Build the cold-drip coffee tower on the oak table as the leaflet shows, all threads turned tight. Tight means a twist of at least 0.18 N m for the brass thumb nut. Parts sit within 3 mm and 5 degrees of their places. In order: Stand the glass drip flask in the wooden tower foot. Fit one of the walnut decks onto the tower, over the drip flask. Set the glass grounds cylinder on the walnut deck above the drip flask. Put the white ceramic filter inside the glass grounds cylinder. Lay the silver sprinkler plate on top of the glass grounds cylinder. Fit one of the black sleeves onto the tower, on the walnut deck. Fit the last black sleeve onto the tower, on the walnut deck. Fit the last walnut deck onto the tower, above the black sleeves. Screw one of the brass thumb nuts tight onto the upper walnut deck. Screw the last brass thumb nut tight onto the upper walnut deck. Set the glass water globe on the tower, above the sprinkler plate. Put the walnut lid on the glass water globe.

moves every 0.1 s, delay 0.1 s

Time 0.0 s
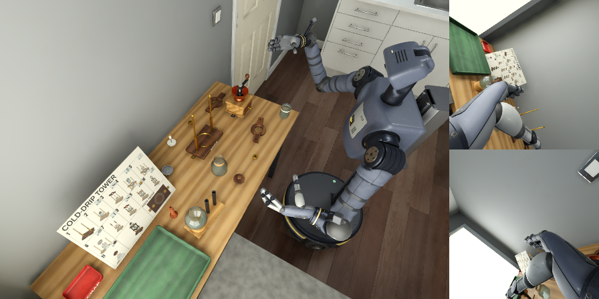C554 R570672517466491407407488535096t515488623i521606624m504606625r487607622l472604602e649751546 L548691349463485592592481534096t515512623i521394624m504394625r487393622l472396602e618764342

hold
R500498500 L500498500
R500493500e500493500 L500493500e500493500
R500487500e501487499 L500487500e500486501
R501481500e501481499 L501481500e501481501
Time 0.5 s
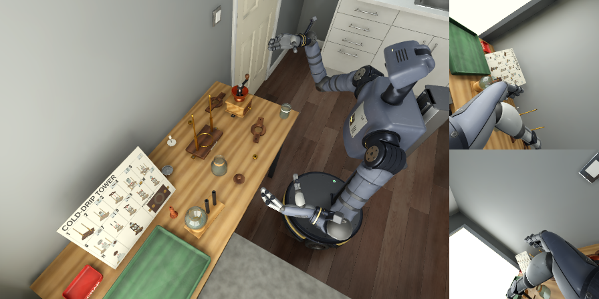C554 R570669518466491407407488535096t515488623i521606624m504606625r487607622l472604602e648747546 L548688349463485592592481534096t515512623i521394624m504394625r487393622l472396602e618761342

R501476500e499477501 L501476500e499478498
R500473500e498474503 L500473500e497476496
R499476500e499477502 L500476500e498477498
R500479500e500479500 L500479500e500479500
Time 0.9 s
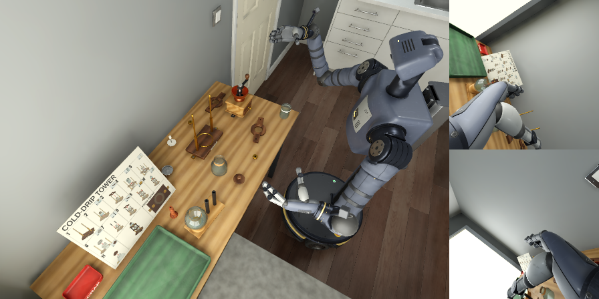C554 R570658517466491407407488535096t515488623i521606624m504606625r487607622l472604602e648737547 L548677349463485592592481534096t515512623i521394624m504394625r487393622l472396602e617751341

R500480500e500480499 L500480500e501480500
R501479500e500480500 L500479500e500480500
R500479500e500480500 L500479500e500480500
R500480500e500480500 L500480500e500480500
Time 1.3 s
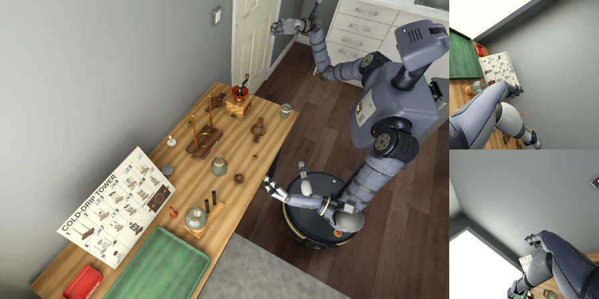C554 R570649518466491407407488535096t515488623i521606624m504606625r487607622l472604602e648728547 L548668349463485592592481534096t515512623i521394624m504394625r487393622l472396602e617742341

R500481500e500480500 L500481500e501480500
R500481500e501481499 L500481500e501481501
R500480500e500480499 L501480500e500480501
R500479500e500479500 L501479500e500479500
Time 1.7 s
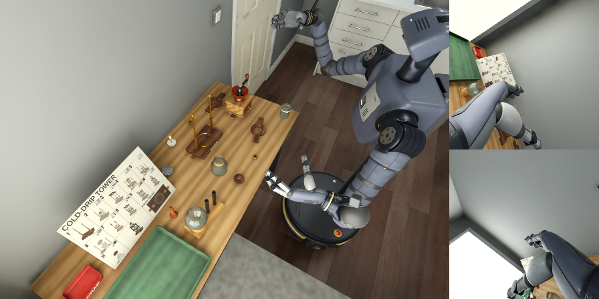C554 R570641518466491407407488535096t515488623i521606624m504606625r487607622l472604602e648720547 L548660349463485592592481534096t515512623i521394624m504394625r487393622l472396602e617733341

R500480500e501480500 L500480500e500480501
R500484500e502483497 L500484500e502482503
R501491500e503489496 L500491500e503488504
hold
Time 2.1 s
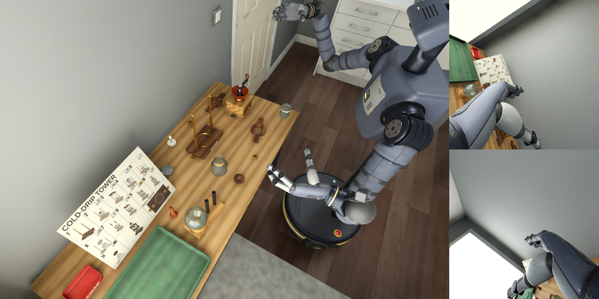C554 R570634518466491407407488535096t515488623i521606624m504606625r487607622l472604602e649713546 L548653349463485592592481534096t515512623i521394624m504394625r487393622l472396602e618726342

hold
hold
hold
R500499500
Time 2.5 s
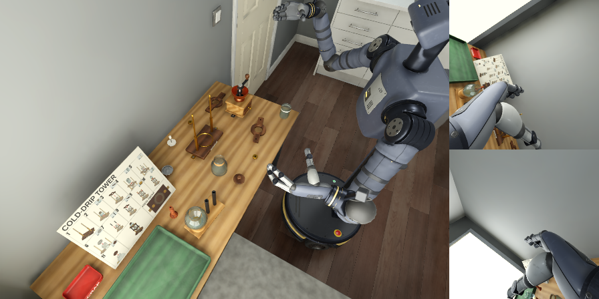C554 R570634518466491407407488535096t515488623i521606624m504606625r487607622l472604602e649713546 L548653349463485592592481534096t515512623i521394624m504394625r487393622l472396602e618726342

B500500502
B501500512
B502500528
R498500498 L500500498 B504500545
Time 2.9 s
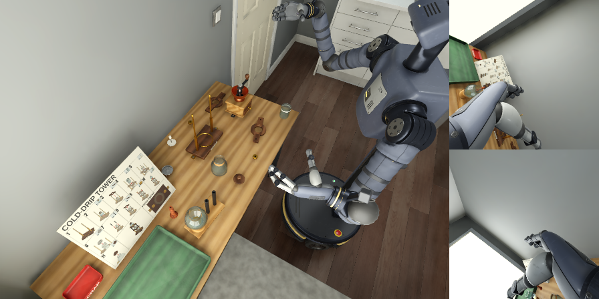C554 R567634514469491405406488532096t515488623i521606624m504606625r487607622l472604602e644713545 L551653345459485590591481538096t515512623i521394624m504394625r487393622l472396602e621726340

B505500557
L500501497 B505500566
B506500570
R501499499 B506500570
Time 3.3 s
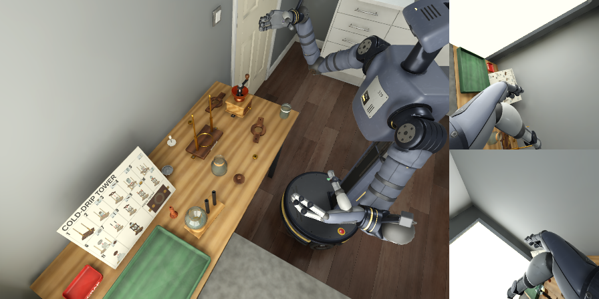C554 R550634492487491401402488514096t515488623i521606624m504606625r487607622l472604602e621713537 L566653322443485581582481554096t515512623i521394624m504394625r487393622l472396602e636726332

L501499500 B505500566
B504500558
R501500501 B504500546
L500499501 B503500530
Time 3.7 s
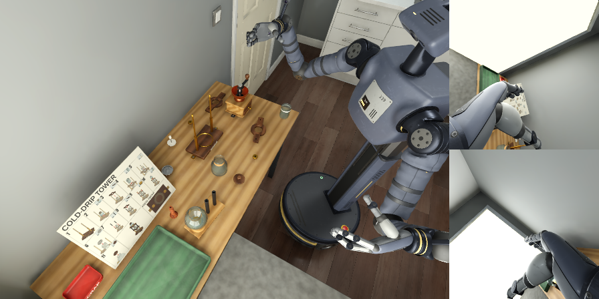C554 R539634468505491401401488496096t515488623i521606624m504606625r487607622l472604602e601713526 L585653305430485570571481567096t515512623i521394624m504394625r487393622l472396602e652726327

R500500503 L499499502 B502500514
R500500504 L498499503 B505500503
B514500498
B526500498
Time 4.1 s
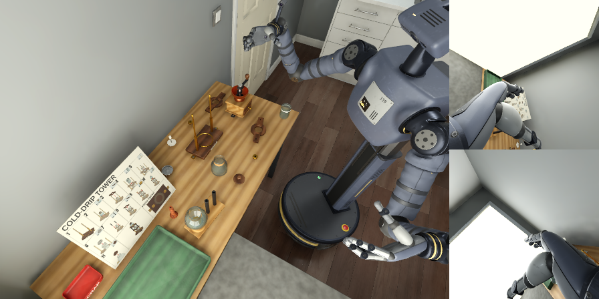C554 R537634466507491401401488494096t515488623i521606624m504606625r487607622l472604602e596713524 L586652303428485568570481569096t515512623i521394624m504394625r487393622l472396602e651726326

B538500498
B548500499
B556500498
B562500498
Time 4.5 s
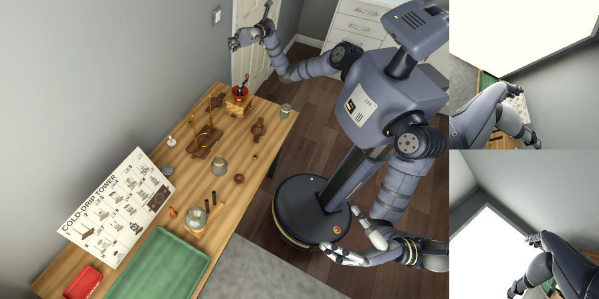C554 R517634462506491401401488495096t515488623i521606624m504606625r487607622l472604602e577713520 L565653298429485568570481569096t515512623i521394624m504394625r487393622l472396602e632726321

B565500498
B566500498
B564500498
B560500498
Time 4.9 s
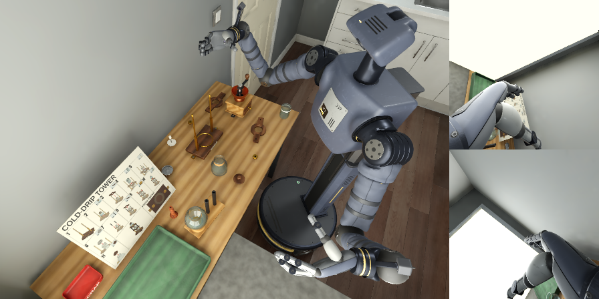C554 R489634456506491401401488495096t515488623i521606624m504606625r487607622l472604602e551713514 L537653293429485569570481568096t515512623i521394624m504394625r487393622l472396602e604726315

R502499500 B554500498
B546500498
B536500498
B525500499
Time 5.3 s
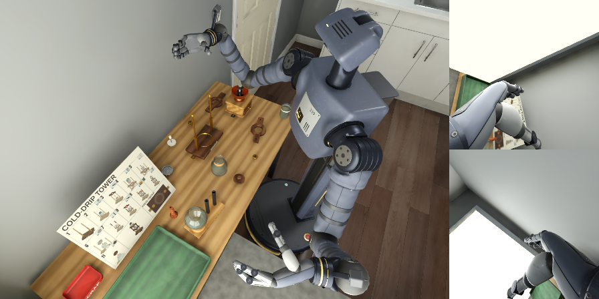C554 R469635452505491401401488496096t515488623i521606624m504606625r487607622l472604602e531713510 L516653289430485569571481568096t515512623i521394624m504394625r487393622l472396602e584726311

B513500499
B503500496
B499500487
B499500474
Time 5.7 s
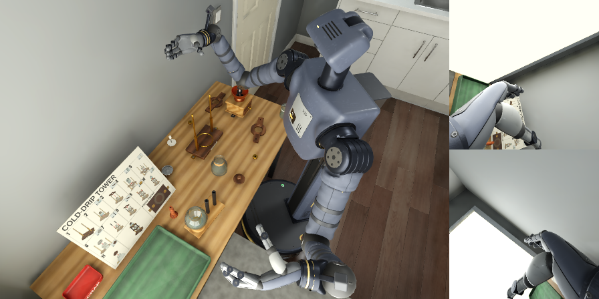C554 R468634454504491400401488497096t515488623i521606624m504606625r487607622l472604602e530713510 L512653289431485570572481567096t515512623i521394624m504394625r487393622l472396602e579726310

R500500502 L499500502 B500500460
B500500449
R498501502 L497500502 B501500440
R501500502 B500500433
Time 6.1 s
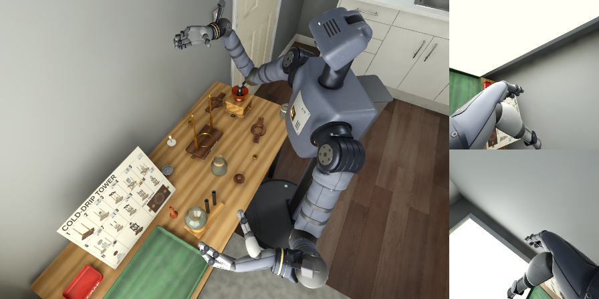C554 R474634472490491401401488511096t515488623i521606624m504606625r487607622l472604602e544713519 L494653303441485580581481556096t515512623i521394624m504394625r487393622l472396602e564726314

L501499501 B500500427
B500500424
B500500423
B500500424
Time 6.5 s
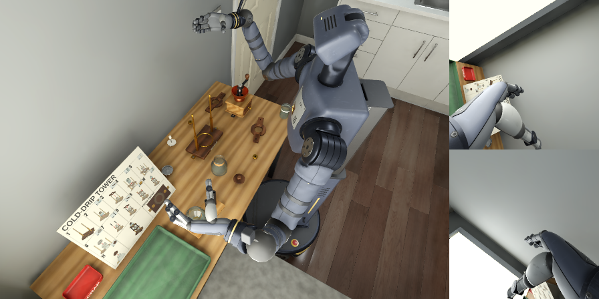C554 R491634499468491406406488533096t515488623i521606624m504606625r487607622l472604602e569713529 L473653330461485591591481537096t515512623i521394624m504394625r487393622l472396602e543726325

B500500428
B500500435
B500500444
B500500453
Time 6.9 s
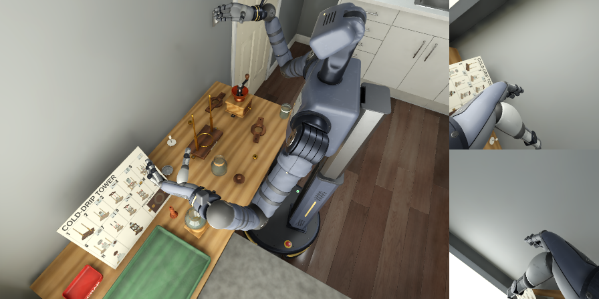C554 R511634519450491414415488551096t515488623i521606624m504606625r487607622l472604602e593713532 L459653356479485597597481518096t515512623i521394624m504394625r487393622l472396602e527726337

L500500498 B500500464
R499500499 B500500477
L500500498 B500500490
R499499498
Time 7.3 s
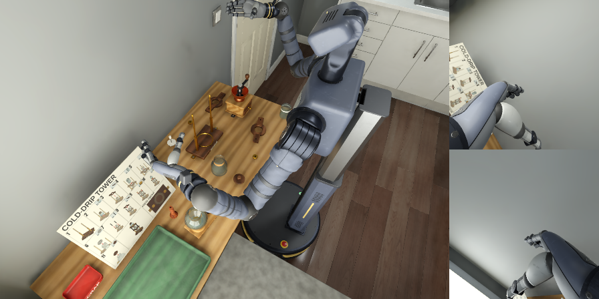C554 R519634525443491418419488557096t515488623i521606624m504606625r487607622l472604602e602713532 L455653367487485598598481510096t515512623i521394624m504394625r487393622l472396602e521726343

L500501498
R499500499
hold
hold
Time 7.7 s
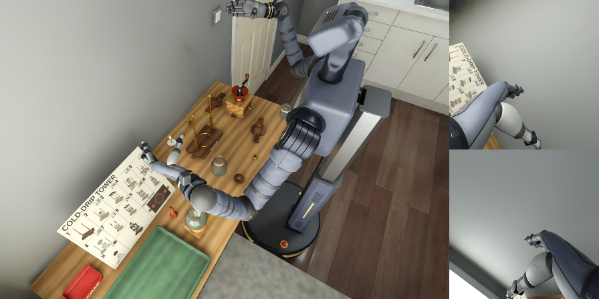C554 R518634524443491418419488557096t515488623i521606624m504606625r487607622l472604602e602712532 L455653366487485598598481510096t515512623i521394624m504394625r487393622l472396602e522726343

hold
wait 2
Li499500500m500505500r500501500
Li497500500m500529496r500518501l500505503
Li496500500m501553477r501547490l503533506
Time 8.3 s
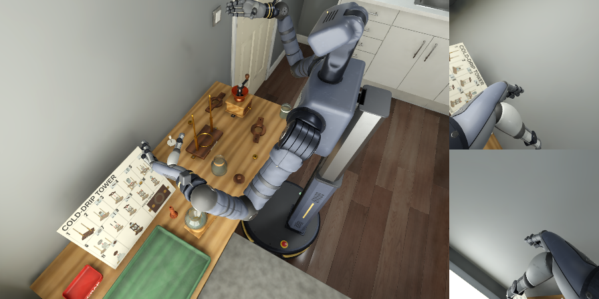C554 R518634525443491418419488557096t515488623i521606624m504606625r487607622l472604602e602713532 L455653367487485598598481510096t515512623i520394624m504404625r487398622l472397603e522726343

Li495500500m502552460r502562461l507560489
Lm502530456r502543450l507557460
Lm501510472r501517458l502529455
Lm500501489l500504471
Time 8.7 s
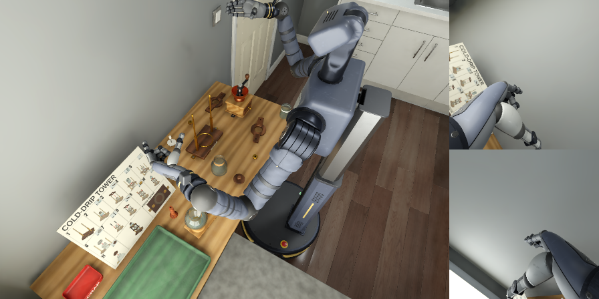C554 R518634525443491418419488557096t515488623i521606624m504606625r487607622l472604602e602713532 L455653366487485598598481510072t515512623i515395624m506456578r490459573l478463571e522726343

Lm500501497r501501493l500498489
Lt500498501i500506502l501500496
L503507504498501500500t500490502i500510502
L507517508494502501500t500488501m500500499
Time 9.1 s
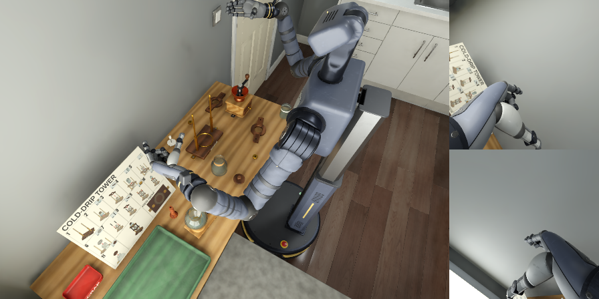C554 R518634525443491418419488557096t515488623i521606624m504606625r487607622l472604602e602712532 L455654367487486598598481510066t515510624i515400625m506456575r490460566l479461560e522726343

L512528514490503502500t500489501i500505500
L516537519487504503500t500493500i500503500
L519542522486505503500t500500499i500501500
L519544523485506503500t500495501i500513501m500500498r500499498l500499498
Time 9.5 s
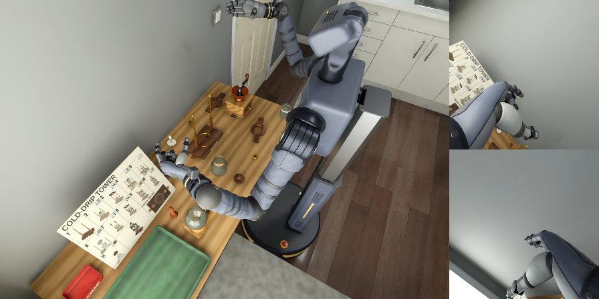C554 R518634525444491418419488557096t515488623i521606624m504606625r487607622l472604602e602712532 L462670375493503600599486508052t515498625i515406626m506456574r491460566l479461560e533732345

L519544523484506503500t500500499i500502500m500501500r499500500l500500499e531512508
L519544523484505503500t500490500i500509500m500500499r500500499l500500499e532510508
L519545523483505502500t500507498i500495499m500500501r500500501l500500501e534508507
L519545523483505503500t500503499e534506505
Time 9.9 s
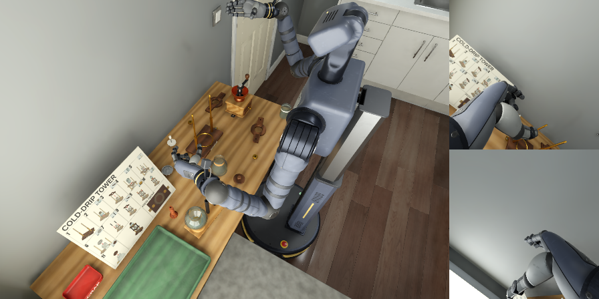C554 R518634525443491418419488557096t515488623i521606624m504606625r487607622l472604602e602712532 L470690385500526596600492502044t515494625i515414626m506456573r490460566l478461559e547736349

L519544523483506503500e538501492
L519544523483506503500e538498486
L519544523483505503500e537493481
L519545523484505503500e533494486
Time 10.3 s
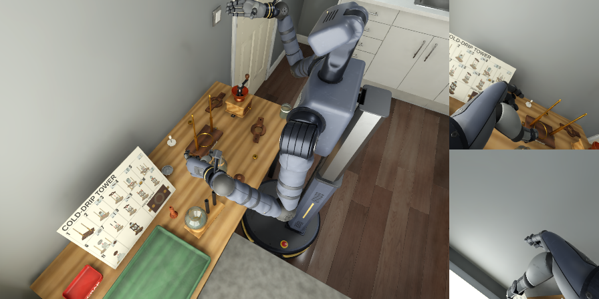C554 R518634525444491418419488557096t515488623i521606624m504606625r487607622l472604602e602712532 L479710394505550587600496496050t515498624i515409625m506456574r490460566l478461560e564736344

L519545524484505503500e528493489
L518545524483505503500e523492488
L518545524483505503500e519494494
L518545523483505503500e515496498
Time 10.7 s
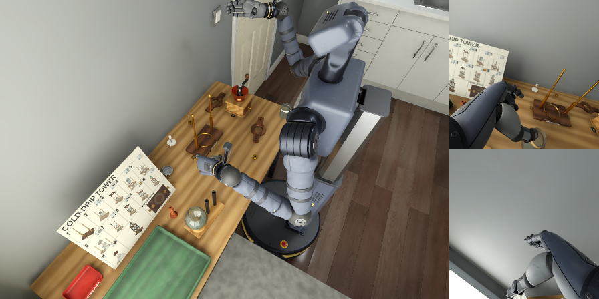C554 R518634525443491418419488557096t515488623i521606624m504606625r487607622l472604602e602712532 L487730404509570571599499488050t515498624i515409625m506456574r490460566l478461560e574733340

L516544523484504503500e510496496
L515541521485504503500e508498501
L512533516488503502500e506501507
L507522511491502501500e502501503
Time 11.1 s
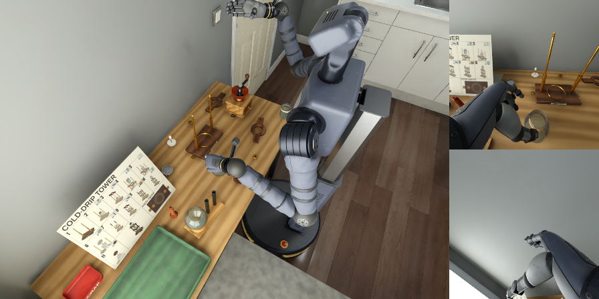C554 R518634525443491418419488557096t515488623i521606624m504606625r487607622l472604602e602713532 L494748412510584554598500482050t515498624i515409625m506456574r490460566l478461560e578732341

L504513506495501501500e498500499
L501506502e499500499
L501503501499501500500
L500502501
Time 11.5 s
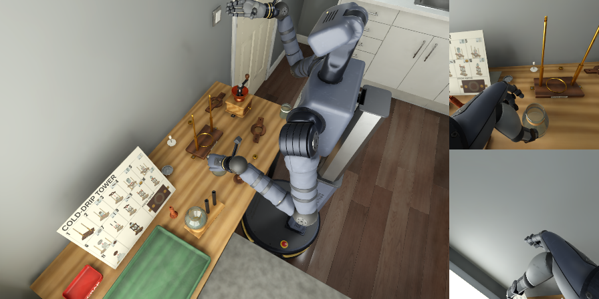C554 R518634524443491418419488557096t515488623i521606624m504606625r487607622l472604602e602713533 L495752414510586550598500481050t515498624i515409625m506456574r490460566l478461560e578732340

hold
hold
hold
L500509505
L499518511500499500500e498501503
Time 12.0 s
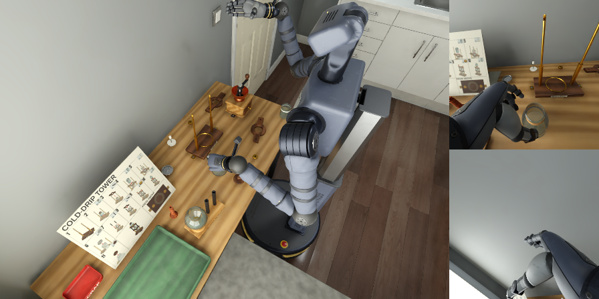C554 R518634525443491418419488557096t515488623i521606624m504606625r487607622l472604602e602713533 L495753414510586549598500481050t515498624i515409625m506456574r490460566l478461560e578732341

L499521511e495499497
L500520508e497499497
L501515505
L501508503
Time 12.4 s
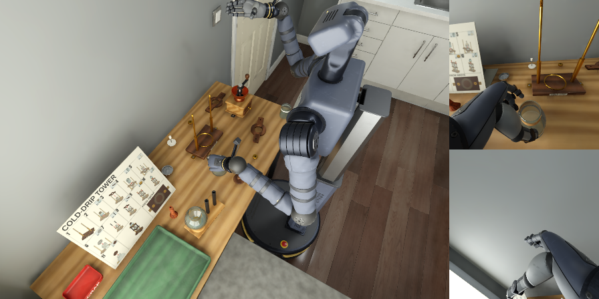C554 R518634525443491418419488557096t515488623i521606624m504606625r487607622l472604602e602713532 L495762418510587549598500481050t515498624i515409625m506456574r490460566l478461560e577732341

L501504501
L501503501
hold
hold
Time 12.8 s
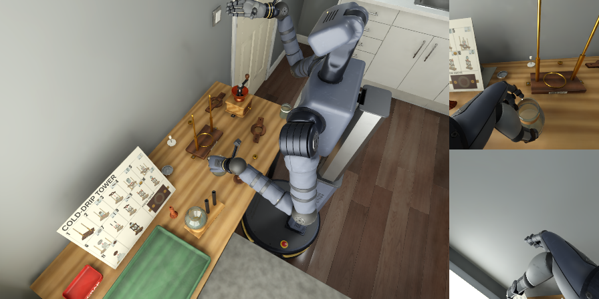C554 R518634525443491418419488557096t515488623i521606624m504606625r487607622l472604602e602713532 L495763419509586549598500481050t515498624i515409625m506456574r490460566l478461560e577733341

hold
Lt500491500i500508500
Lt500487500i500512500
Lt500488500i500512500
Lt500489500i500512500
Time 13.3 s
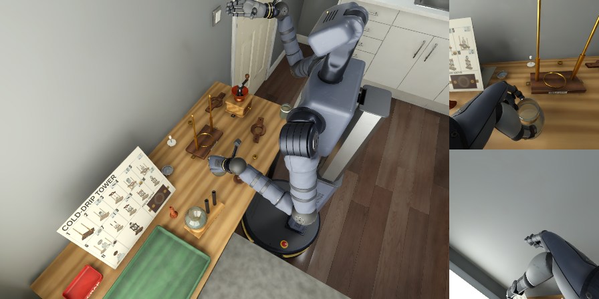C554 R518634525443491418419488557096t515488623i521606624m504606625r487607622l472604602e602712532 L495763419509586549598500481034t515487624i515419625m506456574r490460566l478461560e577733341

Lt500502500i500501500
Lt500491499i501511499m500500499r500500498l501500499
L500500500t501478496i502522495m500500497r500500497l501500497
Lt502470493i503530492
Lm500500497r500500497l501500497
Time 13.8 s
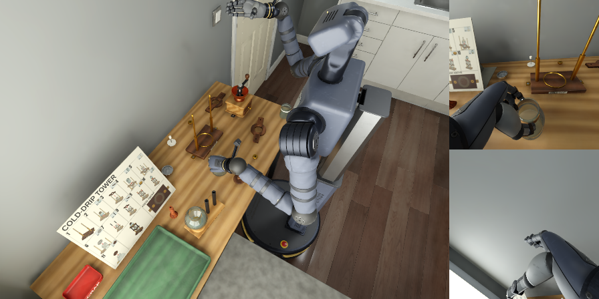C554 R518634525443491418419488557096t515488623i521606624m504606625r487607622l472604602e602712532 L495763419509586549598500481030t515485624i515423625m506456572r490460564l479461558e577733341

Lt503467491i505532491m500500497r500500497
Lm500500497r500500497l500500498
Lm500500497r500500497l500500498
Lm500500497l500500498
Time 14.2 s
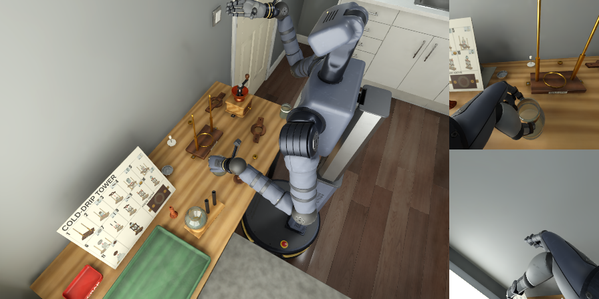C554 R518634525443491418419488557096t515488623i521606624m504606625r487607622l472604602e602712532 L495763419509586549598500481029t515484624i516423625m506456568r490460561l479461555e577733341

L500494500m500500497r500499497l500499498
L500484500
L498472502m500500497l500499498
L495460506500499500500m500499498r499499498
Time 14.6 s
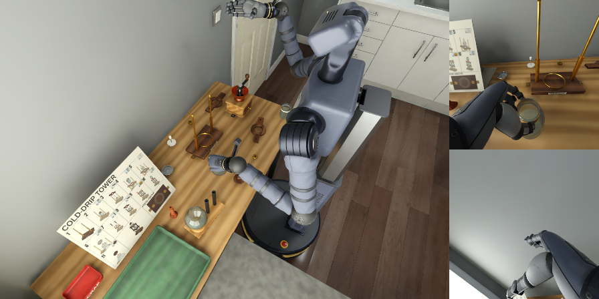C554 R518634525443491418419488557096t515488623i521606624m504606625r487607622l472604602e602713532 L495759419509587549598500481029t515484624i517423625m506456565r491459558l479460553e576733342

L490456515500497500500e472510516
L487459526500495500500e459512522
L487467536500493500500t504468492m500499499r500498499l500499499e452510526
L490475543500492500500e451507529
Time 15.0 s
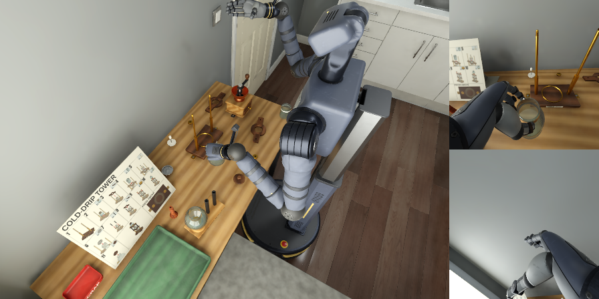C554 R518634524443491418419488557096t515488623i521606624m504606625r487607622l472604602e602713532 L490742427506587550599500487030t515484624i517423625m506455563r490458556l478459551e560738351

L494485548500490500500e455503531
L497495550500488500500e462501533
L495505549500486500500t505468491i502532491e466498532
L487516545501485500500e466495529
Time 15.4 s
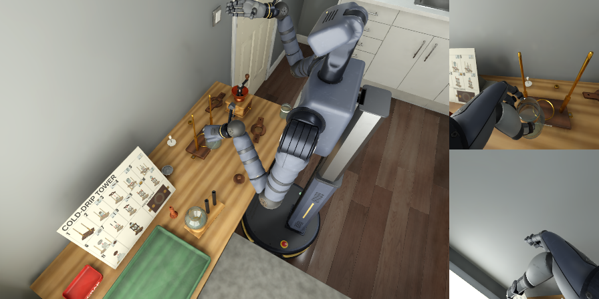C554 R518634525443491418419488557096t515488623i521606624m504606625r487607622l472604602e602712532 L488737448499587550600500503030t515484624i517423625m506455562r490457556l478458551e543738365

L479522536501485500500e468493523
L474524525500485500500e470491519
L476520515500488500500e476491513
L483513507501492500500e485494508
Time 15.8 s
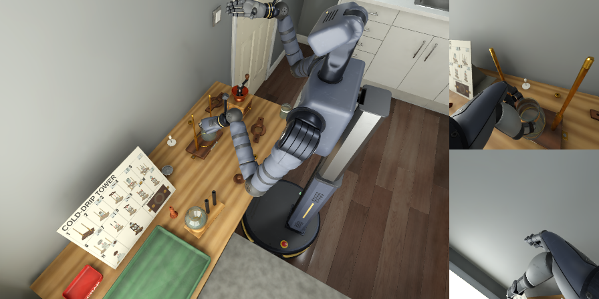C554 R518634525443491418419488557096t515488623i521606624m504606625r487607622l472604602e602712532 L478747462487587548597500525030t517484624i514423625m506455562r490457556l478458551e531735374

L491507503501495500500e490496503
L496503501500497500500t502469492i504531492e491497500
L498502500e494498499
L499502500500499500500e498499500
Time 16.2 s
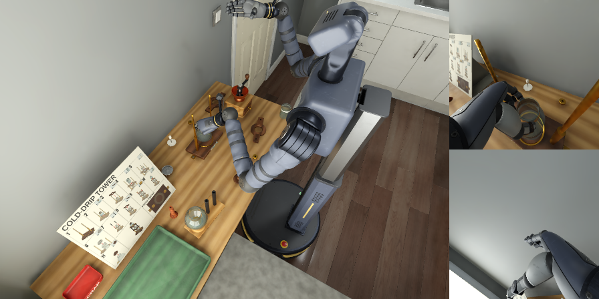C554 R518634525443491418419488557096t515488623i521606624m504606625r487607622l472604602e602713532 L474750464484587547595500532030t517484624i514423625m506455562r490457556l478458551e527733375

hold
Lt501470492i505530492
hold
hold
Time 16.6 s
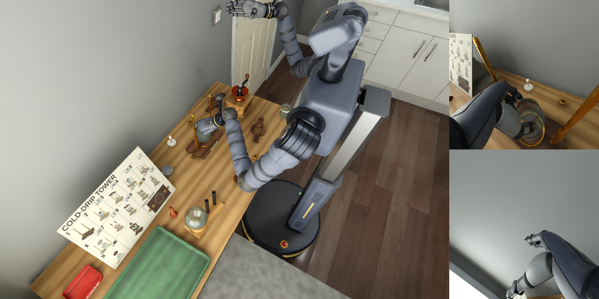C554 R518634525443491418419488557096t515488623i521606624m504606625r487607622l472604602e602712532 L474750464484587547595500532030t516484624i514423625m506455562r490457556l478458551e527733375

hold
L502505499t502469492i503532491
L504511498
L504514498
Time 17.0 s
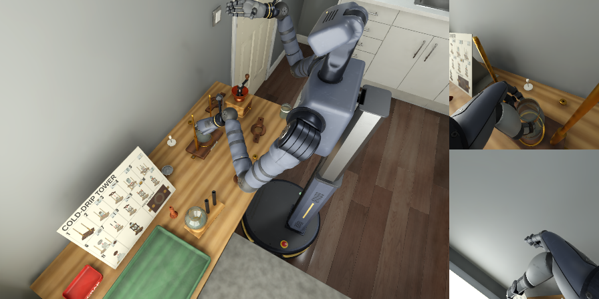C554 R518634525443491418419488557096t515488623i521606624m504606625r487607622l472604602e602712532 L475752464484587547595500532030t516484624i513423625m506455562r490457556l478458551e528734374

L502512499
L500511500t502471493i505530492
L500509500
L500505500
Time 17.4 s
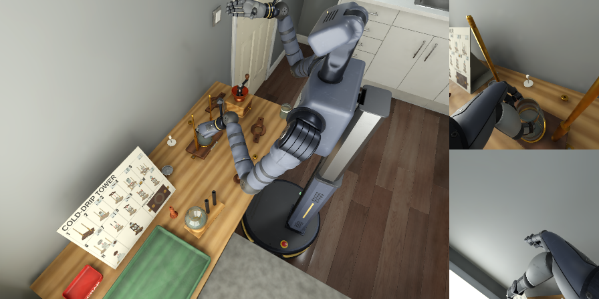C554 R518634525443491418419488557096t515488623i521606624m504606625r487607622l472604602e602712532 L475758463484587547595500532030t515484624i513423625m506455562r490457556l478458551e530734373

hold
hold
hold
L500499500t501477495i504523495
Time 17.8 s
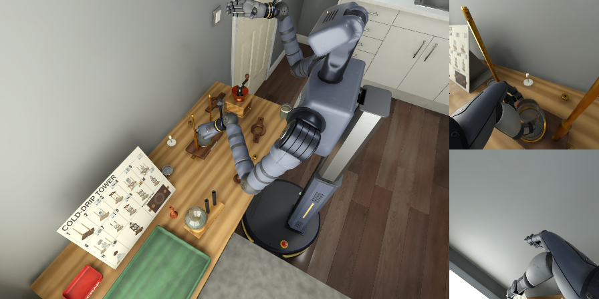C554 R518634525443491418419488557096t515488623i521606624m504606625r487607622l472604602e602712532 L475758464484587547595500532030t515484624i514423625m506455562r490457556l478458551e530734373

L500498500t500492499i501508499
Lt500501500i500499500
Lt500502500i499498500
Lt501503500i500497500
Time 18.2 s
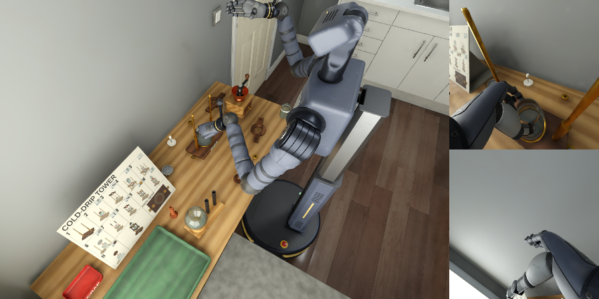C554 R518634525443491418419488557096t515488623i521606624m504606625r487607622l472604602e602712532 L475758464484587547595500532034t515486624i514420625m506455562r490457556l478458551e530734373

Lt501504500i500497500
Lt500511500i500489500m500501505r500502504l500501504
Lt500509500i501492500m500501506l500501503
Lt500505500m500500506r500502507l501502505
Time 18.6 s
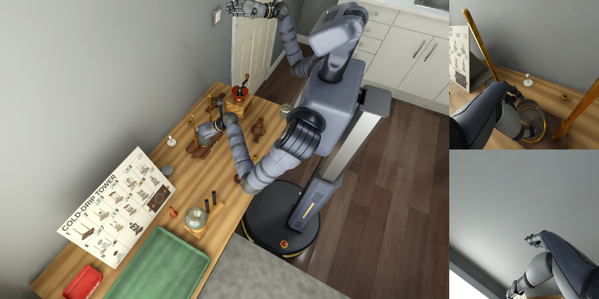C554 R518634525443491418419488557096t515488623i521606624m504606625r487607622l472604602e602712532 L475758464484587547595500532047t515495625i514411625m506456566r490459559l478459553e530734373

Li501500500m500500506r500500504l500500503
Rr500499500 Lm500501505r500500502l500499503
Ri501500500m501500500r500482501l500495503 Lm500501504r500500502l500500502
Ri502500500r501452490l503467506
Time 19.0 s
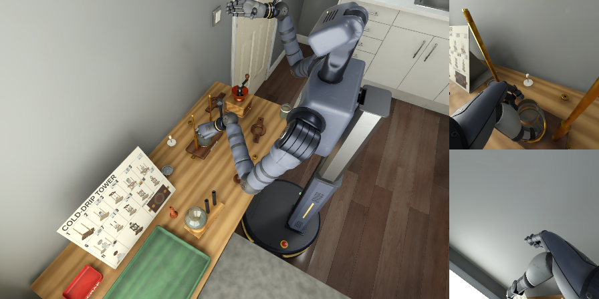C554 R518634525443491418419488557096t515488623i521606624m504606625r487602622l472603603e602712532 L475758464484587547595500532047t516496625i515411625m506456573r490459563l478459557e530734373

Ri502500500m502500500r502438461l507440489 Lm500500501r500500502
Rr502457449l507443460 Lm500500501r500500502l500500501
Rr501483462l502471455
Rr501498481l500496471 Lr500501501
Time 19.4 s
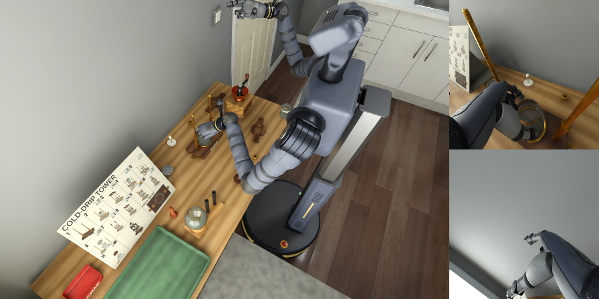C554 R518634525443491418419488557096t515488623i523606624m506606625r490540574l478537571e602712532 L475758464484587547595500532047t516496625i515411625m506456574r490459565l478460558e530734373

Rl500502489 Ll501501501
R500501499t500501500m500499500r500500495l501500496 L500499499
R503508497503499499500 L501491497
R506518494507498498500 L504481494e495499496
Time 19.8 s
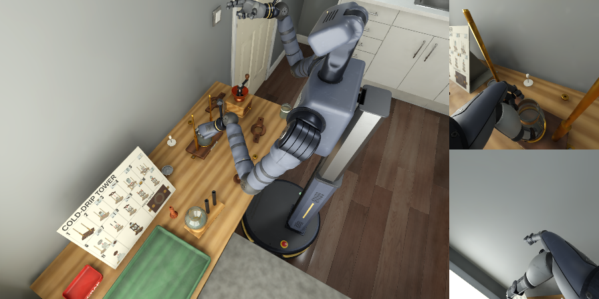C554 R519636524444492418419488557096t515489623i523606624m506606625r490540566l479539560e602713532 L475756463484587547595500532047t516496625i515411625m506456574r490460566l479461559e530734373

R509529490511497497500 L514472494499503502500
R511538486514497495500 L523466495498507504500
R513543484516496494500 L525464486497509506500
R513545483517496494500 L520465475498510506500
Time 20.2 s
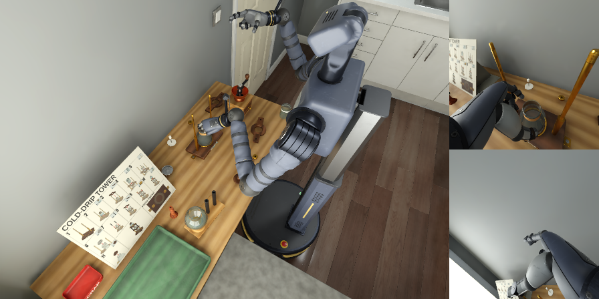C554 R523652519448512416415483550096t515489623i523606624m506606625r490540566l479539560e610718528 L483743459483587547597506524047t516496625i515411625m506456574r490460566l479461559e529734369

R512546483517495495500 L507470464499509505500e491493461
R512546482517495495500 L493476456499507504500e487488453
R512547483517495494500 L483480453500505503500e488484449
R512547483518495494500 L479483454501504502500e491480448
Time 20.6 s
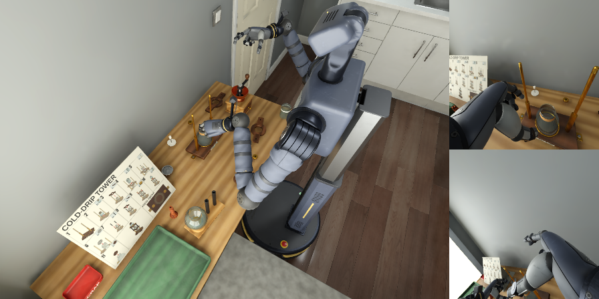C554 R529673512455537418411479539096t515489623i523606624m506606625r490540566l479539560e620722521 L482732442482586548598513514047t516496625i515411625m506456574r490460566l479461559e524730350

R512546484518495494500 L476484456502503502500e494477448
R512546484517496494500 L474485457503501501500e497474449
R511547484517496494500 L471485457505499499500e499471451
R511547484517495494500 L470485457506498499500e502468454
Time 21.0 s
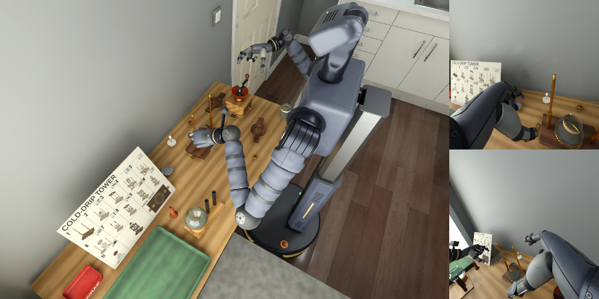C554 R534694505465560429406478528096t515489623i523606624m506606625r490540566l479539560e630724513 L471725423482584552598513512047t516496625i515411625m506456574r490460566l479461559e522718328

R511547484517495494500 L469484459507497498500
R512547485517495495500 L468483461509496497500
R512548485517495495500 L468480465511495496500
R511548485517496494500e520501480 L471478469511495496500
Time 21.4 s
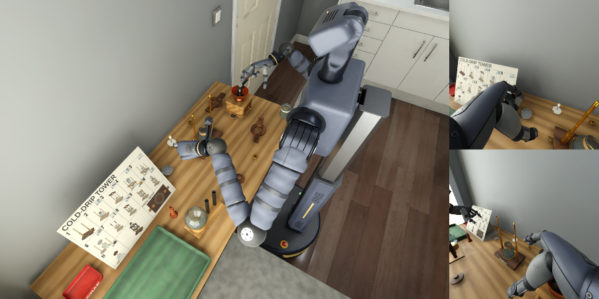C554 R540715499475579444403480515096t515489623i523606624m506606625r490540566l479539560e640725505 L457717407483577562598507519047t516496625i515411625m506456574r490460566l479461559e524705312

R510548485517496494500e518500480 L477481477509495496500
R510548486517495494500e518498481 L484486486507496497500
R511548486517495495500e517497482 L492492494
R511548487516495495500e516498481 L497497498501499500500
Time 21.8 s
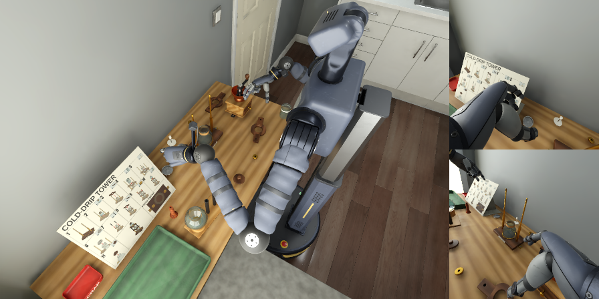C554 R544737493486592464401486504096t515489623i523606624m506606625r490540566l479539560e648724497 L450710400483571569597500524047t516496625i515411625m506456574r490460566l479461559e524700308

R510549487516495495500
R509549487517495494500
R509547488516496495500
R508543490515496496500
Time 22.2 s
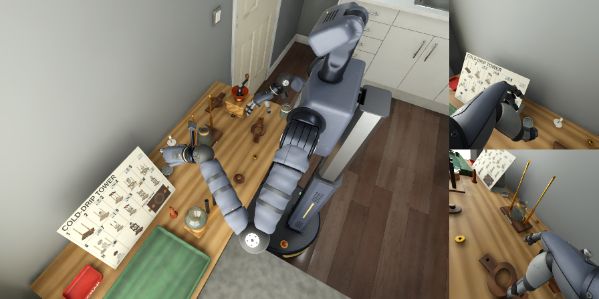C554 R549758488495599486400494495096t515489623i523606624m506606625r490540566l479539560e653724488 L449710400482571569597500525047t516496625i515411625m506456574r490460566l479461559e524700308

R506532493511497496500
R504521496508498497500
R502512498
R501506499502500500500
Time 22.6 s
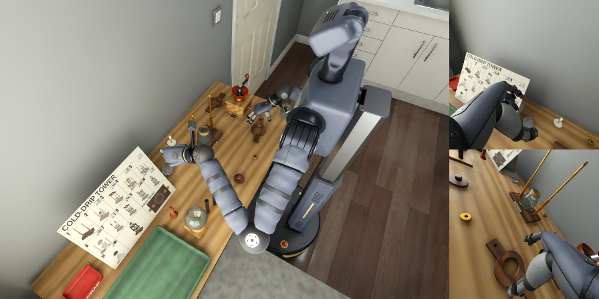C554 R551769487500600499400500491096t515489623i523606624m506605625r490540566l479539560e654724484 L449710400482571569597500524047t516496625i515411625m506456574r490460566l479461559e524700308

R500503500501500500500
R500502500
R500501500
hold
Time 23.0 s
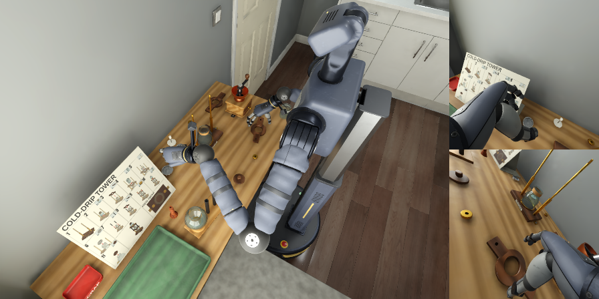C554 R551770487500600500400500491096t515489623i523606624m506605625r490540566l479539560e654724483 L449710400482571569597500524047t516496625i515411625m506456574r490460566l479461559e524700308

hold
R500500500
hold
hold
R500500500501500500500
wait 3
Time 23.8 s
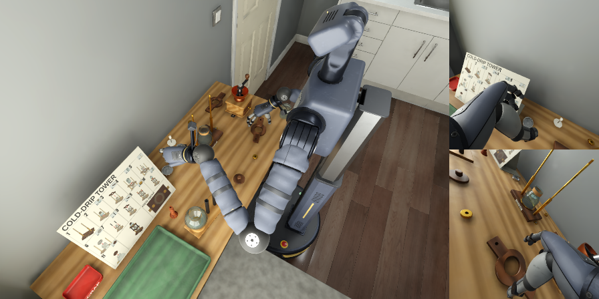C554 R551770487500600500400500491096t515489623i523606624m506605625r490540566l479539560e654724483 L449710400482571569597500524047t516496625i515411625m506456574r490460566l479461559e524700308

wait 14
R500509502
R500517503e499501498
R501520502e499501497
R501517501e499501497
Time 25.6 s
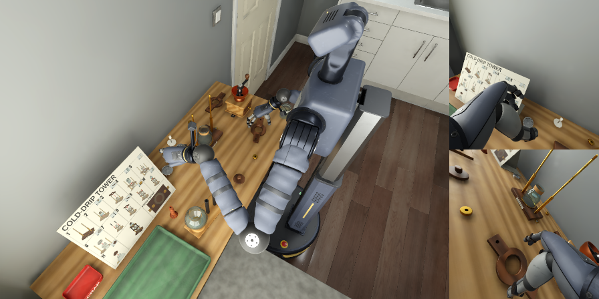C554 R551774487500600500400500491096t515489623i523606624m506605625r490540566l479539560e654725482 L449710400482571569597500524047t516496625i515411625m506456574r490460566l479461559e524700308

R500512500e499501499
R500506500e498501499
R500503500e499500500
R500502500e499500500
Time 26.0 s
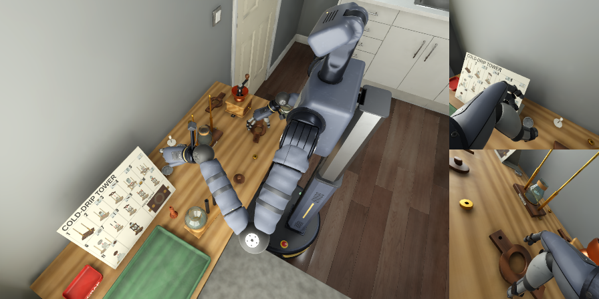C554 R551779487500600500400500491096t515489623i523606624m506605625r490540566l479539560e654725482 L449710400482571569597500524047t516496625i515411625m506456574r490460566l479461559e524700308

Re499500500
hold
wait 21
R501501500
R501502500
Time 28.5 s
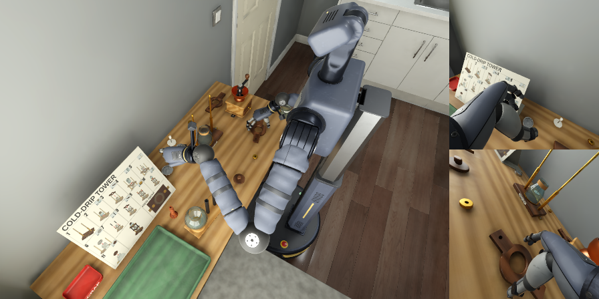C554 R551779487500600500400500491096t515489623i523606624m506605625r490540566l479539560e654725482 L449710400482571569597500524047t516496625i515411625m506456574r490460566l479461559e524700308

R500504500
R500505500
R500505500
R500504500
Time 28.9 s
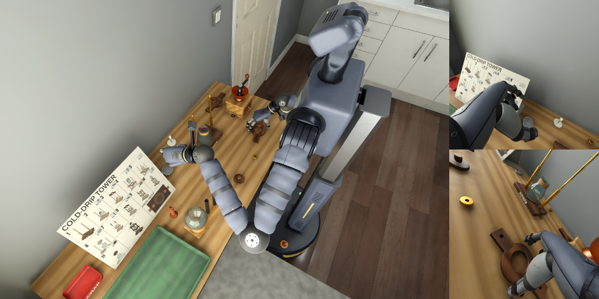C554 R551781488500600500400500491096t515489623i523606624m506605625r490540566l479539560e653725482 L449710400482571569597500524047t516496625i515411625m506456574r490460566l479461559e524700308

R500505500
R500505500
R500505500
R500505500500500499500
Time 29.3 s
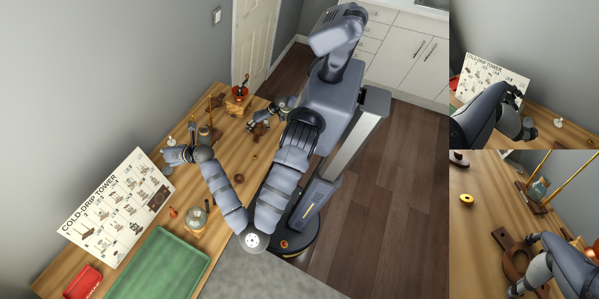C554 R551783488499600500400499491096t515489623i523606624m506605625r490540566l479539560e653725482 L449710400482571569597500524047t516496625i515411625m506456574r490460566l479461559e524700308

R500500500500500500500
R501499500500500499500
hold
hold
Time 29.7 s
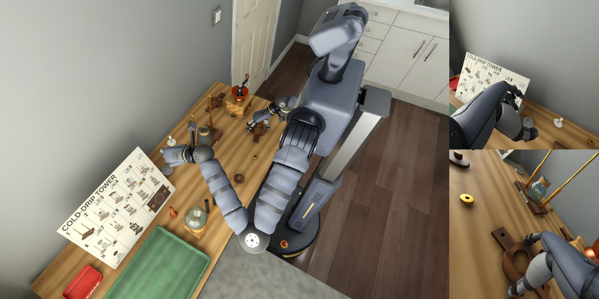C554 R551783488500600500400500491096t515489623i523606624m506605625r490540566l479539560e653725482 L449710400483571569597500524047t516496625i515411625m506456574r490460566l479461559e524700308

R500500500
hold
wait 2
Rt500503501i500497501m500498500
Rt500515501i500487501m500490500
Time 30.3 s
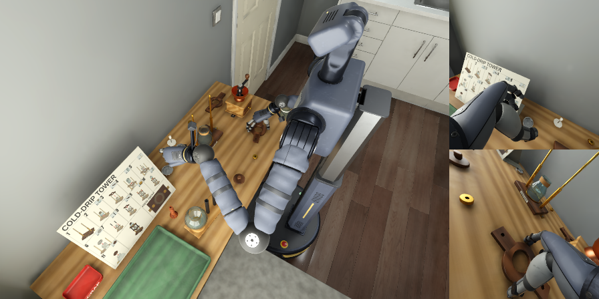C554 R551783488500600500400500491096t515489623i523605624m506605625r490540566l479539560e653725482 L449710400482571569597500524047t516496625i515411625m506456574r490460566l479461559e524700308

Rt500515501i500486501m500488500
Rt500508500i501489500m500488500
Rt500508501i500497501m500499500l500500499
Rt501523501i499490502m500493500r500501498l501500497
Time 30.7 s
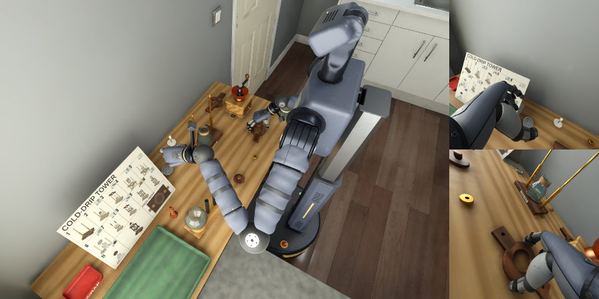C554 R551783488500600500400500491084t515497624i524597625m506597625r490540566l479539560e653725482 L449710400482571569597500524047t516496625i515411625m506456574r490460566l479461559e524700308

Rt501537499i498483502m500486500r500500497
Rt502538498i498480502m500484500r500500497l501501497
Rt502539496i498477501m500481499r500500497l501500497
Rt502538496m500480499r500500497l501500498
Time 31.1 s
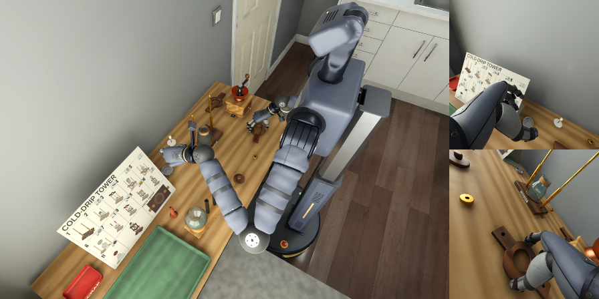C554 R551783487500600500400500491082t515500625i524597626m506597625r490540562l479539556e653725482 L449710400482571569597500524047t516496625i515411625m506456574r490460566l479461559e524700308

Rr500500497l500500498
Rm500481499r500501497l500500498
R500493500
R500481500500499499500r500501497l500501498
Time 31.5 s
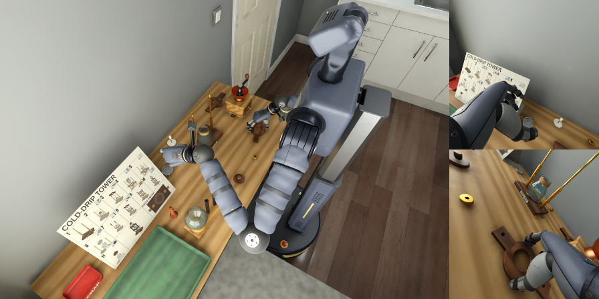C554 R551782487500600500400500491082t515500625i524597626m506597625r490540559l479539554e653725482 L449710400482571569597500524047t516496625i515411625m506456574r490460566l479461559e524700308

R497467501500495499500
R493456503499488500500
R488450506499485500500r500501499l500501499
R482449508500484500500e471501545
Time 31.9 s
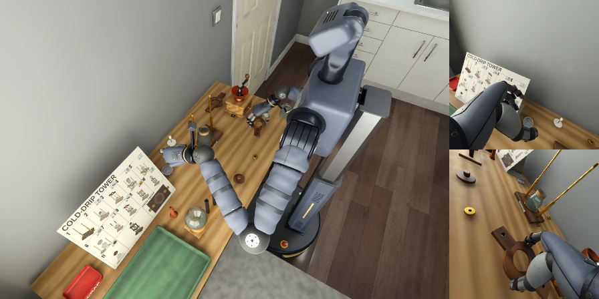C554 R549765489500600500403500477082t515500625i524597626m506597625r490541557l478541552e650724495 L449710400482571569597500524047t516496625i515411625m506456574r490460566l479461559e524700308

R478449508500486500500
R476450507500488500500t503539496r500501499l500501499
R475451507499490499500
R473452508499492499500
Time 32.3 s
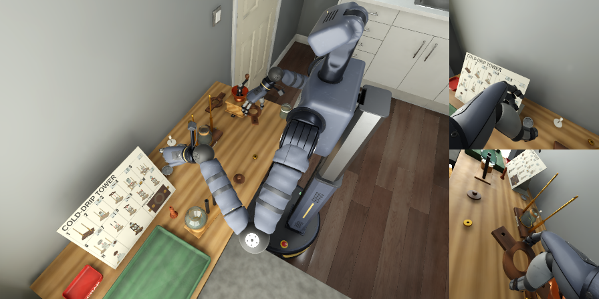C554 R539743492500600500409500459082t515500625i524597625m506597625r490542556l478542551e632725512 L449710400482571569597500525047t516496625i515411625m506456574r490460566l479461559e524700308

R471453508500495500500e443499525
R469455506500497500500
R467456502
R465457500499502500500
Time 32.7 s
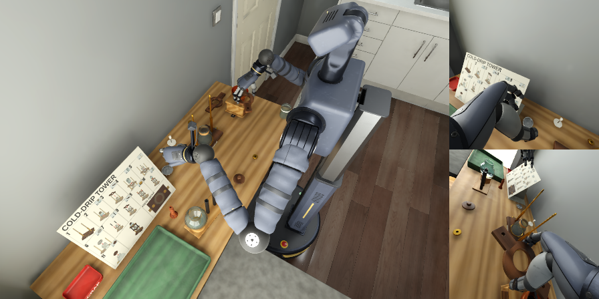C554 R526724495501600500411501454082t516500625i524597625m506597625r490542556l478542551e606723522 L449710400482571569597500525047t516496625i515411625m506456574r490460566l479461559e524700308

R462459496499504501500
R461461493500506501500e443476512
R459465488500509500500e448468515
R458469484500511500500e449470505
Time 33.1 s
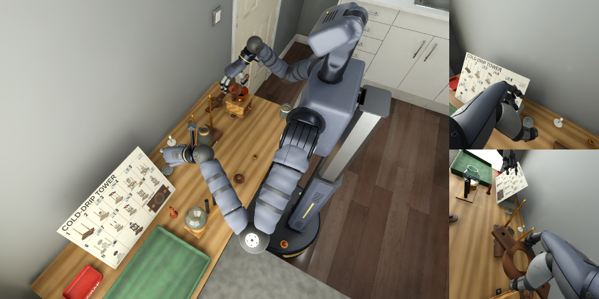C554 R509707492501600500407501462082t516500625i524597625m506597625r490542556l478542551e582713527 L449710400482571568597500525047t516496625i515411625m506456574r490460566l479461559e524700308

R457475478500513501500e448478490
R457479472500515501500e449484479
R458484469500517501500
R461489468500518501500
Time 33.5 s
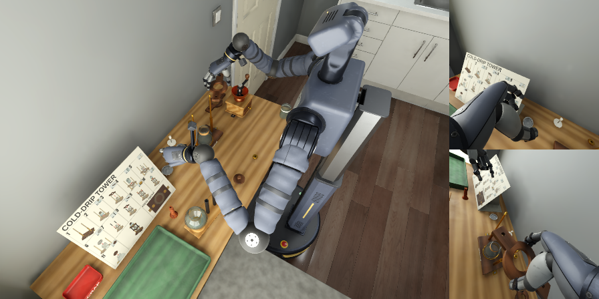C554 R490698481501600499401501483082t516500625i524597625m506597625r490542556l478542551e560704520 L449710400482571568597500525047t516496625i515411625m506456574r490460566l479461559e524700308

R466494469500518501500e465484476
R470497470500518501500e471478484
R476500476500515501500e478477491
R484501483500511501500e485481495
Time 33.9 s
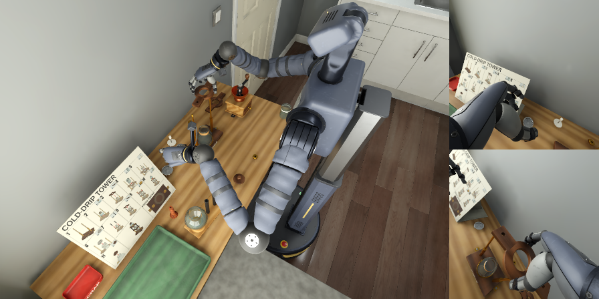C554 R477697468501600500400501508082t516500625i524597625m506597625r490542556l478542551e547696512 L449710400482571569597500525047t516496625i515411625m506456574r490460566l479461559e524700308

R491502490500507500500e491487499
R496501495500504500500e496491502
R498501498e498493503
R499501499499501501500e500494504
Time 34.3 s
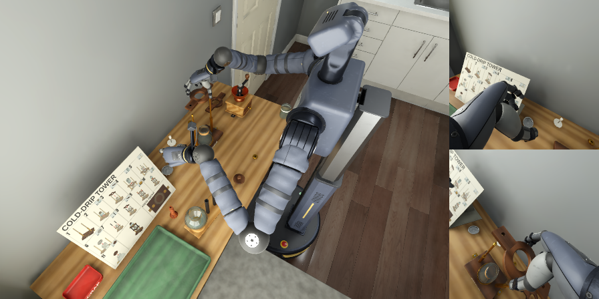C554 R474697465501600500401501516082t516500625i524597625m506597625r490542556l478542551e544691512 L449710400482571569597500524047t516496625i515411625m506456574r490460566l479461559e524700308

Rt501539496r499501500e500496503
R501500500500500500500
hold
hold
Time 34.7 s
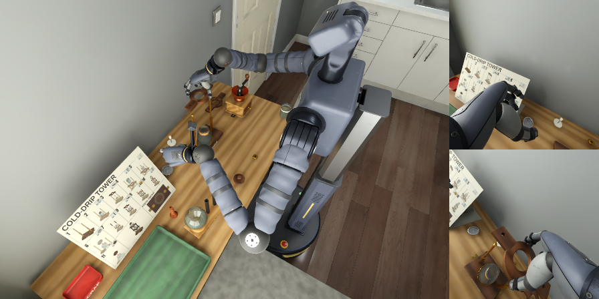C554 R474698465501600500401501516082t515500625i524597625m506597625r490543556l478542551e544690513 L449710400482571569597500524047t516496625i515411625m506456574r490460566l479461559e524700308

R503506499501501501500e503498506
R505512499501501503500e506497512
R505517500501500502500e508502510
R503518501
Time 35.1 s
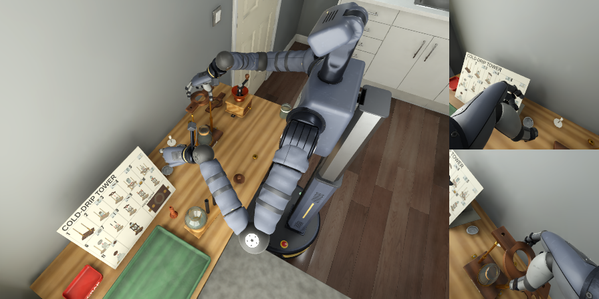C554 R475702465498600501401498517082t515500625i524597625m506597625r489543556l478542551e546690517 L449710400483571569597500524047t516496625i515411625m506456574r490460566l479461559e524700308

R500515501
R500509500
R500504500
R500502500
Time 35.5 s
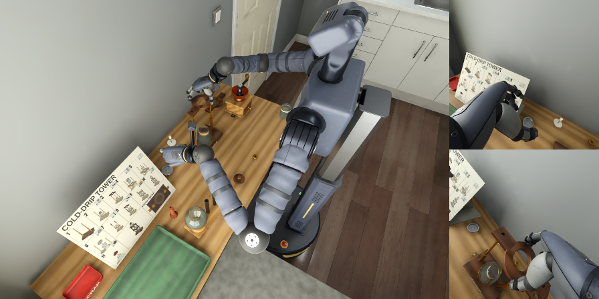C554 R475707465498600501401498517082t515500625i524597625m506597625r489543556l478542551e548693517 L449710400483571569597500524047t516496625i515411625m506456574r490460566l479461559e524700308

hold
hold
hold
R500501500
R500503500500501500500
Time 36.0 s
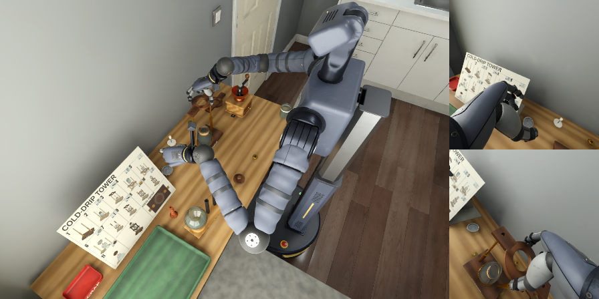C554 R475707465498600501401498517082t515500625i524597625m506597625r489543556l478542551e548693517 L449710400483571569597500524047t516496625i515411625m506456574r490460566l479461559e524700308

R500504500
R500504500
R500505500
R501505500
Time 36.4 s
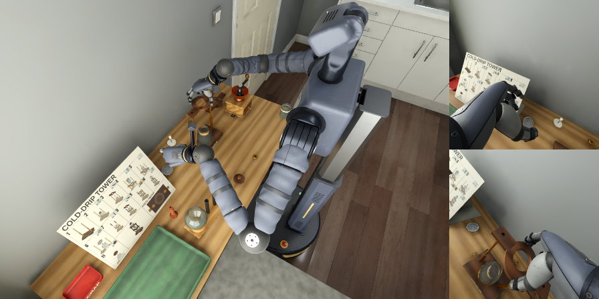C554 R475709465498600501402498518082t515500625i524597625m506597625r489543556l478542551e549694517 L449710400482571569597500524047t516496625i515411625m506456574r490460566l479461559e524700308

R501505500t503538496i497477500m501481498
R500505500
R500505500
R501504499
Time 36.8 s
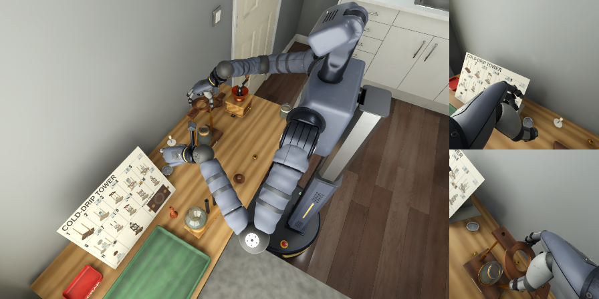C554 R475712465498600501402498518082t516500624i523597625m506596625r489543556l478542551e549695517 L449710400483571569597500524047t516496625i515411625m506456574r490460566l479461559e524700308

R501504499
R501504500
R501504500
hold
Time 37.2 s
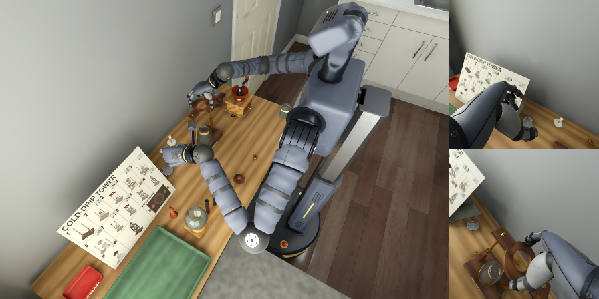C554 R475713465498600501402498518082t516500624i523597625m506596625r489543556l478542551e550696517 L449710400483571569597500524047t516496625i515411625m506456574r490460566l479461559e524700308

hold
hold
R501504499
R501510499
R501518500
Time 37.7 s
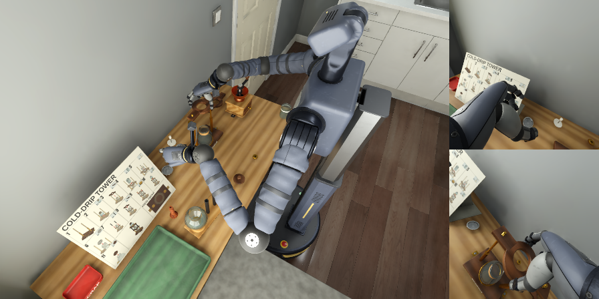C554 R475715465498600501402498518082t515500624i523597625m506597625r489543556l478542551e551697517 L449710400483571569597500524047t516496625i515411625m506456574r490460566l479461559e524700308

R501523500
R501526500t501538496m501482499
R501526499
R501527499
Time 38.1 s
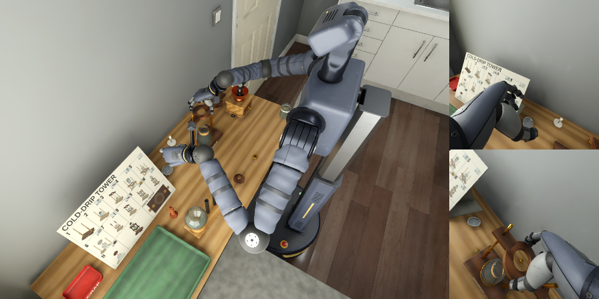C554 R475726465498600501402498518082t515500624i523597625m506597625r489543556l478542551e554702516 L449710400483571569597500524047t516496625i515411625m506456574r490460566l479461559e524700308

R501527500e508509501
R501528500e508509501
R501528500e508510499
R501527500e508510498
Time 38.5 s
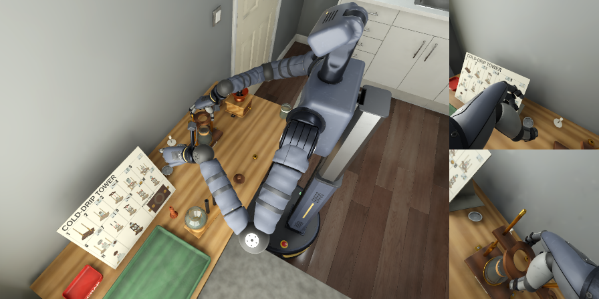C554 R475737465499600501402498518082t515500624i523597625m506597625r489543556l478542551e557706516 L449710400483571569597500524047t516496625i515411625m506456574r490460566l479461559e524700308

R500526499e507509497
R500522499e506508497
R501517500e505506498
R501513500e504505499
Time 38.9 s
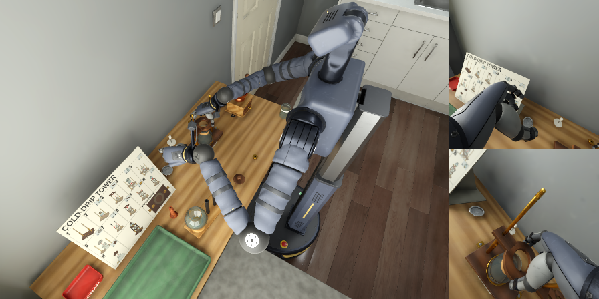C554 R475747465498600501402498518082t515500624i523597625m506597625r489543556l478542551e560709515 L449710400482571569597500524047t516496625i515411625m506456574r490460566l479461559e524700308

R501511500e503503499
hold
hold
hold
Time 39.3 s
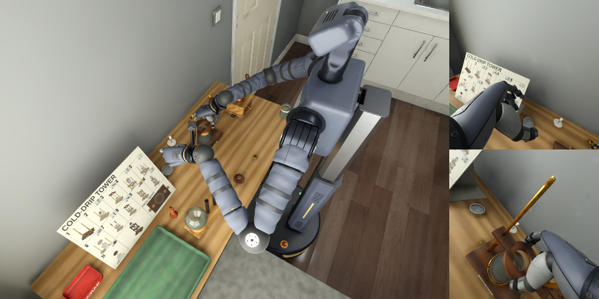C554 R475749465498600501402498518082t515500624i523597625m506597625r489543556l478542551e560710514 L449710400483571569597500524047t516496625i515411625m506456574r490460566l479461559e524700308

hold
Rt500519500i499488501m501491500
R500500500t500501500i500500501m500500501
Rt500499500i500501500m500501500
Rt500497500i500502500m500502500
R500500500t500497500i500503500m500503500
Rt500493500i500504500m500507500r500499502l500499501
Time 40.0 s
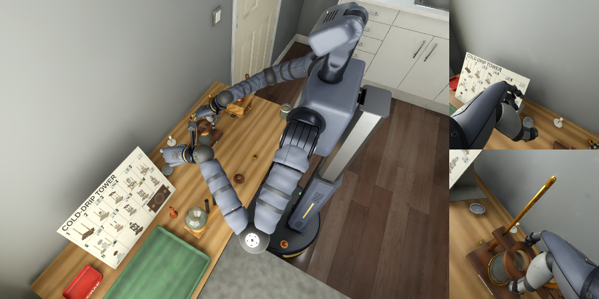C554 R475750465499600501402498518089t515496624i523601625m506600625r489543556l478542551e560710514 L449710400483571569597500524047t516496625i515411625m506456574r490460566l479461559e524700308

Rt500491499i500505499m500507500r500500504l501497503
Rt500494499m500503500r500499504l501499504
Rr501497504l501498504
Rr501497504l501499505
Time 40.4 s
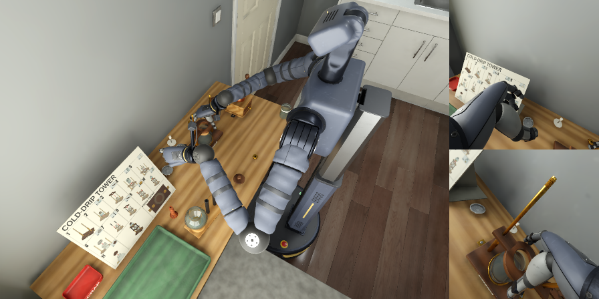C554 R475749465498600501402498518096t515488623i523605624m506606625r490541560l478540554e560710514 L449710400482571569597500524047t516496625i515411625m506456574r490460566l479461559e524700308

Rm500495500
Ri497500500m499475496r500500502l500500502
Ri494500500m499450478l500501501
Ri493500500m500446455r500500502l500500501
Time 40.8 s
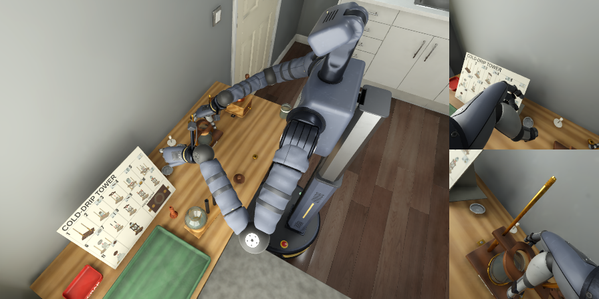C554 R474749466498600501402498518096t515488623i520606624m505592623r491540564l479539558e560710514 L449710400483571569597500524047t516496625i515411625m506456574r490460566l479461559e524700308

R504500498500500500500m500453455
Rm501459458l500500501
Rm503461456r499501501
Rt500507503m503462452
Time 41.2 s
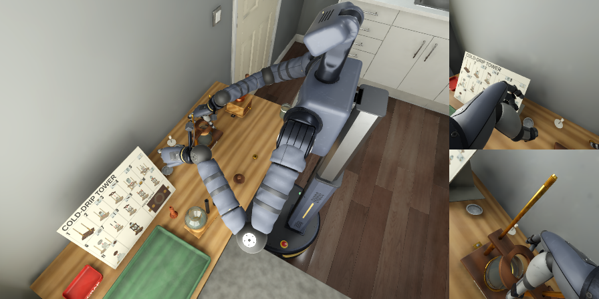C554 R472750466498600501402498518095t515483621i516605624m503582614r490540565l479539559e560709514 L448711401483571568597500525047t516496625i515411625m506456574r490460566l479461559e524700308

Ri499498500m504461450
R513492496t500504501i499490501m504460457
R513482495t500509503i500495502m504461460
R521475486500498503500t500516504i500490502r500500498l501500498
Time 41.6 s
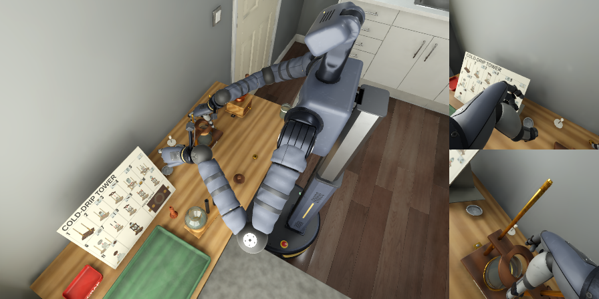C554 R474747465499600501402499517069t515489623i515597626m505550587r490540566l478539560e559709515 L448711401483571568597500524047t516496625i515411625m506456574r490460566l479461559e524700308

R525472478500496509500t500518504i500488502m501493488r500500497l501500497
R533484481499494511500t500499500i500503499r501500500l501500500
R542497493499494511500t500498498i500504498r500500502l500500502e536510521
R548506508499494510500t500496498e548507530
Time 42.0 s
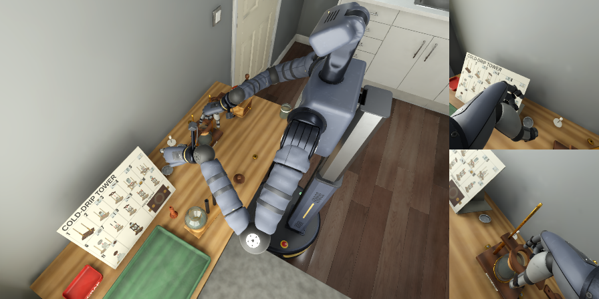C554 R487739459484599500402484510057t515497626i515595626m506543575r490540565l479539559e569712520 L449710400483571569597500524047t516496625i515411625m506456574r490460566l479461559e525700308

R550508520499494509500e557501534
R548509528499495508500t500502500i500497500e562494535
R544509532499495507500t500516501i501483501m500500497r500500498l500500498e563484534
R541510533500496505500t500501500i500498500m500500499r501500500l501500500
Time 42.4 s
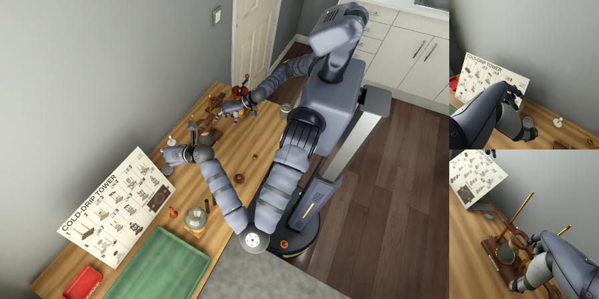C554 R507742469471596497404472503049t515502625i515589626m506543574r490540566l479539559e594709534 L450710400482571569597500524047t516496625i515411625m506456574r490460566l479461559e524700308

R540509534500497504500i500505499m500500501r500500501
R541508534499498503500t500493499r500500501l500500501
R542508534m500500501
R542508533
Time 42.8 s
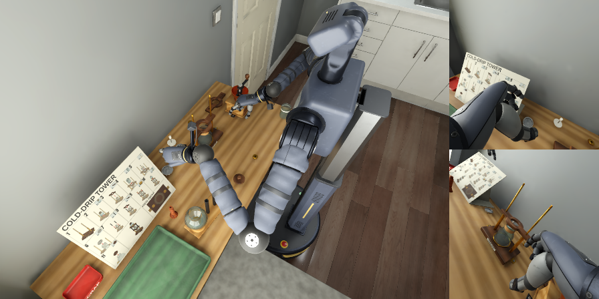C554 R525746483467594495406467500054t515500625i515594625m506543575r490540566l479539560e620696543 L449710400483571569597500524047t516496625i515411625m506456574r490460566l479461559e524700308

R541508532
R542507531500501498500
R543507531500502497500
R544506529500502496500
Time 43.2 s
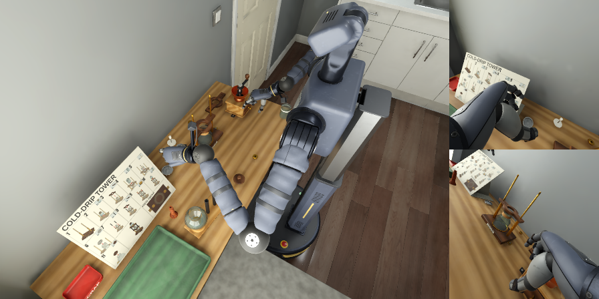C554 R543749497469595496405469501054t515499624i515594625m506543575r490540566l478539560e637675547 L449710400483571569597500524047t516496625i515411625m506456574r490460566l479461559e524700308

R544506527501503495500
R545506525501504493500
R546505523500505492500
R547504521500506491500
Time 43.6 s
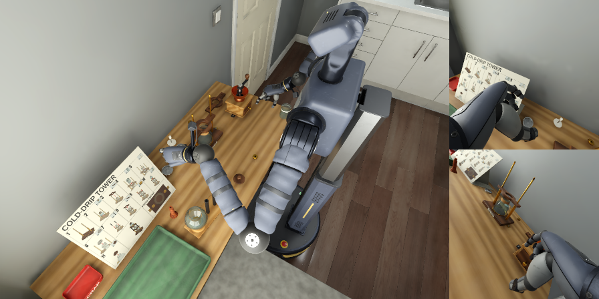C554 R563751508478597498403478506054t515499624i515594625m506543575r490540566l478539560e641654547 L449710400482571569597500524047t516496625i515411625m506456574r490460566l479461559e524700308

R548505518500506490500e504464495
R547504514501506489500e505471493
R543504510501506489500e501476495
R534503505500505491500
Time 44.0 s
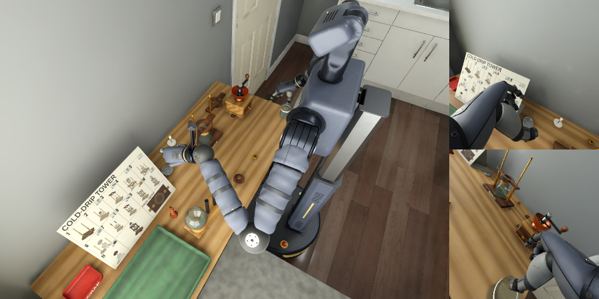C554 R584753514492600500401492515054t515499624i515594625m506543575r490540566l478539560e642641544 L450710400482571569597500524047t516496625i515411625m506456574r490460566l479461559e524700308

R523503502500504494500
R512502501501503496500
R507502500
R503501500500500499500
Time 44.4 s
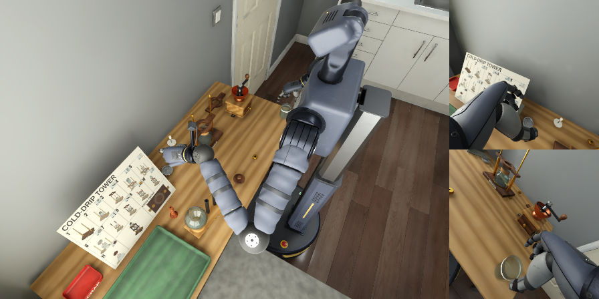C554 R591754514499600500402499519054t515499624i515594625m506543575r490540566l478539560e642639544 L449710400482571569597500524047t516496625i515411625m506456574r490460566l479461559e524700308

R502501500500500499500
R501501500
hold
hold
R501511501
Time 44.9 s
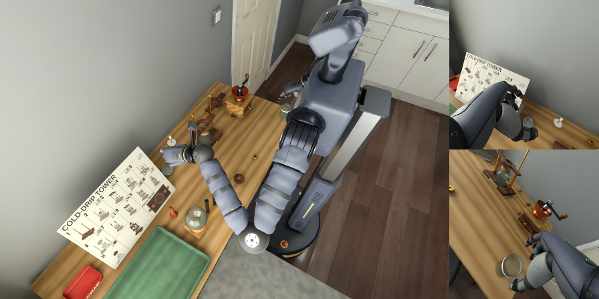C554 R592755514500600500402500519054t515499624i515594625m506543575r490540566l478539560e642639544 L449710400482571569597500524047t516496625i515411625m506456574r490460566l479461559e524700308

R503521501
R502525501
R501523501
R500516500
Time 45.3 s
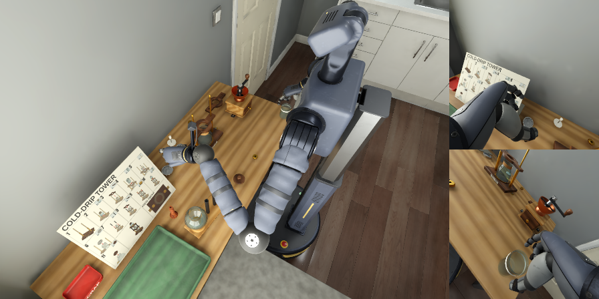C554 R592763515500600500402500519054t515499624i515594625m506543575r490540566l478539560e642649546 L449710400482571569597500524047t516496625i515411625m506456574r490460566l479461559e524700308

R500509500
R500504500
R500502500
R500501500
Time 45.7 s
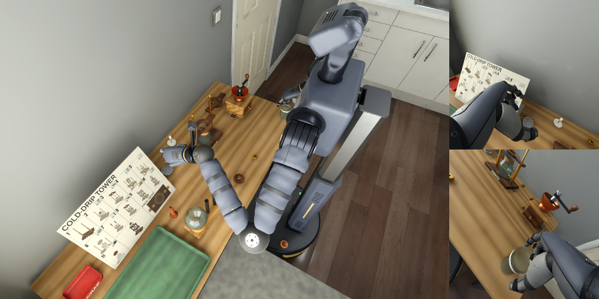C554 R592767515500600500402500519054t515499624i515594625m506543575r490540566l478539560e642652546 L449710400482571569597500524047t516496625i515411625m506456574r490460566l479461559e524700308

hold
hold
Rt500504500i500494500
Rt500512500i500486500
Ri500486500
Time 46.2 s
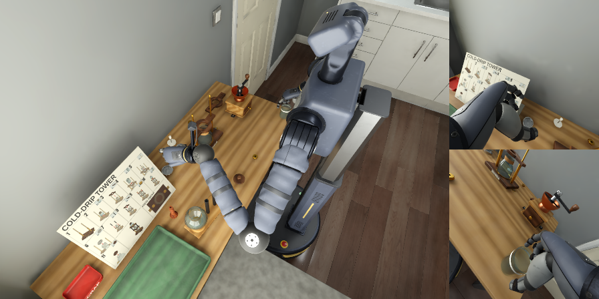C554 R592767515500600500402500519050t515502625i515590625m506543575r490540566l478539560e642652546 L449710400482571569597500524047t516496625i515411625m506456574r490460566l479461559e524700308

Rt500511500i500487500
Rt500510500i500500501
Rt500503500i500496500m500500499
Rt500510499i501486498m500500497r500500497l501500498
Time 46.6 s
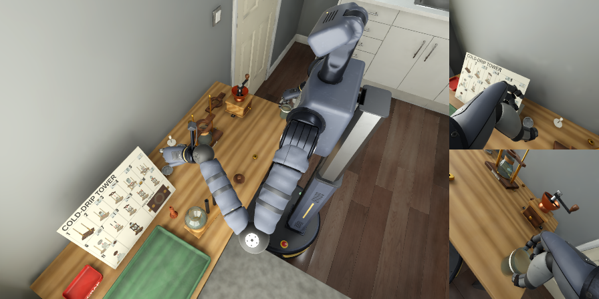C554 R592767515500600500402500519035t515513625i515582626m506543575r490540566l478539560e642652546 L449710400482571569597500524047t516496625i515411625m506456574r490460566l479461559e524700308

Rt501517497i502476495
Rt501521497i502477496m500500497r500500497l501500497
Rt502524496i503476495m500500497r500500497l501500497
Rt502525496m500500497r500500497
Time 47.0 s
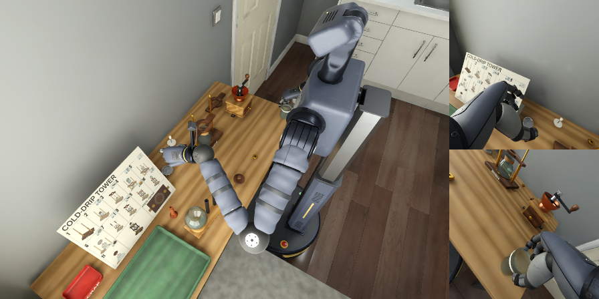C554 R592767515500600500402500519034t515512624i515578625m506544570r490540562l479539556e642652546 L449710400482571569597500524047t516496625i515411625m506456574r490460566l479461559e524700308

Rm500500497r500500497l500500498
Rm500500497r500500497l500500498
R500498500
R500489499i502476495m500500497r500501497l500501498
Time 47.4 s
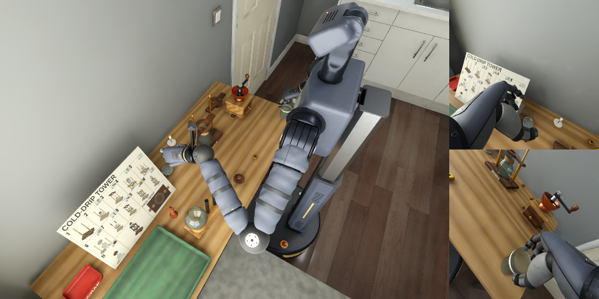C554 R592767515500600500402500519033t515512624i516578625m506544567r490540559l479539554e642652546 L449710400482571569597500524047t516496625i515411625m506456574r490460566l479461559e524700308

R497479499
R479480499500498500500
R459486497500496500500m500501498r499501499l500501499
R448490494500496500500
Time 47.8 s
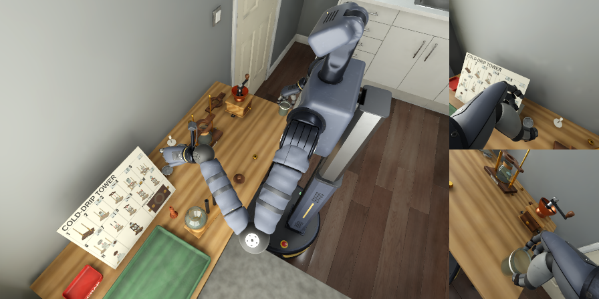C554 R584760514500600500401500517034t515512624i515578625m506544564r490541557l479540552e642648546 L450710400482571569597500524047t516496625i515411625m506456574r490460566l479461559e524700308

R446491491500496500500
R447489486500496500500r500502499l500501499
R449485482500497500500
R451482479500497500500
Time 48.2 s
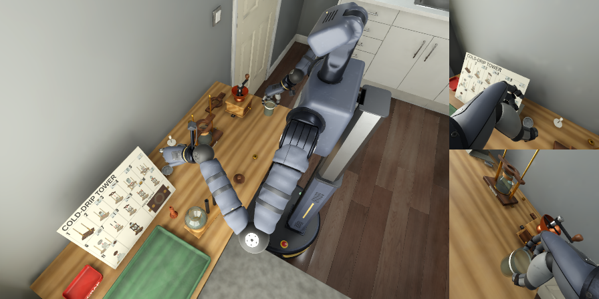C554 R561755509500600500401500511034t515512624i515578625m506545563r490543556l478542551e640663547 L449710401482571568597500524047t516496625i515411625m506456574r490460566l479461559e524700308

R452481477500497500500
R454480476500498500500
R456478474500498500500
R458476473e456545494
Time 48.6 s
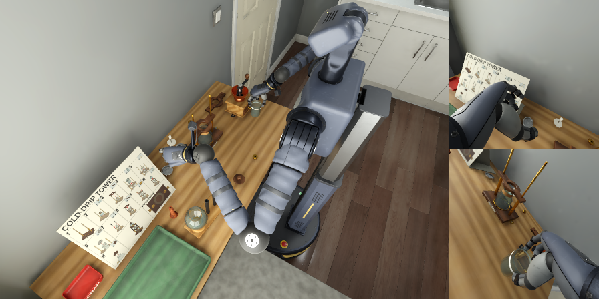C554 R541746499500600500400500508034t515512624i515578625m506545563r490543556l478542551e629685546 L449710400482571568597500525047t516496625i515411625m506456574r490460566l479461559e524700308

R459474472e448540492
R460473471500500501500
R461473470
R462472470
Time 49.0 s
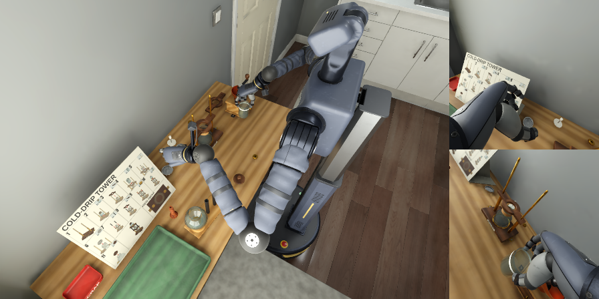C554 R523735487500600500400500507034t515512624i515578625m506545563r490543556l478542551e605701541 L449710400482571568597500525047t516496625i515411625m506456574r490460566l479461559e524700308

R462472470500501500500
R461472470500502500500
R460472470500502500500
R459473472500502500500e441494473
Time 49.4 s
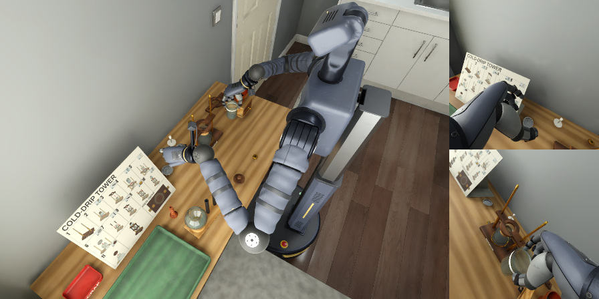C554 R506723474500600500400500509034t515512624i515578625m506545563r490543556l478542551e577706531 L449710400482571568597500525047t516496625i515411625m506456574r490460566l479461559e524700308

R457476475500503501500e446489473
R453483480500504501500e454488473
R450491485500504501500
R453504493500504501500
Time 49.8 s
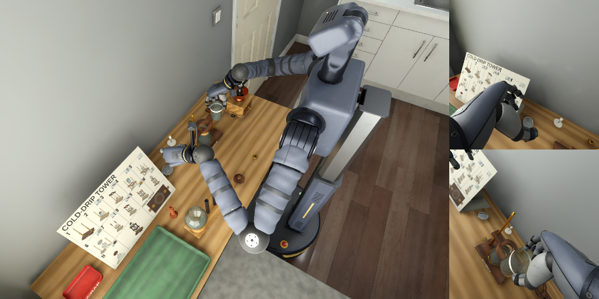C554 R486716465500600500401500514034t515512624i515578625m506545563r490543556l478542551e556701519 L449710400482571569597500525047t516496625i515411625m506456574r490460566l479461559e524700308

R460517500500504501500
R475521504
R488519504500502501500
R496512503
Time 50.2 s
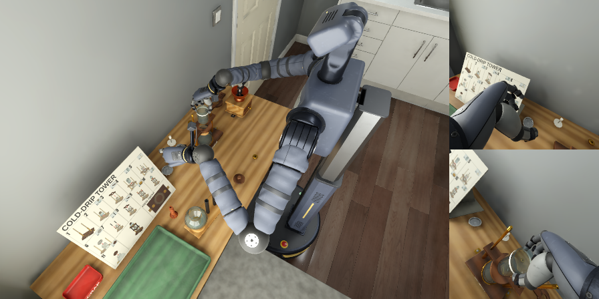C554 R474723465500600500402500518034t515512624i515578625m506545563r490543556l478542551e553702514 L449710400483571569597500525047t516496625i515411625m506456574r490460566l479461559e524700308

R500506501
R501503500
R500503500
hold
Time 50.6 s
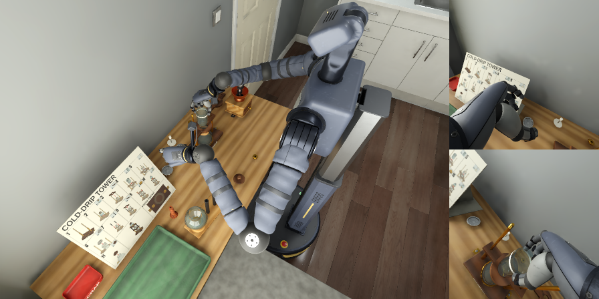C554 R474725465500600500402500519034t515512624i515578625m506545563r490543556l478542551e553703514 L449710400483571569597500524047t516496625i515411625m506456574r490460566l479461559e524700308

hold
hold
hold
R502506500500500499500
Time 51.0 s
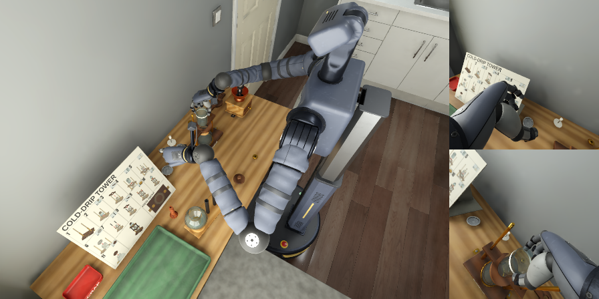C554 R474726465500600500402500519034t515512624i515578625m506545563r490543556l478542551e554703514 L449710400483571569597500524047t516496625i515411625m506456574r490460566l479461559e524700308

R502512501501500499500
R501514501
R501512500
R501510500
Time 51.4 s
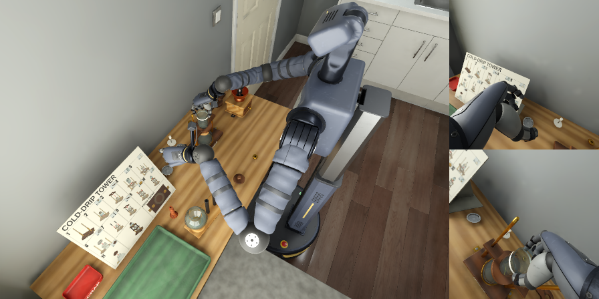C554 R474731466501600501402500519034t515512624i515578625m506545563r490543556l478542551e555705514 L449710400483571569597500524047t516496625i515411625m506456574r490460566l479461559e524700308

R500508500
R500504500
hold
hold
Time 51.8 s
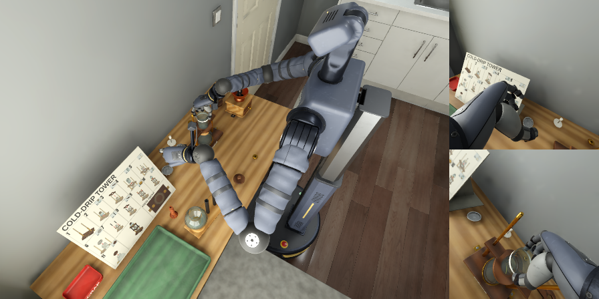C554 R474733466500600501402500519034t515512624i515578625m506545563r490543556l478542551e556706514 L449710400482571569597500524047t516496625i515411625m506456574r490460566l479461559e524700308

R500501500
Rt500519497i502482497
R500500500t500506500i501494500
R500499500t500499500i500501500
Rt500498500i500502500
Rt500497500i500503500
Rt500496500i500503500
Rt500490500i500511500m500499505r500498504l501498502
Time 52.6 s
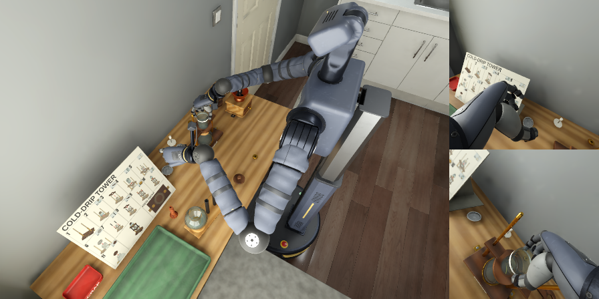C554 R474733466501600501402500519040t515508625i515582625m506545563r490543556l478542551e556706514 L449710400482571569597500524047t516496625i515411625m506456574r490460566l479461559e524700308

Rt500492500m500500506r500499503l500499503
Rt500495500m500500506r500498507l501498506
R500499500t500499500m500500506r500500504l500499504 L500500501t500498500i500502500
R500492500m500499505r500500504 L497503507497503500500t500490500i500511500
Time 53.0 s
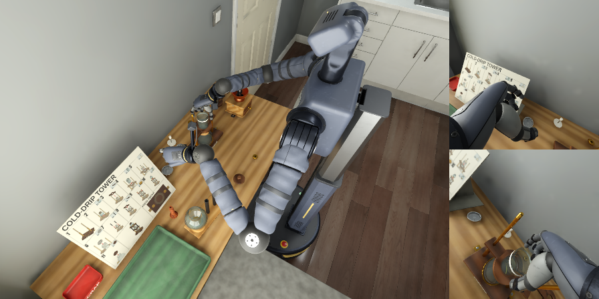C554 R474733466501600501402500519052t515501625i515592625m506544570r490541562l478540556e556706514 L449710400482571569597500524047t516496625i515412625m506456574r490460566l479461559e524700308

R500481500r500500502l500500502 L493507516494507501500t500489500i500512500
R501468502497503502500r500500502e495489506 L488511526491510502500t500489500i500512500
R504459506494506505500r500500502 L486514533489511502500t500491500i500505500
R509459514491509506500l501500501 L486514537488512502500t500492500i500505500
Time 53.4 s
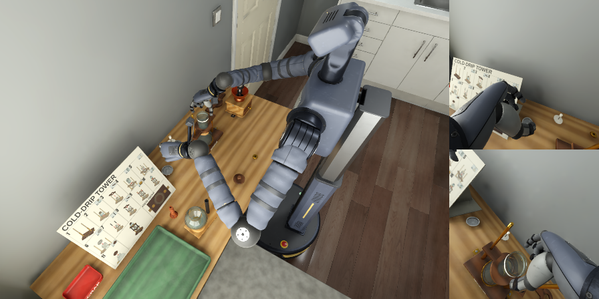C554 R475720466497600497403497523052t515501625i515592625m506543574r490541565l478539558e554702516 L445715410490578561599505511027t516483625i515425626m506456574r490460566l479461559e515703317

R514464522489511507500r500499501l501500501 L486514538488513502500t500498499i500506499
R518472528489512507500r500499501 L487515540488513502500t499500500i500502500
R520479532489512507500 L487516541488513502500t500496499i500505499
R521486534489511507500 L487518540488513502500t501484497i502514497m500500497r500499498l500500498
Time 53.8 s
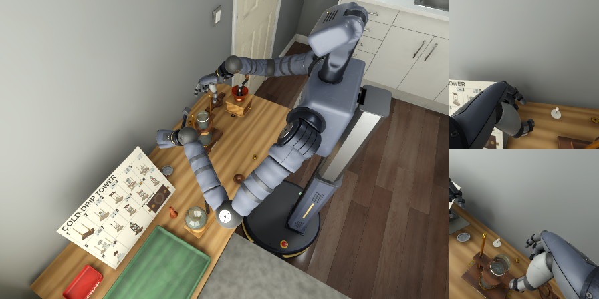C554 R481708477484597483409492540052t515501625i515592625m506543574r490540566l479539559e563704523 L440722427498588547599507490021t515479624i515429625m506457574r490460566l479461559e503706334

R521491535489511508500e539508522 L487520540489513503500t500499500i500501500m501500500r500499500l500500501
R521496534489512507500 L488523539489514503500t499503501i499496501m500500501r500500501l500500501
R520499534488512507500 L488526538489514503500
R520502534488511507500 L488528536489513503500
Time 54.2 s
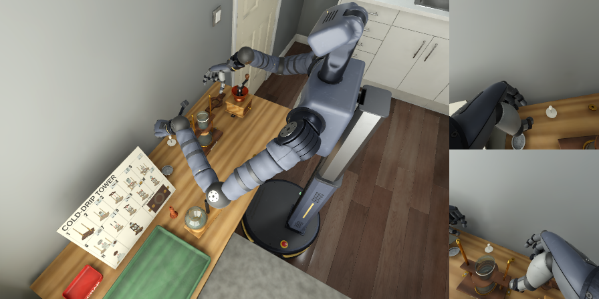C554 R490705491469591471418491557052t515501625i515592625m506543574r490540566l479539559e580708531 L434733443503595531595507469018t515476624i515430625m506457574r490460566l479461560e495706351

R520504534489511507500 L489530534489513503500t500501500
R520506533489512507500 L490531531489513503500
R521508533489512506500 L491532529490513504500
R521509534489512506500 L491532526490513504500
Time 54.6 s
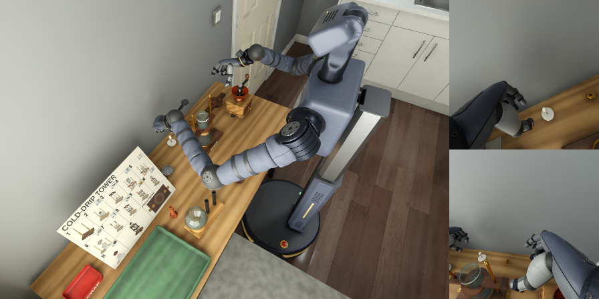C554 R498707505455581463430494571052t515501625i515592625m506543574r490540566l479539559e602711534 L430746456503599514586505449019t515477624i515430625m506457574r490460566l479461560e492705368

R520510534489511506500e550497502 L492532523490513503500
R517510529490509505500e542495501 L494526517492510502500
R513508522493507504500 L497518510495507502500
R507504511497504502500 L498511504
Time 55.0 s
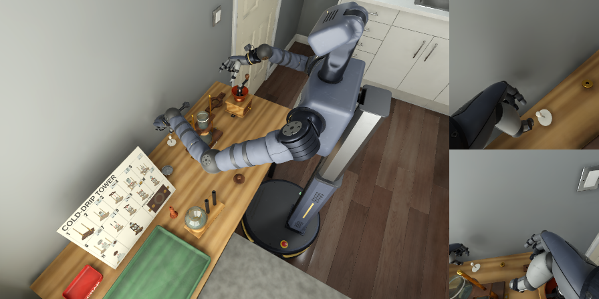C554 R505711518443571459441500581052t515501625i515592625m506543574r490540566l479539559e619709534 L427757464501600501577500436019t515477624i515430625m506457574r490460566l479461560e491703381

R502501503 L498506502499502501500
L499503500
R499500500500500500500 L500502500
R500500500
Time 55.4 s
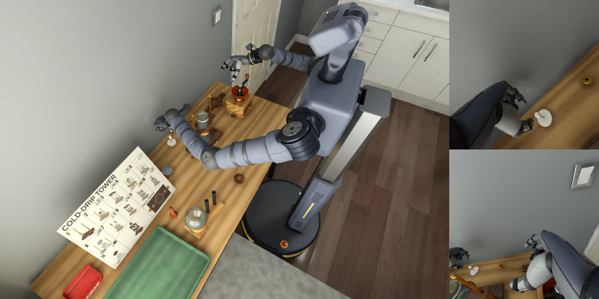C554 R505711519442571459442500581052t515501625i515592625m506543574r490540566l479539559e621709534 L427759464500600500576500435019t515477624i515430625m506457574r490460566l479461560e491703383

hold
L500500500
hold
L500501500
L501508500
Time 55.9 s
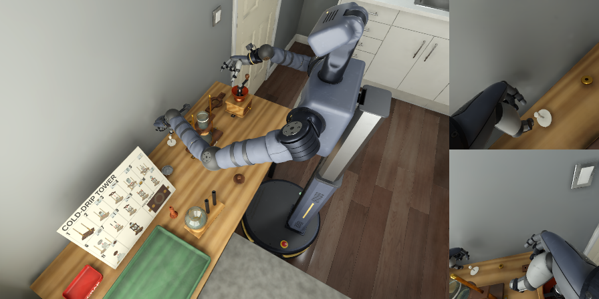C554 R505711519442571459442500581052t515501625i515592625m506543574r490540566l479539559e621709534 L427759464500600501576500435019t515477624i515430625m506457574r490460566l479461560e491703383

L502519501
L502524501500501500500
L501524500
L500519499
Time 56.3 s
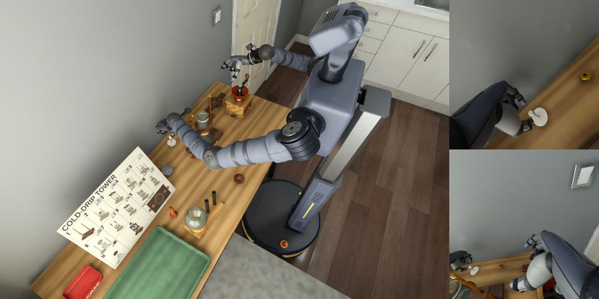C554 R505711519442571459442500581052t515501625i515592625m506543574r490540566l479539559e621709534 L427768465500600500575500434019t515477624i515430625m506457574r490460566l479461560e493705386

L501511500
L500505500
L500503499
hold
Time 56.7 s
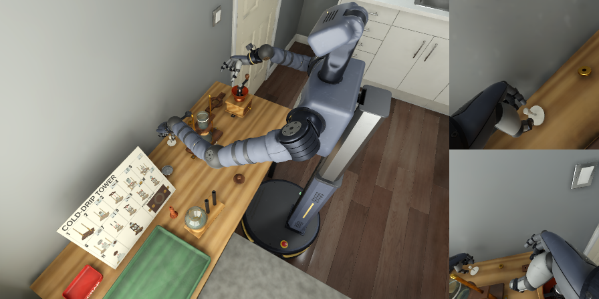C554 R505711519442571459442500581052t515501625i515592625m506543574r490540566l479539559e621709534 L428772464500600501575500434019t515477624i515430625m506457574r490460566l479461560e494706387

L500500500
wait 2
Lt500498500i500502500
Lt500495500i500504500
Li500505500
Lt500496500i500505500
Lt500496500i500505500
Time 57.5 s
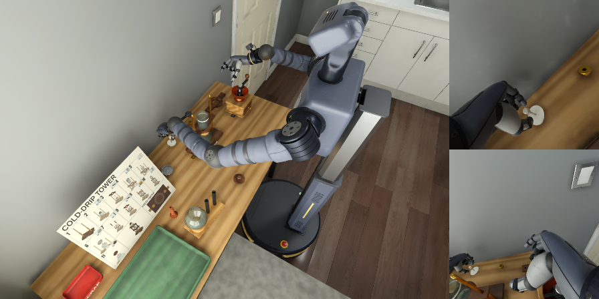C554 R505711519442571459442500581052t515501625i515592625m506543574r490540566l479539559e621709534 L428772464500600501575500434013t515473624i515434625m506457574r490460566l479461560e494706387

Lt500496500i500505500
Lt500496500i500505500
Lt500496500i500505500
Lt500496500i501505500
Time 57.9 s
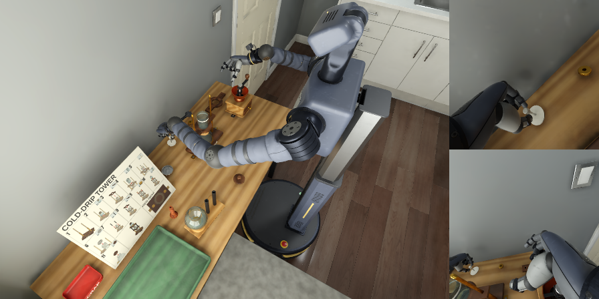C554 R505711519442571459442500581052t515501625i515592625m506543574r490540566l479539559e621709534 L428772464500600501575500434005t515468624i515440626m506457574r490460566l479461560e494706387

Lt500496500i501506500
Lt501495498i501506498m500500499r500500499l500500499
Lt501489496i502511495m500500497r500500497l500500497
Lt502483494i503516493l501500497
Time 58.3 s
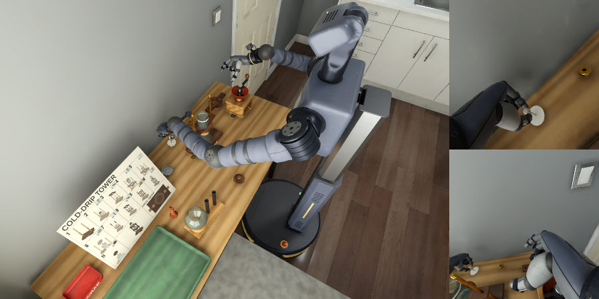C554 R505711519442571459442500581052t515501625i515592625m506543574r490540566l479539559e621709534 L428771464500600501575500434003t515467624i516443626m506456574r490460566l479461559e494706387

Lm500500497r500500497
Lm500500497r500500497l501499497
Lm500500497r500500497
Lm500500497r500500497l500500498
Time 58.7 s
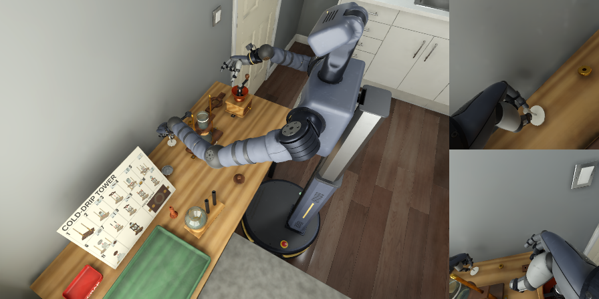C554 R505711519442571459442500581052t515501625i515592625m506543574r490540566l479539559e621709534 L428772464500600501575500434001t515466624i517443625m506456570r490460562l479460555e494706387

L500499500m500500497r500500497l500500498
L500491500
L500480500m500500497r500499498l500499498
L505467498e491493483
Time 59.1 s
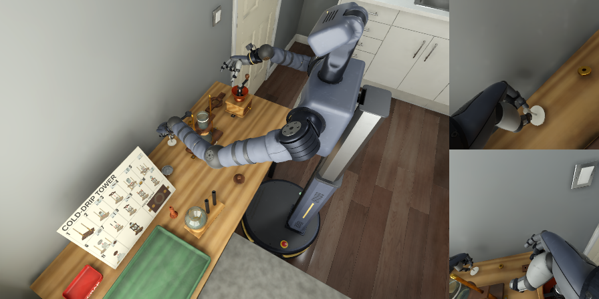C554 R505711519442571459442500581052t515501625i515592625m506543574r490540566l479539559e621709534 L428769465500600501575501434001t515466624i517443625m506456567r491460559l479460553e494705385

L511457496m500500497r499499498
L516451495
L519450495m500499498r499499499l500499499
L520449496499501499500
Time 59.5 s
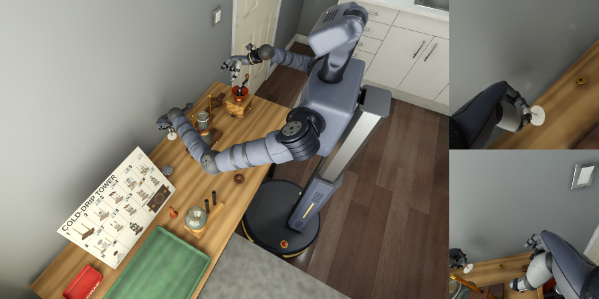C554 R505711519442571459442500581052t515501625i515592625m506543574r490540566l479539559e621709534 L432751463499600501575501434001t515466624i517443625m506456563r490459557l479459552e490702375

L521449498
L522450499t503484495r500498499
L525452500e492486494
L527453501e492485497
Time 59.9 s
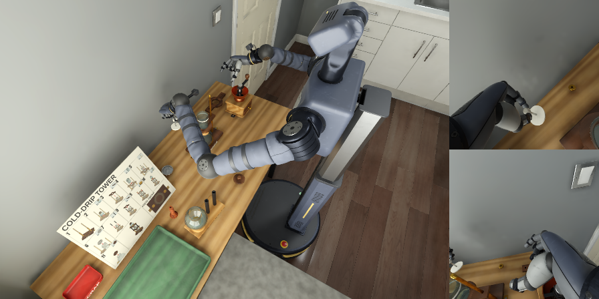C554 R505711519442571459442500581052t515501625i515592625m506543574r490540566l479539559e621709534 L442729462500600500575500434002t516466624i517443625m506455563r490457556l478458551e487697371

L531455503
L537461505
L542469507
L544483507500500500500
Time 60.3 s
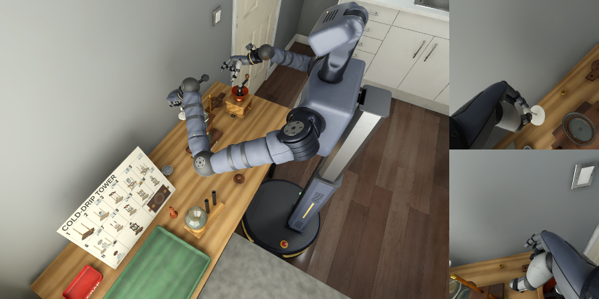C554 R505711519442571459442500581052t515501625i515592625m506543574r490540566l479539559e621709534 L456711463500600500575500434002t516466624i517443625m506455563r490457556l478458551e485693373

L544496506500499500500
L534505504
L521508503
L511507501
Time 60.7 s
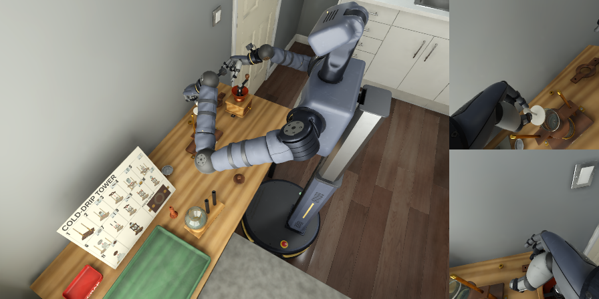C554 R505711519442571459442500581052t515501625i515592625m506543574r490540566l479539559e621709534 L472710465499600500575501434002t516466624i517443625m506455563r490457556l478458551e487696376

L505504500
L502502500
L501502500
hold
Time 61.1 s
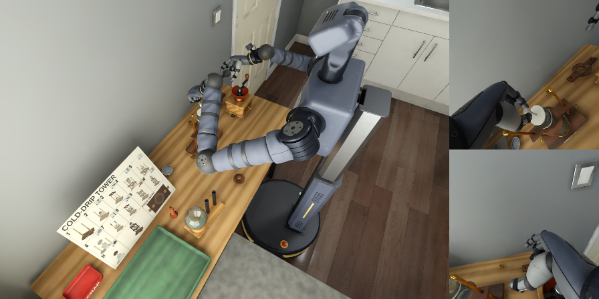C554 R505711519442571459442500581052t515501625i515592625m506543574r490540566l479539559e621709534 L474712466500600500575501434002t516466624i517443625m506455563r490457556l478458551e487697376

hold
L500500500
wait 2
L500505499
L499512499499500501500
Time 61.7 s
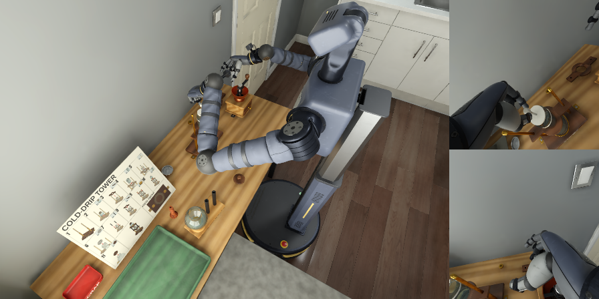C554 R505711519442571459442500581052t515501625i515592625m506543574r490540566l479539559e621709534 L474712466500600500575500434002t516466624i517443625m506455563r490457556l478458551e487698375

L499519499
L500523500
L500525500e504509493
L500529499e505509492
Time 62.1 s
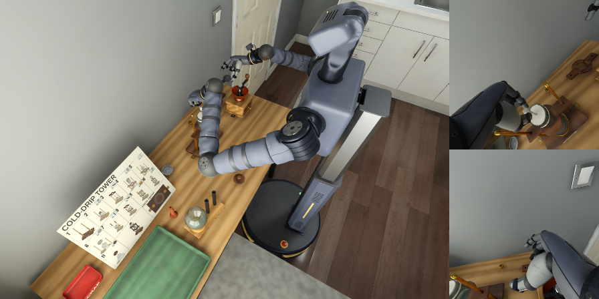C554 R505711519442571459442500581052t515501625i515592625m506543574r490540566l479539559e621709534 L474720466498600500575501434002t516465624i517443625m506455563r490457556l478458551e489701374

L500527499
L499522499
L500516499
hold
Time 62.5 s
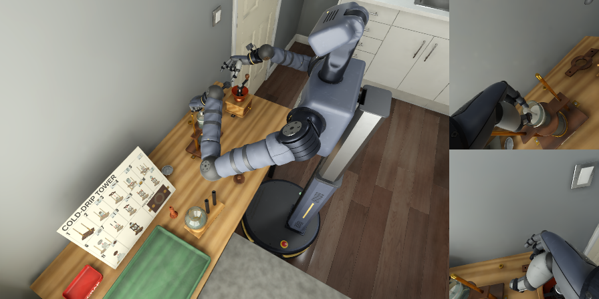C554 R505711519442571459442500581052t515501625i515592625m506543574r490540566l479539559e621709534 L474728466499600500575501434002t516465624i517443625m506455563r490457556l478458551e491704372

hold
hold
L500500500500500500500
hold
hold
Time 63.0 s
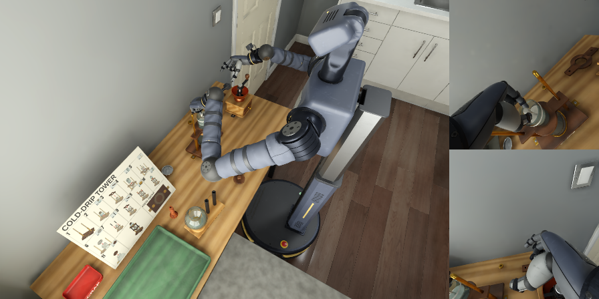C554 R505711519442571459442500581052t515501625i515592625m506543574r490540566l479539559e621709534 L474729466498600500575501434002t516466624i517443625m506455563r490457556l478458551e491704372

hold
L500500500
Lt503484494
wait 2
Lt503487496i501513495
L500501500t501495499i500505499
L500503499t500501500i500499500
Lt500502500i500498500
Lt500503500i500497500
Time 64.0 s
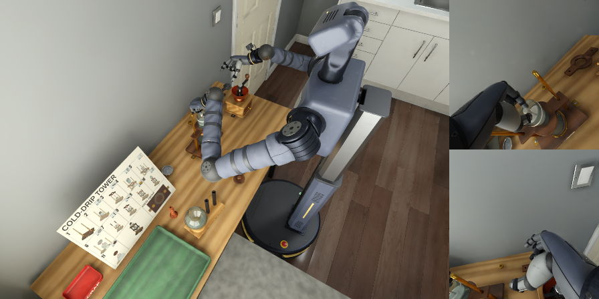C554 R505711519442571459442500581052t515501625i515592625m506543574r490540566l479539559e621709534 L474729466498600500575501434004t516467624i517441626m506455563r490457556l478458551e491704371

Lt500504500i500497500
Lt500503500i500497500
Lt500501500i500497500m500501503r500502502l500501502
Li499498500m500501504r500501504l501503503
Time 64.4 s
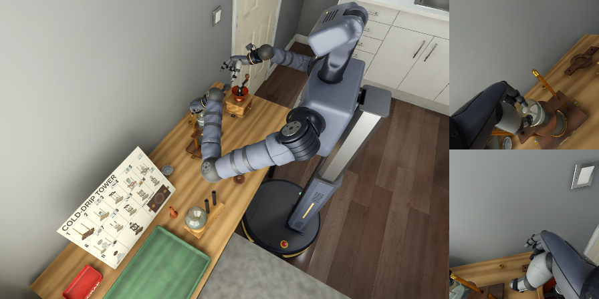C554 R505711519442571459442500581052t515501625i515592625m506543574r490540566l479539559e621709534 L474730465499600500575501434009t516471624i517437626m506456563r490457556l478459551e491704371

Lm500503506r500503504l501502505
Lt499501500i499499500m500500507r500501506
Lm500500505
Lm500499504l500500502
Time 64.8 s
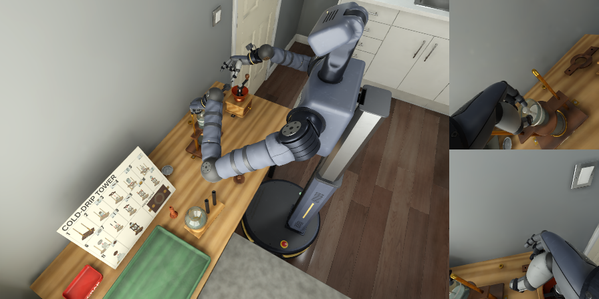C554 R505711519442571459442500581052t515501625i515592625m506543574r490540566l479539559e621709534 L474730465499600500575501434009t515471624i516436626m506457571r490460563l479461556e491704371

L500498500r500500502
L500496500l500500502
L500493500
L500491500m500500501r500500501
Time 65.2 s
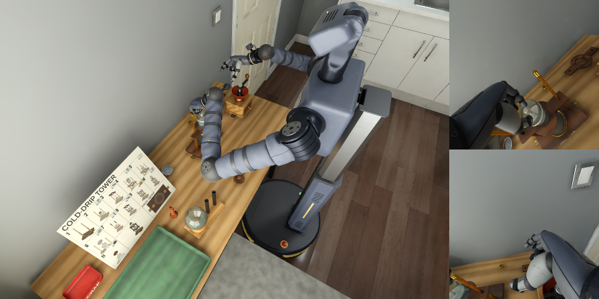C554 R505711519442571459442500581052t515501625i515592625m506543574r490540566l479539559e621709534 L474728465499600500575501434010t515471624i516435626m506457573r490460565l478461558e491704372

L500491500
L500492500r500500501l501500501
hold
hold
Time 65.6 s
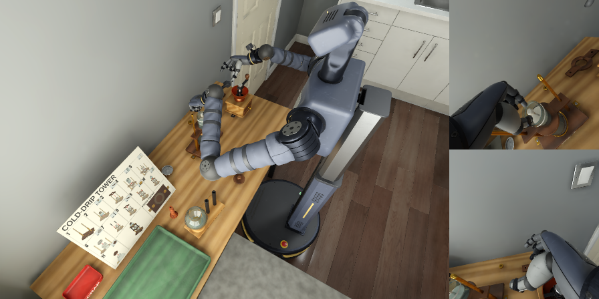C554 R505711519442571459442500581052t515501625i515592625m506543574r490540566l479539559e621709534 L474725465498600500575501434010t515471624i516435626m506457574r490460566l479461559e490702372

hold
Lt500496500i500506500
hold
Lt500496500i500506500
Lt500496500i501506500
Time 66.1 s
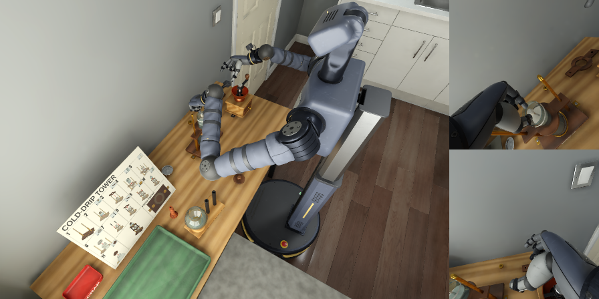C554 R505711519442571459442500581052t515501625i515592625m506543574r490540566l479539559e621709534 L474725465498600500575501434004t515468624i516441626m506457574r490460566l479461559e490703372

Lt500496500i501506500
Lt500496500i501507499
Lt500496500
Lt500496500
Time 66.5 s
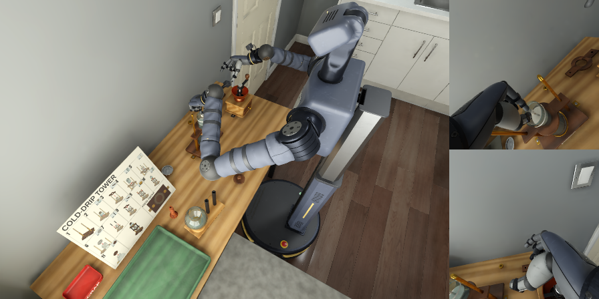C554 R505711519442571459442500581052t515501625i515592625m506543574r490540566l479539559e621709534 L474725465499600500575501434000t515463624i517448625m506457574r490460566l479461559e490703372

Lt500496500
Lt500496500
Lt500498500
Lt501490496i502510496m500500499r500500499l500500499
L500502500t502479491i504521491m500500497r500500497l500500497
L500506500t503472487i505528486
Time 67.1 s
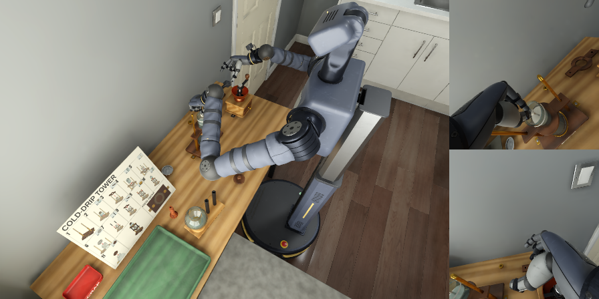C554 R505711519442571459442500581052t515501625i515592625m506543574r490540566l479539559e621709534 L474725465498600500575501434000t515459624i517449625m506457573r490460565l479461559e490703372

L501510499m500500497r500500497l501500497
L501513499t504474487m500500497r500500497l501499498
L500513499t504478490i504523488m500500497l501499498
L500513499t503484493i503517492m500500497r500500497l500500498
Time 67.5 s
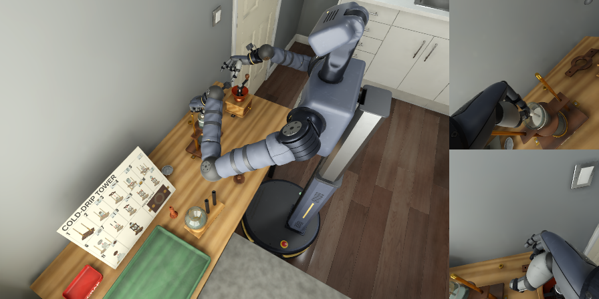C554 R506711519442571459442500581052t515501625i515592625m506543574r490540566l479539559e621709534 L474728466498600500575501434000t514458624i517450625m506457569r490460561l479460555e491704372

L500512499t503490496i502512495m500500497r500499498l500500498
Lt502495499i501507498m500499499l500500499
Lt502494498i501508497m500499501r500499501l500500501
Lt502492497i501509496m500500502
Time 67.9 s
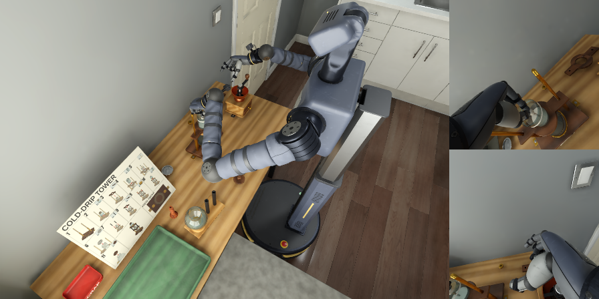C554 R506711519442571459442500581052t515501625i515592625m506543574r490540566l479539559e621709534 L474730466498600500575502434000t514459624i517449626m506456566r490459559l479460553e492705371

Lt502490496i502510496
Lt502487496
L500499499t502489496i501506497
L500489499t501505500i499489502m500500502r500500502l500500502
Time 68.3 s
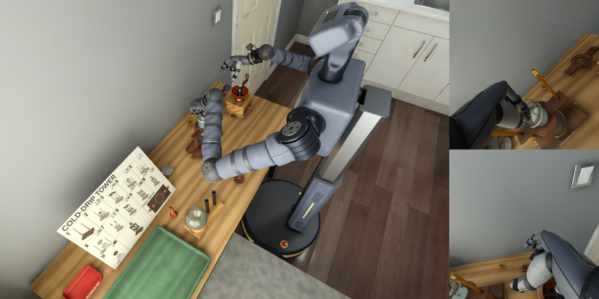C554 R505711519442571459442500581052t515501625i515592625m506543574r490540566l479539559e621709534 L474730465498600500575501434000t514461624i518452625m506457568r490459560l479460555e492705371

L500477499501498500500t501528501i497469503m500500505r500501504l501501503
L499465497503493501500t501535501i497454501m500500506r500501505l501502503
L498460492506488501500t500531500i498463499l500501503
L496460485508485501500i499477496e494490496
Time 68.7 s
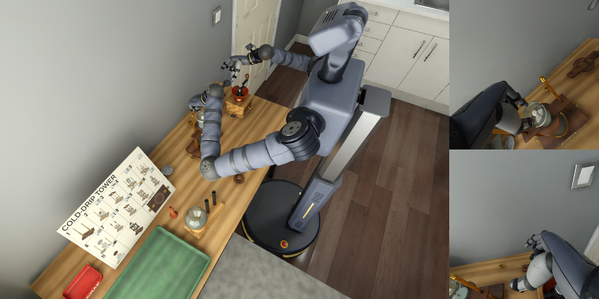C554 R505711519442571459442500581052t515501625i515592625m506543574r490540566l479539559e621709534 L473719465498600503580504440036t515489626i515420629m506457573r490460565l479462558e490702373

L493464479508484502500
L490468474507484502500t500502499i500497498
L488476470507484501500
L485485466507483502500i500501500
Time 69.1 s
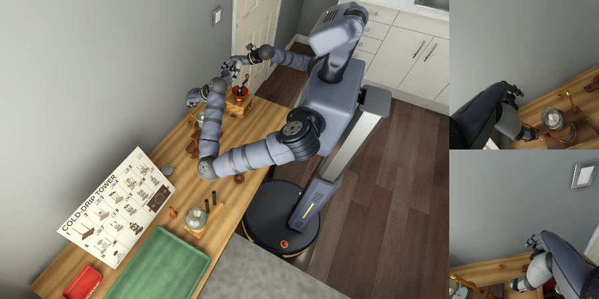C554 R505711519442571459442500581052t515501625i515592625m506543574r490540566l479539559e621709534 L470704456493599514591512461053t515499625i515406626m506457574r490460566l478461559e488699367

L484496464507483502500
L483508466507483502500
L483518469507484501500
L483524473507484501500e515512471
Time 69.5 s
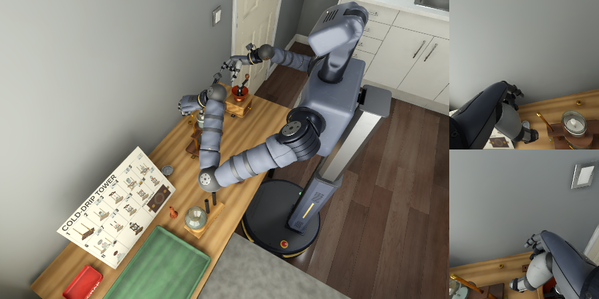C554 R505711519442571459442500581052t515501625i515592625m506543574r490540566l479539559e621709534 L463705441486597522598517486053t515499624i515407625m506457574r490460566l478461559e492703355

L484528476507483502500e516512475
L485531479507483502500e517514481
L486532481507483501500e517515486
L486532483507483501500e517515490
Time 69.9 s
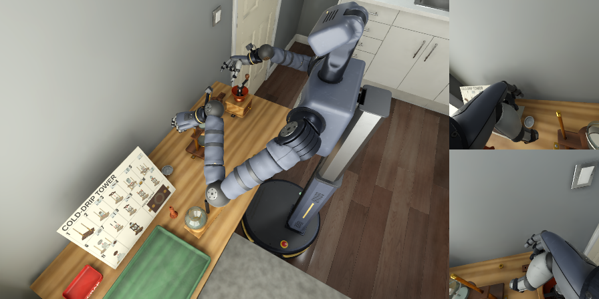C554 R505711519442571459442500581052t515501625i515592625m506543574r490540566l479539559e621709534 L455717431478593528597519513053t515499624i515407625m506457574r490460566l478461559e499709346

L487533485506483502500e516514494
L487534486506483502500
L488533487506483501500
L488533488507483501500
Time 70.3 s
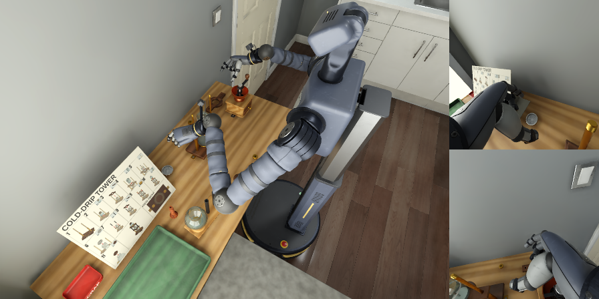C554 R505711519442571459442500581052t515501625i515592625m506543574r490540566l479539559e621709534 L449731425469590531590518539053t515499624i515407625m506457574r490460566l478461559e506715344

L488533489507483501500
L488532490506483501500e511513508
L489532491506483501500e509511511
L489532492506482501500e509511513
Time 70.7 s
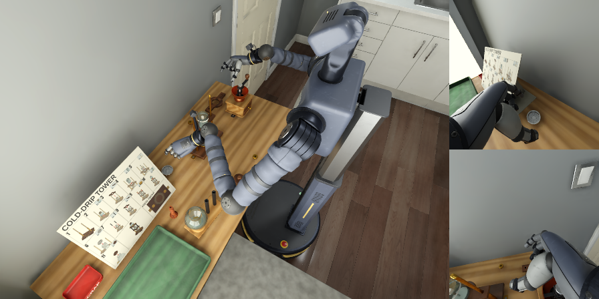C554 R505711519442571459442500581052t515501625i515592625m506543574r490540566l479539559e621709534 L443745420460587530577514562053t515499624i515407625m506457574r490460566l478461559e511721347

L489531492506482501500
L489530493506483501500
L490530494506483500500
L490530495506483500500
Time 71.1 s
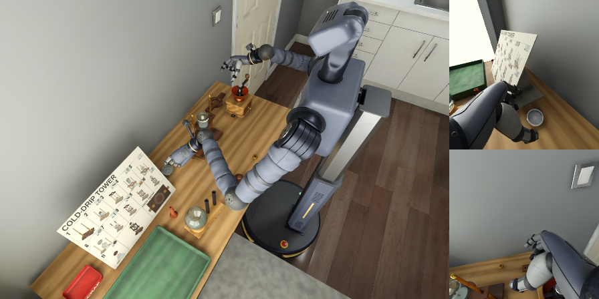C554 R505711519442571459442500581052t515501625i515592625m506543574r490540566l479539559e621709534 L438758417452584527559508581053t515499624i515407625m506457574r490460566l478461559e515725355

L491527497506484501500
L493521499505487501500
L495514500503491501500
L497508499501495500500
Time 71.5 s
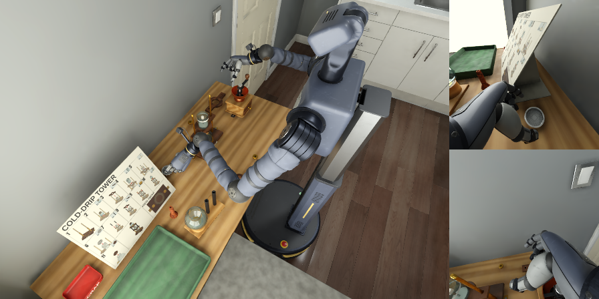C554 R505711519442571459442500582052t515501625i515592625m506543574r490540566l479539559e621709534 L435769416446581523540501592053t515499624i515407625m506457574r490460566l478461559e517728363

L498504499501497500500
L499502500
L499502501501499500500
hold
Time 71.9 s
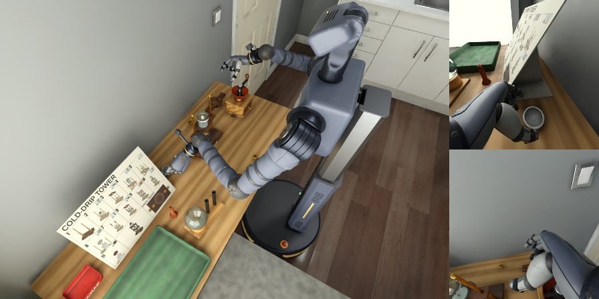C554 R505711519442571459442500581052t515501625i515592625m506543574r490540566l479539559e621709534 L434771416445581521536500593053t515499624i515407625m506457574r490460566l478461559e517728365

L500500500
hold
hold
L496510501e496498503
L492519503
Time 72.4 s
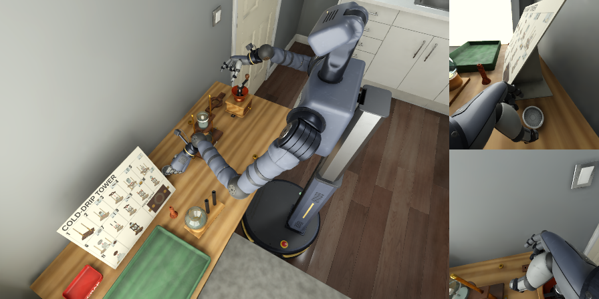C554 R505711519442571459442500581052t515501625i515592625m506543574r490540566l479539559e621709534 L433771416445581522536500593053t515499624i515407625m506457574r490460566l478461559e516728365

L491522504
L492521504
L494515503
L496508501
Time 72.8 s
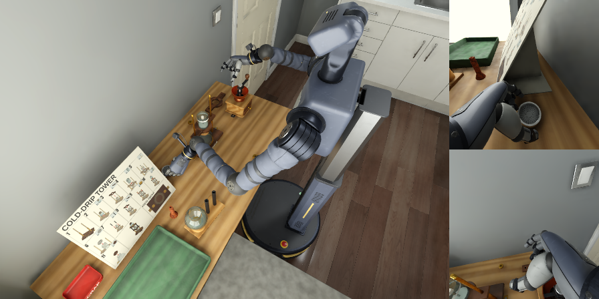C554 R505711519442571459442500581052t515501625i515592625m506543574r490540566l479539559e621709534 L430781417445581521536500593053t515499624i515407625m506457574r490460566l478461559e515727371

L498504500
hold
L500501500
hold
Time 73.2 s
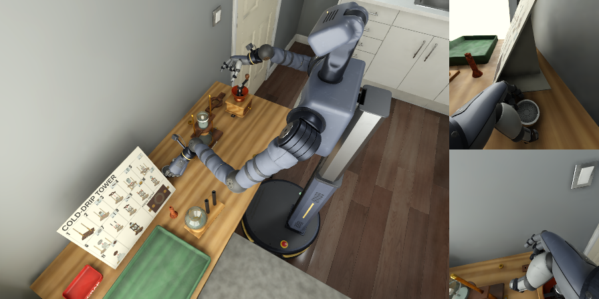C554 R505711519442571459442500581052t515501625i515592625m506543574r490540566l479539559e621709534 L429782417445581522536500593053t515499624i515407625m506457574r490460566l478461559e515727371

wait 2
L500500500t500491500i500508500
Lt500487500i500512500
Lt500488500i500511500
Lt500499500i500502500
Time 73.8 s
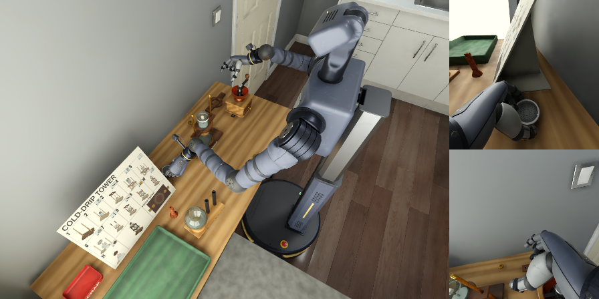C554 R505711519442571459442500581052t515501625i515592625m506543574r490540566l479539559e621709534 L429782418445581522536500593037t515489624i515417626m506457574r490460566l478461559e515727371

Lt500494500i500506500m500500499r500500499
Lt501486499i501514499m500500497r500500497l501499498
Lt501478497i502522497
Lm500500497r500500497l501499497
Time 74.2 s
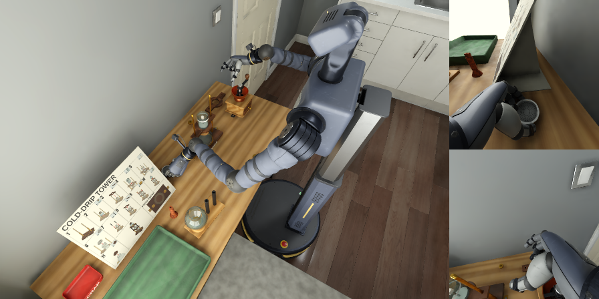C554 R505711519442571459442500581052t515501625i515592625m506543574r490540566l479539559e621709534 L429782418445581522536500593034t515487624i515419626m506457572r490460564l479461558e515727371

Lt502477496i502523496m500500497r500500497
Lm500500497l500500498
Lm500500497r500500497l500500498
Lm500500497l500500498
Lm500500497r499500497l500499498
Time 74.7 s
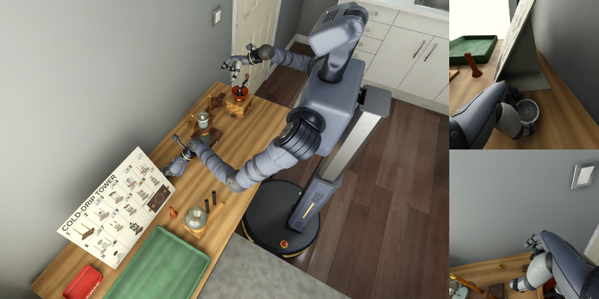C554 R505711519442571459442500581052t515501625i515592625m506543574r490540566l479539559e621709534 L429782418445581522536500593034t515486624i515419626m507456567r491460560l479460554e515727371

L500494500
L500483500m500500497r500499498l500499498
L501469504500504500500
L504458510500511500500e494496480
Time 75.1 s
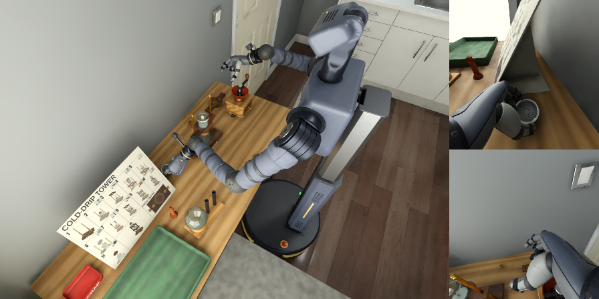C554 R505711519442571459442500581052t515501625i515592625m506543574r490540566l479539559e621709534 L429775418446581523538500593034t515486624i515419626m507456564r490459557l478459552e515727369

L505452516500516500500m500499499r499499499l500499499e491493479
L504450521500517500500e489492486
L503451525500517500500e488491493
L504452527500516500500m500499500r500498499e487490498
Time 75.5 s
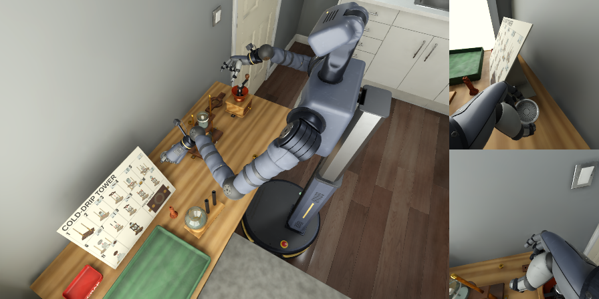C554 R505711519442571459442500581052t515501625i515592625m506543574r490540566l479539559e621709534 L431754427453581535559500581034t515486624i515419626m507455563r490458556l478458551e510724362

L506452527500515500500e486489502
L508452527500514500500e486489505
L510453527500514500500e486489508
L513453528500513500500e486489511
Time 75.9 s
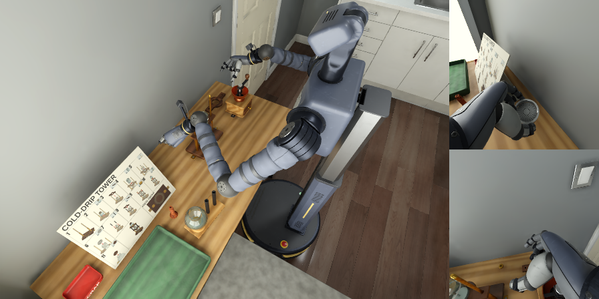C554 R505711519442571459442500581052t515501625i515592625m506543574r490540566l479539559e621709534 L435734439461581544575500566035t515486624i515419626m507455563r490457556l478458551e505719364

L517454528500512500500e486489514
L520456527500511500500e487488517
L524458527500510500500e489489519
L528461526500510500500e491490521
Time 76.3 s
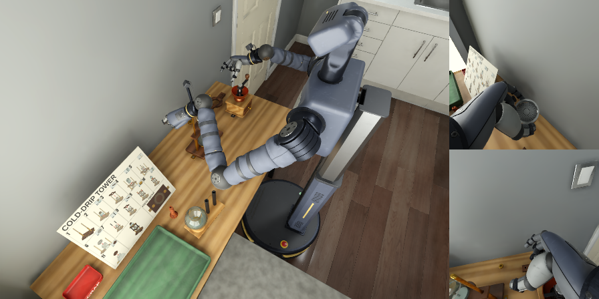C554 R505711519442571459442500581052t515501625i515592625m506543574r490540566l479539559e621709534 L444715451469581550585500553035t515486624i515419626m507455563r490457556l478458551e499714372

L534466525500509500500e495492522
L540473524501508500500e499495522
L545487521501508500500e504502518
L547505516500507500500e510510510
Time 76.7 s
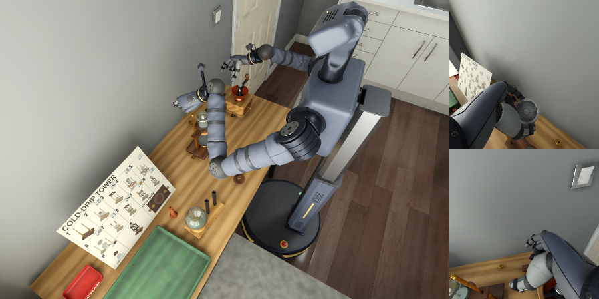C554 R505711519442571459442500581052t515501625i515592625m506543574r490540566l479539559e621709534 L461704461475581554591500542035t515486624i515419626m507455563r490457556l478458551e498712380

L540523511500506500500
L528536506500506499500
L516537502500505499500
L507529500500503500500
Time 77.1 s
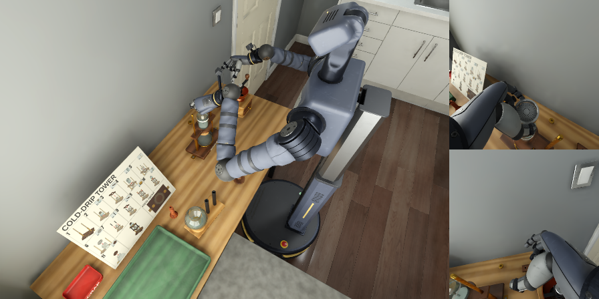C554 R505711519442571459442500581052t515501625i515592625m506543574r490540566l479539559e621709534 L474716465480581555594500534035t515486624i515419626m507455563r490457556l478458551e506720378

L502518500
L501509500500501500500e501501494
L500504500e498499496
L500502500
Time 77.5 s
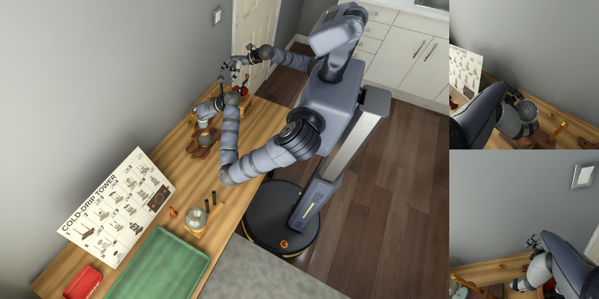C554 R505711519442571459442500581052t515501625i515592625m506543574r490540566l479539559e621709534 L475722465481581556595500533035t515486624i515419626m507455563r490457556l478458551e507721375

L500502499t501478496
hold
hold
hold
L500505499
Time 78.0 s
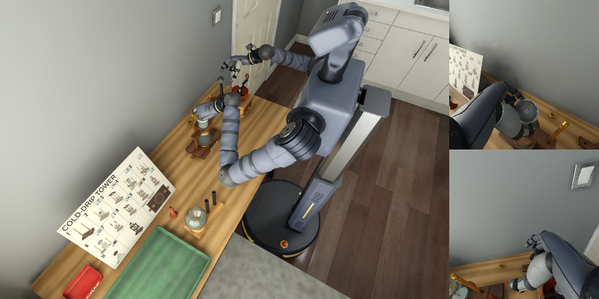C554 R505711519442571459442500581052t515501625i515592625m506543574r490540566l479539559e621709534 L475722465481581556595500533035t515486624i515419626m507455563r490457556l478458551e507721374

L500510499
L500511499
L500509500
L500508500
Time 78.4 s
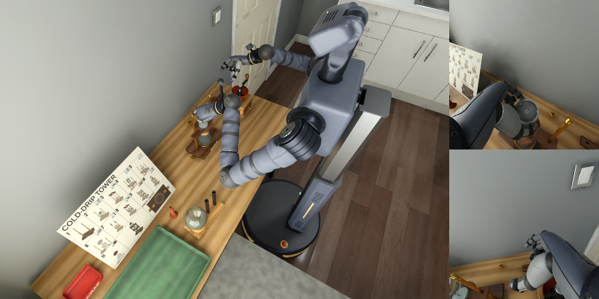C554 R505711519442571459442500581052t515501625i515592625m506543574r490540566l479539559e621709534 L475726464481581556595500533035t515486624i515419626m507455563r490457556l478458551e509722373

L501507500
L501505500
hold
hold
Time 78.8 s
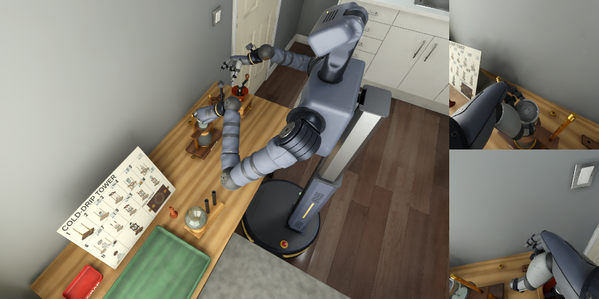C554 R505711519442571459442500581052t515501625i515592625m506543574r490540566l479539559e621709534 L475729465481581556595500533035t515486624i515419626m507455563r490457556l478458551e509723372

L500499499t501484498i502518498
Lt500494500i500506500
Lt500501500i500499500
L500499500t500502500i500498500
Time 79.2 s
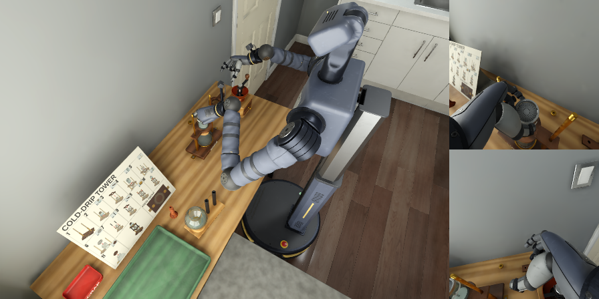C554 R505711519442571459442500581052t515501625i515592625m506543574r490540566l479539559e621709534 L475728464481581556595500533037t515488624i515418626m507455563r490457556l478458551e509723372

Lt500503500i500497500
L500499500t500504500i500496500
Lt500510500i500490500m500501505r500502504l501502502
Li500492500m500502507r500501503l500501503
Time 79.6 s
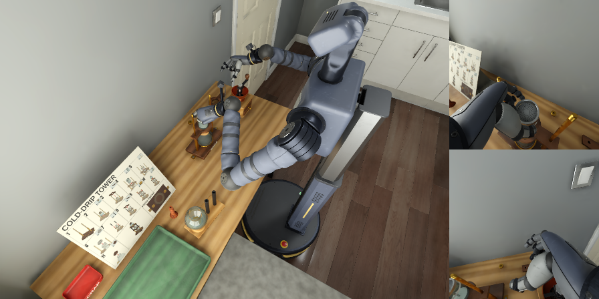C554 R505711519442571459442500581052t515501625i515592625m506543574r490540566l479539559e621709534 L475728464481581556595500533045t515493625i515412626m507455564r490457557l478459551e509723372

Lm500502507r500502507l501502505
L500499499m500500506r500501504l500501503
L502492496m500500504
L503483493499501500500m500500503r500500502l500500502
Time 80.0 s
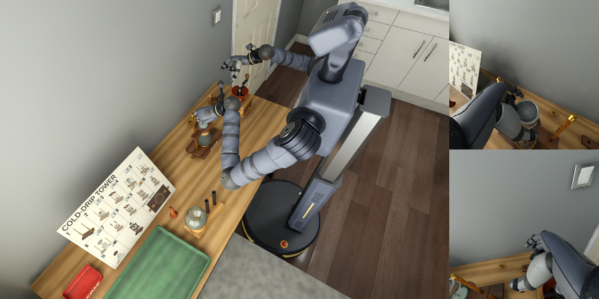C554 R505711519442571459442500581052t515501625i515592625m506543574r490540566l479539559e621709534 L475727464481581556595500533052t515499624i515407626m507457573r490459562l478461556e509723372

L508478495499506500500e491492498
L512478498498511499500r500500502e489491497
L515481500498513499500r500500502l501500502e491492497
L514486500498512499500
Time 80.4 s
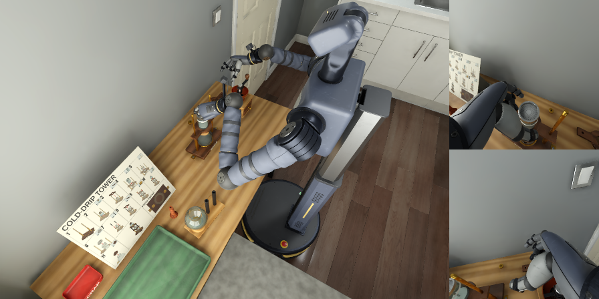C554 R505711519442571459442500581052t515501625i515592625m506543574r490540566l479539559e621709534 L480718462489582556598500520052t515499624i515407626m506457574r490459565l478461558e505720371

L509492500499508499500
Lr500501501
L501500500500500500500
hold
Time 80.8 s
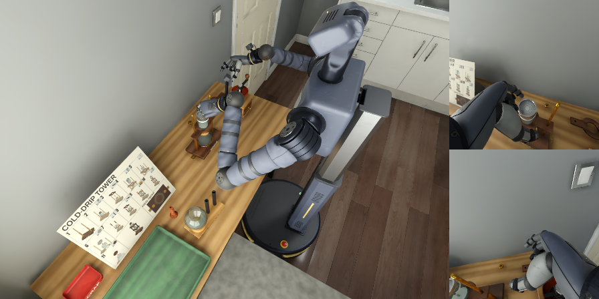C554 R505711519442571459442500581052t515501625i515592625m506543574r490540566l479539559e621709534 L483716462493583555599500513052t515499624i515407626m506457574r490460566l479461559e504719371

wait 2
Lt500501500i501498500m500500504
Lt500505500i504494500m499496520
Lt500509499i506490499m498474542
Lt501511499i506491499m499450544
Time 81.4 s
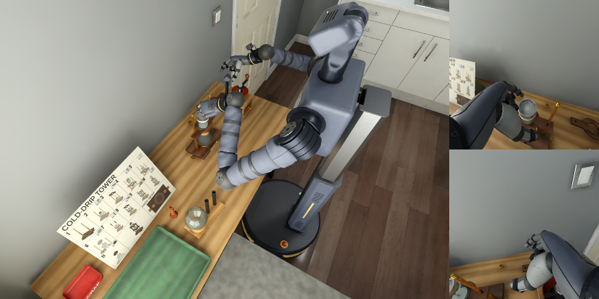C554 R505711519442571459442500581052t515501625i515592625m506543574r490540566l479539559e621709534 L483716462493583555599500513058t514502624i517402626m506456588r490460566l479461559e504719371

Li505494499m500443528
Li503497499m502466508
Lm501482501
Lt500501500m501493500
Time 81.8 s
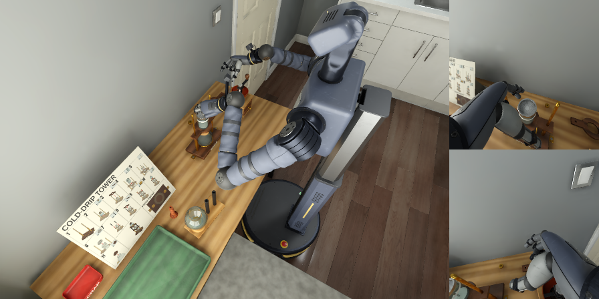C554 R505711519442571459442500581052t515501625i515592625m506543574r490540566l479539559e621709534 L483716462493583555599500513096t515512623i523396625m506399625r490460566l479461559e504719371

Lt500498501i501500500m501500500
L505497497499504500500t500487501i501508500m500511499
L512494493498509500500t500488501i500510500
L516494485498513499500t500487500i500509499m500512500
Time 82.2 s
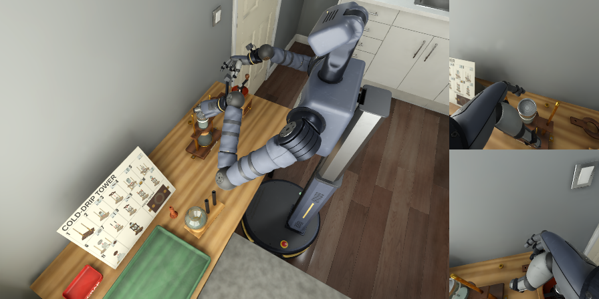C554 R505711519442571459442500581052t515501625i515592625m506543574r490540566l479539559e621709534 L484715462495584555600500509086t516504625i524403626m506402625r490460566l479461559e504719369

L516498476497516499500t499489500i500509500m500513501
L512503468496517499500t499487500i500511500m500512500
L508507464496517499500t500486500i500512500m500512500e500487447
L505510462495517500500t500489500i500511500m500507500
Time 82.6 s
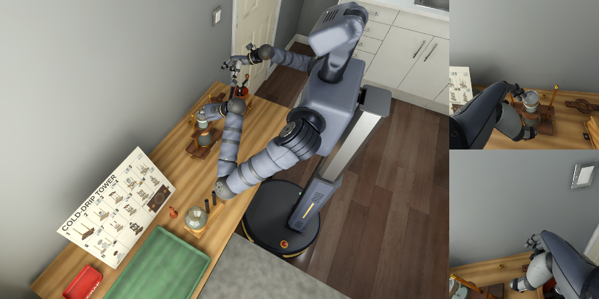C554 R505711519442571459442500581052t515501625i515592625m506543574r490540566l479539559e621709534 L491715451508586550599498486058t515489624i524416626m506417625r490460566l479461559e504716351

L502512460495517500500t500497500i500505500m500505500
L500513457495517501500t500498500i500504500m500504500
L499514453494517501500
L498514451493515502500t501491499i500506499m500505499r500499498l500500499
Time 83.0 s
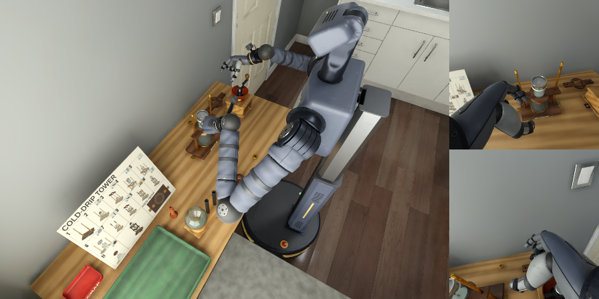C554 R505711519442571459442500581052t515501625i515592625m506543574r490540566l479539559e621709534 L492721432519590540592498462043t515482624i524424626m506424625r490460566l479461559e508704324

L497514450493513503500t500497500i500502500m500502500r500500499l500501500
L497514450493512503500t500501500i500499500m500499500r500500501l500500501
L497513451492511504500i500498500m500498500r500500501l500500501
L497512450492509505500m500499500
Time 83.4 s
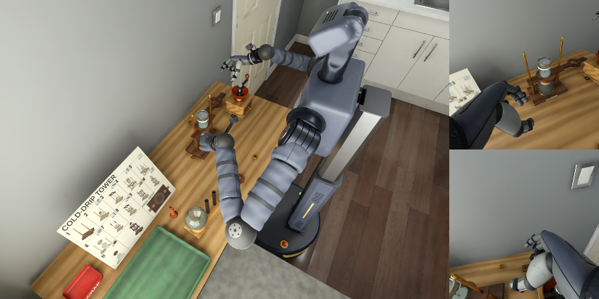C554 R505711519442571459442500581052t515501625i515592625m506543574r490540566l479539559e621709534 L491727410521594526583496445038t515479624i524426625m506426625r490460566l479461560e516679302

L498511450492507506500
L499512450492505507500
L500512450492505508500
L501512453492504509500
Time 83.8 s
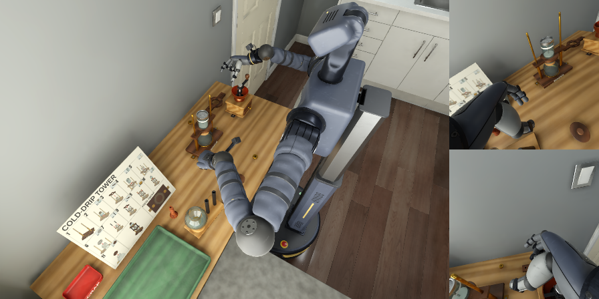C554 R505711519442571459442500581052t515501625i515592625m506543574r490540566l479539559e621709534 L490733388514598513578497437040t515481624i524426625m506426625r490460566l478461560e521646297

L502512458492502509500
L502513469493501507500
L501512482495501504500
L501509492497501503500
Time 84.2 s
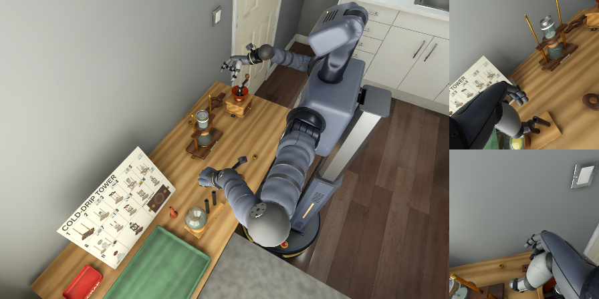C554 R506711519442571459442500581052t515501625i515592625m506543574r490540566l479539559e621709534 L490738372502600502576499435040t515481624i524426625m506426625r490460566l478461560e526638297

L501506498
L500503500
L500502500
L500502500
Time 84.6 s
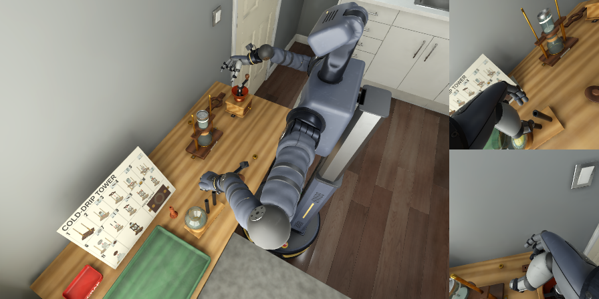C554 R505711519442571459442500581052t515501625i515592625m506543574r490540566l479539559e621709534 L490740371501600500575500434040t515481624i524426625m506426625r490460566l478461560e526640296

L500501500
hold
hold
L501510502
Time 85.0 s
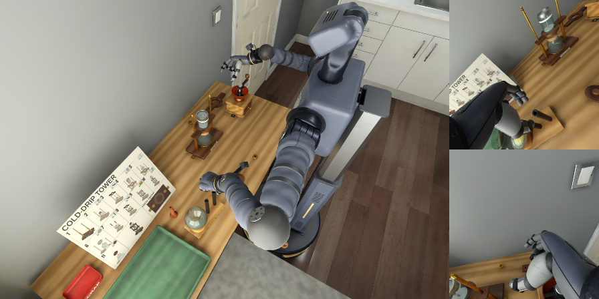C554 R505711519442571459442500581052t515501625i515592625m506543574r490540566l479539559e621709534 L490741371501600500575500434040t515481624i524426625m506426625r490460566l478461560e526640296

L502521503500500501500
L501526502
L500523500
L500516500
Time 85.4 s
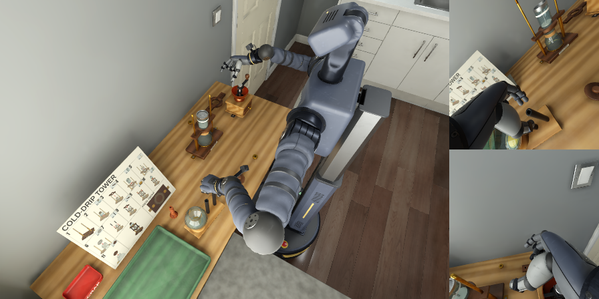C554 R505711519442571459442500581052t515501625i515592625m506543574r490540566l479539559e621709534 L490750372500600500575500434040t515481624i524426625m506426625r490460566l478461560e523650296

L501509500
L501505500
L500503500
hold
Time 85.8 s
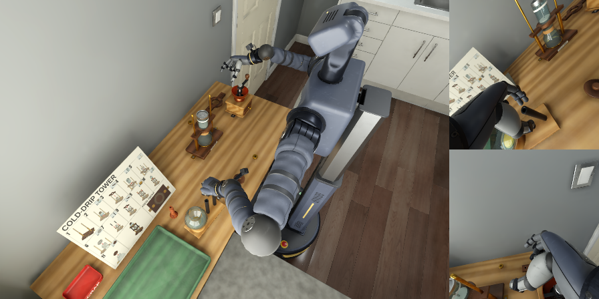C554 R505711519442571459442500581052t515501625i515592625m506543574r490540566l479539559e621709534 L490753372500600500575500434040t515481624i524426625m506426625r490460566l478461560e523653296

hold
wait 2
Lt500495500i500504500m500505500
hold
Lt500495500i500504500m500505500
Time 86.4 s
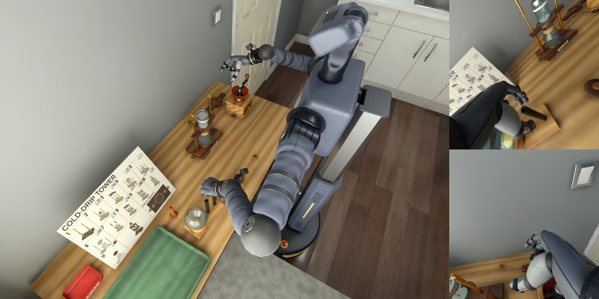C554 R505711519442571459442500581052t515501625i515592625m506543574r490540566l479539559e621709534 L490753372500600500575500434036t515479624i524428625m506428625r490460566l478461560e523653296

Lt500496500i500504500m500505500
Lt500496500i500504500m500505500
Lt500496500i500504500m500505500
Lt500496500i500504500m500505500
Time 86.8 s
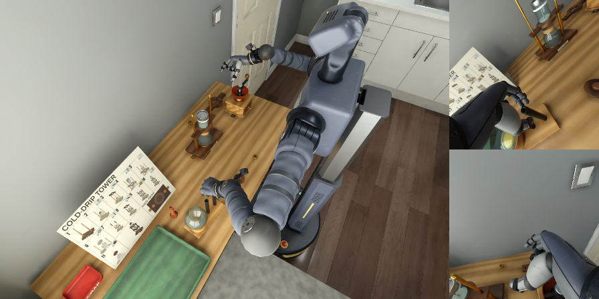C554 R505711519442571459442500581052t515501625i515592625m506543574r490540566l479539559e621709534 L490753372500600500575500434025t515473624i524433625m506434625r490460566l478461560e523653296

Lt500496500i500504500m500505500
Lt500496500i500504500m500505500
Lt500496500i500504500m500505500
Lt500496500i500504500m500504500
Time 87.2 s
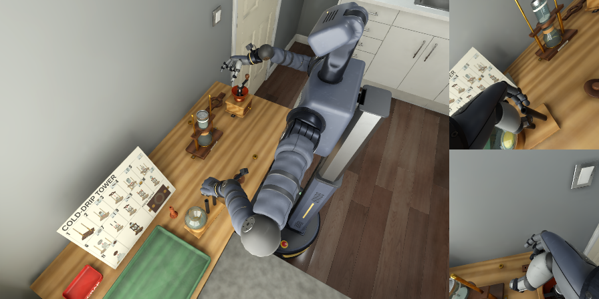C554 R505711519442571459442500581052t515501625i515592625m506543574r490540566l479539559e621709534 L490753372500600500575500434015t515469624i524438625m506440625r490460566l478461560e523653296

Lt499500500i500504500m500500499
Lt500499499m500501499
Lt501488497i499504499m500506498r500500499l500500499
Lt502479493i499507497m500510496r500500497l501500497
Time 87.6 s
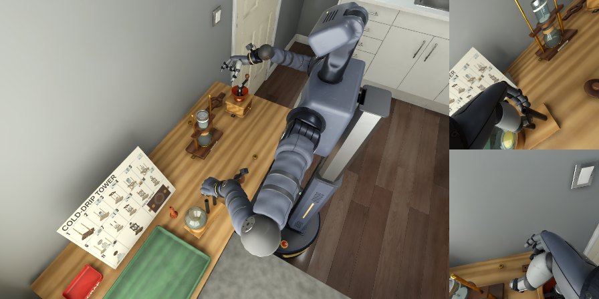C554 R505711519442571459442500581052t515501625i515592625m506543574r490540566l479539559e621709534 L490753372500600500575500434012t515469624i524441626m506442625r490460566l478461560e523653296

Lt502479493i498508497
Li498509497m499510496r500500497l501499497
Lr500500497l501500498
Lt500481493r500500497l500500498
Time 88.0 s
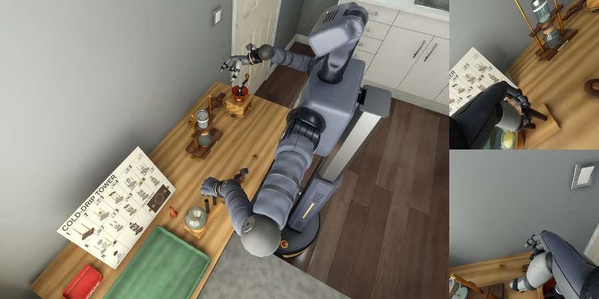C554 R505711519442571459442500581052t515501625i515592625m506543574r490540566l479539559e621709534 L490753372500600500575500434008t517465624i523441625m506443625r490460563l479460556e523653296

Lr500500497l500500498
Lt500482494r500500497l500500498
L500494500
L500484500t499483494m500508496r500499498l500499498
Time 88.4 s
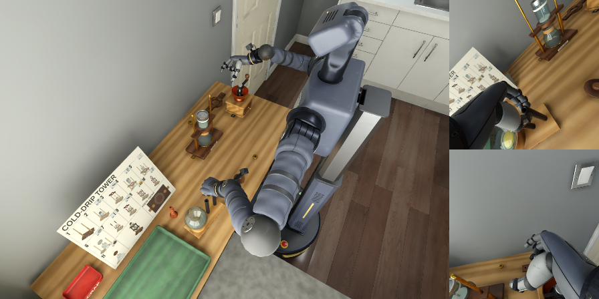C554 R505711519442571459442500581052t515501625i515592625m506543574r490540566l479539559e621709534 L490753372500600500575500434008t517465624i523441625m506443625r490460559l479460554e523652296

L498473503t499484494i499508497
L494466510r500499498
L488464519t499485495r499499499l500499499
L482465528r499499499
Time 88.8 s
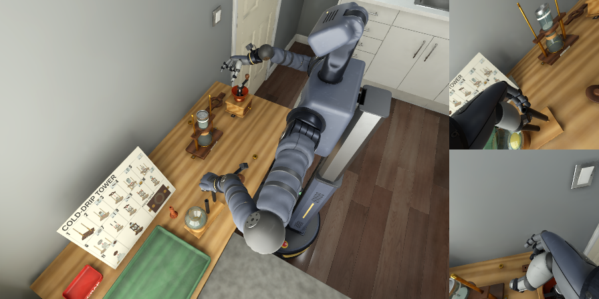C554 R505711519442571459442500581052t515501625i515592625m506543574r490540566l479539559e621709534 L488741375500600500575501434008t516466624i524441625m506443625r490459557l479459552e524645296

L479466535l500499499
L480465536t499482494m500509496r500499499
L481463534t500480493i498509497r500498499
L483462533t500478492i498510496m499511495e479558517
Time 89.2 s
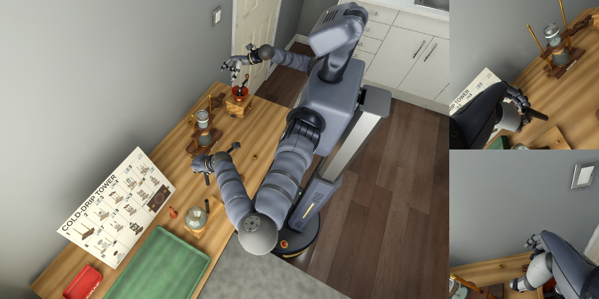C554 R505711519442571459442500582052t515501625i515592625m506543574r490540566l479539559e621709534 L480726389500600500575500434008t516466624i524442625m506443625r490458556l478458551e519662298

L485461533t500479492e472556527
L487459533t500480492e465546537
L488458532m500510495e462533542
L490457531t499487496i499506498m501507497e460520547
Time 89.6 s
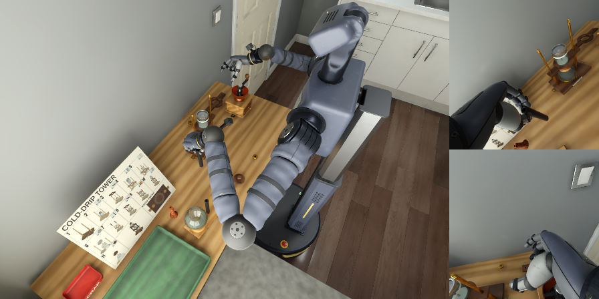C554 R505711519442571459442500582052t515501625i515592625m506543574r490540566l479539559e621709534 L474708403500600501575501434007t516465624i524442625m505443625r490457556l478458551e505681312

L492456531e460508551
L494457531t499486495m500508496
L495458533t499486495
L496459535
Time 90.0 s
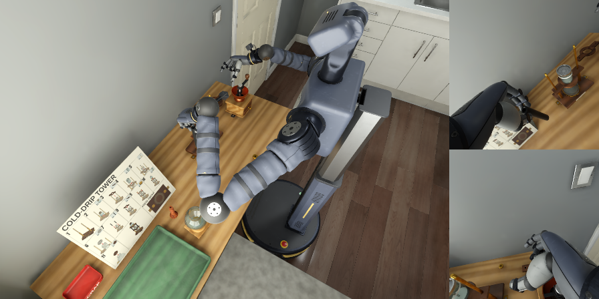C554 R505711519442571459442500582052t515501625i515592625m506543574r490540566l479539559e621709534 L470690417500600500575500434008t516466624i524442625m507443626r490457556l478458551e489682334

L496462538e473473547
L495468542e478464541
L494476544e483467538
L492486544t499484495e489480540
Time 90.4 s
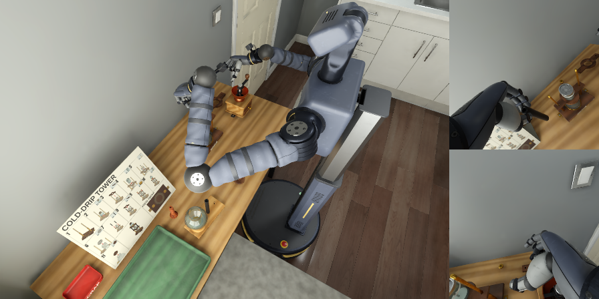C554 R505711519442571459442500582052t515501625i515592625m506543574r490540566l479539559e620709534 L468675434500600500575500434008t516466624i524442625m506443625r490457556l478458551e479670353

L492495537t499482493i498508497m499509495e494491535
L493500525t500480493i498509497m499510495
L495502514t500479492i498509496m499511494
L498501506t499485495i498507497m500508496
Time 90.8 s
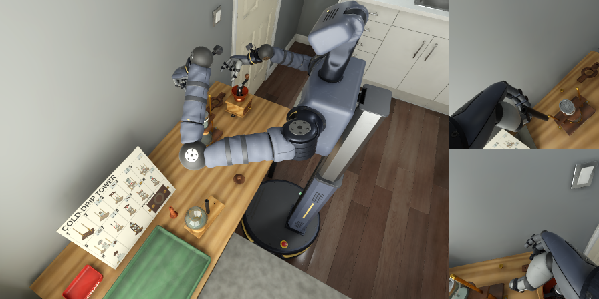C554 R505711519442571459442500581052t515501625i515592625m506543574r490540566l479539559e621709534 L465673448500600500575500434008t516465624i524442625m506443625r490457556l478458551e477667364

L500502502
L500502501m500509496
L499501501t500484495
hold
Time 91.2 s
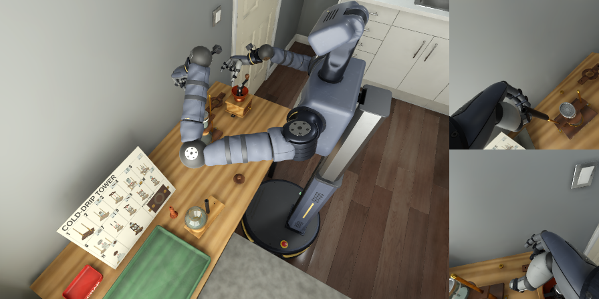C554 R505711519442571459442500581052t515501625i515592625m506543574r490540566l479539559e621709534 L465674449500600500575500434008t515465624i524442625m506443625r490457556l478458551e477668365

L500500500
hold
hold
L501506499499500502500
L502513499498500503500
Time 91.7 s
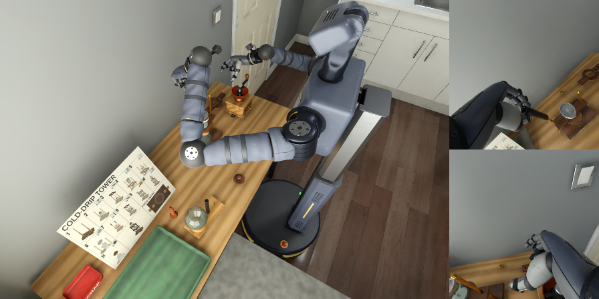C554 R505711519442571459442500581052t515501625i515592625m506543574r490540566l479539559e621709534 L465674449499600500575501434008t516465624i524442625m506443625r490457556l478458551e477668364

L502519499498500503500
L501522499
L500520499500500500500t499485495m500509496
L500515500
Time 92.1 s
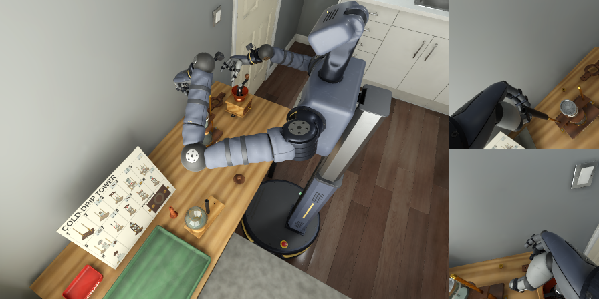C554 R505711519442571459442500581052t515501625i515592625m506543574r490540566l479539559e621709534 L465682449496600498575502434008t516465624i524442625m506443625r490457556l478458551e478673362

L500509500
L501506500
L500503500
L500502500
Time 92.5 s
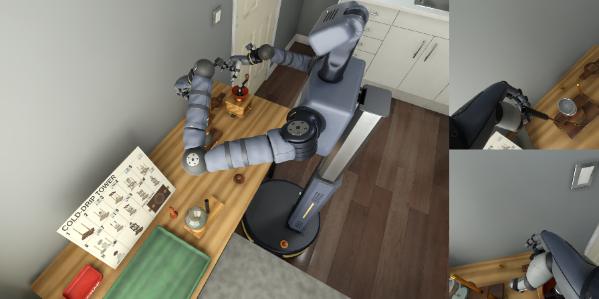C554 R505711519442571459442500581052t515501625i515592625m506543574r490540566l479539559e621709534 L465686449496600498575501434008t515465624i524442625m506443625r490457556l478458551e479674362

hold
hold
hold
L500508500
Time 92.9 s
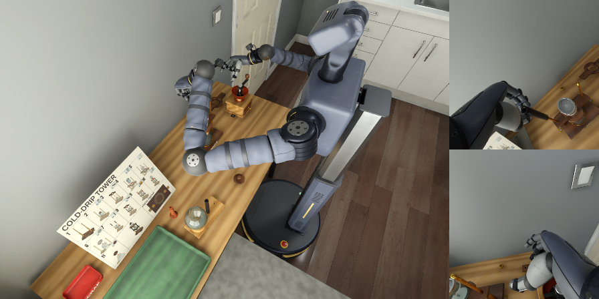C554 R505711519442571459442500581052t515501625i515592625m506543574r490540566l479539559e621709534 L465687449496600498575502434008t515465624i524442625m506443625r490457556l478458551e479675362

L500518500
L500527500
L500532500
L501535499
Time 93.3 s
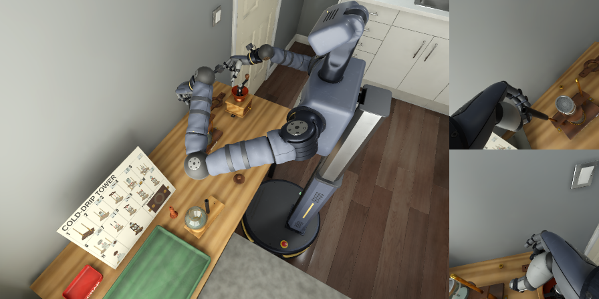C554 R505711519442571459442500581052t515501625i515592625m506543574r490540566l479539559e621709534 L465697449496600498575501434008t515465624i524442625m506443625r490457556l478458551e481680359

L501536499
L500536500e505513492
L500534500e505513493
L500527500e505512495
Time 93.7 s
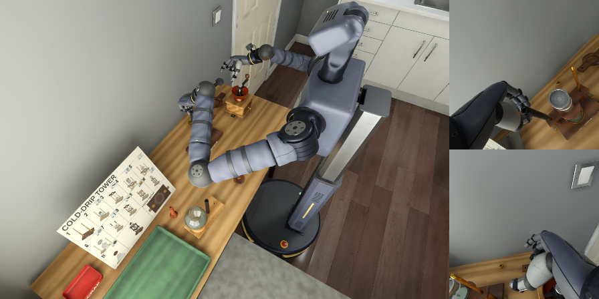C554 R505711519442571459442500581052t515501625i515592625m506543574r490540566l479539559e621709534 L465712449496600498575501434008t515465624i524442625m506443625r490457556l478458551e483687356

L501519500
L501513500
L500511500
hold
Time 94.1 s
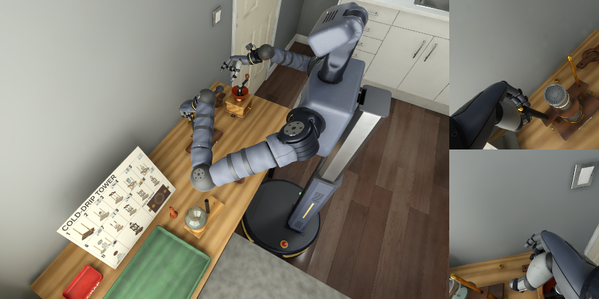C554 R505711519442571459442500581052t515501625i515592625m506543574r490540566l479539559e621709534 L465719449496600498575502434008t515465624i524442625m506443625r490457556l478458551e485690355

L500502500
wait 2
L500500499t500492498i499503499m500505498
L500499500t499500500i500501500m500501500
L500499500t500501500i500499500m500498500
Lt500502500i500497500m500497500
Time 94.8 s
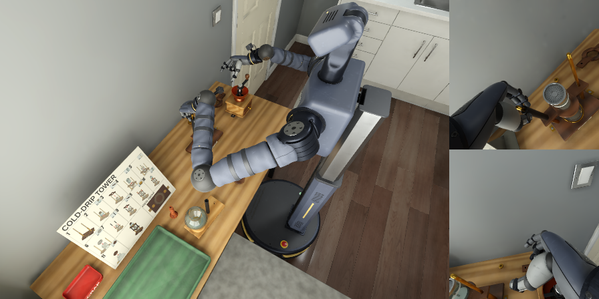C554 R505711519442571459442500581052t515501625i515592625m506543574r490540566l479539559e621709534 L465719449496600498575501434011t515467625i524441625m506442626r490457556l478458551e485690355

Lt500503500i500496500m500496500
Lt500508500i500491500m500490500r500501502l500501501
Lt500511499i500489500m500488499r500504504l501503503
Li500492500r500501505l500501504
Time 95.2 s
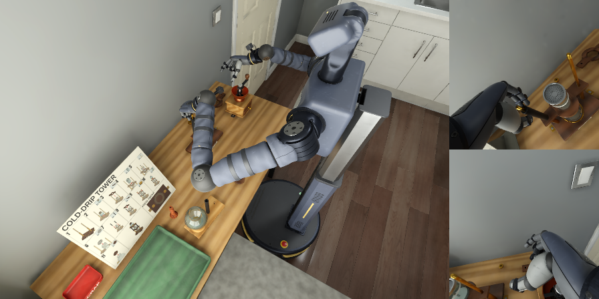C554 R505711519442571459442500581052t515501625i515592625m506543574r490540566l479539559e621709534 L465719449496600498575502434027t515474625i524432625m506432625r490458558l478459552e485690355

Lt500504500r500501503l500501503
L500499500t500502500i500499500m500498500r500499504l500499504
L501491500t500502500i500498500m500498500l501501504
L501480500t500502500r500499503l501501504
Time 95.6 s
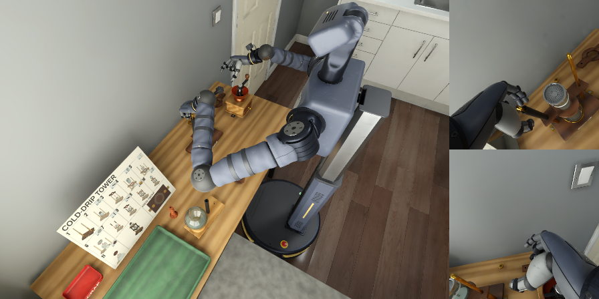C554 R505711519442571459442500581052t515501625i515592625m506543574r490540566l479539559e621709534 L465718449496600498575501434037t515479624i524428625m506427625r490459563l478460557e484690355

L501467496r500500502
L501458491
L503465475501499499500r500501501
L506480458r500501501
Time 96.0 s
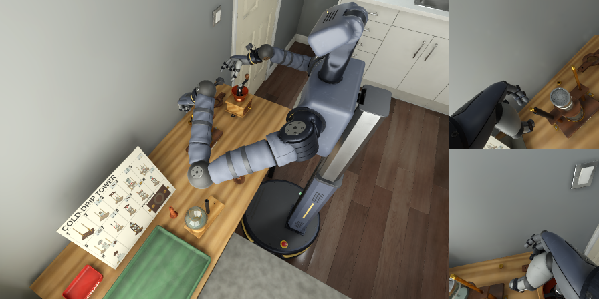C554 R505711519442571459442500581052t515501625i515592625m506543574r490540566l479539559e621709534 L466703444497600499576502435040t515481624i524426625m506426625r490459565l479461559e483683352

L509496448501499499500e515492446
L510506446501500499500
L511515448501500499500
L512520451501500499500
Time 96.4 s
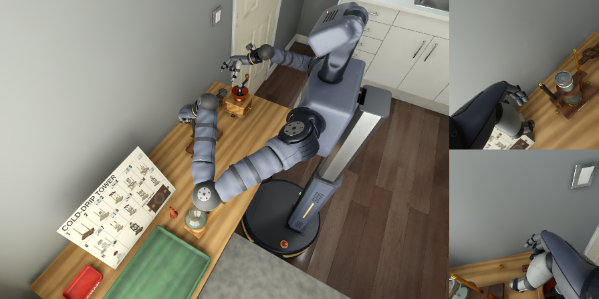C554 R505711518442571459442500581052t515501625i515592625m506543574r490540566l479539559e621709534 L470705422498600501576502435040t515481624i524426625m506426625r490459566l479461559e492680328

L512523453
L511525453500500499500
L511526453
L511527453500500499500
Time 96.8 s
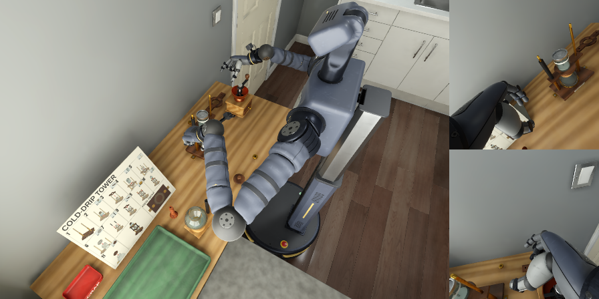C554 R505711519442571459442500581052t515501625i515592625m506543574r490540566l479539559e621709534 L475715401498600501576502435040t515481624i524426625m506426625r490459566l479461559e509670305

L510528454
L510528454
L509528455
L509528455500500499500
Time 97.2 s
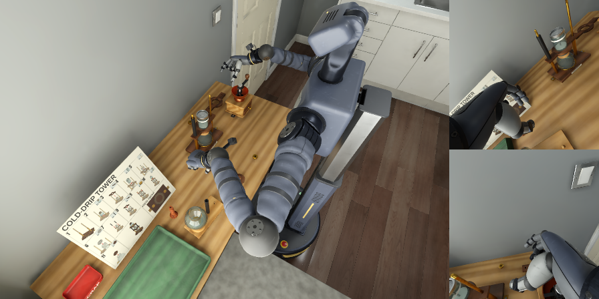C554 R505711519442571459442500581052t515501625i515592625m506543574r490540566l479539559e621709534 L479727382499600501576502435040t515481624i524426625m506426625r490459566l479461559e525650295

L508527456499501499500
L507525460
L504520470
L503514480
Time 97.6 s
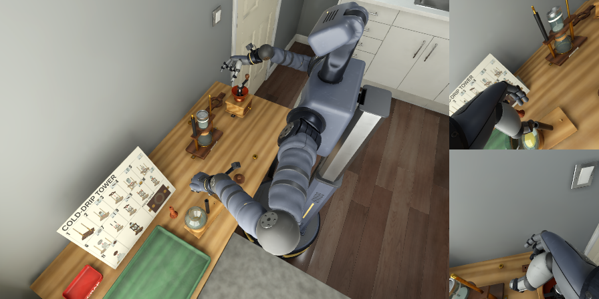C554 R505711519442571459442500581052t515501625i515592625m506543574r490540566l479539559e621709534 L482738365500600500576500434040t515481624i524426625m506426625r490459566l479461559e531640294

L501508489
L500504495
L500502498
L501502499
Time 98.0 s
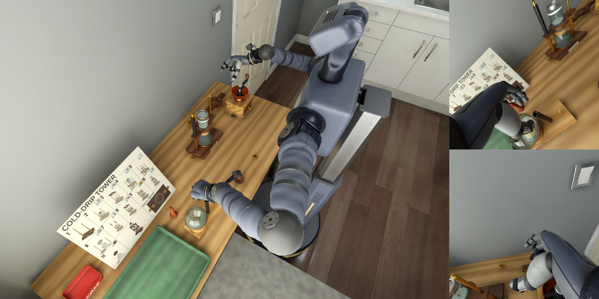C554 R505711519442571459442500581052t515501625i515592625m506543574r490540566l479539559e621709534 L482740362500600500576500435040t515481624i524426625m506426625r490459566l479461559e532640293

hold
hold
hold
L501510501
L502521501
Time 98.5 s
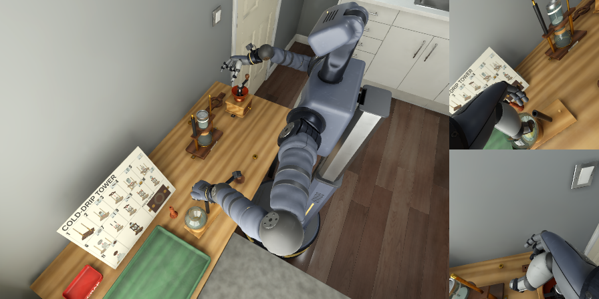C554 R505711519442571459442500581052t515501625i515592625m506543574r490540566l479539559e621709534 L482741361500600500576500435040t515481624i524426625m506426625r490459566l479461559e532642293

L501525501
L500524500
L500517500
L500509500
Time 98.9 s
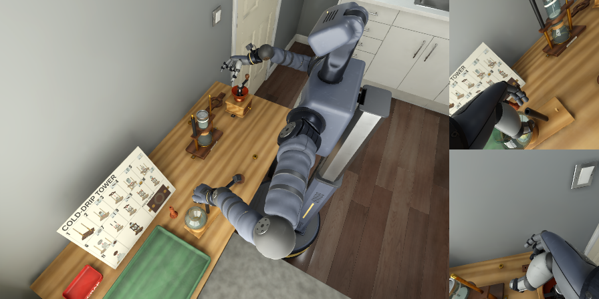C554 R505711519442571459442500581052t515501625i515592625m506543574r490540566l479539559e621709534 L483751362500600500576500435040t515481624i524426625m506426625r490459566l479461559e529649293

L500504499
L500503500
hold
hold
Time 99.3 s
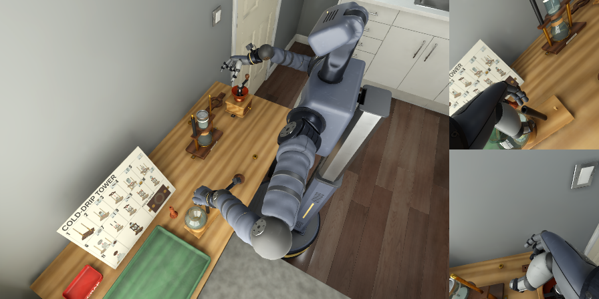C554 R505711519442571459442500581052t515501625i515592625m506543574r490540566l479539559e621709534 L483753362500600500576500435040t515481624i524426625m506426625r490459566l479461559e528651293

hold
Lt500496500i500503500m500503500
Lt500495500i500504500m500504500
Li500504500m500504500
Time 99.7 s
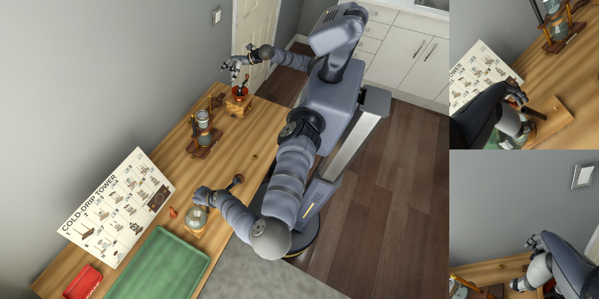C554 R505711519442571459442500581052t515501625i515592625m506543574r490540566l479539559e621709534 L483753362500600500576500435034t515478624i524429625m506428625r490459566l479461559e528651293

Lt500496500i500504500m500504500
Lt500496500i500504500m500504500
Lt500496500i500504500m500504500
Lt500496500i500504500m500504500
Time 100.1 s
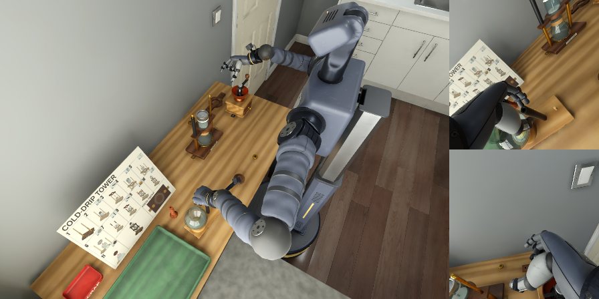C554 R505711519442571459442500581052t515501625i515592625m506543574r490540566l479539559e621709534 L483753362500600500576500435025t515473624i524434625m506433625r490459566l479461559e528651293

Lt500496500i500504500m500504500
Lt500496500i500504500m500504500
Lt500496500i500504500m500504500
Lt500496500i500504500m500504500
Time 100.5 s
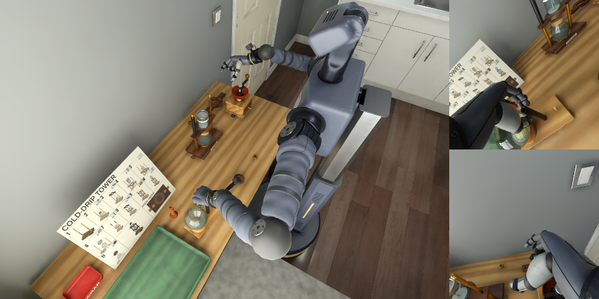C554 R505711519442571459442500581052t515501625i515592625m506543574r490540566l479539559e621709534 L483753362500600500576500435015t515469624i524438625m506438625r490459566l479461559e528651293

Lt500496500i500504500m500504500
Lt500501500i500505500m500504500
Lt500494498i499502499m500502499
Lt501482494i498506498m500506497r500500498l500499498
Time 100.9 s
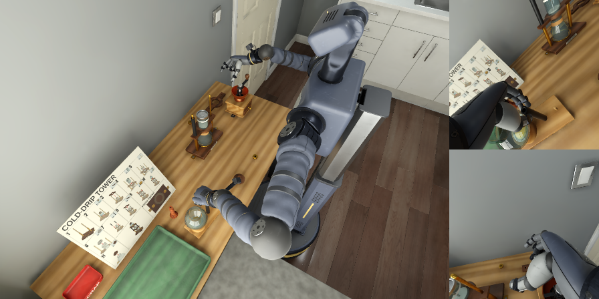C554 R505711519442571459442500581052t515501625i515592625m506543574r490540566l479539559e621709534 L483753362500600500576500435012t515469625i524442625m506441625r490459566l479461559e528650293

Lt503472489i498509496m499509495r500500497l501500497
Lt503473489i498512495m499511494l501500497
Li497514494m500513493r500500497l501499497
Lt501476490m500513494r500500497l501500498
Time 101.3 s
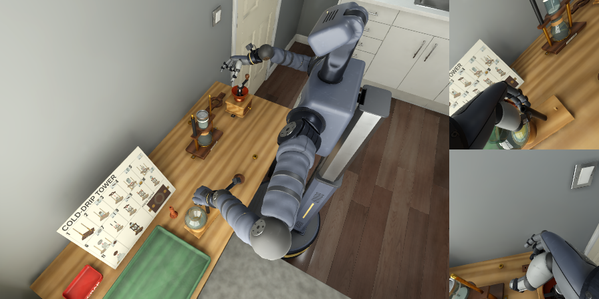C554 R505711519442571459442500581052t515501625i515592625m506543574r490540566l479539559e621709534 L483753362500600500576500435007t517463623i524441625m505441625r490460562l479461556e528651293

Ll500500498
Lr500500497l500500498
L501498500
L501488500r500499497l500499498
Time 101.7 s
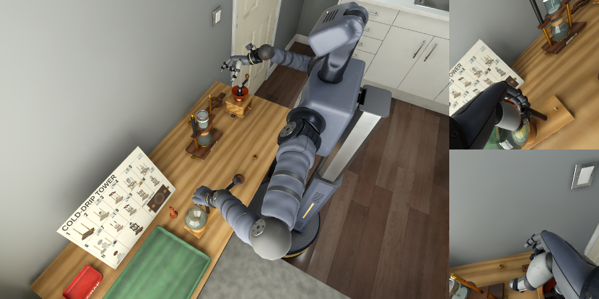C554 R505711519442571459442500581052t515501625i515592625m506543574r490540566l479539559e621709534 L483753362500600500576500435007t517464624i523441625m505442625r490460559l479460553e528650293

L500477501
L498469509
L497465519t500476490r499499499l500499499e504488500
L495465533e496502501
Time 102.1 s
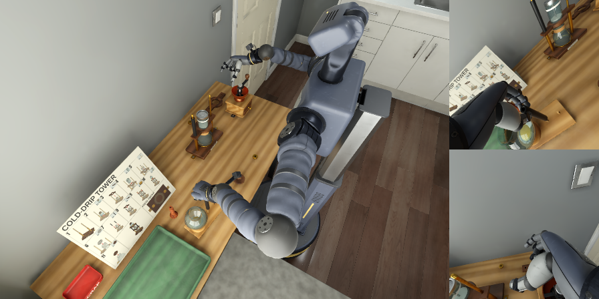C554 R505711519442571459442500581052t515501625i515592625m506543574r490540566l479539559e621709534 L482741366500600500576500435007t517464624i523441625m505442625r490459557l478459552e531644293

L493468543
L494470547t499476490r500499499
L495471547
L495470547
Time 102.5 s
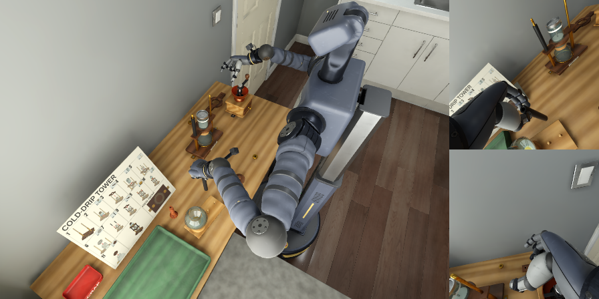C554 R505711519442571459442500581052t515501625i515592625m506543574r490540566l479539559e621709534 L480728385500600500576500434007t516463624i523441625m505442625r490458556l478459551e523654296

L495469547
L496469547
L497469546
L498469546
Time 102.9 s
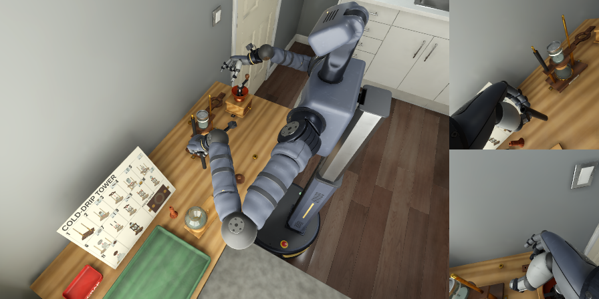C554 R505711519442571459442500582052t515501625i515592625m506543574r490540566l479539559e621709534 L478714405500600500575500434007t516463624i523441625m505442625r490457556l478459551e506672308

L499469546
L500469546e459513557
L501468547
L501468547t499477490
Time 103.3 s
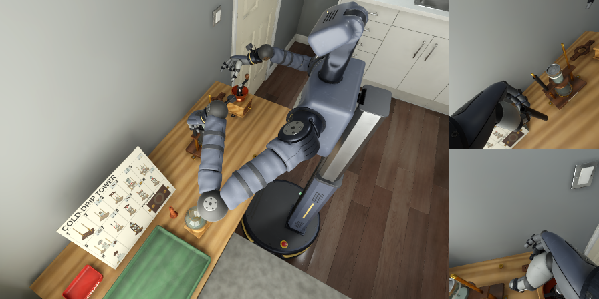C554 R505711519442571459442500582052t515501625i515592625m506543574r490540566l479539559e621709534 L478701425500600500576500435007t516463624i523441625m505442625r490457556l478459551e489679332

L502468546
L503469546
L504469546
L505469546
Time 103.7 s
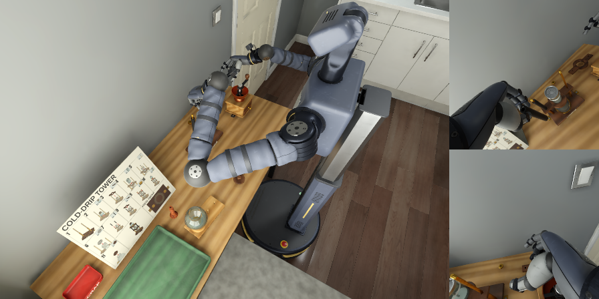C554 R505711519442571459442500582052t515501625i515592625m506543574r490540566l479539559e621709534 L479687445500600500576500435007t515464624i523441625m505441625r490457556l478459551e479675359

L505470547e491470549
L506472548e495463546
L506474548e500469546
L507480547
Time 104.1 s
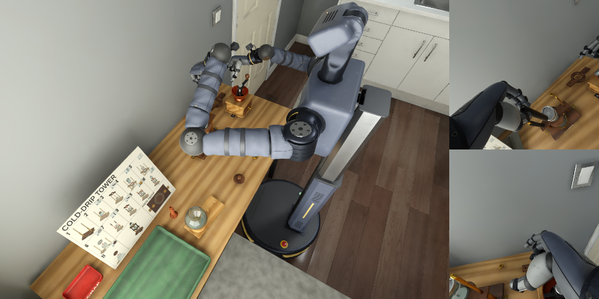C554 R505711519442571459442500582052t515501625i515592625m506543574r490540566l479539559e621709534 L482675465500600500576500435007t515464624i523441625m505441625r490457556l478459551e477662380

L506487544t498477490
Re499500500 L504496533e506486527
L502502521e503485511
L501504510
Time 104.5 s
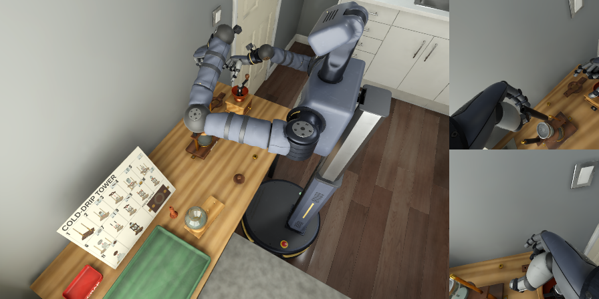C554 R505711519442571459442500582052t515501625i515592625m506543574r490540566l479539559e621709534 L484673480500600499576500435007t514463624i523442625m505441625r490457556l478459551e480655393

L500503503i498513495m501514493
hold
L499502500
L500502501
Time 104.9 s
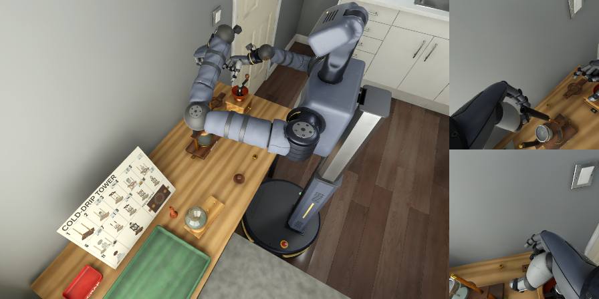C554 R505711519442571459442500581052t515501625i515592625m506543574r490540566l479539559e621709534 L484674481500600500576500435007t512464623i523443624m507440625r490457556l478459551e480655393

Lt503477491i498510496
hold
hold
hold
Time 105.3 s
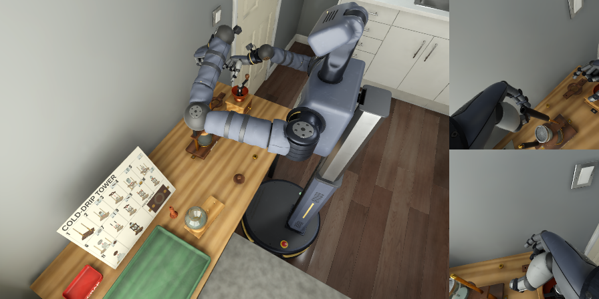C554 R505711519442571459442500581052t515501625i515592625m506543574r490540566l479539559e621709534 L484674482500600500576500435007t512464624i524443624m508440625r490457556l478459551e480655393

L502506500499500505500t505478491i498509497m498514493
L504512500498500509500
L504511500498500507500
L502507500t504478492
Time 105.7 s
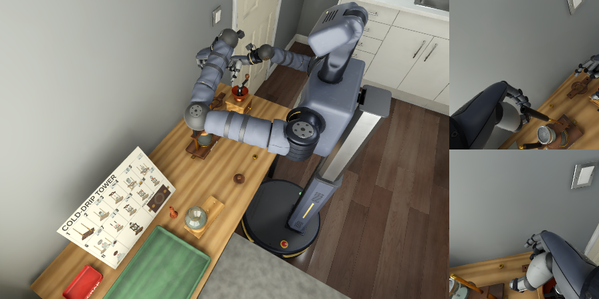C554 R505711519442571459442500581052t515501625i515592625m506543574r490540566l479539559e621709534 L485678482491600498575505434007t514464624i524442625m507441625r490457556l478459551e480656394

L500505500t503479492
L499503500t503479492
hold
hold
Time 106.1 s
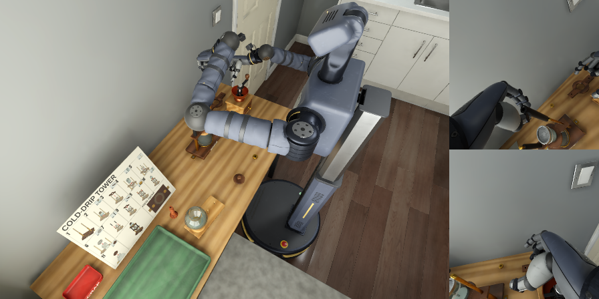C554 R505711519442571459442500581052t515501625i515592625m506543574r490540566l479539559e621709534 L485679482491600498575505435008t514464624i524442625m507441625r490457556l478459551e480657394

hold
L500506499502500498500
L499513499503500497500
L499515499t503480492
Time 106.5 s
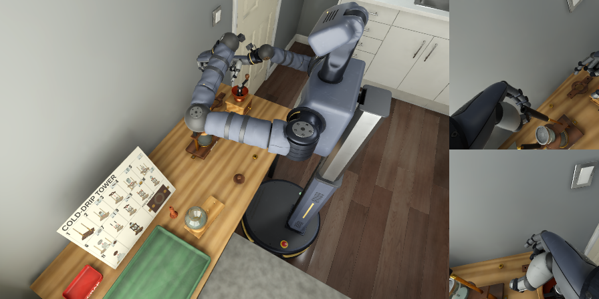C554 R505711519442571459442500581052t515501625i515592625m506543574r490540566l479539559e621709534 L485682482493600500576505435008t514464624i524442625m507441625r490457556l478459551e480659393

L500513499
L500510500
L500506500
L500503500
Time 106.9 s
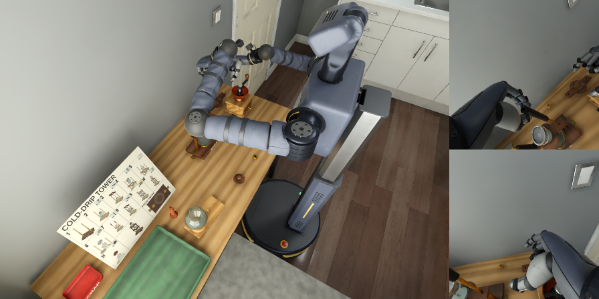C554 R505711519442571459442500581052t515501625i515592625m506543574r490540566l479539559e621709534 L484686482494600501575505435008t515464624i524442625m507441625r490457556l478459551e480662392

L500502499
L500502499
hold
hold
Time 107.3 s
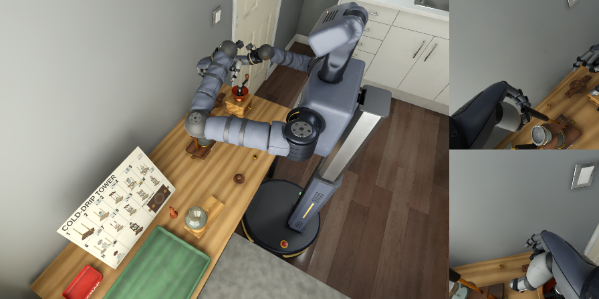C554 R505711519442571459442500581052t515501625i515592625m506543574r490540566l479539559e621709534 L484687481494600501576505435008t515464624i524442625m507441625r490457556l478459551e480663391

hold
L500508500
L500517500
L500527500e500511496
L500532500
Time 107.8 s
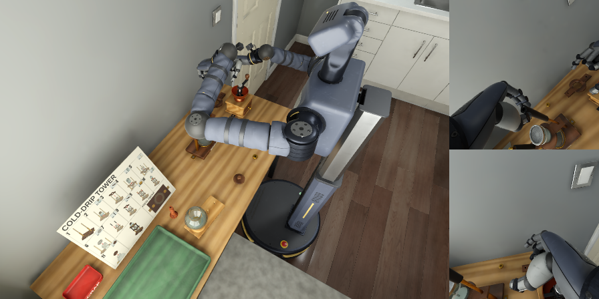C554 R505711519442571459442500581052t515501625i515592625m506543574r490540566l479539559e621709534 L484692482494600500576505435008t515464624i524442625m507441625r490457556l478459551e480666391

L500535500
L501535500
L501535500
L501534500
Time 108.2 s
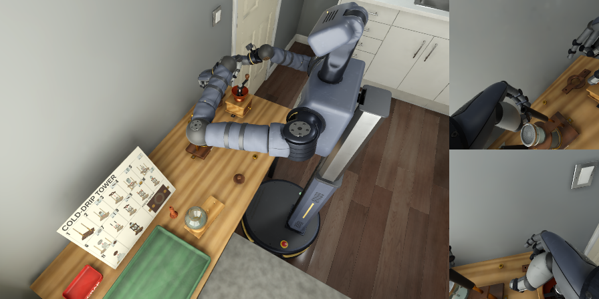C554 R505711519442571459442500581052t515501625i515592625m506543574r490540566l479539559e621709534 L484707481494600500576505435008t515464624i524442625m507441625r490457556l478459551e480674389

L501528500
L501520500
L501514500
L501511500t503480493
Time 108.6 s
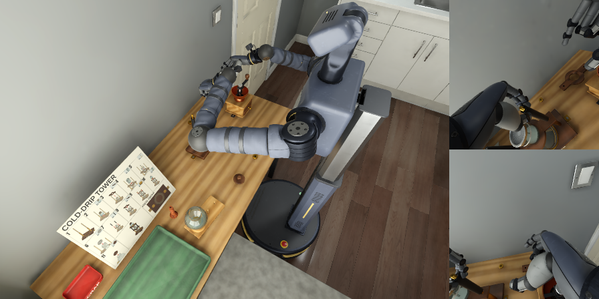C554 R505711519442571459442500581052t515501625i515592625m506543574r490540566l479539559e621709534 L484718481494600500576505435008t515464624i524442625m507441625r490457556l478459551e482679388

Le500500499
hold
hold
hold
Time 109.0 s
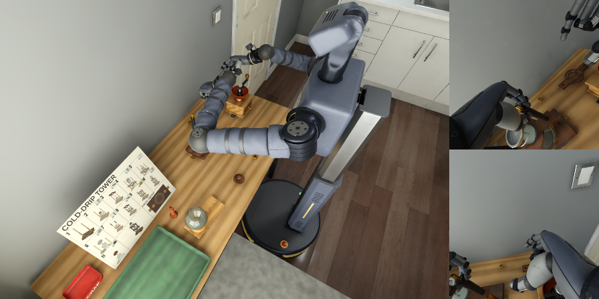C554 R505711519442571459442500581052t515501625i515592625m506543574r490540566l479539559e621709534 L484720481494600501576505435008t516464624i524442625m507441625r490457556l478459551e482679387

Lt502485495i498508497m499510495
L501499500t501495498i499503499m500503498
Lt500501500i500499500m500499500
Lt500502500i500498500m500498500
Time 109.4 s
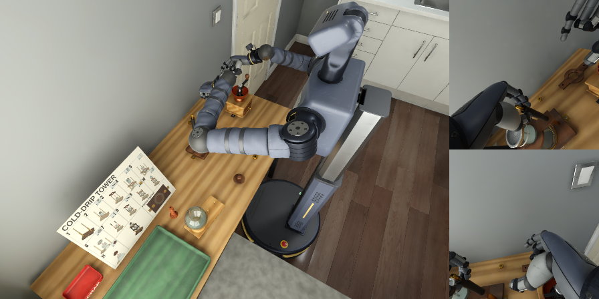C554 R505711519442571459442500581052t515501625i515592625m506543574r490540566l479539559e621709534 L484720481494600500576505435010t516465624i524441625m507440625r490457556l478459551e482679387

Lt500503500i500497500m500497500
Lt500504500i500496500m500496500
Lt500512500i500487500m500488500r500500503l500501502
Li500489500m500489500r500501504l501502505
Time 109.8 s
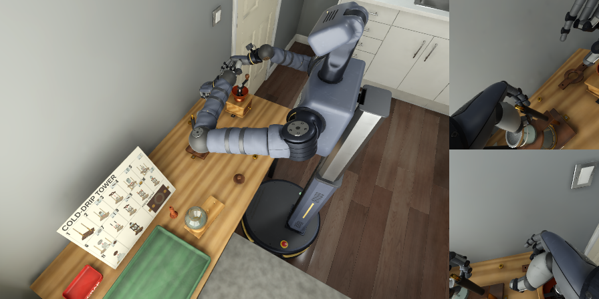C554 R505711519442571459442500581052t515501625i515592625m506543574r490540566l479539559e621709534 L485720482494600500575505435022t516471624i524435625m507434625r490458557l478459552e482679388

Li499493500m500493500r500502507l500501504
Lm500499500r500501504
Lr500499503l500500502
Ri501502500m500500503 Lr500500502
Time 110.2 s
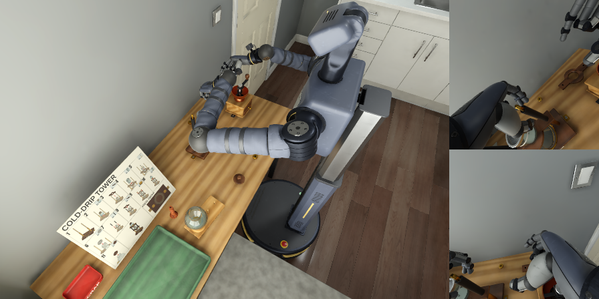C554 R505711519442571459442500581052t515501625i515592625m506543574r490540566l479539559e621709534 L485720481494600500575505435036t515479624i524428625m507427625r490459563l478460556e482679388

Rt500496500i503506500m499502518 Lr500500502
Rt500491499i506508500m498521540 Ll500500502
Rt500489499i506509500m499545545 Lr500500502
Rt500491499i505506500m501554532 Lr500501501
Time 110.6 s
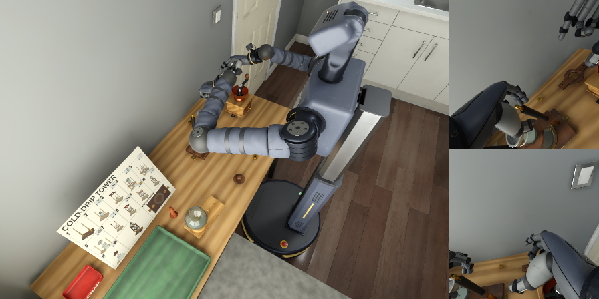C554 R505711519442571459442500581074t515492624i520601625m504562614r490540566l479539559e621709534 L485720481494600500576505435036t515479624i524428625m507428625r490459565l478460558e482679388

Ri503505499m502539512 Lr500501501l501500501
Rm501523500
Rm500510498
Rt500501501i500499501m500503499 L500499500l500501500
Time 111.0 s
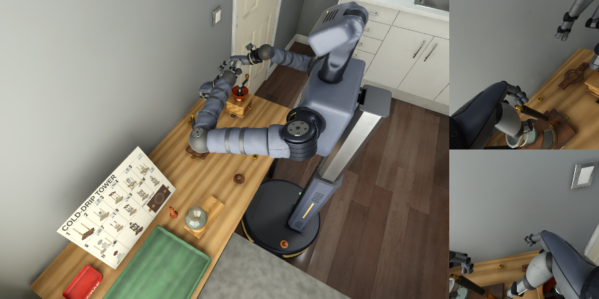C554 R505711519442571459442500581096t515488623i523606624m506605625r490540566l479539559e621709534 L485720481494600500576505435036t515479624i524428625m507428625r490460566l479460559e482679388

R497505503501501498500i500499500m500501500 L500492500
R494513507502503495500t500501500 L501481500
R489523513504505491500 L500468497501499500500
R485531518505506488500 L497460491503496499500
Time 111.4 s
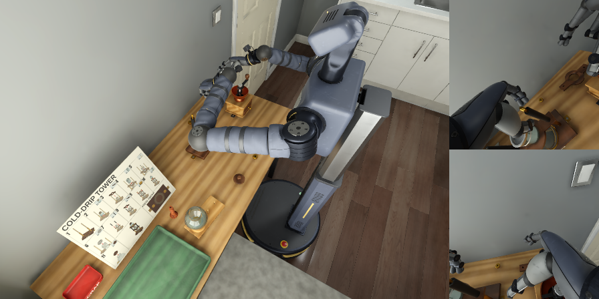C554 R503716522446576464445501584096t515489623i523604624m506606625r490540566l479539559e616711534 L485712481494600501576505435036t515479624i524428625m507428625r490460566l478461559e481676388

R483535520506507486500 L490462478506492499500e493485480
R483537520507507486500 L484472464509488498500e493492464
R483537520507507486500 L480482454511486497500e495500450
R484538519507507485500 L478490450511485497500
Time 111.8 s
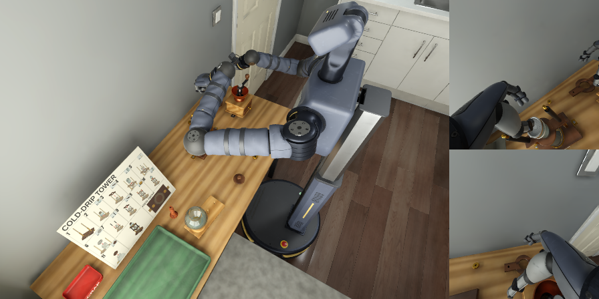C554 R496733532460588476455504589096t515489623i523605624m506606625r490540566l479539559e604713532 L479699468495599513585511449036t515479624i524428625m507428625r490460566l478461559e478673374

R485539519508507485500 L477495449511485498500
R486541519508507486500 L478500449511486498500
R487542517507507486500 L479503449511486498500
R489543515507507486500 L479505449511486497500e519503441
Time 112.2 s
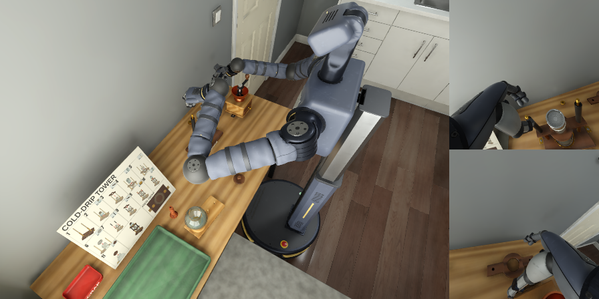C554 R491751540479597488465504593096t515489623i523605624m506606625r490540566l479539559e590716527 L469698447494596528595514471036t515479624i524428625m507428625r490460566l478461559e482677348

R491541512507507486500 L479508449511486497500e523499442
R493538508506506488500 L479510449511485498500e527497443
R496529504505505491500 L480511450511486498500
R499518502504503494500 L480511451512486498500
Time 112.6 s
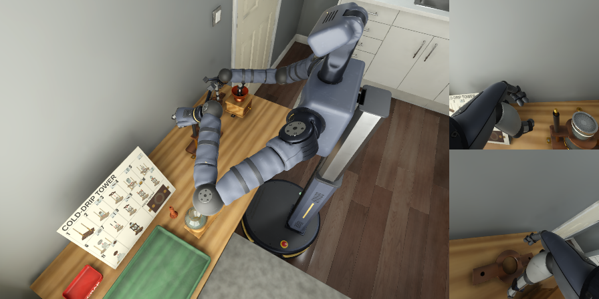C554 R488767544497600498473501596096t515489623i523605624m506606625r490540566l479539559e579717521 L459702425490590542599514494036t515479624i524428625m507428625r490460566l478461559e493676323

R500509501502502497500 L481511451512486498500
R500505500 L481511451512486498500
R500504500 L481511451511486498500
R500503500500500499500 L480511451511486498500
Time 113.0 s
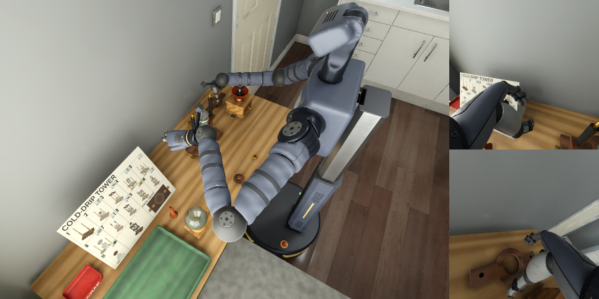C554 R488770544499600500475500597096t515489623i523605624m506606625r490540566l479539559e576717520 L451707405483582555598509517036t515479624i524428625m507428625r490460566l478461559e508669306

R500502500 L481511453512486498500
L482509455512487498500
L486507462509489498500
L490505472507492499500
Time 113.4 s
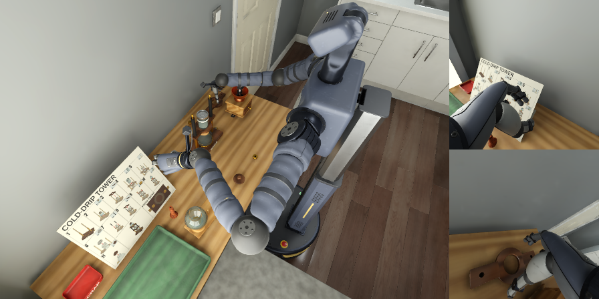C554 R488770544500600500475501597096t515489623i523605624m506606625r490540566l479539559e576717519 L443710386474573563593502536036t515479624i524428625m507428625r490460566l478461559e519659297

L494503485504495499500
hold
hold
hold
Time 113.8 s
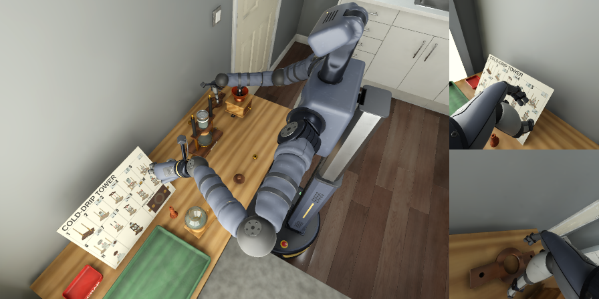C554 R488770544500600499475501597096t515489623i523605624m506606625r490540566l479539559e576717519 L441711382472571565592500540036t515479624i524428625m507428625r490460566l478461559e521657296

hold
hold
R500511500
R500521501e498501496 L500500500
R500525500501500500500e497502495
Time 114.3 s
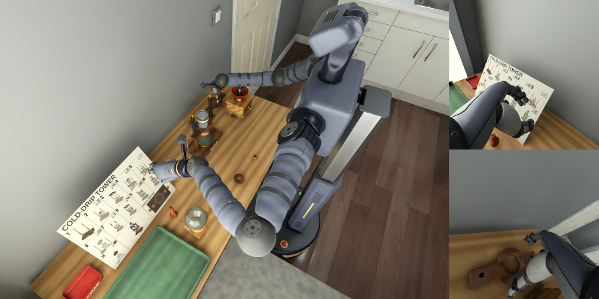C554 R488774544500600499475501597096t515489623i523605624m506606625r490540566l479539559e576717518 L441711382472571565592500540036t515479624i524428625m507428625r490460566l478461559e521657297

R500522501
R500517500
R500509500
R500504499
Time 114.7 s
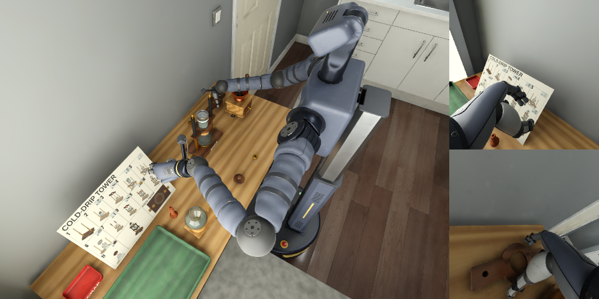C554 R488782545500600500475500597096t515489623i523605624m506606625r490540566l479539559e574718516 L441711382472571565592500540036t515479624i524428625m507428625r490460566l478461559e521657297

R501503500
hold
hold
hold
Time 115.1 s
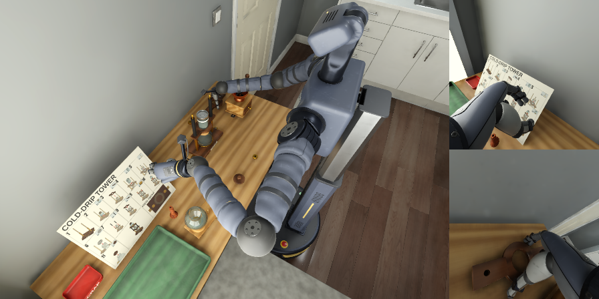C554 R489783545500600500475500597096t515489623i523605624m506606625r490540566l479539559e574718516 L441711382472571565592500540036t515479624i524428625m507428625r490460566l478461559e521657297

Rt500511501i500488501m500491500
Rt500514501i500485501m500488500
Rm500488500
Rt500504503i500497501m500500501
Rt501518504i499490502m500496501r500500498l500500498
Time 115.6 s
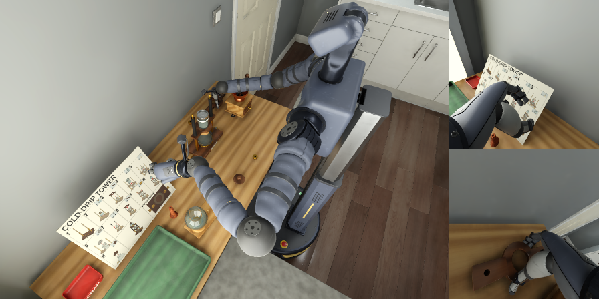C554 R489783545500600500475500597085t515495625i524596625m506596625r490540566l479539559e575718516 L441711382472571565592500540036t515479624i524428625m507428625r490460566l478461559e521657297

Rt501532502i499483502m500489500r500500497
Rt501537501i499480501m500486499r500500497l501500497
Rt502535500i499478501m500485499r500500497
Rm500484499r500500497l501501498
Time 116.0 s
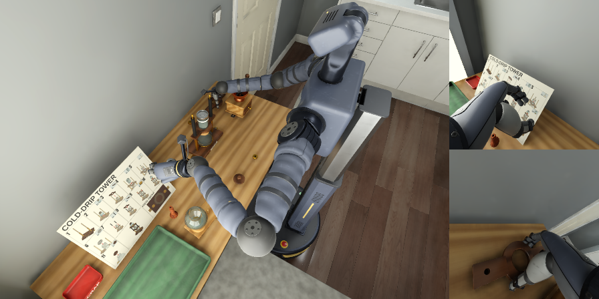C554 R489783545500600500475500597082t515499626i524596625m506596626r490540562l479540556e575718516 L441711382472571565592500540036t515479624i524428625m507428625r490460566l478461559e521657297

Rr500500497l500500498
Rr500500497l500500498
R500494500
R500484500i498477501r500501497l500501498
R499471499500496500500
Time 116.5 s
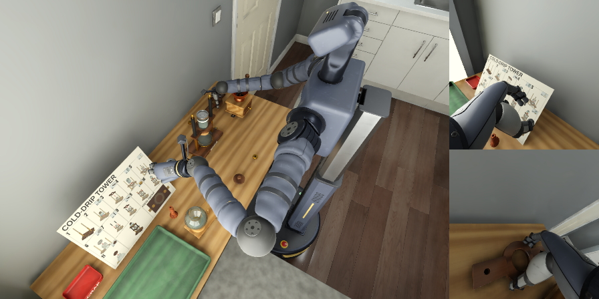C554 R489781545500600501475500597082t515499626i524596626m506596626r490540559l479540554e575718517 L441711382472571565592500540036t515479624i524428625m507428625r490460566l478461559e521657297

R499462496500490500500
R499459494500484500500m500485499r499501499l500501499
R498461491499482500500e512489520
R497464489499482500500e509488518
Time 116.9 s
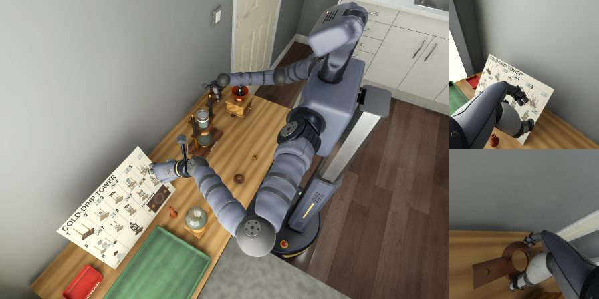C554 R488765543500600501459499591082t515499626i524596626m506595626r490541557l478541552e580715524 L441711382472571565592500540036t515479624i524428625m507428625r490460566l478461559e521657297

R496467488500482500500r500501499l500500499e507488515
R496469486500481500500
R496470485500481500500
R497472485500482500500
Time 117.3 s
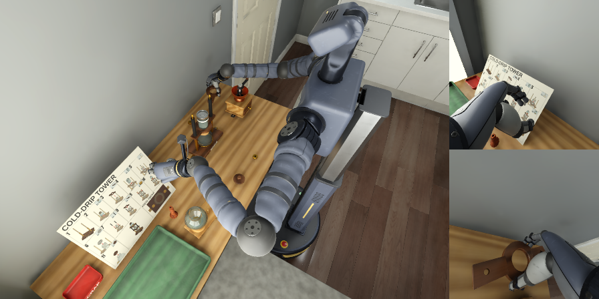C554 R486751537500600500436500577082t515499626i524596626m506595626r490542556l478541551e583710530 L441711382472571565592500540036t515479624i524428625m507428625r490460566l478461559e521657297

R496473486500482500500
R496475486499481500500
R496476485499481500500
R496477485500482500500t503533500i497477500r500501499
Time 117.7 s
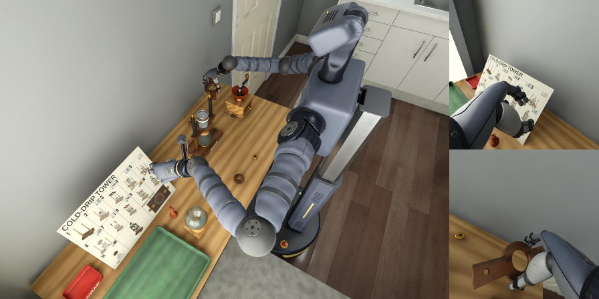C554 R485740531500600500417500556082t515499626i524596626m506595626r490542556l478541551e583706534 L441711382472571565592500540036t515479624i524428625m507428625r490460566l478461559e521657297

R496478485500482500500
R497479485500482500500
R497479485500482500500
R497480485499482500500
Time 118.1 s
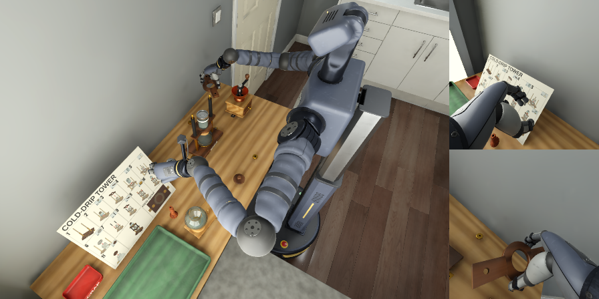C554 R483731524500600501405500531082t516498626i523595626m506594626r490543556l478541551e582702536 L441711382472571565592500540036t515479624i524428625m507428625r490460566l478461559e521657297

R496481485499481500500
R496481485500481500500
R497482485500482500500t500534500m501487499
R497482484500482500500
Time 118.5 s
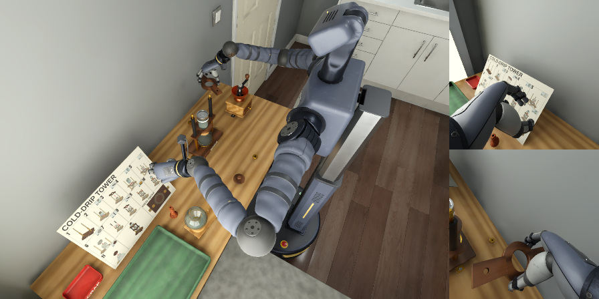C554 R481723518500600501400500504082t516498626i523595626m506594626r490543556l478541551e579698537 L441711383472571565592500540036t515479624i524428625m507428625r490460566l478461559e521657297

R497483485500482500500
R497483485500482500500
R497483485499481500500
R496484485499481500500
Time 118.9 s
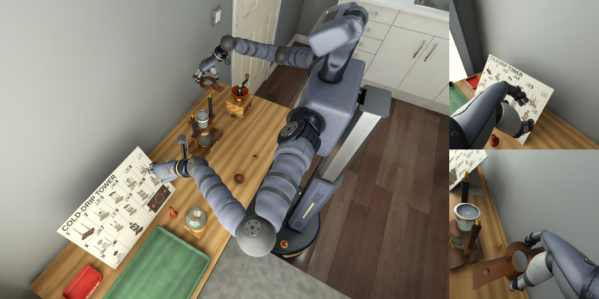C554 R480715511500600500403500477082t515498626i523595626m506594626r490543556l478541551e574694537 L441711382472571565592500540036t515479624i524428625m507428625r490460566l478461559e521657297

R496485484500482500500
R497485484500482500500
R497485484500482500500
R497485484500482500500
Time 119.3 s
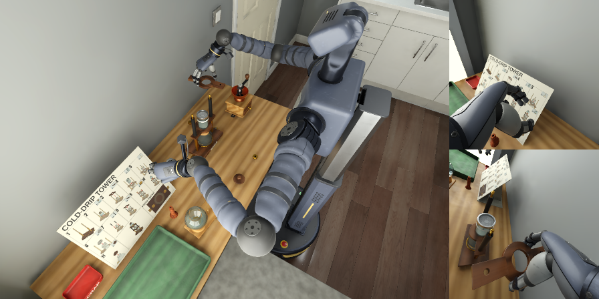C554 R478709504500600500413500451082t515498626i523595626m506594626r490543556l478541551e568691536 L441711382472571565592500540036t515479624i524428625m507428625r490460566l478461559e521657297

R497486484500481500500
R498486484500481499500
R497486484500482500500
R497487483500482500500t500533500
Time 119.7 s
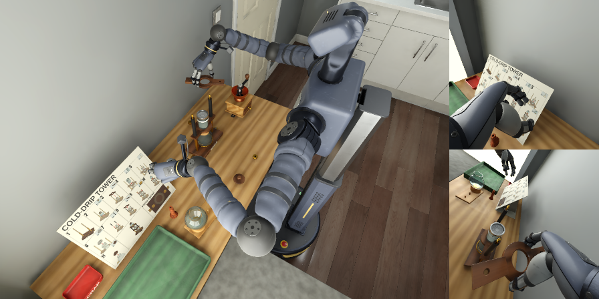C554 R477703497500600500430500428082t515498626i523595626m506594626r490543556l478541551e560687532 L441711382472571565592500540036t515479624i524428625m507428625r490460566l478461559e521657297

R497488483500482500500
R497488482500482500500
R498488482500482500500
R498489482500481500500
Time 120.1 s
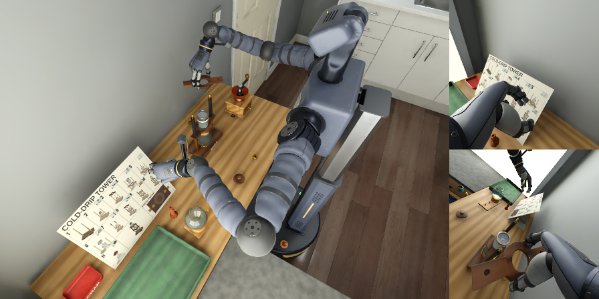C554 R476698490500600500452500412082t514498625i523595626m506594626r490543556l478541551e552683528 L441711382472571565592500540036t515479624i524428625m507428625r490460566l478461559e521657297

R498490481500481500500
R498491480500482499500
R498491479500482499500
R498493479500482500500e485485486
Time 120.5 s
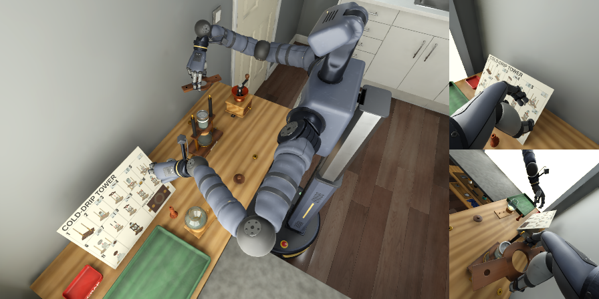C554 R475693481500600500478500402082t514498625i523595626m506594626r490543556l478541551e544678520 L441711382472571565592500540036t515479624i524428625m507428625r490460566l478461559e521657297

R499496478500482500500e487483488
R499499478500482500500t502533501e487483487
R500503477500481500500e487485485
R500507480500483500500e489488486
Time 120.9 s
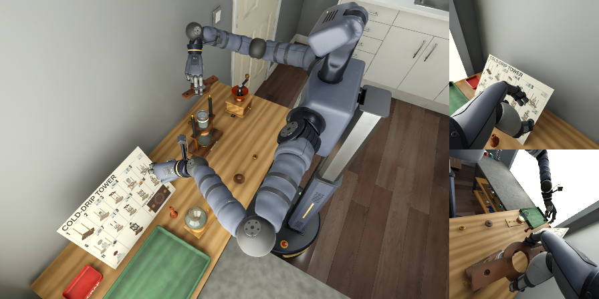C554 R474692472500600500506500400082t514497625i523595626m506594626r490543556l478541551e538671515 L441711382472571565592500540036t515479624i524428625m507428625r490460566l478461559e521657297

R500510484500486500500e492491489
R501510490500490500500e495495493
R501506496500494500500e498498496
R501503499500497500500t503533501
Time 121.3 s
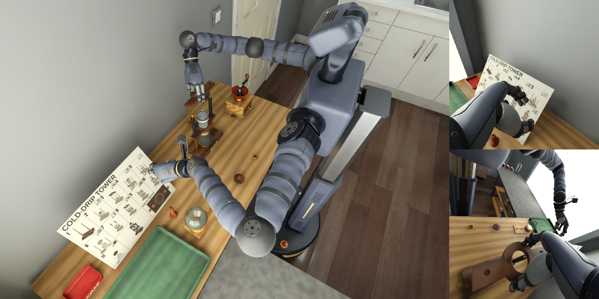C554 R474696466500600500525500403082t514497625i523595626m506594626r490543556l478541551e536668511 L441711382472571565592500540036t515479624i524428625m507428625r490460566l478461559e521657297

R501502500499498500500
R500502500
R500501500500499500500
R500500500
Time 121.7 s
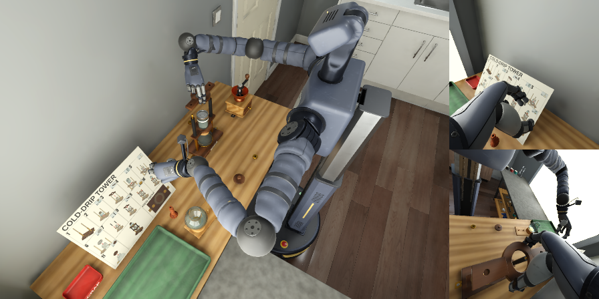C554 R474697466500600500527499404082t515497625i523595626m506594626r490543556l478541551e535669511 L441711382472571565592500540036t515479624i524428625m507428625r490460566l478461559e521657297

hold
hold
hold
R501506499
R501514498499499500500
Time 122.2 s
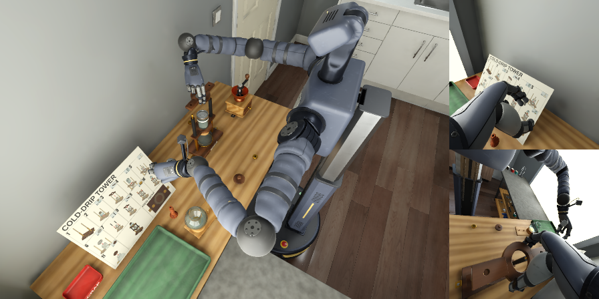C554 R474697466500600500528500404082t515497625i523595626m506594626r490543555l478541551e535669510 L441711382472571565592500540036t515479624i524428625m507428625r490460566l478461559e521657297

R501519499
R500519500
R500514500
R500508500
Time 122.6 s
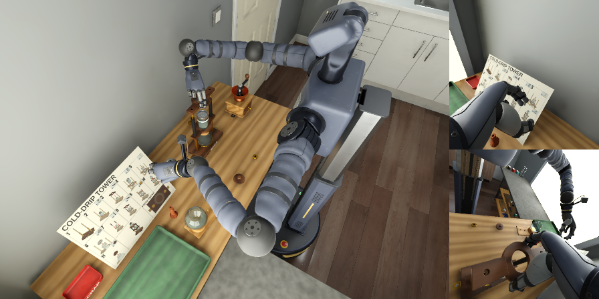C554 R474705465500600499529499404082t515497625i523595626m506594626r490543555l478541551e536673510 L441711382472571565592500540036t515479624i524428625m507428625r490460566l478461559e521657297

R500503500t502532501m500487500
R501502500
hold
hold
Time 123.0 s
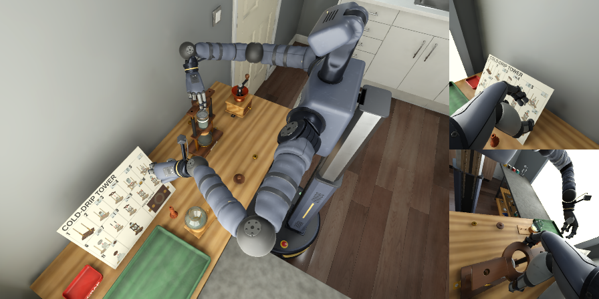C554 R474707465500600499529499404082t515497625i523595626m506594626r490543556l478541551e536674510 L441711382472571565592500540036t515479624i524428625m507428625r490460566l478461559e521657297

hold
R500500500
R500502499
R500504499
R500505500
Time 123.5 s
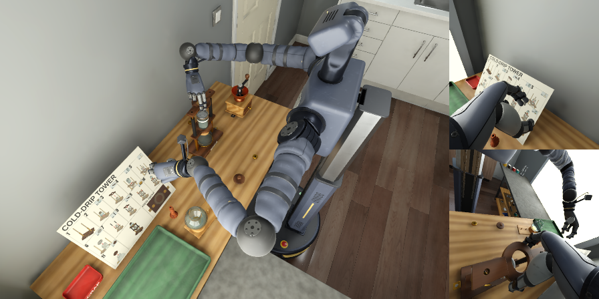C554 R474708465500600499529499404082t515497625i523595626m506594626r490543555l478541551e536675510 L441711382472571565592500540036t515479624i524428625m507428625r490460566l478461559e521657297

R500505500
R500505500
R500505500
R500505500t500532501i499478501m501488499
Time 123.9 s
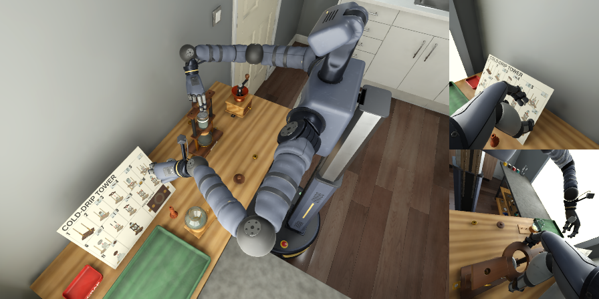C554 R474710465500600499529499404082t515497625i523595626m506594626r490543555l478541551e536676510 L441711382472571565592500540036t515479624i524428625m507428625r490460566l478461559e521657297

R501505500
R501507501
R500508501
R500510501
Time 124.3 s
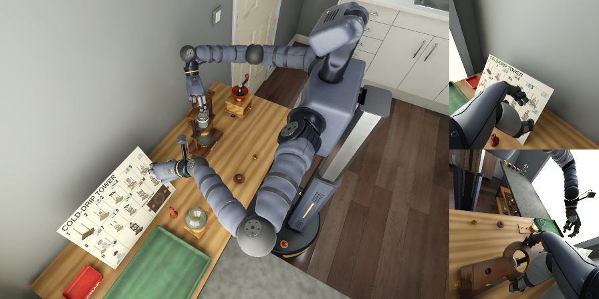C554 R474710465500600499528499404082t514497625i523594626m506594626r490543556l478541551e537676510 L441711382472571565592500540036t515479624i524428625m507428625r490460566l478461559e521657297

R500500500
R500496501
hold
Rt504531501i497477500m500487499
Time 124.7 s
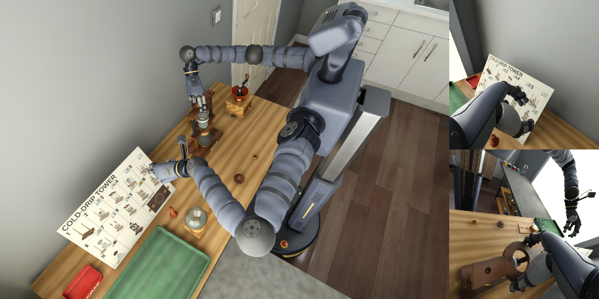C554 R474711465501600499529499404082t513497625i524595626m506594626r490543555l478541551e536676510 L441711382472571565592500540036t515479624i524428625m507428625r490460566l478461559e521657297

hold
hold
R501502500
R502504500
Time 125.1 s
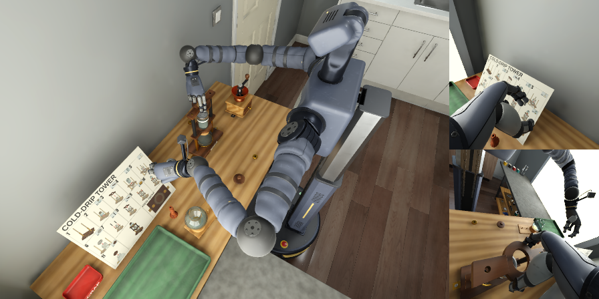C554 R474711465500600499529499404082t515497625i523595626m506594626r490543555l478541551e537676510 L441711382472571565592500540036t515479624i524428625m507428625r490460566l478461559e521657297

R503504500
R504503499
R502503500
R499503502
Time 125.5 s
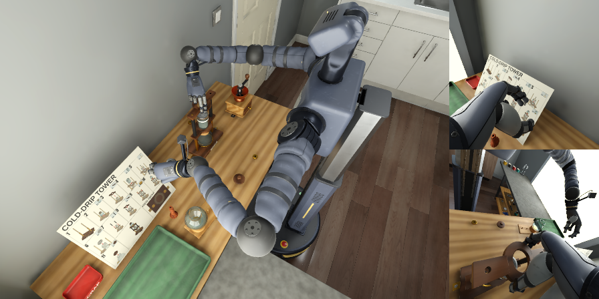C554 R475711464500600499528499404082t514497625i522594626m505593626r490543555l478541551e537677510 L441711382472571565592500540036t515479624i524428625m507428625r490460566l478461559e521657297

R497503503
R497503503
hold
R500503501
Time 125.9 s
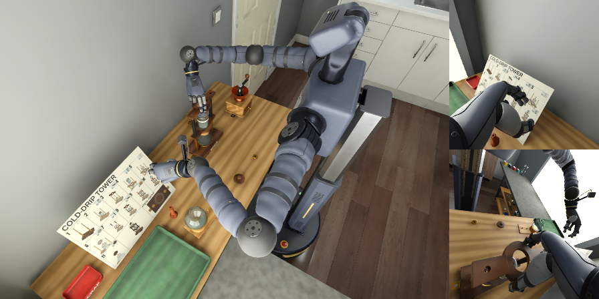C554 R474711465500600499529499404082t515497625i523594626m506593626r490543555l478541551e536676509 L441711382472571565592500540036t515479624i524428625m507428625r490460566l478461559e521657297

R500503499
R499503498
R500503499
R502501502
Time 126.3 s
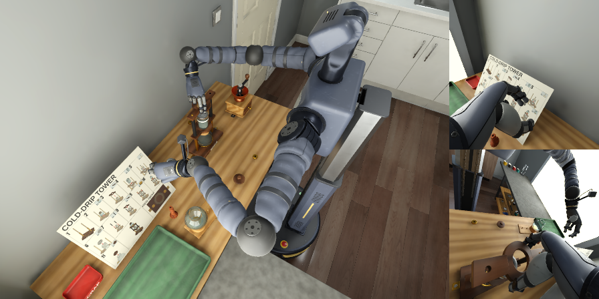C554 R474712464501600499529499404082t515497625i523594626m506593626r490543555l478541551e536677509 L441711383472571565592500540036t515479624i524428625m507428625r490460566l478461559e521657297

R503500504
R503500505
R502500503
R501500501
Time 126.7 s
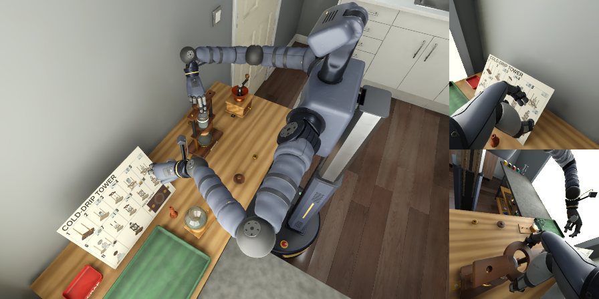C554 R474712464500600499529499404082t514497625i522594626m505593626r490543555l478541551e537677510 L441711382472571565592500540036t515479624i524428625m507428625r490460566l478461559e521657296

hold
hold
hold
hold
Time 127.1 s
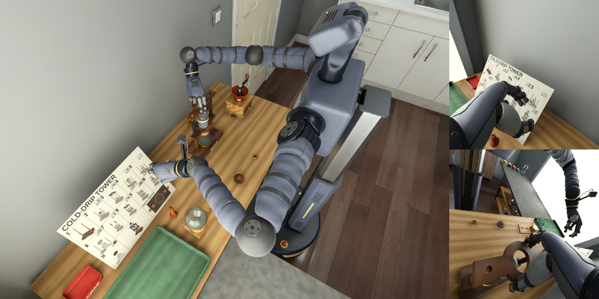C554 R474712464500600499528499404082t514497625i522594626m505593626r490543555l478541551e537677510 L441711382472571565592500540036t515479624i524428625m507428625r490460566l478461559e521657297

R501502502
R501503502
R501504502
R501505503
R501505503
hold
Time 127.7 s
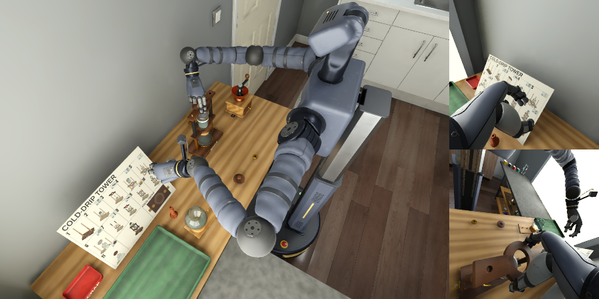C554 R474712464500600499529499404082t514497625i522594626m505593626r490543555l478541551e537677510 L441711382472571565592500540036t515479624i524428625m507428625r490460566l478461559e521657297

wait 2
R501505503
R503505503
R505505504
R503505503
R500505502
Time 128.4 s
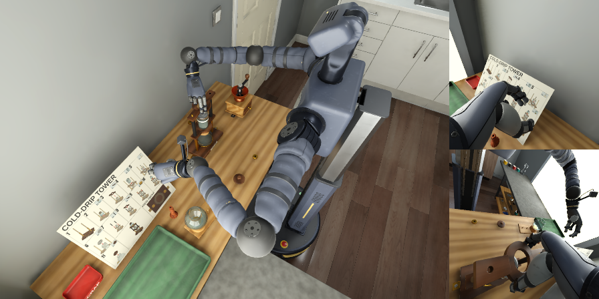C554 R474712464500600499528499404082t513497625i522594626m505594626r490543555l478541551e537677510 L441711382472571565592500540036t515479624i524428625m507428625r490460566l478461559e521657297

R497505502
R496505502
R499505502
R502505502
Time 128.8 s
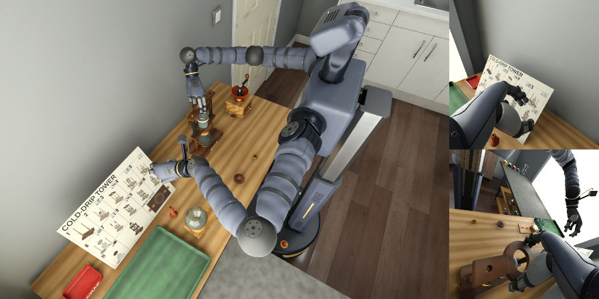C554 R474712464500600499529499404082t515497625i523594626m506593626r490543555l478541551e536677509 L441711382472571565592500540036t515479624i524428625m507428625r490460566l478461559e521657297

R502505501
R502504499
R502504501
R501505503
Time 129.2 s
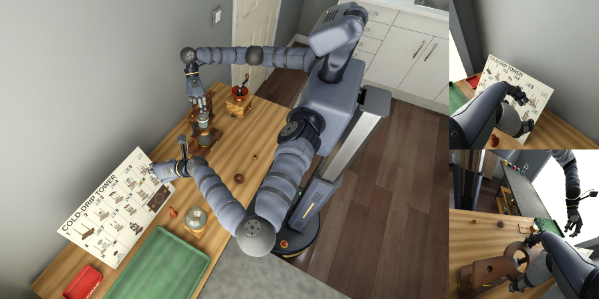C554 R474712464500600499529499404082t514497625i522594626m505593626r490543555l478541551e537677509 L441711383472571565592500540036t515479624i524428625m507428625r490460566l478461559e521657297

R500504506
R500504507
R500505505
R501505503
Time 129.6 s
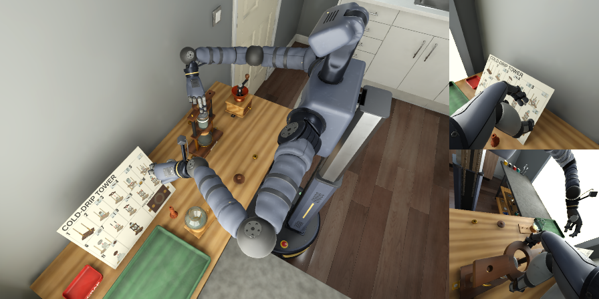C554 R474712464500600499529499404082t514497625i522595626m505594626r490543555l478541551e537677510 L441711382472571565592500540036t515479624i524428625m507428625r490460566l478461559e521657296

R501504502
hold
hold
hold
hold
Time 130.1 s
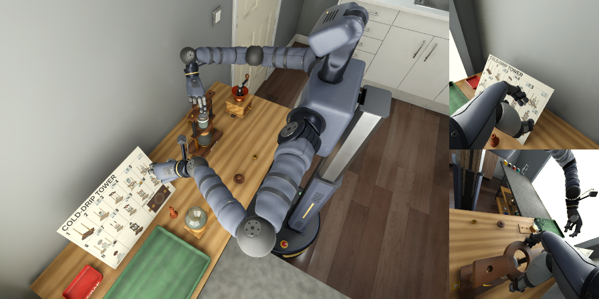C554 R474712464500600499529499404082t514497625i522595626m505594626r490543555l478541551e537677509 L441711382472571565592500540036t515479624i524428625m507428625r490460566l478461559e521657297

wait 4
R501505503
R503505501
R505505500
R503505502
R500505503
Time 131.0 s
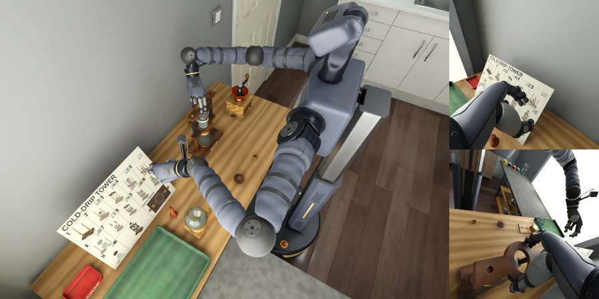C554 R475712464500600499528499404082t513497625i522594626m505593626r490543555l478541551e537678510 L441711382472571565592500540036t515479624i524428625m507428625r490460566l478461559e521657297

R497505504
R496505505
R499505504
R501505503
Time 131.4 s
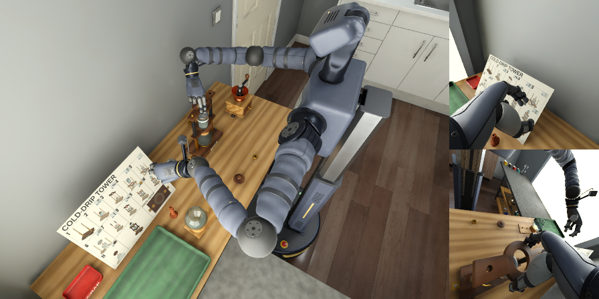C554 R474712464500600499529499404082t514497625i523595626m506594626r490543555l478541551e536677509 L441711382472571565592500540036t515479624i524428625m507428625r490460566l478461559e521657297

R500505500
R499505499
R500504501
R502505503
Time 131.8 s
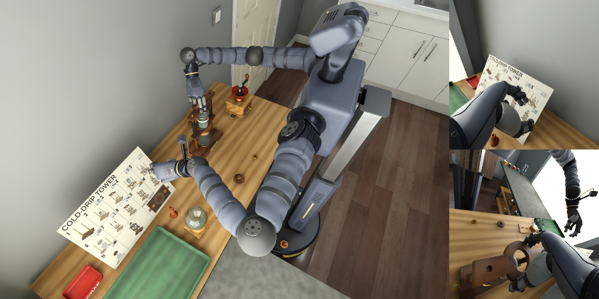C554 R474712464500600499529499404082t514497625i523594626m506593626r490543555l478541551e536677509 L441711383472571565592500540036t515479624i524428625m507428625r490460566l478461559e521657297

R503505506
R503505507
R502505505
R501505503
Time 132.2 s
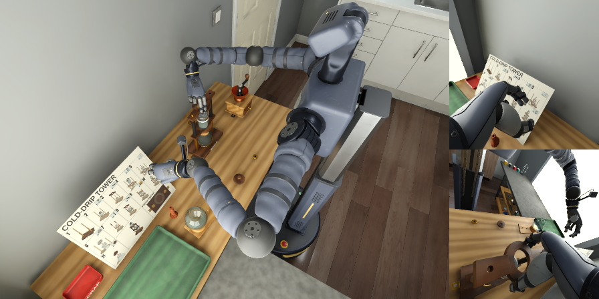C554 R474712464500600499529499404082t513497625i522595626m505594626r490543555l478541551e537678510 L441711382472571565592500540036t515479624i524428625m507428625r490460566l478461559e521657296

R500505502
hold
hold
hold
R501504503
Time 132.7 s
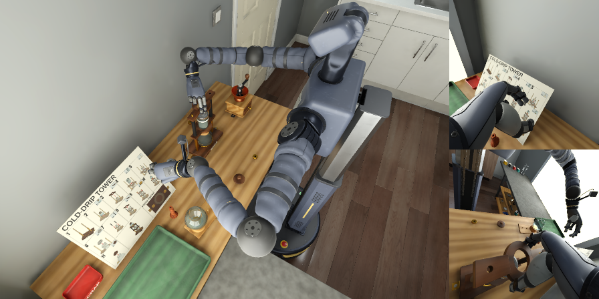C554 R474712464500600499529499404082t514497625i522595626m505594626r490543555l478541551e537678509 L441711382472571565592500540036t515479624i524428625m507428625r490460566l478461559e521657297

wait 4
R501505503
R504505504
R506505504e505501508
R503505503t505532501
R499505502
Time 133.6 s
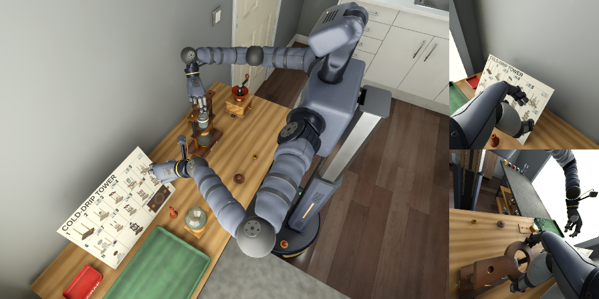C554 R475712465500600499528499404082t512497625i522595626m505594626r490543555l478541551e537677511 L441711382472571565592500540036t515479624i524428625m507428625r490460566l478461559e521657297

R497505501
R496505501
R498505502
R502505502
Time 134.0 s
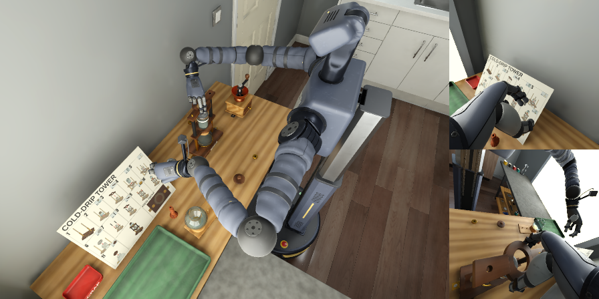C554 R474712464500600499529499404082t515497625i523595626m506594626r490543555l478541551e536676509 L441711382472571565592500540036t515479624i524428625m507428625r490460566l478461559e521657297

R503505500
R503505498
R502505500
R501505504
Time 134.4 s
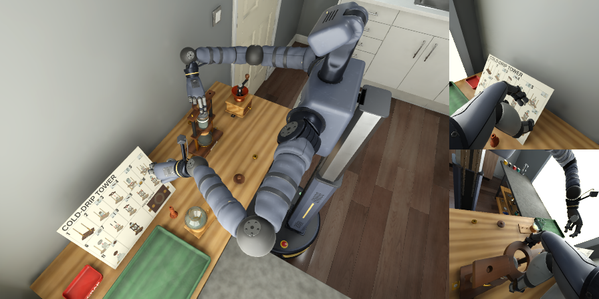C554 R474712464500600499529499404082t514497625i522594626m506593626r490543555l478541551e537677510 L441711383472571565592500540036t515479624i524428625m507428625r490460566l478461559e521657297

R500505507
R499505508
R500505506
R501505503
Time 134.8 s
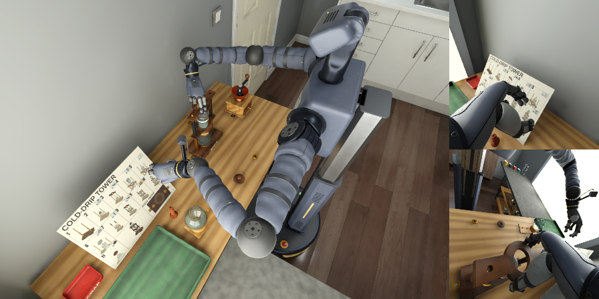C554 R474712465500600499529499404082t514498625i522595625m505594626r490543555l478541551e537677510 L441711382472571565592500540036t515479624i524428625m507428625r490460566l478461559e521657296

R501505502t504531501i499476501
hold
hold
hold
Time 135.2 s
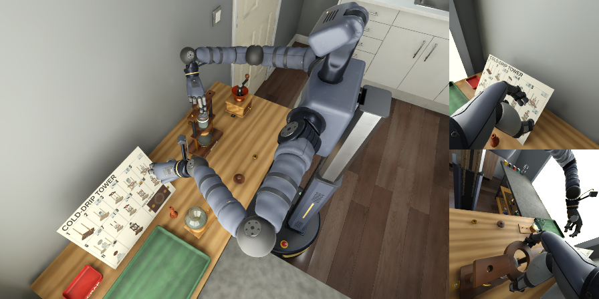C554 R474712464500600499529499404082t514498625i523595626m505594626r490543555l478541551e537677510 L441711382472571565592500540036t515479624i524428625m507428625r490460566l478461559e521657297

R501504503
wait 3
R502505502
R504505501
R506505500
R504505501
R500505503
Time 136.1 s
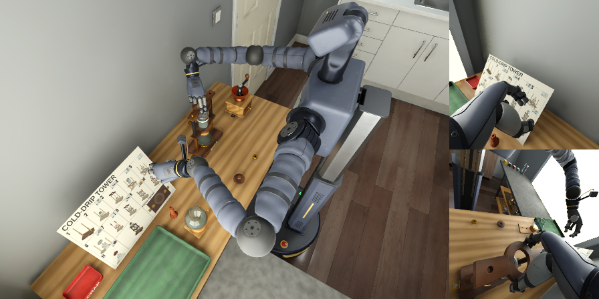C554 R475712464500600499528499404082t513497625i522594626m505593626r490543555l478541551e537677510 L441711382472571565592500540036t515479624i524428625m507428625r490460566l478461559e521657297

R497505505
R495505506
R498505505
R502505502
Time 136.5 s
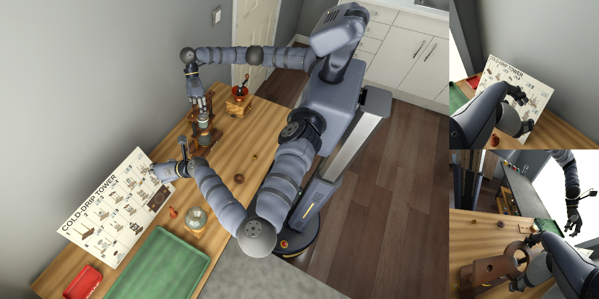C554 R474712464500600499529499404082t515498625i524595626m506594626r490543555l478541551e536677509 L441711382472571565592500540036t515479624i524428625m507428625r490460566l478461559e521657297

R501505499
R499505497
R500505500
R502505503
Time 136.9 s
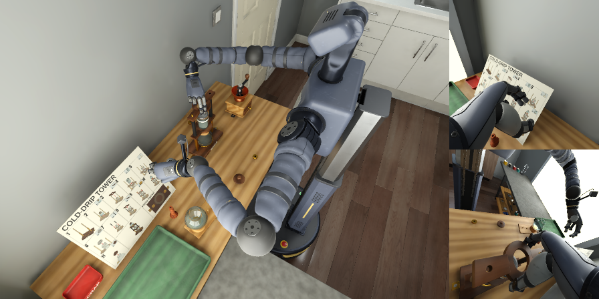C554 R474712464500600499529499404082t515497625i524594626m506593626r490543555l478541551e536677509 L441711383472571565592500540036t515479624i524428625m507428625r490460566l478461559e520657297

R503505506
R504505508
R503505506
R501505502
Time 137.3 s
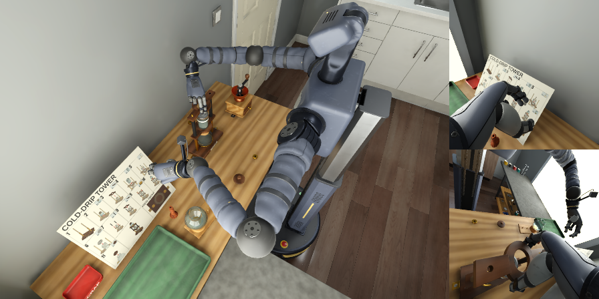C554 R474712465500600499529499404082t513498625i522595626m505594626r490543555l478541551e537677510 L441711382472571565592500540036t515479624i524428625m507428625r490460566l478461559e521657296

hold
hold
R501505502t506532501i499476500
hold
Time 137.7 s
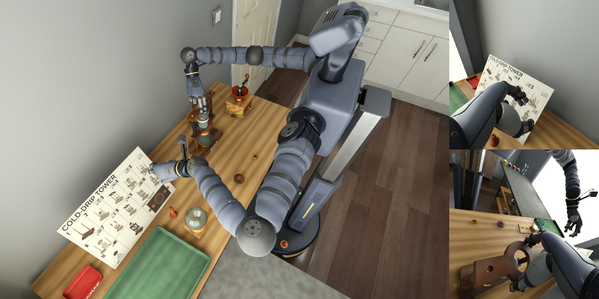C554 R474712464500600499529499404082t513497625i523595626m505594626r490543555l478541551e537677510 L441711382472571565592500540036t515479624i524428625m507428625r490460566l478461559e521657297

R501504503
R501502502
R501499502
R501498502
R501497502
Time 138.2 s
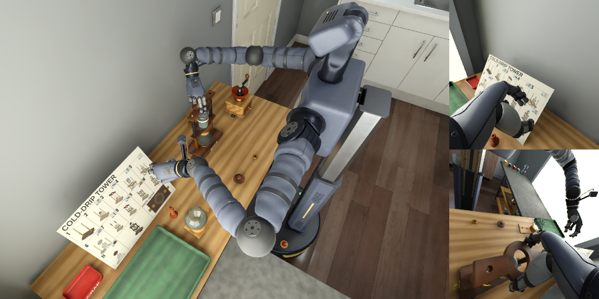C554 R474712464500600499529499404082t514497625i523595626m506594626r490543555l478541551e537677509 L441711382472571565592500540036t515479624i524428625m507428625r490460566l478461559e521657297

R502496502
R501495502
hold
hold
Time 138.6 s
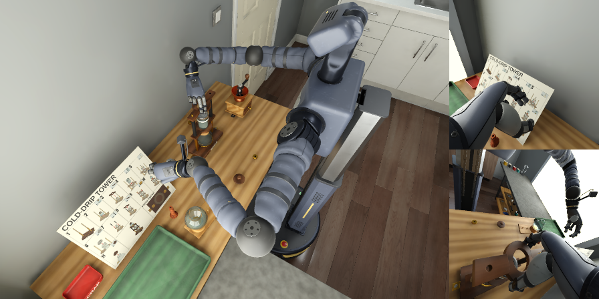C554 R474712464501600499529499404082t515497625i523595626m506594626r490543555l478541551e537677509 L441711382472571565592500540036t515479624i524428625m507428625r490460566l478461559e521657297

hold
R502496502499499502500
R502497502499499504500
R502497502499499504500
R502497502499499504500
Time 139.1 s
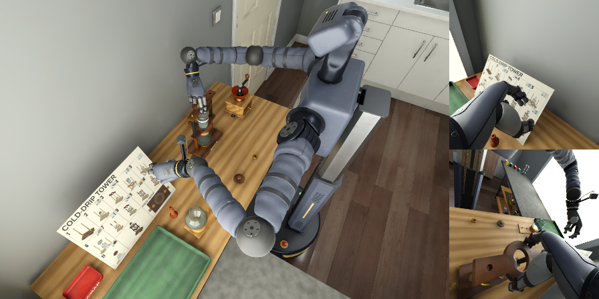C554 R474712464497600498530499405082t516497625i523595626m506594626r490543555l478541551e538678511 L441711382472571565592500540036t515479624i524428625m507428625r490460566l478461559e521657297

R501496502499498503500
R501495503498498502500t502532501
R501494503
R501494503498499501500
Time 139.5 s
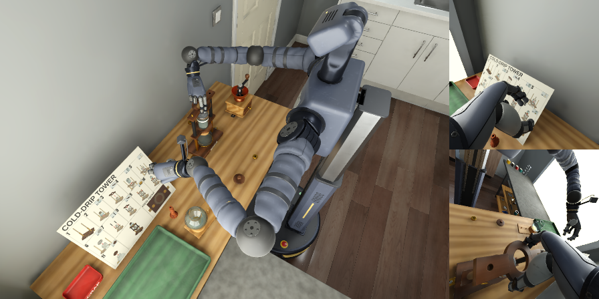C554 R474712464494600496532498405082t516497625i523595626m506594626r490543555l478541551e538678511 L441711382472571565592500540036t515479624i524428625m507428625r490460566l478461559e521657297

hold
R502494502
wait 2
R502496502
R502498502t501532501
R502499502
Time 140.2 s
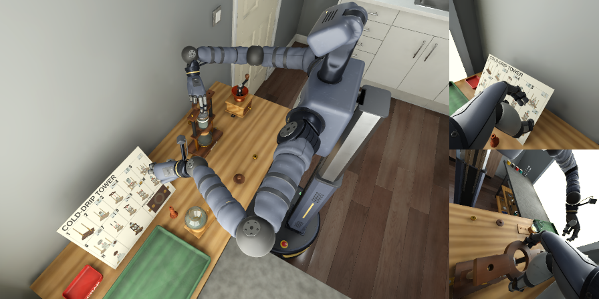C554 R474712465494600496533498406082t516497625i523595626m506594626r490543555l478541551e538679511 L441711382472571565592500540036t515479624i524428625m507428625r490460566l478461559e521657297

R502501502
R501502502
R501504502
R501505502
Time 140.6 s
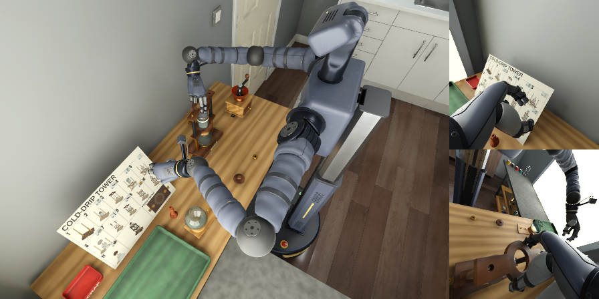C554 R474712465493600495533498405082t515497625i523595626m506594626r490543555l478541551e538679511 L441711382472571565592500540036t515479624i524428625m507428625r490460566l478461559e521657297

hold
R501501501
hold
hold
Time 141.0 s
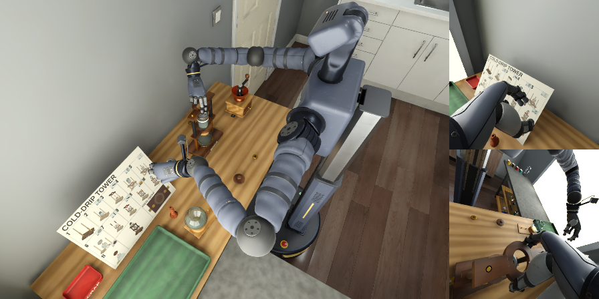C554 R474714465493600495533497406082t514497625i523594626m506593626r490543555l478541551e539680512 L441711382472571565592500540036t515479624i524428625m507428625r490460566l478461559e521657297

hold
R501501501499500500500
R501503502497500500500
R501504502497500500500
R501504502498500500500
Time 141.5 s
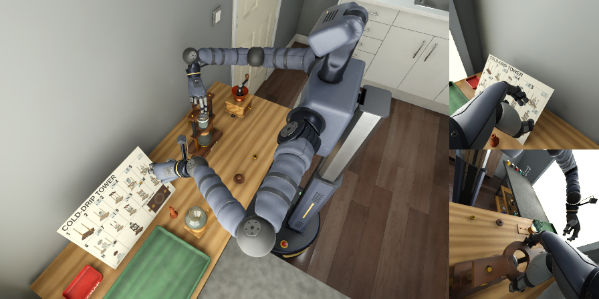C554 R474714465493599492533495406082t514497625i523594626m506593626r490543555l478541551e539681512 L441711382472571565592500540036t515479624i524428625m507428625r490460566l478461559e521657297

R501503501498500500500
R501502501
R500501501499500500500
hold
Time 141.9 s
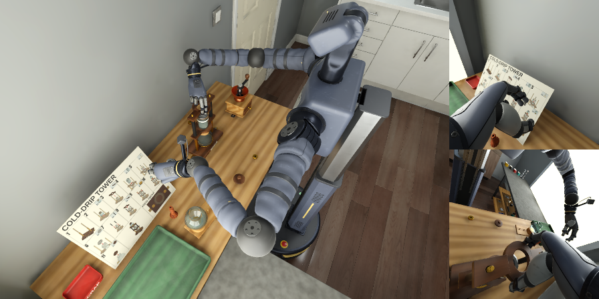C554 R474715465493599490532492406082t514497625i523594626m506594626r490543555l478541551e540682512 L441711382472571565592500540036t515479624i524428625m507428625r490460566l478461559e521657297

hold
R501500501t502524502i498482501m501491500
R501499501t501508501i499494501m500497500
Rt500499500i500501500m500501500
Rt500498500i500502500m500502500
Rt500497499i500503500m500503500
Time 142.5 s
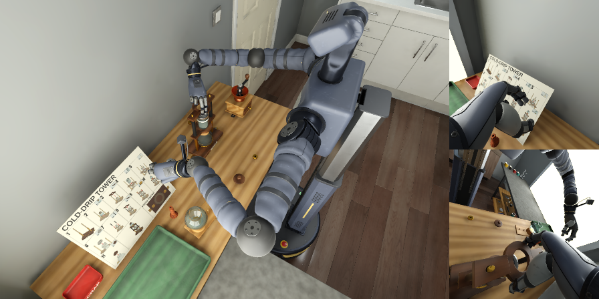C554 R474715465493599489532492406087t514494625i523597626m505596626r490543555l478541551e540682512 L441711382472571565592500540036t515479624i524428625m507428625r490460566l478461559e521657297

Rt501497499i500503500m500504500
Rt501496499i500505500m500509500r500498504l500499504
Rt501496499i500505499m501508499r500499503l500499503
Ri500504499m501505499r500498507l501498505
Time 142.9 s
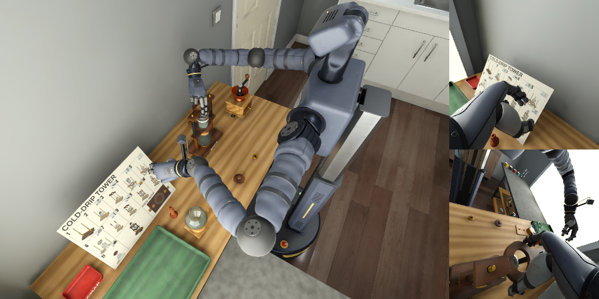C554 R474715465493599489532492406096t514490624i523603625m506604626r490542558l478541553e540682512 L441711382472571565592500540036t515479624i524428625m507428625r490460566l478461559e521657297

R500499500t501504500i500498500m501499499r500499508l501499506
R500491500t500513501i500487501m500489500
R502481501t500515501i500487500m500488500e499489505
R514475496501505500500t500513500i500489500m500488500
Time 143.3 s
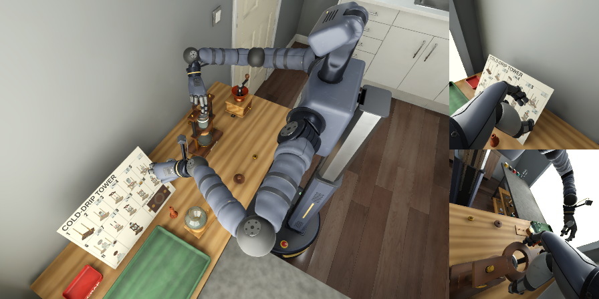C554 R474712466493599489532492406080t514499624i523592626m506596625r490540566l479539559e540680513 L441711382472571565592500540036t515479624i524428625m507428625r490460566l478461559e521657297

R530476490502511500500t501498500i500506500m500488500
R543487486503515500500m500488500
R549500484503517499500t500493500m500488500
R550513483502518499500t500510500i500496500m500501500r500500499
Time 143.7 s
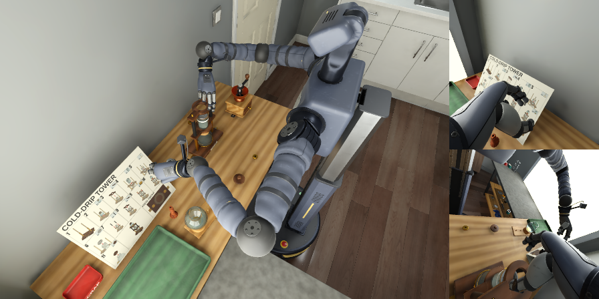C554 R490706460492600496513497401077t515497624i523598626m506581625r490541566l479539559e550684525 L441711382472571565592500540036t515479624i524428625m507428625r490460566l478461559e521657297

R547522484501518499500t500502500i500499500m500499500r500499500
R543529485501517498500t500508500i500492500m500496500e533518518
R541533485501517498500t500511500i500490500m500495500
R539536486501518498500t500511500m500496500
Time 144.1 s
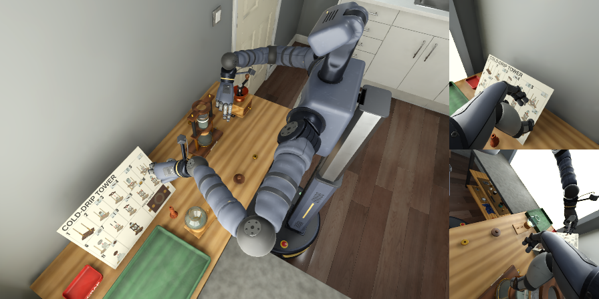C554 R509718454493600500486499401061t515507625i523589626m506578625r490540566l479539559e565693533 L441711382472571565592500540036t515479624i524428625m507428625r490460566l478461559e521657297

R537538487500518498500t500510500i500491500r500501500
R534540488500518498500t500503500i500490500
R532541488500518499500t500503500i500496500
R531542488500518499500i500496500
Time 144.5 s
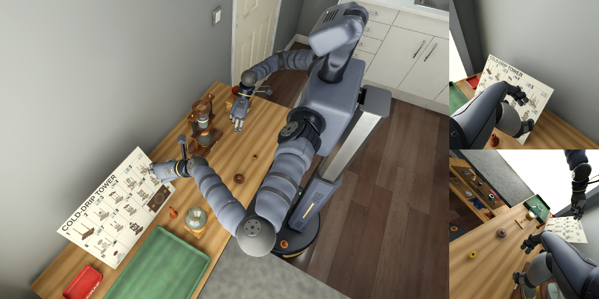C554 R524735448495600502460500408047t515516625i523578626m506577625r490540566l479539559e578703534 L441711382472571565592500540036t515479624i524428625m507428625r490460566l478461559e521657297

R530543489500518498500t500512498i500495499m500494499r500500498l500500499
R528544489499518498500t500501500i500498500m500499500r500499500l500499500
R526545489499518499500m500501500
R524544489499517499500i500501500r500500501
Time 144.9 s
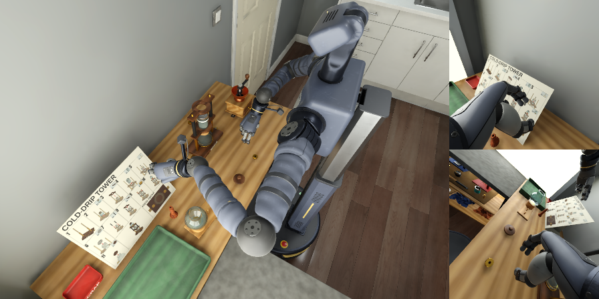C554 R536754443499600502437501422041t515520624i523576626m506575625r490540566l478539559e594715529 L441711382472571565592500540036t515479624i524428625m507428625r490460566l478461559e521657297

R521541491499515499500
R514532493499511500500
R508522496500508500500
R503513498500505500500
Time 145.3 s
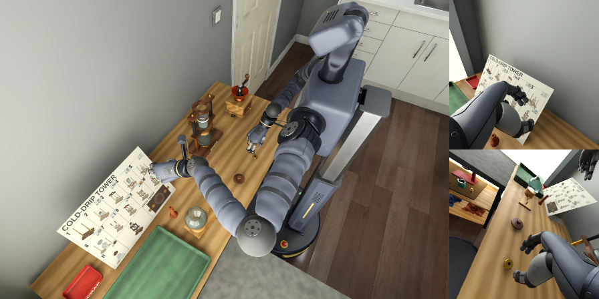C554 R543768440500600500424500435043t515518625i523576625m506576625r490540566l478539559e606722522 L441711382472571565592500540036t515479624i524428625m507428625r490460566l478461559e521657297

R501507500
R500503500500501500500
R500502501
hold
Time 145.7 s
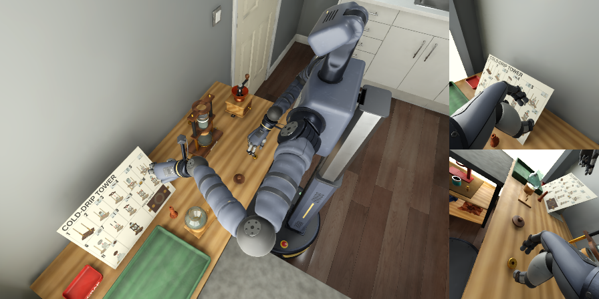C554 R544770440500600500422501437043t515518625i523576625m506576625r490540566l478539559e608723521 L441711382472571565592500540036t515479624i524428625m507428625r490460566l478461559e521657297

R500501500
hold
hold
R500510500
R500521500
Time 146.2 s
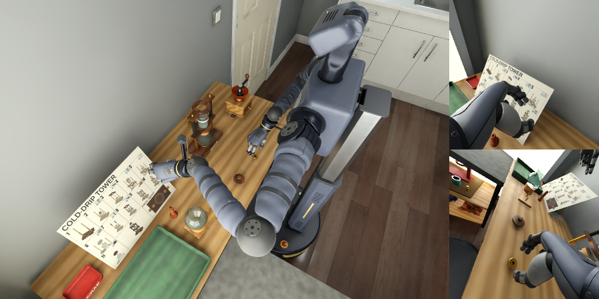C554 R543772440500600501423501437043t515518625i523576625m506576625r490540566l478539559e608723521 L441711382472571565592500540036t515479624i524428625m507428625r490460566l478461559e521657297

R500525500
R500522500
R500516500
R500509500
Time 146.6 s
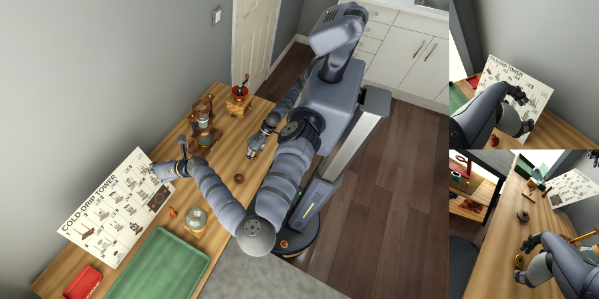C554 R543781440500600501423501437043t515518625i523576625m506576625r490540566l478539559e609724519 L441711382472571565592500540036t515479624i524428625m507428625r490460566l478461559e521657297

R500505500
hold
R500501500
hold
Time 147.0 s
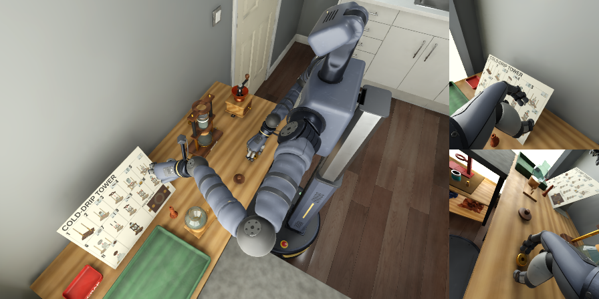C554 R543783440500600501423501437043t515518625i523576625m506576625r490540566l478539559e610725519 L441711382472571565592500540036t515479624i524428625m507428625r490460566l478461559e521657297

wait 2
Rt500510500i500491500m500492500
Rt500513500i500488500m500488500
Rt500513500i500488500m500488500
Rt500508500i500492500m500492500
Rt500505498i500497499m500499499r500500499
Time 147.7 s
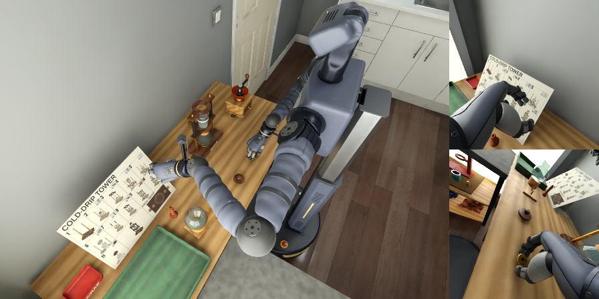C554 R543782440500600500423501437022t515528625i524565626m506565626r490540566l478539559e610725519 L441711382472571565592500540036t515479624i524428625m507428625r490460566l478461559e521657297

Rt501513495i499495497m500497497r500500497l501501498
Rt502520492i499492496m500493496
Rt502518494i499491497r500500497l501501497
Ri498489497m499491497r500500497
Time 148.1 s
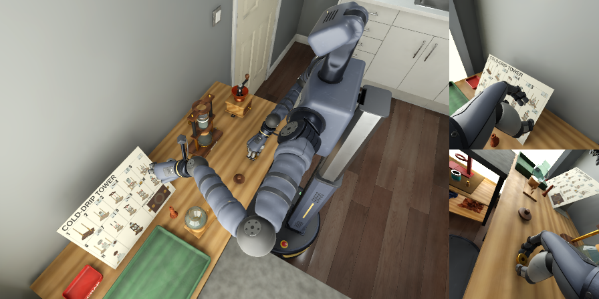C554 R543783440500600501423501437019t515531623i524565625m507565624r490540564l479539557e610725519 L441711382472571565592500540036t515479624i524428625m507428625r490460566l478461559e521657297

Rr500500497l500500498
Rr500500497l500500498
Rm500492497r500500497l500500498
hold
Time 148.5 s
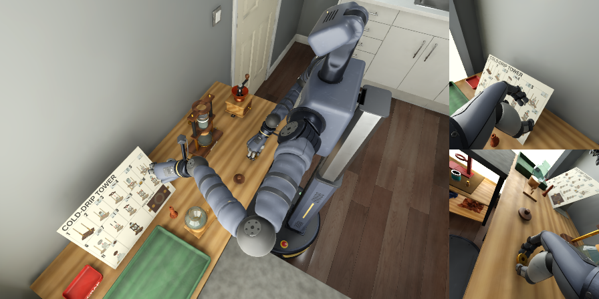C554 R543783440500600501423501437019t516531624i523565625m505564624r490540560l479540555e610725519 L441711382472571565592500540036t515479624i524428625m507428625r490460566l478461559e521657297

R500494500t501517495r500501497l500501498
R501483500
R493471500500502500500
R480462500500504500500r499501499l500501498
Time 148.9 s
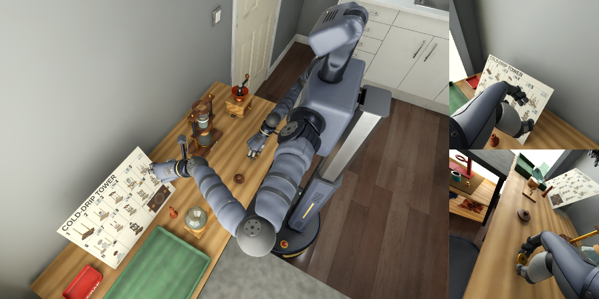C554 R543778440500600501422501437019t516531624i523565625m506564624r490541557l479541552e609724520 L441711382472571565592500540036t515479624i524428625m507428625r490460566l478461559e521657297

R470457500500506500500
R465456501500506500500e465500496
R464456502500506500500t500517494r500502499e460498496
R464456503500506500500e459496494
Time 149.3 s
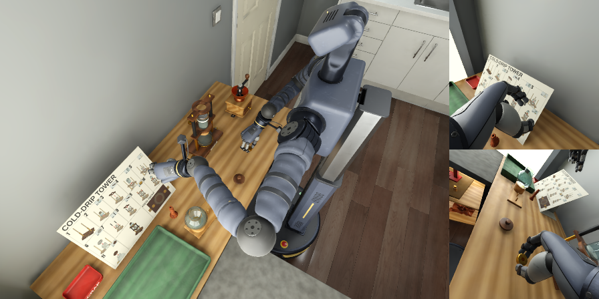C554 R530760440500600500417500444019t516530624i523565625m506564624r490542556l478542551e595724518 L441711382472571565592500540036t515479624i524428625m507428625r490460566l478461559e521657297

R464456503500506500500
R464456503500506500500
R464456503500505500500
R464456504500505500500
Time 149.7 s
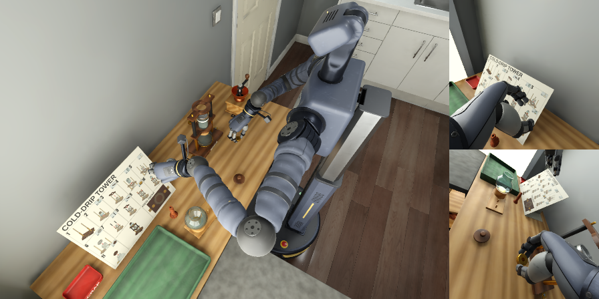C554 R515741442500600500413500451019t515530624i523564625m506564624r490543556l478542551e577721514 L441711382472571565592500540036t515479624i524428625m507428625r490460566l478461559e521657297

R464457505500505500500
R464457506500505500500
R463458506500505501500
R462459506500504501500e463467498
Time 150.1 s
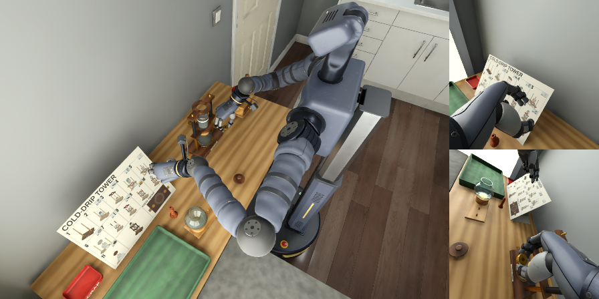C554 R499722444500600500409500458019t515530624i523564625m506564624r490543556l478542551e560712511 L441711382472571565592500540036t515479624i524428625m507428625r490460566l478461559e521657297

R461460507500504500500e464460503
R459461508500504500500e467462498
R458466509500504500500
R457473508500504501500
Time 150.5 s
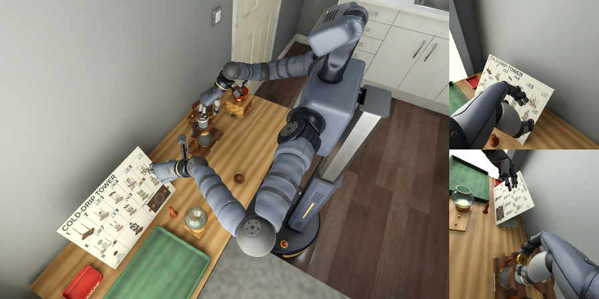C554 R482705447501600500407501463019t515530624i523564625m506564624r490543556l478542551e545697510 L441711382472571565592500540036t515479624i524428625m507428625r490460566l478461559e521657297

R462484506500503501500
R472495504500502501500
R483501502500502501500
R492503501
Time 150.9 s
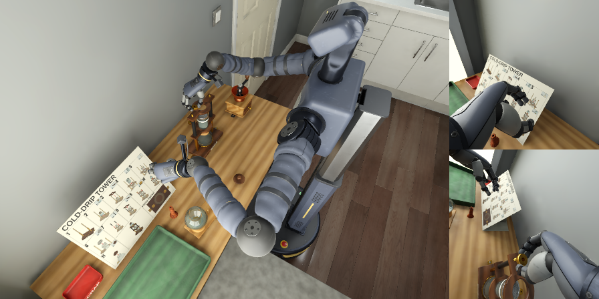C554 R467700449501600500406501467019t515530624i523564625m506564624r490543556l478542551e540691506 L441711382472571565592500540036t515479624i524428625m507428625r490460566l478461559e521657297

R497503501
R499503500
R500502500
hold
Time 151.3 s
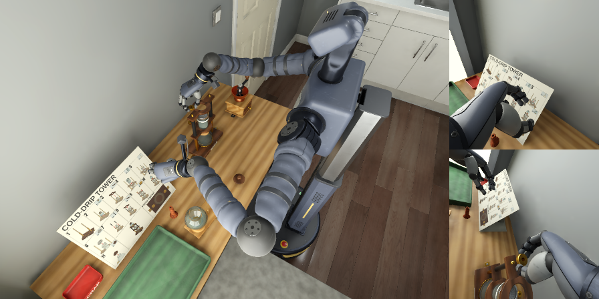C554 R466701449500600500405500468019t515530624i523564625m506564624r490543556l478542551e540691505 L441711382472571565592500540036t515479624i524428625m507428625r490460566l478461559e521657297

hold
R500506500497500500500
R500511500495500499500
R501513500496500499500
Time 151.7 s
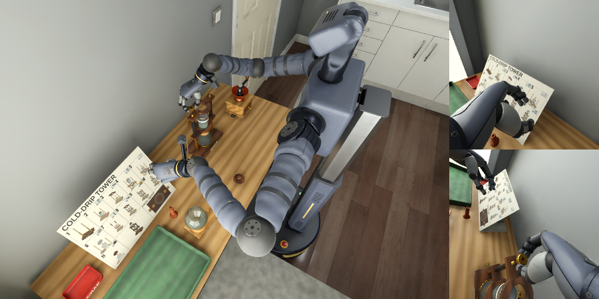C554 R466703449500600497405499468019t515530624i523564625m506564624r490543556l478542551e541693506 L441711382472571565592500540036t515479624i524428625m507428625r490460566l478461559e521657297

R501512500
R500511500
R500509499
hold
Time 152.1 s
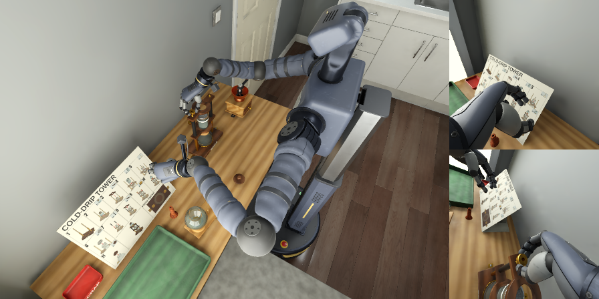C554 R466708449501600495405499468019t515530624i523564625m506564624r490543556l478542551e543696506 L441711382472571565592500540036t515479624i524428625m507428625r490460566l478461559e521657297

hold
hold
R500501501
R500502500
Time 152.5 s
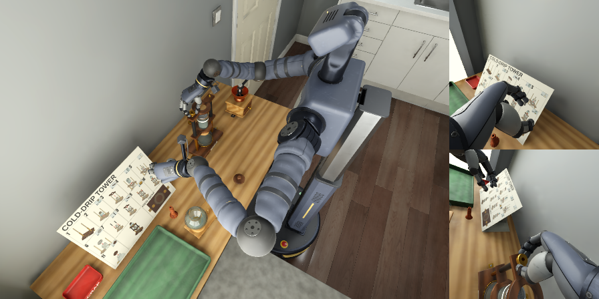C554 R466709449501600495405499468019t515530624i523564625m506564624r490543556l478542551e543696506 L441711382472571565592500540036t515479624i524428625m507428625r490460566l478461559e521657297

R500504500
R500505500
R500507501
R499500500500500500500
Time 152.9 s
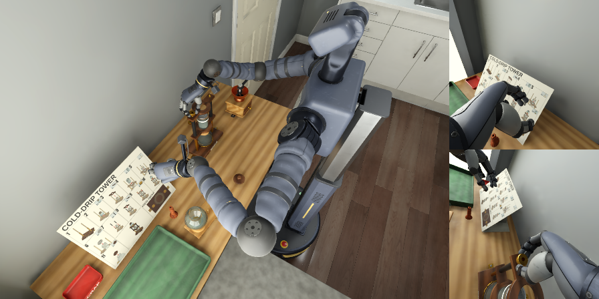C554 R466709449500600495405499468019t515530624i523564625m506564624r490543556l478542551e544697506 L441711382472571565592500540036t515479624i524428625m507428625r490460566l478461559e521657297

R500499501m500494498
hold
hold
R500500500
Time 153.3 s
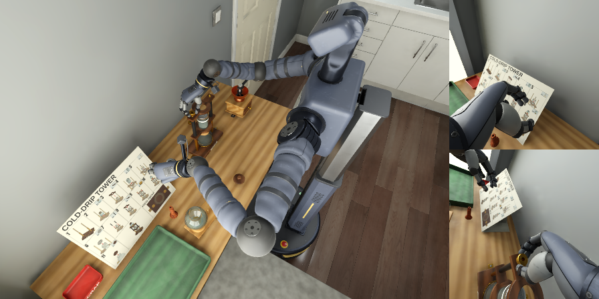C554 R466709449500600495405499468019t515530624i523564625m506564624r490543556l478542551e543697506 L441711382472571565592500540036t515479624i524428625m507428625r490460566l478461559e521657297

hold
hold
R500499500501500500500
R500498500503500500500
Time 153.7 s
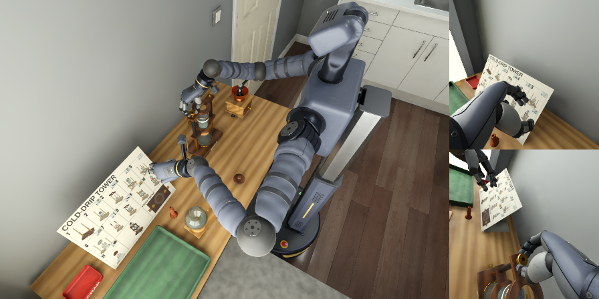C554 R466709449500600495405499468019t514530624i523564625m506564624r490543556l478542551e543697506 L441711382472571565592500540036t515479624i524428625m507428625r490460566l478461559e521657297

R500497500503500500500t503517495
R500498500503500500500
hold
R500499501501500500500
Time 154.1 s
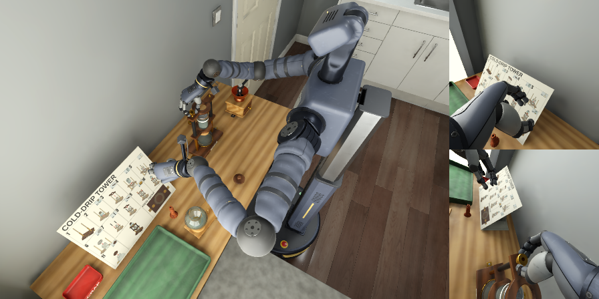C554 R466708449500600500405500468019t515530624i523564625m506564624r490543556l478542551e542695505 L441711382472571565592500540036t515479624i524428625m507428625r490460566l478461559e521657297

hold
hold
hold
R500502500
R500504500
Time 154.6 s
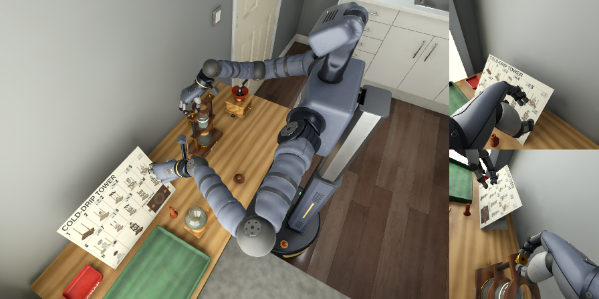C554 R465708449500600500405500468019t515530624i523564625m506564624r490543556l478542551e542695505 L441711382472571565592500540036t515479624i524428625m507428625r490460566l478461559e521657297

R500505500
R500505500
R500506500
R501506500
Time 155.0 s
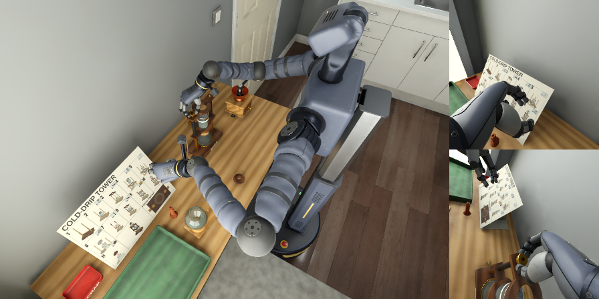C554 R465710449500600500405500468019t515530624i523564625m506564624r490543556l478542551e543696505 L441711382472571565592500540036t515479624i524428625m507428625r490460566l478461559e521657297

R501504501
hold
Rt500517495
hold
Rt500515495
R500502500t500507498i499496499m500497499
R499502500t501500500i500501500m500501500
Rt500498500i500502500m500502500
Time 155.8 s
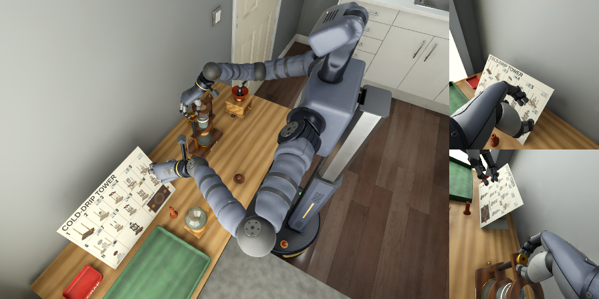C554 R465711449500600500405500468020t515529624i523565625m506565624r490543556l478542551e543697505 L441711382472571565592500540036t515479624i524428625m507428625r490460566l478461559e521657297

R498502500t500498500i500503500m500503500
R497502500t500497500i500504500m500504500
R497501499t500494500i500505500m500505500r500499502l500499501
R498501492500496500500t500494500i500505500r500498506l501498505
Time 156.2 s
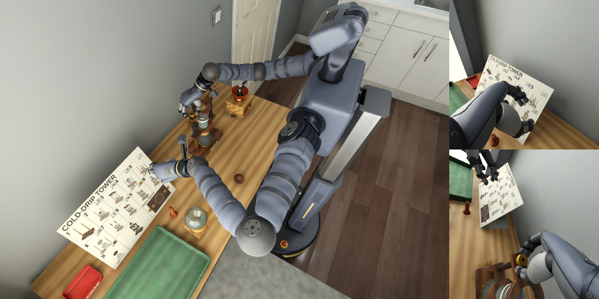C554 R464712449501600500405501468030t515525624i523570625m506569624r490543556l478541551e543696505 L441711382472571565592500540036t515479624i524428625m507428625r490460566l478461559e521657297

R497501482500490500500t500495500m500503501r500499504l500499504
R491500479500487500500t500496500r500497504l501499506
R484500483500486500500r500498504
R480500495500486501500t500501500l501499504
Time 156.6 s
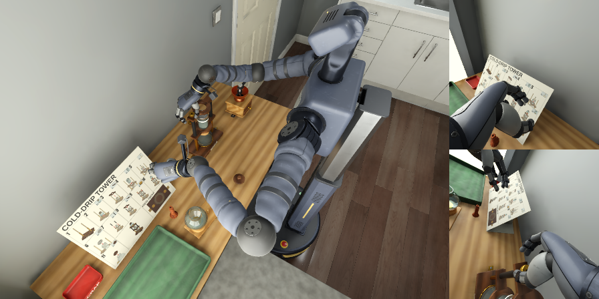C554 R461712442501600500412501452041t516516624i523573625m506572625r490540562l479539557e539694500 L441711382472571565592500540036t515479624i524428625m507428625r490460566l478461559e521657297

R481500507499486501500t498504500l500500502
R488501518500486500500t496504500r500500502
R497501525500486500500t492502500
R509502525500486500500t491496501r500501501
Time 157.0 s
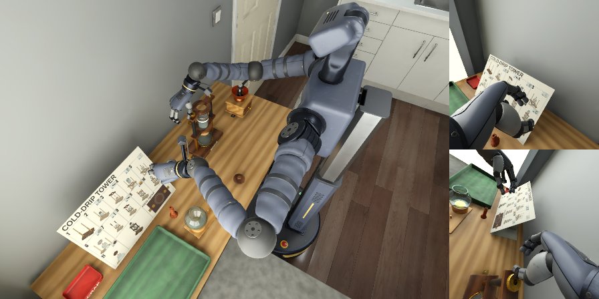C554 R456711445501600500424501435028t517529623i523573625m506572625r490539565l479539559e537690500 L441711382472571565592500540036t515479624i524428625m507428625r490460566l478461559e521657296

R521502518500486500500t494492501r500501501
R526501504500486500500t497493501
R524501491500488500500t499494500
R515501481500492500500t501495501
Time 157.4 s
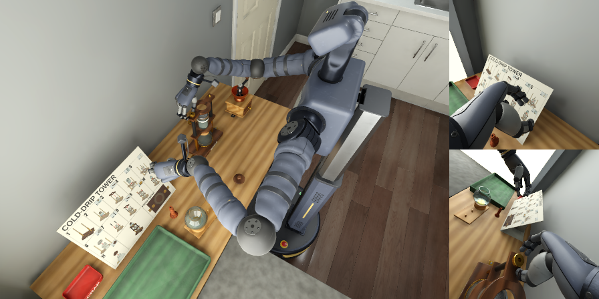C554 R465712448500600500438500421036t510521624i523573625m506572625r490540566l479539559e541693505 L441711383472571565592500540036t515479624i524428625m507428625r490460566l478461559e521657297

R504501477t503497500
R493501480t504499500
R484501487t504503500
R479500496t501506500e489485491
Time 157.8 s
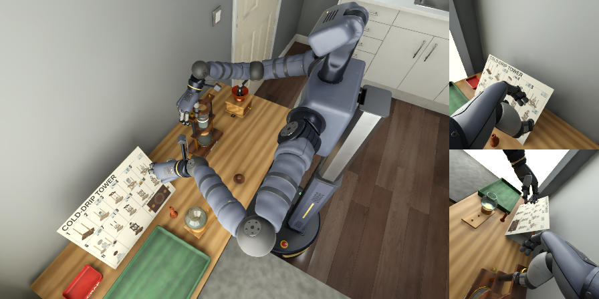C554 R463712440501600501441501419045t518512625i523573625m506572625r490540566l479539559e538692499 L441711383472571565592500540036t515479624i524428625m507428625r490460566l478461559e521657297

R477501506t497510500e491481499
R483501518t494509499e497487507
R490501527t488512499e503496512
R500502529t484505499e508502517
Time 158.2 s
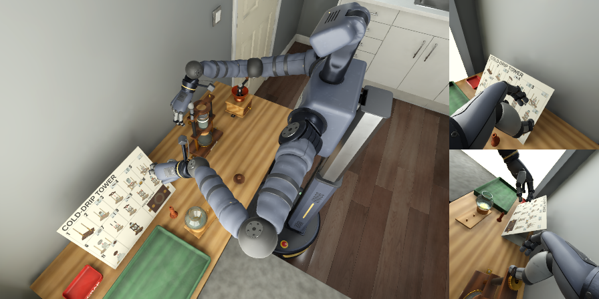C554 R458711443500600501440500420025t524532623i523573625m506572625r490540566l479539559e536687501 L441711381472571565592500540036t515479624i524428625m507428625r490460566l478461559e521657296

R513503525t486493501
R523503512t492488501 L501499504
R525500497t497489501
R516500483t500490501 L502499498
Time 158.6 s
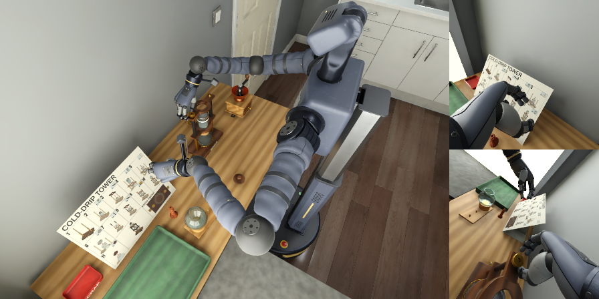C554 R465712449500600500440500420033t508524623i523573625m506572625r490540566l479539559e540690507 L441711383472571565592500540036t515479624i524428625m507428625r490460566l478461559e520657297

R505501476t503493501
R493501479t504496501
R483501486t505501501
R479500495t503506500
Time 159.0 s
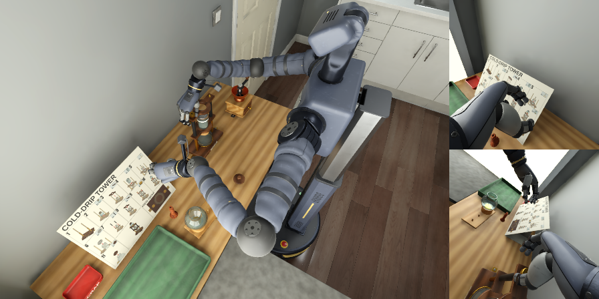C554 R464712440501600501441501420048t516510625i523573625m506572625r490540566l479539559e538689502 L441711383472571565592500540036t515479624i524428625m507428625r490460566l478461559e521657297

R477500505t499512499
R481501517t494513499
R487501525t491513499
R498501529500499501500t485507500 L497501502
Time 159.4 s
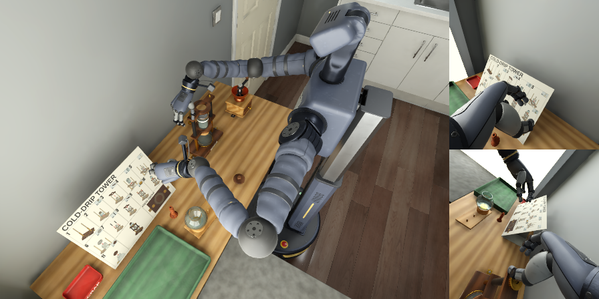C554 R458712442500600500440500420027t526530623i523573625m506572625r490540566l479539559e536687500 L441711381472571565592500540036t515479624i524428625m507428625r490460566l478461559e521657296

R512502526t486495501
R522503515t487488502 L501499504
R526501500t493485502
R519500485t498488501 L503498498
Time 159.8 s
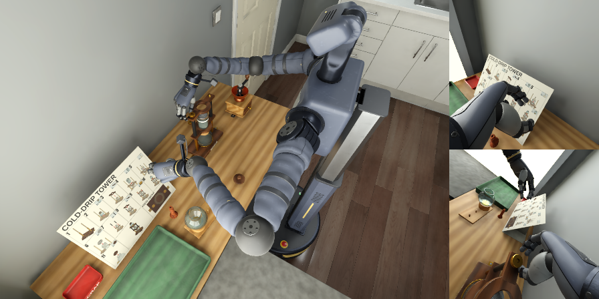C554 R464712449500600500441500419032t507525623i523573625m506572625r490540566l479539559e540690507 L441711383472571565592500540036t515479624i524428625m507428625r490460566l478461559e520657297

R507501477t502492501
R494501478t505495501
R484501484t506501501
R479500494t505507500
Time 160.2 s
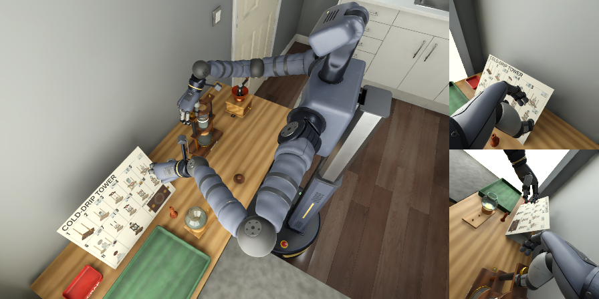C554 R464712440501600501441501419049t515509625i523573625m506572625r490540566l479539559e538690502 L441711382472571565592500540036t515479624i524428625m507428625r490460566l478461559e521657297

R476500504t500512500
R480501515t494515499 L498501500
R486501524t488514499
R496502529t484509499
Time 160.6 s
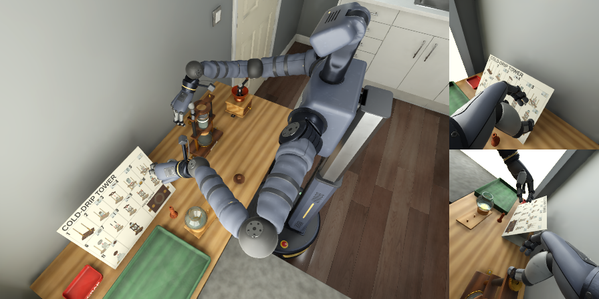C554 R458711442500600500441500419028t525529623i523573625m506572625r490540566l479539559e536687500 L441711381472571565592500540036t515479624i524428625m507428625r490460566l478461559e521657296

R510502527t486497500
R522502516t491491501 L501499504
R525501501t495489501
R518500486t499490501e505505505
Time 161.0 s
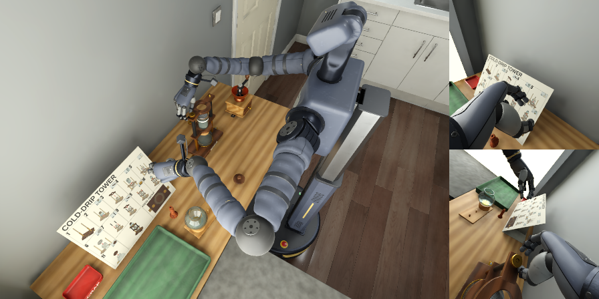C554 R464712449500600500441500419031t508526623i523573625m506572625r490540566l479539559e540690506 L441711383472571565592500540036t515479624i524428625m507428625r490460566l478461559e520657297

R508500478t502493501 L500500497
R495501478t505495501
R485501483t505500501
R479500493t504506500
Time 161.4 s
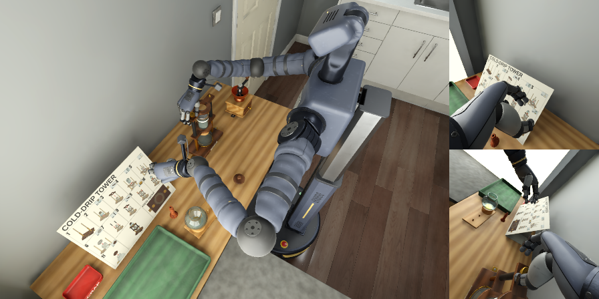C554 R464712440501600500441501419047t515511625i523573625m506572625r490540566l479539559e538689502 L441711383472571565592500540036t515479624i524428625m507428625r490460566l478461559e521657297

R477500503t500511500
R479501514t495513499
R485501523t491512499
R496502529t485506500
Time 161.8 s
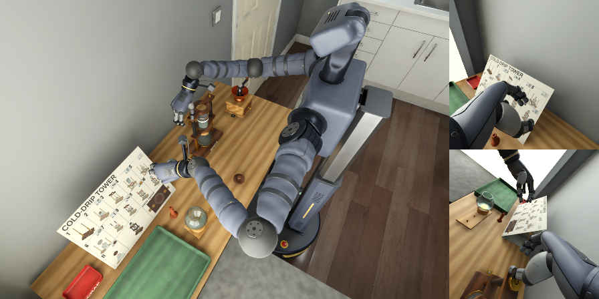C554 R458711442500600500441500419028t523529623i523573625m506572625r490540566l479539559e535687500 L441711381472571565592500540036t515479624i524428625m507428625r490460566l478461559e521657296

R510502527t487496501
R521502516t491491501
R525500501t496491501 L503498502
R519499487t501492501 L502499499
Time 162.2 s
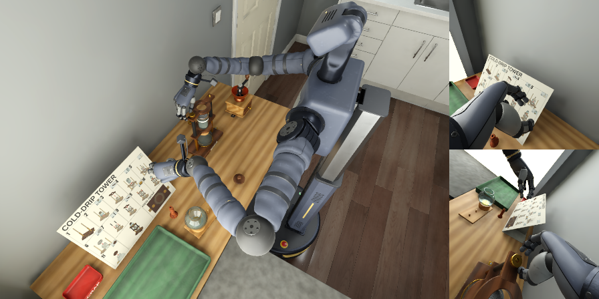C554 R463712449500600500441500419030t504527622i523573625m506572625r490540566l479539559e540690507 L441711383472571565592500540036t515479624i524428625m507428625r490460566l478461559e520657297

R511500477t506492502
R498501477t508495501 L499501498
R487501481t508500501
R479501491t508506500
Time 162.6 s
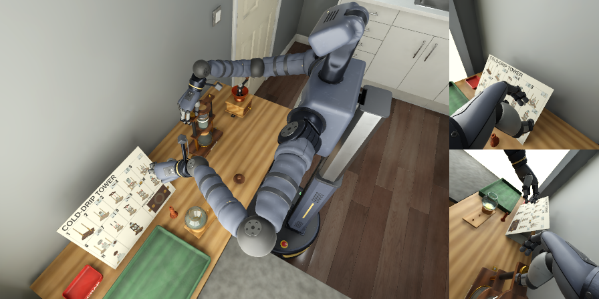C554 R465712441500600501441501419047t514511625i523573625m506572625r490540566l479539559e538690502 L441711383472571565592500540036t515479624i524428625m507428625r490460566l478461559e521657297

R476501501t503511499
R479501512t497514499
R485501521t491515499
R493501526t486515499
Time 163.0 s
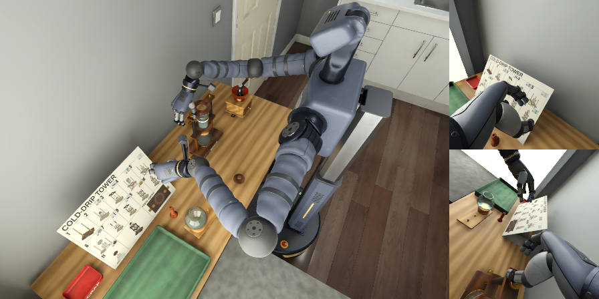C554 R459712442501600500441501419041t535516624i523573625m506572625r490540566l479539559e536687500 L442710382472571565592500540036t515479624i524428625m507428625r490460566l478461559e521657296

R502502527t478512499
R509502521t474507499
R514502513t472499500 L497501504
R512502503t473491501
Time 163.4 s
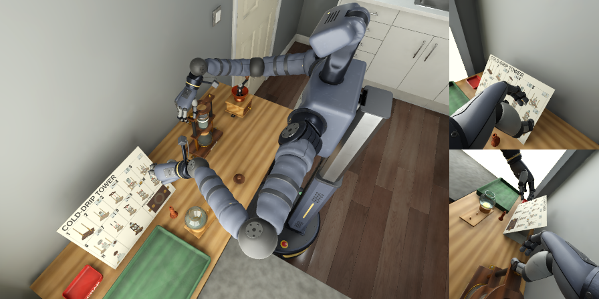C554 R465712445500600500441500419019t526538620i523573625m506572625r490540566l479539559e540691506 L441711381472571565592500540036t515479624i524428625m507428625r490460566l478461559e521657296

R507501494t477485502 L499500504
R502501492t478484501
R498501496t483487500 L499501500
Rt488490500
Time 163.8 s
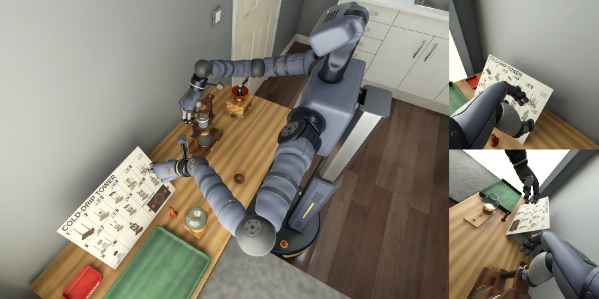C554 R467712442500600500441500419034t508523623i523573625m506572625r490540566l479539559e540692505 L441711383472571565592500540036t515479624i524428625m507428625r490460566l478461559e520657297

Rt491492500
Rt494496499
R492501499t497498499
R485501492t499500500
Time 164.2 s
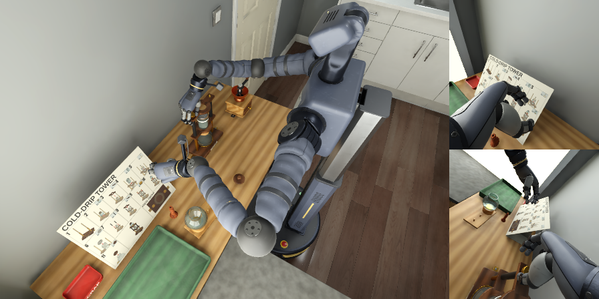C554 R467712442500600500441500419043t507514624i523573625m506572625r490540566l479539559e539691504 L441711383472571565592500540036t515479624i524428625m507428625r490460566l478461559e520657297

R479501492t500504500
R474501499t499511500
R476501510t496519499
R481501519t490526499
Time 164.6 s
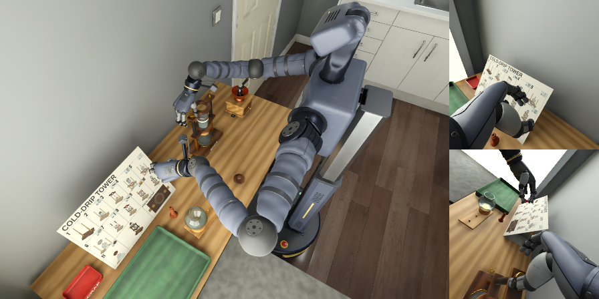C554 R461712441501600500440501420057t525500624i523573625m506572625r490540566l479539559e536688499 L442710382472571565592500540036t515479624i524428625m507428625r490460566l478461559e520657297

R489501523t488530498e503495512 L496502500
R499501523t484533497
R511501511t491529495
R521501501t495515496
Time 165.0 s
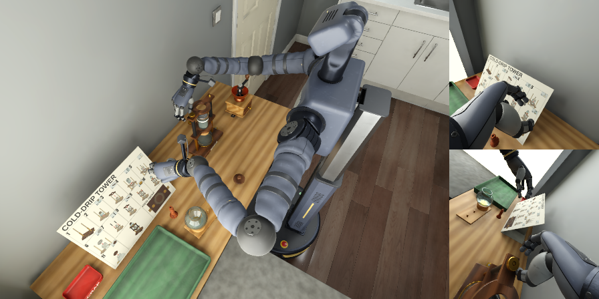C554 R460712449500600500441500419026t510531622i523573625m506572625r490540566l479539559e539688506 L440711383472571565592500540036t515479624i524428625m507428625r490460566l478461559e521657297

R521500490t498506498
R514499481t502501500 L502499500
R503499475t508500502
R493499473t513504502
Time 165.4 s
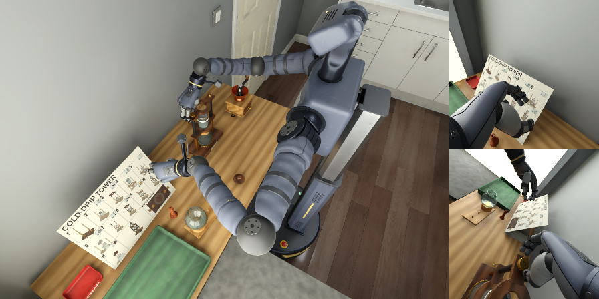C554 R465712445500600501441500420036t495521621i523573625m506572625r490540566l479539559e540690506 L441711384472571565592500540036t515479624i524428625m507428625r490460566l478461559e520657297

R485499479t517510501
R479500487t521517501
R480500496t523525500 L499501496
R487500507t525524499
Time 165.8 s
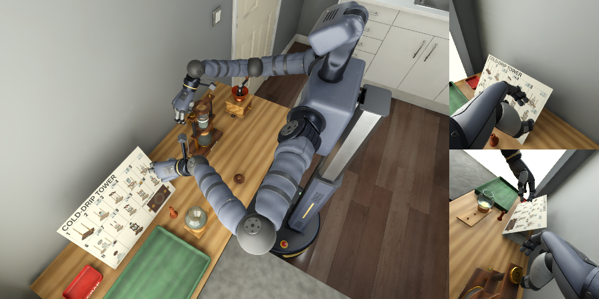C554 R458712442500600500441501419033t506524623i523573625m506572625r490540566l479539559e535687499 L441711383472571565592500540036t515479624i524428625m507428625r490460566l478461559e521657297

R500500517t521512498
R512498521t516506498 L502498502
R520498514t512498500
R525499504t508490502 L502498502
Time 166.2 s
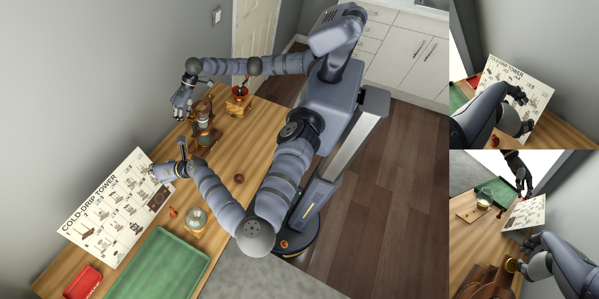C554 R459712449499600500441500419013t518544619i523573625m506572625r490540566l479539559e538688505 L440711382472571565592500540036t515479624i524428625m507428625r490460566l478461559e521657296

R525500491t508481505
R524500481t512473507
R517500477t517469507
R508501477t521467507
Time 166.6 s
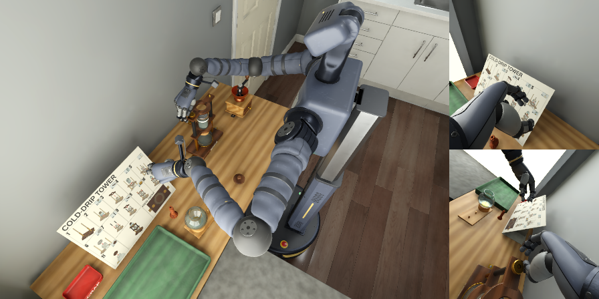C554 R463711443500600500442499419015t509542619i523573625m506572625r490540566l479539559e539690504 L439712383472571565592499540036t515479624i524428625m507428625r490460566l478461559e520657297

R496502488t519464505
R481501499t499489501 L501499501
R477502509t491505500 L497502501
R483501517t490511500
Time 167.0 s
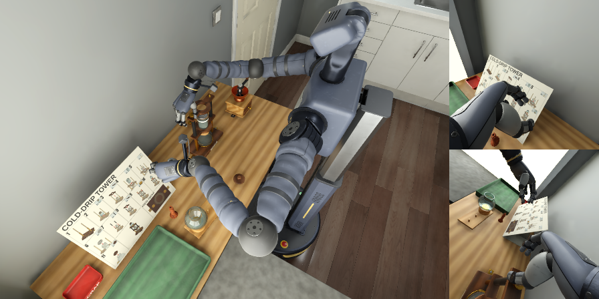C554 R459712440501600500441500419047t531510624i523573625m506572625r490540566l479539559e536687499 L441711383472571565592500540036t515479624i524428625m507428625r490460566l478461559e521657297

R493501524t485512500
R502501528t477511500
R509499524t473506500
R514495518t472498500
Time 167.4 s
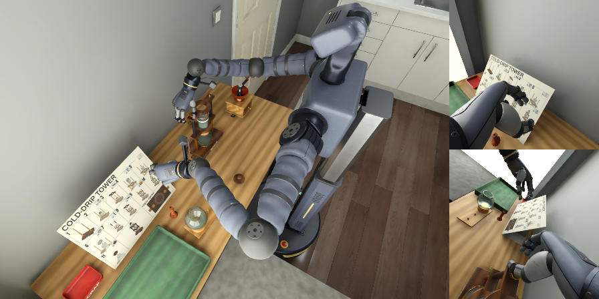C554 R462711445500600500441500419026t533531622i523573625m506572625r490540566l479539559e538689504 L442710381472570565592500540036t515479624i524428625m507428625r490460566l478461559e521657296

R511492514t471492500
R504491511t474494499
R502494503t491498499
R501498499t506498501
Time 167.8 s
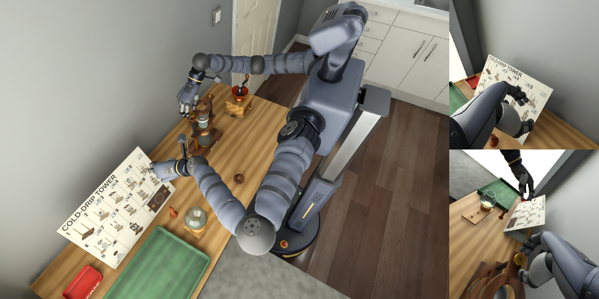C554 R465709450500600500441500419035t504523623i523573625m506572625r490540566l479539559e540689508 L441711383472571565592500540036t515479624i524428625m507428625r490460566l478461559e520657297

R501504498t510499502
R501509499t509499501 L501499499
R500510501
R500507502t502500500 L500500502
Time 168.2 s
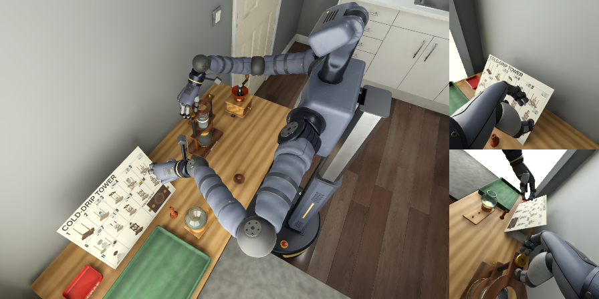C554 R465711449500600500441500419036t514521624i523573625m506572625r490540566l479539559e541691507 L441711382472571565592500540036t515479624i524428625m507428625r490460566l478461559e521657296

R500504501
Rm501500500
L500500499
hold
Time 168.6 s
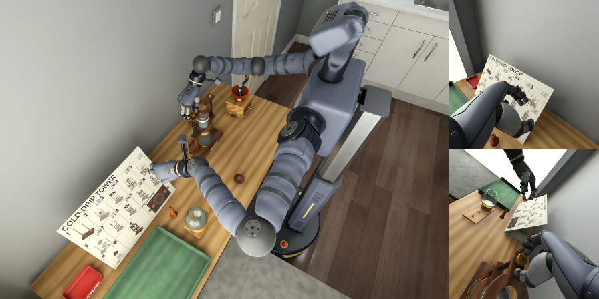C554 R465712449500600500441500419036t515521624i523573625m507572625r490540566l479539559e541691508 L441711382472571565592500540036t515479624i524428625m507428625r490460566l478461559e521657297

Rt500501500m500499500
Rt500504500i500497500m500495500
hold
Rt500504500i500497500m500495500
Rt500505500i500497500m500495500
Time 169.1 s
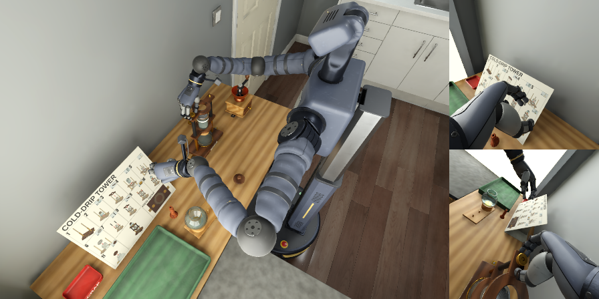C554 R465712450500600500441500419031t515522624i523570625m507567625r490540566l479539559e541691508 L441711382472571565592500540036t515479624i524428625m507428625r490460566l478461559e521657297

Ri500497500m500495500
Rt500505500i500497500m499500500
Rt500505500i500497501m500501500
Rt500506500i500497501
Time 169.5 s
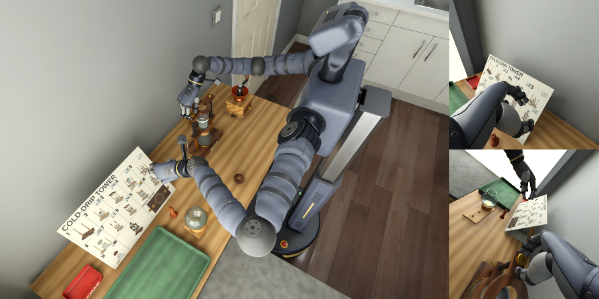C554 R465712449500600500441500419026t514525625i523567625m506566626r490540566l479539559e541691507 L441711382472571565592500540036t515479624i524428625m507428625r490460566l478461559e521657297

Rt501506500i500495500
Rt500506500i500500499
Rt501509497i499494498m500495498r500500499
Rt502523491i498487496m499488495r500500497l500500498
Rt504535484i497480493m499483492l501500497
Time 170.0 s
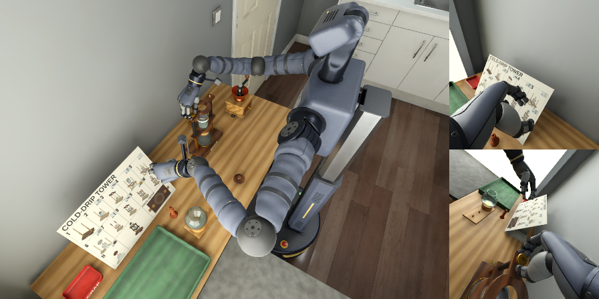C554 R465712449500600500441500419020t515530624i524565625m507565625r490540566l479539559e541691508 L441711382472571565592500540036t515479624i524428625m507428625r490460566l478461559e521657297

Rt505535484i497479493m499483493r500500497
Rr500500497l501501498
Rr500500497l501500498
Ri498481493r500500497l500500498
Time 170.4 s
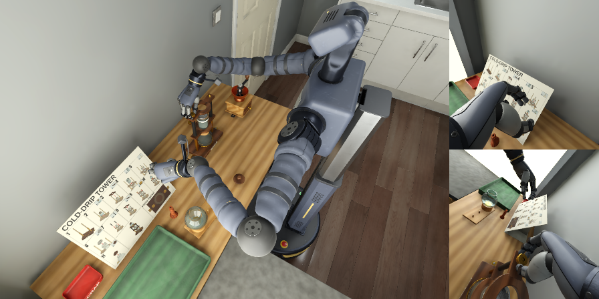C554 R465712449500600500441500419017t515531624i523563625m506563625r490540561l479540556e541691508 L441711382472571565592500540036t515479624i524428625m507428625r490460566l478461559e521657297

Rt505535483r500500497l500500498
hold
R500502500500503499500r500501497l500501498e501498503
R500502500500508499500
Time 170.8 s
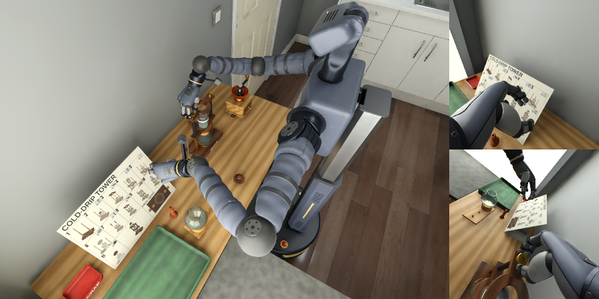C554 R465712449500600500440500420017t515531624i525563625m506563625r490540558l479540553e541691508 L441711382472571565592500540036t515479624i524428625m507428625r490460566l478461559e521657297

R500502500500511500500
R500502500501512500500r499501499l500501499
R500502500501512500500
R500502500500512500500
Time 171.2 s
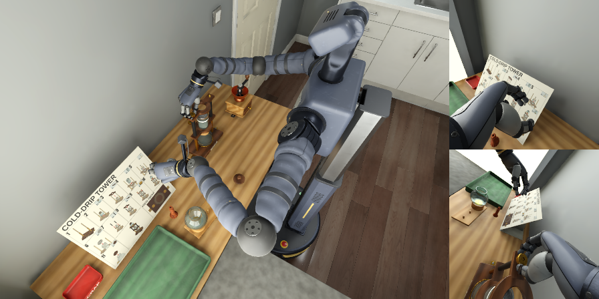C554 R465712449500600500427500431017t514531624i525563625m506564625r490542557l478541552e542691509 L441711382472571565592500540036t515479624i524428625m507428625r490460566l478461559e521657297

R500502500500512500500r500502499
R499502500501512499500
R499501500501512499500
R499501501500512500500
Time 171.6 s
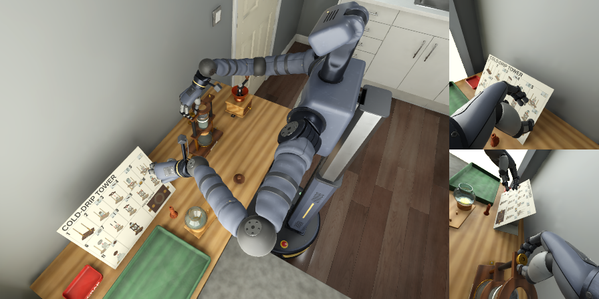C554 R465712449500600500417500445017t513531624i525563625m506564625r490543556l478542551e543692509 L441711382472571565592500540036t515479624i524428625m507428625r490460566l478461559e521657297

R499502501500509500500
Rt508535484l500500499
hold
hold
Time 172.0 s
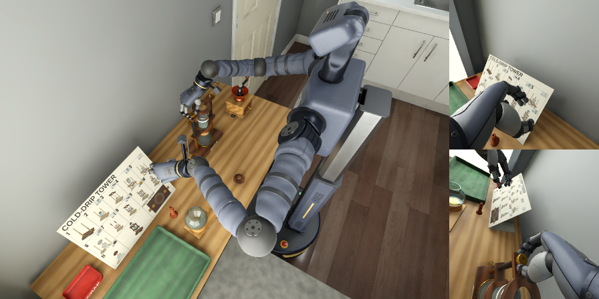C554 R465712449500600500413500451017t514531624i525563625m506564625r490543556l478542551e543693509 L441711382472571565592500540036t515479624i524428625m507428625r490460566l478461559e521657297

R500501500500505500500
R500501500500510500500
R500502500501512500500i495481492
R500501500501511499500
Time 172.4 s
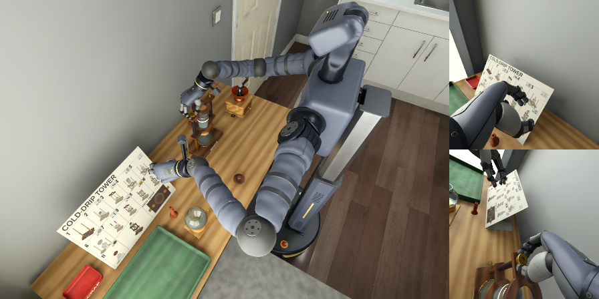C554 R465712449500600500408500462017t514531624i525563625m506563625r490543556l478542551e543694508 L441711382472571565592500540036t515479624i524428625m507428625r490460566l478461559e521657297

R499501501500507499500
R499501501500503500500
hold
hold
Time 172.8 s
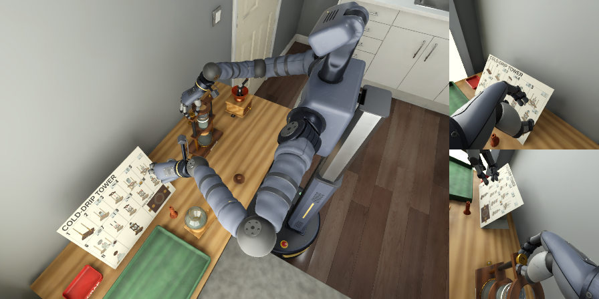C554 R465712449500600500405500467017t516531624i523564625m506563625r490543556l478542551e543694508 L441711382472571565592500540036t515479624i524428625m507428625r490460566l478461559e521657297

R500501501500505500500
R500501501500510500500
R500501500500512499500
R500501501500511499500
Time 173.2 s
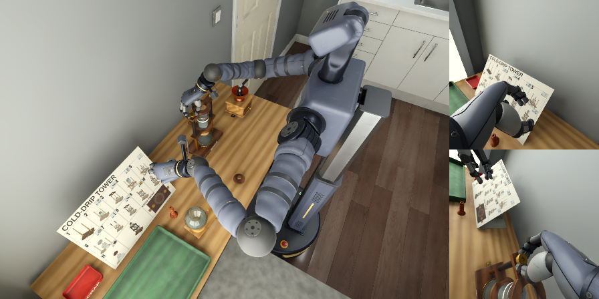C554 R465712449500600500402500479017t516531624i523564625m506563625r490543556l478542551e542694507 L441711382472571565592500540036t515479624i524428625m507428625r490460566l478461559e521657297

R500501501501507500500
hold
hold
R500501501500505500500t504535483m500486493
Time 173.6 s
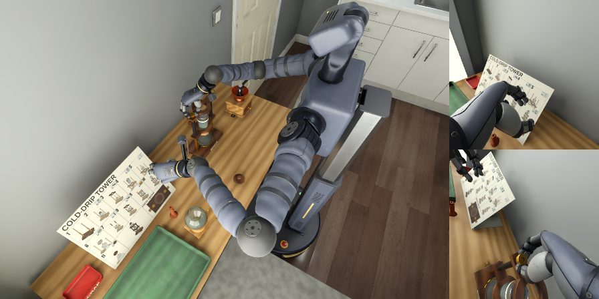C554 R465712449500600500401500485017t516531624i523564625m506563625r490543556l478542551e542695506 L441711382472571565592500540036t515479624i524428625m507428625r490460566l478461559e521657297

R500501501500509500500
R500501501500511499500
R500501501500511499500
R499501501500507500500
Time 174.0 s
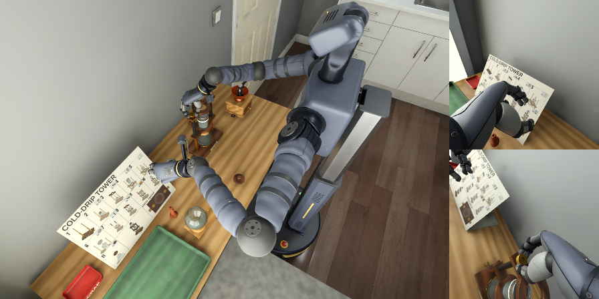C554 R465712449500600500400500499017t516531624i523563625m507563625r490543556l478542551e541695503 L441711382472571565592500540036t515479624i524428625m507428625r490460566l478461559e521657297

hold
R500501501
hold
R500501501500501500500
R500501501500505500500
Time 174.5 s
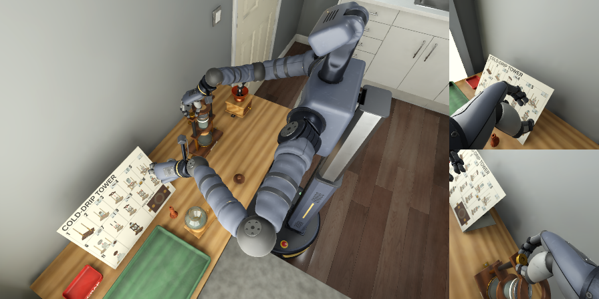C554 R465712449500600500400500502017t515531624i523563625m507563625r490543556l478542551e541695503 L441711382472571565592500540036t515479624i524428625m507428625r490460566l478461559e521657297

R500501501501510499500
R500501501501512499500
R499501501500511500500t503535484
R500501501500507500500
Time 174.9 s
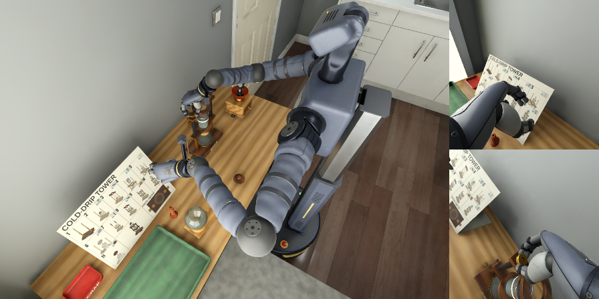C554 R465712449500600500401500515017t515531624i523563625m507563625r490543556l478542551e540695500 L441711382472571565592500540036t515479624i524428625m507428625r490460566l478461559e521657297

hold
hold
hold
R500500501
hold
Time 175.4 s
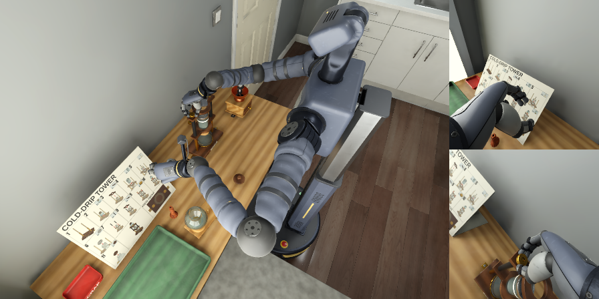C554 R465712449500600500402500520017t514531624i523563625m507564625r490543556l478542551e540695500 L441711382472571565592500540036t515479624i524428625m507428625r490460566l478461559e521657297

hold
hold
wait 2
Rt506535483i497481493
hold
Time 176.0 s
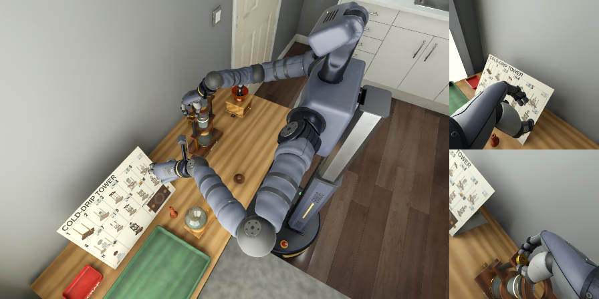C554 R465712449500600500402500519017t514531624i523563625m507564625r490543556l478542551e540695500 L441711382472571565592500540036t515479624i524428625m507428625r490460566l478461559e521657297

Rt505534485i498482493
Rt502517494i499491497m499493497
Rt499500500i499500500m500500501
R500500500t499498500i499502500m500502500
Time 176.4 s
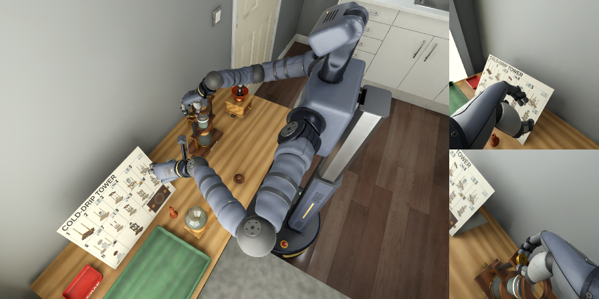C554 R465712449500600500402500519018t515530624i524564625m507564625r490543556l478542551e540695500 L441711382472571565592500540036t515479624i524428625m507428625r490460566l478461559e521657297

Rt500498500i499503500m500503500
Rt500497500i500504500m500504500
Rt500491500i500509500m500508500r500498502l500499502
Ri500510500m500506500r500499504l500499503
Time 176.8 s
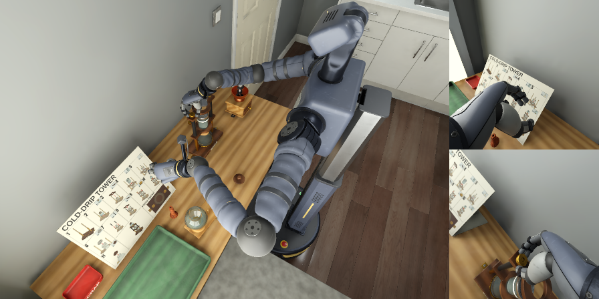C554 R465712449500600500402500519026t514527624i523567625m507568625r490543556l478542551e540695500 L441711382472571565592500540036t515479624i524428625m507428625r490460566l478461559e521657297

Rt501495500i500509500r500498507l501498506
Ri500502500l501500504
Ri500498500r500500504l500500502
Ri500497500r500500502l500500502
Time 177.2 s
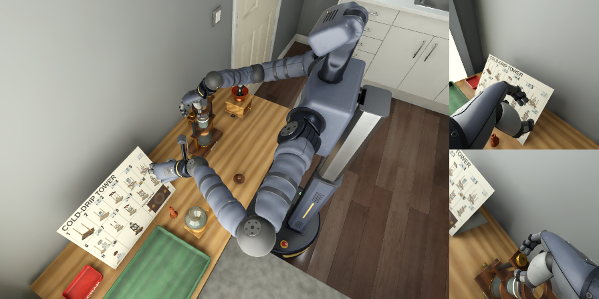C554 R465712449500600500402500519039t515520624i523576625m507573625r490541563l478540556e540695500 L441711382472571565592500540036t515479624i524428625m507428625r490460566l478461559e521657297

Rr500500502
hold
Rr500500502l501500501
Rm500499500r500499502l501499502
R500500500500492500500t500502500i500499500r500499501
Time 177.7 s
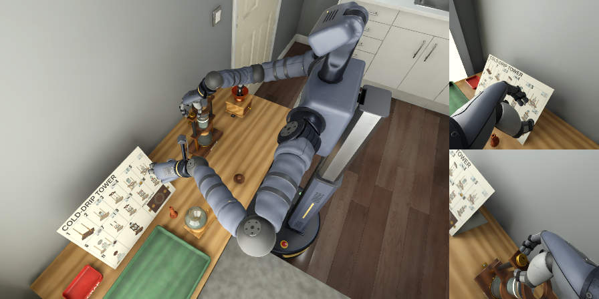C554 R465712449500600500402500519038t515520624i523574625m507573625r490541566l479539559e540695500 L441711382472571565592500540036t515479624i524428625m507428625r490460566l478461559e521657297

R500501501500480500500t501507499i500497500m499497499r500500498l500500499
R500501502500472500500t500502500i500499500m500499500r500500499l500501500
R500501502500470500500t500506499i500497499m500497499r500500498l500500499
R500500501499470500500t499497501i501500501m500502501r500500501l500500501
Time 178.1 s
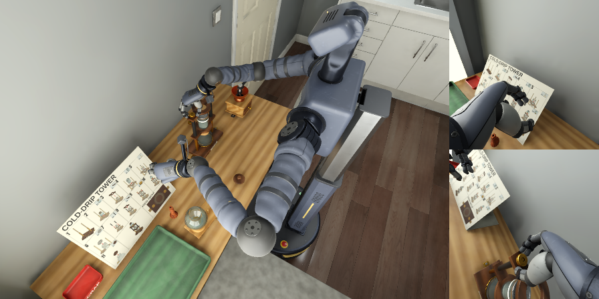C554 R465712449500600501401500483033t516523624i523573625m507571625r490540565l479539559e542695505 L441711382472571565592500540036t515479624i524428625m507428625r490460566l478461559e521657297

R500500500499470500500
R500500500500469500500t497497500i500501500
R500501501500469500500t496499500
R499501502500469500500t493501499
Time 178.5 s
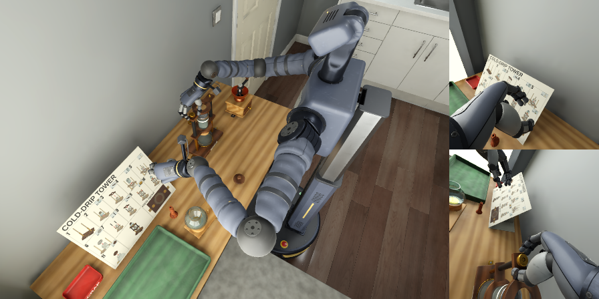C554 R465712449500600500418500442039t522519625i524572625m505575626r490540566l478539559e543693509 L441711382472571565592500540036t515479624i524428625m507428625r490460566l478461559e521657297

R499501502500469500500t489502499m501498499
R498500503500477500500
R497500504500489500500t486501500
Rt485502500
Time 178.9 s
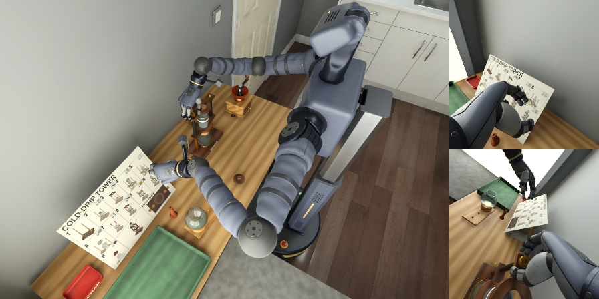C554 R466712448501600500441500419037t525520624i524572625m506572625r490540566l478539559e541691508 L442711382472571565592500540036t515479624i524428625m507428625r490460566l478461559e521657296

R495500506t483502499
Rt482502499
R494498506t480501498
R493493508501500501500t479501498
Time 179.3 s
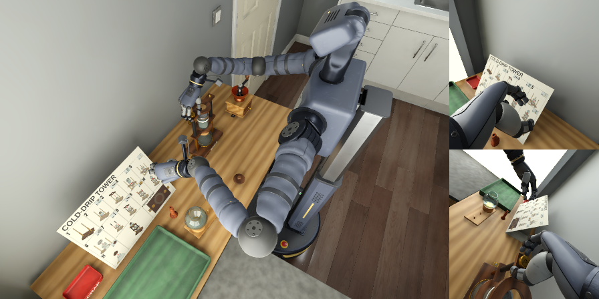C554 R467712448501600499441500419036t525521624i524572625m506572625r490540566l478539559e541691508 L442710382472571565592500540036t515479624i524428625m507428625r490460566l478461559e521657297

R491488509t477501498
R493488507t490501499
R498492503t506499501
R501495500501500501500t511499501
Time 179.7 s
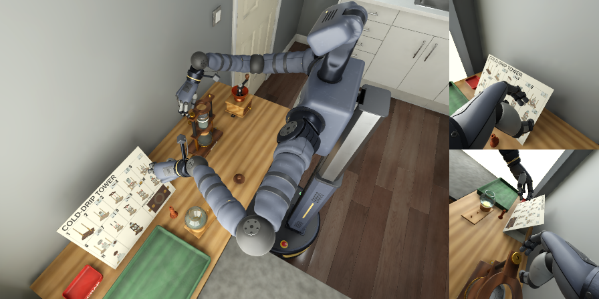C554 R464708451500600500441500419035t506522623i524572625m506572625r490540566l478539559e540688508 L441711383472571565592500540036t515479624i524428625m507428625r490460566l478461559e520657297

Rt509499501
hold
hold
hold
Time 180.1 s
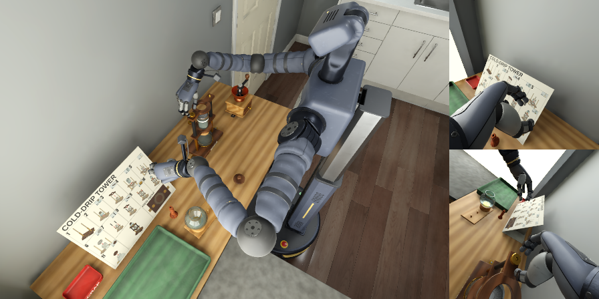C554 R464707451499600501441500419036t515521624i524572625m506572625r490540566l478539559e540687508 L441711382472571565592500540036t515479624i524428625m507428625r490460566l478461559e521657297

R501505499
R502510498
R502512498
R502511499500499499500
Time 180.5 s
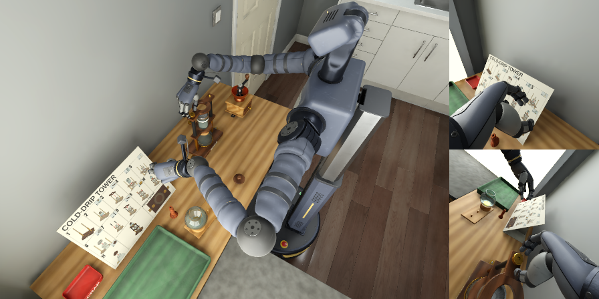C554 R464710450499600501441500419036t515521624i524572625m506572625r490540566l478539559e541689508 L441711382472571565592500540036t515479624i524428625m507428625r490460566l478461559e521657297

hold
R500502500
R500501500
Rt500503500i500499500m500499500
Rt501509499i500496500m500496499r500500498l501500499
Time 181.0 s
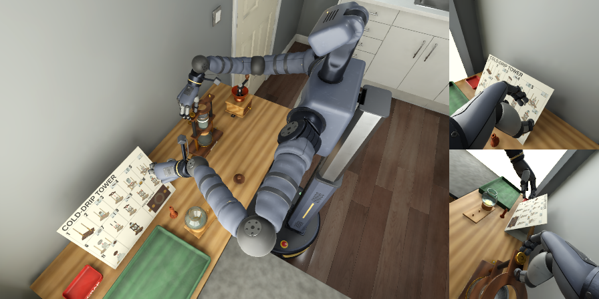C554 R465712450500600501442501419036t515521624i524572625m506573625r490540566l478539559e541690508 L441711382472571565592500540036t515479624i524428625m507428625r490460566l478461559e521657297

Rt501517497i499493499m500492498r500500497l501500497
Rt501509498i500497499m500495499
Rt500499500i500501500m500498500r500500498
Rt500500499i500501500m500498499
Rt500504499i500497500m500494499
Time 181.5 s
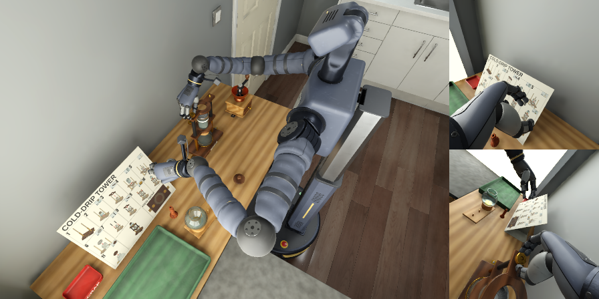C554 R465712450500600501442501419027t516528623i523569625m506572625r490540562l479539556e541690508 L441711382472571565592500540036t515479624i524428625m507428625r490460566l478461559e521657297

Rt500506499r500501499
Rt500507499i500496500m500493499
R501495500499501500500l500501499
R502491500t501510498i499495499m499491498
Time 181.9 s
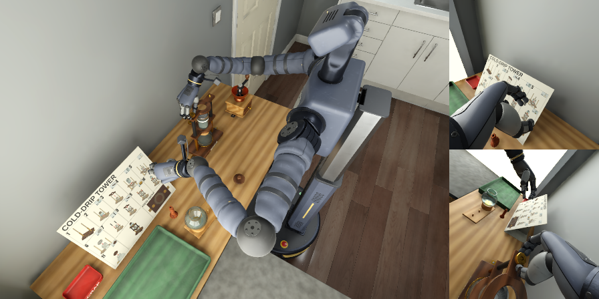C554 R465711450500600500441500419023t515530623i524567625m507568625r490541562l479540556e541690508 L441711382472571565592500540036t515479624i524428625m507428625r490460566l478461559e521657297

R502487499t501511497i499493498m499493498r500500499
R501487498t501512497i499491498m500494499l500500499
R501492498i499494499m500496499
Rt500505499i500497499m500497499r499500499
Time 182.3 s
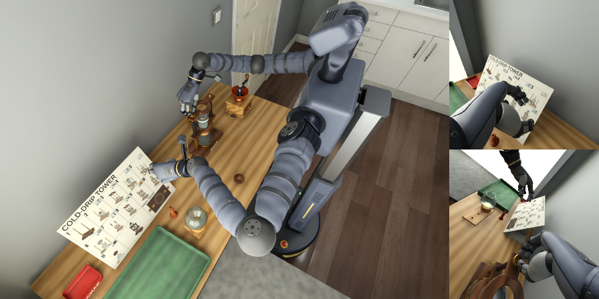C554 R465707449500600500441500419003t516541620i523560623m506560623r490541561l479540555e540688508 L441711382472571565592500540036t515479624i524428625m507428625r490460566l478461559e521657297

Rt499490504i501503502m500501502r500499505l500499505
R500500501t499492504i501501502m500500503
Rt499495503m500499502
Rt500502501i500496500m500496500
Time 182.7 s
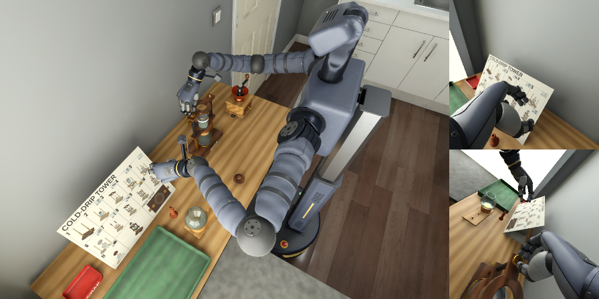C554 R465707450500600500441500419011t515535624i524561625m506560625r490540566l478539560e540688508 L441711382472571565592500540036t515479624i524428625m507428625r490460566l478461559e521657297

Rt500504500i500495500m500495500
Rt500504500i500495500m500496500
R500500500t500504500i500495500m500496500
Rt500503500i500495500m500495500
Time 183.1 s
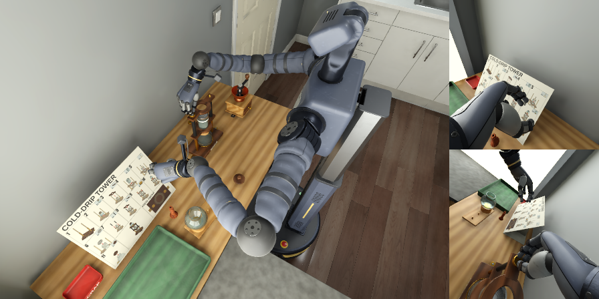C554 R465707450500600500441500419001t515539624i524555625m506555625r490540566l478539560e540688508 L441711382472571565592500540036t515479624i524428625m507428625r490460566l478461559e521657297

Rt500504500i500495500
Rt501509497i499495498m500496498l500500499
Rt502524490i497488495m499489494r500500497l501500497
Rt503527487i496486494m499487493
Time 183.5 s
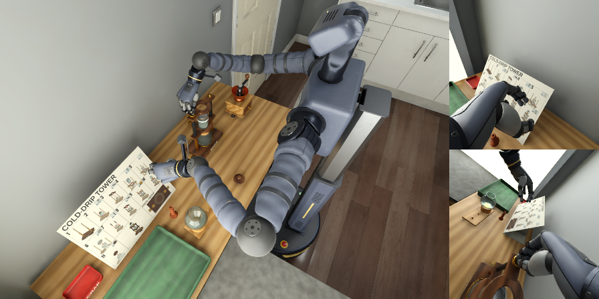C554 R465707449500600500441500419000t515543624i524551625m506551625r490540566l478539559e540688508 L441711382472571565592500540036t515479624i524428625m507428625r490460566l478461559e521657297

Rt502517493i498491497m499492496r500500497l501501497
Rt502512494i499494497m500496497l500500499
Rt501496499i501505500m501507500r500500501l500500501
Rt499479501i501518501m500519502r500500502
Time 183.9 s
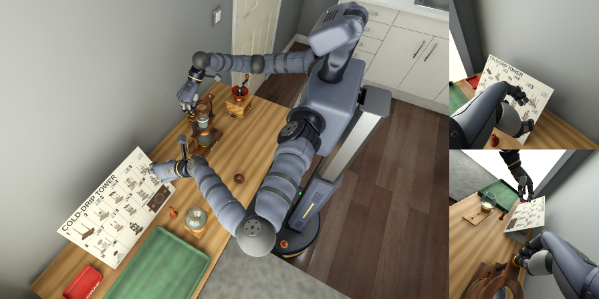C554 R465707449500600500441500419000t515545623i524552625m505551624r491540563l479539557e540688508 L441711382472571565592500540036t515479624i524428625m507428625r490460566l478461559e521657297

Rt499474502i501518501m500521502r499501503l500500502
Ri500517500m501517501r500500502l500500502
Rt500490500r500500502
hold
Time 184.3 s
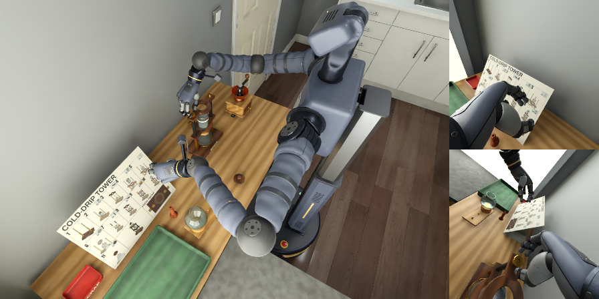C554 R465707449500600500441500419037t514520624i524573626m506573625r490540566l479539559e540688508 L441711382472571565592500540036t515479624i524428625m507428625r490460566l478461559e521657297

Rt501500500i499501500
hold
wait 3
R500504500
R501509500
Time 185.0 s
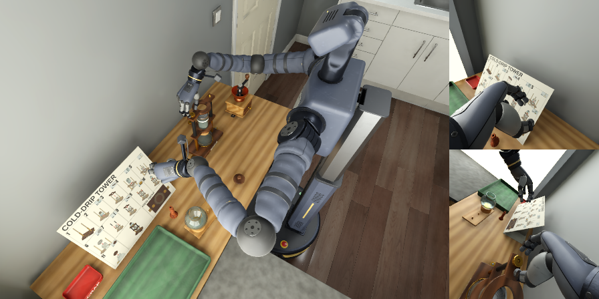C554 R465707449500600500441500419038t515520624i523574626m506573625r490540566l479539559e540688508 L441711382472571565592500540036t515479624i524428625m507428625r490460566l478461559e521657297

R501512500
R500511500501499500500
R500507500
R500502500500500500500
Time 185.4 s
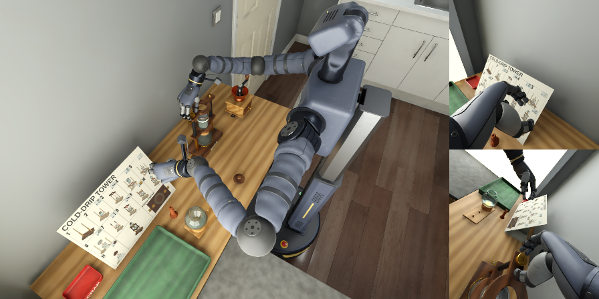C554 R465712449500600501442501419038t515520624i523574626m506573625r490540566l479539559e541690508 L441711382472571565592500540036t515479624i524428625m507428625r490460566l478461559e521657297

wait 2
Rt500505500i500494500m500495500
hold
Rt500505500i500494500m500495500
Rt500504500i500493500m500501500
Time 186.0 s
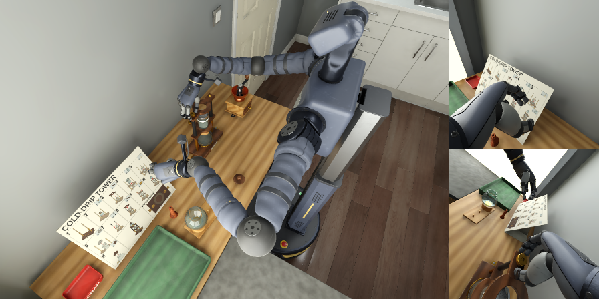C554 R465712449500600500441500419030t515524624i523569626m506571626r490540566l479539559e541690508 L441711382472571565592500540036t515479624i524428625m507428625r490460566l478461559e521657297

Rt500504500i500494500
Rt500504500i500493500
Rt500505500i500498499
Rt500505500
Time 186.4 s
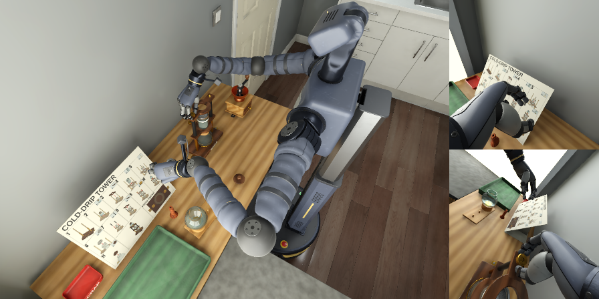C554 R465712449500600500441500419025t515528625i524565627m506572626r490540566l479539559e541690508 L441711382472571565592500540036t515479624i524428625m507428625r490460566l478461559e521657297

Rt500507498i499491498m500495499r500500499
Rt502521493i498484495m500489496r500500497l500500498
R500501500t504532485i497478492m500483493
Rt504535484i496477491m499486494r500500497l501500497
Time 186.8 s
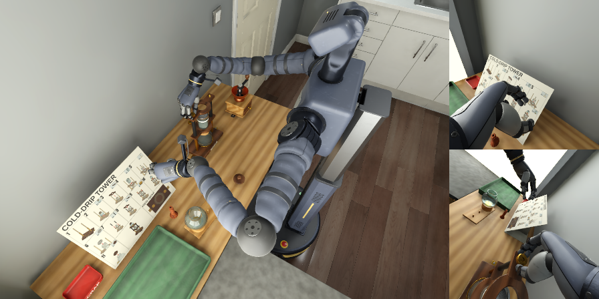C554 R465712449500600500441500419018t515531624i525563626m506564623r490540564l479539558e541690508 L441711382472571565592500540036t515479624i524428625m507428625r490460566l478461559e521657297

Rt504535483i495477491r500500497
Rt504535484r500500497l501501498
Rr500500497l500500498
Ri497476491r500500497l500500498
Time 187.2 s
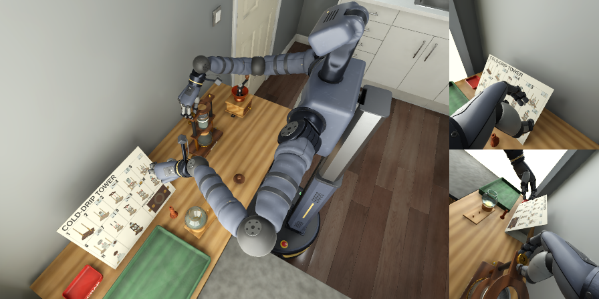C554 R466712449500600500441500419017t514531624i523563626m505564623r491540561l479540555e541691508 L441711382472571565592500540036t515479624i524428625m507428625r490460566l478461559e521657297

hold
R499501500500503500500r500501498l500501498
R500501500500507500500
R500500500500510500500t508535483r499501498l500501498
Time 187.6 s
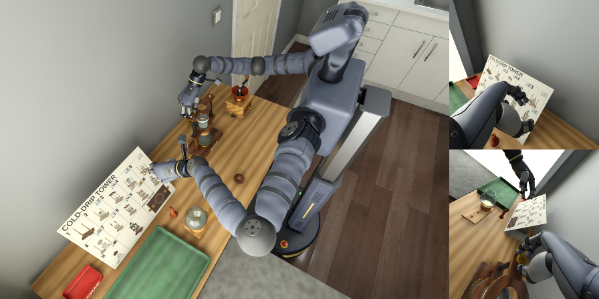C554 R465712449500600500437500422015t511532624i529560626m505564623r491541558l479541553e542691508 L441711382472571565592500540036t515479624i524428625m507428625r490460566l478461559e521657297

R500500499501511500500
R500500499501512500500t511531486i491481492m501490496r499501499
R499500499500512500500t512532485i491480491m501489495l500501499
R499501500500512500500t513531486m501489496r500502499
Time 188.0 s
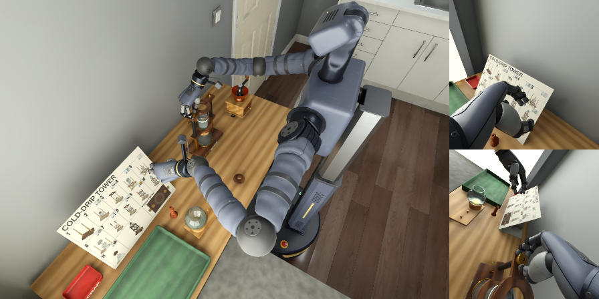C554 R465712449500600500425500434015t510532623i526561626m505564623r490541557l478541551e543692509 L441711382472571565592500540036t515479624i524428625m507428625r490460566l478461559e521657297

R499501500501512500500t513533485
R499501500501512500500t513535483i493477490m500488495
R499501500500511500500
R499501500500509500500
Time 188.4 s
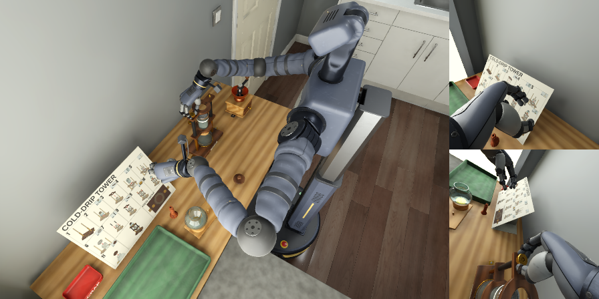C554 R465712449500600500415500448017t520531624i518564626m506563623r490543556l478542551e543693509 L441711382472571565592500540036t515479624i524428625m507428625r490460566l478461559e521657296

R500501501t503535483i502475490m500490496
Rt496533484
Rt493533485i502474490
hold
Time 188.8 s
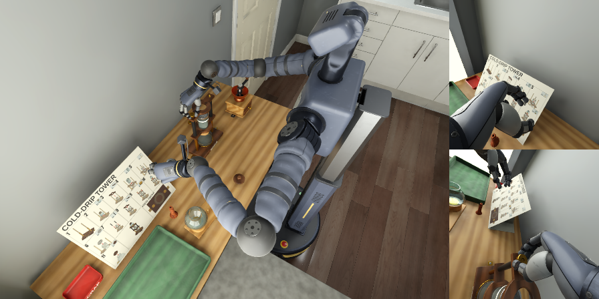C554 R465712449500600500413500451013t525534623i526561626m505562623r490543556l478542551e543694508 L441711382472571565592500540036t515479624i524428625m507428625r490460566l478461559e521657296

R500500501501502499500t492532485i494478491
R498500502501507500500i492486493m500486494
R497500503500511500500
R497500504500512500500
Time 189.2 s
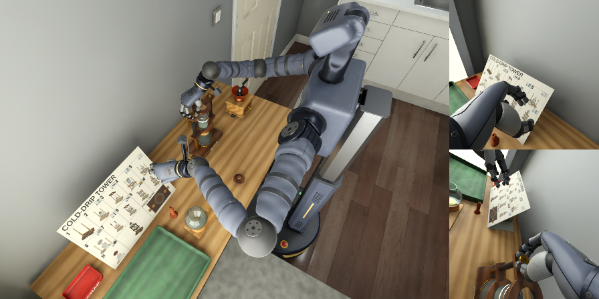C554 R466712448500600500409500459011t519534623i525555624m504566624r490543556l478542551e543694508 L441711382472571565592500540036t515479624i524428625m507428625r490460566l478461559e521657296

R496500505500510500500
Ri496487494m501483492
hold
hold
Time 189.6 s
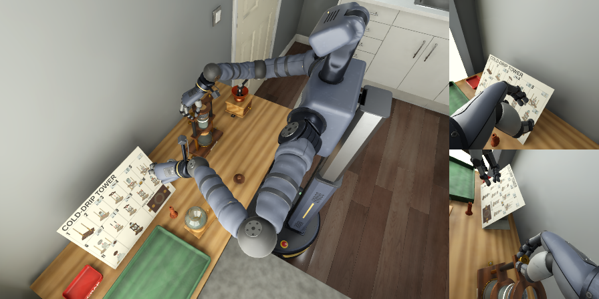C554 R466712448500600500406500467011t518534623i525555624m505566624r490543556l478542551e543695507 L441711382472571565592500540036t515479624i524428625m507428625r490460566l478461559e521657296

R499501502500500500500t498531485
hold
hold
hold
R499500501
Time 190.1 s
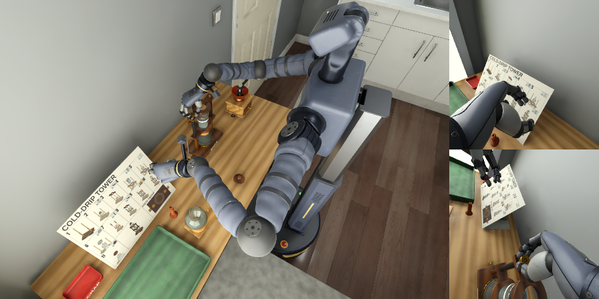C554 R466712448500600500406500467011t517535623i525555624m505567624r490543556l478542551e543695507 L441711382472571565592500540036t515479624i524428625m507428625r490460566l478461559e521657297

hold
hold
R499500501t499530485i496489495m501481491
Rt499523490i497492496m500485494
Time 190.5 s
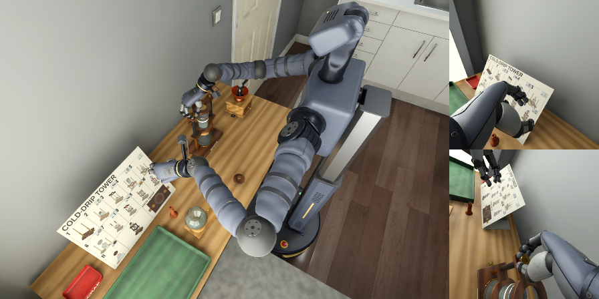C554 R466712448500600500406500467011t516535623i525554624m505568624r490543556l478542551e543695507 L441711382472571565592500540036t515479624i524428625m507428625r490460566l478461559e521657297

Rt500508497i499497499m500494498
Rt502500500i501501500m499500500
Rt503499500i501503500m500502500
Rt502498500i501504500m500503500
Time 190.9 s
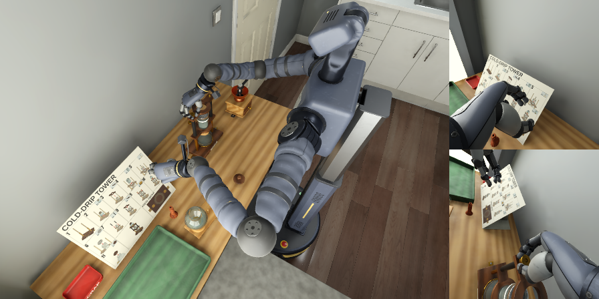C554 R466712447500600500406500467015t514532623i525555624m505569624r490543556l478542551e543695507 L441711382472571565592500540036t515479624i524428625m507428625r490460566l478461559e521657297

Rt501497500i500505500m500504500
Rt500488500i500517501m500509500r500498504l500498504
Rt500489501i500519501m500506501r500499504l500499503
Rt499493501i499513501m501502501r500498507l501498506
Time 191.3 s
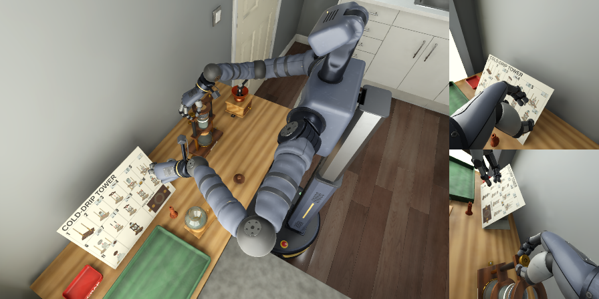C554 R466712448500600500406500467032t516525624i525567625m505576624r490542558l478541553e543695507 L441711382472571565592500540036t515479624i524428625m507428625r490460566l478461559e521657297

Ri499503501m501498501l500500503
Ri499498500m501496500r500500503l500500503
Rr500500502l500500502
Rm500496500r500500502
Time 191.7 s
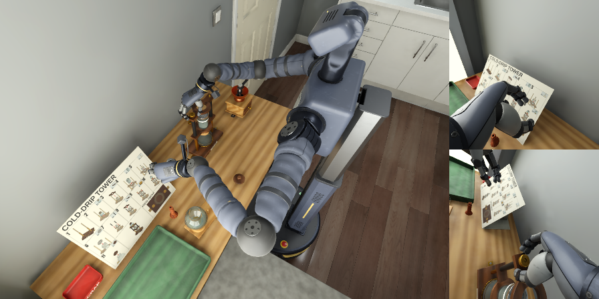C554 R466712448500600500406500467039t515520624i524573625m506576626r490541564l478540558e543695507 L441711382472571565592500540036t515479624i524428625m507428625r490460566l478461559e521657297

hold
Rm500496499r500500501l501500501
R501500501500499500500i500501500m500497499r500500501l501499501
R499500503501492500500t500505499i500499500m500496498r500499500
R498500505501484500500t501509498i499496499m500494498r500500497l500500498
R498499505500480500500t501512498i499495500m500493498l501500497
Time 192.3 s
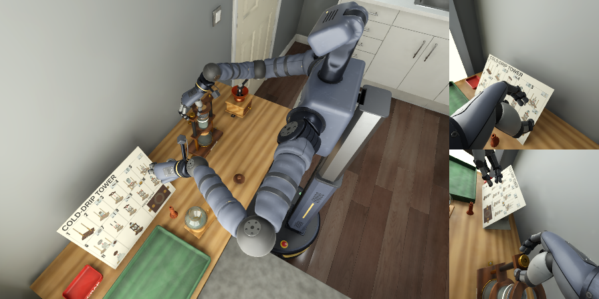C554 R466712448500600501409501459037t516522624i524573625m506575625r490540566l479539559e543694508 L441711382472571565592500540036t515479624i524428625m507428625r490460566l478461559e521657297

R499499503499480500500r500500497
R500499501500487500500t499493501i500502501m500498500r500500502l500500502
Rt498491502r500500502l500500502
Rt498491501r500500502
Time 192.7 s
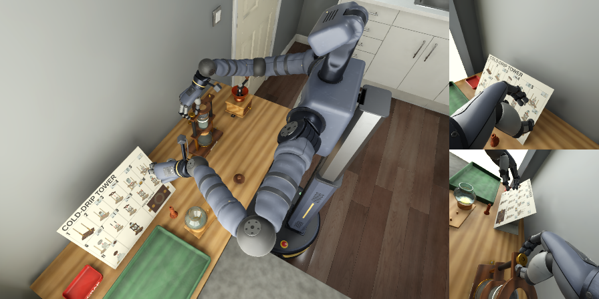C554 R465712449500600501420501440029t516526624i523570625m507571625r490540564l479539558e543692509 L441711383472571565592500540036t515479624i524428625m507428625r490460566l478461559e521657297

Rt500497500r500500502l500500501
Rt500506500i500496500m500496500
R500500501i500495500m500495500r500500501
Ri500495500
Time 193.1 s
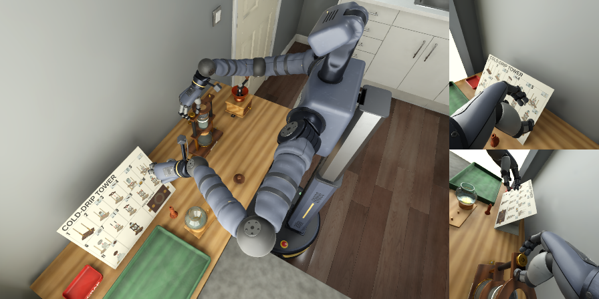C554 R465712449500600501420501440031t515523625i523570625m507570625r490540566l479539559e543692508 L441711382472571565592500540036t515479624i524428625m507428625r490460566l478461559e521657297

Rt500505500i500495500m500495500
Rt500505500i500495500m500495500
Rt500505500i500497500m500495500
Rt500506498i500496499m500498499
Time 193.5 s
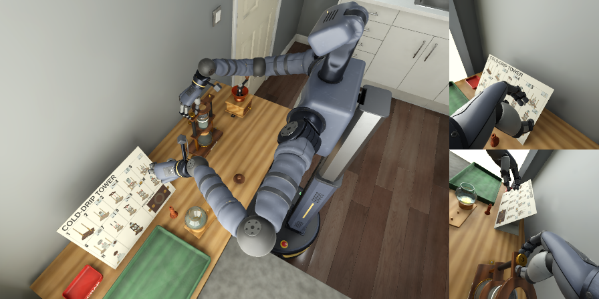C554 R465712449500600501420501440022t515528625i523565626m507565625r490540566l479539559e542692509 L441711382472571565592500540036t515479624i524428625m507428625r490460566l478461559e521657297

Rt502521493i499490497m499492496r500500498l500500498
Rt504533486i498483494m499485493r500500497l501500497
Rt504536483i497481493m499483492r500500497
Rt504536483i497480492m499483492r500500497l501501497
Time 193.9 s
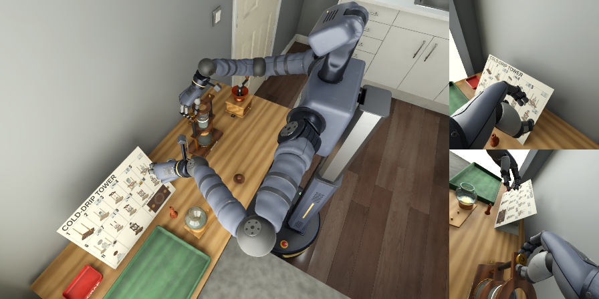C554 R465712449500600501420501440018t515531624i524564625m506563625r490540564l479539557e543693509 L441711382472571565592500540036t515479624i524428625m507428625r490460566l478461559e521657297

Rr500500497
Rr500500497l500500498
Ri496481493r500500497l500500498
hold
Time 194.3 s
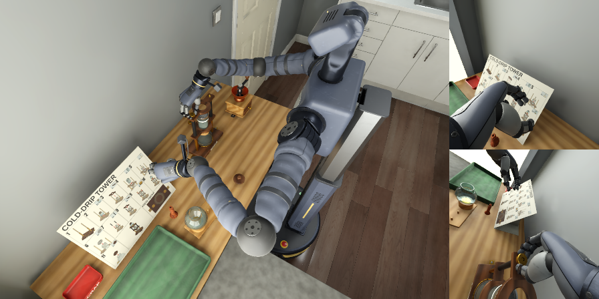C554 R465712449500600501420501440017t515531624i525563625m505563624r490540560l479540554e543693509 L441711382472571565592500540036t515479624i524428625m507428625r490460566l478461559e521657297

Rr500501497l500501498
R500500500500504500500
R500500500500508500500
R500500500500509500500r499501499l500501499
R500500500500510500500
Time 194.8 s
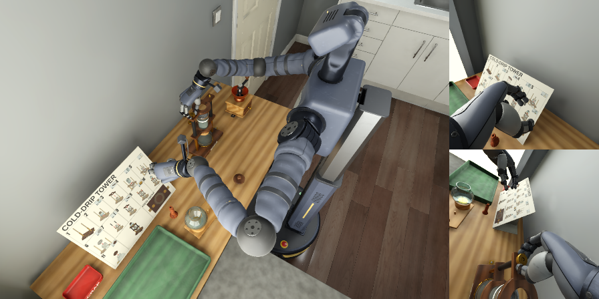C554 R465712449500600501416501446017t515531624i524563625m505563625r490541557l479541552e543693508 L441711382472571565592500540036t515479624i524428625m507428625r490460566l478461559e521657297

R500500500500510500500
R500500500500510500500r500501499
R500500500500510500500
R500500500500510500500
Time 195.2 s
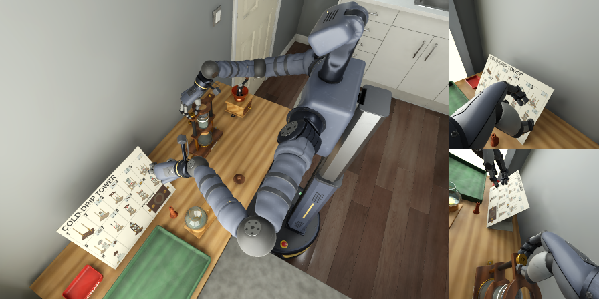C554 R465712449500600500409500459017t514531624i524563625m505563625r490542556l478542551e543694508 L441711382472571565592500540036t515479624i524428625m507428625r490460566l478461559e521657297

R500500500500510500500
R500500500500509500500
R500500500500506500500
hold
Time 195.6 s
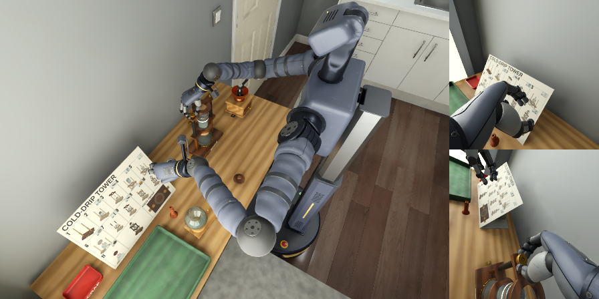C554 R465712449500600500404500471017t514531624i524563625m505563625r490542556l478542551e543695507 L441711382472571565592500540036t515479624i524428625m507428625r490460566l478461559e521657297

hold
R499500500500503500500i496480492r500501499
R499500500500507500500
R500500500500508500500
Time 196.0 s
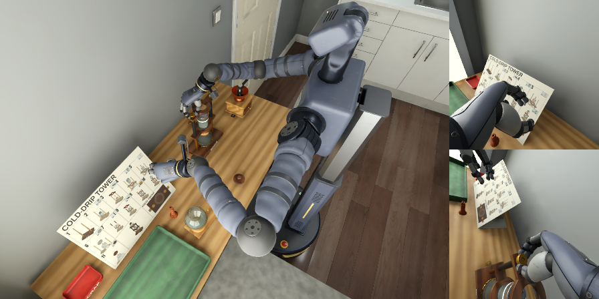C554 R465712449500600500403500476017t514531624i524563625m505563624r490543556l478542551e543695506 L441711382472571565592500540036t515479624i524428625m507428625r490460566l478461559e521657297

R500500501501508500500
hold
R500500501500502500500
hold
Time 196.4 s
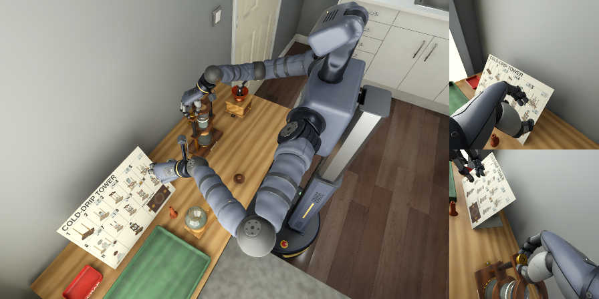C554 R465712449500600501401500484017t514531624i523563625m505563625r490543556l478542551e542695505 L441711382472571565592500540036t515479624i524428625m507428625r490460566l478461559e521657297

hold
hold
R499500501500503500500
R499500501500507500500
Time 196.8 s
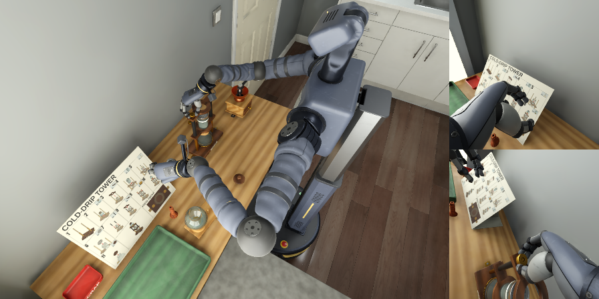C554 R465712449500600500401500486017t514531624i523563625m505563624r490543556l478542551e542695505 L441711382472571565592500540036t515479624i524428625m507428625r490460566l478461559e521657297

R500500501500508500500
R500500501500508500500
hold
R500500501500502500500
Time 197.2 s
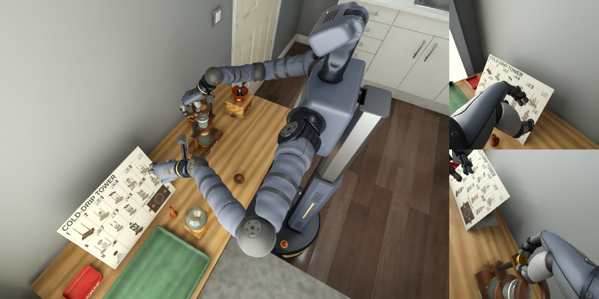C554 R465712449500600500400500496017t514531624i523563625m505563624r490543556l478542551e542696503 L441711382472571565592500540036t515479624i524428625m507428625r490460566l478461559e521657297

hold
hold
R499500501500503500500
R500500501500507500500
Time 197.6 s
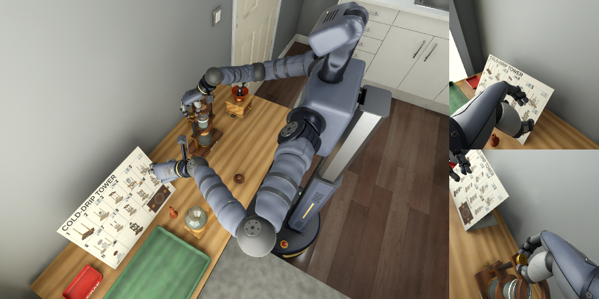C554 R465712449500600500400500498017t514531624i523563625m505563624r490543556l478542551e541696503 L441711382472571565592500540036t515479624i524428625m507428625r490460566l478461559e521657297

R500500501500508500500
R499500501500508500500
hold
hold
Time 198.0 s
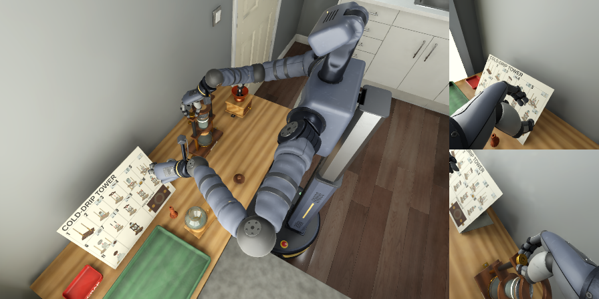C554 R465712449500600500400500508017t514531624i523563625m505563624r490543556l478542551e541696501 L441711382472571565592500540036t515479624i524428625m507428625r490460566l478461559e521657297

hold
Rt504528489i498484494m500488495
Rt501510498i499495499m500496499
Rt500499500i500501500m500501500
Rt500498500i500502500m500502500
Rt500498500i500503500m500503500
Rt500497500i500504500m500504500
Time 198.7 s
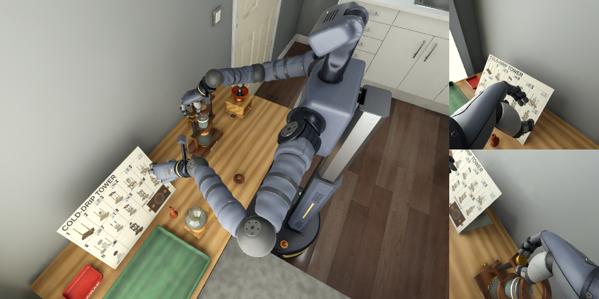C554 R465712449500600500400500508023t515527625i524566625m505565625r490543556l478542551e541696501 L441711382472571565592500540036t515479624i524428625m507428625r490460566l478461559e521657297

Rt500491499i500510500m500508500r500498504l500499501
Ri500511499r500499503l501498505
Rt500495500i500509500r500498507l500499504
Rt500499500i500501500m501501500r500499504l500499503
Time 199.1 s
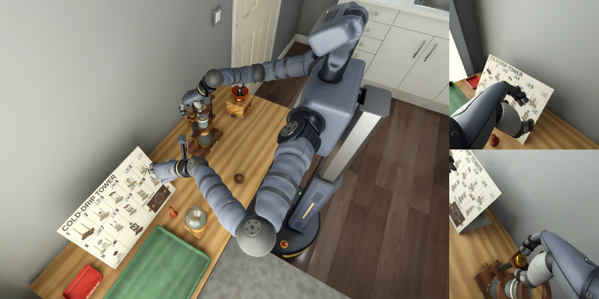C554 R465712449500600500400500508040t514519624i524577625m505573625r490541560l478540555e541696501 L441711382472571565592500540036t515479624i524428625m507428625r490460566l478461559e521657297

Ri500497500l500500502
Rt501501500i500496500r500500502
Rl500500502
Rr500500502
Rr500500502l500500502
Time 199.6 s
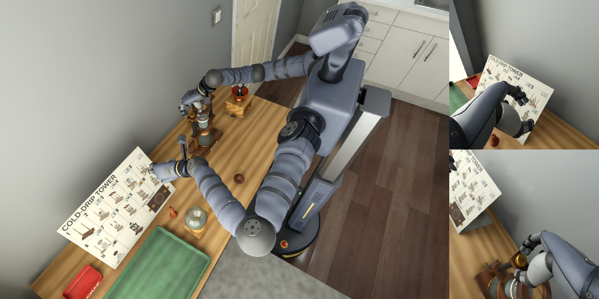C554 R465712449500600500400500508038t515520624i524573625m506573625r490540564l478540558e541696501 L441711382472571565592500540036t515479624i524428625m507428625r490460566l478461559e521657297

R501500500500498500500m500501500r500500502l501499502
R501500500500487500500t500504500i500498500m500498500r500500501
R500500500500475500500t500501500i500499500m500499500r500500501
R500500501500468500500t500504500i500498500m500498500r500500499
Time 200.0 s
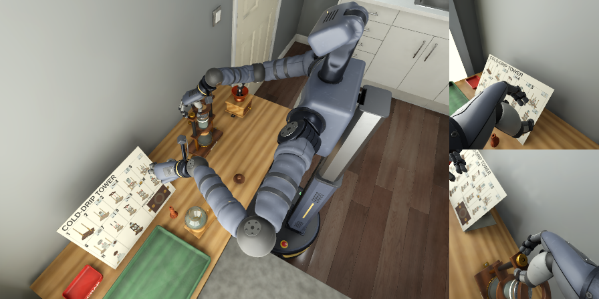C554 R465712449500600500401500489035t515522624i524572625m506572625r490540566l479539560e542696504 L441711382472571565592500540036t515479624i524428625m507428625r490460566l478461559e521657297

R500500501500467500500t500499500i500500501m500501500r500500501
R500499501500467500500i500501500
R500500501500470500500t498499500i500501500
R500500500500481500500
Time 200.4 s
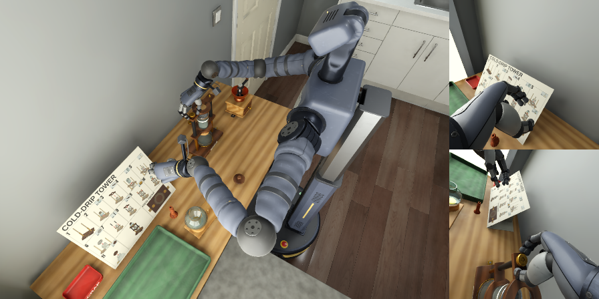C554 R465712449500600501417500445036t515521624i524573625m506573625r490540567l479539560e543693508 L441711382472571565592500540036t515479624i524428625m507428625r490460566l478461559e521657297

R500500500
Rr500500499
hold
Rt500504500i500495500m500497500
Rt500505500m500496500
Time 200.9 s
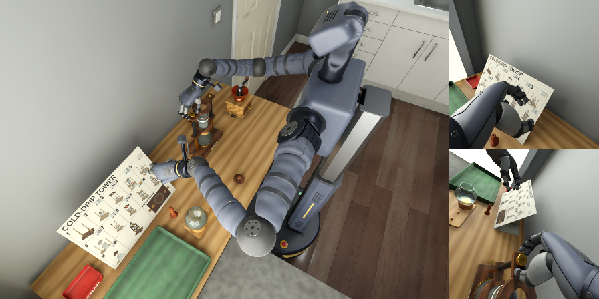C554 R465712449500600501420500440036t515521624i524573626m506573625r490540566l479539560e543693508 L441711382472571565592500540036t515479624i524428625m507428625r490460566l478461559e521657297

Ri500494500m500496500
Rt500504500i500494500m500496500
Rt500504500i500494500m500496500
Rt500504500i500500499m500496500
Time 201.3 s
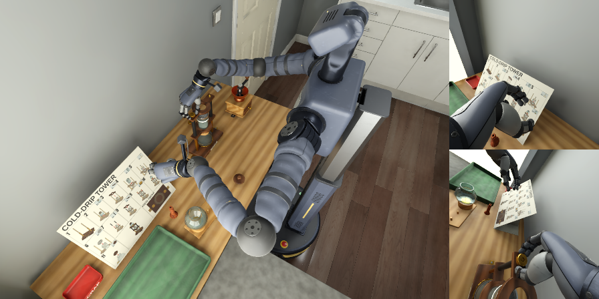C554 R465712449500600501420500440025t515527624i524566626m506567625r490540566l479539560e543693508 L441711382472571565592500540036t515479624i524428625m507428625r490460566l478461559e521657297

Rt500501500i500501499m500496500
Rt500499500m500496501
Rt501513497i499492499m500495498r500500499l500501499
Rt502526491i498485496m499489495r500500497l501500497
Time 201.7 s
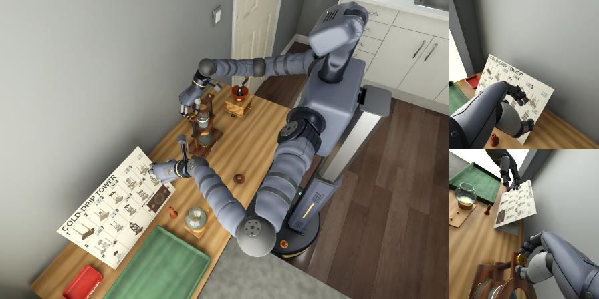C554 R465712449500600501420500440023t515527624i524566625m506565626r490540566l479539560e543693508 L441711382472571565592500540036t515479624i524428625m507428625r490460566l478461559e521657297

Rt504535485i497481494m499484492l501500497
Rt503529488i498485495m499488494r500500497l501500497
Rt503529488i498484494m500487494r500500497l500500497
Rr500500497
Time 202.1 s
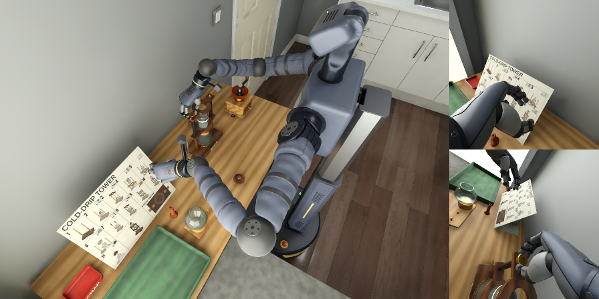C554 R465712449500600501420500440018t515531624i524564625m505563624r490540562l479539556e543693508 L441711382472571565592500540036t515479624i524428625m507428625r490460566l478461559e521657297

Rt503530488i497483494m500487494r500500497l500500498
Rt503531487m500486494r500500497l500501498
R500500500500503500500t503532486i496483494
R500500500500507500500i496482494r499501498l500501498e500498502
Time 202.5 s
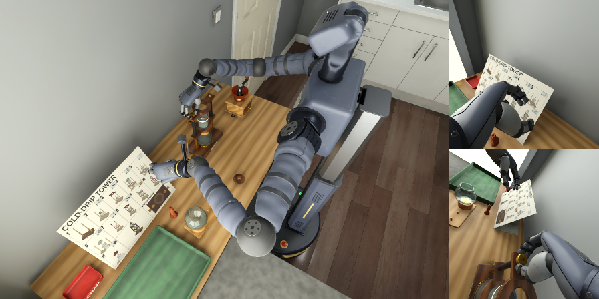C554 R465712449500600500420500441018t515531624i525563625m506563624r491540559l479540553e543693508 L441711382472571565592500540036t515479624i524428625m507428625r490460566l478461559e521657297

R500500500500509500500t504533485m499485493
R500500500500510500500
R500500501500510500500t506534485i497482493m499484493r500501499l500501499
R500500501500510500500t507535484i497481493m499483492
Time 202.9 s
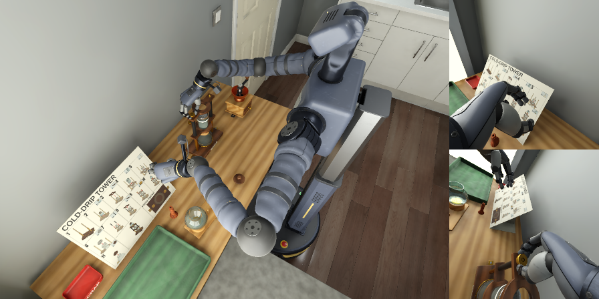C554 R465712449500600500412500452017t513531624i524563625m506564625r490541557l478540552e543693509 L441711382472571565592500540036t515479624i524428625m507428625r490460566l478461559e521657297

R500500501500510500500r500502499l500501499
R500500500500509500500
R500500500500509500500
R500500500500510500500
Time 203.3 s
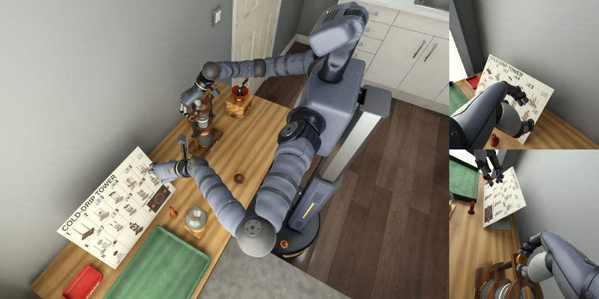C554 R465712449500600500406500465017t513531624i525562625m506563625r490542556l478542551e543694508 L441711382472571565592500540036t515479624i524428625m507428625r490460566l478461559e521657297

R500500500501507500500
hold
hold
R500500501500503500500
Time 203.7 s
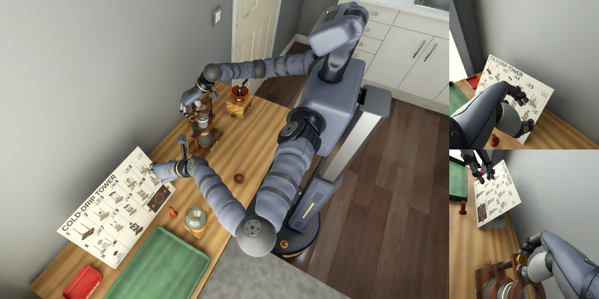C554 R465712449500600501404500473017t513531624i525562625m506563625r490543556l478542551e543694507 L441711382472571565592500540036t515479624i524428625m507428625r490460566l478461559e521657297

R500500501500507500500
R500500501500508500500t508535484i496481492m499484492
R500500501500508500500
hold
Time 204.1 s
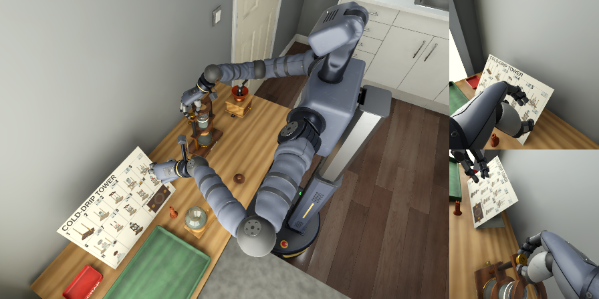C554 R465712449500600501402500481017t514531624i525562625m506563624r490543556l478542551e542695506 L441711382472571565592500540036t515479624i524428625m507428625r490460566l478461559e521657297

R500500500
hold
hold
R500500500500504500500
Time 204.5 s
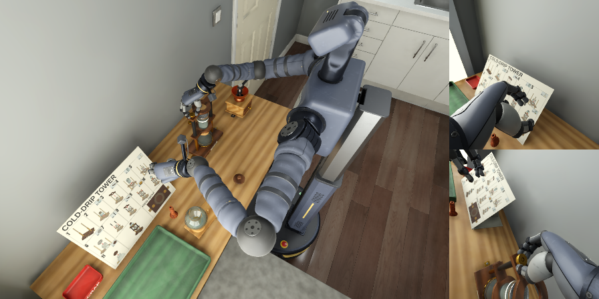C554 R465712449500600501401500484017t515531624i526562625m505562624r490543556l478542551e542695506 L441711382472571565592500540036t515479624i524428625m507428625r490460566l478461559e521657297

R500500500500507500500
R500500500500508500500t508535484i495480492m500486494
R500500500500508500500
hold
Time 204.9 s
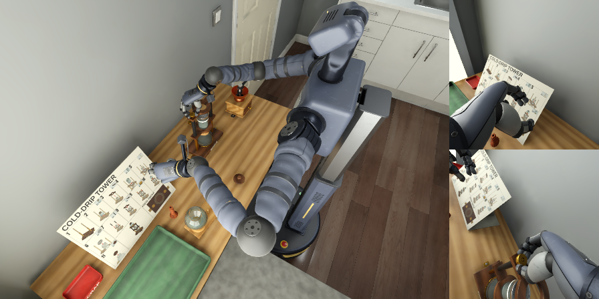C554 R465712449500600500400500495017t515530624i525562625m505562624r490543556l478542551e542695504 L441711382472571565592500540036t515479624i524428625m507428625r490460566l478461559e521657297

R500500500500502500500
hold
hold
R500500500500503500500
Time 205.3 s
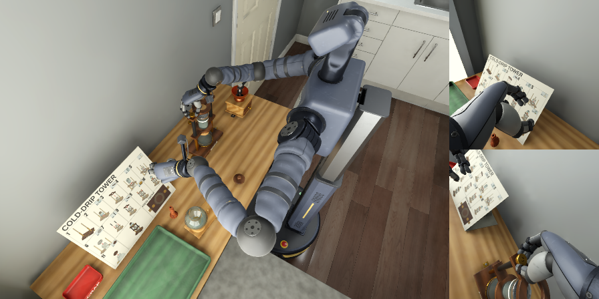C554 R465712449500600500400500497017t516530624i525562625m505562624r490543556l478542551e541695504 L441711382472571565592500540036t515479624i524428625m507428625r490460566l478461559e521657297

R500500500500507500500
R500500500500508500500
R500500500500507500500
R500500500500505500500
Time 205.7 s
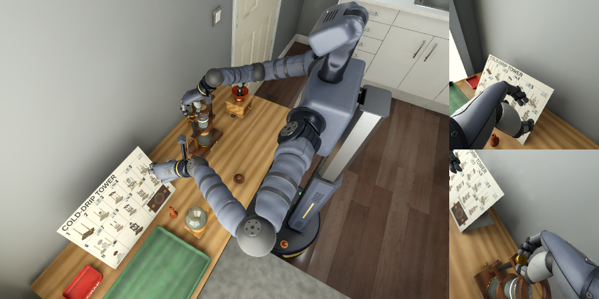C554 R465712449500600500400500507017t516530624i525562625m505562624r490543556l478542551e541695502 L441711382472571565592500540036t515479624i524428625m507428625r490460566l478461559e521657297

Rt506535484i495479491
hold
hold
Rt503519494i498489496m500493497
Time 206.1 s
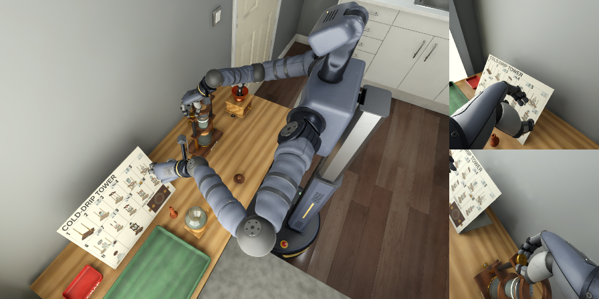C554 R465712449500600500400500509018t516530624i524563625m505562624r490543556l478542551e541695502 L441711382472571565592500540036t515479624i524428625m507428625r490460566l478461559e521657297

Rt500501500i501500500m500499500
Rt500499500i501501500m500501500
Rt500498500i500502500m500503500
Rt500497500i500503500m500504500
Rt500493500i500508500m500508500r500499502l500499501
Rt500492500i499509500m501508501r500497503l501498505
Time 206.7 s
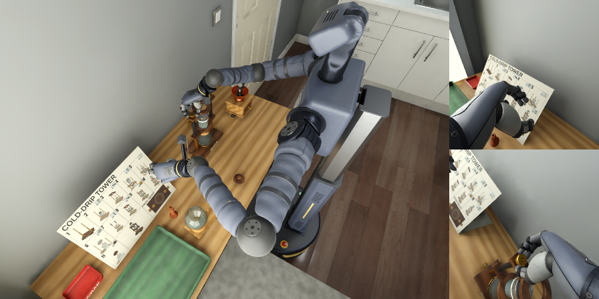C554 R465712449500600500400500509025t516526624i525566625m505566625r490543556l478542551e541695502 L441711382472571565592500540036t515479624i524428625m507428625r490460566l478461559e521657297

Rt500495500r500498506l500499504
Ri499502500r500499504l501498504
Rl501499504
Rr500500502l501499504
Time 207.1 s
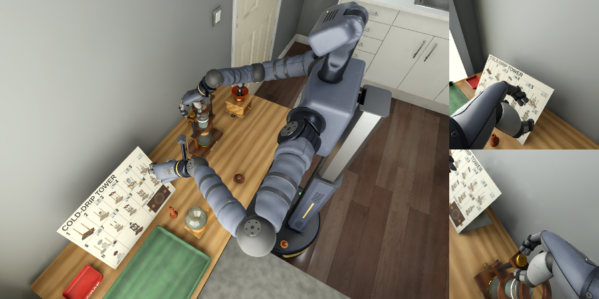C554 R465712449500600500400500509038t515520624i524574626m506573626r490540562l478539556e541695502 L441711382472571565592500540036t515479624i524428625m507428625r490460566l478461559e521657297

Rr500500502
Rr500500502
Rr500500502
Rr500500502
R500500500500493500500t500501500i500499500m500499500
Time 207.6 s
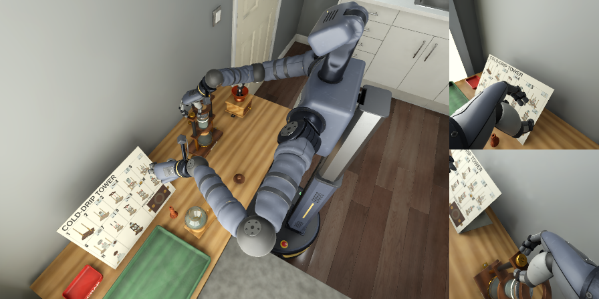C554 R465712449500600500400500509038t515520624i524573626m506573626r490540565l479539559e541695502 L441711382472571565592500540036t515479624i524428625m507428625r490460566l478461559e521657297

R500500500500480499500
R500500501500470500500
R500500501500467500500
R501500501500467500500
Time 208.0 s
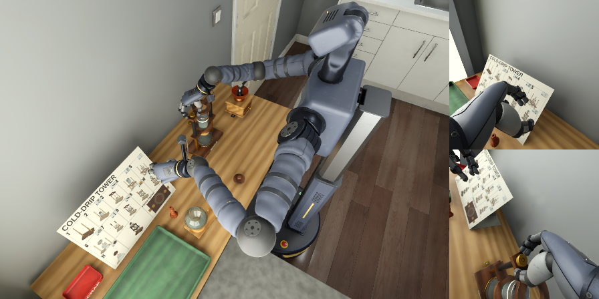C554 R465712449500600501403500477036t515521624i524573625m506572626r490540566l479539559e543694507 L441711382472571565592500540036t515479624i524428625m507428625r490460566l478461559e521657297

R500499500500468500500
R500499501500475500500t496502500
R499500501499487500500t492502499m501499499
hold
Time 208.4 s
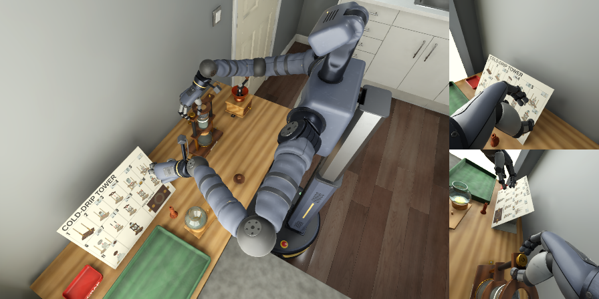C554 R465712449500600501419501441037t517521625i524573625m506574626r490540566l479539559e543692509 L441711382472571565592500540036t515479624i524428625m507428625r490460566l478461559e521657297

R501500500m501498499
hold
Rt501504500i500495500m500501500
hold
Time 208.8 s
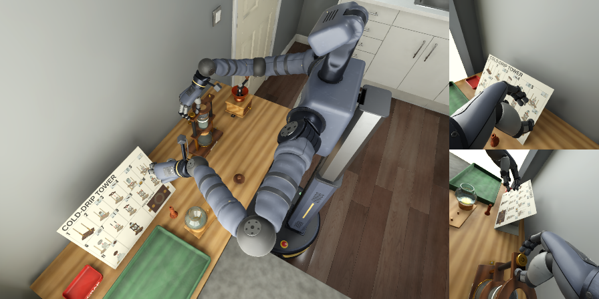C554 R465712449500600500420500440035t514522624i524572625m507572625r490540566l479539559e543693509 L441711382472571565592500540036t515479624i524428625m507428625r490460566l478461559e521657297

Ri500494500
Rt501503501i500494500
Ri500494500
Rt500503500i500497500
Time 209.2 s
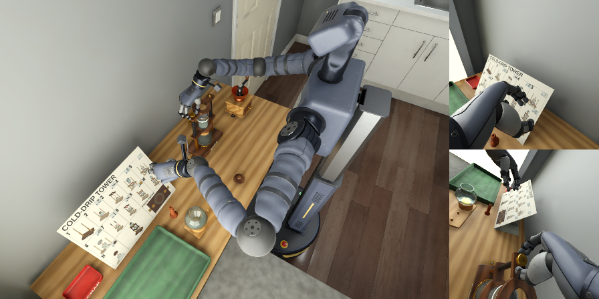C554 R465712449500600500420500440028t515526624i524565626m506573625r490540566l479539559e543693509 L441711382472571565592500540036t515479624i524428625m507428625r490460566l478461559e521657297

Rt500505499i499500499
Rt500505499
Rt501507499i499494499m500497500
Rt502519494i498486496m500491497r500501498l500501498
Rt502521493i498485496m499490497r500500497l501500497
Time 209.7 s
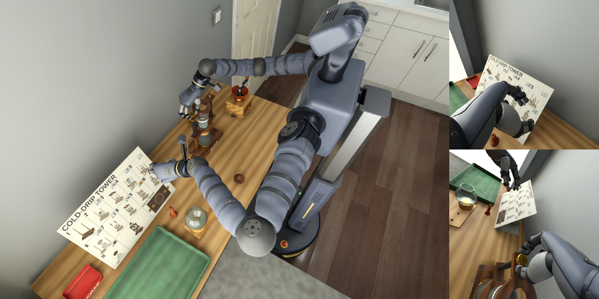C554 R465712449500600500420500440024t515529624i524565626m506572625r490540566l479539559e543693509 L441711382472571565592500540036t515479624i524428625m507428625r490460566l478461559e521657297

Rt501515495i498488497m500495499r500500497l501500497
Rt502519494i498486496m500497500r500500497l501501497
Rt503522492i498485495m500496499r500500497l500500498
Rt503526490i497483494m500494498r500500497l500500498
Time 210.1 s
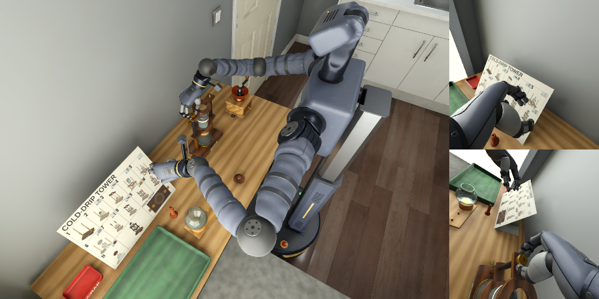C554 R465712449500600500420500440019t514530624i524563626m506566624r490540561l479540555e543693509 L441711382472571565592500540036t515479624i524428625m507428625r490460566l478461559e521657297

Rt504530488i497482493m500493497r500500497l500500498
Rt505532485i497480492m499491496l500501498
R499500501501502500500t505533485i497479492r500501498l500501498
R499500500501506500500
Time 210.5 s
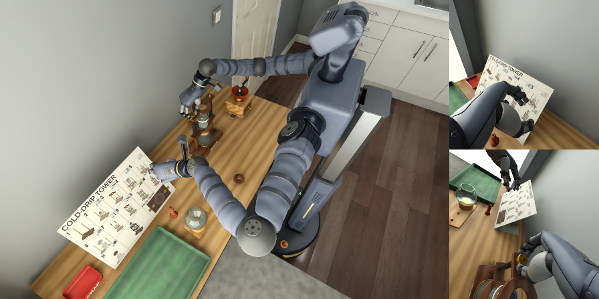C554 R466712449500600500419500441017t514532624i526562625m506565623r490540558l479540552e543693509 L441711382472571565592500540036t515479624i524428625m507428625r490460566l478461559e521657297

R499500500500509500500m500491496r499501498l500501499
R499500500500510500500
R498500501500510500500
R498500501500510500500t507533485m500490496r500502499l500501499e499498500
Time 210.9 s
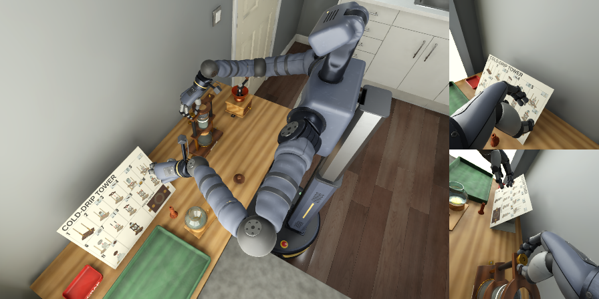C554 R466712449500600500412500452017t513531624i526561625m506565623r490541556l478541551e543694508 L441711382472571565592500540036t515479624i524428625m507428625r490460566l478461559e521657297

R498500501500510500500
R498500501500510500500
R499500501500510500500
R499500501501510500500
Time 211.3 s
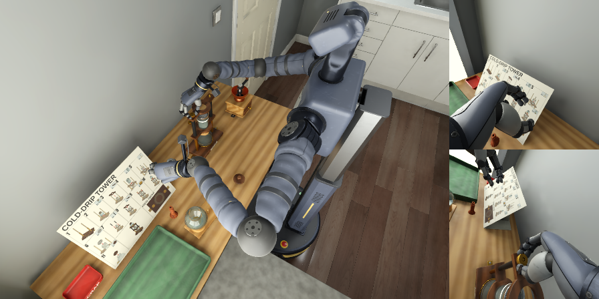C554 R466712449500600500406500465017t514531624i526562625m506565623r490543556l478542551e543694508 L441711382472571565592500540036t515479624i524428625m507428625r490460566l478461559e521657297

R498500501501508500500
R498500501500505500500
hold
Rt508533485
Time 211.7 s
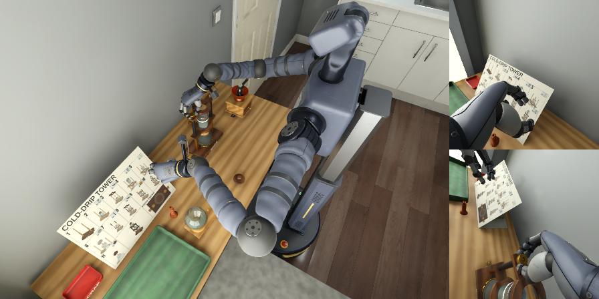C554 R466712449500600500404500472017t514531624i526561625m506565623r490543556l478542551e543694507 L441711382472571565592500540036t515479624i524428625m507428625r490460566l478461559e521657297

hold
R499500501500502500500
R499500501500505500500
R499500502501508500500
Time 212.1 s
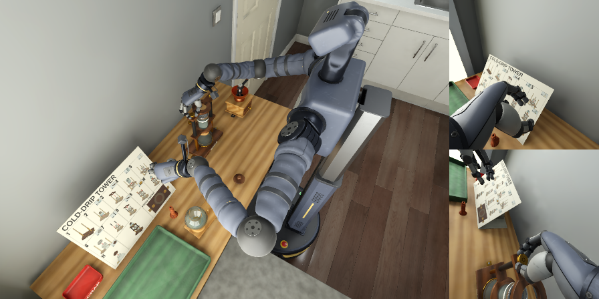C554 R466712449500600500403500475016t518532624i526561625m506565623r490543556l478542551e543694507 L441711382472571565592500540036t515479624i524428625m507428625r490460566l478461559e521657297

R499500502501509500500
R499500502500507500500t502532485i495481492
hold
hold
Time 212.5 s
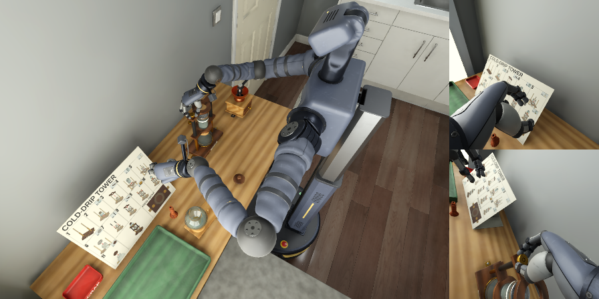C554 R466712449500600500401500484015t518532624i526561625m506565623r490543556l478542551e542694506 L441711382472571565592500540036t515479624i524428625m507428625r490460566l478461559e521657297

R499500503500504500500
R499500503500507500500t501531485m500490495
R499500502501508500500
R499500503501508500500
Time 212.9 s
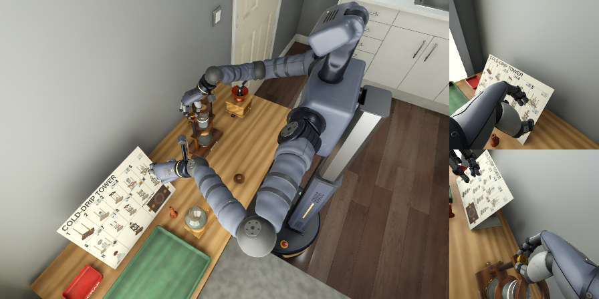C554 R466712448500600500400500491015t517532623i526560625m506566623r490543556l478542551e542695505 L441711382472571565592500540036t515479624i524428625m507428625r490460566l478461559e521657297

R498500503500506500500
hold
hold
R499500503500504500500
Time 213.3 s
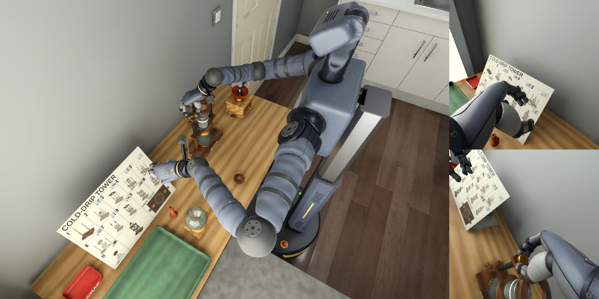C554 R466712448500600500400500496016t517532623i526560625m506566623r490543556l478542551e541695504 L441711382472571565592500540036t515479624i524428625m507428625r490460566l478461559e521657297

R499500503500507500500
R499500503501508500500
R499500504501508500500
R499500504500506500500t502531486m500488495
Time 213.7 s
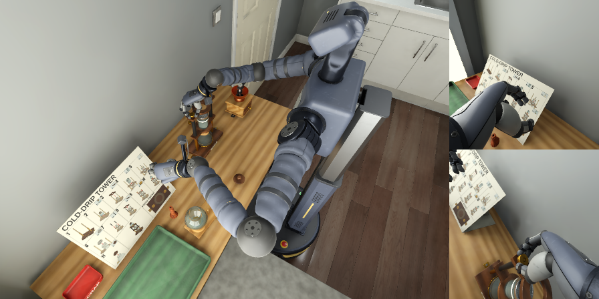C554 R466712448500600500400500506015t516533623i526560625m506566623r490543556l478542551e541695502 L441711382472571565592500540036t515479624i524428625m507428625r490460566l478461559e521657297

hold
hold
R500500501500500500500
hold
hold
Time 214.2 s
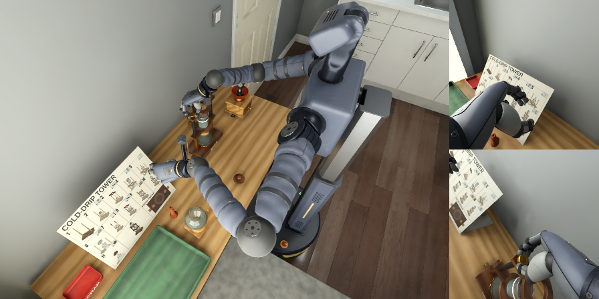C554 R466712448500600500400500508015t515533623i526560625m507567623r490543556l478542551e541695502 L441711382472571565592500540036t515479624i524428625m507428625r490460566l478461559e521657297

R500500502
R500500500
hold
hold
R500500501
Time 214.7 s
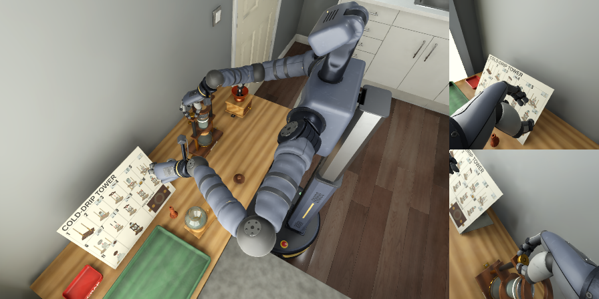C554 R466712448500600500400500508015t515533623i526559625m507567623r490543556l478542551e540695501 L441711382472571565592500540036t515479624i524428625m507428625r490460566l478461559e521657297

Rt503529487
Rt501515495i497492497m500494498
Rt500499500i500501500m500500501
Rt500499500i500502500m500502500
Rt500498500i500502500m500503500
Rt500497500i500503500m500504500
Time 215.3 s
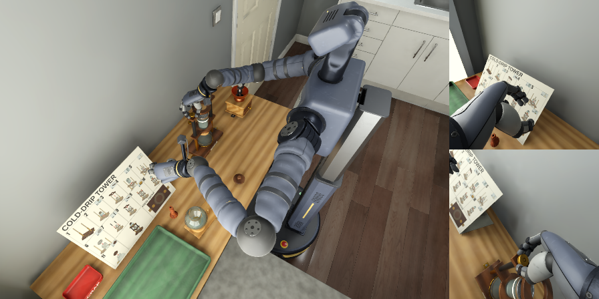C554 R466712448500600500400500508021t515530624i526562625m507569623r490543556l478542551e540695501 L441711382472571565592500540036t515479624i524428625m507428625r490460566l478461559e521657297

Rt500490500i501511500m500508501r500498502l500499502
Ri500513500r500499504l500499503
Ri499512500m500503502r500497505l501498506
Rt500498501i498508500m500498501r500499506l501499503
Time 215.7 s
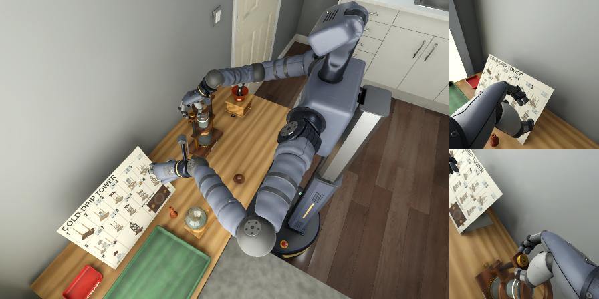C554 R466712448500600500400500508040t515521624i526575625m507576625r490541559l478541554e540695501 L441711382472571565592500540036t515479624i524428625m507428625r490460566l478461559e521657297

Ri498501500r500500504
Ri499497500r500501503l500500502
Rr500500502
Ri500497500r500500502
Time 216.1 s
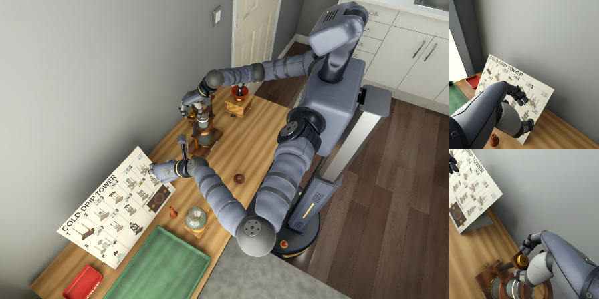C554 R466712448500600500400500508039t515520625i524574625m507574625r490541564l478540557e540695501 L441711382472571565592500540036t515479624i524428625m507428625r490460566l478461559e521657297

Rl500500502
Rt500501499i500500501r500500501l501499502
R500500501500492500500t501504499i500499500m500499500
R499500503501479500500t501508498i499497499m500497499r500500498l501500499
R499499505501470500500t500499500i500499499m500499500r500500501l500500501
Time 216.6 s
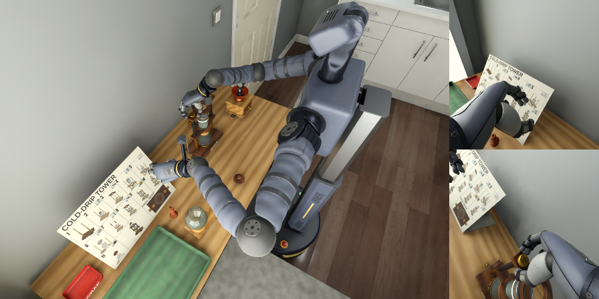C554 R465712449500600501400500494033t515524624i524572625m507573625r490541565l479539559e541695504 L441711382472571565592500540036t515479624i524428625m507428625r490460566l478461559e521657297

R500499503500467500500r500500501l500500501
R500500501499467500500t500496501i500501501
R500500500499468500500
R500500500500476500500
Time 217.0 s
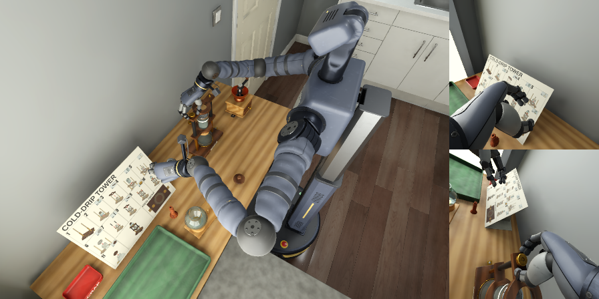C554 R465712449500600500415500448036t515522624i524573625m507572625r490541566l479539560e543693509 L441711382472571565592500540036t515479624i524428625m507428625r490460566l478461559e521657297

R500500500500489500500
Rt499500500
hold
Ri500498499
Rt500504500i500494500m500495500
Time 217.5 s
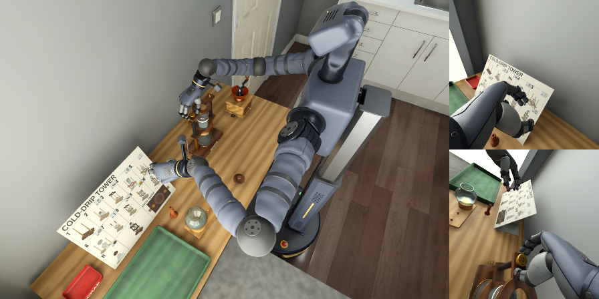C554 R465712449500600500420500440035t515522624i523572625m507572625r490541566l479539560e543692509 L441711382472571565592500540036t515479624i524428625m507428625r490460566l478461559e521657297

Ri500495500
Rt500504500i500496500m500495500
Rt500504500i500495500m500495500
Rt500504500i500495500m500495500
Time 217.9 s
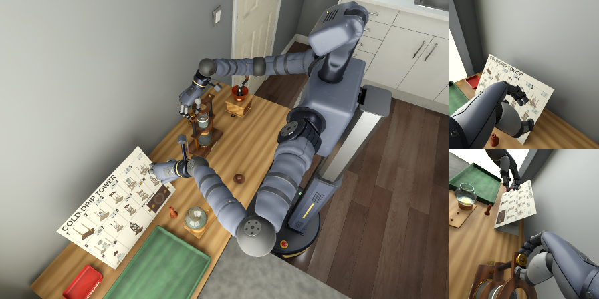C554 R465712449500600500420500440026t515525624i524566625m507566625r490541566l479539560e543692509 L441711382472571565592500540036t515479624i524428625m507428625r490460566l478461559e521657297

Rt500504500i500499500m500495500
Rt500504500i500501500m500501500
Rt500508498i499495498m499496498r500500499l500500499
Rt502522493i498487496m499489495r500500497l500500497
Rt504533486i497480493m499482492l501500497
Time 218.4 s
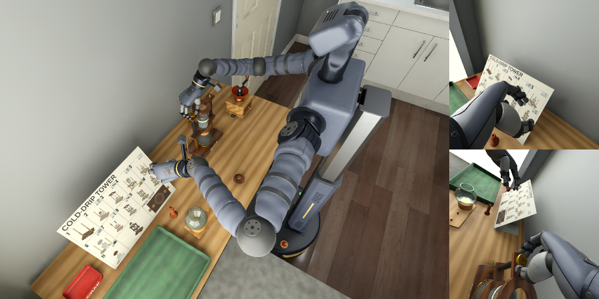C554 R465712449500600500420500440020t515529624i524565625m506565625r490541566l479539559e543692509 L441711382472571565592500540036t515479624i524428625m507428625r490460566l478461559e521657297

Rt504534485i497480493m499482492r500500497
Rt504534484m499482492r500500497l501501497
Rr500500497
Rr500500497l500500498
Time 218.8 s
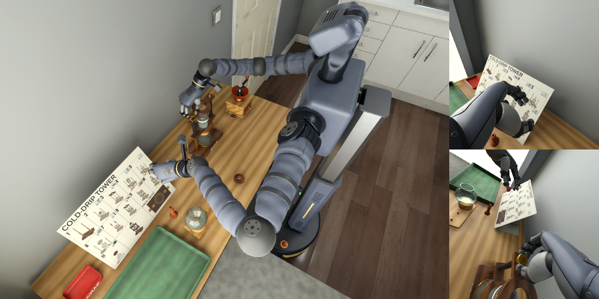C554 R465712449500600500420500440017t515531624i523563625m505563625r490540562l479540555e543692509 L441711382472571565592500540036t515479624i524428625m507428625r490460566l478461559e521657297

Ri498480493r500500497l500500498
R499500501500502500500
R500500501500506500500r500501497l500501498
R500500500501509500500
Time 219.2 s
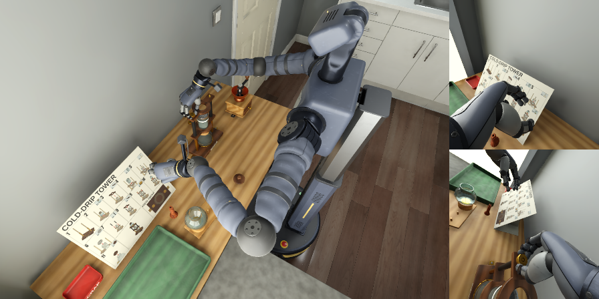C554 R465712449500600500419500442016t516531624i525562625m505562625r490540559l479540553e543693509 L441711382472571565592500540036t515479624i524428625m507428625r490460566l478461559e521657297

R500500500501510500500
R500500501500510500500i495482493r499501499l500501499
R500500501500510500500
R500500501500510500500
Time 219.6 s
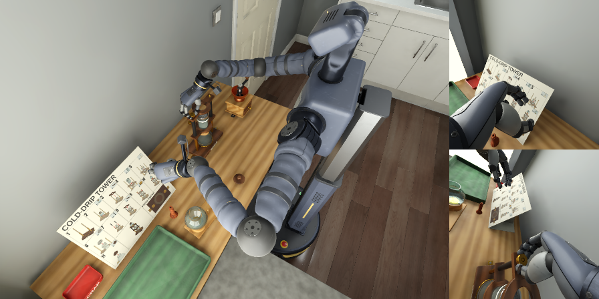C554 R465712449500600500411500454016t516531624i525562625m505563625r490542557l478541552e543693509 L441711382472571565592500540036t515479624i524428625m507428625r490460566l478461559e521657297

R500500501500510500500t503534485r500501499
R500500501500510500500
R499500501500510499500
R499500501500507499500
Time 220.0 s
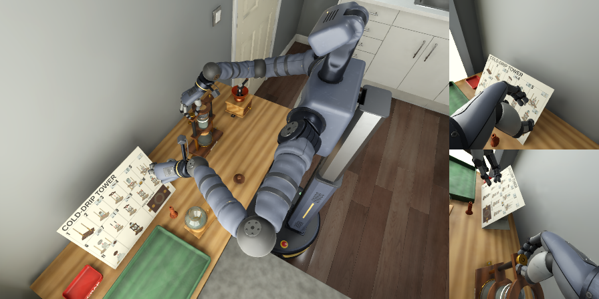C554 R465712449500600500405500468017t516531624i524562625m504563625r490542556l478542551e543694507 L441711382472571565592500540036t515479624i524428625m507428625r490460566l478461559e521657297

R500500501
R500500501501501500500
hold
hold
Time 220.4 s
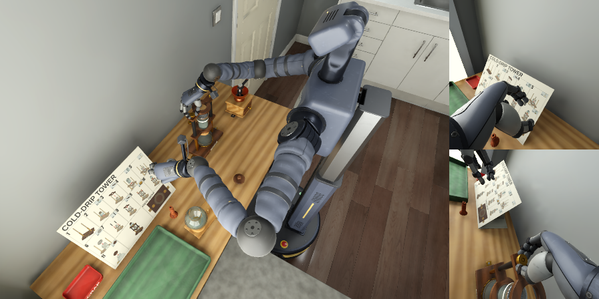C554 R465712449500600500404500473017t515530624i524562625m504562625r490543556l478542551e543694507 L441711382472571565592500540036t515479624i524428625m507428625r490460566l478461559e521657297

R500500501500502500500
R500500502500505500500
R500500501500507500500
R500500501500508500500
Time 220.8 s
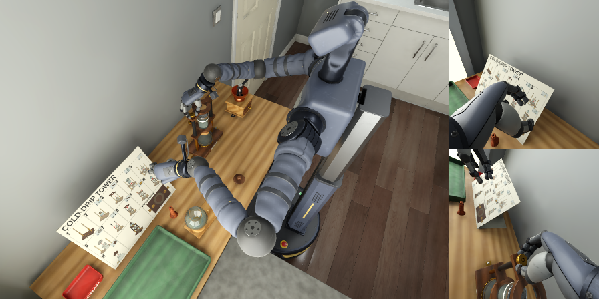C554 R465712449500600500403500477017t516530624i524562625m504562625r490543556l478542551e542694506 L441711382472571565592500540036t515479624i524428625m507428625r490460566l478461559e521657297

R500500501500507500500
Rt502534485i496481492m501483492
hold
hold
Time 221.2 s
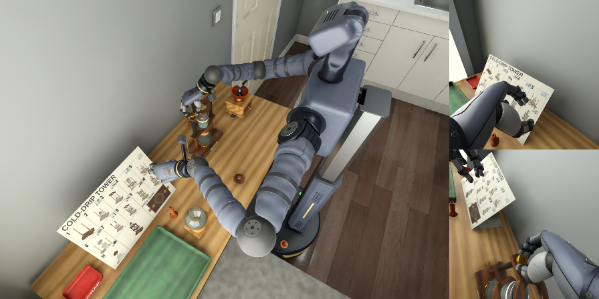C554 R465712449500600500401500484017t515530624i523562625m505563625r490543556l478542551e542695505 L441711382472571565592500540036t515479624i524428625m507428625r490460566l478461559e521657297

R500500502500503500500
R500500502500507500500
R500500502500508500500
R500500502500508500500
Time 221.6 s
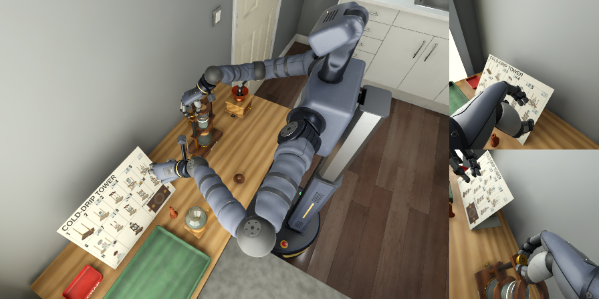C554 R465712449500600500400500491017t515530624i523562625m506563625r490543556l478542551e542695504 L441711382472571565592500540036t515479624i524428625m507428625r490460566l478461559e521657297

hold
hold
hold
R500500502500504500500
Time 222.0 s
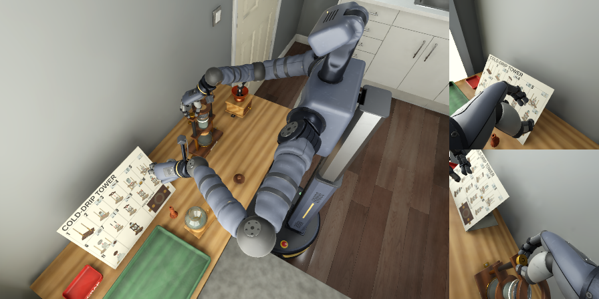C554 R465712449500600500400500496017t515530624i523562625m506563625r490543556l478542551e542695504 L441711382472571565592500540036t515479624i524428625m507428625r490460566l478461559e521657297

R500500502500507500500
R500500502501508499500
R500500502501508499500e497497497
R501500502500506500500
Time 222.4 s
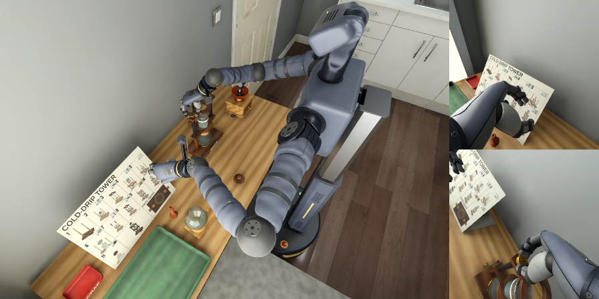C554 R465712449500600500400500505017t515530624i523562625m506563625r490543556l478542551e540695502 L441711382472571565592500540036t515479624i524428625m507428625r490460566l478461559e521657297

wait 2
Rt502527490i498485495m500487495
Rt500509498i499495499m500495499
Rt500499500i500501500m500501500
Rt500498500i499502500m500502500
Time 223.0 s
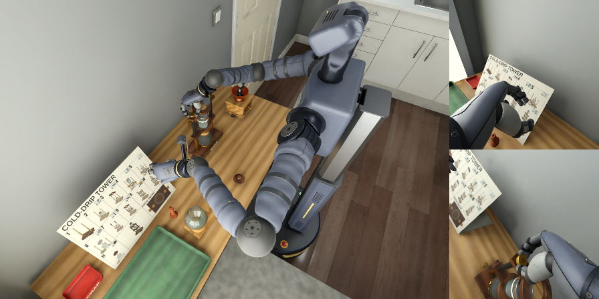C554 R465712449500600500400500509019t515529624i523563626m506563626r490543556l478542551e540695502 L441711382472571565592500540036t515479624i524428625m507428625r490460566l478461559e521657297

Rt500497499i499503499m500503499
Rt500496500i499503500m500504500
Rt500492500i500509500m500509500r500500503l500499501
R500500500i501509500m500507500r500499504l501498505
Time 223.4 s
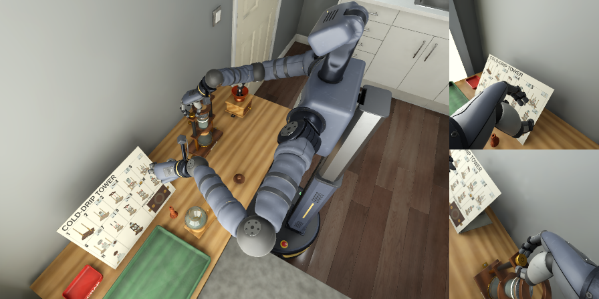C554 R465712449500600500400500509027t515525624i523567625m506568625r490543556l478542551e540695502 L441711382472571565592500540036t515479624i524428625m507428625r490460566l478461559e521657297

Rt500496500i501509499r500498507l500499504
Ri501504500r500499504l500499503
Ri500499500r500501503l500500502
Ri500497500r500500502
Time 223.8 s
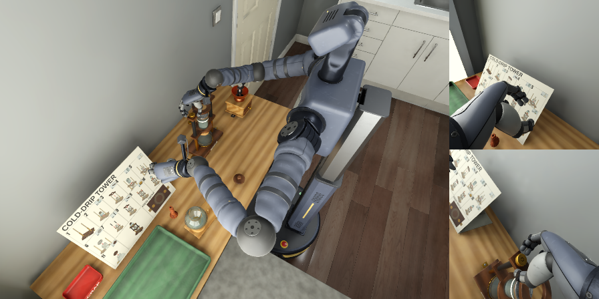C554 R465712449500600500400500509040t515520624i524577625m506574625r490541562l478540556e540695502 L441711382472571565592500540036t515479624i524428625m507428625r490460566l478461559e521657297

Ri500497500r500500502l501500502
hold
Rt500501500r500500502l500500502
R500500500500497500500t500500501r500499502l500499502
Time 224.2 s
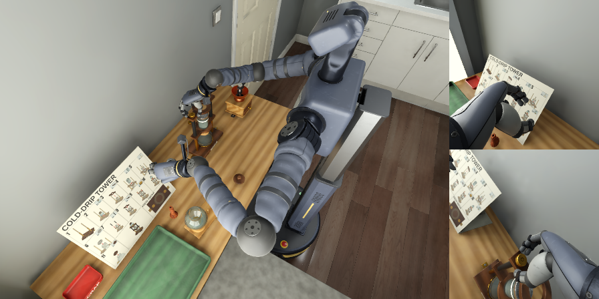C554 R465712449500600500400500509038t515520624i524573625m506574625r490541565l479540558e540695502 L441711382472571565592500540036t515479624i524428625m507428625r490460566l478461559e521657297

R500500500500486500500t500504500i500498500m500498500r500499501
R500500500500474500500t500501500i500499500m500499500
R501500501500469500500
R501500501500468500500
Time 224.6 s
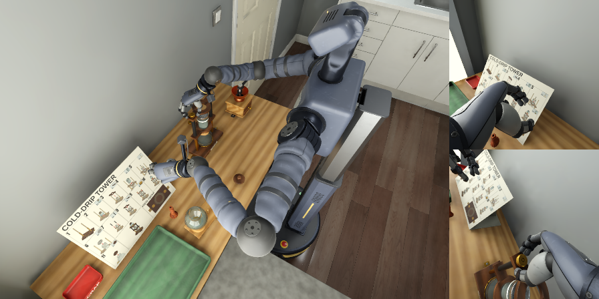C554 R465712449500600501403501477036t515521624i524572625m506572625r490540566l478539560e542694506 L441711382472571565592500540036t515479624i524428625m507428625r490460566l478461559e521657297

R500499500500467500500
R499500501500469500500
R500500500499481500500
R500500500499493500500
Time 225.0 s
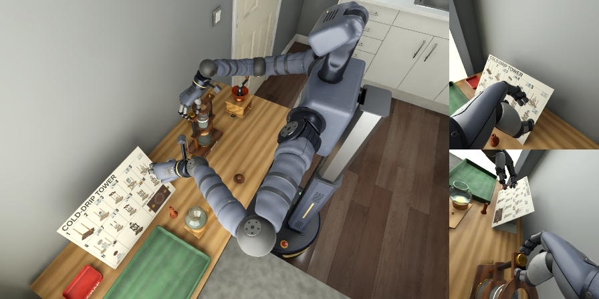C554 R465712449500600500420500441036t515521624i524572625m506573625r490540566l478539560e543692509 L441711382472571565592500540036t515479624i524428625m507428625r490460566l478461559e521657297

hold
hold
Rt500504500i500496500m500496500
Ri500495500m500495500
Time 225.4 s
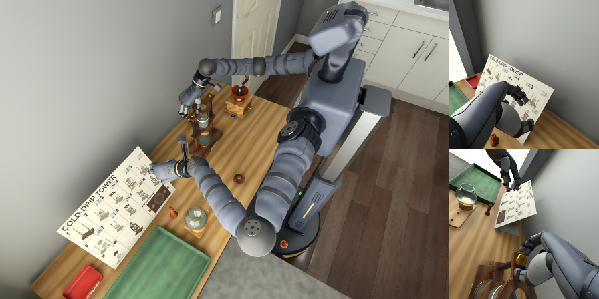C554 R465712449500600500420500440035t515522624i524571625m506572625r490540566l478539560e543692509 L441711382472571565592500540036t515479624i524428625m507428625r490460566l478461559e521657297

Rt500504500m500495500
Rt500504500i500495500m500495500
Rt500504500i500495500m500495500
Rt500504500i500495500m500495500
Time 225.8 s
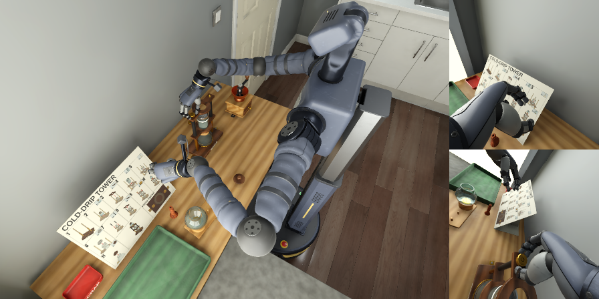C554 R465712449500600500420500440024t515526624i524565625m506565625r490540566l478539560e543692509 L441711382472571565592500540036t515479624i524428625m507428625r490460566l478461559e521657297

Rt500504500i499500500m501500500
Rt500501500i500499500m500499500
Rt501514496i499492498m500493497r500500499l501501499
Rt503527490i498485495m499485494r500500497l501500497
Rt504536484i497480492m499481491l501500497
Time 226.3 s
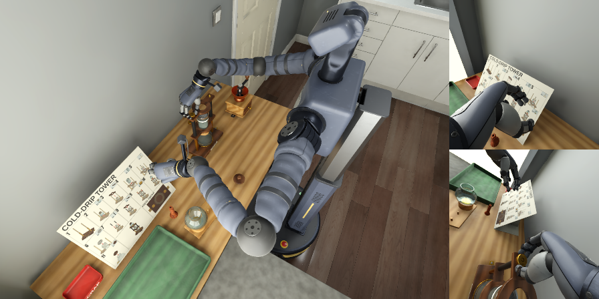C554 R465712449500600500420500440019t516529624i524563625m506563625r490540565l479539558e543692509 L441711382472571565592500540036t515479624i524428625m507428625r490460566l478461559e521657297

Rr500500497l501500497
Rt503535484r500500497l501500497
Ri497481493r500500497
Rm499482492r500500497l500500498
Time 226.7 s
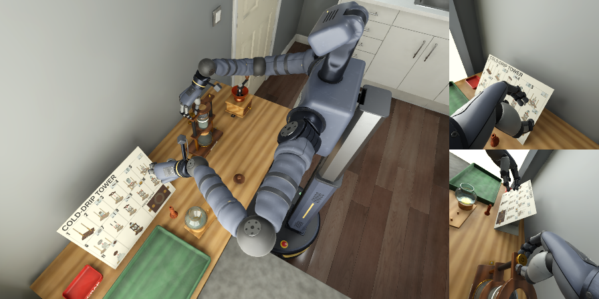C554 R465712449500600500420500440017t516530624i524563625m506563625r490540561l480539555e543692509 L441711382472571565592500540036t515479624i524428625m507428625r490460566l478461559e521657297

hold
R500500500500504500500r500501497l500501498
R500500500500508500500
R500500500501509500500
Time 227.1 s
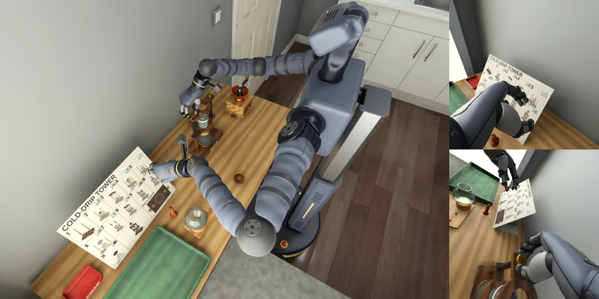C554 R465712449500600500417500445017t514530624i525562625m506563625r491541558l479540552e543693509 L441711382472571565592500540036t515479624i524428625m507428625r490460566l478461559e521657297

R500500500501509500500t505535484m499482491r499501499l500501499
R500500501500510500500
R500500501500510500500
R500500501500510500500t506535484r500501499l500501499
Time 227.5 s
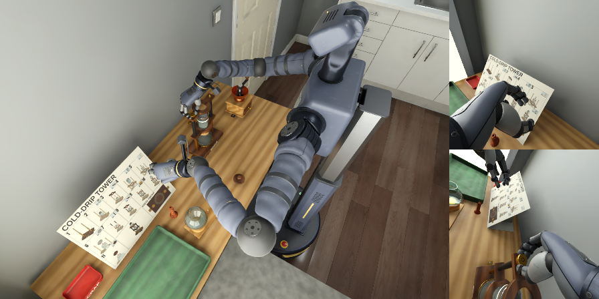C554 R465712449500600500410500457017t514530624i525562625m505562625r490541557l479541552e543693508 L441711382472571565592500540036t515479624i524428625m507428625r490460566l478461559e521657297

R500500501500510500500
R500500501500510500500
R500500501500509500500
R500500501500506500500
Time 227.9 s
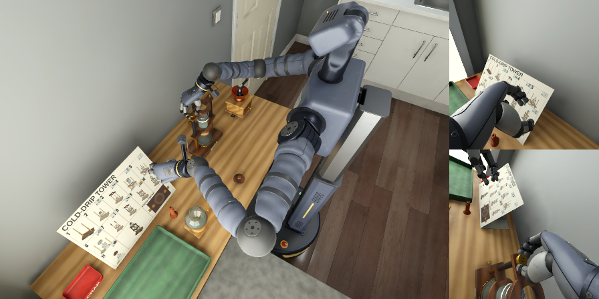C554 R465712449500600500405500470017t514530624i525562625m505562625r490542556l478542551e543694507 L441711382472571565592500540036t515479624i524428625m507428625r490460566l478461559e521657297

hold
hold
R500500501500503500500
R500500501500507500500t507535484i495481492r500501499
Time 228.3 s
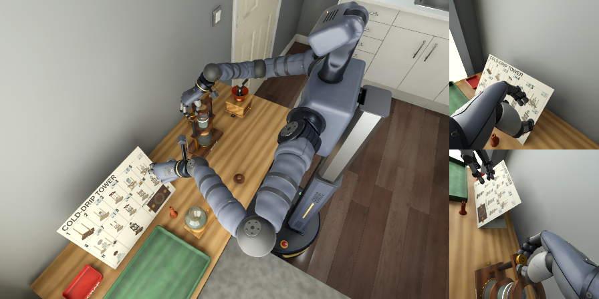C554 R465712449500600500403500474017t514530624i525562625m505562625r490542556l478542551e543694507 L441711382472571565592500540036t515479624i524428625m507428625r490460566l478461559e521657297

R500500500500509500500
R500500501500508500500e498497499
hold
hold
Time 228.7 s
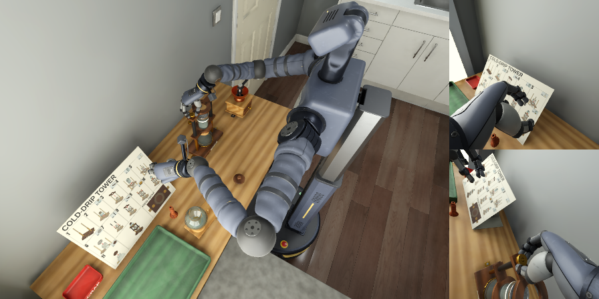C554 R465712449500600500401500484017t517530624i522563625m505561625r490543556l478542551e542694506 L441711382472571565592500540036t515479624i524428625m507428625r490460566l478461559e521657297

Rt503535484i498479492m501484493
hold
hold
hold
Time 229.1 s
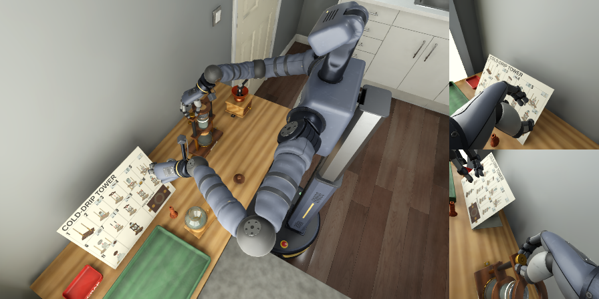C554 R465712450500600500401500484017t517530624i524563625m507562625r490543556l478542551e542694506 L441711382472571565592500540036t515479624i524428625m507428625r490460566l478461559e521657297

R501500499
hold
hold
R502500499500504500500
R501500499500507500500
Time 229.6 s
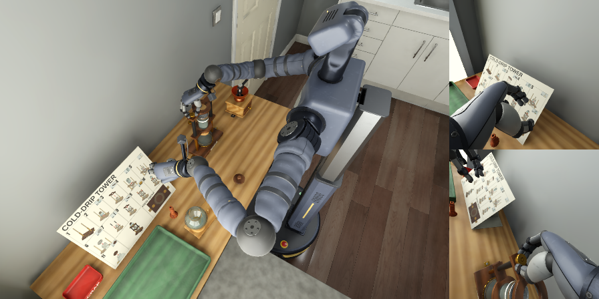C554 R465712449500600500401500486017t517530624i524563625m507562625r490543556l478542551e542694506 L441711383472571565592500540036t515479624i524428625m507428625r490460566l478461559e521657297

R501500499500508500500
R501500500500508500500
R501500500
hold
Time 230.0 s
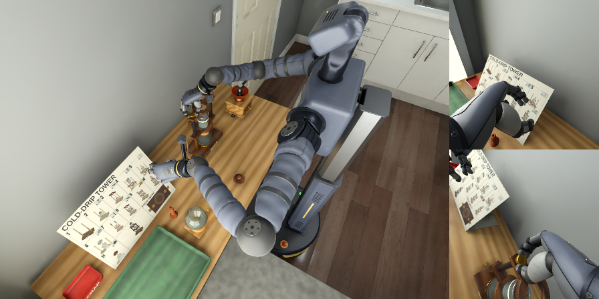C554 R465712449500600500400500496017t515530624i525562625m507563626r490543556l478542551e541694505 L441711382472571565592500540036t515479624i524428625m507428625r490460566l478461559e521657297

hold
R501500500500504499500
R501500500500507499500i496480492m498482491
R501500500500508500500
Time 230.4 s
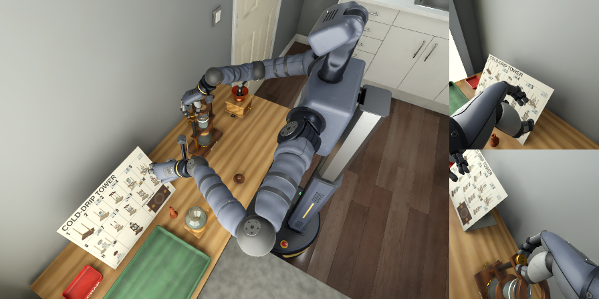C554 R465712449500600500400500501017t515530624i525562625m507563626r490543556l478542551e541694504 L441711382472571565592500540036t515479624i524428625m507428625r490460566l478461559e521657297

R501500500500508500500
R501500500500505500500
hold
hold
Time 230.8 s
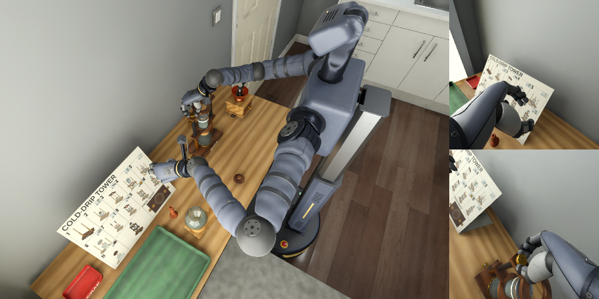C554 R465712449500600500400500508017t515530624i525562625m507563626r490543556l478542551e541694502 L441711382472571565592500540036t515479624i524428625m507428625r490460566l478461559e521657297

Rt503519494i498490497m499491496
Rt500499500i500499500m500499500
Rt500498500i500501500m500501500
Rt500497500i500503500m501502500
Rt500497500i500503500m500503500
Rt500493500i500507500m500508500r500499502l500499501
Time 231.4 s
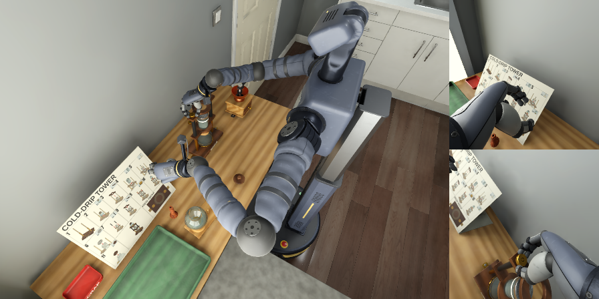C554 R465712449500600500400500508023t514527624i525565626m507565626r490543556l478542551e540694502 L441711382472571565592500540036t515479624i524428625m507428625r490460566l478461559e521657297

Rt501493500i499510499m500510499r500498506l500498505
Ri499510499m500509499r500499504l500499504
Ri499505499m500503499r500497504l501498504
Ri499500500m500499500r500499505l501499504
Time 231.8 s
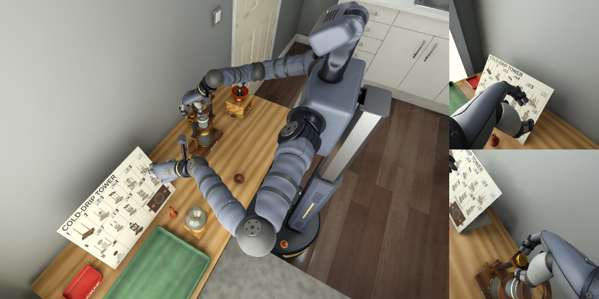C554 R465712449500600500400500508040t515521624i524576625m506575625r490541560l478540555e541694502 L441711382472571565592500540036t515479624i524428625m507428625r490460566l478461559e521657297

Ri500497501l501499504
Rr500501503
Rr500500502
Rr500500501l500500501
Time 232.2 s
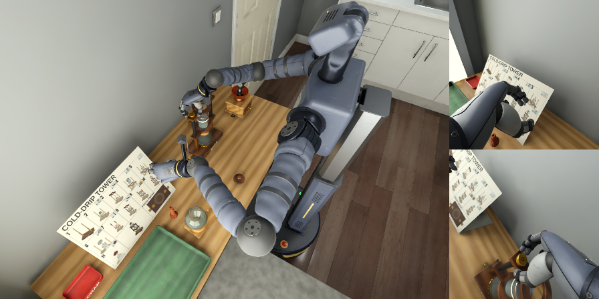C554 R465712449500600500400500508038t515520624i524573626m506574625r490540566l479539559e541694502 L441711382472571565592500540036t515479624i524428625m507428625r490460566l478461559e521657297

hold
hold
R500500500500488500500
R500500500500477500500
R500500501500472500500
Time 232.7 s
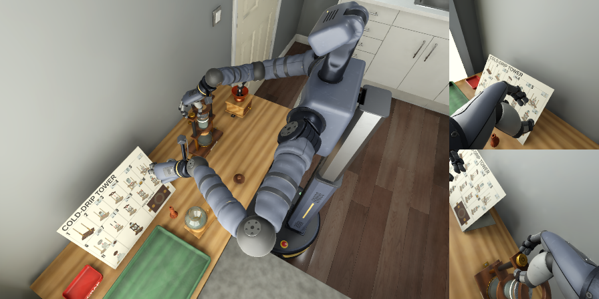C554 R465712449500600500400500492038t515520624i524573626m506574625r490540566l479539560e542694505 L441711382472571565592500540036t515479624i524428625m507428625r490460566l478461559e521657297

R501500501500471500500
R501500500500471500500
R500500500500472500500
R500500500500472500500
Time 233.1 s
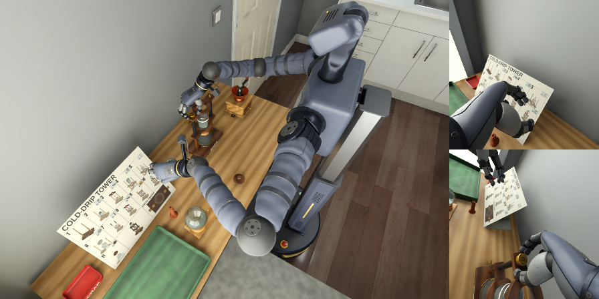C554 R465712449500600501413500451038t515520624i524573626m506574625r490540566l479539560e543692509 L441711382472571565592500540036t515479624i524428625m507428625r490460566l478461559e521657297

R500500500500473500500
R500500501500483500500
hold
R500500500500499500500
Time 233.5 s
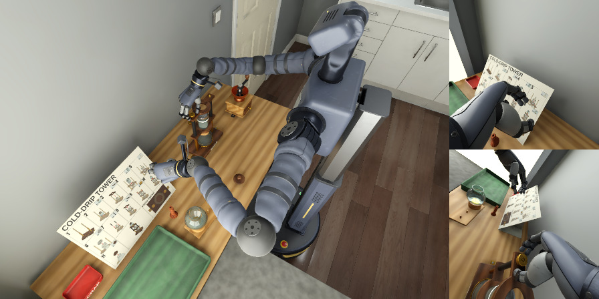C554 R465712449500600501428500431038t515520624i524573626m506574625r490540566l479539560e542691509 L441711382472571565592500540036t515479624i524428625m507428625r490460566l478461559e521657297

Rt499501501
hold
Rt499504500i500495499m500496500
Rt500506500i500494500
Rt500507499m500496500
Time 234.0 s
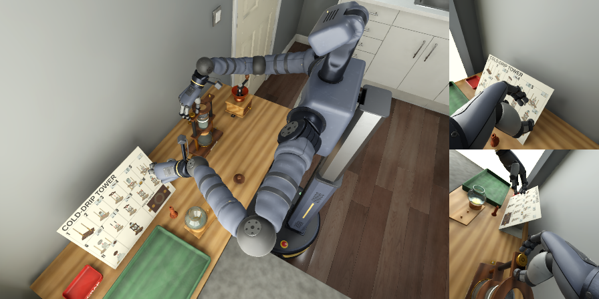C554 R465712449500600501428501430034t515522625i524570625m506572625r490540566l479539560e542691509 L441711382472571565592500540036t515479624i524428625m507428625r490460566l478461559e521657297

Ri500496500m500496500
Rt500505500i500494500m500496501
Ri500494500m500496500
Rt500504500i500499500m500495500
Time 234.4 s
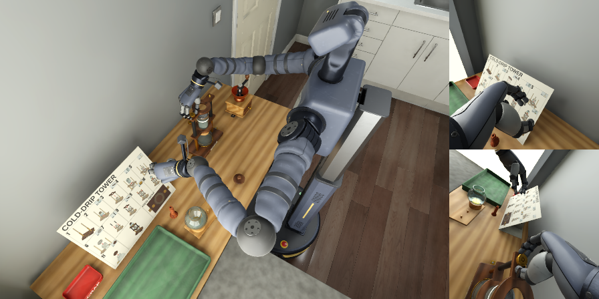C554 R465712449500600501428501430024t515527625i524565626m506567626r490540566l479539560e542691509 L441711382472571565592500540036t515479624i524428625m507428625r490460566l478461559e521657297

Rt500501500m500494500
Rt501508498i499494498m500497499
Rt502522493i498486496m499491496r500501498l500501498
Rt504534485i497481493m499485492r500500497l501500497
Rt504532487i497483494l501500497
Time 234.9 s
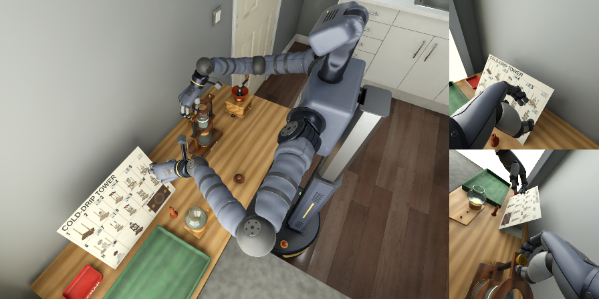C554 R465712449500600501428501430019t515530624i524562625m506564625r490541565l479539559e542691509 L441711382472571565592500540036t515479624i524428625m507428625r490460566l478461559e521657297

Rt505532487i497483494m499485493r500500497l501501497
Rr500500497l501500497
Rr500500497l500500498
Ri496483494r500500497l500500498
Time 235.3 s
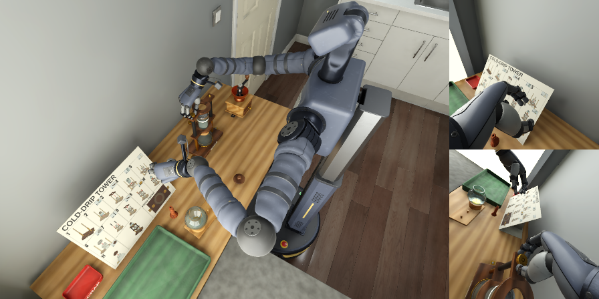C554 R465712449500600501428500430017t514530624i525562625m505564625r491540561l479540555e542691509 L441711382472571565592500540036t515479624i524428625m507428625r490460566l478461559e521657297

hold
Rt505533485i496482493m501484492r499501497l500501498
Rt505536483i496481492m500483492
R500500501500503500500m500483492
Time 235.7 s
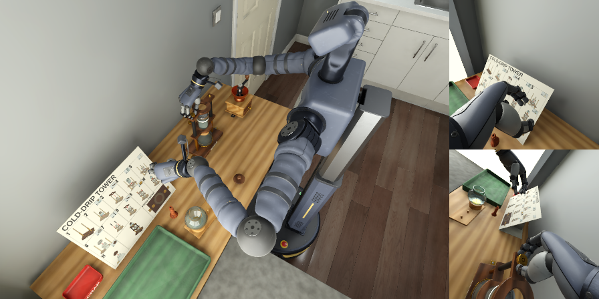C554 R465712449500600501428500430017t514531624i525562625m506564625r490541558l479540552e542691509 L441711382472571565592500540036t515479624i524428625m507428625r490460566l478461559e521657297

R500500501500507500500r500501499l500501499
R500500501500511500500
R500500501500512500500
R500500501500509500500r500502499
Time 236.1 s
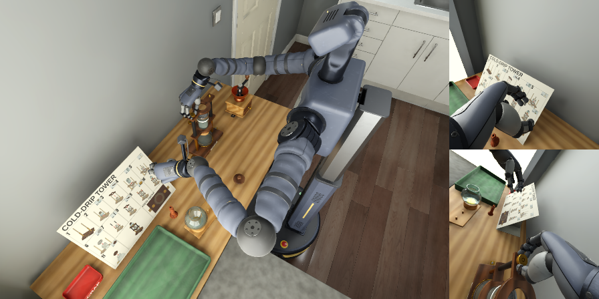C554 R465712449500600500421500439017t514531624i524562625m506564625r490541557l478541551e543692510 L441711382472571565592500540036t515479624i524428625m507428625r490460566l478461559e521657297

hold
hold
R500500501500506500500
R500500501500510500500
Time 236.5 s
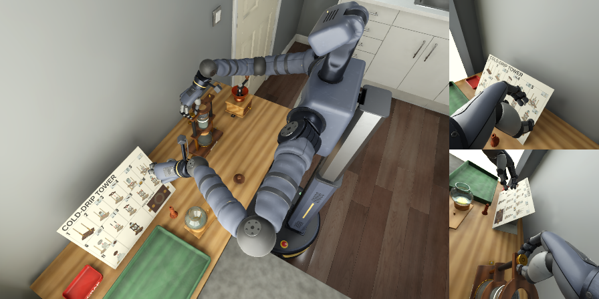C554 R465712449500600500417500444017t514531624i524562625m506564625r490543556l478541551e543692509 L441711382472571565592500540036t515479624i524428625m507428625r490460566l478461559e521657297

hold
R500500501500502500500
hold
hold
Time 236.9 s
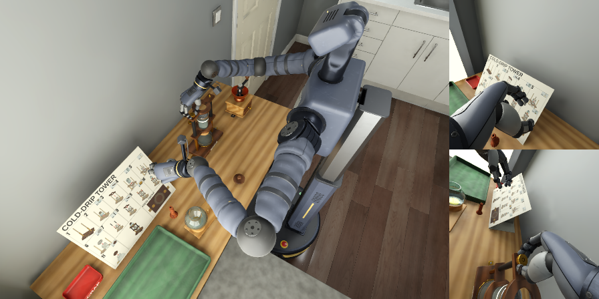C554 R465712449500600500413500451017t513531624i524562625m506564625r490543556l478541551e543693509 L441711382472571565592500540036t515479624i524428625m507428625r490460566l478461559e521657297

R500500501501505500500t507535483i496480492
R500500501501509500500
R500500501500507500500
hold
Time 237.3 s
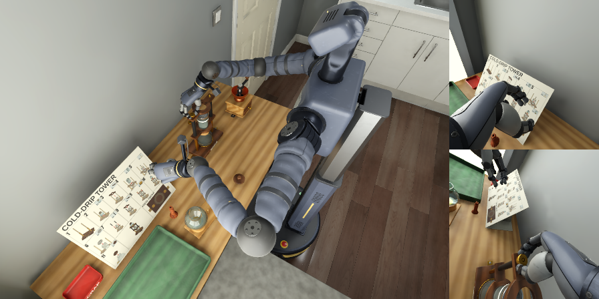C554 R465712449500600500409500459017t514531624i524562625m506564625r490543556l478541551e543693509 L441711382472571565592500540036t515479624i524428625m507428625r490460566l478461559e521657297

hold
R500500501500505500500
R500500501500509500500
R500500501500507500500
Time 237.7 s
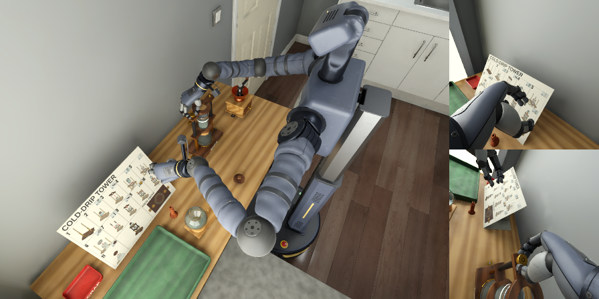C554 R465712449500600500406500465017t514531624i524562626m506564625r490543556l478541551e543693508 L441711382472571565592500540036t515479624i524428625m507428625r490460566l478461559e521657297

hold
hold
R500500501501505500500
R500500501501509500500
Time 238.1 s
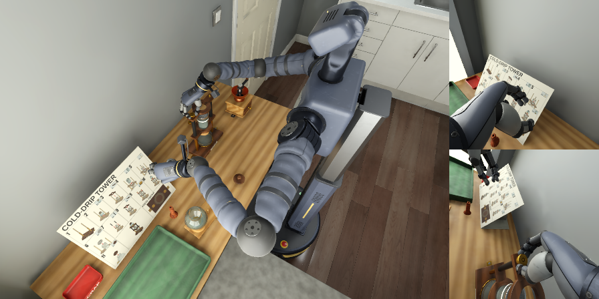C554 R465712449500600500405500470017t514531624i524562625m506564625r490543556l478541551e543693508 L441711382472571565592500540036t515479624i524428625m507428625r490460566l478461559e521657297

R500500501500507500500
hold
hold
R500500501500506499500
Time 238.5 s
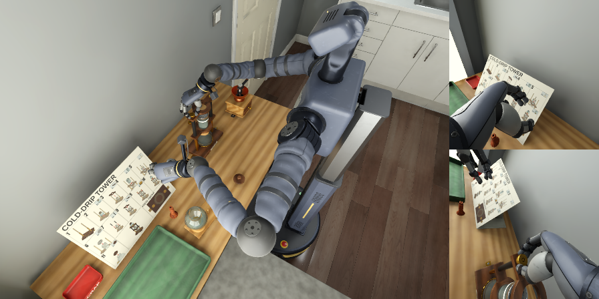C554 R465712449500600500403500475017t514531624i524562625m506564625r490543556l478541551e543694507 L441711382472571565592500540036t515479624i524428625m507428625r490460566l478461559e521657297

R500500501500510499500
R500500501500507500500e498497500
hold
hold
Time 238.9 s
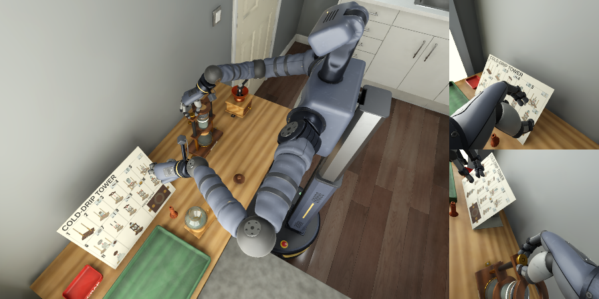C554 R465712449500600500401500484017t514531624i524562625m506564625r490543556l478541551e542693507 L441711382472571565592500540036t515479624i524428625m507428625r490460566l478461559e521657297

hold
R500500502501505500500
R500500502501509500500
R500500502500507500500
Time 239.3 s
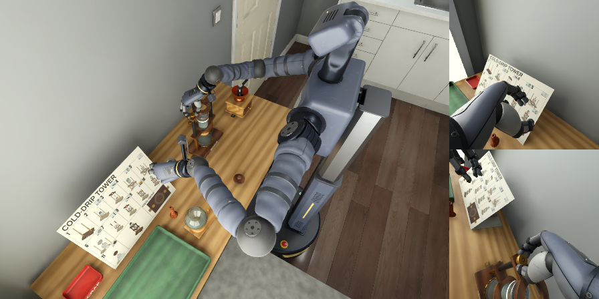C554 R465712449500600500400500490017t514531624i524562625m506564625r490543556l478541551e542693506 L441711382472571565592500540036t515479624i524428625m507428625r490460566l478461559e521657297

hold
hold
R500500502500505500500
R500500501500510500500
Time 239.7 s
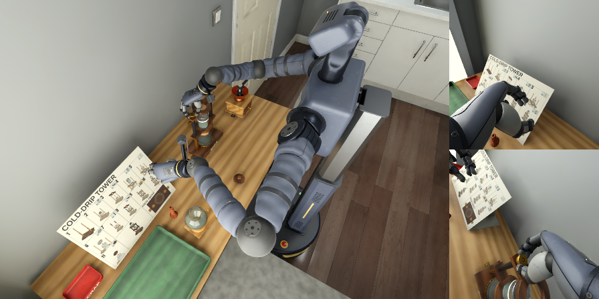C554 R465712449500600500400500495017t514531624i524562625m506564625r490543556l478541551e541694505 L441711382472571565592500540036t515479624i524428625m507428625r490460566l478461559e521657297

R500500502501511499500
R500500502500510499500
R500500502500507500500
R501500502
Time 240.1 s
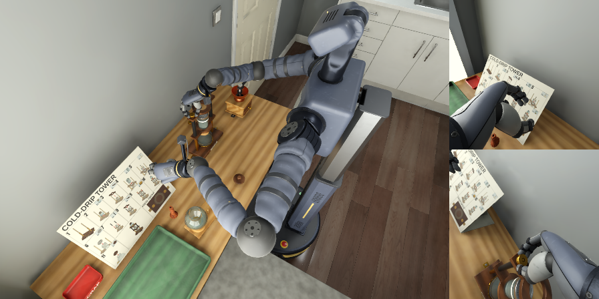C554 R465712449500600500400500508017t513531624i524562625m506564625r490543556l478541551e540694503 L441711382472571565592500540036t515479624i524428625m507428625r490460566l478461559e521657297

hold
hold
R501500502500505500500t508535484m499482491
R500500502500509500500
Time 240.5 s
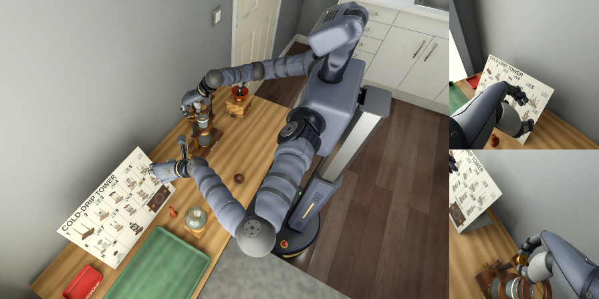C554 R465712449500600500401500511017t514531624i524562625m506564625r490543556l478541551e540694502 L441711382472571565592500540036t515479624i524428625m507428625r490460566l478461559e521657297

R500500502500511499500
R501500502501511499500
R501500502501507500500
hold
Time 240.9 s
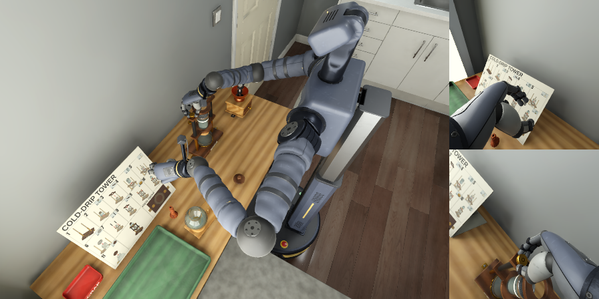C554 R465712449500600501403500524017t514530624i524562625m506564625r490543556l478541551e539694500 L441711382472571565592500540036t515479624i524428625m507428625r490460566l478461559e521657297

R501500502
hold
R501500502500501499500
R501500502500505499500
R501500502500509500500
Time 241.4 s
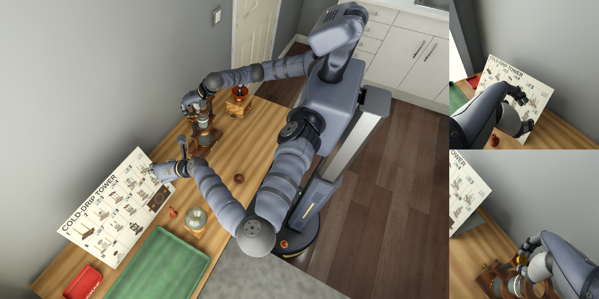C554 R465712449500600500403500525017t514531624i524562625m506564625r490543556l478541551e539694499 L441711382472571565592500540036t515479624i524428625m507428625r490460566l478461559e521657297

R501500502500511500500
R501500502500510500500e495493497
R501500502500507500500
hold
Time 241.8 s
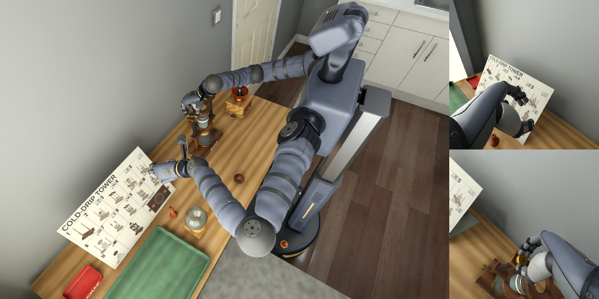C554 R465712449500600500407500538017t514530624i524562625m506564625r490543556l478541551e537692498 L441711382472571565592500540036t515479624i524428625m507428625r490460566l478461559e521657297

hold
hold
R501500502500505499500e497493500
R501500502500509499500e494487500
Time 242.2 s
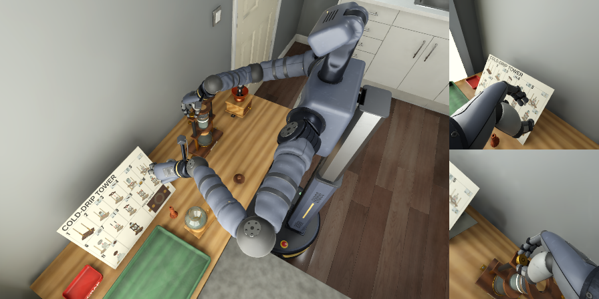C554 R465712449500600500408500539017t514531624i524562625m506564625r490543556l478541551e537691497 L441711382472571565592500540036t515479624i524428625m507428625r490460566l478461559e521657297

R501500502500511500500e493486500
R501500502501511500500t510536484e494487500
hold
R501500503500503499500
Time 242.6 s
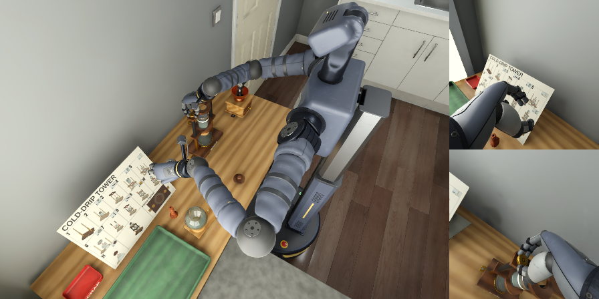C554 R465712448500600501414499552017t515531624i524561625m506565625r490543556l478541551e534686497 L441711382472571565592500540036t515479624i524428625m507428625r490460566l478461559e521657296

hold
Rt503534484m499481491
R501500501500500500500
hold
hold
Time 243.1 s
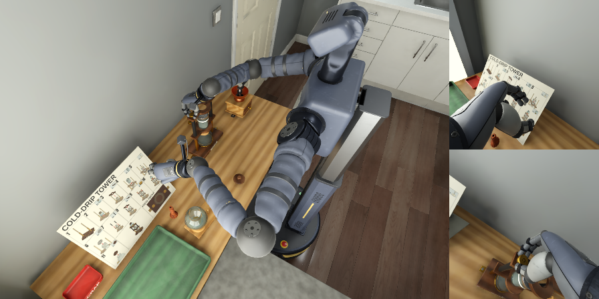C554 R465712448500600500415500552016t518531624i523560625m506564625r490543556l478541551e534686497 L441711382472571565592500540036t515479624i524428625m507428625r490460566l478461559e521657297

hold
R501500501500500500500t502534484i497482493
hold
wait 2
Rt501533485i497484493m499482491
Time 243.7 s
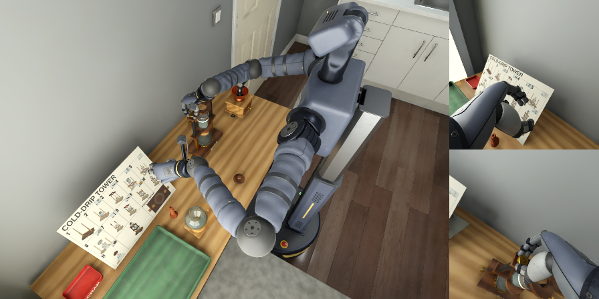C554 R465712448500600500415500552016t517531624i523560625m506564625r490543556l478541551e534686497 L441711382472571565592500540036t515479624i524428625m507428625r490460566l478461559e521657297

Rt500517495i499492498m500491497
Rt501500500i500501500m501500500
Rt500498500i500502500m500501500
Rt500498500i500503500m500503500
R500500500t500497500i499503500m500503500
Rt499492500i500509500m500509500r500498502l500499501
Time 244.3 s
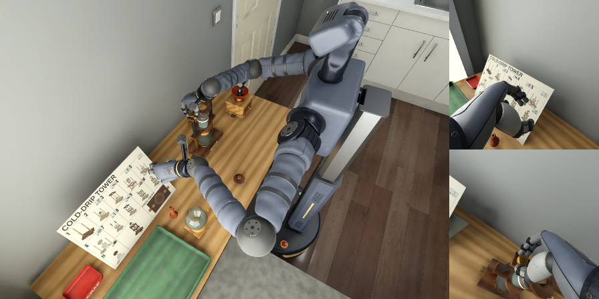C554 R465712448500600500415500552022t517528624i524563625m506567625r490543556l478541551e534686497 L441711382472571565592500540036t515479624i524428625m507428625r490460566l478461559e521657297

Rt498491500i500512500m500507500r500499504l501497503
Rt498494500i500508500m500503500r500497504l501498505
Ri500503500r500499506
Rt499500500i500499500l500500502
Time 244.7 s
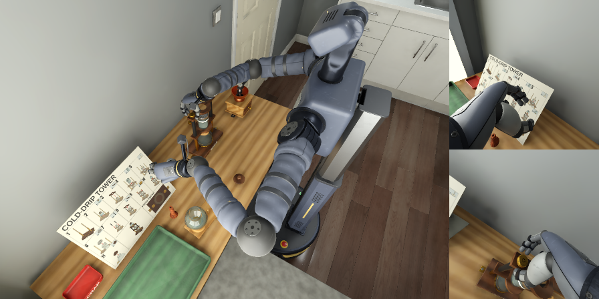C554 R465712449500600500415500552039t516520624i524574626m506574625r490541560l479539555e534686497 L441711382472571565592500540036t515479624i524428625m507428625r490460566l478461559e521657297

Rr500500504l500500502
hold
Rr500500502l500500502
hold
Rl500500502
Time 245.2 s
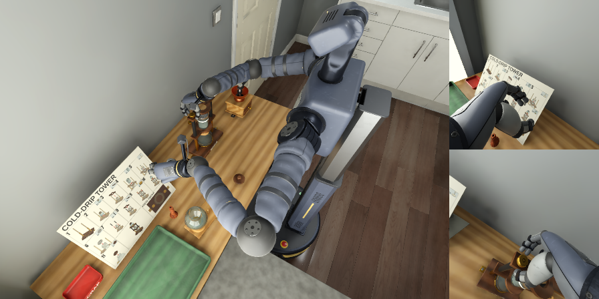C554 R465712448500600500415500552038t515520624i524573626m506573625r490540566l478539559e534686497 L441711382472571565592500540036t515479624i524428625m507428625r490460566l478461559e521657297

hold
hold
R500500500500501500500
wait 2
R500499501500498500500
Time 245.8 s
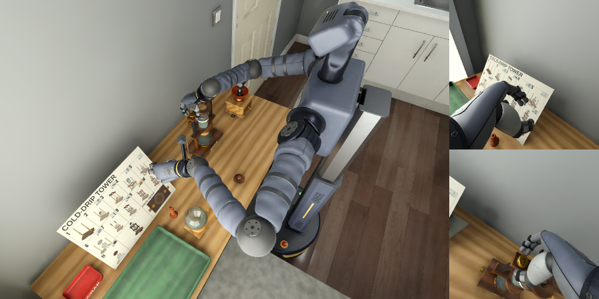C554 R465712448500600500415500553038t515520624i524573626m506573625r490540566l478539560e534686496 L441711382472571565592500540036t515479624i524428625m507428625r490460566l478461559e521657297

R501499502500485499500
R502500504500472499500
R502500504500466500500
R501500502500465501500
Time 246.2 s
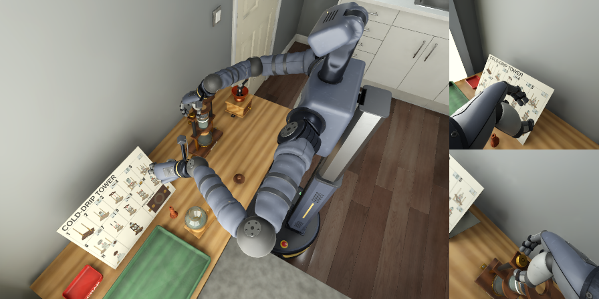C554 R465712449501600501402501521038t515520624i524573626m506573625r490540566l478539560e538687505 L441711382472571565592500540036t515479624i524428625m507428625r490460566l478461559e521657296

R501500500500464500500
R500500499500464500500e509495520
R499500500499465500500
R500500501499465500500
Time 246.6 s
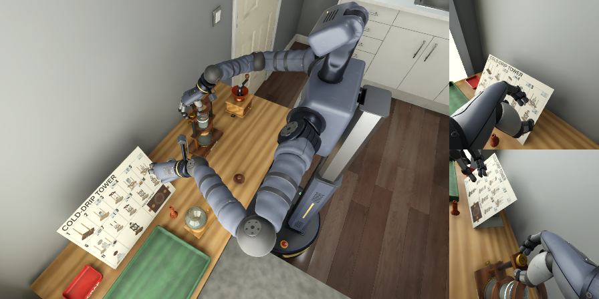C554 R465712449500600501405501469038t515520624i524573626m506573625r490540566l478539560e542685513 L441711382472571565592500540036t515479624i524428625m507428625r490460566l478461559e521657297

R501500501500464500500
R500500500500467500500
R500500500500479500500
hold
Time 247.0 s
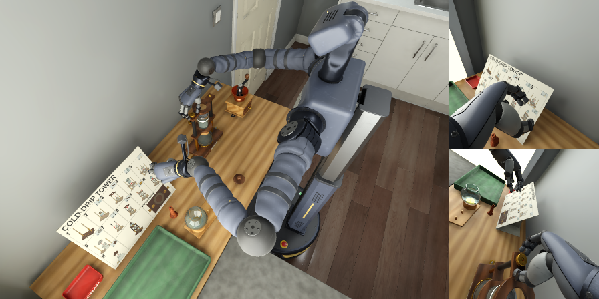C554 R465712449500600501427501431038t515520624i524573626m506573625r490540566l478539560e542684514 L441711382472571565592500540036t515479624i524428625m507428625r490460566l478461559e521657297

R500500500
hold
Rt500505500i500495500m500496500
Rm500495500
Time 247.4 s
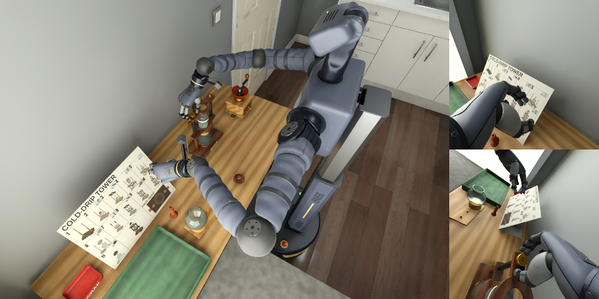C554 R465712449500600501428501431036t515521624i524572626m506572625r490540566l478539560e542684514 L441711382472571565592500540036t515479624i524428625m507428625r490460566l478461559e521657297

Rt500505500i500494500m500495500
Rt500505500i500494500m500495500
Rt500505500i500494500m500495500
Rt500505500i500494500m500495500
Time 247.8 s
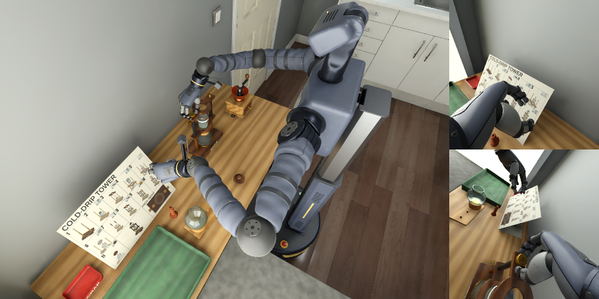C554 R465712449500600501428501431023t515527625i524565626m506566626r490540566l478539560e542684514 L441711382472571565592500540036t515479624i524428625m507428625r490460566l478461559e521657297

Rt500505500i500499500m500497500
Rt500507498i499495498m500497498
Rt502521493i498488496m499490496r500500498l501501498
Rt504533486i497481493m499484492r500500497
Rt504535483i497480492m499482491l501501497
Rt504536483i497479492r500500497
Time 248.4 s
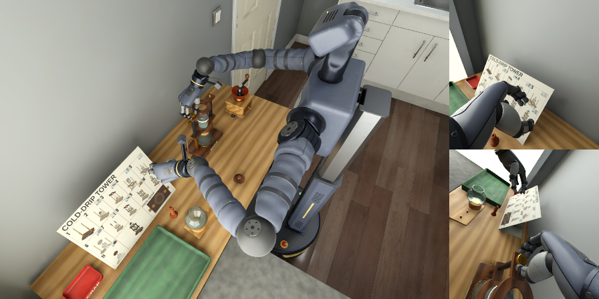C554 R465712449500600501428501431017t515531624i524563625m506563625r490540564l479540558e542684514 L441711382472571565592500540036t515479624i524428625m507428625r490460566l478461559e521657297

Rt504535484m500482492r500500497l500500498
Rr500500497l500500498
Ri494481493r500500497l500500498
hold
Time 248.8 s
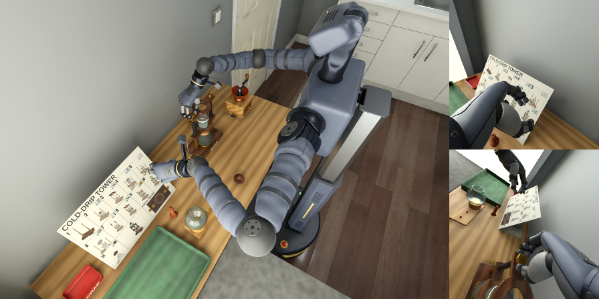C554 R465712449500600501428500431016t515531624i527562625m507563625r490540560l479540555e542684514 L441711382472571565592500540036t515479624i524428625m507428625r490460566l478461559e521657297

R501500500500504500500r500501497l500501498
R500500500500509500500
R500500501500512500500
R500500501500512500500t506536483r499501499l500501498
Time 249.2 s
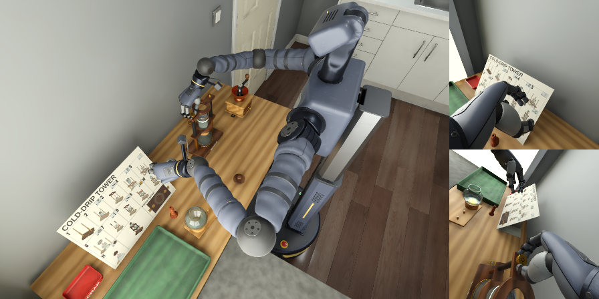C554 R465712449500600500422500437017t513531624i524562626m507563625r491541557l479541553e542685514 L441711382472571565592500540036t515479624i524428625m507428625r490460566l478461559e521657297

R500500501500512500500
R500500501500511500500
R499500502500507500500t510535483r500501499
hold
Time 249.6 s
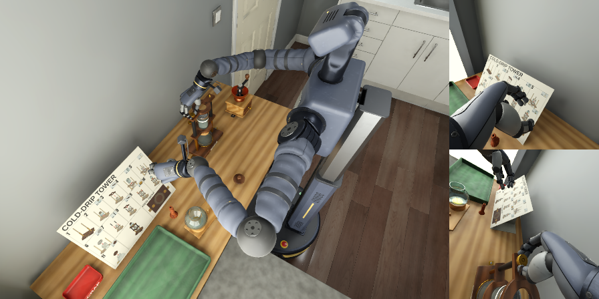C554 R465712449500600500413500450017t510531624i524561625m507564626r490542557l478542551e542685514 L441711382472571565592500540036t515479624i524428625m507428625r490460566l478461559e521657296

hold
R499500502500504500500t512536483m498480490
R499500502500507500500
R499500502501507500500
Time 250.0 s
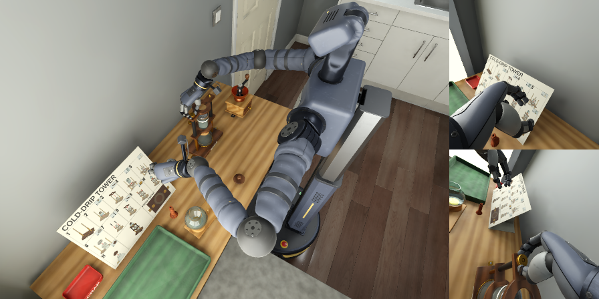C554 R465712449500600500411500454017t511531624i524561625m507564625r490543556l478542551e542686514 L441711382472571565592500540036t515479624i524428625m507428625r490460566l478461559e521657296

R500500502501507500500
Rt512536483r500501500
R499500502
hold
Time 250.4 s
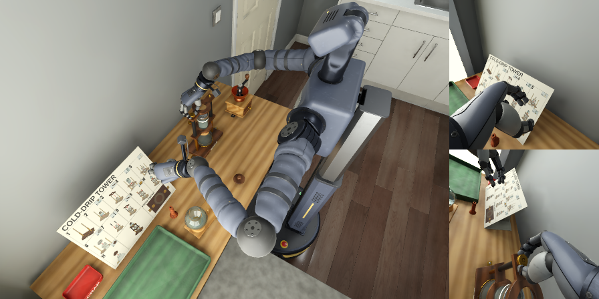C554 R465712449500600500408500460017t511531624i524561625m506564625r490543556l478542551e542686514 L441711382472571565592500540036t515479624i524428625m507428625r490460566l478461559e521657296

hold
R499500502500504499500t514536483
R499500502500507499500
R500500502500508500500
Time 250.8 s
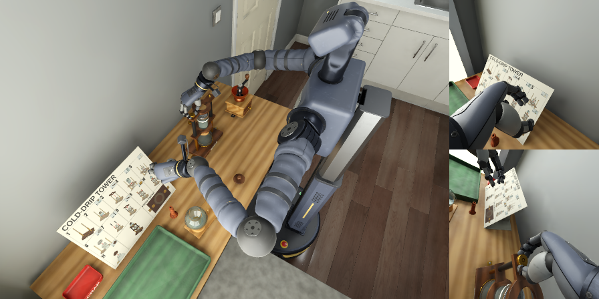C554 R465712449500600500407500463017t512530624i524561625m506564625r490543556l478542551e542686513 L441711382472571565592500540036t515479624i524428625m507428625r490460566l478461559e521657297

R500500502500507500500
R500500502501505500500
Rt515537482i496481492
hold
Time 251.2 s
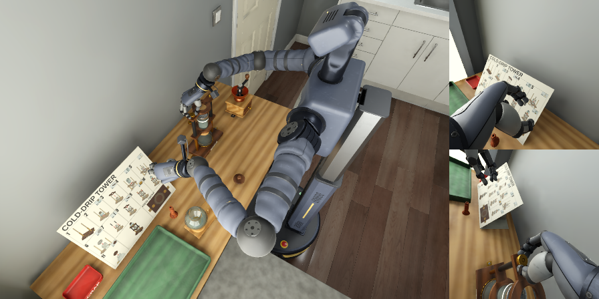C554 R465712449500600500405500470017t512530624i524561625m506564625r490543556l478542551e542686513 L441711382472571565592500540036t515479624i524428625m507428625r490460566l478461559e521657297

hold
R500500502500504500500
R500500502500507500500
R500500502500508500500
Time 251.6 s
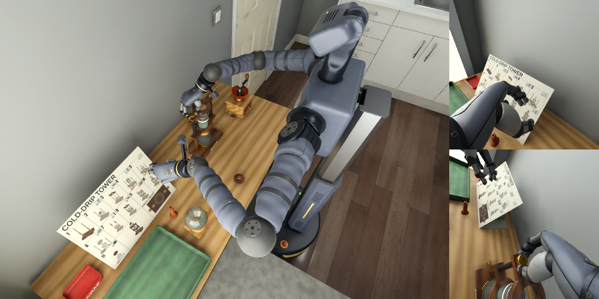C554 R465712449500600500404500473017t512530624i523562625m506564625r490543556l478542551e542686512 L441711382472571565592500540036t515479624i524428625m507428625r490460566l478461559e521657297

R500500502500508499500
hold
hold
Rt502532485m499480490
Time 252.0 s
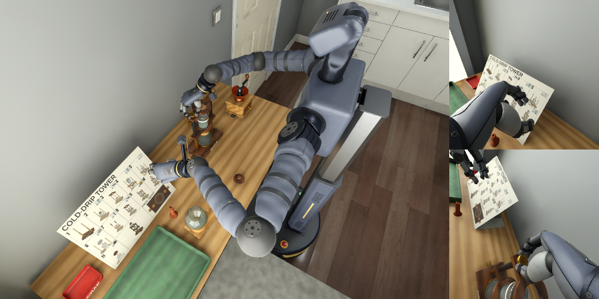C554 R465712448500600500402500480002t528544620i522559625m506563625r490543556l478542551e541686511 L441711382472571565592500540036t515479624i524428625m507428625r490460566l478461559e521657296

Rt491511495i499483493m500483492
hold
R507497504501498500500t491510495m500486494
R508494503501491500500t490512494i496481493m498485493
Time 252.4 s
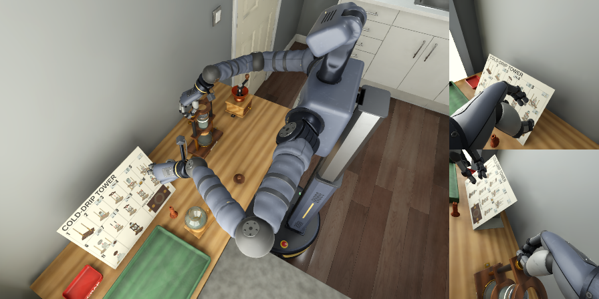C554 R464712449500600500402500481000t531555615i524558625m508557623r490543556l478542551e541686511 L440711382472571565592499540036t515479624i524428625m507428625r490460566l478461559e521657296

R509491504500484500500m498484493
R509489506500481500500i497480492
R509488506500481500500t492512493i499477491m499482491e502491509
R509488504500482500500t493512493e501490508
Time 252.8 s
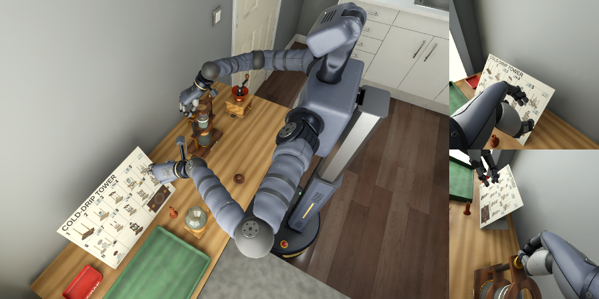C554 R464709450500600501409500460000t527555616i527560626m505557625r490543556l478542551e542684515 L440711382472571565592499540036t515479624i524428625m507428625r490460566l478461559e521657297

R509491501500485499500t494514493m499482491
Rt496515492i490478491m499495498
Rt501515492
R498501499t501515491i492486494m499497499 L498501499
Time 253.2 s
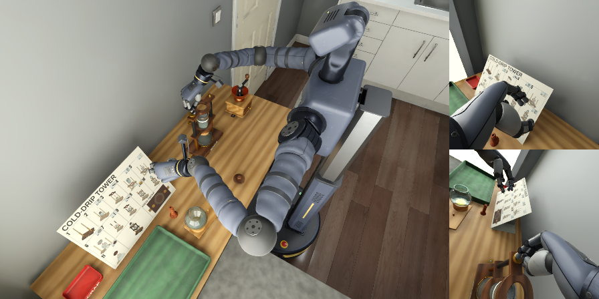C554 R467706451500600501416501446000t518556617i527549623m506542618r490543556l478542551e542682516 L441711383472571565592500540036t515479624i524428625m507428625r490460566l478461559e521657297

Rt501513493i493488495m499498500r500500499l500500499
Rt500505497i494491497m499501501r499501498l500501498 L501499501
R501499501t500498502i496495499m500505503
Rt500488506i498501501m501509504r500501498l500501498
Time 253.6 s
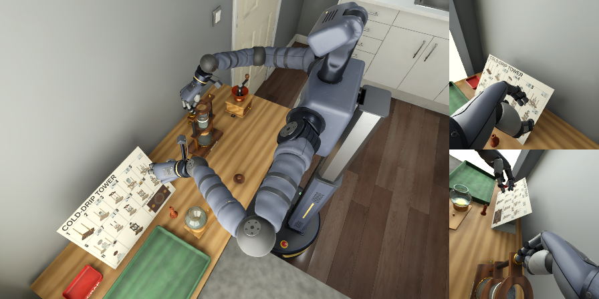C554 R467707450501600501416501445000t516558616i525547624m505542619r490544555l478543550e542682516 L441711382472571565592500540036t515479624i524428625m507428625r490460566l478461559e521657297

Rt500484508i500502501m501510505r500500499l501500500
Rt499485506r500499502l501499502
R499500499m500509505r500498504l501498504
R499500498500499500500t498486504i500499500m500508505r500498505l501498504
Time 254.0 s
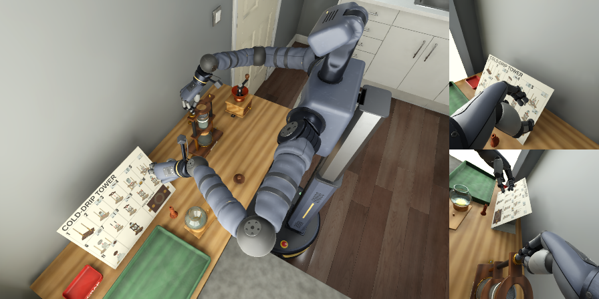C554 R466707450501600501416501445000t516556619i526551626m505543619r490543555l478542550e542682515 L441711382472571565592500540036t515479624i524428625m507428625r490460566l478461559e521657296

R497501497l501499503
R497501497499499500500i500499500r500500502
R498501498t497487504i500499500r500500501l500500501
Rm499509506r500500501
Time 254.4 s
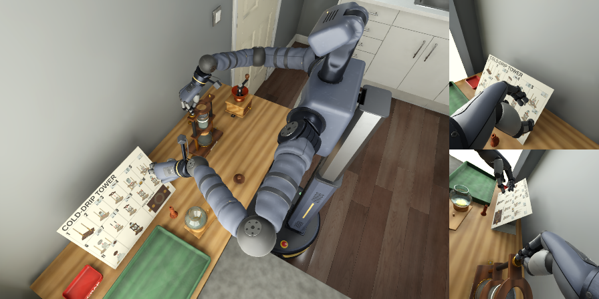C554 R465707449501600500417501444000t516554618i526551626m505542619r490542559l479541554e541682514 L441711382472571565592500540036t515479624i524428625m507428625r490460566l478461559e521657296

Ri501500500l500500501
Ri501501500m499510506
Rt496488504i501502501
Rt496482504i501507501m499515506r500499501l501500501
Rt496472505i502517503m498524507r500498503l501498503
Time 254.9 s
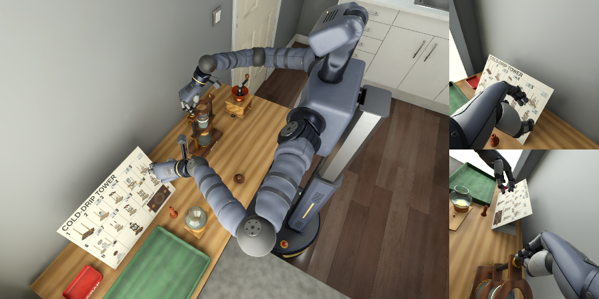C554 R465707449501600500417501444000t516553618i527550626m505542619r490542560l478541555e541682514 L441711382472571565592500540036t515479624i524428625m507428625r490460566l478461559e521657296

Rt495466504i502524503m498526505r500498504l500499504
Rt498477502m500520502l500499504
Rt500489501i499512500m501511500r500500502l500500502
Rt501497501m502505500
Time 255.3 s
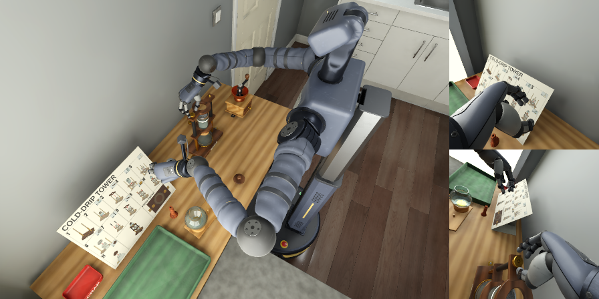C554 R465707449501600500417501444037t512520623i529573629m503571626r490539564l478539559e541682514 L441711382472571565592500540036t515479624i524428625m507428625r490460566l478461559e521657296

Rt502500501i497503499r500501501
Ri497499499m501500500
Rt501501500i498497498m501500500
Rt501501500i499497498r500500501
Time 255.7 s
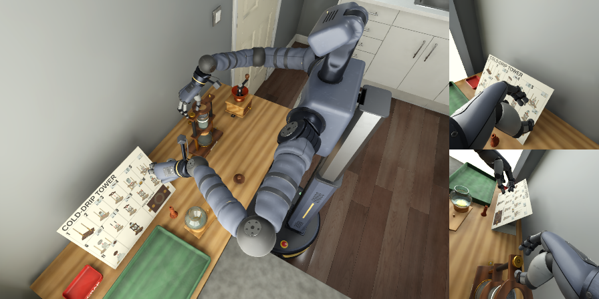C554 R465707449501600500417501444040t514519624i525574627m505574626r490540566l478539559e541682514 L441711382472571565592500540036t515479624i524428625m507428625r490460566l478461559e521657296

Ri499499499
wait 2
R500504500t501501501i499499500m501500500
R500509500
R501512500
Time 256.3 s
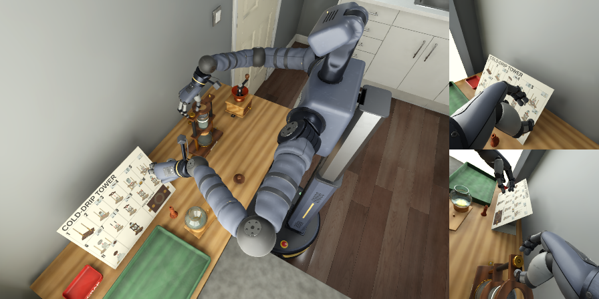C554 R465709449501600500417501444039t515520624i524573626m506574626r490540566l478539559e541683514 L441711382472571565592500540036t515479624i524428625m507428625r490460566l478461559e521657296

R501510500500500501500i500500499
R500506500
hold
hold
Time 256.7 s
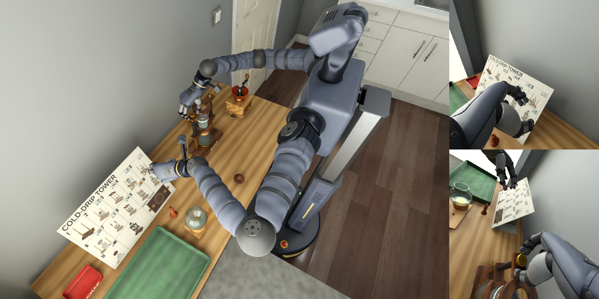C554 R465712449500600500417500444038t515520625i524573625m507574626r490540566l478539559e542685514 L441711382472571565592500540036t515479624i524428625m507428625r490460566l478461559e521657296

hold
Rt500505500i500497501m500495500
Rt500506500i500496500
Ri500495500m500494500
Rt500506500i500494500m500494500
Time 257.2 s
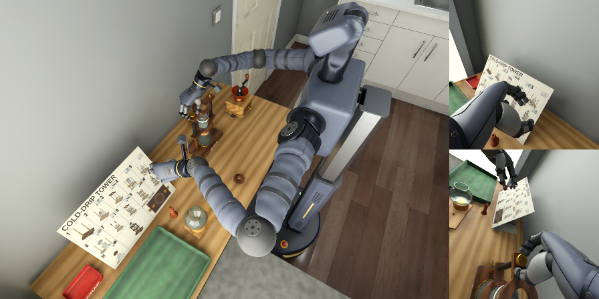C554 R465712449500600500417500444030t515524625i524569625m507569626r490540566l478539559e542685514 L441711382472571565592500540036t515479624i524428625m507428625r490460566l478461559e521657296

Rt500505500i500495500m500494500
Rt500506500i500495500m500494500
Rt500506500i500494500m500499500
Rt500502499i500497500m500500499
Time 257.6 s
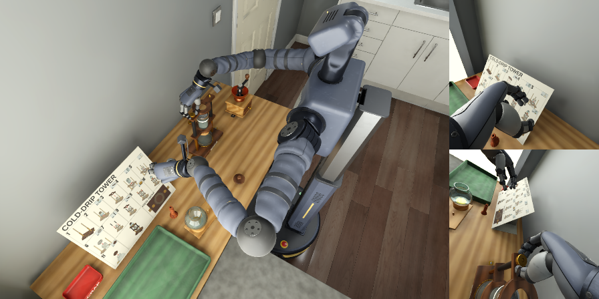C554 R465711449500600500417500444022t515527625i524564626m507565626r490540566l478539559e542685514 L441711382472571565592500540036t515479624i524428625m507428625r490460566l478461559e521657296

Rt501515495i499494497m499491496r500500499l501500499
Rt503529489i498487495m499484493r500500497l501500497
Rt503530488i498486494m499484493
Rt502527490i498487496m499486494r500500497l501500497
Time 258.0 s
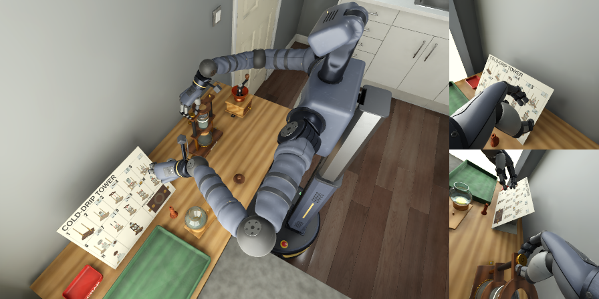C554 R465712449500600500417500444018t516530624i525563625m506563625r490540563l479539557e542685514 L441711382472571565592500540036t515479624i524428625m507428625r490460566l478461559e521657296

Rr500500497l501500498
Rt502528489i497487495r500500497l500500498
Rt502526490r500500497l500500498
Ri497487496m500487495r500500497l500500498
R500500500500505500500i498487496l500501498
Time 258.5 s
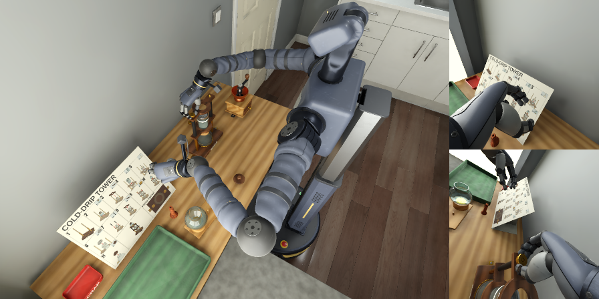C554 R465712449500600500417500444018t516530624i524563625m505563625r490540560l479539554e542685514 L441711382472571565592500540036t515479624i524428625m507428625r490460566l478461559e521657296

R500500500500510500500
R500500500500511500500t502526490r500501498l500501499
R500500500500511500500
R500500501500512500500
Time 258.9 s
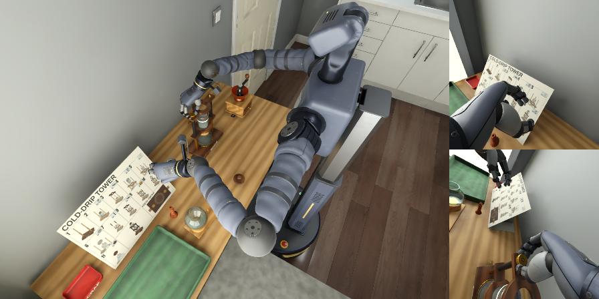C554 R465712449500600500410500455017t514530624i524563625m505563626r491540558l479540552e542685514 L441711382472571565592500540036t515479624i524428625m507428625r490460566l478461559e521657296

R500500501500511500500t505527489i497487495m500485493r499501499l500501499
R499500501500507500500t506531487i497485494m500483492
Rt508534485i497484494m500482491r499501499l500501499
Rt509536484i497483494m499481491r500502499
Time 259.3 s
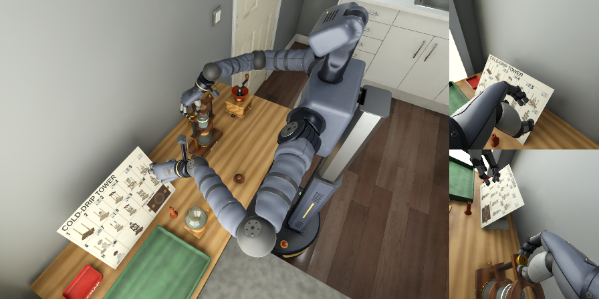C554 R465712449500600500406500467017t512530624i524562625m506563626r490541557l478541551e542686513 L441711382472571565592500540036t515479624i524428625m507428625r490460566l478461559e521657296

R500500501m499481491
R500500501500501500500t509536483i496483493
R500500501500503500500
R500500501500506500500
R500500501500507500500
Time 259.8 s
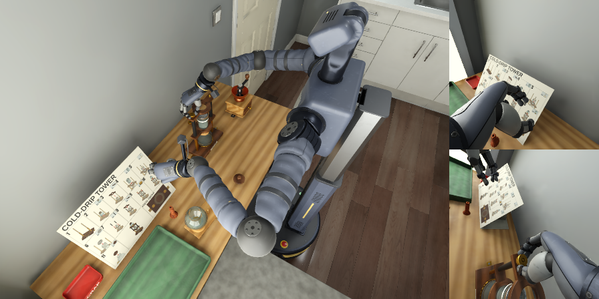C554 R465712449500600500405500470017t512530624i524562625m507563626r490543556l478542551e542686513 L441711382472571565592500540036t515479624i524428625m507428625r490460566l478461559e521657296

R500500501500507500500t511536483
hold
hold
R500500501500501500500
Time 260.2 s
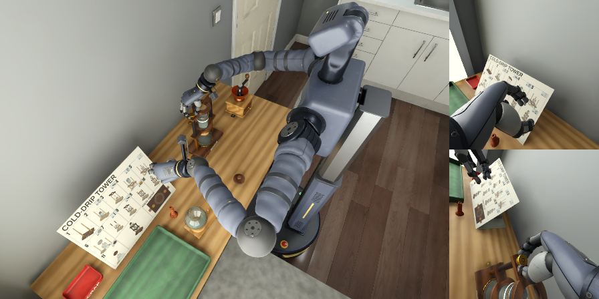C554 R465712449500600500403499477017t511530624i524561625m507563626r490543556l478542551e542686512 L441711382472571565592500540036t515479624i524428625m507428625r490460566l478461559e521657296

Rt513536483
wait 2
R500500501500504499500
R500500501500507499500t514537483
R500500501501508500500
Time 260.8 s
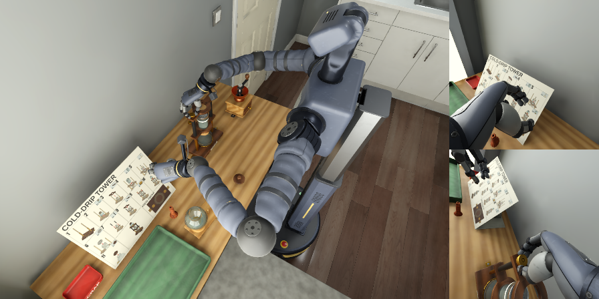C554 R465712449500600500402500481017t511530624i524561625m507563626r490543556l478542551e541686512 L441711382472571565592500540036t515479624i524428625m507428625r490460566l478461559e521657296

R500500501500507500500
R500500502500505500500t516537482m498480490
hold
hold
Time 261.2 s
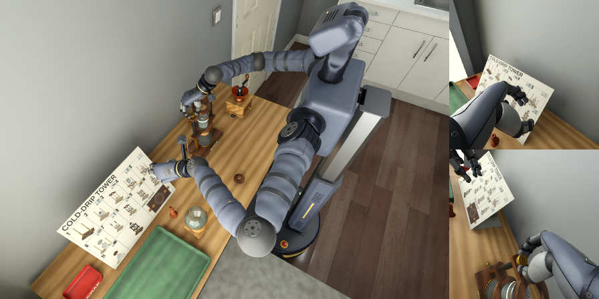C554 R465712449500600500401500487017t511530624i524561625m506564626r490543556l478542551e541686511 L441711382472571565592500540036t515479624i524428625m507428625r490460566l478461559e521657296

R500500502500506500500
R500500502500510500500
R500500502500508500500t518537482i496482493
hold
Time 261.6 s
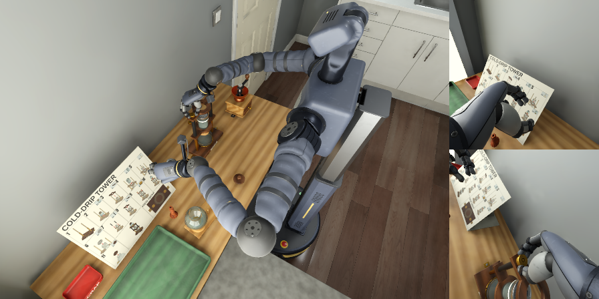C554 R465712449500600500400500495017t511530624i524561625m506563626r490543556l478542551e540686510 L441711382472571565592500540036t515479624i524428625m507428625r490460566l478461559e521657296

hold
Ri497479491m500485492
R500500499500500500500m500488495
hold
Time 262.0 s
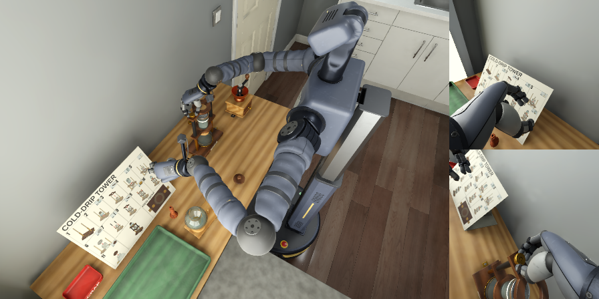C554 R465712451500600500400500496015t517530624i524564626m506558623r490543556l478542551e540686510 L441711383472571565592500540036t515479624i524428625m507428625r490460566l478461559e521657297

hold
Rt510537482i495476490m499492496
R500500497t509532486i496479492m499494497
Rt504514496i498491497m500498499
Rt500499500i501500500m501501500
Rt500498500i500502500m501502500
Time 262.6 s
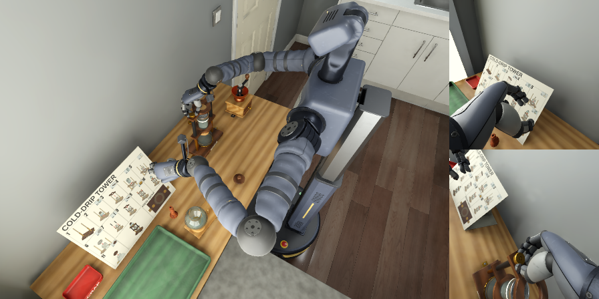C554 R465712451500600501400500496015t517530624i525565626m505556623r490543556l478542551e541686510 L441711383472571565592500540036t515479624i524428625m507428625r490460566l478461559e521657296

Rt501497500i500503500m501503500
Rt501497500i500504500m500504500
Rt500491500i500510500m500515502r500499504l500499503
Rt499492500i499511500m500517502
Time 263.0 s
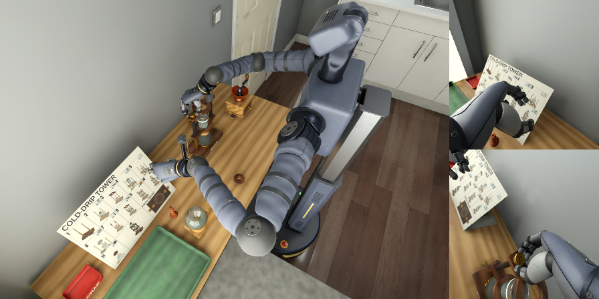C554 R465712450500600500400500496023t517526624i525569626m506560623r490543556l478542551e540686510 L441711382472571565592500540036t515479624i524428625m507428625r490460566l478461559e521657296

Rt498495500i498509499r500498507l501498506
Ri499499499m500504500
Ri500496500m500499500r500501503l500500503
Rr500500502l500500502
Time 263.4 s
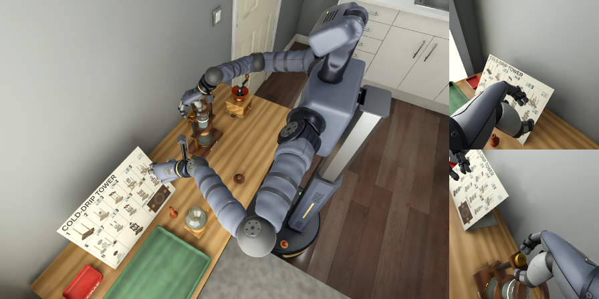C554 R465712450500600500400500496041t515520624i524577625m506575625r490541563l479539557e540686510 L441711382472571565592500540036t515479624i524428625m507428625r490460566l478461559e521657296

Rt500501500i500498500r500500502l500500502
hold
Rr500499501
R500499500t500497500i500503500m500503500r500499501
R500491499
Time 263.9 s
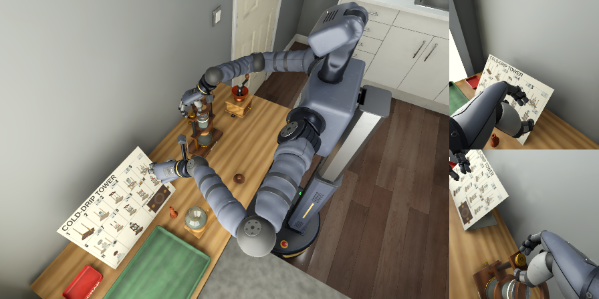C554 R465712450500600500400500496039t515520624i524574625m506574625r490540566l478540559e540686510 L441711382472571565592500540036t515479624i524428625m507428625r490460566l478461559e521657296

R500482499500501500500
R496477511496504499500
R491478529490508497500
R490485546488510497500
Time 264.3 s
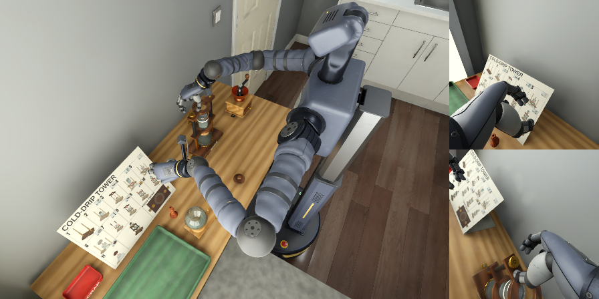C554 R463703455501600494400502502044t515517624i524576625m506576625r490540566l478540559e540683512 L441711382472571565592500540036t515479624i524428625m507428625r490460566l478461559e521657296

R493494554488510498500
R496507554489509498500
R496518550490508498500
R495528543492507499500
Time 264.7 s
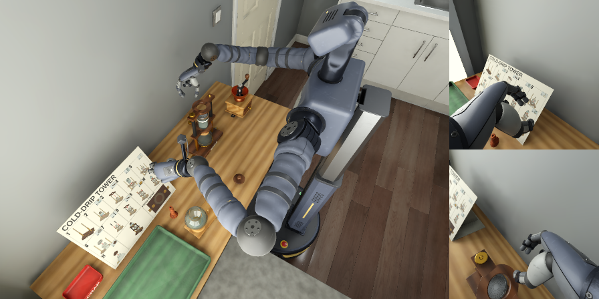C554 R461705477503597477401506515044t515517624i524576625m506576625r490540566l478540559e549687522 L441711383472571565592500540036t515479624i524428625m507428625r490460566l478461559e521657296

R493534538494506499500
R491540534495505499500e515513507
R491543531497504500500
R491545527499503501500
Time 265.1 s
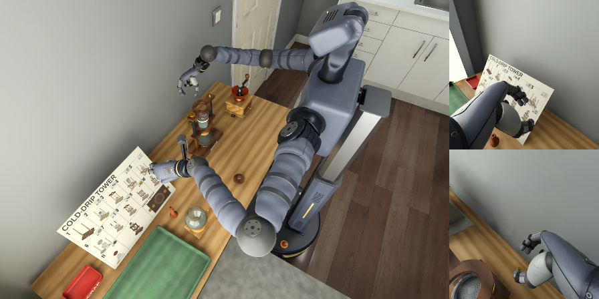C554 R457721491502595469403509522044t515517624i524576625m506576625r490540566l478540559e555693525 L441711382472571565592500540036t515479624i524428625m507428625r490460566l478461559e521657296

R491547522
R491548517502500501500
R492550514504498501500
R493551511506497502500
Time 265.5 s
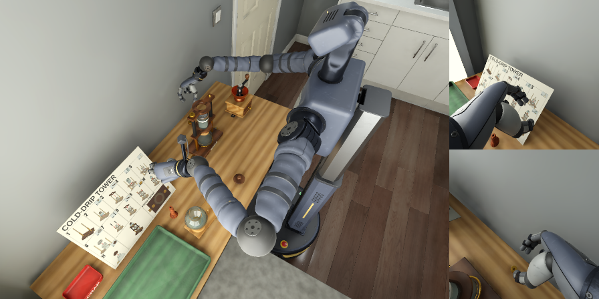C554 R454742500501596471403507522044t515517624i524576625m506576625r490540566l478540559e556699521 L441711382472571565592500540036t515479624i524428625m507428625r490460566l478461559e521657296

R494551508507496502500
R496548504508494502500
R497543501509494503500
R498532499508495503500
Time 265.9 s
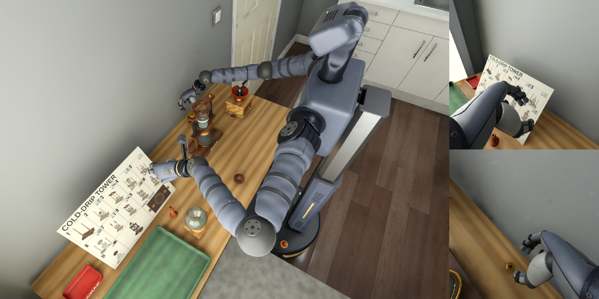C554 R451763502500598482401502514044t515517624i524576625m506576625r490540566l478540559e555704515 L441711382472571565592500540036t515479624i524428625m507428625r490460566l478461559e521657296

R500521499505497501500
R500511499503498501500
R500506500
R500503499501499500500
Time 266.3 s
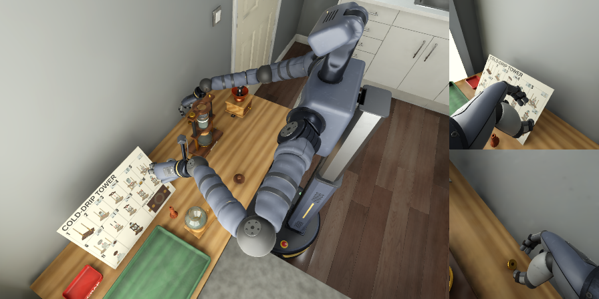C554 R451769502499599487401500511044t515517624i524576625m506576625r490540566l478540559e554706512 L441711382472571565592500540036t515479624i524428625m507428625r490460566l478461559e521657297

R500502499
hold
R500500500
hold
hold
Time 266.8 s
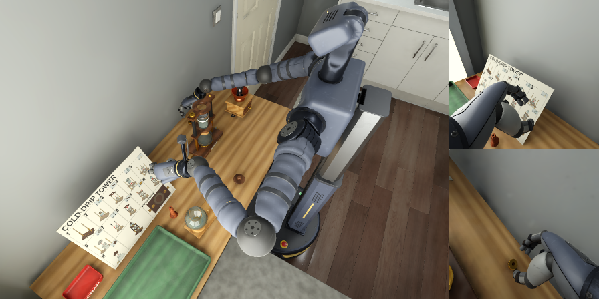C554 R451770502499599488401501510044t515517624i524576625m506576625r490540566l478540559e554706512 L441711382472571565592500540036t515479624i524428625m507428625r490460566l478461559e521657296

R501510500
R501521499
R500526498
R500523498
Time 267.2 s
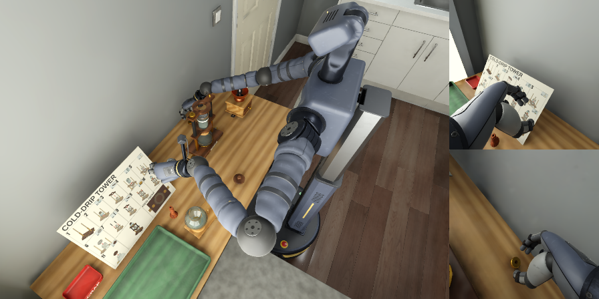C554 R451777502499599488401501510044t515517624i524576625m506576625r490540566l478540559e552707508 L441711382472571565592500540036t515479624i524428625m507428625r490460566l478461559e521657296

R500516498
R500509499
R500504501
R500503500
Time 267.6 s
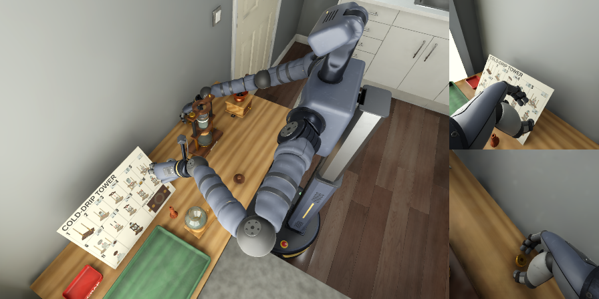C554 R451782501499599488401501510044t515517624i524576625m506576625r490540566l478540559e551708505 L441711382472571565592500540036t515479624i524428625m507428625r490460566l478461559e521657296

hold
hold
hold
Rt500509500i500492500m500492500
Rt500513500i500489500m500489500
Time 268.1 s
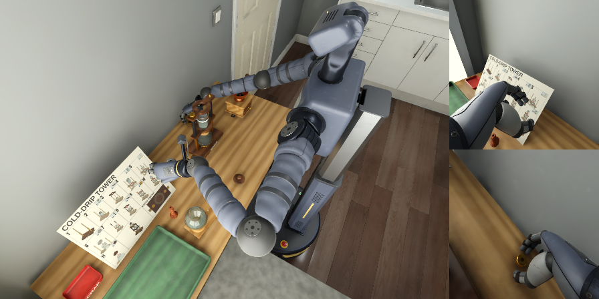C554 R451782501499599488401500510041t515519624i524575625m506575625r490540566l478540559e551708504 L441711382472571565592500540036t515479624i524428625m507428625r490460566l478461559e521657297

Rt500512500i500489500m500488500
Rt500511500i500489500m500489500
Rt500503499i499499500m500499500
Rt501510496i499497498m500497498r500501498l501500498
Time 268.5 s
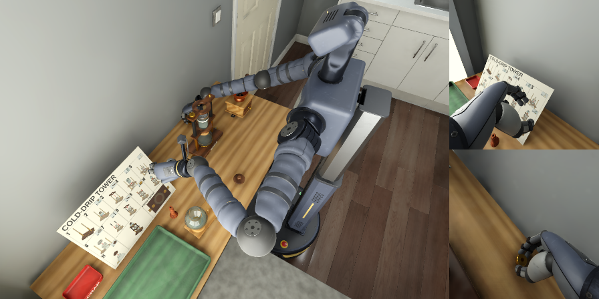C554 R451782501499599488401500510021t515528625i524564626m506564626r490540566l478540559e551708504 L441711382472571565592500540036t515479624i524428625m507428625r490460566l478461559e521657296

R501501500500500500500t502518493i498494497m500494496r500500497
Rt501518494i499492498r500500497l501500497
Ri499490498m500491497r500500497
Ri499490497r500500497l500500498
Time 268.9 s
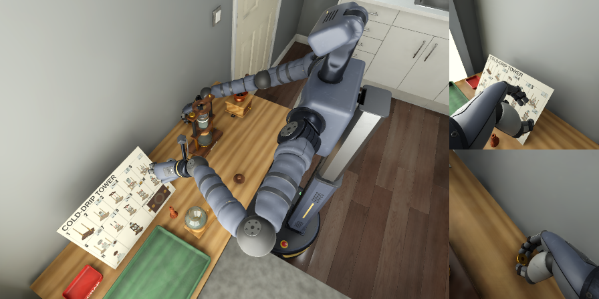C554 R451783501499599488401500510019t516531623i524565625m506565625r490540562l479540556e551708504 L441711382472571565592500540036t515479624i524428625m507428625r490460566l478461559e521657296

Rr500500497l500500498
Rr500500497l500500498
hold
R500494500r500501497l500501498
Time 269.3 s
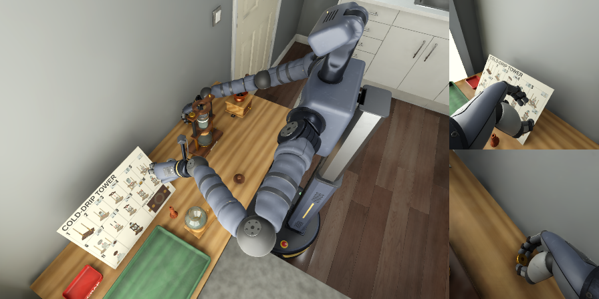C554 R451783501499599488401500510019t516531624i524564625m507565625r490540559l479540554e551708504 L441711382472571565592500540036t515479624i524428625m507428625r490460566l478461559e521657296

R500484500e505496514
R502472506500504500500e510495522
R505464516500510500500r499501499l500501499
R508458522500515500500
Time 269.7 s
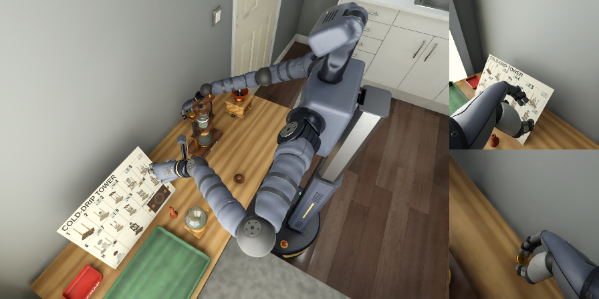C554 R452772504498599488402500517019t516531624i524564625m507565625r490541557l478541552e555706512 L441711382472571565592500540036t515479624i524428625m507428625r490460566l478461559e521657296

R511455524500515500500
R514452521499513500500r500501499l500500499
R516451515499511500500
R517450508500508500500
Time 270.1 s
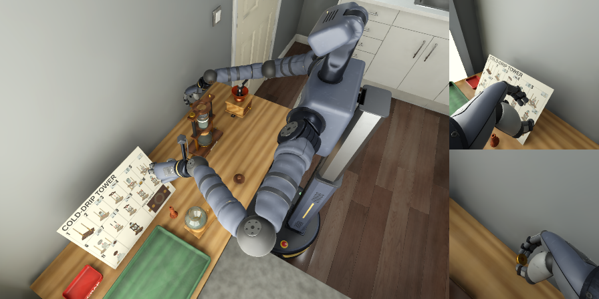C554 R458752513495599488407500537019t516531624i524564625m507565625r490542556l478541551e563704523 L441711382472571565592500540036t515479624i524428625m507428625r490460566l478461559e521657296

R518449503500504500500e511485521
R520449497
R521451491500498499500
R521452486500495499500
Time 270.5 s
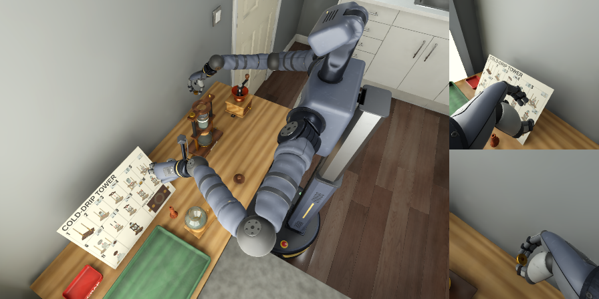C554 R466731512495599489408499540019t516531624i524564625m507565625r490542556l478541551e568698531 L441711382472571565592500540036t515479624i524428625m507428625r490460566l478461559e521657296

R520453481499492499500
R521456476499489499500
R521458471500485499500
R520462468500483499500e497484507
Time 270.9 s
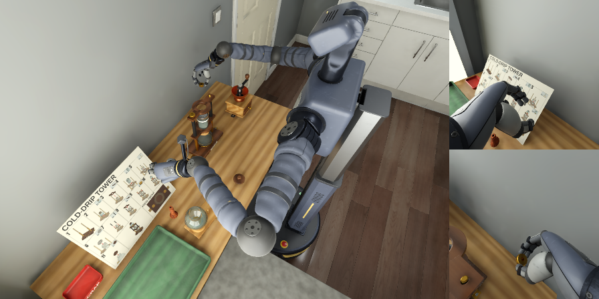C554 R475711503497599489403500526019t516531624i524564625m507565625r490542556l478541551e569692535 L441711382472571565592500540036t515479624i524428625m507428625r490460566l478461559e521657297

R518467467500482499500
R517474466500481499500
R514481465499481500500
R511490470499483500500
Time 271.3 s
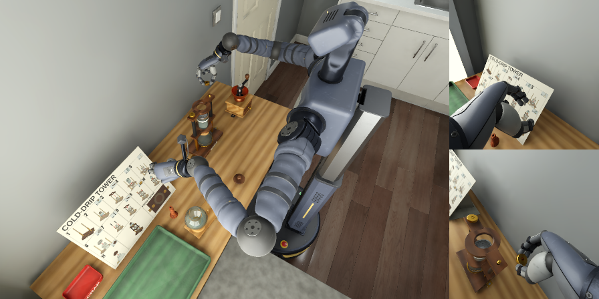C554 R483700488500599488400500500019t516531624i524564625m507565625r490542556l478541551e566688536 L441711382472571565592500540036t515479624i524428625m507428625r490460566l478461559e521657297

R506499478499487500500
R503504487500492500500
R501505495500496499500
R500503499
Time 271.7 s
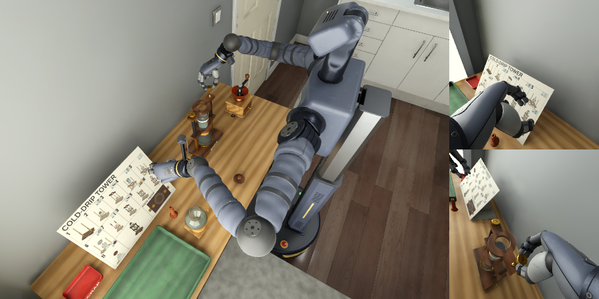C554 R484700482502599488401500486019t516531624i524564625m507565625r490542556l478541551e565688535 L441711382472571565592500540036t515479624i524428625m507428625r490460566l478461559e521657297

R500503500499499500500
hold
R500501500500499500500
hold
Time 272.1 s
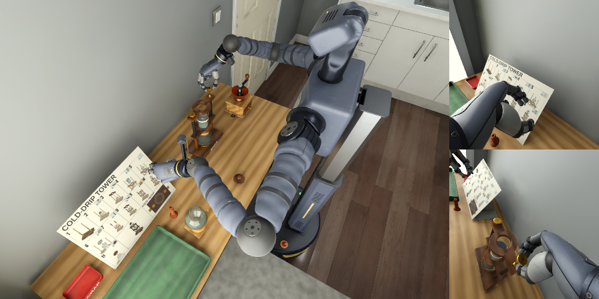C554 R484701482502599488401500485019t516531624i524564625m507565625r490542556l478541551e565689535 L441711382472571565592500540036t515479624i524428625m507428625r490460566l478461559e521657297

hold
hold
R500505500
R501511501
R501512501
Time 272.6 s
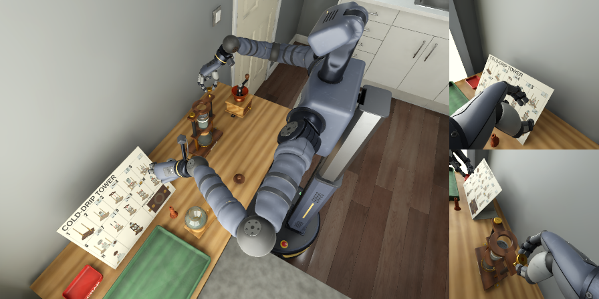C554 R484704482502599488401500484019t516531624i524564625m507565625r490542556l478541551e566690535 L441711382472571565592500540036t515479624i524428625m507428625r490460566l478461559e521657296

R500510501
R500507500
R500505500
R500503500
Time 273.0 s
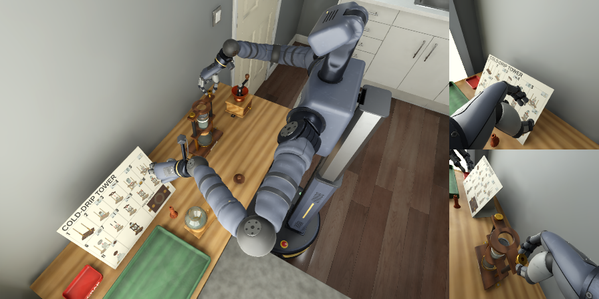C554 R484707482502599488401500485019t516531624i524564625m507565625r490542556l478541551e567692535 L441711382472571565592500540036t515479624i524428625m507428625r490460566l478461559e521657297

R500502500
R500501500
hold
hold
Rt501516495m499491496r500501500
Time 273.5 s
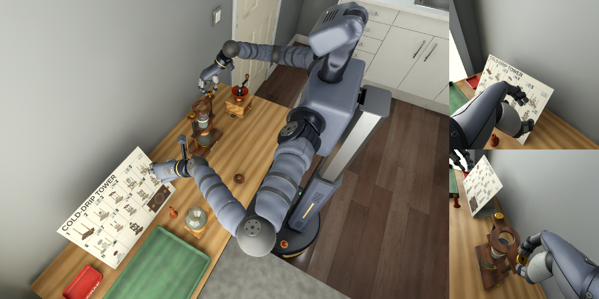C554 R484708482502599488401500485019t516531624i524564625m507565625r490542556l478541551e567692535 L441711382472571565592500540036t515479624i524428625m507428625r490460566l478461559e521657297

hold
R500501500
R500503500
R500505500
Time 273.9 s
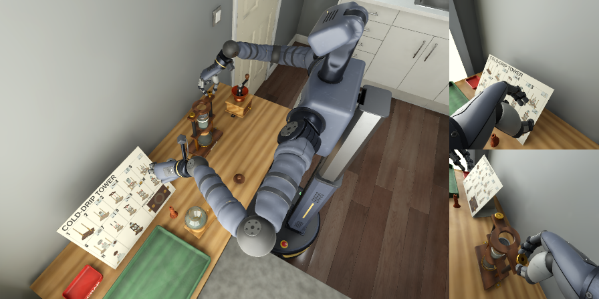C554 R484708482502599488401500485018t516531624i524564625m506564624r490543556l478541551e567692534 L441711382472571565592500540036t515479624i524428625m507428625r490460566l478461559e521657297

R500505500
R500504500
R500504500
R500504500
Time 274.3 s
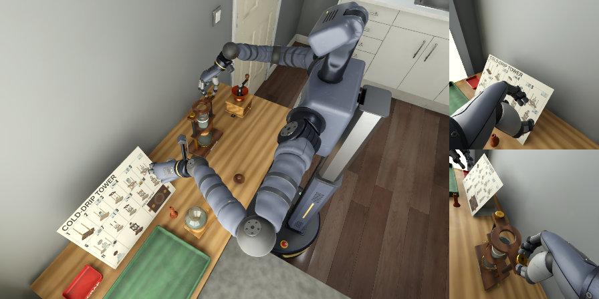C554 R484710482502599488401500485018t516531624i524564625m506564624r490543556l478541551e568693534 L441711382472571565592500540036t515479624i524428625m507428625r490460566l478461559e521657297

R501504500
R501503500
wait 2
R500503500t500508498i499496499m500496499
R499503500t499500500i500500501m500499500
R499503500t500499500i500502500m500502500
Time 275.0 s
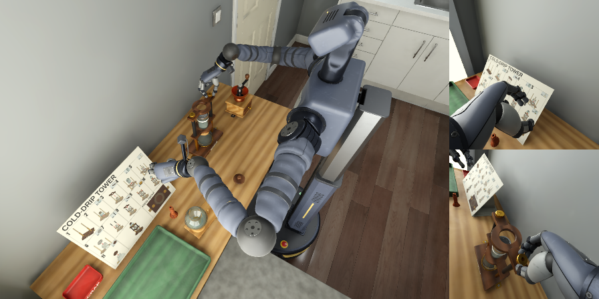C554 R484711482502599488401500485019t516530624i524564625m506564624r490543556l478541551e568694534 L441711382472571565592500540036t515479624i524428625m507428625r490460566l478461559e521657297

R498503500t500498500i500503500m500503500
R498502499t500497500i500504500m500504500
R497501497501499500500t500495500i500505500m500505500r500499502l500499501
R495500489502494501500t500495500i500504500m500505501r500500504l501497503
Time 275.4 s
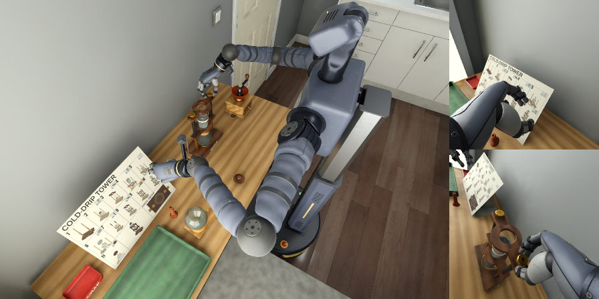C554 R483712482502599488401500484027t515526624i524568625m506568624r490543556l478541551e567694534 L441711382472571565592500540036t515479624i524428625m507428625r490460566l478461559e521657297

R492500481502489501500t501495500i500503500r500499504l501498505
R486500482502487501500t501497500r500497504
R480500490502487501500r500498504
R481500501502486502500t499501500m501501500r500499505l500501503
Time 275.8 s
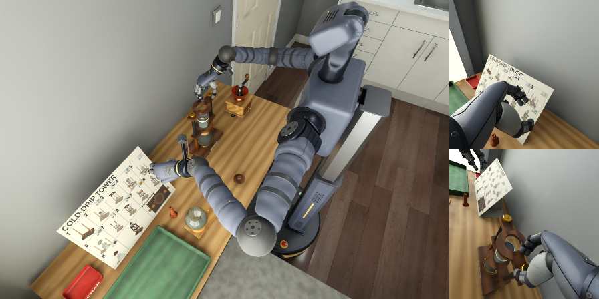C554 R479712475503600492405500469038t517518624i524572625m506571625r490541561l479539556e561693530 L441711382472571565592500540036t515479624i524428625m507428625r490460566l478461559e521657297

R485500512502486502500t497504500m501502500l500500504
R495500520503487502500t495503500l500500502
R505501523503487501500t492500500r500500501l500500501
R517502519502486501500t492494500
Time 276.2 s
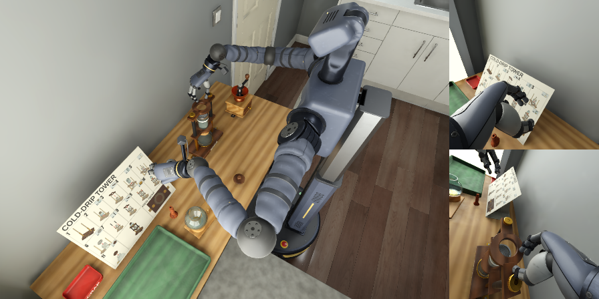C554 R474711479501600496413499451029t518528623i524572625m507573625r490540566l478539559e560690530 L441711382472571565592500540036t515479624i524428625m507428625r490460566l478461559e521657296

R525502510502486501500t496491501l501500501 L501499502
R525501495502486501500t499492501
R519501483502487501500t500494501
R507500477502492501500t502500500
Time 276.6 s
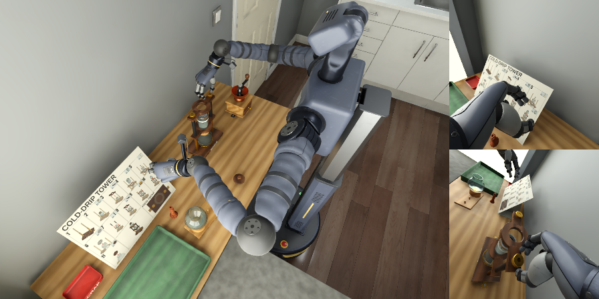C554 R483712481501600499425500434037t512520624i524572625m507573625r490540566l479539560e565691533 L441710383472571565592500540036t515479624i524428625m507428625r490460566l478461559e520657297

R496500478t503502500i499501500 L499501499
R486500484t504506500 L500500500
R480500492t503507499i500499500m500499500
R479501503t500513498i500495499m499496499r500500497l500500498
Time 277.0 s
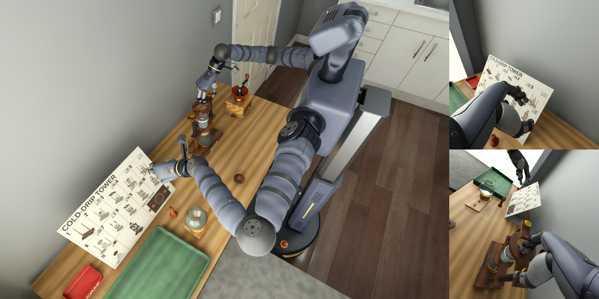C554 R481712473500600501428501430041t517516625i523572625m507573625r490540566l479539560e559691529 L441711383472571565592500540036t515479624i524428625m507428625r490460566l478461559e521657297

R481501514t498518497i500492499m499493499l500500497
R490500523i499494499m500493498r500500497
R501501526t494490502i500505501m500503501r500500502l500500502
R514500519r500500502l500500502
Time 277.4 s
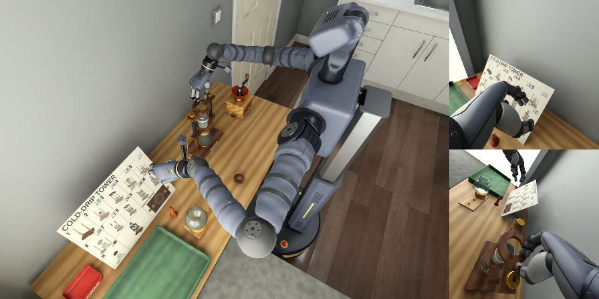C554 R475712478500600501428501431016t517535622i523565624m506566623r490540563l479539557e559689530 L441711382472571565592500540036t515479624i524428625m507428625r490460566l478461559e521657296

R522500509t498484503r500500502
R522500496t501489501r500500501l500500501
R517501487
R507501481t501500500e498500499
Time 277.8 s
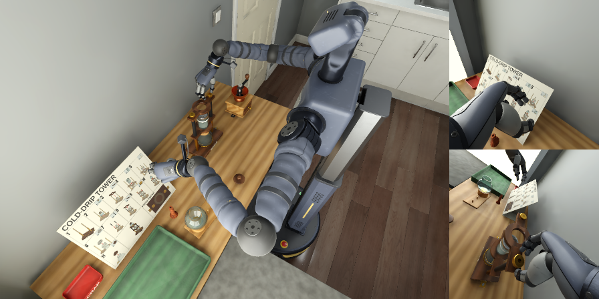C554 R482712481500600500428500431038t514519625i523572625m506572625r490540565l479539559e564691533 L441711382472571565592500540036t515479624i524428625m507428625r490460566l478461559e521657297

R497501480t501504500
R487500483
R480500488t504512499
R478501500t501511499
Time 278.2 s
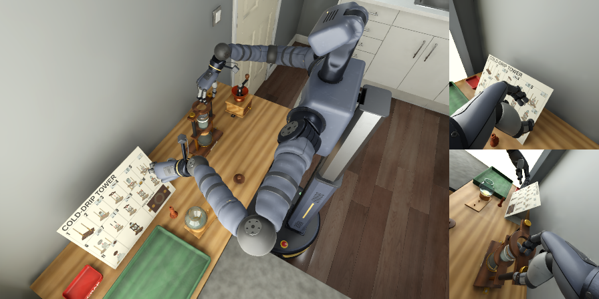C554 R481712473500600501428501431043t517513625i523572625m506572625r490540566l478539560e559690530 L441710383472571565592500540036t515479624i524428625m507428625r490460566l478461559e521657297

R480501512t497512498
R488501522t493509498
R498501527t491502499
R511502523t491495501
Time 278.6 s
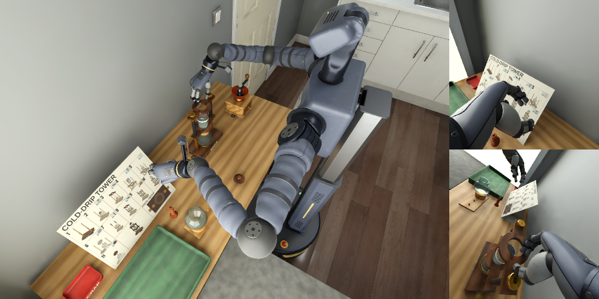C554 R475711477500600501428500431024t519533622i523572625m506572625r490540566l478539560e558689530 L441711382472571565592500540036t515479624i524428625m507428625r490460566l478461559e521657296

R521502513t494490502 L501499502
R524500500t498491502 L502499501
R519501488t501493501
R508501480t502496501i500499500 L500500498
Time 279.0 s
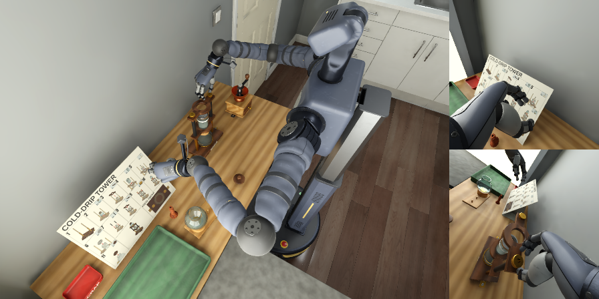C554 R483712481500600500428500431034t511523624i523573625m506572625r490540566l478539560e564691534 L441711383472571565592500540036t515479624i524428625m507428625r490460566l478461559e520657297

R498501478t503499500
R488501483t504501500
R480500490t503503500
R478500502t501504500
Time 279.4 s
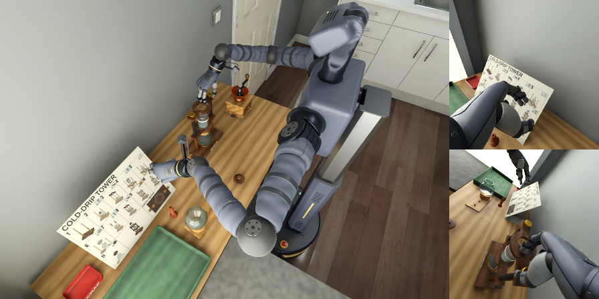C554 R481712473500600501428501431039t517518625i523572625m506572625r490540566l478539560e559691529 L441711382472571565592500540036t515479624i524428625m507428625r490460566l478461559e521657296

R480501512t498505500
R488501522
R499501527t492498500
R511502524t491493501
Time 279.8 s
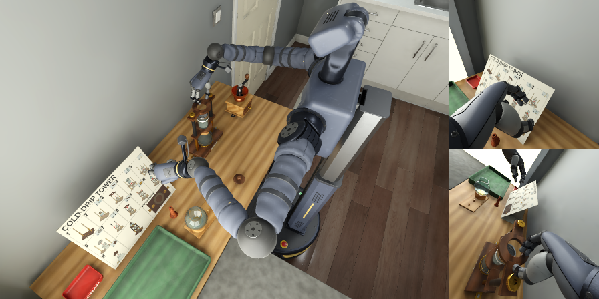C554 R475711477500600501428500431026t519531623i523572625m506572625r490540566l478539560e558689530 L441711382472571565592500540036t515479624i524428625m507428625r490460566l478461559e521657296

R521502516t494488501 L501499503
R524501502t498489501
R521501490t500492501
R510501481t503499500 L500500498
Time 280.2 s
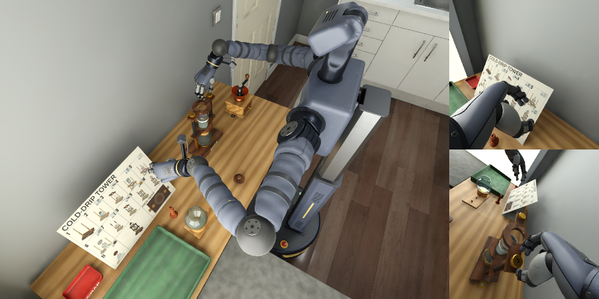C554 R483712481500600500428500431037t511520624i523572625m506572625r490540566l478539560e564691533 L441711383472571565592500540036t515479624i524428625m507428625r490460566l478461559e520657297

R499501478
R488500482t503504500i501500500
R481500489t503506500i501501500
R479500500t501506500
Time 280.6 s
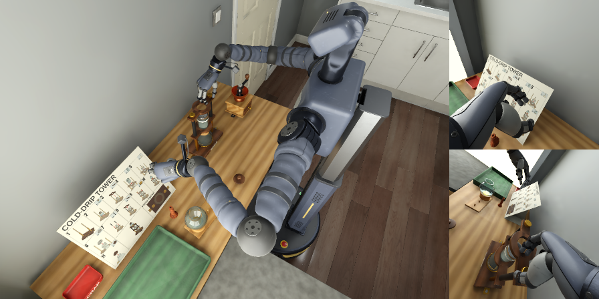C554 R481712473500600501428500431040t516516625i524572625m506572625r490540566l478539560e559691529 L441711382472571565592500540036t515479624i524428625m507428625r490460566l478461559e521657297

R480501511t498506499
R487501521t494505499
R497501526t492500500
R510501524t492494501
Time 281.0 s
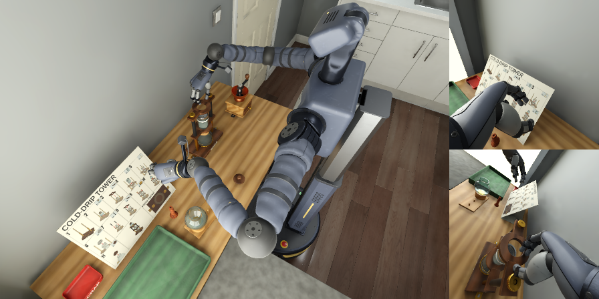C554 R475711476500600500428500431026t519531623i524572625m506572625r490540566l478539560e558690529 L441711382472571565592500540036t515479624i524428625m507428625r490460566l478461559e521657296

R520502517t495490501e519500515 L501499503
R524501504t499489501
R521500491t501492501i499499500
R511501482t503498501 L500500498
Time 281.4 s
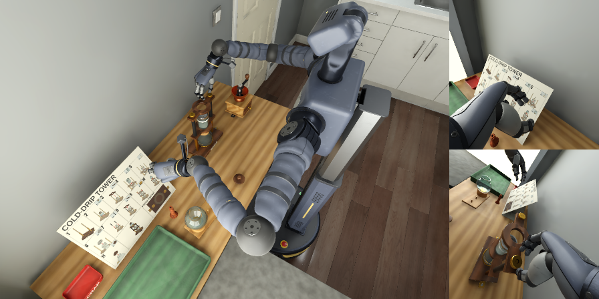C554 R482712481500600500428500431036t512521624i524573625m506572625r490540566l478539560e564690534 L441711383472571565592500540036t515479624i524428625m507428625r490460566l478461559e520657297

R500501479
R490500481t503503500
R482500486t505510499
R478501498t503510499
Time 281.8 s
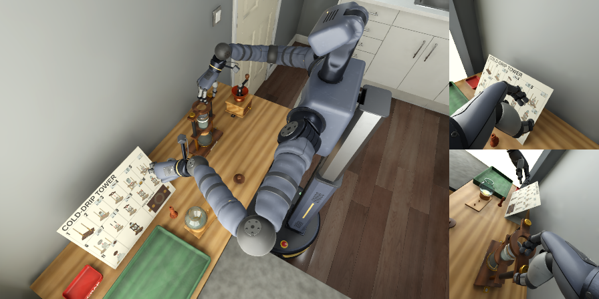C554 R482712474500600501428500431042t516515625i523572625m506572625r490540566l478539560e559690530 L441711383472571565592500540036t515479624i524428625m507428625r490460566l478461559e521657297

R479501509t499511499
R485501519t495509499
R495501526t492503499
R508501525t491497500
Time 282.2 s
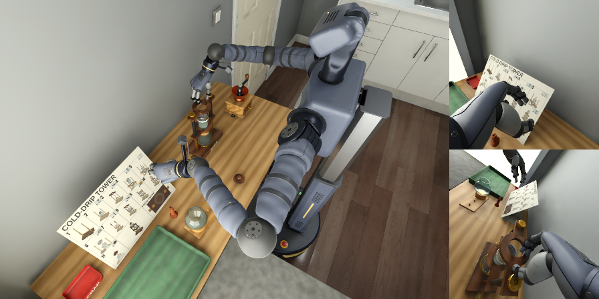C554 R475712476500600500428500431026t520531623i523572625m506572625r490540566l478539560e558689529 L441711382472571565592500540036t515479624i524428625m507428625r490460566l478461559e521657296

R519501518t493491501
R524501505t497489502
R522500492t500491502
R512501482t502494501i501499500
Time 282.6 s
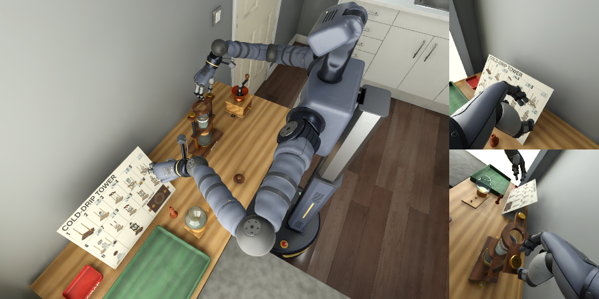C554 R482712481500600500428500431034t511523624i523572625m506572625r490540566l478539560e564691534 L441711383472571565592500540036t515479624i524428625m507428625r490460566l478461559e521657297

R503501480t503498500
R499501486t504502500
Rt505507500
R500500499i500502500
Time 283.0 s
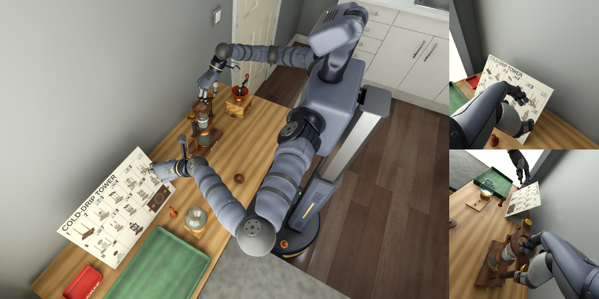C554 R484712475500600501428500431037t514519624i524571625m506572625r490540566l478539560e563691532 L441711383472571565592500540036t515479624i524428625m507428625r490460566l478461559e521657297

Rt502503500i500502501
R499500500t502502500i500502501
R491500496
R483501492t499500500i500502500
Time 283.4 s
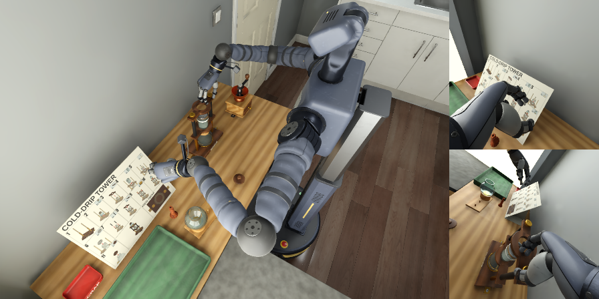C554 R484712474500600500428500431034t516522624i524572626m506572625r490540566l478539560e561691531 L441711383472571565592500540036t515479624i524428625m507428625r490460566l478461559e521657297

R479501498t498499500
R480501508i500500499
R486501519t494500500i500499500
R495501526t493497500
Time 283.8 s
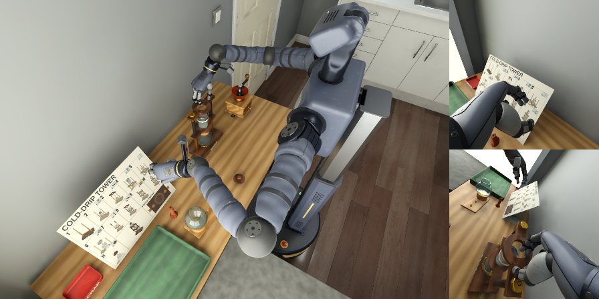C554 R476712474500600500428501431032t520525624i524573625m506572625r490540566l478539560e557690528 L441711382472571565592500540036t515479624i524428625m507428625r490460566l478461559e521657296

R508501526t492493500
R519502519t495490501
R524501505t498493500
R521501493t501498500
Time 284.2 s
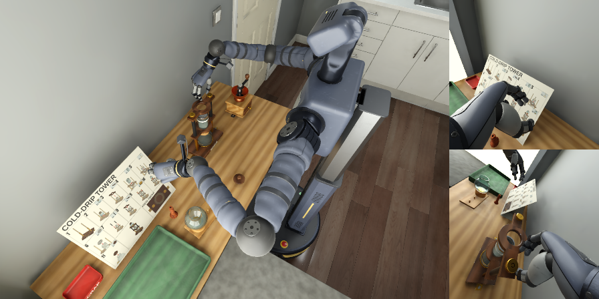C554 R479712482500600500428500431037t512520624i524574626m506572625r490540566l478539560e563690533 L441711383472571565592500540036t515479624i524428625m507428625r490460566l478461559e521657297

R512501483t503501500
R503501479i500499499 L499501499
R493501481t502502500
R484500486t502503500 L500500500
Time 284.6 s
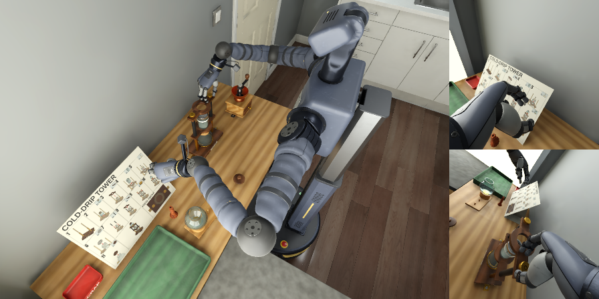C554 R484712475500600500428500431038t514519624i524571625m506572625r490540566l478539560e562691531 L441711382472571565592500540036t515479624i524428625m507428625r490460566l478461559e521657297

R479500497
R479501507t498505500i500501501
R485501518t494503500
R494501526t492500500
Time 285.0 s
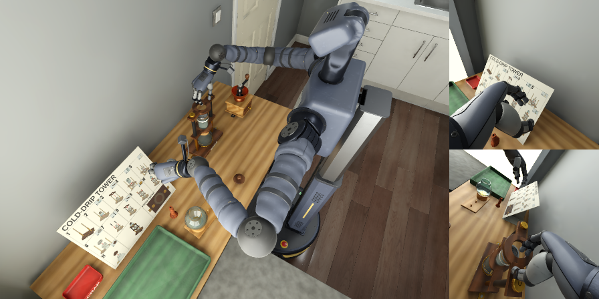C554 R476712473500600500428501431032t522525624i524572625m506572625r490540566l478539560e557690528 L441711382472571565592500540036t515479624i524428625m507428625r490460566l478461559e521657296

R506501526t491496500e513497513
R517502521t493491501 L501499503
R523501507t498490501
R523501495t500494501
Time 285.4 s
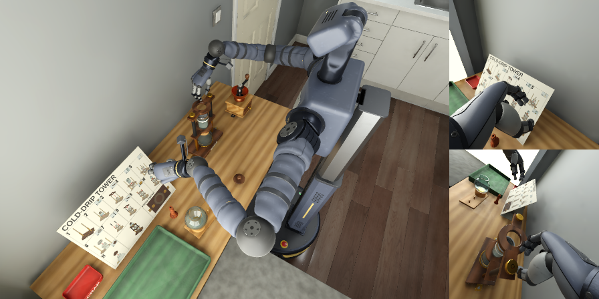C554 R479712482500600500428500431034t511523624i524574626m506572625r490540566l478539560e563690533 L441711383472571565592500540036t515479624i524428625m507428625r490460566l478461559e521657297

R514501484t503498500i500498499 L500500498
R504501479t503501500
R493501480t503502500
R485500484t505508500
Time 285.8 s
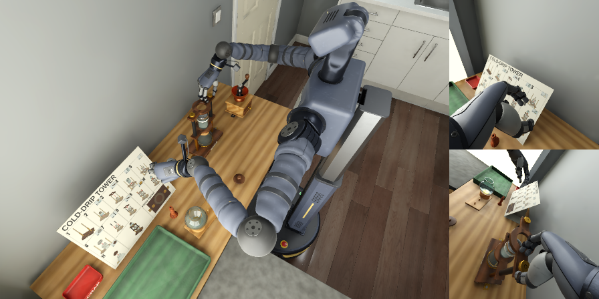C554 R484712476500600501428500431043t510513625i524571625m506571625r490540566l478539560e562691532 L441711383472571565592500540036t515479624i524428625m507428625r490460566l478461559e521657297

R479500494t504509499
R477500504t500511499i500501501
R483501516t496509499
R491501525t491509499
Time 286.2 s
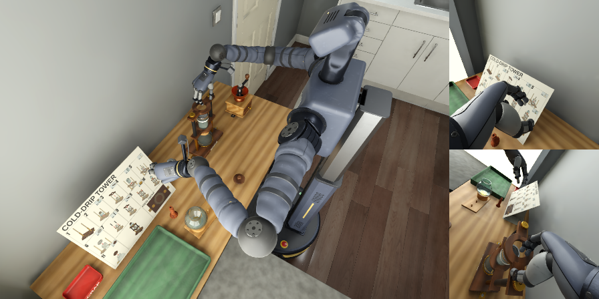C554 R477712473501600500428501431039t527518625i524572625m506572625r490540566l478539560e557690528 L441710382472571565592500540036t515479624i524428625m507428625r490460566l478461559e521657296

R501501528t487506499
R512503524t486495501
R521503512t488487502 L500500504
R525503501t492480504
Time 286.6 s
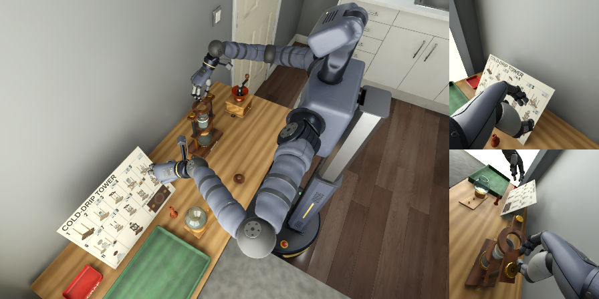C554 R478711481500600500428500431016t514541619i524572626m506572625r490540566l478539560e562690532 L440711382472571565592500540036t515479624i524428625m507428625r490460566l478461559e521657296

R521503490500500499500t496474505
R514503482t501468507
R504505481t506467507
R494505484t515468507
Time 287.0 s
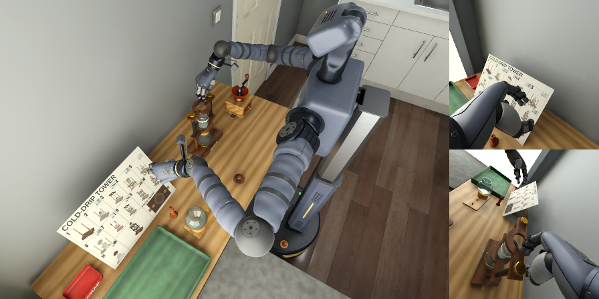C554 R482711476499600501428499431023t492534618i524572626m506572625r490540566l478539560e561690531 L440711383472571565592500540036t515479624i524428625m507428625r490460566l478461559e520658297

R488506492t521472506 L502498499
R485506503t526479505
R489507514t527487504 L501499500
R497508522t525493503
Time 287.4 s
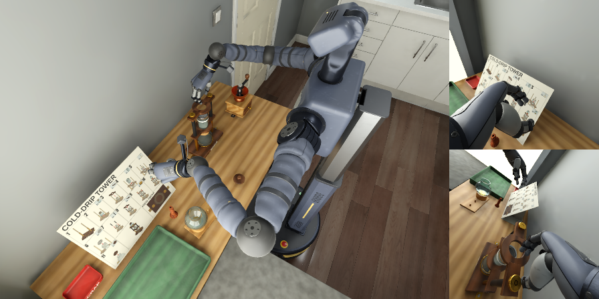C554 R475710474499600501429501430045t502511623i524572626m506572625r490540566l478539560e556689528 L441711382472571565592500540036t515479624i524428625m507428625r490460566l478461559e521657297

R508509524t526495501
R517510521t521493500
R525510511t517487500
R528509499t515482501
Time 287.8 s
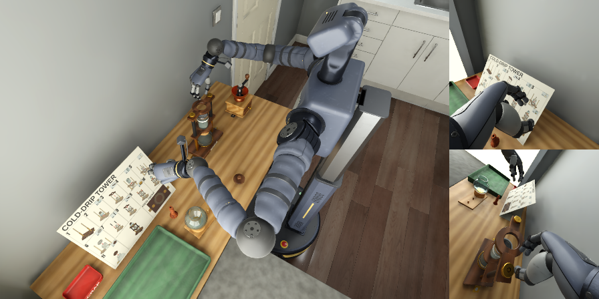C554 R477710482500600501428501431033t518524624i524572626m506572625r490540566l478539560e561689532 L440711382472571565592500540036t515479624i524428625m507428625r490460566l478461559e521657296

R521503485t513492499
R509501479t489507500e500501499
R495501479t484511500
R484501485t485511500
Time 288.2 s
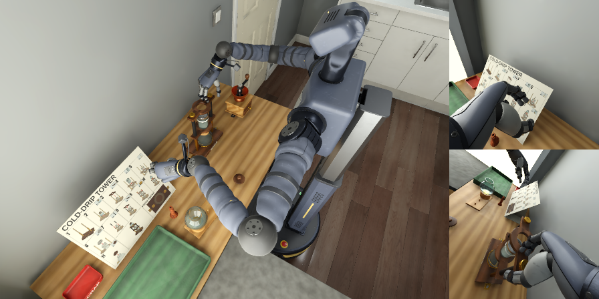C554 R484712476500600500428500431044t526513625i524572626m506572625r490540566l478539560e562691532 L441710382472571565592500540036t515479624i524428625m507428625r490460566l478461559e521657297

R480501495t493506499
R480499505
R483499515t493509499
R486499523t488513499
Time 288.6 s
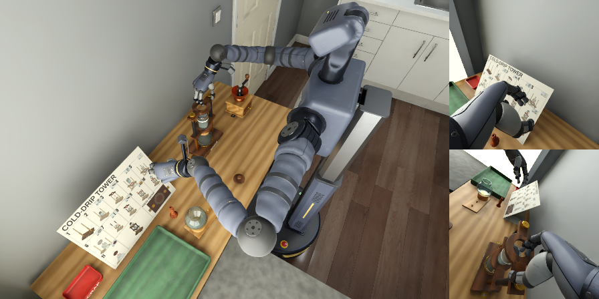C554 R478712473502600500428501431046t527511625i524572626m507571625r490540566l478539560e557690529 L442710382472571565592500540036t515479624i524428625m507428625r490460566l478461559e521657296

R494500528t485515499
R504499526t475514499m500501501
R512495519t470511499
R515493513t469504499
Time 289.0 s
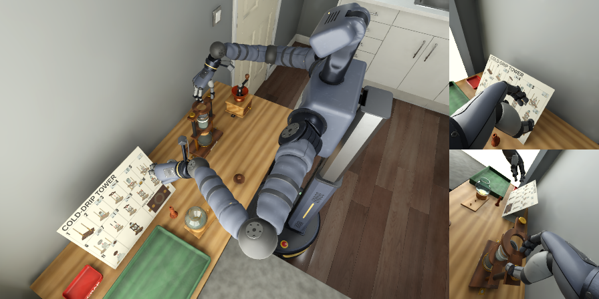C554 R480712478501600499427500431028t535529622i524572626m506573625r490540566l478539560e562690532 L441710381472570565592500540036t515479624i524428625m507428625r490460566l478461559e521657296

R511491512t471497499
R505492512t475492500 L499501504
R500497507t484493499 L498501503
R499501500t506493502 L499501499
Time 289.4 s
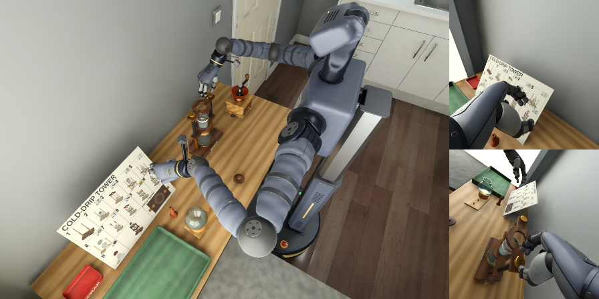C554 R484708482500600500427500431030t503527622i524572626m506573626r490540566l479539560e565689535 L441711383472571565592500540036t515479624i524428625m507428625r490460566l478461559e520657297

R500505498t512495503
R501508498t512497502
R501509500
R500507502
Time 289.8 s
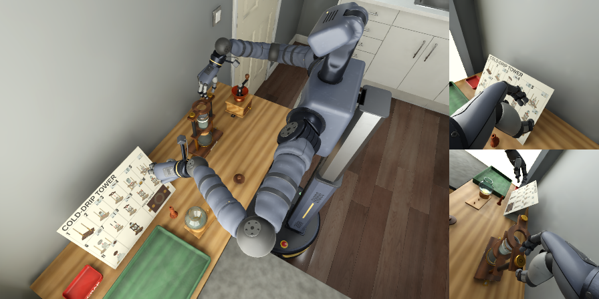C554 R484711481500600500428500431036t514521625i524572626m506573626r490540566l479539560e565690534 L441711382472571565592500540036t515479624i524428625m507428625r490460566l478461559e521657296

hold
hold
hold
Rt500506500i500494500m500494500
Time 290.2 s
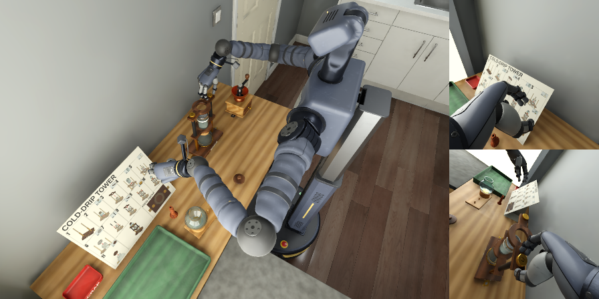C554 R484712482500600500428500431036t515521624i524572626m506573626r490540566l479539560e565690534 L441711382472571565592500540036t515479624i524428625m507428625r490460566l478461559e521657296

hold
Ri500493500m500494500
Rt500505500i500493500m500494500
Rt500504500i500493500m500494500
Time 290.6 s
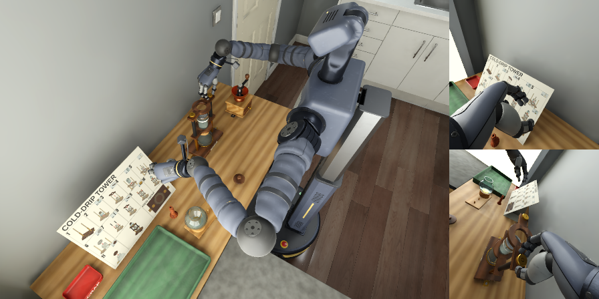C554 R484712482500600500428500431025t515527624i524567626m506566626r490540566l479539560e565690534 L441711382472571565592500540036t515479624i524428625m507428625r490460566l478461559e521657296

R501502500t501500500i500492500m500494500
Rt500502499i499496499m500498499
Rt502516495i498491497m500492496r500500499l500500499
Rt503531489i497486494m499487493r500500497l501500497
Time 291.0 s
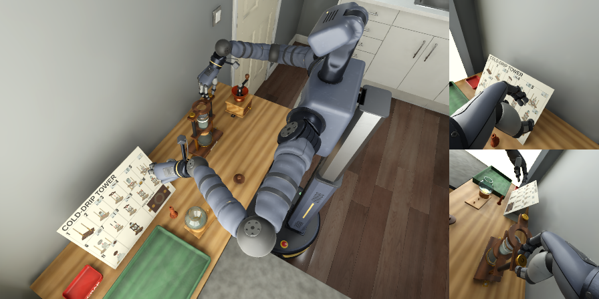C554 R484712481500600500428500431020t514527624i524563626m506563626r490540566l478539560e565691534 L441711382472571565592500540036t515479624i524428625m507428625r490460566l478461559e521657296

Rt505539483i497481492m499482491
Rr500500497l501501497
Rm499481491r500500497l501500498
Rr500500497l500500498
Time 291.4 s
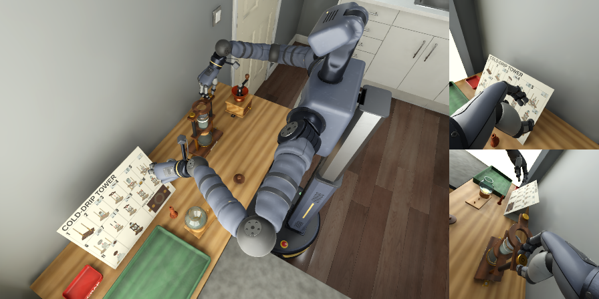C554 R484712481500600500428500431017t514530624i525561625m505563625r490540562l479540556e565691534 L441711382472571565592500540036t515479624i524428625m507428625r490460566l478461559e521657296

Rr500500497l500500498
hold
R500501501500502500500i496481492r500501497l500501498
R500501500500507500500
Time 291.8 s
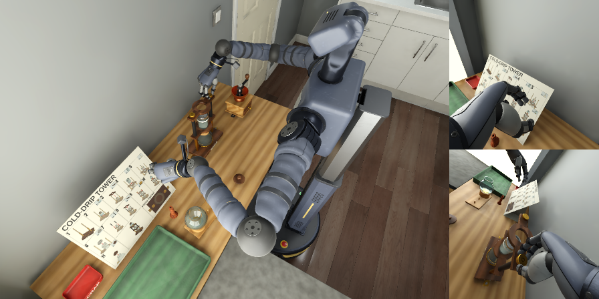C554 R484712482500600500427500431016t514531624i525562625m503561625r491540559l479540554e566691534 L441711382472571565592500540036t515479624i524428625m507428625r490460566l478461559e521657296

R500501500500511500500
R500501500500512500500m502484492r499501499l500501498
R500501500500512500500
R500501500500512500500
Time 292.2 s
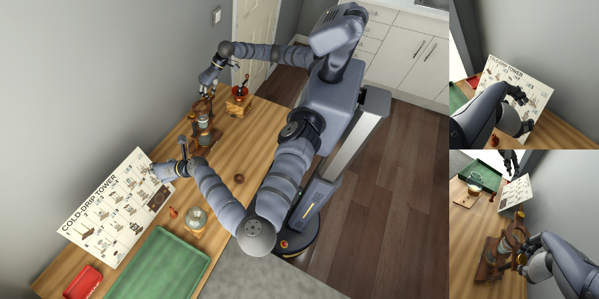C554 R484712482500600500417500444015t511531624i526561625m504562625r490541557l478541551e567691535 L441711382472571565592500540036t515479624i524428625m507428625r490460566l478461559e521657296

R500501500501512500500t510536483m501482491r500501499
R500501501501512499500
R500501501500512499500
R500501501500512500500
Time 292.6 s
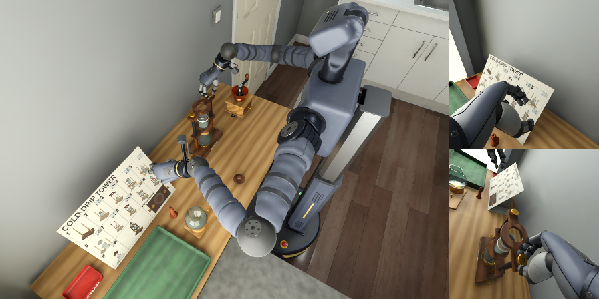C554 R484712481500600500409500460015t510531623i526561625m504562625r490542556l478541551e567692535 L441711382472571565592500540036t515479624i524428625m507428625r490460566l478461559e521657296

R500501501500509500500t512535484i494481492r500501499
R499501501500505500500
hold
Rt513536483
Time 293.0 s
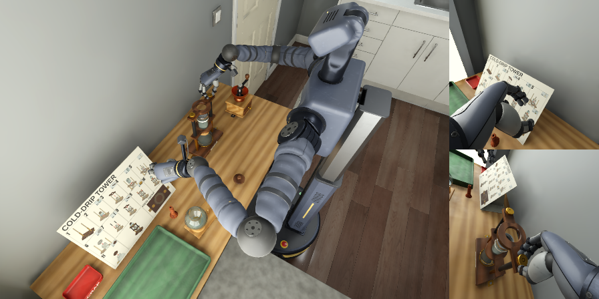C554 R484712481500600500406500467016t510531624i524561625m503562625r490543556l478541551e567693534 L441711382472571565592500540036t515479624i524428625m507428625r490460566l478461559e521657296

hold
R500501501500503500500
R500501501500508500500
R499501501501511499500
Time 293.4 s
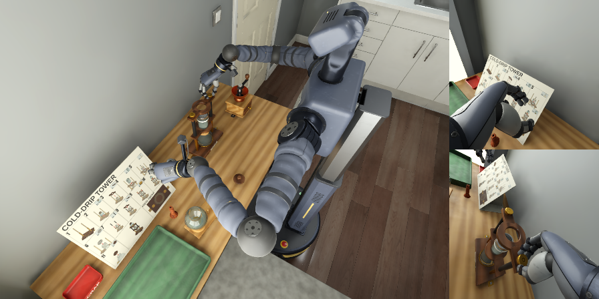C554 R484712481500600500404499472016t516531624i524561625m503562625r490543556l478541551e567693534 L441711382472571565592500540036t515479624i524428625m507428625r490460566l478461559e521657296

R499501502501512499500
R500501502500512500500t506535484i496480492
R500501502500513500500
R500501503500510500500
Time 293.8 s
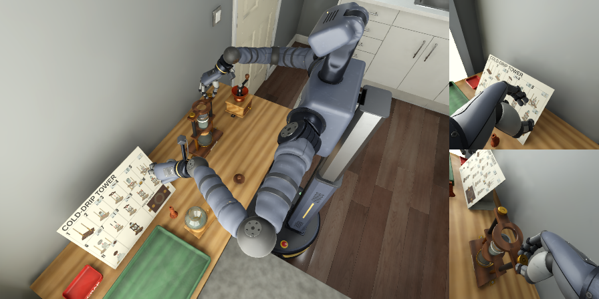C554 R484712481500600500401500488016t516531624i524561625m503563625r490543556l478541551e565694533 L441711382472571565592500540036t515479624i524428625m507428625r490460566l478461559e521657296

hold
Rt506536484
hold
hold
R500501502501506499500
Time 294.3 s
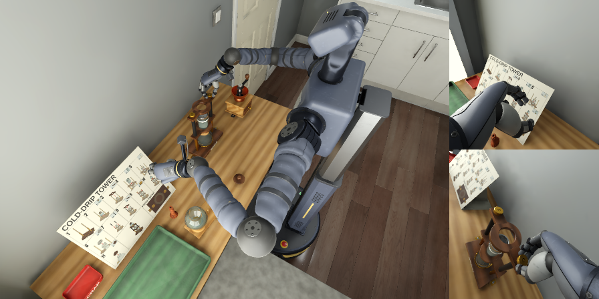C554 R484712481500600500400500492016t515530624i523562625m503562625r490543556l478541551e565694532 L441711382472571565592500540036t515479624i524428625m507428625r490460566l478461559e521657296

R500501502501511499500t505536483
R500501503500513500500e496499498
R501501503500512500500
hold
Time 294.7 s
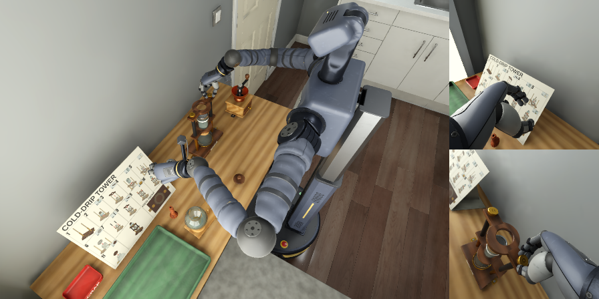C554 R484712481500600500400500508016t512531624i523561625m504563625r490543556l478541551e563694531 L441711382472571565592500540036t515479624i524428625m507428625r490460566l478461559e521657296

hold
hold
R501500501500500500500
hold
Ri498481492m502479489
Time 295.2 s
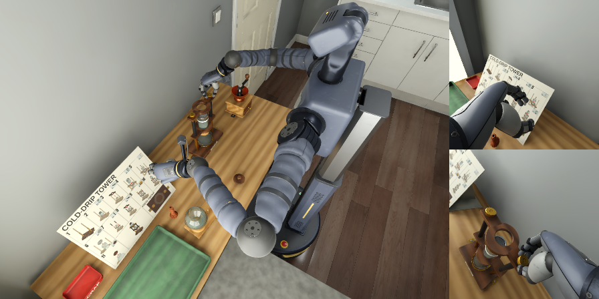C554 R484712481499600500400499509016t511531624i523561625m504564625r490543556l478541551e563694531 L441711382472571565592500540036t515479624i524428625m507428625r490460566l478461559e521657296

hold
Rt510536483m499480490
R501500499i495480492m495482492
hold
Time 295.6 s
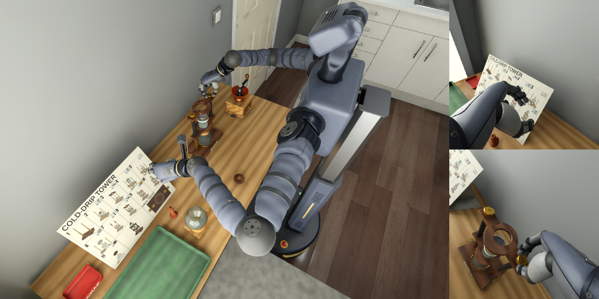C554 R484712481500600500400500509017t513530624i525561625m507564625r490543556l478541551e563694531 L441711382472571565592500540036t515479624i524428625m507428625r490460566l478461559e521657297

Rm499480490
Rt506525491i497487495m499486494
Rt501506499i500497499m499497499
Rt500499500i501501500m499501500
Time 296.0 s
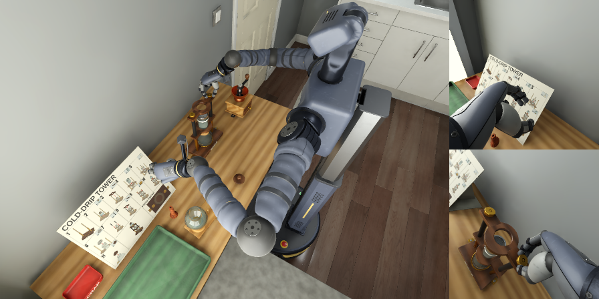C554 R484712481500600500400500509018t513530624i524561626m507565626r490543556l478541551e563694531 L441711382472571565592500540036t515479624i524428625m507428625r490460566l478461559e521657296

Rt500498500i500502500m499502500
Rt501497500i500503500m500503500
Rt501495500i500506500m500505500r500500501l500500501
Rt502491500i500512500m500510500r500498504l500499503
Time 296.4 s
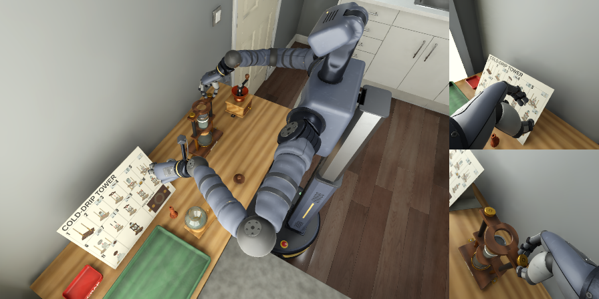C554 R484712481500600500400500509025t513526624i525565625m507568626r490543556l478542551e563694531 L441711382472571565592500540036t515479624i524428625m507428625r490460566l478461559e521657296

Rt502494500i499512499m500507499r500499504
Ri498510499m500502499r500498506l501498506
Ri499503500l500500504
Ri500498500r500500504l500500503
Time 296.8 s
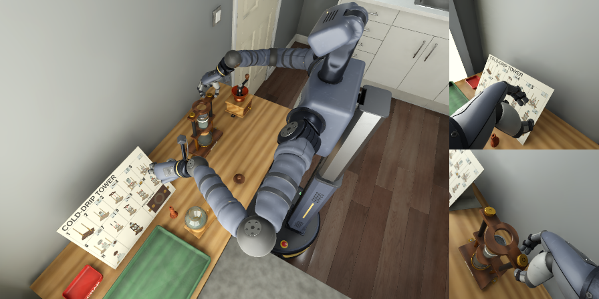C554 R484712481500600500400500509040t515520624i523577625m507574625r490540562l478540557e563694531 L441711382472571565592500540036t515479624i524428625m507428625r490460566l478461559e521657296

Rr500500502l500500502
Ri500497500r500500502
Rr500500502
Rr500500502l501500501
R500500500500497500500
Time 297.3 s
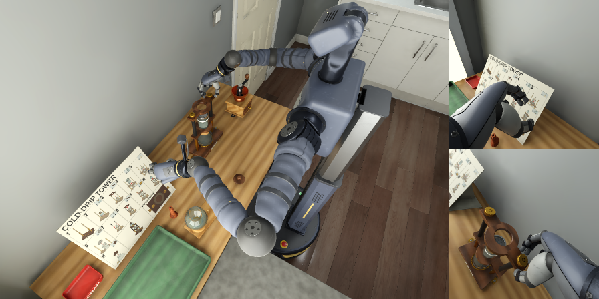C554 R484712481500600500400500509039t515520624i523574625m507574625r490541566l478540559e563694531 L441711382472571565592500540036t515479624i524428625m507428625r490460566l478461559e521657296

R500500501500488500500l500499501
R501500503500479500500
R501501503500474500500
R500501501500473500500
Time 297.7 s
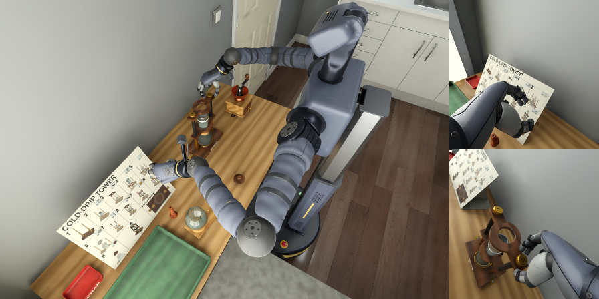C554 R484712482500600500402500483039t515520624i523574625m507574625r490540566l478539560e566693534 L441711382472571565592500540036t515479624i524428625m507428625r490460566l478461559e521657296

R500500500500472500500
R500500500500476500500 L500500500
R500500500500486500500
hold
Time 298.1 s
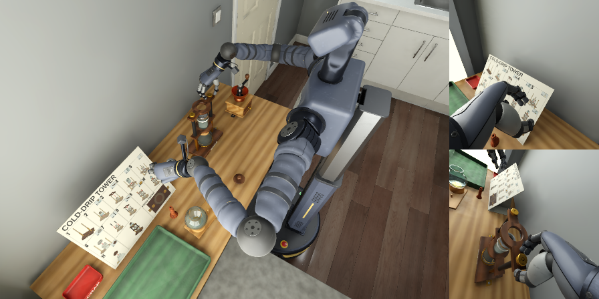C554 R484712482500600500412500452039t515520624i523573625m507574625r490540566l478539560e567691535 L441711382472571565592500540036t515479624i524428625m507428625r490460566l478461559e521657296

hold
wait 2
Rt500502500i500498500m500498500
Rt500504500i500496500m500496500
Rt500504500
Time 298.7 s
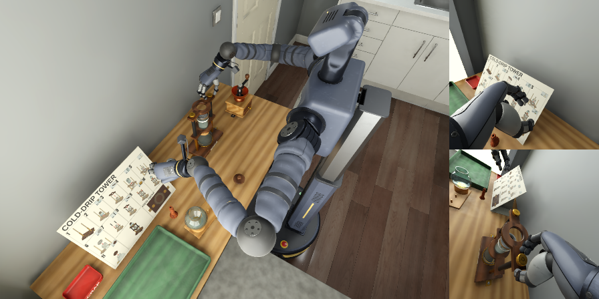C554 R484712482500600500412500452035t515522624i523572625m507572625r490540566l478539560e567691535 L441711382472571565592500540036t515479624i524428625m507428625r490460566l478461559e521657296

Rt500504500i500496500m500496500
Rt500504500i500496500m500496500
Rt500504500i500496500m500496500
Rt500504500i500496500m500496500
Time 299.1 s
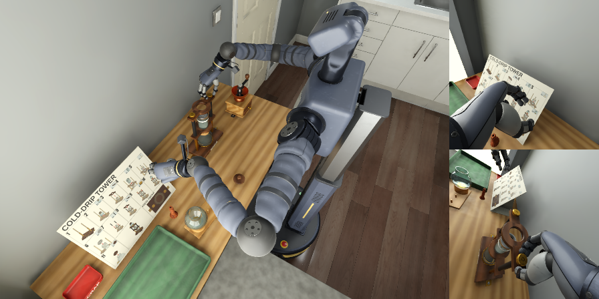C554 R484712482500600500412500452026t515526624i523567625m507567625r490540566l478539560e567691535 L441711382472571565592500540036t515479624i524428625m507428625r490460566l478461559e521657296

Rt500499500i500496500m500496500
Rt501504499i500499500m500499500
R500501500t502519495i499493498m499493497r500500498l501501498
Rt504533488i498487495m499487494r500500497
Rt505538484i498483494m499484493l501501497
Rm499484493r500500497
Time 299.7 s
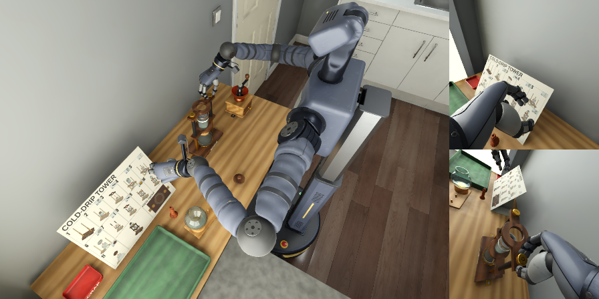C554 R484712482500600500413500452021t512529624i524565625m506564624r490540564l479540558e567691535 L441711382472571565592500540036t515479624i524428625m507428625r490460566l478461559e521657296

Rt508537484i497481494m499483493r500500497l500500498
Rr500500497l500500498
Rt509537483r500500497l500500498
hold
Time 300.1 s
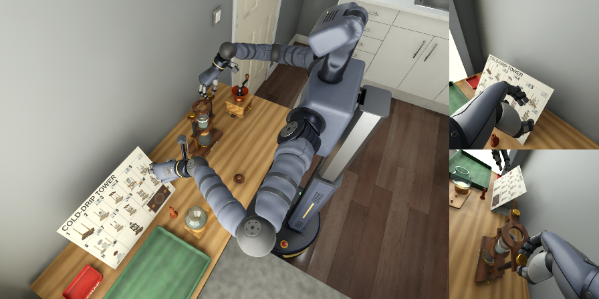C554 R484712482500600500413500451019t511528624i524563625m505563624r490540560l479540555e567691535 L441711382472571565592500540036t515479624i524428625m507428625r490460566l478461559e521657296

Rt509538483r500501497l500501498
R501500500500504500500
R501500500500509500500
R501500500500511500500t510538483r499501498l500501498
R500500501500511500500
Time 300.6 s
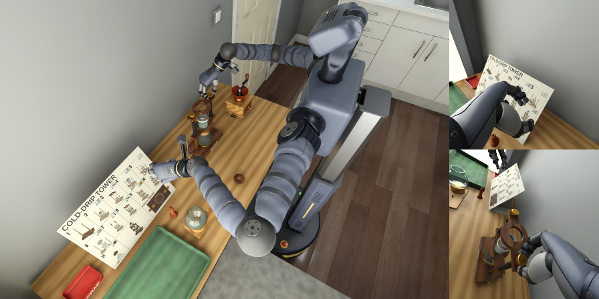C554 R484712482500600500409500458019t509529624i524563625m505563625r490541558l479541553e567691535 L441711382472571565592500540036t515479624i524428625m507428625r490460566l478461559e521657296

R500500501500512500500t513538483
R501500501500512500500
R501500501500512500500t516538483i497484494m500483492r500501499
R500500501500511500500
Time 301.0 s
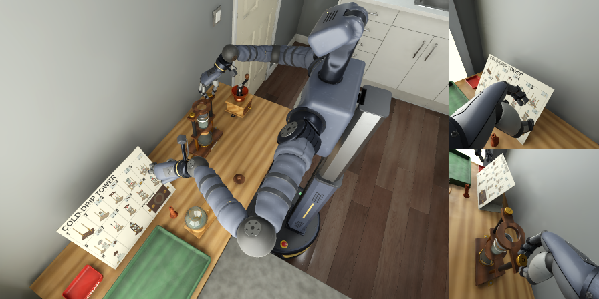C554 R484712481500600500404500473018t506529623i524562625m505563625r490542556l478542551e567692534 L441711382472571565592500540036t515479624i524428625m507428625r490460566l478461559e521657296

R501500501500508500500t519538483
hold
Rt520538482i496482493m499485493
hold
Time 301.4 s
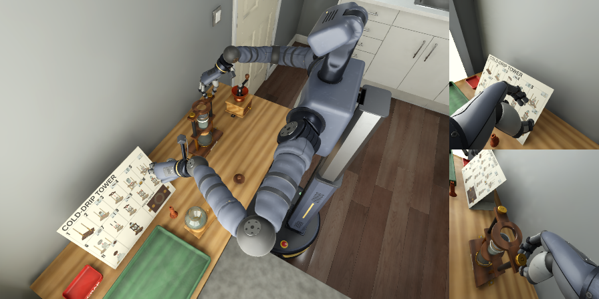C554 R484712482499600500402499482017t507530624i525563625m506561624r490543556l478542551e567693534 L441711383472571565592500540036t515479624i524428625m507428625r490460566l478461559e521657297

R501500498500501499500
R501500498500503499500
R501500498500506500500t517534483i495480492
R501500497500507500500
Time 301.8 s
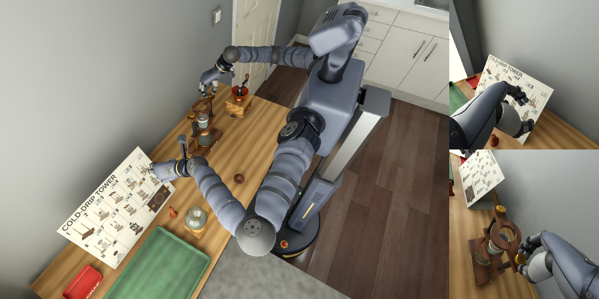C554 R484712483500600500401500486014t511533623i524564625m506560624r490543556l478542551e566693534 L441711383472571565592500540036t515479624i524428625m507428625r490460566l478461559e521657297

R501500497500507500500
R501500497500505499500
Rt518534483
hold
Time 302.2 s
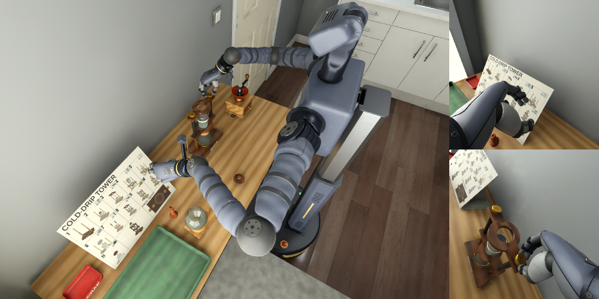C554 R484712483500600500400500493015t511532623i523564625m506560624r490543556l478542551e565693533 L441711383472571565592500540036t515479624i524428625m507428625r490460566l478461559e521657296

hold
R501500497500503500500
R501500497500506500500
R501500497501508500500
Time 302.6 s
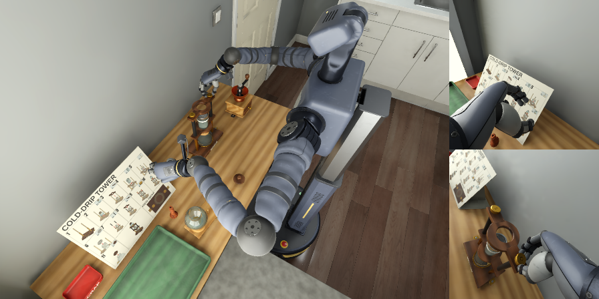C554 R484712483500600500400500497015t514532624i522565625m506559624r490543556l478542551e565693533 L441711383472571565592500540036t515479624i524428625m507428625r490460566l478461559e521657296

R501501496500507500500i498478491m499489494
R500501495500504499500
Rt510535483i499477491m500492496
hold
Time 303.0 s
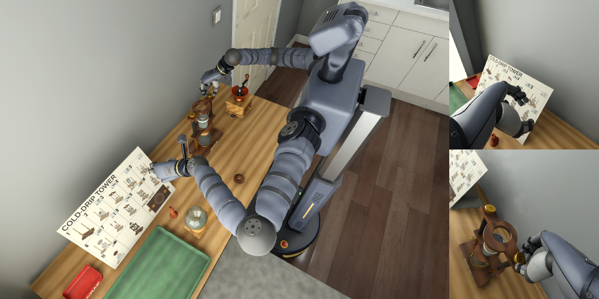C554 R484712483500600500400500504015t518532624i522566625m505557622r490543556l478542551e564694532 L441711383472571565592500540036t515479624i524428625m507428625r490460566l478461559e521657297

hold
Rt508534483i497476491m500493497
hold
R500500493500499500500
R500501493t506535483m499495497
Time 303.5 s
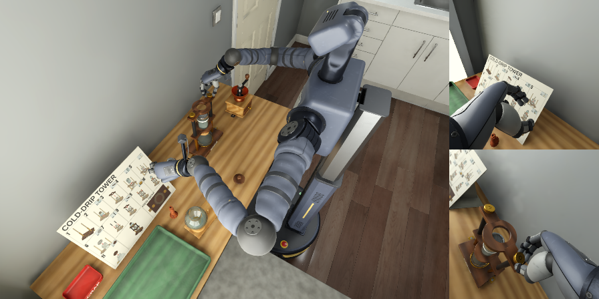C554 R484712484500600500400500505013t519532624i526565625m506555622r490543556l478542551e564693532 L441711383472571565592500540036t515479624i524428625m507428625r490460566l478461559e521657297

Ri494475490m500497499
Ri494477490m500498499
Ri494476490m500499500
hold
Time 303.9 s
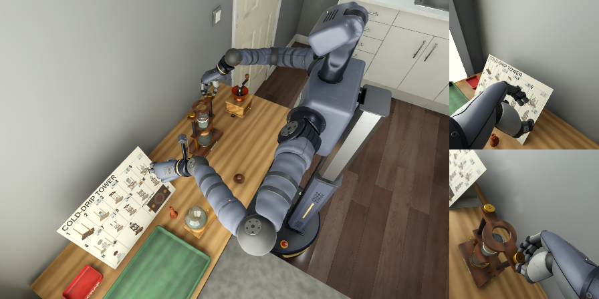C554 R484712483500600501400500505012t516532624i526566625m505554622r490543556l478542551e565694532 L441711383472571565592500540036t515479624i524428625m507428625r490460566l478461559e521657296

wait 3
Rt507534484i494475490
hold
R499500499500500500500
hold
Rt506533484i502476491m501499500
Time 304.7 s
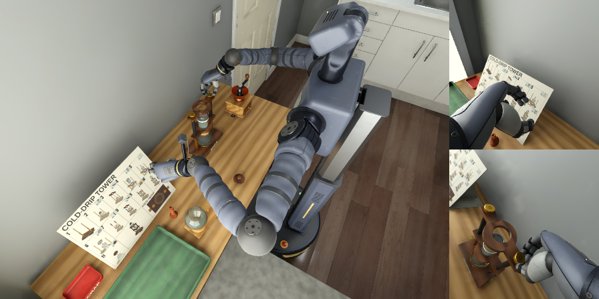C554 R484712484499600500400499505011t517533624i518566625m505554622r490543556l478542551e565694532 L441711383472571565592500540036t515479624i524428625m507428625r490460566l478461559e521657296

hold
Rt504532484m501500500
Rt502531485i500477491m499494496
hold
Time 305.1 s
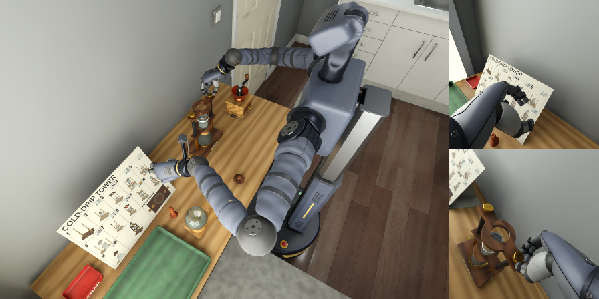C554 R484712485499600501400499506008t514536622i521565625m506553622r490543556l478542551e565694532 L441711383472571565592500540036t515479624i524428625m507428625r490460566l478461559e521657296

Rt508526489i498477492m499493497
R502499492t506508498i499490498m500496499
Rt502494502i500504501m501500501
Rt502492501i501506500m500503500
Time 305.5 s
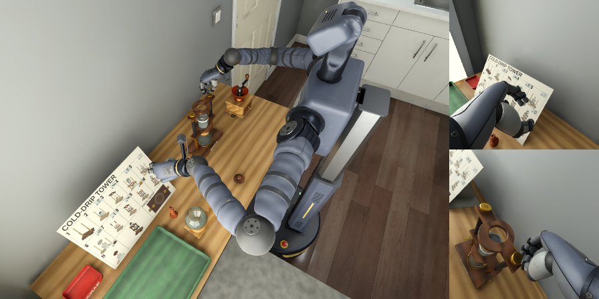C554 R483712485499600501400499506000t510543621i522561625m505552621r490543556l478542551e565693532 L441711383472571565592500540036t515479624i524428625m507428625r490460566l478461559e521657297

Rt503492501i500506500m500504500
Rt503493501i500505500m500505500
Rt504488501i500509500m501512502r500499502l500499502
Rt505486502i501510500m501517503r500499503l501498503
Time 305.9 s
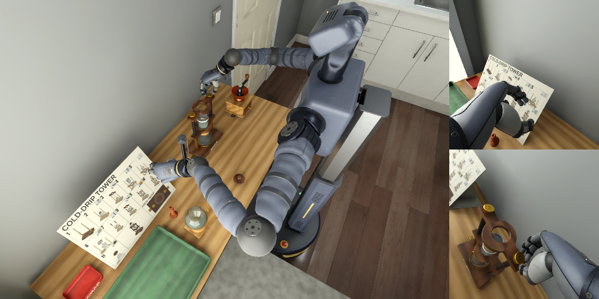C554 R484712483500600501400500505016t511532622i522570625m505557621r490543556l478542551e565694532 L441711382472571565592500540036t515479624i524428625m507428625r490460566l478461559e521657296

Rt505486502i501505500m502518503r500498507l501498505
Rt502494501i501499500m501508502l500499504
Rt500500501i501496500
Rr500500502l500500502
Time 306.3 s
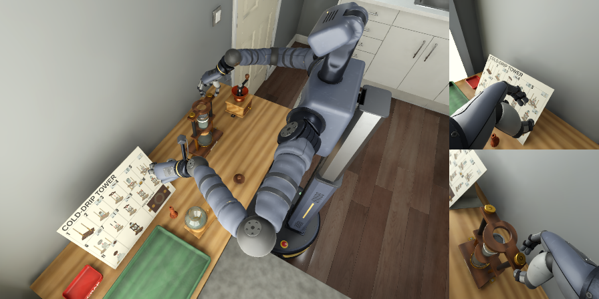C554 R484712483500600501400500505041t516519624i523575625m507575625r490540562l478540556e565694532 L441711382472571565592500540036t515479624i524428625m507428625r490460566l478461559e521657296

Rr500500502
Rr500500502l501500502
Rr500500502
hold
R500500499500490499500r500500501l500500501
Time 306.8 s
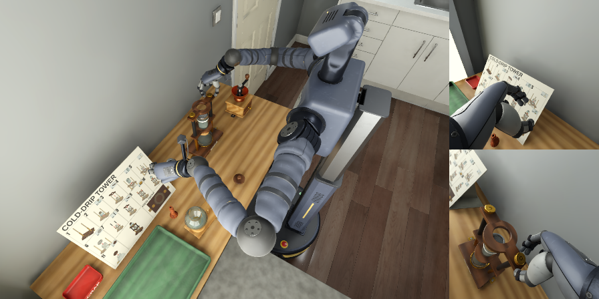C554 R484712483500600501400500505038t515520625i524573625m507574625r490540565l479539559e565694532 L441711382472571565592500540036t515479624i524428625m507428625r490460566l478461559e521657296

R500501496500476499500
R500500497500468500500
R501500498499466500500
R502500497499474500500i501496500
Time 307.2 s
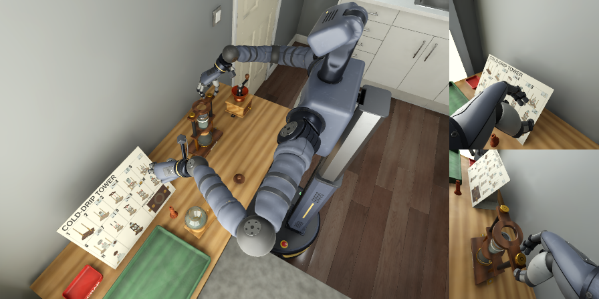C554 R483712483500600501406501465040t515520625i522577626m507574625r490540566l478539560e567692535 L441711383472571565592500540036t515479624i524428625m507428625r490460566l478461559e521657297

hold
R504500493499496500500i502494500
R504500493i502493499
Rt500501500i504496499m500499500
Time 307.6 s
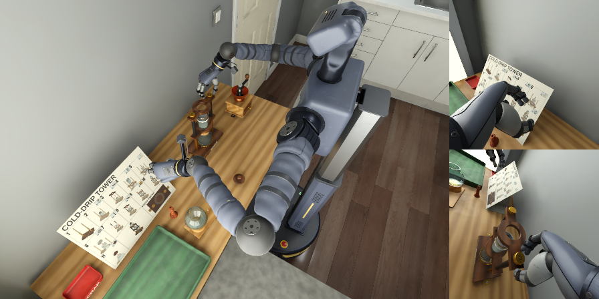C554 R483712483499600501410500456040t515521625i521577626m507574625r490540566l478539560e567691535 L441711383472571565592500540036t515479624i524428625m507428625r490460566l478461559e521657297

Rt500505500i503499499m500495500
Rt500505500i503500500
Rt500505500i503500500m500495500
Rt500505500i503501500m500495500
Rt500505500m500495500
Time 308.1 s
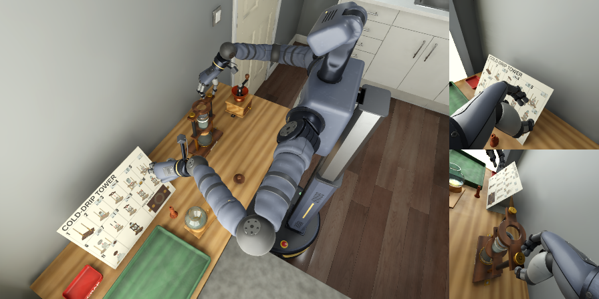C554 R483712483499600501410500456033t515526625i521580626m507568625r490540566l478539560e567691535 L441711383472571565592500540036t515479624i524428625m507428625r490460566l478461559e521657296

Rt500505500i502501500m500495500
Rt500502500m500495500
Ri502500500m500499500
Rt502516495i502492500m499493497r500500499l501500499
R503500495t503529488i501485498m499486493r500500497l501500497
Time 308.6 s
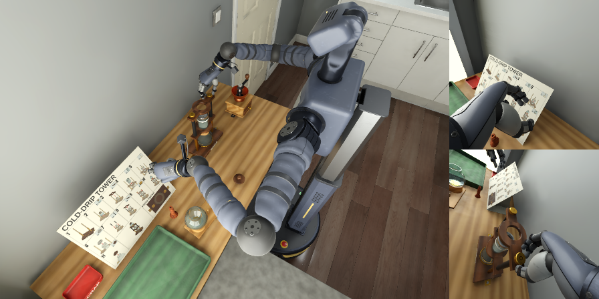C554 R483712483499600501410500456030t515528625i521582626m506564626r490540566l478539560e567691535 L441711383472571565592500540036t515479624i524428625m507428625r490460566l478461559e521657296

Rt505537482i501480497m499482491
Rt506535483m500487493r500500497l501500497
Rt507532485m500492496r500500497l500500498
Ri500481496m500495499l500500498
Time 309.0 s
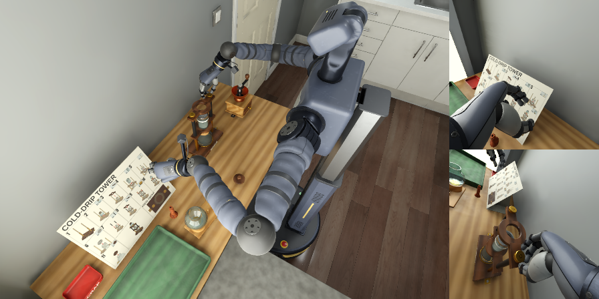C554 R484712484499600501410500456009t511541621i522579625m506551619r490540562l479539556e568691536 L441711383472571565592500540036t515479624i524428625m507428625r490460566l478461559e521657297

Rt508526488i500481496r500500497l500500498
Rt508527487i500480496m499494498l500501498
Rt508528486i501480496m499493497r500501497l500501498
R502499490499501499500t509529486l500501498
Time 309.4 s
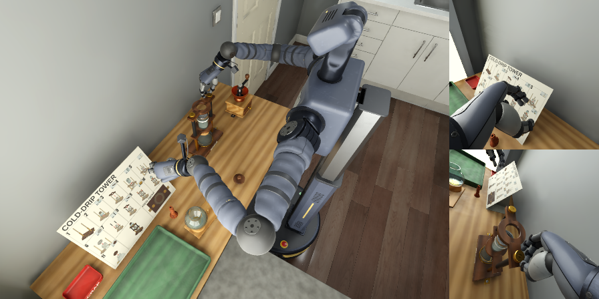C554 R484712484499600501410500456008t511541621i521577625m505550620r490540559l479540554e568691536 L441711383472571565592500540036t515479624i524428625m507428625r490460566l478461559e521657297

R502499490499504499500m500493497r500501498l500501498
R502500489500506499500t509529485i501480495m500492496r500501498
R502500489500507499500t509530484m500491496l500501499
Rr499501499
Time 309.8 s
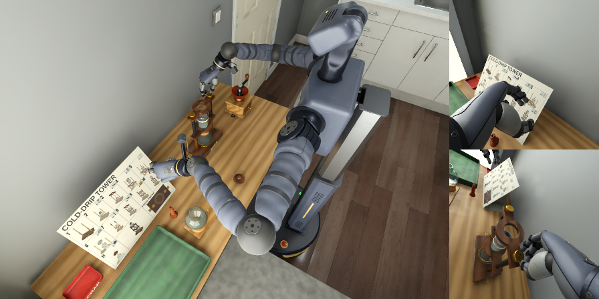C554 R484712484500600501407500464006t511541622i522575625m505550621r490541556l478541551e567691535 L441711383472571565592500540036t515479624i524428625m507428625r490460566l478461559e521657297

R502500489499500500500t509530484r499502499
Rt509531484i499482496
Rt510531484
R500499497500500500500t510530483
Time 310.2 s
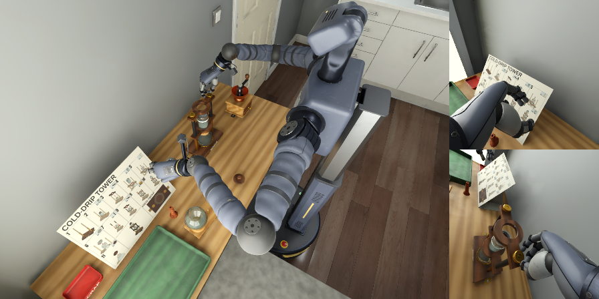C554 R484712484499600501406500467005t510542622i522574625m504550621r490543556l478542551e568692535 L441711383472571565592500540036t515479624i524428625m507428625r490460566l478461559e521657296

R500499497
Rt508528484i500484495
hold
Rt508523486m500490495
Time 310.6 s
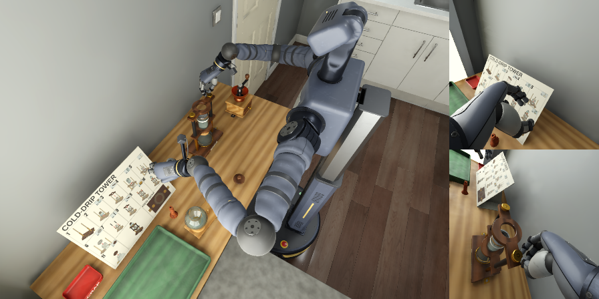C554 R483712485499600501405500468000t513547620i522565623m504551622r490543556l478542551e568692536 L441711383472571565592500540036t515479624i524428625m507428625r490460566l478461559e521657296

R503497493t507521488i500491498r500500501
R503495492t504503498i500497500m502500499r500499504l500499501
R503492493t500470510i501505502m501521506r501496505l501499504
R503491496t500464511i501508502m501529507r500498508l501498508
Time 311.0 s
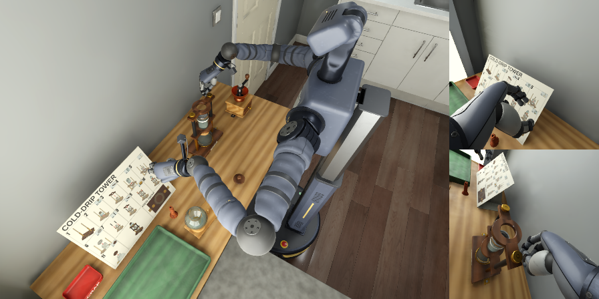C554 R483711484499600501405499467000t516559614i523566624m503547620r490542558l478541552e567691535 L441711382472571565592500540036t515479624i524428625m507428625r490460566l478461559e521657296

R503492499500498500500t499460508i501509501m502522504r500499506
R502494499500493499500t499468503i501505500m502511501r500500504l500499504
R501494497500489499500t499488501r500500502 L500500502
R501496494499485499500t500501500m501501500 L500500500
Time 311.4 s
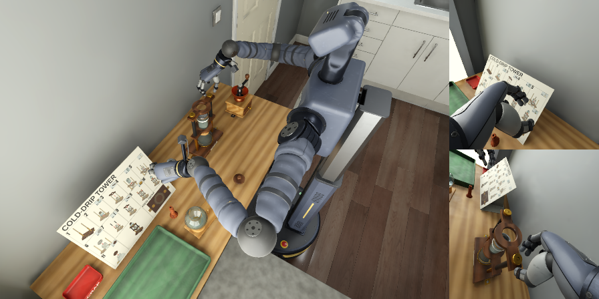C554 R484707483500600501408500461044t515514624i524574625m505573626r490540565l478539559e566689535 L441711382472571565592500540036t515479624i524428625m507428625r490460566l478461559e521657296

R502497492499484500500t500506500 L500500499
R502498493500486500500t500505500
R501499496500489500500
R501501499
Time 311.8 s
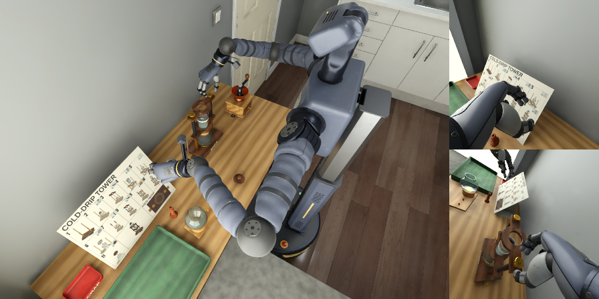C554 R485706480500600501419500442040t515519624i524574625m506574626r490540566l478539559e565689535 L441711382472571565592500540036t515479624i524428625m507428625r490460566l478461559e521657297

hold
hold
R500500500500500500500
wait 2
R499500502
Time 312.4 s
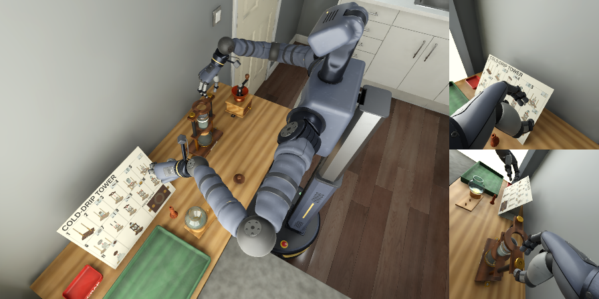C554 R485707480500600500420500440039t515520624i524574625m506574626r490540566l478539559e565689535 L441711382472571565592500540036t515479624i524428625m507428625r490460566l478461559e521657296

R498500504
R498501504
R499503502
R500506501500500499500
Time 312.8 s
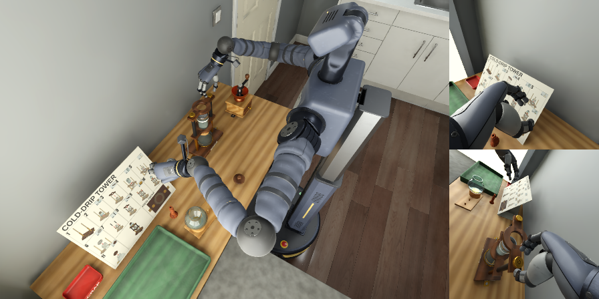C554 R484707481500600500420500440039t515520624i524574625m506574626r490540566l478539559e565689535 L441711382472571565592500540036t515479624i524428625m507428625r490460566l478461559e521657296

R500508501
R500508500
R500507500
R501505500
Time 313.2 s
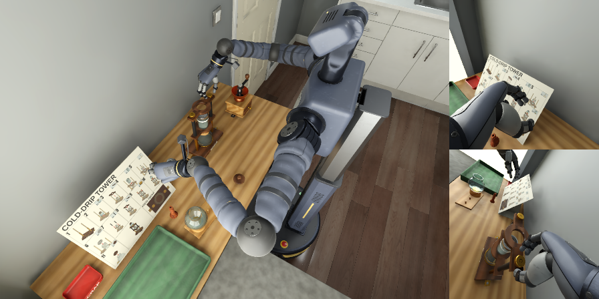C554 R484710481501600500420501440039t515520624i524574625m506574626r490540566l478539559e565690535 L441711382472571565592500540036t515479624i524428625m507428625r490460566l478461559e521657296

R501503500
hold
hold
hold
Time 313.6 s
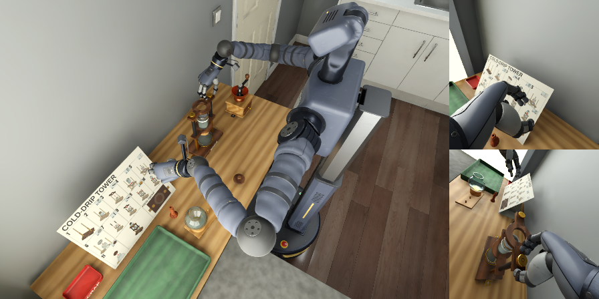C554 R484711481501600500420501440039t515520624i524574625m506574626r490540566l478539559e566691535 L441711382472571565592500540036t515479624i524428625m507428625r490460566l478461559e521657296

Rt500505500i500495500m500494500
hold
Ri500495500m500494500
Rt500504500i500495500m500494500
Rt500504500i500495500m500494500
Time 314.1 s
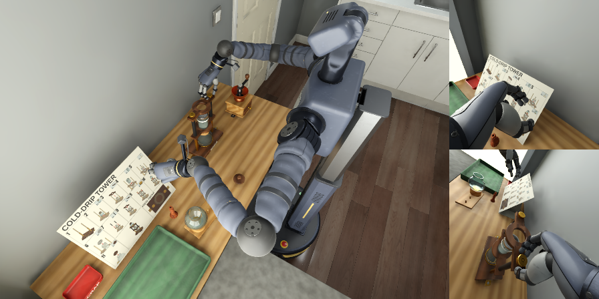C554 R484711481501600500420501440027t515525624i524568625m506566626r490540566l478539559e566691535 L441711382472571565592500540036t515479624i524428625m507428625r490460566l478461559e521657296

Rt500504500i500495500m500494500
Rt499505500i500495500m500500499
Rt499500500i500495500
Rt500502500i500499500m500497499
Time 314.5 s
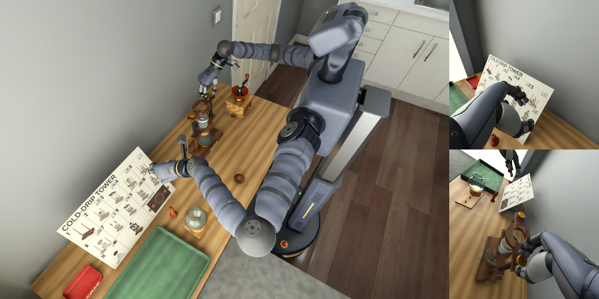C554 R484711481501600500420501440022t515527625i524563626m506566625r490540566l478539559e566691535 L441711382472571565592500540036t515479624i524428625m507428625r490460566l478461559e521657296

Rt501515496i498494498m500489497r500500499l501500499
Rt503526490i498488495m499484494r500500497l501500497
Rt503527489i498487495
Rt503527490m499485494r500500497
Rt503528489i497486495m500484493r500500497l500500498
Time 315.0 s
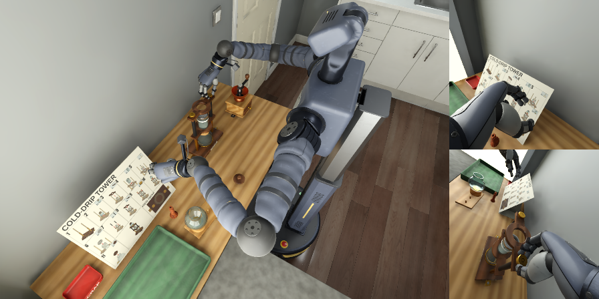C554 R484711481501600500420501439017t515530624i524562625m505563626r490540563l479539556e566691535 L441711382472571565592500540036t515479624i524428625m507428625r490460566l478461559e521657296

Rt504532487i497484494m500482492l501500498
Rt504535484i497483493m500480491r500500497l501501498
Rt504536484l500501498
R500500500500502500500t505536483i496483493r500501497l500500498
R500499500500506500500m498480490l500500498
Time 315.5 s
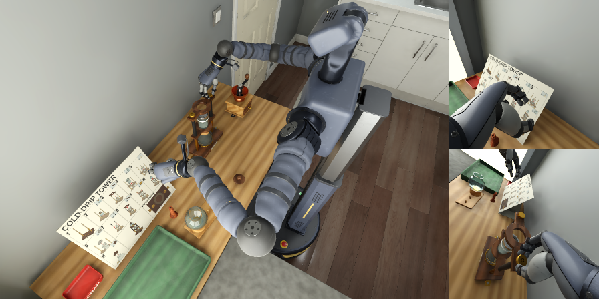C554 R484711481501600500420501440017t515530624i525561625m507563626r490540559l479540553e566691535 L441711382472571565592500540036t515479624i524428625m507428625r490460566l478461559e521657296

R501499500499508500500
R500500500500509500500r500501498l500501499
R500499501500509500500
R500499501500509500500
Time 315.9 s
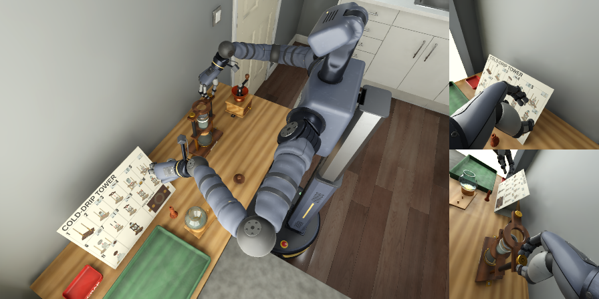C554 R484711481501600500414501449017t513530624i524561625m507564626r490541557l479541552e566691535 L441711382472571565592500540036t515479624i524428625m507428625r490460566l478461559e521657296

R500500501500510500500t508536483m498479490r499502499l500501499
R500499501500510500500
R500499501500508500500
Rt511536483m497478489
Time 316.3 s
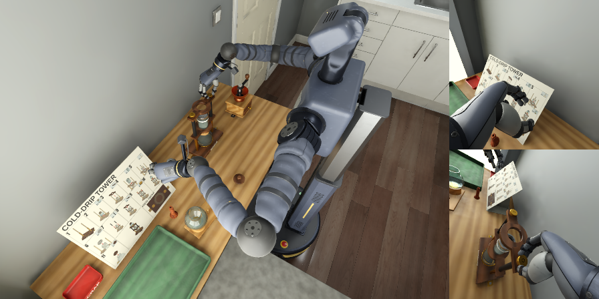C554 R484711481501600499408500461017t510530624i524561625m508564626r490543556l478542551e567692534 L441711382472571565592500540036t515479624i524428625m507428625r490460566l478461559e521657296

hold
Rt513537483m497477489
hold
R500500501500503500500
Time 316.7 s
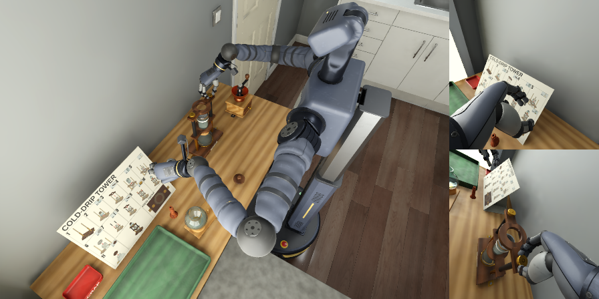C554 R484711481500600500407500463018t511530624i524561625m512564626r490543556l478542551e567692534 L441711382472571565592500540036t515479624i524428625m507428625r490460566l478461559e521657296

R501500501500507500500t513538482m493476488
R501500501501510500500
R500500501501511500500
R499500503500509500500t507536483i497485494m497476488
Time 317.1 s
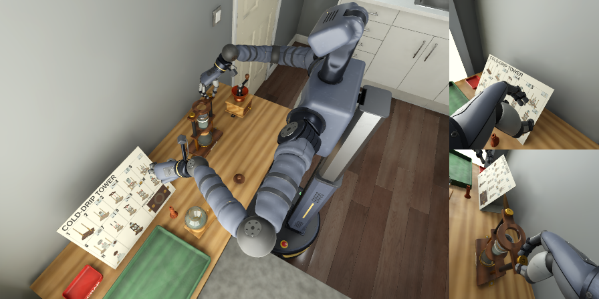C554 R484711480500600500404500472009t524537622i523558624m507564626r490543556l478542551e566693534 L441711382472571565592500540036t515479624i524428625m507428625r490460566l478461559e521657296

R501500506500505499500t493514492m498481490
R505499507t493514493i499487495m498482491
L503497503
Rt493514493i498485495
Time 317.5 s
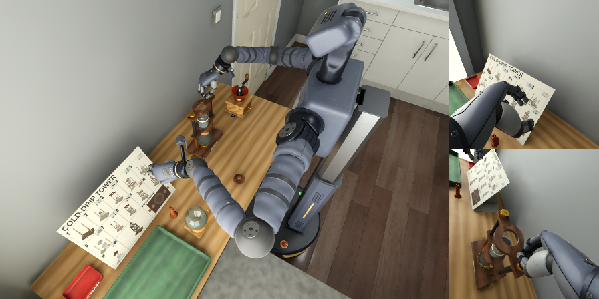C554 R482712480500600499403500478000t527552617i523557624m505558624r490543556l478542551e565693533 L440711382472571565592499540036t515479624i524428625m507428625r490460566l478461559e521657296

Rt493514492i497483494m499481491
R506499507t493515492i497482493
R507499508i498481492m498480490
Rt493516491i497481492 L504498502
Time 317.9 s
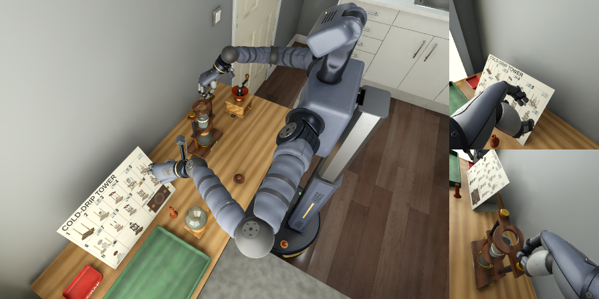C554 R482711480500600499402500478000t528552617i524557625m510558625r490543556l478542551e566693533 L440711382472571565592499540036t515479624i524428625m507428625r490460566l478461559e521658297

R508500507t492517491m496479490
R509500508
R510500508 L504497502
Rt491517490m498478488
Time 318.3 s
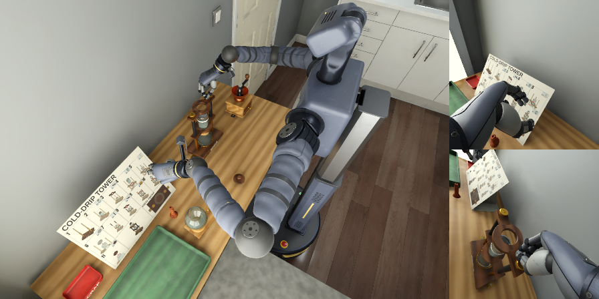C554 R483711481500600499402500478000t530553617i528558626m506558626r490543556l478542551e566693534 L440711382472571565592499540036t515479624i524428625m507428625r490460566l478461559e521657297

Rt490517490i491479491
hold
Ri495478491
R510501506t494513492 L504497502
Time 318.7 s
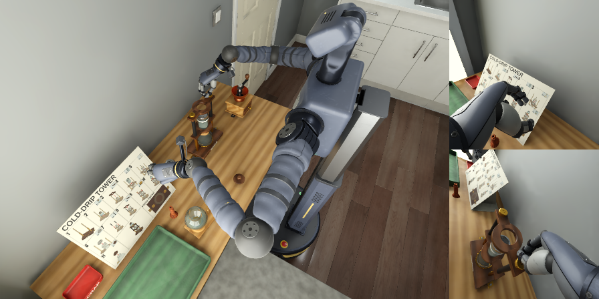C554 R482711481499600500402499478000t526557616i517559626m507557626r490543556l478542551e566693534 L440711382472571565592499540036t515479624i524428625m507428625r490460566l478461559e521657297

R508501503t496508495i503479491m498482490r500500501l500500501
R505501500t492491503i503492496m499496496r500500503l500500503
R503501497t489471508i502507499m499510499r500498507l501498506
R502500496t490469509i500511499m499515500r500497508l501498505
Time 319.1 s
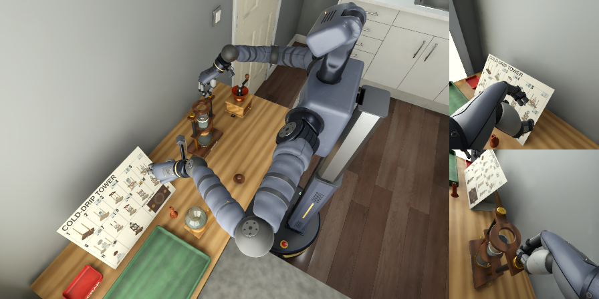C554 R482711482500600500402500479000t529555616i524560626m508556625r490543558l478542553e565692533 L440711383472571565592500540036t515479624i524428625m507428625r490460566l478461559e521657297

R501498498t487461508i501511500m500518501r500498506
R501496501t486459507i500507500m499509501r500499503l500500502
R501496502t487464502r500500502l500500502
R500494501t492481500 L500500501
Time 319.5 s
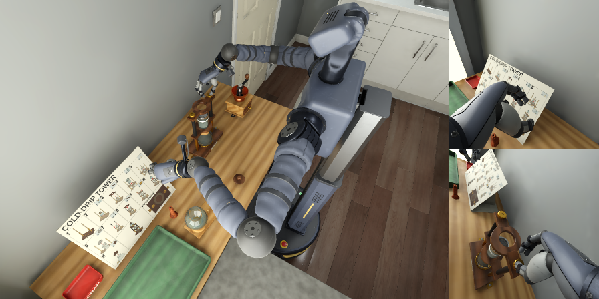C554 R482709481500600500402500479040t514518624i524572625m507573625r490540565l478540557e564691533 L441711382472571565592500540036t515479624i524428625m507428625r490460566l478461559e521657297

R501492498t501504500m500499500
R502495495t505513501
R503499494t505513501l501499501
R502501495 L500500501
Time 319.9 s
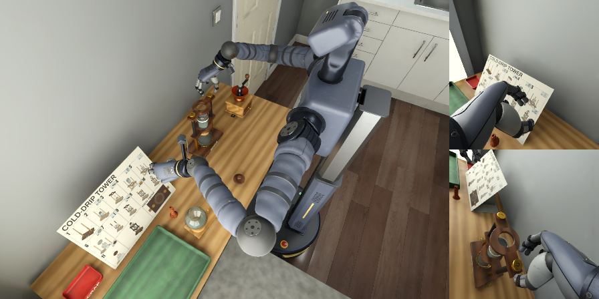C554 R483706480500600500402500478041t513517625i524572625m506572625r490540566l478540559e563690533 L441711382472571565592500540036t515479624i524428625m507428625r490460566l478461559e521657296

R501501496t501503500
R501501498
hold
hold
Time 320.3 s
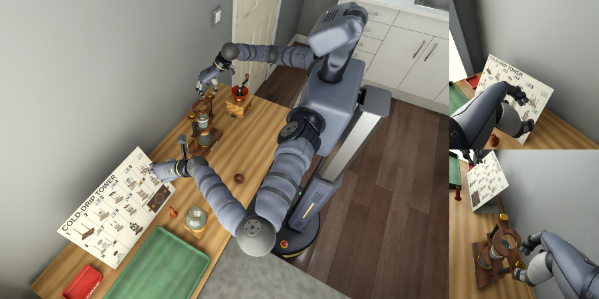C554 R483707479501600500402500478036t515521625i524572625m506572625r490540566l479539559e562691532 L441711383472571565592500540036t515479624i524428625m507428625r490460566l478461559e521657297

hold
hold
R500504501
R500508501
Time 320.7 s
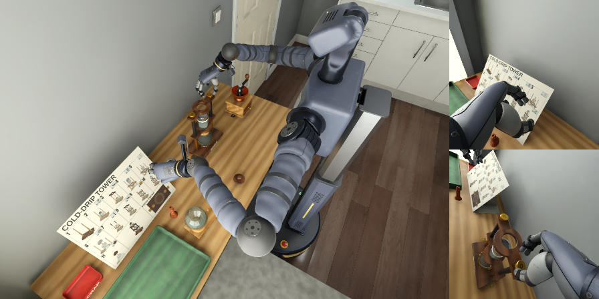C554 R483707479501600500402500478036t515521625i524572625m506572625r490540566l479539559e563691532 L441711382472571565592500540036t515479624i524428625m507428625r490460566l478461559e521657297

R500510501
R499509500
R499506500
R499503500
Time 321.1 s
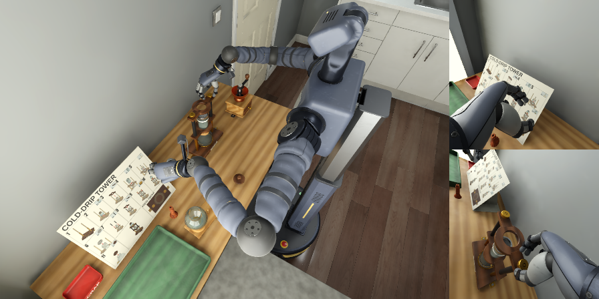C554 R483711479501600500402501478036t515521625i524572625m506572625r490540566l479539559e564693532 L441711382472571565592500540036t515479624i524428625m507428625r490460566l478461559e521657297

R498501501
R497500501
R496499500
R495500500
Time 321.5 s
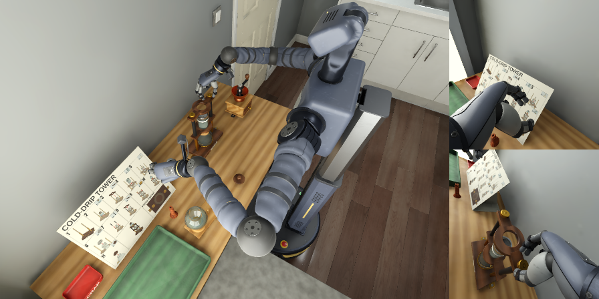C554 R482711479501600500402501478038t515520625i524572625m506572625r490540566l479539559e563693532 L441711382472571565592500540036t515479624i524428625m507428625r490460566l478461559e521657297

R495500500
R495500499t499504499
R496500499t499506499
R496500499t499508499
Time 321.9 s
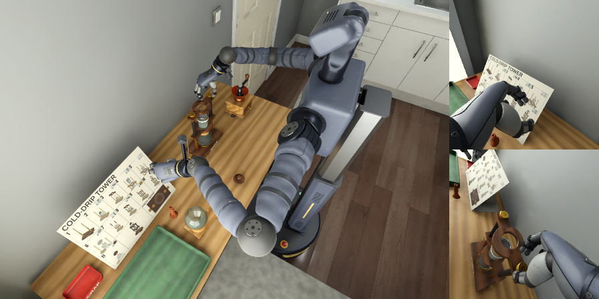C554 R480711479501600500402501478042t516515625i524572625m506572625r490540566l479539559e562693531 L441711382472571565592500540036t515479624i524428625m507428625r490460566l478461559e521657297

Rt499510499
Rt499511498 L499500500
Rt499513498
Rt499514498
Rt498509500
Rt499518500
hold
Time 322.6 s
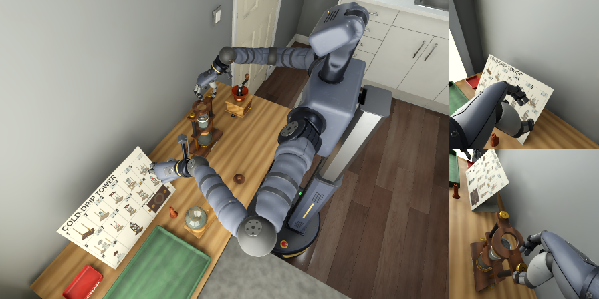C554 R480711478501600500402501478042t515515626i524572625m506572625r490540566l479539559e562693531 L441710382472571565592500540036t515479624i524428625m507428625r490460566l478461559e521657297

hold
hold
R496501501
hold
hold
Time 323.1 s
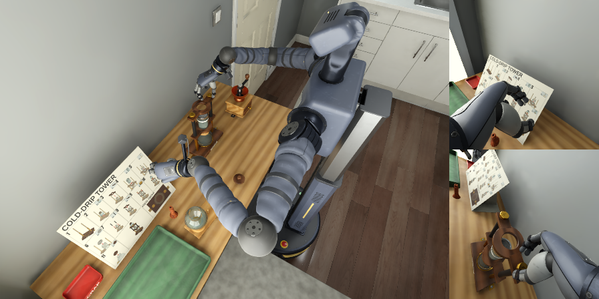C554 R481711478501600500402501478040t516518627i524572625m506572625r490540566l479539559e562693531 L441710382472571565592500540036t515479624i524428625m507428625r490460566l478461559e521657297

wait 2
R494501500
R493501500
R492501499
R491501499
R490500499
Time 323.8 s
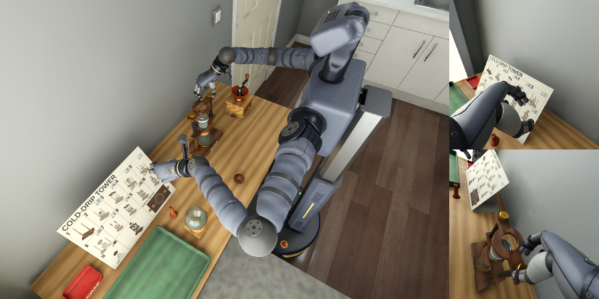C554 R480711478501600500402501478042t516515627i524572625m506572625r490540566l479539559e561692530 L442710382472571565592500540036t515479624i524428625m507428625r490460566l478461559e521657297

R490500500
R491501500
R493501502
hold
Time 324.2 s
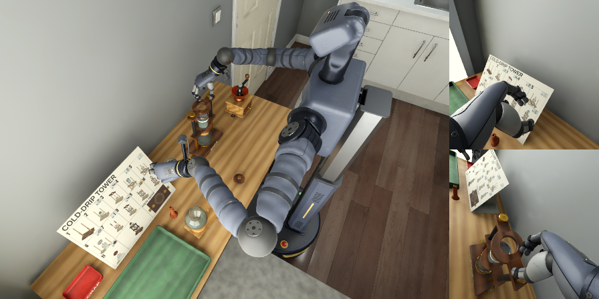C554 R477711477501600500402501478030t520527626i524572625m506572625r490540566l479539559e559692529 L441711382472571565592500540036t515479624i524428625m507428625r490460566l478461559e521657296

Rt497506499
Rt498506499
Rt499507499
R500500500t498492500i500498500m500498500
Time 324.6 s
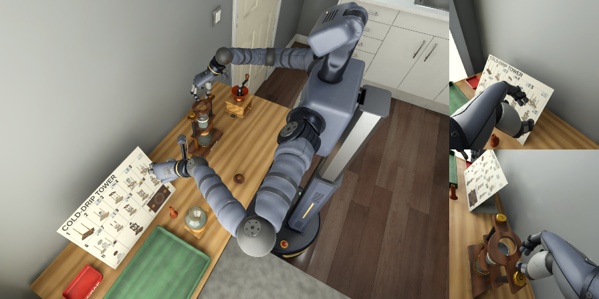C554 R477711478501600500402500478020t516537624i524572625m506572625r490540566l479539559e559692529 L441711382472571565592500540036t515479624i524428625m507428625r490460566l478461559e521657297

R500497499t499481500i500501500m500501500
R500493500
R501491501t499482501
R503489502t497483502
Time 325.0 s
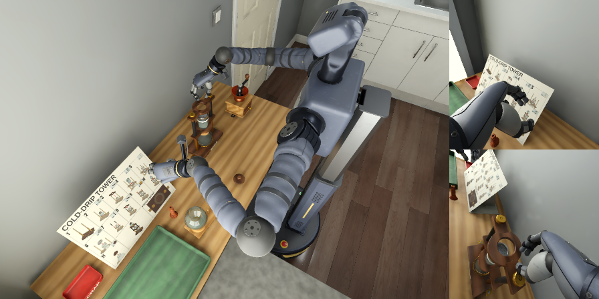C554 R476710477500600500402500478028t517529623i524573625m506573625r490540566l479539559e559691529 L441711382472571565592500540036t515479624i524428625m507428625r490460566l478461559e521657296

R506492503500497500500t497485501
R508494504500493500500t499495500
R509498506500490500500t500503500e509495510
R510500507500489500500t500505500
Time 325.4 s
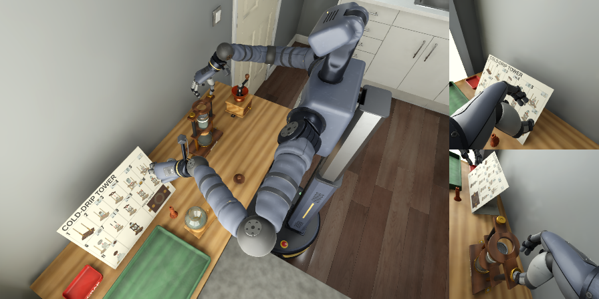C554 R479707479500600500404500472043t515515624i524573625m506573625r490540566l479539559e561689532 L441711383472571565592500540036t515479624i524428625m507428625r490460566l478461559e521657297

R511500506500489500500t500504500
R511499506500490500500
R508500505500493500500
R504501503500496500500
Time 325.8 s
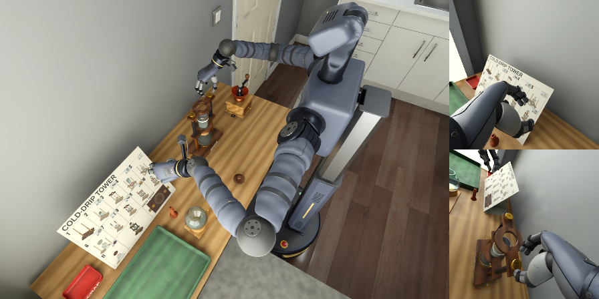C554 R483707482500600500409500458039t515519624i524573625m506573625r490540566l479539559e565689535 L441711382472571565592500540036t515479624i524428625m507428625r490460566l478461559e521657297

R502501501500498500500
R501501500
hold
hold
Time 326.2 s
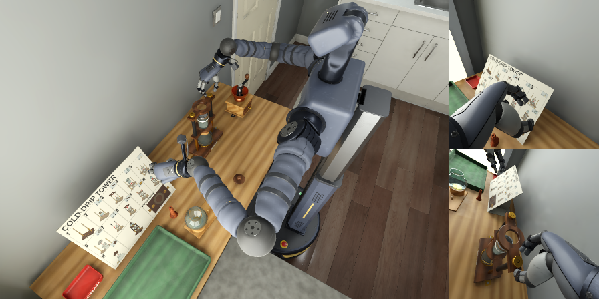C554 R484707482500600500411500455038t515520624i524573625m506573625r490540566l479539559e566689535 L441711382472571565592500540036t515479624i524428625m507428625r490460566l478461559e521657297

hold
R500503500
R500505500
R500507500
R500507500
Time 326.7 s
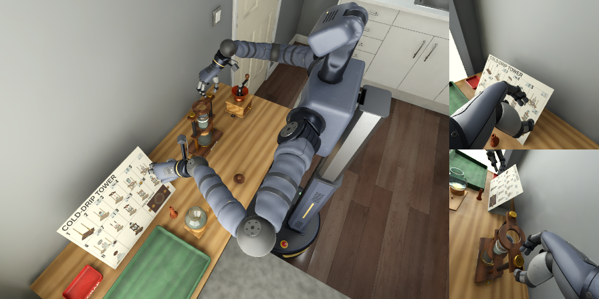C554 R484709482500600500411500455038t515520624i524573625m506573625r490540566l479539559e566690535 L441711382472571565592500540036t515479624i524428625m507428625r490460566l478461559e521657296

R500507500
R500505500
R500503500
R500502500
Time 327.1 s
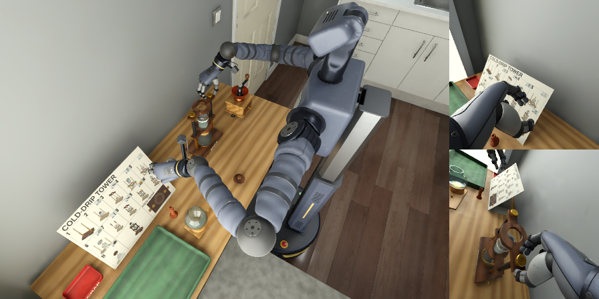C554 R484711482500600500411500455038t515520624i524573625m506573625r490540566l479539559e567691535 L441711382472571565592500540036t515479624i524428625m507428625r490460566l478461559e521657297

hold
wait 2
Rt500505500i500495500m500495500
hold
Ri500495500m500495500
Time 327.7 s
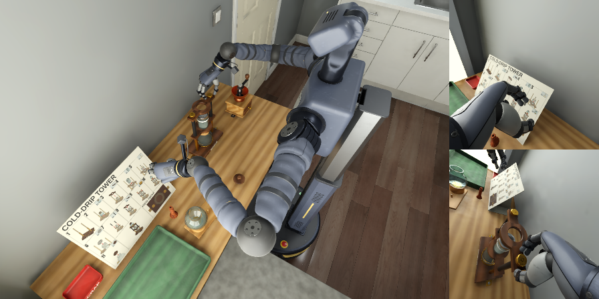C554 R484711482500600500411500455034t515522624i524571625m506571625r490540566l479539559e567691535 L441711382472571565592500540036t515479624i524428625m507428625r490460566l478461559e521657297

Rt500504500i500495500m500495500
Rt500504500i500495500m500495500
Rt500504500i500495500m500495500
Rt500504500i500499500m500497500
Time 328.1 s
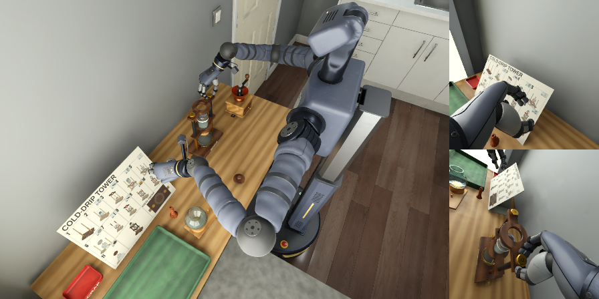C554 R484711482500600500411500455023t515527624i524565626m506565626r490540566l479539559e567691535 L441711382472571565592500540036t515479624i524428625m507428625r490460566l478461559e521657297

Rt500506499i500496499m500496499
Rt502520494i499490497m499490496r500500497l500500498
Rt504532487i497483494m499484492
Rt505536484i497481493m499482491r500500497l501500497
Rt505533486r500500497
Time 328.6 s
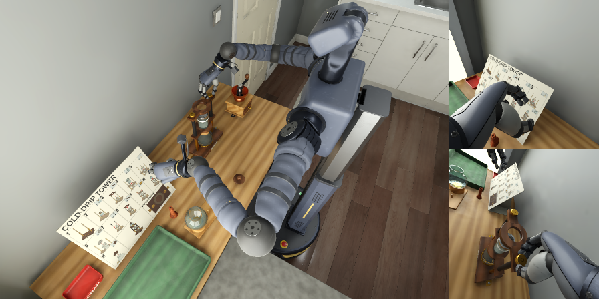C554 R484712482500600500411500455018t514530624i524564625m505562625r490540563l479539557e567691535 L441711383472571565592500540036t515479624i524428625m507428625r490460566l478461559e521657297

Rt503525491i498485495m500487495r500500497l501501497
Rr500500497
Rr500500497l500500498
Rr500501497l500500498
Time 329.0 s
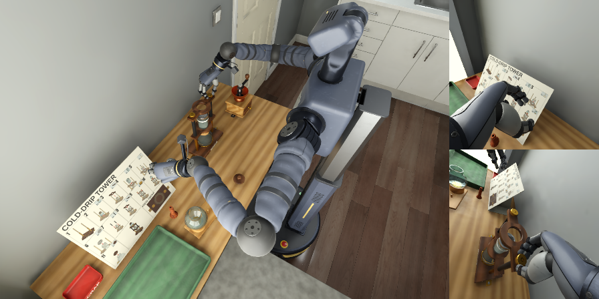C554 R484712482500600500411500455018t514530624i525563625m505562625r490540560l479540554e567691535 L441711383472571565592500540036t515479624i524428625m507428625r490460566l478461559e521657297

hold
R500500500500501500500
R500500501500503500500t504525491r500501498l500501499
R500500502500505500500
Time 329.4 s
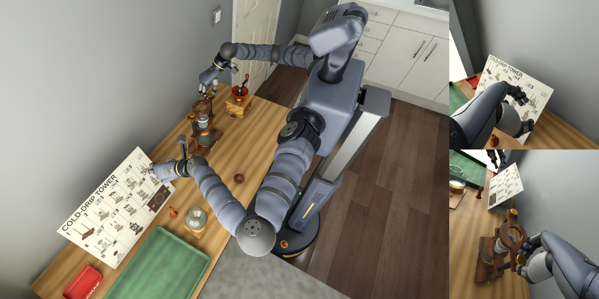C554 R484712482500600500410500457018t515530624i525563625m506562625r490541558l479540552e567691535 L441711382472571565592500540036t515479624i524428625m507428625r490460566l478461559e521657297

R500500502500505500500
R500500502500505500500i496484495m500489495r499501499l500501499
R499500503500505500500
R499500503500505500500t504527489i496483494m500488494r500502499
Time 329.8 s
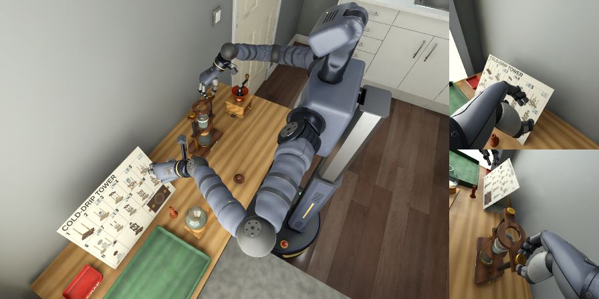C554 R484712482500600500407500464017t515530624i524564626m506561625r490542556l478541551e567692535 L441711382472571565592500540036t515479624i524428625m507428625r490460566l478461559e521657296

R499500503500505500500t505531488i496481493m500487494
Rt505534485i496479492m499485493
Rt506535484i496478491
hold
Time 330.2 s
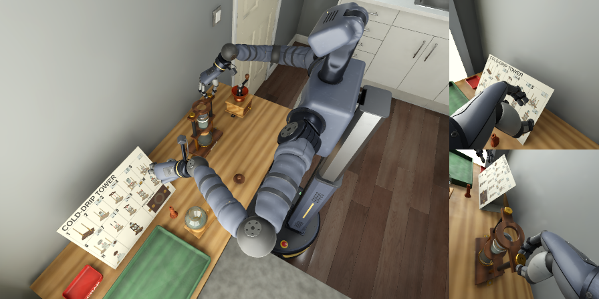C554 R484712482500600500405500467016t514530624i523564626m506560625r490543556l478542551e567692535 L441711382472571565592500540036t515479624i524428625m507428625r490460566l478461559e521657296

hold
R499500503500504500500
R500499503500507500500
R500499502501509500500
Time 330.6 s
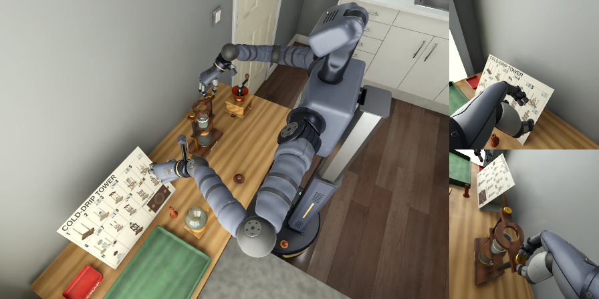C554 R484711482500600499404500472016t513531624i523564626m505560625r490543556l478542551e567692534 L441711382472571565592500540036t515479624i524428625m507428625r490460566l478461559e521657296

R500500502501509500500
R500500502500509500500
R500500502500508500500
R500500502500507500500
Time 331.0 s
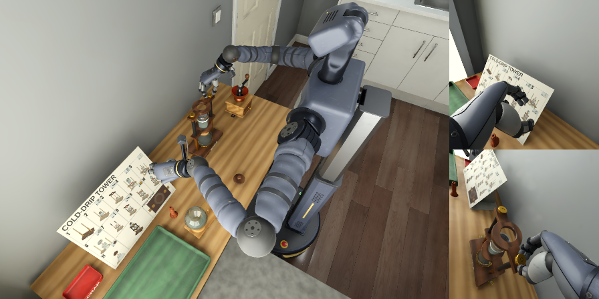C554 R484712482500600500401500483016t511531624i523564626m505560625r490543556l478542551e566693534 L441711382472571565592500540036t515479624i524428625m507428625r490460566l478461559e521657297

R500500502501506500500t511535484
hold
hold
R501499498i498476490m500494497
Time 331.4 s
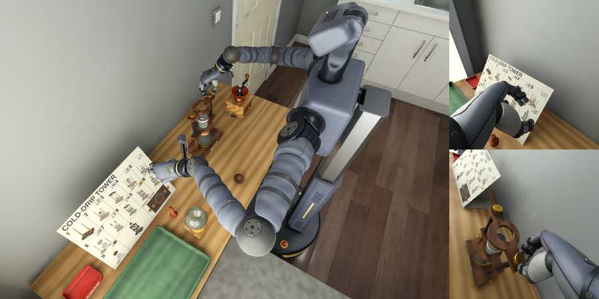C554 R484712484500600500401500488009t512534623i522565626m505552621r490543556l478542551e566693533 L441711383472571565592500540036t515479624i524428625m507428625r490460566l478461559e521657297

Ri498475489m501499500
Rt508524490i497479492m500502501
Rt503508498i497492498m500501500
R501498495t500499500i498501500
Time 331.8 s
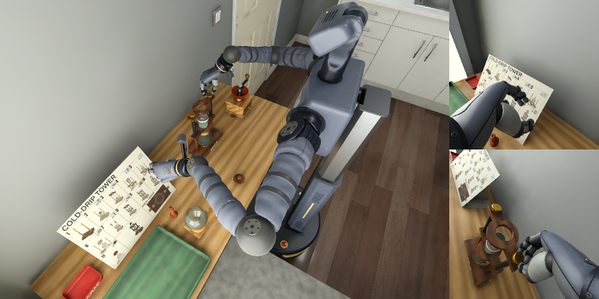C554 R484712484500600501401500489008t512535623i524565626m505550620r490543556l478542551e566693534 L441711383472571565592500540036t515479624i524428625m507428625r490460566l478461559e521657297

Rt500497500i499502500m500502500
Rt501496500i499503500m500503500
Rt501496500i498503500m500505501
Rt502488501i499510500m500521504r500498504l500498504
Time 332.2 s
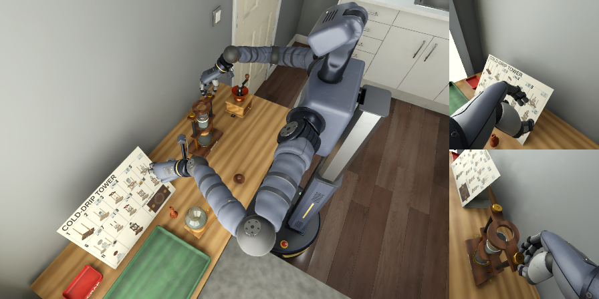C554 R484712484500600501401500489015t512530623i523569626m505552620r490543556l478542551e566693533 L441711383472571565592500540036t515479624i524428625m507428625r490460566l478461559e521657297

Rt502487501i500510499m500527504l500499503
Ri501505499m501528503r500498507l501498506
Rt502495500m501510501r500499504
R500499501t501496500i500501500r500500504l500500503
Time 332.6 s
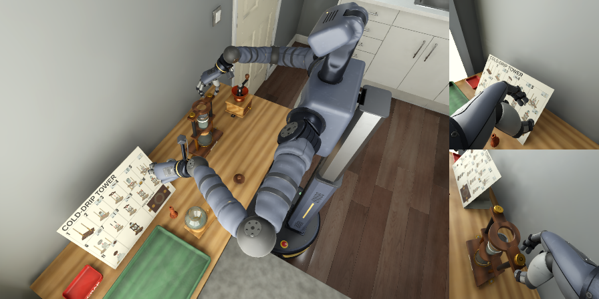C554 R484711482500600501401500488046t514518624i524577625m506582624r490541562l479539557e566693533 L441711382472571565592500540036t515479624i524428625m507428625r490460566l478461559e521657296

R500497501i500502500m500498501r500500502l500500502
R500495500t500497501r500500502
R500493499r500500502
R500491499l501500501
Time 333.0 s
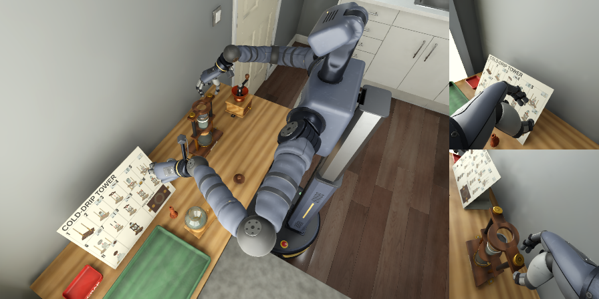C554 R484709483500600500401500488050t515514625i523579625m506580625r490541565l478539559e565692533 L441711382472571565592500540036t515479624i524428625m507428625r490460566l478461559e521657296

R500490500
R501491500
R501493499r500499500
R500495499
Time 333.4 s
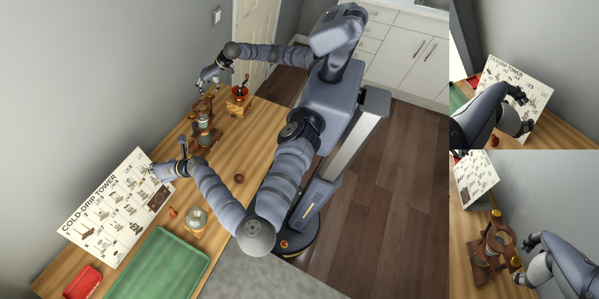C554 R484706482500600500401500488050t515514625i523579625m506580625r490541566l479539559e564690533 L441711382472571565592500540036t515479624i524428625m507428625r490460566l478461559e521657297

hold
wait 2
Lt500501501i500498501m500501500
R501500500 Lt499509502i498489502m499510494
Lt500521501i496478501m498525476
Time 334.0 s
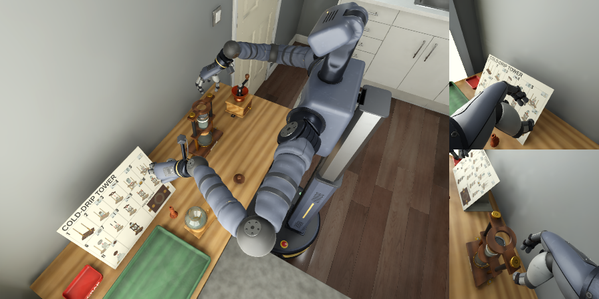C554 R484705482500600500401500488050t515514625i523579625m506580625r490540566l479539559e563690533 L441711382472571565592500540038t515480625i524426626m507428625r490460566l478461559e521657297

Lt500528499i494474499m499527463
Lt500524497i496479497m498515463
Li497487497m501505474
Li496495498m501502490
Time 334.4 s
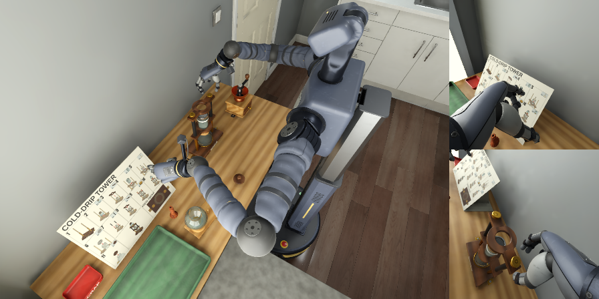C554 R484705482500600500401500488050t515514625i523579625m506580625r490540566l479539559e563690533 L441711382472571565592500540068t515509624i518397625m505456583r490460566l478461559e521657297

Lm501500494
Lt500498501i497501500
R502495504498502500500 L503502494500502500500t500491501i499509501
R505487509497505501500 L508505486500506500500t500489501i500511501
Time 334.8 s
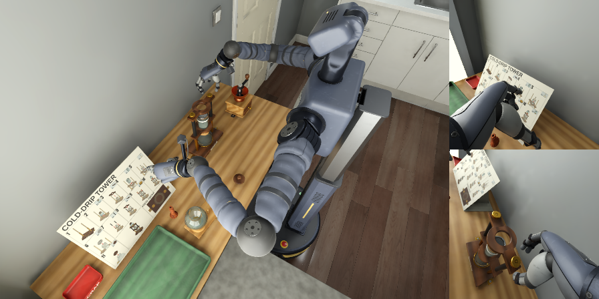C554 R484705482500600500401500488050t515514625i523579625m506580625r490540566l479539559e564690534 L441711382472571565592500540070t515511623i515396624m506456575r490460566l478461559e521656296

R510483518495509503500 L514507475499511500500t500496501i500503501
R515484527493512505500 L519509466499515500500t500490503i500508501m500500498r500500498l501499499
R519487533491515506500 L522511461499517500500t500501500i500501499m500501500r500500501l501500500
R519489534491516506500 L523512460499518500500t500502499i500500499r500500501
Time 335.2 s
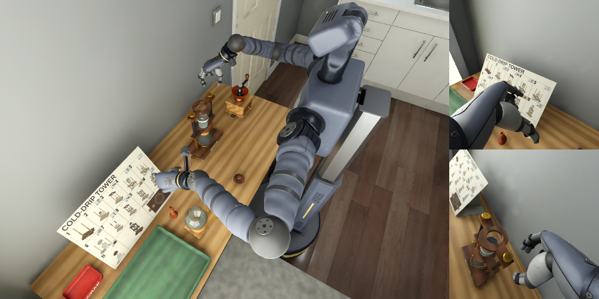C554 R488698491494599492400494503050t515514625i523579625m506580625r490540566l479539559e574690540 L448715370484572568597500523053t515500626i515408627m506456573r490460565l479461559e532644293

R518492534491516505500 L522514460498518500500i500497498m500500501r500500501l500500501
R518494534491516505500e540498515 L521517461498518500500t500500499i500499499
R519497534491516505500 L522521463498518500500t500497500
R519499534491515505500 L522525467498519500500t500496501i500506501
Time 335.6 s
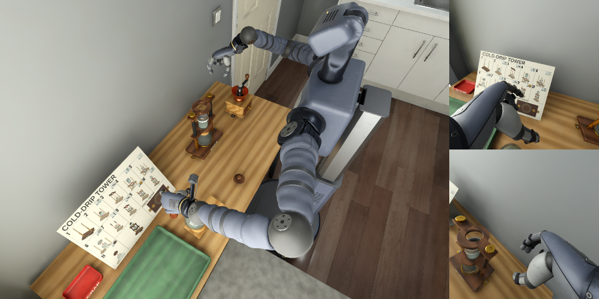C554 R496695505482597481405488529050t515514625i523579625m506580625r490540566l479539559e591690546 L458721353502573568600501497056t515502625i515406625m506456574r490460566l479461560e538640292

R519502534492515505500 L521527473498518500500t501486501i501515501m500500497r500500497l500500498
R518505533492516505500 L519529479498517500500t500499499i500499500m500501500r500500499l501500500
R518509532491516505500 L515526486498513500500m500500501r500500501l500500501
R518512531491516505500 L510519492498509499500l500500501
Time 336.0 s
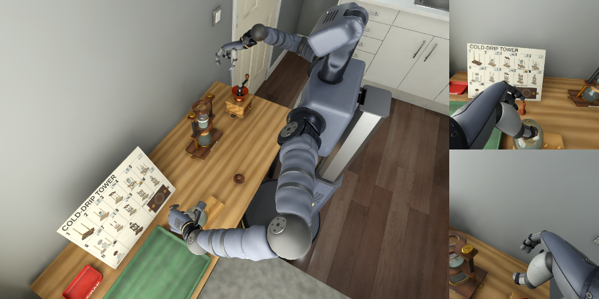C554 R504696519470592475415486551050t515514625i523579625m506580625r490540566l479539559e610688548 L467733342518575563596501471045t515495625i515412626m506457573r490460565l479461559e535644292

R517514529492516506500 L506511497499505499500t500503500r500500501
R517515528492516506500 L503506499499503500500
R517516528492516505500 L501503501
R516515528492516505500 L500502501500501500500
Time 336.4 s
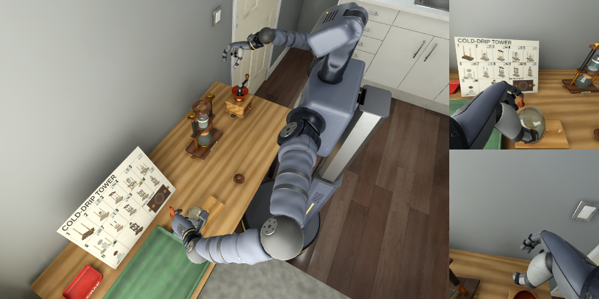C554 R511702532456585472431488572050t515514625i524579625m506580625r490540566l479539559e627683547 L469738340523576560594500465053t515500624i515407625m506456575r490460566l479461560e533645292

R515514528492516505500 L500502501
R515513527492517505500 L500501500
R515511527492517505500e519483497
R515510527492516505500e517489496
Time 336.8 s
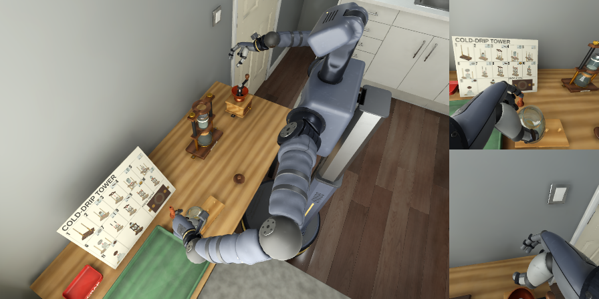C554 R517707544443578475452493587050t515514625i524579625m506580625r490540566l479539559e638676546 L469738341523576560593500464053t515500625i515407625m506456575r490460566l479461560e533646292

R514509524492515505500e514502493
R512509520493513504500
R509506515496509502500
R504503507498505501500
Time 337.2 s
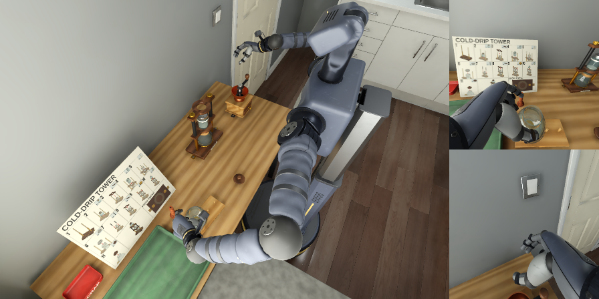C554 R522711554433571480471500596050t515514625i523579625m506580625r490540566l479539559e643679543 L469738341523576560593500464053t515500625i515407625m506456575r490460566l479461560e533646292

hold
hold
L500501501
L502509505
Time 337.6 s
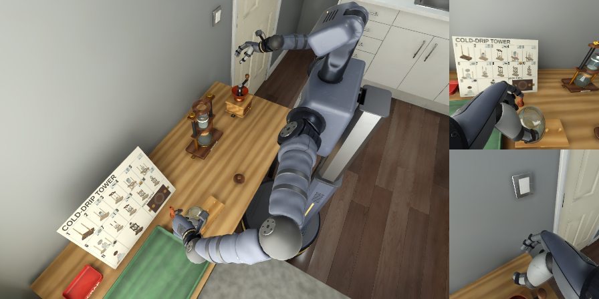C554 R522711555432571481473501596050t515514625i524579625m506580625r490540566l479539559e643680542 L469738341523576560593500464053t515500625i515407625m506456575r490460566l479461560e533646292

L503518509
L503522511
L503521509
L503515507
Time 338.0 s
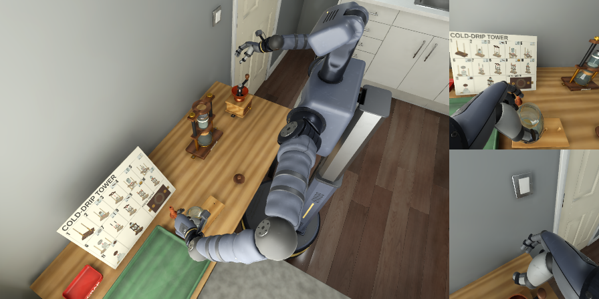C554 R523711555432571481473501596050t515514625i524579625m506580625r490540566l479539559e643680542 L470746344523576560593500464053t515500625i515407625m506456575r490460566l479461560e529651293

L502509504
L501504502
L501502501
hold
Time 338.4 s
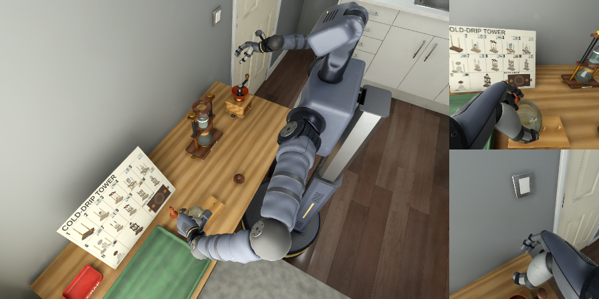C554 R523711555432571481473501596050t515514625i524579625m506580625r490540566l479539559e643680542 L471749346523576560593500464053t515500625i515407625m506456575r490460566l479461560e528652293

L500501500
hold
hold
Lt500496500i500504500
Lt500489500i500512500
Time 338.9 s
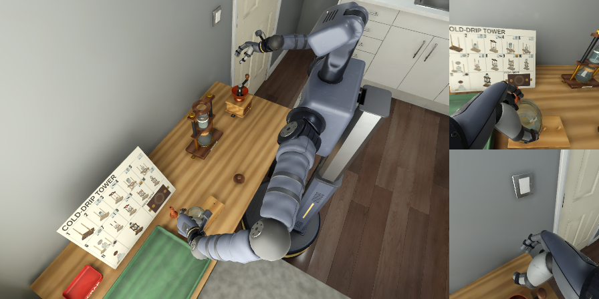C554 R523711555432571481473501596050t515514625i524579625m506580625r490540566l479539559e643680542 L471750346523576560593500464053t515500625i515407625m506456575r490460566l479461560e528652293

Lt500489500i500512500
Lt500489500i500512500
Lt500490500i500510500
Lt500499500i500501500
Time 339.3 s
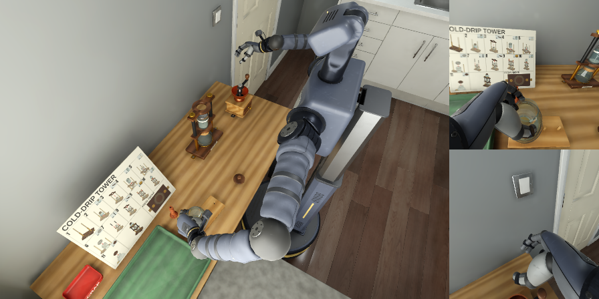C554 R523711555432571481473501596050t515514625i524579625m506580625r490540566l479539559e643680542 L471750346523576560593500464034t515488625i515420625m506456575r490460566l479461560e528652293

Lt500491499i501511499m500500498r500500498l500500499
Lt502479496i503523495m500500497r500500497l501500497
Lt502470494i504532492m500500497r500500497
Lm500500497r500500497l501499497
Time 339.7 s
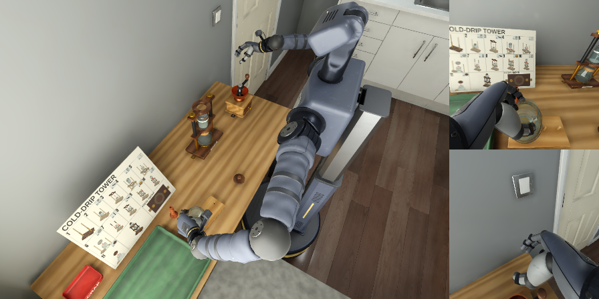C554 R523711555432571481473501596050t515514625i524579625m506580625r490540566l479539559e643680542 L471750346523576560593500464032t515486624i515422625m506456572r490460564l479461557e528652293

Lt503468492i504533491m500500497r500500497
Lm500500497r500500497l500500498
Li503532491m500500497r500500497l500500498
L500497500
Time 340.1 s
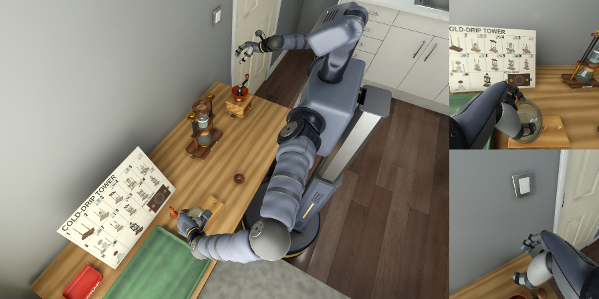C554 R522711555432571481473501596050t515514625i524579625m506580625r490540566l479539559e643680542 L471750346523576560593500464031t515486624i516422625m506456568r490460560l479460555e528652293

L500488500m500500497r500499497l500499498
L500476501
L500465503500499500500m500500497l500499498
L499459508500496500500r499499499
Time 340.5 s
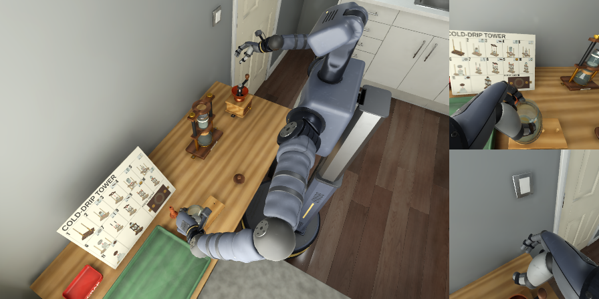C554 R522711554432571481473501596050t515514625i523579625m506580625r490540566l479539559e643680542 L471741346523576560594500465032t515486624i515422625m506456565r490459558l479459552e532647292

L495462523500490500500
L492467538500484500500m500499499r500499499l500499499
L491470545500482500500
L490469546500483500500
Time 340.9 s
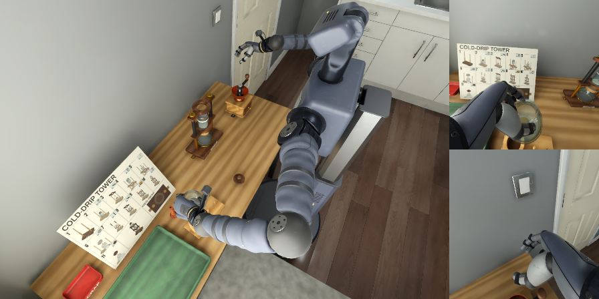C554 R523711555432571481473501596050t515514625i524579625m506580625r490540566l479539559e643680542 L468726360510577563599500484032t515486624i515422625m506455563r490458556l478458551e537639292

L490468545500485500500r499499499
L491467545500486501500
L492466545500488501500e483501506
L493465545501490500500e479508506
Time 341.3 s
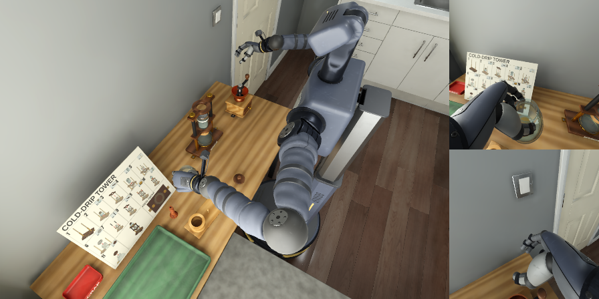C554 R523711555432571481473500596050t515514625i523579625m506580625r490540566l479539559e643680543 L463712380497577564600500505032t515486624i515422625m506455563r489458556l478458551e532638294

L494464544501492500500
L495463544500493501500
L497463543500494501500
L499463542500496500500e458585525
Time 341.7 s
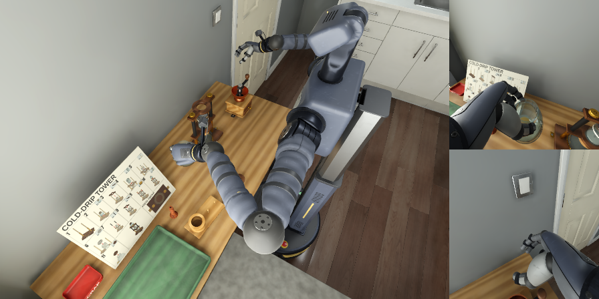C554 R523711555432571481473501596050t515514625i524579625m506580625r490540566l479539559e643680543 L462697399490577564599500516032t515486624i515422625m506455563r489458556l478458551e520656297

L501463543e450578544
L503464546
L506467547500502500500
R501500501 L509470548500503500500e454513562
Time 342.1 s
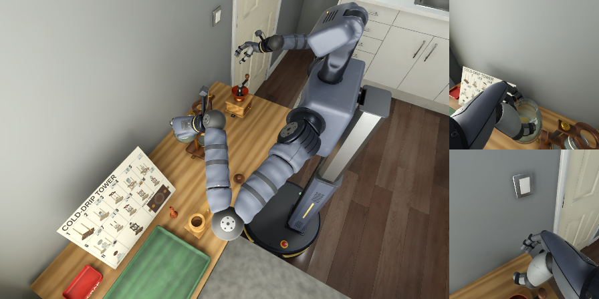C554 R522711555432571481473501596050t515514625i524579625m506580625r490540566l479539559e643679543 L463682418490577564599500516032t515486624i515422625m506455563r489458556l478458551e499682319

L512473549500505500500e460500559
L512477550500507501500t502469492i504531491r500499500e468496558
L512483552501509501500e476497555
L513489553501510500500e482498552
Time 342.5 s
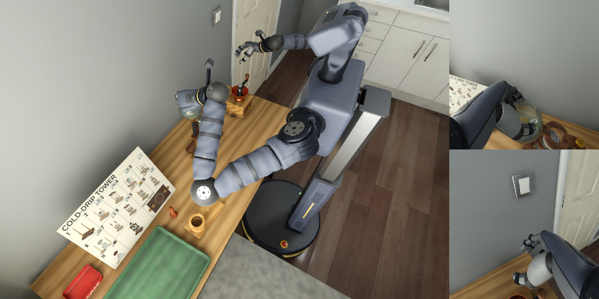C554 R523711555432571481473500596050t515514625i524579625m506580625r490540566l479539559e643679543 L468672440496577564600500506032t515486624i514423625m506455563r490457556l478458551e484681344

L513497553500512500500e488500547
L511505551500514500500e494504539
L508517541501514500500e501515525
L505527527501512500500e507523511
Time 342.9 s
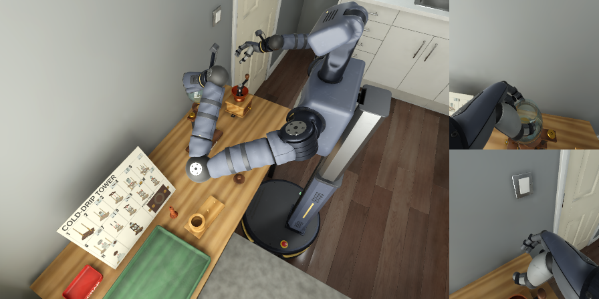C554 R523711555432571481473501596050t515514625i524579625m506580625r490540566l479539559e643679543 L474675461509577563599500487032t515486624i514423625m506455563r490457556l478458551e481684361

L502528512501507500500
L500523502
L501514498
L501506499
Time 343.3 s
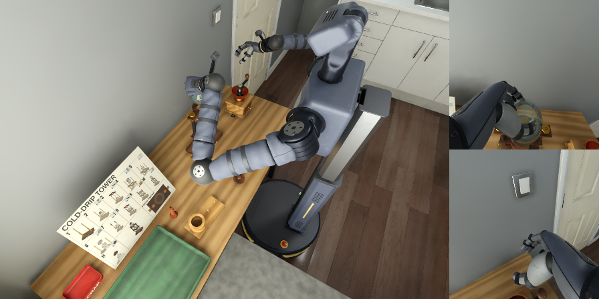C554 R522711554432571481473501596050t515514625i524579625m506580625r490540566l479539559e643679543 L474685465513576563598500480032t515486624i514423625m506455563r490457556l478458551e484691361

L500503500t501469493i505531492
L500502500
L500501499
hold
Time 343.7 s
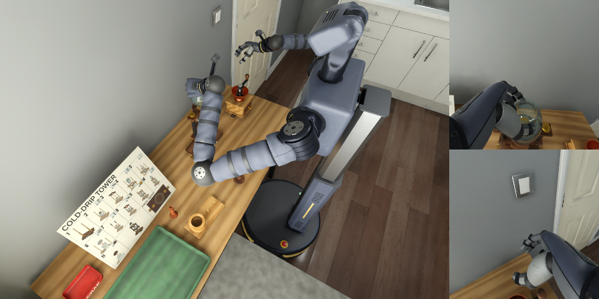C554 R523711555432571481473501596050t515514625i524579625m506580625r490540566l479539559e643679543 L474686465513576563598500481032t514486624i515422625m506455563r490457556l478458551e485691360

hold
hold
L500505501
L500511501501500499500
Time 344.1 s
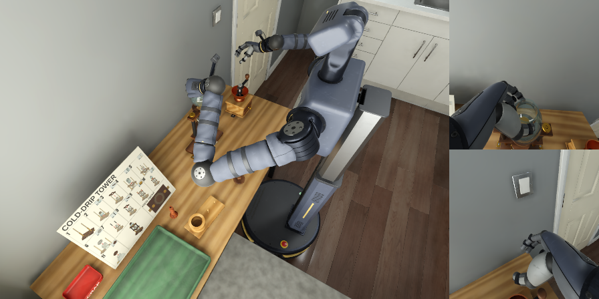C554 R523711555432571481473501596050t515514625i524579625m506580625r490540566l479539559e643679543 L474687465513576563598500481032t514486624i515422625m506455563r490457556l478458551e485692360

L500512500
L500509500
L501508500
L501508500t504469493
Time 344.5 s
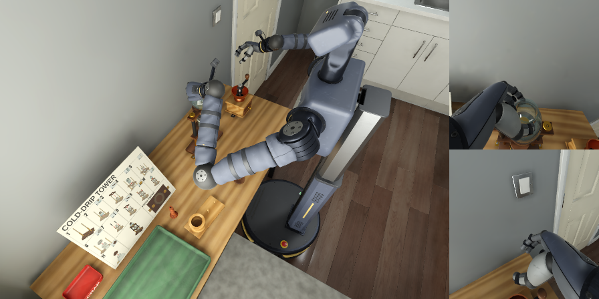C554 R523711555432571481473501596050t515514625i524579625m506580625r490540566l479539559e643679543 L474691465513576564598499481032t514486624i515422625m506455563r490457556l478458551e486695359

hold
hold
L500500499
hold
Lt503476496i503524495
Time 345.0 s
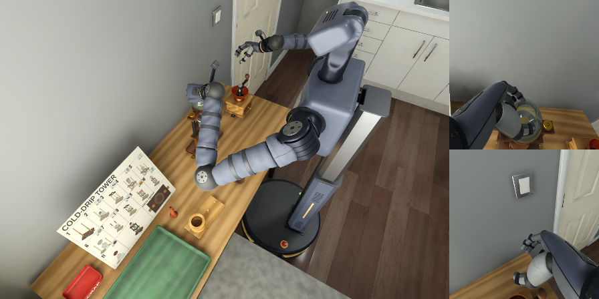C554 R523711555432571481473501596050t515514625i524579625m506580625r490540566l479539559e643679543 L474693465513576564598499481032t515486624i515422625m506455563r490457556l478458551e487695358

L501501500t501492499i501508499
Lt500501500i500499500
Lt499502500i499498500
Lt499503500i499497500
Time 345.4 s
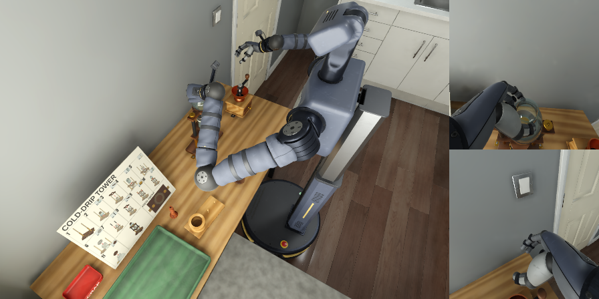C554 R523711555432571481473501596050t515514625i524579625m506580625r490540566l479539559e643679543 L475693465513576564598499481035t515487624i515420625m506455563r490457556l478458551e487696358

Lt499504500i500497500
Lt500510500i500489500m500501505r500502503l501502503
Lm500502507r500503504l500501503
Li500494500m500501507r500502507l501502505
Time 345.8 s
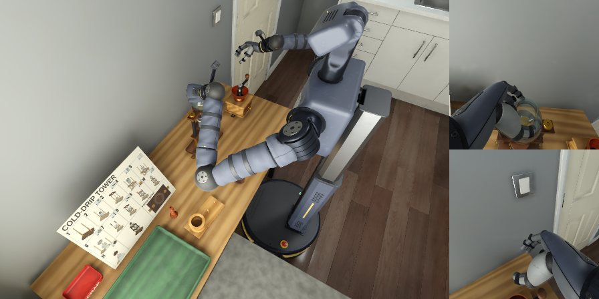C554 R523711555432571481473501596050t515514625i524579625m506580625r490540566l479539559e643679543 L475693465513576564598499481045t514495624i515412626m506456566r490458558l478459552e487696358

Lt501499500m500500507l501502507
L499494497t500495500i500504500r500500506
L498484492t500495500l500500503
L498481479501501500500t500495500i500504500
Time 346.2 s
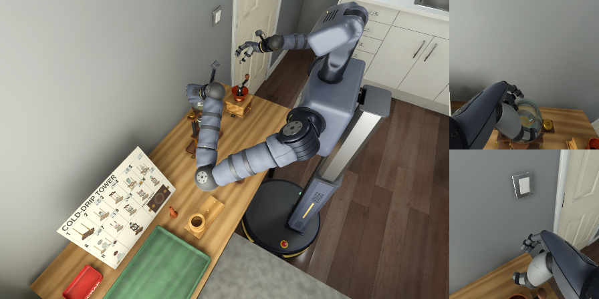C554 R523711555432571481473501596050t515514625i523579625m506580625r490540566l479539559e643679543 L474691464513576564598499481046t515495624i515411626m506457574r490460565l479461560e486694358

L500486463503501499500i500503500
L502500452505501498500t501487500i501513500m500500498r500500498l501500498e517498442
L504515449506501498500t500496500i500504500m500500499r500500499l501500500e528499431
L507528452505501498500t500502500i500498500m500500501r500500501
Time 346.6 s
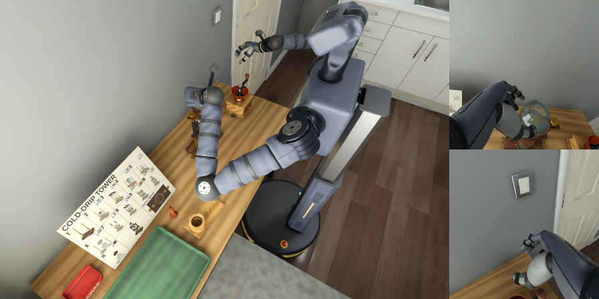C554 R523711555432571481473501596050t515514625i523579625m506580625r490540566l479539559e643679543 L474688448515572568598499479033t515486625i515420626m506457573r490460565l479461559e493693335

L510535458504501498500m500500501r500500501l500500501
L513539463504500498500
L515542467
L517544470502499499500
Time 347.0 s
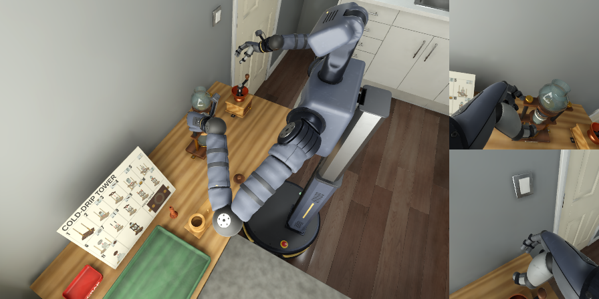C554 R523711555432571481473501596050t515514625i524579625m506580625r490540566l479539559e643679543 L479703431517567572598497479040t515491625i515415626m506457574r490460566l479461560e510688311

L519545473
L522546475501499499500
L525546477500498499500
L527545478499497500500
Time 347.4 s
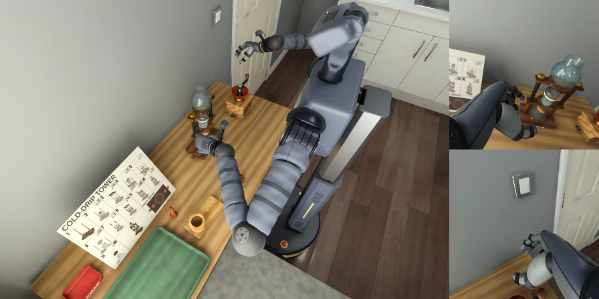C554 R523711555432571481473501596050t515514625i524579625m506580625r490540566l479539559e643679543 L487722419517566573598497480040t515491625i515415626m506457574r490460566l479461560e523682300

L528544479498497501500
L529544479497497501500e531512492
L530544480497496501500e536516494
L532543481496495501500e544520496
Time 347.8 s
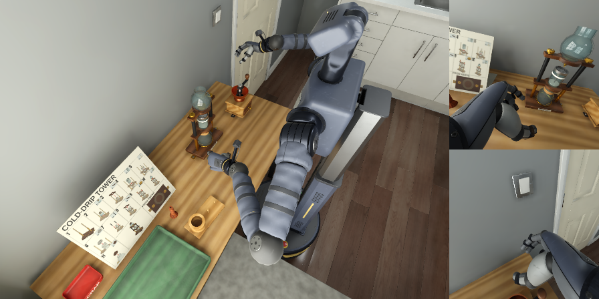C554 R523711555432571481473501596050t515514625i524579625m506580625r490540566l479539559e643679543 L499741410513568572599497485040t515491625i515415626m506457574r490460566l479461560e536687296

L533542481495495501500
L533539482494495502500
L532537484494495502500
L527530488495495501500
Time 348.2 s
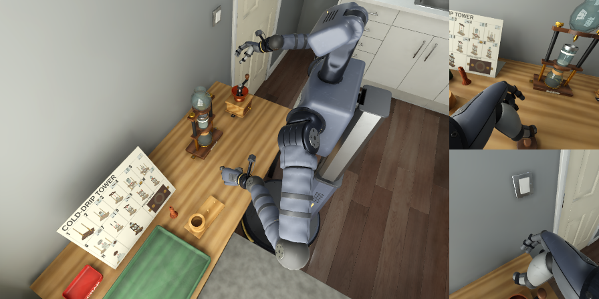C554 R523711555432571481473501596050t515514625i524579625m506580625r490540566l479539559e643679543 L513759402506573568600499493040t515491625i515415626m506457574r490460566l479461560e559696296

L519520492496496501500
L510512496e516504504
L504507498e505502502
L502503500e502501501
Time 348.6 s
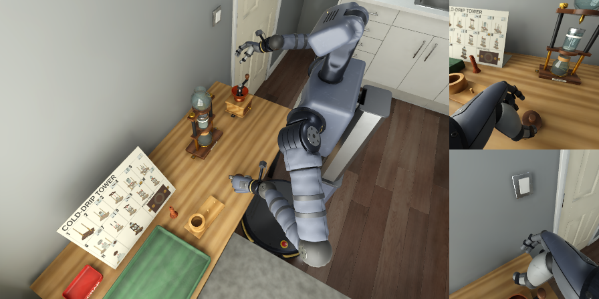C554 R523711555432571481473501596050t515514625i523579625m506580625r490540566l479539559e643679543 L520767399502576565600500498040t515491625i515415626m506457574r490460566l479461560e569698298

L501502500499499500500e501501500
L501501500
hold
hold
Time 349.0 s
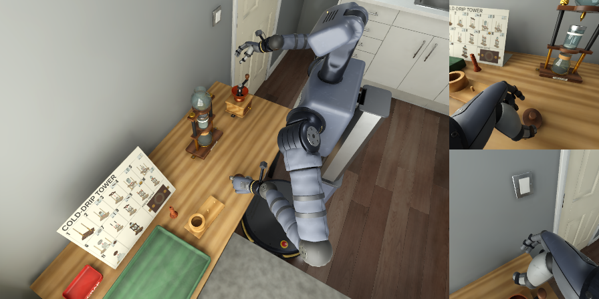C554 R523711555432571481473501596050t515514625i523579625m506580625r490540566l479539559e643679543 L520768399501577564600500498040t515491625i515415626m506457574r490460566l479461560e569698299

L500502501t500498500
L500510504t500494500i500508500
L500518509i500510500
L500521512i500504500
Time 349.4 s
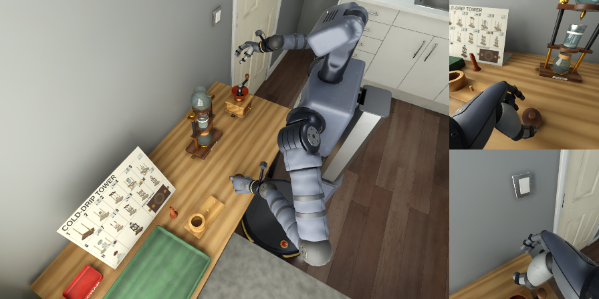C554 R523711555432571481473501596050t515514625i524579625m506580625r490540566l479539559e643679543 L521771400501577564600500498034t515487625i515419626m506457574r490460566l479461560e571702301

L500520511t500497500i500503500
L500514507t500497500
L500508504t500501500i500501500
L500505502t500495499i500507499m500500499r500500499l500500499
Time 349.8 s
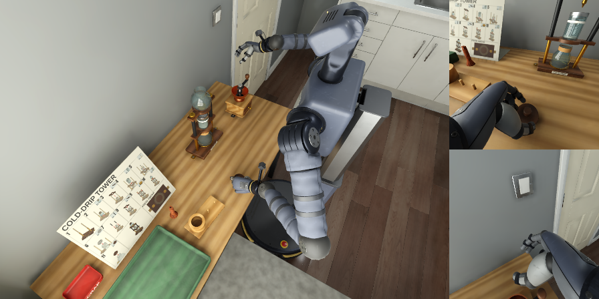C554 R523711555432571481473501596050t515514625i523579625m506580625r490540566l479539559e643679543 L521778404501577564600500498028t515484625i515424626m506457574r490460566l479461560e573708306

Lt500498500i500501500m500499500r501500500l501500500
L500501500t500495499i500504499m500500499r500500499
Lt500501500i500497500m500500501r500500501
Lt500501500
hold
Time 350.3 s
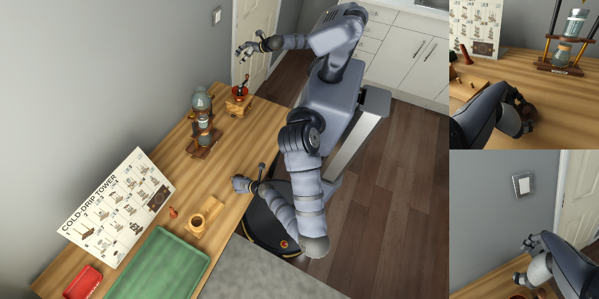C554 R523711555432571481473501596050t515514625i524579625m506580625r490540566l479539559e643679543 L521779404501577564600500498024t515481624i515426625m506456574r490460566l479461560e573709306

Lt500496500i500504500
Lt500488500i500511500
Li500511500
Lt500499500i500512500
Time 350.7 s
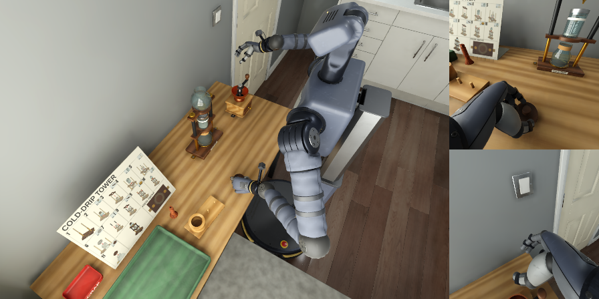C554 R523711555432571481473501596050t515514625i524579625m506580625r490540566l479539559e643679543 L521779404501577564600500498016t515475624i515431625m506456574r490460566l479461560e573708306

Lt500499499i500503499r500500499
Lt500495498i501505498m500500497r500500497l500500498
Lt500492498i501503498l500500497
Lt500489498i501508498m500500497r500500497
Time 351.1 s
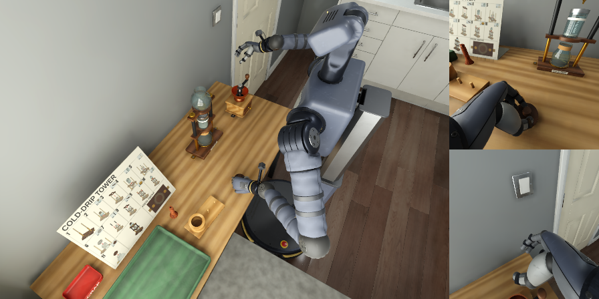C554 R523711555432571481473501596050t515514625i523579625m506580625r490540566l479539559e643679543 L521779404501577564600500498009t515471623i516439624m506456573r490460565l479461559e573708306

Lt500493499i500506499m500500497r500500497l500500497
Lt500496500i500505499m500500497r500500497
Lm500500497r500500497l501499498
Lt501495499i501506498m500500497r500500497l501499498
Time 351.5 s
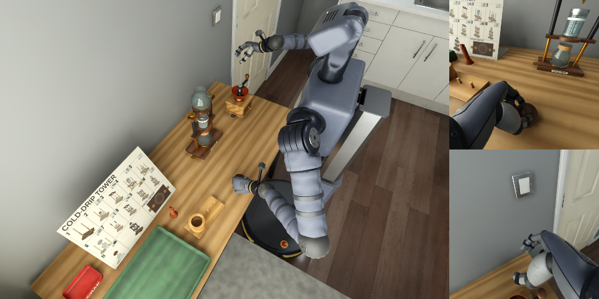C554 R523711555432571481473501596050t515514625i524579625m506580625r490540566l479539559e643679543 L521779404501577564600500498007t515470624i516439625m506456569r490460561l479461555e573708306

Lt501494499m500500497l500499498
hold
Li501505499m500500497r500499498l500499498
hold
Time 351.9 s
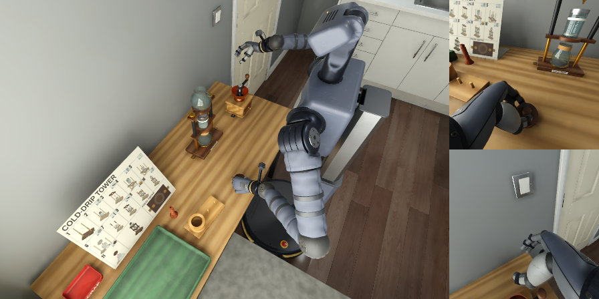C554 R523711555432571481473501596050t515514625i524579625m506580625r490540566l479539559e643679543 L521779404501577564600500498007t515470624i516439625m507456566r490460558l479459553e573708306

L500499500
L500491500m500499499r499498499
L498480501i500507498e488491491
L487471505500501500500e472491488
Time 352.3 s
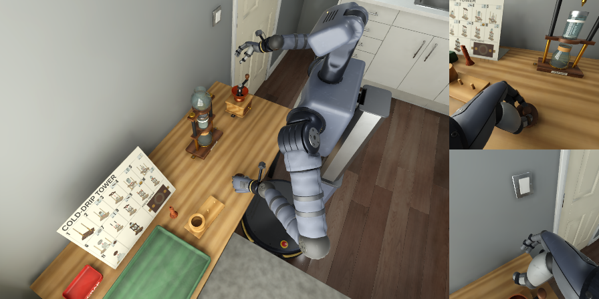C554 R523711555432571481473501596050t515514625i524579625m506580625r490540566l479539559e643679543 L520775404501577564600500498007t515469624i516439625m507455564r490458557l479459552e571707305

L475466509500502500500e457493490
L467464512500503500500t500493498e450493493
L464463514500503500500t500492498i501507498e449492497
L464462514500503500500t500493498i501506498e451491500
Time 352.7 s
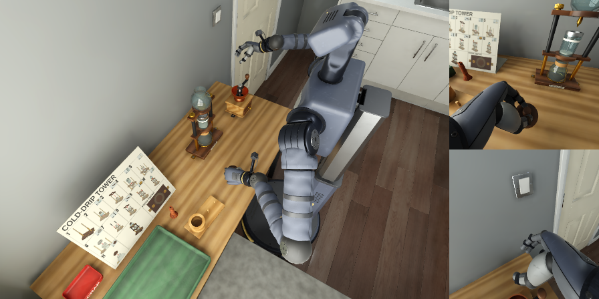C554 R522711555432571481473501596050t515514625i524579625m506580625r490540566l479539559e643679543 L508760409503577564600500495007t515469624i516439625m507455563r490458557l479459552e551704302

L466461514e455491502
L467460513501502500500
L469459513
L470457514500501500500
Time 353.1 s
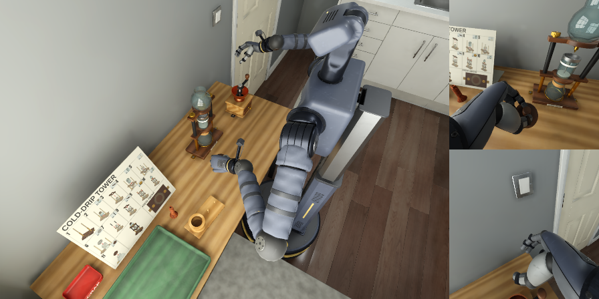C554 R523711555432571481473501596050t515514625i524579625m506580625r490540566l479539559e643679543 L493743415505576564600500492007t515469624i516439625m507455563r490457557l479459552e533699304

L472456514500501500500
L474455514
L476454514
L479453515e469497519
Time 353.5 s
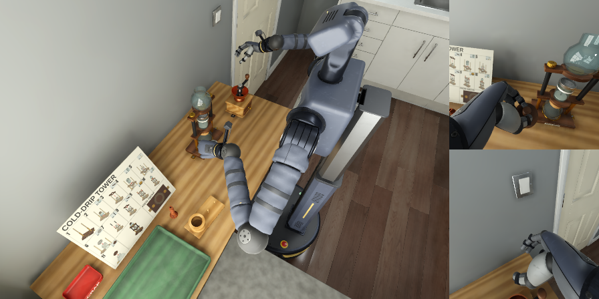C554 R523711555432571481473501596050t515514625i524579625m506580625r490540566l479539559e643679543 L482724421506576564600500491007t515469624i516439625m507455563r490458557l479459552e520697309

L481453516
L484452517t501493498i501507498
L486451519
L490451521500499500500t501494499
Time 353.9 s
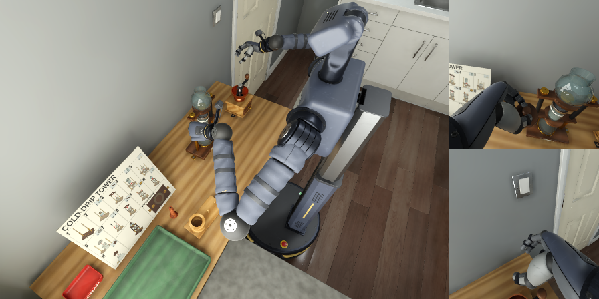C554 R523711555432571481473500596050t515514625i523579625m506580625r490540566l479539559e643679543 L475703429506576564600500491007t515469624i516439625m507455563r490457557l479459552e506697321

L493452523
L497455527500499500500
L500457532500498500500
L502464539t500493498i501506499
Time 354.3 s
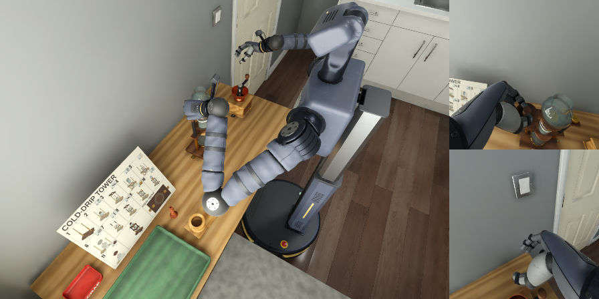C554 R523711554432571481473500596050t515514625i524579625m506580625r490540566l479539559e643679543 L473683440505577564600500493007t515470624i516439625m507455563r490457557l479459552e491695343

L504472544500498501500e475484559
L503486545500497501500e484488553
L502498542501497500500e493495544
L501506530501498500500
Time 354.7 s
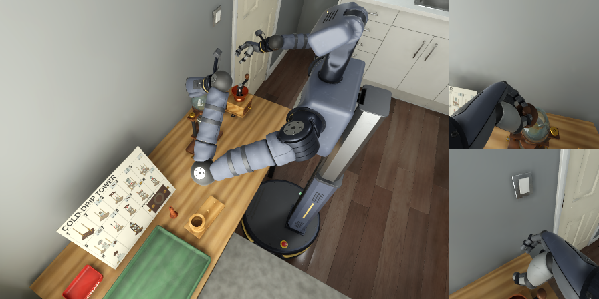C554 R523711555432571481473501596050t515514625i524579625m506580625r490540566l479539559e643679543 L475677459502577564600500497007t515469624i516439625m507455563r490457557l479459552e484690366

L499508517t501493498i501508497
L499507507t501494499i501507498
L499505502
L500503501500499500500
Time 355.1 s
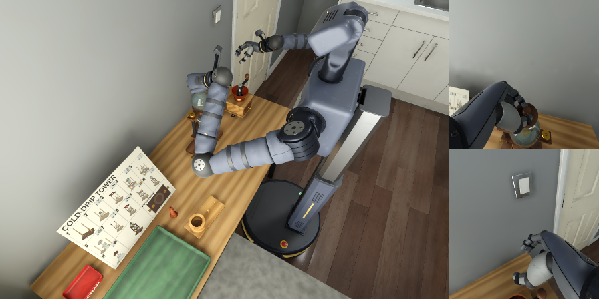C554 R523711555432571481473501596050t515514625i523579625m506580625r490540566l479539559e643679543 L474679464501576564600500497007t515469624i516439625m507455563r490457557l479459552e484692369

L500502501
hold
hold
hold
hold
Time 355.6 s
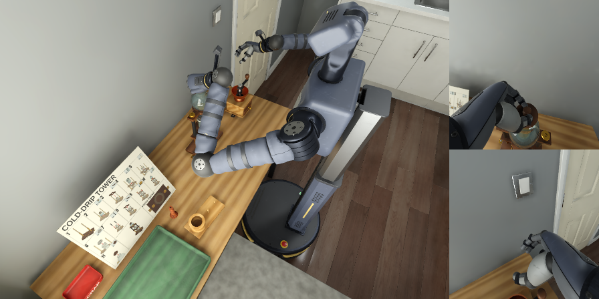C554 R523711555432571481473501596050t515514625i524579625m506580625r490540566l479539559e643679543 L474680464501577564600500498007t515469624i516439625m507455563r490457557l479459552e484692370

hold
L501505500500500499500
L501510500
L501511500500500499500
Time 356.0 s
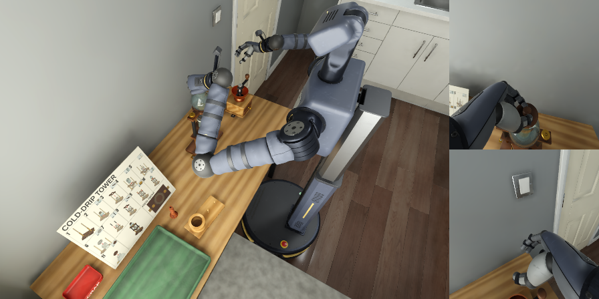C554 R523711555432571481473501596050t515514625i524579625m506580625r490540566l479539559e643679543 L474682464502577564600499498007t515469624i516439625m507455563r490457557l479459552e485693369

L500508499
L500507499
L500507500
hold
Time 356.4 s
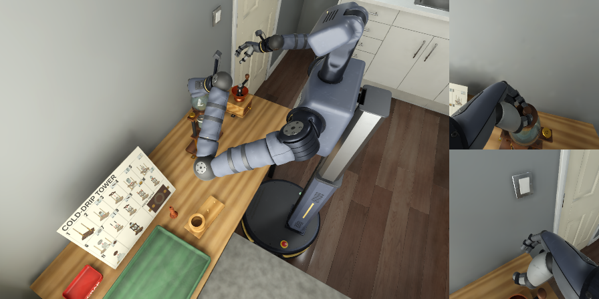C554 R523711555432571481473501596050t515514625i524579625m506580625r490540566l479539559e643679543 L475685464502576565600499498007t517469624i516439625m507455563r490457557l479459552e486695368

Lt499492497i501509497
Lt499494498i501507498l500500499
hold
Lt500495499i501505499l500499500
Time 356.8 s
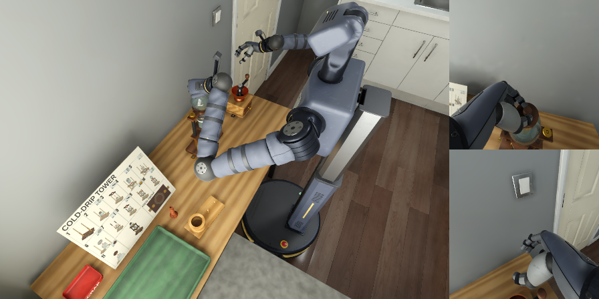C554 R523711555432571481473501596050t515514625i524579625m506580625r490540566l479539559e643679543 L475686464502577564600499498007t516469624i516439625m507455563r490457556l478459551e486695368

Lt500498500i500502500l500500501
Lt501501500i500499500
Lt500502500i499498500
Lt500503500i500497500
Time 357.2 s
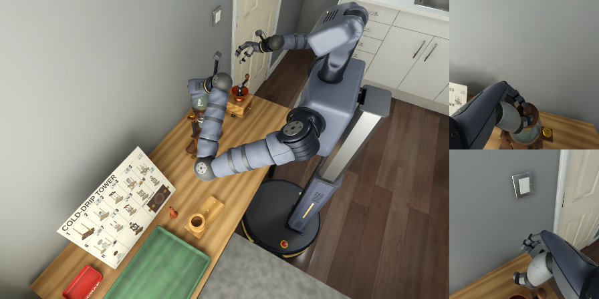C554 R523711555432571481473501596050t515514625i524579625m506580625r490540566l479539559e643679543 L475686464502577564600499498010t516471624i516437625m507455563r490457557l478459552e486695368

Lt500504500i500496500
Lt500511500i500486500m500500502r500502504l501502503
Lt500510500m500503505r500501504l500501503
Lm500502508r500501503l501502503
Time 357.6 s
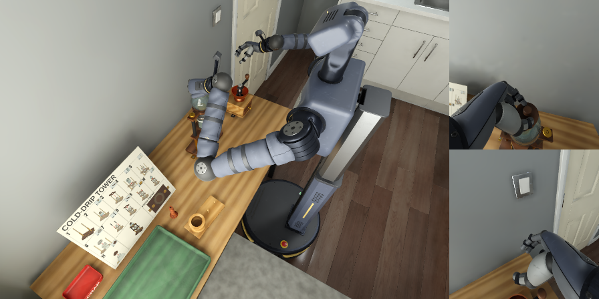C554 R523711555432571481473501596050t515514625i524579625m506580625r490540566l479539559e643679543 L475686464502577564600499498024t516480624i515426626m507456566r490459560l478460554e486695368

Lm500501507r500502504l501501505
Lm500499505
Lr500501503
Lm500499502r500500502
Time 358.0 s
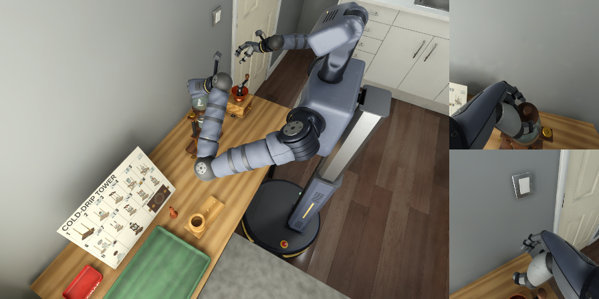C554 R523711555432571481473501596050t515514625i524579625m506580625r490540566l479539559e643679543 L475686464502577564600499498028t515483624i515423625m507456574r490460564l479461559e486695368

Ll500500501
Lr500499502
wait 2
L500490495
L499481488
L496482475501499500500
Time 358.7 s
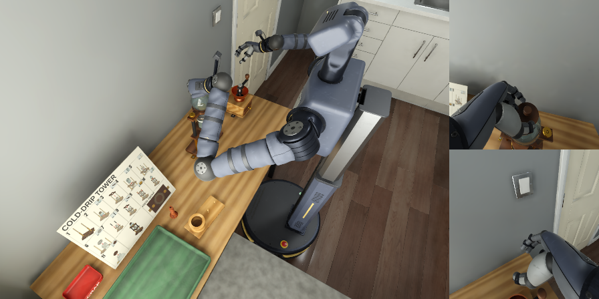C554 R523711555432571481473501596050t515514625i524579625m506580625r490540566l479539559e643679543 L474683463502576564600499498028t515483624i515423625m507456574r490460566l478461560e485693367

L492491464502498500500e502497466
L488505456503497500500e510504451
L486517454503497500500e519510442
L486528456503497501500e527512440
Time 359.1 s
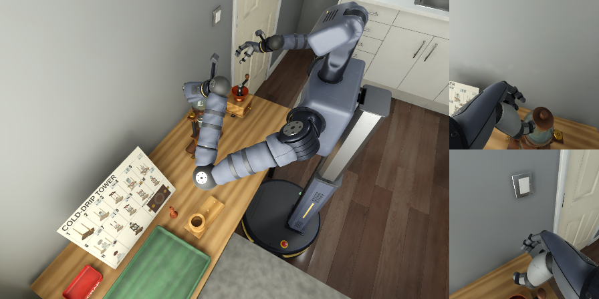C554 R523711555432571481473501596050t515514625i524579625m506580625r490540566l479539559e643679543 L470682448500574567600499502028t516483624i515423625m507456574r490460566l478461560e489695348

L487534461502497501500
L488538465502498500500
L487540468502498500500
L485539469502498501500
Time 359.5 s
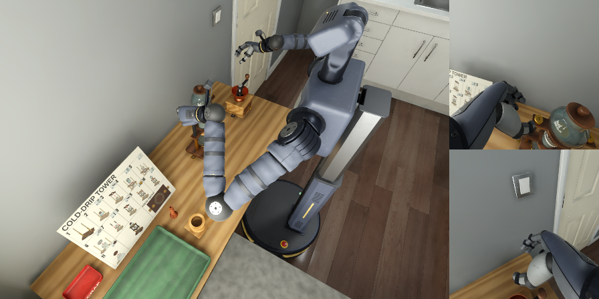C554 R523711555432571481473501596050t515514625i524579625m506580625r490540566l479539559e643679543 L464696431497572569600499505028t516483624i515423625m507456574r490460566l478461560e503698325

L485534470
L488525475
L492517483
L496509492
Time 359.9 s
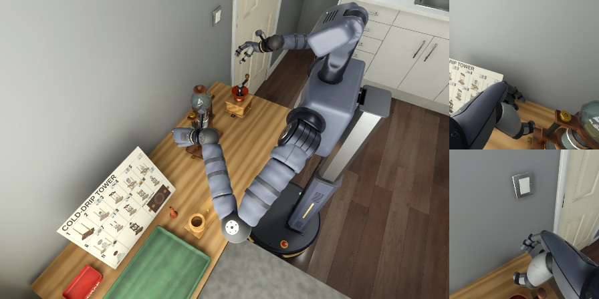C554 R523711554432571481473501596050t515514625i524579625m506580625r490540566l479539559e643679543 L459709420495571570600500507028t516483624i515423625m507456574r490460566l478461560e512694312

L499503498
hold
hold
hold
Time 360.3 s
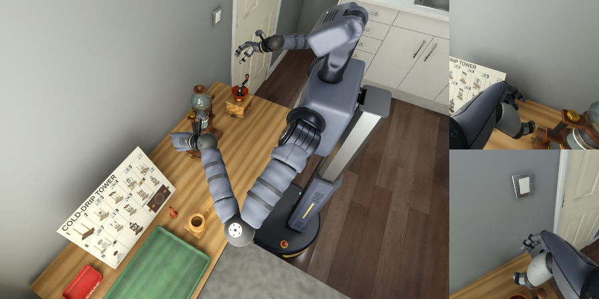C554 R523711555432571481473501596050t515514625i524579625m506580625r490540566l479539559e643679543 L458711418495571570600500507028t516483624i515423625m507456574r490460566l478461560e513693312

hold
hold
hold
hold
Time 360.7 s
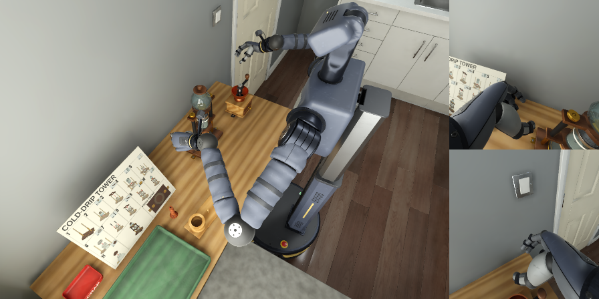C554 R523711555432571481473501596050t515514625i524579625m506580625r490540566l479539559e643679543 L458711418495571570600500507028t516483624i515423625m507456574r490460566l478461560e513694312

hold
hold
hold
hold
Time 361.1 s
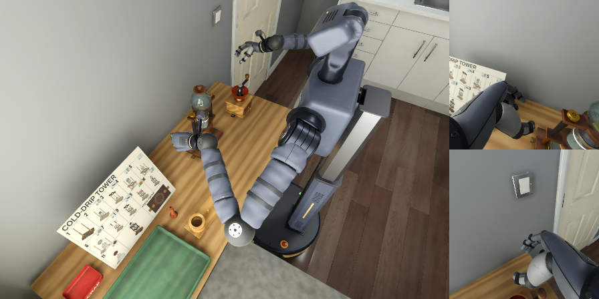C554 R523711555432571481473501596050t515514625i523579625m506580625r490540566l479539559e643679543 L458711419495571570600500507028t516483624i515423625m507456574r490460566l478461560e513694312

done
